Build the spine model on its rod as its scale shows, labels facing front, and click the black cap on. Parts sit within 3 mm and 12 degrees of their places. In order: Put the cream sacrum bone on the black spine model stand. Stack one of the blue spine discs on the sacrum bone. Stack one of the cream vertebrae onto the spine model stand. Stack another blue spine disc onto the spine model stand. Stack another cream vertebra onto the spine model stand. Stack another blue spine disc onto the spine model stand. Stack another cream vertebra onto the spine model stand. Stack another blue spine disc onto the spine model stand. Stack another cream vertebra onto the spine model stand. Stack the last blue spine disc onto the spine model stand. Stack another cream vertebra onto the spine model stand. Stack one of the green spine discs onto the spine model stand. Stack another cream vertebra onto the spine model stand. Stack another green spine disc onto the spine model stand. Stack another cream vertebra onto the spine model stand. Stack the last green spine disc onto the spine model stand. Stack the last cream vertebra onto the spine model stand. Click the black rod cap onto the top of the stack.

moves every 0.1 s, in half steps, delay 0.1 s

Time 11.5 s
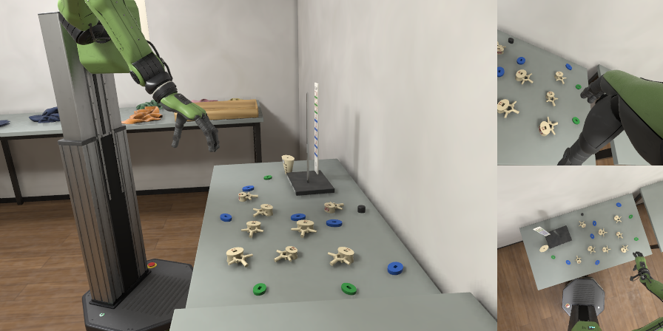C518 R459570501500600500594500467096t515488623i521606624m504606625r487607622e403458501

hold
Rm500498500
Ri498500500m500481499r500489501
Ri496500500m500456485r500458494
Ri495500500m502445462r502437467
Rm502459456r503449447
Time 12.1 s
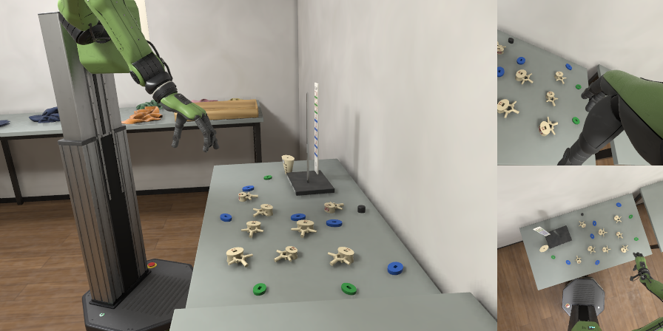C518 R459570501500600500594500467081t515488623i517606624m504562609r488563614e403458501

Ri498500500m502482469r502477457
Rr501496479
Rm500499493r500499493
Rt500501500i500499500r500500495
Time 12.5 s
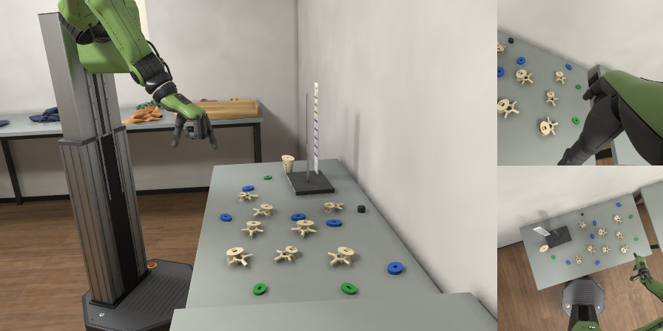C518 R459570501500600500594500467072t515488623i516605624m506544578r490539570e403458501

R505488476498508492500t500504501i500496501
R513472440496522480500t500519504i500481504m500500497r500500497
R511458411494532473500t500502501i500499501m500500499r500500499
R505454398493536469500
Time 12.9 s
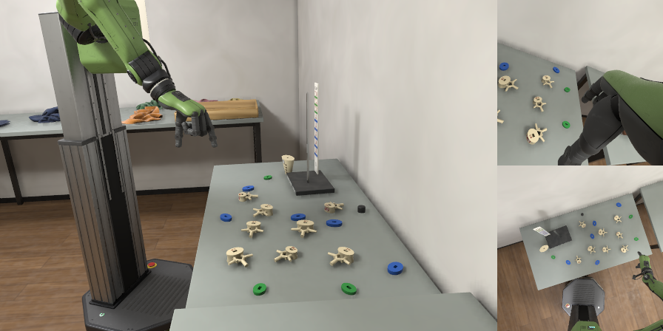C518 R462565490512599497588488454055t515499626i516594627m506544573r490540566e394459497

R498452394493540469500
R490454395493540469500
R480456397495542468500
R470460398495542470500
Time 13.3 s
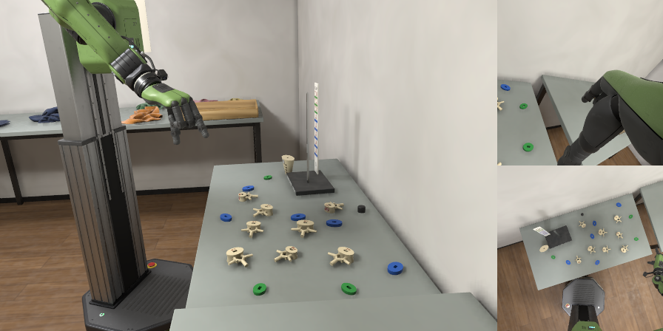C518 R461555467532594486565467431065t515492624i516600626m506543574r490540566e379464492

R459464397495542470500
R450470400495544470500
R439476406498546471500
R432484410498546471500
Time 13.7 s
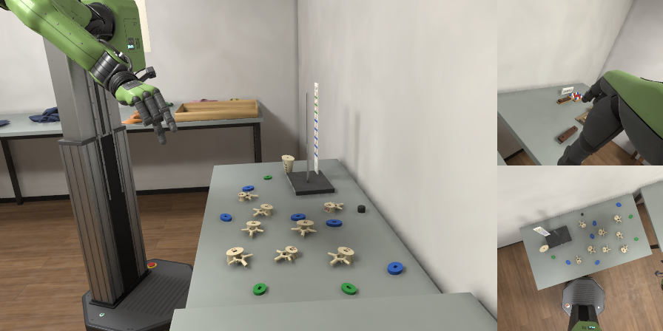C518 R452549447544586473536456418065t515492624i516600626m506543574r490540566e368471490

R423492416498548473500
R417502422500548473500
R411514430503548474500
R405524439503548474500
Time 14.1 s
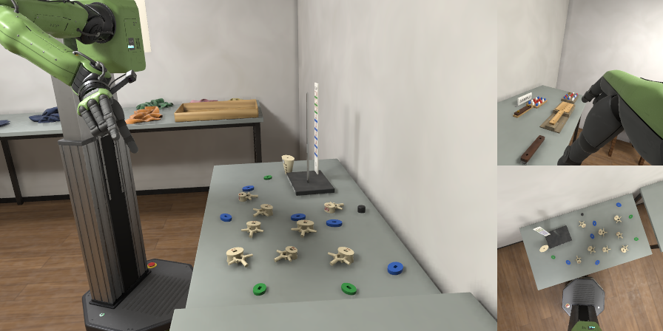C518 R433549426548575455490453412065t515492624i516600626m506543574r490540566e351488491

R402536452505550476500
R404546464506550477500
R406560478508548479500
R409568487509548481500
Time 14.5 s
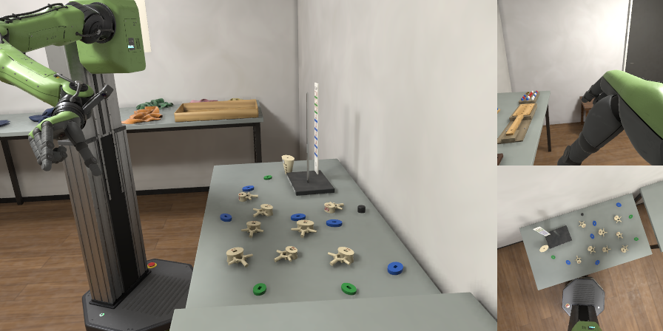C518 R414557418542570443456461419065t515492624i516600626m506543574r490540566e345501493

R416576500511546482500
R424584512512544484500
R432588524515544487500
R441592534516542489500
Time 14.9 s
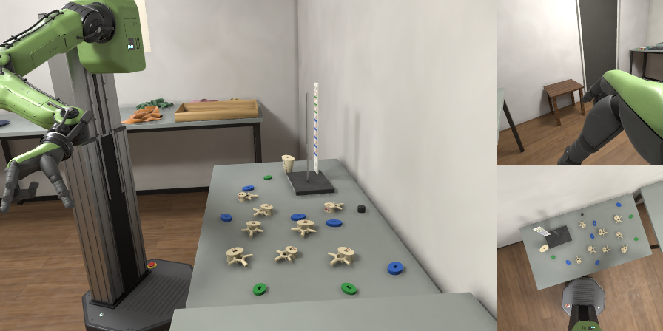C518 R394577419529571436424477439065t515492624i516600626m506543574r490540566e341523501

R453594545516540489500
R461594553516536491500
R470592561517534493500
R478592567519534492500
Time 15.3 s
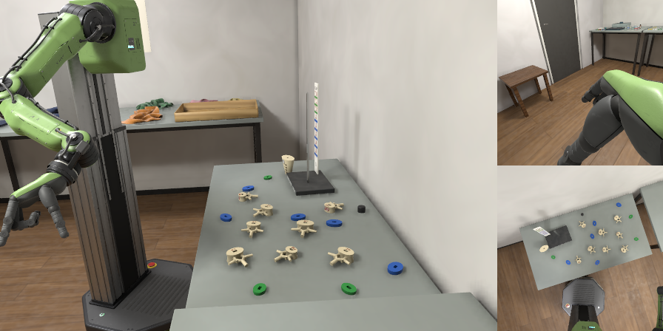C518 R385595428519577438410488458065t515492624i516600626m506543574r490540566e343535507

R488590572519532494500
R496584578520528496500
R503578580520526496500
R509574581518524497500
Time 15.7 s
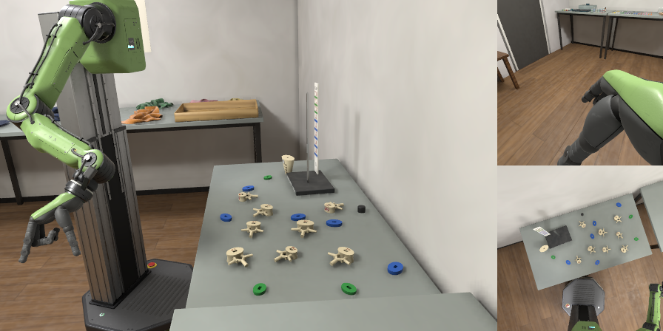C518 R383616447508585448402497481065t515492624i516600626m506543574r490540566e350550518

R509552560514516498500
R506522527
R502504506502502501500
hold
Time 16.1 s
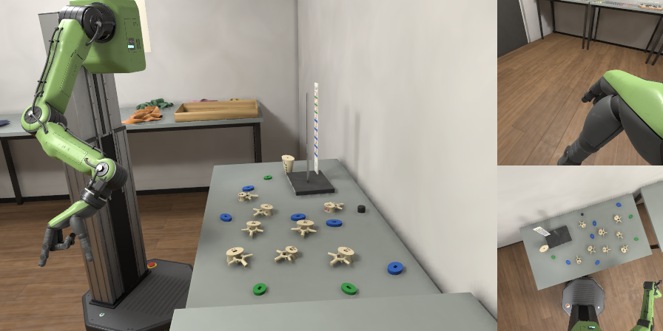C518 R384623455504588453401499488065t515492624i516600626m506543574r490540566e354555522

hold
B500500502
B500500506
B500500513
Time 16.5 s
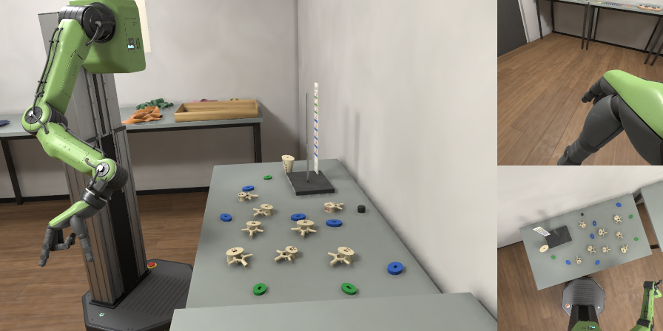C518 R385623455504588453401499488065t515492624i516600626m506543574r490540566e354555522

B500500519
B500500526
R502500499 B500500532
B500500538
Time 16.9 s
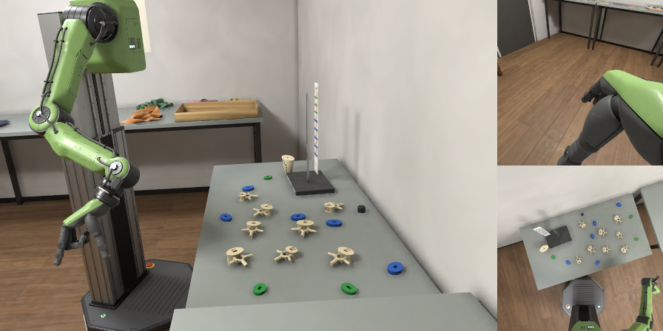C518 R397623457508588454402499481065t515492624i516600626m506543574r490540566e362555521

R502500501 B500500542
B500500548
B500500553
B500500558
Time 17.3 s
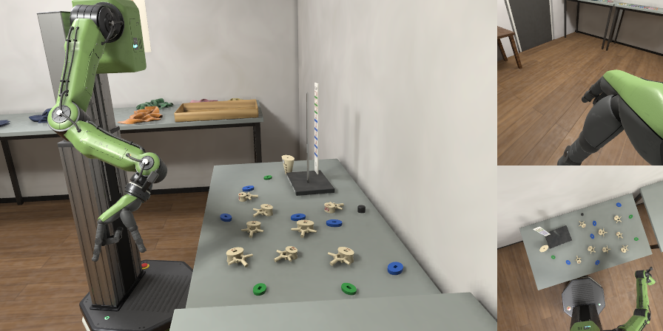C518 R417623461514588455405499469065t515492624i516600626m506543574r490540566e372555521

B500500563
B500500567
R501498502500498500500 B500500571
B500500574
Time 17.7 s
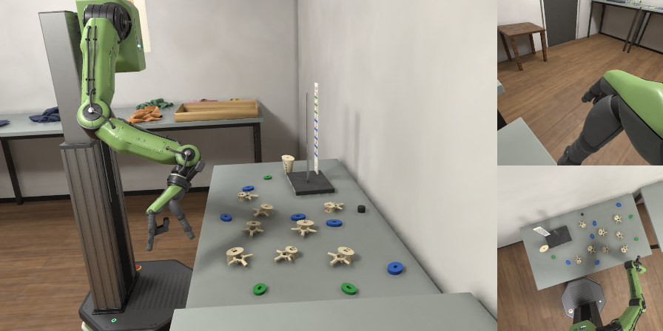C518 R446623474522588459413499451065t515492624i516600626m506543574r490540566e390555523

B500500577
R502500499 B500500579
B500500582
B500500584
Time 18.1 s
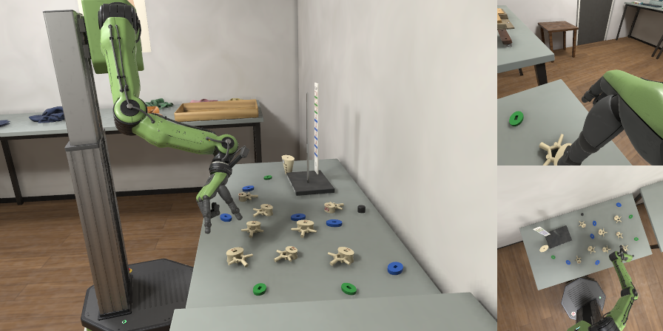C518 R482623499532588466429499429065t515492624i516600626m506543574r490540566e417555534

B500500585
B500500586
B500500586
B500500586
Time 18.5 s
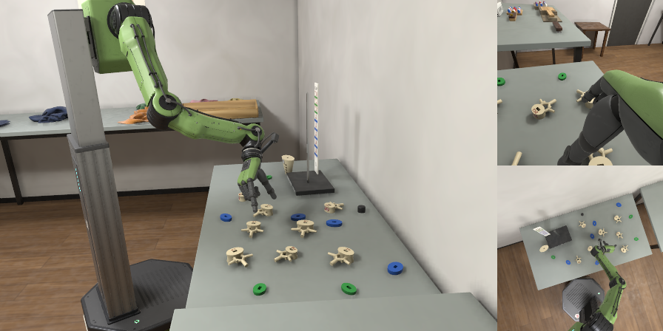C518 R509623532540588476450499414065t515492624i516600626m506543574r490540566e437555549

B500500585
B500500584
B500500582
B500500581
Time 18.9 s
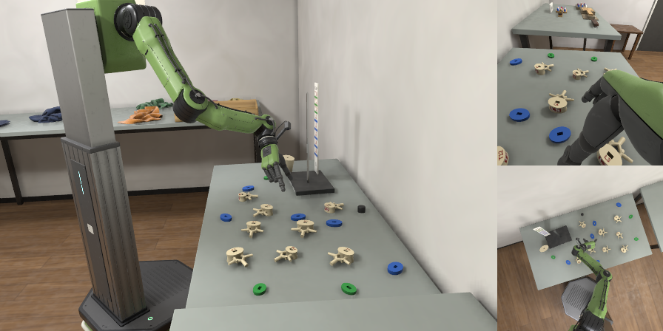C518 R526623570545588486473499404065t515492624i516600626m506543574r490540566e453555568

B500500578
B500500575
B500500571
B500500568
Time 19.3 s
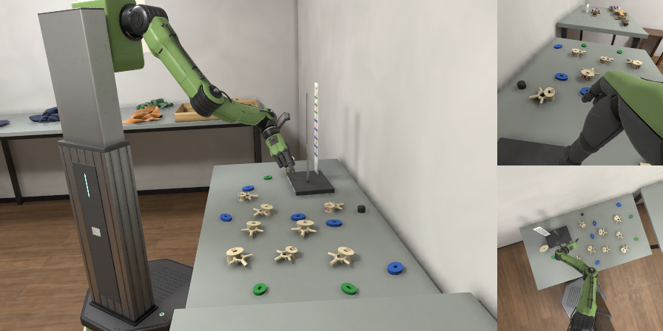C518 R533623607547588497495499400065t515492624i516600626m506543574r490540566e462555589

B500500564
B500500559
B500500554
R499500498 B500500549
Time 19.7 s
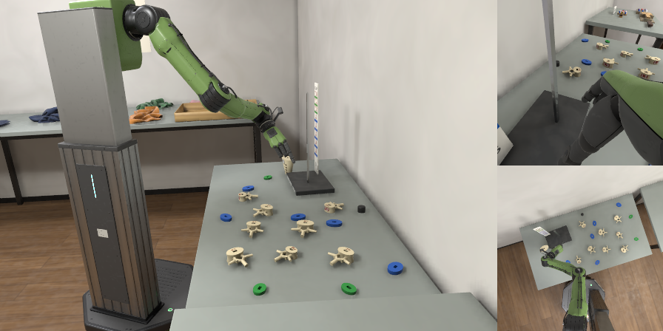C518 R533623637546588505514499401065t515492624i516600626m506543574r490540566e466555606

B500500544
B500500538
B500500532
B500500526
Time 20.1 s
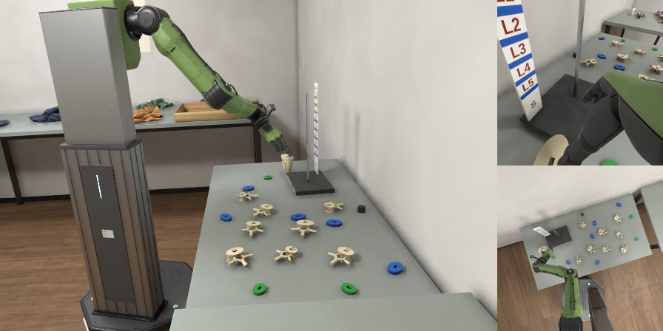C518 R530623656546588511525499403065t515492624i516600626m506543574r490540566e467555617

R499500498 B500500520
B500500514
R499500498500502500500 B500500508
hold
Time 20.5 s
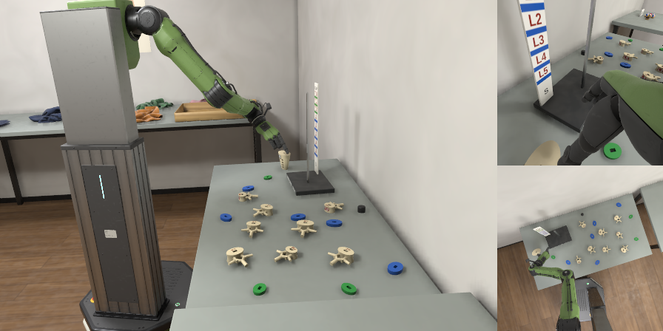C518 R528623663545588513529499404065t515492624i516600626m506543574r490540566e467555621

hold
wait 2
B500500504
B500500517
B500500534
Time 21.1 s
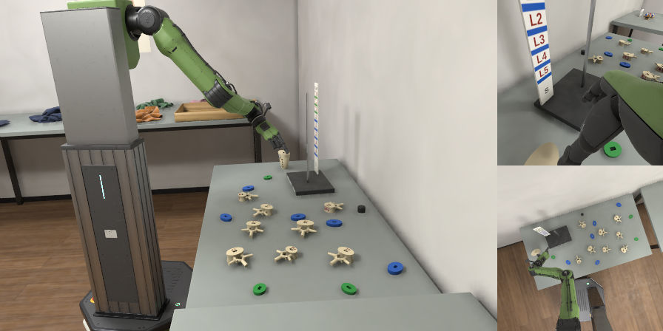C518 R527623665545588513530499405065t515492624i516600626m506543574r490540566e467555624

R499498502 B500500543
B500500539
B500500523
hold
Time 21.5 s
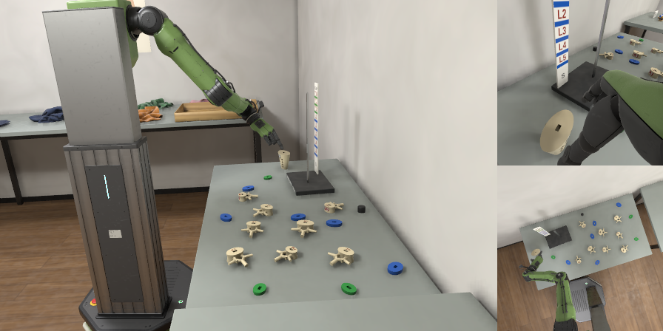C518 R521623683543588518540498408065t515492624i516600626m506543574r490540566e466555635

R503500495
R501502498
hold
hold
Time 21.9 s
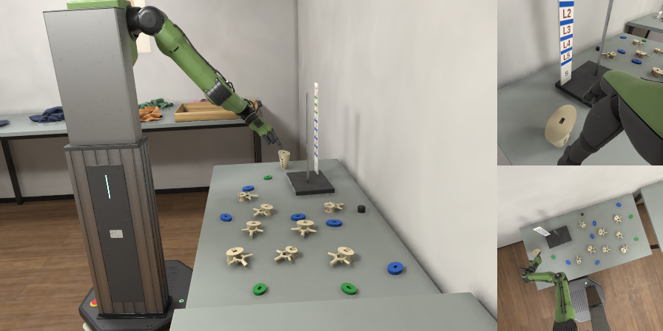C518 R521623683543588518540499409065t515492624i516600626m506543574r490540566e466555634

hold
hold
R515498502501514498500
R528498502501524496500
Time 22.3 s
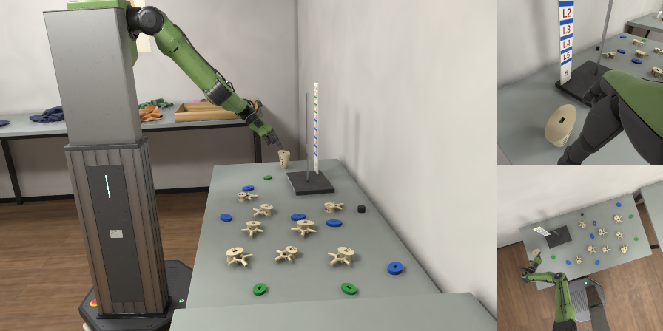C518 R522623683544588517539499408065t515492624i516600626m506543574r490540566e466555636

R520498503499518498500
R506498500
hold
hold
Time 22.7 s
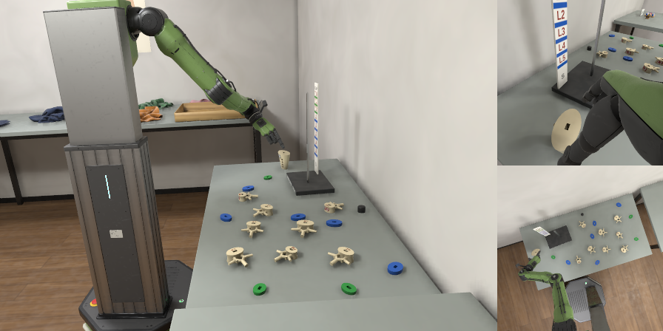C518 R525623683547588512529498404065t515492624i516600626m506543574r490540566e466554640

hold
R501500502
R506510498
R517528489501500502500
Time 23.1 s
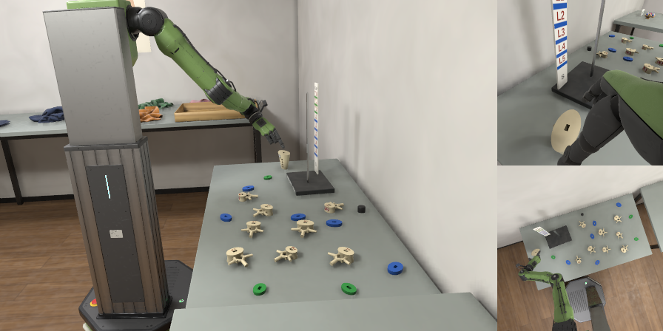C518 R525623683547588513529498404065t515492624i516600626m506543574r490540566e466554641

R523540487498500507500
R524542497497502511500
R518538505500500513500
R512528505499500511500
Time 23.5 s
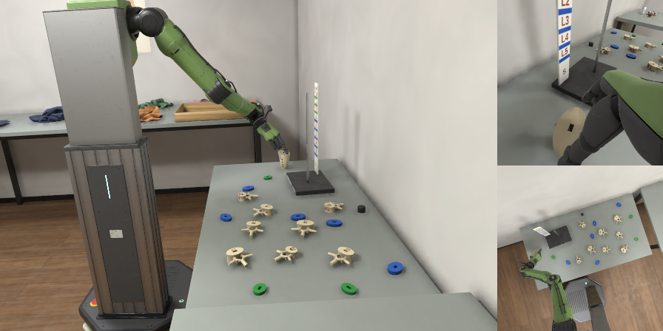C518 R530631681541590512529499404065t515492624i516600626m506543574r490540566e465554649

R505518503498500507500
hold
R500500500500500500500
hold
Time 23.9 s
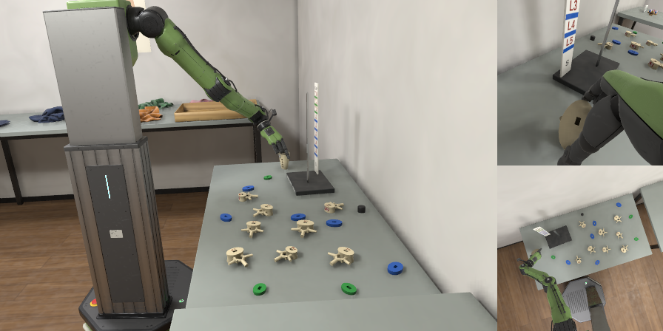C518 R531635682537592511529500404065t515492624i516600626m506543574r490540566e464554653

R500500500
Rt500508500i499494500
Rt500512500i499490500
Rt500511500i500494500
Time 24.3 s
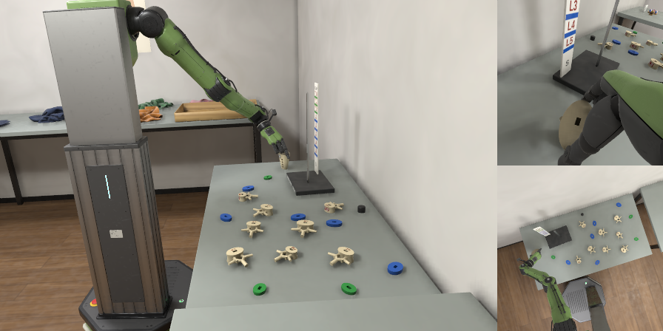C518 R531635682537592511529500404058t515497624i515596627m506543574r490540566e464554653

Rt500501501i500502500
Rt501506503i501496502m500500498r500501498
Rt501512503i501486503m500500497r500500497
Rt501514502i501484503r500500497
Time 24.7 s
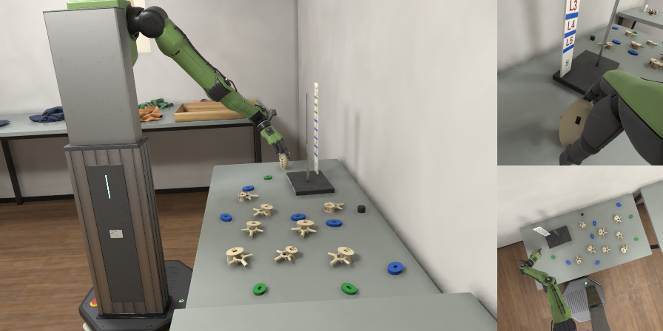C518 R531635682537592511529500404057t515498626i515597626m506544573r490540565e464554653

Rt500514501m500500497r500500497
Rm501500497r500500497
Rm501500497
Ri500487502m500500497r500501497
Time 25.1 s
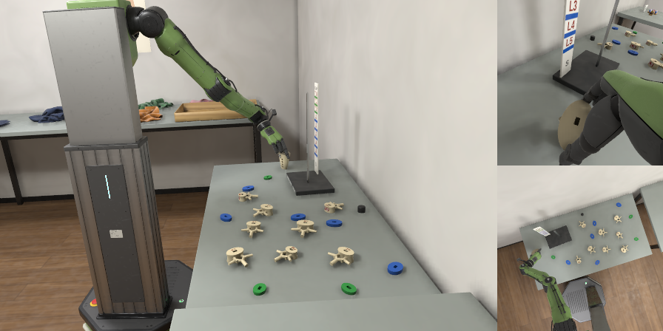C518 R531635682537592511529500404056t515498625i516595627m506544569r490540561e464554653

R500490500499500498500
R501474502498500494500m500500497r500501497
R503452503497500490500
R504430507497502488500m500500497r500501498
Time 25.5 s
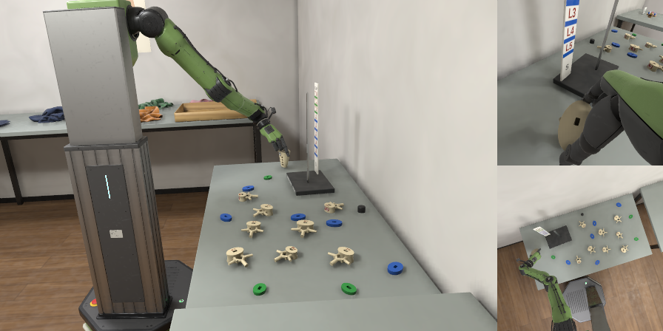C518 R531629682541591510529497404056t515498625i515594627m506544565r490541557e466554649

R517416516497502488500
R534410530496500493500
R549404540496500495500t501515502m500501499r500501499
R556400540499502496500
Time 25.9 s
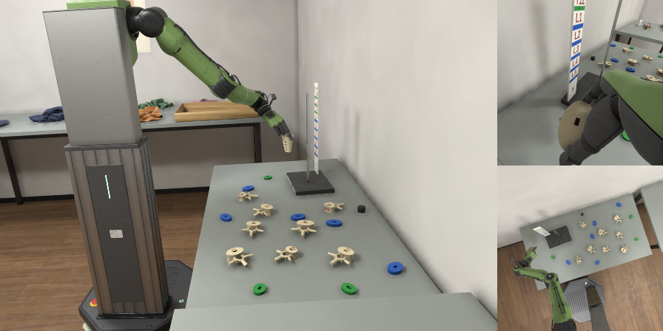C518 R537613686546588507528493404056t515498625i515594627m506544563r490542556e470550648

R556396534
R554392528499502498500
R550388523499504498500
R548386515500506500500
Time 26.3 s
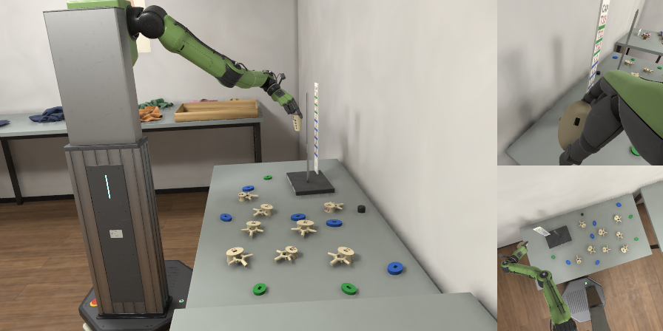C518 R550587694548588506526492404057t515497625i515594627m506545563r490543555e478538657

R548386507501506502500
R546384501502506501500
R541384492503506503500
R539382482504508505500
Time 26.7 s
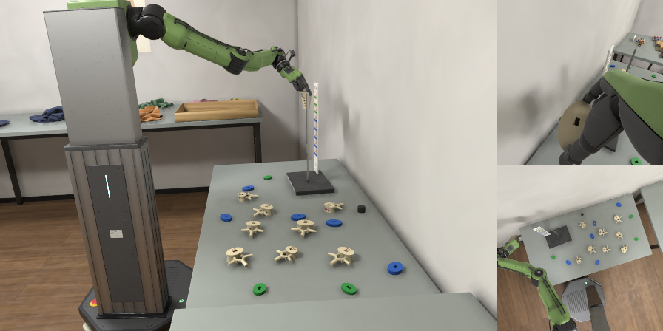C518 R560563694546589504521494402057t515497625i515594627m506545563r490543555e485525661

R534384473504508507500
R530390466507508508500
R520418469506506507500
R508460483
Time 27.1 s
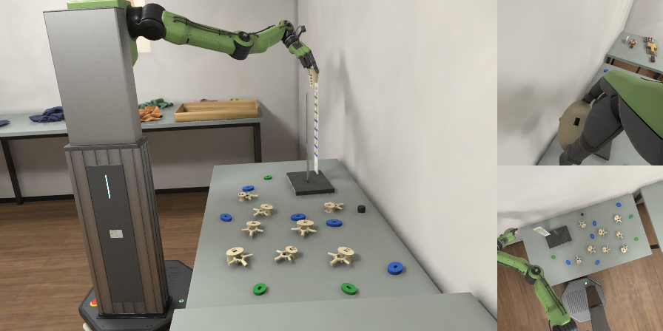C518 R567540688541591506516499401057t515497625i515594627m506545563r490543555e490512661

hold
hold
hold
R500496500
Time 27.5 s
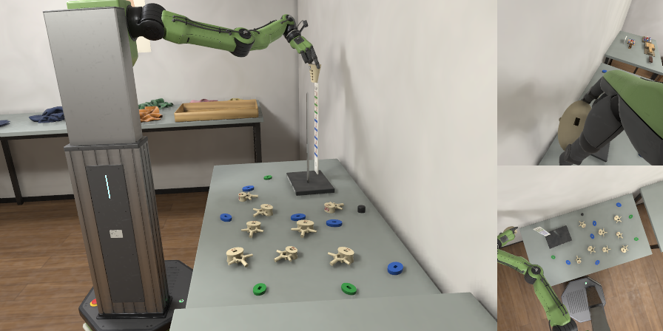C518 R567539688541591506516499401057t515497625i515594627m506545563r490543555e490511661

R499486498e500486500
R498476499e500476500
R498480501e500478500
R498492501500500500500t502516502
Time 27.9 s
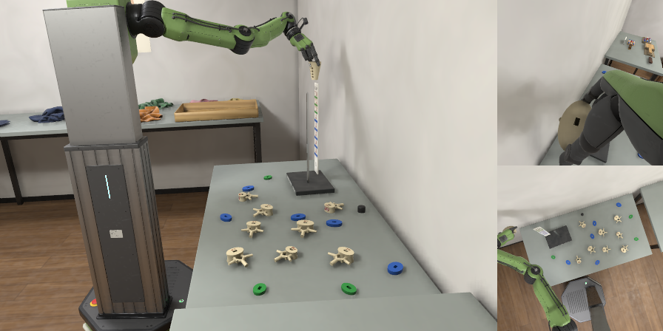C518 R567536688541591506516499401057t515497625i515594627m506545563r490543555e490508661

hold
hold
hold
hold
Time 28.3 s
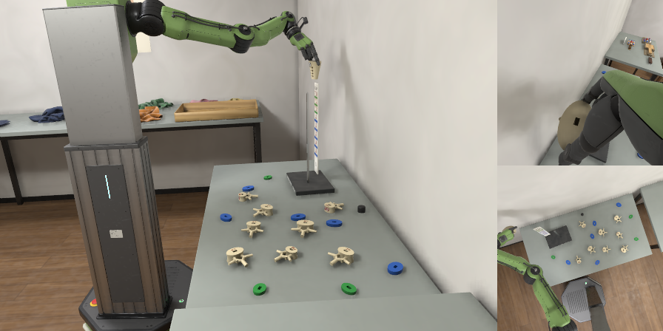C518 R567536688541591506516499401057t516498625i515594627m506545563r490543555e490508661

B500500497
B500500487
B500500472
R501500496 B500500455
R502500493 B500500442
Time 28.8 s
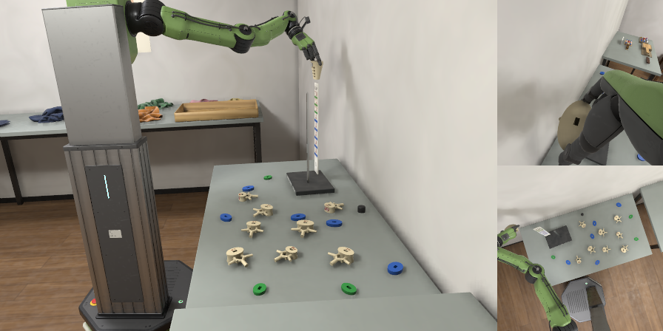C518 R570536677541591503510499401057t516498625i515594627m506545563r490543555e493508652

R502498493 B500500434
B500500432
B500500433
B500500438
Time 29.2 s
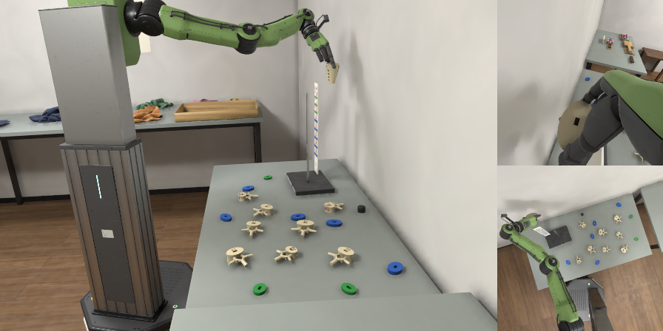C518 R577536641541591496493499400057t516498625i515594627m506545563r490543555e496508632

Rt500516501 B500500448
B500500461
R497498503 B500500477
R497498505 B498500492
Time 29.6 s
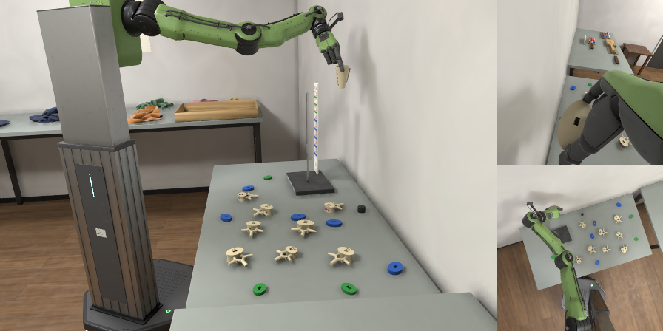C518 R578536605540591489476499403056t515498625i515594627m506545563r490543555e496508610

R496498507 B490500500
B476500502
B462500501
B452500501
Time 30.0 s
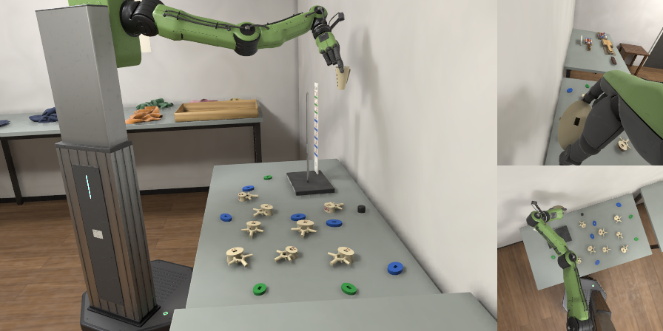C518 R575536600540591488476498403056t515498625i515594627m506545563r490543555e492508602

B444500500
B440500500
B439500500
R501500502 B442500500
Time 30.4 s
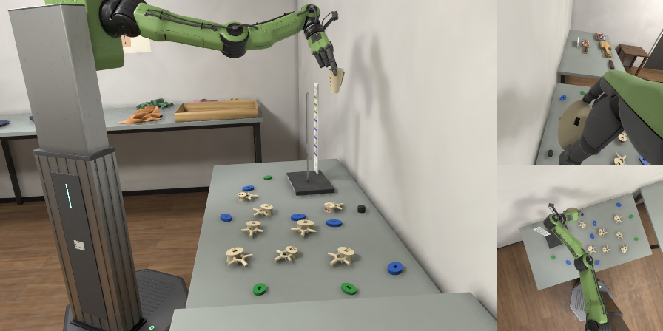C518 R564536577540591489476499403056t515498625i515594627m506545563r490543555e482508579

B447500500
B457500500
B469500500
B483500500
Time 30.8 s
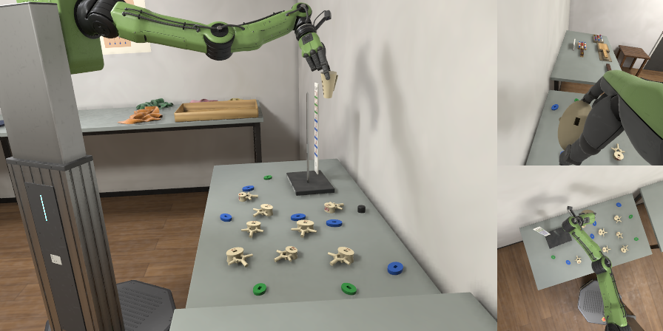C518 R555536557540591490476499403056t515498625i515594627m506545563r490543555e473508562

B495500504
B500500516
B501500533
R497498505 B500500549
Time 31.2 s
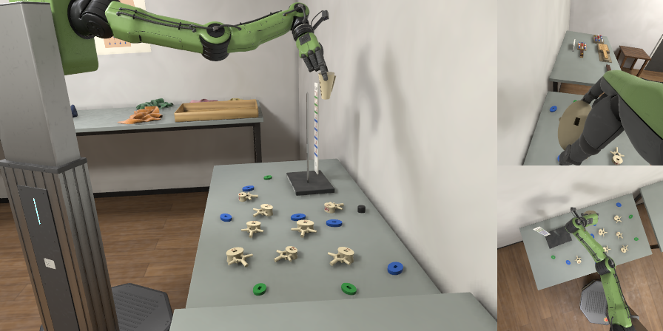C518 R555536562540591490479499402056t515498625i515594627m506545563r490543555e473508567

R495496504 B500500560
B500500564
R497498503 B500500562
B500500554
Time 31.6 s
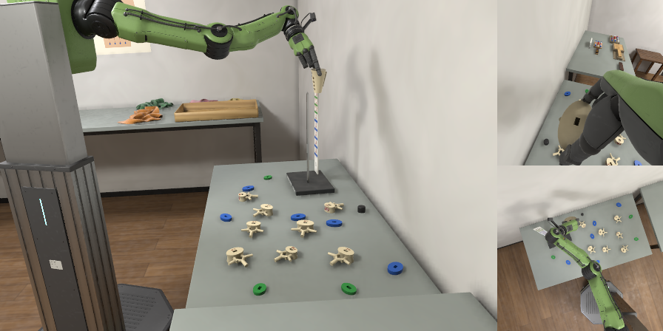C518 R552536599541591498497499400056t515498625i515594627m506545563r490543555e472508590

B500500541
R501498496 B500500523
R502498493
hold
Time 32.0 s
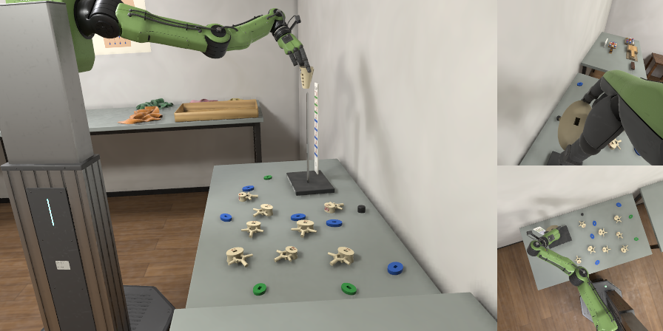C518 R548536621542591502507499400056t515498625i515594627m506545563r490543555e469508601

hold
hold
hold
R499502504499498498500
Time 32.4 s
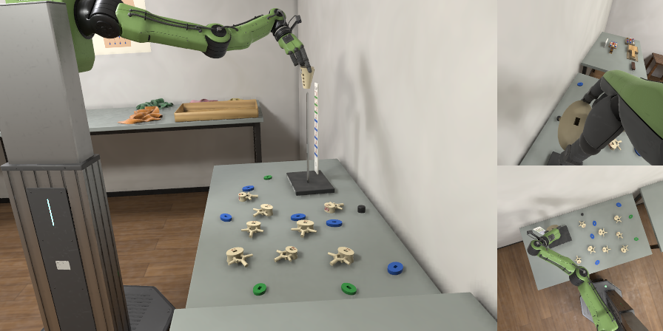C518 R549536620541591502507499400056t515498625i515594627m506545563r490543555e470508600

R502504506499496496500
R501504504497496497500
hold
hold
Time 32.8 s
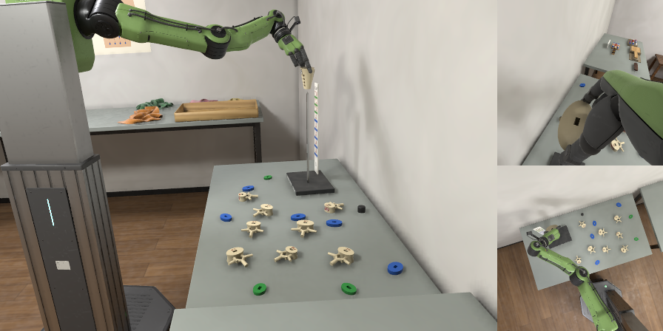C518 R549537621543590502509498400056t515498625i515594627m506545563r490543555e469509600

hold
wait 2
R498496501
hold
hold
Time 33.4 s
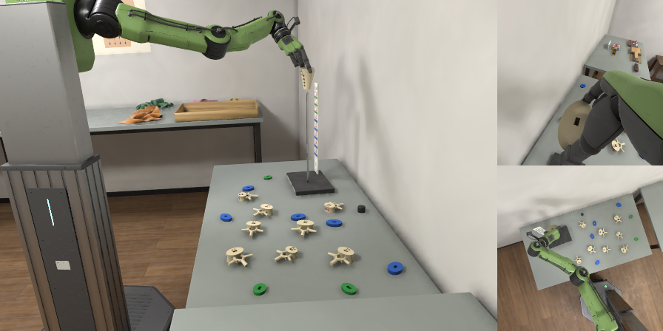C518 R549537621543590502509497400056t515498625i515594627m506545563r490543555e469509600

Rt499515502
hold
hold
R500500500
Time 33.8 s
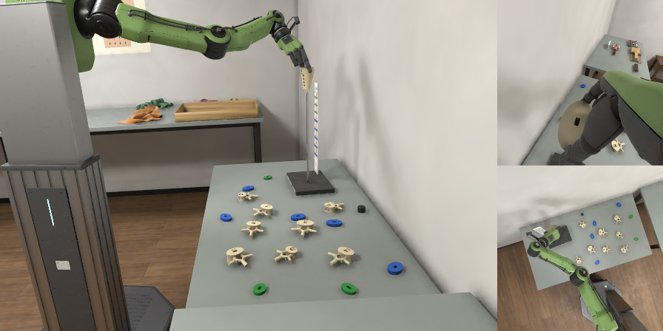C518 R549536621543590502509497400057t514498625i515594627m506545563r490543555e469509600

hold
Rt502516502i501488502
R500498500499502498500
hold
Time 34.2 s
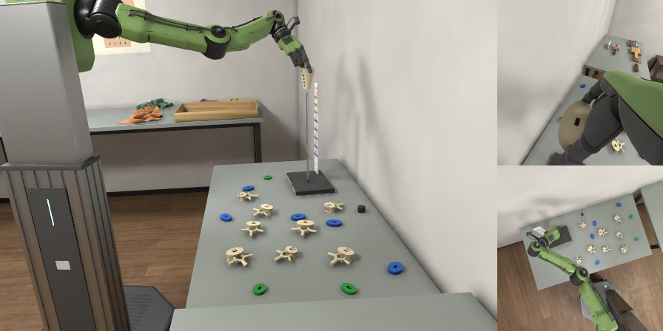C518 R549537621543590502509498400057t514498625i516594627m506545563r490543555e469509600

R500498500500500500500
hold
hold
R498502501
R498508501e500510500
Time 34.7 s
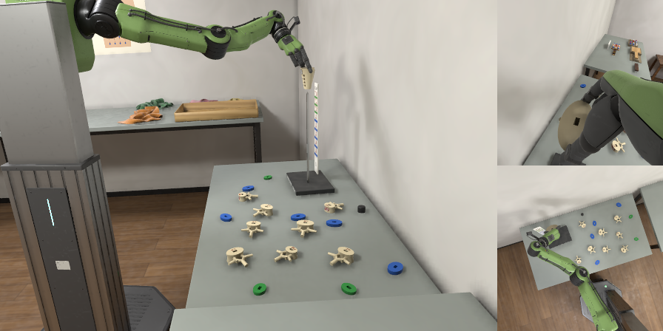C518 R549537621544590502509498400057t515498625i516594627m506545563r490543555e469509600

R498516501e500518500
R500524500e500526500
R500530500e500532500
R498534499e500538500
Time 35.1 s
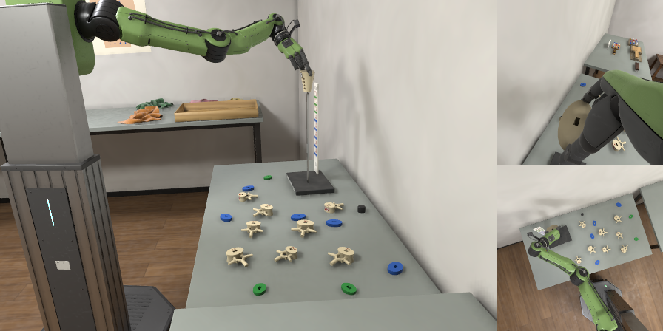C518 R549541621544590502509498400057t515498625i516594627m506545563r490543555e469514600

R498540499e500542500
R500546500t502516501i499488501e500544500
R500552500e498546501
R498550501e498546501
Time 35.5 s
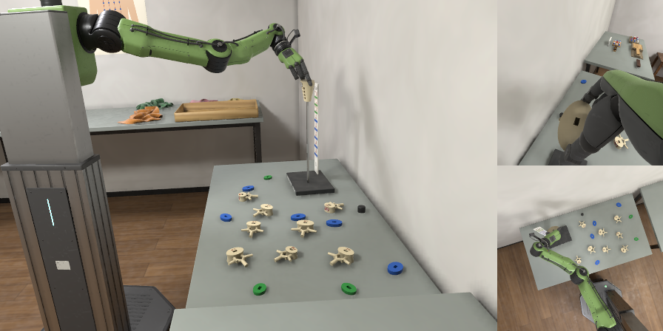C518 R549551621544590502509498400057t515498625i515595627m506545563r490543555e469524600

R498546501e500544500
R498540501e500542500
R498542501e500544500
R498544501e500544500
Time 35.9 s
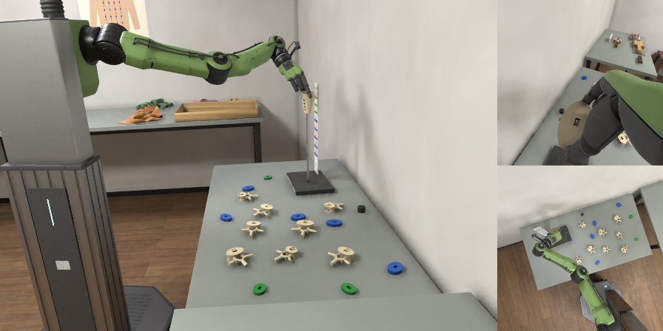C518 R549560620544590501508497400057t515497625i515594627m506545563r490543555e469531600

R499544502e500544500
R499542502e500542500
R500540500e500540500
R500542500e500542500
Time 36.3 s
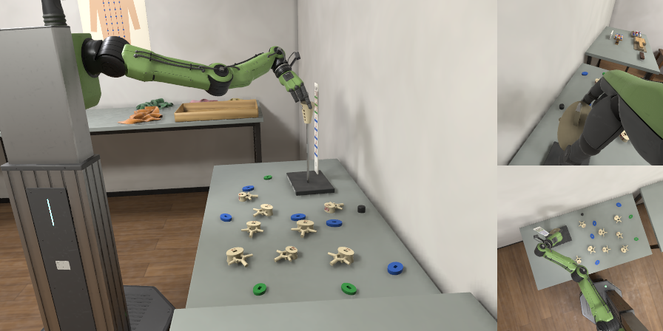C518 R549571620544590501508497400057t516497625i515594627m506545563r490543555e469543600

R499544502e500544500
R499544502e500544500
R499542502e500542500
R499540502t500516502i501489502e500540500
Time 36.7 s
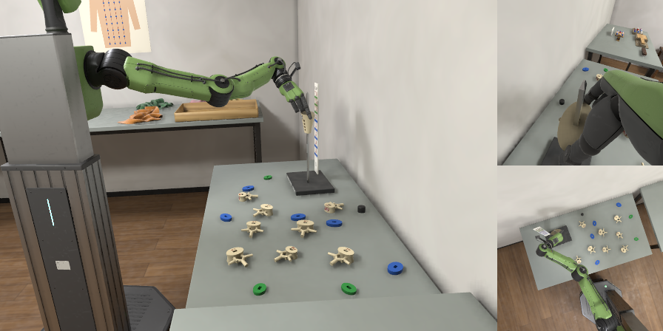C518 R549580620544590501508497400057t516497625i515594627m506545563r490543555e469553600

R499542502e500540500
R500542500e500540500
R500538500e500540500
R500540500e500542500
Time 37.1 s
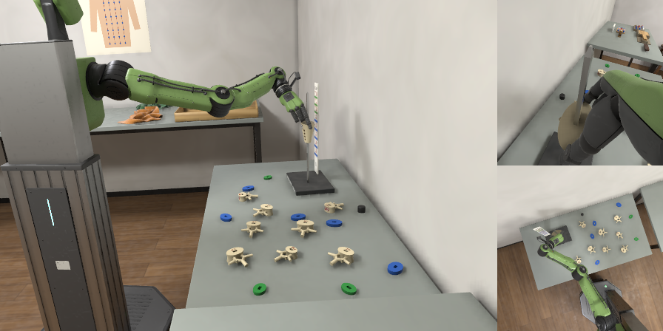C518 R549590621544590501509497400057t515498625i515594627m506545563r490543555e469562600

R498542501e500544500
R498544501e500544500
R498540501e500542500
R498540501e500542500
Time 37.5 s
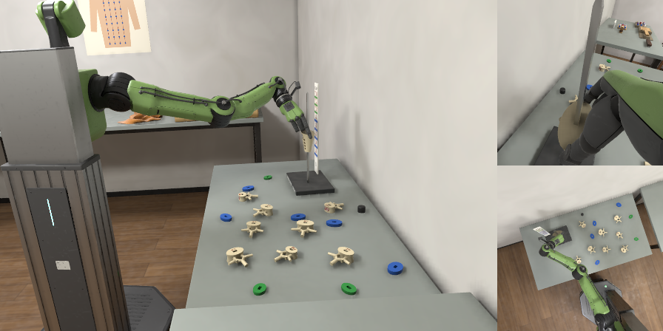C518 R549598621544590501509497400056t515498625i515595627m506545563r490543555e469569600

R500544500e500544500
R500544500e500544500
R498544501e500544500
R498542499e500544500
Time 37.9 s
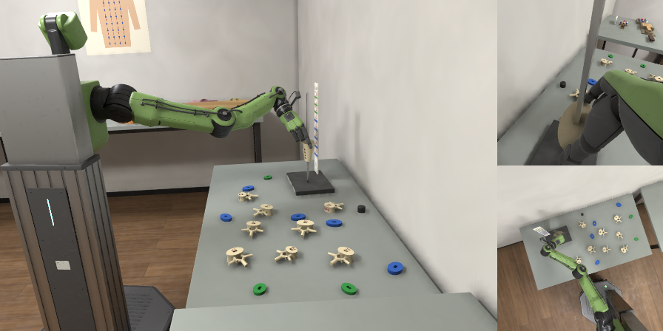C518 R549609621544590502509498400056t515498625i515595627m506545563r490543555e469581600

R498544499e500544500
R500544500e500544500
R500542500e500542500
R498540501e500542500
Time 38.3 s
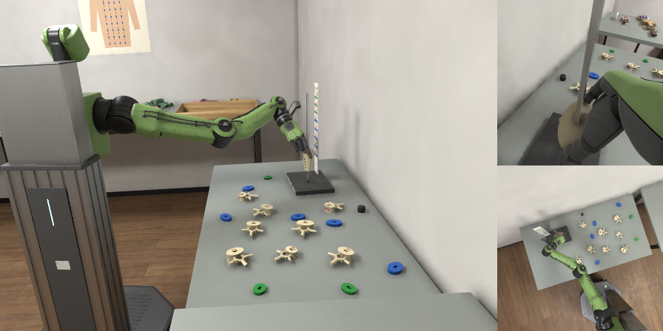C518 R549618621544590501509497400056t515498625i515595627m506545563r490543555e469591600

R498538499e500542500
R500536500e502542499
R500530500e502538499
R498522501e502528499
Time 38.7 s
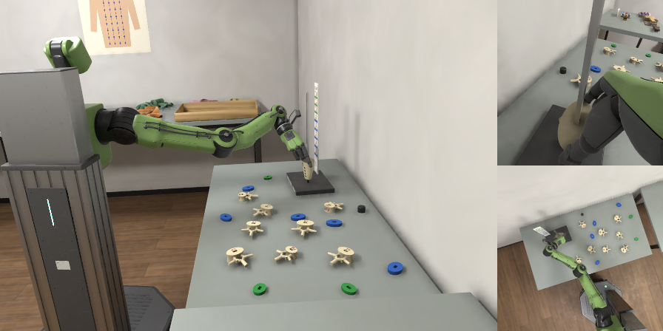C518 R549627621544590502509498400056t515498625i515595627m506545563r490543555e469600600

R498516501e500518500
R500510500e500510500
hold
hold
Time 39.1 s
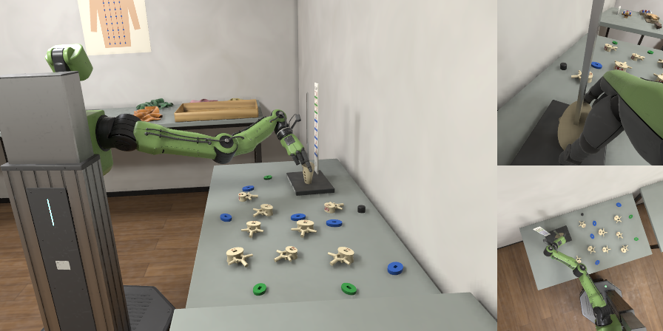C518 R549630621544590502509498400056t515498625i515595627m506545563r490543555e469602600

R498500501
hold
hold
Rt499515502i500489502
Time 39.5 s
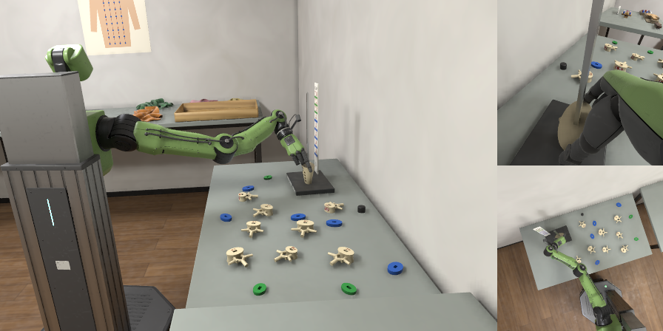C518 R549630621544590502509498400056t515498625i515595627m506545563r490543555e469602600

Rt499511501i500493501m500500501
Rt499503501i500501500m500499504r500499502
R500502500t500494499i500507498m500499506r500499505
Rt500491498i500510497m500500506r500500507
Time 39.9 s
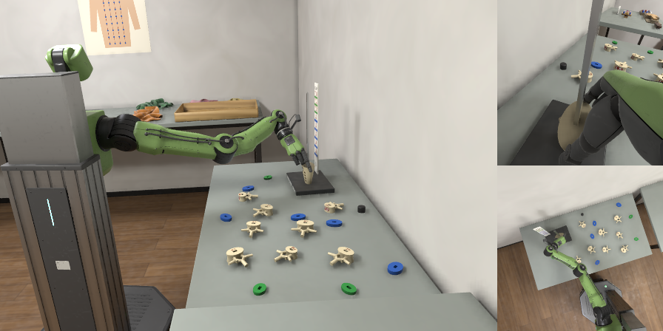C518 R549630621544590502509498400060t515496625i515597626m506544566r490542557e469602600

Rt500492498m500500506r500500507
Rm500500506r500499505
Rr500498504
hold
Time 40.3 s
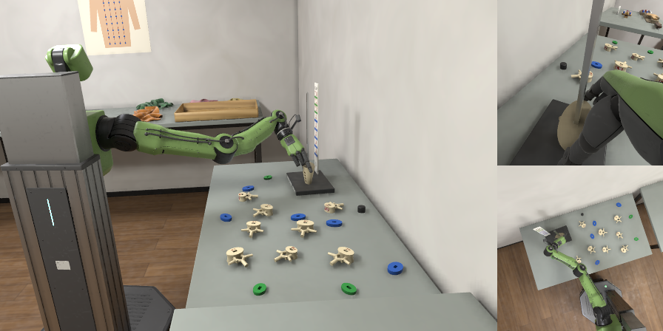C518 R549630621544590502509498400070t515488623i515603625m506544574r490541565e469602600

R498492501t500506501i500494501
R492466507502500499500t500514501i500488501
R487442512503498497500t500515499i500489500
R489434518504494493500t500512495i500495499
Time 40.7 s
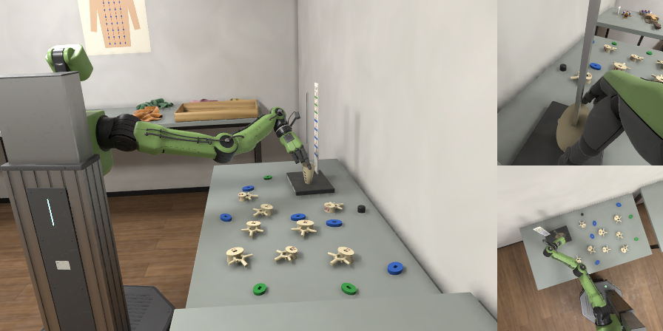C518 R547624622544590503509499400052t515501624i515591626m506544574r490540566e470601599

R493442519503492491500t500511489i500510499
R497468511503494495500t501511484
Rt501508490i500506500
Rt500502503i500489501m500500499r500500499
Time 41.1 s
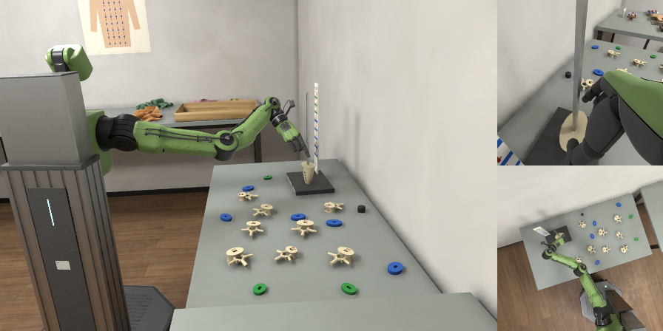C518 R547616625548588507513500401044t516514611i515601625m506544574r490540566e471599598

Rt500498505i500496500m500500501r501500500
Rt500502495i500491497m500500501r501500500
Rt500500493i500492491r500500501
Rt500501494i500488487r499500500
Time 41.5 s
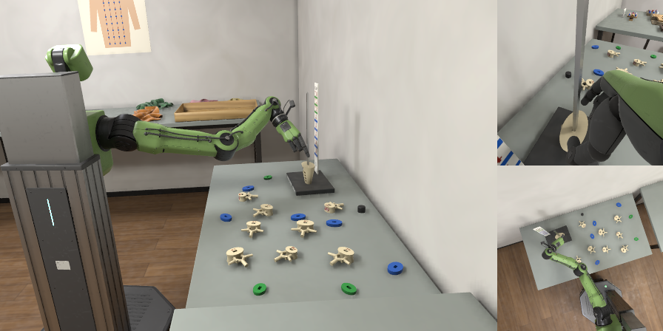C518 R547616625548588507513500401035t516516609i515588623m506544575r491540566e471599598

Rt500501498i501489485m500500499 B497500500
Rt500504499i500498501 B486500500
Rt500502499i500502501 B470500500
Ri500500499 B456500500
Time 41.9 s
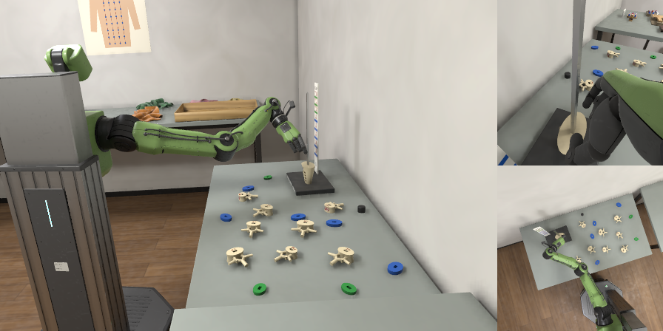C518 R546616622548588506513500401029t516518607i515580615m506544574r490540566e470599596

Rt500504499i501493493m500500498r500500498 B448500500
Rt500499500i500497494m500500501r501500500 B446500500
Rt500499500i500501499m500500501 B450500500
Rt500502499i500500501m500500499r501500500 B460500500
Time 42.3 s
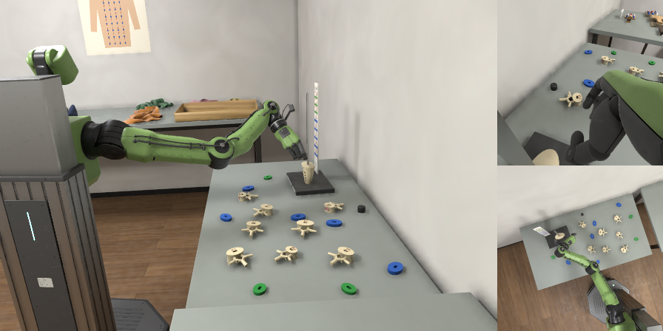C518 R543616596548588507513500401027t516518606i516577609m506544574r490540566e467599570

Rt500499500i500499499m499500500r500500501 B474500500
Rm500500501
Rm500500501 B505500493
B517500481
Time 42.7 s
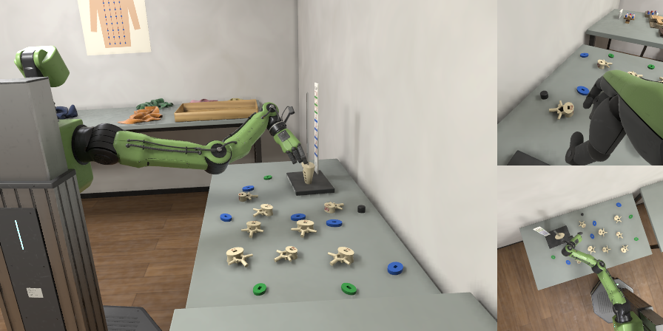C518 R543616589548588507513501401027t516518606i516576608m506544574r490540566e466599564

B527499467
R501500498 B536498455
B544498445
B550497438
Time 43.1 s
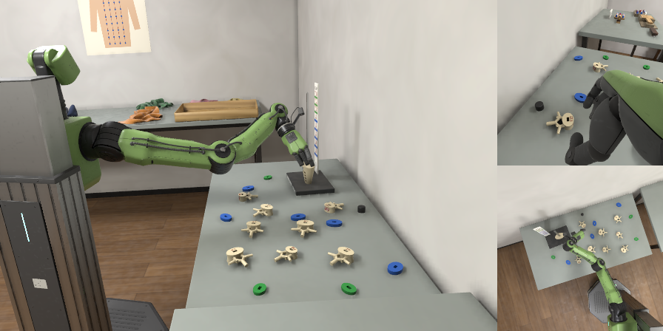C518 R551616577548588500500500400028t516517606i516576608m506544574r490540566e472599562

R500500500 B556496431
B560496426
B561496425
R500502500500500500500 B561495424
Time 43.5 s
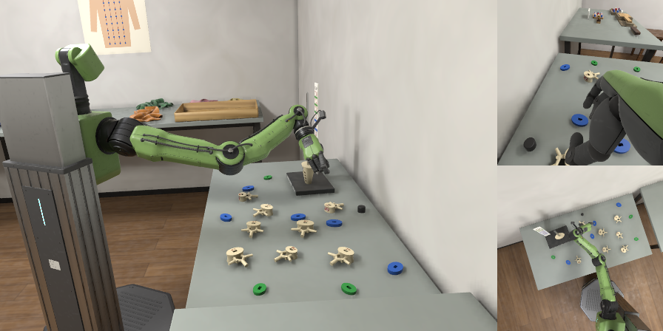C518 R561616555547588490478500402028t516517606i516576608m506544574r490540566e480599557

R499500498 B559496426
B556496432
B550497439
B544497446
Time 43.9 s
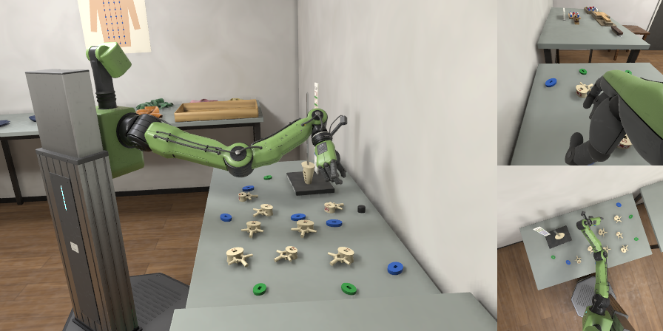C518 R566616532544588480458500409028t516517606i516576608m506544574r490540566e487599551

B535498457
R498498501 B526498469
B516499482
R499498502
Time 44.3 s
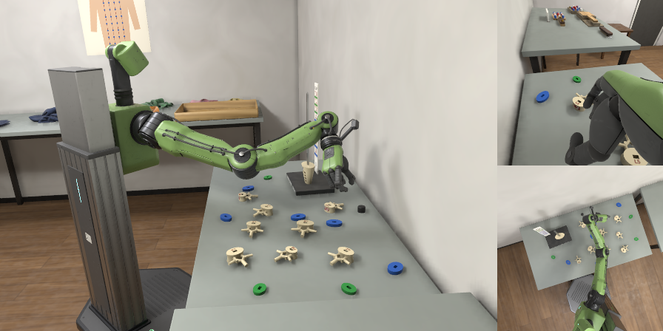C518 R567616521541588476449500414028t516517606i516576608m506544574r490540566e491599548

R499500502
hold
hold
R501500502
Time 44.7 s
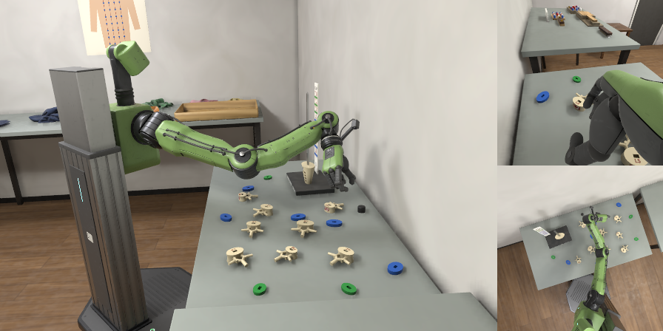C518 R567616521542588476449500414028t516517606i516576608m506544574r490540566e491599548

hold
hold
hold
hold
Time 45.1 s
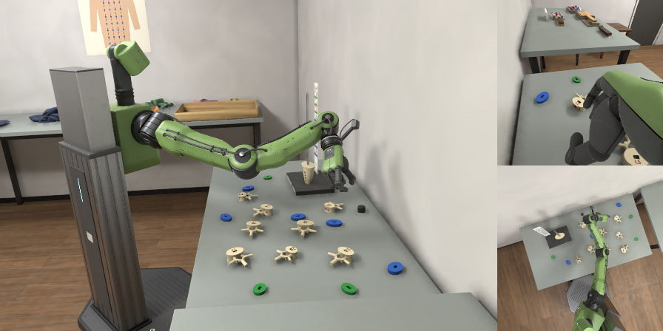C518 R567616521542588476449500414028t516517606i516576608m506544574r490540566e490599548

hold
R500496500
R500488500e500490500
R500478500e500478500
R500466500e500466500
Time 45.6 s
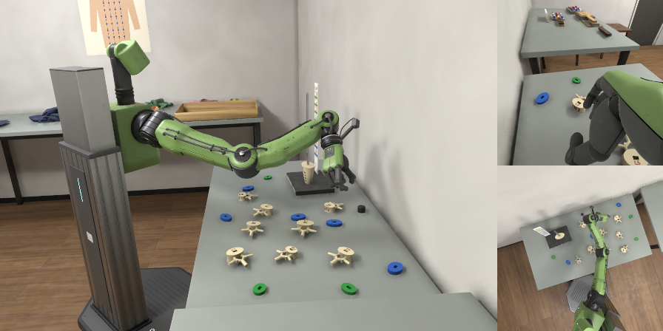C518 R567613521542588476449500414028t516517606i516576608m506544574r490540566e490597547

R500458500e500460500
R500450500e500454500
R501444502e499452498
R501446502e499452498
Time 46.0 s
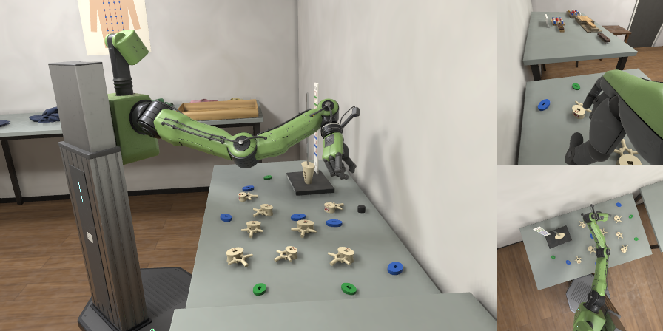C518 R567604521542588476449500414028t516517606i516576608m506544574r490540567e490590547

R500452500e500454500
R500454500e500456500
R500454500e500456500
R501454502e500456500
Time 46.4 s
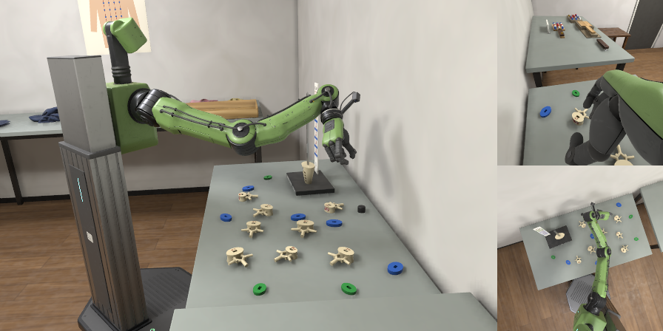C518 R566593521542588476449500414028t516517606i516576608m506544574r490540566e490577547

R501452502e500454500
R501452502e500456500
R502454499e500456500
R502454499e500456500
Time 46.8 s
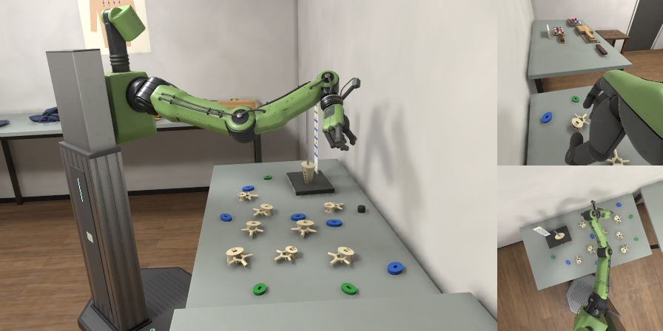C518 R566582521542587476449501414028t516517606i516576608m506544574r490540566e490567547

R500454500e500456500
R501454502e500456500
R501454502e500456500
R501454502e500456500
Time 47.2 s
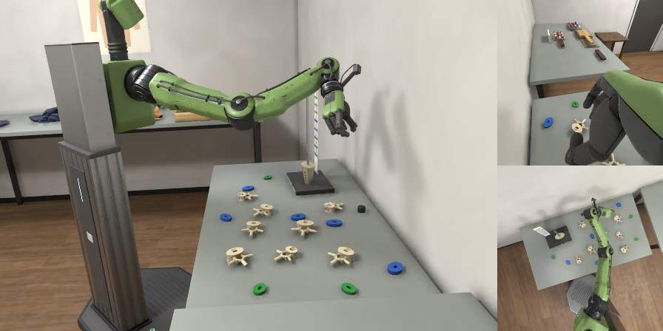C518 R566572521542588476449501414028t516517606i516576608m506544574r490540566e490557547

R500456500e500456500
R500462500e500458500
R502470499e501464502
R500482500e501478502
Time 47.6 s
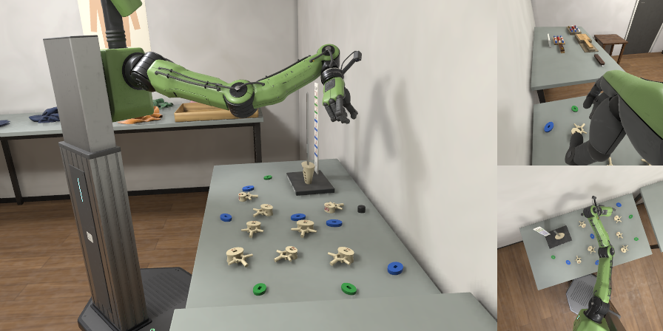C518 R566565521542588476449500414028t516517606i516576608m506544574r490540566e490549547

R500492500
hold
hold
hold
R518538518490490495500
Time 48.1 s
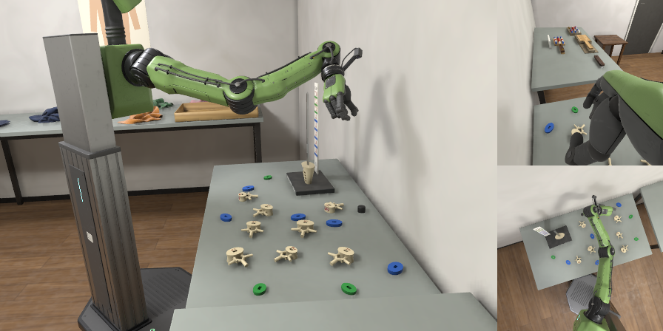C518 R567564521542588476449500414028t516517606i516576608m506544574r490540567e490547547

R532580532480478489500
R532608538478474488500
R522610537484472488500
R509610537489472491500
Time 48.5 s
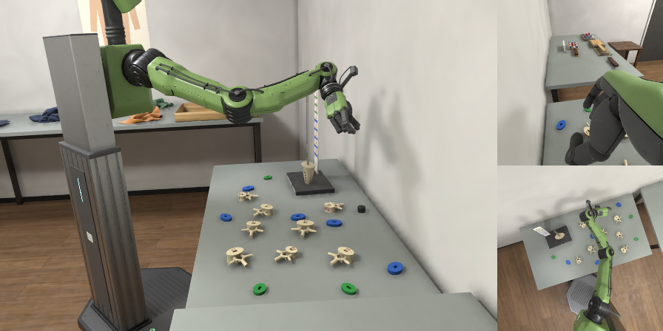C518 R573581527552581472462492408028t516517606i516576608m506544574r490540567e486559547

R498610534493474492500
R486612531496474495500
R479614527499474496500
R469612524503476497500
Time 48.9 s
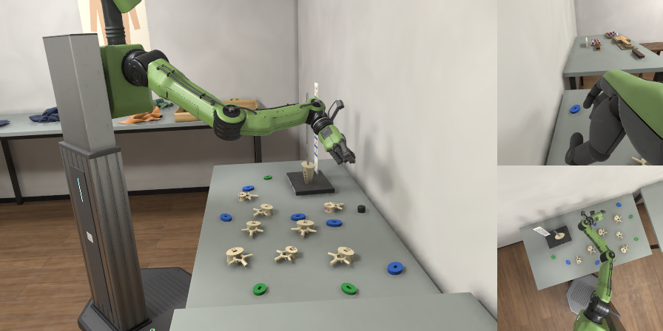C518 R571605534561577479481489403028t516517606i516576608m506544574r490540567e477570543

R461606522506478500500
R454602520507480502500
R448596515509482503500
R443592511509484503500
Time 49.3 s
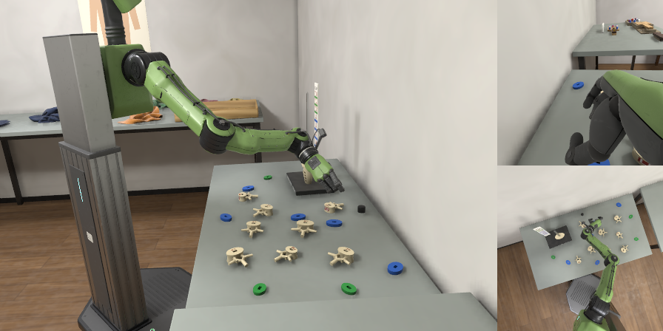C518 R562628539563577492497492400028t516517606i516576608m506544574r490540567e467576537

R444580508509488503500
R464550506507492502500
R488518503
hold
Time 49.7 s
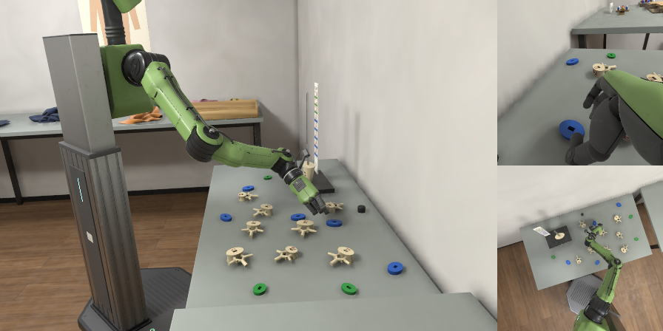C518 R553641540562578501505498400028t516517606i516576608m506544574r490540567e461579534

hold
hold
hold
R511516488499500504500
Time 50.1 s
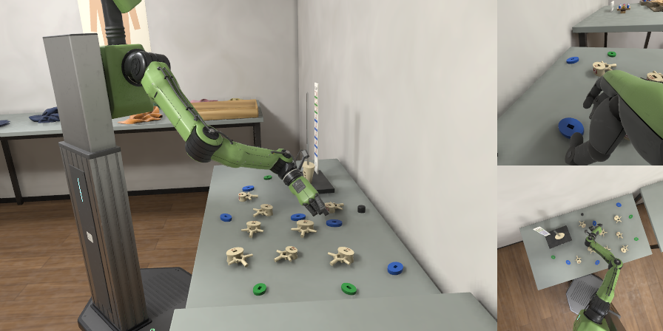C518 R553642540562578502505498400028t516517606i516576608m506544574r490540567e461579534

R523532479500500508500
R528540483501500512500
R527538494500500515500
R520530503500498515500
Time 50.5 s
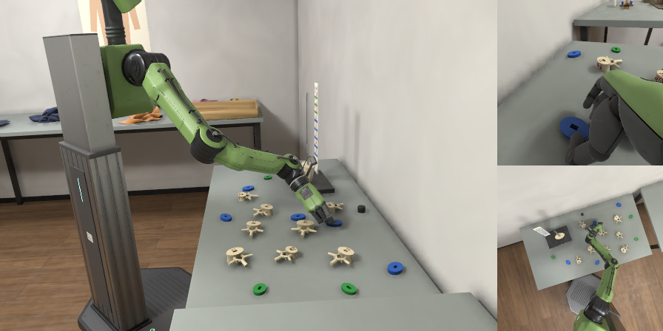C518 R558650537555583502505499400028t516517606i516576608m506544574r490540567e465583543

R514520504501498510500
R507510502
hold
hold
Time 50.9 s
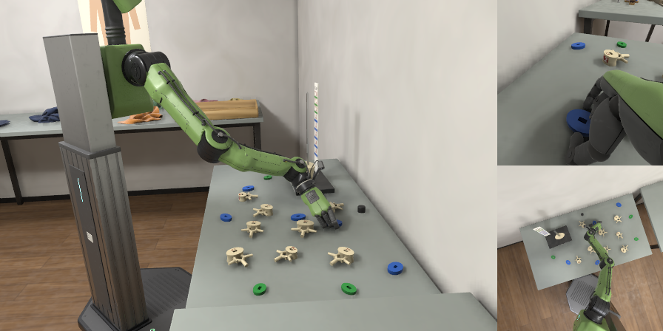C518 R560653538551586503506500400028t516517606i516576608m506544574r490540567e467584548

hold
Rt501508500i501491500
Rt501512500i501488500
Ri501492500
Rt500502500i500500499
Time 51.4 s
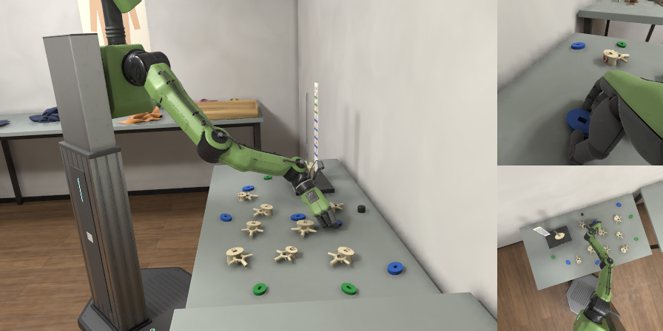C518 R560653538551586503506500400018t517524607i517569609m506544574r490540567e467584548

Rt500497499i501497498m500500499r500500499
Rt500500498i501494497m500500497r500500497
Rt500502498i501493497
Ri501496498m500500497r500500497
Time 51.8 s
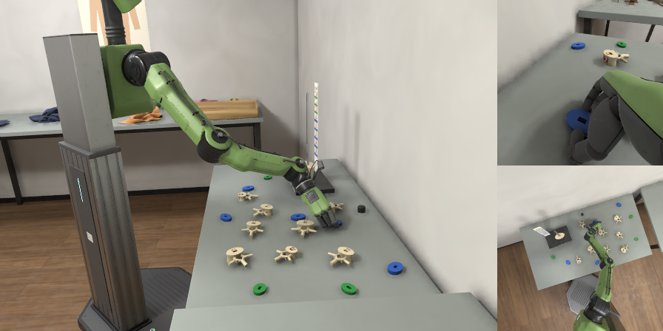C518 R560653538551586503506500400019t517522606i517568607m506544572r490540565e467584548

Rt500506498i501493498m500500497r500500497
Rm500500497
Rm500500497r500500497
Rm500500497r500500497
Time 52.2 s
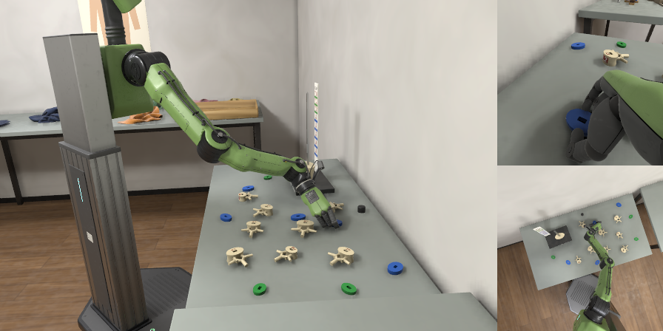C518 R560653538551586503506500400018t517523607i517569608m506544569r490540561e467584548

hold
R500494500m500500497r500501497
R500486500498502499500
R500472500497506497500
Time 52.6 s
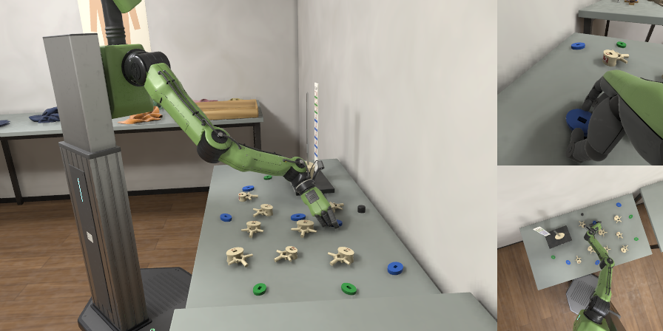C518 R560652538551586502505499400018t517523607i517569608m506544565r490541558e467584547

R500462500496508495500m500501498r499501499
R500450500494510495500
R499440502494512493500
R497450503494510495500r500501499
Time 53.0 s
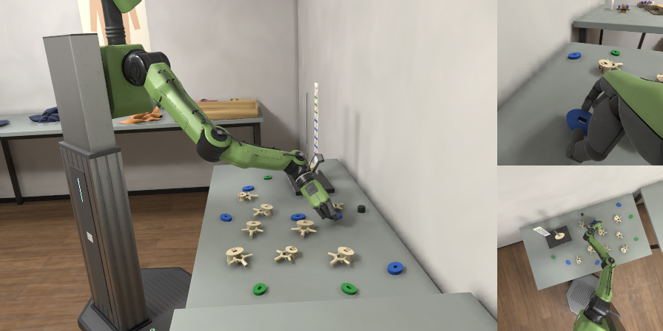C518 R560643538554584496499496400018t517523607i517569608m506545563r490542556e467581544

R498474501
hold
R500500500500500500500
hold
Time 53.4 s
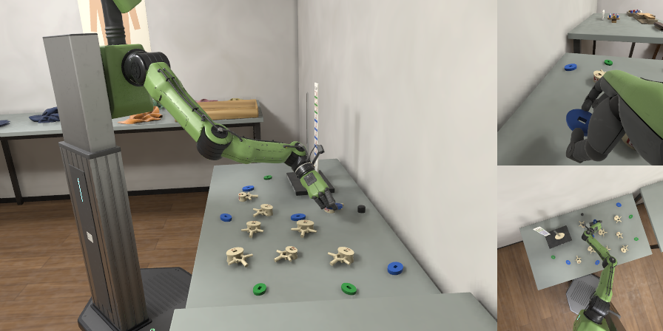C518 R560638538555583492495494400018t517523607i517569608m506545563r490543555e468580543

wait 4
R500498500
R500488500e500486500
R500474500e500472500
R498460501e499462498
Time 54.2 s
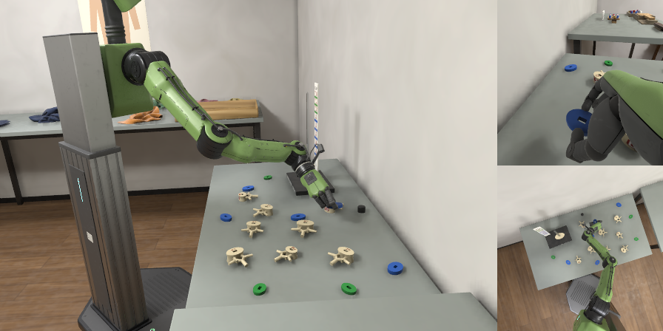C518 R560635538555583492495494400018t517523607i517569608m506545563r490543555e468577543

R498450501e499456496
R499444498e501452496
R499448498e501452498
R500454500e500456500
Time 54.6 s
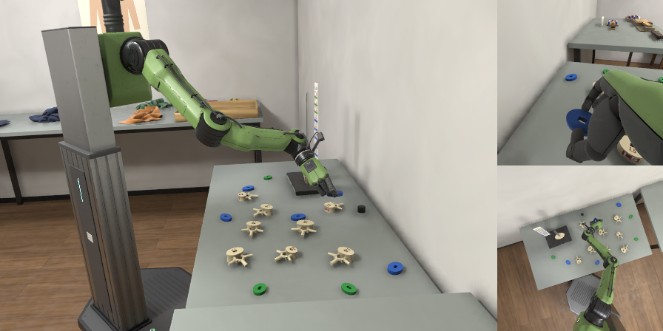C518 R560624538556583492495493400018t517523607i517569608m506545563r490543555e468567542

R498454501e500456500
R498452501e499456498
R499452498e499454498
R499454498e500456500
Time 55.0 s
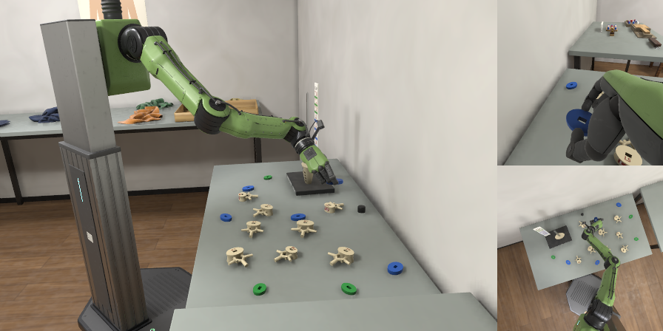C518 R560614538556583492495493400018t517523607i517569608m506545563r490543555e468557542

R500454500e500456500
R500454500e500456500
R498458501e500458500
R498468501e499460502
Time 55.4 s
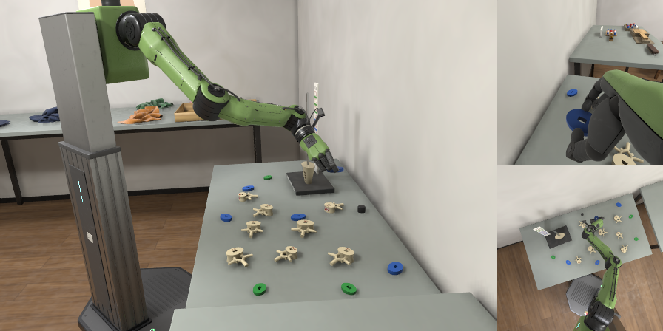C518 R560605538556583492495493400018t517523607i517569608m506545563r490543555e468547543

R500482500e499476502
R500494500
hold
hold
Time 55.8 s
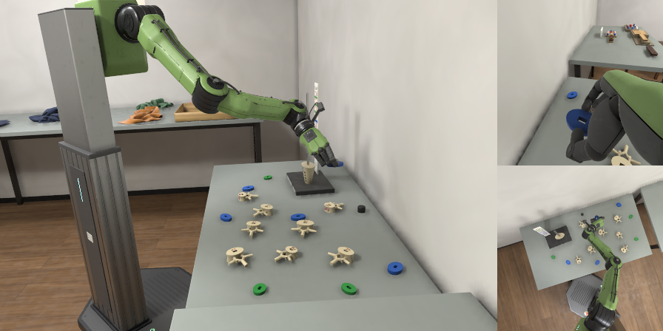C518 R560603538555583492495494400018t517523607i517569608m506545563r490543555e468544543

hold
hold
R526462490497488488500
R554426480494478479500
R565408481493470477500
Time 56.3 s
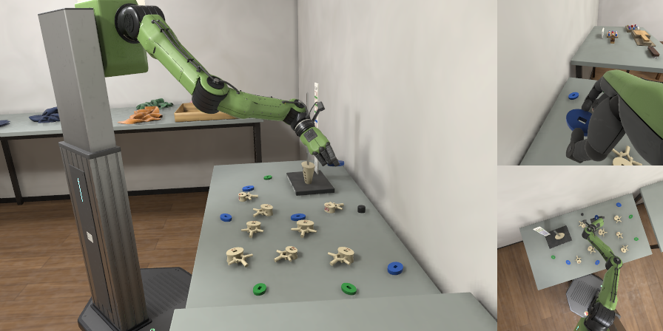C518 R562600537558581493498493400018t517523607i517569608m506545563r490543555e468543541

R564404491491466478500
R561398507491464478500
R556398521492462479500
R550402535490458482500
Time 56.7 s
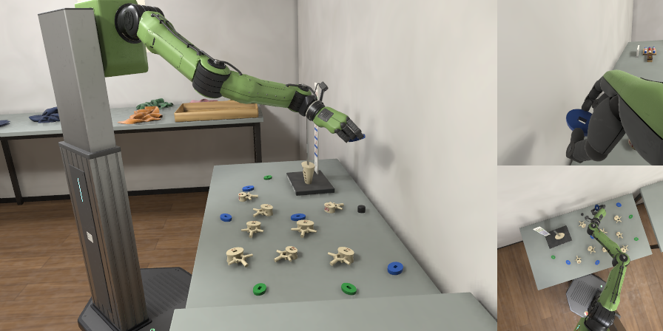C518 R578576536573568506523484404018t517523607i517569608m506545563r490543555e472526530

R543408546490456486500
R534418559491458490500
R524428568491458492500
R516436575492458494500
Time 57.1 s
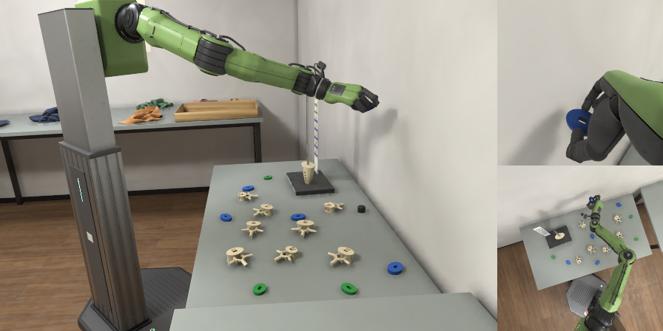C518 R586559546575563523547475415018t517523607i517569608m506545563r490543555e475515527

R509444579493458498500
R502454583492458500500
R494462587490458503500
R487472589491460505500
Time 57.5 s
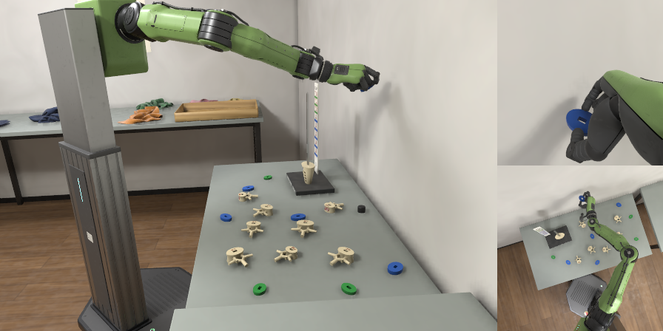C518 R588546566564564543573469439018t517523607i517569608m506545563r490543555e480497528

R481480591492460507500
R473488593491460511500
R467494593491460513500
R457502594490458515500
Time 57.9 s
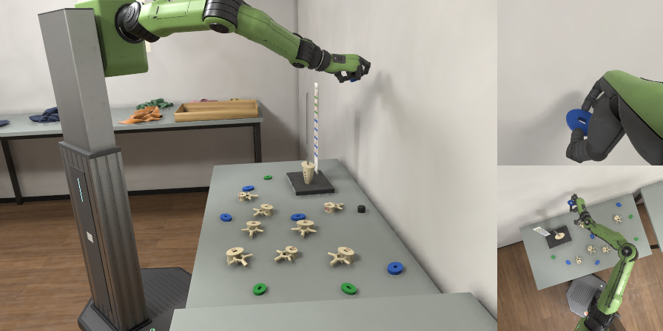C518 R582542586545571555589471466018t517523607i517569608m506545563r490543555e484484533

R446510593488458516500
R439516589489458518500
R435522584489460520500
R434524574490464522500
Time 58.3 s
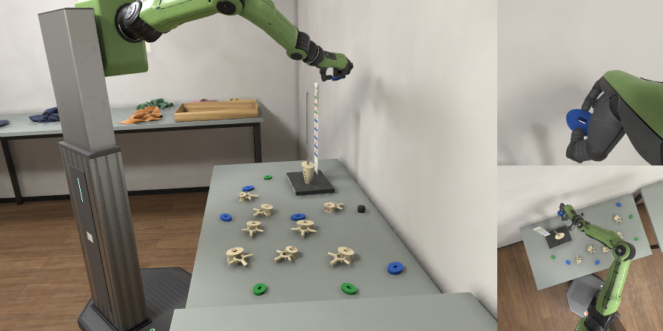C518 R569546606517579558598481497018t517523607i517569608m506545563r490543555e488474541

R437524562489468520500
R441522549489474518500
R447520539490478515500
R458514527493482512500
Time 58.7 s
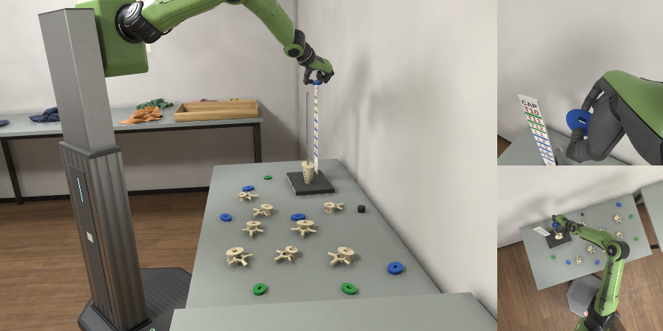C518 R557551618495584554598494518018t517523607i517569608m506545563r490543555e490469548

R470510519497488509500
R484506509497494505500
hold
hold
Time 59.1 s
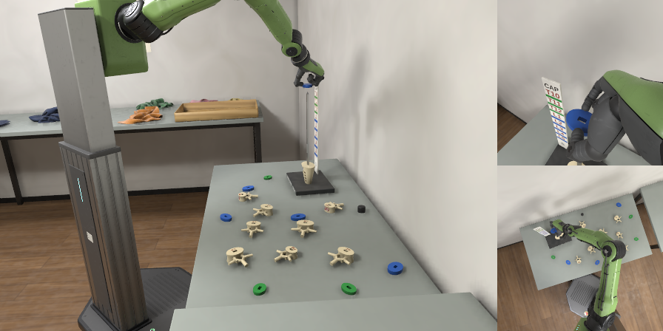C518 R549553622484586549596502527018t517523607i517569608m506545563r490543555e492467552

R502498499500500500500
hold
hold
R500498500
R501496502502500499500
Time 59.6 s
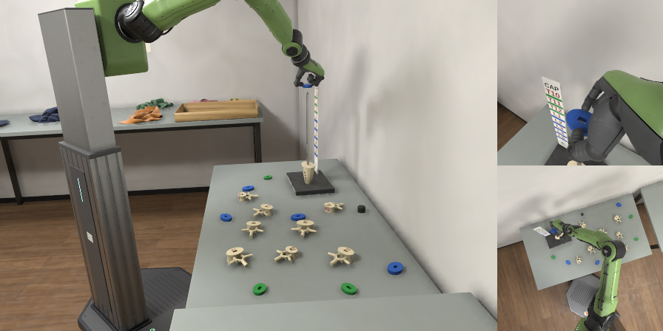C518 R550553622484586549596502527018t517523607i517569608m506545563r490543555e492467552

hold
R500498500
hold
hold
hold
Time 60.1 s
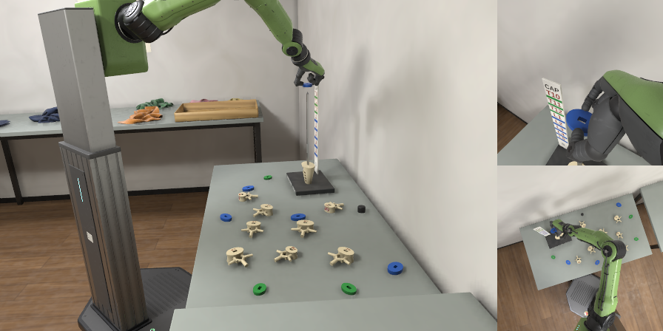C518 R550553622484585550596502527018t517523607i517569608m506545563r490543555e492467552

R500504500
R500512500e501512502
R501520502e501520502
R501528502e501526502
R501534502e501534502
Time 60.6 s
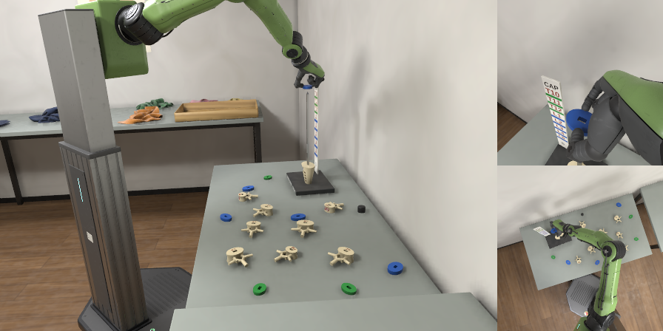C518 R550556622484585550596502527018t517523607i517569608m506545563r490543555e492471552

R498542501e501540502
R498548501e501542504
R500556500e502544506
R500556500e502544506
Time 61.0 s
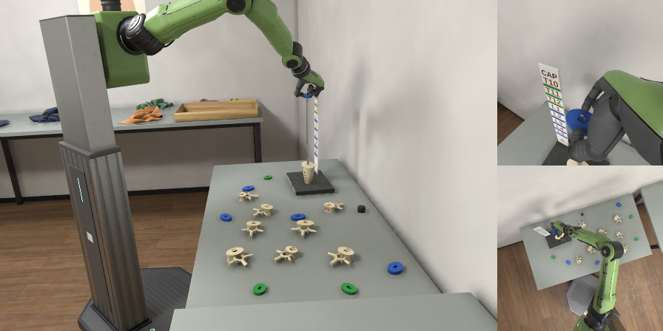C518 R550565622484586549596502527018t517524607i517569608m506545563r490543555e492480552

R500550500e501544502
R500548500e500544500
R500546500e500544500
R501550502e501544502
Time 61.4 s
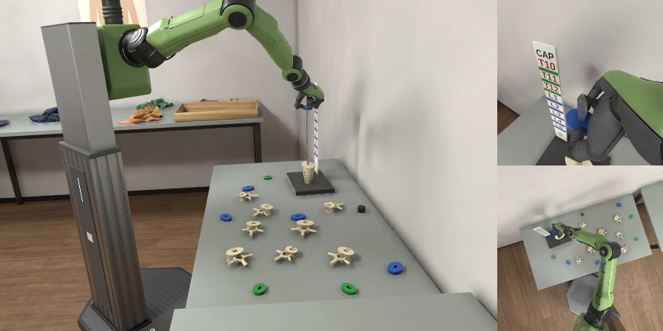C518 R550576622484586549596502527018t517524606i517569608m506545563r490543555e492490553

R500550500e501544502
R500548500e500544500
R500548500e500544500
R500548500e500544500
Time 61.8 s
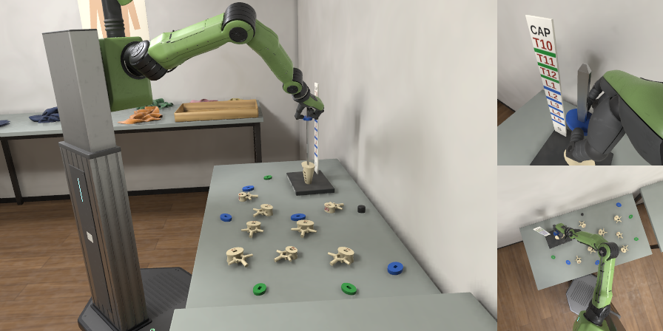C518 R550586622484586549596502527018t517524606i517569608m506545563r490543555e492500553

R500548500e501544502
R500548500e501544502
R500548500e501544502
R500548500e500544500
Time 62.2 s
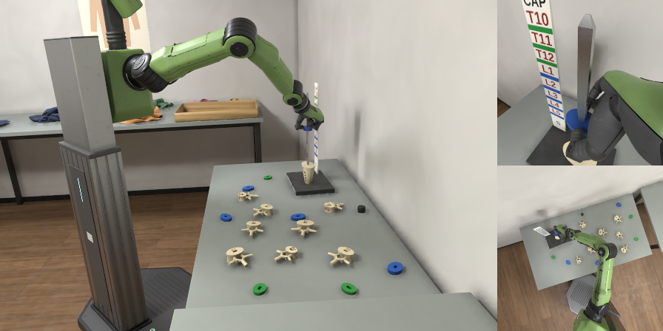C518 R550596622484586549596502527018t517524606i517569608m506545563r490543555e492510553

R500548500e500544500
R500548500e500544500
R500550500e501544502
R500550500e501544502
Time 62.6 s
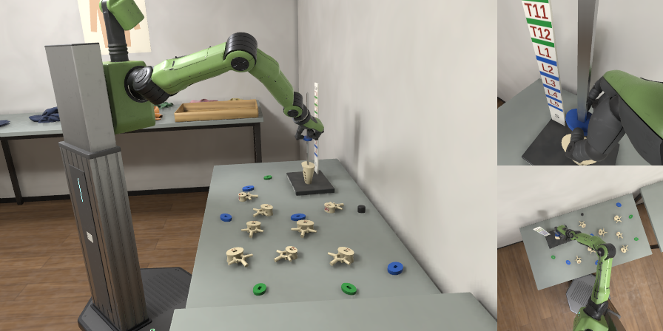C518 R550606622484586549596502527018t517524606i517569608m506545563r490543555e492520553

R500550500e500544500
R500548500e500544500
R500546500e500544500
R500548500e500544500
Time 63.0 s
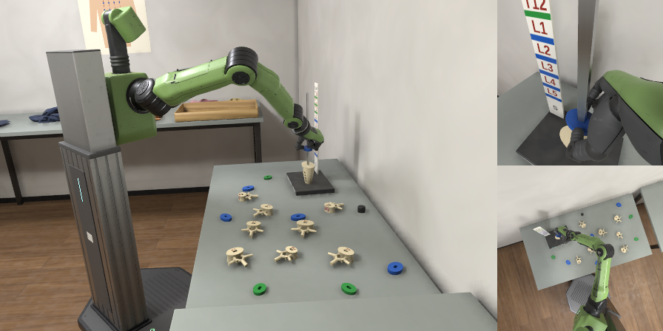C518 R550616622484586549596502527018t517524606i517569608m506545563r490543555e492530553

R500548500e500544500
R500546500t498504498e499544498
R500538500e499544496
R500530500e499536496
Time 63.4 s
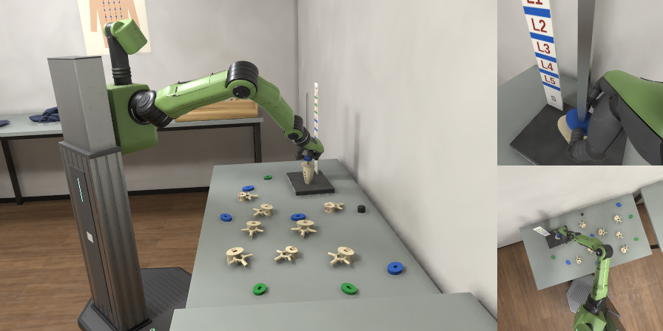C518 R550626622484586549596502527018t517524607i517569608m506545563r490543555e492540552

R500520500e499524498
R500510500e500512500
hold
hold
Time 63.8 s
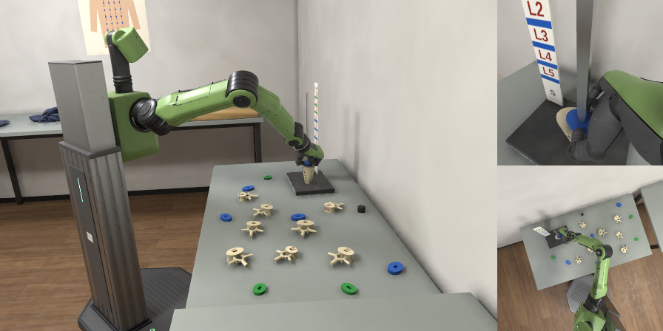C518 R550629622484585550596502527018t516524607i517569608m506545563r490543555e492543552

R498504499i501493498
R497504497t500502499i501497499
Rt500499500i500501500
R500502494501498502500t500498500i500502500
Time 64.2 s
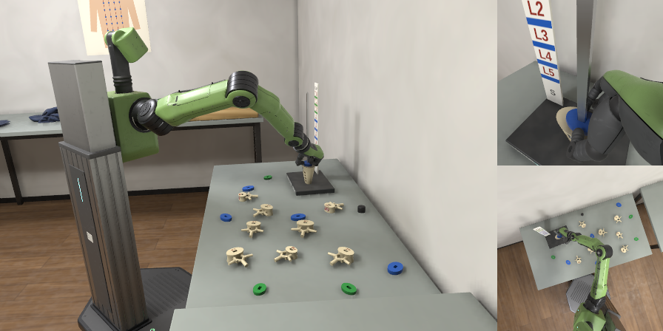C518 R550629622484585550596502527019t517524606i517569608m506545563r490543555e491544552

R507492473509494503500t499496501i499503500
R516482449516490506500t499495501i499504500
R516488435518488505500t499495500i499506500m500499504r500499504
R510504435513488502500m500498507r500499505
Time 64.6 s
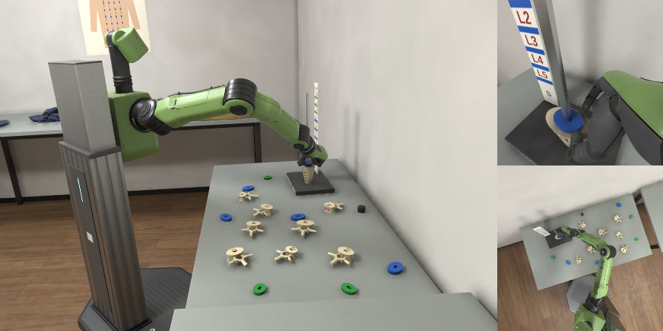C518 R552627613478580556594502534026t516518607i516574608m506544564r490543556e489551543

R500536444505496496500t500499499i500502499m500498508r500499506
R491560455498502494500m500500506r500499505
R490546474496504495500m500501504r500499505
R496516493498502499500m500501503r500499504
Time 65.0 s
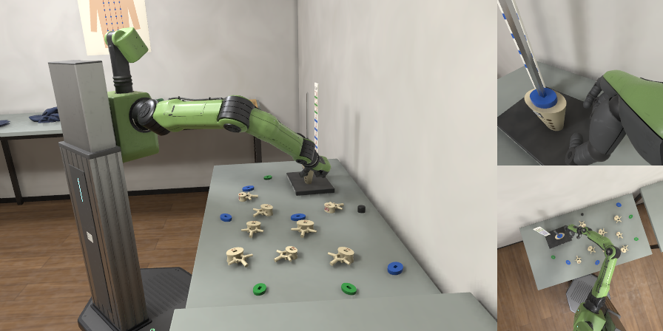C518 R551635603479579557594499535028t516517606i516576607m506543572r490541563e486558536

hold
hold
hold
hold
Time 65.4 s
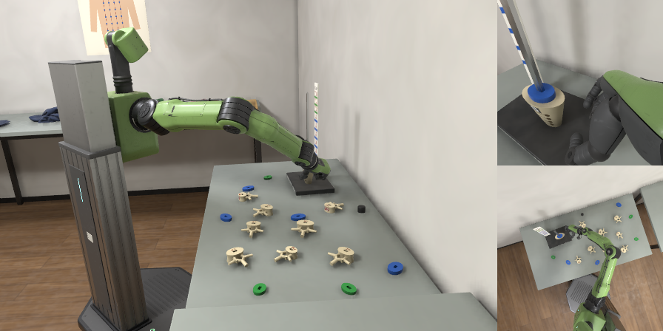C518 R551636603480580557594499535028t516517606i516576607m506544574r490540566e486559536

R500500500 B500500496
B500500485
B500500470
R499500496 B500500454
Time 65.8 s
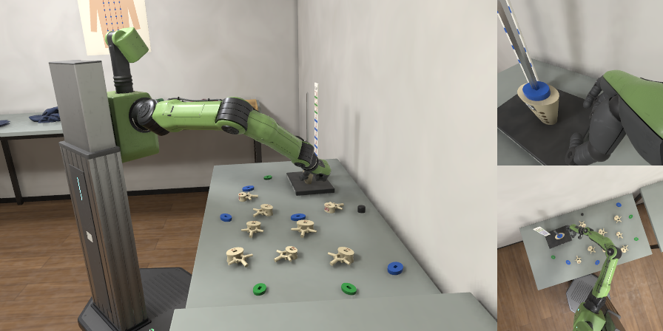C518 R551636599481580557595499532028t516517606i516576607m506544574r490540566e485559534

R499500496 B499500442
R499500496 B499500434
R499500498 B499500429
B500500429
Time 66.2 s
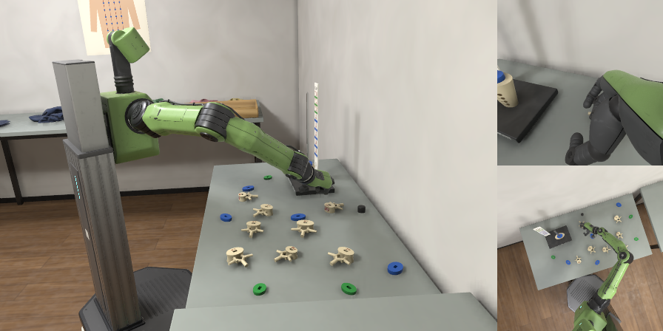C518 R547636562493580560599499512028t516517606i516576607m506544574r490540566e467560512

B499500433
B499500441
B499500451
B499500464
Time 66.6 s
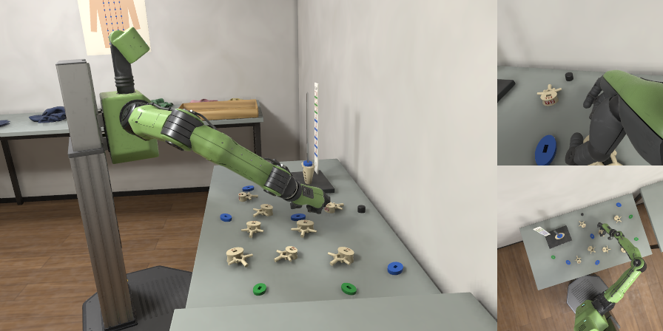C518 R537636534503580560600499495028t516517606i516576607m506544574r490540566e453560499

R501500504 B499500480
hold
R501498504
hold
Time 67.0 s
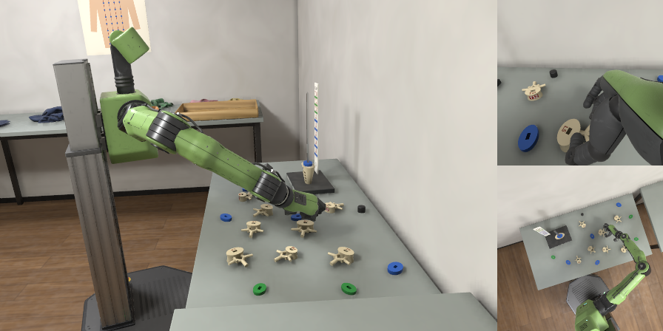C518 R534636526507580560600499490028t516517606i516576607m506544574r490540566e445560494

hold
hold
hold
Rt501499503i499503505
Rt502492512i498511514
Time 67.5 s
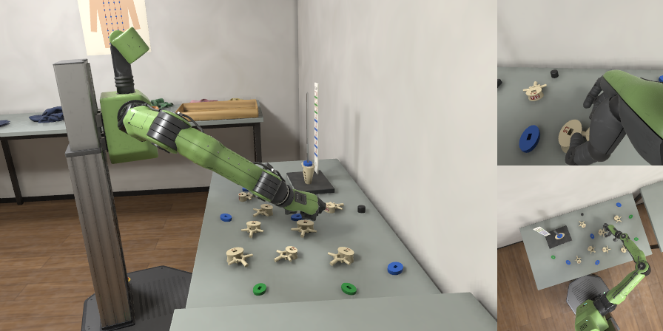C518 R534636526506580560600499490029t516517607i516577608m506544574r490540566e445559494

Rt500482516i498522516
Rt496475512i500523510
Rt498479505i501513503
Ri501507500
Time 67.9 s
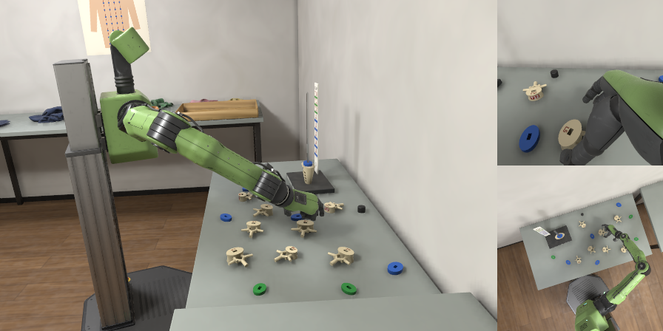C518 R534636526506580560600499490066t514493623i515603624m506544574r490540566e445559494

hold
hold
R501508504496506501500t499508501i500497501
R502518508492510502500t499516501i500490501
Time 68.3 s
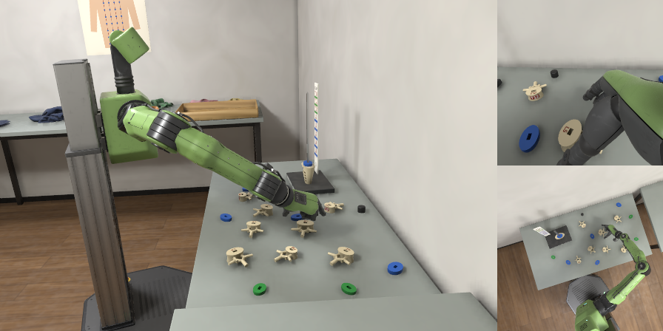C518 R534637526507580559599499489069t515490623i515604624m506544574r490540566e446559494

R503522510490512503500t500515501i500488501
R503520510488512503500t500511500i500488500
R503520510487512504500i500496500
R503522512485510505500t500507500i500496500
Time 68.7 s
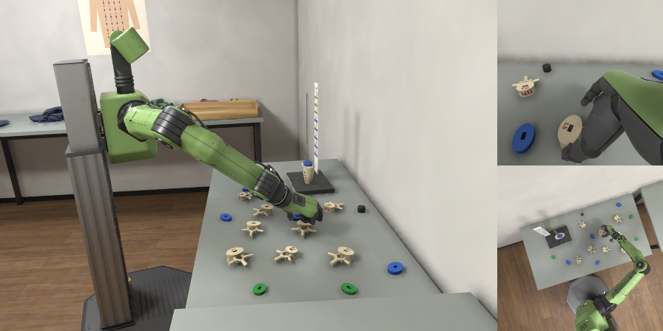C518 R535641528510585552598501480046t515506624i515590625m506544574r490540566e449556497

R501522512485510505500t500501500i500497500
R501522512485510505500t500503500
R501520512484508503500t500498500i500498500
R501518512486508502500
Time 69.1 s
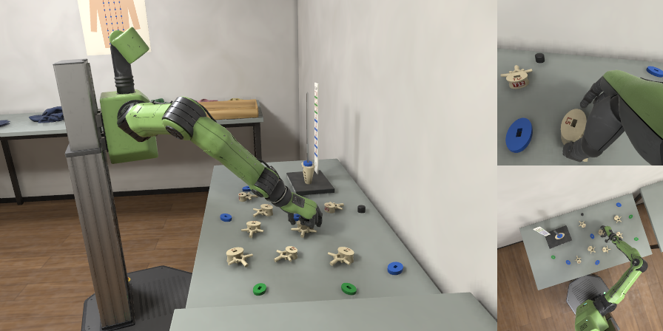C518 R535646530511591541596501473041t515509624i515587625m506544574r490540566e456552502

R500512508
hold
hold
hold
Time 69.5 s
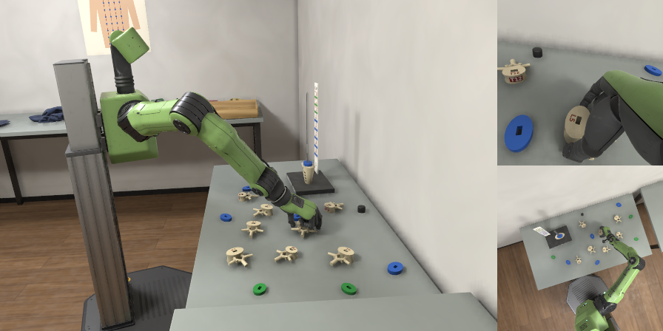C518 R535648531511592538596500471043t515508624i515586625m506544574r490540566e459551505

Rt500504500i500496500
Rt500511500i500488500
Rt500511500
Rt500501500i500499500
Rt500502500i500497500m500500499r500500499
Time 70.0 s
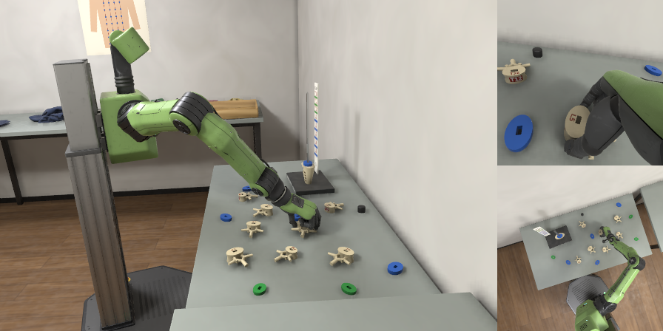C518 R535648531511592538596500471034t515513625i515580626m506544574r490540566e459551505

Rt501507499i501492499m500500497r500500497
Rt501510499i501490499
Rm500500497r500500497
Rt500513498i501488498m500500497r500500497
Rm500500497
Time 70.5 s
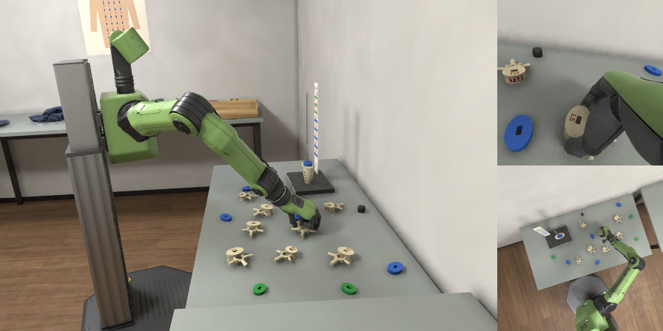C518 R535648531511592538596501471032t515514624i515578626m506544571r490540563e459551505

Rm500500497r500501497
R500498500
R500494500m500500497r500501497
R500486500e501486502
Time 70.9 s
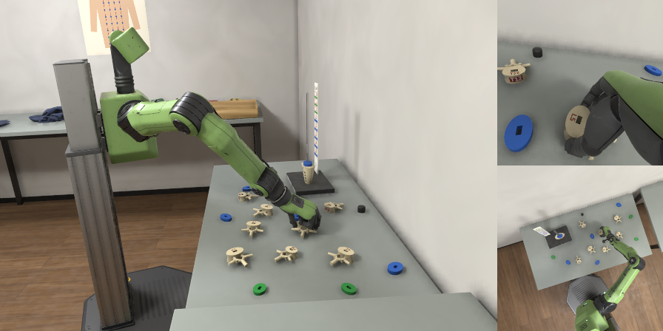C518 R535648531511592538596500471032t515514624i515578625m506544567r490541559e459550505

R500478500t501512499m500500497r500501498e502476501
R500470500e501470502
R500460500e499464498
R498452501m500501498r500501499e497458497
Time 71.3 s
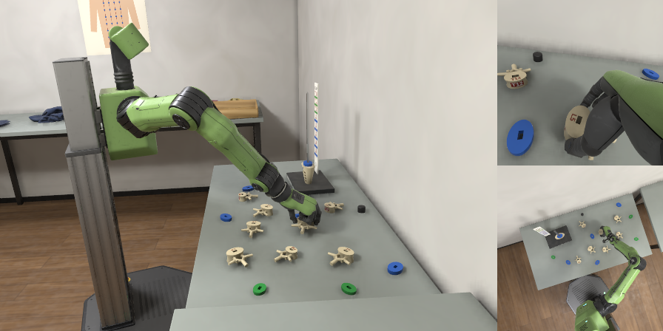C518 R535644531511592538596501471032t515514624i515578625m506544564r490542557e459546505

R498446501e494456495
R498444501e494456495
R498448501e497456497
R498450501e498456499
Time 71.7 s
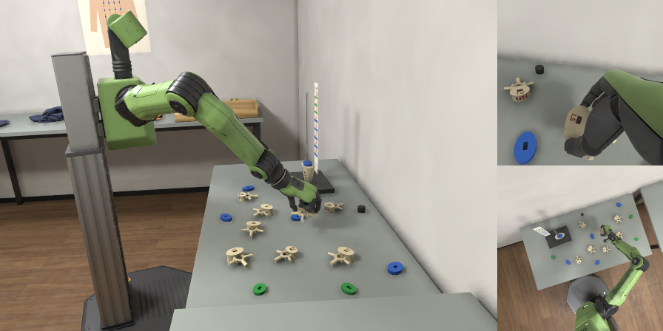C518 R535631531512592539596500471032t515514624i515578625m506545562r490543556e458534504

R498452501e500456500
R498452501e500456500
R498450499e498456499
R498450499e498456499
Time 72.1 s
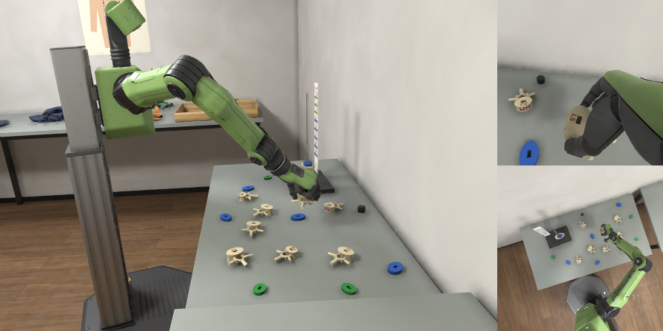C518 R535622531512592539596500471032t515514624i515578625m506545562r490543556e458524504

R498450499e499456498
R496450501e500456500
R496450501e500456500
R498452501e500456500
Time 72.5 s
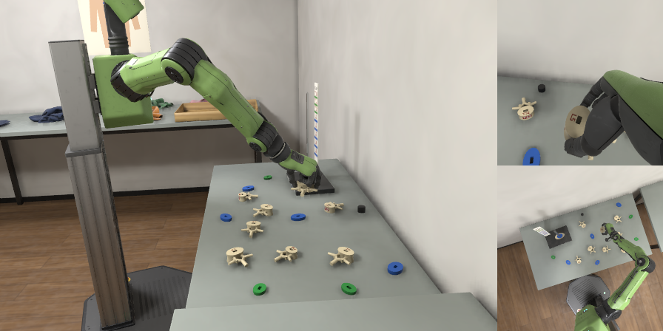C518 R535611531512591539596500471032t515514624i515578625m506545562r490543556e458514504

R498452499e501456502
R498454499e500456500
R498452501e500456500
R498450501e500456500
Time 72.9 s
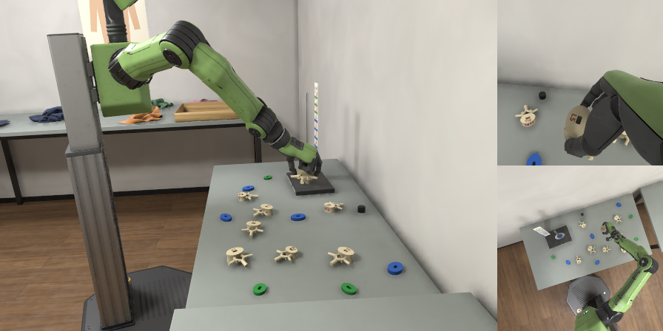C518 R535602531512592538596500471032t515514624i515578625m506545562r490543556e458504504

R498450501e500456500
R498450501e499456498
R498452501e500456500
R498452501e500456500
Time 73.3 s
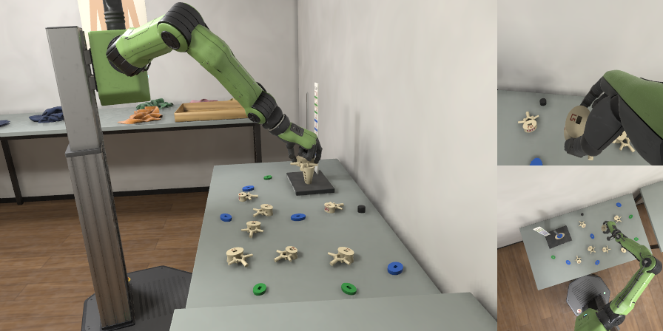C518 R536591531512591539596500471032t515514624i515578625m506545562r490543556e458494504

R498454501e500456500
R498460501e503456503
R498468501e506460505
R498478501e503474503
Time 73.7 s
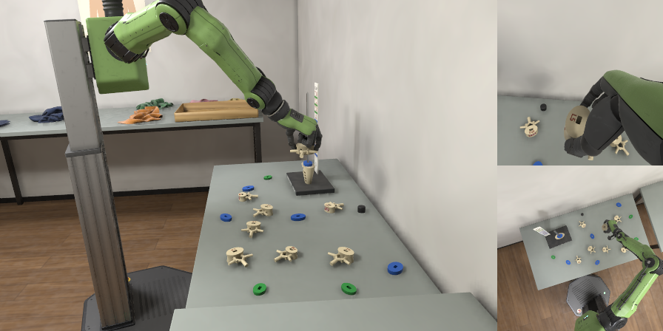C518 R535583531511592538596500471032t515514624i515578625m506545562r490543556e459485505

R500490500e502488501
hold
hold
hold
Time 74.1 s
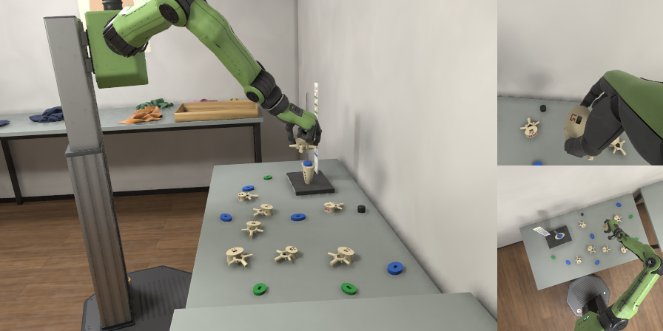C518 R535581531511592538596501471032t515514624i515578625m506545562r490543556e459483505

hold
R497494505497482503500
R495488506494462508500
R493482504493450511500
R489476505495444510500
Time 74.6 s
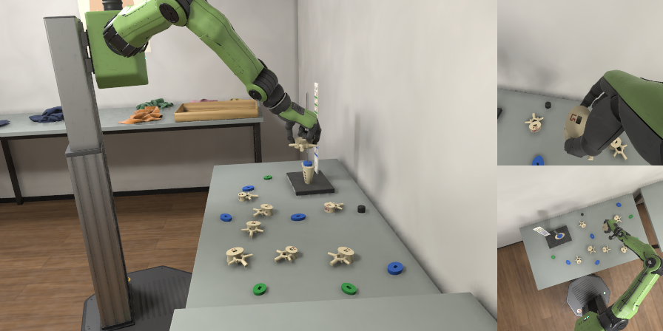C518 R534579531501593536599504489032t515514624i515578625m506545562r490543556e459482505

R482468503497442509500
R479464500498442507500
R476458497499442504500
R472452496501440504500
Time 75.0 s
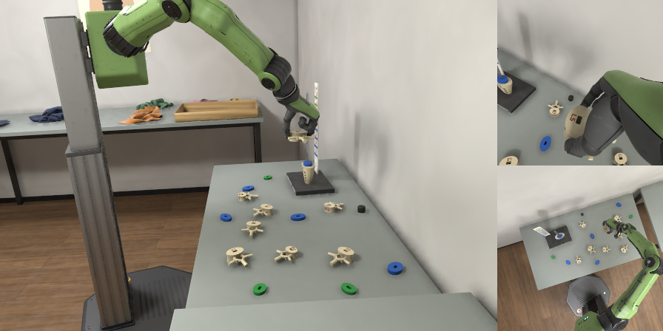C518 R529573531481594529595509531032t515514624i515578625m506545562r490543556e460480507

R469448493504440501500
R466444489506442500500
R464438485508442500500
R464436485510444499500
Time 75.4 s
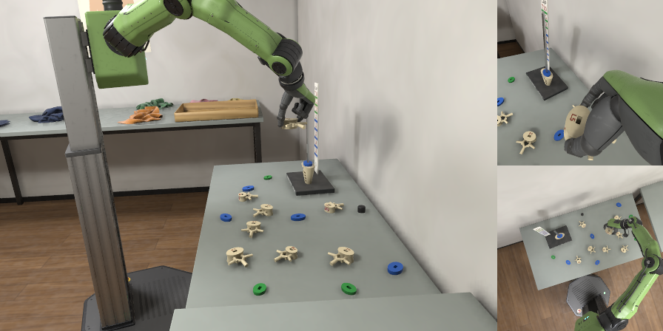C518 R523561529469593521572508569032t515514624i515578625m506545562r490543556e461478508

R464438485510448499500
R467446487510456499500t499513499
R479466492506474500500
hold
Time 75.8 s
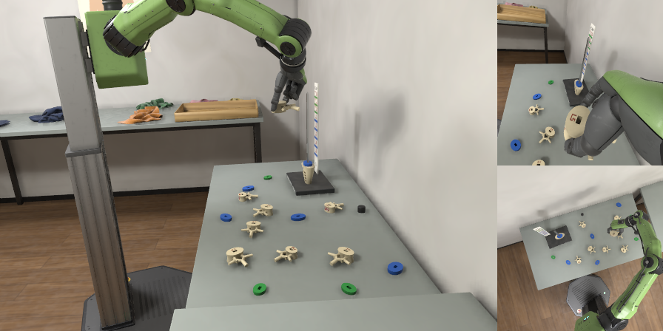C518 R516549526465592516544501590032t515514624i515578625m506545562r490543556e462477509

hold
R499500502500500500500
Rt501513498
R500498500 B500500501
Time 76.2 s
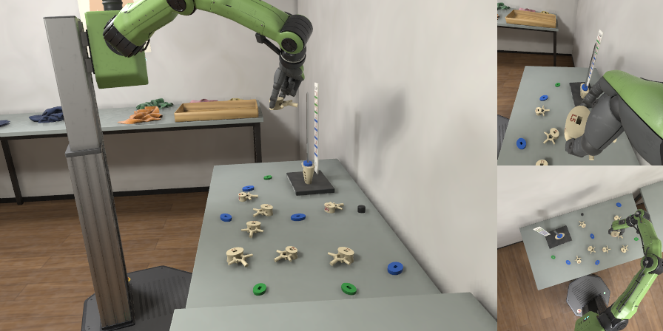C518 R515549525464592516542501591032t514514625i515578625m506545562r490543556e462477509

B498500510
B494500526
R499500504 B489500544
B486499556
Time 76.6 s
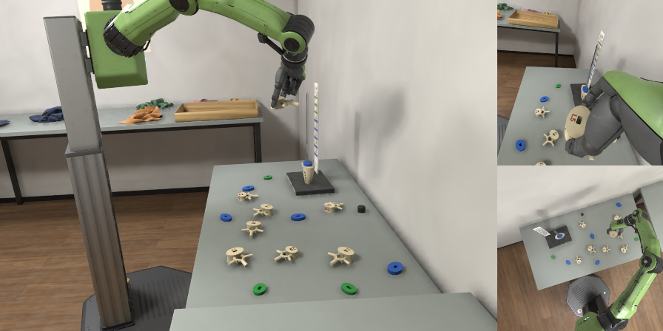C518 R518549532463592514538500593032t514515624i515578625m506545562r490543556e466477515

Rt502512499 B484499563
R499498502 B485499562
B487499554
B490500541
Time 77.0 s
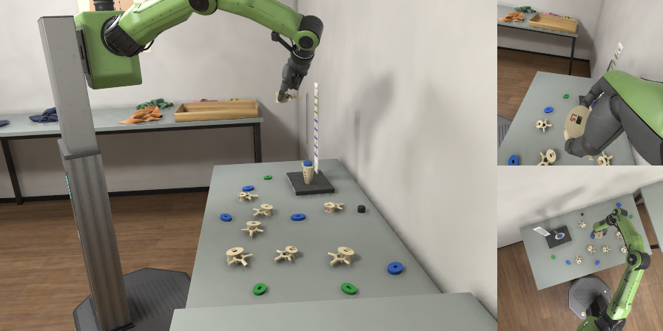C518 R522549557461592507520501598032t515514624i515578625m506545562r490543556e474477531

B493500525
B500500512
R501498496 B513500513
B529501525
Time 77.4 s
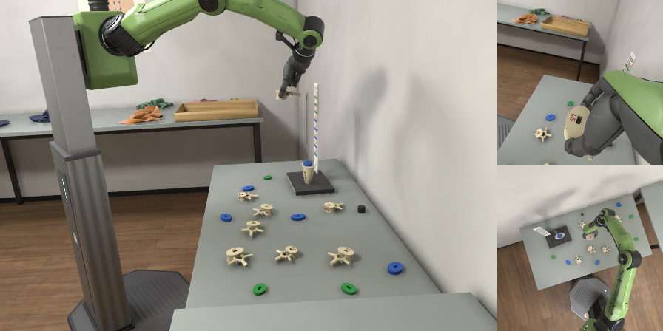C518 R522548567461592505513500599032t515514625i515578625m506545562r490543556e478477537

R509504508 B543502541
B551502549
R504502513 B553502549
B548502545
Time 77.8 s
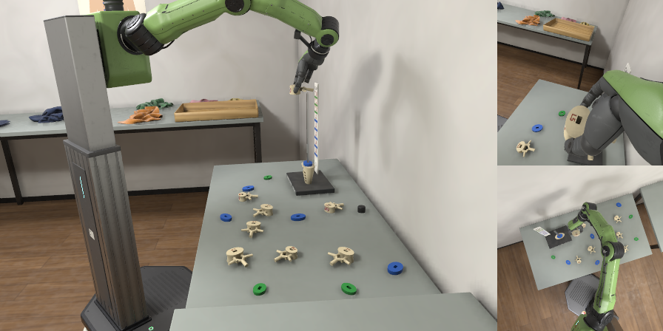C518 R541549598461592500502501600032t515514625i515578625m506545562r490543556e501477565

B537501535
R494496493 B522501520
R495496491
hold
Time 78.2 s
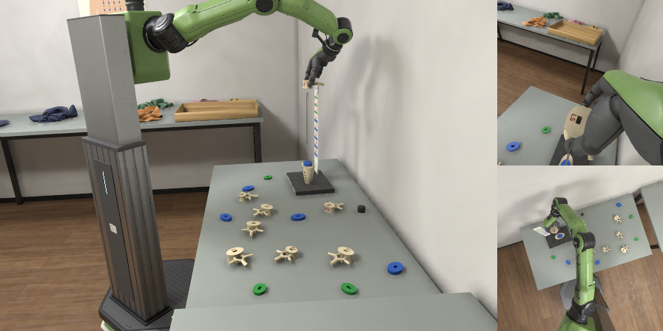C518 R551549623461592496492501600032t515514625i515578625m506545562r490543556e512477582

R495496491
hold
hold
hold
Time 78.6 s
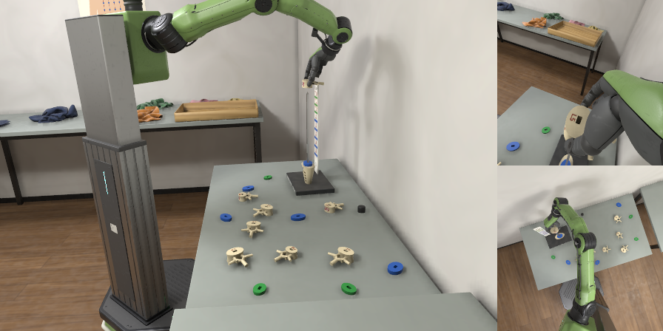C518 R550549620461592497493500600032t515514625i515578625m506545562r490543556e511477581

hold
hold
hold
hold
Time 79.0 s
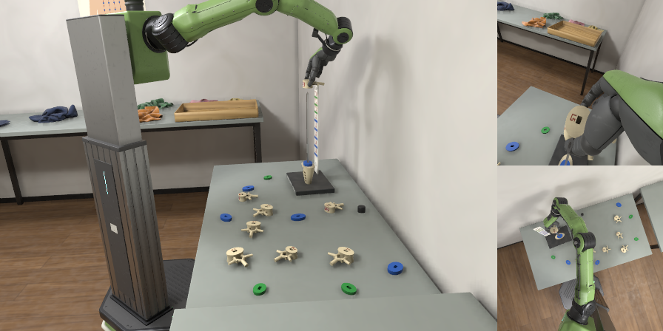C518 R550549620461592497493501600032t515514625i515578625m506545562r490543556e511477581

R501502502
R500506500e500506500
R498514499e500516500
R500522500e500526500
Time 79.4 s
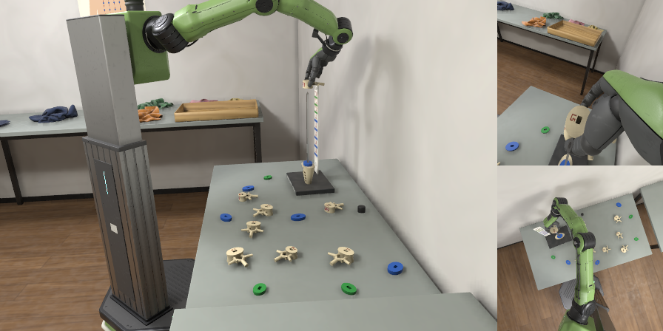C518 R551549621461592497493501600032t515514625i515578625m506545562r490543556e511477581

R501530502e500534500
R501538502e500540500
R500546500e500542500
R499554498e502546499
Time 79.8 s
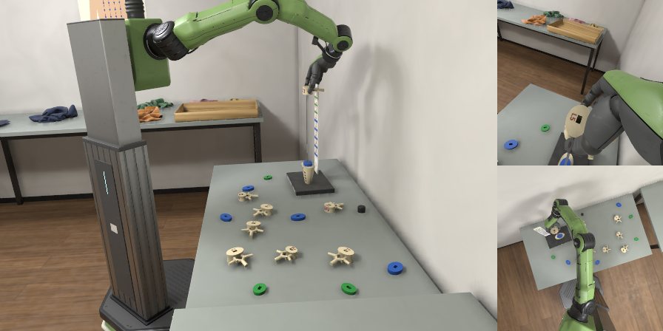C518 R551556621461592497493501600032t515515625i515579625m506545562r490543556e511484581

R499552498e500546500
R500548500e500546500
R502548499e500546500
R502546499e500544500
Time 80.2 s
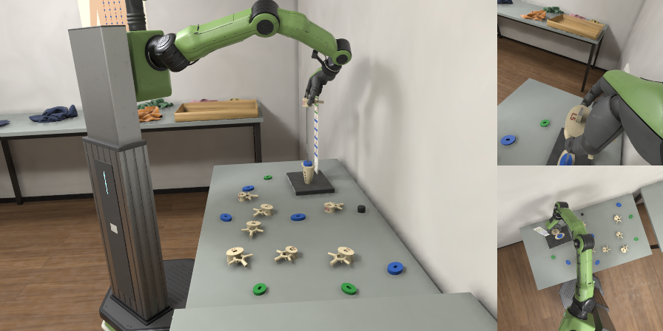C518 R550569621461592496493501600032t515515625i515579625m506545562r490543556e512497581

R500544500e500544500
R500542500e500544500
R502542499e500544500
R502544499e500544500
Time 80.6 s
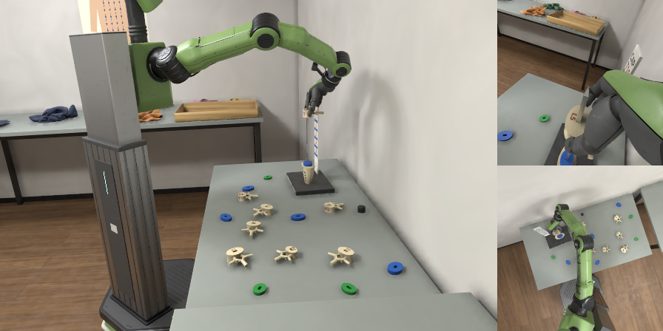C518 R550578621461592496493501600032t515516625i515579625m506545562r490543556e512507581

R500546500e500546500
R499546498e500546500
R499546498e500546500
R502546499e500546500
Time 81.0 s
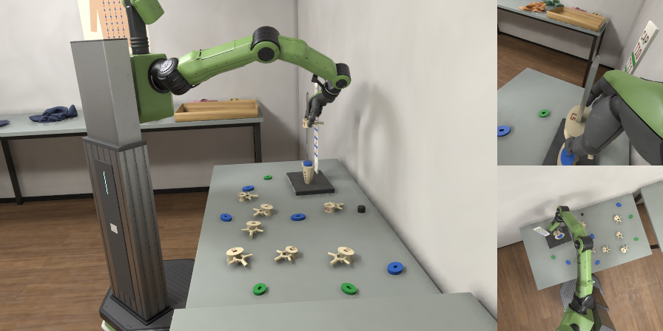C518 R550587621461592496493501600032t515516625i515579625m506545562r490543556e512514581

R502548499e500546500
R502548499e500546500
R500544500e500544500
R500546500t499511498e500544500
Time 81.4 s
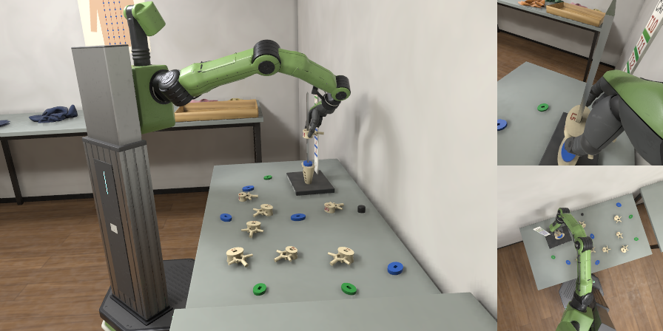C518 R550599621461592496493501600032t515516625i515579625m506545562r490543556e512527581

R500546500e500544500
R500546500e500544500
R502544499e500544500
R502544499e500544500
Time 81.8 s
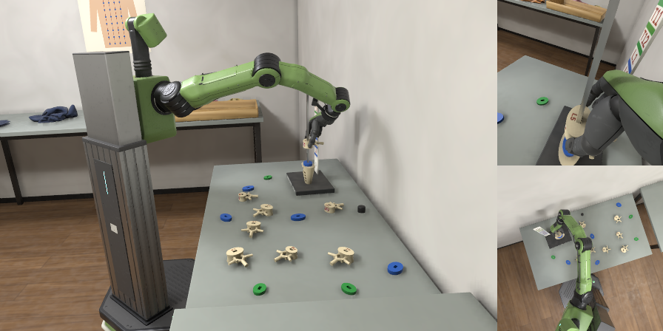C518 R550609621461592496493501600032t514516624i515579625m506545562r490543556e512537581

R500544500e500544500
R500544500e500544500
R502538499e500542500
R502528499e500536500
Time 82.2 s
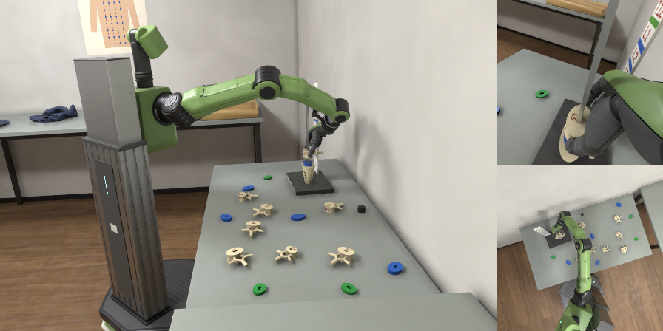C518 R550618621461592496493501600032t514516624i515579625m506545562r490543556e512547581

R500520500e500524500
R500512500e500514500
R499506498
Rt501511499i501487499
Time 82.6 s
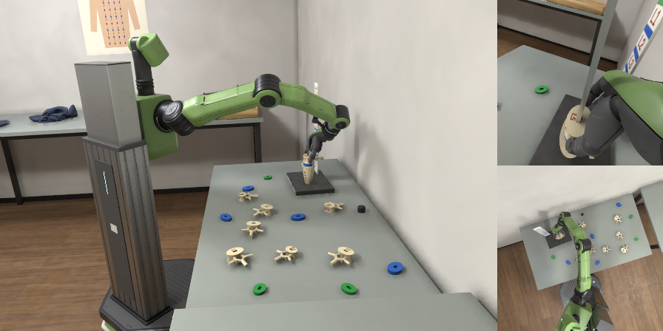C518 R550622621461592497493501600032t514516624i515579625m506545562r490543556e511550581

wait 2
R500502500t501510499i501487499
Rt501505500i501494500m500500501
Rt500492502i500508502m500499504r500499502
Rt501484501i500517500m500499509r500499505
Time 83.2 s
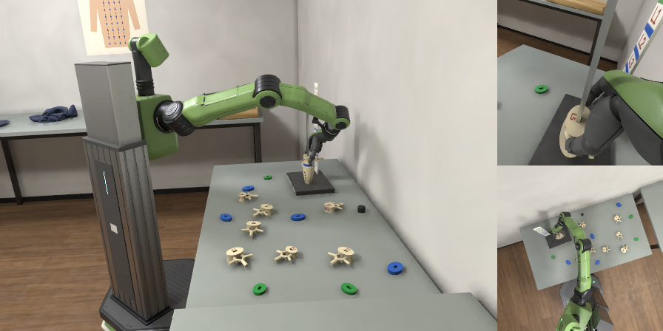C518 R551622621461592497493501600032t515515625i515580626m506545563r490543556e511550581

Rt500475498i500521498m500501508r500500506
Rm500500506r500498507
Rt500487497i500509498m500500504r500498506
Ri500505499m500499503
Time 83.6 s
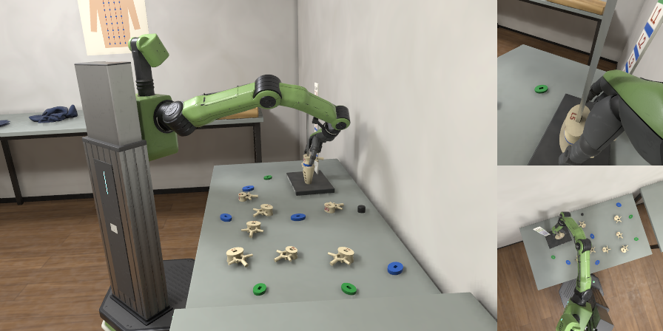C518 R551622621461592497493501600064t515493624i515600625m506545571r490542562e511550581

hold
Rt500499500
hold
hold
R525464501500502492500t500515502i500492502
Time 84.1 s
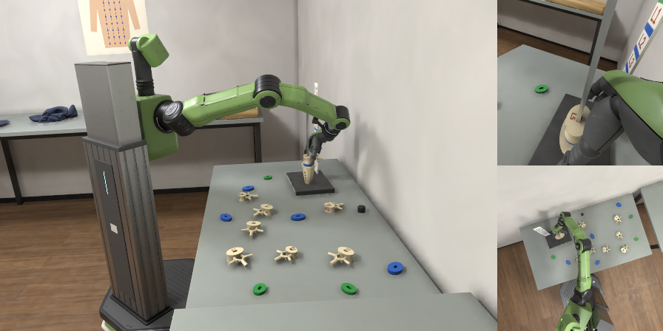C518 R551622621461592497493501600072t515488623i515605624m506544574r490540566e511550581

R546428499502508487500t500517500i500489502
R539416482510516493500t500516497i500488501
R521426458521522502500t500511491i500489495
R508440443528524510500t501512484i500490490
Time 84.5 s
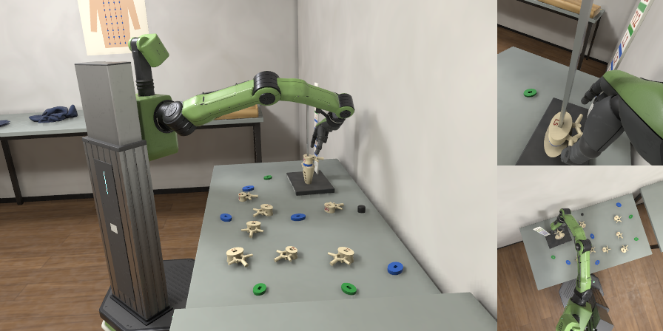C518 R558608619466594504501496600047t515506622i515592626m506544574r490540566e509548576

R501450441529524514500t501510486i501488482
R494456443530522518500t500504492i501490487
R487464443533520521500t500503497i501497493
R483474442536516523500t499500500i499501500
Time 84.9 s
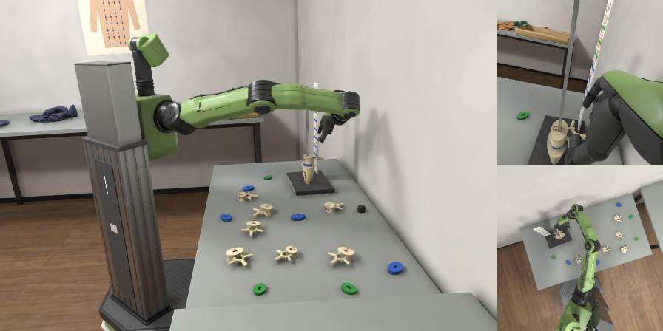C518 R558598608460587528518477596030t516516607i516578609m506544574r490540566e506553565

R480486446538512524500t500504499i500497499m500500499r500500499
R466512454535502525500t500501499i500498499m500500501r501500500
R450538465528490523500t500502499m500500499
R441564484510476514500t500499500m500500501
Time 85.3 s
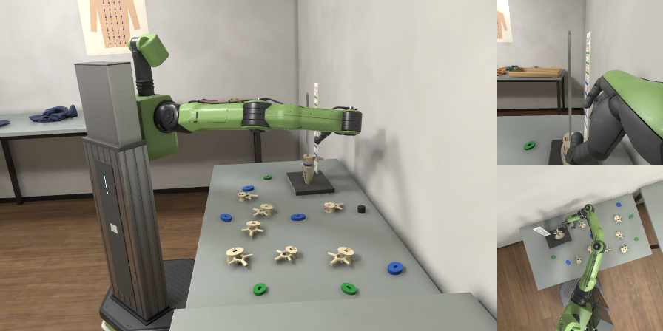C518 R553595598450568553531457585026t516519607i516576608m506544574r490540566e502567555

R434580503493466504500
R431586512480458497500r499500500
R433584514477456494500
R437582512479456498500
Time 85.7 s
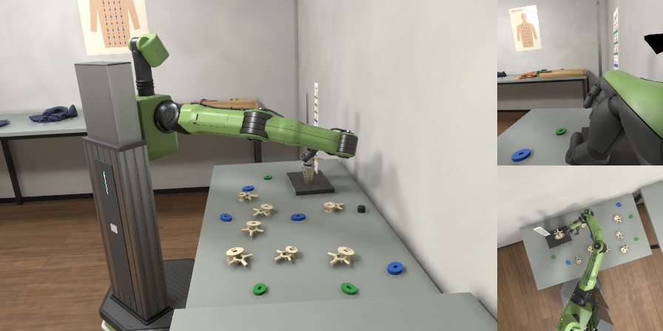C518 R537613596434566535509461592027t516518607i516576608m506544575r490540566e503569556

R443574511481460499500m500500499
R464544506490476501500
R488514501
hold
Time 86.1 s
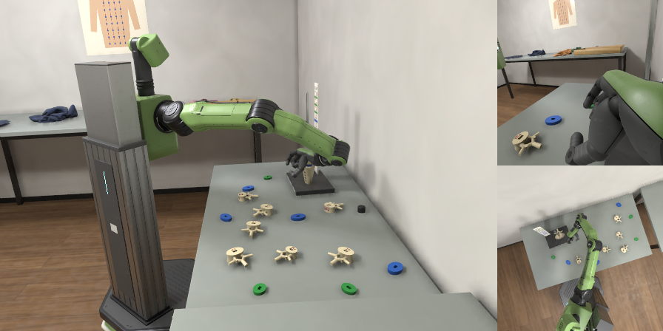C518 R527626597428568512488470595027t516518607i516576608m506544574r490540566e507566562

R500500500499500498500
R501500502
hold
R500498500500500500500
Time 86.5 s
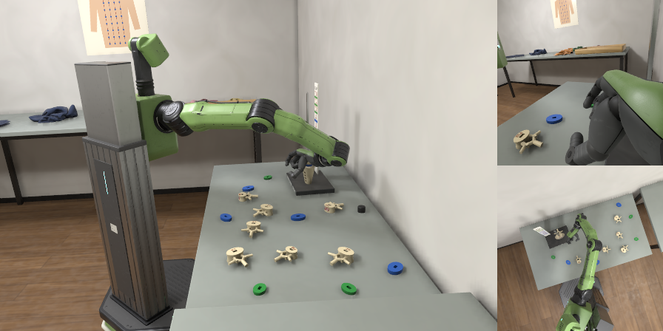C518 R527626597428569512488471595027t516518607i516576608m506544574r490540566e507566562

hold
hold
R500498500
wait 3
B496500501
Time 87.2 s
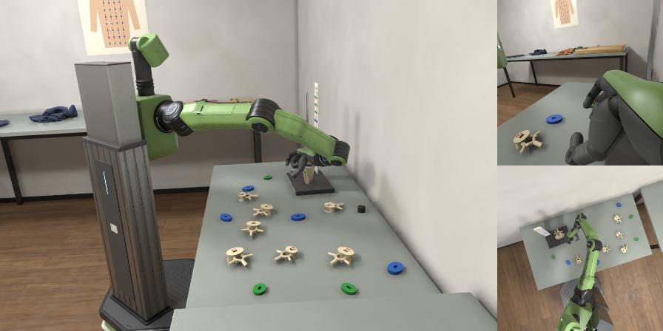C518 R527625597428569512488471595027t516518607i516576608m506544574r490540566e507566562

B483500502
B468500507
B457499517
B455498520
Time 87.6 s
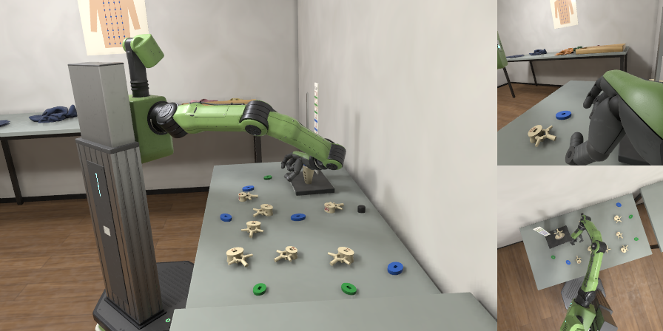C518 R519625587428568513489470595027t516518607i516576608m506544574r490540566e498566552

B463498518
B478498513
B493498512
B500498515
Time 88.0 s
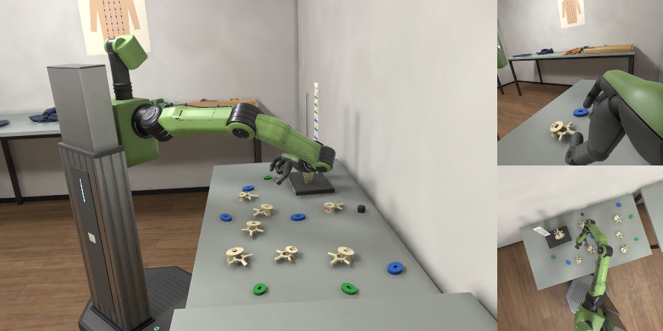C518 R512625584428569510485470594027t516518607i516576608m506544574r490540566e493566549

B501498517
B500498512
hold
hold
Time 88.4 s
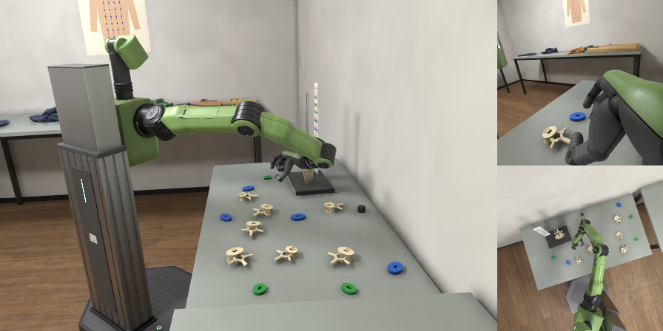C518 R513625590428569507481471594027t516518607i516576608m506544574r490540566e495566554

hold
hold
hold
hold
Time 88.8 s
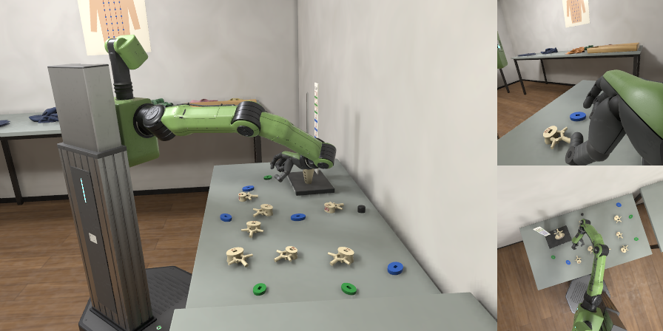C518 R513625589428569507482471594027t516518607i516576608m506544574r490540566e495566553

R493522533498498492500 B500500500
R482542568495496485500
R474548583492494481500
R470546582492494479500
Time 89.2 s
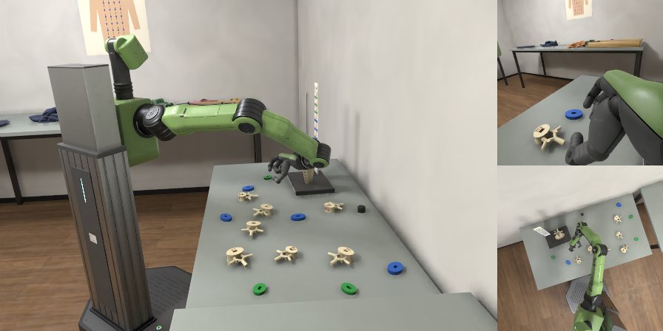C518 R510633600434575503477475594027t516518607i516576608m506544574r490540566e496563557

R464542577492492479500
R459538575490488480500
R455528572488484481500
R453518566485480484500
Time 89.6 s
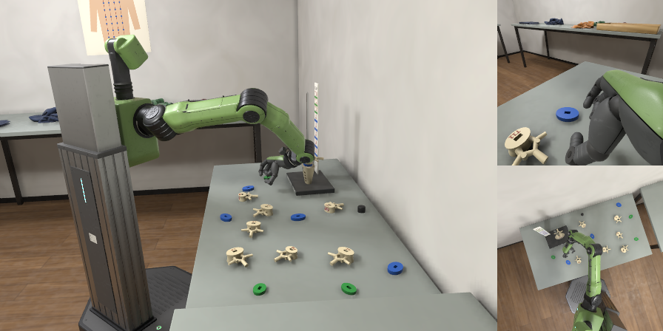C518 R502641616445583491465487593027t516518607i516576608m506544574r490540566e499556568

R458506554484478488500
R462498542485478492500
R478496523490486495500
hold
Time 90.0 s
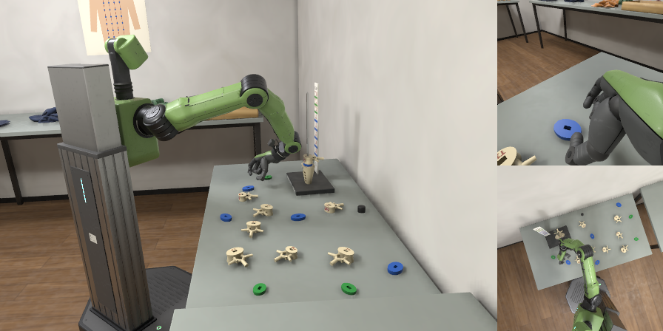C518 R494642625453585474451500587027t516518607i516576608m506544574r490540566e500548583

hold
hold
R490518495
R481538491501502498500
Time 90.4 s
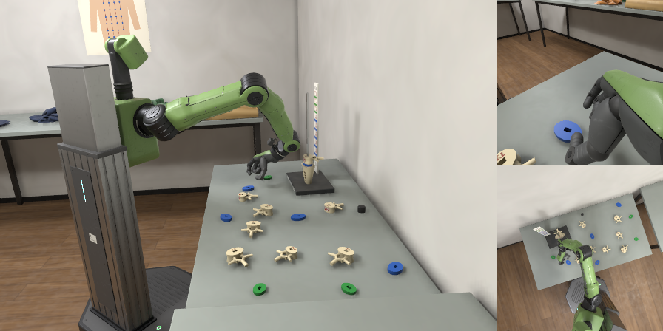C518 R494642624454585474451500587027t516518607i516576608m506544574r490540566e500548583

R478542488
R478538488501502498500
R483530491
R488520493501500498500
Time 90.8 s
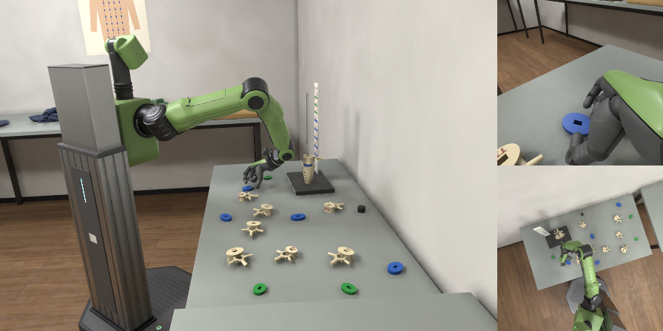C518 R489651621454586476452500588027t516518607i516576608m506544574r490540566e501553582

R495510497
hold
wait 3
Rt501504500i501496500
Rt501512500i501488500
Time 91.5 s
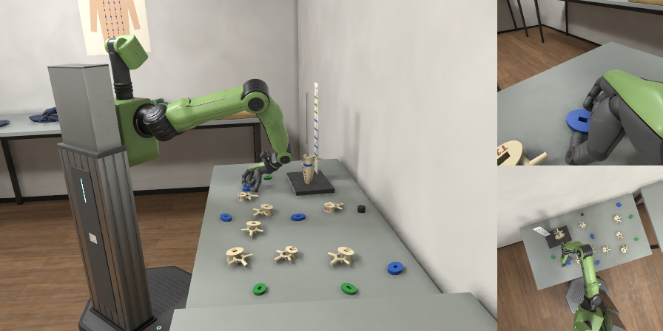C518 R489653621455586476452500588026t516518607i516575608m506544574r490540566e501553581

Ri501488500
Rt500500499i500500499
Rt500501498i500499498m500500498r500500497
Rt500503497i501497497m500500497
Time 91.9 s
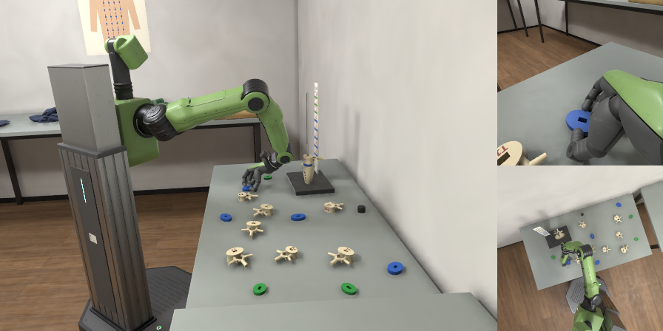C518 R489653621455586476452500588019t517523606i517570607m506544574r490540565e501553581

Rt500504499m500500497r500500497
Rt501506499i501494499m500500497r500500497
Rm500500497
Rm500500497r500500497
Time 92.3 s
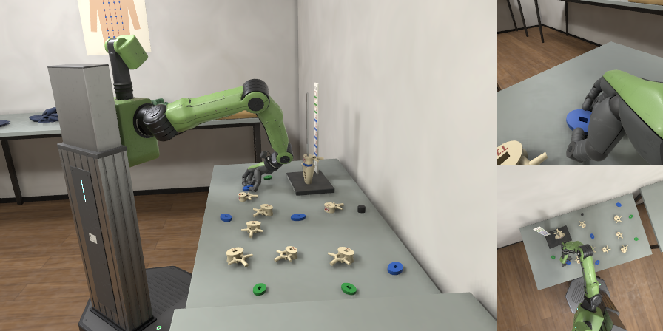C518 R489653621455586476452500588018t517524606i517570607m506544569r490540561e501553581

Rt501507498i501494498m500500497r500501497
Rt500507498m500500497
Rm500500497r500501497
R498498501
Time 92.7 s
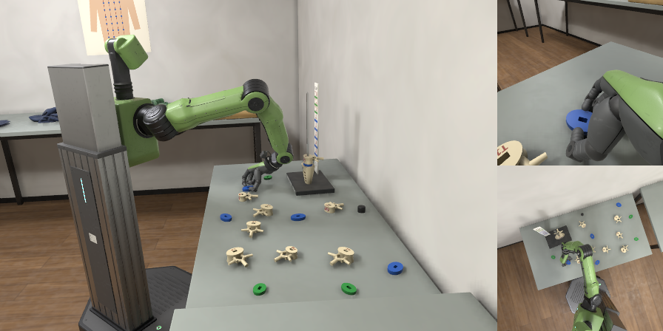C518 R489653621455586476452500588018t517524606i517569608m506544566r490541558e501553581

R498490501m500501498r500501498e500490500
R500478500e501478502
R500468500e501466502
R500458500e500462500
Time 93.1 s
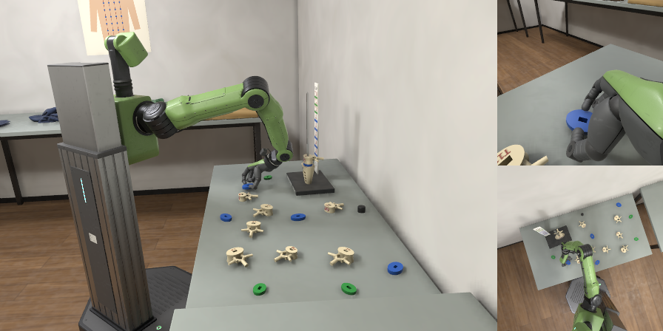C518 R489648621455586476452500588018t517524607i517569608m506545564r490542556e501549581

R500450500e500456500
R499442498e499452498
R498444499e499454498
R498452499e500456500
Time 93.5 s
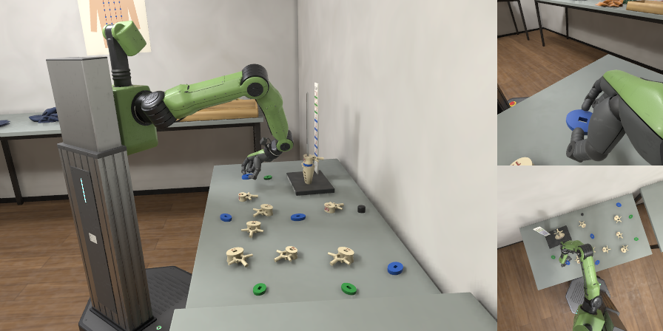C518 R489637622454586476452499588018t517524607i517569608m506545564r490542556e501539581

R499454498e500456500
R499452498e500456500
R499452498e500456500
R497454497e500456500
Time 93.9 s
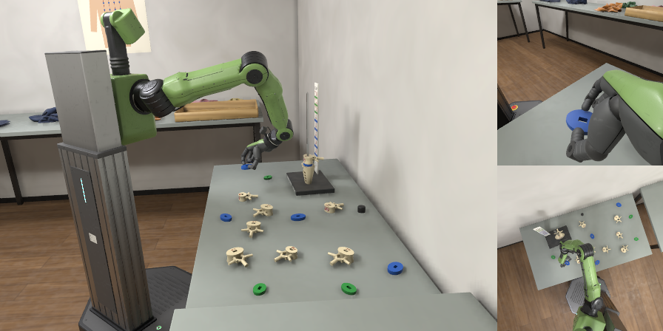C518 R489627622454586476452499588018t517524607i517569608m506545564r490542556e501529581

R497452497e500456500
R499454498e500456500
R499452498e500456500
R499452498e500456500
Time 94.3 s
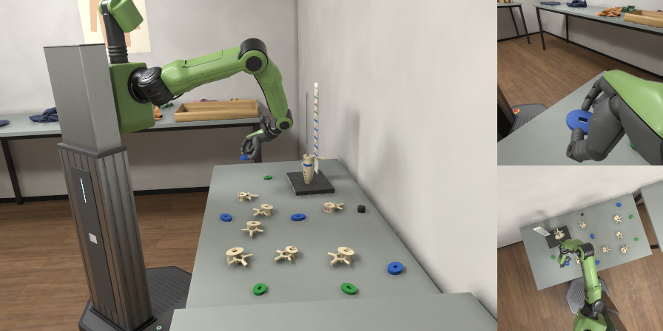C518 R489617622454586476452499588018t517524607i517569608m506545564r490542556e501519581

R498452499e500456500
R498454499e500456500
R499454498e500456500
R499456498e500456500
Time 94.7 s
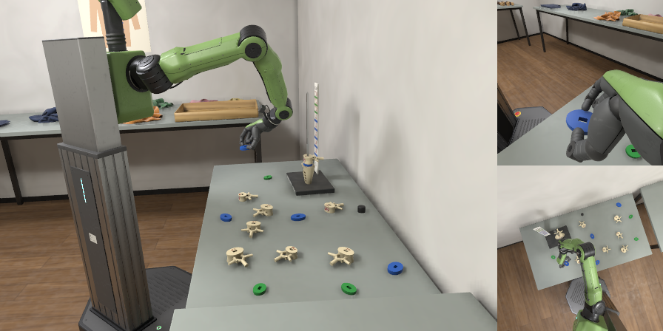C518 R489607622455586476452499588018t517524607i517569608m506545564r490542556e501509581

R499462498e501458502
R498472499e501466502
R498482499e501480502
R500494500
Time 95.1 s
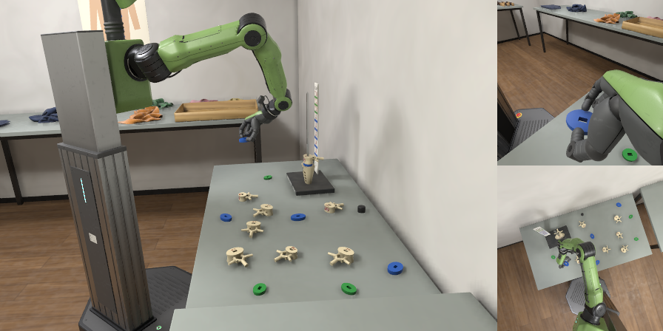C518 R488601621455586476452500588018t517524607i517569608m506545564r490542556e501501581

hold
hold
hold
hold
R501494502
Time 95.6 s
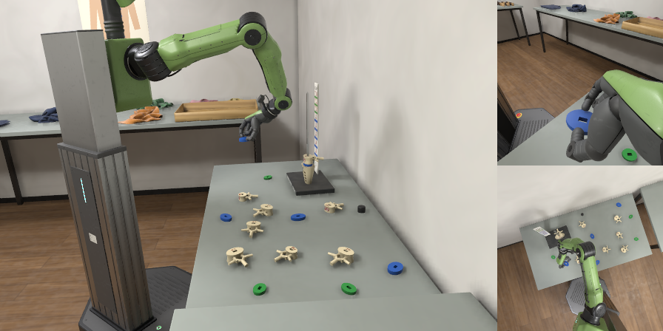C518 R489601621455586476452500588018t517524607i517569608m506545564r490542556e501501581

R501486502e500488500
R500476500e500476500
R498466499e500466500
R498458499e500458500
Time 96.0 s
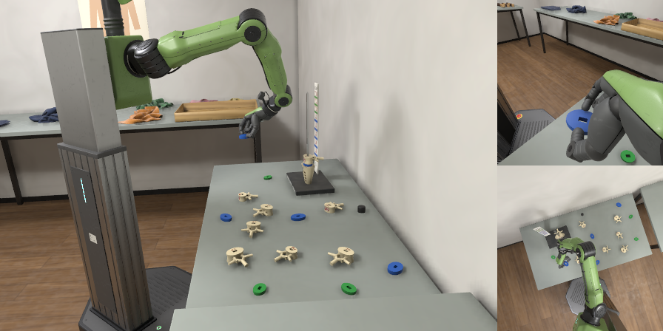C518 R489596621455586476452500588018t517524607i517569608m506545564r490542556e501497581

R498448501e500454500
R500444500e500452500
R500446500e500454500
R499448498e500454500
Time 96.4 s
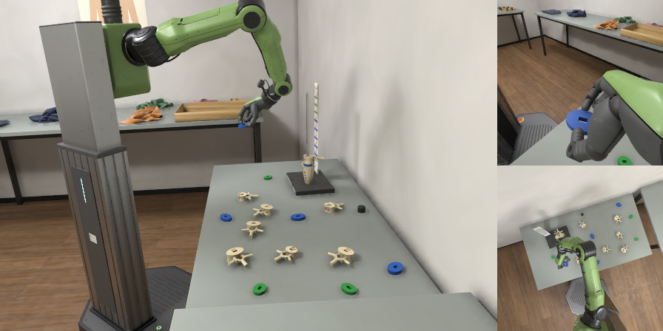C518 R489585622455586476452499588018t517524607i517569608m506545564r490542556e501486581

R499452498e500456500
R499454498e500456500
R498452499e500456500
R498452499e500456500
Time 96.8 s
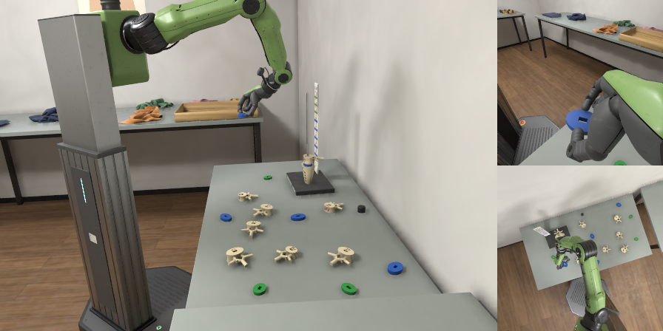C518 R489576622455586476452499588018t517524607i517569608m506545564r490542556e501479581

R498454499e500456500
R499452496e500456500
R499454498e500456500
R499454498e500456500
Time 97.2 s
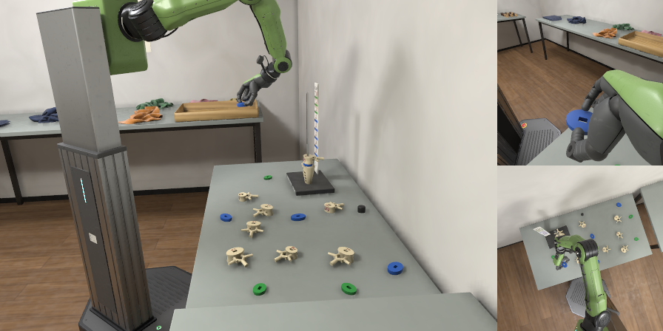C518 R489565622455586476452499588018t517524607i517569608m506545564r490542556e501466581

R498452499e500456500
R498452499e500456500
R498452499e500456500
R499456498e500456500
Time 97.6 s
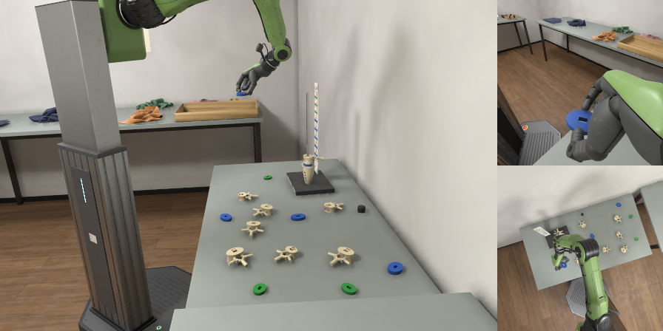C518 R489555622455586476452499588018t517524607i517569608m506545564r490542556e501456581

R499464498e501458502
R499474498e501470502
R500486500e501484502
hold
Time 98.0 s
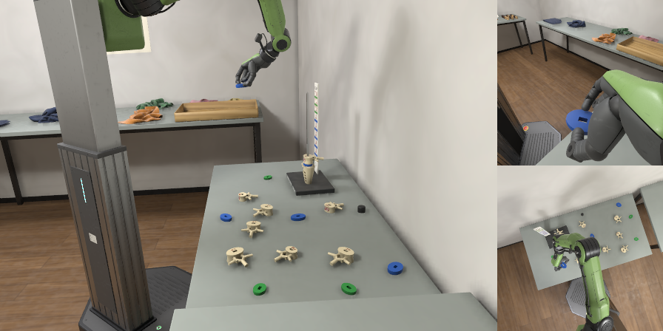C518 R489549621455586476452500588018t517524607i517569608m506545564r490542556e501450581

hold
R518476520499518498500
R538456537499538498500
R548452542499550498500
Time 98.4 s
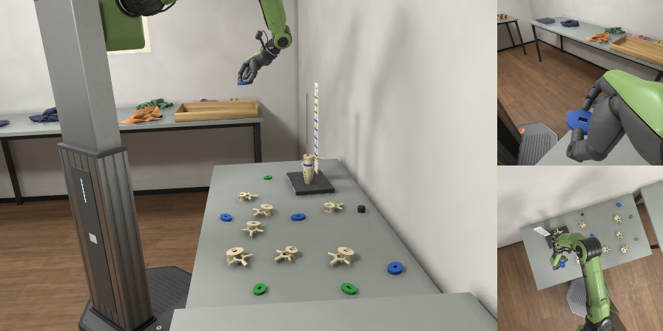C518 R492546624454586480460500592018t517524607i517569608m506545564r490542556e501449580

R552460541499556498500t502507498m500500499r500501500
R555472538499558498500
R556482534498558501500
R558492527499558502500
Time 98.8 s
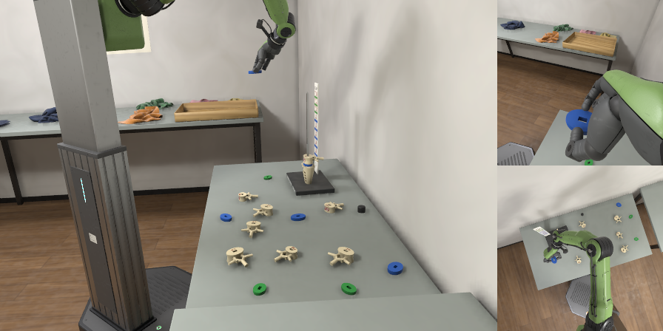C518 R504538634450587501506502600018t518524607i517569608m506545563r490543556e498448568

R558500520499558502500
R560506513499558502500
R561510509499558502500
R563516502501558502500
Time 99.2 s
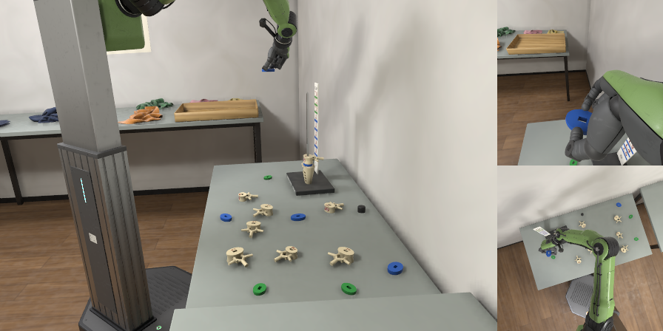C518 R517539638453586522548504588018t518524607i517569608m506545563r490543556e497451562

R563522496500560500500
R563526488500560500500
R561526480500558500500
R557524475500552500500
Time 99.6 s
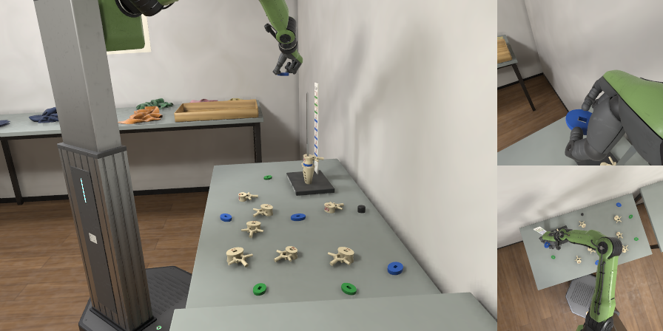C518 R530544637464585538577504563018t518524607i517569608m506545563r490543556e496455558

R552524472499548498500
R547522469499544498500
R540522467499540498500t499507498
R536520466499536496500
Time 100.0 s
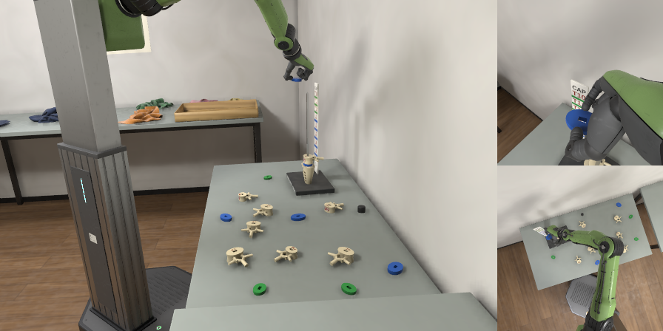C518 R543549630482585549596504529018t518524607i517569608m506545563r490543556e495459555

R532518466499534496500
R526516467499528496500
R520512475499522496500
R511504486499512498500
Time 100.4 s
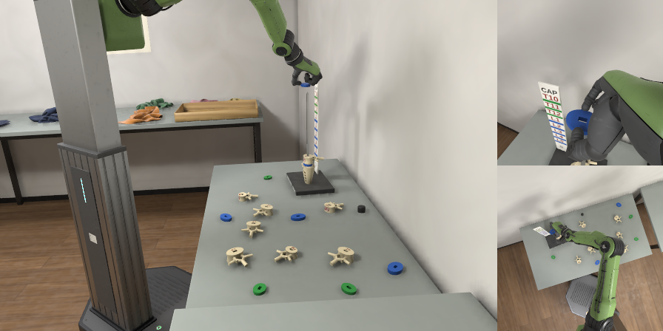C518 R549553623495586551600501508018t517524607i517570608m506545563r490543556e495461554

hold
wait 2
R498502501
R498508501e500508500
R500516500e500518500
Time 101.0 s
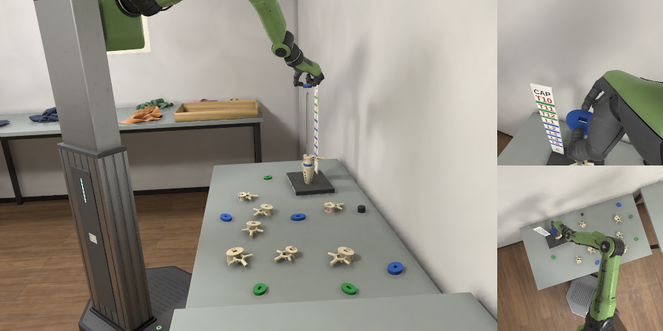C518 R550553622496586551600501507018t517524607i517570608m506545563r490543556e495461554

R500526500e500528500
R501534502e501534502
R501542502e501540504
R501550502e502542506
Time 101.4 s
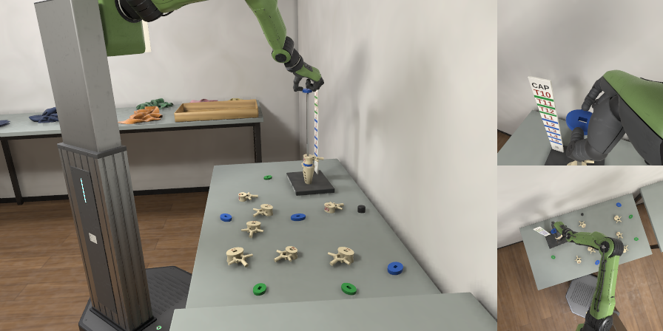C518 R550559622496586551600501507018t517524607i517570608m506545563r490543556e495467554

R500558500e503540510
R501554502e502542508
R501548502e500544500
R501548502503500497500e500544500
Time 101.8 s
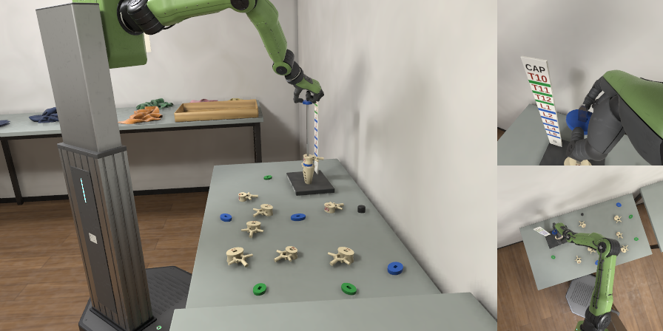C518 R550571622495586550600502506018t517525607i517570608m506545563r490543556e496479555

R501548502e500544500
R501548502e500544500
R501552502e501544502
R501552502e501542504
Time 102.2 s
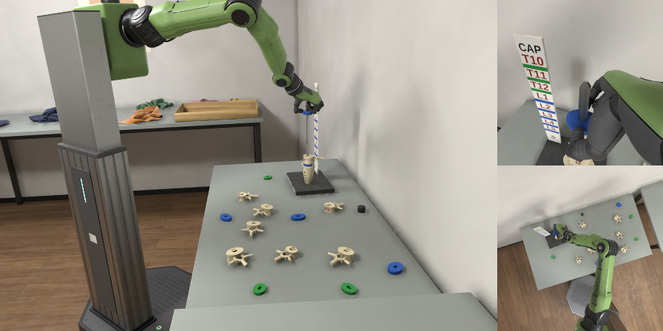C518 R550581622496586550600501506018t517525607i517570608m506545563r490543556e496489555

R501550502e501542502
R501550502e500544500
R501550502e500544500
R501548502e500544500
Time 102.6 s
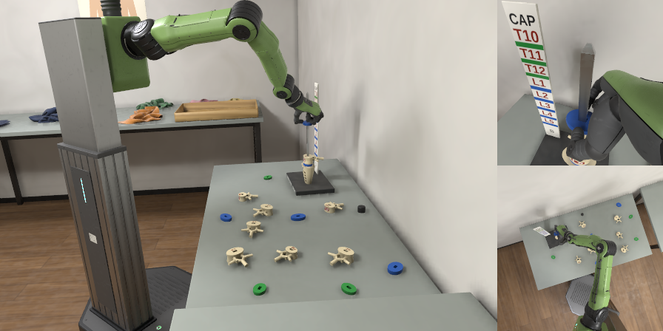C518 R550591622496586550600501506018t517525607i517570608m506545563r490543556e496499555

R501548502e500544500
R501550502e501544502
R501548502e500544500
R501550502e501544502
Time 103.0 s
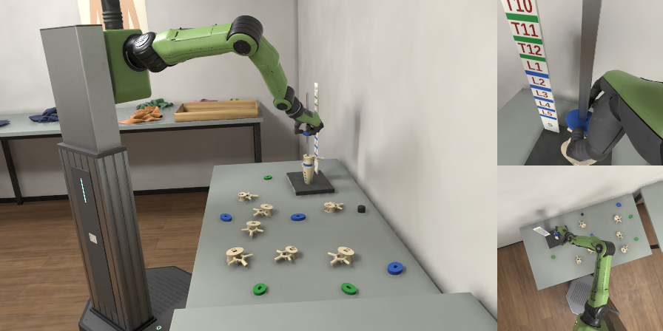C518 R550601622496586550600501506018t517525607i517570608m506545563r490543556e496509555

R501550502e501544502
R501548502e501544502
R501548502e500544500
R501548502e500544500
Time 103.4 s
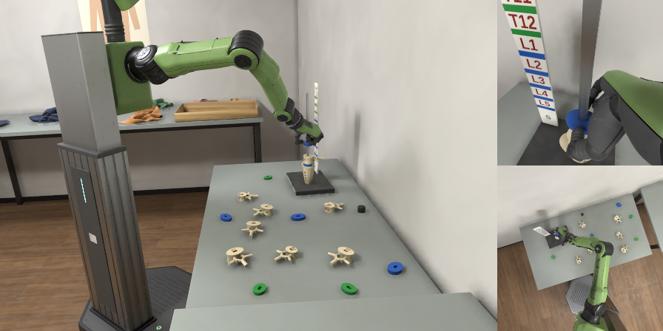C518 R550611622496586550600501506018t517525607i517570608m506545563r490543556e496519555

R501544502e499546496
R501536502e498546492
R501524502e498532494
R500514500e499516498
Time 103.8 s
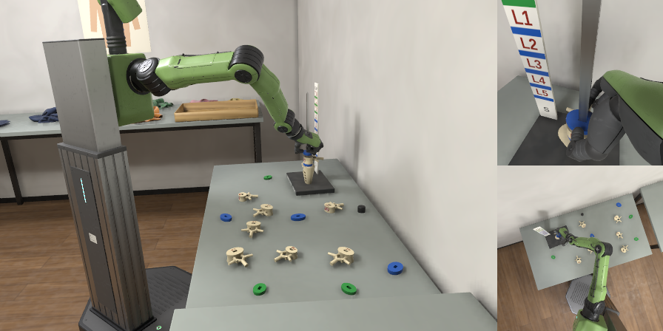C518 R550619622496586551600501506018t517525607i517570608m506545563r490543556e495528554

R500504500
hold
hold
Rt500506498
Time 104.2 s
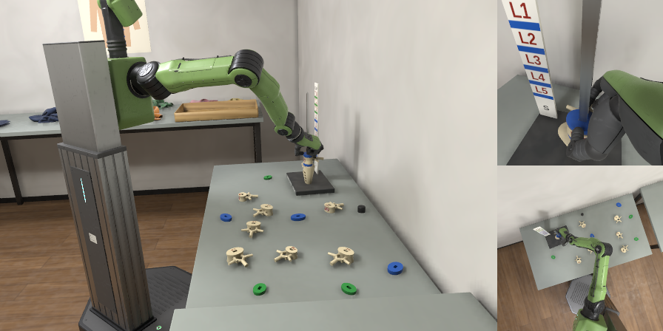C518 R550620623496586551600500506018t517525607i517570608m506545563r490543556e495528554

R499502498t500503499i500497499
R499504496t500499500i500501500
Rt500498500i500502500
R499500498500498500500t500497500i500503500
R505494494507488502500t499496500i499504500
R509486489514480506500t498494500i499505500m500499503r500499503
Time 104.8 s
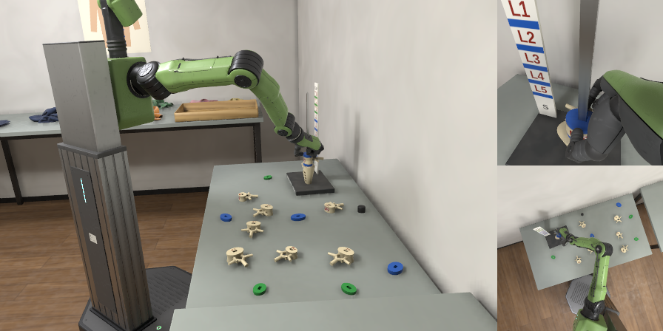C518 R550620622495585552600501508022t518522607i517573607m506545563r490543556e494530552

R510480485519474507500m500499507r500499505
R508478483518472505500m500498507r500499505
R505476482518472503500t500499500m500500506r500499505
R502472479519472501500m500500505r500499504
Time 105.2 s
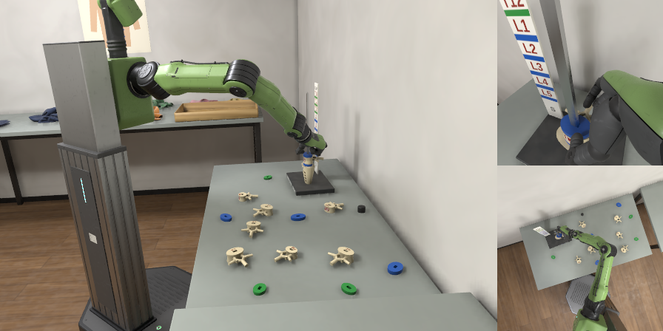C518 R551616619481578560596503527028t516517607i516577607m506543570r490542561e491537545

R498468473519472501500r500498504
R496468472517476501500
R497478482509484502500
hold
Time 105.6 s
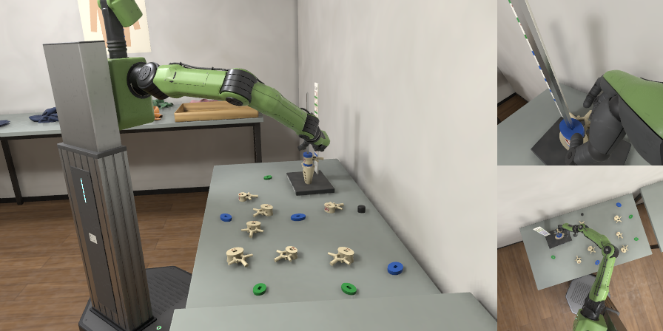C518 R551609614469570565589498545028t516517607i516577607m506543574r490540566e489541542

R498498501
hold
B500500499
B500500492
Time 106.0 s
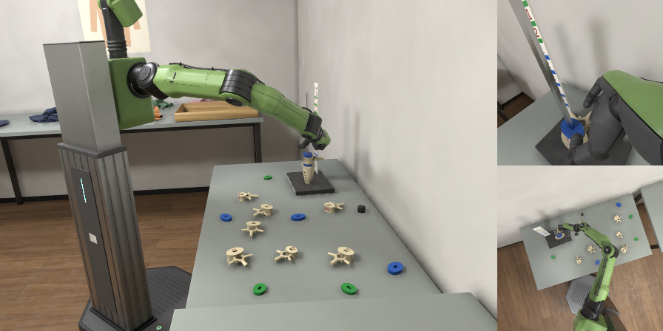C518 R551609613468570564589499546028t516517607i516577607m506543574r490540566e489541543

B500500478
R499500498 B500500461
B500500446
R499500496 B500500436
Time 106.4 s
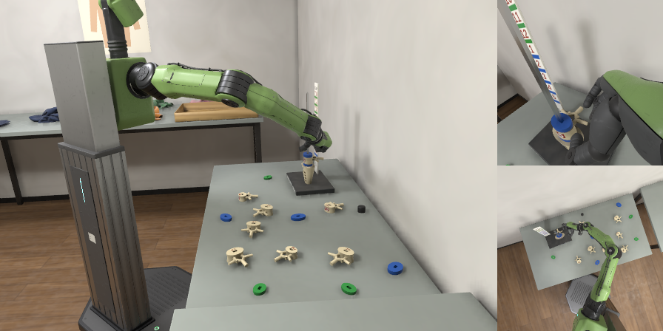C518 R551609599473570566592499539028t516517607i516577607m506543574r490540566e482541531

B500500431
R499500498 B500500430
B500500432
B500500438
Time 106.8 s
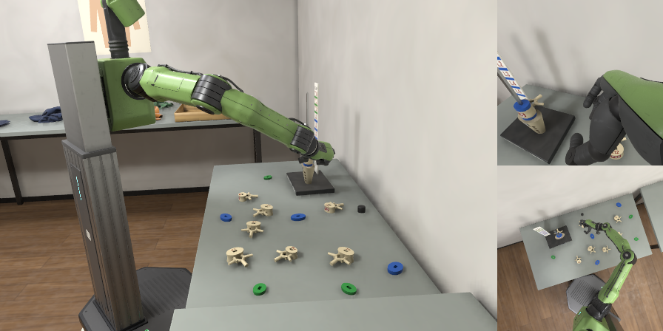C518 R546609562487570571598499519028t516517607i516577607m506543574r490540566e465541510

B500500448
R501498504 B500500461
B500500477
R499498504 B500500492
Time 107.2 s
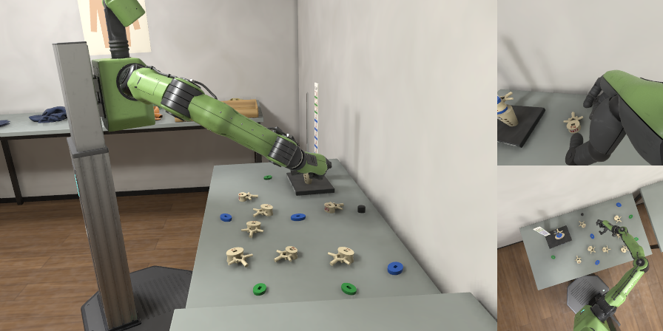C518 R538609538498570572600499505028t516517607i516577607m506543574r490540566e452541500

R499500504500500500500
hold
R501500502
hold
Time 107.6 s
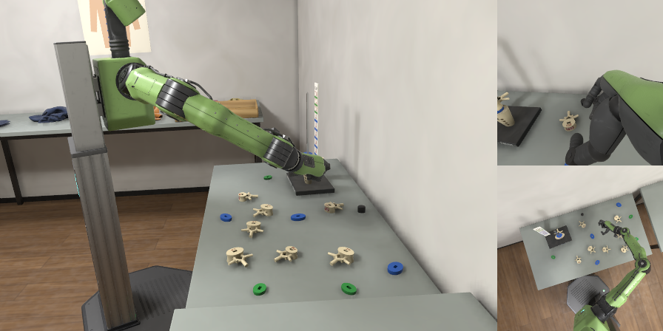C518 R538609538498570572600499504028t516517607i516577607m506543574r490540566e452540500

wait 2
Rt500499502i499502503
Rt502494510i498509512
Rt501485516i498519516
Rt498477514i500524512
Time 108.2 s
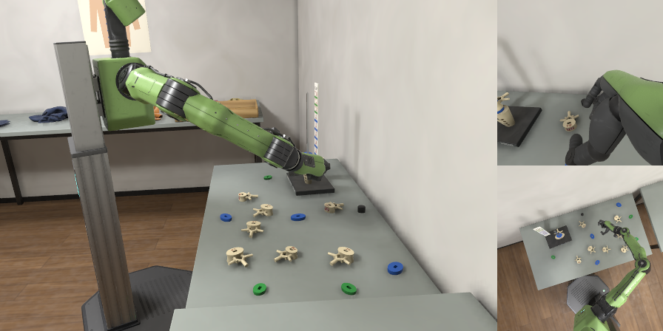C518 R538608538498570572600499504035t517513613i515584616m506543574r490540566e452540500

Rt498479507i501514505
Rt500487501i501508500
Rt500494499
hold
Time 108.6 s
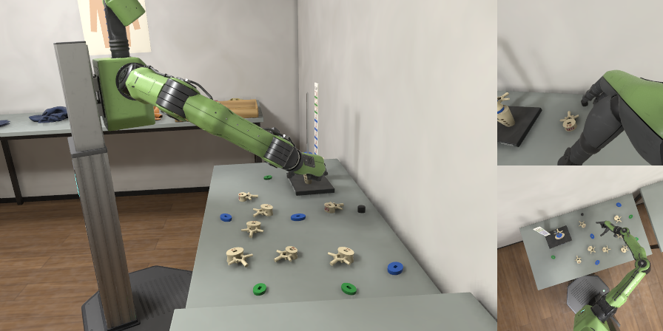C518 R538608538498570572600499504069t516490624i515603624m506543574r490540566e452540500

hold
hold
hold
R480524475493492498500t500504501i500489502
R457550448487484498500t500511501i500482502
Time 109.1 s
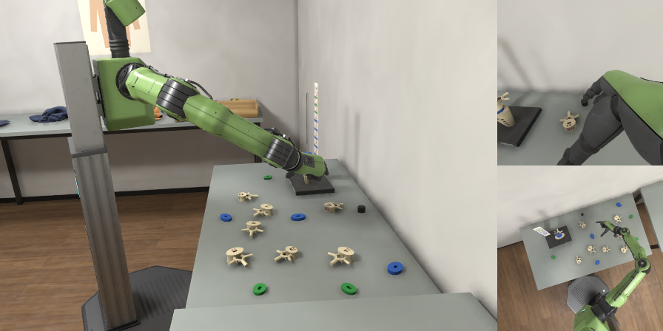C518 R538609538498570571600498505071t515488623i515605624m506543574r490540566e452541500

R445560433483482499500t500512501i500484501
R440558430482480497500t500513500i500490500
R435554429482478497500t499511500
R431548431484478496500t499504500i500495500
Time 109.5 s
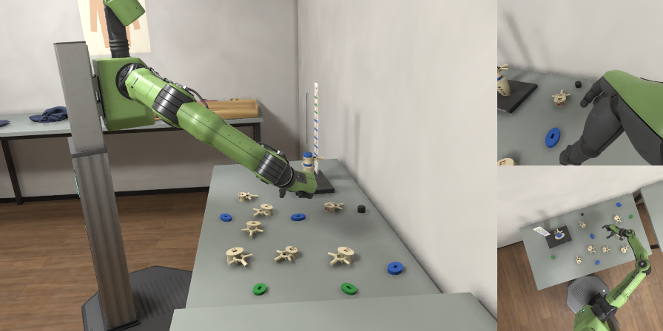C518 R525622523490578561598497519047t515503624i515586625m506543574r490540566e448546498

R430544431485480498500t500503500i500499500
R428540434485480498500t500503500i500497500
R428532434487478498500t500502500i500502500
R427528436489480497500
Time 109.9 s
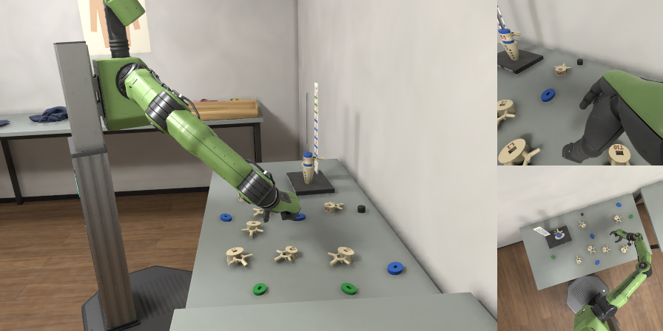C518 R510632507483585550594498534040t515508624i515583625m506543574r490540566e444549496

R425524437489480497500i500502500
R424518439489480497500
R424514439489480497500
R427510444491480497500
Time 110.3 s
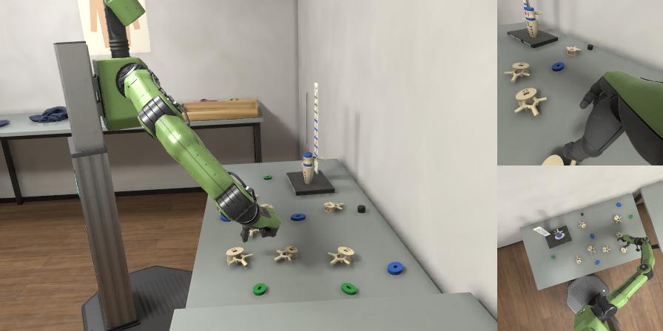C518 R493636493479589540588499548041t515508624i515585625m506543574r490540566e439551495

R452504466
R485500490498496501500
hold
hold
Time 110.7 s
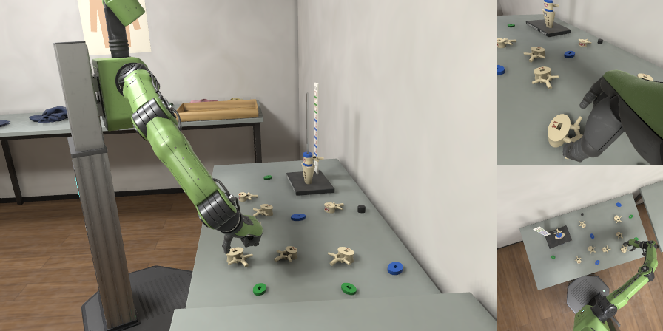C518 R485638487478591536584499554041t515508624i515585625m506543574r490540566e438552494

hold
hold
hold
R498500501
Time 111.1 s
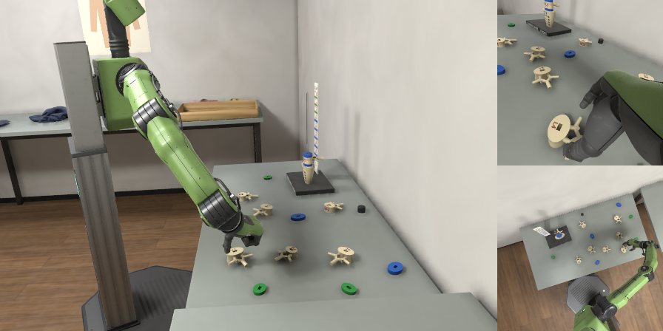C518 R485638487477591536584500554041t515508624i515585625m506543574r490540566e438552494

hold
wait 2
R493518512
R488534524498500501500
R485538525498500499500
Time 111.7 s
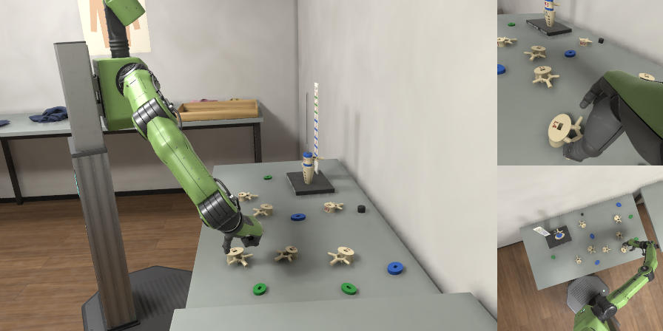C518 R485639488477591535584500554041t515508624i515585625m506543574r490540566e437552494

R485536521497502497500
R490530515
R493520512498500499500
R496510507498500499500
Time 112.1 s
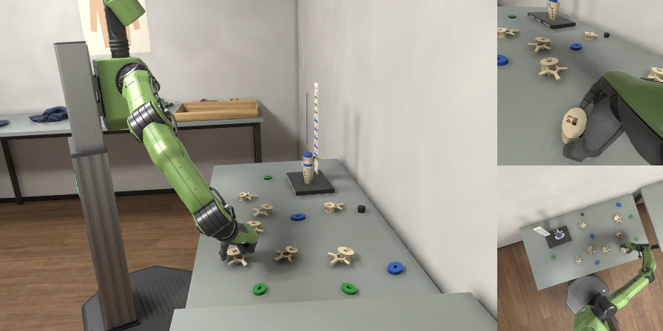C518 R482647493479592534585500553041t515508624i515585625m506543574r490540566e434554493

R499502502
hold
hold
Rt500503500i500496500
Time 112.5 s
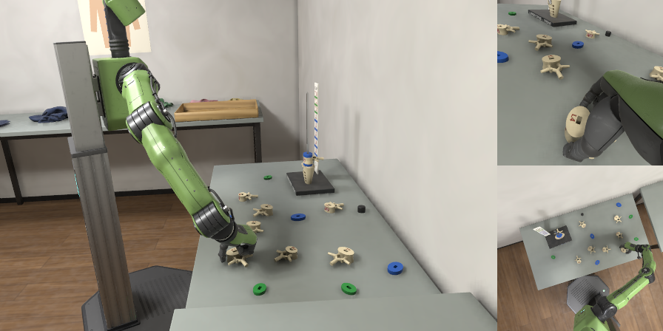C518 R481648493479592533585500553041t515508624i515585625m506543574r490540566e434554493

Rt500511500i500488500
Rt500511500
Rt500510500i500495500
Rt501500500
Rt501504499i501492499m500500499r500501499
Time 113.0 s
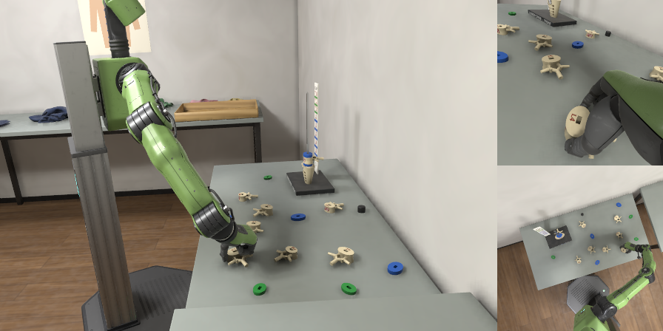C518 R481648493479592533585500553031t515515625i515578626m506543574r490540566e434554493

Rt501508499i502487498m500500497r500500497
Rt500510498
Rt500513498i501488498m500500497r500500497
Rm500500497r500500497
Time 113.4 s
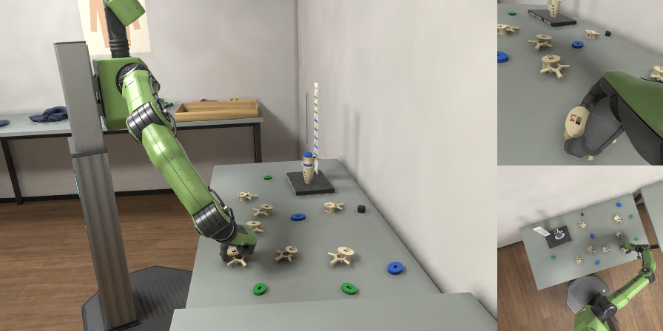C518 R481648493479592533585500553031t515514624i516576625m506543571r490540563e434554493

Rm500500497
Rm500500497r500501497
hold
Rm500500497r500501497
R500494500
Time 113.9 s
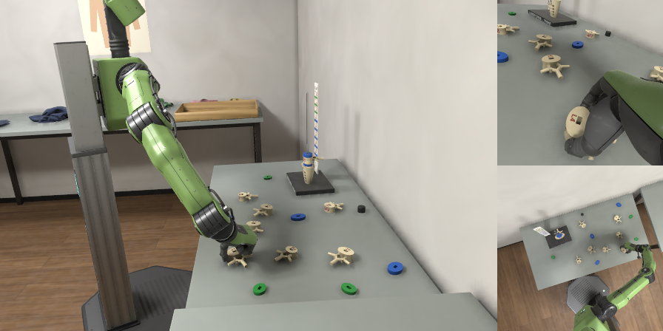C518 R481648493479592533585500553031t515514624i515576625m506543567r490541559e434554493

R500486500e502486499
R500478500t501512499m500501498r500501498e502476499
R499468502e500468500
R499460502e500458500
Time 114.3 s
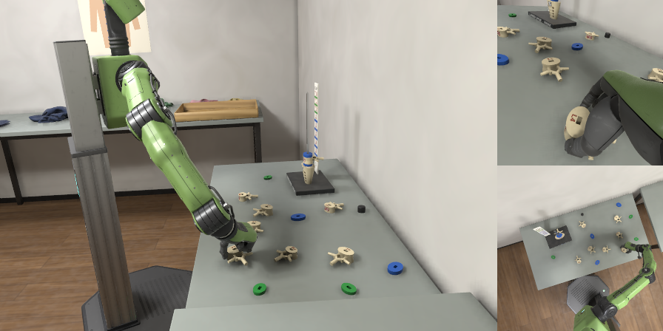C518 R481645493479592533585500553031t515514624i515576625m506544564r490542556e434549493

R499452502e502454499
R500446500e504452501
R500442500e506452500
R499448502e502454501
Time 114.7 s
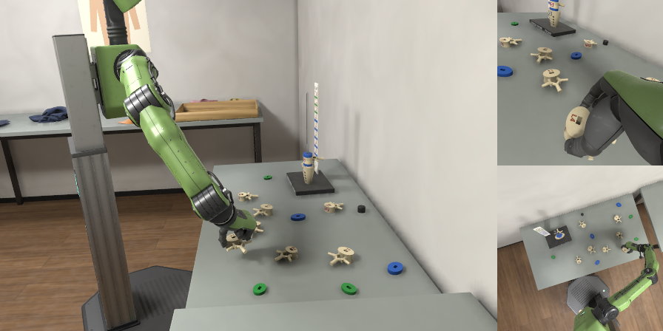C518 R482634493479592534584500554031t515514624i515576625m506544563r490542556e434539493

R497450503e502454499
R496452501e500456500
R498454501e500456500
R499450502e502454499
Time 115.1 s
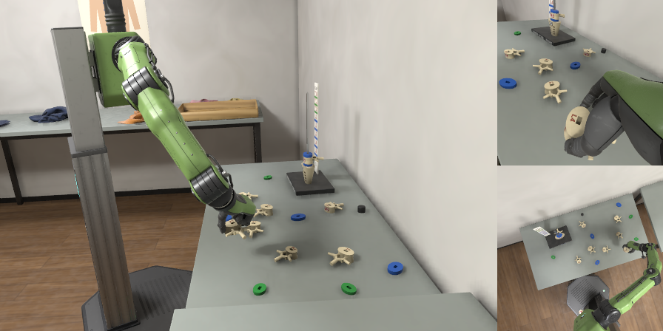C518 R481624493479592534584500554031t515514624i515576625m506544563r490542556e434529493

R499450502e502454501
R499450502e502454499
R497452503e502454499
R497452503e502454499
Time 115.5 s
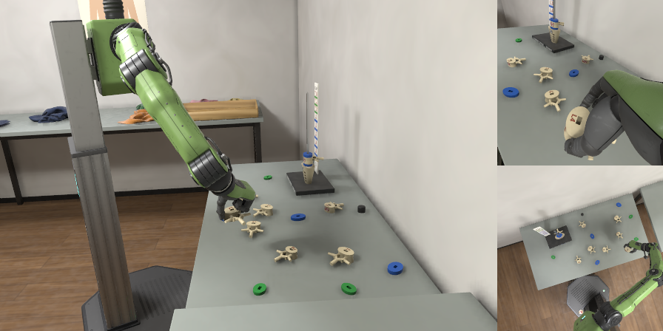C518 R482614493479592534584500554031t515514624i515576625m506544563r490542556e434519493

R498452501e500456500
R498454501e500456500
R499452502e502454499
R499450502e502454501
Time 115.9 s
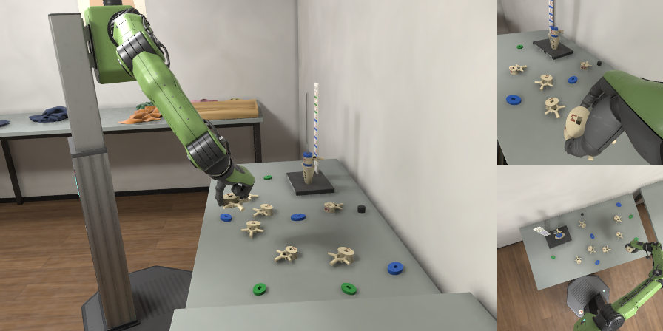C518 R481604493479592534584500554031t515514624i515576625m506544563r490542556e434509493

R499450502e502454501
R499452502e502454499
R499452502e502454499
R497452503e502454499
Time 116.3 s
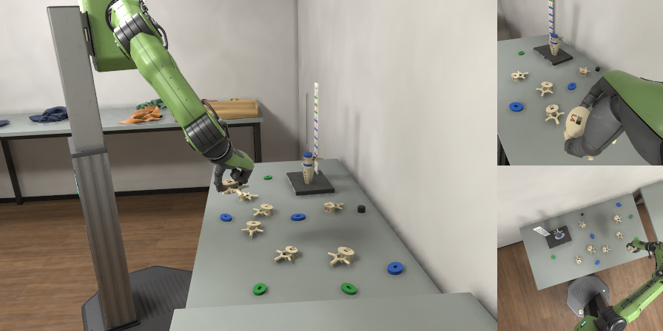C518 R482594493479592534584500554031t515514624i515576625m506544563r490542556e434499493

R497454503e500456500
R499458502e498456501
R498466501e498462499
R498478501e498474501
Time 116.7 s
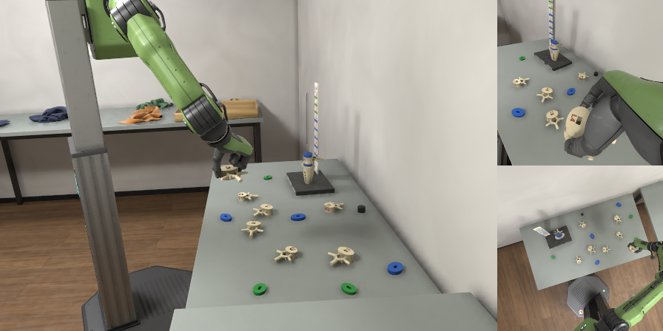C518 R481585493479592533584500553031t515514624i515576625m506544563r490542556e434490493

R500488500e500486500
hold
hold
hold
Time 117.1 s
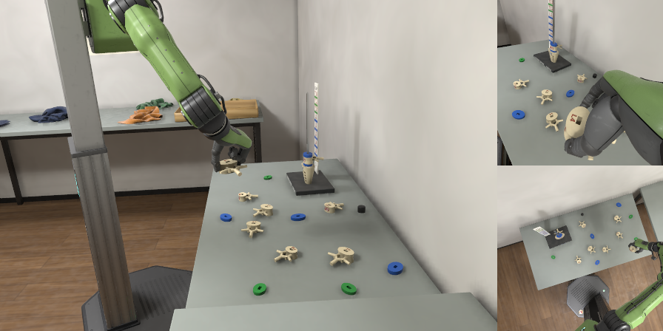C518 R481582493479592533585500553031t515514624i515576625m506544563r490542556e434488493

hold
R527474515500490500500
R557450529500480500500
R568440540501474498500
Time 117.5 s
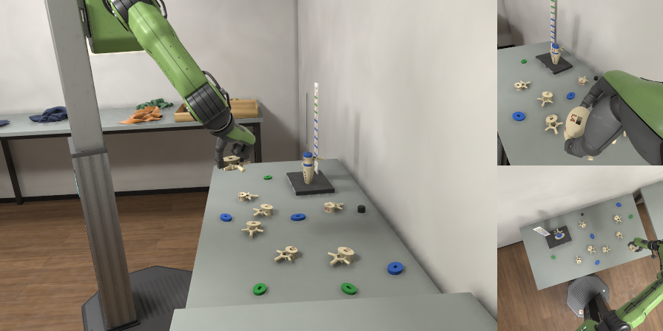C518 R487577496477592532580500559031t515514624i515576625m506544563r490542556e439485495

R567438545501472498500
R562434548502472499500
R557434552500472500500
R554434555500470500500
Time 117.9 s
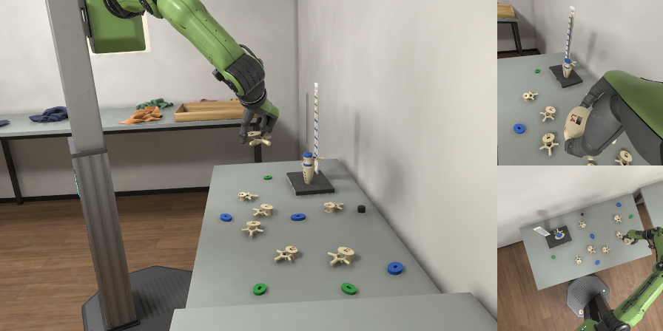C518 R501564506472592527566499575031t515514624i515576625m506544563r490542556e452476500

R552434557500470500500
R549436559499472502500
R539442555499474502500
R521464536500484500500
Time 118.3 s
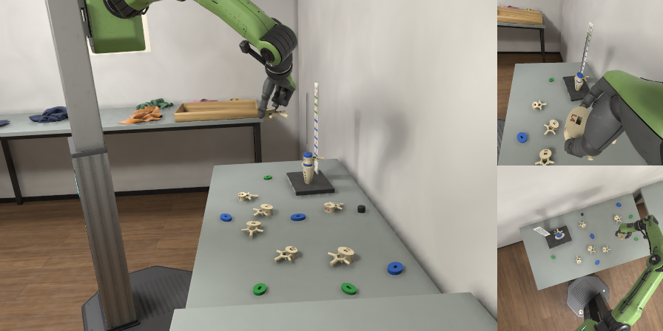C518 R511550518466592519549500587031t515514624i515576625m506544563r490542556e463467508

R505486511
hold
hold
hold
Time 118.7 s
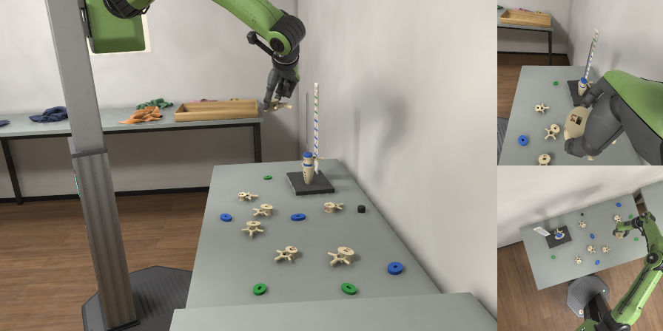C518 R511549519466592518547500588031t515514624i515576625m506544563r490542556e464466508

hold
B500500505
B501500518
R501500502 B503500536
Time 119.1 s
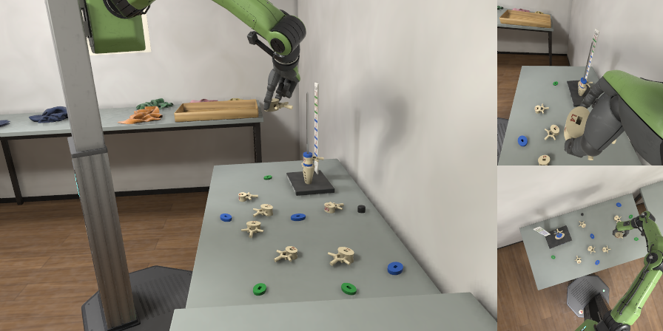C518 R513549522465592518545499589031t515514624i515576625m506544563r490542556e466466510

R504500505 B505500551
R505500509 B505500561
Rt500513498m500501499r500501500 B505500563
R499498502 B504500557
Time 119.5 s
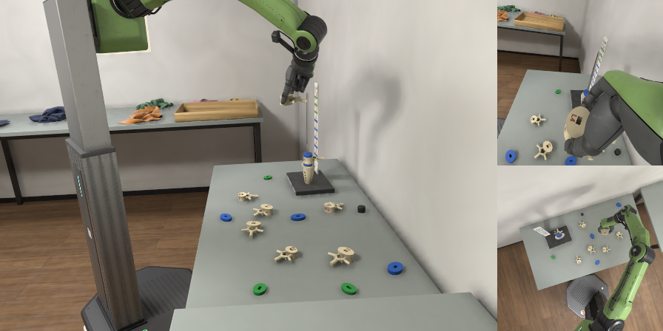C518 R526549545463592513532500595031t515514624i515576625m506544563r490542556e478466523

B504500544
R496498495500500500500 B502500528
B502500513
R498500494 B506500513
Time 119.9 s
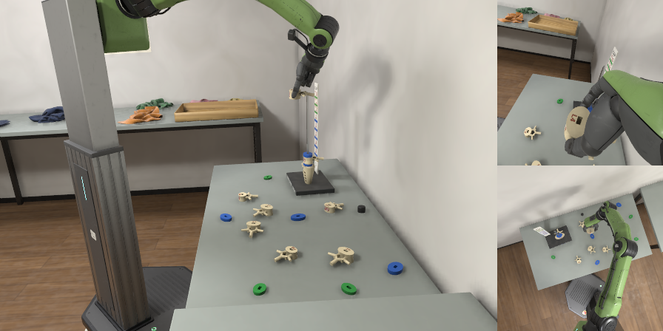C518 R533549564462592508520500598031t515514624i515576625m506545562r490543556e490466540

R499500498 B515500528
B523501547
R506500515 B528502560
B530502563
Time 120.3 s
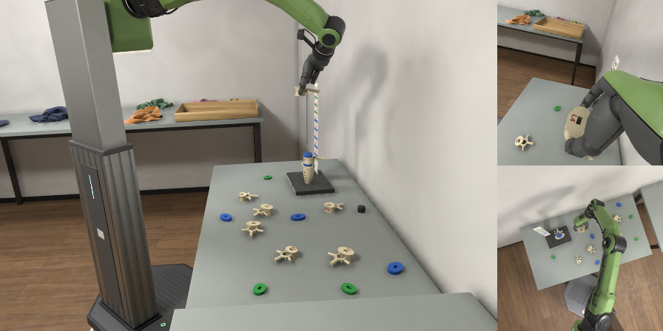C518 R540549583461592505510499599031t515514624i515576625m506545562r490543556e499466552

B529502558
B523501547
B515501531
B506500513
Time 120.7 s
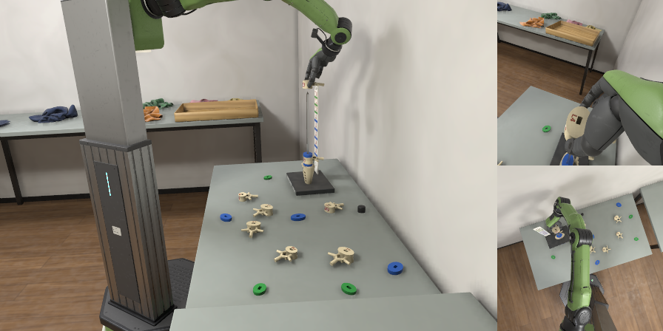C518 R550549622461592497493500600031t515514624i515576625m506545562r490543556e516466586

R499498490
hold
hold
hold
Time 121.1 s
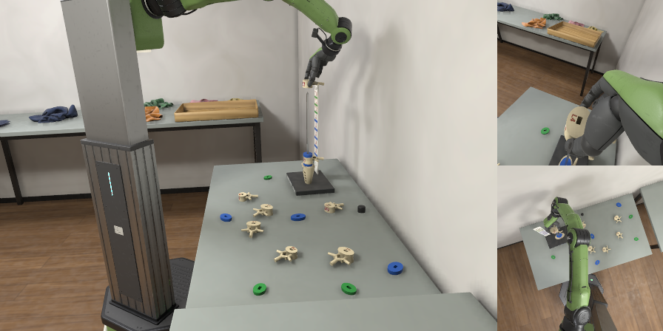C518 R550549620461592498493500600031t515514624i515576625m506545562r490543556e516466587

hold
hold
hold
hold
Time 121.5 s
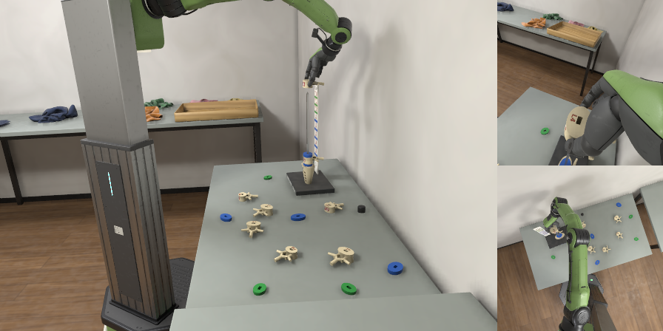C518 R550549621461592497493500600031t515514624i515576625m506545562r490543556e516466587

R498502501499496498500
R496504501501494496500
R497502503501494498500
R498500501
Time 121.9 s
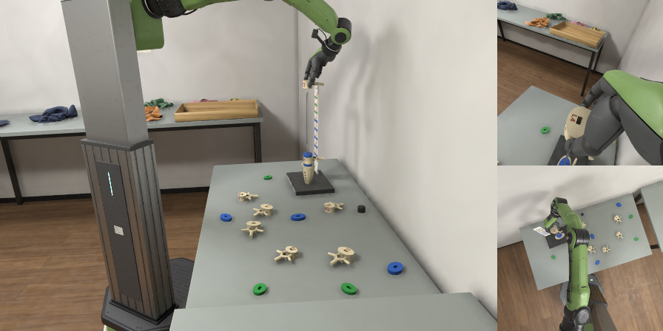C518 R550549621463593497490499599031t515514624i515576625m506545562r490543556e516466587

hold
hold
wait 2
R500500500
hold
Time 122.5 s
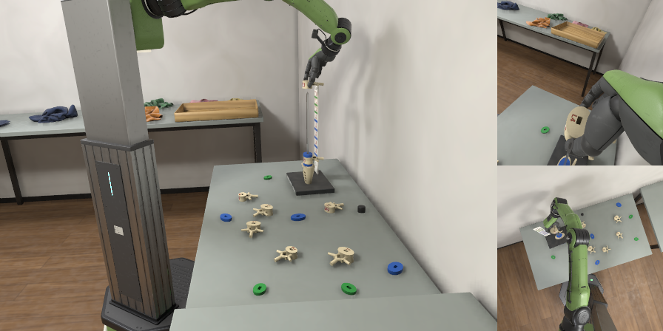C518 R550549621463593496489499599031t515514624i515576625m506545562r490543556e516466587

hold
R500502500
R500508500e500508500
R500518500e500518500
R501526502e500528500
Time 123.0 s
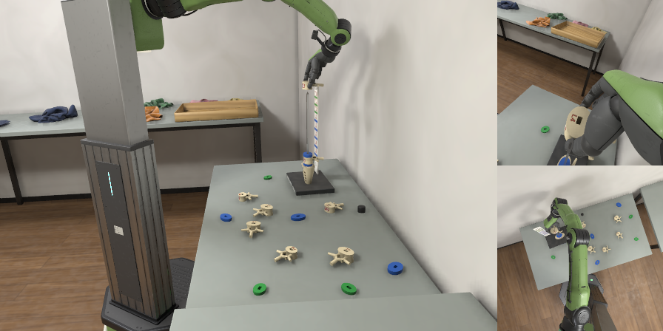C518 R550552621463593496489500599031t515514624i515576625m506545562r490543556e516468587

R501534502e500534500
R501544502t501512499e500540500
R500552500e500546500
R501556498e499546498
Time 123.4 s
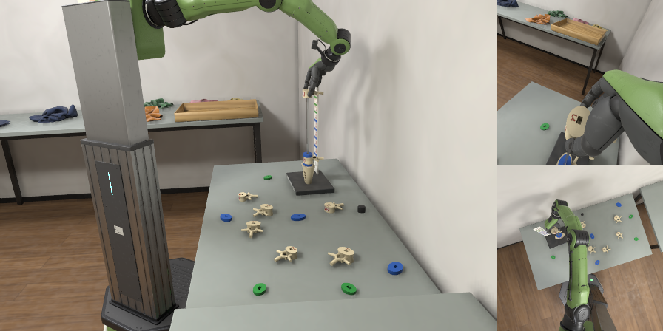C518 R550561621463593496489500599031t514515624i515577625m506545562r490543556e516477587

R502552499e500546500
R502548499e500544500
R502546499501500502500e500544500
R502548499e500544500
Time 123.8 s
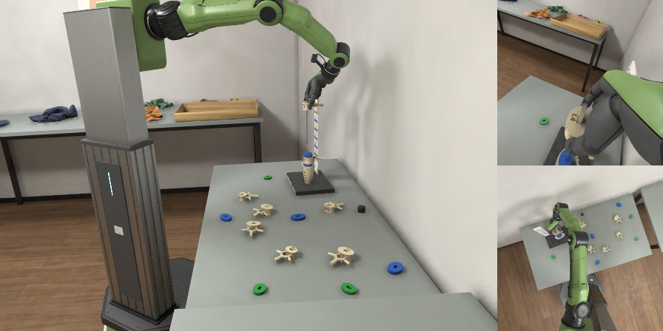C518 R550572621464593496490500599031t515515624i515577625m506545562r490543556e516487587

R502548499e500544500
R502546499e500544500
R502546499e500544500
R502546499e500544500
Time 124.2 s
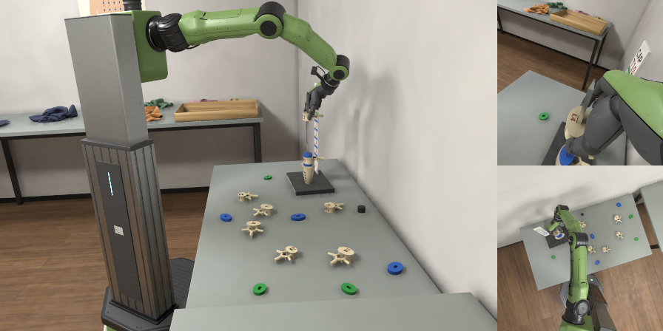C518 R550580621464593496490500599031t515515624i515577625m506545562r490543556e516495587

R502546499e500544500
R502546499e500544500
R502548499e500544500
R500546500e500544500
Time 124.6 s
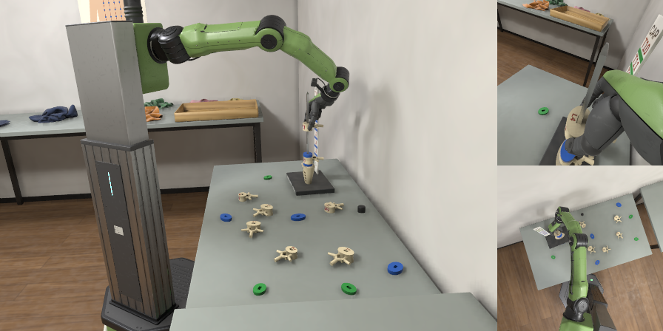C518 R550592621464593496490500599031t515515624i515577625m506545562r490543556e516507587

R500546500e500544500
R502546499e500544500
R502546499e500544500
R502544499e500544500
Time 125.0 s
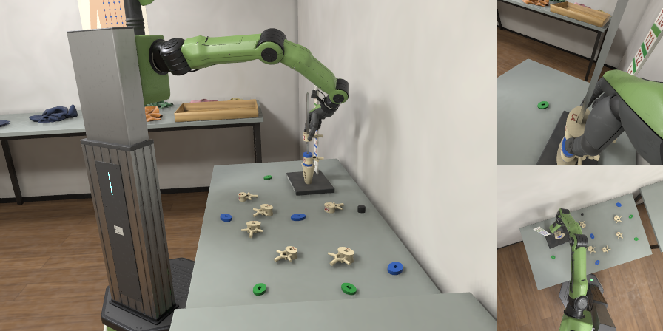C518 R550600621463593496490500599031t515515624i515577625m506545562r490543556e516515587

R502546499e500544500
R500544500e500544500
R500538500e501542502
R502528499e501536502
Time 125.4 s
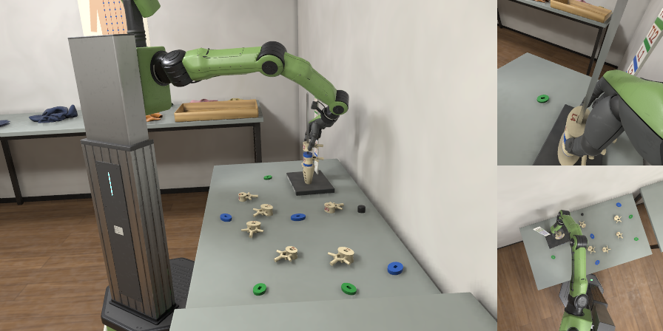C518 R550611621463593496490500599031t515515624i515577625m506545562r490543556e516527587

R500518500e500522500
hold
hold
Ri501487498
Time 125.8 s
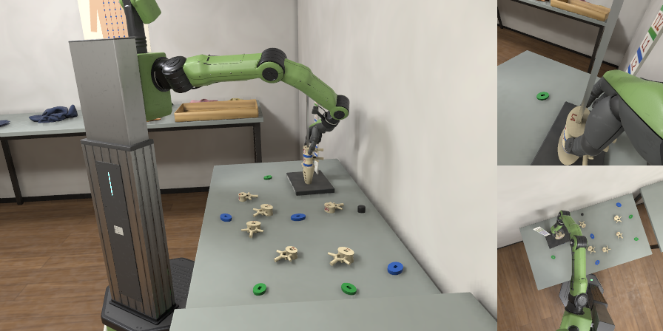C518 R550613621463593496490500599031t515515624i515577625m506545562r490543556e516530587

Rt501509500i501491500
Rt500499502i500503502m500499503r500499501
Rt500486501i500514501m500499506r500498504
Rt500480500i500526498m500498508r500498507
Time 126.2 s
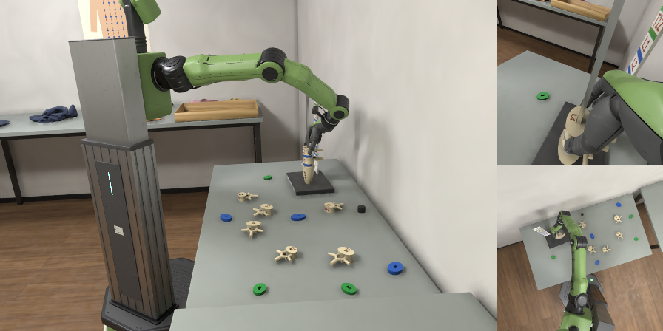C518 R550613621463593496490500599033t515514626i515579627m506545564r490543556e516530587

R500502500t500477498i500521498m500499509r500498508
Rt500484497i501512498m500500506r500499506
Ri500505499r500500504
Ri500503499r500500502
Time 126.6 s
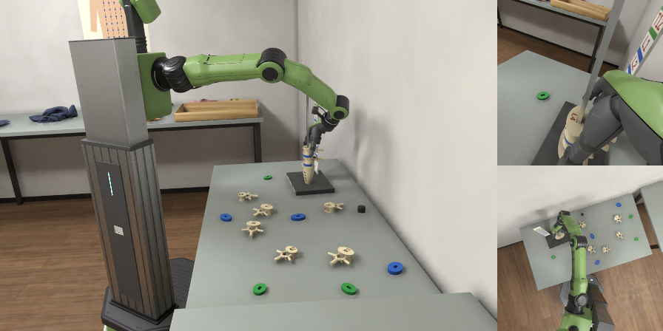C518 R550613621463593496490500599069t515490624i515603625m506543574r490540565e516530587

R500498500t500502501i500497501
R520472503499500498500t500511501i500488501
R542438502501502496500t500511501
R544432472508508498500t500513501i500489497
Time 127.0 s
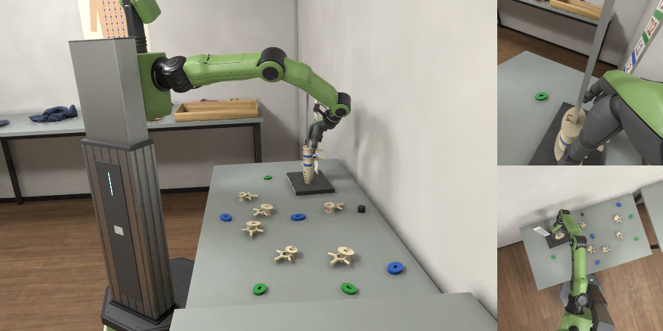C518 R553609621464593496490500599062t515493624i515595626m506544574r490540566e516529588

R530448433515516502500i500490489
R513472402521522506500t500504499i501488483
R495490391522524510500t500500497i501490485
R476512397522522512500t500504493i500497492
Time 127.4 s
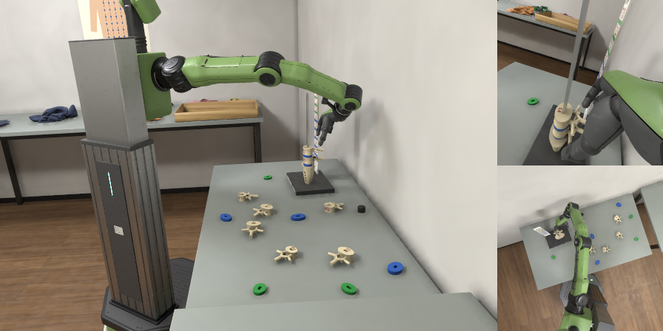C518 R559599607463592512503488599043t515504625i516579612m506544574r490540566e514532581

R460530408520520513500t500510486i500498498
R449552440514512513500t501511484
R443568475508504512500t500508492
R459550495t500500503i501496499m500500499r500500499
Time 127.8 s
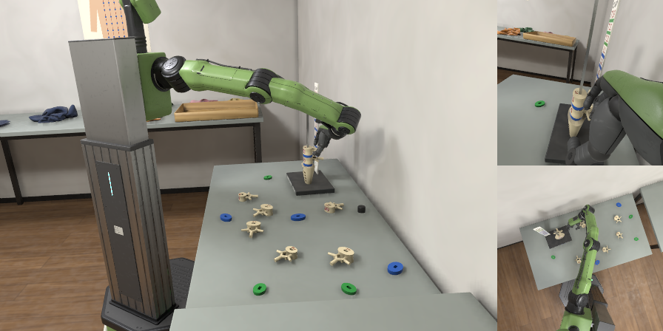C518 R548609591456585529516475596029t516516609i516576608m506544574r490540566e506545567

R484520501501498502500t500500499i500501500m500500501r501500500
Rt499499499i500499500m500499500
Rt499498497i499502501m500500501
Rt499498500i500499500
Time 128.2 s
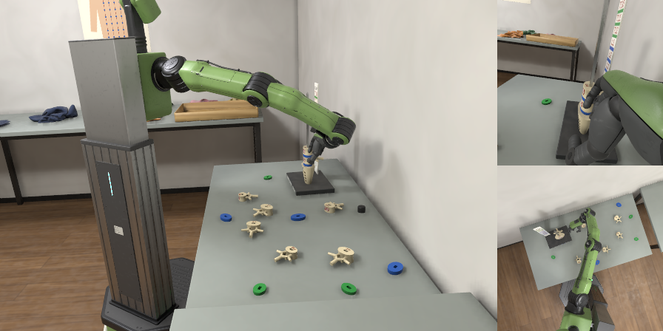C518 R546612591455584529516475596030t515515610i516575607m506543574r491540566e506546566

R501492502t500502500i500498499m500500499r499500499e500494500
R499478502t501506499i501495498m500500497r499500497e500480500
R498462501t501507499i501495499e500464500
R498450501t501501497i500503501m500500501r500500501e501456502
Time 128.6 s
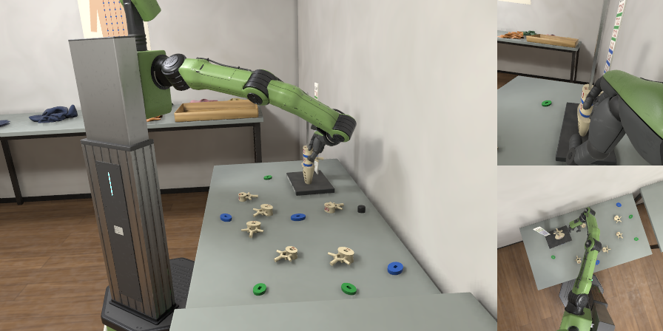C518 R546609591455584529516475596025t515518610i517572606m506543573r490540564e506544566

R498444501e502452501
R498448501i499505501e501454502
R498452501t500499499e500456500
R498458501e500456500
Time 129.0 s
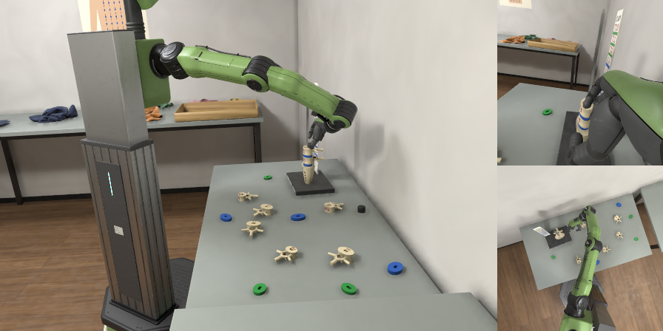C518 R546597591454584529515475596027t516518607i516576608m506543574r490540566e506534566

R496468501e497460497
R496484501
hold
R502500499
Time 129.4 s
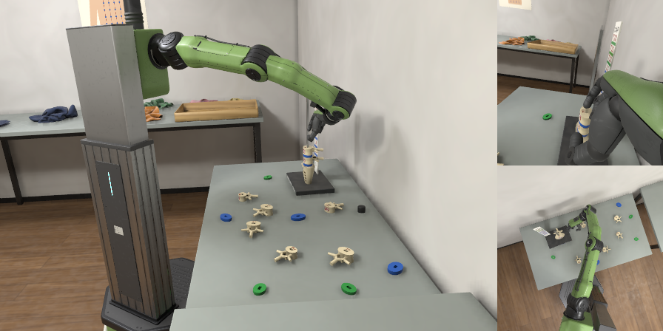C518 R546592591455584529516475596028t516517607i516576608m506543574r490540566e506526566

hold
hold
hold
B494500501
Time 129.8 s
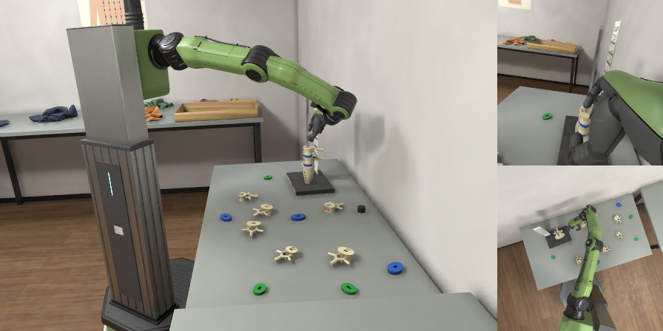C518 R546592591455584529516475596028t516517607i516576608m506543574r490540566e506526566

B481500502
B465500503
B453500504
B445500505
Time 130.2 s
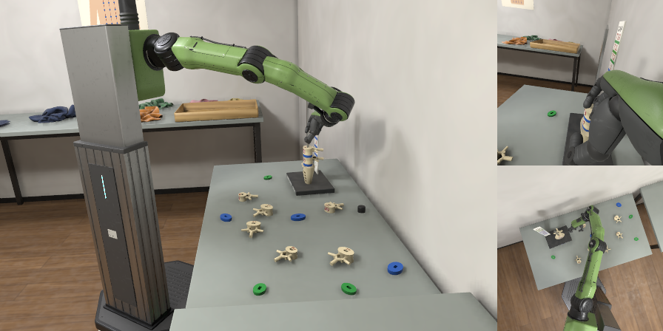C518 R540592582454584528515476596028t516517607i516576608m506543574r490540566e499526556

B443500506
B446500506
B454500506
B466500504
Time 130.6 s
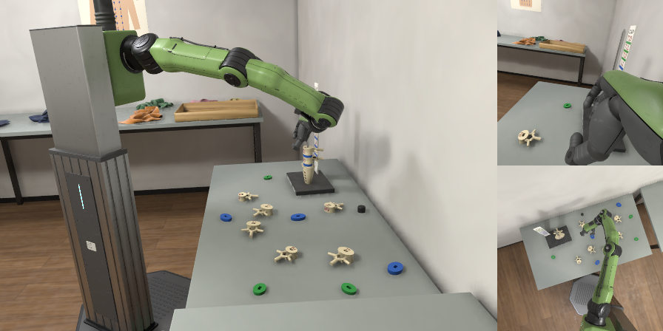C518 R528592564454584528513475596028t516517607i516576608m506543574r490540566e488526538

B481500502
B490500502
B484500505
B471500509
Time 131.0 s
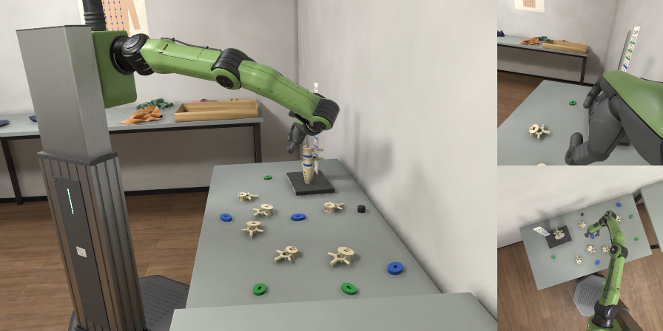C518 R525592560454584527512476596028t516517607i516576608m506543574r490540566e485526533

B462500510
B464500509
B477500506
hold
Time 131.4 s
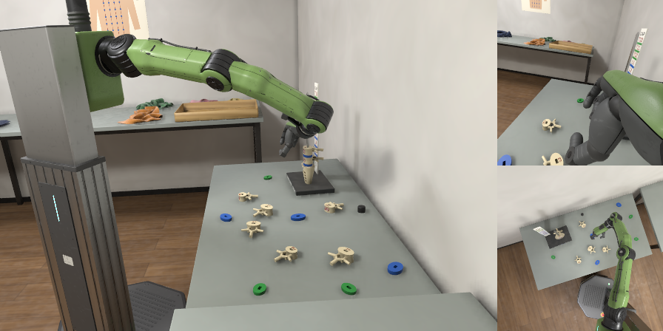C518 R518591550453584527510475596028t516517607i516576608m506543574r490540566e480526525

hold
R502500508
hold
hold
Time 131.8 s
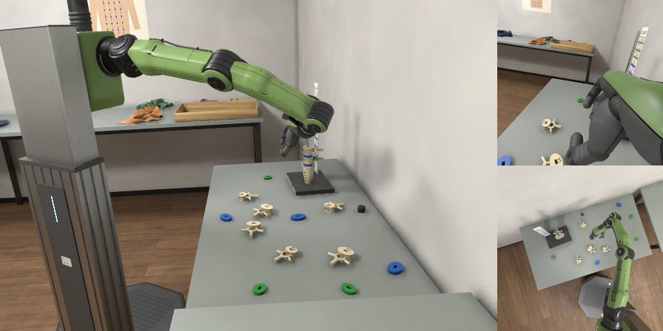C518 R518592552453584526510475596028t516517607i516576608m506543574r490540566e479526524

hold
hold
hold
hold
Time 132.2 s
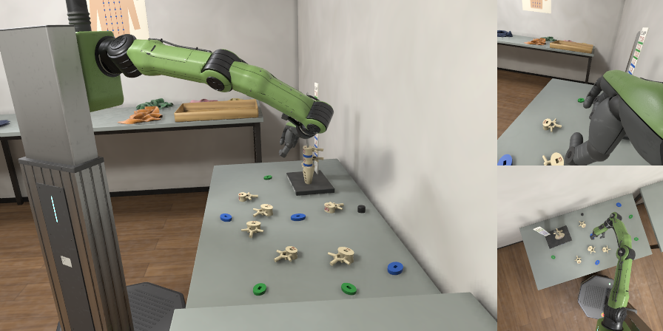C518 R518592551453584526510475596028t516517607i516576608m506543574r490540566e479526524

hold
R474532504495506512500
R448564509488512524500
R435578507488516529500
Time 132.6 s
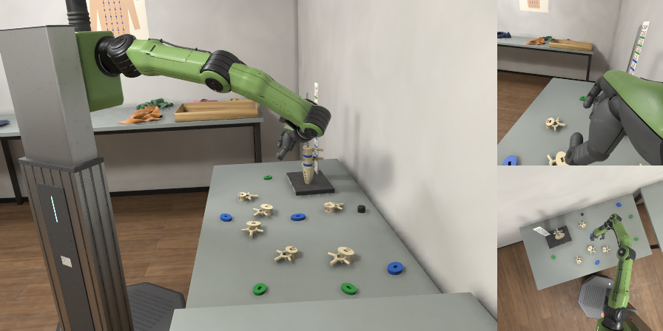C518 R514596552448582526514478597028t516517607i516576608m506543574r490540566e479527523

R432578503488520524500
R432580501491522517500
R434582501491522513500
R435584500492524509500
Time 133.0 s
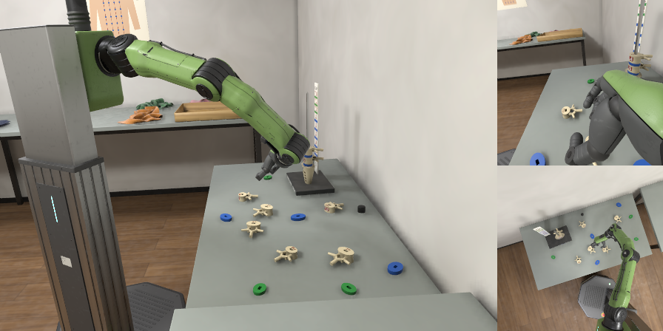C518 R497616553439574529533491594028t516517607i516576608m506543574r490540566e472533515

R437584498491526505500
R437580498490526501500
R439578497491528498500
R439578499490528495500
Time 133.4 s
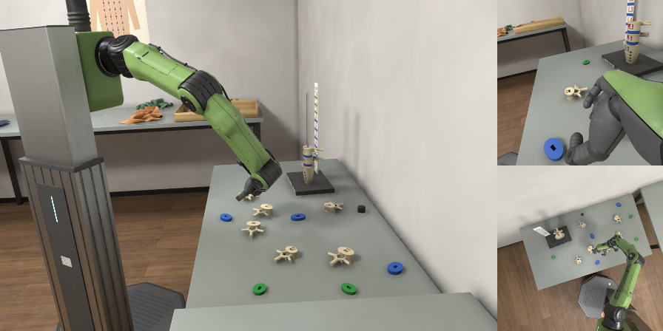C518 R484633553444574536551498586028t516517607i516576608m506543574r490540566e462540507

R444572500489526493500
R466544499492516494500
hold
hold
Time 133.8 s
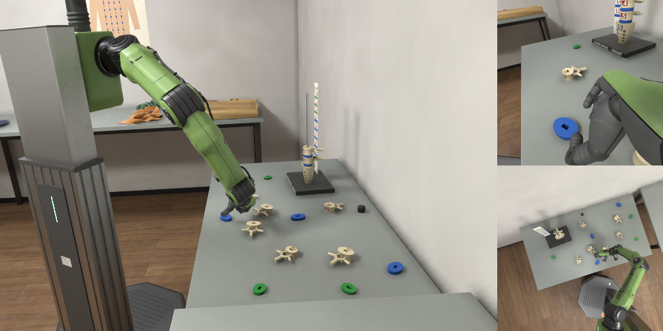C518 R476643553451578539561500579028t516517607i516576608m506543574r490540566e454545502

hold
R488516510496506495500
R475530522493510492500
R472532525491510490500
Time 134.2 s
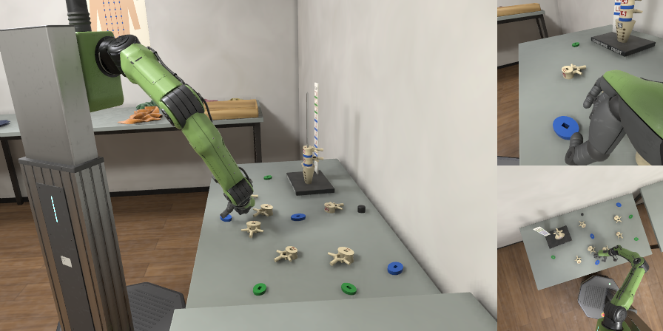C518 R475646554453580538563500577028t516517607i516576608m506543574r490540566e454546502

R478530523491510490500
R482524518493508490500
R487518512494504493500
R492508507497502497500
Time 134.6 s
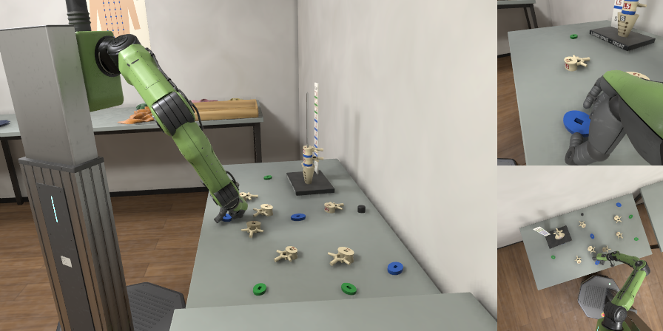C518 R470652559462585536568500573028t516517607i516576608m506543574r490540566e447550500

hold
R500500500
hold
Rt500504500i500496500
Rt501512500i501488500
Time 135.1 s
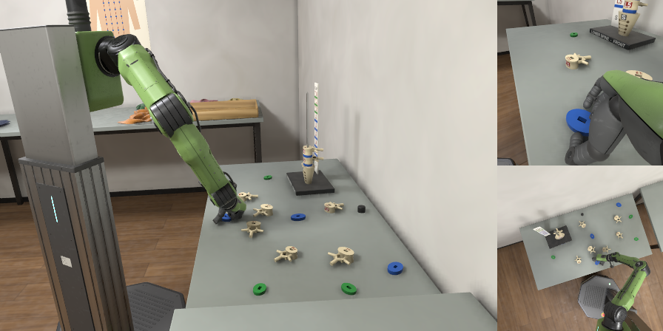C518 R470653559463586536569500573027t516517607i516576608m506543574r490540566e447550500

Rt501511500i501491500
Rt500501499i500499499m500500499r500500499
Rt500501498i500499498m500500497r500500497
Rt500503498i501496498
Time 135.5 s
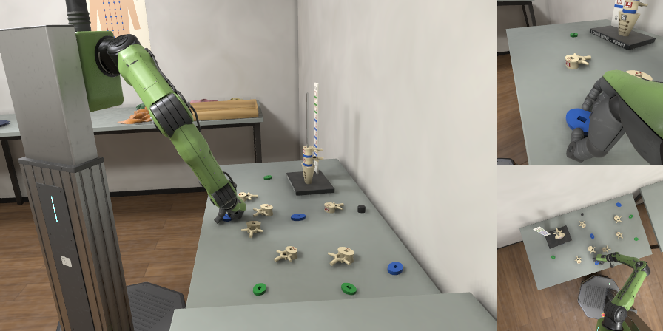C518 R470653559463586536569500573019t517523607i517571608m506543574r490540565e447550500

Rm500500497r500500497
Rt501506499i501494499m500500497r500500497
Rm500500497
Ri501494498m500500497r500500497
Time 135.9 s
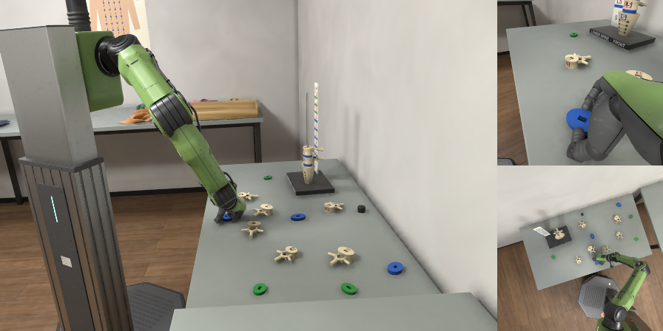C518 R470653559463586536569500573018t517524606i517570607m506544570r490540561e447550500

Rt501507498m500500497r500501497
R500498500m500500497
R500492500m500500497r500501498e502492499
R501478502e500478500
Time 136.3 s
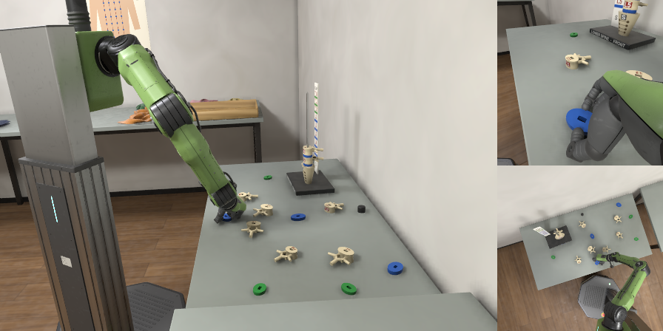C518 R470653559462585536569500573018t517524606i517569607m506544566r490541558e447550500

R500462500m500501498r500501498e500464500
R498450501e504452501
R498442501e511444501
R500444500e509448502
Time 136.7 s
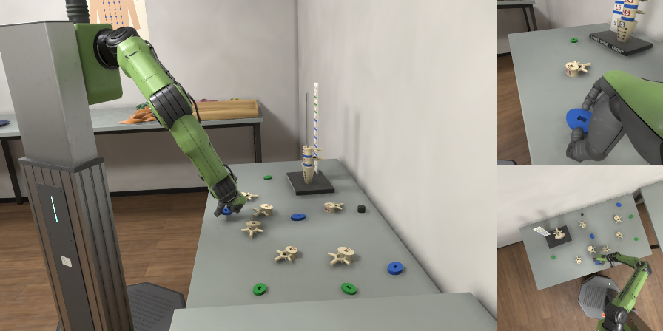C518 R470644559462585535568500573018t517524606i517569607m506545563r490542556e448540500

R500450500e504452501
R498452499e500456500
R498450499e502454499
R498450499e502454499
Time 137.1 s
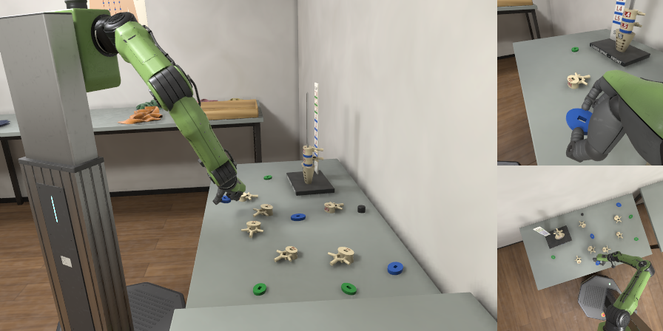C518 R470634559461585535568501574018t517524606i517569607m506545563r490542556e448530500

R500452500e500456500
R500460500e494462500
R499474498e491474498
R498490499
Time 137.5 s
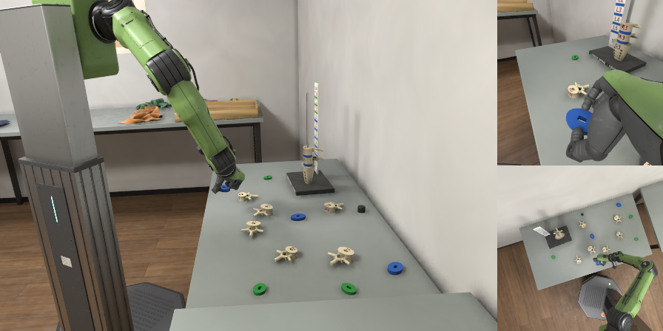C518 R470625559462585536568500573018t517524606i517569607m506545563r490542556e447521500

hold
R501500502
hold
hold
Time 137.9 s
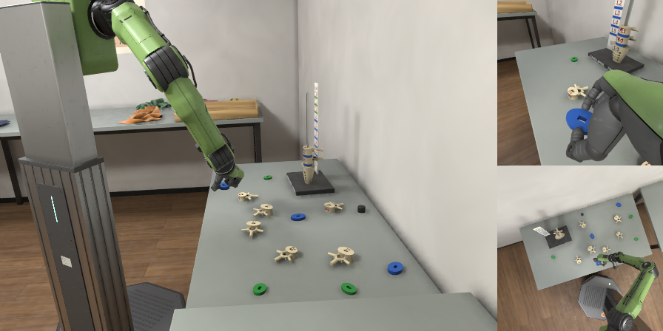C518 R470624559462585536569500573018t517524606i517569607m506545563r490542556e447521500

R529476529511506509500
R559452558523512520500
R574438568527514527500
R576434565523512529500
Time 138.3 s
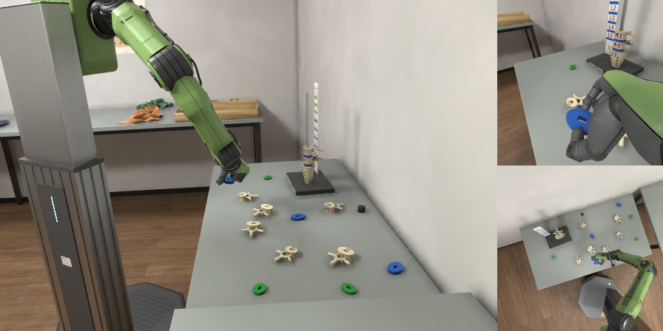C518 R478617567456577546572499569018t517524606i517569607m506545563r490542556e453521504

R574428561521512527500
R573426556519512528500
R575424551514510527500
R579424550510510526500
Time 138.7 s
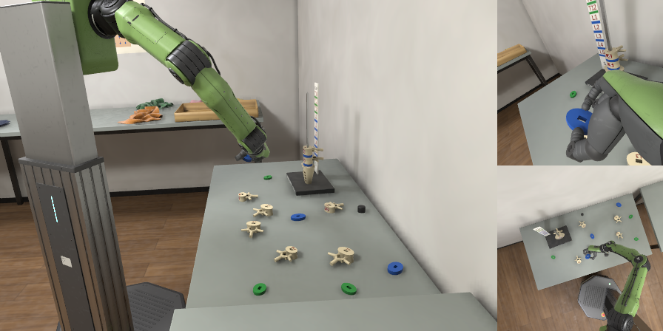C518 R492603579447561559577505564018t517524606i517569607m506545563r490542556e461519509

R583426546507512523500
R584426544502514520500
R587428541496516516500
R589430538493520511500
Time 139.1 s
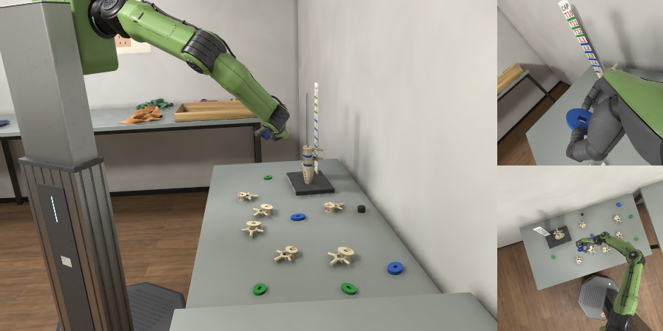C518 R512584590443548567581517556018t517524606i517569607m506545563r490542556e473510518

R596438534488524503500
R599440533484528496500
R601448531480532487500
R598448529475532480500
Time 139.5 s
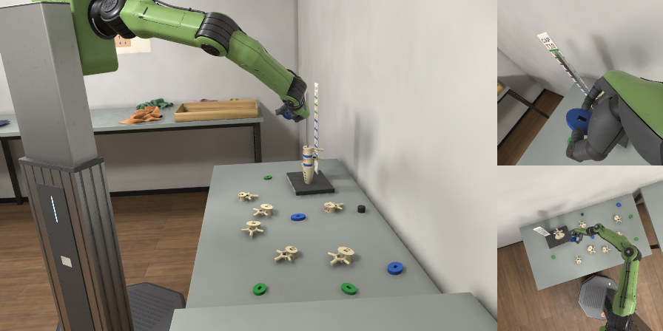C518 R533570598456554572590522538018t517524606i517569607m506545563r490542556e480498526

R589446534476528476500
R576440544477522473500
R553440559477514473500
R529448569477504473500
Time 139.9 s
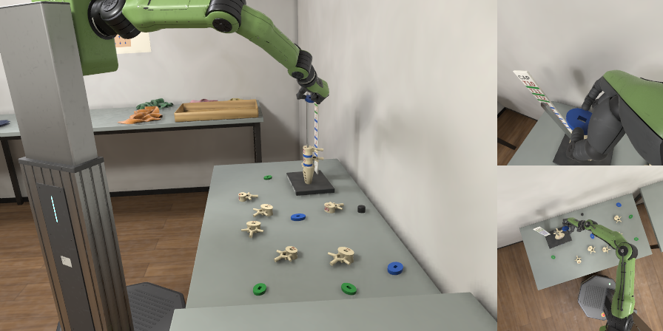C518 R553559606480572567598510518018t517524606i517569607m506545563r490542556e486482537

R500468569479492479500
R478488561482486489500
R474500545486486496500
R477502528491490497500
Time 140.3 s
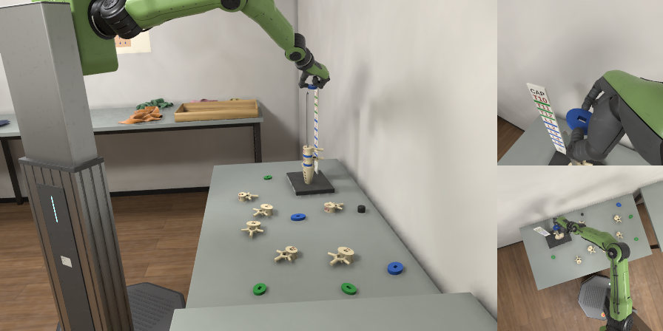C518 R552554619487583554597501523018t517524606i517569607m506545563r490542556e488472550

R487502512496494499500
hold
R498500501
hold
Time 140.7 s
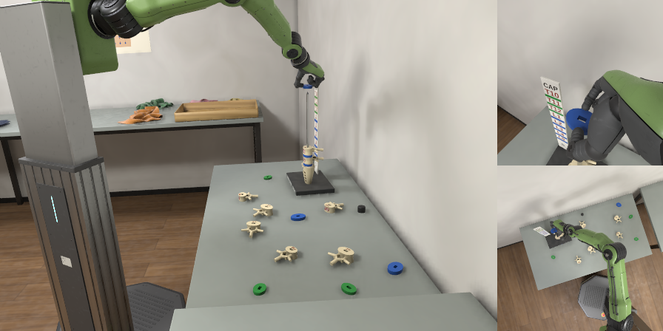C518 R550554621485585551597501526018t517524606i517569607m506545563r490542556e489471551

hold
hold
R501498502
R501498502499500498500
hold
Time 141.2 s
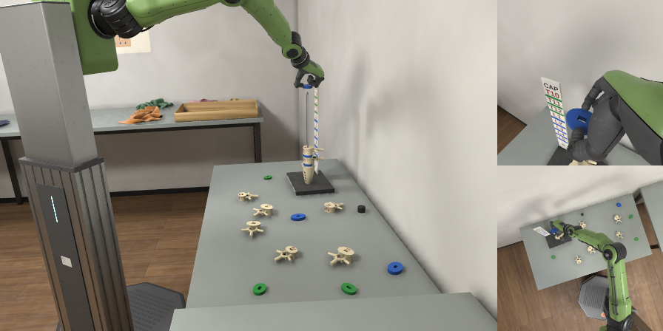C518 R550554622486585551597501526018t517524606i517569607m506545563r490542556e489471551

hold
hold
R500504500e500506500
R500514500e500516500
R500524500e500526500
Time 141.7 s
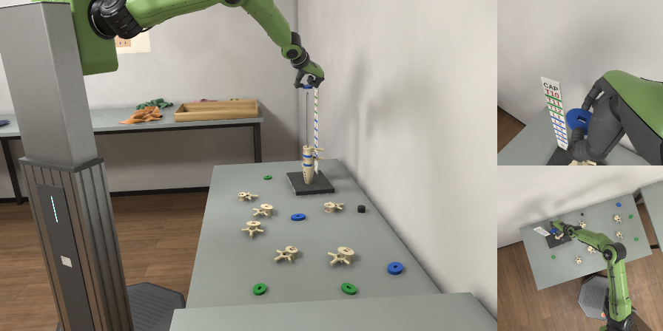C518 R550555622486585551597500526018t517524606i517569607m506545563r490542556e489471551

R501534502e501534502
R501542502e501540502
R500550500e501544504
R500554500e501544504
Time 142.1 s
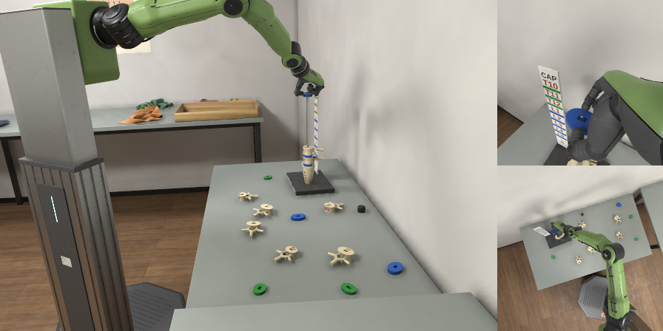C518 R550564622486585551597501526018t517524606i517569607m506545563r490542556e489481552

R500552500e501544504
R500550500e501544502
R501548502e501544502
R501548502e501544502
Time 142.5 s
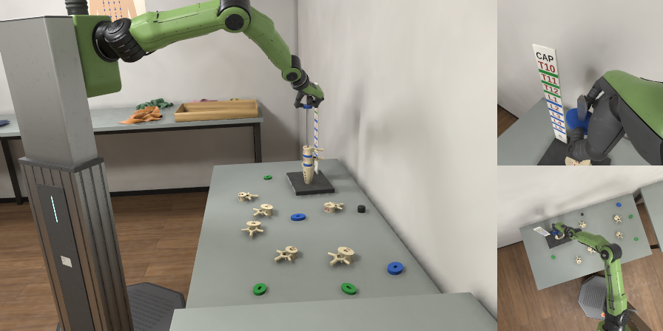C518 R549575622486586550597501526018t517524606i517570607m506545563r490542556e489491552

R501548502e501544502
R502548501e500544500
R502546499e500544500
R502546499e500544500
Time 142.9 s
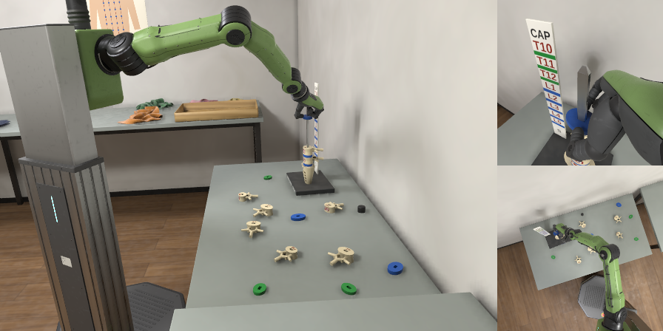C518 R549585622486586550597501526018t517524606i517570607m506545563r490542556e489501552

R500548500e500544500
R501548502e500544500
R502548501e501544502
R502546501e501544502
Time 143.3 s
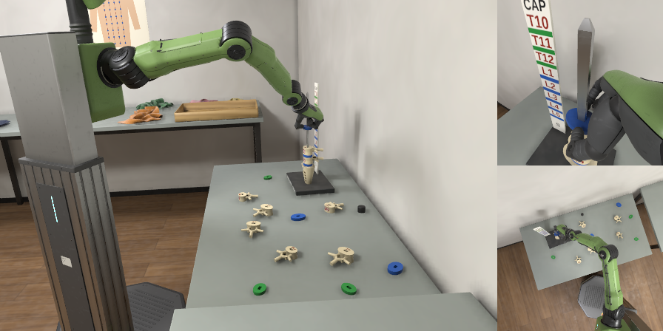C518 R549595622486586550597501525018t517525606i517570607m506545563r490542556e489511552

R501546502e500544500
R502548499e500544500
R502546499e500544500
R502544501e500544500
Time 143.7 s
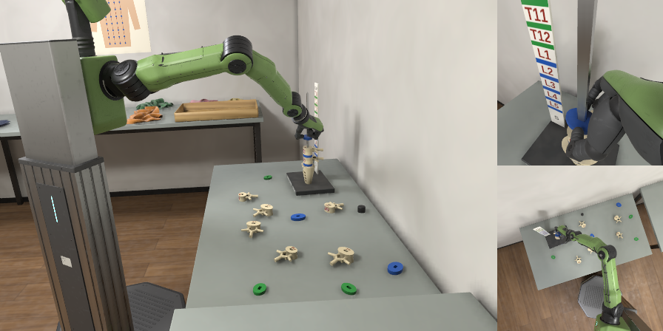C518 R549604622486586550597501526018t518525606i517570607m506545563r490542556e489518552

R501538502e499544496
R500528500e499536496
R500516500e499522498
R500506500e500508500
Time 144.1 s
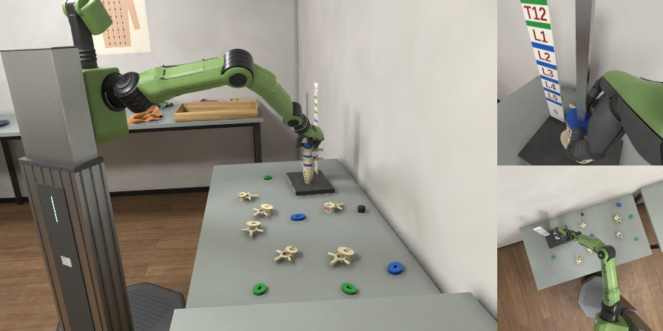C518 R550611622486585551597500526018t517524606i517570607m506545563r490542556e489528551

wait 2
R498504499t499505499i500495499r500501500
Rt500502500i500498500r500501500
Rt500499500i500501500r500499500
R499500496501496502500t500498500i500502500r500499500
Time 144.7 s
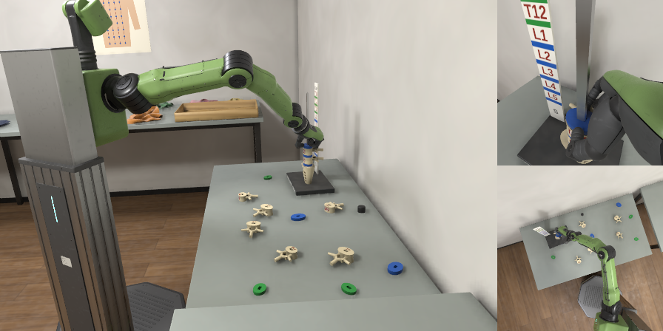C518 R550611622486585551597500526018t517524606i517570607m506545563r490543556e489529551

R503480482510490505500t500496501i500503500
R512456469519482507500t499495501i500504500
R515446460521478506500t498494500i499505500m500499505r500499504
R510450462518478505500m500500506r500498506
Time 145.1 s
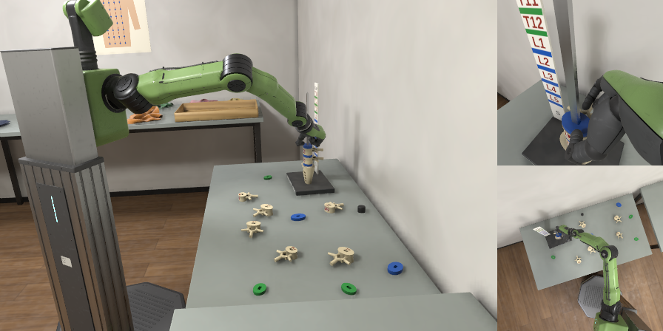C518 R551605618478580556594501535025t517519607i517574607m506545563r490542556e487533543

R503470476511486503500m500500506r500499508
Rm500500506
R500498500r500500504
Rm500500503
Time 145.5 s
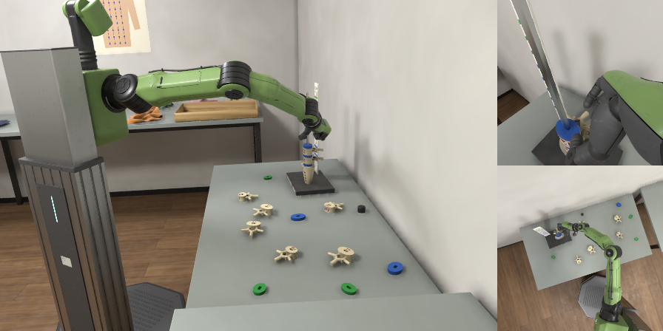C518 R552600613472575559590500543029t516516607i516577607m506544572r490541564e487535540

Rm500500502
hold
R498496501
R498484501e501484502
R498468501e501468502
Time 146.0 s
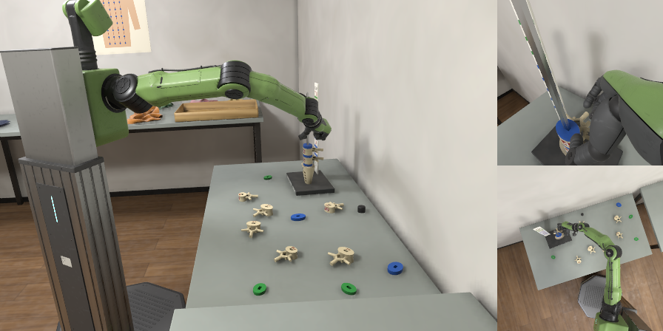C518 R552599613472575559590500543029t516516607i516577607m506544574r490540566e487533540

R500454500e501456502
R498446501e501452502
R498444499e501452502
R498448499e501452502
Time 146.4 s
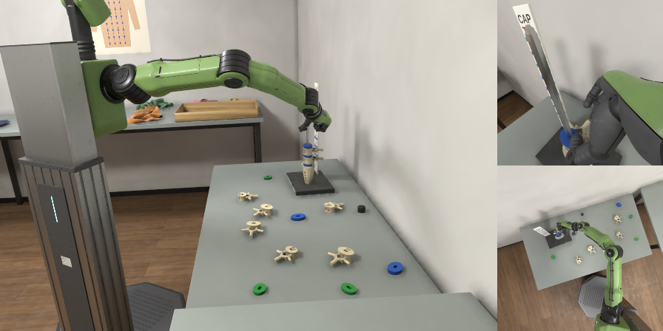C518 R552590614472575559590500543029t516516607i516577607m506544574r490540566e487526540

R498452499e501454502
R498456499e500456500
R496466499e499460498
R496484499
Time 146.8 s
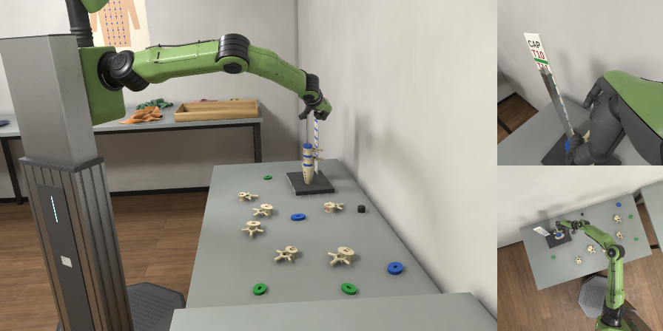C518 R552579614472575559590500543029t516516607i516577607m506544574r490540566e487513540

hold
hold
hold
hold
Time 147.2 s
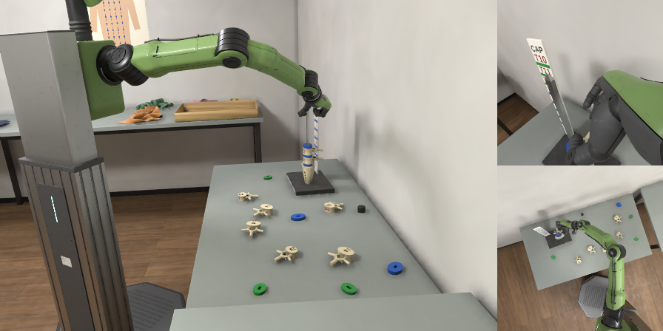C518 R552578613472575559590500543029t516516607i516577607m506544574r490540566e487513540

hold
Rt501499502i500502503
R500498500t502494510i498509512
Rt501485515i498520516
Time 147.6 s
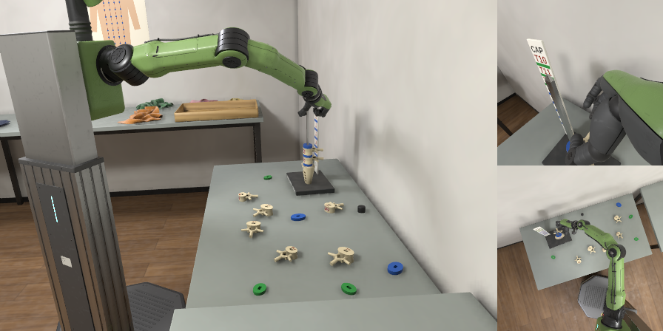C518 R552578613472575559590500543030t516516608i516578610m506544574r490540566e487513540

Rt498477514i499524512
Rt498479507i501514505
Rt501487501i502507500
Rt500494499
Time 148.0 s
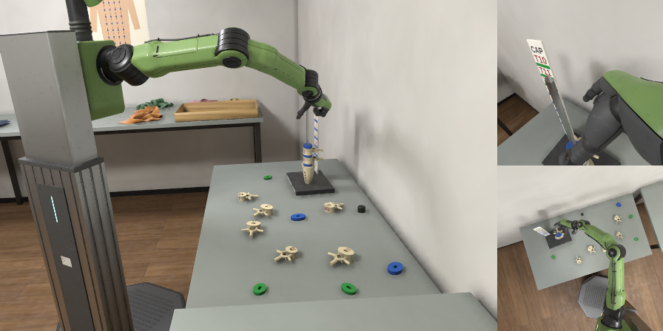C518 R552578613472575559590500543067t515491624i515603625m506544574r490540566e487513540

Ri500503499
hold
Rt499502501i499498501
R498530492501512502500t500510501i500490501
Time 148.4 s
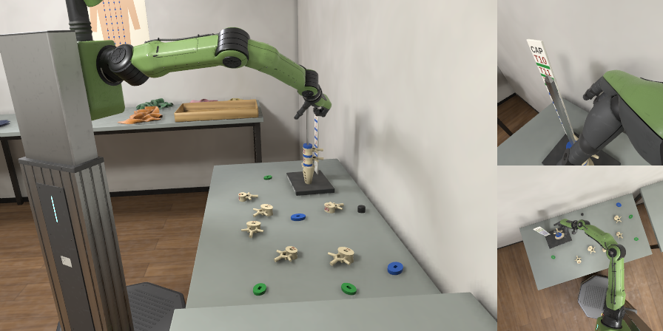C518 R552578613472575559590500543072t515488623i515605624m506544574r490540566e487513540

R495574483499528502500t500513501i500489501
R490598472499536504500t500513501i500486501
R482596468499538502500i500488500
R475592466499538502500i500495500
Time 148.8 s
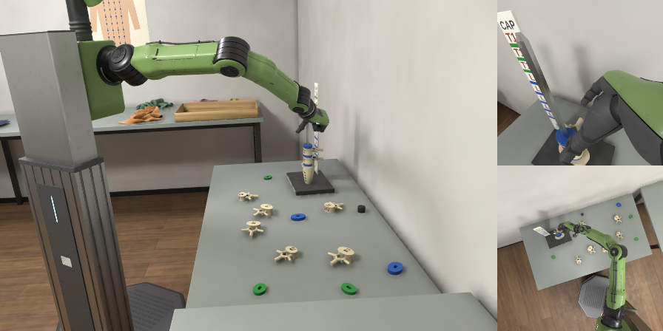C518 R550596608485575564598503520048t515503626i515588626m506544574r490540566e485521534

R470586463497536503500t500502498i500496500
R465582458497536503500t500497499
R460576456494538502500t500502500i500492500m500500499r500500499
R453570453494538502500t500504500i500499500m500499500r500500501
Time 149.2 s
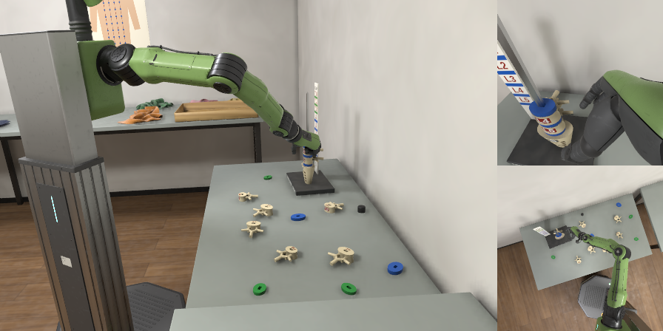C518 R543614600501576565600505492046t515503624i515583626m506544574r490540566e481531527

R445566449492538502500m500499500
R435562444490540503500t500504500m500500501r500500501
R430556439490540503500t500501500i500498500m500501500
R422548435488542503500i500501500
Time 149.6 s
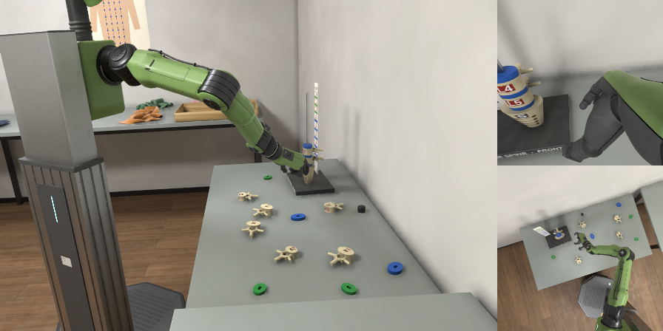C518 R531628588518580557593505463040t515508625i515583626m506543575r490540566e475541519

R418540433488542503500t500501500
R413530432487540504500
R409524433487538504500
R408516435485538505500
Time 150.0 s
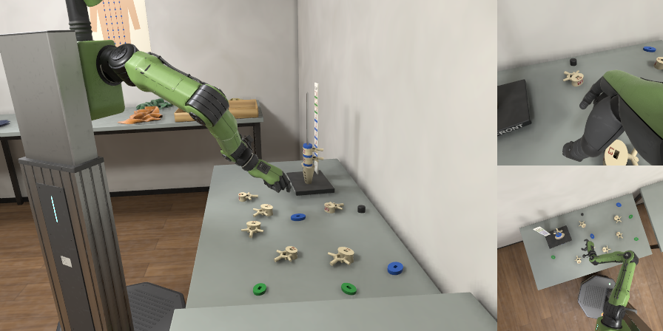C518 R513635573531585542577503437040t515509625i515584626m506544574r490540566e466549512

R408508437485536505500
R435502457488526503500
R474502483
hold
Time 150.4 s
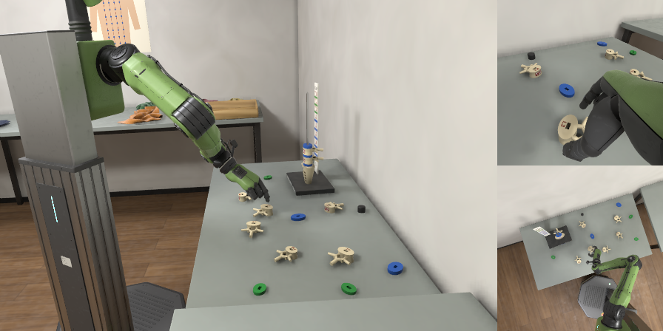C518 R500636563536589529564500423040t515509625i515584626m506544574r490540566e459555508

hold
R513518496499500502500
R527536494497502503500
R527544500495502506500
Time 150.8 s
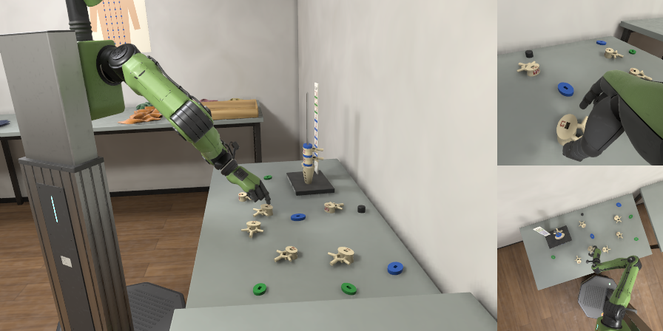C518 R503640563534590528564499423040t515509625i515584626m506544574r490540566e456559508

R519542509496500507500
R512534511495500506500
R507524508497500505500
R504512505499500502500
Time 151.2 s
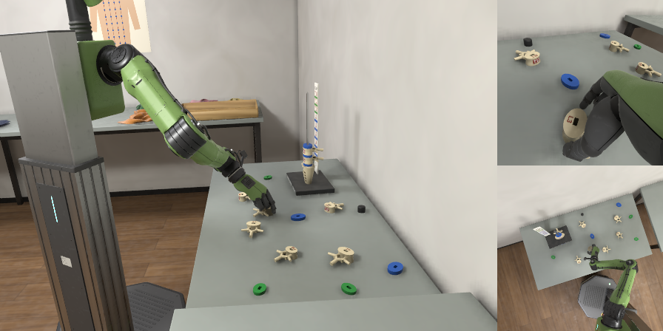C518 R505648564530592525564500423040t515509625i515584626m506544574r490540566e451569511

hold
hold
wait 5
Rt500508500i500492500
Rt500511500i500489500
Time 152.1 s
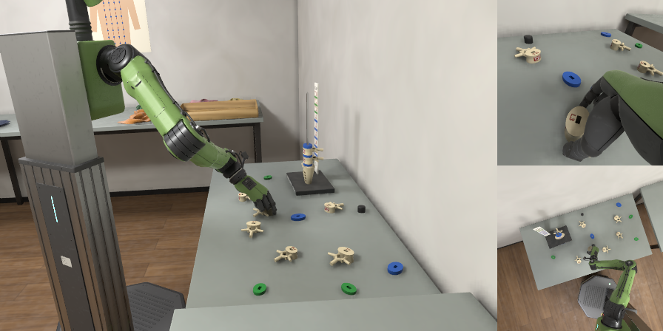C518 R506648565530592525564500423038t515510625i515583626m506544574r490540566e451570512

Rt500511500i500489500
Rt500504500i500499500
Rt500502499i501495499m500500499r500500499
Rt500506499i501490498m500500497r500500497
Rt500509499i501487498
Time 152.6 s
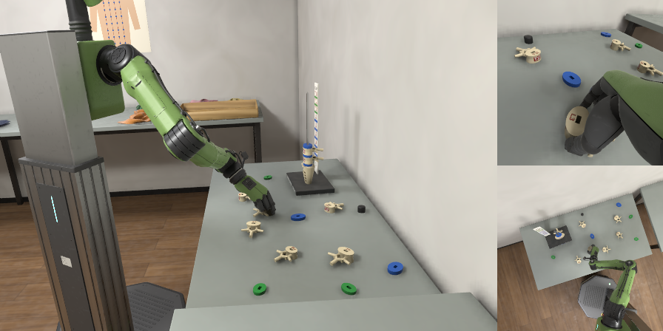C518 R506648565530592525564500423030t515516625i515578626m506544574r490540566e451570512

Rt501511499i501489499m500500497r500500497
Rt501513498i501488498m500500497r500500497
Rm500500497
Rm500500497r500500497
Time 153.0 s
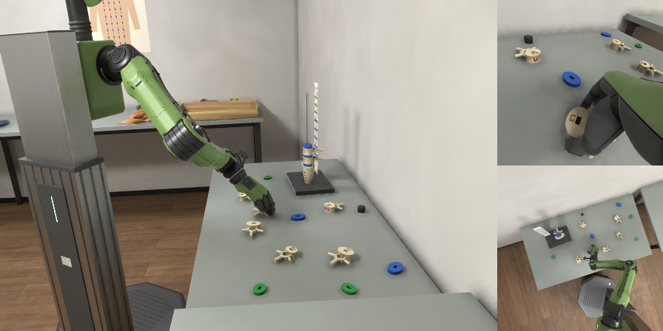C518 R506648565530592525564500423029t515516624i515575625m506544570r490540562e451570512

Rm500500497r500500497
hold
R499490498499500498500m500500497r500501497
R501474498500498494500
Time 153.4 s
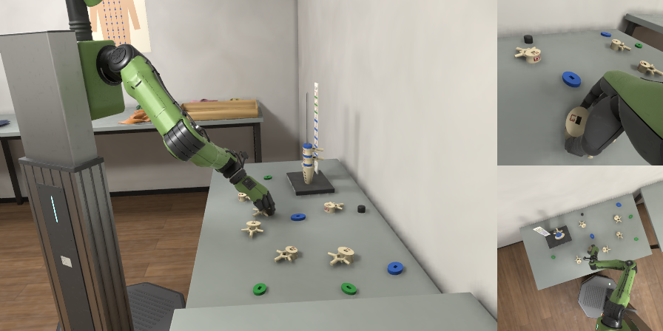C518 R506647564530592525564500423029t515516624i515575625m506544566r490541558e451569511

R504454499503494491500m500500497
R504436501505490488500m500501498r500501499
R510446514506482492500
R523476535506470498500
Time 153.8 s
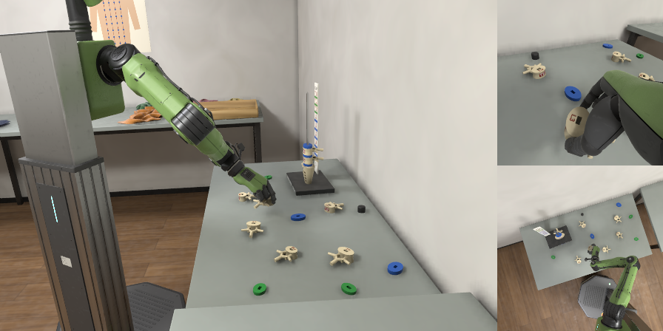C518 R507636565535589530570497428030t515516624i515575625m506545563r490542556e461554510

R536500552506462505500
R547510559506454505500
R553512551503450503500
R556510535499450502500
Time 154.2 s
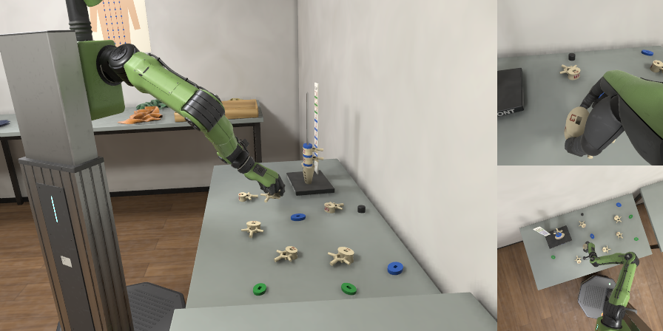C518 R515637576522588541587502450030t515516624i515575625m506545563r490542556e466551512

R560506518496450499500
R560502505493452498500
R557496496493452498500
R553490489491452498500
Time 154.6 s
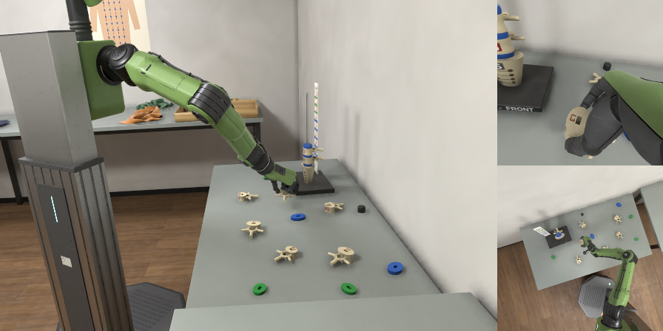C518 R528638579504590543599500489030t515516624i515575625m506545563r490542556e471545516

R551484481491452497500
R548480478491454497500
R545472474491454497500
R540462474491454497500
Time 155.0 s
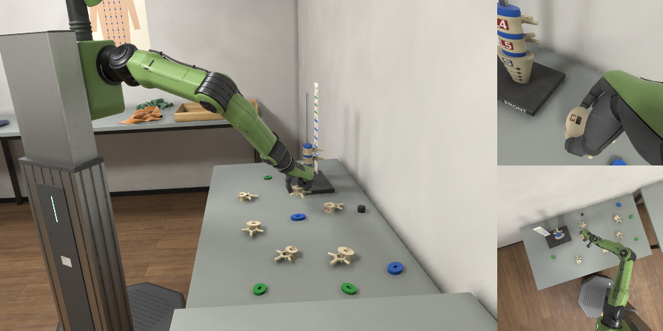C518 R537635574494593537598498520030t515516624i515575625m506545563r490542556e475540519

R538456472491454497500
R533448471491454497500
R529440471491452497500
R523434472491452497500
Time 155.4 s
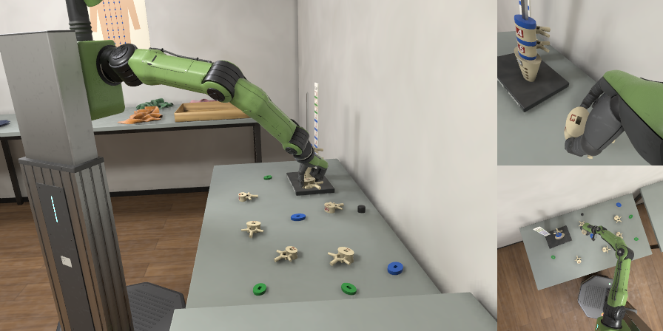C518 R545623567484596525582499557030t515516624i515575625m506545563r490542556e480532525

R517430474491454498500
R512426478494456500500
R506442484494468500500
R502472493
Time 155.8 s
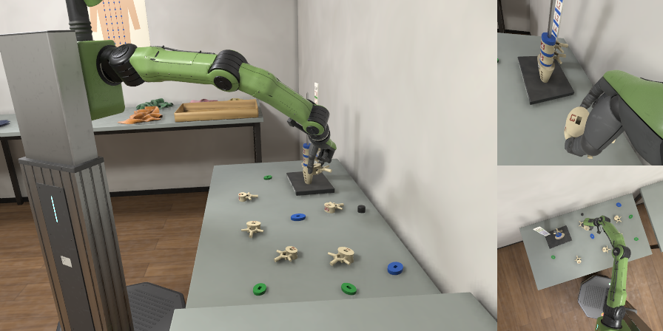C518 R548609561480597514561502579030t515516624i515575625m506545563r490542556e484526531

R499494498500496500500
R498500501
hold
R500496500
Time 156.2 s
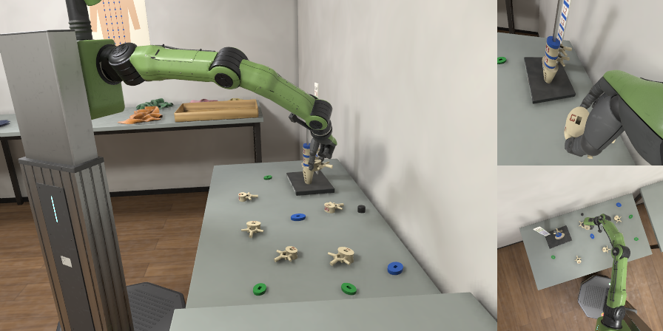C518 R548608561480597513560502580030t515516624i515575625m506545563r490542556e484525531

R500484500e501488502
R500468500e501470502
R498454501e501458502
R496446501e501452504
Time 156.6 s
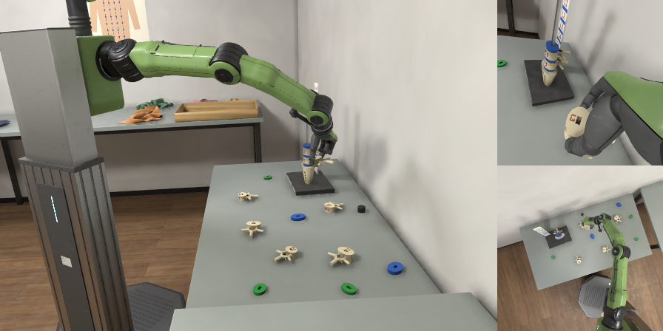C518 R549602561479597513560502580030t515516624i515575625m506545563r490542556e484520531

R498444501e501452504
R498448501e501454502
R498452501e501454502
R496454501e500456500
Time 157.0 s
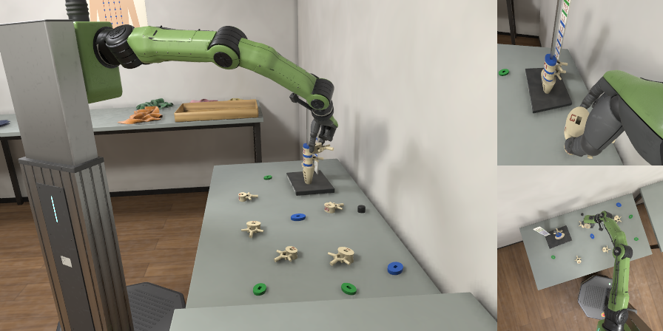C518 R549592561479597514559502580030t515516624i515575625m506545563r490542556e484512531

R496460501e500456500
R496470499e499462498
R498484499
hold
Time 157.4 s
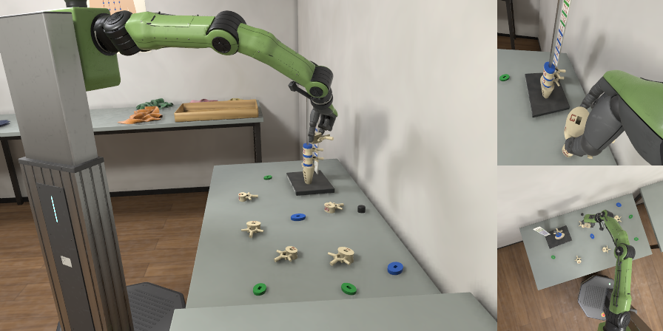C518 R548584561480597513560502580030t515516624i515575625m506545563r490542556e484502531

hold
hold
hold
hold
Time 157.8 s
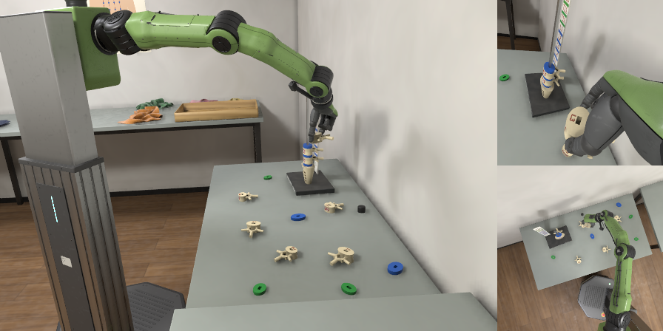C518 R548585561479597513560502580030t515516624i515575625m506545563r490542556e484502531

B506500508
B515500520
B521500527
R501502512 B516500520
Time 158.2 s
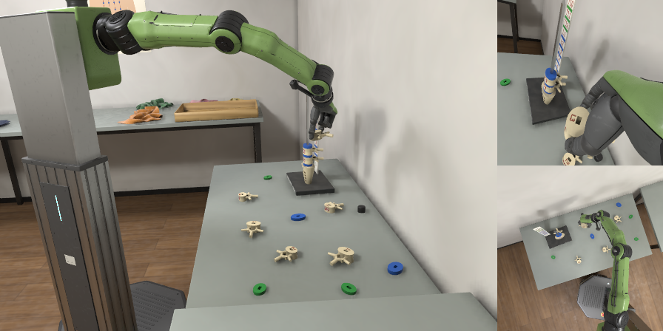C518 R551584575479597513556501583030t515516624i515575625m506545563r490542556e488502542

R499500504498500501500 B510500509
B516500504
B531500507
B545500512
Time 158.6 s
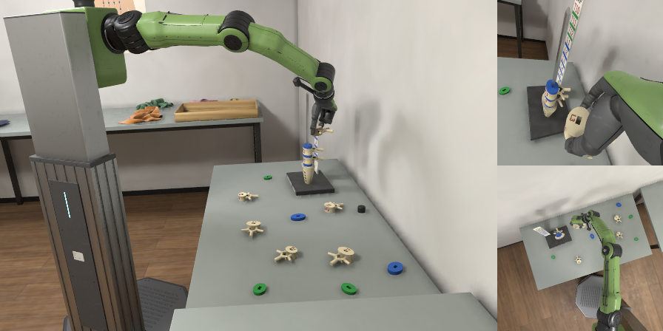C518 R553584585479597512554501584030t515515624i515575625m506545563r490542556e492502553

B551501516
B549501516
B540500511
B524500505
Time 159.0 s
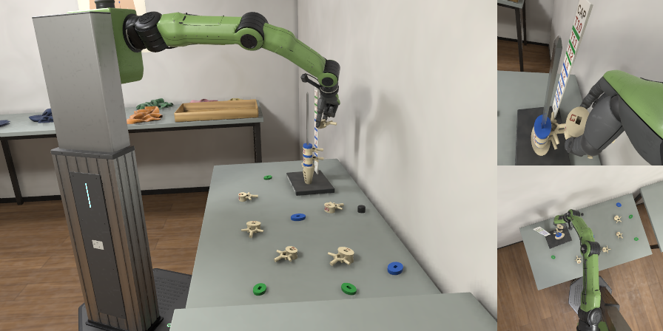C518 R562585614478597510550503587030t515516624i515575625m506545563r490542556e500502573

hold
hold
hold
hold
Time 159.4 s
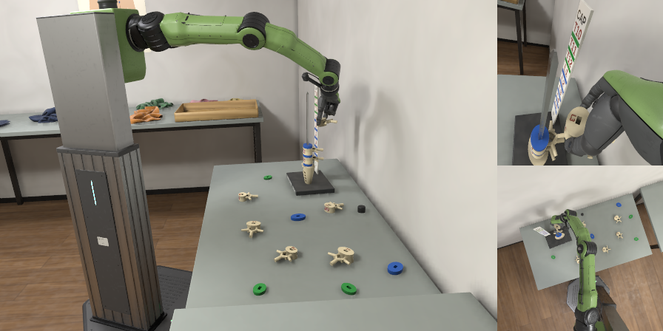C518 R562584616478597510550502587030t515516624i515575625m506545563r490542556e502502579

hold
R505460515503484497500
R507420525507468496500
R504404528508462493500
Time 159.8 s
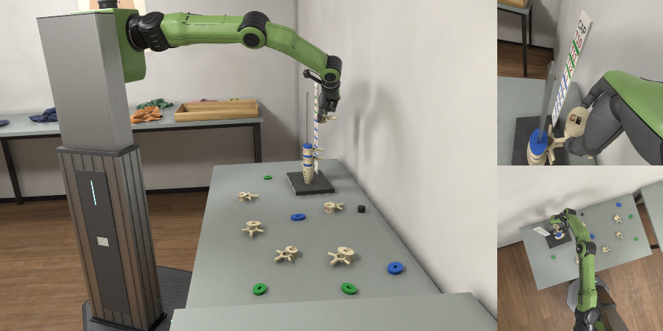C518 R564576620478597510539499592030t515516624i515575625m506545563r490542556e503500582

R497410524507462496500
R489414520506464498500
R484418515504464501500
R475426507501466504500
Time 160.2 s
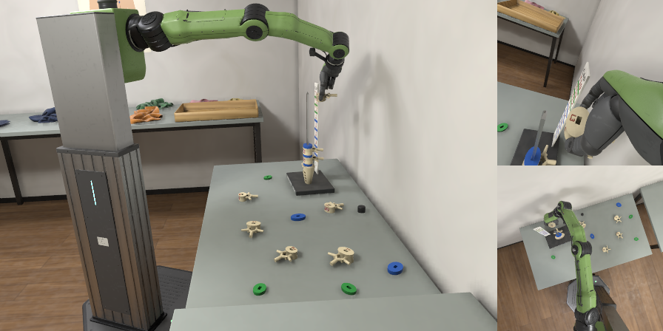C518 R563560624478597509516494599030t515516624i515575625m506545563r490542556e504496586

R466436504498466509500
R458462498496472514500
R456486492491480519500
R464504490491490517500
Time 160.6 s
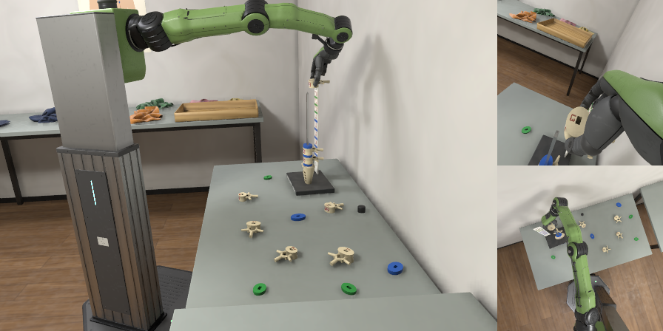C518 R555549624470595502494496600030t515516624i515575625m506545563r490542556e505491592

R477510492491496513500
R486508496
R493502498499500502500
hold
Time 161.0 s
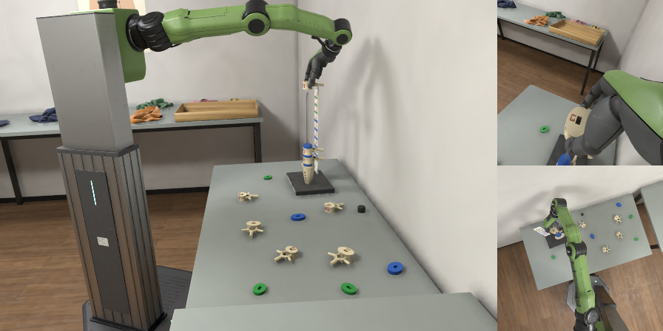C518 R550550622462593496491501600030t515516624i515575625m506545563r490542556e505492593

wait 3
R500500500
hold
hold
R500494500500498500500
R499490498
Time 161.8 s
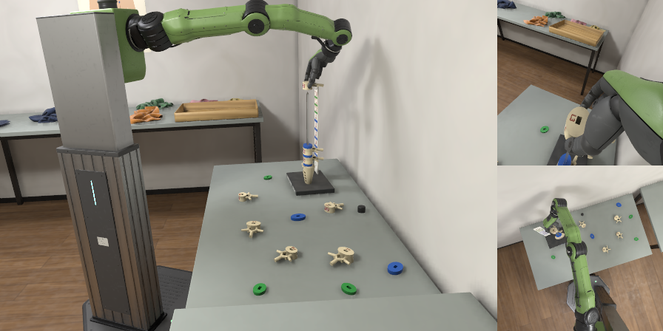C518 R550550622462593496491501600030t515516624i515575625m506545563r490542556e505492593

R498490501500498500500
R498496501
hold
hold
hold
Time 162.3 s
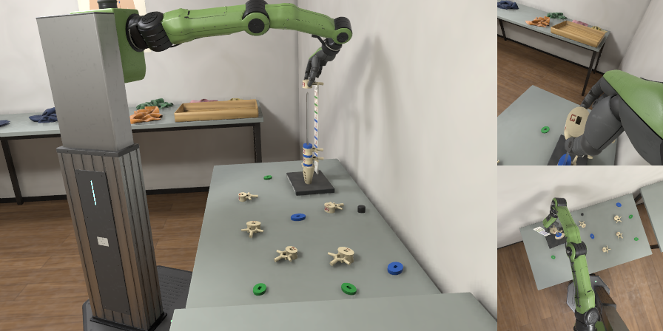C518 R550549622462593496490500599030t515516624i515575625m506545563r490542556e505492593

hold
R500504500
R500514500e501514502
R500524500e501528502
R500534500e501538502
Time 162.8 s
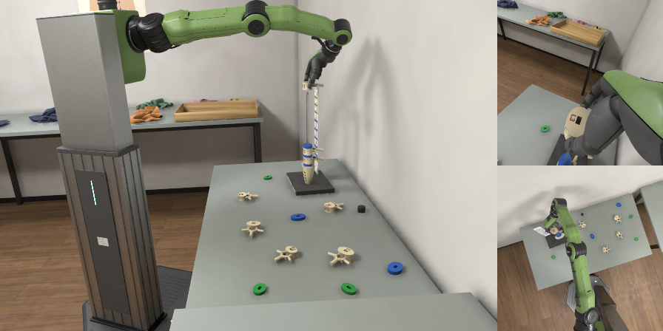C518 R550552621462593496490501599030t515516624i515575625m506545563r490542556e505495593

R501542502e501540502
R498550501e500544500
R500552500e499544498
R500548500e500544500
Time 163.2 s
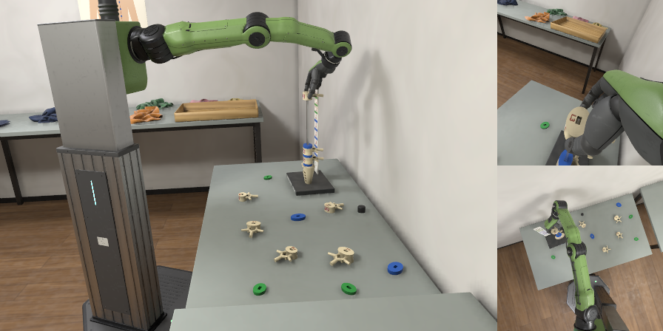C518 R550563621463593496490501599030t515516624i515575625m506545563r490542556e505504593

R500544500e501544502
R500544500e500544500
R500544500e501544502
R500544500e501544502
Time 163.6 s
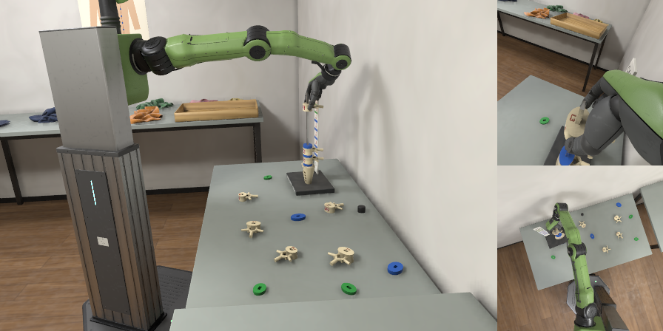C518 R550573621463593496490501599030t515516624i515575625m506545563r490542556e505514593

R500542500e501544502
R500546500e500544500
R501546502e500544500
R500544500e501544502
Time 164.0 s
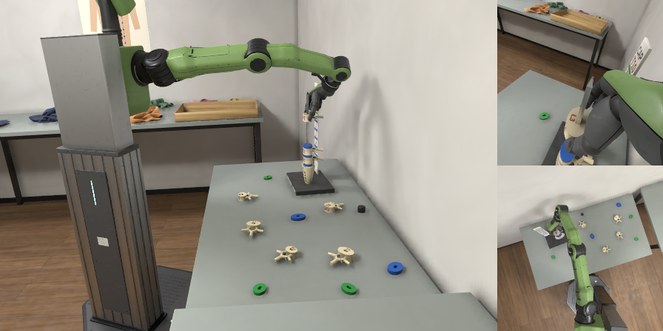C518 R550583621463593496490501599030t515516624i515575625m506545563r490542556e505524593

R500544500e501544502
R500544500e501544502
R500544500e501544502
R500546500e500544500
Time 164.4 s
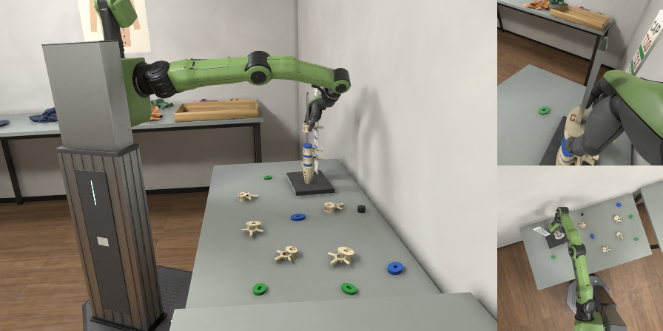C518 R550593621463593496490501599030t515516624i515575625m506545563r490542556e505534593

R500544500e500544500
R500542500e501544502
R501536502e501542504
R501526502e501534504
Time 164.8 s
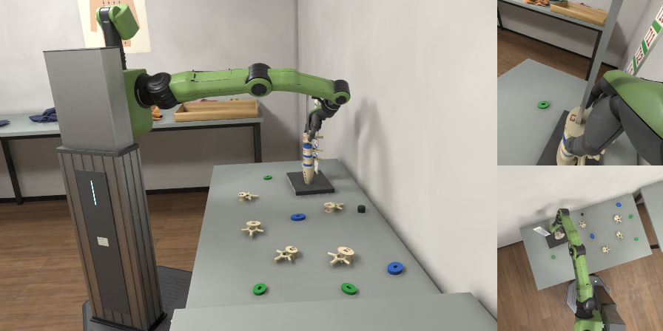C518 R550602621462593496490501599030t515516624i515575625m506545563r490542556e505544593

R500514500e501520502
hold
hold
R498502501
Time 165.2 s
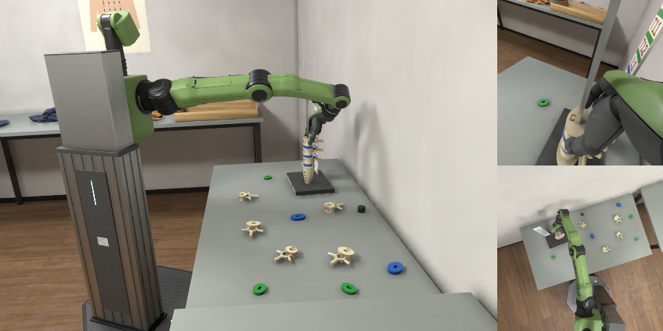C518 R550604621462593496490500599030t515516624i515575625m506545563r490542556e505546593

hold
hold
Rt501512499i502489499r500501499
Rt501507500i501495501r500501500
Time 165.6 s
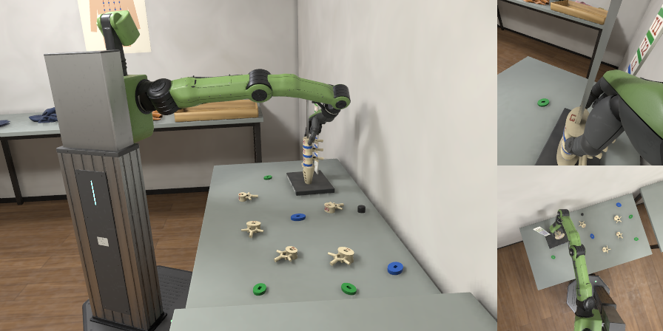C518 R550604622462593496490500599030t515516624i515575625m506545563r490542556e505546593

Rt500496502i500509502m500499503r500500502
Rt500483501i500519500m500500506r500499505
Rt500478499i500528497m500499510r500499506
Rt500478497m500499508r500499505
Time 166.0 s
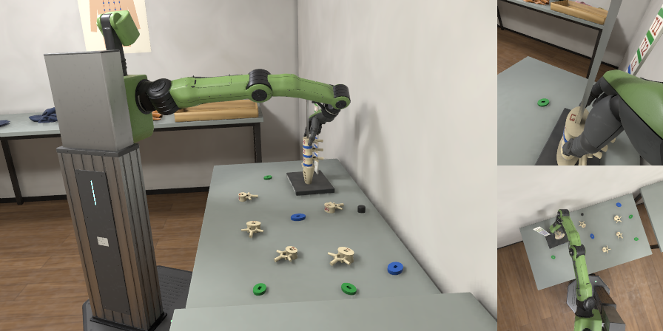C518 R550604622462593496490500599053t515502626i515595626m506544569r490542560e505546593

Rt500486497r500499505
Rm500500502r500499504
Rr500499503
hold
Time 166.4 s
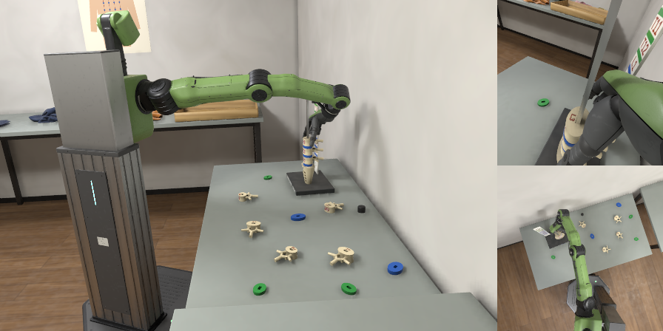C518 R550604622462593496490500599072t515488623i515605624m506544574r490541566e505546593

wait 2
R516476499500502494500t500514502i500487502
R532450501500504485500t500517500i500484500
R537440504501506483500t500516497i500485497
R532446503501506483500t500511491i500489488
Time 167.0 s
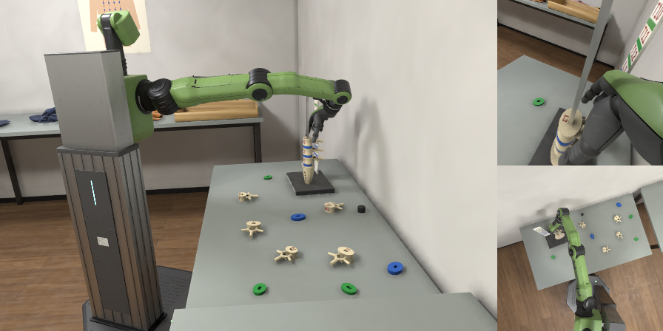C518 R555597622469595497492501600051t515502624i515591625m506544574r490540566e505544595

R519466501t501512484i501488484
R506488500t501510486i501490487
Rt499502498i499500500
Rt499504499i500498500m500500498r500500498
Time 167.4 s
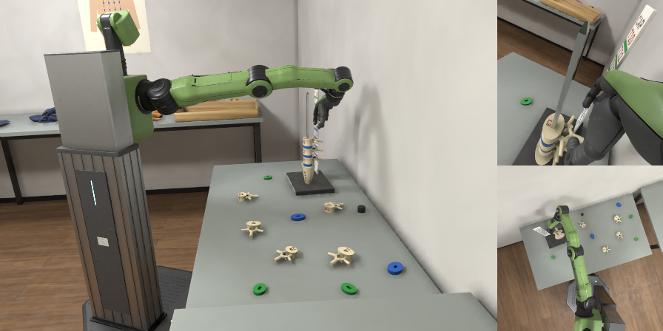C518 R559591622474597498494501600029t517516608i516576609m506544574r490540566e505543596

Rt499499500i499502500m499500500r501500500
Rt500502497i501498497m500500499r500500499 B500500499
Rt500503498i500497498m500500498r500501498 B500500493
Rt501506499i501494498m501500497r499500497 B500500479
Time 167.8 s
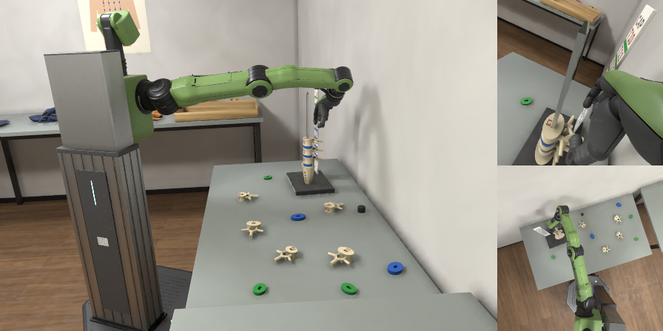C518 R559591621474597498495501600028t516517608i516576609m506544573r490540565e505543596

R499500498t500505499m500500497r500500497 B500500461
R500500494t500499498i500502499m500500503r500499503 B500500446
B500500437
B500500434
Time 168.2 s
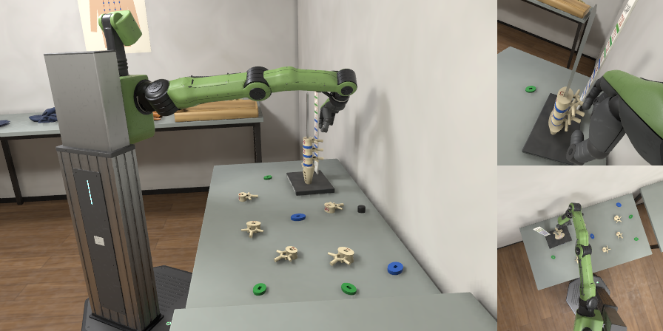C518 R560592598474597501507501600024t516520607i516574608m506543572r490540564e504543583

Ri500501500 B500500434
R500498500500500500500t500499500 B500500440
B500500450
R501500502 B500500465
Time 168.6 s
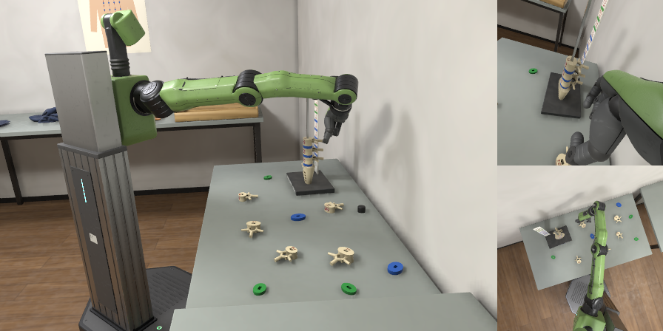C518 R555591563475597506526501597027t516518606i516576608m506544574r490540566e497544558

B500500482
R502500506
R502500506
hold
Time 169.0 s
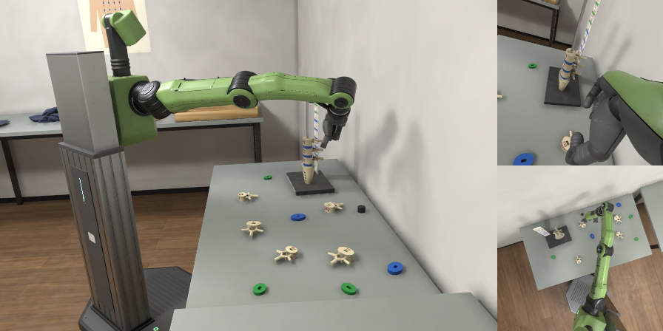C518 R553592555475597507530501595027t516518606i516576608m506544574r490540566e494543550

hold
hold
R500498500
R500490500e500490500
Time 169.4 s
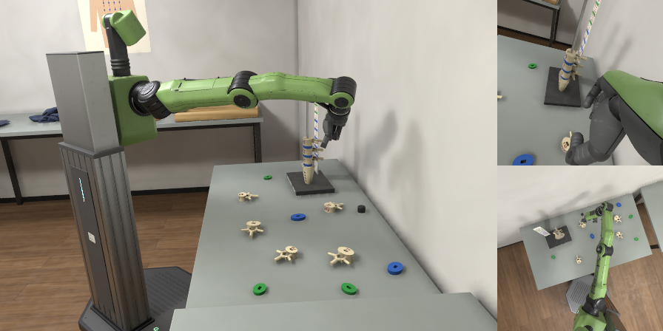C518 R553592555475597507530501595027t516518606i516576608m506544574r490540566e494543550

R500476500e500476500
R498462501e500464500
R498452501e501458502
R501446502e501456502
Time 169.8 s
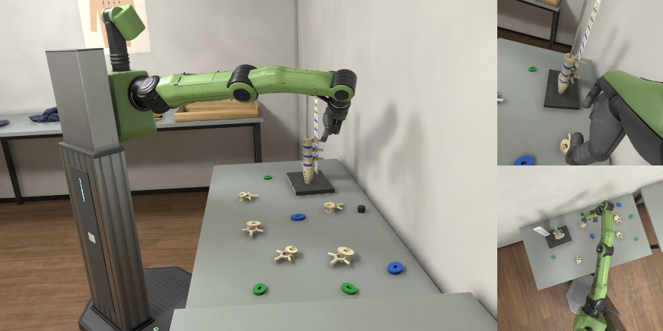C518 R553584555475597507530501595027t516518606i516576608m506544574r490540566e494537551

R501452502e501458502
R500460500e500460500
R500462500e499460498
R498460501e500458500
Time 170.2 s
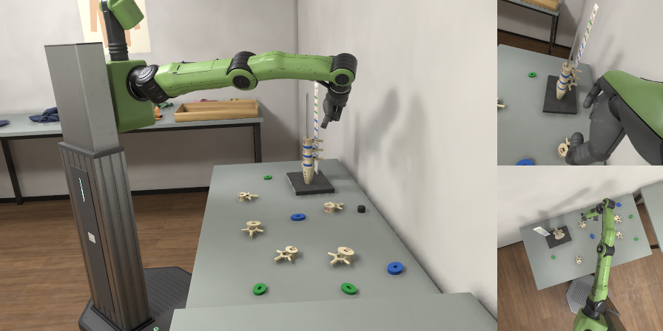C518 R553574555475597507530501595027t516518606i516576608m506544574r490540566e494527551

R498458501e500458500
R500460500e500458500
R500460500e500458500
R500466500e499460498
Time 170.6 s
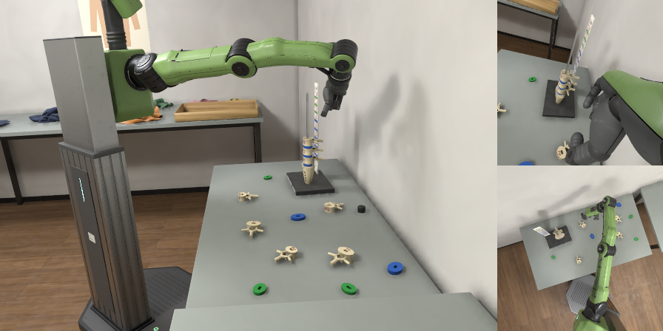C518 R553565555475597507530501595027t516518606i516576608m506544574r490540566e494518551

R500478500e499470498
hold
hold
hold
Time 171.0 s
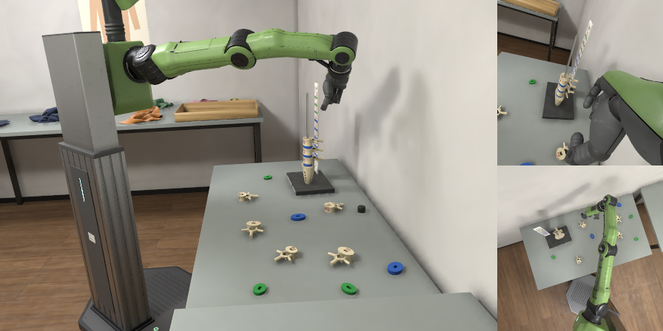C518 R553563555475597507530501595027t516518606i516576608m506544574r490540566e494514550

hold
hold
R513534496502518499500
R529570491501538498500
R533592486503548497500
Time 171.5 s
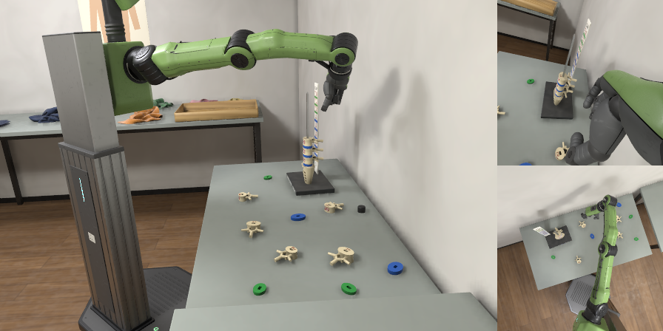C518 R555568555476597510539500592027t516518606i516576608m506544574r490540566e493517548

R533596486503550497500
R528596488504552499500
R524594489506554498500
R522592489506554498500
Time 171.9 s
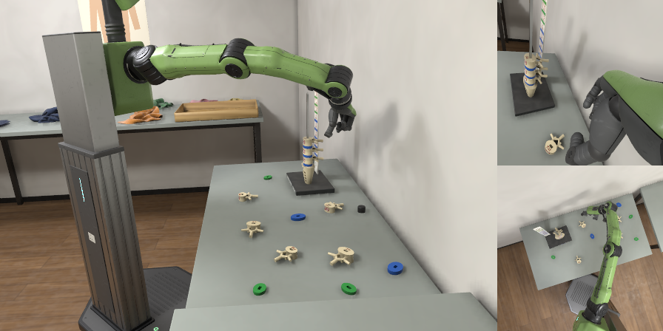C518 R561585553481597518566498575027t516518606i516576608m506544574r490540566e490521542

R518590490506554498500
R512586490508554498500
R506582492508554498500
R501578496508554500500
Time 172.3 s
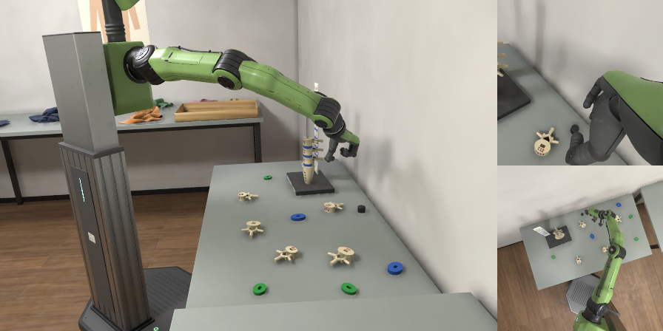C518 R565607551493595530592494539027t516518606i516576608m506544574r490540566e484530534

R495574497508552500500
R489570497510552497500
R485564498510552497500
R479560500510552499500
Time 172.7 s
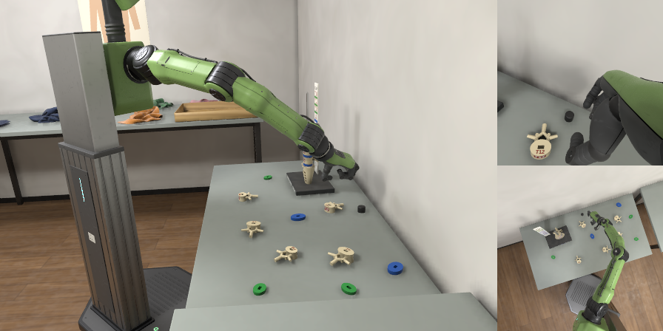C518 R564623550507593537600493500027t516518606i516576608m506544574r490540566e478538529

R473554500510552499500
R467548501510552497500
R463544503508552498500
R457538504508552498500
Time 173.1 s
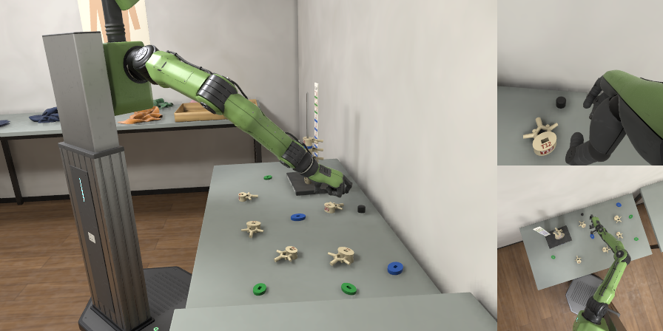C518 R559634551523589538592493461027t516518606i516576608m506544574r490540566e472545525

R455534503510550497500
R449526505510548497500
R445522504507548496500
R443516504507546496500
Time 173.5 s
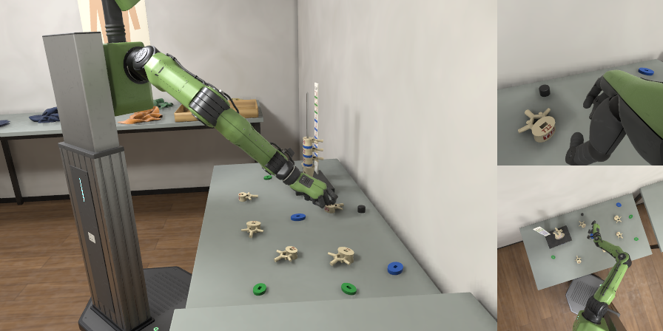C518 R549641552538586533571495430027t516518606i516576608m506544574r490540566e466553523

R439512506507546496500
R435506507505546496500
R431502508505546496500
R431496508505544496500
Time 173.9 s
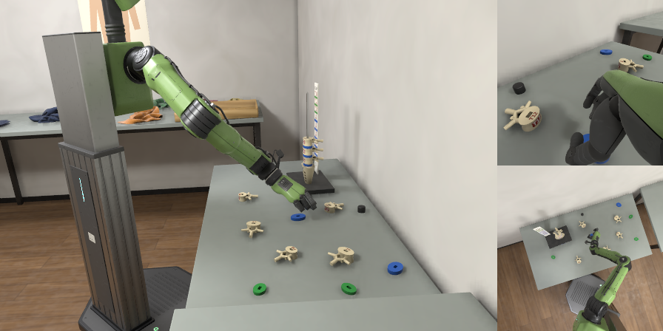C518 R536643553551583522543497410027t516518606i516576608m506544574r490540566e459561523

R435492507503540497500
R460494506502524499500
hold
hold
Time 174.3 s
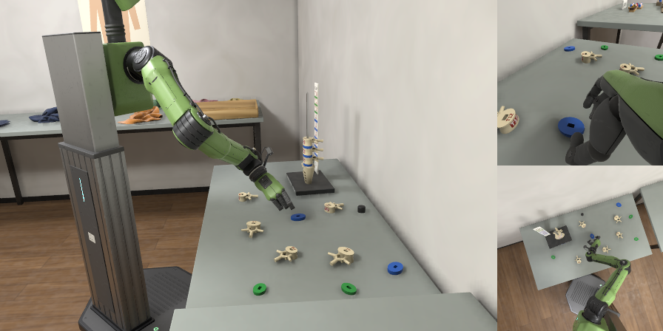C518 R525641554557582511521499402027t516518606i516576608m506544574r490540566e456566523

hold
R513518488501502502500
R525534480499502504500
R530540489500502508500
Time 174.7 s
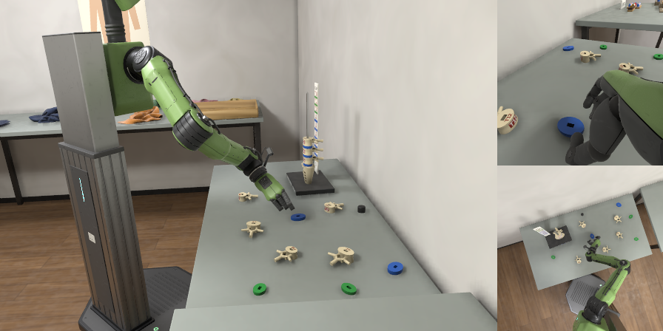C518 R527644552556582511520499402027t516518606i516576608m506544574r490540566e455569525

R527538500500502508500
R520532504500502508500
R512522505500500506500
R505510503
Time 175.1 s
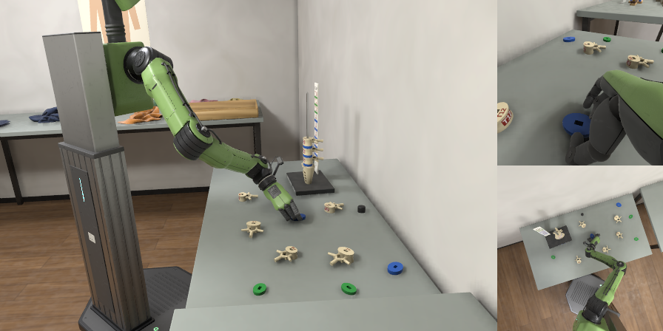C518 R532652552552585510519500402027t516518606i516576608m506544574r490540566e454577531

R502502499
hold
hold
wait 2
R498500501
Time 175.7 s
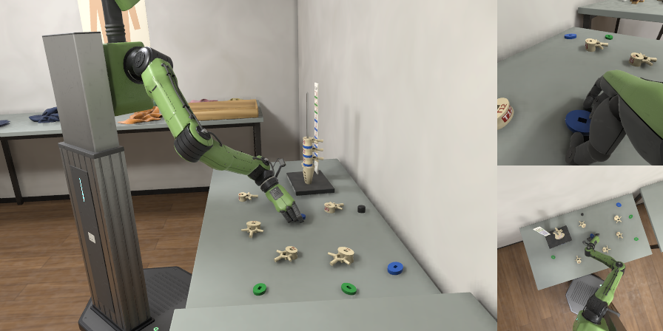C518 R533653552551585510519500402027t516518606i516576608m506544574r490540566e454577531

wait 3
Rt501508500i501492500
Rt501511500i501488500
Ri501489500
Rt501502500i500500499
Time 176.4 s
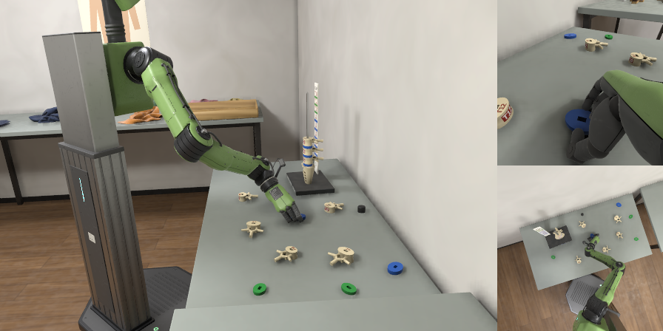C518 R533653552551585510519500402018t516524607i517569609m506544574r490540566e454577531

Rt500498499i501498498m500500499r500500499
Rt500500498i501496497m500500497r500500497
Rt500502498i501494498
Rm500500497r500500497
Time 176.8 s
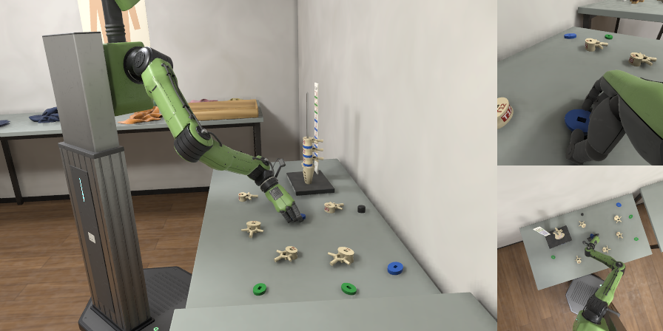C518 R533653552551585510519500402019t517523606i517568607m506544572r490540564e454577531

Rt500506499i501494499m500500497r500500497
Ri501493499m500500497r500500497
Ri501493498m500500497r500500497
Rm500500497r500501497
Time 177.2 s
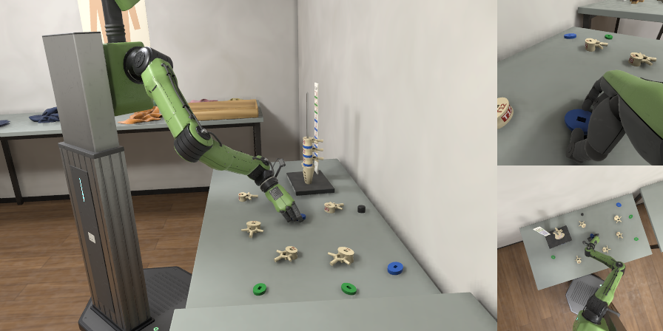C518 R533653552551585510519500402018t517523607i517569608m506544568r490540560e454577531

hold
R500496500m500500497r500501498e499496502
R500488500e499488502
R500478500m500500497r500501498e501478502
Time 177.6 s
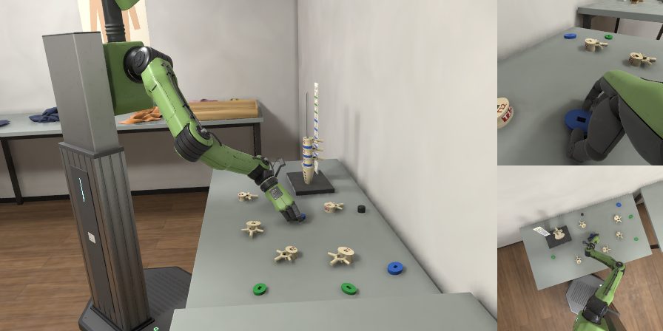C518 R533652552551586510519500402018t517523607i517569608m506544565r490541558e454576531

R500466500e500468500
R500454500e502458499
R500446500m500501499r500501499e501450498
R500446500e501450498
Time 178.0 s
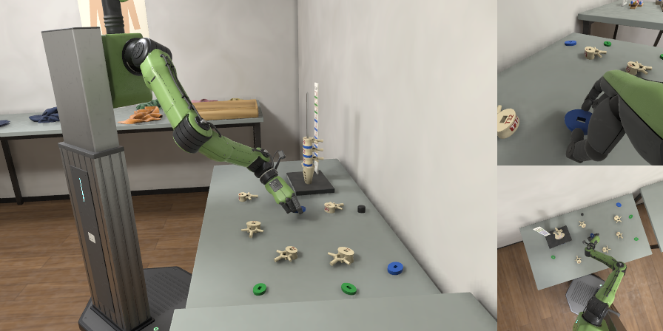C518 R533643552551585510519500402018t517523607i517569608m506544563r490542556e454567531

R500450500e501452498
R500454500501500502500e500456500
R500454500e500456500
R500454500e500456500
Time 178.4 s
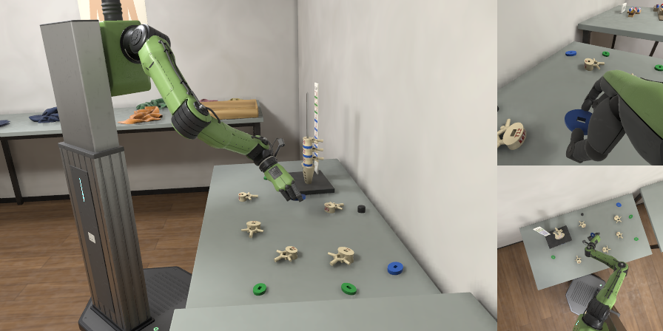C518 R533634552551585510519499402019t517523607i517569608m506545562r490543556e454560531

R500454500e500456500
R499452498e499454498
R499454498e499454498
R500454500e500456500
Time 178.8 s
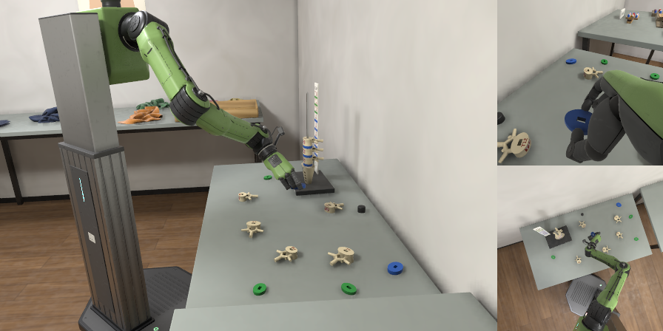C518 R533622552551585510519499402019t517523607i517569608m506545562r490543556e454547531

R500452500e500454500
R500454500e500456500
R500454500e500456500
R500456500e500456500
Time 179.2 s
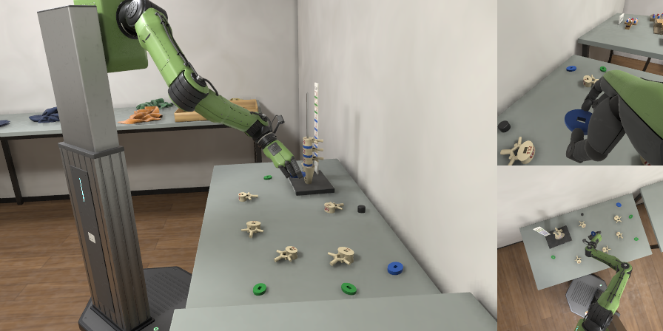C518 R533613552551585510519499402019t517523607i517569608m506545562r490543556e454537531

R500460500e499460502
R500472500e497468505
R500484500e499482502
R500494500
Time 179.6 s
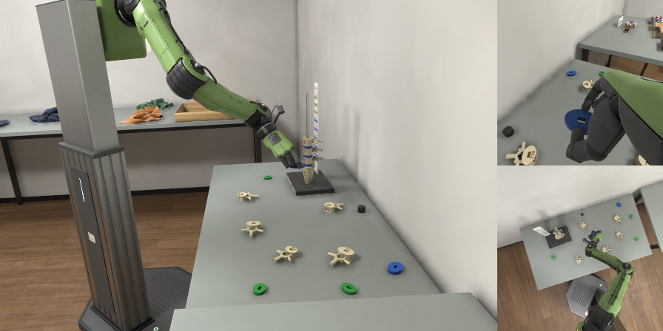C518 R533606552551586510519500402019t517523607i517569608m506545562r490543556e454531531

hold
hold
hold
R529470521497482497500
R559442539494464495500
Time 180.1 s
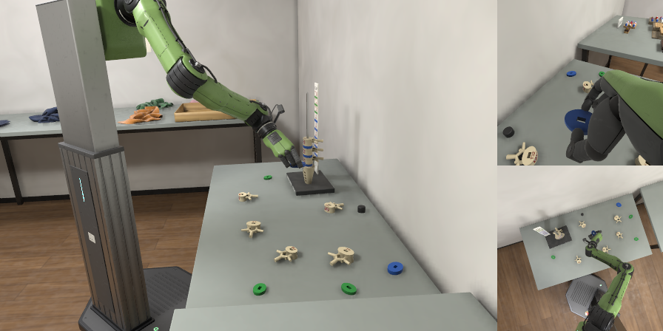C518 R533606552551586510519500402019t517523607i517569608m506545562r490543556e454530531

R573428549491454492500
R572426554491452492500
R568420555491452490500
R563416557492452488500
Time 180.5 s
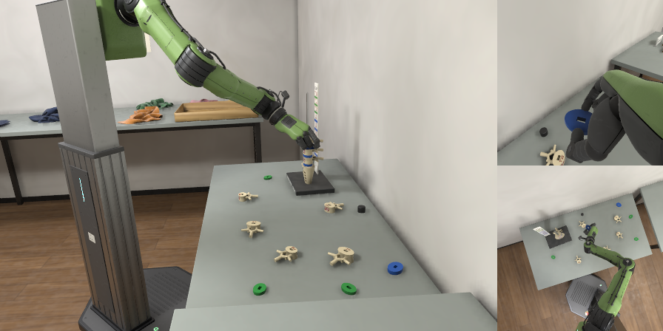C518 R549590563550584522552492415019t517523607i517569608m506545562r490543556e464519529

R556416561492452488500
R549416567493452490500
R541416574495450489500
R531418578496448493500
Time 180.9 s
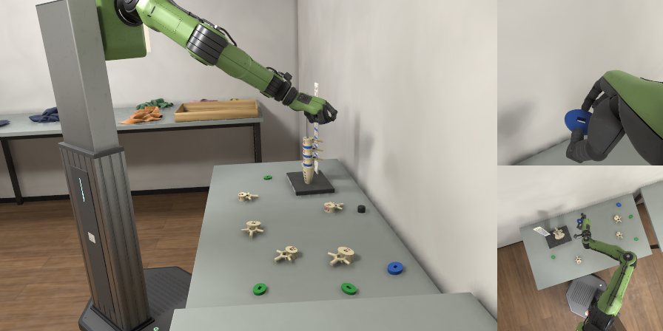C518 R560572578547581535578482440019t517523607i517568608m506545562r490543556e474502529

R520424588497448497500
R507432596499450502500
R494448593500454508500
R484462588501458512500
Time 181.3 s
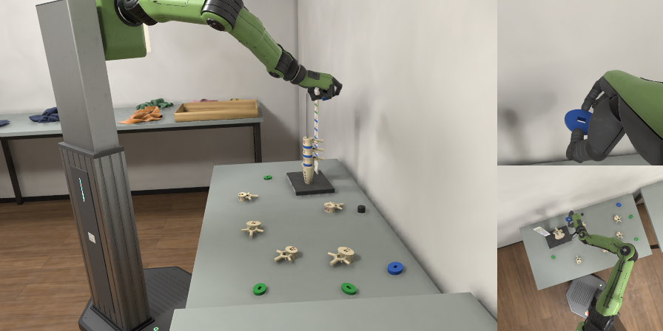C518 R563557597531582549594480473019t517523607i517568608m506545562r490543556e486479536

R476474580500462515500
R469482572501468518500
R466490562500474521500
R467496551499478519500
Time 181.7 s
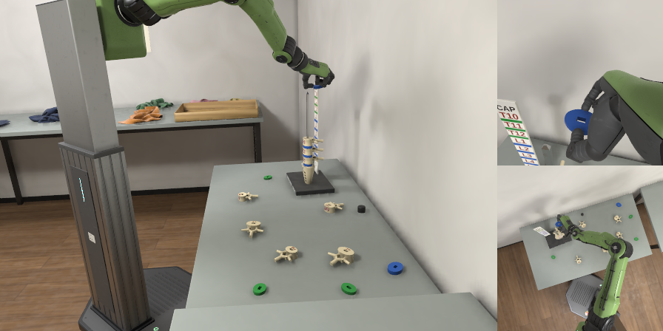C518 R556552614507584554600492499019t517523607i517568608m506545562r490543556e492466547

R472500540499484517500
R478502525500490513500
R489500512500494506500
R495500504
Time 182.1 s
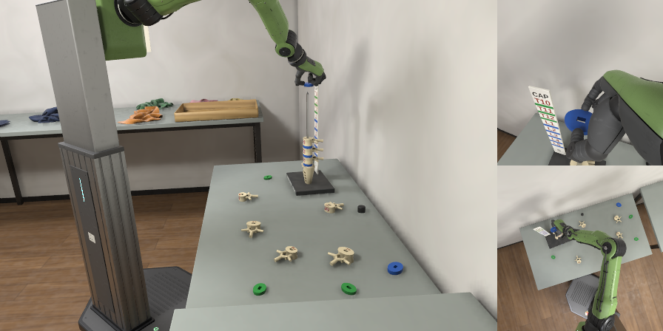C518 R551552622493584554600503509019t517523607i517569608m506545562r490543556e494462553

hold
hold
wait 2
R500502500
R500510500
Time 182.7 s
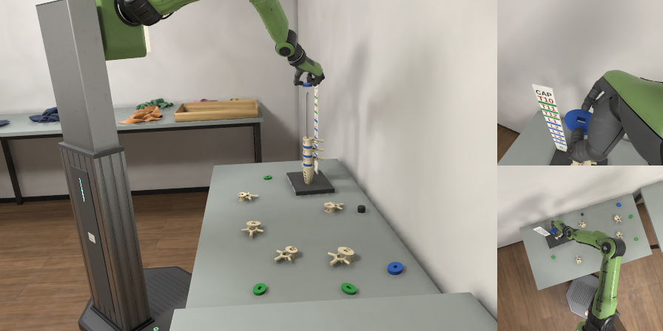C518 R550552622492584554599504510019t517523607i517568608m506545562r490543556e494462553

R500520500e501518502
R500532500t499506497i501493498e501528504
R501542502e501536504
R501550502500500500500e502542506
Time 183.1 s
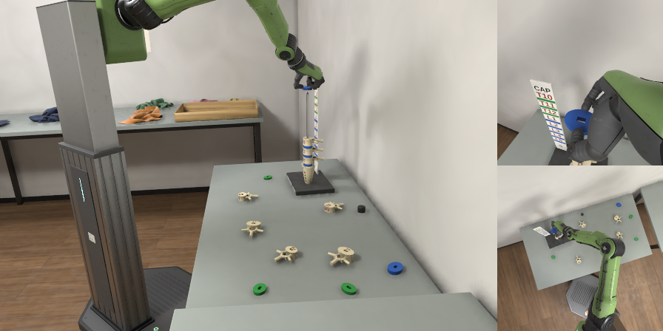C518 R550558622492584554599504510018t516524607i517569608m506545562r490543556e494469553

R501558502e503542510
R502556501e502542508
R502548501e501542502
R501548504e501544502
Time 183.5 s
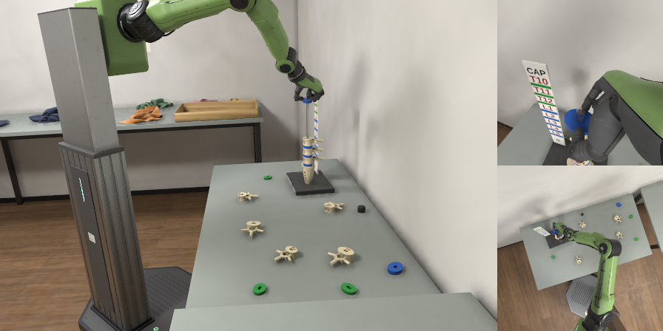C518 R550569622491585552599505509018t516524606i517569608m506545562r490543556e495478554

R501548502e501544502
R501548504e500544500
R503546503e500544500
R503548503e501544502
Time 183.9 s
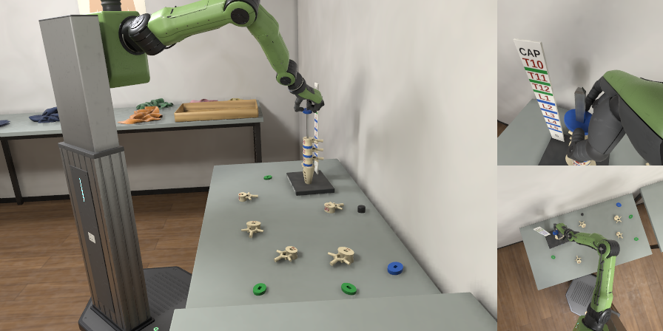C518 R550579622491585553599504509018t516524606i517569608m506545562r490543556e495488554

R501548502e500544500
R501548502e500544500
R501548502e500544500
R501548502e501544502
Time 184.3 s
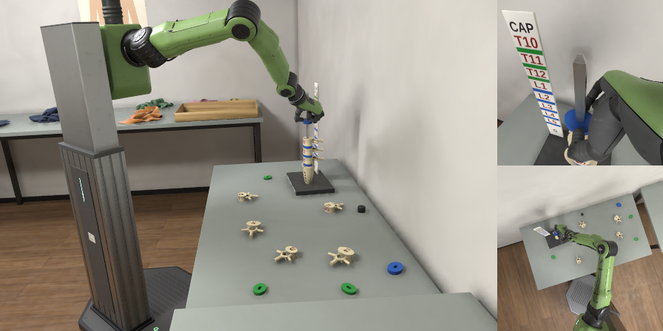C518 R550588622491585553599504510018t516524606i517569608m506545562r490543556e495496554

R501548504e501542502
R503548503e501542502
R502544501e499544498
R501534502e498544492
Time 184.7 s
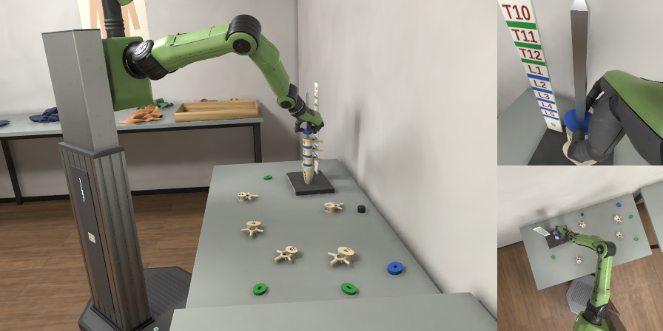C518 R550599622491585553599504510018t516524606i517569608m506545562r490543556e495508554

R501522502t501505498e498530494
hold
hold
hold
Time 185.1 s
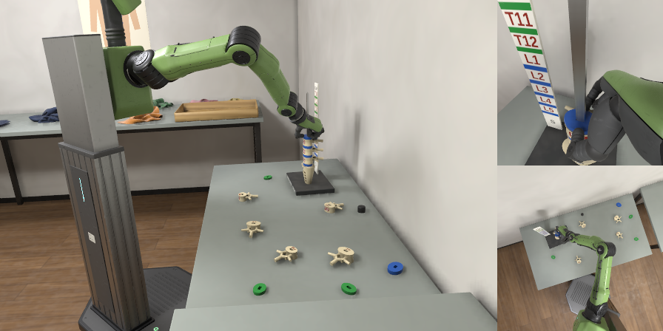C518 R550602622492584554599503510018t516524606i517569608m506545562r490543556e494512553

hold
Rt500504499i501494498
R498504499t500501499i500498499
Rt500499500i500501500
R499502498502498501500t500498500i500502500
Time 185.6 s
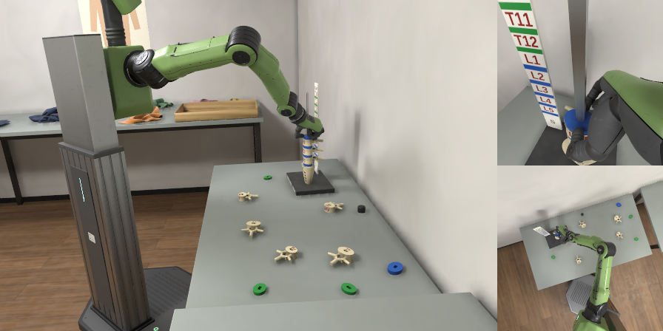C518 R550602622492584554599503510019t517524606i517569608m506545562r490543556e494512553

R503490489509490503500t499496500i499503500
R508476479518482505500t498495501i499504500
R509468472524476503500t499495500i499506500m500499505r500498504
R504468472524474503500t500497500m500498507r500499505
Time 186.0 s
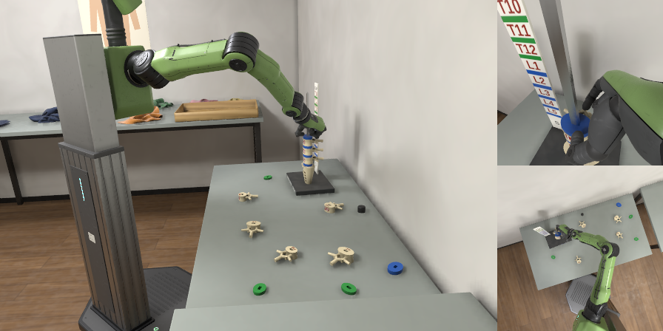C518 R551598618483577561597504522026t515518607i516574608m506544563r490542556e491519544

R507470467520476503500m500499509r500499505
R514472456513478500500m500500506r500499506
R523490437503486497500m500501504r500499505
R529512423496496495500m500500502r500499504
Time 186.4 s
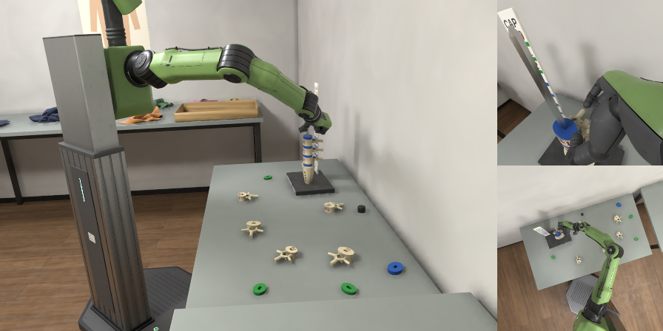C518 R553592611473571565593502537028t516517606i516577608m506543572r490541563e488523540

R523544424494514495500i500499499m500500502
R512572436496528499500
R498590444497534505500
R487598450500538506500
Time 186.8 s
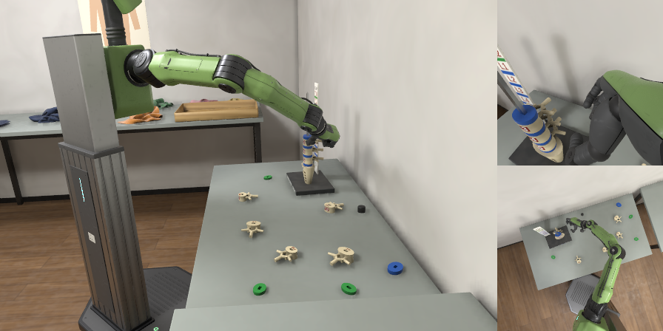C518 R557606594484573566598502521028t516517606i516576607m506543574r490540566e484533534

R478600452498542507500
R470596455497542509500
R460594458497542509500
R455590461497542509500
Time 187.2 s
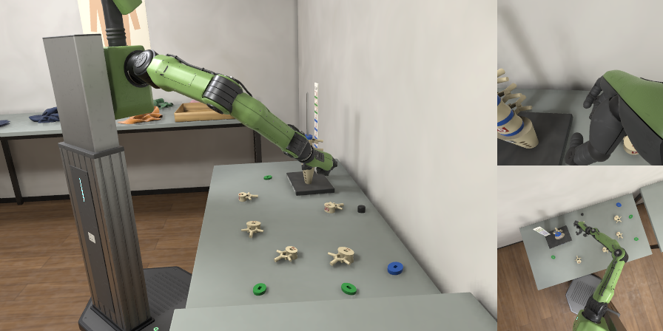C518 R553625585498573568600508494028t516517606i516576607m506543574r490540566e478543529

R450582465497540509500
R449572469497534509500
R465542481498522507500
R486514494
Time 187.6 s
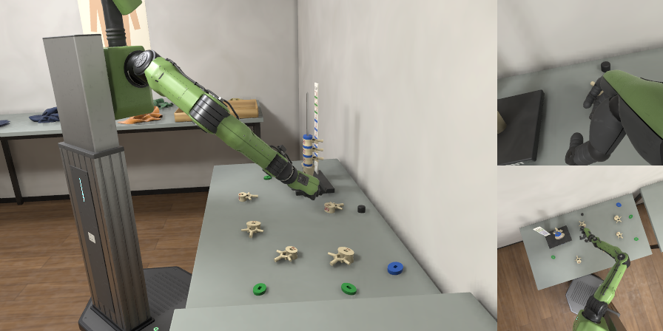C518 R543642578512575565593515466028t516517606i516576607m506543574r490540566e467556524

hold
hold
R500496500
R500490500e500490500
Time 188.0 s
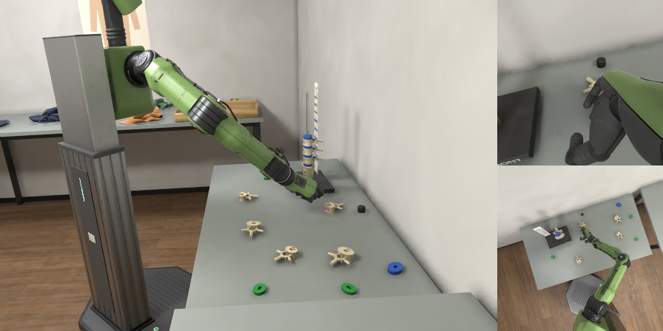C518 R543643577512575565593515466028t516517606i516576607m506543574r490540566e467556524

R500478500e498480501
R500464500e498466501
R498452501e504450501
R498444499e511436501
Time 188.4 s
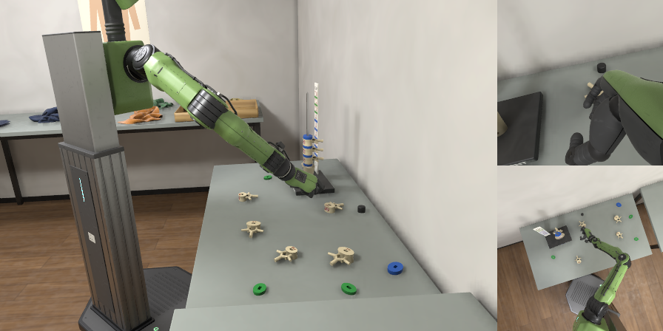C518 R543637577512575565593515466028t516517606i516576607m506543574r490540566e467552524

R498446499e509442502
R498452501e504450501
R498454499e500454500
R498454499e500456500
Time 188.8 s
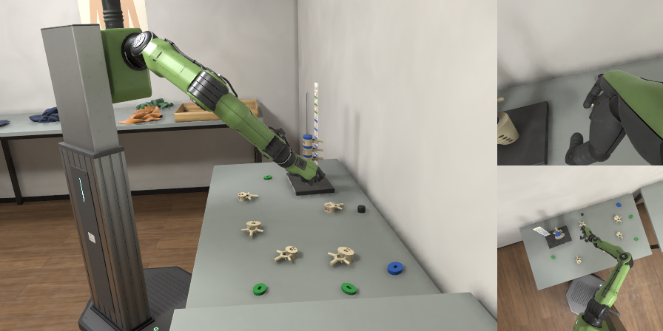C518 R543626578511576565593516466028t516517606i516576607m506543574r490540566e468540524

R498452499e502454499
R498452501e502452499
R498454501e500456500
R498462499e491470498
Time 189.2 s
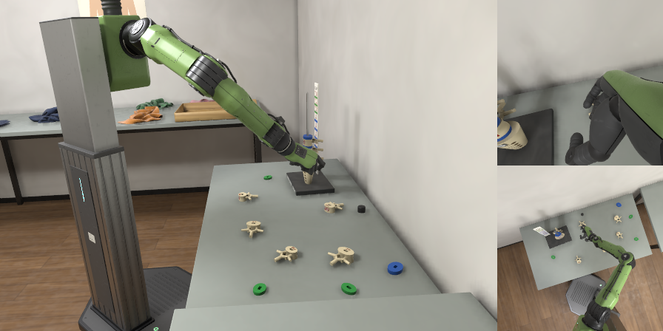C518 R543615578511576565593515466028t516517606i516576607m506543574r490540566e468527524

R498476499e489484499
hold
hold
hold
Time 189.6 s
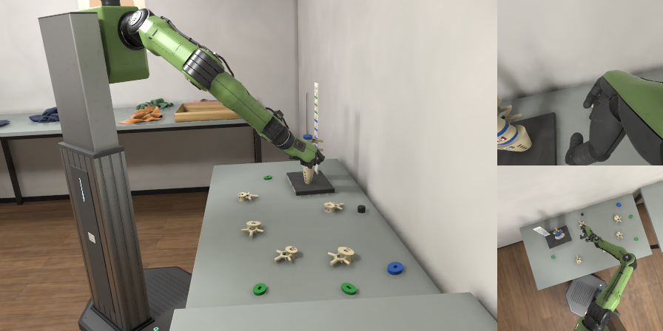C518 R542612577512575565593515466028t516517606i516576607m506543574r490540566e467525524

hold
hold
hold
B497500504
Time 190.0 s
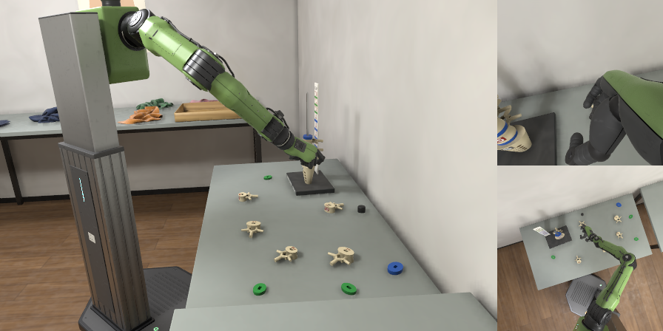C518 R542612577512575565593515466028t516517606i516576607m506543574r490540566e467525524

B493500511
B489500519
B485500526
R499498502 B480499533
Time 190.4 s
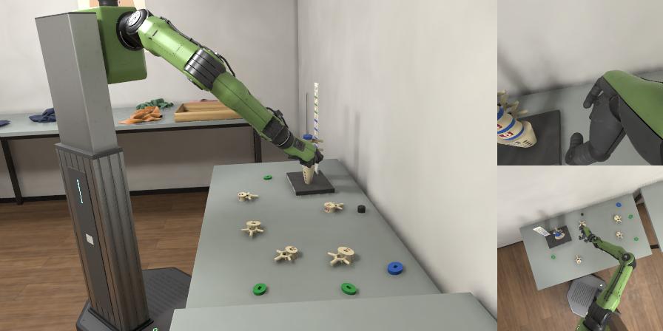C518 R541612582509575565594515470028t516517606i516576607m506543574r490540566e468525525

B476499539
B473499544
B470499549
B466498556
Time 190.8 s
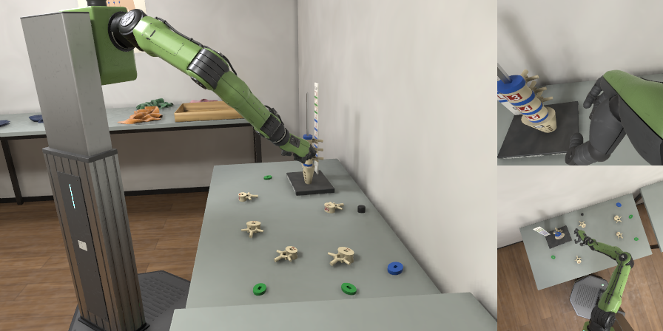C518 R535612596500575566597515483028t516517606i516576607m506543574r490540566e470525529

B462498562
B460497566
R498498501 B457497570
B455497573
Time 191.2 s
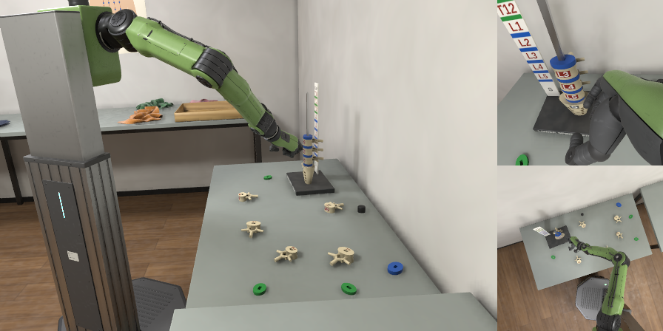C518 R524612612489575565599515500028t516517606i516576607m506543574r490540566e472525534

R500500500 B453497575
B452496579
B450496582
B449496582
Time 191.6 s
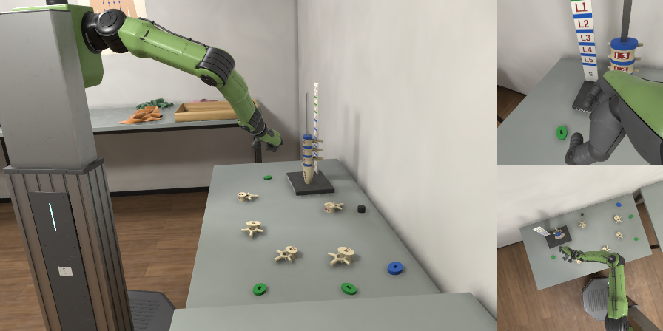C518 R503611632472575560595515526028t516517606i516576607m506543574r490540566e474525544

R500500500 B449496582
B449496584
R500500500500498500500 B449496584
B449495583
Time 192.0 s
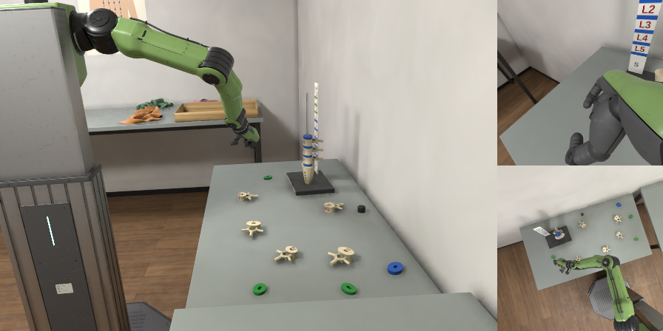C518 R482611644460575552587515547028t516517606i516576607m506543574r490540566e473525551

R500500500500500500500 B450496582
B451496578
B452496575
B454496574
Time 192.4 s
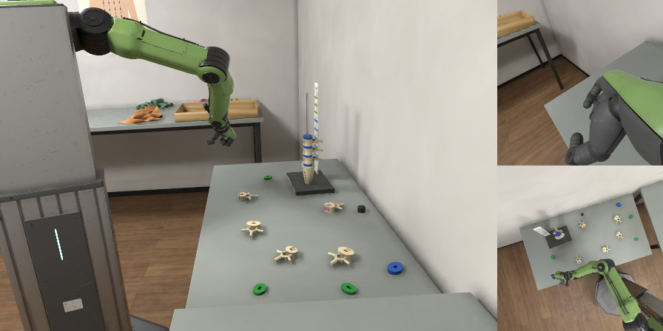C518 R457611651448575540573515567028t516517606i516576607m506543574r490540566e470525559

B457496569
R501502502 B460497565
B462497560
B465497556
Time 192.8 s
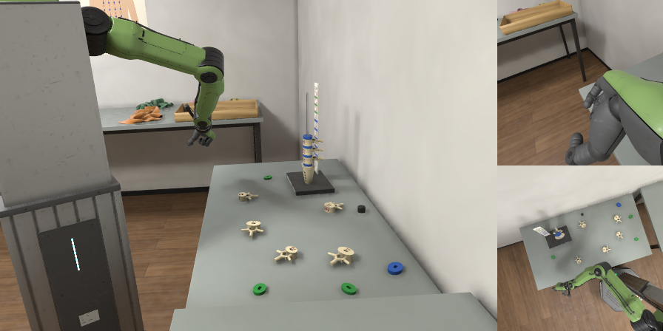C518 R431612652440575527555514582028t516517606i516576607m506543574r490540566e465526566

B469497550
R500500500 B472498543
R501500502 B476498536
B480498530
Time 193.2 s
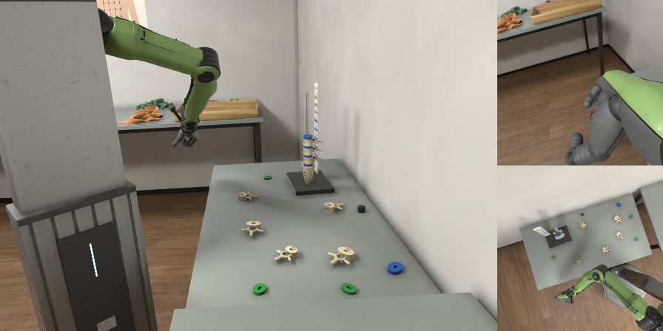C518 R417612650437575519544515589028t516517606i516576607m506543574r490540566e462525569

B484499525
R500502500 B488499518
R502502501 B492499512
hold
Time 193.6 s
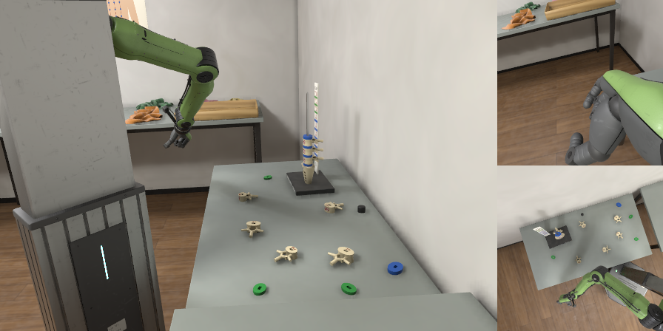C518 R410612648436575514537515592028t516517606i516576607m506543574r490540566e461525571

B499499500
R498500501 B501499493
B501499484
B502499475
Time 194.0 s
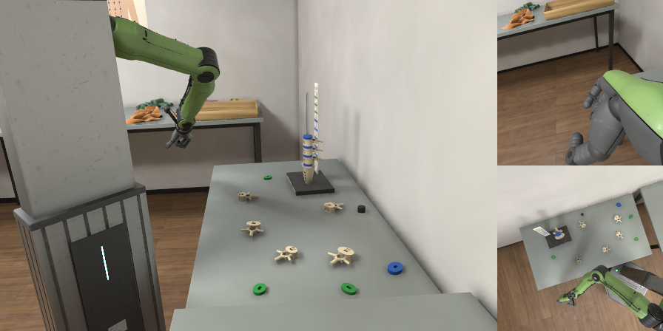C518 R413612648436575515539515591028t516517606i516576607m506543574r490540566e462525570

R502500499 B502499467
B502499458
R502500499500502500500 B502499451
B503499444
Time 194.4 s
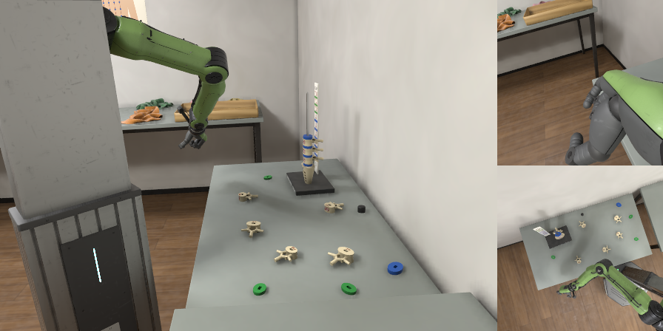C518 R434612642439575524551515585028t516517606i516576607m506543574r490540566e472525558

R501500498500500500500 B503499438
B503499432
B503499428
B503498424
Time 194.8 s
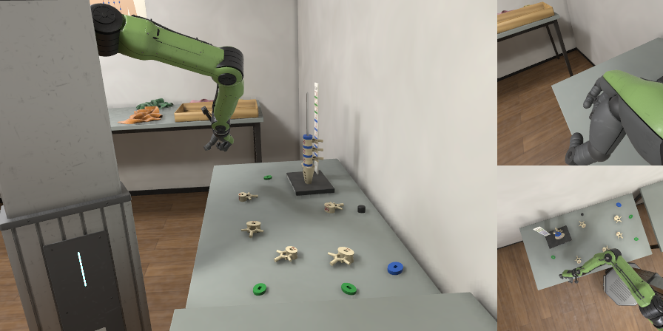C518 R465612629445575536567515573028t516517606i516576607m506543574r490540566e485525539

B503498421
R500498500 B503498419
B503498418
R500500500 B503498418
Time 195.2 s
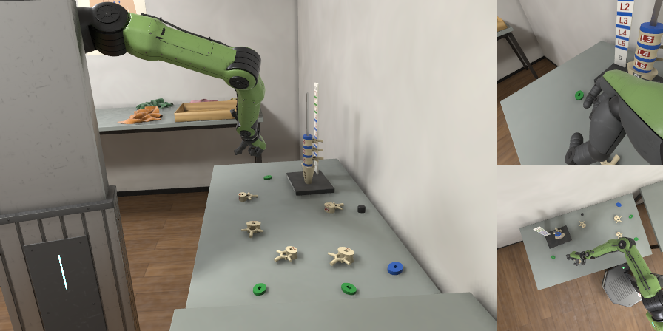C518 R493612608453575547581515557028t516517606i516576607m506543574r490540566e492525520

B503498419
B503498421
B503498423
B503498426
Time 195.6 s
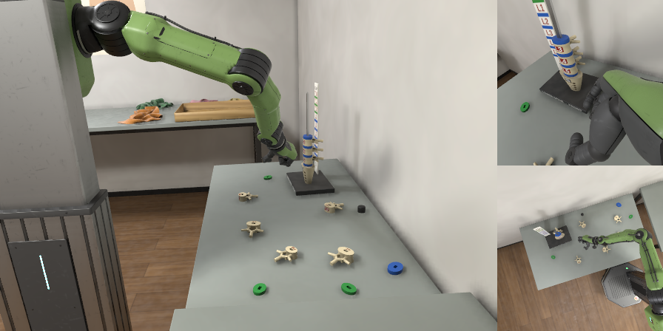C518 R519612578466575557592515536028t516517606i516576607m506543574r490540566e497525492

B502498430
B502498435
B502498441
B502498448
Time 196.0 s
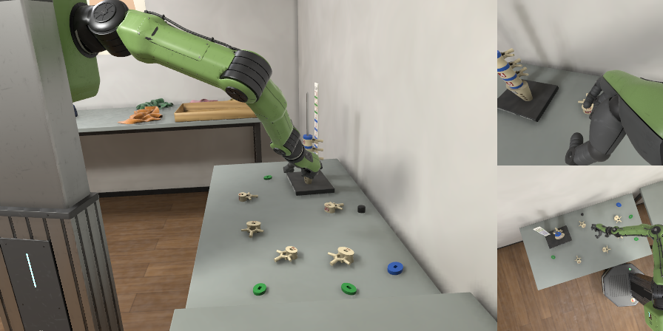C518 R535612548478575562598515516028t516517606i516576607m506543574r490540566e495525468

R499498502 B501498455
B501498462
B501498470
R498500501 B501498478
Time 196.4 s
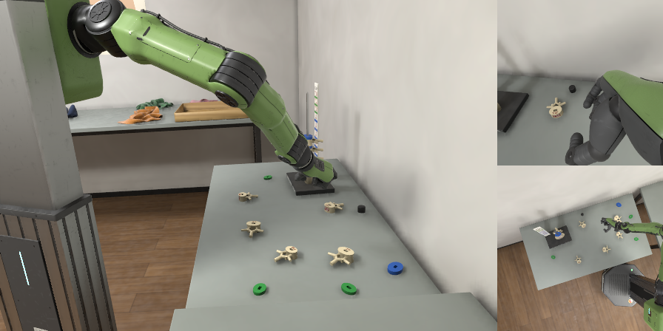C518 R542612527487575565599515502028t516517606i516576607m506543574r490540566e491525450

B500498487
R499500502
R499498502
hold
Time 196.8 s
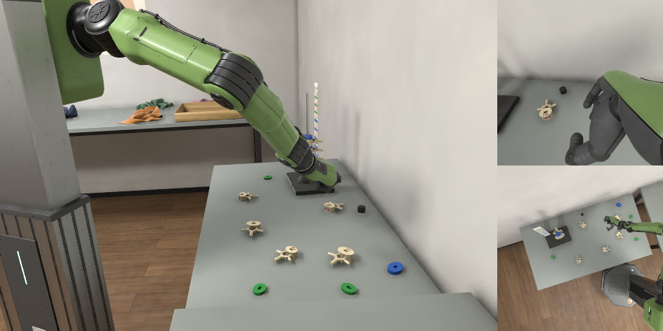C518 R542612524489575565599515500028t516517606i516576607m506543574r490540566e490525448

hold
B500500500
Rt500499502i499502504
Rt502494510i498509512
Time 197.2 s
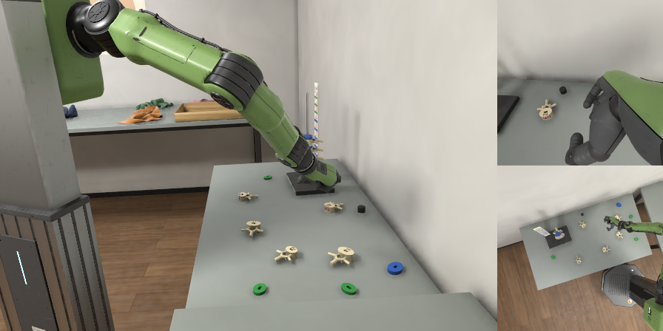C518 R542612524489575565599515500028t516517606i516576607m506543574r490540566e490525448

Rt502485516i498520516
Rt499476514i500525511
Rt497479507i501515505
Rt500487501i502506501
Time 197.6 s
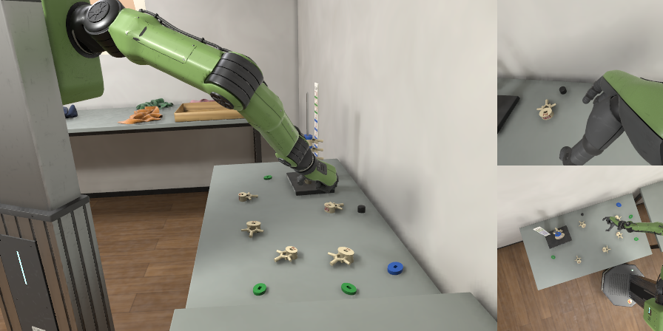C518 R542612524489575565599515500064t516494624i515603624m506543574r490540566e490525448

Rt499495500i500503500
Rt499497499
Ri500502499
R500500500t500503501i500498501
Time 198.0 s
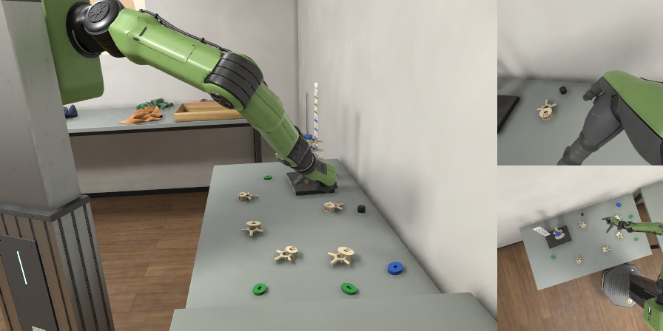C518 R542612524489575565599515500071t515488623i515604624m506543574r490540566e490525448

R514508483497512497500t500512501i500491501
R534522461494528493500t500515501i500488500
R545534441491542492500i500488500
R545540428489550493500t500510500i500489500
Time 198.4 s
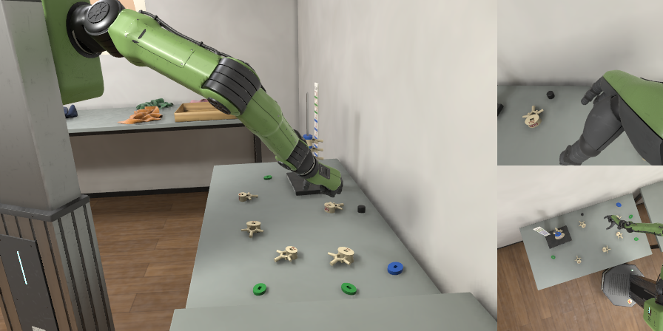C518 R549616516503578563598511482050t515502624i515591625m506543574r490540566e487530447

R534546419486554494500t500504500i500495500
R523550416484554496500t500502500i500499500
R509550418485554498500t500501500i500499500
R498550421485550500500t500506500i500494500m500500499r500500499
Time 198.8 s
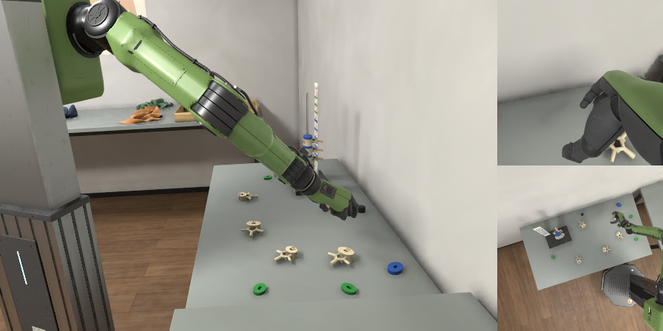C518 R555627498528583548583504444043t515507624i515586625m506543574r490540566e480541447

R485548429484546503500t500504500i500497500m499500500r500500501
R477544438484542503500t500504500i500496500m500500499r500501500
R480528460488528503500t500499500i500501500m500500501r500500501
R491510484t500499500
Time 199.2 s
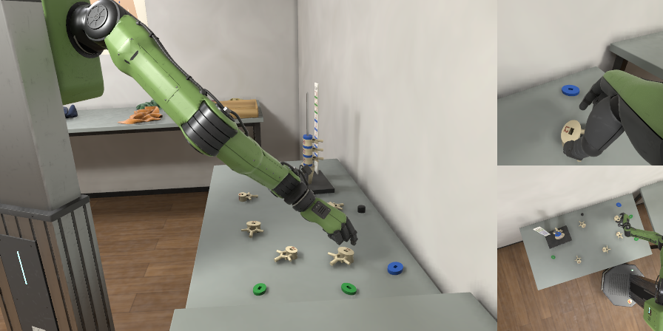C518 R552636484537588529563499422037t515511624i515581625m506544574r490540566e475550450

Rt500499500i500502500
R500500500500500500500
hold
R507514504499502502500
R519532509495502506500
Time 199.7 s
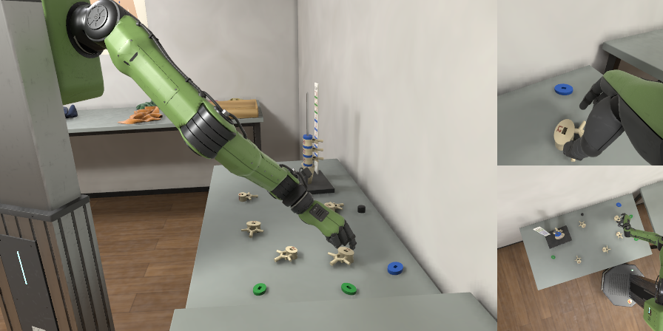C518 R552636483537588528562499422038t515510624i515583625m506544575r490540566e475551451

R520544513494502508500
R517542514494502508500
R509532510496500507500m500500499
R505524509497500505500
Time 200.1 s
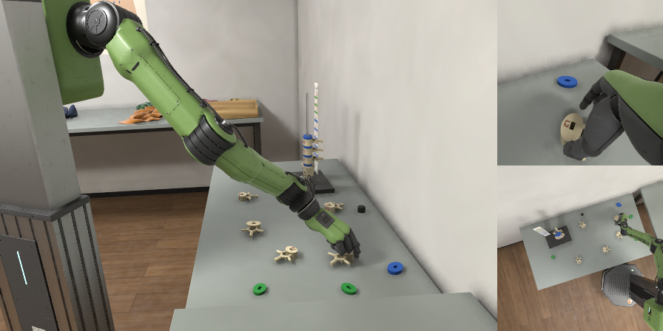C518 R556646486532591525561500421038t515510624i515583625m506544575r490540566e474559464

R502514506499500502500
R501504502499500502500
hold
hold
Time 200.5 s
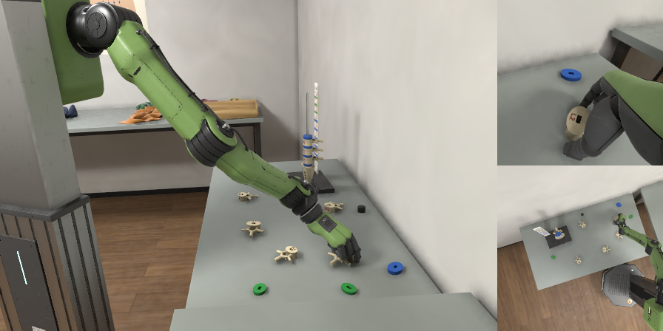C518 R556648487530592524561500421038t515510624i515583625m506544574r490540566e474560467

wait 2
Rt500505500i500494500
Rt500512500i500488500
Ri500488500
Rt500509500i500495500
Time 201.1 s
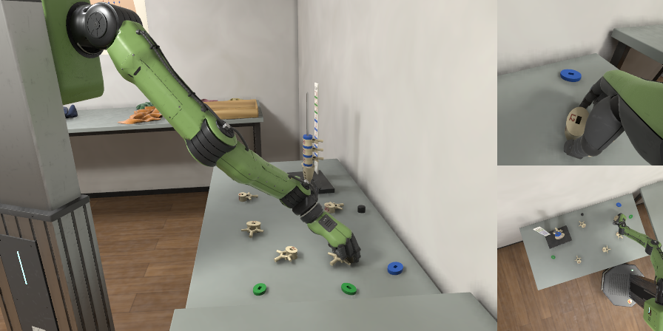C518 R556648487530592523561500421029t515516625i515576626m506543574r490540566e474560467

Rt500501499
Rt500505499i501492499m500500498r500500498
Rt501509498i502487497m500500497r500500497
Rt501511499i501488498m500500497r500500497
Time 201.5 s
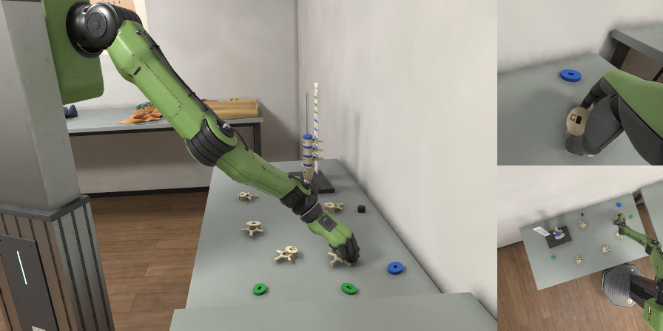C518 R556648487530592523561500421029t515516624i515576626m506543573r490540566e474560467

Rt501513498i501488498m500500497r500500497
Rm500500497r500500497
Rm500500497r500500497
Rm500500497r500500497
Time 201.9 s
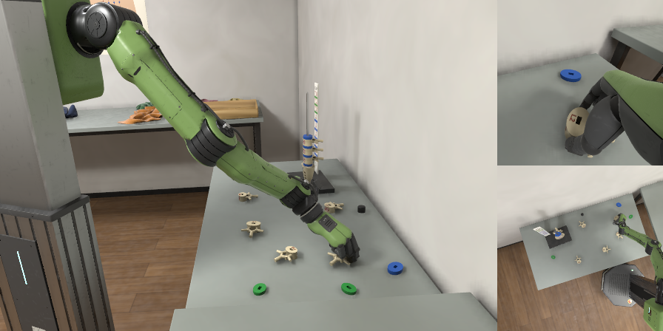C518 R556648487530592523561500421028t515517624i515575625m506544569r490540562e474560467

hold
R500496500500500500500m500500497r500501497
R502480499501500496500
R503460497502498491500
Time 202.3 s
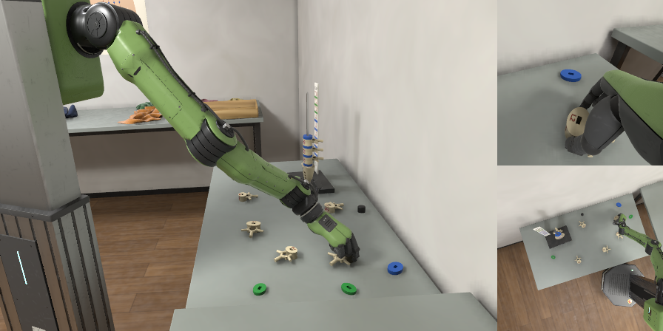C518 R556647487531592523561500421027t515517624i515575625m506544565r490541558e474559465

R503442497503494489500i501487498m500501498r500501499
R508430498502490487500
R523432501500478487500
R542438506499464490500m500501499r500501499
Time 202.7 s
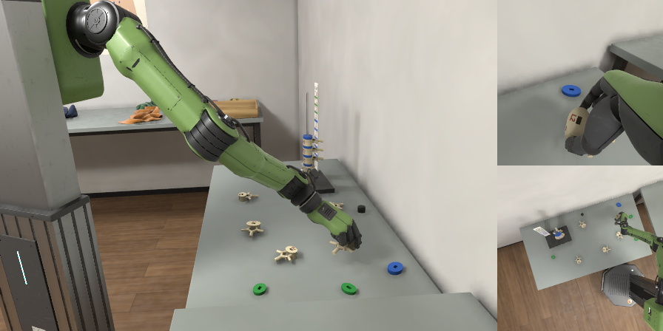C518 R557636486537589526564496424028t515517624i515575625m506544563r490542557e476552456

R550438514498454492500
R548434521496448493500
R538432530494444495500
R526436538493442498500
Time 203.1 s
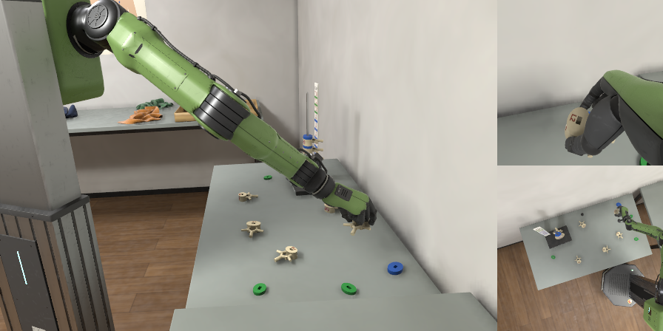C518 R568621490531588537587489452028t515517624i515575625m506545562r490543556e486534449

R515442544492442500500
R505448546490444503500
R495454547491444505500
R486460546492448507500
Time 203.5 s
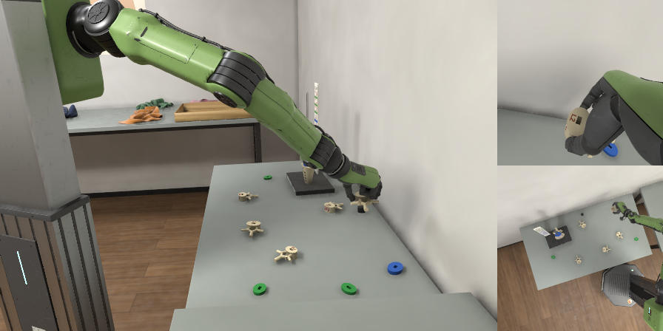C518 R570609500513591540599489494028t515517624i514575625m506545562r490543556e494520451

R481468541492454507500
R481476533493462506500
R489486518497478503500
hold
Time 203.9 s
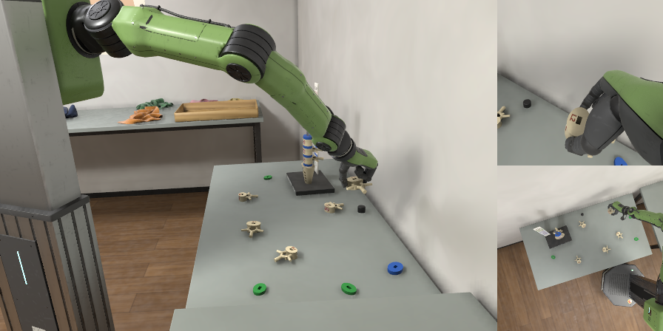C518 R566603508496593536596494526028t515517624i514575625m506545562r490543556e498512455

hold
hold
hold
R498500501 B502500501
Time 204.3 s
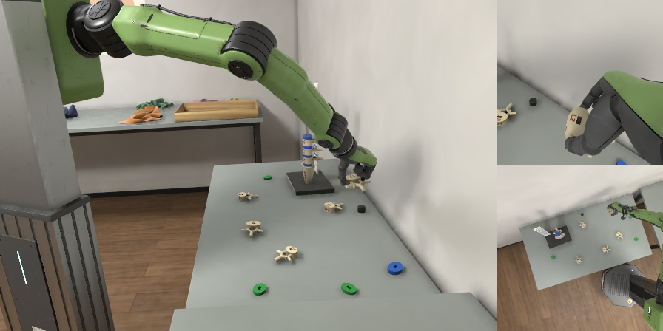C518 R565603508496593536596494527028t515517624i514575625m506545562r490543556e498512455

B512500505
B528500510
B540501516
R503502512 B542501519
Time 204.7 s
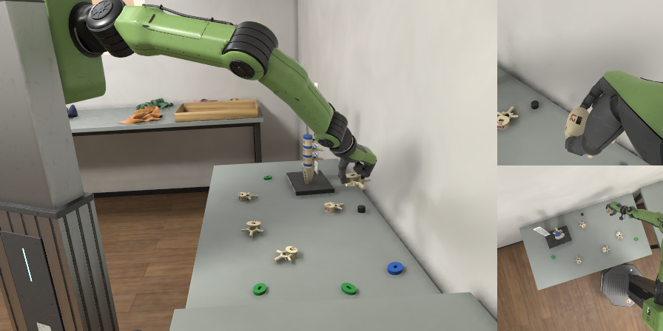C518 R568602516495593537596494528028t515517624i514575625m506545562r490543556e502512466

R500500508498500501500 B535501515
B519500508
B511500506
R496494487 B518500511
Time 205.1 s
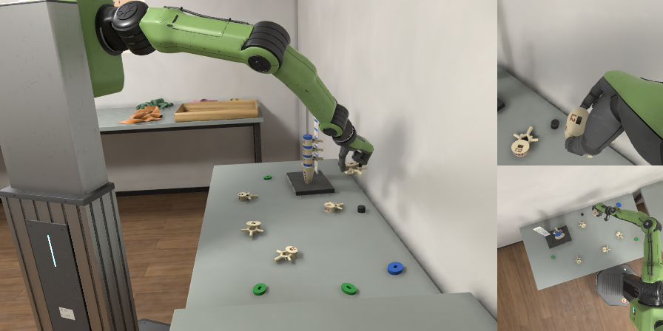C518 R571603538493593535595495532028t515517624i514575625m506545562r490543556e507511481

B534501521
R503504518 B546502532
B552502536
B551502533
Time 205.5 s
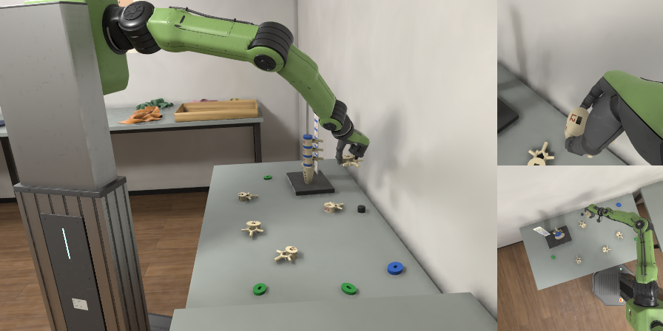C518 R573603559492593536593494537028t515517624i514575625m506545562r490543556e512512499

Rt499512499i502487498 B542501526
B527501517
R499498490
hold
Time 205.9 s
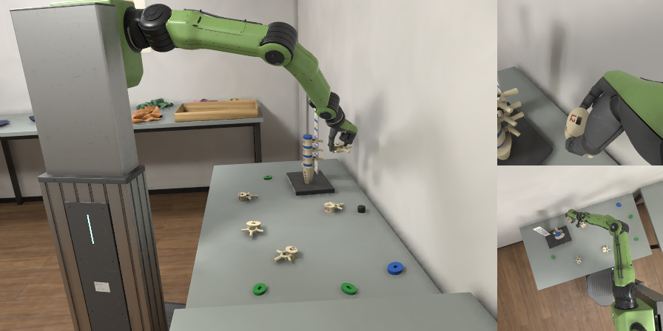C518 R573603593489593534589494545029t514516625i515574625m506545562r490543556e518511527

Rt501513498i501488498
hold
hold
hold
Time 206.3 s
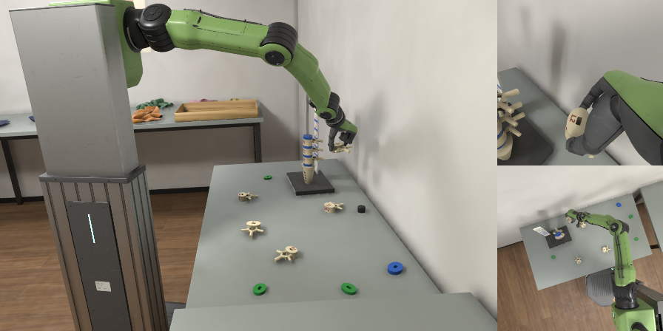C518 R573603592489593535589494545029t514516625i515574626m506545562r490543556e517512527

hold
hold
R505464525502480499500t502512498
R510426555504462499500
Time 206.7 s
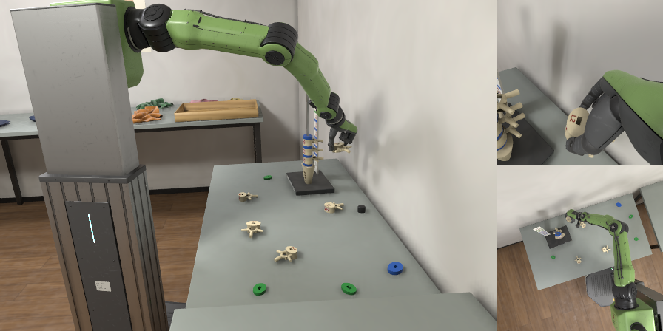C518 R573603592489593535589494545028t514517625i515574626m506545562r490543556e517512527

R508404569504452499500
R498400563502450499500
R490396557502450499500
R481396549502450499500
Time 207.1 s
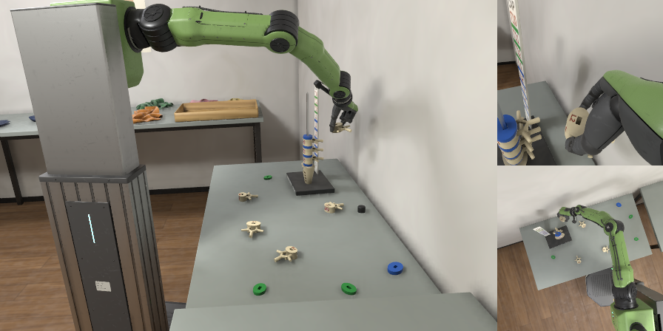C518 R574585605478592531570493571029t515516624i515574626m506545562r490543556e520502536

R475402543502452499500
R470408538499454498500
R463414532498454499500
R458422527496456501500
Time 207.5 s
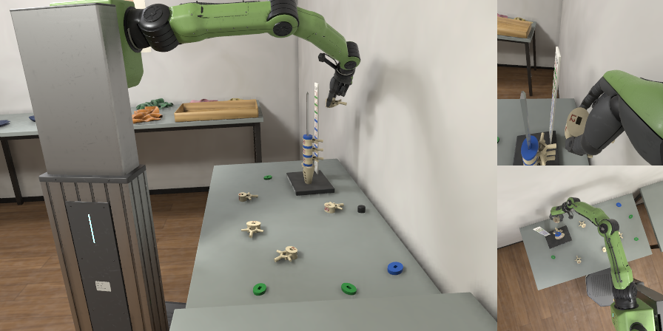C518 R568561615469593520536492593029t515516624i515574626m506545562r490543556e521490548

R454434522494458502500
R451448519494460502500
R446466516492464502500
R447486511491468505500
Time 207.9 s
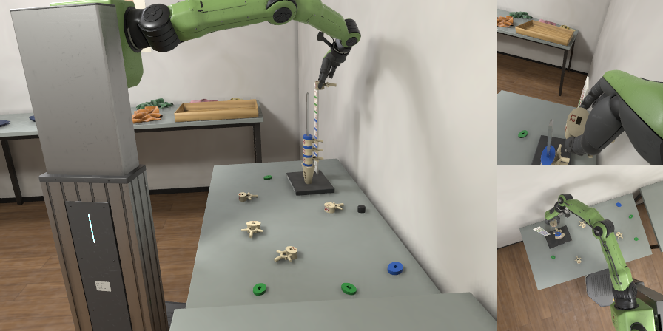C518 R558548619464593506506496600029t515516624i515574626m506545562r490543556e520483556

R457502509493478504500
R470510505495488504500
R485508500
hold
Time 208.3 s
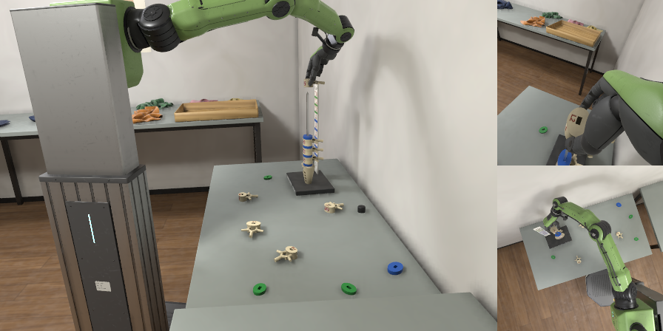C518 R550549621462592496492501600029t515516624i515574626m506545562r490543556e519481559

R500500500500500500500
hold
hold
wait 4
R501502502501500498500
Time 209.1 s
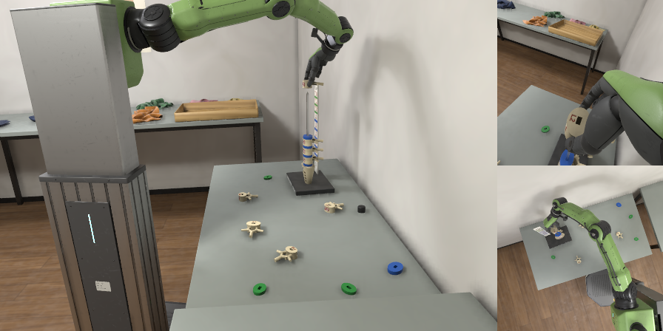C518 R550549621462592496492501600029t515516624i515574626m506545562r490543556e519481559

R501506502503498497500
hold
hold
R499500502500500500500
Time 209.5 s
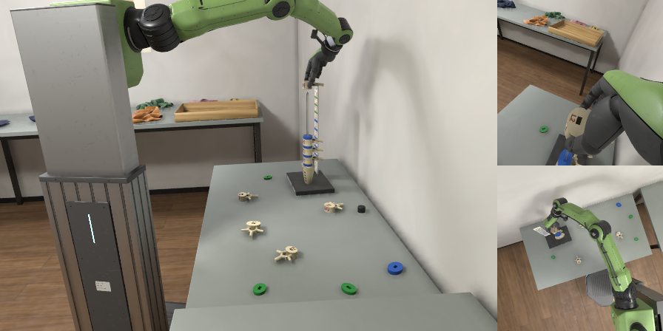C518 R550550621463593497491500600029t515516624i515574626m506545562r490543556e519481558

hold
hold
R500500500
R500506500e500506500
R500516500e500516500
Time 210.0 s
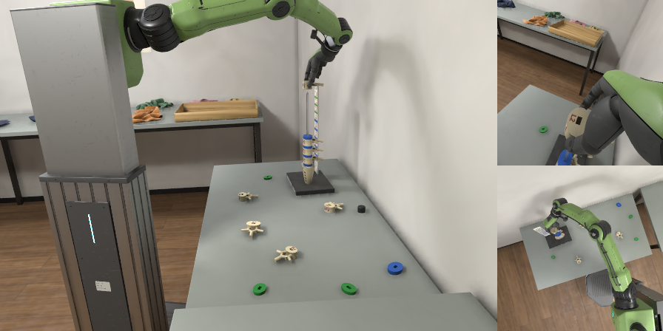C518 R550550621464593497491500600029t515516624i515574626m506545562r490543556e519482558

R500528500e500528500
R500538500e500538500
R500548500t502513498e500544500
R500556500e500548500
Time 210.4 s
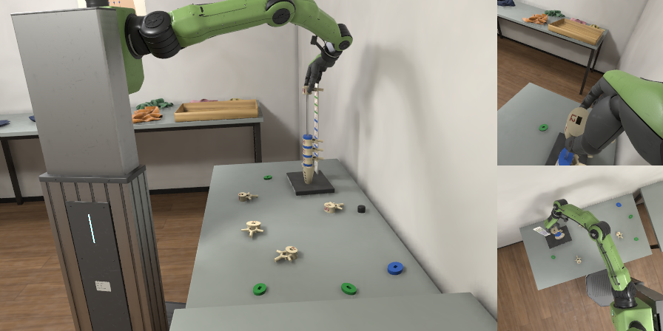C518 R550557621464593497491500600028t515517624i515575626m506545562r490543556e519490558

R500552500e500546500
R500548500e500546500
R500544500e500544500
R502546499e500544500
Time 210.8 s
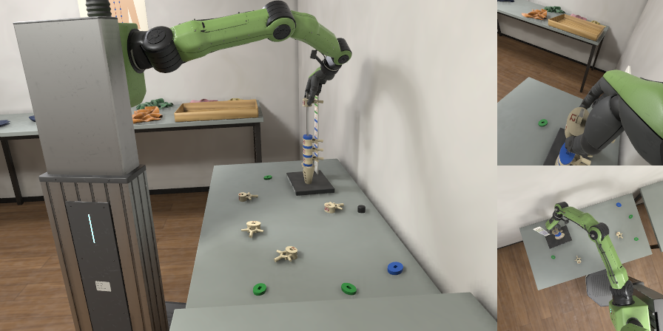C518 R550568621464593497491500600028t515517624i515575626m506545562r490543556e519500558

R502546499e500544500
R500548500e500544500
R500544500e500544500
R502544499e501544502
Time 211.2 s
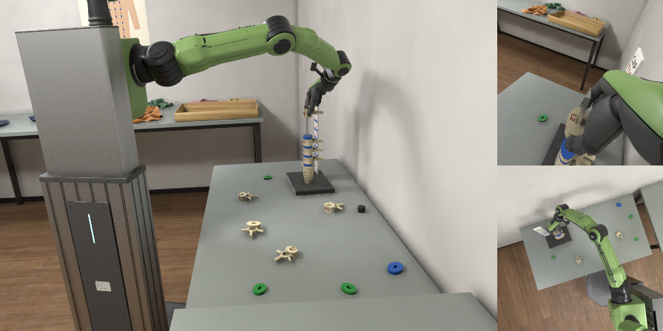C518 R550579621464593497491500600028t515517624i515575626m506545562r490543556e519510558

R500546500e501544502
R500546500e500544500
R502544499e501544502
R502542501e501542502
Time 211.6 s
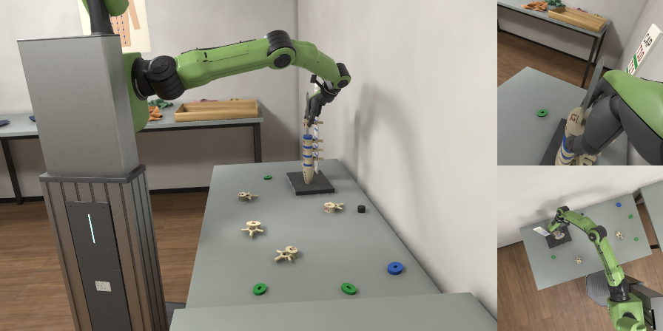C518 R550588621464593497491500600028t515517624i515575626m506545562r490543556e519520558

R501534502e499540502
R500522500e499530502
R500510500
Rt500511498
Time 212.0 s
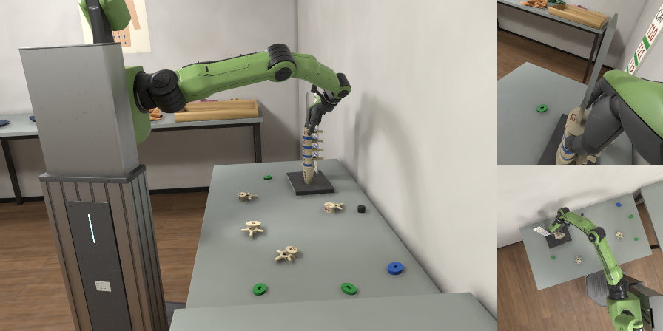C518 R550595621463593497491500600028t516517624i515575626m506545562r490543556e519526558

hold
hold
hold
Rt500511499
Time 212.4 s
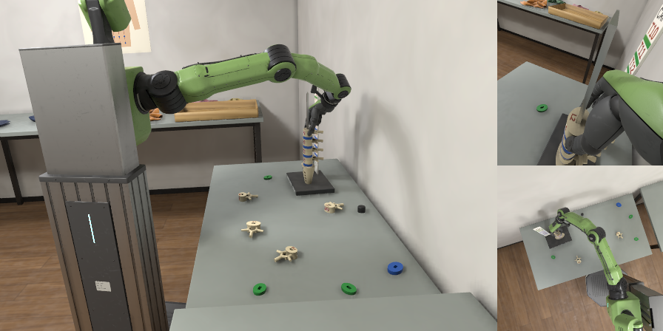C518 R550595621464593497491500600028t516517624i515575626m506545562r490543556e519526558

Rt500506500i501495500m500499501
Rt500495502i500509502m500499504r500500502
Rt500483501i500525500m500499506r500499505
Rt500475499i500528497m500501508r500499505
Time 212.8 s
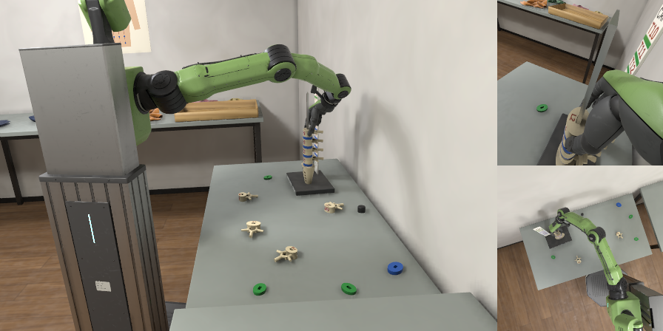C518 R550595621464593497491500600033t515515625i515580627m506544565r490543557e519526558

Rt500478498m500500506r500499505
Rt500486497i501509497m500500505r500499505
Ri500503499m500499503r500499505
Rm500499502
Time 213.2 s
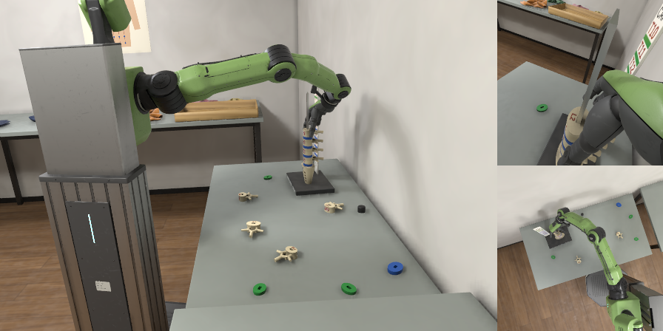C518 R550595621464593497491500600069t515490624i515604624m506544572r490541563e519526558

hold
hold
R502496501t500502501i500498501
R517478501499502496500t500514501i500484501
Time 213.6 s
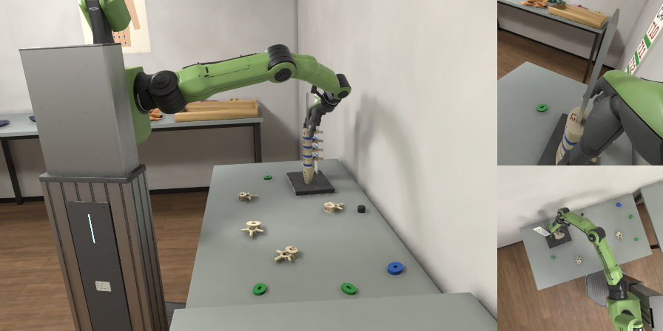C518 R550595621464593497491500600071t515488623i515605623m506543574r490541566e519527558

R532456503500504492500t500516500i500482498
R535442504501504489500t500513498i500486496
R532444503501504489500t500509493i501488484
R519466501t500511485i501489485
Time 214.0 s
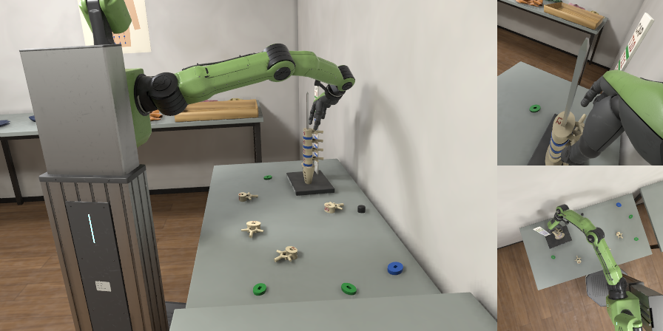C518 R556587622468595498493500600047t515504623i515587622m506543574r490541566e518525561

R506490500t501510485i501494490
Rt500504491i500498496
Rt499500499i499501500
Rt499503500i500497499m500500499r500500499
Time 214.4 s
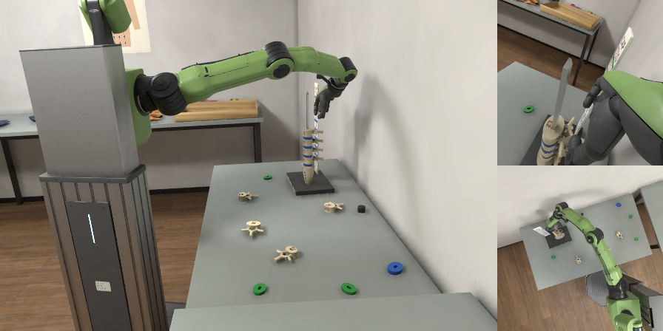C518 R559583622470595498494500600030t516515608i516577608m506543574r490541566e518524562

Rt500503498i500499500m500500501r500499500
Rt500502499i500498499m500501500
Rt501503499i501496499m500500498r500500498
R498500499t501500499i500501500m500500499r500501500
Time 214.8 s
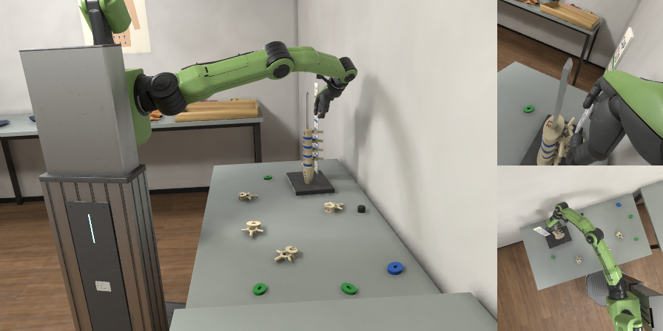C518 R559583622470595498494500600027t515517608i516575607m506544574r490540566e518524562

Rm500500501r500500501
hold
R500500500m500500501
B495500497
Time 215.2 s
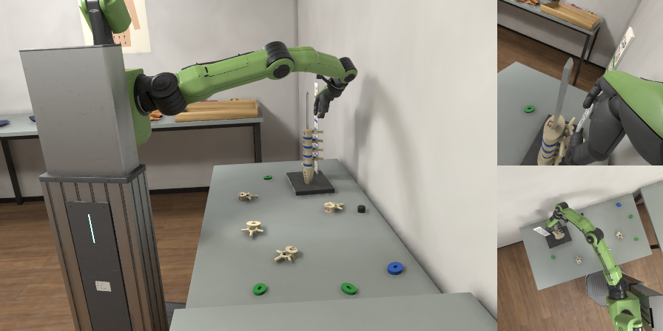C518 R559583622470595498494500600028t517518606i516576608m506544574r490540566e518524562

B483500487
B468501478
B459500477
R499494490 B461500481
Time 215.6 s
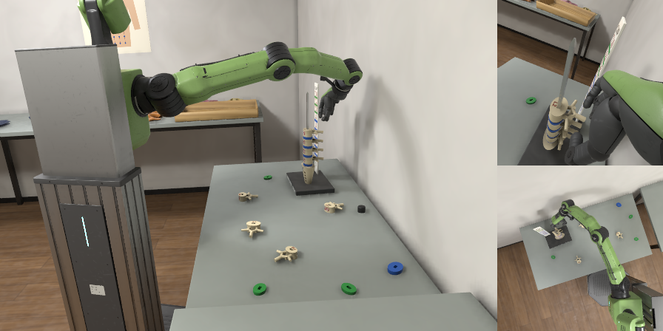C518 R562583602470595500501501600028t517517606i516576608m506544574r490540566e517524541

R497498503 B472500486
B488499495
B497499496
B498499481
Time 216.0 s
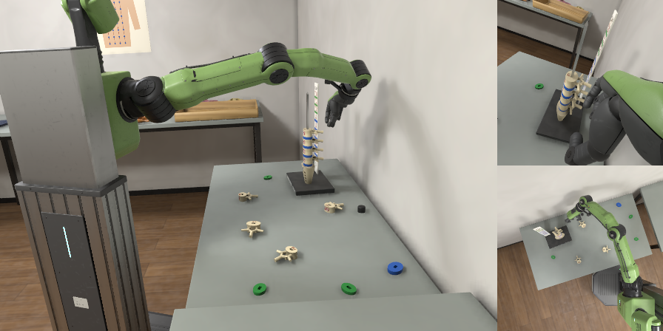C518 R561583585470595502504500600028t517517606i516576608m506544574r490540566e515524530

R501500498 B495499463
R500496487 B492500451
R500498492 B489500442
B487500436
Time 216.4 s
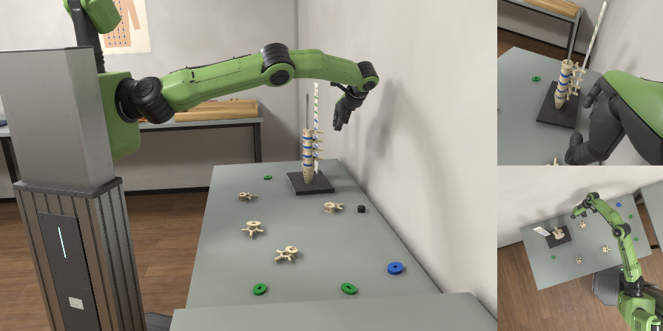C518 R567583563470595504515500599028t517517606i516576608m506544574r490540566e514524509

B486500431
R499498498 B486500426
B486500424
B486500424
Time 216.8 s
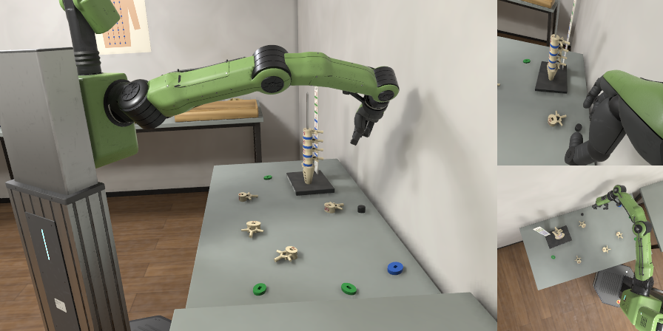C518 R570583518472595511536500593028t517517606i516576608m506544574r490540566e506524476

B486500429
B487500434
B489500443
B491500452
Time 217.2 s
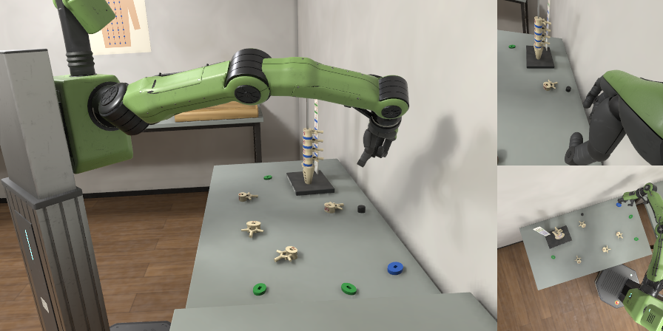C518 R564583479475595516553500585028t517517606i516576608m506544574r490540566e496524454

R501500504 B494500465
B496500478
R502500506 B498500491
R500500506
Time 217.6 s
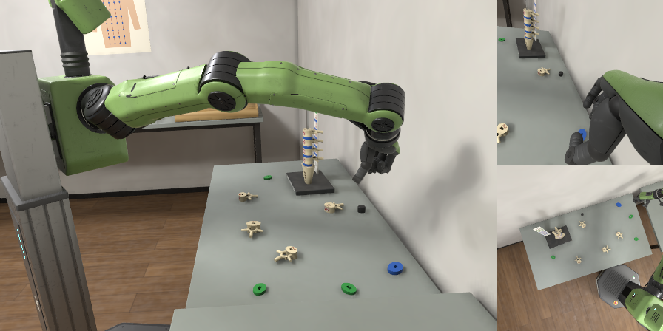C518 R557583456477595519562500578028t517517606i516576608m506544574r490540566e487524438

hold
R501500502
hold
hold
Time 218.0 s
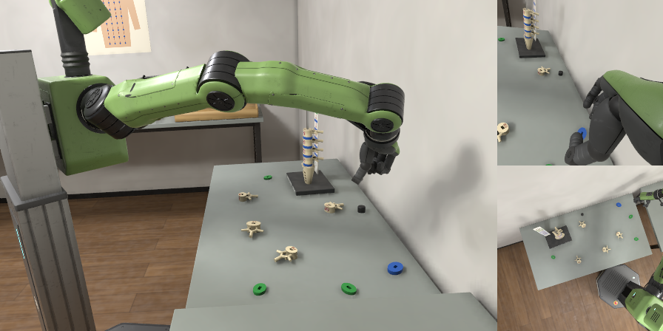C518 R557583456476595518562500578028t517517606i516576608m506544574r490540566e487524439

R508548485505516494500
R514598469509534489500
R515616460511544486500
R514606463511546486500
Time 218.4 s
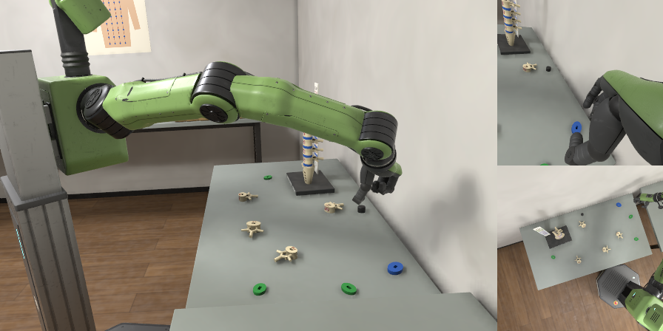C518 R560599452487595527576492564028t517517606i516576608m506544574r490540566e483532431

R512596469511548486500
R507590475512550484500
R506584479513550486500
R506576484513550488500
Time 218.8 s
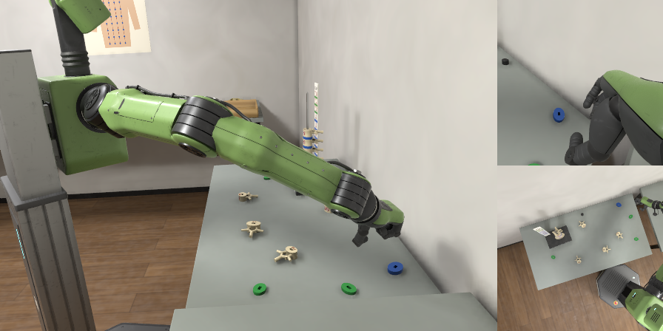C518 R563619446508593536593479532028t517517606i516576608m506544574r490540566e474545420

R506566492513548488500
R506554498513546488500
R506544505514546490500
R507538510515546494500
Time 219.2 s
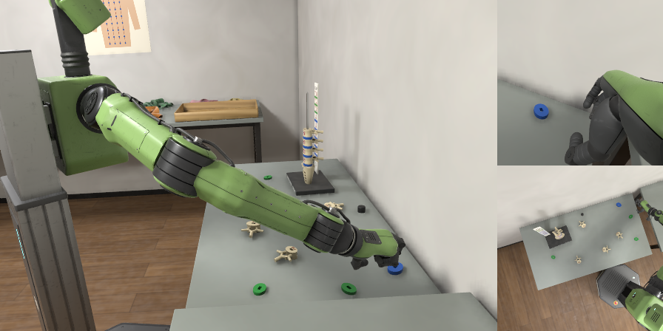C518 R564630445527588539596471500028t517517606i516576608m506544574r490540566e467557416

R510532518517546495500
R512526526517544495500
R515518531519544494500
R518516534520546496500
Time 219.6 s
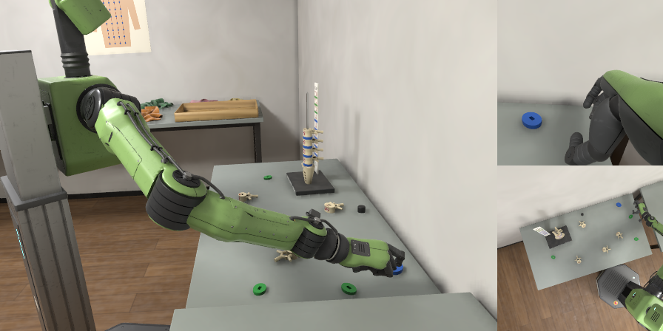C518 R568636450545581538587470460028t517517606i516576608m506544574r490540566e461577418

R522514539519550501500
R530512543519552507500
R535512548517552514500
R540512551513548521500
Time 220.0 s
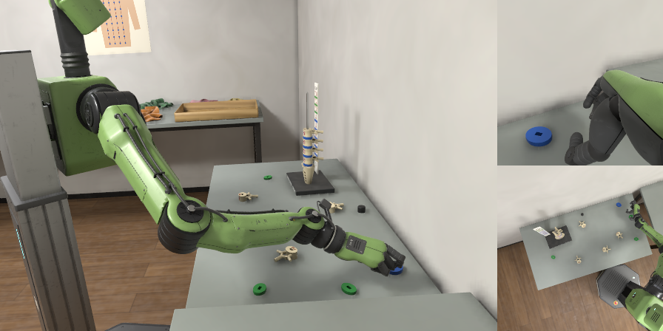C518 R574640459555578530566482427028t517517606i516576608m506544574r490540566e463596435

R540510551507538529500
R534506546504526534500
R519500530502514522500
hold
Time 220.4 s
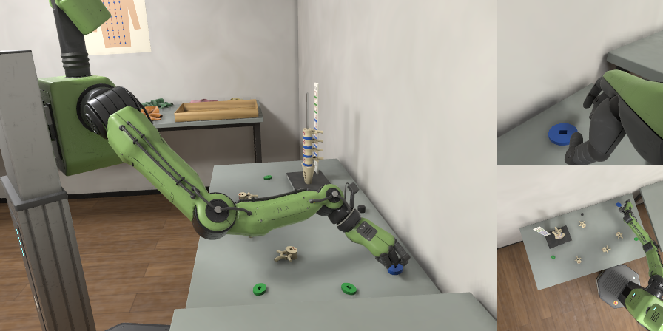C518 R580642469544587523552497415028t517517606i516576608m506544574r490540566e473600454

hold
hold
R500500500500500500500
hold
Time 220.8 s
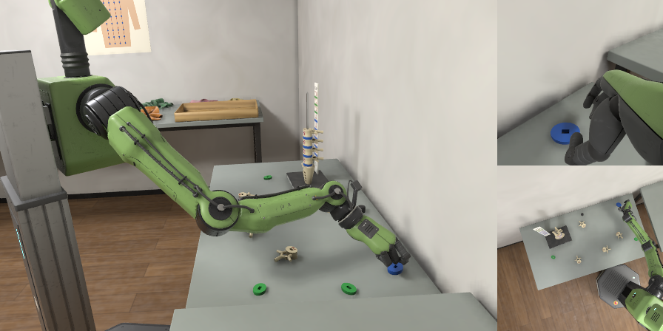C518 R580642469543587523551497414028t517517606i516576608m506544574r490540566e475600457

R505510503502498499500e501490510
R515528508504492499500
R520540513504490499500
R519542513504490499500
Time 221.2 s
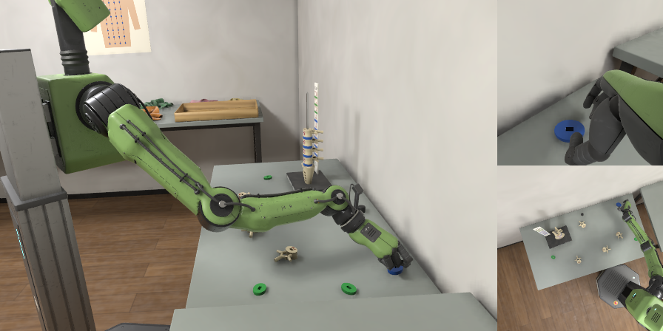C518 R582646470542587526555499416028t517517606i516576608m506544574r490540566e476598459

R516532512504492499500
R511524507502494499500
R506514507502496499500
hold
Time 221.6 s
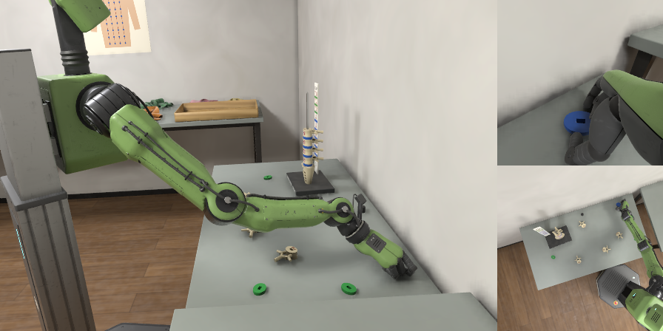C518 R586653472541586531559500419028t517517606i516576608m506544574r490540566e479598466

R500500500
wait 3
Rt500504500i500496500
Rt501512500i501488500
hold
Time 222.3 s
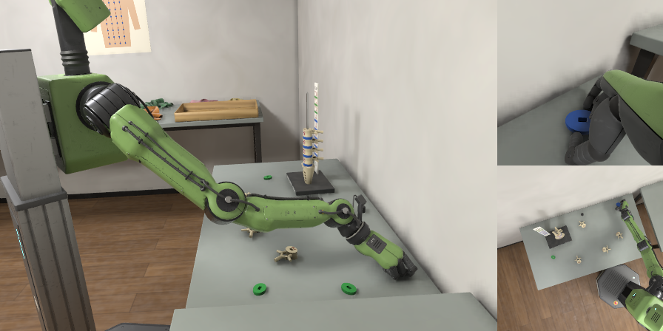C518 R586653472541586531559500420025t516519606i516574608m506544574r490540566e479598466

Rt500504500i500500499
Rt499499499i500499498m500500499r500501499
Rt500501498i501496497m500500497r500500497
Rt500502498i501494498
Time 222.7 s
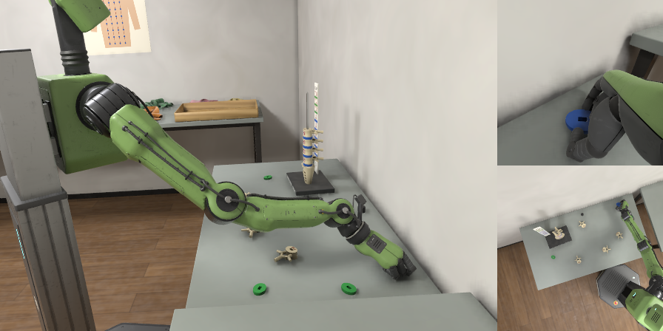C518 R586653472541586531559500419018t517524607i517571607m506544574r490540566e479598466

Rt501505499i501494499m500500497r500500497
Rt501506498i501494499m500500497r500500497
Rm500500497r500500497
Rt500507498i501493498m500500497r500500497
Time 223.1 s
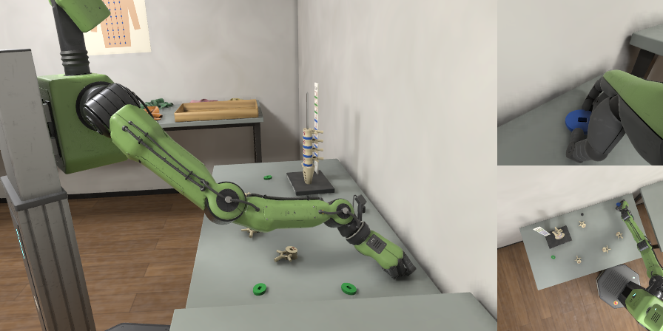C518 R586653472541586531559500419018t517523606i517569607m506544570r490540562e479598466

R500496500m500500497r500500497
R500476500500502500500
R500454500498506499500m500500497r500501497
R501432504498508499500
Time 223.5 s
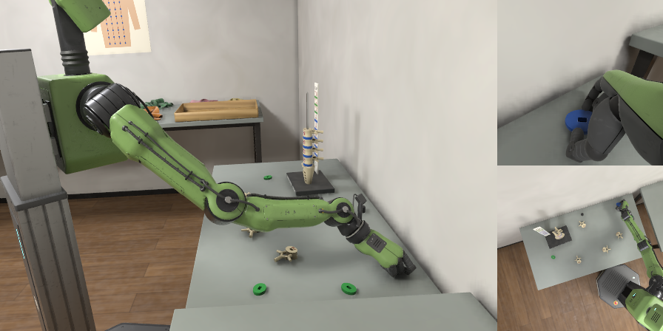C518 R586649472542586530558500419018t517524607i517569608m506544566r490540558e478597464

R503416510500510500500m500500497
R506404521502510499500m500501498r500501499
R510398535504510501500
R509392539509512502500
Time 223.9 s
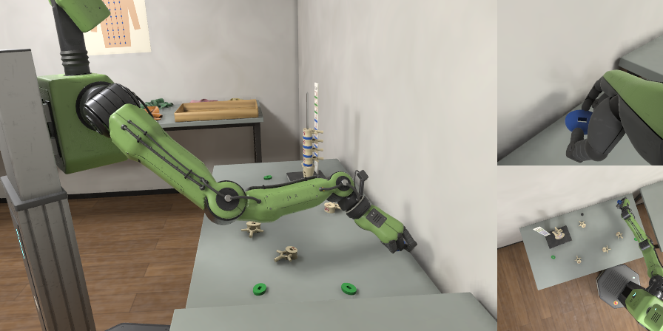C518 R586634474544586527553499415018t517524607i517569608m506544563r490541556e480595463

R504388541509512502500r499501500
R499388538509508502500
R494388537509506502500
R494388537507502502500
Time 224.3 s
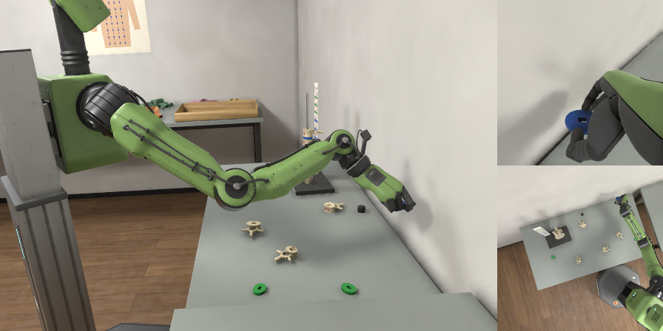C518 R587610483546584529546505411018t517524607i517569608m506545563r489543556e486589467

R495388539505496503500
R495386539502490501500
R495386539500482500500
R497386538496476499500
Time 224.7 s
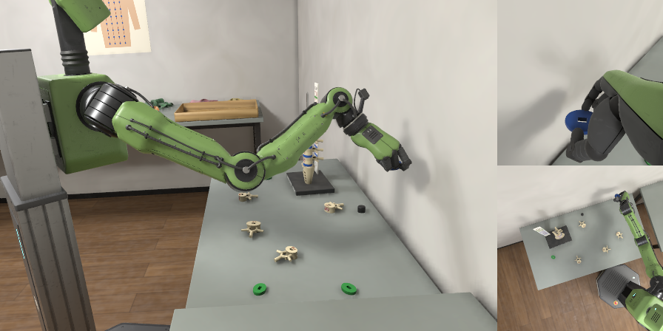C518 R586585491544584533548510413018t517524607i517569608m506545563r489543556e492580474

R499386538491470498500
R500390535489466497500
R501400531488466495500
R502438520493478496500
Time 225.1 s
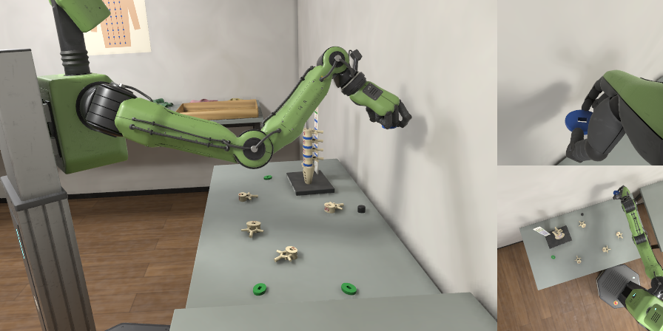C518 R585558500536585537568503427018t517524607i517569608m506545563r489543556e498565483

R500480508497492497500
hold
hold
R500498500
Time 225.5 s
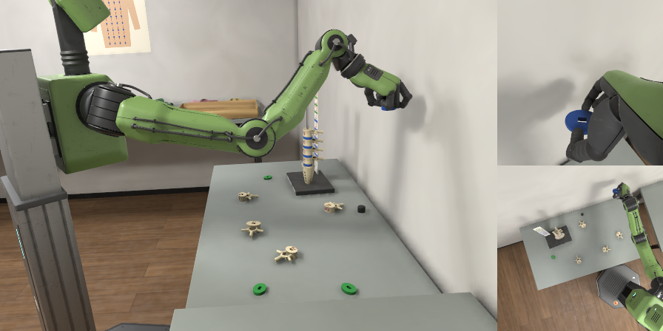C518 R585553501535586537573500431018t517524607i517569608m506545563r489543556e499564483

hold
hold
R500498500
hold
hold
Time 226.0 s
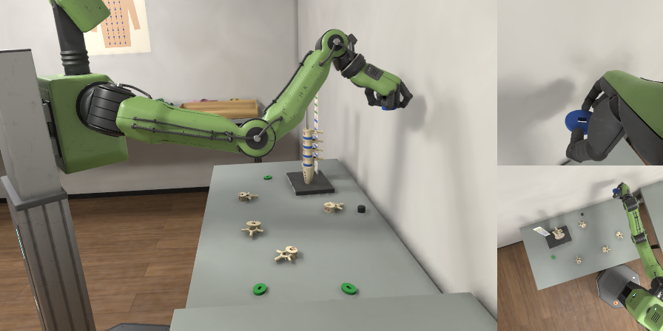C518 R585553501535586537572500431018t517524607i517569608m506545563r489543556e499563483

hold
B500500503
B500500512
B500500526
R499500504 B500500540
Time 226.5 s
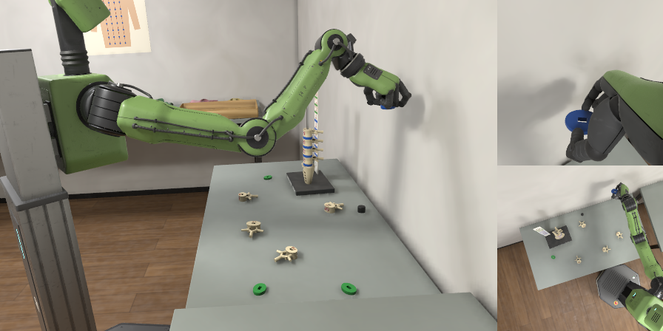C518 R585553506535586538574500433018t517524607i517569608m506545563r489543556e499563485

B500500552
R499500504 B500500561
R499500502 B500500568
B500500573
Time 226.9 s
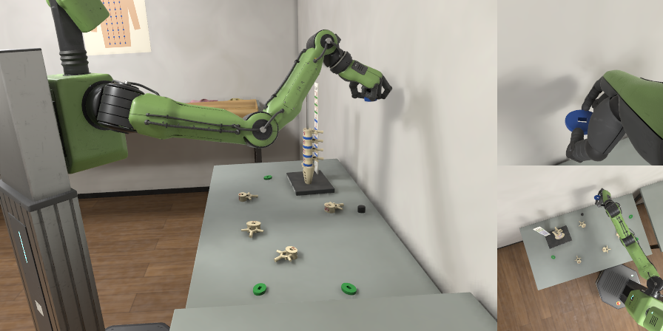C518 R582553546526586544585500448018t517524607i517569608m506545563r489543556e501563510

B500500575
B500500575
B500500572
B500500567
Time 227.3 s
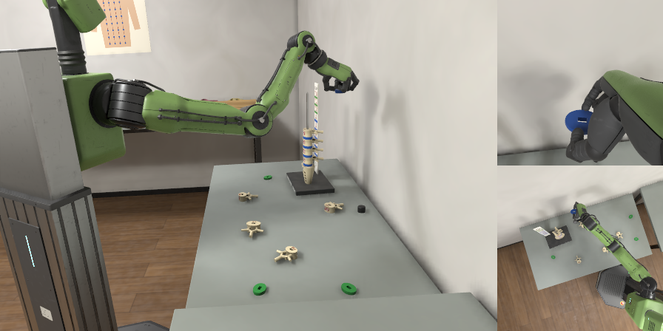C518 R567553591516586549595500468018t517524607i517569608m506545563r489543556e497563537

B500500560
B500500550
B500500538
R501498498 B500500525
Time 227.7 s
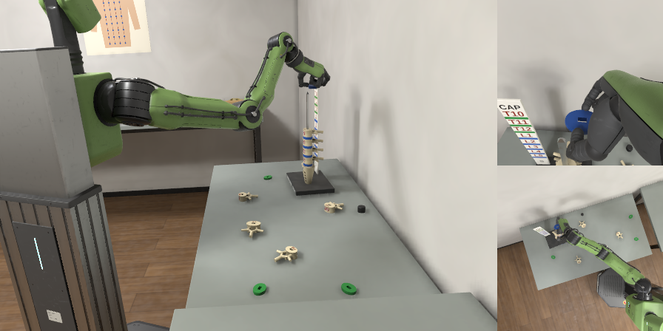C518 R552553619508586551599500483018t517524607i517569608m506545563r489543556e490563556

B500500511
R501498498
hold
hold
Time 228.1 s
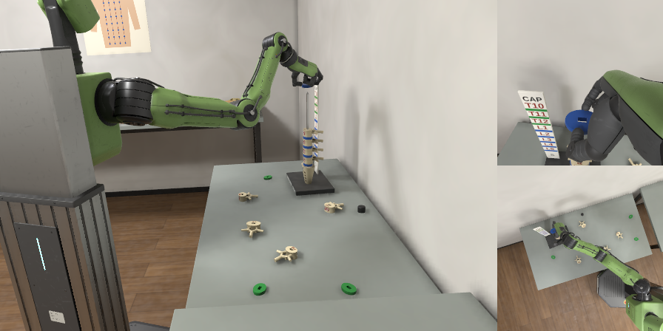C518 R550553622507586551599500485018t517524607i517569608m506545563r489543556e489563558

hold
hold
R500504500
R499514498e500516500
R500528500e500530500
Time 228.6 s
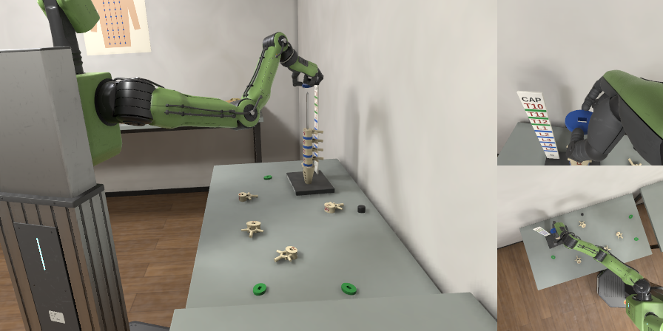C518 R550554622508586551599500485018t517524607i517569608m506545563r489543556e489565557

R500540500e500540500
R500548500e499546498
R499558498e499554496
R499552498e499550498
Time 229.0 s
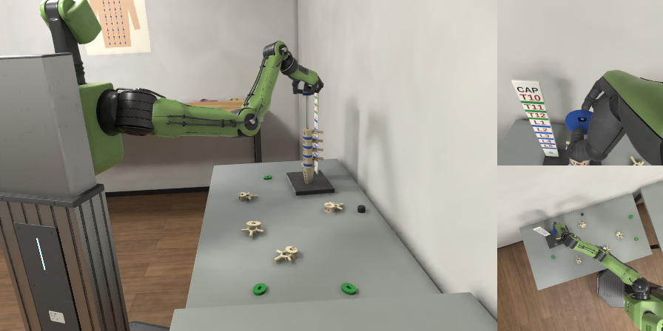C518 R550563622508586551599500485018t517524607i517569608m506545563r489543556e489575557

R498546501e500546500
R498546501e500546500
R499546498e500546500
R499546498e500546500
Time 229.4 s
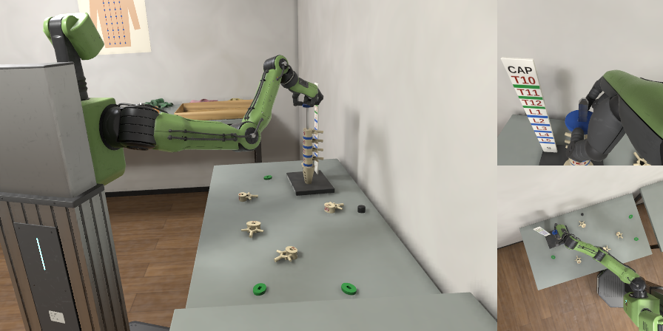C518 R550574622508586551599500485018t517524607i517569608m506545563r489543556e489585557

R499544498e500546500
R498544501e500546500
R498544501e500546500
R500544500e500546500
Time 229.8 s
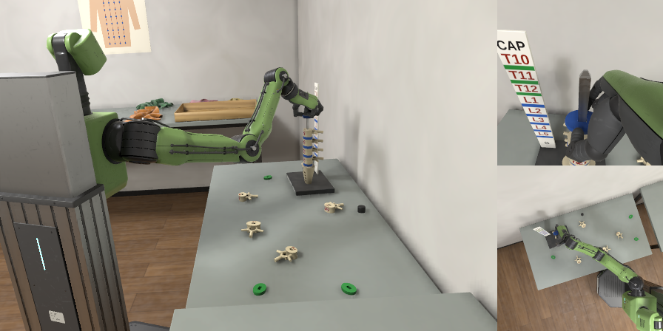C518 R550584622508586551599500485018t517524607i517569608m506545563r489543556e489595557

R499544498e500544500
R499536498e501540502
R499524498e501528502
hold
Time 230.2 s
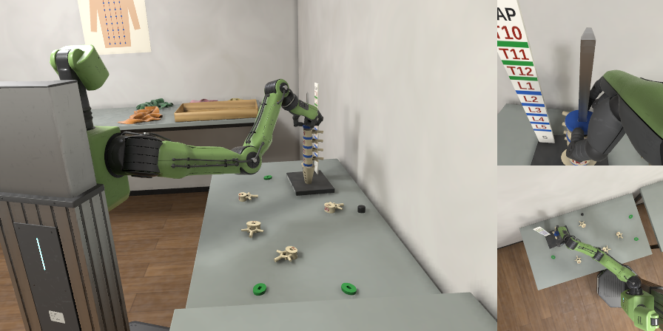C518 R550593622507586551599500485018t517524607i517569608m506545563r489543556e490603558

hold
hold
R498502501
hold
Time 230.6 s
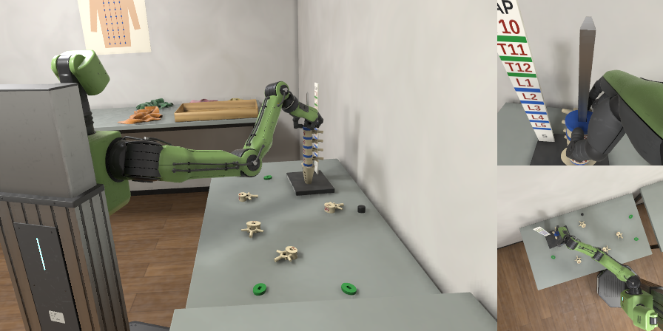C518 R550593622507586551599500485018t517524606i517569608m506545563r489543556e490603558

Rt500505498i501494498
R498502501t500502499i500497499
R499504502t500499500i500501500
Rt500498500i500502500
R498502501t500496501i500503500
R499484488t499495501i499504500
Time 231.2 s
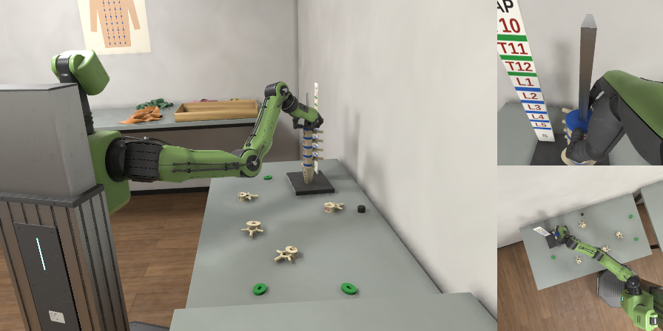C518 R550594622507586551599500485021t517522607i517572608m506545563r489543556e489604558

R496458472498502501500t499495500i499506500m500499504r500499504
R494442460i499504500m500498507r501498506
R492444461m500498508r501498507
R496462474m500500506r500499505
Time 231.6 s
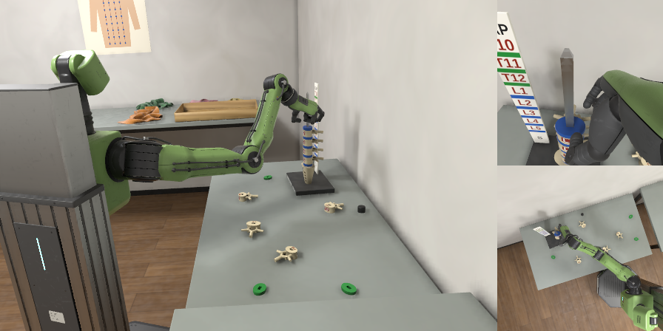C518 R549583615508586550599500484028t516517607i516577608m506543569r490541562e491599557

R499486490m500501504r500499504
Rm500501503
R500502500500500500500
hold
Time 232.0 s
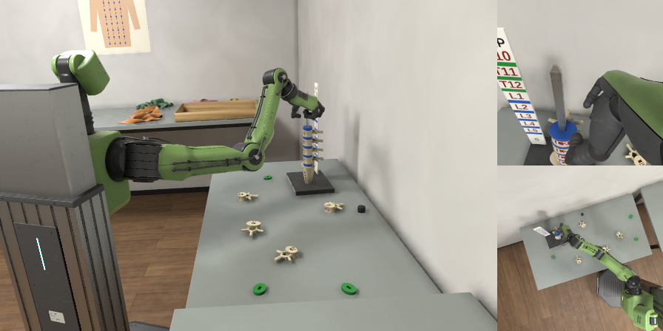C518 R549581614508586550599500484028t516517607i516577608m506544574r490540566e492598556

hold
R498500501
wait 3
R501496502e500494500
R500482500e500482500
R498466501e500466500
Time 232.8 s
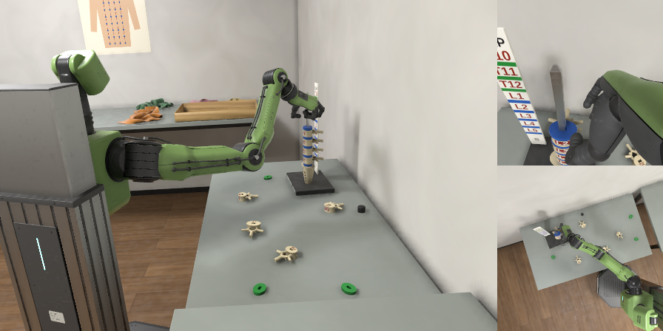C518 R549581614508586550599500484028t516517607i516577608m506544574r490540566e492598556

R498452501e501454502
R500444500e501446502
R500448500e501448502
R501452502e501454502
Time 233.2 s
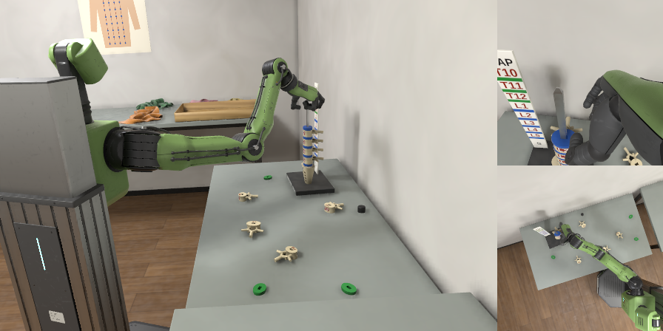C518 R549570614508586550599500484028t516517607i516577608m506544574r490540566e492586557

R499454502e500454500
R498456501e500456500
R498454501e500456500
R500454500e500454500
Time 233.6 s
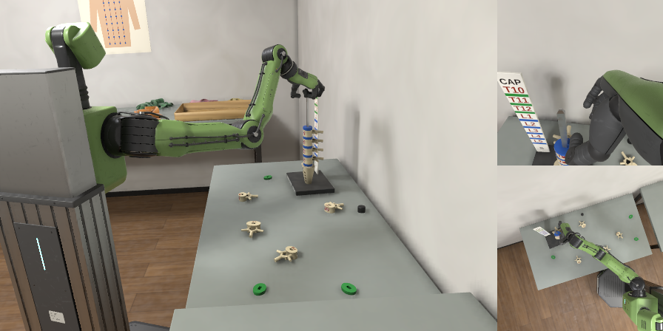C518 R548560614508586550599500484028t516517607i516577608m506544574r490540566e492576557

R500460500e500458500
R501474502e499470498
R501488502
hold
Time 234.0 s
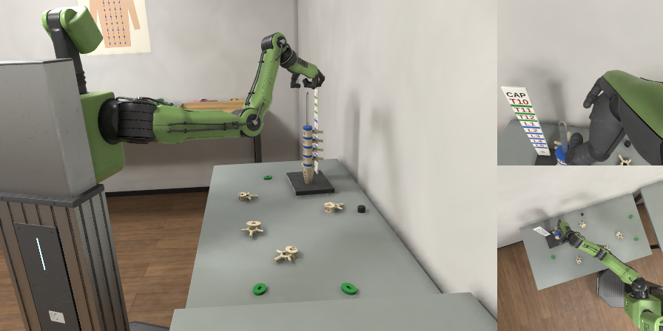C518 R549553614508586550599500484028t516517607i516577608m506544574r490540566e492569556

hold
hold
hold
B498500495
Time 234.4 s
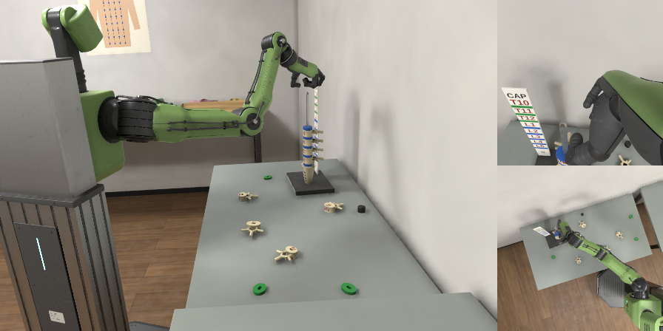C518 R549553614508586550599500484028t516517607i516577608m506544574r490540566e492569557

B493500482
B487500467
R500496492 B485501461
B489500471
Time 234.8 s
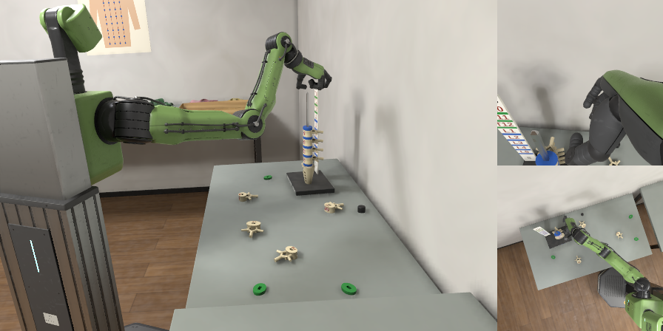C518 R555553595512586549597500476028t516517607i516577608m506544574r490540566e494569543

B493500488
R498504513 B487500499
B472500499
B457500496
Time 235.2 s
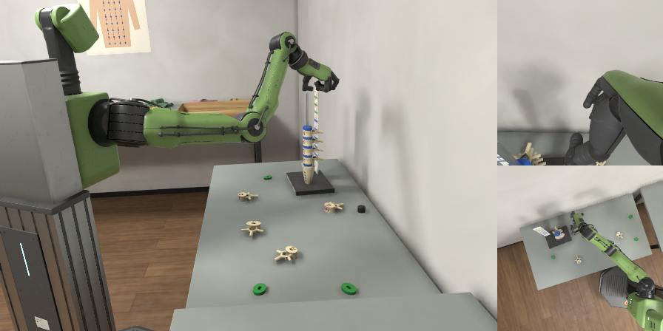C518 R555554587513587548597500474028t516517607i516577608m506544574r490540566e492569534

B449500493
B450500492
B457500493
B470500495
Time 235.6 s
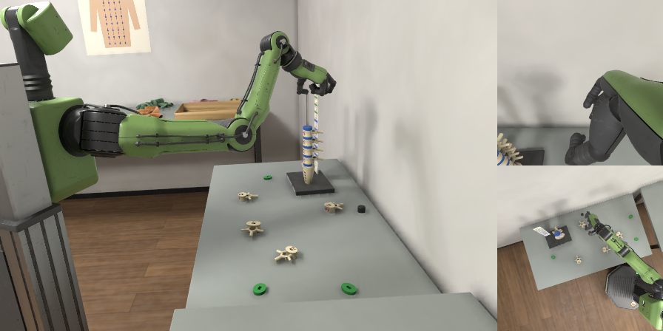C518 R548553562514586549596500472028t516517607i516577608m506544574r490540566e484569513

B486500498
hold
hold
hold
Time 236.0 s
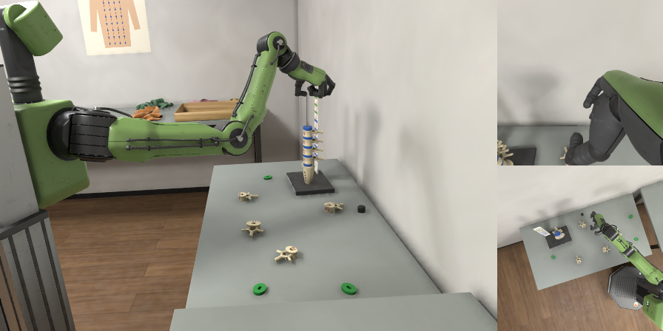C518 R547553559514586548596500472028t516517607i516577608m506544574r490540566e483569509

hold
hold
R500500500
hold
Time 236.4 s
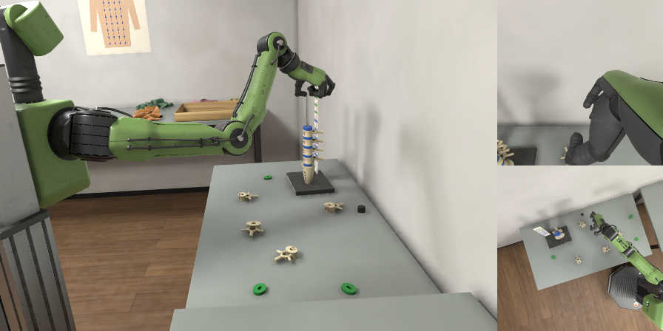C518 R547553559514586548596500472028t516517607i516577608m506544574r490540566e483569509

hold
hold
Rt500500501i500500501
Rt501496507i499506509
Rt503488515i498516516
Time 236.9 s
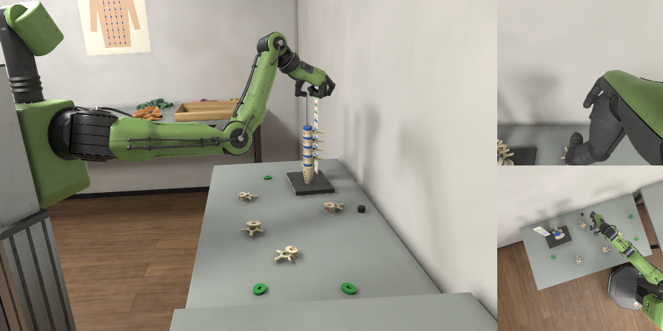C518 R547553559514586548596500472028t516517607i516577608m506544574r490540566e483569509

Rt498478515i499521514
Rt497477509i501520506
Rt498483502
Ri501505499
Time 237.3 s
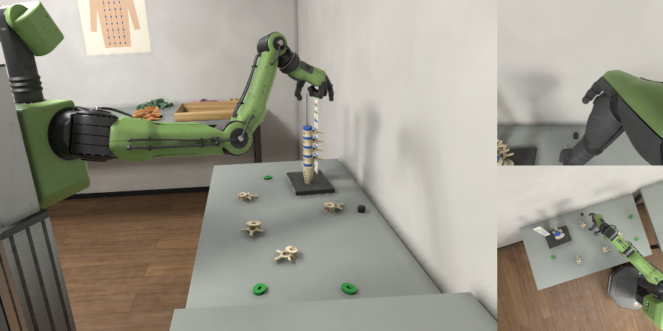C518 R547553559514586548596500472065t515493624i515603624m506544574r490540566e483569509

Rt500497499
hold
hold
hold
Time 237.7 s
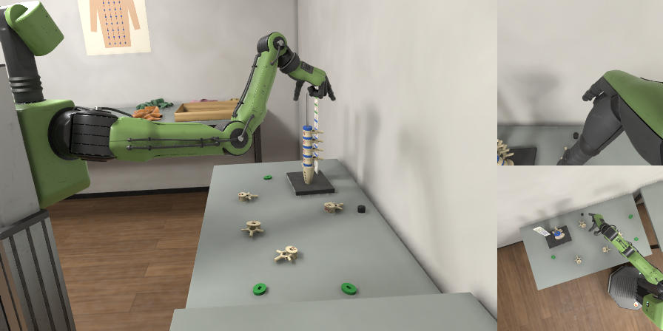C518 R547553559514586548596500472070t515488623i515603625m506544574r490540566e483569509

hold
R488542501496502499500t500514502i500492501
R478586502493506496500t500518502i500488501
R471608502492506494500t500516501
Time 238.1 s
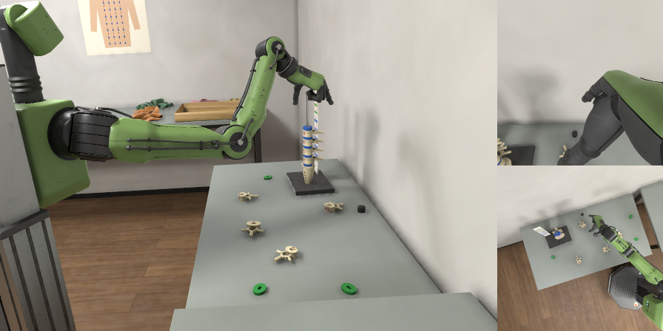C518 R544562559516587546595498470056t515499624i515595627m506544574r490540566e482577507

R466608498493504496500t500512500
R458604492493504498500t500505500i500494499
R455602488493502498500t500504500i499500500
R451600483493500498500t500507500i500495500m500500499r500501499
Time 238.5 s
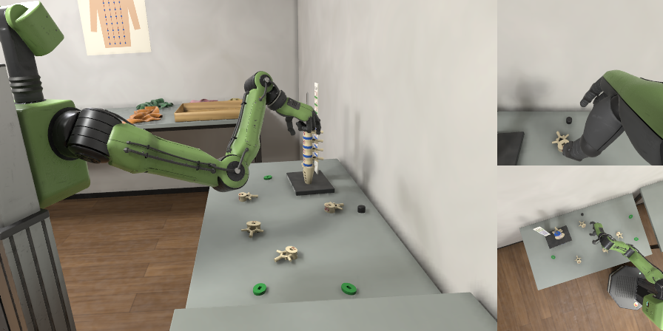C518 R536585557520589541594493467042t515509625i515587626m506544574r490540566e478595497

R446598480494500500500t500502500m500500501r500501500
R443594475496498499500i500498500m500500501r500500501
R440590472496498499500i500497500m500500501
R436586467496498501500t500502500m500500499r500499500
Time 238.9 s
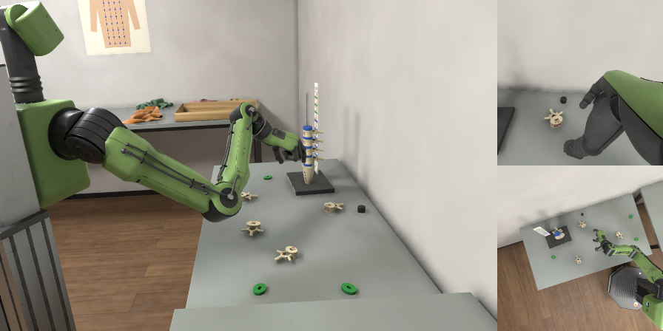C518 R524606551521590537594491468038t515512625i515585626m506544575r490540566e472609483

R431584464495496504500t500499500i500499500
R427578459495496506500t500502500i500499500
R426572455497496505500t500507499i500494499m500500498r500501498
R426566453497496505500t500501500i500499500m500500501r500501500
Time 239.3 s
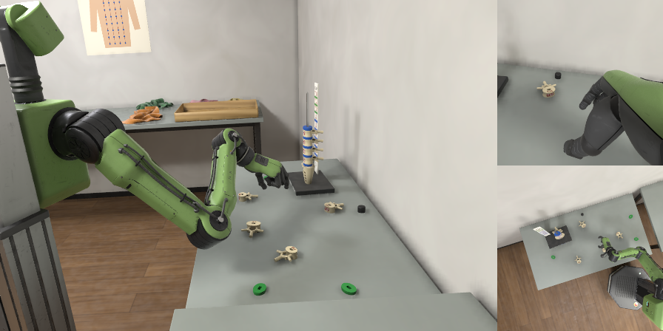C518 R509623542519592536595492471034t515514624i515582626m506544573r490540565e465617467

R425562451498496507500t500497500m500500501
R423556450498496509500
R428546453498496509500
R455526469
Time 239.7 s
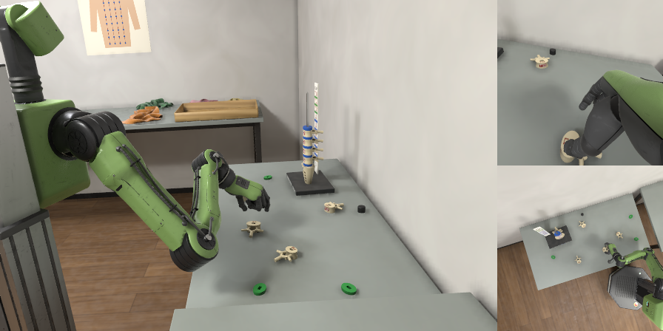C518 R493635531513593535596497474036t515512624i515582626m506544574r490541566e458620452

R485510492
R497502503
hold
R501502502
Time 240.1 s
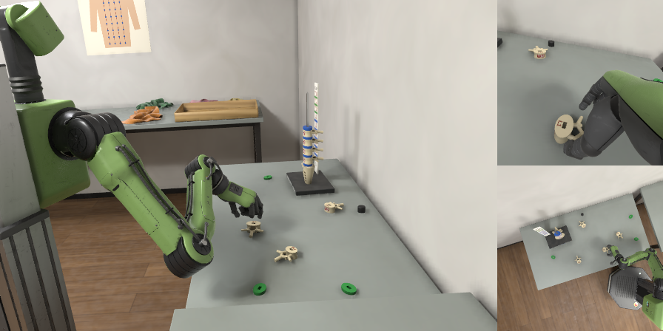C518 R491636530512593535597498474037t515511624i515582626m506544574r490541566e458620450

R512520507500498500500
R522538512500496500500
R519544515502494501500
R509542516505492503500
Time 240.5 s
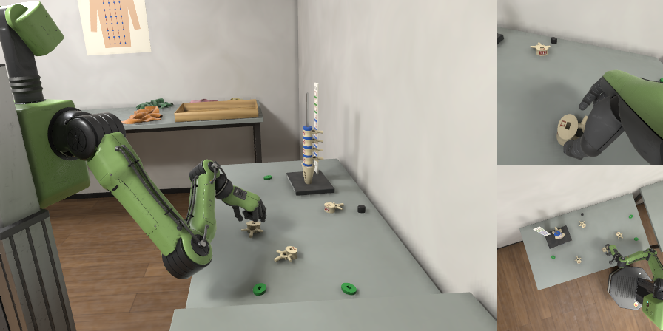C518 R494643532510593536597499477037t515511624i515582626m506544574r490541566e456621450

R504534513504492501500
R501524510502494501500
R500514506
hold
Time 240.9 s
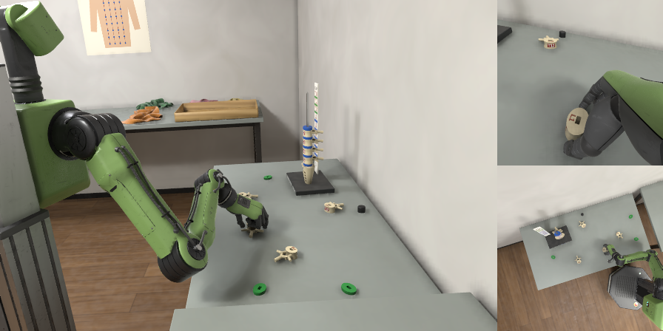C518 R494648534507592538598500481037t515511624i515582626m506544574r490541566e454622449

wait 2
Rt500509500i500493500
Rt500512500i500489500
Rt500512500i500488500
Rt500502499i500496499
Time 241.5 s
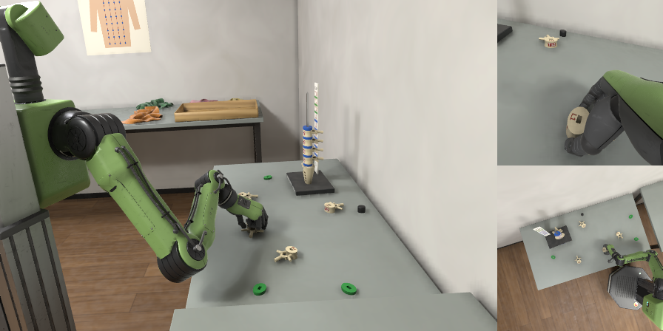C518 R494648534507592538598500481026t515518625i515576626m506544574r490541566e454622449

Rt500506499i501492498m500500498r500500498
Rt500511498i501489497m500500497r500500497
Rt501512498i501490498m500500497
Rt501513498i501489498m500500497r500500497
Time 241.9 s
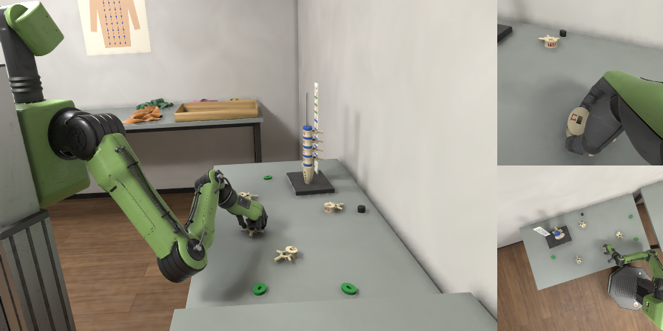C518 R494648534507592538598500481026t515518624i515574625m506544573r490541564e454622449

Rm500500497r500500497
Rm500500497
Rm500500497r500501497
R500490500
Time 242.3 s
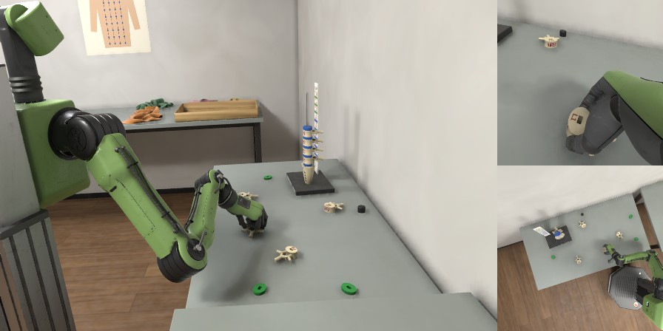C518 R494648534507592538598500481025t515519624i515574625m506544568r490541560e454622449

R500474500499504498500m500500497r500501497
R502454501499506496500
R509438503498508494500m500500497r500501498
R531438507500504487500
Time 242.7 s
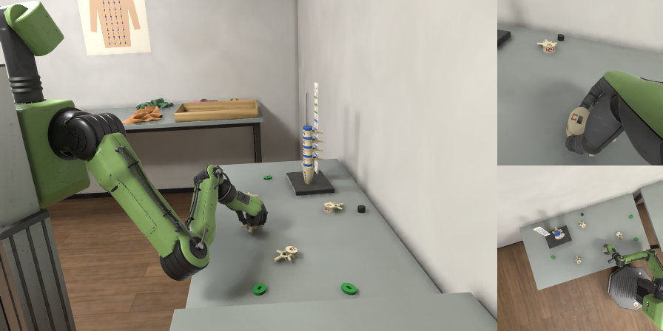C518 R495643534509592538598499479025t515519624i515574625m506544565r490542557e456622451

R565454514506494477500
R592464516508486471500m500501499
R603464516507480469500
R601458518507476467500
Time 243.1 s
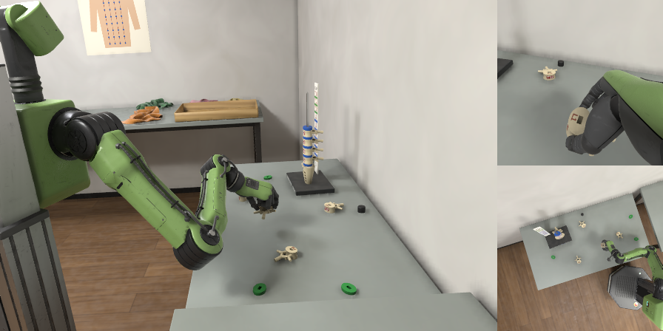C518 R510631538523588542597482483026t515519624i515574625m506544563r490543556e467611449

R597452517507474469500
R590448515507472469500
R583442513506468471500
R574436511504466472500
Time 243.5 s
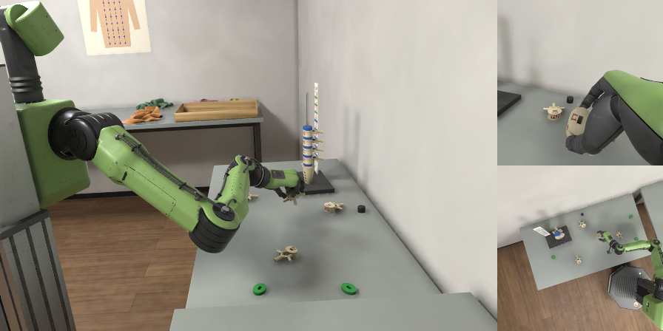C518 R529622541532580550593463498026t515519624i515574625m506545563r490543556e475599444

R566434512501466475500
R558432512500464477500
R550428512498464480500
R539428511496462480500
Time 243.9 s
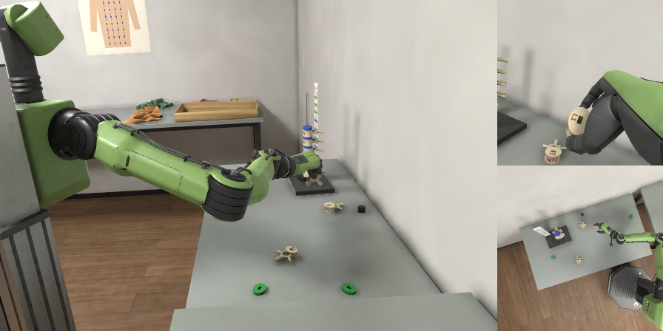C518 R545606544532573561580445524026t515519624i515574625m506545563r490543556e485574440

R529426512492462481500e518416505
R520424511491462484500
R509426510490460488500
R502420508488460489500
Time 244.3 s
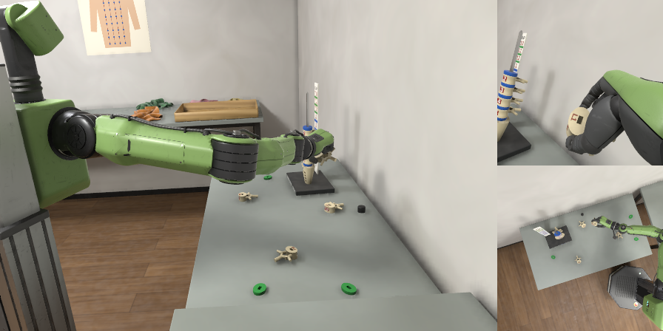C518 R550590547523573564563438548026t515519624i515574625m506545563r490543556e488555442

R493422506485460490500
R485420505483460491500
R476422503481460493500
R469422501480460496500
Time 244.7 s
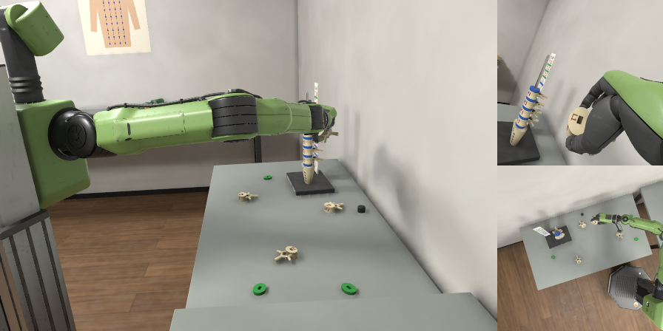C518 R548574548509579560540442571026t515519624i515574625m506545563r490543556e488536448

R462420499476462497500
R455420497474462497500
R447420497472462498500
R440420495468464499500
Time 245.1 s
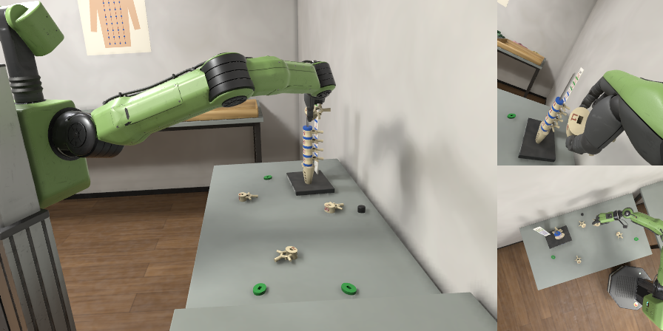C518 R540559547498588548519453586026t515519624i515574625m506545563r490543556e486523455

R435420492466464499500
R430422489467466501500
R430428489467470501500
R445448491475478501500
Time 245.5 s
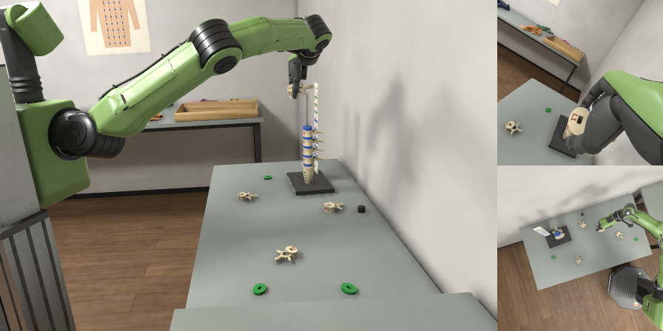C518 R527542545489596524494475597026t515519624i515574625m506545563r490543556e480508466

R474476495488490501500
R494496495
hold
hold
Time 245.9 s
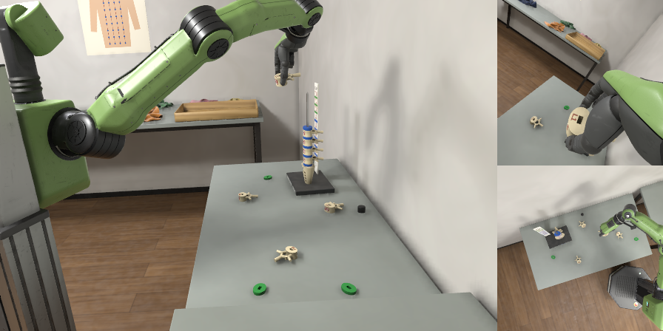C518 R520535543487598512485486598026t515519624i515574625m506545563r490543556e476503472

hold
B501500501
B507500507
B518500519
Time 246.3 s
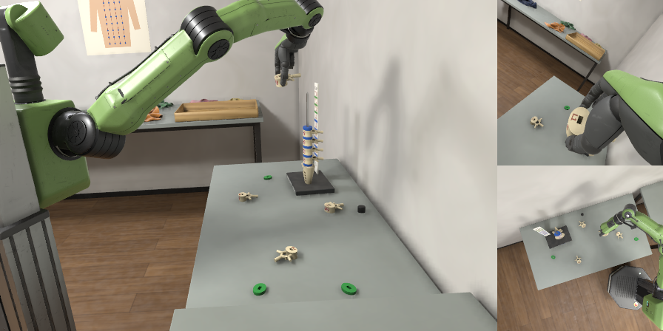C518 R520536543486598512485486598026t515519624i515574625m506545563r490543556e477503473

R500502506 B531501533
R500504513 B543502545
B552503554
R498500507 B559503560
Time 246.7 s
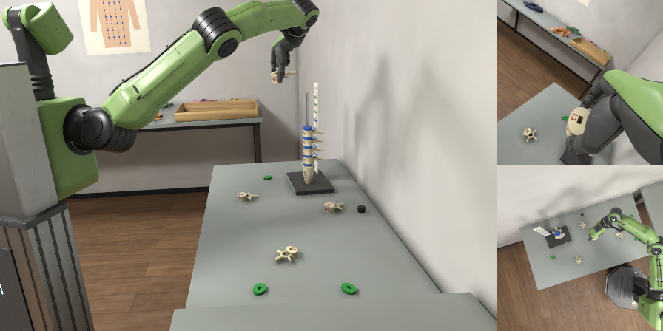C518 R517536573485598511474486596026t515519624i515574625m506545563r490543556e482503503

B562504563
B563504564
B561504562
B556503555
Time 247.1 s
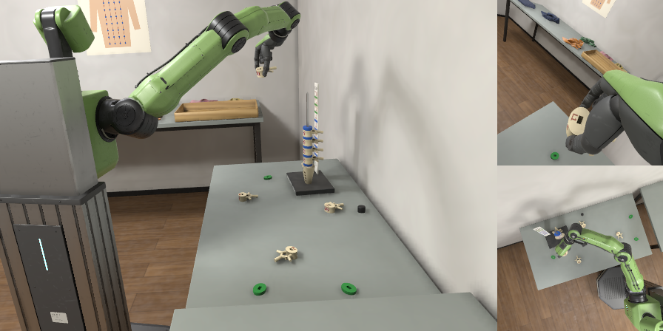C518 R503536627483598507457486589026t515519624i515574625m506545563r490543556e483503551

B547502548
B537502538
R500496492 B525501526
B513501511
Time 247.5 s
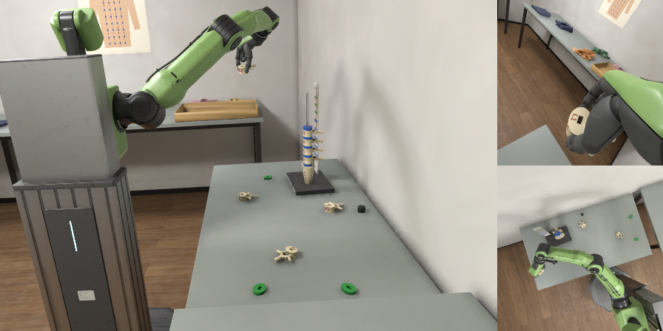C518 R487536663483598504445487582026t515519624i515574625m506545563r490543556e479503581

R503496491 B506500497
B510500485
B519500471
R502502508 B530499457
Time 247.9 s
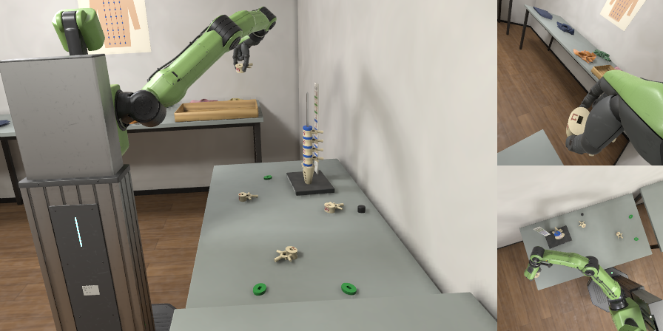C518 R490535664483598506446486583026t515519624i515574625m506545563r490543556e481503582

R502504508 B538499444
R504502499 B544498435
B548497427
B551496423
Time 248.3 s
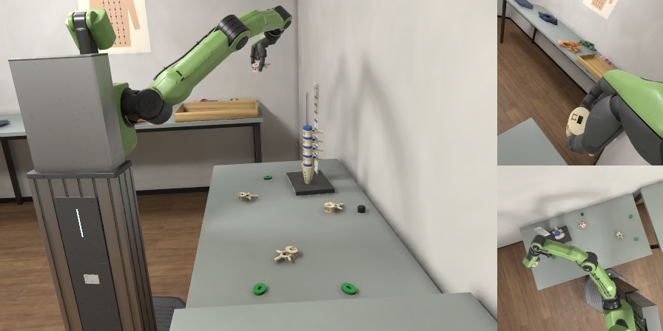C518 R512536660484598508461486591026t515519624i515574625m506545563r490543556e489503580

Rt502513498i501490499 B552496423
R502500501 B551497426
B547497431
B542497438
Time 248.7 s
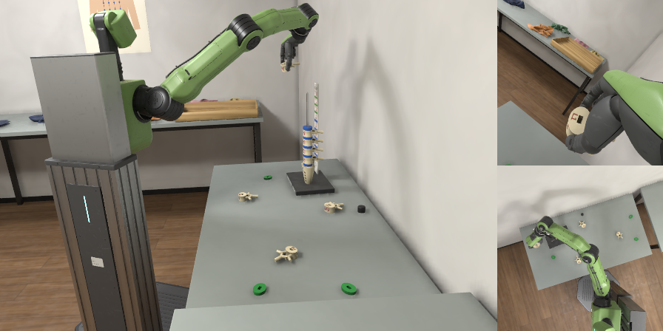C518 R536536651486598511480486597026t516519624i515575626m506545563r490543556e496503577

R497498497t501511498i501488498 B535498448
R496498499 B527498461
B518499475
B508499489
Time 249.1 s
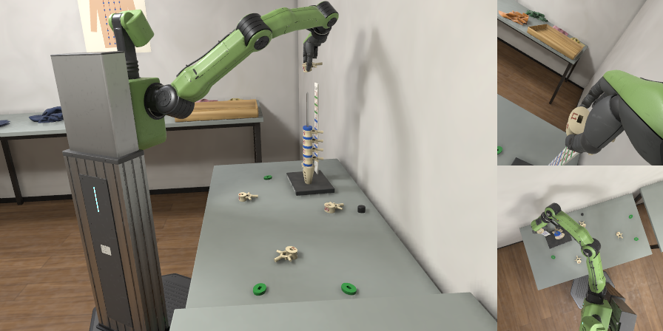C518 R555536638488598513497486599025t516520624i515575626m506545563r490543556e503503572

R496498501
hold
hold
hold
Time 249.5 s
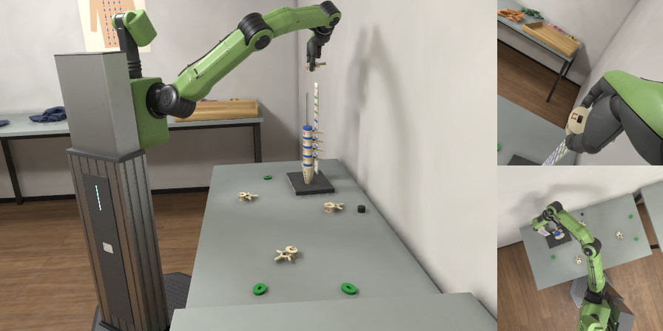C518 R555536637488598514497486599025t516520624i515575626m506545563r490543556e503503572

B500500500
R498506501e500508500
R498522499t499511498e500524500
R500538500e500540500
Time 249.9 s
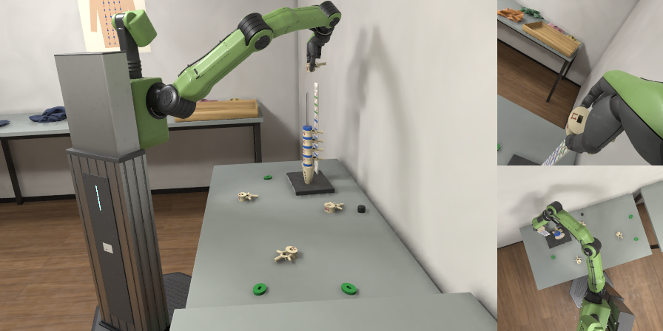C518 R555537638488598513497486599025t516520624i515575626m506545563r490543556e503505572

R500548500e502546499
R500548500e501546498
R498538499e500542500
R498522499e498528501
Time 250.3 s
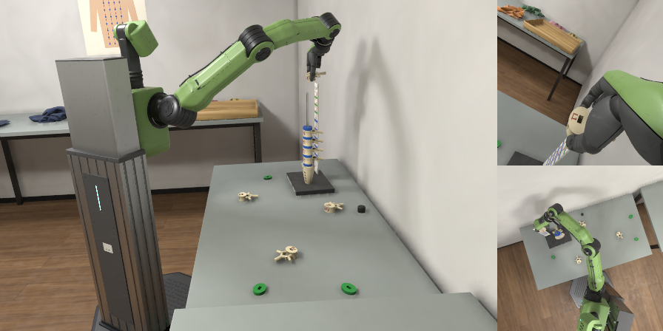C518 R555547638488598513497486599025t515520624i515575626m506545563r490543556e503515572

hold
hold
hold
R501502502
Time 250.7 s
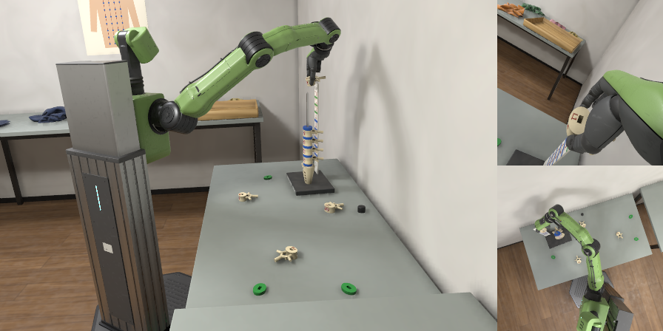C518 R555549637488598514497486599025t515520624i515575626m506545563r490543556e503516572

hold
R496502487495498506500
R490504459489494518500
R486506439485494525500
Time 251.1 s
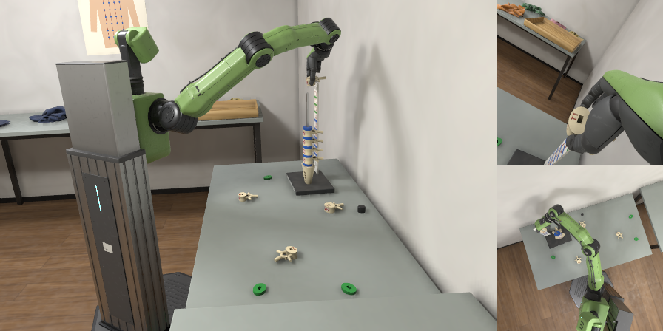C518 R555549636486598512497487599025t515520624i515575626m506545563r490543556e503517573

R486506437483494528500
R485502448486494523500
R487498464488496516500
R491496478492498509500
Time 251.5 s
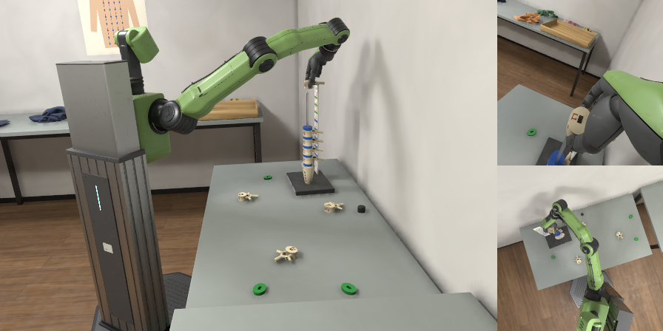C518 R551550623467594500494498600025t515520624i515575626m506545563r490543556e506521574

hold
hold
hold
R498502501500500500500
R498512501e500510500
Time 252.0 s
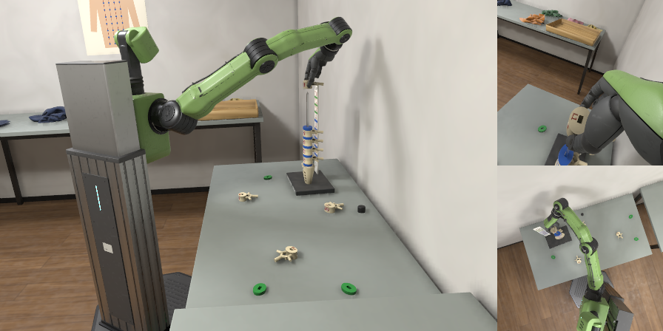C518 R550550621465593497493500600025t515520624i515575626m506545563r490543556e507521574

R500524500e500524500
R500536500e500536500
R500546500e501544498
R498556499e501550498
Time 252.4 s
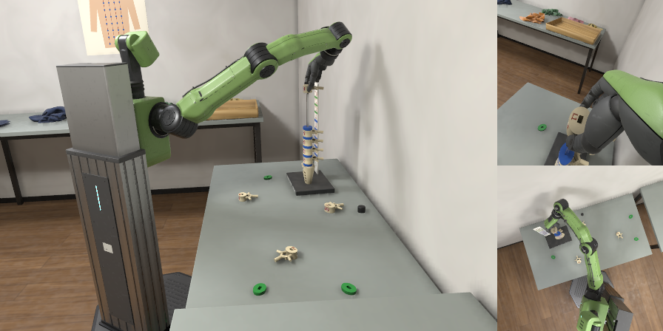C518 R550555621465593497493500600025t515520624i515575626m506545563r490543556e507526574

R498554499e501548498
R498548499e502546499
R498546501e500544500
R498544501e500544500
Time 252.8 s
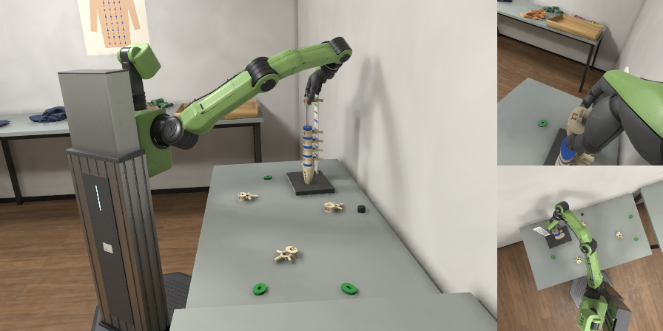C518 R550567621464593497493500600025t515520624i515575626m506545563r490543556e507539574

R498544499e500544500
R498544499e500544500
R498544499e500544500
R498546499e500544500
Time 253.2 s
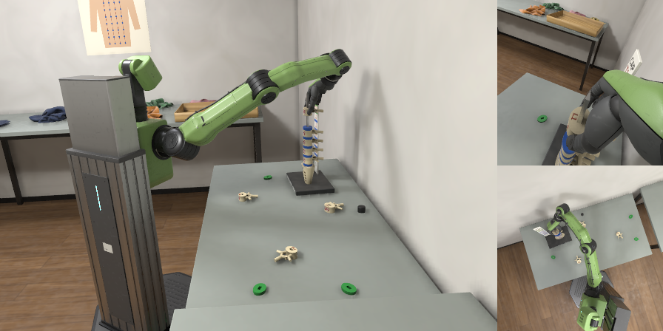C518 R550577621464593497493500600025t515520624i515575626m506545563r490543556e507549574

R498544501e500544500
R498536501e499542502
R498524499e499530502
hold
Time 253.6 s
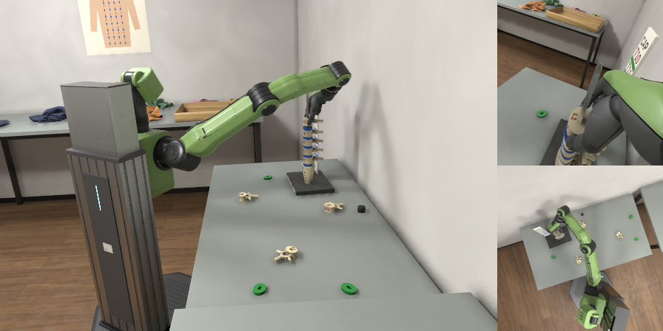C518 R550586621464593497493500600025t515520624i515575626m506545563r490543556e507558574

hold
hold
hold
hold
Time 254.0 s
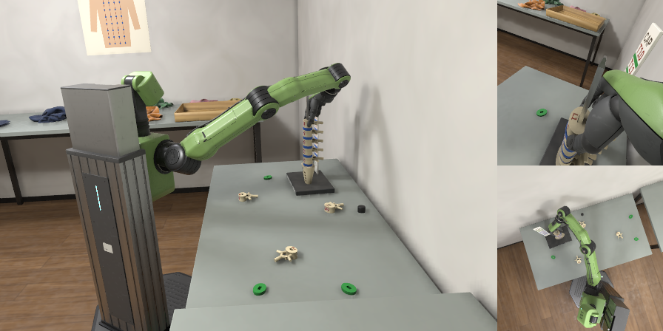C518 R550586621464593497493500600025t515520624i515575626m506545563r490543556e507558574

R500502500t501510498i501489498
Rt501502501i500499501m500500501
Rt501488502i500512502m500499505r500499502
Rt500475500i500526499m500498508r500499505
Rt500471498m500499508r500499505
Ri501516497m500500506r500499506
R500500500500500500500t500490498i501508498m500501504r500499505
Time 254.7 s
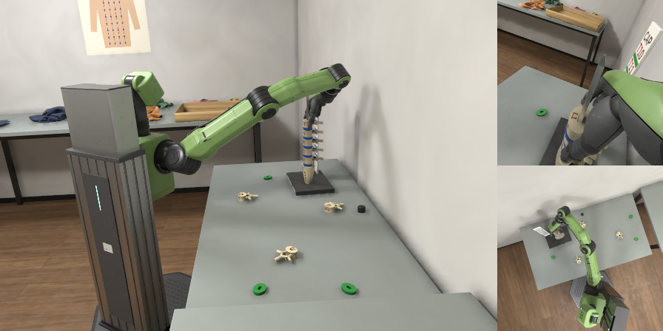C518 R550586621464593497493500600063t515494625i515600625m506543571r490541561e507558574

Rr500499504
Rm500500501
Rr500500501
R509488502500502494500t500507501i499493502
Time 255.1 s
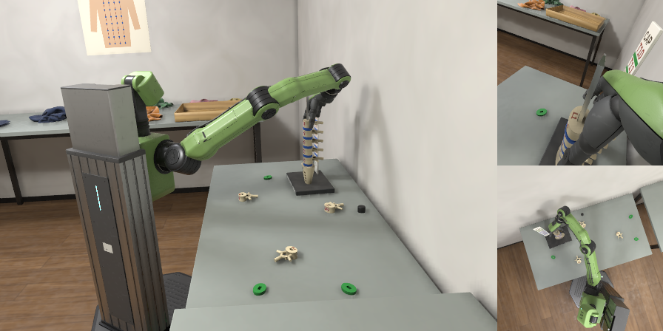C518 R550587621464593497493500600072t515488623i516606624m506544574r490540566e507558574

R532468503501508481500t500511501i499488501
R549456502504514472500t500513501i500489501
R552460499509514468500t500511497i500488495
R551472495519510472500t500511491i500488488
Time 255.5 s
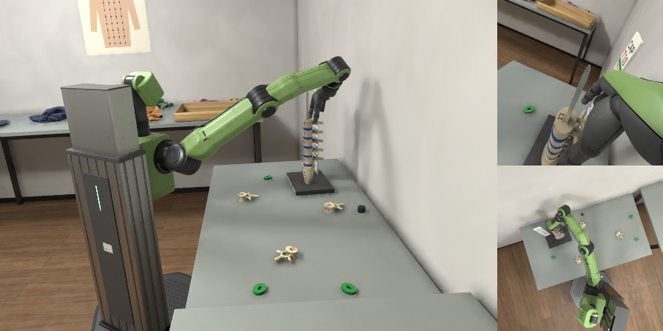C518 R558580621479598502500498600053t515501624i515593625m506543574r490540566e507558578

R548488492526508476500t501513483i501487483
R543502491532506480500i501490487
R539514492533506484500t500508491i501497494
R537528497533510490500i500497499
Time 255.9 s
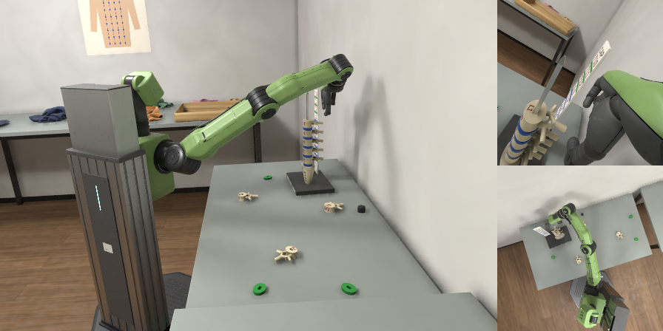C518 R568578620497597522504478597030t517515609i516577608m506543574r490540566e507559568

R538548503531516499500t500504499i500498500
R538568508529520508500t500501499i501496499m500500499
R532582509524522516500i500499500m500501500
R521570508516518518500t500501499i500498499m500500499
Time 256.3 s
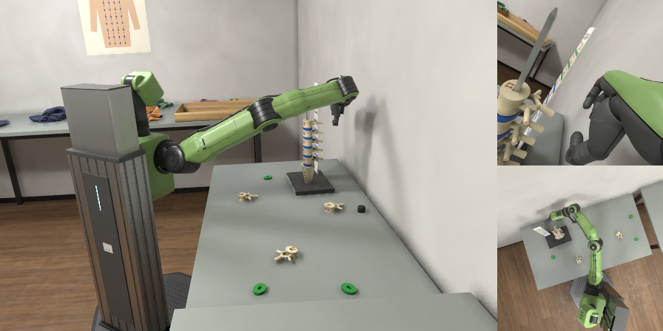C518 R576590622499590543517457589025t516519607i517574607m506544574r490540566e509569556

R510536505t500501500i500501500m500500501
R501506504502502501500
hold
R500500500500500500500
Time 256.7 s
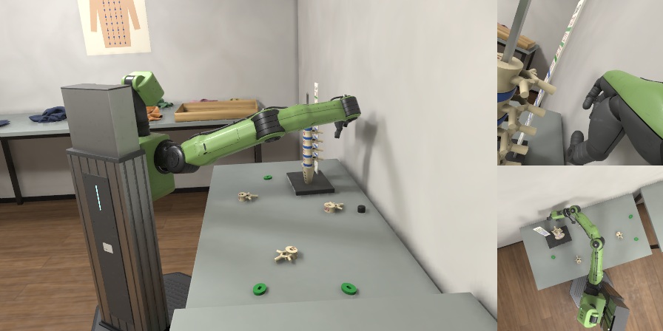C518 R578597623496587548525454585024t516520606i517574607m506544575r490540566e510572554

hold
hold
R499500498
hold
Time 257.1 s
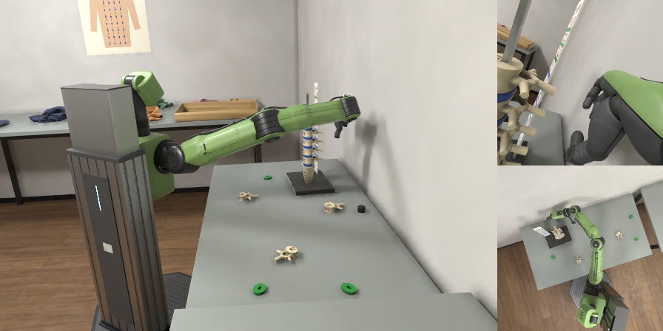C518 R578597623496588548525454585024t516520607i517575607m506544575r490540566e510572554

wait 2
B500500498
B500500491
B500500481
B501500470
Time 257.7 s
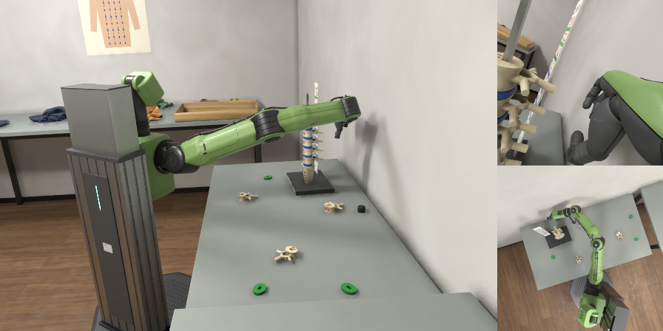C518 R579597621497588548525454585024t516520607i517575607m506544575r490540566e510573553

R501498498 B501500460
B501500451
R501498498 B501500443
B501500436
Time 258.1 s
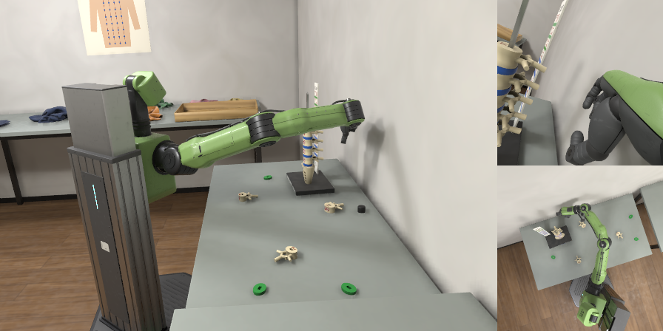C518 R582597596503588548537454581024t516520607i517575607m506544575r490540566e503572535

R499500498 B501500430
R499500498 B501500425
B501500422
B501500420
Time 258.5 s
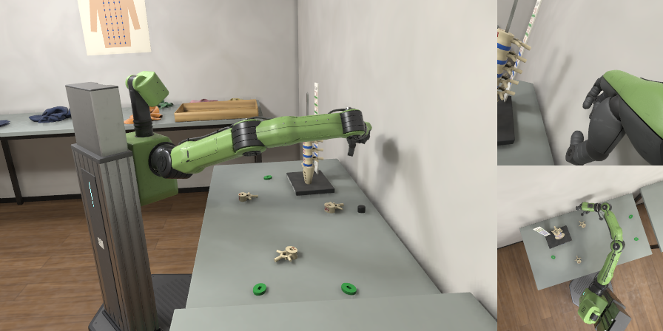C518 R579597554513588546553454571024t516520607i517575607m506544575r490540566e489573512

B501500420
B502500420
B502500423
B501500427
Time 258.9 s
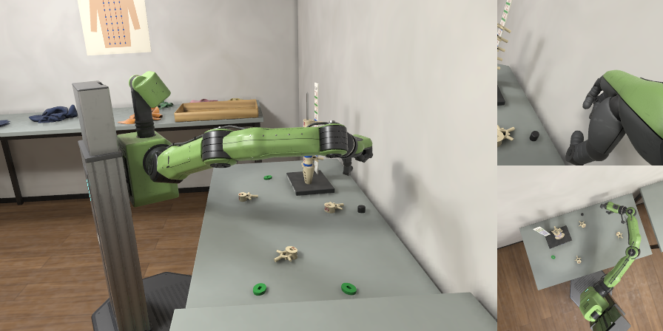C518 R566597510524588542569454556024t516520607i517575607m506544575r490540566e468573491

B501500432
B501500439
B501500446
B500500455
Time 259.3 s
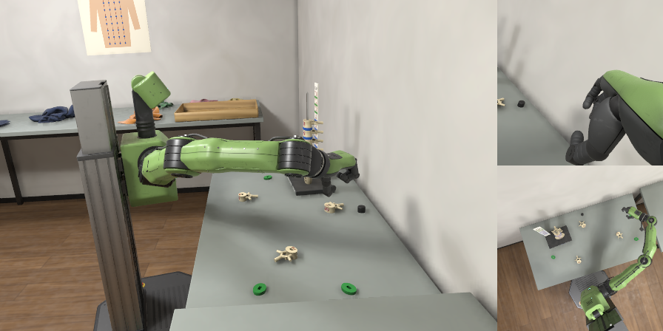C518 R550597481531587537578454543024t516520607i517575607m506544575r490540566e453573481

R501500502 B500500464
R501500504 B501500475
B501500485
R504500505 B498500494
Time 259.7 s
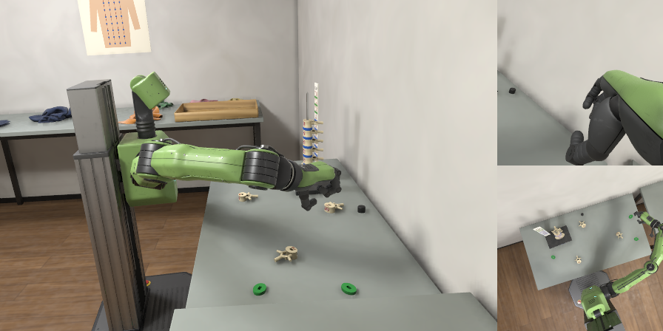C518 R536597463535587533582454534024t516520607i517575607m506544575r490540566e440573474

B488500496
B473500492
B459500486
B450501482
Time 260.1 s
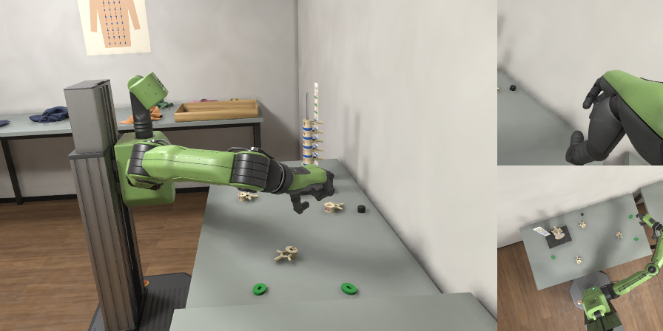C518 R530597461535588532583455533024t516520607i517575607m506544575r490540566e433572473

B448501482
B453501485
B464500489
B480500493
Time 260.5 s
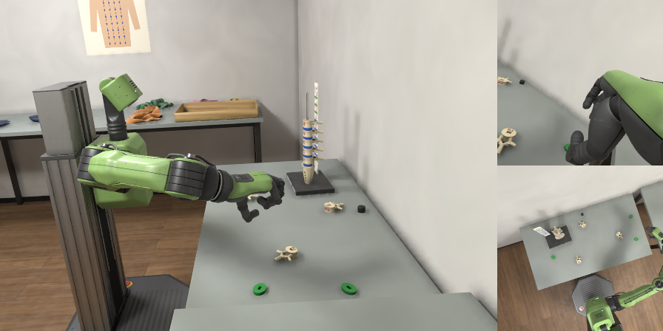C518 R498597451538587530584454528024t516520607i517575607m506544575r490540566e401573469

hold
hold
hold
hold
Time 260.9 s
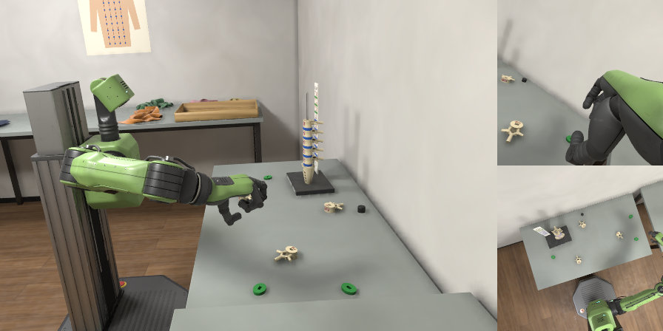C518 R495597450538588530585454527024t516520607i517575607m506544575r490540566e399573469

hold
hold
R509538502510510514500
R517578501521518527500
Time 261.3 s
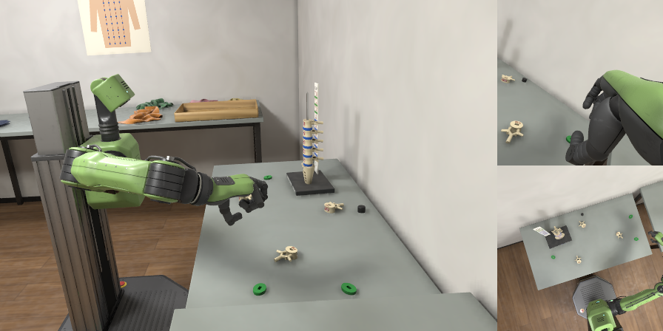C518 R495598450537588531585455526024t516520607i517575607m506544575r490540566e400573469

R519606501525526534500
R515614502528528538500
R507614502527530536500
R502610501525530534500
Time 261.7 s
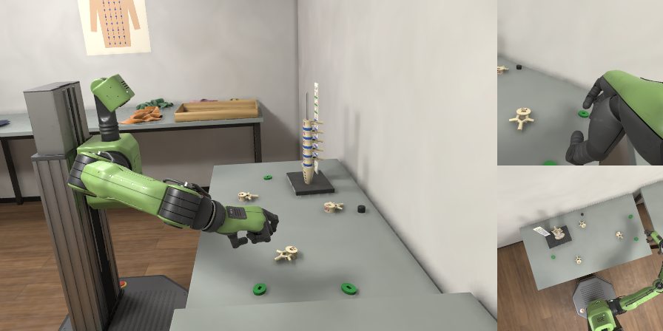C518 R497617451523588541596473505024t516520607i517575607m506544575r490540566e404577468

R498604499520530532500
R493592498517526528500
R494556500509516516500
hold
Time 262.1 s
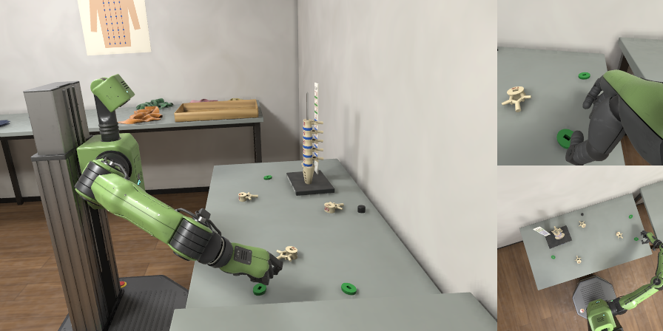C518 R496642452511584552598499480024t516520607i517575607m506544575r490540566e408583468

R500500500500500500500
R500498500
R501502502
R503518512498500501500
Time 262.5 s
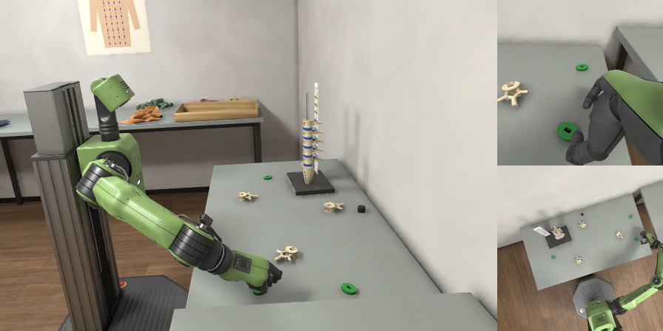C518 R496642452511584553598500479024t516520607i517575607m506544575r490540566e408583468

R506536521498502501500
R507540525498502501500
R505536524498502501500
R503528518496502501500
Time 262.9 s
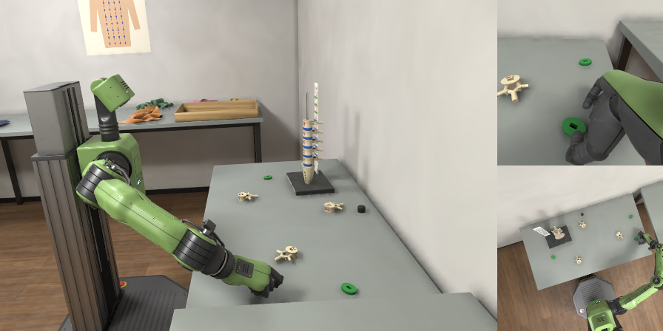C518 R497649456511585551598500478024t516520607i517575607m506544575r490540566e408584467

R502520514
R502510508
hold
hold
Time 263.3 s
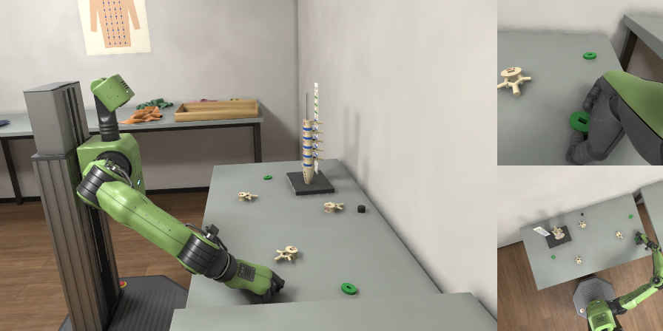C518 R497653458511586550597500477024t516520607i517575607m506544575r490540566e408584468

hold
hold
hold
R500498500
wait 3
Rt501507500i501492501
Rt501511500i501488501
Ri501489500
Rt500499500i500500499m500500499
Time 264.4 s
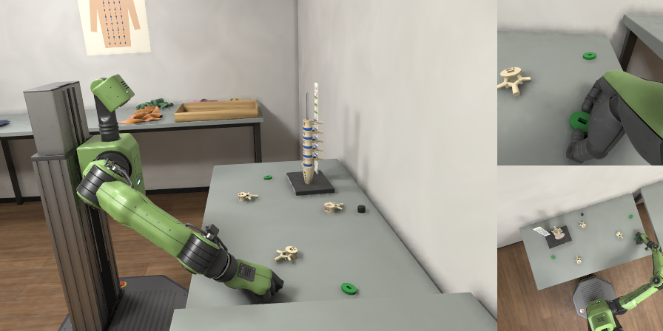C518 R497653458511586550597500477015t517526607i517567609m506544575r490540566e408584468

Rt500500498i500498497m500500498r500500498
Rt500503497i501496496m500500497r500500497
Rt500504498m500500497
Rt501507498i501495499m500500497r500500497
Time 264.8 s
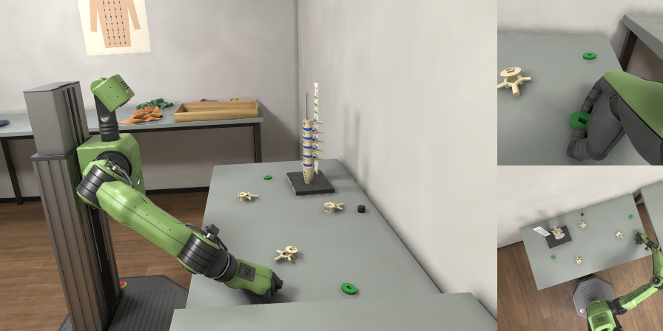C518 R497653458511586550597500477015t517526606i517567607m506544572r490540564e408584468

Ri501494499m500500497r500500497
Rm500500497
Rm500500497r500500497
R500498500t500506498m500500497
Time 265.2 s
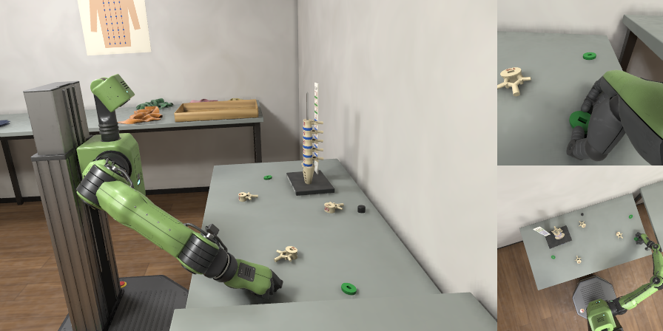C518 R497653458512586550597500477015t517526606i518567608m506544569r490540561e408584468

R501490502e500490500
R501480502m500500497r500501498e500478500
R499468502e500468500
R498460501e500460500
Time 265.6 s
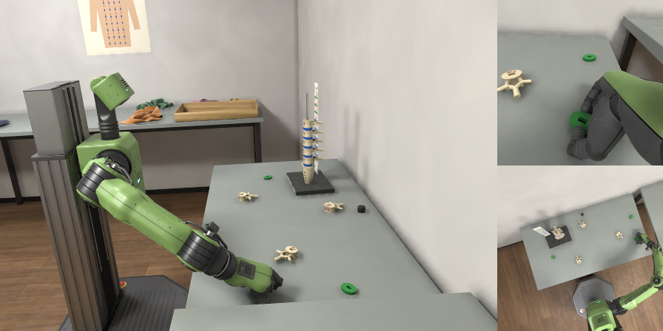C518 R498651458511586550597500477015t517526607i518567608m506544566r490541558e408582468

R500450500m500501498r500501499e500456500
R500442500e501452502
R498446501e500454500
R498450501e500456500
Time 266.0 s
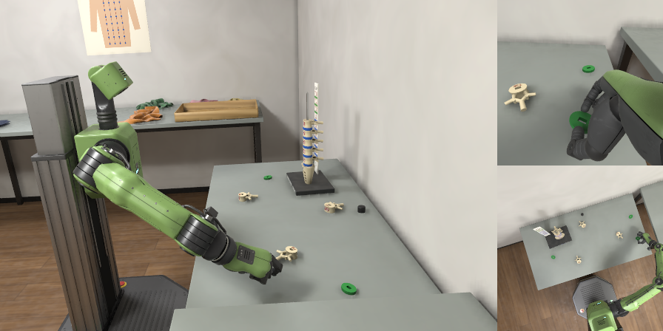C518 R498639458511586550597500478015t517526607i518567608m506545563r490542557e408570468

R498454501e500456500
R499456502e500456500
R499454502e500456500
R498452501e500456500
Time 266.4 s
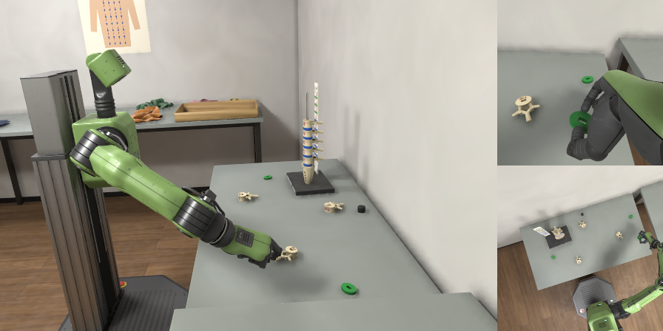C518 R498629458511586550597500478015t517526607i518567608m506545563r490542556e408560468

R498452501e500456500
R499452502e500456500
R499454502e500456500
R499454502e500456500
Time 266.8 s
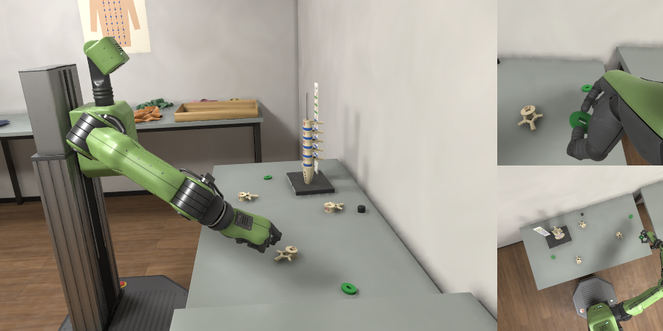C518 R498620458511586551597500478015t517526607i518567608m506545563r490542556e408552468

R498456501e500456500
R498454501e500456500
R498454501e500456500
R498454501e500456500
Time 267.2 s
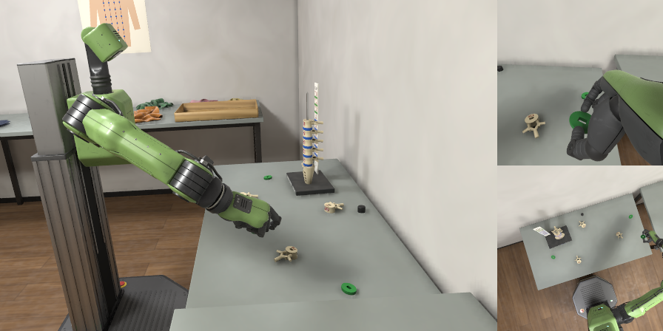C518 R498609458511586550597500478015t517526607i518567608m506545563r490542556e408540468

R499460502e499458498
R499470502e498462499
R498480501e499476498
hold
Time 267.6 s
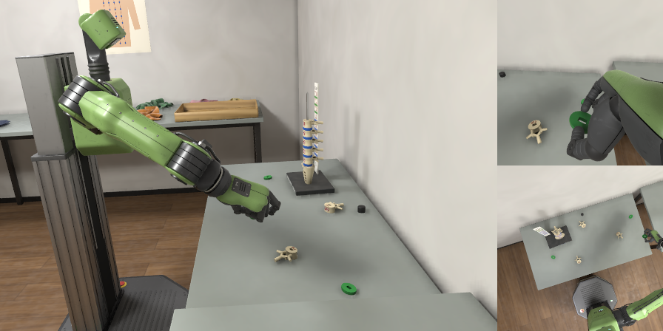C518 R497601458512586550597500477015t517526607i518567608m506545563r490542556e408532467

hold
hold
hold
R501496502
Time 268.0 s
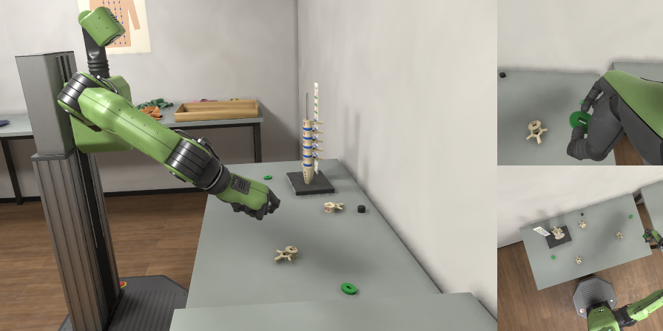C518 R497601458511586550597500477015t517526607i518567608m506545563r490542556e408532467

R501492502
R500484500e500486500
R500474500e500476500
R500464500e500466500
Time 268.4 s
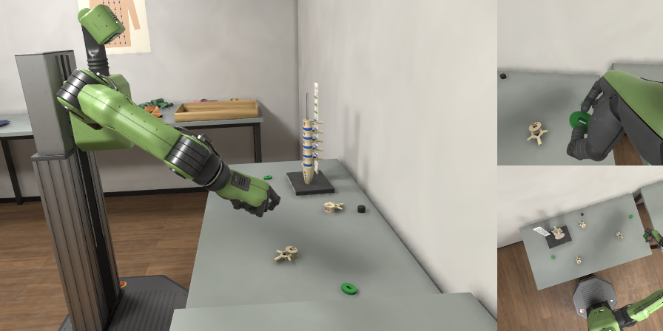C518 R497597458511586550597500477015t517526607i518567608m506545563r490542556e408529468

R501454502e500458500
R499448502e500454500
R498444501e500452500
R498446501e500454500
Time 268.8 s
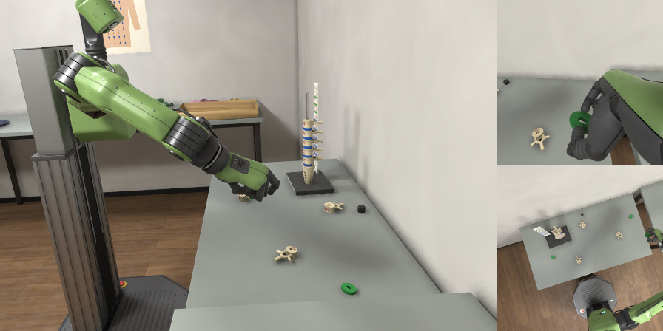C518 R498587458511586550597500478015t517526607i518567608m506545563r490542556e408519468

R499452502e500454500
R499456502e500456500
R498454501e500456500
R498452501e500456500
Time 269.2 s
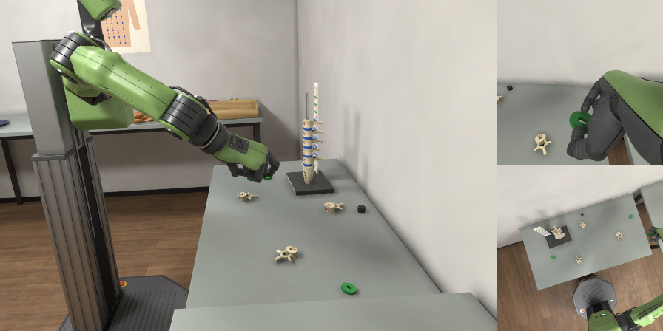C518 R498578458511586550597500478015t517526607i518567608m506545563r490542556e408511468

R499454502e500456500
R499454502e500456500
R498452501e500456500
R498452501e500456500
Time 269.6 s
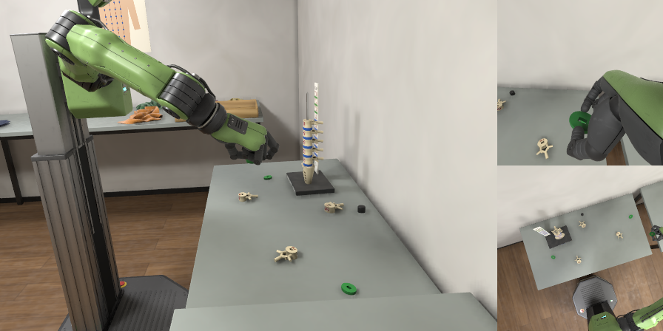C518 R498568458511586550597500478015t517526607i518567608m506545563r490542556e408501468

R499452502e500456500
R499454502e500456500
R499454502e500456500
R498456501e500456500
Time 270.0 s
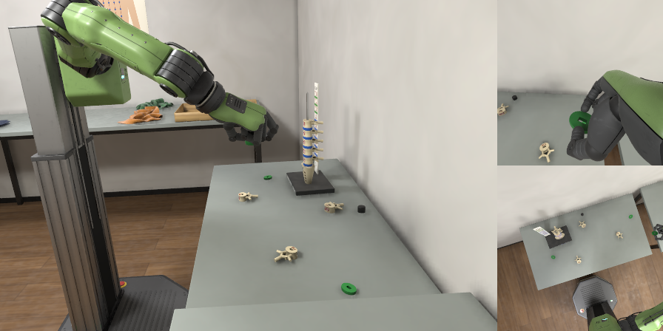C518 R498556458511586550597500478015t517526607i518567608m506545563r490542556e408489468

R498458501e500458500
R498462501e499458498
R499472502e499466498
R501484502e500482500
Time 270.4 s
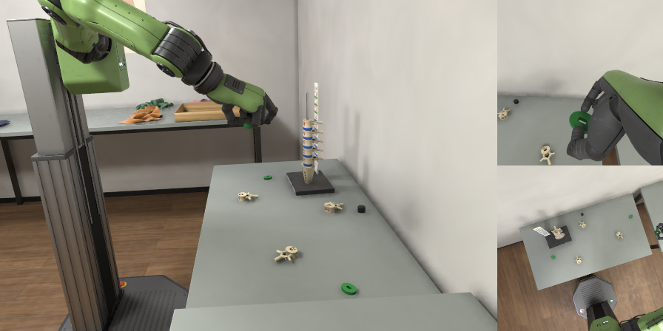C518 R498549458512586550597500477015t517526607i518567608m506545563r490542556e408482468

R500494500
hold
hold
hold
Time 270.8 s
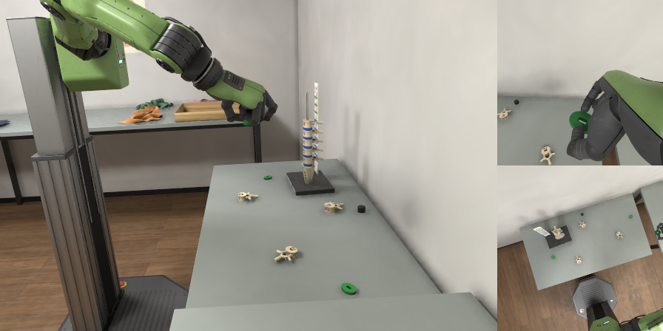C518 R497548458511586550597500477015t517526607i518567608m506545563r490542556e408479468

hold
B500500503
B500500512
B500500524
R503498503 B500500535
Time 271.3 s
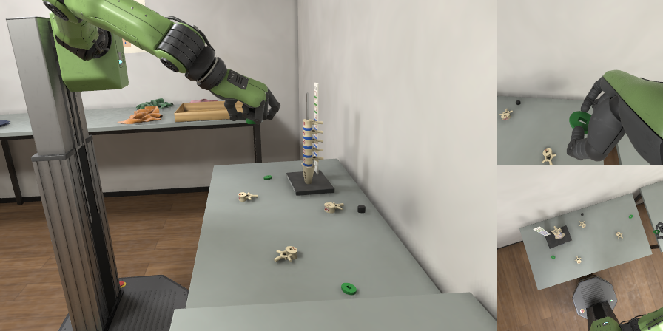C518 R500548461510586550598500479015t517526607i518567608m506545563r490542556e410479468

B500500544
B500500553
R501500504 B500500561
B500500568
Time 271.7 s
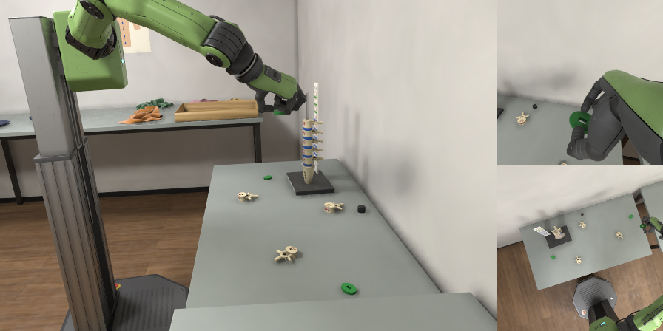C518 R519548486502586551600500496015t517526607i518567608m506545563r490542556e430479479

B500500573
B500500577
R499498502 B500500579
R499498502 B500500580
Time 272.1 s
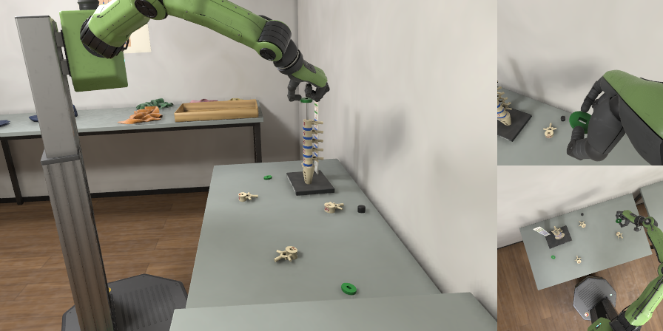C518 R538548525490586550598500519015t517526607i518567608m506545563r490542556e452479497

B501500578
B501500576
B500500572
B500500567
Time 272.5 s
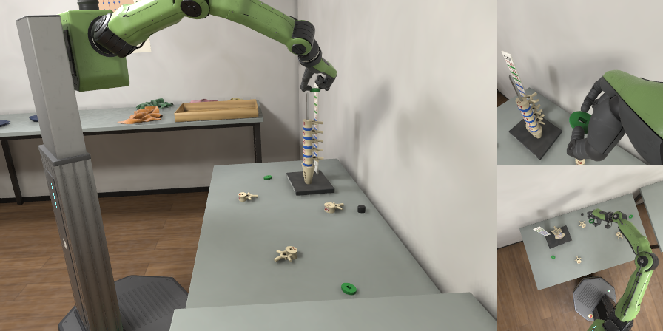C518 R547548563480586547592500538015t517526607i518567608m506545563r490542556e467479515

B500500559
B500500551
R499500498 B500500542
R501500496 B500500532
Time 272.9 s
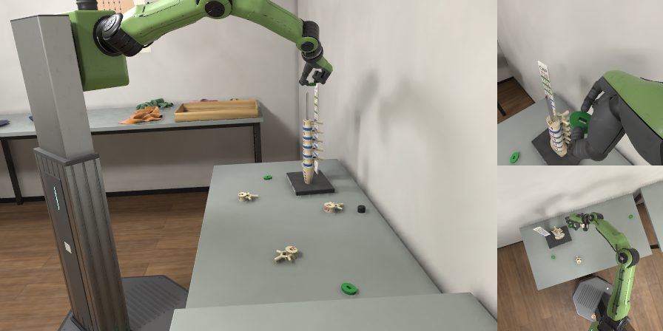C518 R548548597472586543584500555015t517526607i518567608m506545563r490542556e480479539

B500500521
B500500510
R499498496
hold
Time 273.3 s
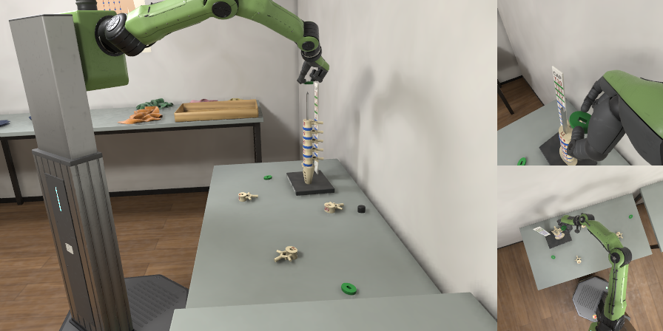C518 R548548604470586542582500558015t517526607i518567608m506545563r490542556e482479544

hold
hold
hold
R503508524500514500500
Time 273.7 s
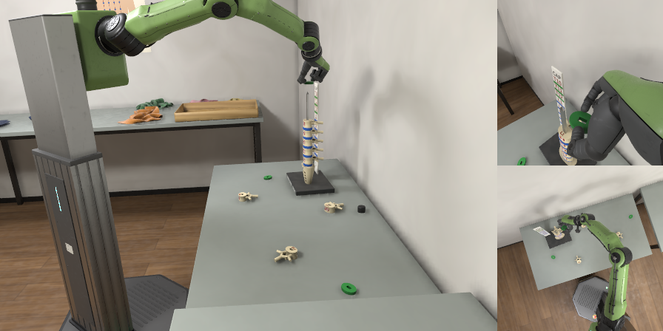C518 R548548604470586542582500558015t517526607i518567608m506545563r490542556e482479543

R507516546498526499500
R506516557498530499500
R506514555499530498500
R502512548501528498500
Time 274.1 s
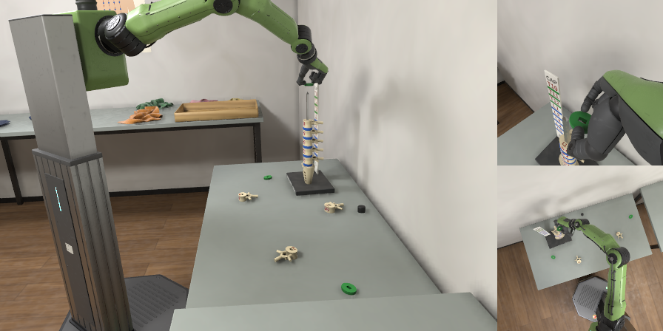C518 R550551615480586546592500540015t517526607i518567608m506545563r490542556e482476549

R499510538503524497500
R498506530503518497500
R498504521502512499500
R497502511502506499500
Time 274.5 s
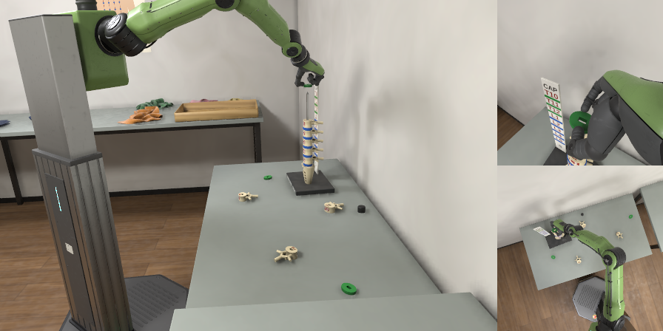C518 R550553622488586550596498526015t517526607i518567608m506545563r490542556e483473554

hold
hold
hold
hold
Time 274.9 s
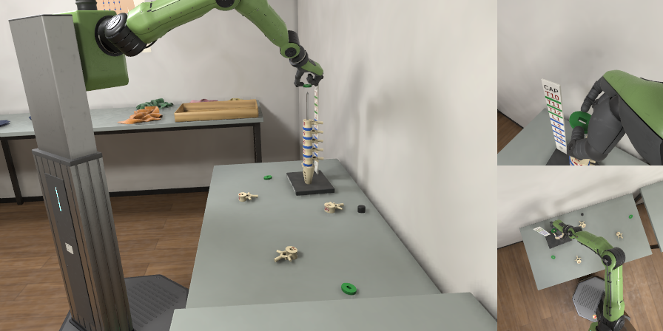C518 R549553622489586550597498525015t517526607i518567608m506545563r490542556e483473554

R501506502e501508502
R501520502e501520502
R500534500e501534502
R500546500e501540502
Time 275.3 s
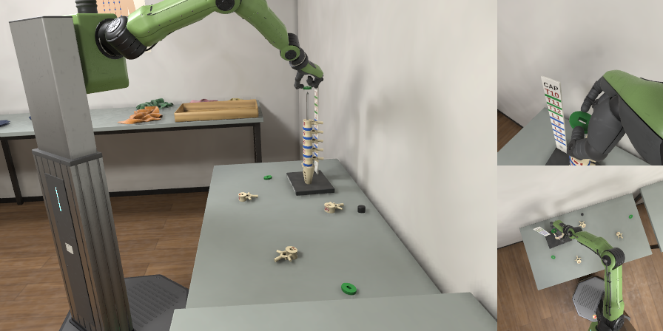C518 R549557622488586550597498526015t517526607i518567608m506545563r490542556e483477554

R500556500e502546506
R501554502e502546506
R501550502e501544502
R500546500i500495498r500501499e501544502
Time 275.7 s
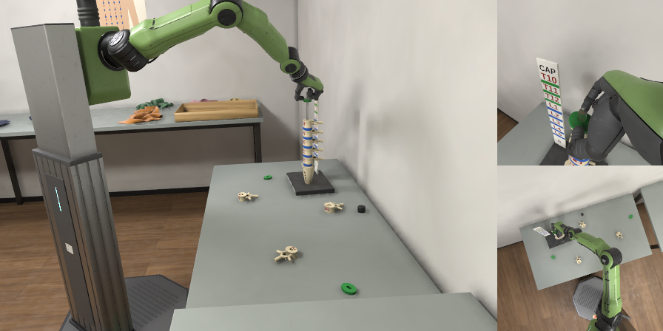C518 R550567622489586550597498525015t517526606i518567608m506545563r490542556e483485554

R500546500t500504498i500496499e500544500
R501548502i501495498e501544502
R501546502t500504498i501494498e501544502
R501544502t500503498i501495498e500544500
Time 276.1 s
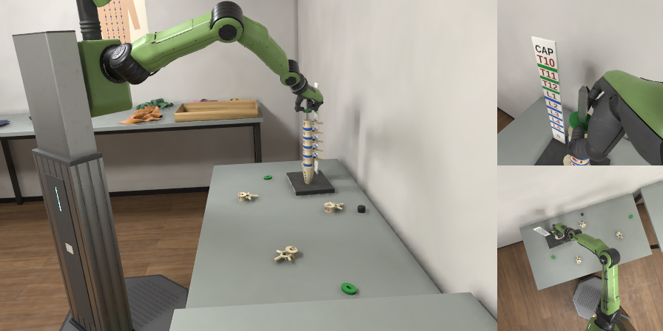C518 R549579622489586549597498525015t517527606i517568608m506545563r490543556e483497554

R501538502e499542498
R501526502r500500501e499536496
R500512500t500503499
hold
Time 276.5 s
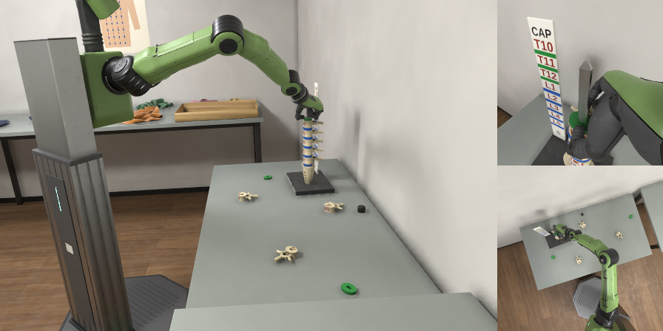C518 R550584622489586550597498526015t518527606i518568608m506545563r490543556e483505554

Rt499504498i500494498
Rr500500499
Ri501494498
Ri501495498
Rt500502499i500498499r500500501
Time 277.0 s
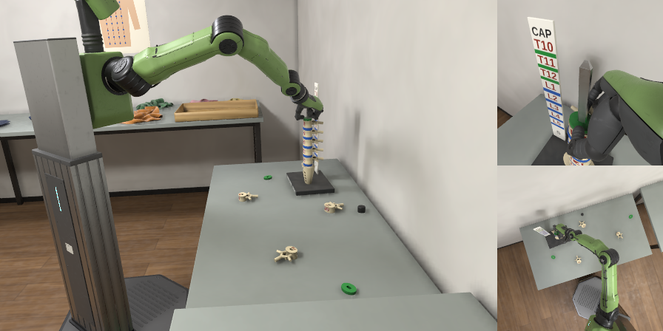C518 R550584622489586550597498526015t517527606i517568608m506545563r490543556e483504554

Rt500499500i500501500r500500501
Rt500498500i500502500
R499500496t499496500i499504500
R508472477509492503500t499495500i499505500
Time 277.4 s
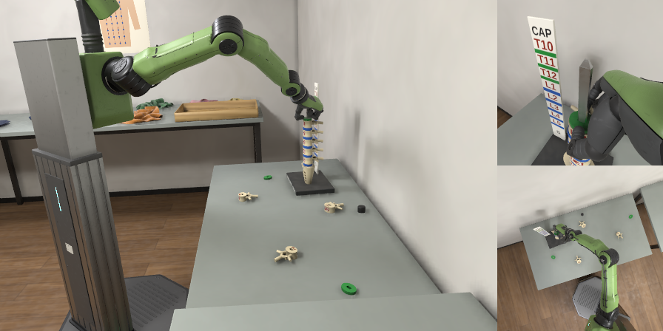C518 R549584622488586550597498526017t517525606i517569608m506545563r490543556e483505553

R517440453518486505500t499495501i499505500m500499505r500498504
R532448438522498498500m500498507r500499505
R544478437520516490500m500498508r500499505
R549502440517528487500t500499500m500500506r500499505
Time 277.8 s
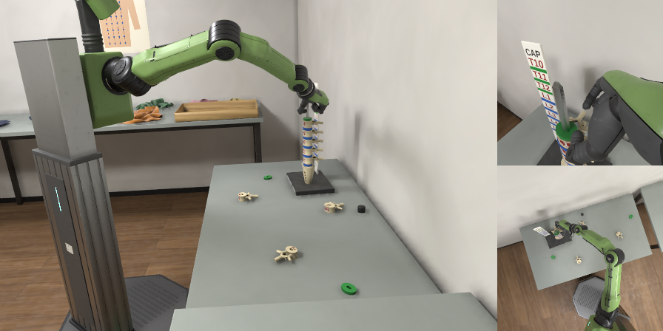C518 R555575612487579560596494528024t516520607i516575608m506543568r490542560e480511540

R551512439514534485500m500501504r500499504
R548522429514540485500m500501503r500499503
R547532419514546485500
R542546410513550488500
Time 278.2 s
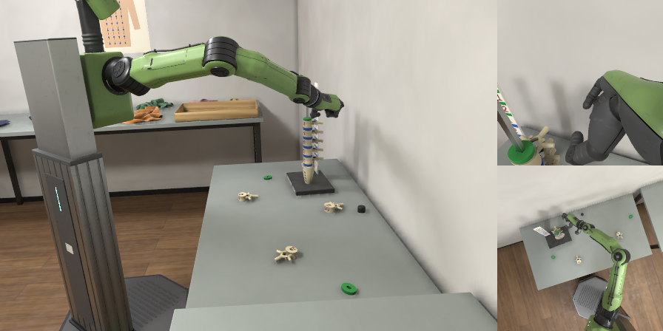C518 R565577600509572569599483505025t516519607i516575608m506544573r490541565e478520532

R533556409512552490500r500500501
R521568410511554495500
R508578414510556497500
R494586423507554502500
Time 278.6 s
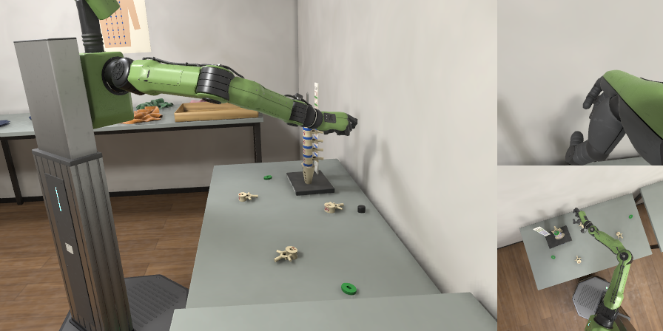C518 R574591578543564564589478461025t516519607i516575608m506544574r490540566e471543522

R483594434506552507500
R470598446505550511500
R458600458503548516500
R449600469501544518500
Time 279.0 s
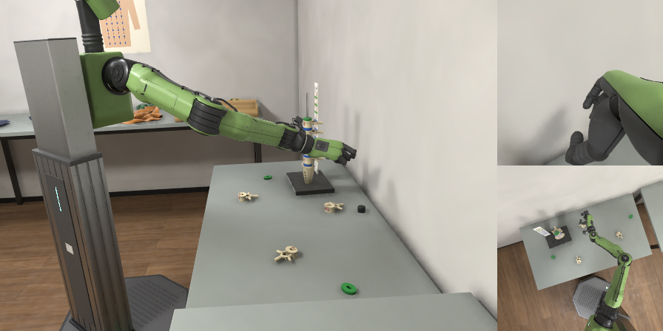C518 R571609565560564549572485432025t516519607i516575608m506544574r490541566e466559521

R442600482502540520500
R438592495500536523500
R437582504500532523500
R457552504500520515500
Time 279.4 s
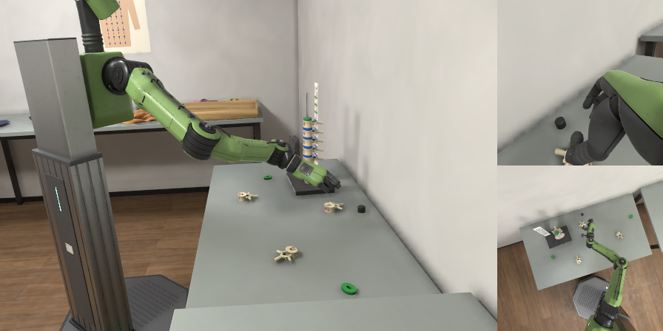C518 R558633560561574529547496412025t516519607i516575608m506544574r490541566e458580528

R484520503
hold
hold
R500500500
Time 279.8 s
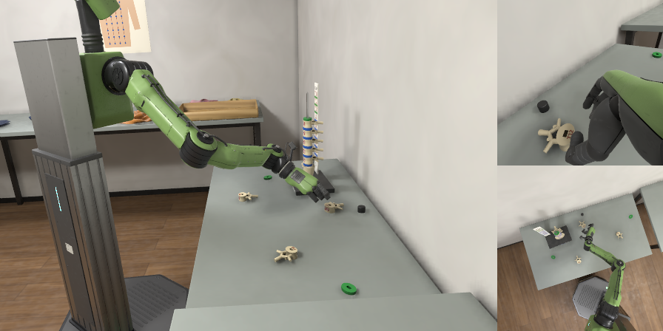C518 R554637560559577526542498409025t516519607i516575608m506544574r490541566e457582529

Rt500498503i499503504
Rt502492512i498511513
R500500500500500500500t501481517i498523516
Rt498474513i500524511
Rt499479505i502514503
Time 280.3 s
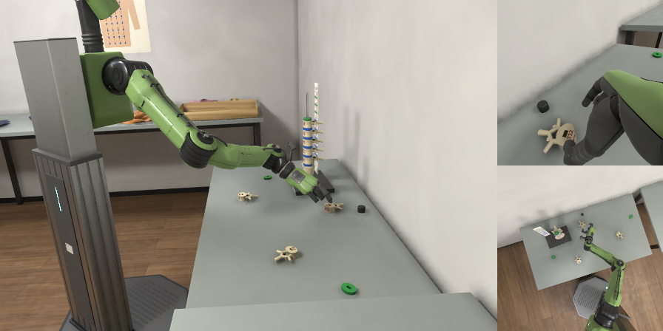C518 R554637560559577526542498409055t517501624i514598625m506544574r490541566e457582529

Rt498488499i501507499
Rt499495498
Rt499497499
Ri500501500
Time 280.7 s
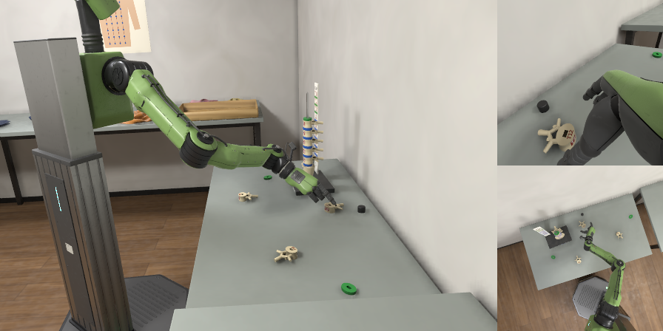C518 R554637560559577526542498409070t515489623i515605624m506544574r490541566e457582529

hold
hold
hold
R504506501499500502500t500512502i500495502
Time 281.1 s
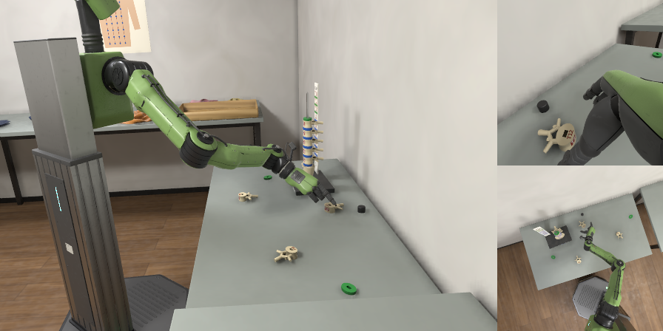C518 R554637560559577526542498409072t515487623i515606624m506544574r490541566e457582529

R509512503497500505500t500518502i500489502
R512514505497498505500i500489501
R511514503497498505500t500511500i500488500
R509516503499500504500t500510500i500490500
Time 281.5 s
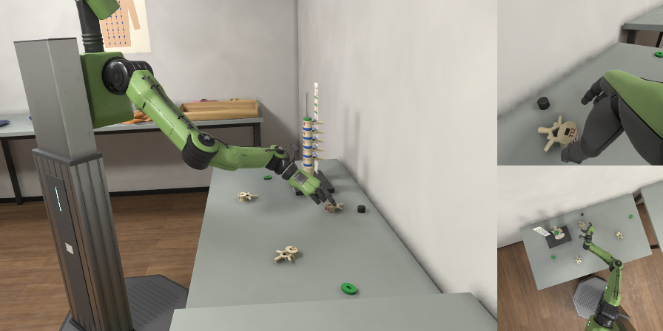C518 R556641561556579525543498410048t515505625i515592625m506544574r490541566e458584533

R509516503499500504500t500506500i500488500
R510516505497498505500t500505500i500495500
R510516505497498505500i500496500
R510516505497498505500i500498500
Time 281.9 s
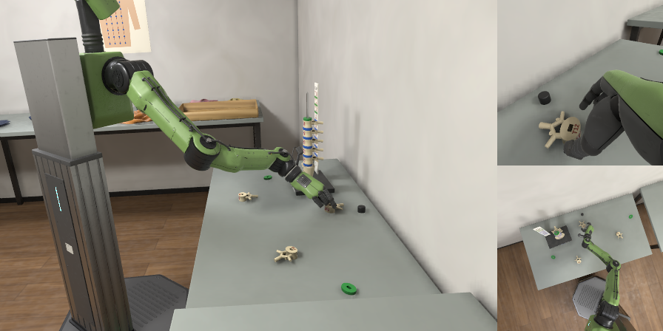C518 R558644562552582524544499410036t515512625i515583625m506544574r490541566e459587538

R508514506499498504500t500506500i500493500m500500498r500500498
R507516508500500506500t500500499i500498500m499500500r500499500
R506514507498500507500t500505499i500494499m500500499r500500499
R506508505499498502500t500498500i500502500m500500501r500500501
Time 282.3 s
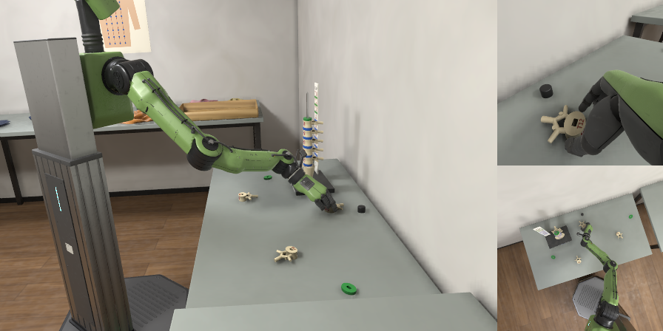C518 R560648563548584524545500410031t515515624i515578625m506544573r490540566e460588544

hold
R498500499500500500500
hold
hold
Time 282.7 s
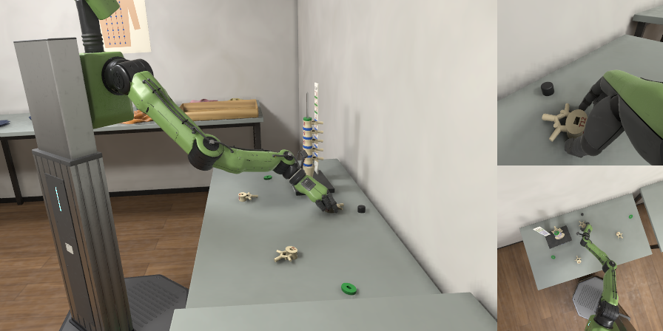C518 R560648563548584524545500411033t515514624i515580626m506544574r490540566e460588544

Rt500505500i500496500
Rt500512500i500488500
Rt500512500i500488500
Rt500504499i500496499
Rt501506498i501494498m500500498r500500498
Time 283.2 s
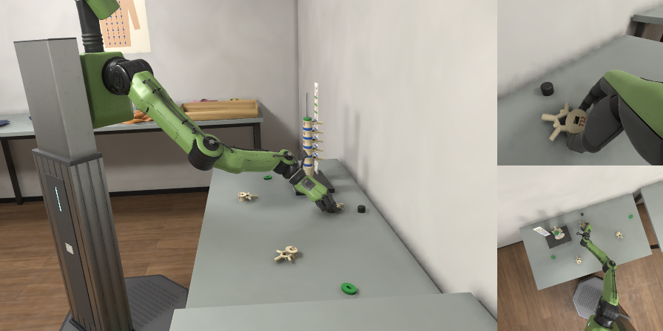C518 R560648563548584524545500411023t515520625i515574626m506544574r490540566e460588544

Rt501511497i501489497m500500497r500500497
Rt501511498i501490498m500500497
Rt501511498i501489498m500500497r500500497
Rm500500497r500500497
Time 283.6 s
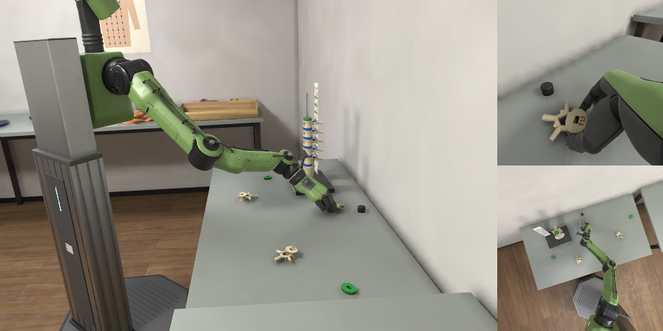C518 R560648563548584524545500411023t515521624i515573625m506544571r490540563e460588544

Rm500500497
Rm500500497r500500497
R501496502
R501482502499502498500m500500497r500501497
R502466501499506496500
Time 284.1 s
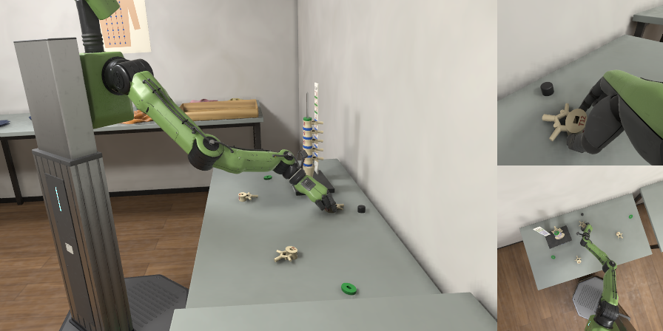C518 R560648564548584524545500411023t515521624i515573625m506544567r490540559e460588543

R502446499497512497500m500500497r500501498
R503432497496516495500
R517424480496520493500
R532422459496524493500m500501499r500501499
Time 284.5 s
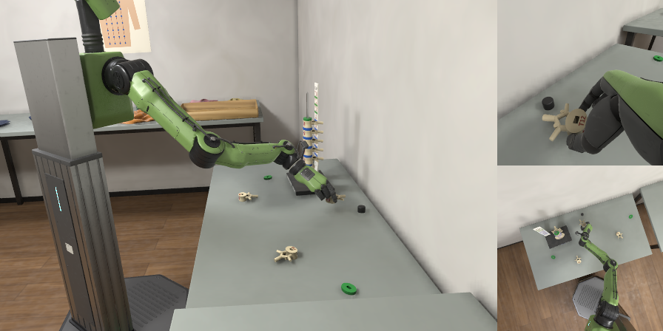C518 R561636563553583517536496407023t515521624i515573625m506544563r490542557e463584541

R540420446496528493500
R538418439496532495500
R531416435498534494500
R523416431498534494500
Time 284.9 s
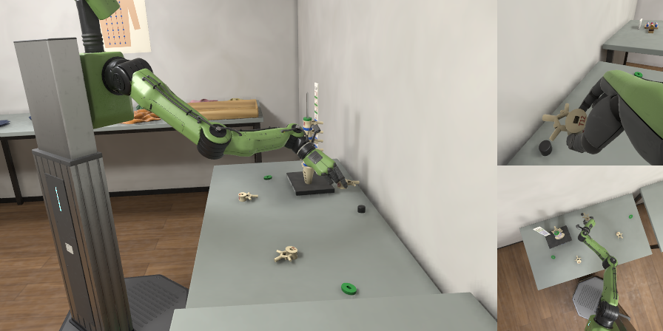C518 R569618550559581502515492401023t515521624i515573625m506545563r490543556e470576543

R516414428498534494500
R511416426500534494500
R503418426503536495500
R494418425505538496500
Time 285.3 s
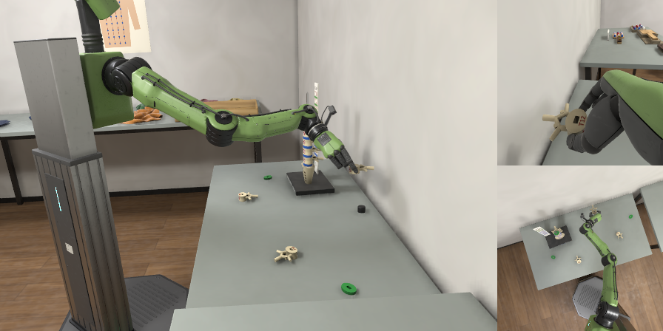C518 R573600534561578487489493401023t515521624i515573625m506545563r490543556e476566544

R487420422505538496500
R479424421507540496500
R470428419510542497500
R462430420510542499500
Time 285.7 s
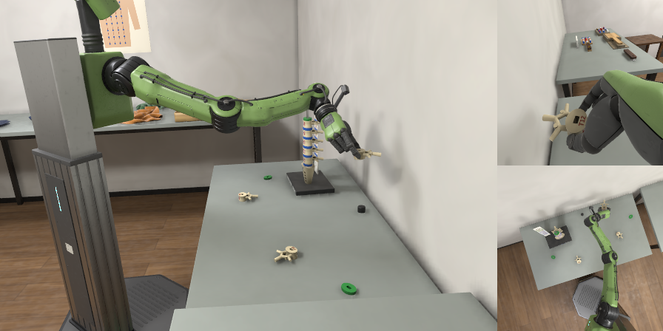C518 R570583517557578474460499408023t515521624i515573625m506545563r490543556e480555542

R452436422513542500500
R445442427515542502500
R442450432515540502500
R445460441515536502500
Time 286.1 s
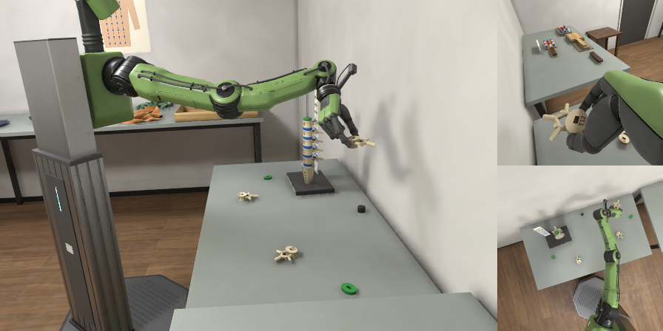C518 R560572501549581466437506423023t515521624i515573625m506545563r490543556e481547540

R465478467509522502500
R486494489
R498500501t500511498r500501500
hold
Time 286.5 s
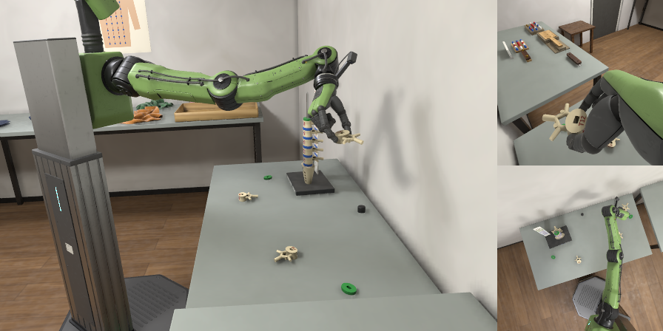C518 R552566493542583465424511435023t515521624i515573625m506545563r490543556e481542537

hold
hold
R500494500
R501484502e500484500
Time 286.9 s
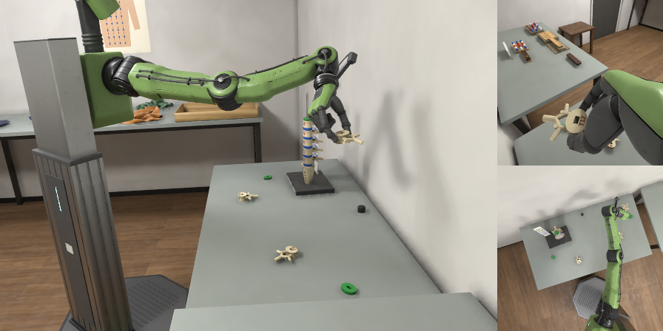C518 R552566493542583464424510435023t514521624i515573625m506545563r490543556e481542537

R501466502e501466502
R498452501e500454500
R498446501e499452498
R500446500e499452498
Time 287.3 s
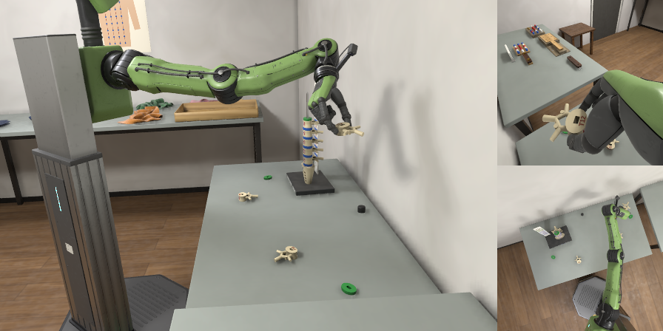C518 R552558493542583464425510435023t514521624i515573625m506545563r490543556e481533537

R502450499e500454500
R501456502e500456500
R501468502e501460504
R501484502
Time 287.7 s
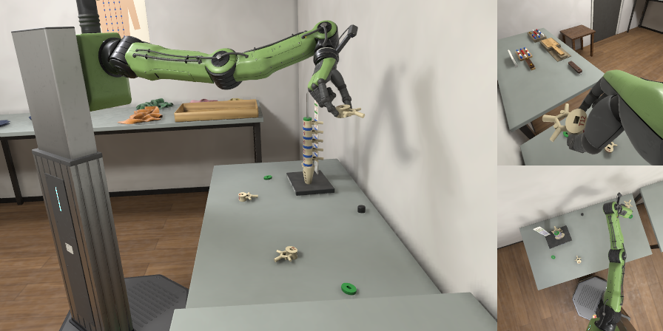C518 R552548493542583464425511435023t514521624i515573625m506545563r490543556e481523537

R500496500
hold
hold
hold
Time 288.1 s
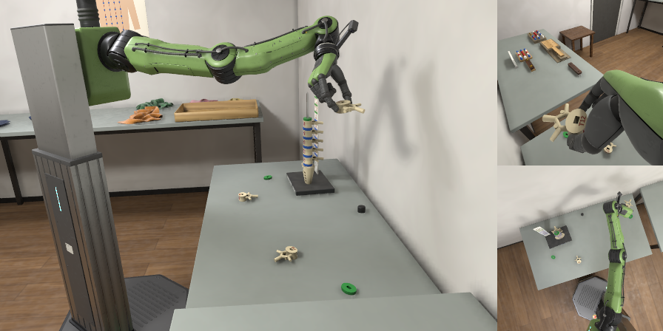C518 R553547493542583464425510435023t514521624i515573625m506545563r490543556e481522537

hold
B501500508
B504500523
R501500504 B508500541
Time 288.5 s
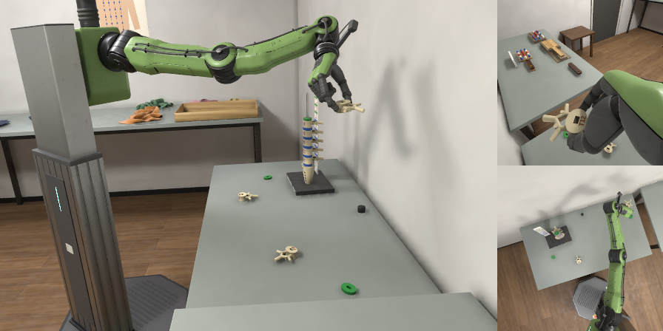C518 R554547496543583465426511434023t514521624i515573625m506545563r490543556e483522541

R503500510 B511501555
B512501563
R500498506 B512501564
R498496501500500500500 B511501558
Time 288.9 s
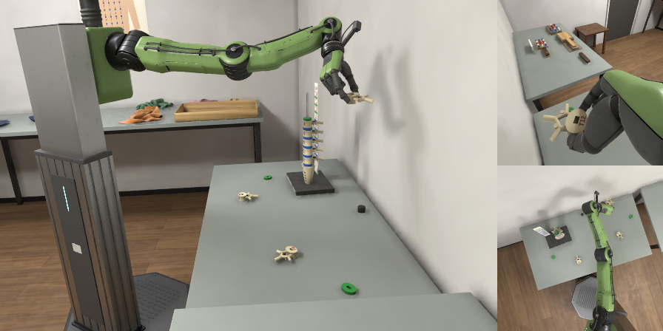C518 R570547535548583473438510422023t514521624i515573625m506545563r490543556e492523568

B509500546
R499498496 B506500529
B502500512
R499498490 B495500508
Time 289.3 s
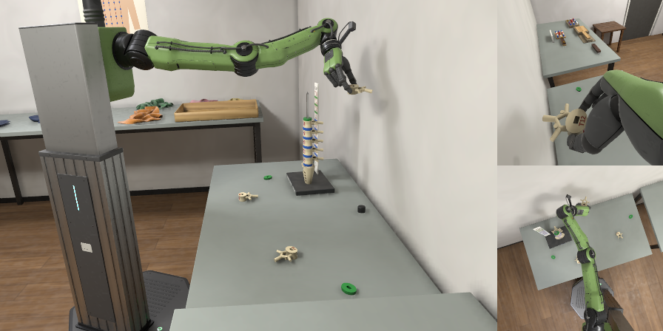C518 R576547563551583478448510415023t514521624i515573625m506545563r490543556e494523583

B486500517
R498498499 B476499532
B467499544
B460498553
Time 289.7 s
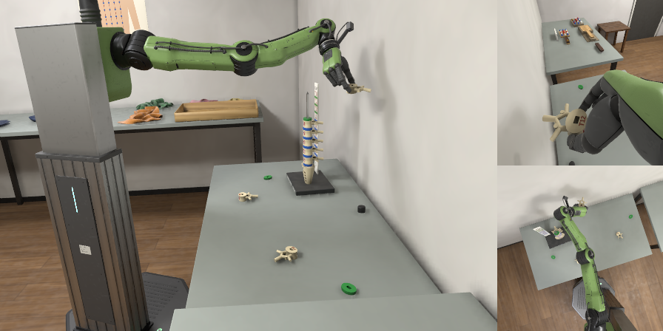C518 R575547570552583482453511412023t514521624i515573625m506545563r490543556e492522585

R498498499 B454497562
B448497570
R499500502 B444496572
B443496576
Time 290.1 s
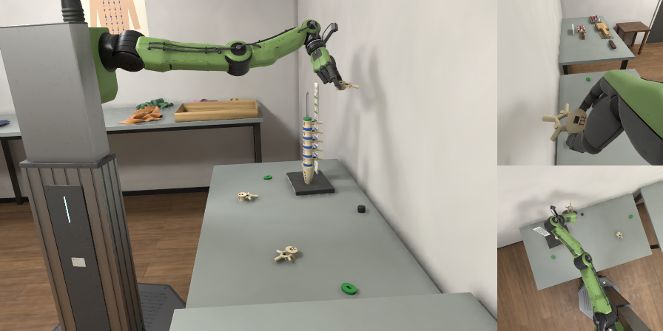C518 R571547588554583491468510406023t514521624i515573625m506545563r490543556e487523589

B443496576
B444496573
B447496570
B452497564
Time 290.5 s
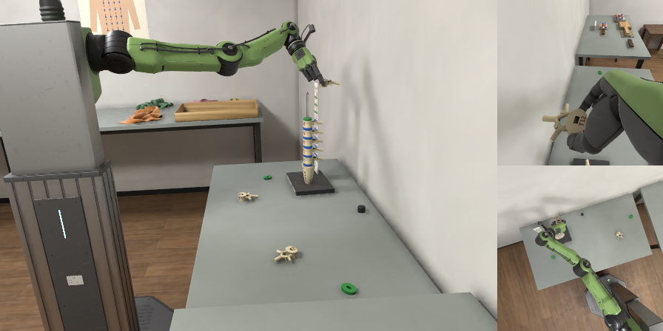C518 R558547614555583505493511401023t514521624i515573625m506545563r490543556e476523594

B458497555
R502500501 B465498546
R502500501 B473498535
B482499523
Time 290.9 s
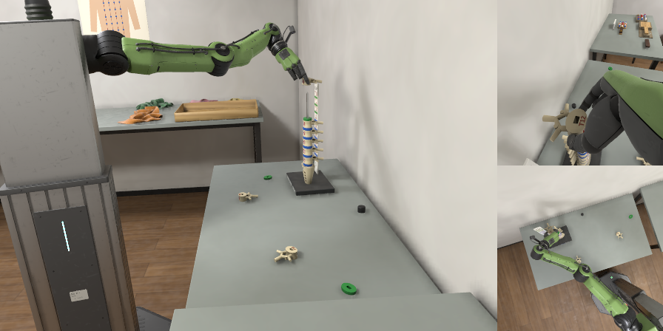C518 R547547628554583514510511401023t514521624i515573625m506545563r490543556e470523595

R500500500 B491499511
R502500499
hold
hold
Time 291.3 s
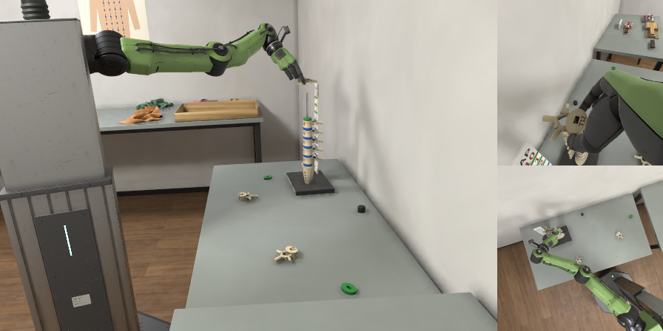C518 R546547630553583515512511401023t514521624i515573625m506545563r490543556e469522594

hold
hold
hold
hold
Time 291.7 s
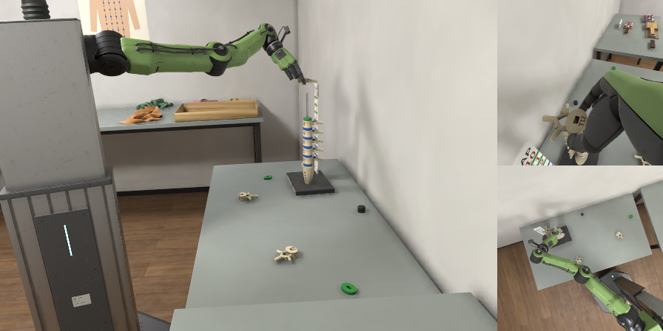C518 R545547630553583516512511401023t514521624i515573625m506545563r490543556e469522595

R506500484495504497500 B500500500
R511502466490510495500
R514500463489510493500
R510500470490508495500
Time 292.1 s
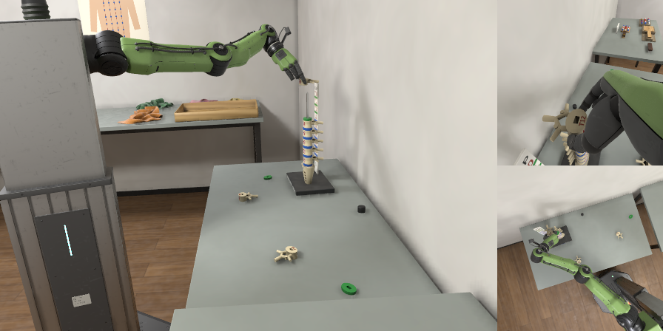C518 R547547626556582509508506400023t514521624i515573625m506545563r490543556e470522593

R506498479493506496500
R504498486494504495500
R502498491
Rt502511498
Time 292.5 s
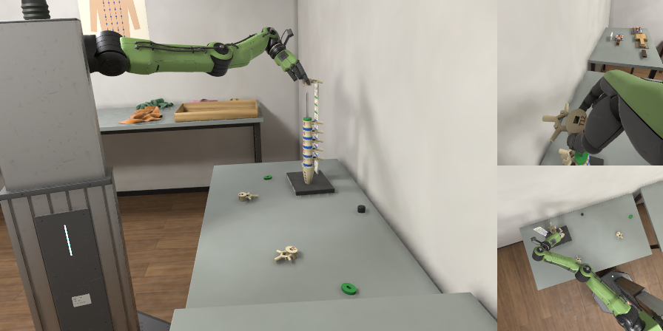C518 R549547621559581503505500400023t514521624i515573625m506545563r490543556e471523592

hold
hold
R498502501
R498512501e500514500
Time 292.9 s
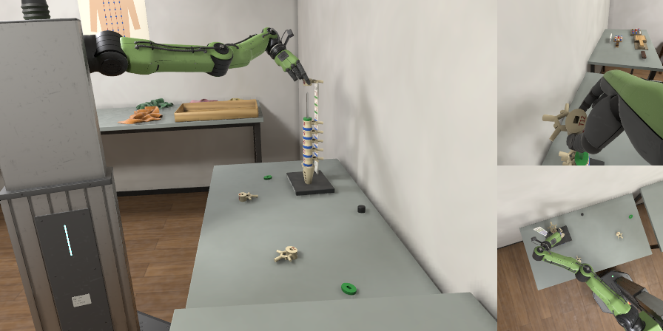C518 R549547621559581503505500400023t515521624i515573625m506545563r490543556e471523592

R500528500e500528500
R500540500e500540500
R500550500e498546501
R498552499e499548502
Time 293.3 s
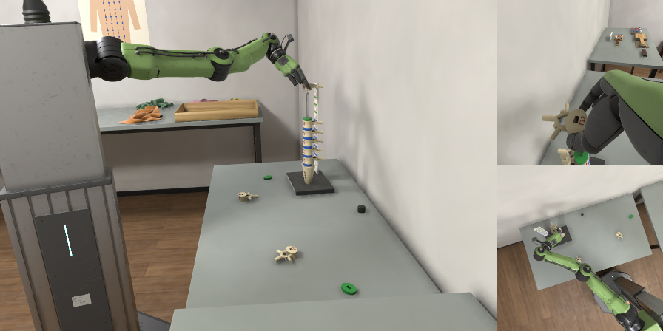C518 R549554621559581503505500400023t515521624i515573625m506545563r490543556e470531592

R498548499e500546500
R498546499e500544500
R499544498e500544500
R499546498e500544500
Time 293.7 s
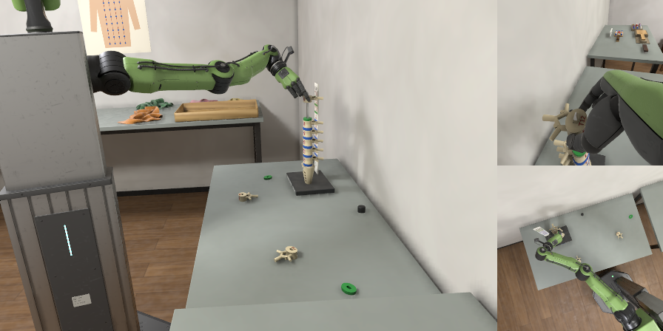C518 R549565621559581503504500400023t515521624i515573625m506545563r490543556e470541592

R499544498e500544500
R498544499e500544500
R498540499e500542500
R498530499e501540498
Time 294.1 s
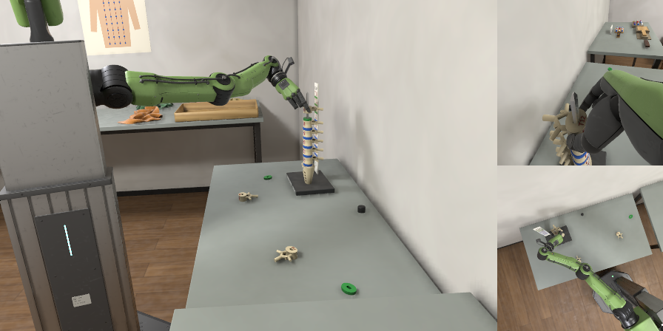C518 R549574621559581503504500400023t515521624i515573625m506545563r490543556e470548592

R499516498
hold
hold
R498502501
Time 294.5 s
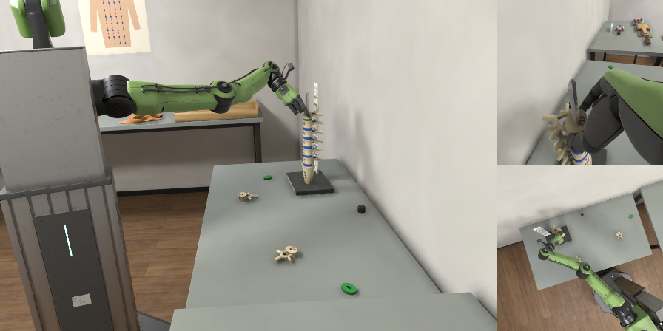C518 R549578621559581503505500400023t515521624i515573625m506545563r490543556e471554592

hold
Rt500511498
Rt499510499i501491499
Rt499501501i500502502m500500502r500499500
Rt500488502i500515502m500499505r500498503
Rt500474500i500529499m500498508r500499505
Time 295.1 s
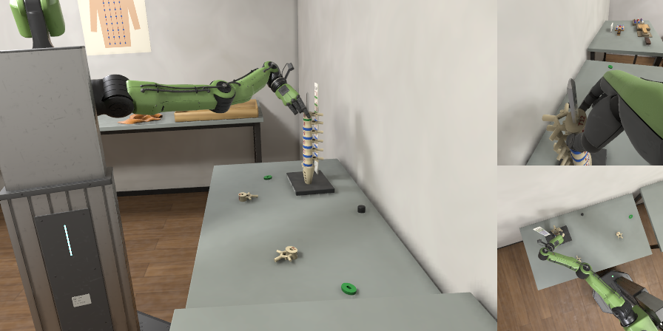C518 R549578621559581503505500400027t515519625i515577627m506544565r490542556e471554592

Rt501473499m500499509r500500507
Rt501481498i501516497r500499506
Rt500489498i501507498m500501504r500499505
Rr500498503
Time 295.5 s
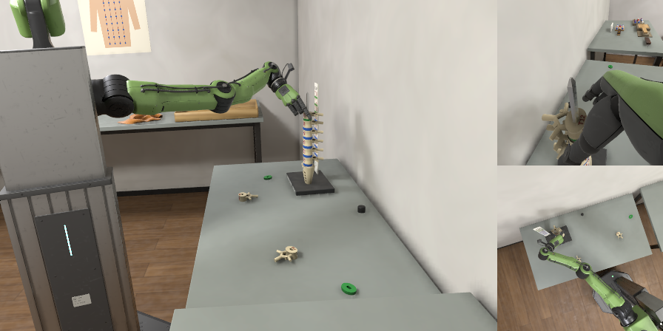C518 R549578621559581503505500400066t516492624i515603625m506543573r490541564e471554592

Rr500499502
hold
R495484504502498499500t500508501i500492502
R487458512503496497500t500515501i499488502
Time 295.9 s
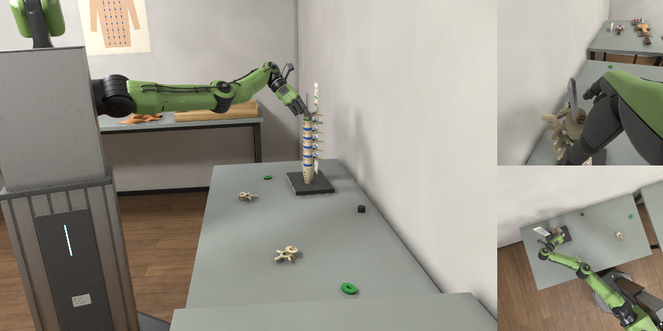C518 R549578621559581503505500400071t515489623i516606624m506544575r490540566e471554592

R481438520507492494500t500514499i499488501
R483434526508488493500t500511494i500489494
R490450522507490494500t500511487i500490490
R497476509503494495500t501511484i501488483
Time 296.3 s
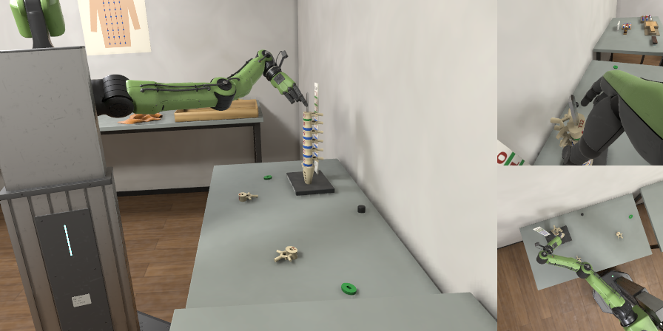C518 R545564626562578511512505401042t515508619i515586620m506544575r490540566e472551591

Rt501511488i501489487
Rt499502498i500499499
Rt500503499i500498501m500500498r500500498
Rt500502498i500498498m500499500r500501500
Rt501501497i501498495r500500501
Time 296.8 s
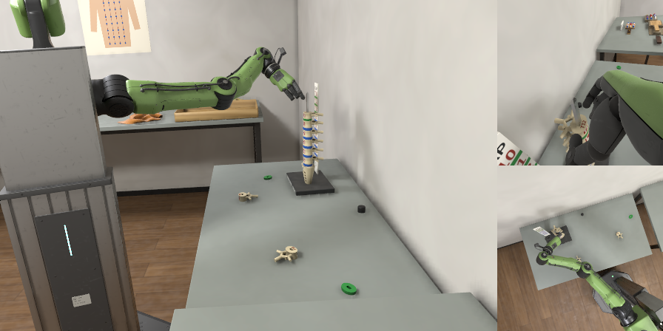C518 R546564627562577512513505401030t516516609i516579612m506544574r490540566e472551590

Rt500502498i500499497m500500501r500500501
Rt500500499i500498499
Rt500503499i501495499m500500499r500500499
Rt500500501i500499500m500500499
Rt500503500i500498500m500500499r500500499
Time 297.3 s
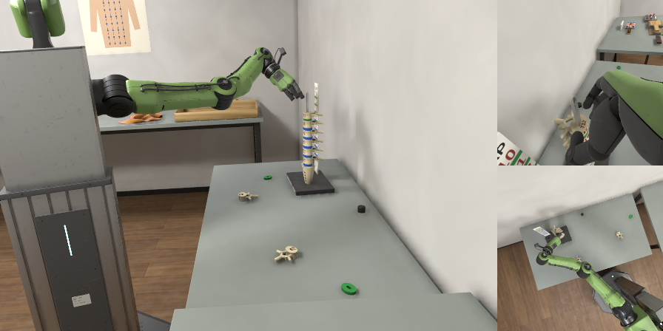C518 R546564627562577512513505401024t516519606i516574607m506543574r490540566e472551590

Rt500500501i500501501m500500501r500500501 B500500501
Rm500500501r500500501 B496500511
R498500501 B488500529
R496500501t500499500 B481499546
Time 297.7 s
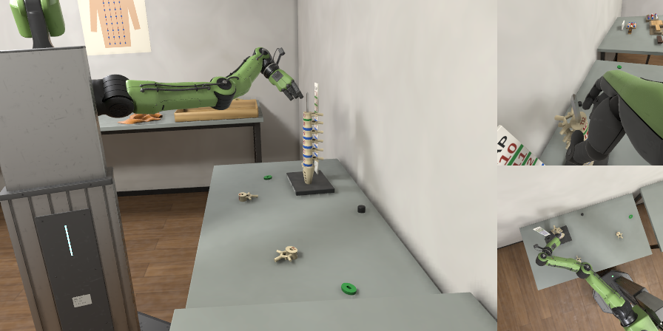C518 R542564632562577514516505401023t516520607i517573608m506543574r490540566e470551593

B478499554
B479499552
B483499541
B490500524
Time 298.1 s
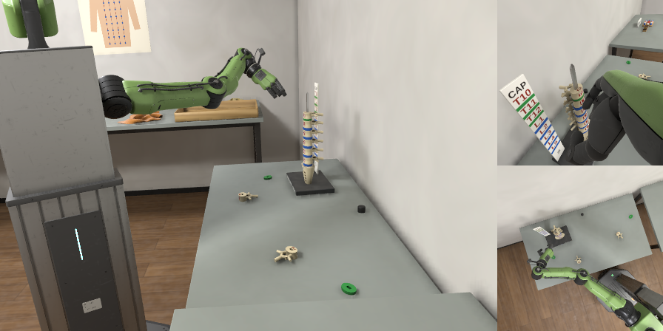C518 R526564650559577523531505405024t516520607i517573608m506543574r490540566e461551600

B493500506
R502500499 B484500498
B469500497
B457500496
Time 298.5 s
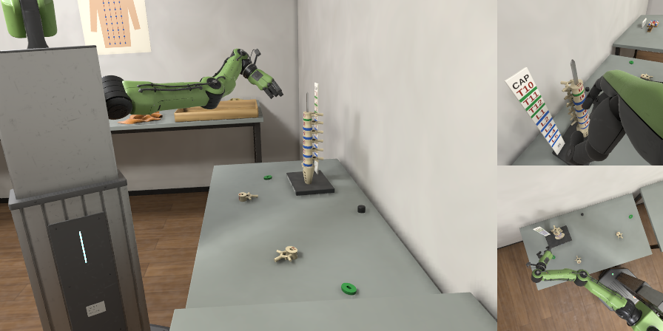C518 R527564648559577523532504405024t516520607i517573608m506543574r490540566e462551598

B453500495
B458500495
B472500497
B489500498
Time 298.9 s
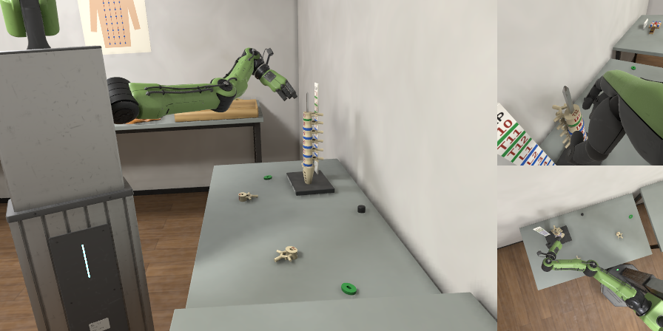C518 R539564627559577524531505405024t516520607i517573608m506543574r490540566e473551578

hold
hold
hold
hold
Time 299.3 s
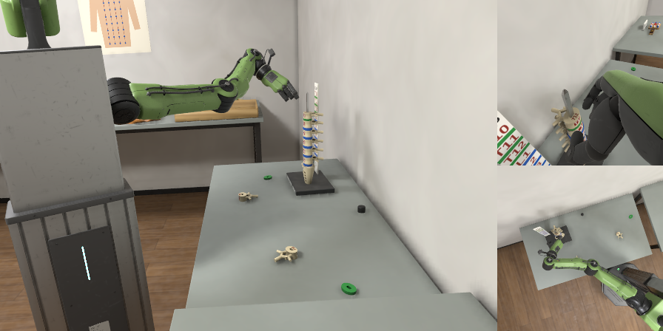C518 R538564628559577523531505405024t516520607i517573608m506543574r490540566e473551578

hold
hold
hold
hold
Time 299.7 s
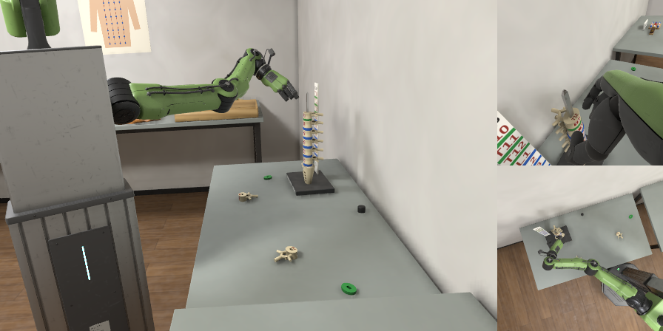C518 R538564628559577523531505405024t516520607i517573608m506543574r490540566e473551578

R497504503
R484530524498492501500
R467560545494484502500
R460576554492482502500
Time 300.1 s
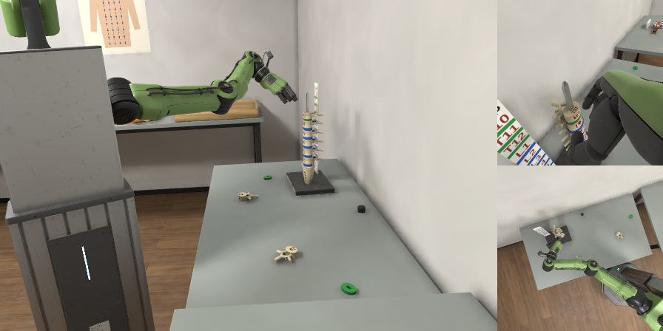C518 R536568631558578525535504406024t516520607i517573608m506543574r490540566e472552579

R455578553494482502500
R452580548495480504500
R450584544493480506500
R447586541493482506500
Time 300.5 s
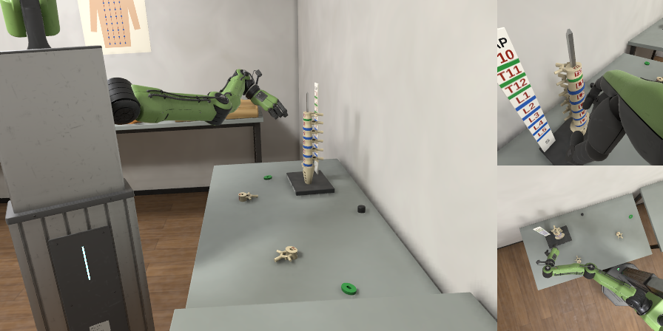C518 R526586642552580528547500412024t516520607i517573608m506543574r490540566e467562582

R447588539495482506500
R445586533495482506500
R441586528495482506500
R442584523495484506500
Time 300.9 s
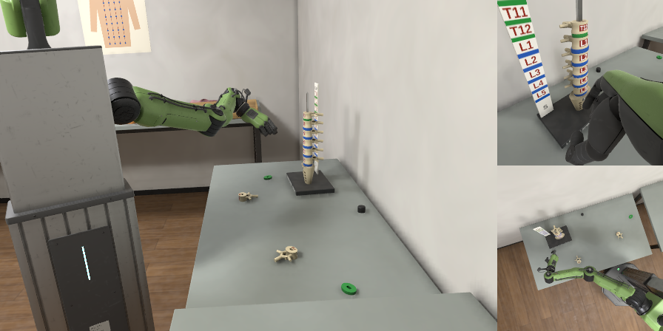C518 R512608650544584532560499420024t516520607i517573608m506543574r490540566e459574584

R447576520496486507500
R468546512497490505500
R488516503
hold
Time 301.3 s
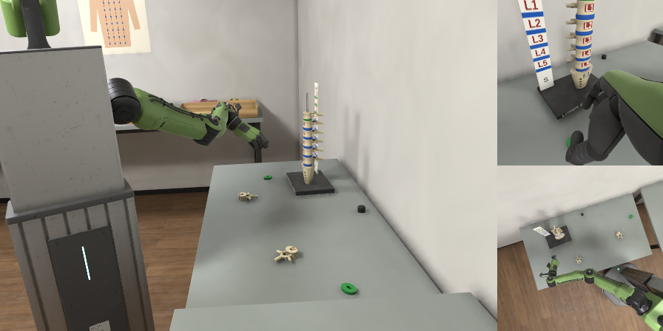C518 R505619653539586533566499425024t516520607i517573608m506543574r490540566e456580584

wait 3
R500498500
hold
R500498500
R500498500
hold
hold
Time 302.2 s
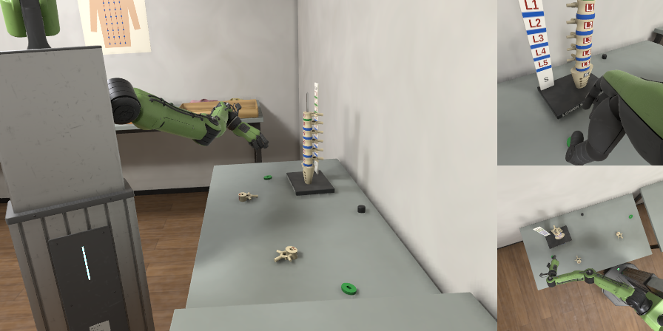C518 R505618653539586533566499425024t516520607i517573608m506543574r490540566e456580584

R500502500
R500514500e500516500
R500532500e500534500
R500546500e500544500
R500554500e498546501
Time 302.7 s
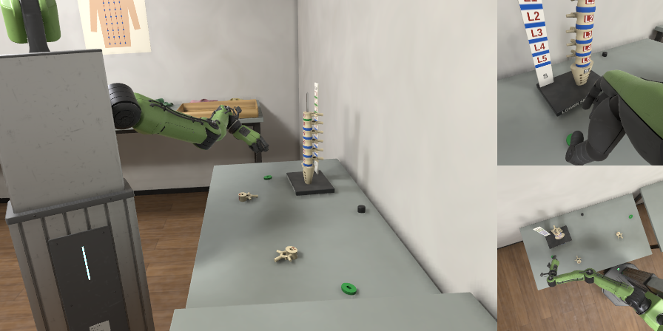C518 R505625653539586533566499425024t516520607i517573608m506543574r490540566e456586584

R498550501e498546501
R498546501e498544501
R500540500e500542500
R500540500e500542500
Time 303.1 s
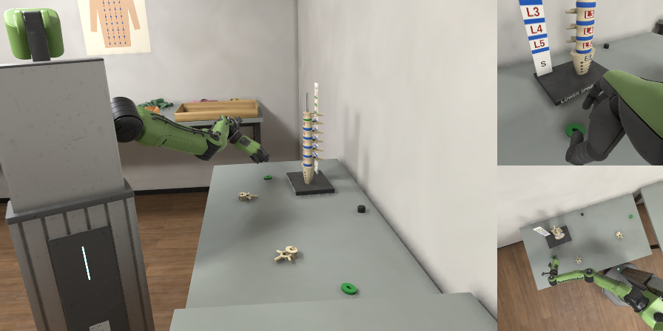C518 R505634653539586533566500425024t516520607i517573608m506543574r490540566e456593584

R500538500e500542500
R500528500e502536501
hold
hold
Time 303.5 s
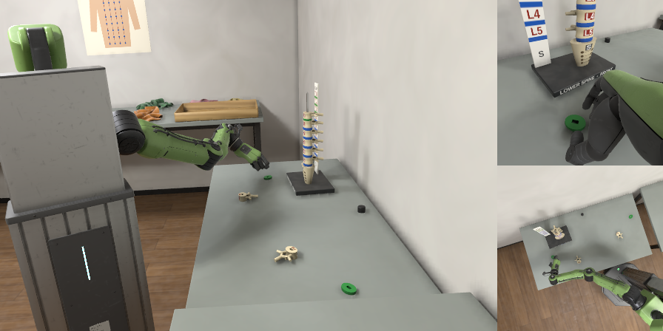C518 R505641653539586533566499425024t516520607i517573608m506543574r490540566e456603584

hold
hold
hold
R515516487496504501500
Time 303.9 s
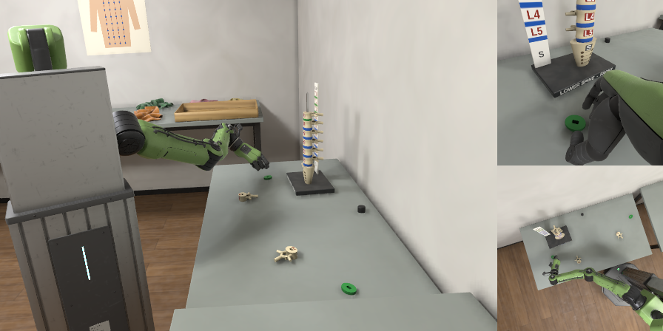C518 R505641653539586533566499425024t516520607i517573608m506543574r490540566e456602584

R529532477493508504500
R530542487497502503500
R521546502504494499500
R514540506505490496500
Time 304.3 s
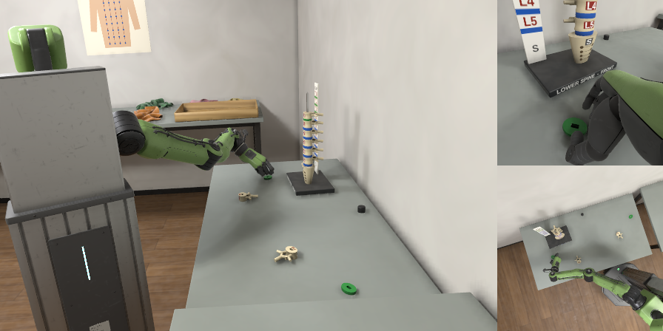C518 R511649651538587531565499424024t516520607i517573608m506543574r490540566e455603584

R509528508506492498500
R504516505
hold
hold
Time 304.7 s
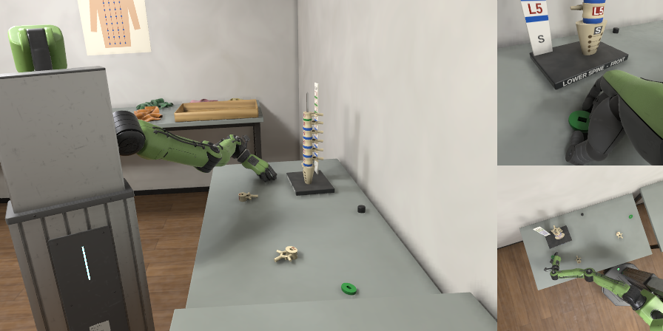C518 R512653652537586535568500427024t516520607i517573608m506543574r490540566e455604584

hold
Rt501509500i501492500
Rt501508500i500497500
Rt500503499i500497499m500500498r500500498
Rt500496499i500499499m500500499r500500499
Rt500498499i501495499
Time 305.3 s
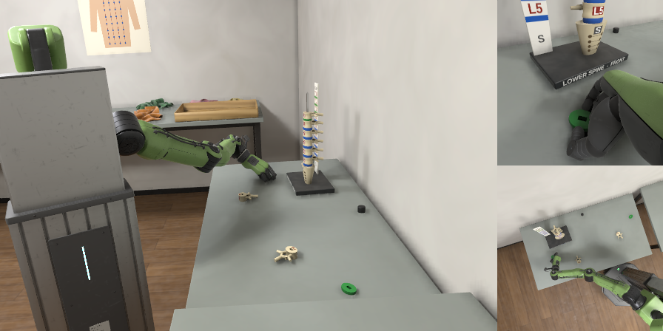C518 R512653652537586535568500427016t517525606i517570607m506543574r490540565e455604584

Rt500502499i501494498m500500497r500500497
Rt500505499i501494498
Rt500505499m500500497r500500497
Rt500504499i500496499m500500497r500500497
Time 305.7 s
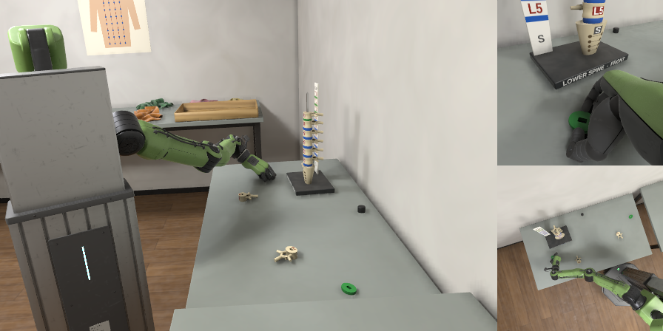C518 R512653652537586535568500427016t517524606i518566607m506543571r490540563e455604584

Rm500500497
Rt500503499m500500497r500500497
Rm500500497r500501497
hold
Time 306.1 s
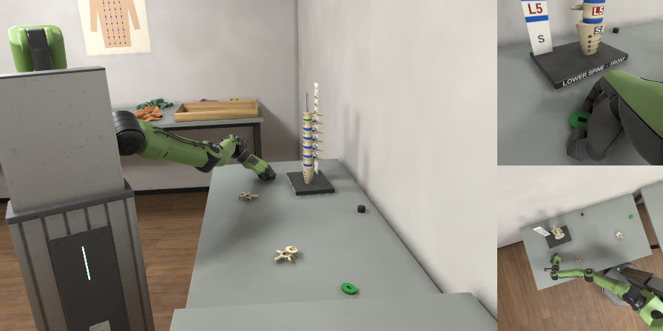C518 R512653652537586535568500427015t517525606i517567607m506544567r490540559e455604584

Rm500500497r500501498
hold
hold
R502502499m500501499r500501499
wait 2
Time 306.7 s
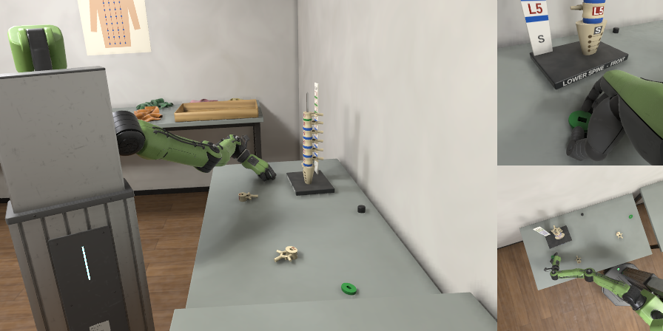C518 R512653652537586535568500427015t517525606i517567607m506544563r490542556e455604584

Ri501494498
R500498500t499504498i501493498
R500484500499502498500
R500466500r500501500
R501444502498504501500t500504498
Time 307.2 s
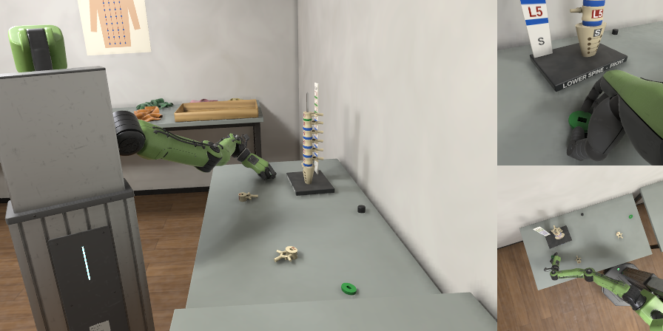C518 R512651652538586534567500426015t517525607i517567608m506544563r490543556e455604584

R500426506
R503414518499496504500
R507406529500486506500
R510396535502480508500
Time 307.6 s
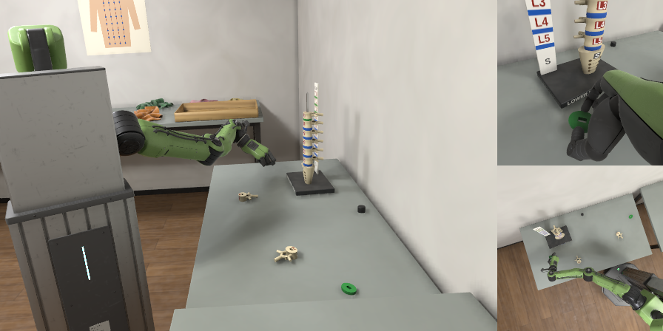C518 R513632656534587535570501428015t517525607i517567608m506544563r490543556e458596586

R513392531502476508500
R518390524502474508500
R522388517502474506500
R525386507501474504500
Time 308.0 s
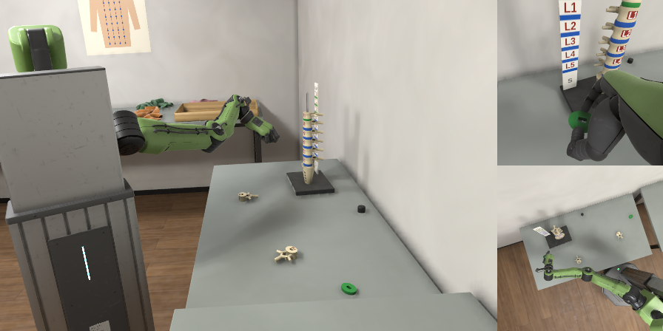C518 R516609661522588541581506442015t517525607i517567608m506544563r490543556e461585588

R527388500503474503500
R533390490503474503500
R536392481502474501500
R539394470502472499500
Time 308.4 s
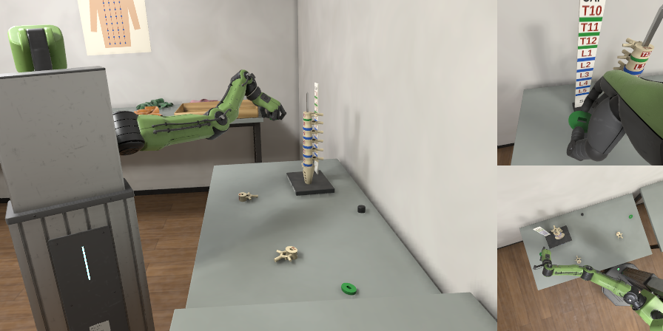C518 R522585659512588546591509459015t517525607i517567608m506544563r490543556e465573587

R543400462504472499500
R547408453504474499500
R550416443503476497500
R550424437503476495500
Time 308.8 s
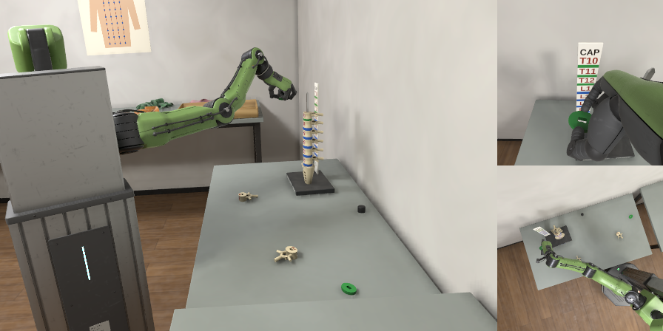C518 R532565649503587549597509478015t517525607i517567608m506544563r490543556e470564582

R550434431502476493500
R553446426502476493500
R553454420502478493500
R554466415502478491500
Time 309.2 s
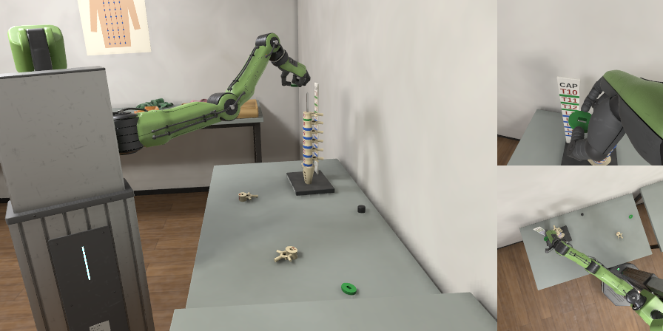C518 R542554636499586551600505494015t517525607i517567608m506544563r490543556e474560576

R549476419502480491500
R529488450
R510496485501496498500
hold
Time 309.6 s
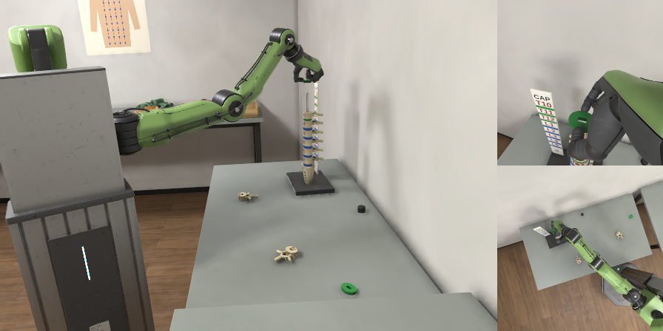C518 R550549622497586551600501505015t517525607i517567608m506544563r490543556e479558569

hold
R498500499
hold
R498504501
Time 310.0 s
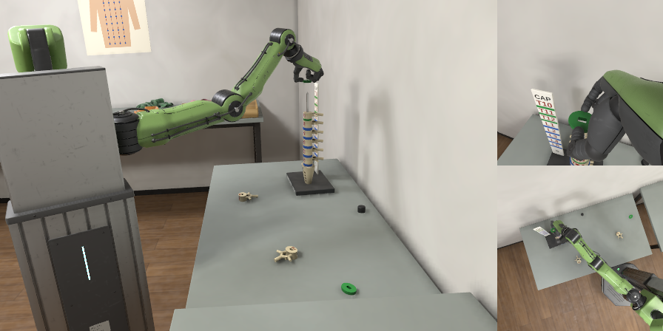C518 R550549622496586551600501506015t517525607i517567608m506544563r490543556e479558569

R500516500e500516500
R500526500e500526500
R499526498e500526500
R498514499e500516500
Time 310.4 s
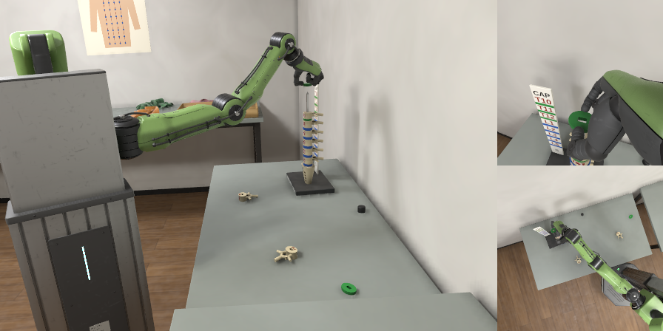C518 R550553622497586551600501505015t517525607i517567608m506544563r490543556e479561569

hold
hold
R500500500
hold
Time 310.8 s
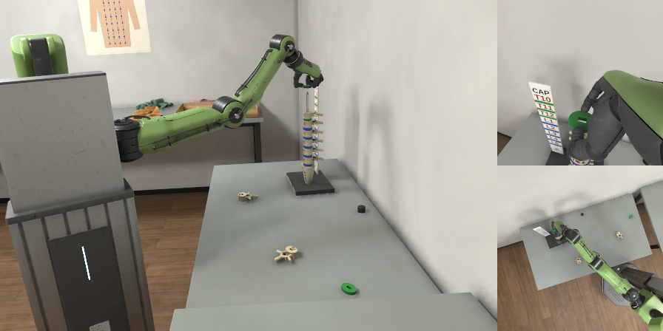C518 R550554622497586551600501505015t517525607i517567608m506544563r490543556e479563569

hold
R498506501e500506500
R498520501e500520500
R500536500e500536500
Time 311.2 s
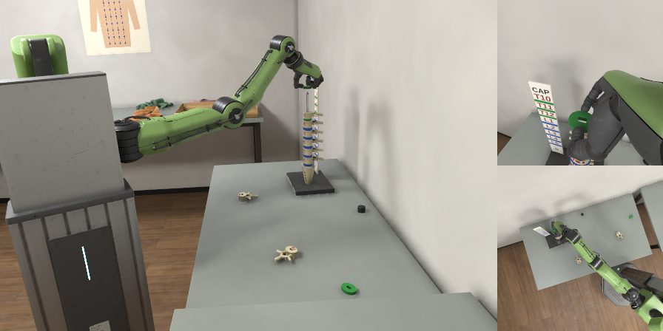C518 R550556622497586551600501505015t517525607i517567608m506544563r490543556e479565569

R499548498e500544500
R499556498e500546500
R498554499e500546500
R498550499e500544500
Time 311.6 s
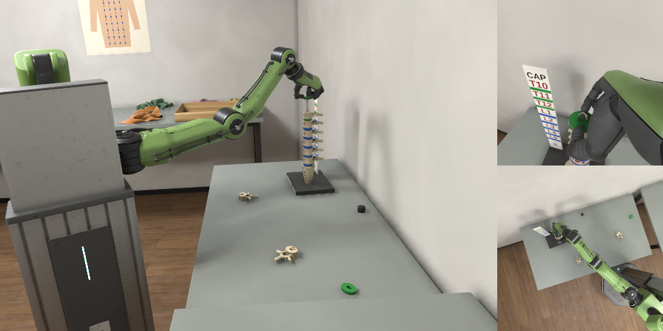C518 R550566622496586551600501506015t517525607i517567608m506544563r490543556e479572569

R498546499e500544500
R498544499e500544500
R498538499e500544500
R498524499e500532500
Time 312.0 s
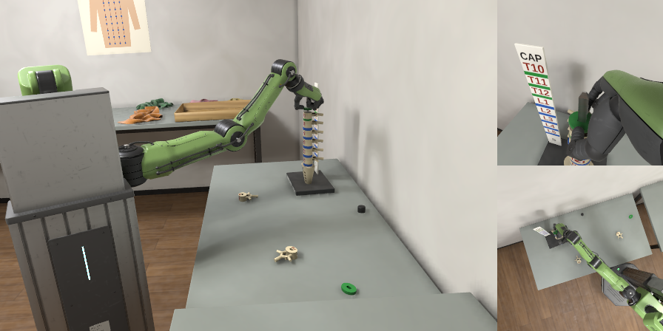C518 R550577622496586551600501505015t517525607i517567608m506544563r490543556e479585569

hold
hold
R501502502498500501500
hold
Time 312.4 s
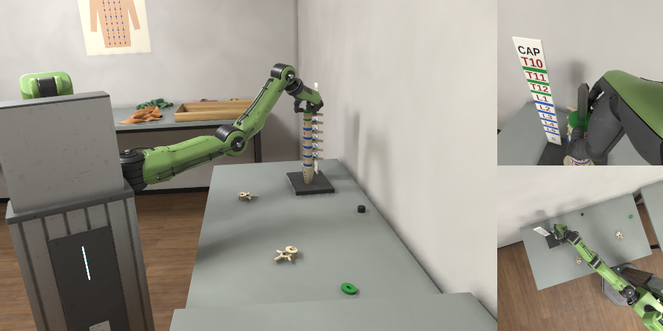C518 R550578622497586551600500505015t518526606i517567608m506544563r490543556e479586569

hold
R500500500500500500500
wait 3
Rt498504498
hold
hold
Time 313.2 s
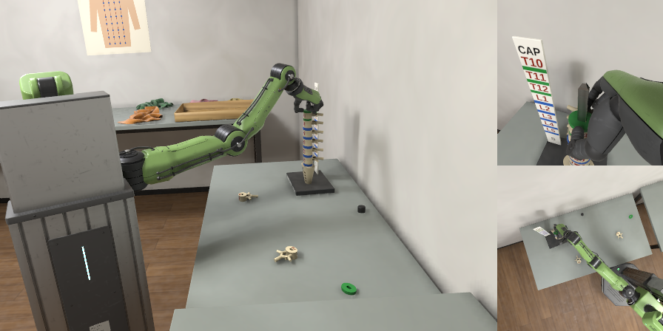C518 R550577622497586551600500505015t517526606i517567608m506544563r490543556e479586569

hold
Rt499503499i501494498
R499502502t499501499i500498499
Rt500499500i500501500
R499496496t500497500i500502500
R502472466508502500500t500496501i500503500
R504446443516504497500t499495500i499504500
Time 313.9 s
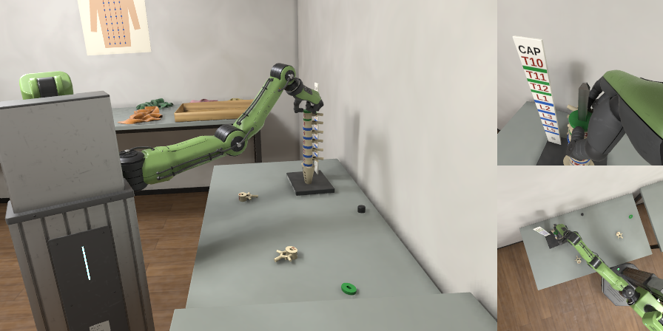C518 R550577622497586551600500505017t517525606i517569608m506544563r490543556e479586569

R501432468518502484500t499496500i499506500m500499505r500498504
R497430518515498473500i499504500m500500506r500497506
R491436555513496467500m500500506r500497507
R489440568513496465500m500500506r500499505
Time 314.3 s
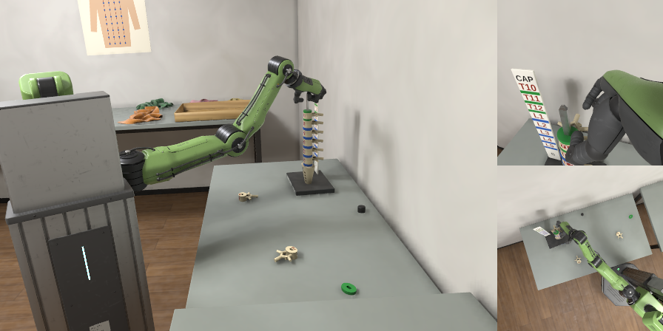C518 R550563619508578562599486504025t516519606i516575608m506544568r490541561e479586570

R488444572513500465500m500499505r500500504
R484450580513502465500
R478460588513504465500
R472470596515506464500
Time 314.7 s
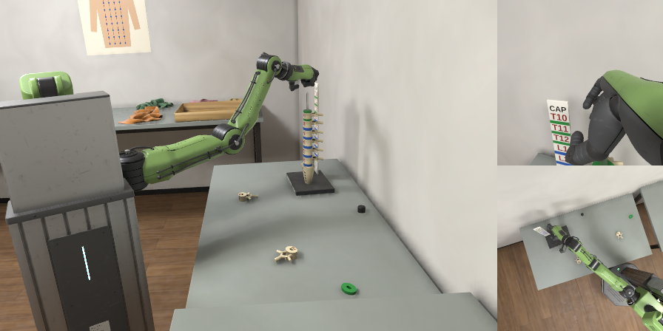C518 R548551635528568568592461502025t516519606i516575608m506543574r490540565e475587575

R467484599517504466500
R459500602518498470500
R451516602517492472500
R446530599515486475500
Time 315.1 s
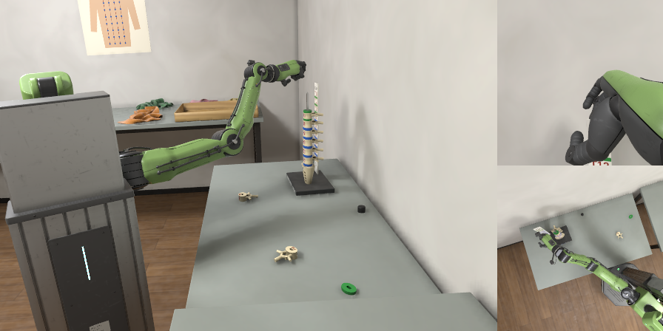C518 R542548654542553573581442495025t516519606i516575608m506543574r490540566e475591576

R440538593512478478500
R433540584510474478500
R428532573506470479500
R428524559504468480500
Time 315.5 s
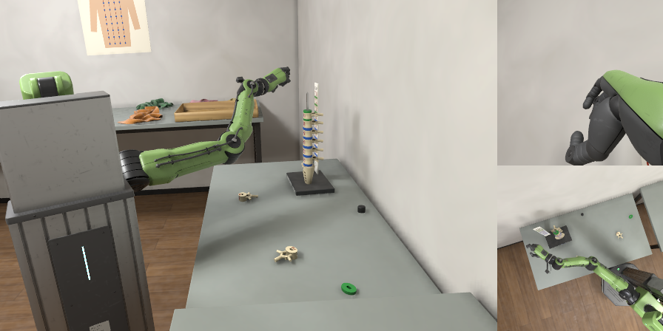C518 R527556677538537585568427501025t516519606i516575608m506543574r490540566e477595573

R422520552501464481500e513472480
R410522548496462480500e511466480
R398524545494458481500
R395528541490458482500
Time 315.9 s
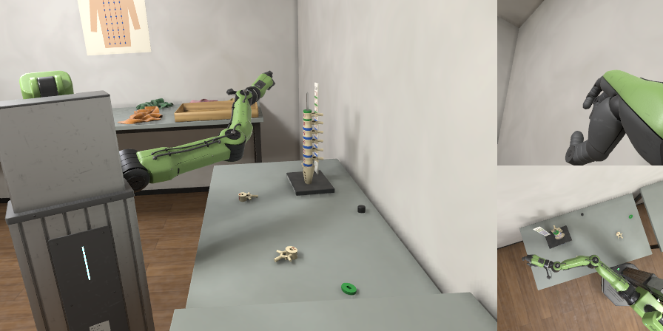C518 R511559686522533592556419516025t516519606i516575608m506543574r490540566e479591570

R395528533489458483500
R392530524487458483500
R393536519485460486500
R396542514481462487500
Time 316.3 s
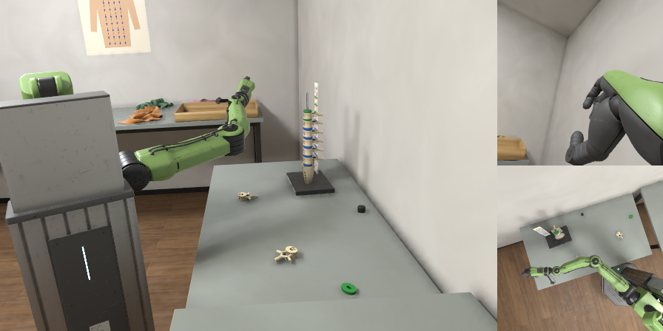C518 R484567694495540591534415539025t516519606i516575608m506543574r490540566e478584570

R394546508480462487500
R396548502480462487500
R398552495478464490500
R401556490476464490500
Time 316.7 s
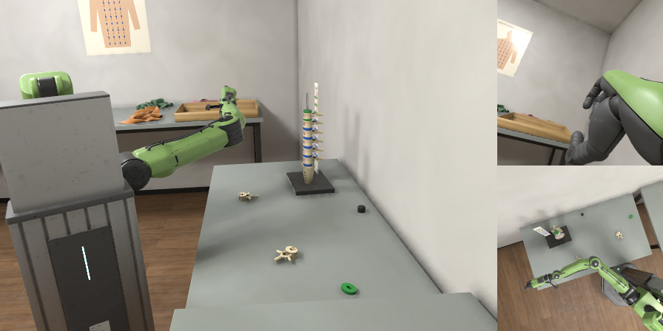C518 R463577696478553582515419556025t516519606i516575608m506543574r490540566e477579570

R404558485476466488500
R406560478476466488500
R410564472474466489500
R413566465472466490500
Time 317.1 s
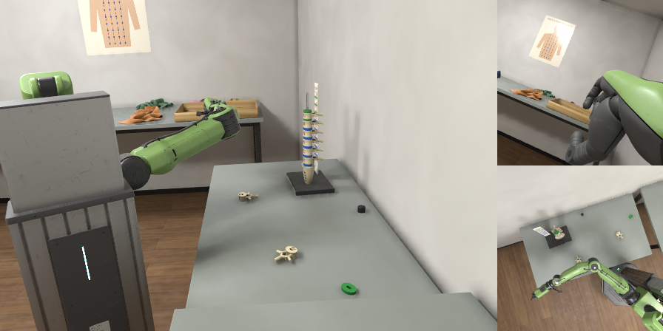C518 R442590692464568564493430571025t516519606i516575608m506543574r490540566e474572573

R415566460472468490500
R420568455470468490500
R425568449468470491500
R429568442468470491500
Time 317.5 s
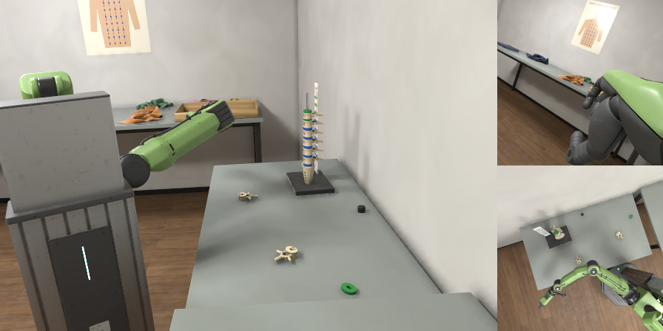C518 R421608681457584534467450580025t516519606i516575608m506543574r490540566e467566577

R431568437468470491500
R438566431468470491500
R442564425466470489500
R448562422466470489500
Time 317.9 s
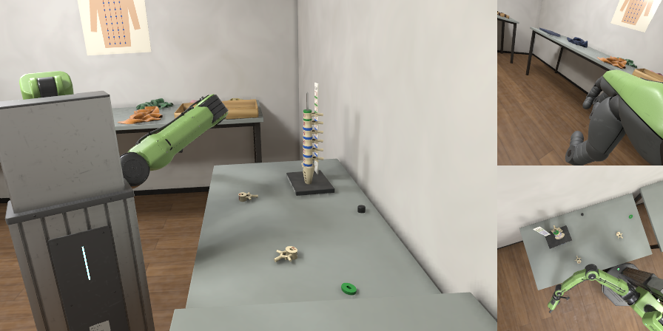C518 R407623665459591503446473580025t516519606i516575608m506543574r490540566e461562582

R454558422466472489500
R460552422466474489500
R473538437472480491500
R487518469
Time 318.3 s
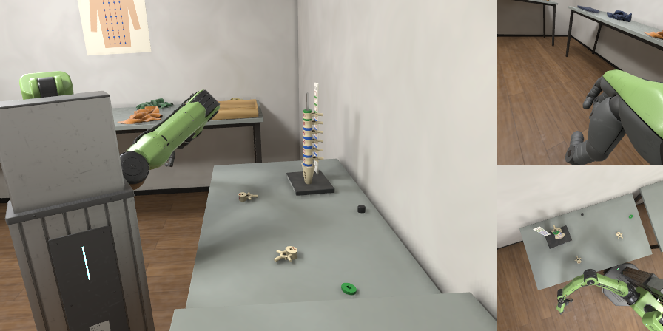C518 R398635648469591472429497571025t516519606i516575608m506543574r490540566e454559586

R498504492
hold
hold
hold
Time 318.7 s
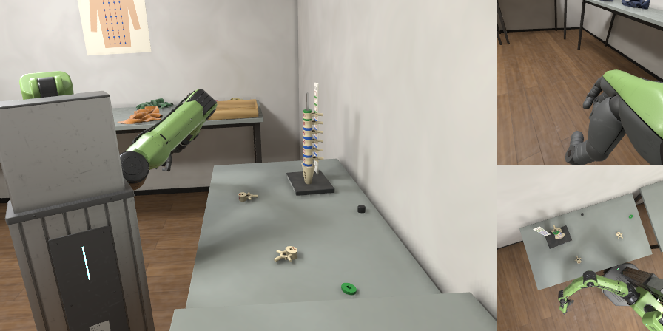C518 R397636645470590469428500569025t516519606i516575608m506543574r490540566e454559586

hold
R500498500
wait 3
B500500494
B500500484
B500500470
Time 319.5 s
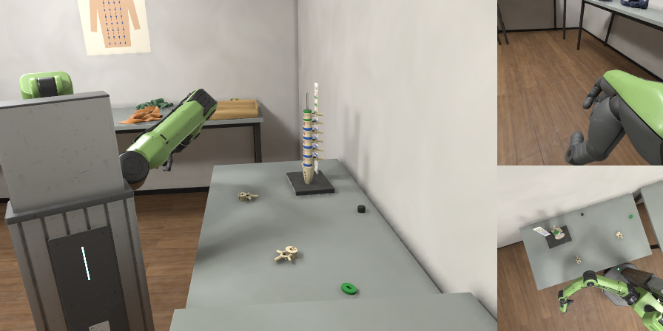C518 R398636645470590469429500570025t516519606i516575608m506543574r490540566e455559586

R502500499 B500500458
B500500447
R502500499 B500500438
B500500431
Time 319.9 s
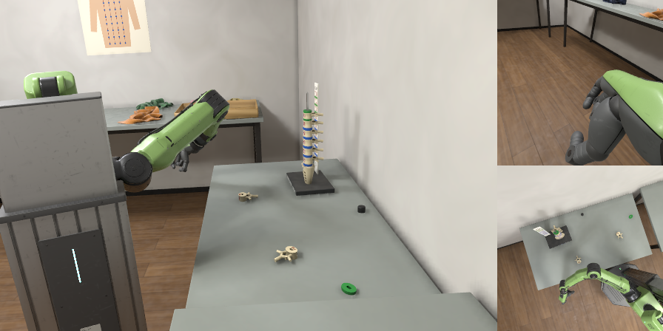C518 R419636641466590474439500579025t516519606i516575608m506543574r490540566e465559576

B500500426
R502498499 B500500424
B500500423
R500500500 B500500425
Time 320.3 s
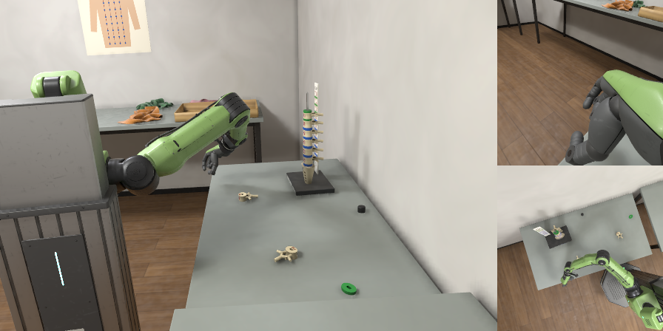C518 R456636626460590483460500592025t516519606i516575608m506543574r490540566e486559549

B500500428
B500500434
B500500442
R498498501 B500500452
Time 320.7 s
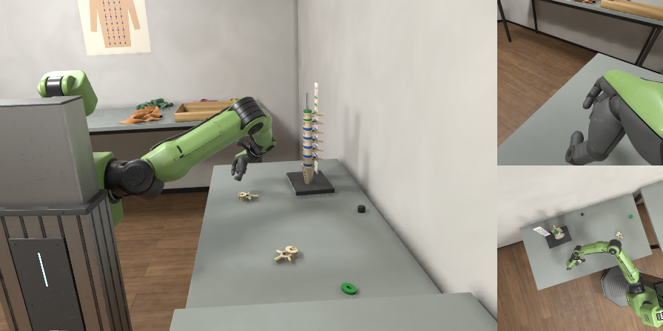C518 R482636607458590491480500598025t516519606i516575608m506543574r490540566e495560526

B500500463
R496500501 B500500476
B500500489
hold
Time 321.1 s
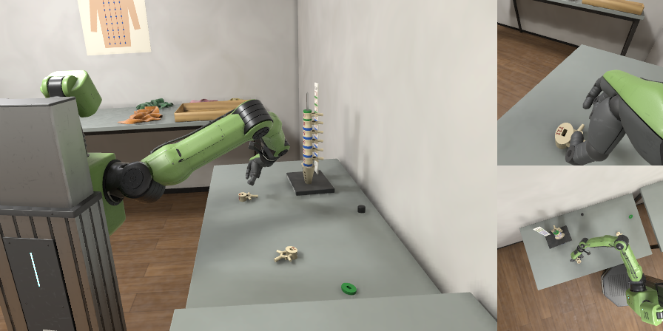C518 R490636598457590495488500599025t516519606i516575608m506543574r490540566e498559516

R498498501
hold
hold
R500500500
hold
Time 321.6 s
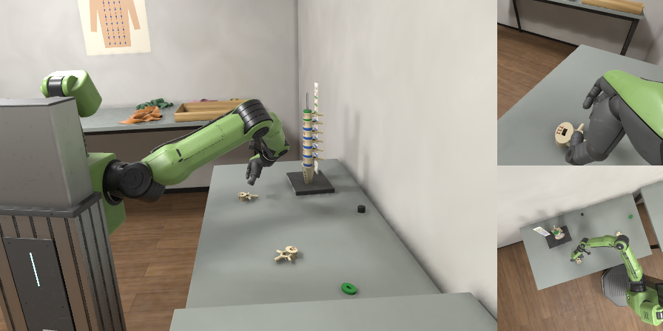C518 R490636598457590495487500599025t516519606i516575608m506543574r490540566e498559516

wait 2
Rt501497506i499504507
Rt501489514i498515515
Rt500478517i499525515
Rt497474511i500524508
Rt498480503
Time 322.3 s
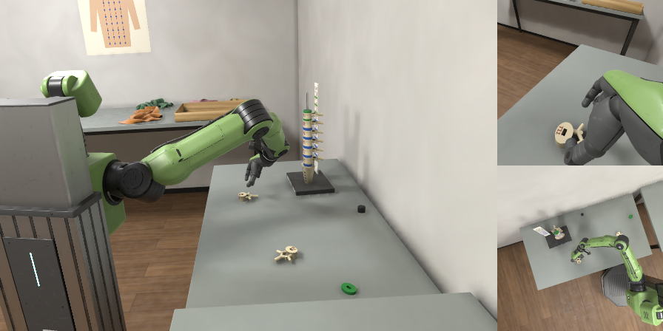C518 R490636599457590495487500599052t517503623i514597624m506543574r490540566e498559517

Ri501505499
Rt500496499
hold
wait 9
R498506499t500512501i500485502
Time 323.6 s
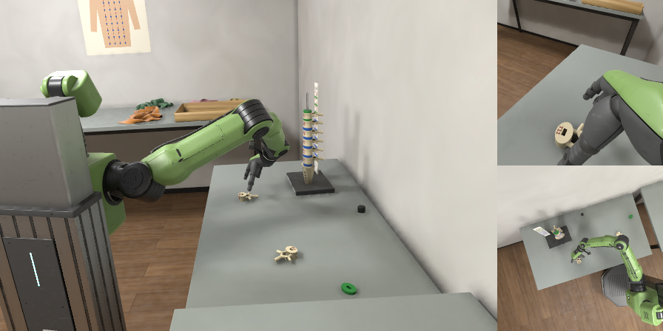C518 R490636598457590495487500599072t515488623i515605623m506543574r490540566e498559517

R495514497t500516501i500481502
R493516498t500514501
R492516500499502498500t500512500i500488500
R492516500t500512500i500495500
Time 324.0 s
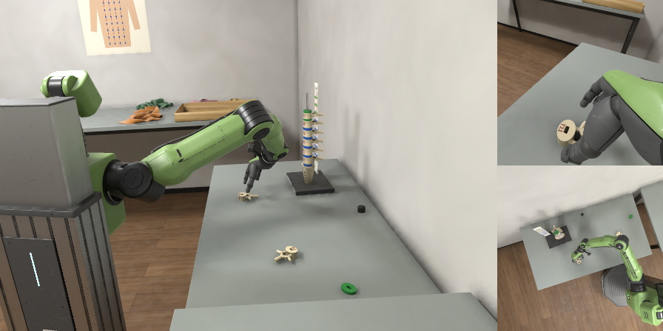C518 R489639598457590495488500599047t515503624i515587625m506543574r490540566e498560516

R494516500t500506500i500495500
R493516498501502498500t500504500i500497500
R494514500t500501500i500498500
R493514498t500506500i500494500m500500499r500500499
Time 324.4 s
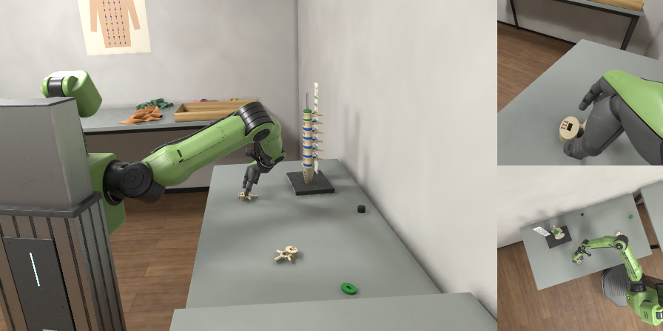C518 R488642598459591496489500599035t515512624i515580625m506543574r490540566e498561517

R491516498499502498500t500499500i500499500m500500501r500500501
R494514500t500504500i500494500m500501500r500500499
R493514498501502498500t500499500i500502500m500500501r500500501
R493516498501502496500
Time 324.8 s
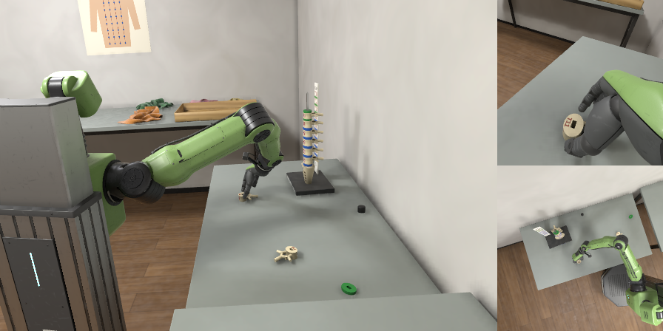C518 R486646598460592496490500600030t515515625i515576626m506544574r490540565e499562517

R493514498t500499500
R496508499
hold
hold
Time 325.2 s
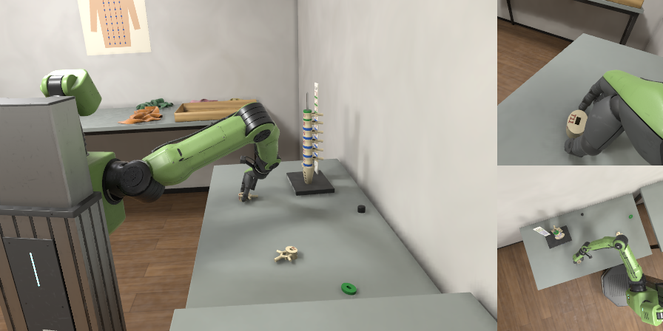C518 R485648597462592497491500600032t515514625i515579626m506543574r490540566e499562517

hold
Rt500509500i500492500
Rt500513500i500488500
Rt500512500i500488500
Rt500503499i500497499r500500499
Rt501506498i501493498m500500498r500500497
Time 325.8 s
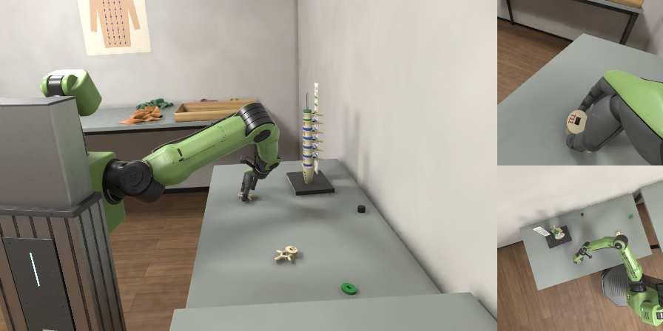C518 R485648597462592497491500600022t515521625i515573626m506543574r490540566e499562517

Rt501510497i502489497m500500497
Rt501511498i501490498m500500497r500500497
R498500501t501512498i501489498m500500497r500500497
Rm500500497
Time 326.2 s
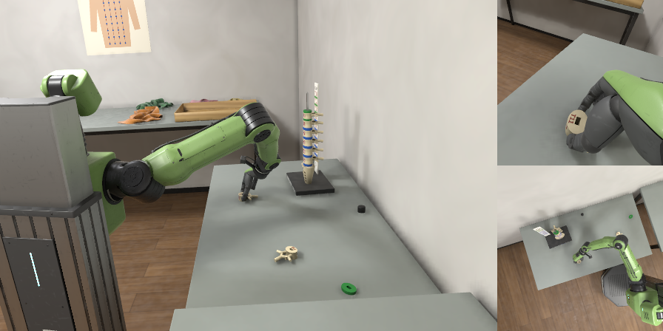C518 R485648597462592497491500600021t515522624i516572625m506543571r490541563e499562517

Rm500500497r500500497
hold
R501492502501498502500t500506499i500494499m500500497r500501497
R501476504501494502500t500504499i500495499
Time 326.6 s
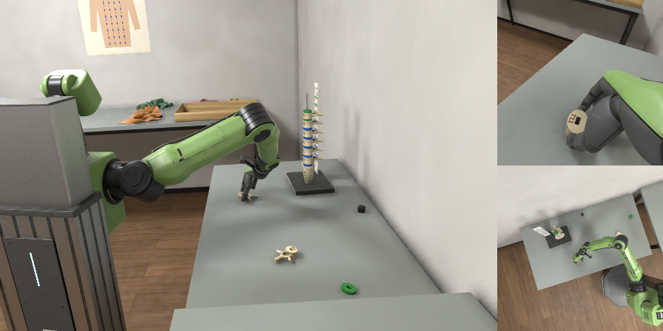C518 R485647598461592497491500600021t515522624i515572625m506543568r490541559e499562517

R501456504499490504500m500501498r500501499
R501440502499488504500m500501500r500501501
R506428500497488505500t500506499r500500501
R521420500493488504500
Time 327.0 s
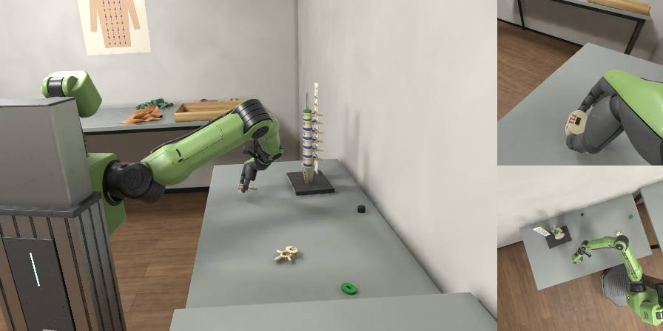C518 R486635598458591492482500598022t515521624i515572625m506544566r490542559e497558517

R533414499490490503500
R538412495488492501500
R529430493490494501500
R513466496t500507499i501494499
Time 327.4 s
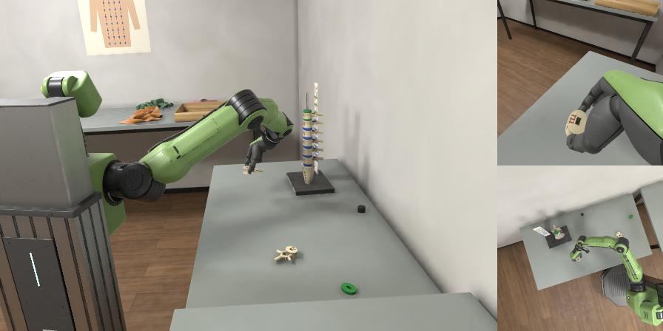C518 R493619597458589484477506597022t515521624i515572625m506544566r490542559e493553519

Rt500508499i501493499m500500499
R500500500t501509499i501491499m500500498r500501499
Rt501510498i501490498r500501498
Rt501511498i501489498m500501498
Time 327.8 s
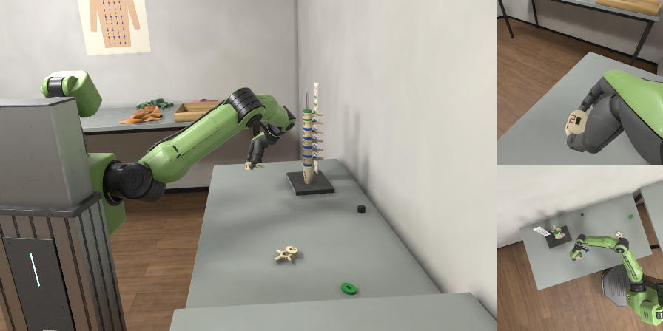C518 R493617597458589483476507597022t515522624i515572625m506544565r490542558e492552520

Rt501512498r500501498
R500494500e502494499
R500482500i502489498m500500499e502482499
R500470500e502470499
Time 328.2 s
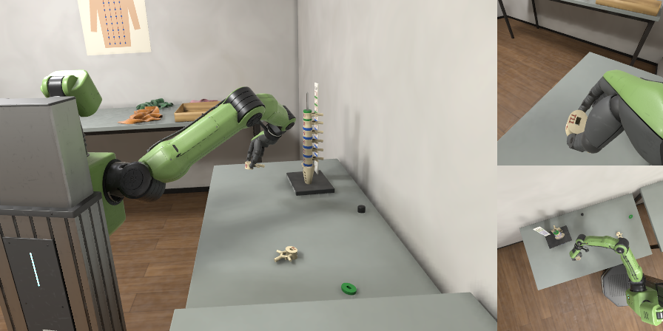C518 R493616597458589483476507597022t515522624i515572625m506545563r490543556e492551520

R498462499e500462500
R498452501t501507499i501492499e499456498
R500446500t501504499i500495499m500500501r500499501e498454499
R500452500m500499502r500499502e500456500
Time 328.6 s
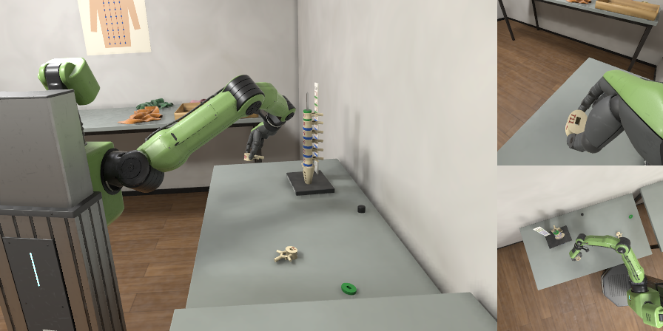C518 R493605597458589483476507597022t515521624i515572626m506545563r490543556e492541520

R500458500m500499503e500458500
R500460500t500506499r500499502e500460500
R500458500e500460500
R498460499e500460500
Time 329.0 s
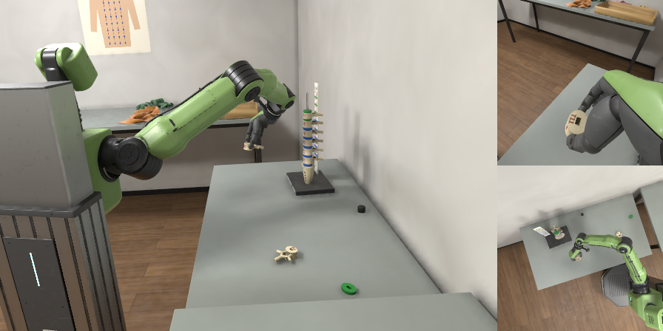C518 R493596597458589483476507597022t515521624i515572625m506544566r490542559e492532520

R498460499e500460500
R500460500e500460500
R500462500e500460500
R500458500e500458500
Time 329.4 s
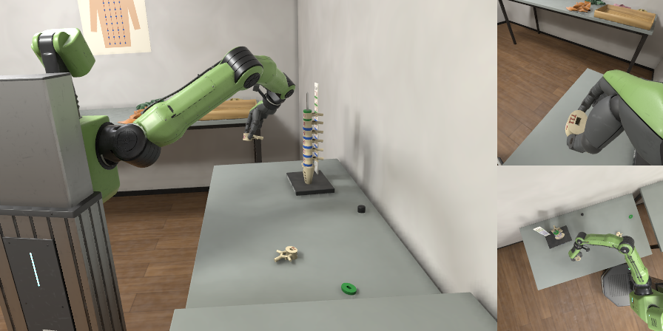C518 R493587597458589483476507597022t514521624i515572625m506544566r490542559e492523520

R500456500e500458500
R500458500e500460500
R500460500e500460500
R500460500e500460500
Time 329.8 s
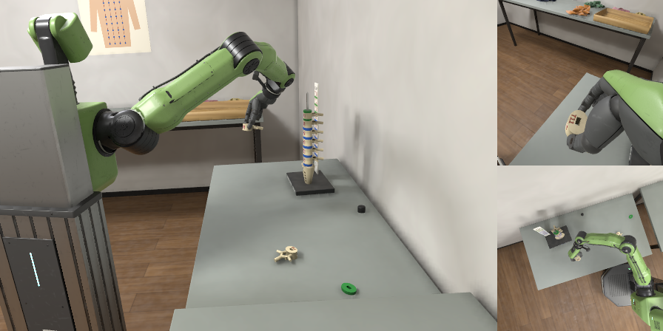C518 R493578597458589483476507597022t514521624i515572625m506544566r490542559e492514520

R498462501e502460499
R498470499e502464499
R499482498e502474501
R500492500
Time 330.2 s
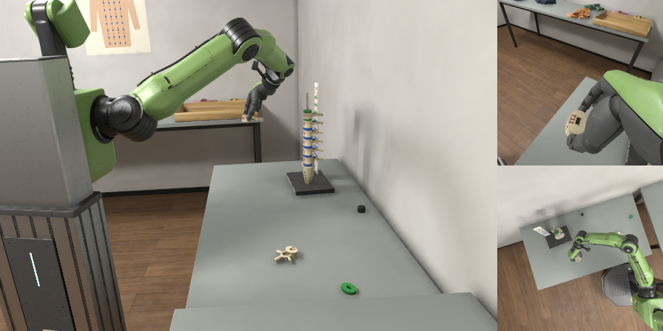C518 R493572597458589483476507597022t514521624i515572625m506544566r490542559e493507520

hold
hold
hold
hold
B501500500
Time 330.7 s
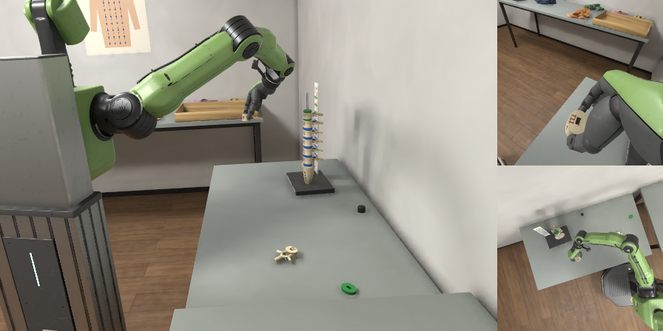C518 R493572597458589483476507597022t514521624i515572625m506544566r490542559e493506520

B510500502
B524500505
B539500508
B550500510
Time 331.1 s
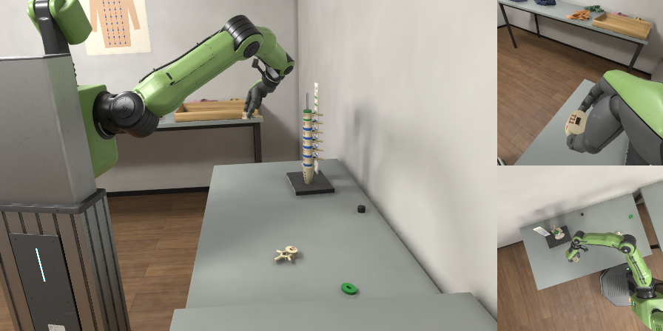C518 R494571606458589483475507597022t514521624i515572625m506544566r490542559e494506530

B556501511
B555501511
B548500509
R499498496 B537500506
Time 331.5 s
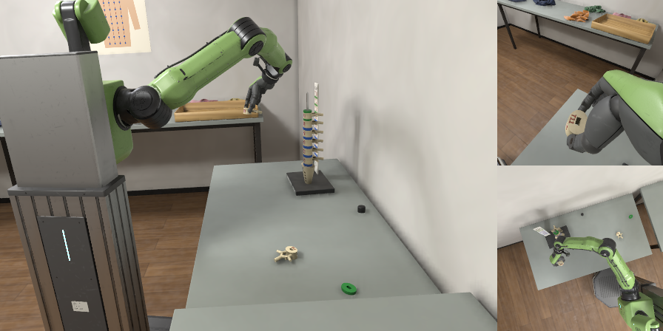C518 R494572634459589481472508596022t514521624i515572625m506544566r490542559e497506557

B522500505
B510500499
B513500484
B527499465
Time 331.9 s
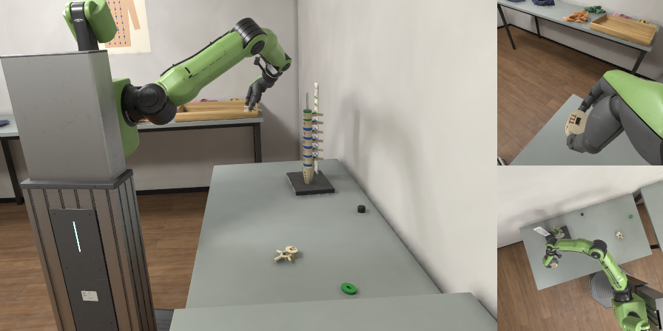C518 R496571639459589481472507596022t514521624i515572625m506544566r490542559e498506564

R504502505 B542498450
B550498443
B550498445
B541498453
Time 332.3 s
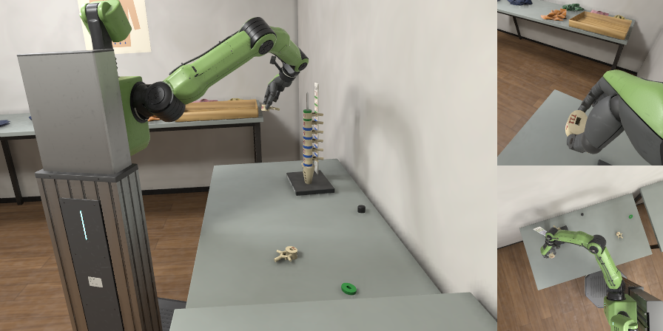C518 R517572641456589488488508599022t514521624i515572625m506544566r490542559e507506564

R498496494t502506499m500500501r500500501 B526499469
hold
R495496497
R493496498
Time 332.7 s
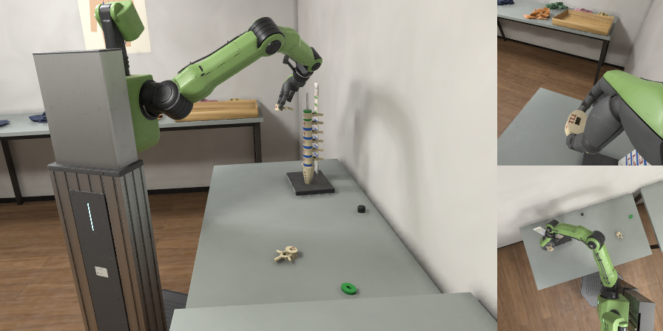C518 R525572639455589490494508600022t516521624i515572625m506544567r490542560e510506564

Rt500505499
hold
hold
hold
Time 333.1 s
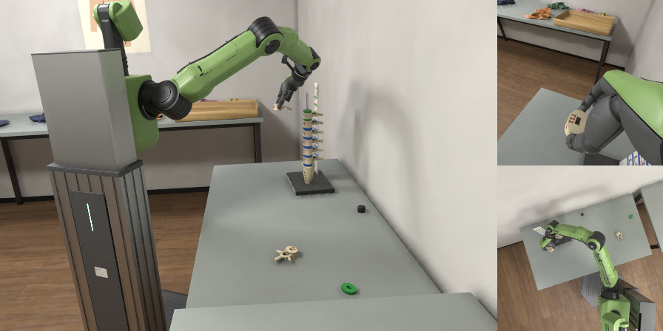C518 R524572639455589490493507599022t516521624i515572625m506544567r490542560e510506564

R507460508496502495500
R520424517495504489500
R534410509497502488500
R545416491500500492500
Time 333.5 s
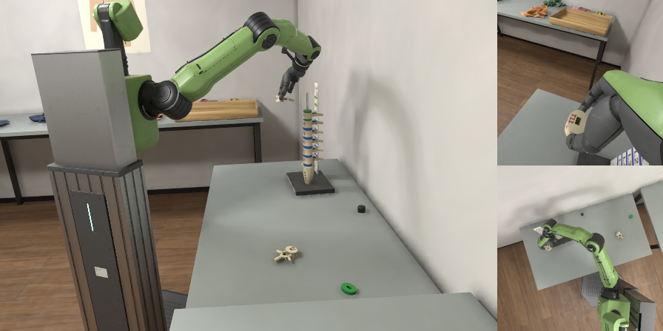C518 R528559641460591489495510599022t516521624i515572625m506544567r490542560e506502568

R559432468505498494500t499506500i501494499
R565450452510496497500t499507499i501493499r500500499
R562470442510496499500t500509499i501492499m500500498r500501498
R555484440510496499500t501510498i501491498
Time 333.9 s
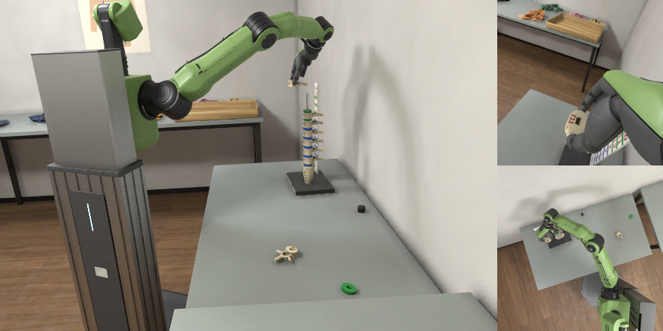C518 R542548632463593493494505600022t514521624i515572625m506544566r490542559e508504566

R545496447508496500500t501511498i501490498m500500497r500501498
R534500454508496500500t501509498i501491498m500501498r500501498
R523502466t501505499i501494499r500500499
R516502476502498499500i501495499m500500501r500499501
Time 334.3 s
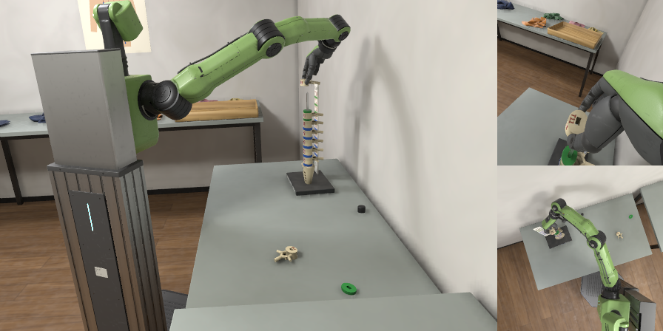C518 R550547622464593498491499600022t514521624i515572625m506545563r490543556e511509562

R507502488m500499502r500499502
Ri500495499m500499503
R500500500500500500500
hold
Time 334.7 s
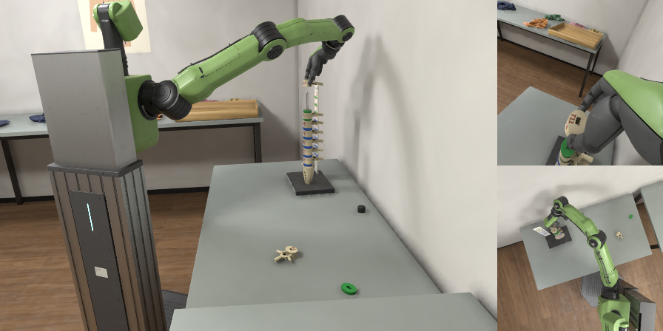C518 R551548620464593498491498600022t515521624i515572625m506544566r490542558e512510561

B500500499
B500500491
B500500478
B500500470
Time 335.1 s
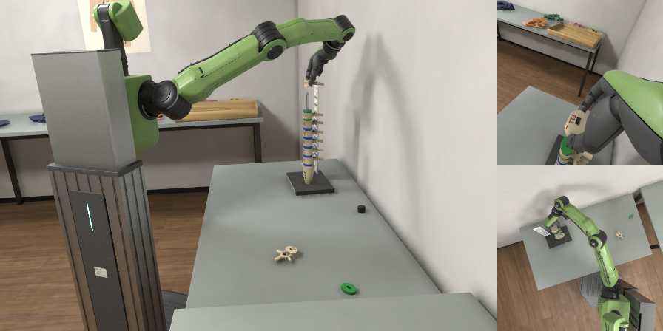C518 R552548618464593499493498600022t515521624i515572625m506544566r490542558e512510560

B500500476
hold
R497500505
hold
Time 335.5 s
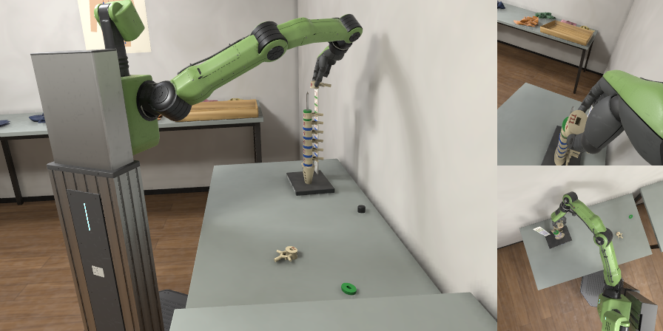C518 R555548609463593501498498600022t515521624i515572625m506544566r490542558e512510553

hold
hold
hold
hold
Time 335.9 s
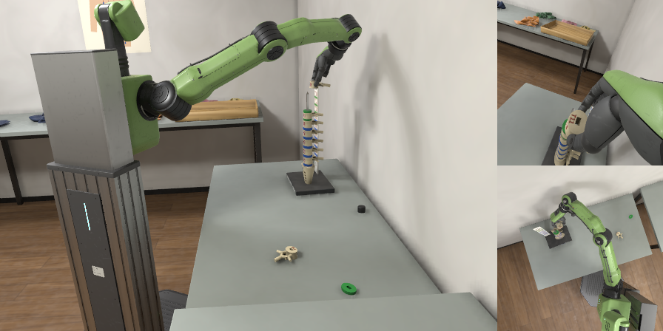C518 R555548609463593501498498600022t515521624i515572625m506544566r490542558e512510553

R490492524499500496500
R483486547499498490500
R475482557499498488500
R475484551499498488500
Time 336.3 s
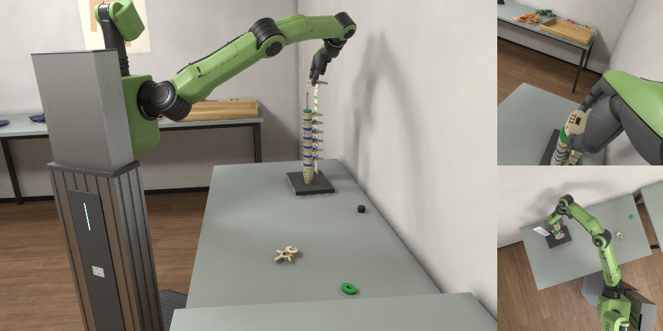C518 R552545617469595500497499600022t515521624i515572625m506544566r490542558e510506556

R486490529
R497498509
hold
hold
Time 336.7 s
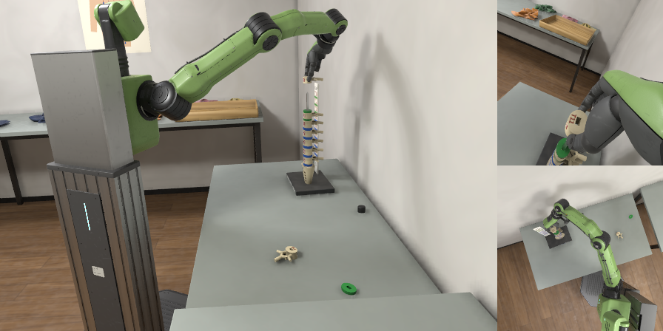C518 R550544621472596499497500600022t515521624i515572625m506544566r490542558e508504558

hold
R498506501e500508500
R500516500e500516500
R500518500e501518502
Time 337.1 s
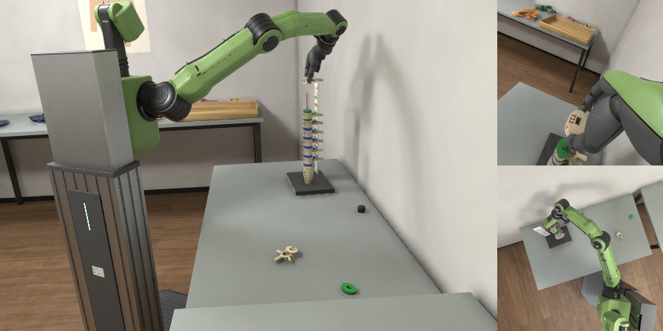C518 R550546621472596499497500600022t515521624i515572625m506544566r490542558e508505557

hold
hold
hold
hold
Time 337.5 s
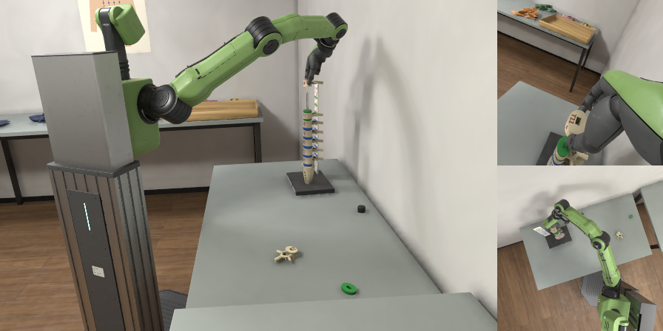C518 R550547621472596499497500600022t515521624i515572625m506544566r490542558e508506557

hold
R500502500
R500510500e500512500
R500524500e501526502
R500540500e500538500
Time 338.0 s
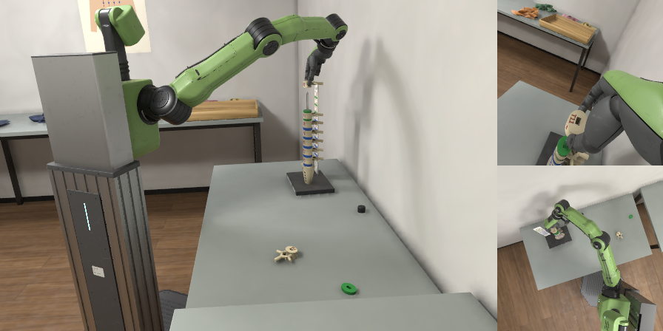C518 R550550621472596499497500600022t515521624i515572625m506544566r490542558e508509557

R500550500e502544499
R498550501e502546499
R498546501e500544500
R498542499e500542500
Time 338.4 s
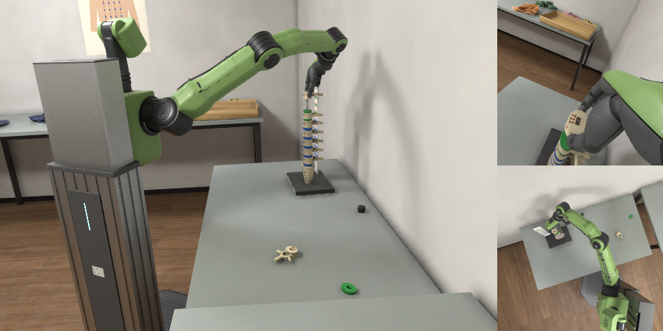C518 R550561621472596499496500600022t515521624i515572625m506544566r490542558e509519557

R499542498e500544500
R500542500e501544502
R500534500e499540502
R498518501e497526503
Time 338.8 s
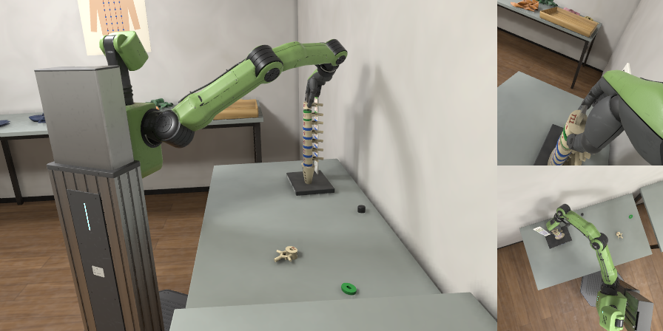C518 R551570621472596499497500600022t515521624i515572625m506544566r490542558e509528557

hold
Ri501494499r500500501
R500502500t500505500
hold
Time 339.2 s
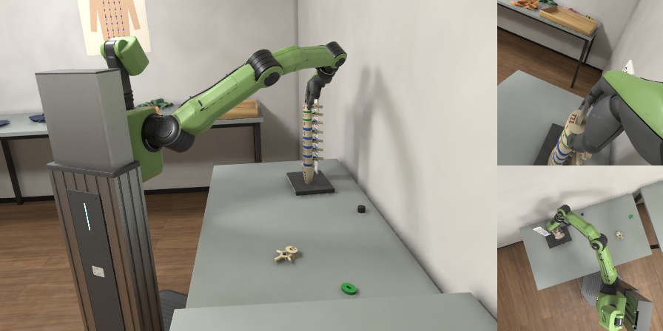C518 R550570621472596499497500600022t514521624i515572625m506544566r490542559e508529557

hold
Rt500503500i500497500
Rt500495501i499507502m500500502r500499501
Rt501484502i500517502m500500504r500499502
Rt500474500i500529499m500500506r500499505
Rt501476499m500500506r500499505
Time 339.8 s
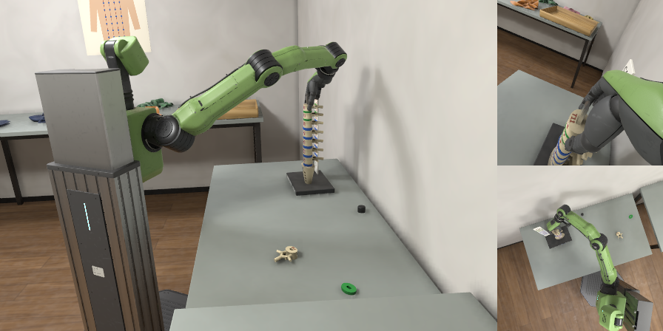C518 R550570621472596499497500600045t515507626i515590627m506544570r490541562e508529557

Rt501482497i501516497r500499504
Rt501490497
Rr500500501
hold
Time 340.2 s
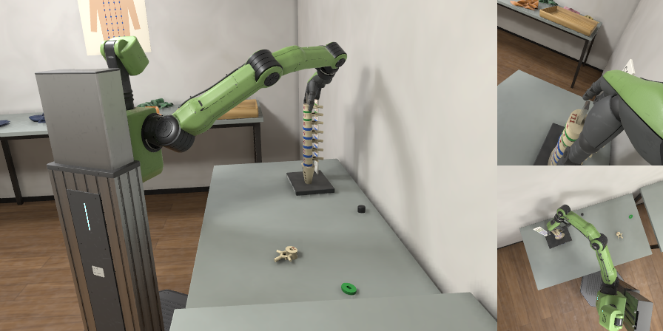C518 R550570621472596499497500600071t516489623i516605624m506544574r490540566e508529557

hold
Rt499500500
R504496501499500498500t499510502i499490502
R521480502500504492500t499516501i499482499
R540464503499508484500t500517497i500483496
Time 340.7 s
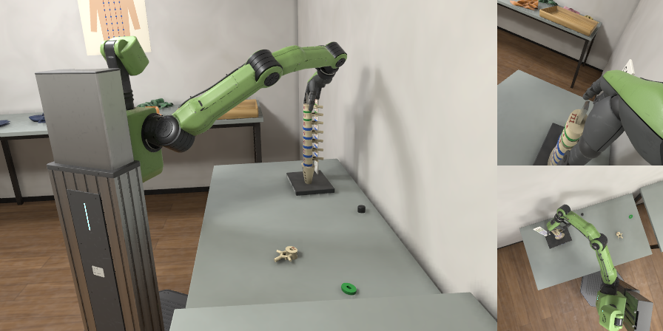C518 R551569621473596499497500600064t515493624i515600625m506544574r490540566e508529559

R549456502500510479500t500512492i500487488
R544458502500510479500t501512484i501488484
R527474500500506487500t501509486i501490488
Rt500508494i500500499
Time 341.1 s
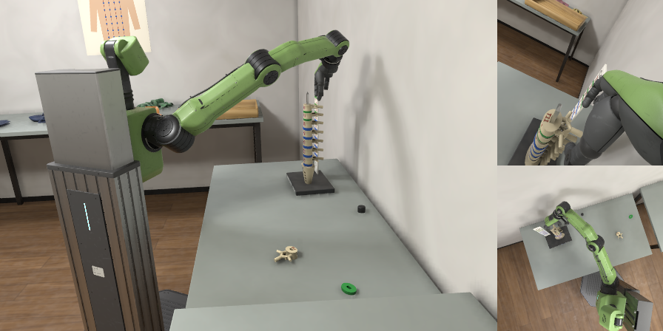C518 R561561621487599501504500600034t516512613i516578610m506544574r490540566e508530564

Rt499503499i500499500m500500499r500500499
R501500502t500502498i500498499m500499500r500500501
Ri501497497m500499500
Rt501502498i501498499m500500501r500500501
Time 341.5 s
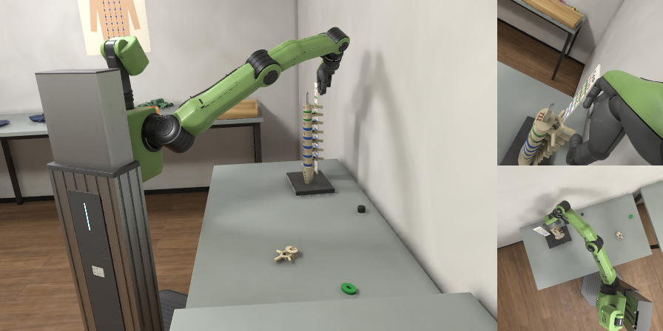C518 R562561621488599501504500600028t515517609i516576609m506544574r490540566e508530565

Rt500500499i500498499 B500500493
Rt500502500i500495499m500501499r500500498 B500500478
R501500498500500500500i500499500m500500499r500500499 B500500459
Rt500501500i500501500 B500500446
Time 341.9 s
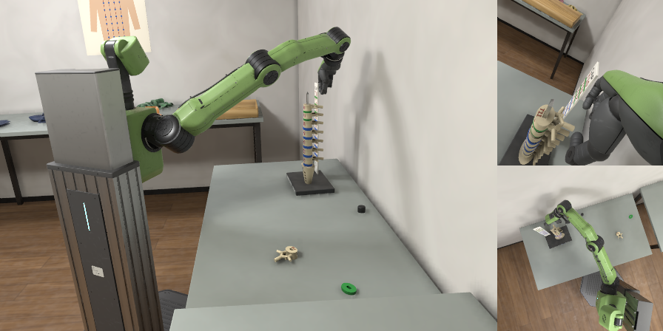C518 R564561615488599501509500600024t516519607i517572607m506544574r490540566e508530558

R501498496m500500501r500500501 B500500442
R499498498 B500500448
B500500461
B500500480
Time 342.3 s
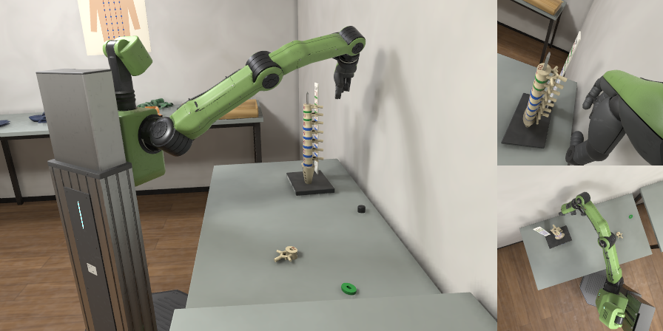C518 R572561585488599503525499597025t516519607i516574607m506544574r490540566e507530539

R499500504 B494500490
R498500507 B480500484
R496498499 B465501470
R494494487 B456502460
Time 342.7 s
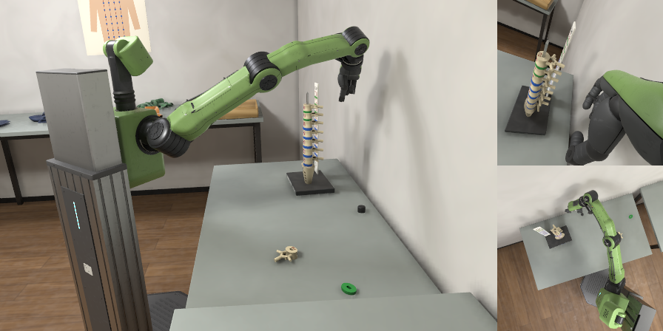C518 R570561574488599503529501596025t516519607i516574607m506544575r490540566e501530527

B457502461
B467501471
B483500486
R503504512
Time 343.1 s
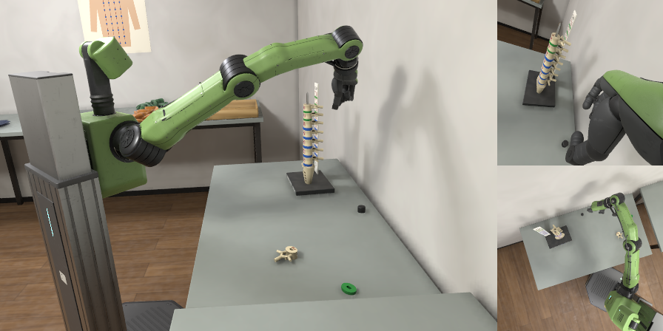C518 R559560540489599506539499592025t516519607i516574607m506544575r490540566e489530506

hold
hold
hold
hold
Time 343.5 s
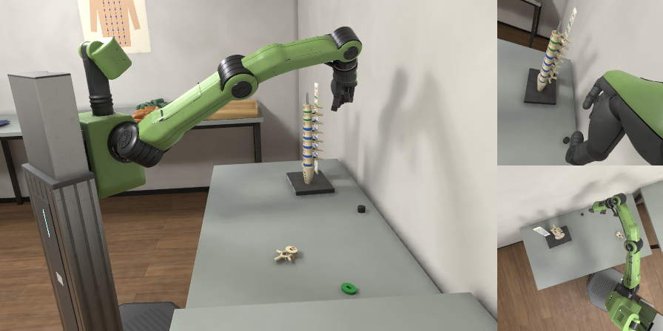C518 R560561541489599505539500592025t516519607i516574607m506544575r490540566e489530507

hold
hold
hold
hold
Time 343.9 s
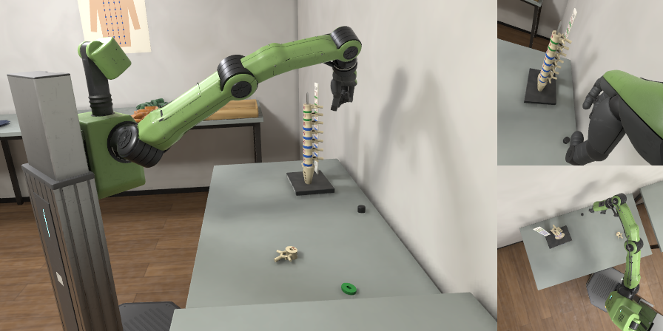C518 R560561541489599505539500592025t516519607i516574607m506544575r490540566e489530507

R500496500
R500486500e500486500
R500468500e500468500
R498454501e500456500
R498450501e501456502
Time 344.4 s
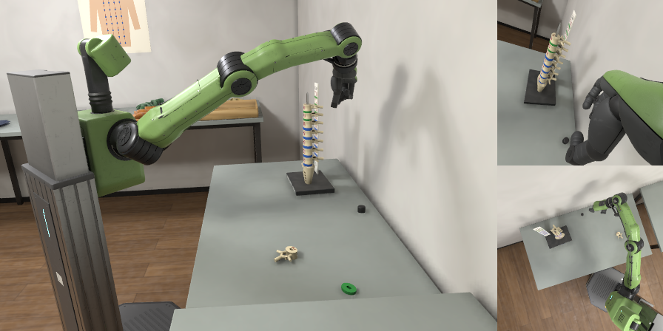C518 R560557541489599505539500592025t516519607i516574607m506544575r490540566e489526507

R501456502e500458500
R502468501e501462498
R500484500
hold
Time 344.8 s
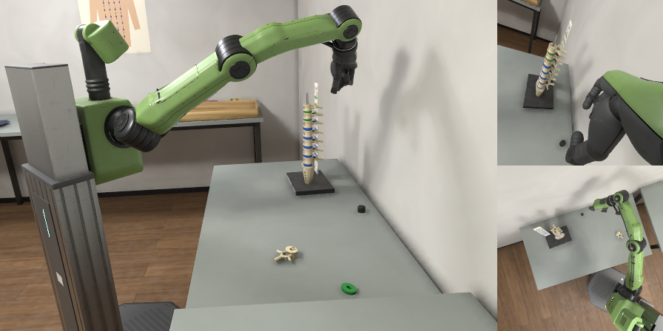C518 R560547541489599505539500592025t516519607i516574607m506544575r490540566e489516507

hold
hold
hold
R513466488512512490500
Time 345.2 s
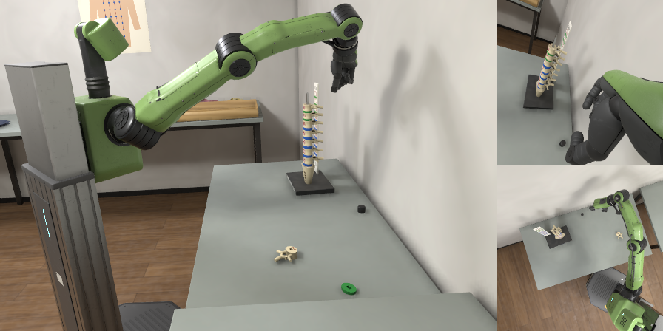C518 R560547541489599505539500592025t516519607i516574607m506544575r490540566e489517507

R528432475526522482500
R530410462535530477500
R533402457540532474500
R534400452542532473500
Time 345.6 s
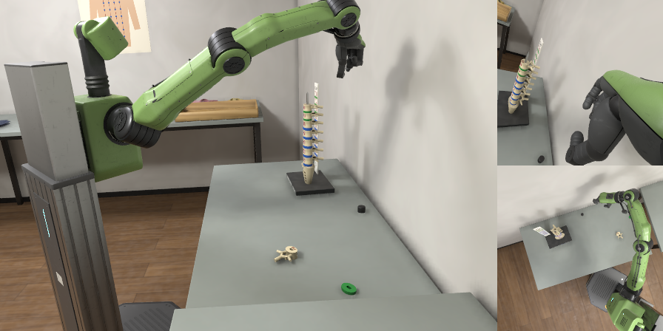C518 R566533536505597525553476582025t516519607i516574607m506544575r490540566e486513500

R533400449543532475500
R530404441543532477500
R527406436543530475500
R524408432545530474500
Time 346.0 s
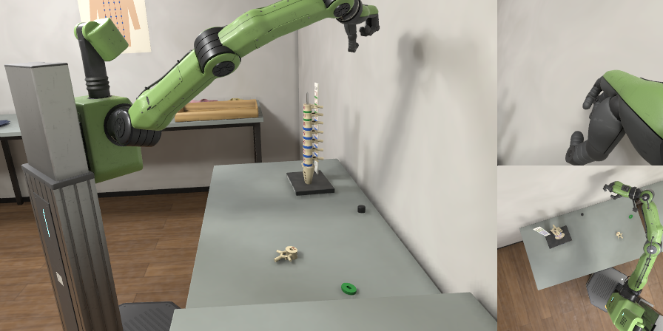C518 R574508523534578552561440551025t516519607i516574607m506544575r490540566e478513484

R523412429545530474500
R522418425543530475500
R520424421543532475500
R522434418541534475500
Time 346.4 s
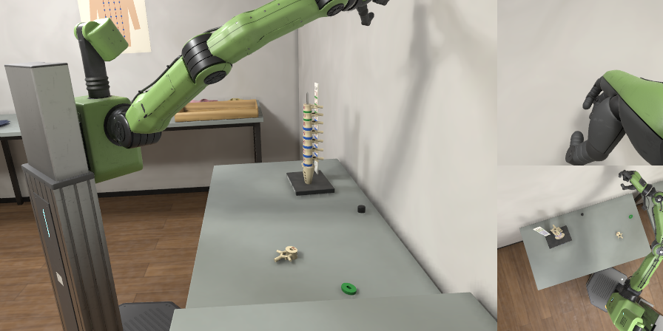C518 R580489507560550562555418513025t516519607i516574607m506544575r490540566e474517474

R519444417538536474500
R520456421532538476500
R520470427527540479500
R519486438518544482500
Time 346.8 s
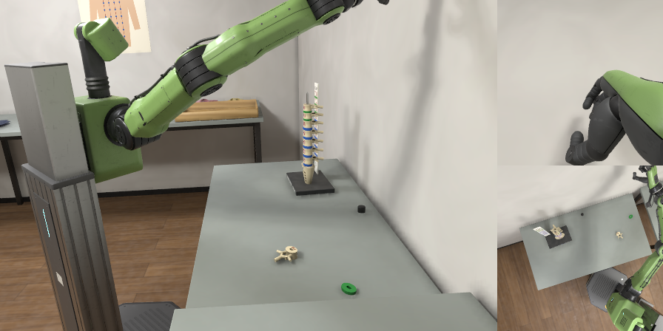C518 R585478490583524551539411478025t516519607i516574607m506544575r490540566e472522467

R519500444511546486500
R519518444510546491500
R518534440511548495500
R516550428517548501500
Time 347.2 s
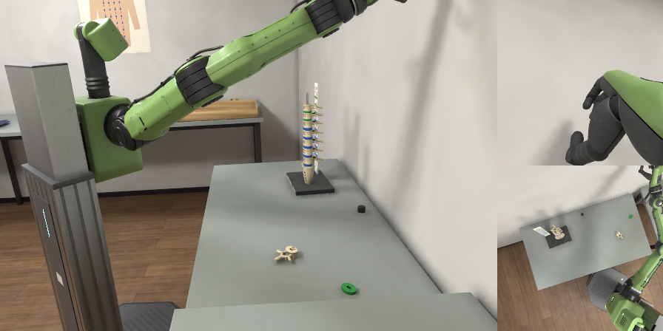C518 R590481476597514522522411460025t516519607i516574607m506544575r490540566e473528464

R515560416524544503500
R509568412528540504500
R506576415533536505500
R504582422533532507500
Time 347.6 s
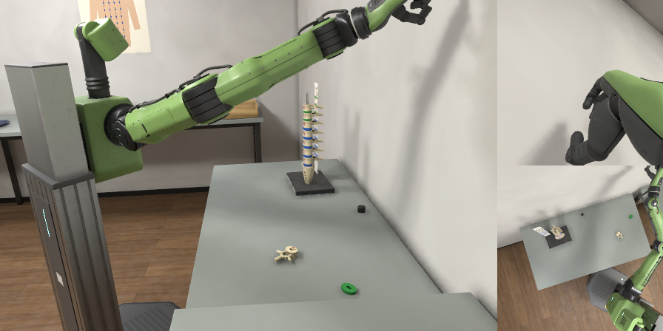C518 R592494459599515498510420441025t516519607i516574607m506544575r490540566e475535462

R502580430531528505500
R500552458520518504500
R498518486
hold
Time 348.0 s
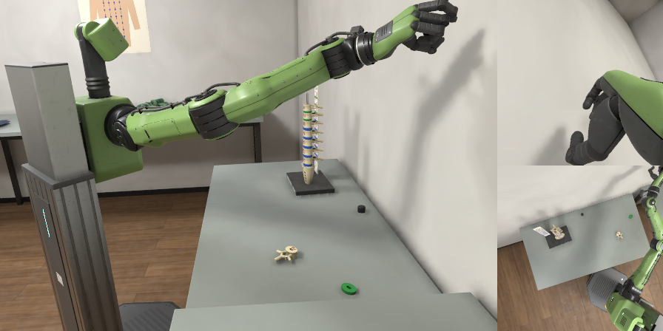C518 R592507446597519485502432427025t516519607i516574607m506544575r490540566e478544462

hold
hold
hold
R499538475515512502500
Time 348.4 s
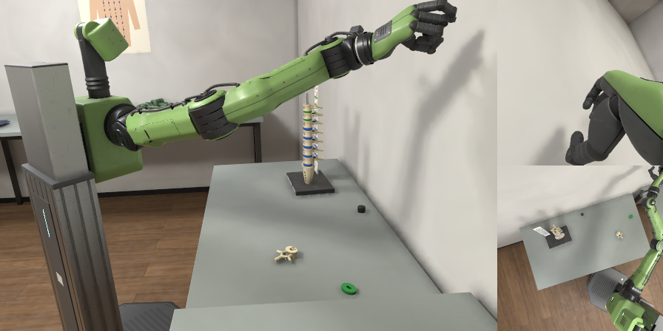C518 R592507446597519485502432427025t516519607i516574607m506544575r490540566e478544462

R497580449528524504500
R498602442533528507500
R493606448535528506500
R487606456535526504500
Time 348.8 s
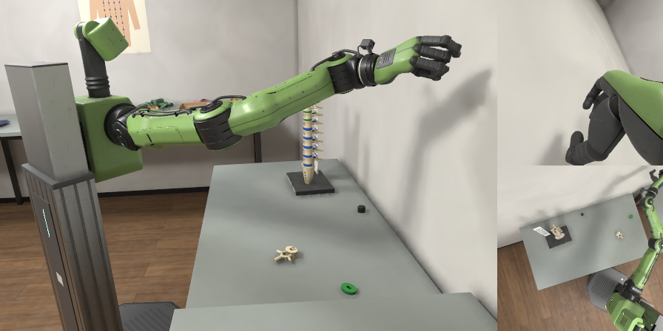C518 R591527435592528472489451414025t516519607i517574607m506544575r490540566e480552463

R485608463533526505500
R483612470531526507500
R482612476531526507500
R479612485531526507500
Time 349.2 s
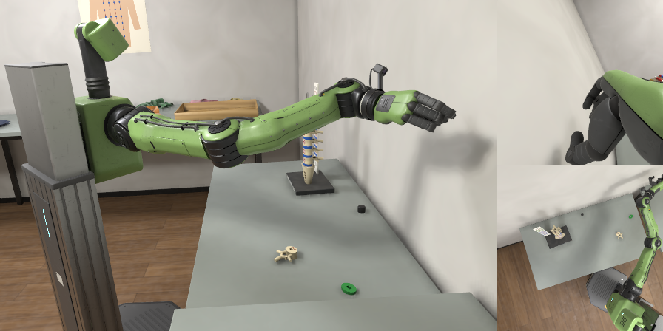C518 R588549428585538464475469408025t516519607i517574607m506544575r490540566e483560464

R477612492529528508500
R475612499528526509500e513540521
R472612504528526509500
R470614513528526509500
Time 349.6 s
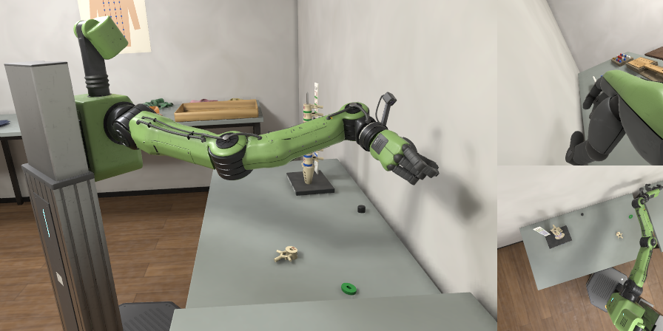C518 R582577427574552458456490411025t516519607i517574607m506544575r490540566e486572470

R468608520526528509500
R464608527524526512500
R463606532522526512500
R463602538522526512500
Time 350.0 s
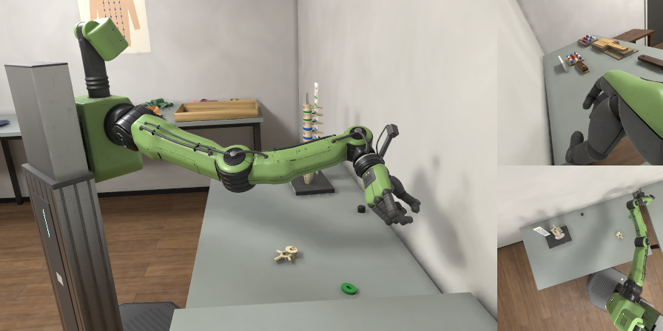C518 R576598431563564455442500419025t516519607i517574607m506544575r490540566e488579474

R461598545520526513500
R459594552519526513500
R456592557519526513500
R456588561517526514500
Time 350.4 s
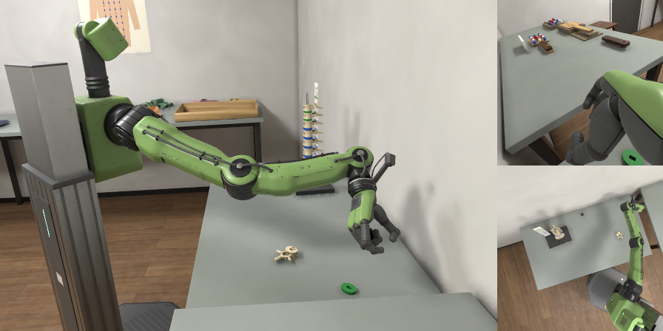C518 R565623443545577455425506434025t516519607i517574607m506544575r490540566e490590484

R453582566515526516500
R451574569511524517500
R457562565511522516500
R472538540507514510500
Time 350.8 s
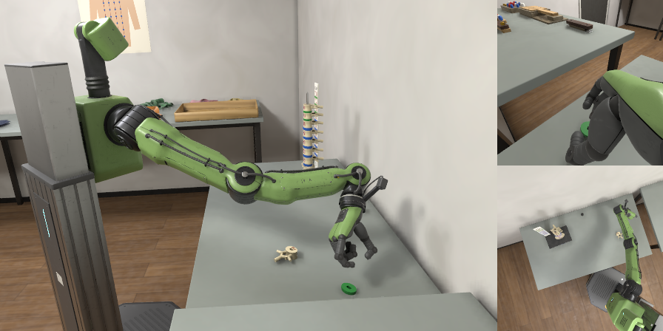C518 R555639457528585456414502449025t516519607i517574607m506544575r490540566e491596493

R489512514
hold
hold
R488514489494506500500
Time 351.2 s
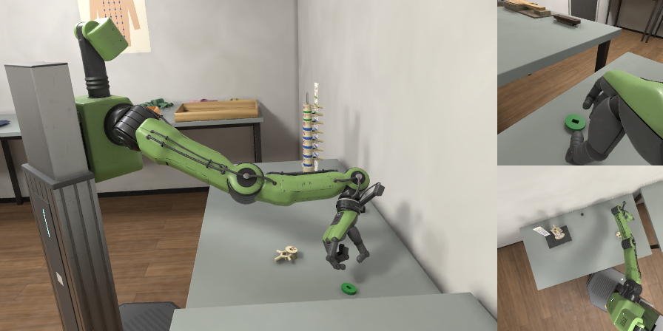C518 R554641459525586456413501451025t516519607i517574607m506544575r490540566e491597494

R475532478492512500500
R480544475
R493544475502500501500
R501538483504494501500
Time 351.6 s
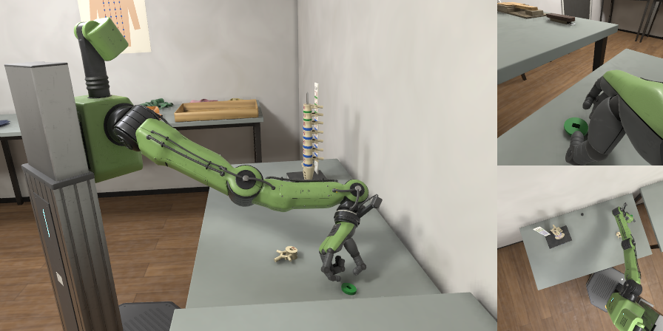C518 R550649454522585453410499456025t516519607i517574607m506544575r490540566e491598495

R503526489504494499500
R503514495
hold
hold
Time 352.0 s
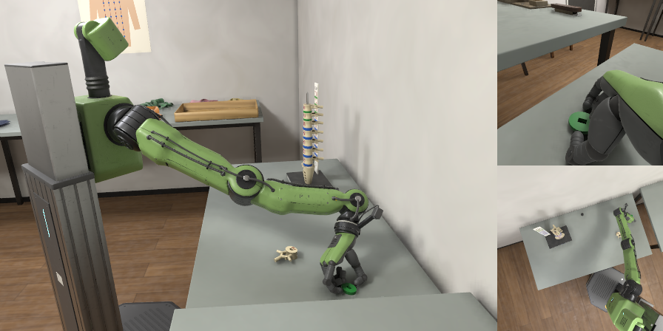C518 R551653452524586455412500453025t516519607i517574607m506544575r490540566e491598495

hold
Rt501508500i501492500
Rt501511500i501488500
Rt501510500
Rt501505500i500500499
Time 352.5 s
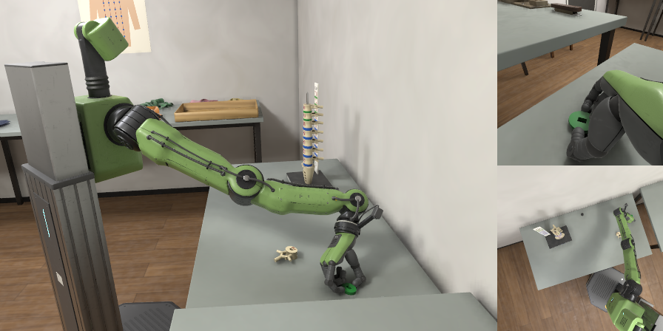C518 R551653452524586455412500453015t517525607i517567609m506544575r490540566e491598495

Rt500498498i501498498m500500499r500500499
Rt500500497i501495497m500500497r500500497
Rt499501498i501493498
Rt500504499m500500497r500500497
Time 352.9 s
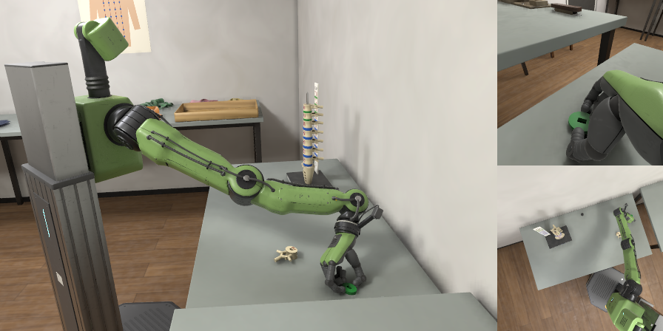C518 R551653452524586455412500453016t517524606i518566607m506544573r490540564e491598495

Rt500505499m500500497r500500497
Rt500502499i501496499m500500497
Rm500500497r500500497
Rm500500497r500501498
Rt499501499
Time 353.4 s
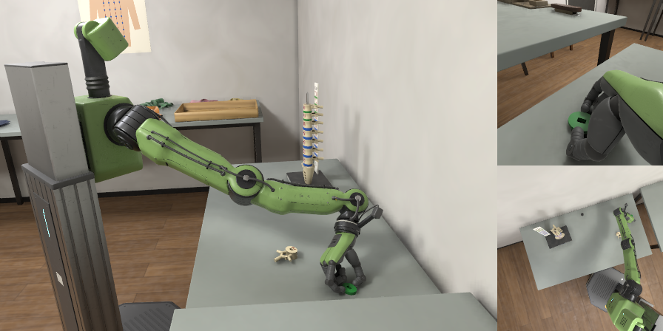C518 R551653452524586455412500453015t518525607i518567608m506544568r490541560e491598495

R499496498
R499486498
R500472500498502501500e502494491
R500460500498504501500
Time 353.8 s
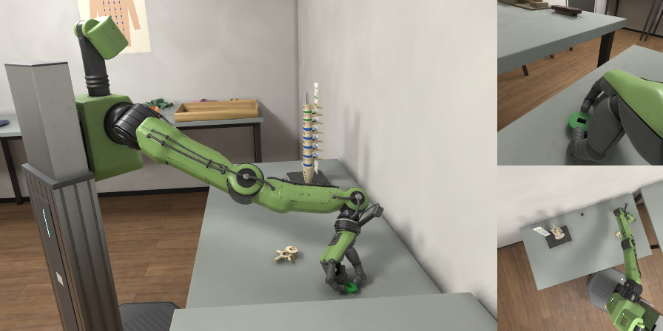C518 R551650452523586454411500454015t517525607i518566608m506544567r490541559e491597495

R502452499501506502500t500502499i500496499
R502438499501506502500i500497499
R498448501
R498474501498502501500
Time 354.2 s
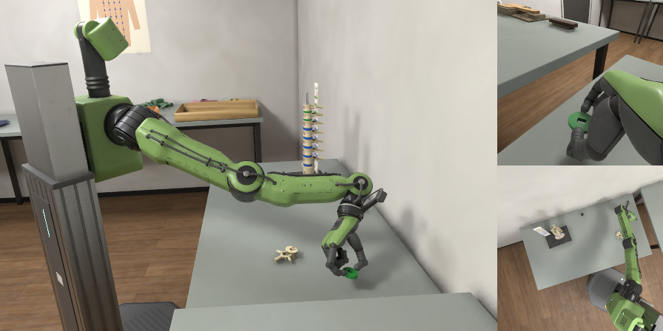C518 R551639452521586453410498457015t517525607i517567608m506544567r490541559e492594492

hold
hold
hold
B500500505
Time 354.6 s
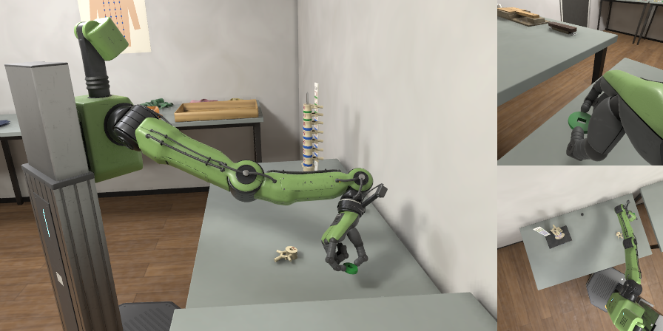C518 R551638452521586453410498457015t517525607i517567608m506544567r490541559e492594492

B500500517
R501500502 B499500536
R501498504 B498500552
R500498506 B498500561
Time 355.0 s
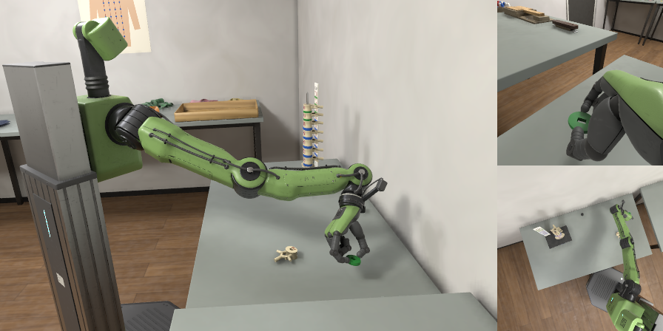C518 R558638469525586455414498449015t517525607i517567608m506544567r490541559e495594503

R499498504500500500500 B499500563
B499500560
B499500550
R499500498 B499500534
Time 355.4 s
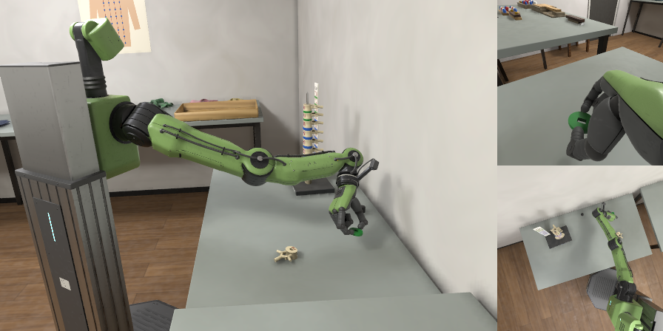C518 R567638502533586460424498435015t517525607i517567608m506544567r490541559e499594524

R501500496 B499500516
R501500496 B493500509
R501500496 B480500514
B465499526
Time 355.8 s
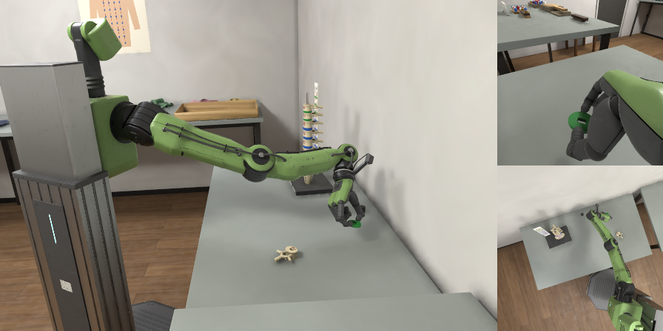C518 R567638508534586461427498431015t517525607i517567608m506544567r490541559e499594527

R497496497 B453499535
R498496501 B446498539
B447498539
B455499534
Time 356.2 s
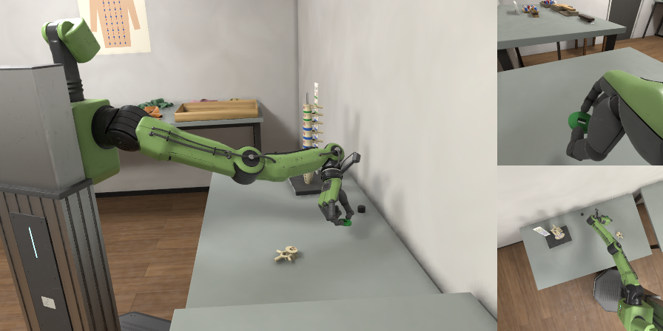C518 R559638511539586466436499423015t517525607i517567608m506544567r490541559e489594522

B468499524
R501502502 B483500513
R502502499
hold
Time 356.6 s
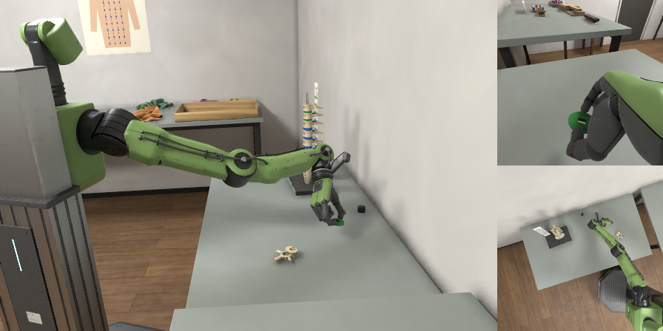C518 R556638510540586468440498420015t517525607i517567608m506544567r490541559e486594518

R501500502
hold
hold
hold
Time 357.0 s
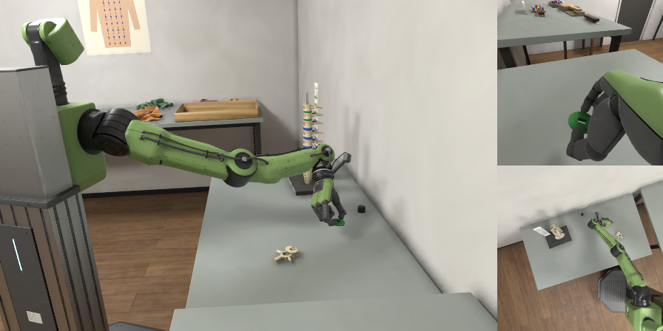C518 R557638511540586468440498420015t517525607i517567608m506544567r490541559e486594519

hold
hold
hold
R500502500
R500512500e500514500
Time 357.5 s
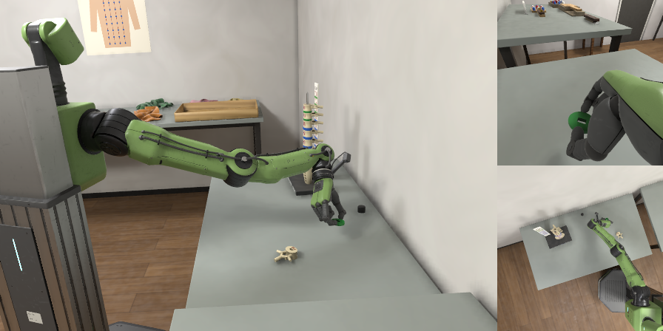C518 R557638511540586468440498420015t517525607i517567608m506544567r490541559e486594519

R500528500t499501499i501496498e500528500
R500536500e500538500
R500530500e500534500
R500516500e500520500
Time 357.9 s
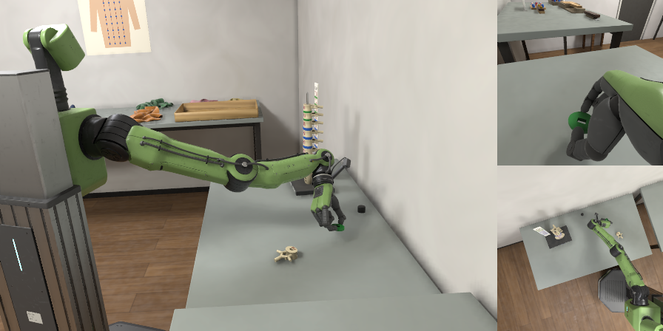C518 R557644511540586468440498420015t517525607i518566608m506544567r490541559e486601519

hold
hold
hold
hold
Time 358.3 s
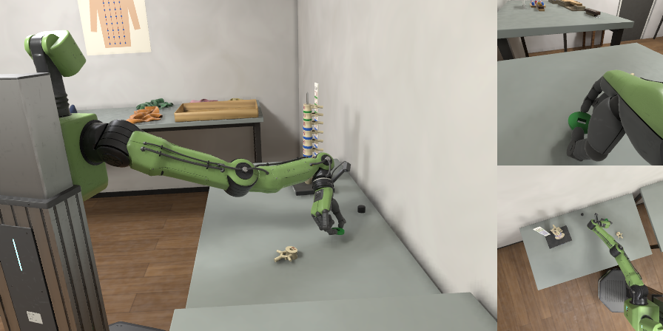C518 R557645511540586468440498420015t517525607i518566608m506544567r490541559e486601519

R511486536509486503500
R523470572521470506500
R528458588523462506500
R529452590522458504500
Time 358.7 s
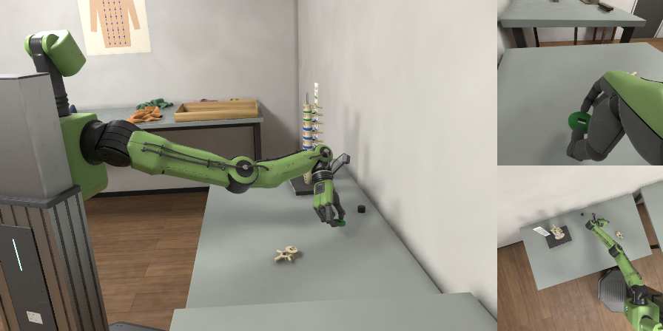C518 R561640524541590486455506411015t517525607i518566608m506544567r490541559e486599522

R527444592522454504500
R526436595521452502500
R523430593521452500500
R518426590518452499500
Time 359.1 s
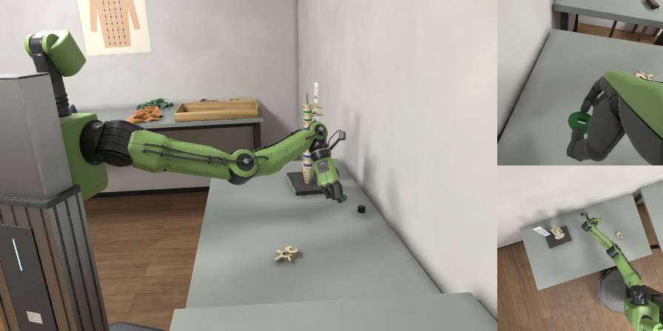C518 R566627545540591514488521403015t517525607i518566608m506544567r490541559e487594528

R515420587516450497500
R513416586515450494500
R510414583512450492500
R505410580512448490500
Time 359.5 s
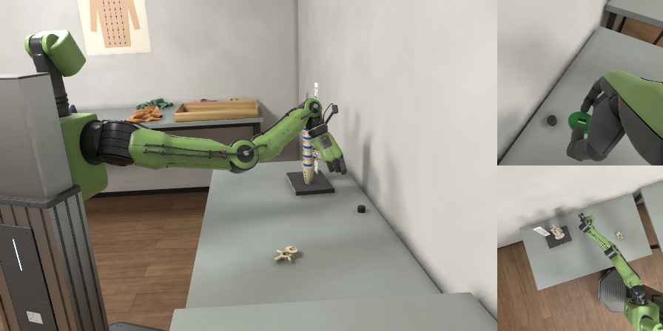C518 R568612562534587536520530407015t517525607i518566608m506544567r490541559e487590532

R502406577509448489500
R499404573506448486500
R496404572506448484500
R494402571503446482500
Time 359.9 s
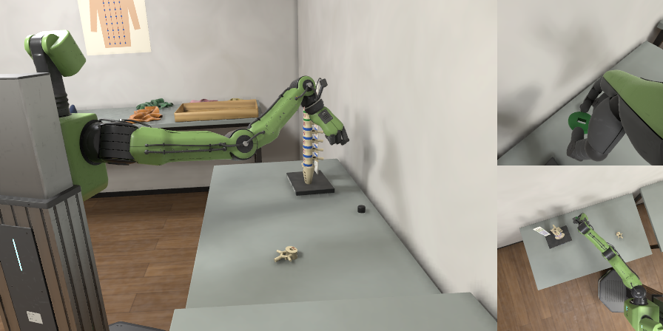C518 R568589581523582553561531427015t517525607i518566608m506544567r490541559e487580540

R489402570501446481500
R483406570501448481500
R481414570498448480500
R479424569496450480500
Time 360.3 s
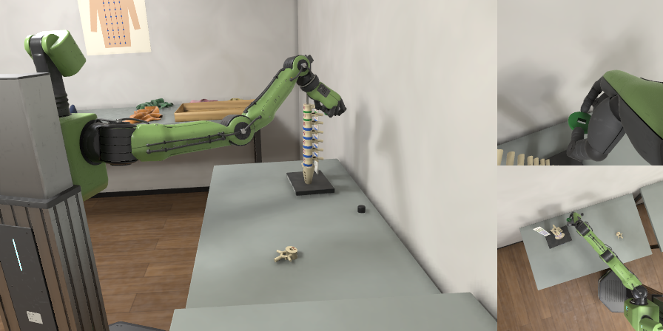C518 R564569596511579560588520457015t517525607i518566608m506544567r490541559e484570547

R477438563495456483500
R475452557494462485500
R475464557494464487500
R472470560492464488500
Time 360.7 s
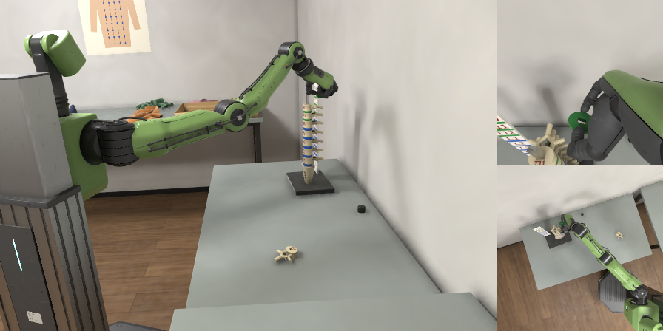C518 R558558609502582558599508485015t517525607i518566608m506544567r490541559e481560553

R470480559493466490500
R468488555491470492500
R473494543494478493500
R480498531495486497500
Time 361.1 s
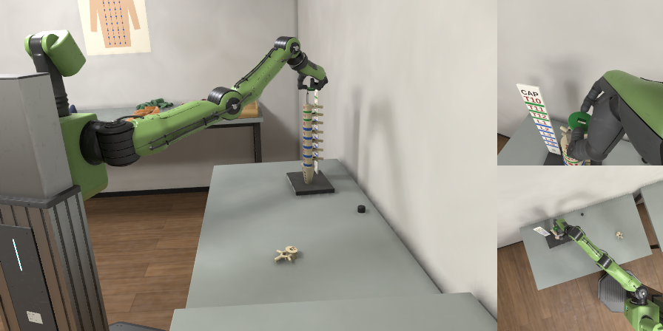C518 R552555620495585553600501507015t517525607i518566608m506544567r490541559e477553557

R490502515498492499500
R497500505
hold
hold
R498504501
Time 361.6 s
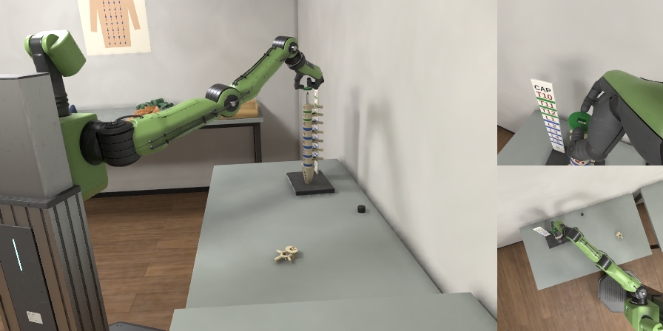C518 R550556622494586551599501511015t517525607i518566608m506544567r490541559e476551557

R498516501e500516500
R500534500e500532500
R499548498e500544500
R499550498e500548500
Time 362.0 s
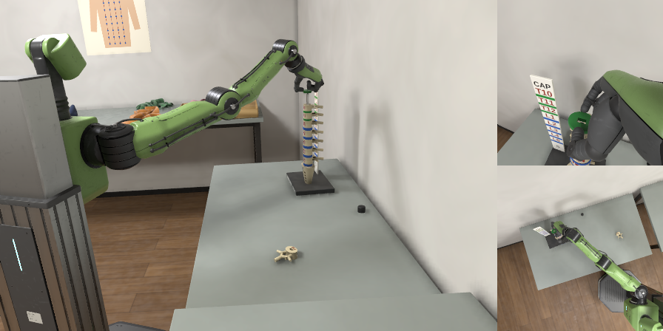C518 R550561622494586551599501511015t517525607i518566608m506544567r490541559e476558557

R498546501e500546500
R498532501e500536500
R499516498
hold
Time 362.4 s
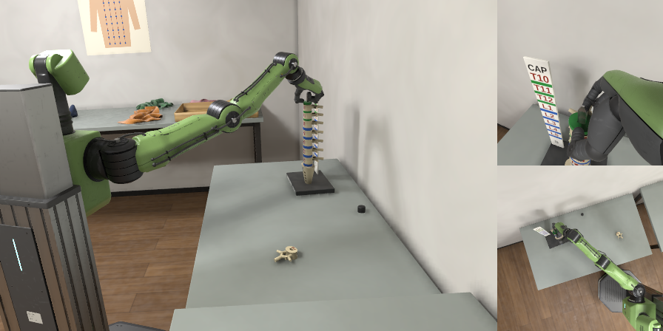C518 R550569622494586551599501511015t517525607i518566608m506544567r490541559e476565558

R500502500
hold
Rt501501499i500496499
Ri500497499
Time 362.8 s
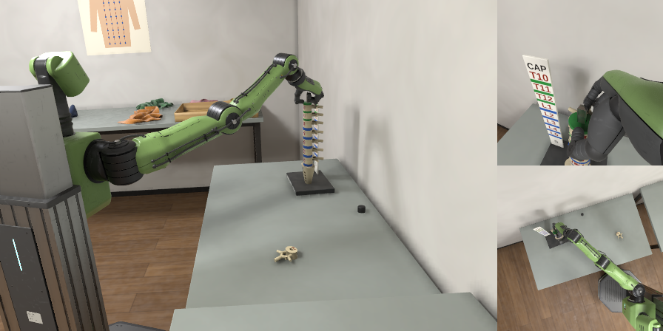C518 R550569622494586551599501511015t517525607i518566608m506544567r490541559e476565557

R500500500i500499500
R498498501t499499500i500501500
Rt499498500i500502500
R499496498t499496501i500504500
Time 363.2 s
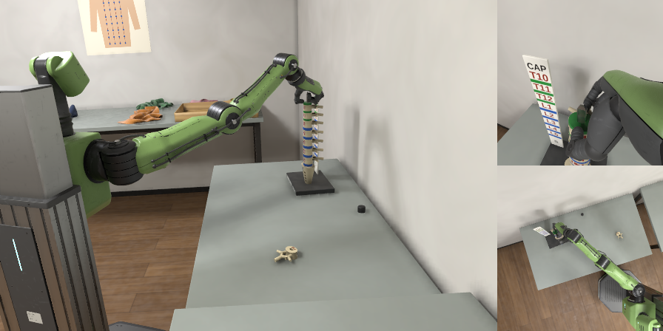C518 R550569622494586551599501511016t517525607i518567608m506544567r490541559e476565557

R503482480t499494500i499507500m500500502r500500502
R505464459t499496500i499506500m500500505r500499504
R505456446m500500506r500499505
R505458446m500500505r500499504
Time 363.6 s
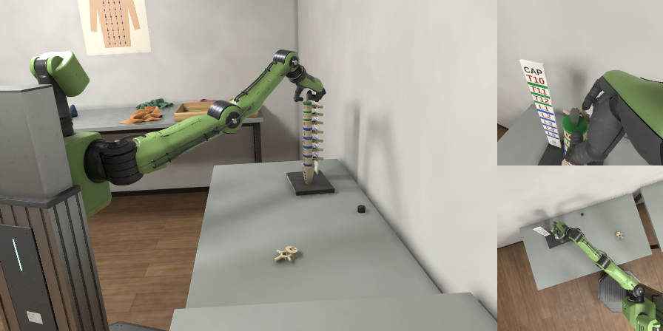C518 R551564616494586551599501511025t516519607i517574608m506544570r490541562e477563555

R502474466r500500503
R500490487
Rm500500501
hold
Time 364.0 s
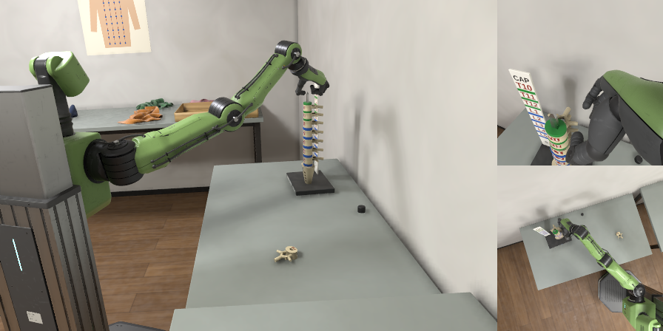C518 R551559610494586551599501511025t516519607i517574608m506544574r490540566e478561553

hold
R498494501
R498482501e500484500
R498468501e500468500
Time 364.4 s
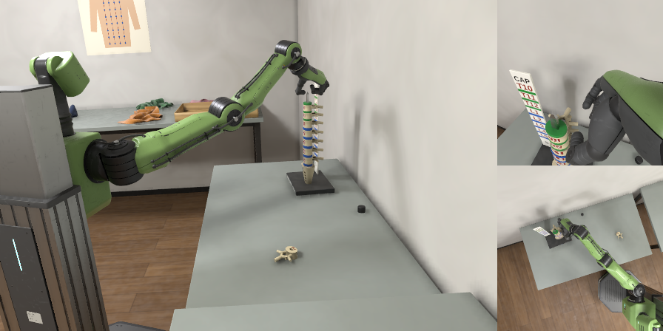C518 R551558610494585552599501511025t516519607i517574608m506544574r490540566e478560553

R500456500e500458500
R501448502e499452498
R501446502e499450498
R501452502e500454500
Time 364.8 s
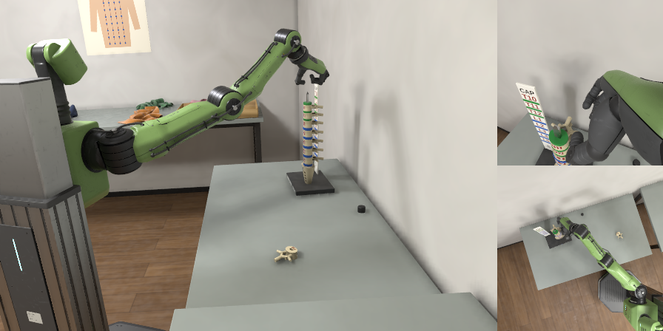C518 R551547610494585552599501511025t516519607i517574608m506544574r490540566e478550553

R500454500e500456500
R501454502e500454500
R502452501e499454498
R500452500e500454500
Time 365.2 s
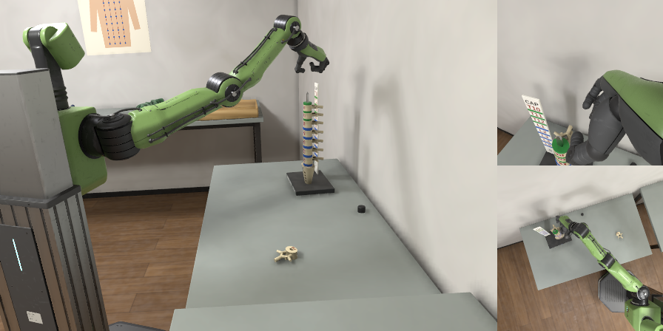C518 R551537611494585552599501511025t516519607i517574608m506544574r490540566e478540553

R500454500e500456500
R501454502e500456500
R502454501e500454500
R500460500e500458500
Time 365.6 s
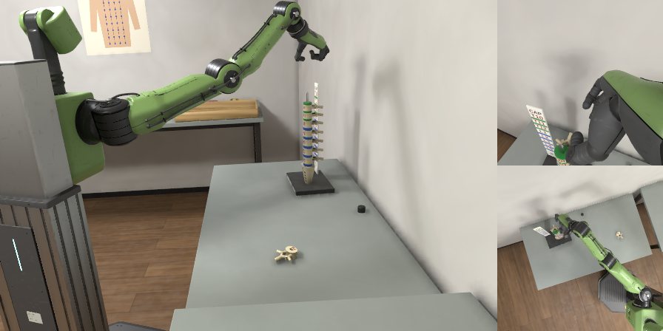C518 R551527610494585552599501511025t516519607i517574608m506544574r490540566e478530553

R500472500e501468502
R501486502e501484502
hold
hold
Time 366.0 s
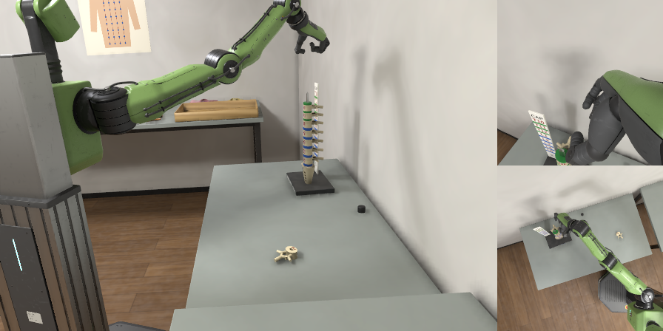C518 R551523611494586551599501511025t516519607i517574608m506544574r490540566e478526553

hold
hold
B500500498
B500500490
B500500476
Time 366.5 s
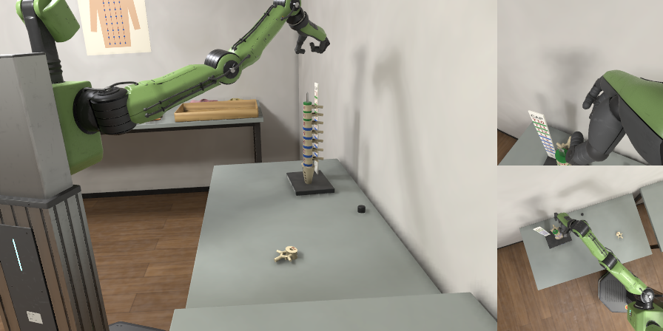C518 R551523610494586551599501511025t516519607i517574608m506544574r490540566e478526553

R501500496 B500500460
R502500493 B500500447
R502498493 B500500437
R501498496 B500500431
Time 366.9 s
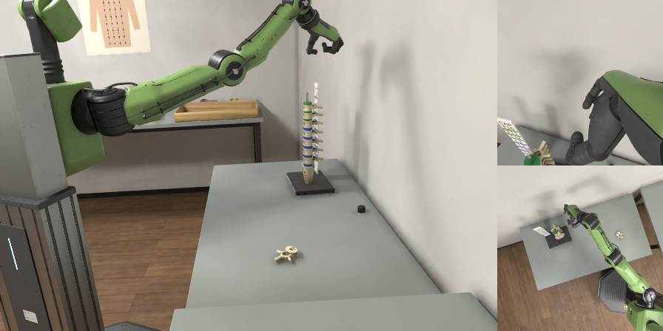C518 R564524584500586552600501497025t516519607i517574608m506544574r490540566e484526534

B500500428
B500500429
B501500433
B501500440
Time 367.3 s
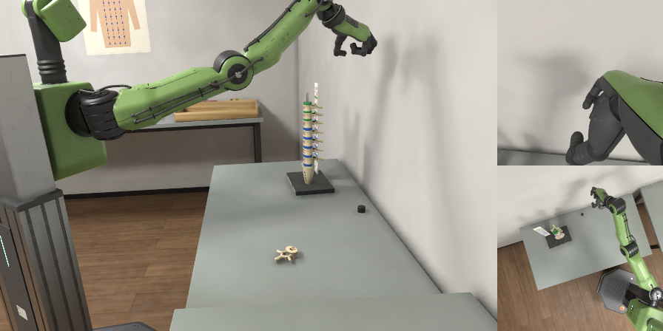C518 R576524539511586550597501476025t516519607i517574608m506544574r490540566e487526507

B500500450
B500500463
R497498503 B500500478
R498500507
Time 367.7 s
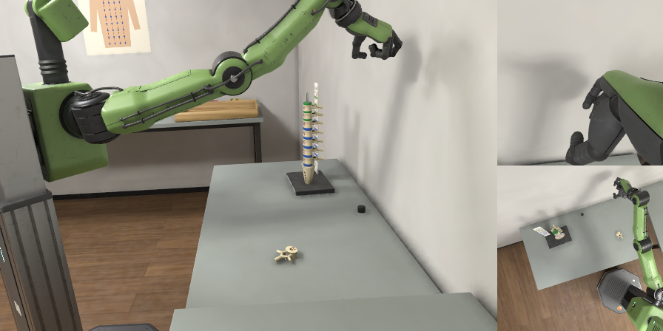C518 R578523511518585549593501464025t516519607i517574608m506544574r490540566e486525494

R500502508
hold
R498500501
hold
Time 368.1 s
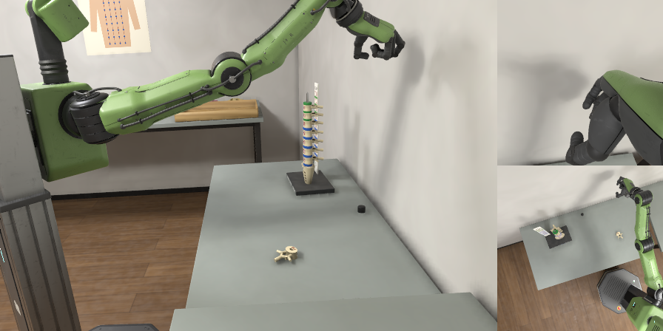C518 R578524509518586548593501463025t516519607i517574608m506544574r490540566e486526493

hold
hold
Rt501499502i499502503
Rt501494510i498510512
Rt501483516i498521516
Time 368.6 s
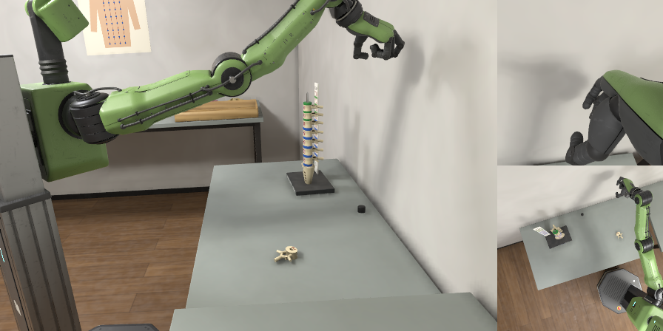C518 R578524509518586548593501463029t517517610i515578613m506544574r490540566e486526493

Rt499474514i500526512
Rt501477507i501516505
Rt499486500i501509499
hold
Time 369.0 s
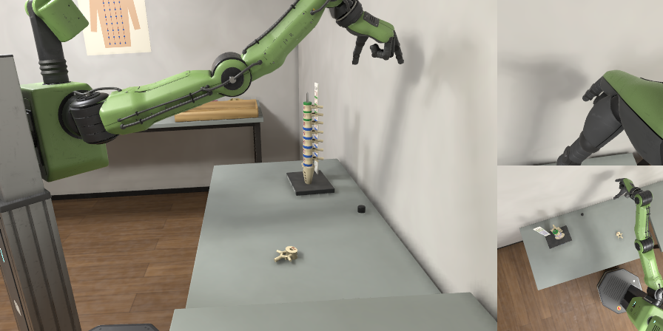C518 R578524509518586548593501463068t517490624i515603625m506544574r490540566e486526493

Rt498498499
hold
Rt499499500
hold
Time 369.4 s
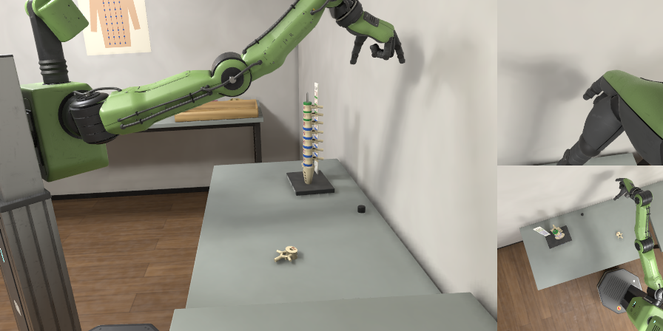C518 R578524509518586548593501463072t515488623i515606623m506544574r490540566e486526493

R500504500500502500500t500508502i500492502
R506538500499510502500t500512502i500482502
R511578501498522507500t500514501
R511602501496528507500i500488500
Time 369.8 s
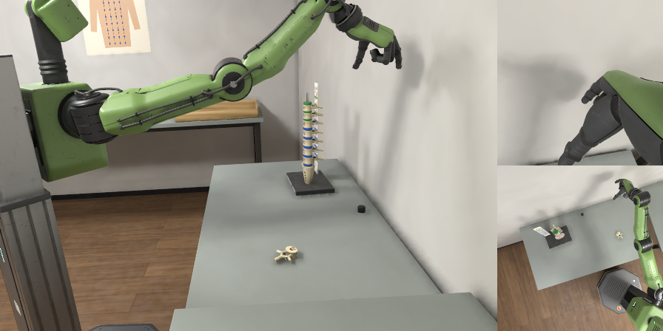C518 R579532509520586546589503455054t515498625i515590626m506544574r490540566e488534494

R506606500495528506500i500489500
R498602499495526504500i500495500
R489600497495524504500t500502498i500495500
R484602496495522504500t500508500i500497500
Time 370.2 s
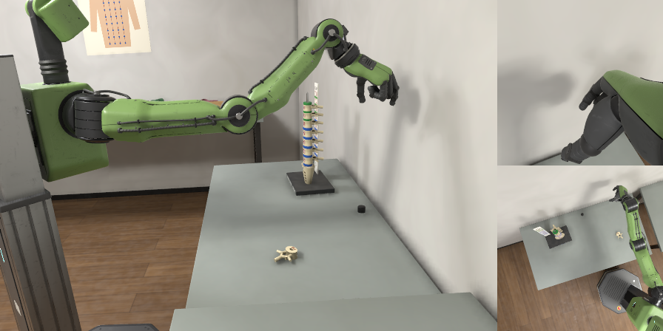C518 R579554509526589538579503438044t515504625i515582626m506544574r490540566e489555493

R480602496496522501500t500511500
R472602496496522499500t500502500i500496500
R465602494496520499500t500499500i500499500
R458600494496518499500t500503500
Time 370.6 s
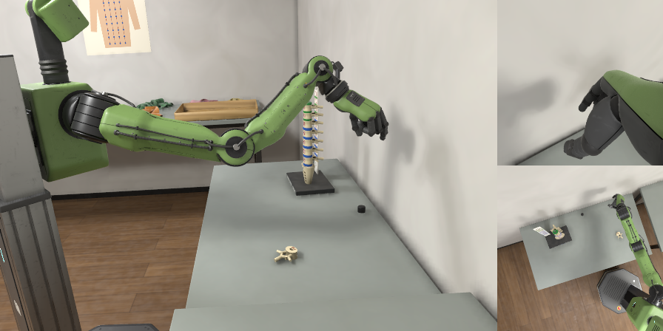C518 R574576507532590531568501426035t515510625i515577626m506544574r490540566e484575487

R452600491496516499500t500504500
R443600492496514499500
R438596489496512499500t500502500i500497500
R434592488496512499500i500501500
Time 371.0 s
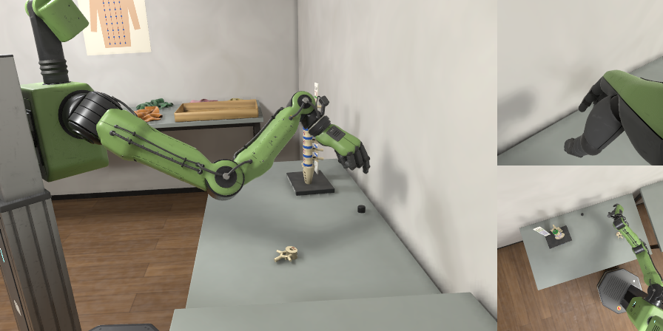C518 R562598505537590524559497419032t515514625i515578626m506544574r490540566e476592477

R428588488498510499500i500501500
R423584487498508499500
R418578485498508501500
R415572481500508500500
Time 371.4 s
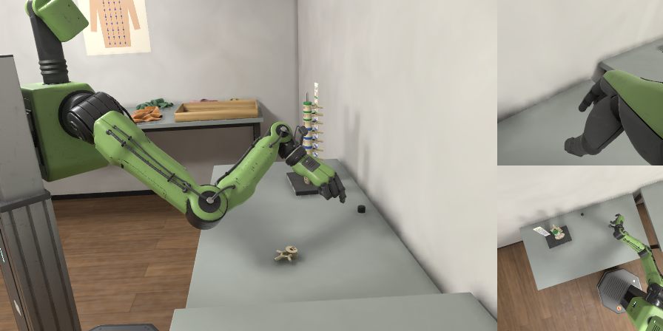C518 R546616501539590519553495415031t515515625i515578626m506544574r490540566e465602464

R413568482500506500500
R409564481501506502500
R406558480
R406552478501504504500
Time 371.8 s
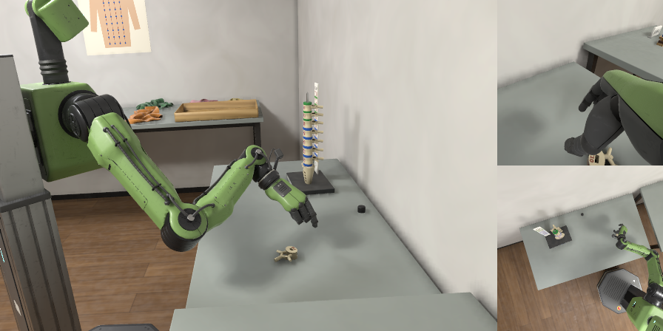C518 R529628497540590518550495413031t515515625i515578626m506544574r490540566e456606454

R412544478503504503500
R444528487
R478510496501502502500
hold
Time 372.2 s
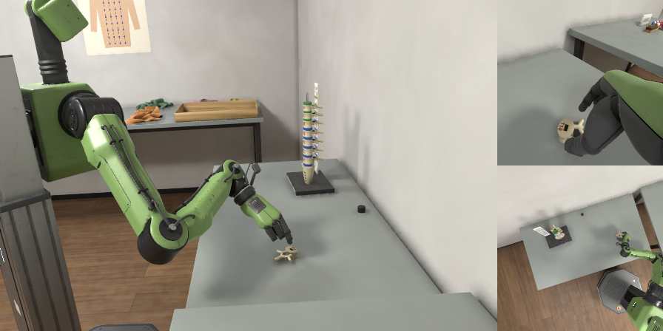C518 R513636493540590519548497412031t515515625i515578626m506544574r490540566e446607443

hold
hold
hold
R513520496500498500500
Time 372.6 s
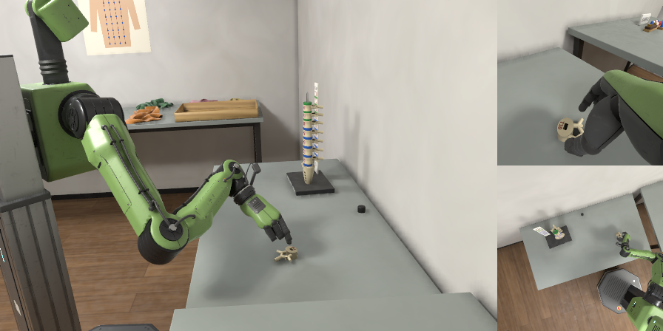C518 R514636493539590519548498412031t515515625i515578626m506544574r490540566e446607444

R526538490500496500500
R525546495501494502500
R520542504500492506500
R513532509500494506500
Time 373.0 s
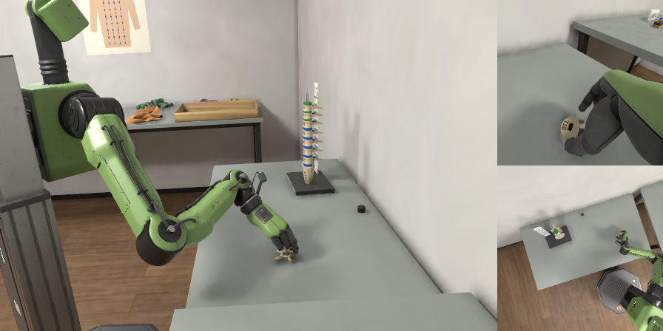C518 R518644492537591520551499414031t515515625i515578626m506544574r490540566e445607444

R509522508499496504500
R505512503
hold
R500500500500500500500
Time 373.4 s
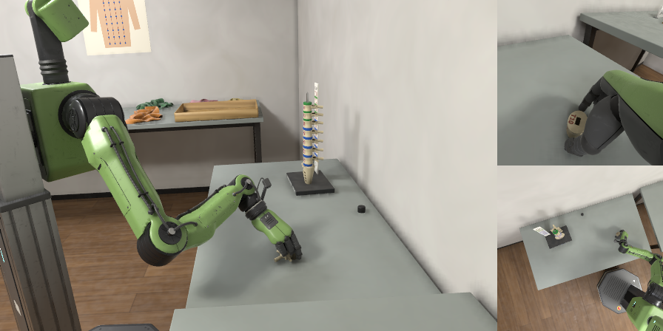C518 R520648494534592521553500415031t515515625i515578626m506544574r490540566e444610447

hold
Rt500504500i500495500
Rt500512500i500488500
Rt500512500i500488500
Rt500502499i500497499
Rt500506498i501493498m500500499r500500499
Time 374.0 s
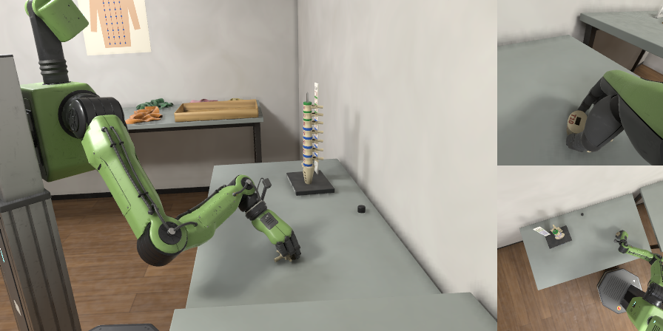C518 R520648494534592521553500415021t515522625i515571626m506544574r490540566e444610447

Rt501512497i502488497m500500497r500500497
Rt501515497i502486497
Rm500500497r500500497
Rt501512498i501488498m500500497r500500497
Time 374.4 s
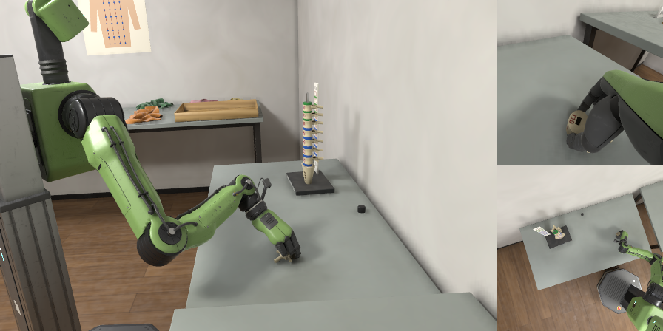C518 R520648494534592521553500415020t515522624i516570625m506544571r490540563e444610447

Rt501508499i500493499m500500497
Rt501506499i500494499m500500497r500500497
R498496501m500500497
R501482502499502498500m500500497r500501498
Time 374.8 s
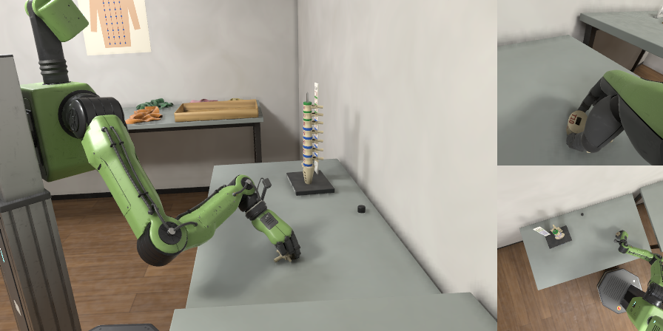C518 R520648494534592521553500415020t515522624i515570626m506544568r490541560e444610447

R501466502499506496500t500507499
R506448500496508495500
R516438497496506493500
R547448488495494485500
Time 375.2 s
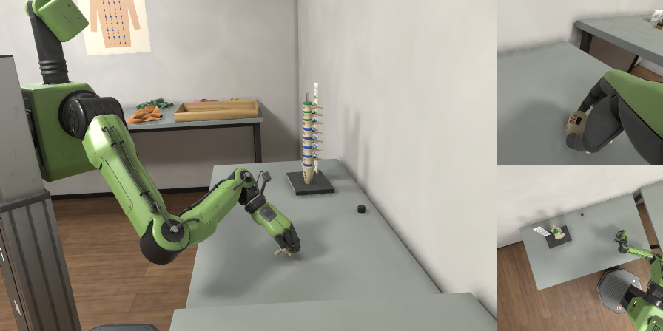C518 R521639494537591518549497413021t515522624i515570626m506544565r490541558e448607447

R578464481495482476500
R593470477495474475500r500501499
R594468479494468473500t500509498i501491498m500501499
R588462480495466475500t500511498i501490498m500501498r500501498
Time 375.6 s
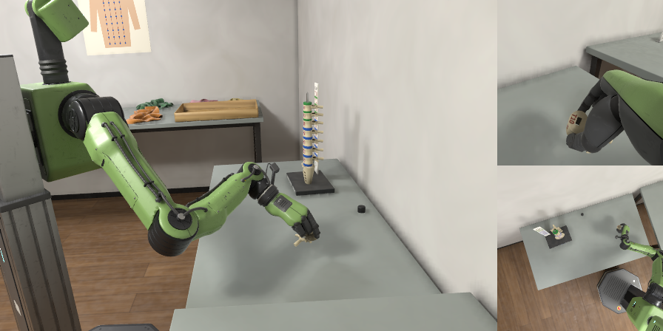C518 R538631490549585521560485421021t515522624i515570626m506544565r490542558e454597440

R580458482495466476500t500512497i501489497
R575456486493464477500t501513497i502487497
R568454490494462479500t501515497i502486497m500500499
R560450493492460481500
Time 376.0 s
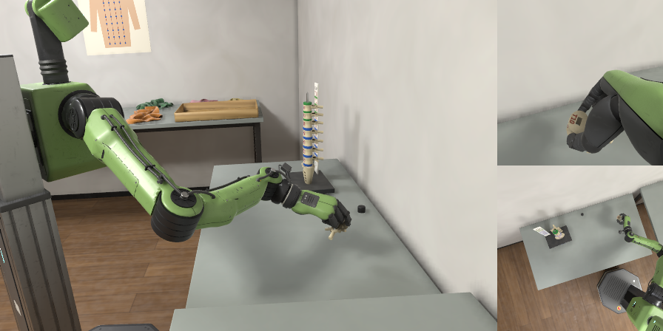C518 R555622487556577531574470440020t515522624i515570625m507545563r490543556e459583433

R551446495491460484500t501514497
R544444500492458486500i502486496
R538444503492458488500t501512498i502488497
R529442508491458490500t501507499i501492498
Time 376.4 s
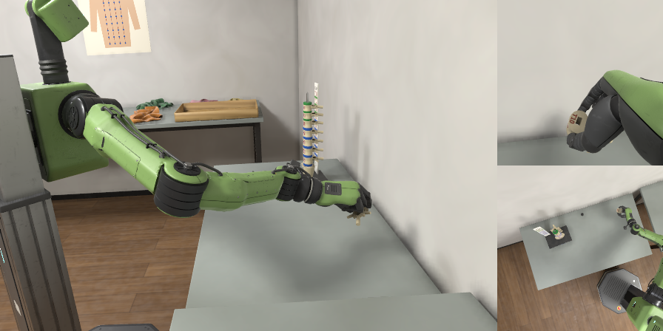C518 R566611487553573543585458467020t515522624i515570625m507545563r490543556e463567430

R522442510489458493500t500506499i500494499m500500501
R514442513488458495500r500500501
R506442513489456497500m500500502
R498442515487456500500
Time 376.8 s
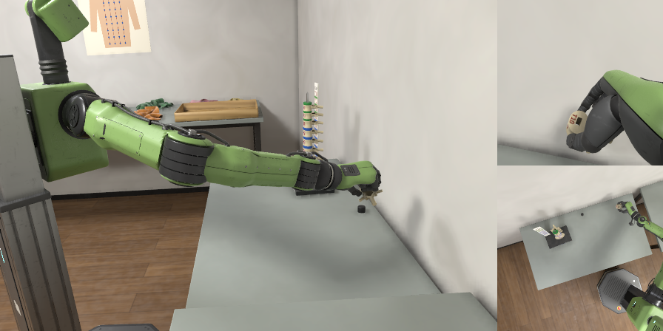C518 R569600489543574551588453494021t515522624i515570625m507545563r490543556e466556430

R491442517488456501500
R483442520487456504500
R477442519485456505500
R470442517483456507500
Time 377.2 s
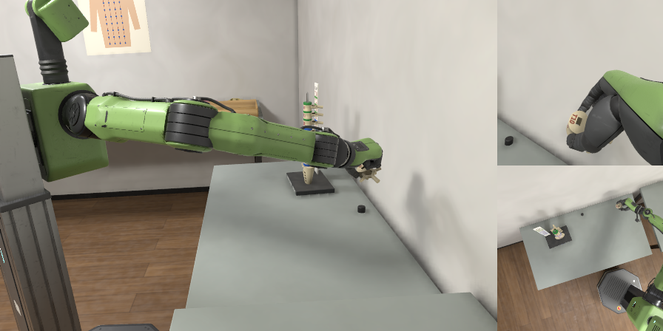C518 R566586493522581555584456531021t515522624i515570625m506545565r490543557e471538436

R463440517484456509500
R457440517483456511500
R451438519483456513500t501507499i501493499
R447438518482458516500t501509498i501491498
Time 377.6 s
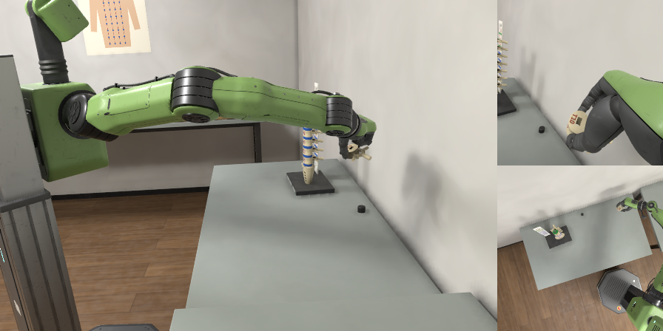C518 R558574496499588548571467562021t515522624i515570625m506545565r490543557e474525444

R442438515480458516500t501510498i502490498m500500499
R437436514478458517500t501512498i502488498r500500499
R435434513478458519500t501513497i502487497m500500498
R437438512478462519500t501514497i502486496
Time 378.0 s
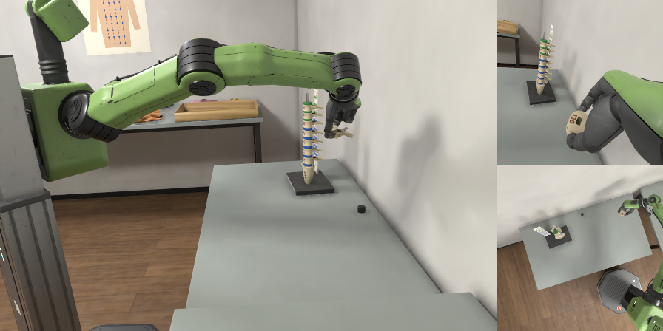C518 R545560499476592530551486585020t515522624i516570626m507545564r490543557e475514455

R443446511482468518500i501486496
R464466504489482512500
R485488500
Rt501512498i502489498
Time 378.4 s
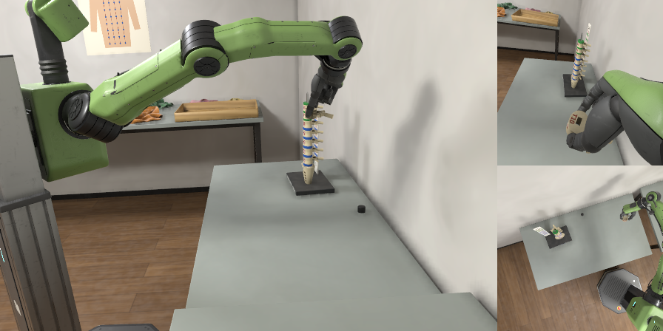C518 R535551500463592514535500594020t515522624i515570625m507545563r490543556e476510461

hold
R498500501500500500500
R498494501i501488497
R500488500t500507499i500492498e500488500
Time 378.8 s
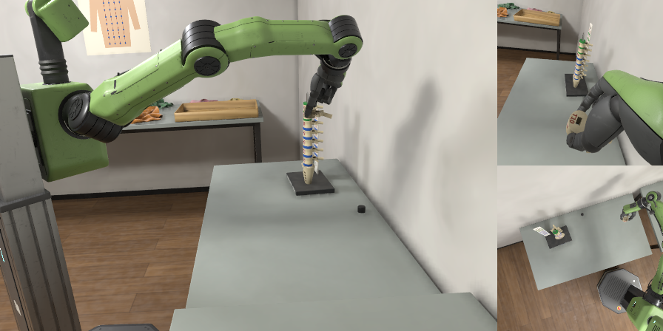C518 R534551500462592514535500594020t515522624i516570625m507545563r490543556e476510461

R500486500t500505499i500494499m500500501e500484500
Rt500506499r500500501
Rm500500502
hold
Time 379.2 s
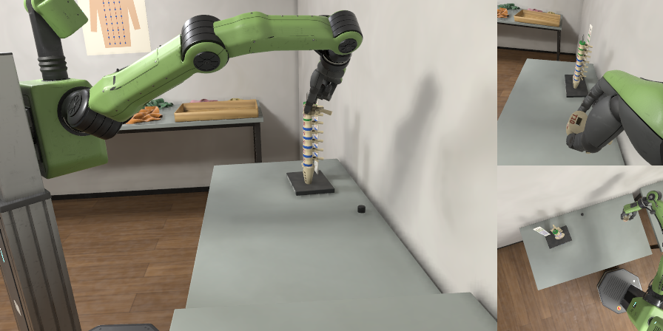C518 R534549500462592514535500594021t515522624i515570625m507545564r490543557e476508461

hold
hold
R500462500498496492500
R501424502496494487500
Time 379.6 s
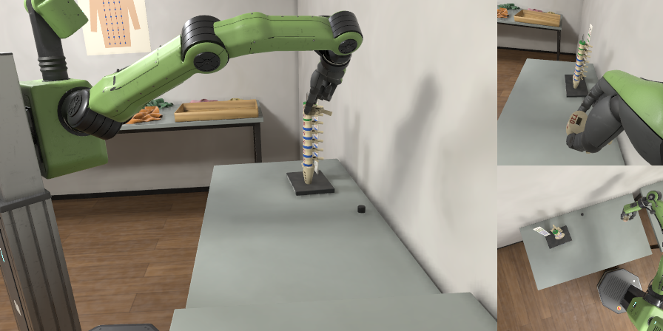C518 R535548500463592514535500594021t515522624i515570625m507545565r490543557e476508461

R497406503494494485500
R492414502494496487500
R494448502498496492500
hold
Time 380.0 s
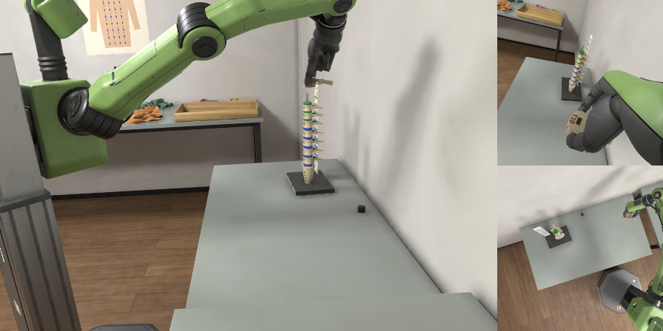C518 R534530500473596509531500595021t515522624i515570625m507545565r490543557e474501467

R502500499500500500500
R500502500
R498500501
hold
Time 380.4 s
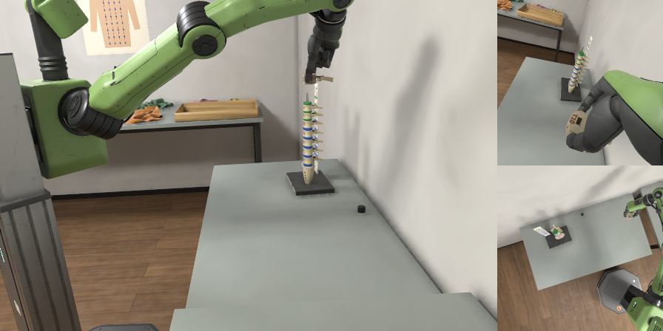C518 R534530500473596509531500595021t515522624i515570625m507545565r490543557e474501467

B503500504
B510500517
B520501535
R503502512 B529501551
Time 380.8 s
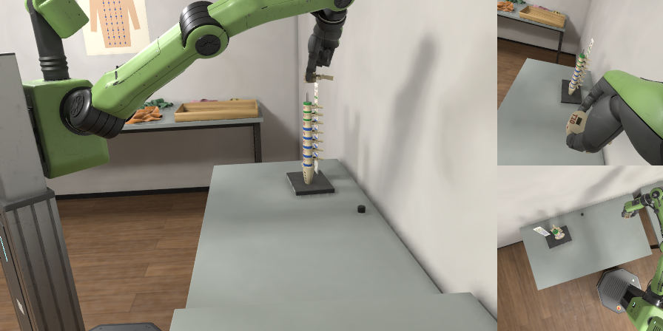C518 R537529510472596508526499597021t515522624i515570625m507545565r490543557e479501475

B534502560
R500500508 B536502563
B535502560
R496498499 B530501550
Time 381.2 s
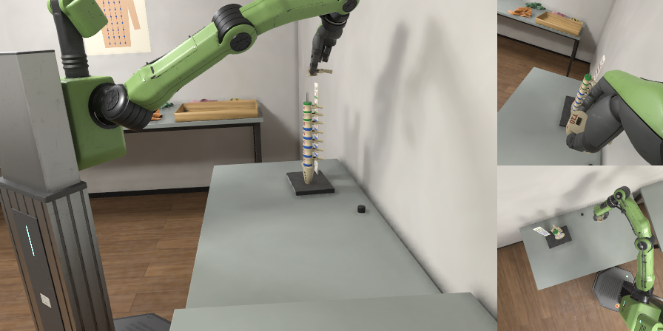C518 R543530555471596502508500600021t515522624i515570625m507545565r490543557e492501509

B521501536
R498498494 B510500518
R497496488 B508500508
R498496486 B518500510
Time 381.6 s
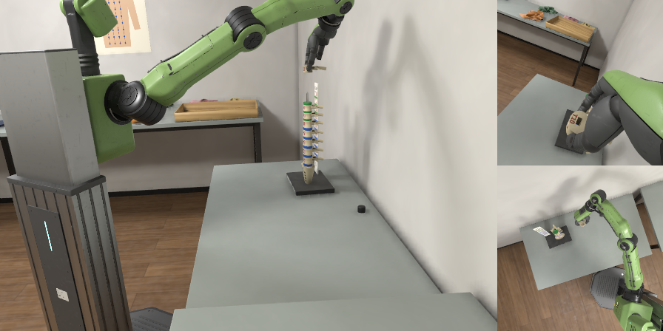C518 R544530573471596500501500600021t515522624i515570625m507545565r490543557e496501523

R502500499 B534501519
R505506517 B547501527
Rt499507499i501493499 B553502531
R497500505 B552502530
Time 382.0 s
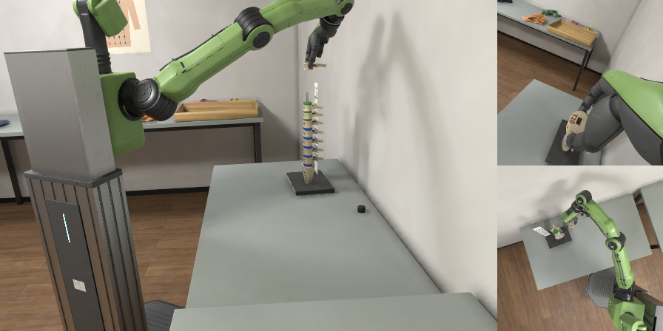C518 R548530602471596498493500600021t515522624i515570625m507545565r490543557e504501548

Rt500507499 B543501524
Rt501506499 B530501515
R499496490 B514500507
hold
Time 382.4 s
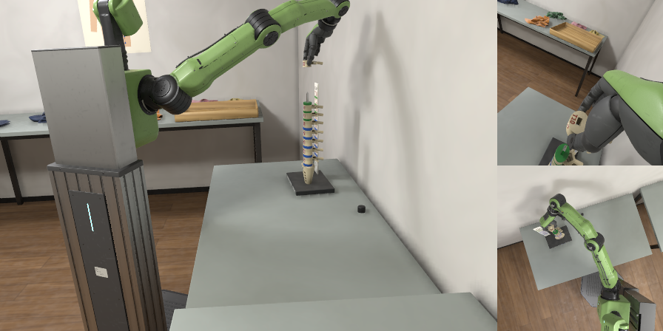C518 R550530623471596496488501599021t514522624i515570626m507545565r490543557e509501566

R497496490
hold
hold
hold
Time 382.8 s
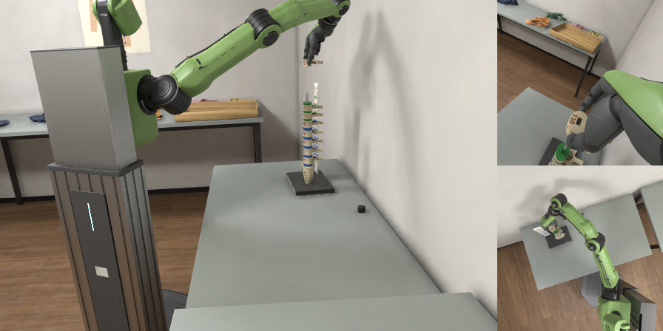C518 R550530621471596497488500599021t515521624i515570626m507545565r490543557e509501566

hold
hold
hold
hold
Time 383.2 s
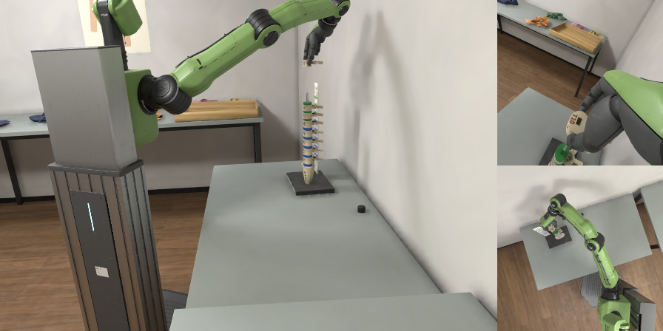C518 R550530622471596497488500599021t515521624i515570626m507545565r490543557e509501566

hold
R500508500e500508500
R500522500e500524500
R500538500e500538500
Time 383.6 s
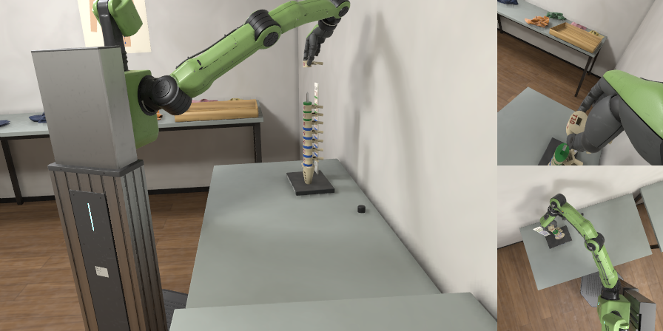C518 R550532622472596497488500599021t515521624i515570626m507545565r490543557e509503566

R500550500e501546498
R498554501e501548498
R498550499e501546498
R498544499e500544500
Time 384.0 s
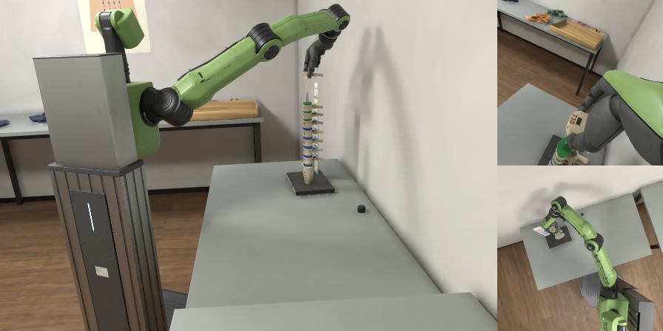C518 R550543622471596496488500599021t515521624i515570626m507545565r490543557e509513566

R498538499e498542501
R498526501e498534501
hold
hold
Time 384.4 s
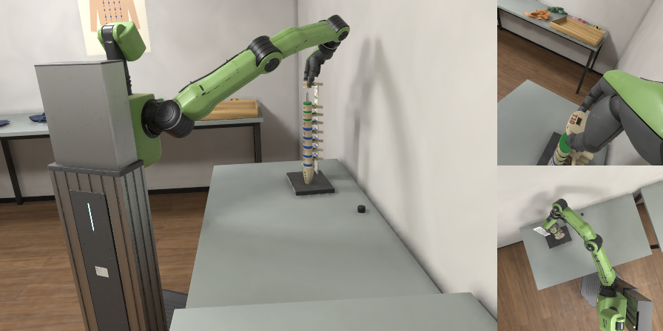C518 R550549622471596497488500599021t515521624i515570626m507545565r490543557e509520566

hold
hold
hold
R501492496500502500500
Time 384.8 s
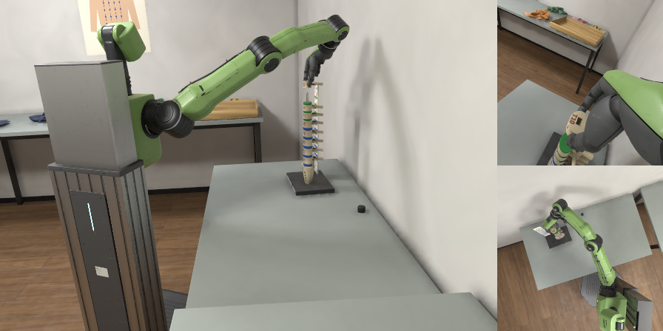C518 R550549622471596497488500599021t515521624i515570626m507545565r490543557e509520566

R500482494501504502500
hold
hold
R501500502500500500500
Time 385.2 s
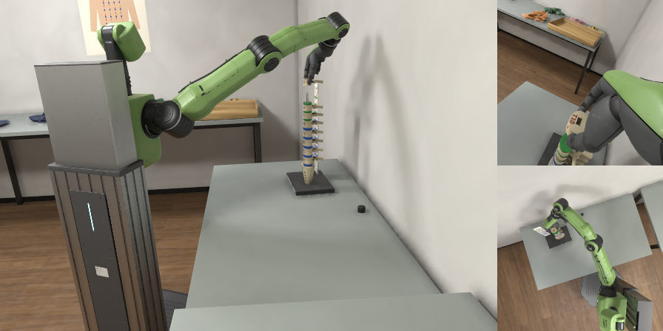C518 R550547621471596498490500600021t515521624i515570626m507545565r490543557e509519566

hold
hold
R498508501e500510500
R500524500e500526500
R500542500e501538498
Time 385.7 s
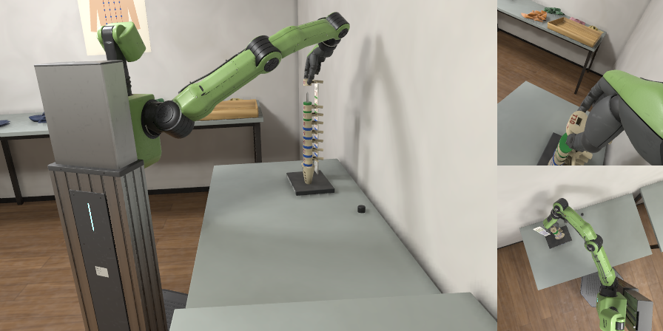C518 R550548621471596498490500600021t515521624i515570626m507545565r490543557e509522566

R500550500e501546498
R499552498e501548498
R498548499e501546498
R498536499e498542501
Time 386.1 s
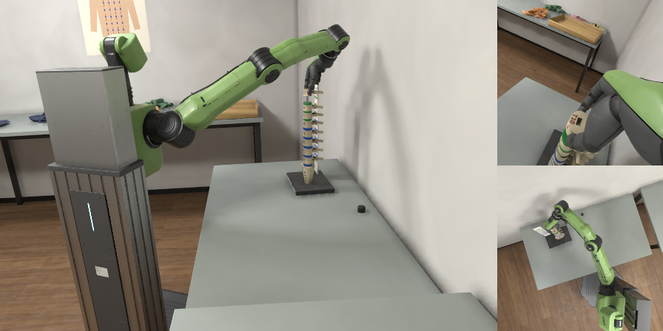C518 R550558621471596497490500599021t515522624i515570626m507545565r490543557e509529566

R499518498e496528501
hold
R498500501t502507499i501492498
Rt502506499i501493498
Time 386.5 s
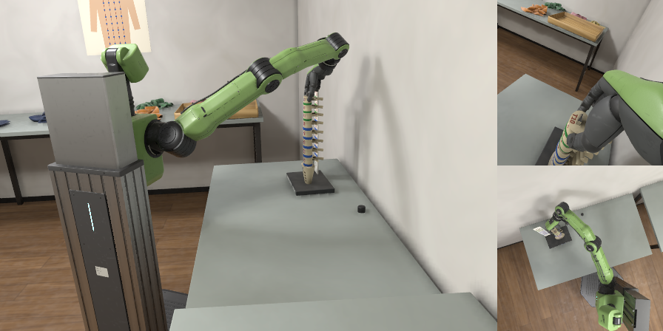C518 R550562621471596498490499600021t515522624i515571626m507545565r490543557e509535566

Rt501506499r500500501
hold
Rt500503500i500497500
Rt500499500i500500501r500500499
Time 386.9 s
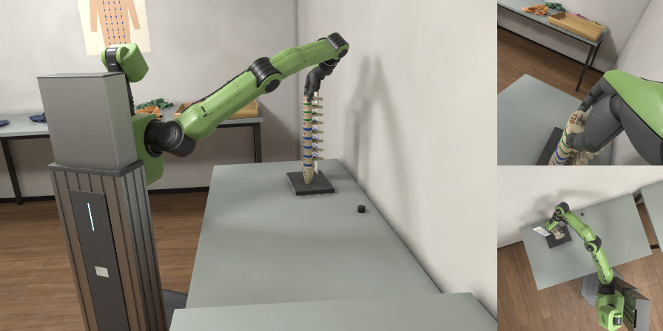C518 R550563621471596498490500600021t516522624i515570625m507545565r490543558e509535566

R502500499t500498500i500501500r500500499
Rt500497500i500502500
R511484501502504493500t500496500i500504500
R527460500503510482500t500495500i500506500m500499503r500499503
R534444502503512474500m500499505r500499505
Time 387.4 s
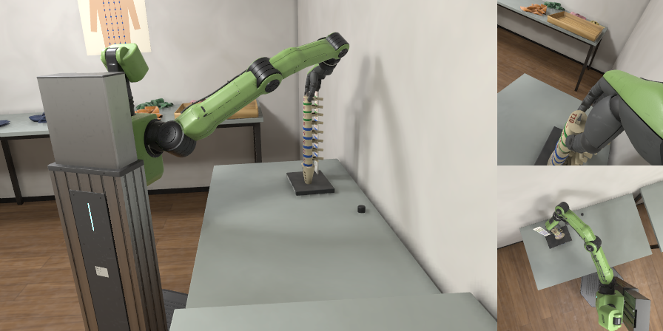C518 R552560621474597499492499600027t515518625i515575626m507545565r490543557e508535568

R531444505502512472500m500499507r500499505
R522458504503508480500m500500506r500499505
R511482501502504491500r500499504
Rm500500502r500499503
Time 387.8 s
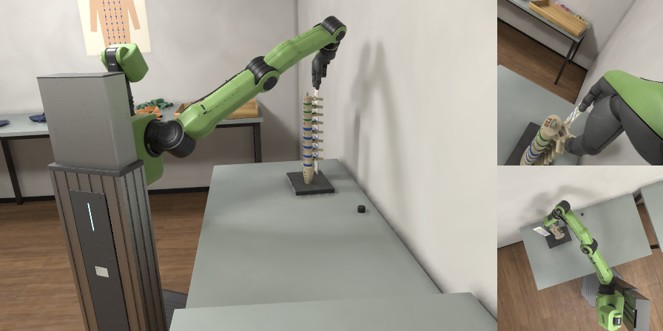C518 R559550622490600502500498600031t515515625i515578626m507544573r490541564e507535574

hold
hold
B495500498
B482500492
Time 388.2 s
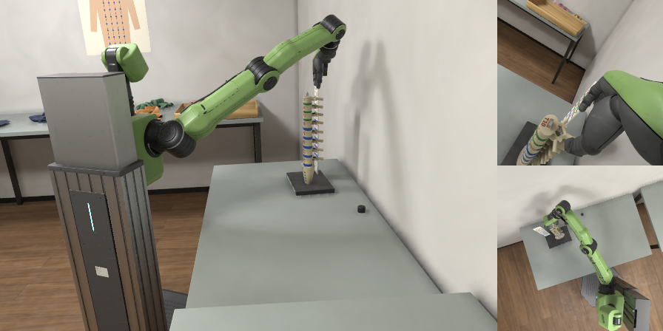C518 R559551622491600502500498600031t515515625i515578626m506543574r490540566e507535574

B466501483
B454501476
R497494488 B448501475
B450501477
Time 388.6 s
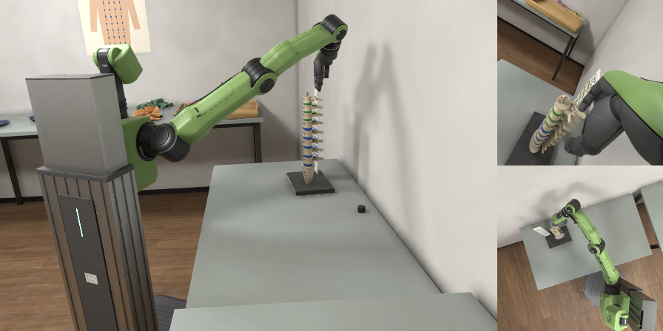C518 R556551599491600503505498600031t515515625i515578626m506543574r490540566e501535550

B460501480
B474501487
R502502508 B490500498
B497500515
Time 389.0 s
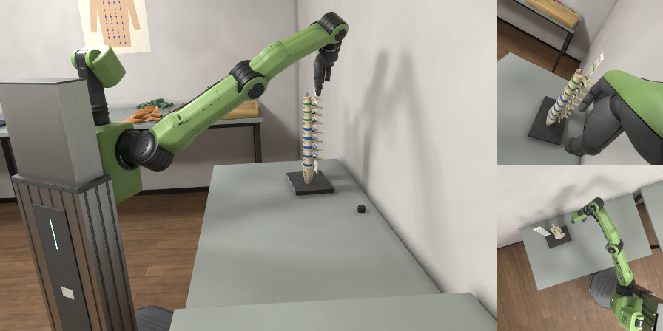C518 R552550575491600504510497599031t515515625i515578626m506543574r490540566e496535533

B496500534
R497500505 B492500549
R494496500 B490500556
R497498503 B489500555
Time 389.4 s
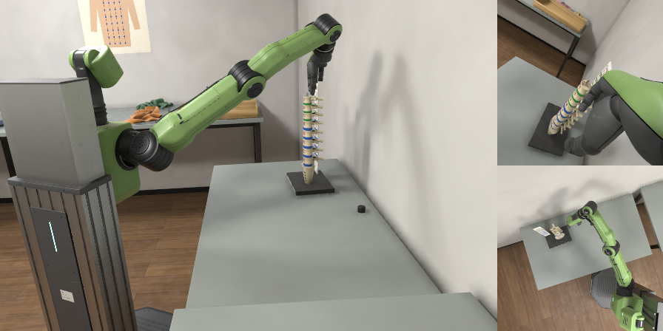C518 R545550592491600502499498600031t515515625i515578626m506543574r490540566e493535546

B491500547
B494500530
R501500498 B498500512
R505500494
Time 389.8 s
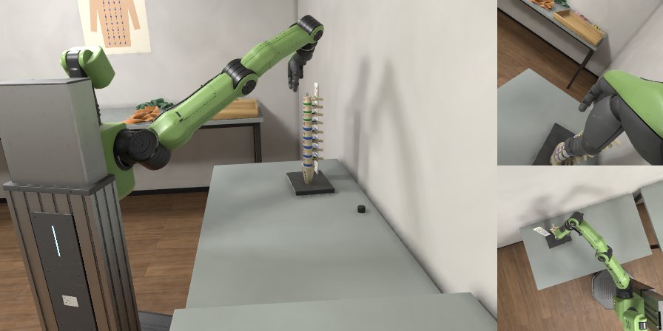C518 R534550609490600501487498599031t515515625i515578626m506543574r490540566e489535555

hold
hold
hold
hold
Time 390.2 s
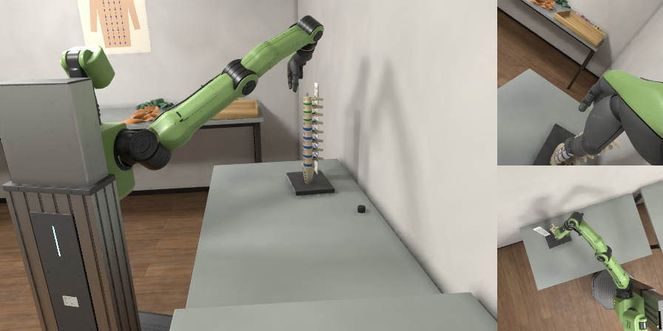C518 R535550609490600501487498599031t515515625i515578626m506543574r490540566e489535555

R500500500t500499500i500502500m500500502
Rt499492501i502510501m499502516
Rt499482501i505518501m498518538
Rt500477499i507523499m499549547
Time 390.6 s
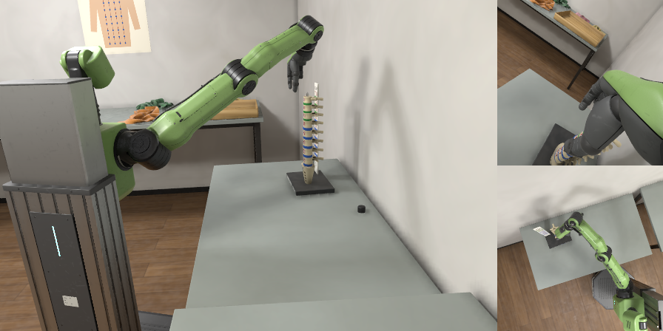C518 R535551608490600501487498599039t515510625i516585626m506543584r490540566e489535555

Rt500481497i506515498m501558533
Ri504509498m502540512
Rm501521501
hold
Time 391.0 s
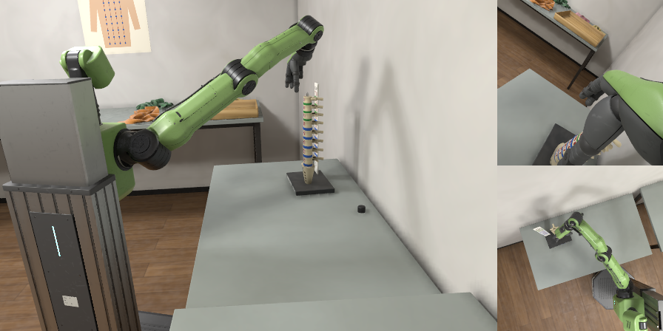C518 R535551608490600501487498599096t515489623i523605625m506600625r490540566e489535555

Rm500505500
hold
R505506494t500510502i500495501m500496500
R526530476504502505500t500517502i500488501m500488500
R545556455505504511500i500487501
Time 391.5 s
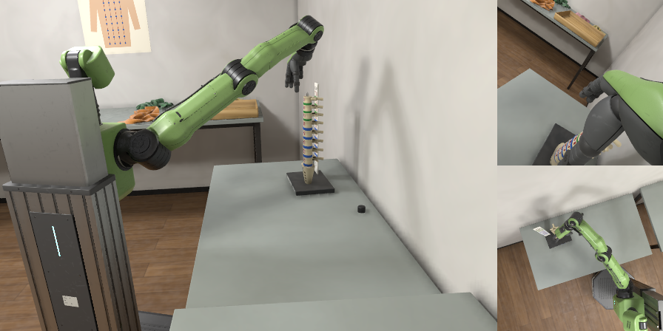C518 R536552608490600501487497599095t515493624i523602625m506604626r490540566e491537553

R554572444508506512500t500511500i500489500m500489500
R551576447508506512500t500510500i500489500m500488500
R547578453507508510500t500512500i500489500m500488500
R545582455505510509500t500512500i500489500m500488500
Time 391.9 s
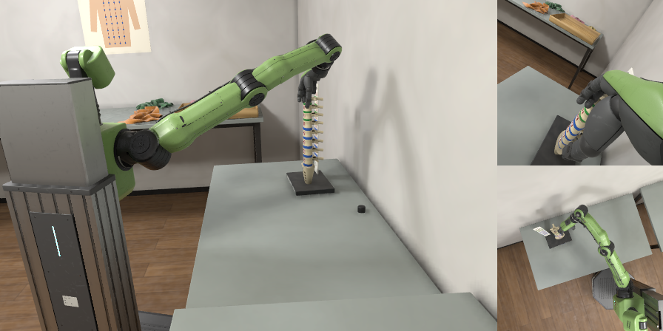C518 R545565598482598507492492599067t515507625i523588626m506590626r490540566e497543546

R544584458504512507500t500510500i500489500m500488500
R542586458504512507500t501500500i500499500m500498500
R541586461502514506500t501506499i500496499m500496499r500500499
R541586461501518504500t500500499i500498500m500499500r500500501
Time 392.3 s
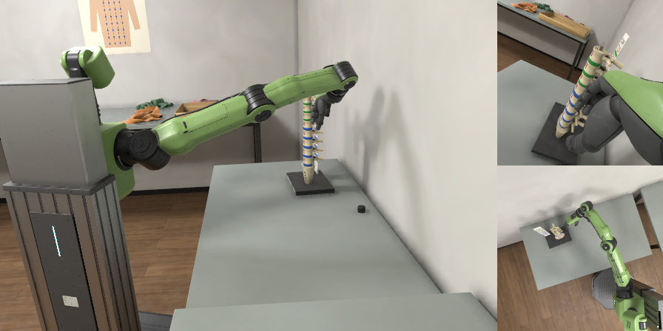C518 R556586588476596513502487599044t515518625i523577626m506577626r490540566e503556537

R541588461499520502500t500506499i500495499m500495499r500500499
R540588459497522503500t499500500i500497500m500497500r500500501
R542588458494524500500t500504500r500500499
R543588456493526498500t501508499i500496500m500497499r500500498
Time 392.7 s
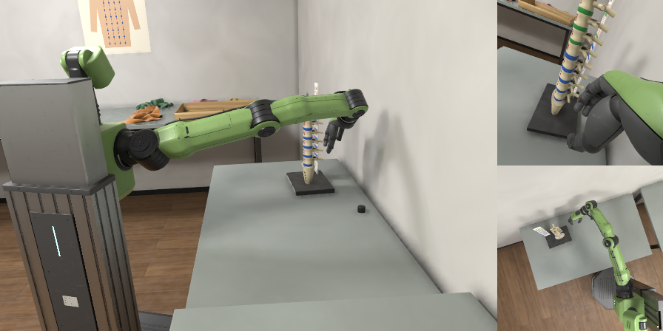C518 R563602580475596515515488598036t515522624i523573625m506573625r490540565e505563532

R547584453491528497500t500502500i500499500m500499500r499500500
R548580450488530495500t500496500i500501500r500500501
R547574448487530491500
R549568446486530489500
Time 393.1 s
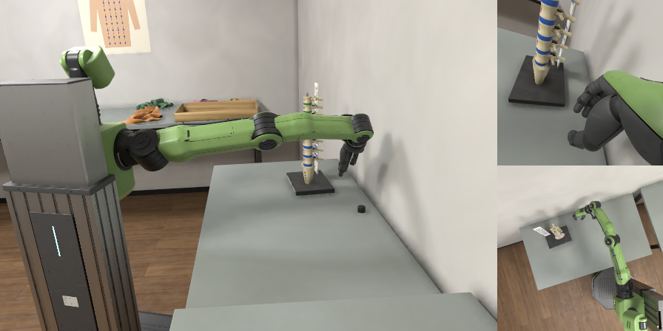C518 R574623568481597513538495592033t515524624i523571625m506572625r490540565e507573527

R549558446484530488500
R544546452484528488500
R527526471491516492500
hold
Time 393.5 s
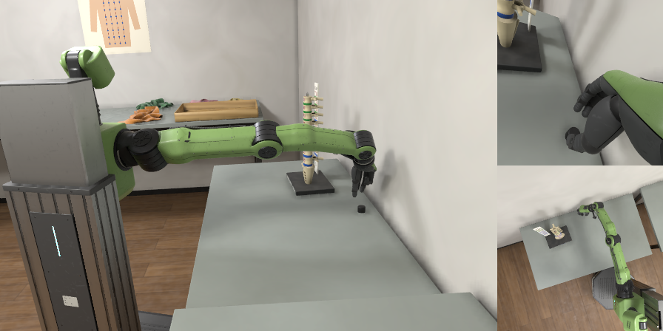C518 R584635557490599505556501583036t515521624i523572625m506572625r490540566e507577525

R502498499499500498500
R501498502
R501504504
R506522513496502495500
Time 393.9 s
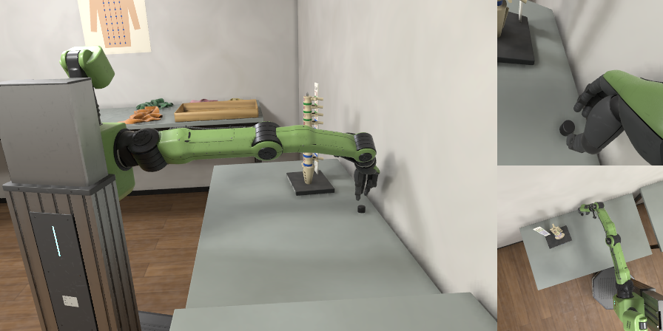C518 R585635557492600505556500583036t515521624i523572625m506572625r490540566e507577525

R510538518493504490500
R506546515493504490500
R502544508496504493500
R500536500498504494500
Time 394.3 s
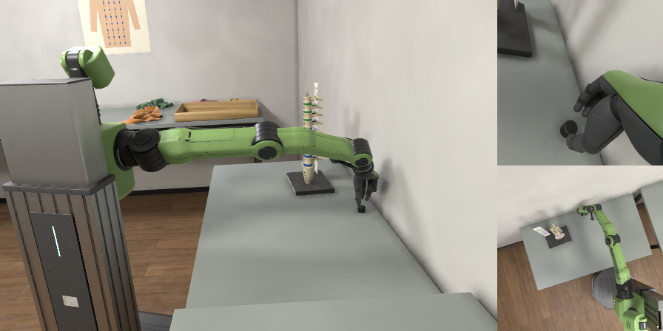C518 R586642559497600501558501581036t515521624i523572625m506572625r490540566e507577526

R499524498499502496500
R498512501
R498504501
hold
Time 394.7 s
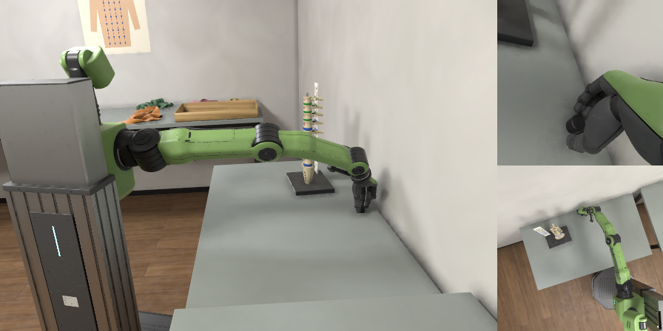C518 R586648560500600500560500580036t515521624i523572625m506572625r490540566e507578525

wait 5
Rt500504500i500496500m500496500
hold
Ri500496500m500496500
Rt500503500i500496500m500496500
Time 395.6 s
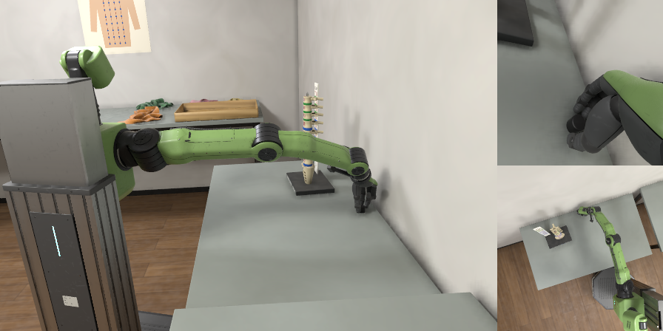C518 R586648560500600500560500580030t515524624i523569625m506569625r490540566e507578525

Rt500503500i500496500m500496500
Ri500496500m500496500
Rt500503500i500496500m500496500
Rt500503500i500496500m500496500
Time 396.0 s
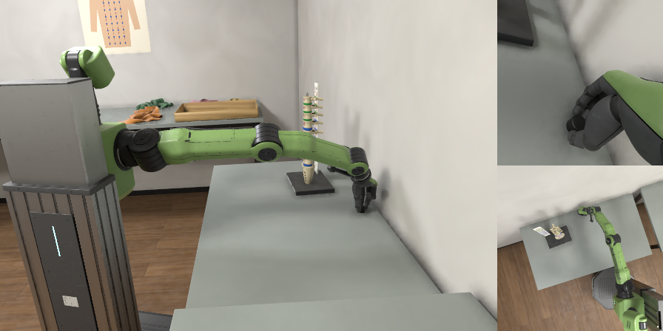C518 R586648560500600500560500580022t515527624i523564625m506564625r490540566e507578525

Rt500499500i500495500m500498500
Rt500501500i500499500
Rt500506499i500499499m500498499r500500499
Rt501512497i499498498m500496498r500500497
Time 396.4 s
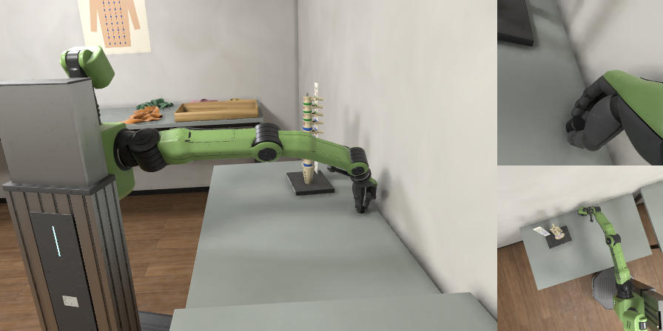C518 R586648560500600500560500580021t515526624i524562625m506562625r490540566e507578525

Rt501509498i499498499m500497498
Ri499496499m500496498r500500497
Rr500500497
Rm500495499
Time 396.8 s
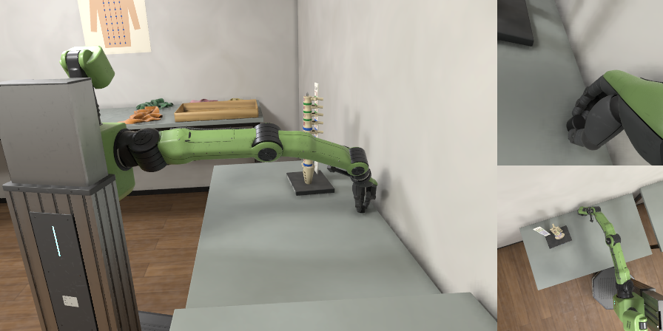C518 R586648560500600500559500580019t516528624i523562625m506563625r490540562e507578525

Rr500500497
R500494500
R501480502501498502500t500508498r500501497
R502460501501494502500
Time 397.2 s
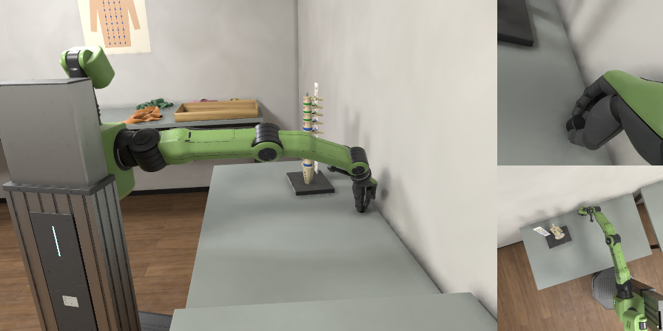C518 R587646560499600501559500581019t516528624i523562625m506562625r490541558e507578525

R502440501503490503500
R501428504508488500500r500501499
R500438508517484495500
R500456513524480489500
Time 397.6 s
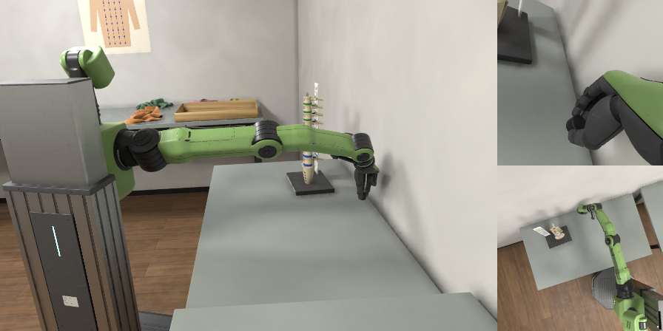C518 R587633561500600507551494586019t515528624i523562625m506562625r490542557e507576525

R499470517526480484500r500501499
R498474521528482483500
R497474526530484481500
R496476528528484481500
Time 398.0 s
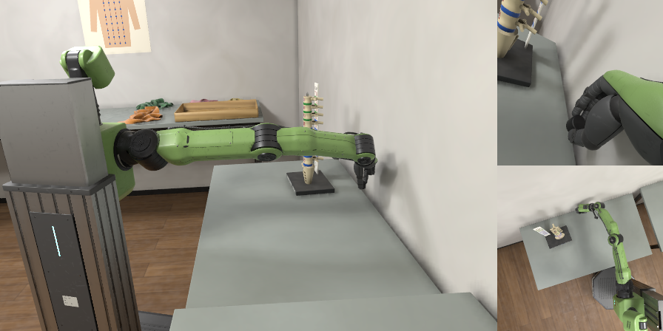C518 R587627565509596525539473588019t515528624i523562625m506562625r490543556e507576520

R497476532527484479500
R496474537529486479500
R495472539529488479500
R494470543527488477500
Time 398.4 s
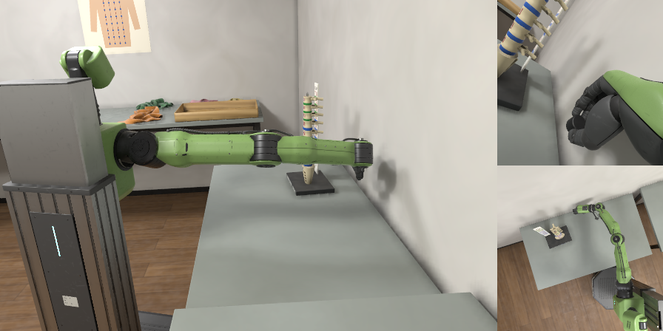C518 R587621573519587546523450584019t515528624i523562625m506562625r490543556e506580515

R494464550529492477500
R496458556531496476500
R498450563531500476500
R499440567531504478500
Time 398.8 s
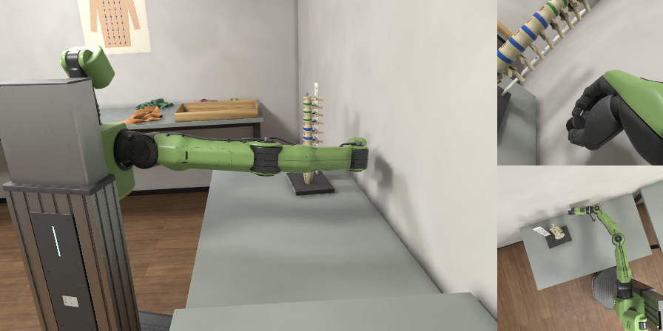C518 R587611587532568566507429570019t515528624i523562625m506562625r490543556e506587514

R500430571532508480500t500510498m500495498
R500422571531512485500t500511498i500495499m500494498
R503416566528516490500
R503412560527520494500
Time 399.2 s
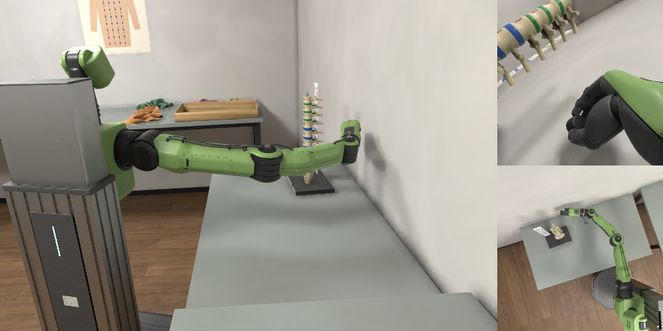C518 R588594603545548576503415552019t515528624i524562625m506562625r490543556e505592517

R501406554527522500500t501511497
R499406546526524505500
R498406534526526509500
R497412524525526515500
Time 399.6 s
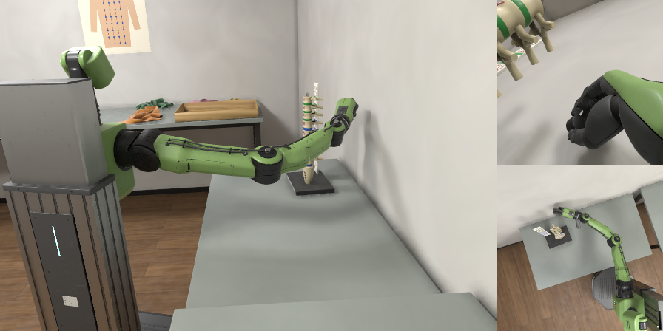C518 R588575612556536575512407536018t515529624i524562625m506562626r490543556e506593520

R495420512522526518500
R493434504520524519500t501510498i499496499
R494462500512514511500t501507498i499497499m500495498
R498488501
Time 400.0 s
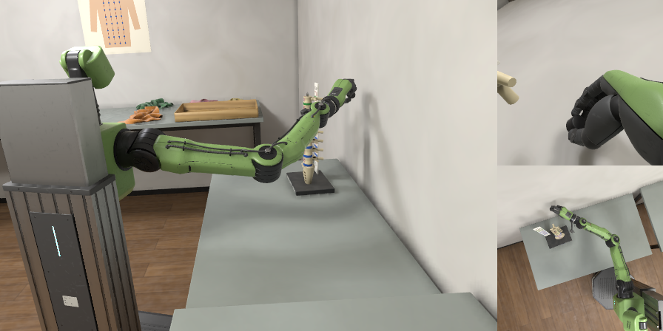C518 R587559614564532569529406517019t515528624i524562625m506562626r490543556e506593523

hold
Rm499496498
hold
hold
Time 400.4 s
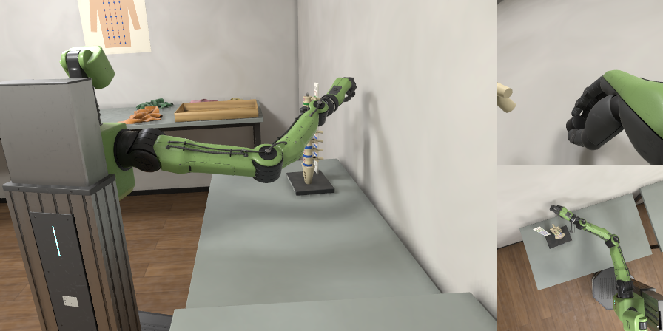C518 R587559614565532569529406517019t515528624i524562625m506562625r490543556e506593523

R500494500
R500480500e500482500
R500466500e501468502
R498460501e501462502
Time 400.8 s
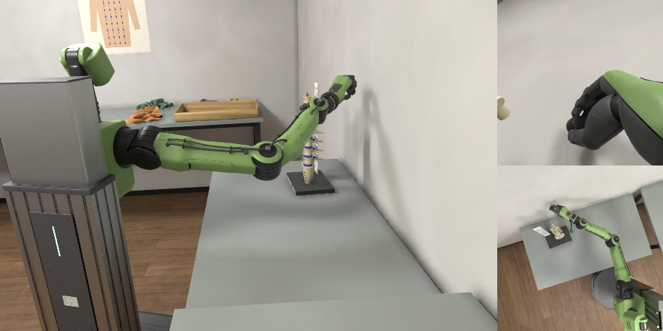C518 R587556614565532569529406517019t515528624i524562625m506562625r490543556e506591523

R500466500e501468502
R500482500e501482502
hold
hold
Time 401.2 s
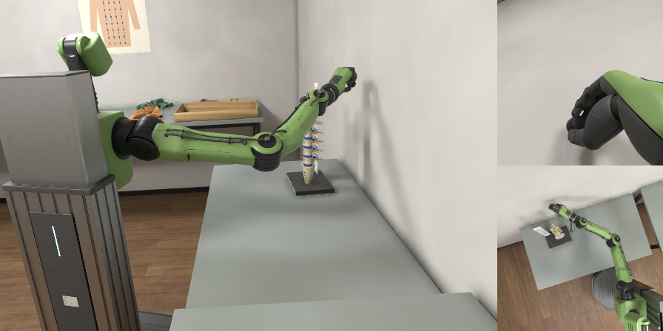C518 R587551614565532569529406517019t515528624i524562625m506562625r490543556e506584523

hold
hold
R499458498506516500500t501511497i499496499m500495498r500500501
R499418496513532500500t501519495i499492498m500492497
R490402495510536505500t502527490i498488496m500488495
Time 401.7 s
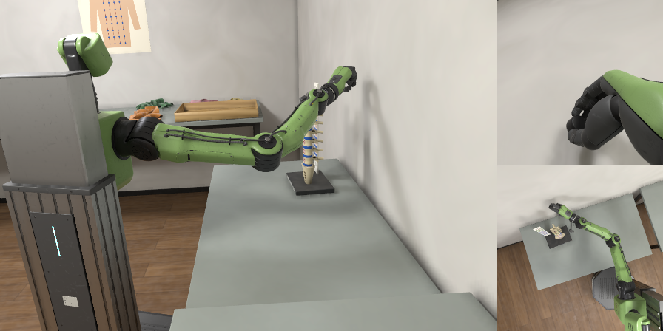C518 R588545613570530565530405511019t516528624i524562625m506562625r490543556e506587529

R483404492505532511500t503530488i498486495m500486494
R478410490501526516500t504532486i497484494m499483492r500500499
R471418488496520522500t503528489i498486495m499485493
R465430487489512526500t502523492i498488496m500487495
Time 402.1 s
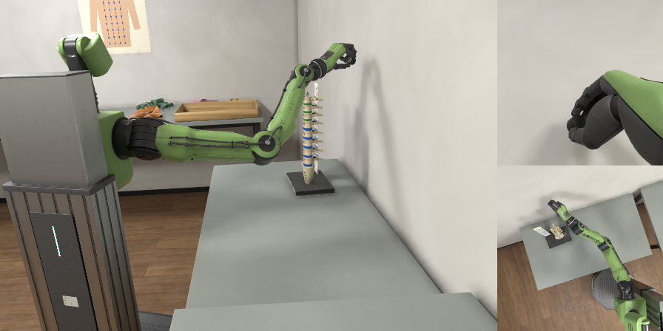C518 R584526611579536550541409501016t516531624i523561625m505562625r490543556e504584549

R457440490484506530500
R451456496478496532500
R447472503472488533500m499487494
R445490512467482535500
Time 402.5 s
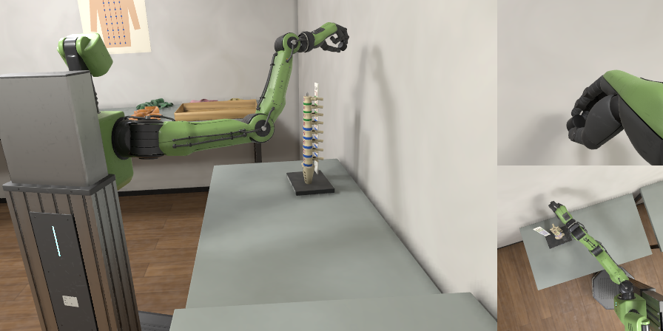C518 R576517610571556543558419509017t516530624i524561625m506562626r490543556e500573562

R446508520465476535500t502525490m499486493
R449528525462472534500t502524491m500488494
R454544528462472534500
R460560528464472534500
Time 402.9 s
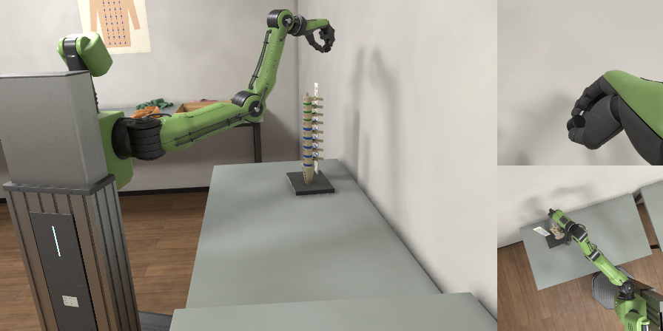C518 R562520614543584533573446543017t516530624i524561625m506562625r490543556e493555572

R465570529464474534500
R470572526468478532500
R477568519473484529500t502527489i498487495m500486494
R481564514478488523500t503529488i497486494m500485493
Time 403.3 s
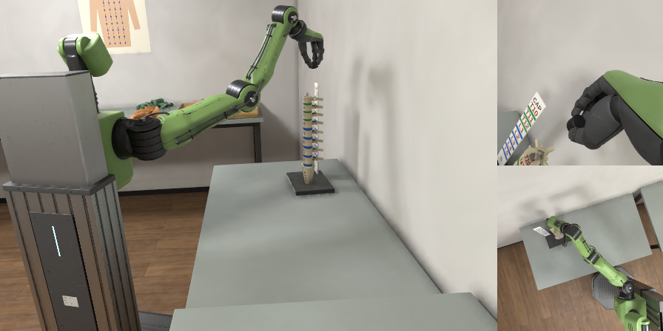C518 R553535619516598515572478566017t516530624i524561625m506562625r490543556e490550574

R484558511481490520500m499485493
R490548507484492517500i497486495
R493534504489494512500
R494518502
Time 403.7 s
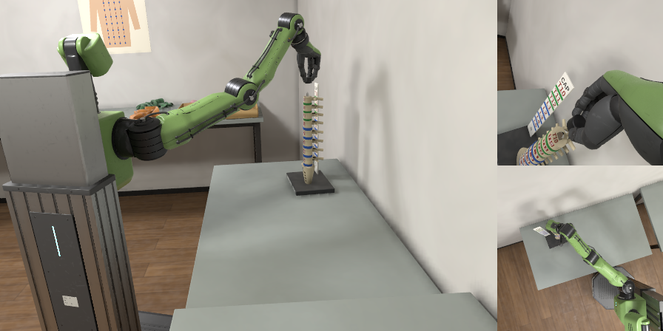C518 R550546621502600503569496572017t516530624i523561625m506562625r490543556e490550575

Rt502523492i499488496m500487495
R498500501500500500500
hold
R500500500m500487494
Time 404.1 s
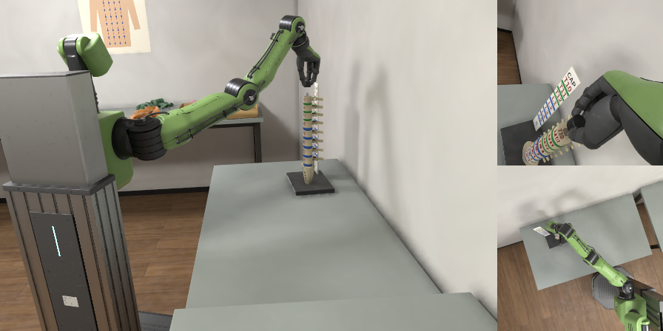C518 R549548621500600501568500573017t516530624i524561625m506562626r490543556e490550575

R500510500e500510500
R500524500e500524500
R499534498e500534500
R499532498e500532500
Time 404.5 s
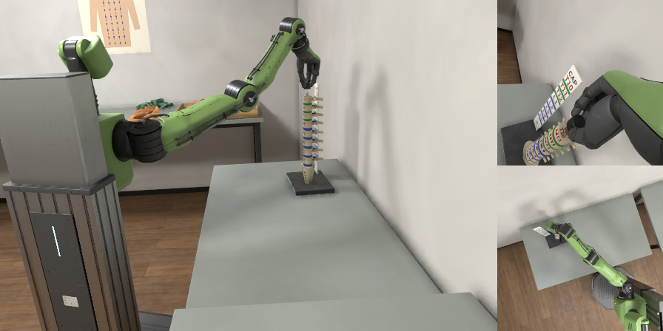C518 R550552621500600501568500573017t516530624i524561625m506562625r490543556e490554575

R499520498
hold
R498498501
hold
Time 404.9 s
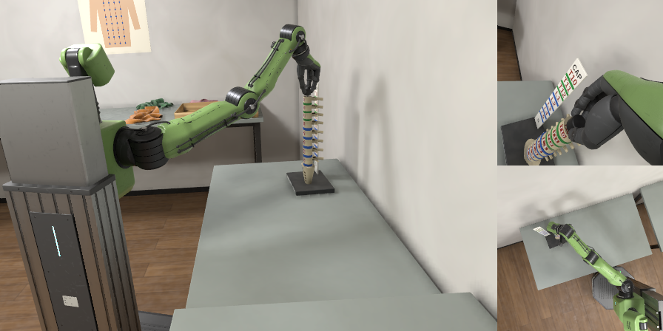C518 R550555621500600500568500573017t516530624i524561625m506562625r490543556e490557575

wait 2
R500502500
hold
R500504500e500506500
R498506501e500508500
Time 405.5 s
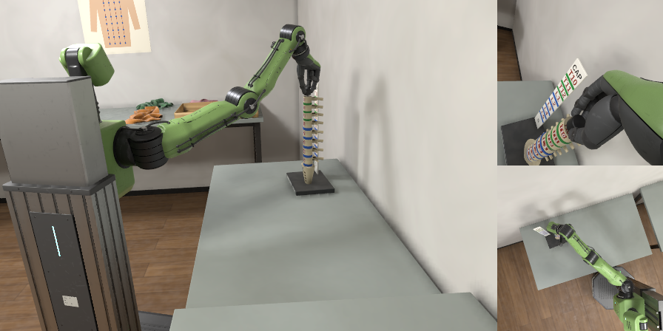C518 R550556621500600501568500573017t516530624i524561625m506562625r490543556e490557575

R498508501e500510500
R500508500e500508500
R500512500t502527489i497487495m499486493e500510500
R500516500t503530487i497485494m499484492e500510500
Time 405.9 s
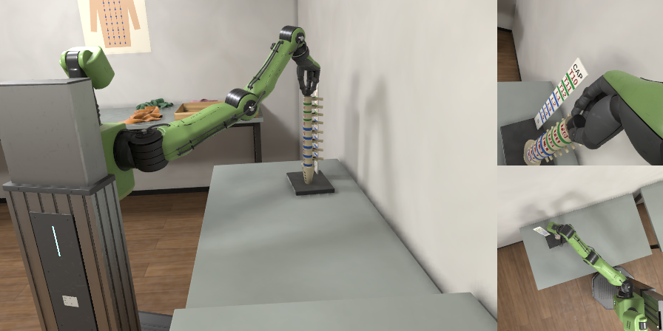C518 R549557621500600502568498573016t515531624i524561625m506562625r490543556e490559575

R500518500t504533485i497483493m499482492
R502520501t504531486e500512500
R502522501t504531486m501482492
R502524501
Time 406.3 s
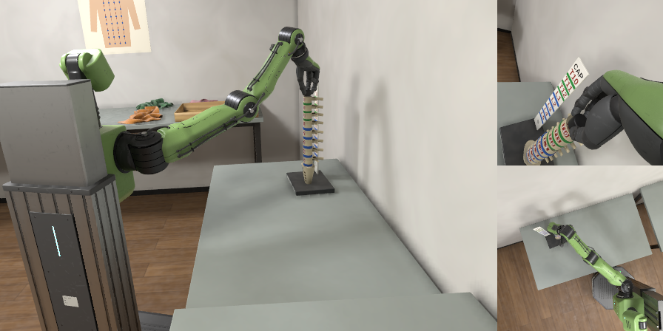C518 R549557621501600502568497573015t515533623i524562625m505563625r490543556e490560575

R502502501500500500500
hold
hold
R501504502
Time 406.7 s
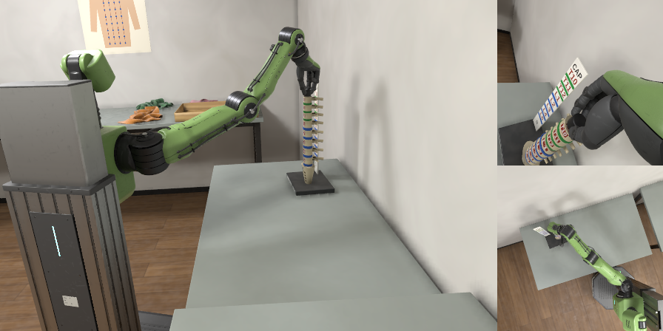C518 R550557621502600503568497573016t516532623i525562625m507563625r490543556e490560575

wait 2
R501500502e500494500
R501496502e500490500
R501496502t503530487i496484494m498483493
Rt502529488i497485495m498484494
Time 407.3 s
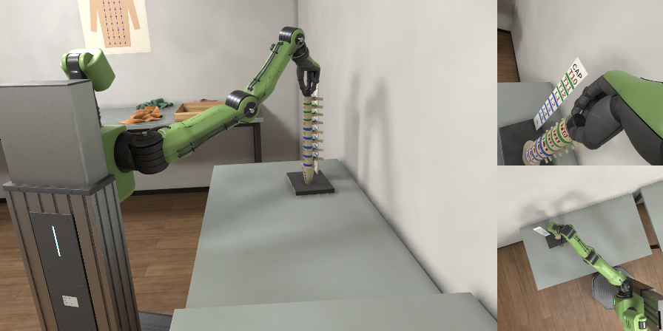C518 R550557621501600502568498573016t516531623i525562625m507563625r490543556e490559575

Rt503533485i497484494m498483492
hold
hold
R500496500
R500494500
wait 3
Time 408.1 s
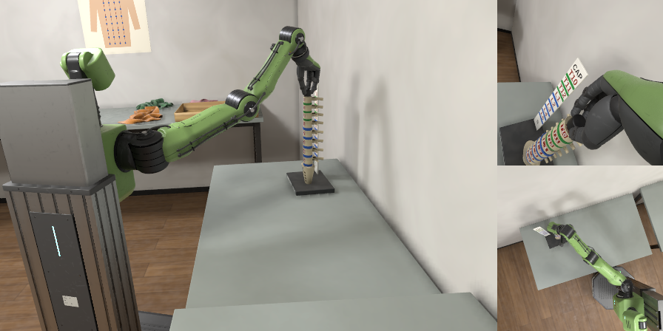C518 R550557621501600502568498573016t516531624i525561625m505562625r490543556e490559575

R500492500t502521493i497490497m500490496
R500490500t500504499i500498499m500498499
Rt500499500i500501500m500501500
R499484498504500499500t500498500i501503500m500503500
R496450495511492495500t500498499i500504500m500504500
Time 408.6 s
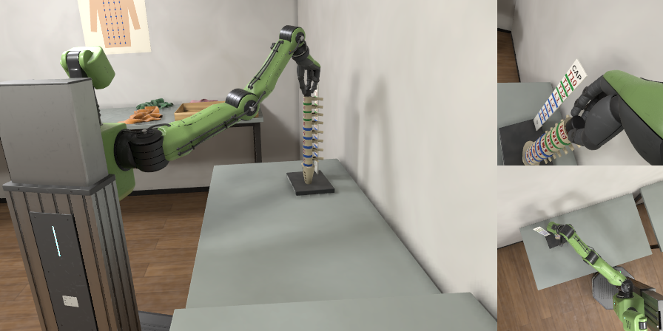C518 R550555621501600503568497573021t515528624i525563625m505564625r490543556e490558575

R493412492518488490500t500496500i500507500m500506500r500499502
R480396483522494483500t500489500i499513500m500512500r500499505
R467398474520504477500m501510500r500499505
R454412472519510473500r500499505
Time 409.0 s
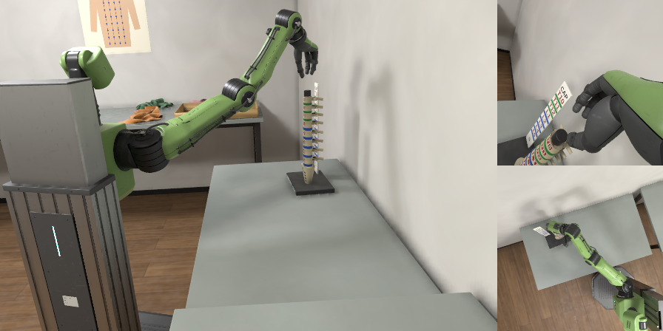C518 R547534618513598517564479574041t515519624i524575625m505575626r490542560e488551573

R445426468519512473500r500499505
R433438465520510475500r500499505
R432450466519508480500
R454474478511504488500
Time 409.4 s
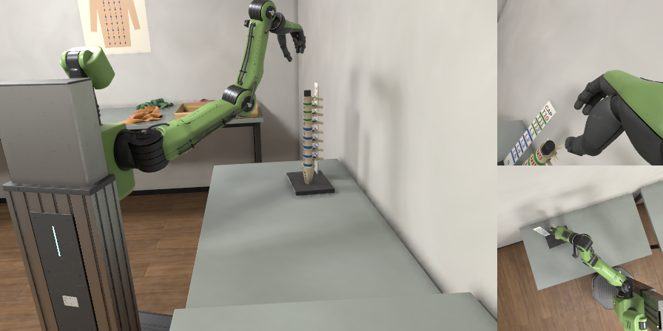C518 R536521612531591528564459565045t515517624i524577625m506577625r490541565e487555577

hold
R502502499
hold
hold
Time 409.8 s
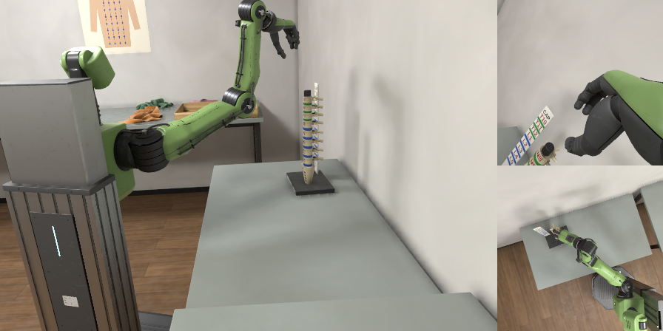C518 R532519611534589530563455563046t515517624i524577625m506577625r490541566e487557578

hold
hold
hold
hold
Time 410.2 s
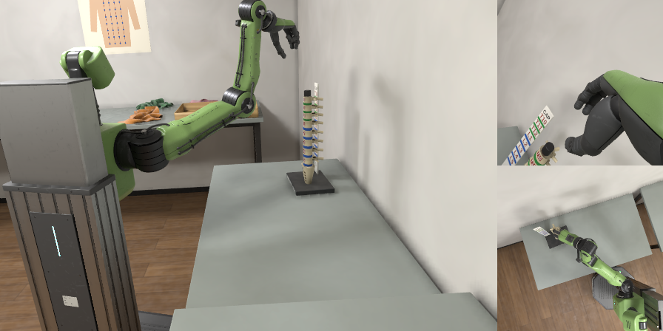C518 R532519610534589530563455563046t515517624i524577625m506577625r490541566e487557578

hold
hold
hold
hold
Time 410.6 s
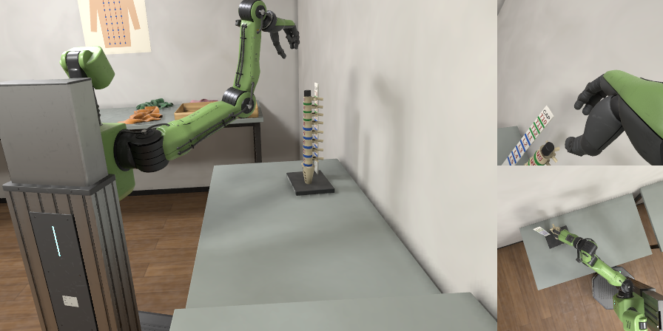C518 R532519610534589530563455563046t515517624i524577625m506577625r490541566e487557578

done
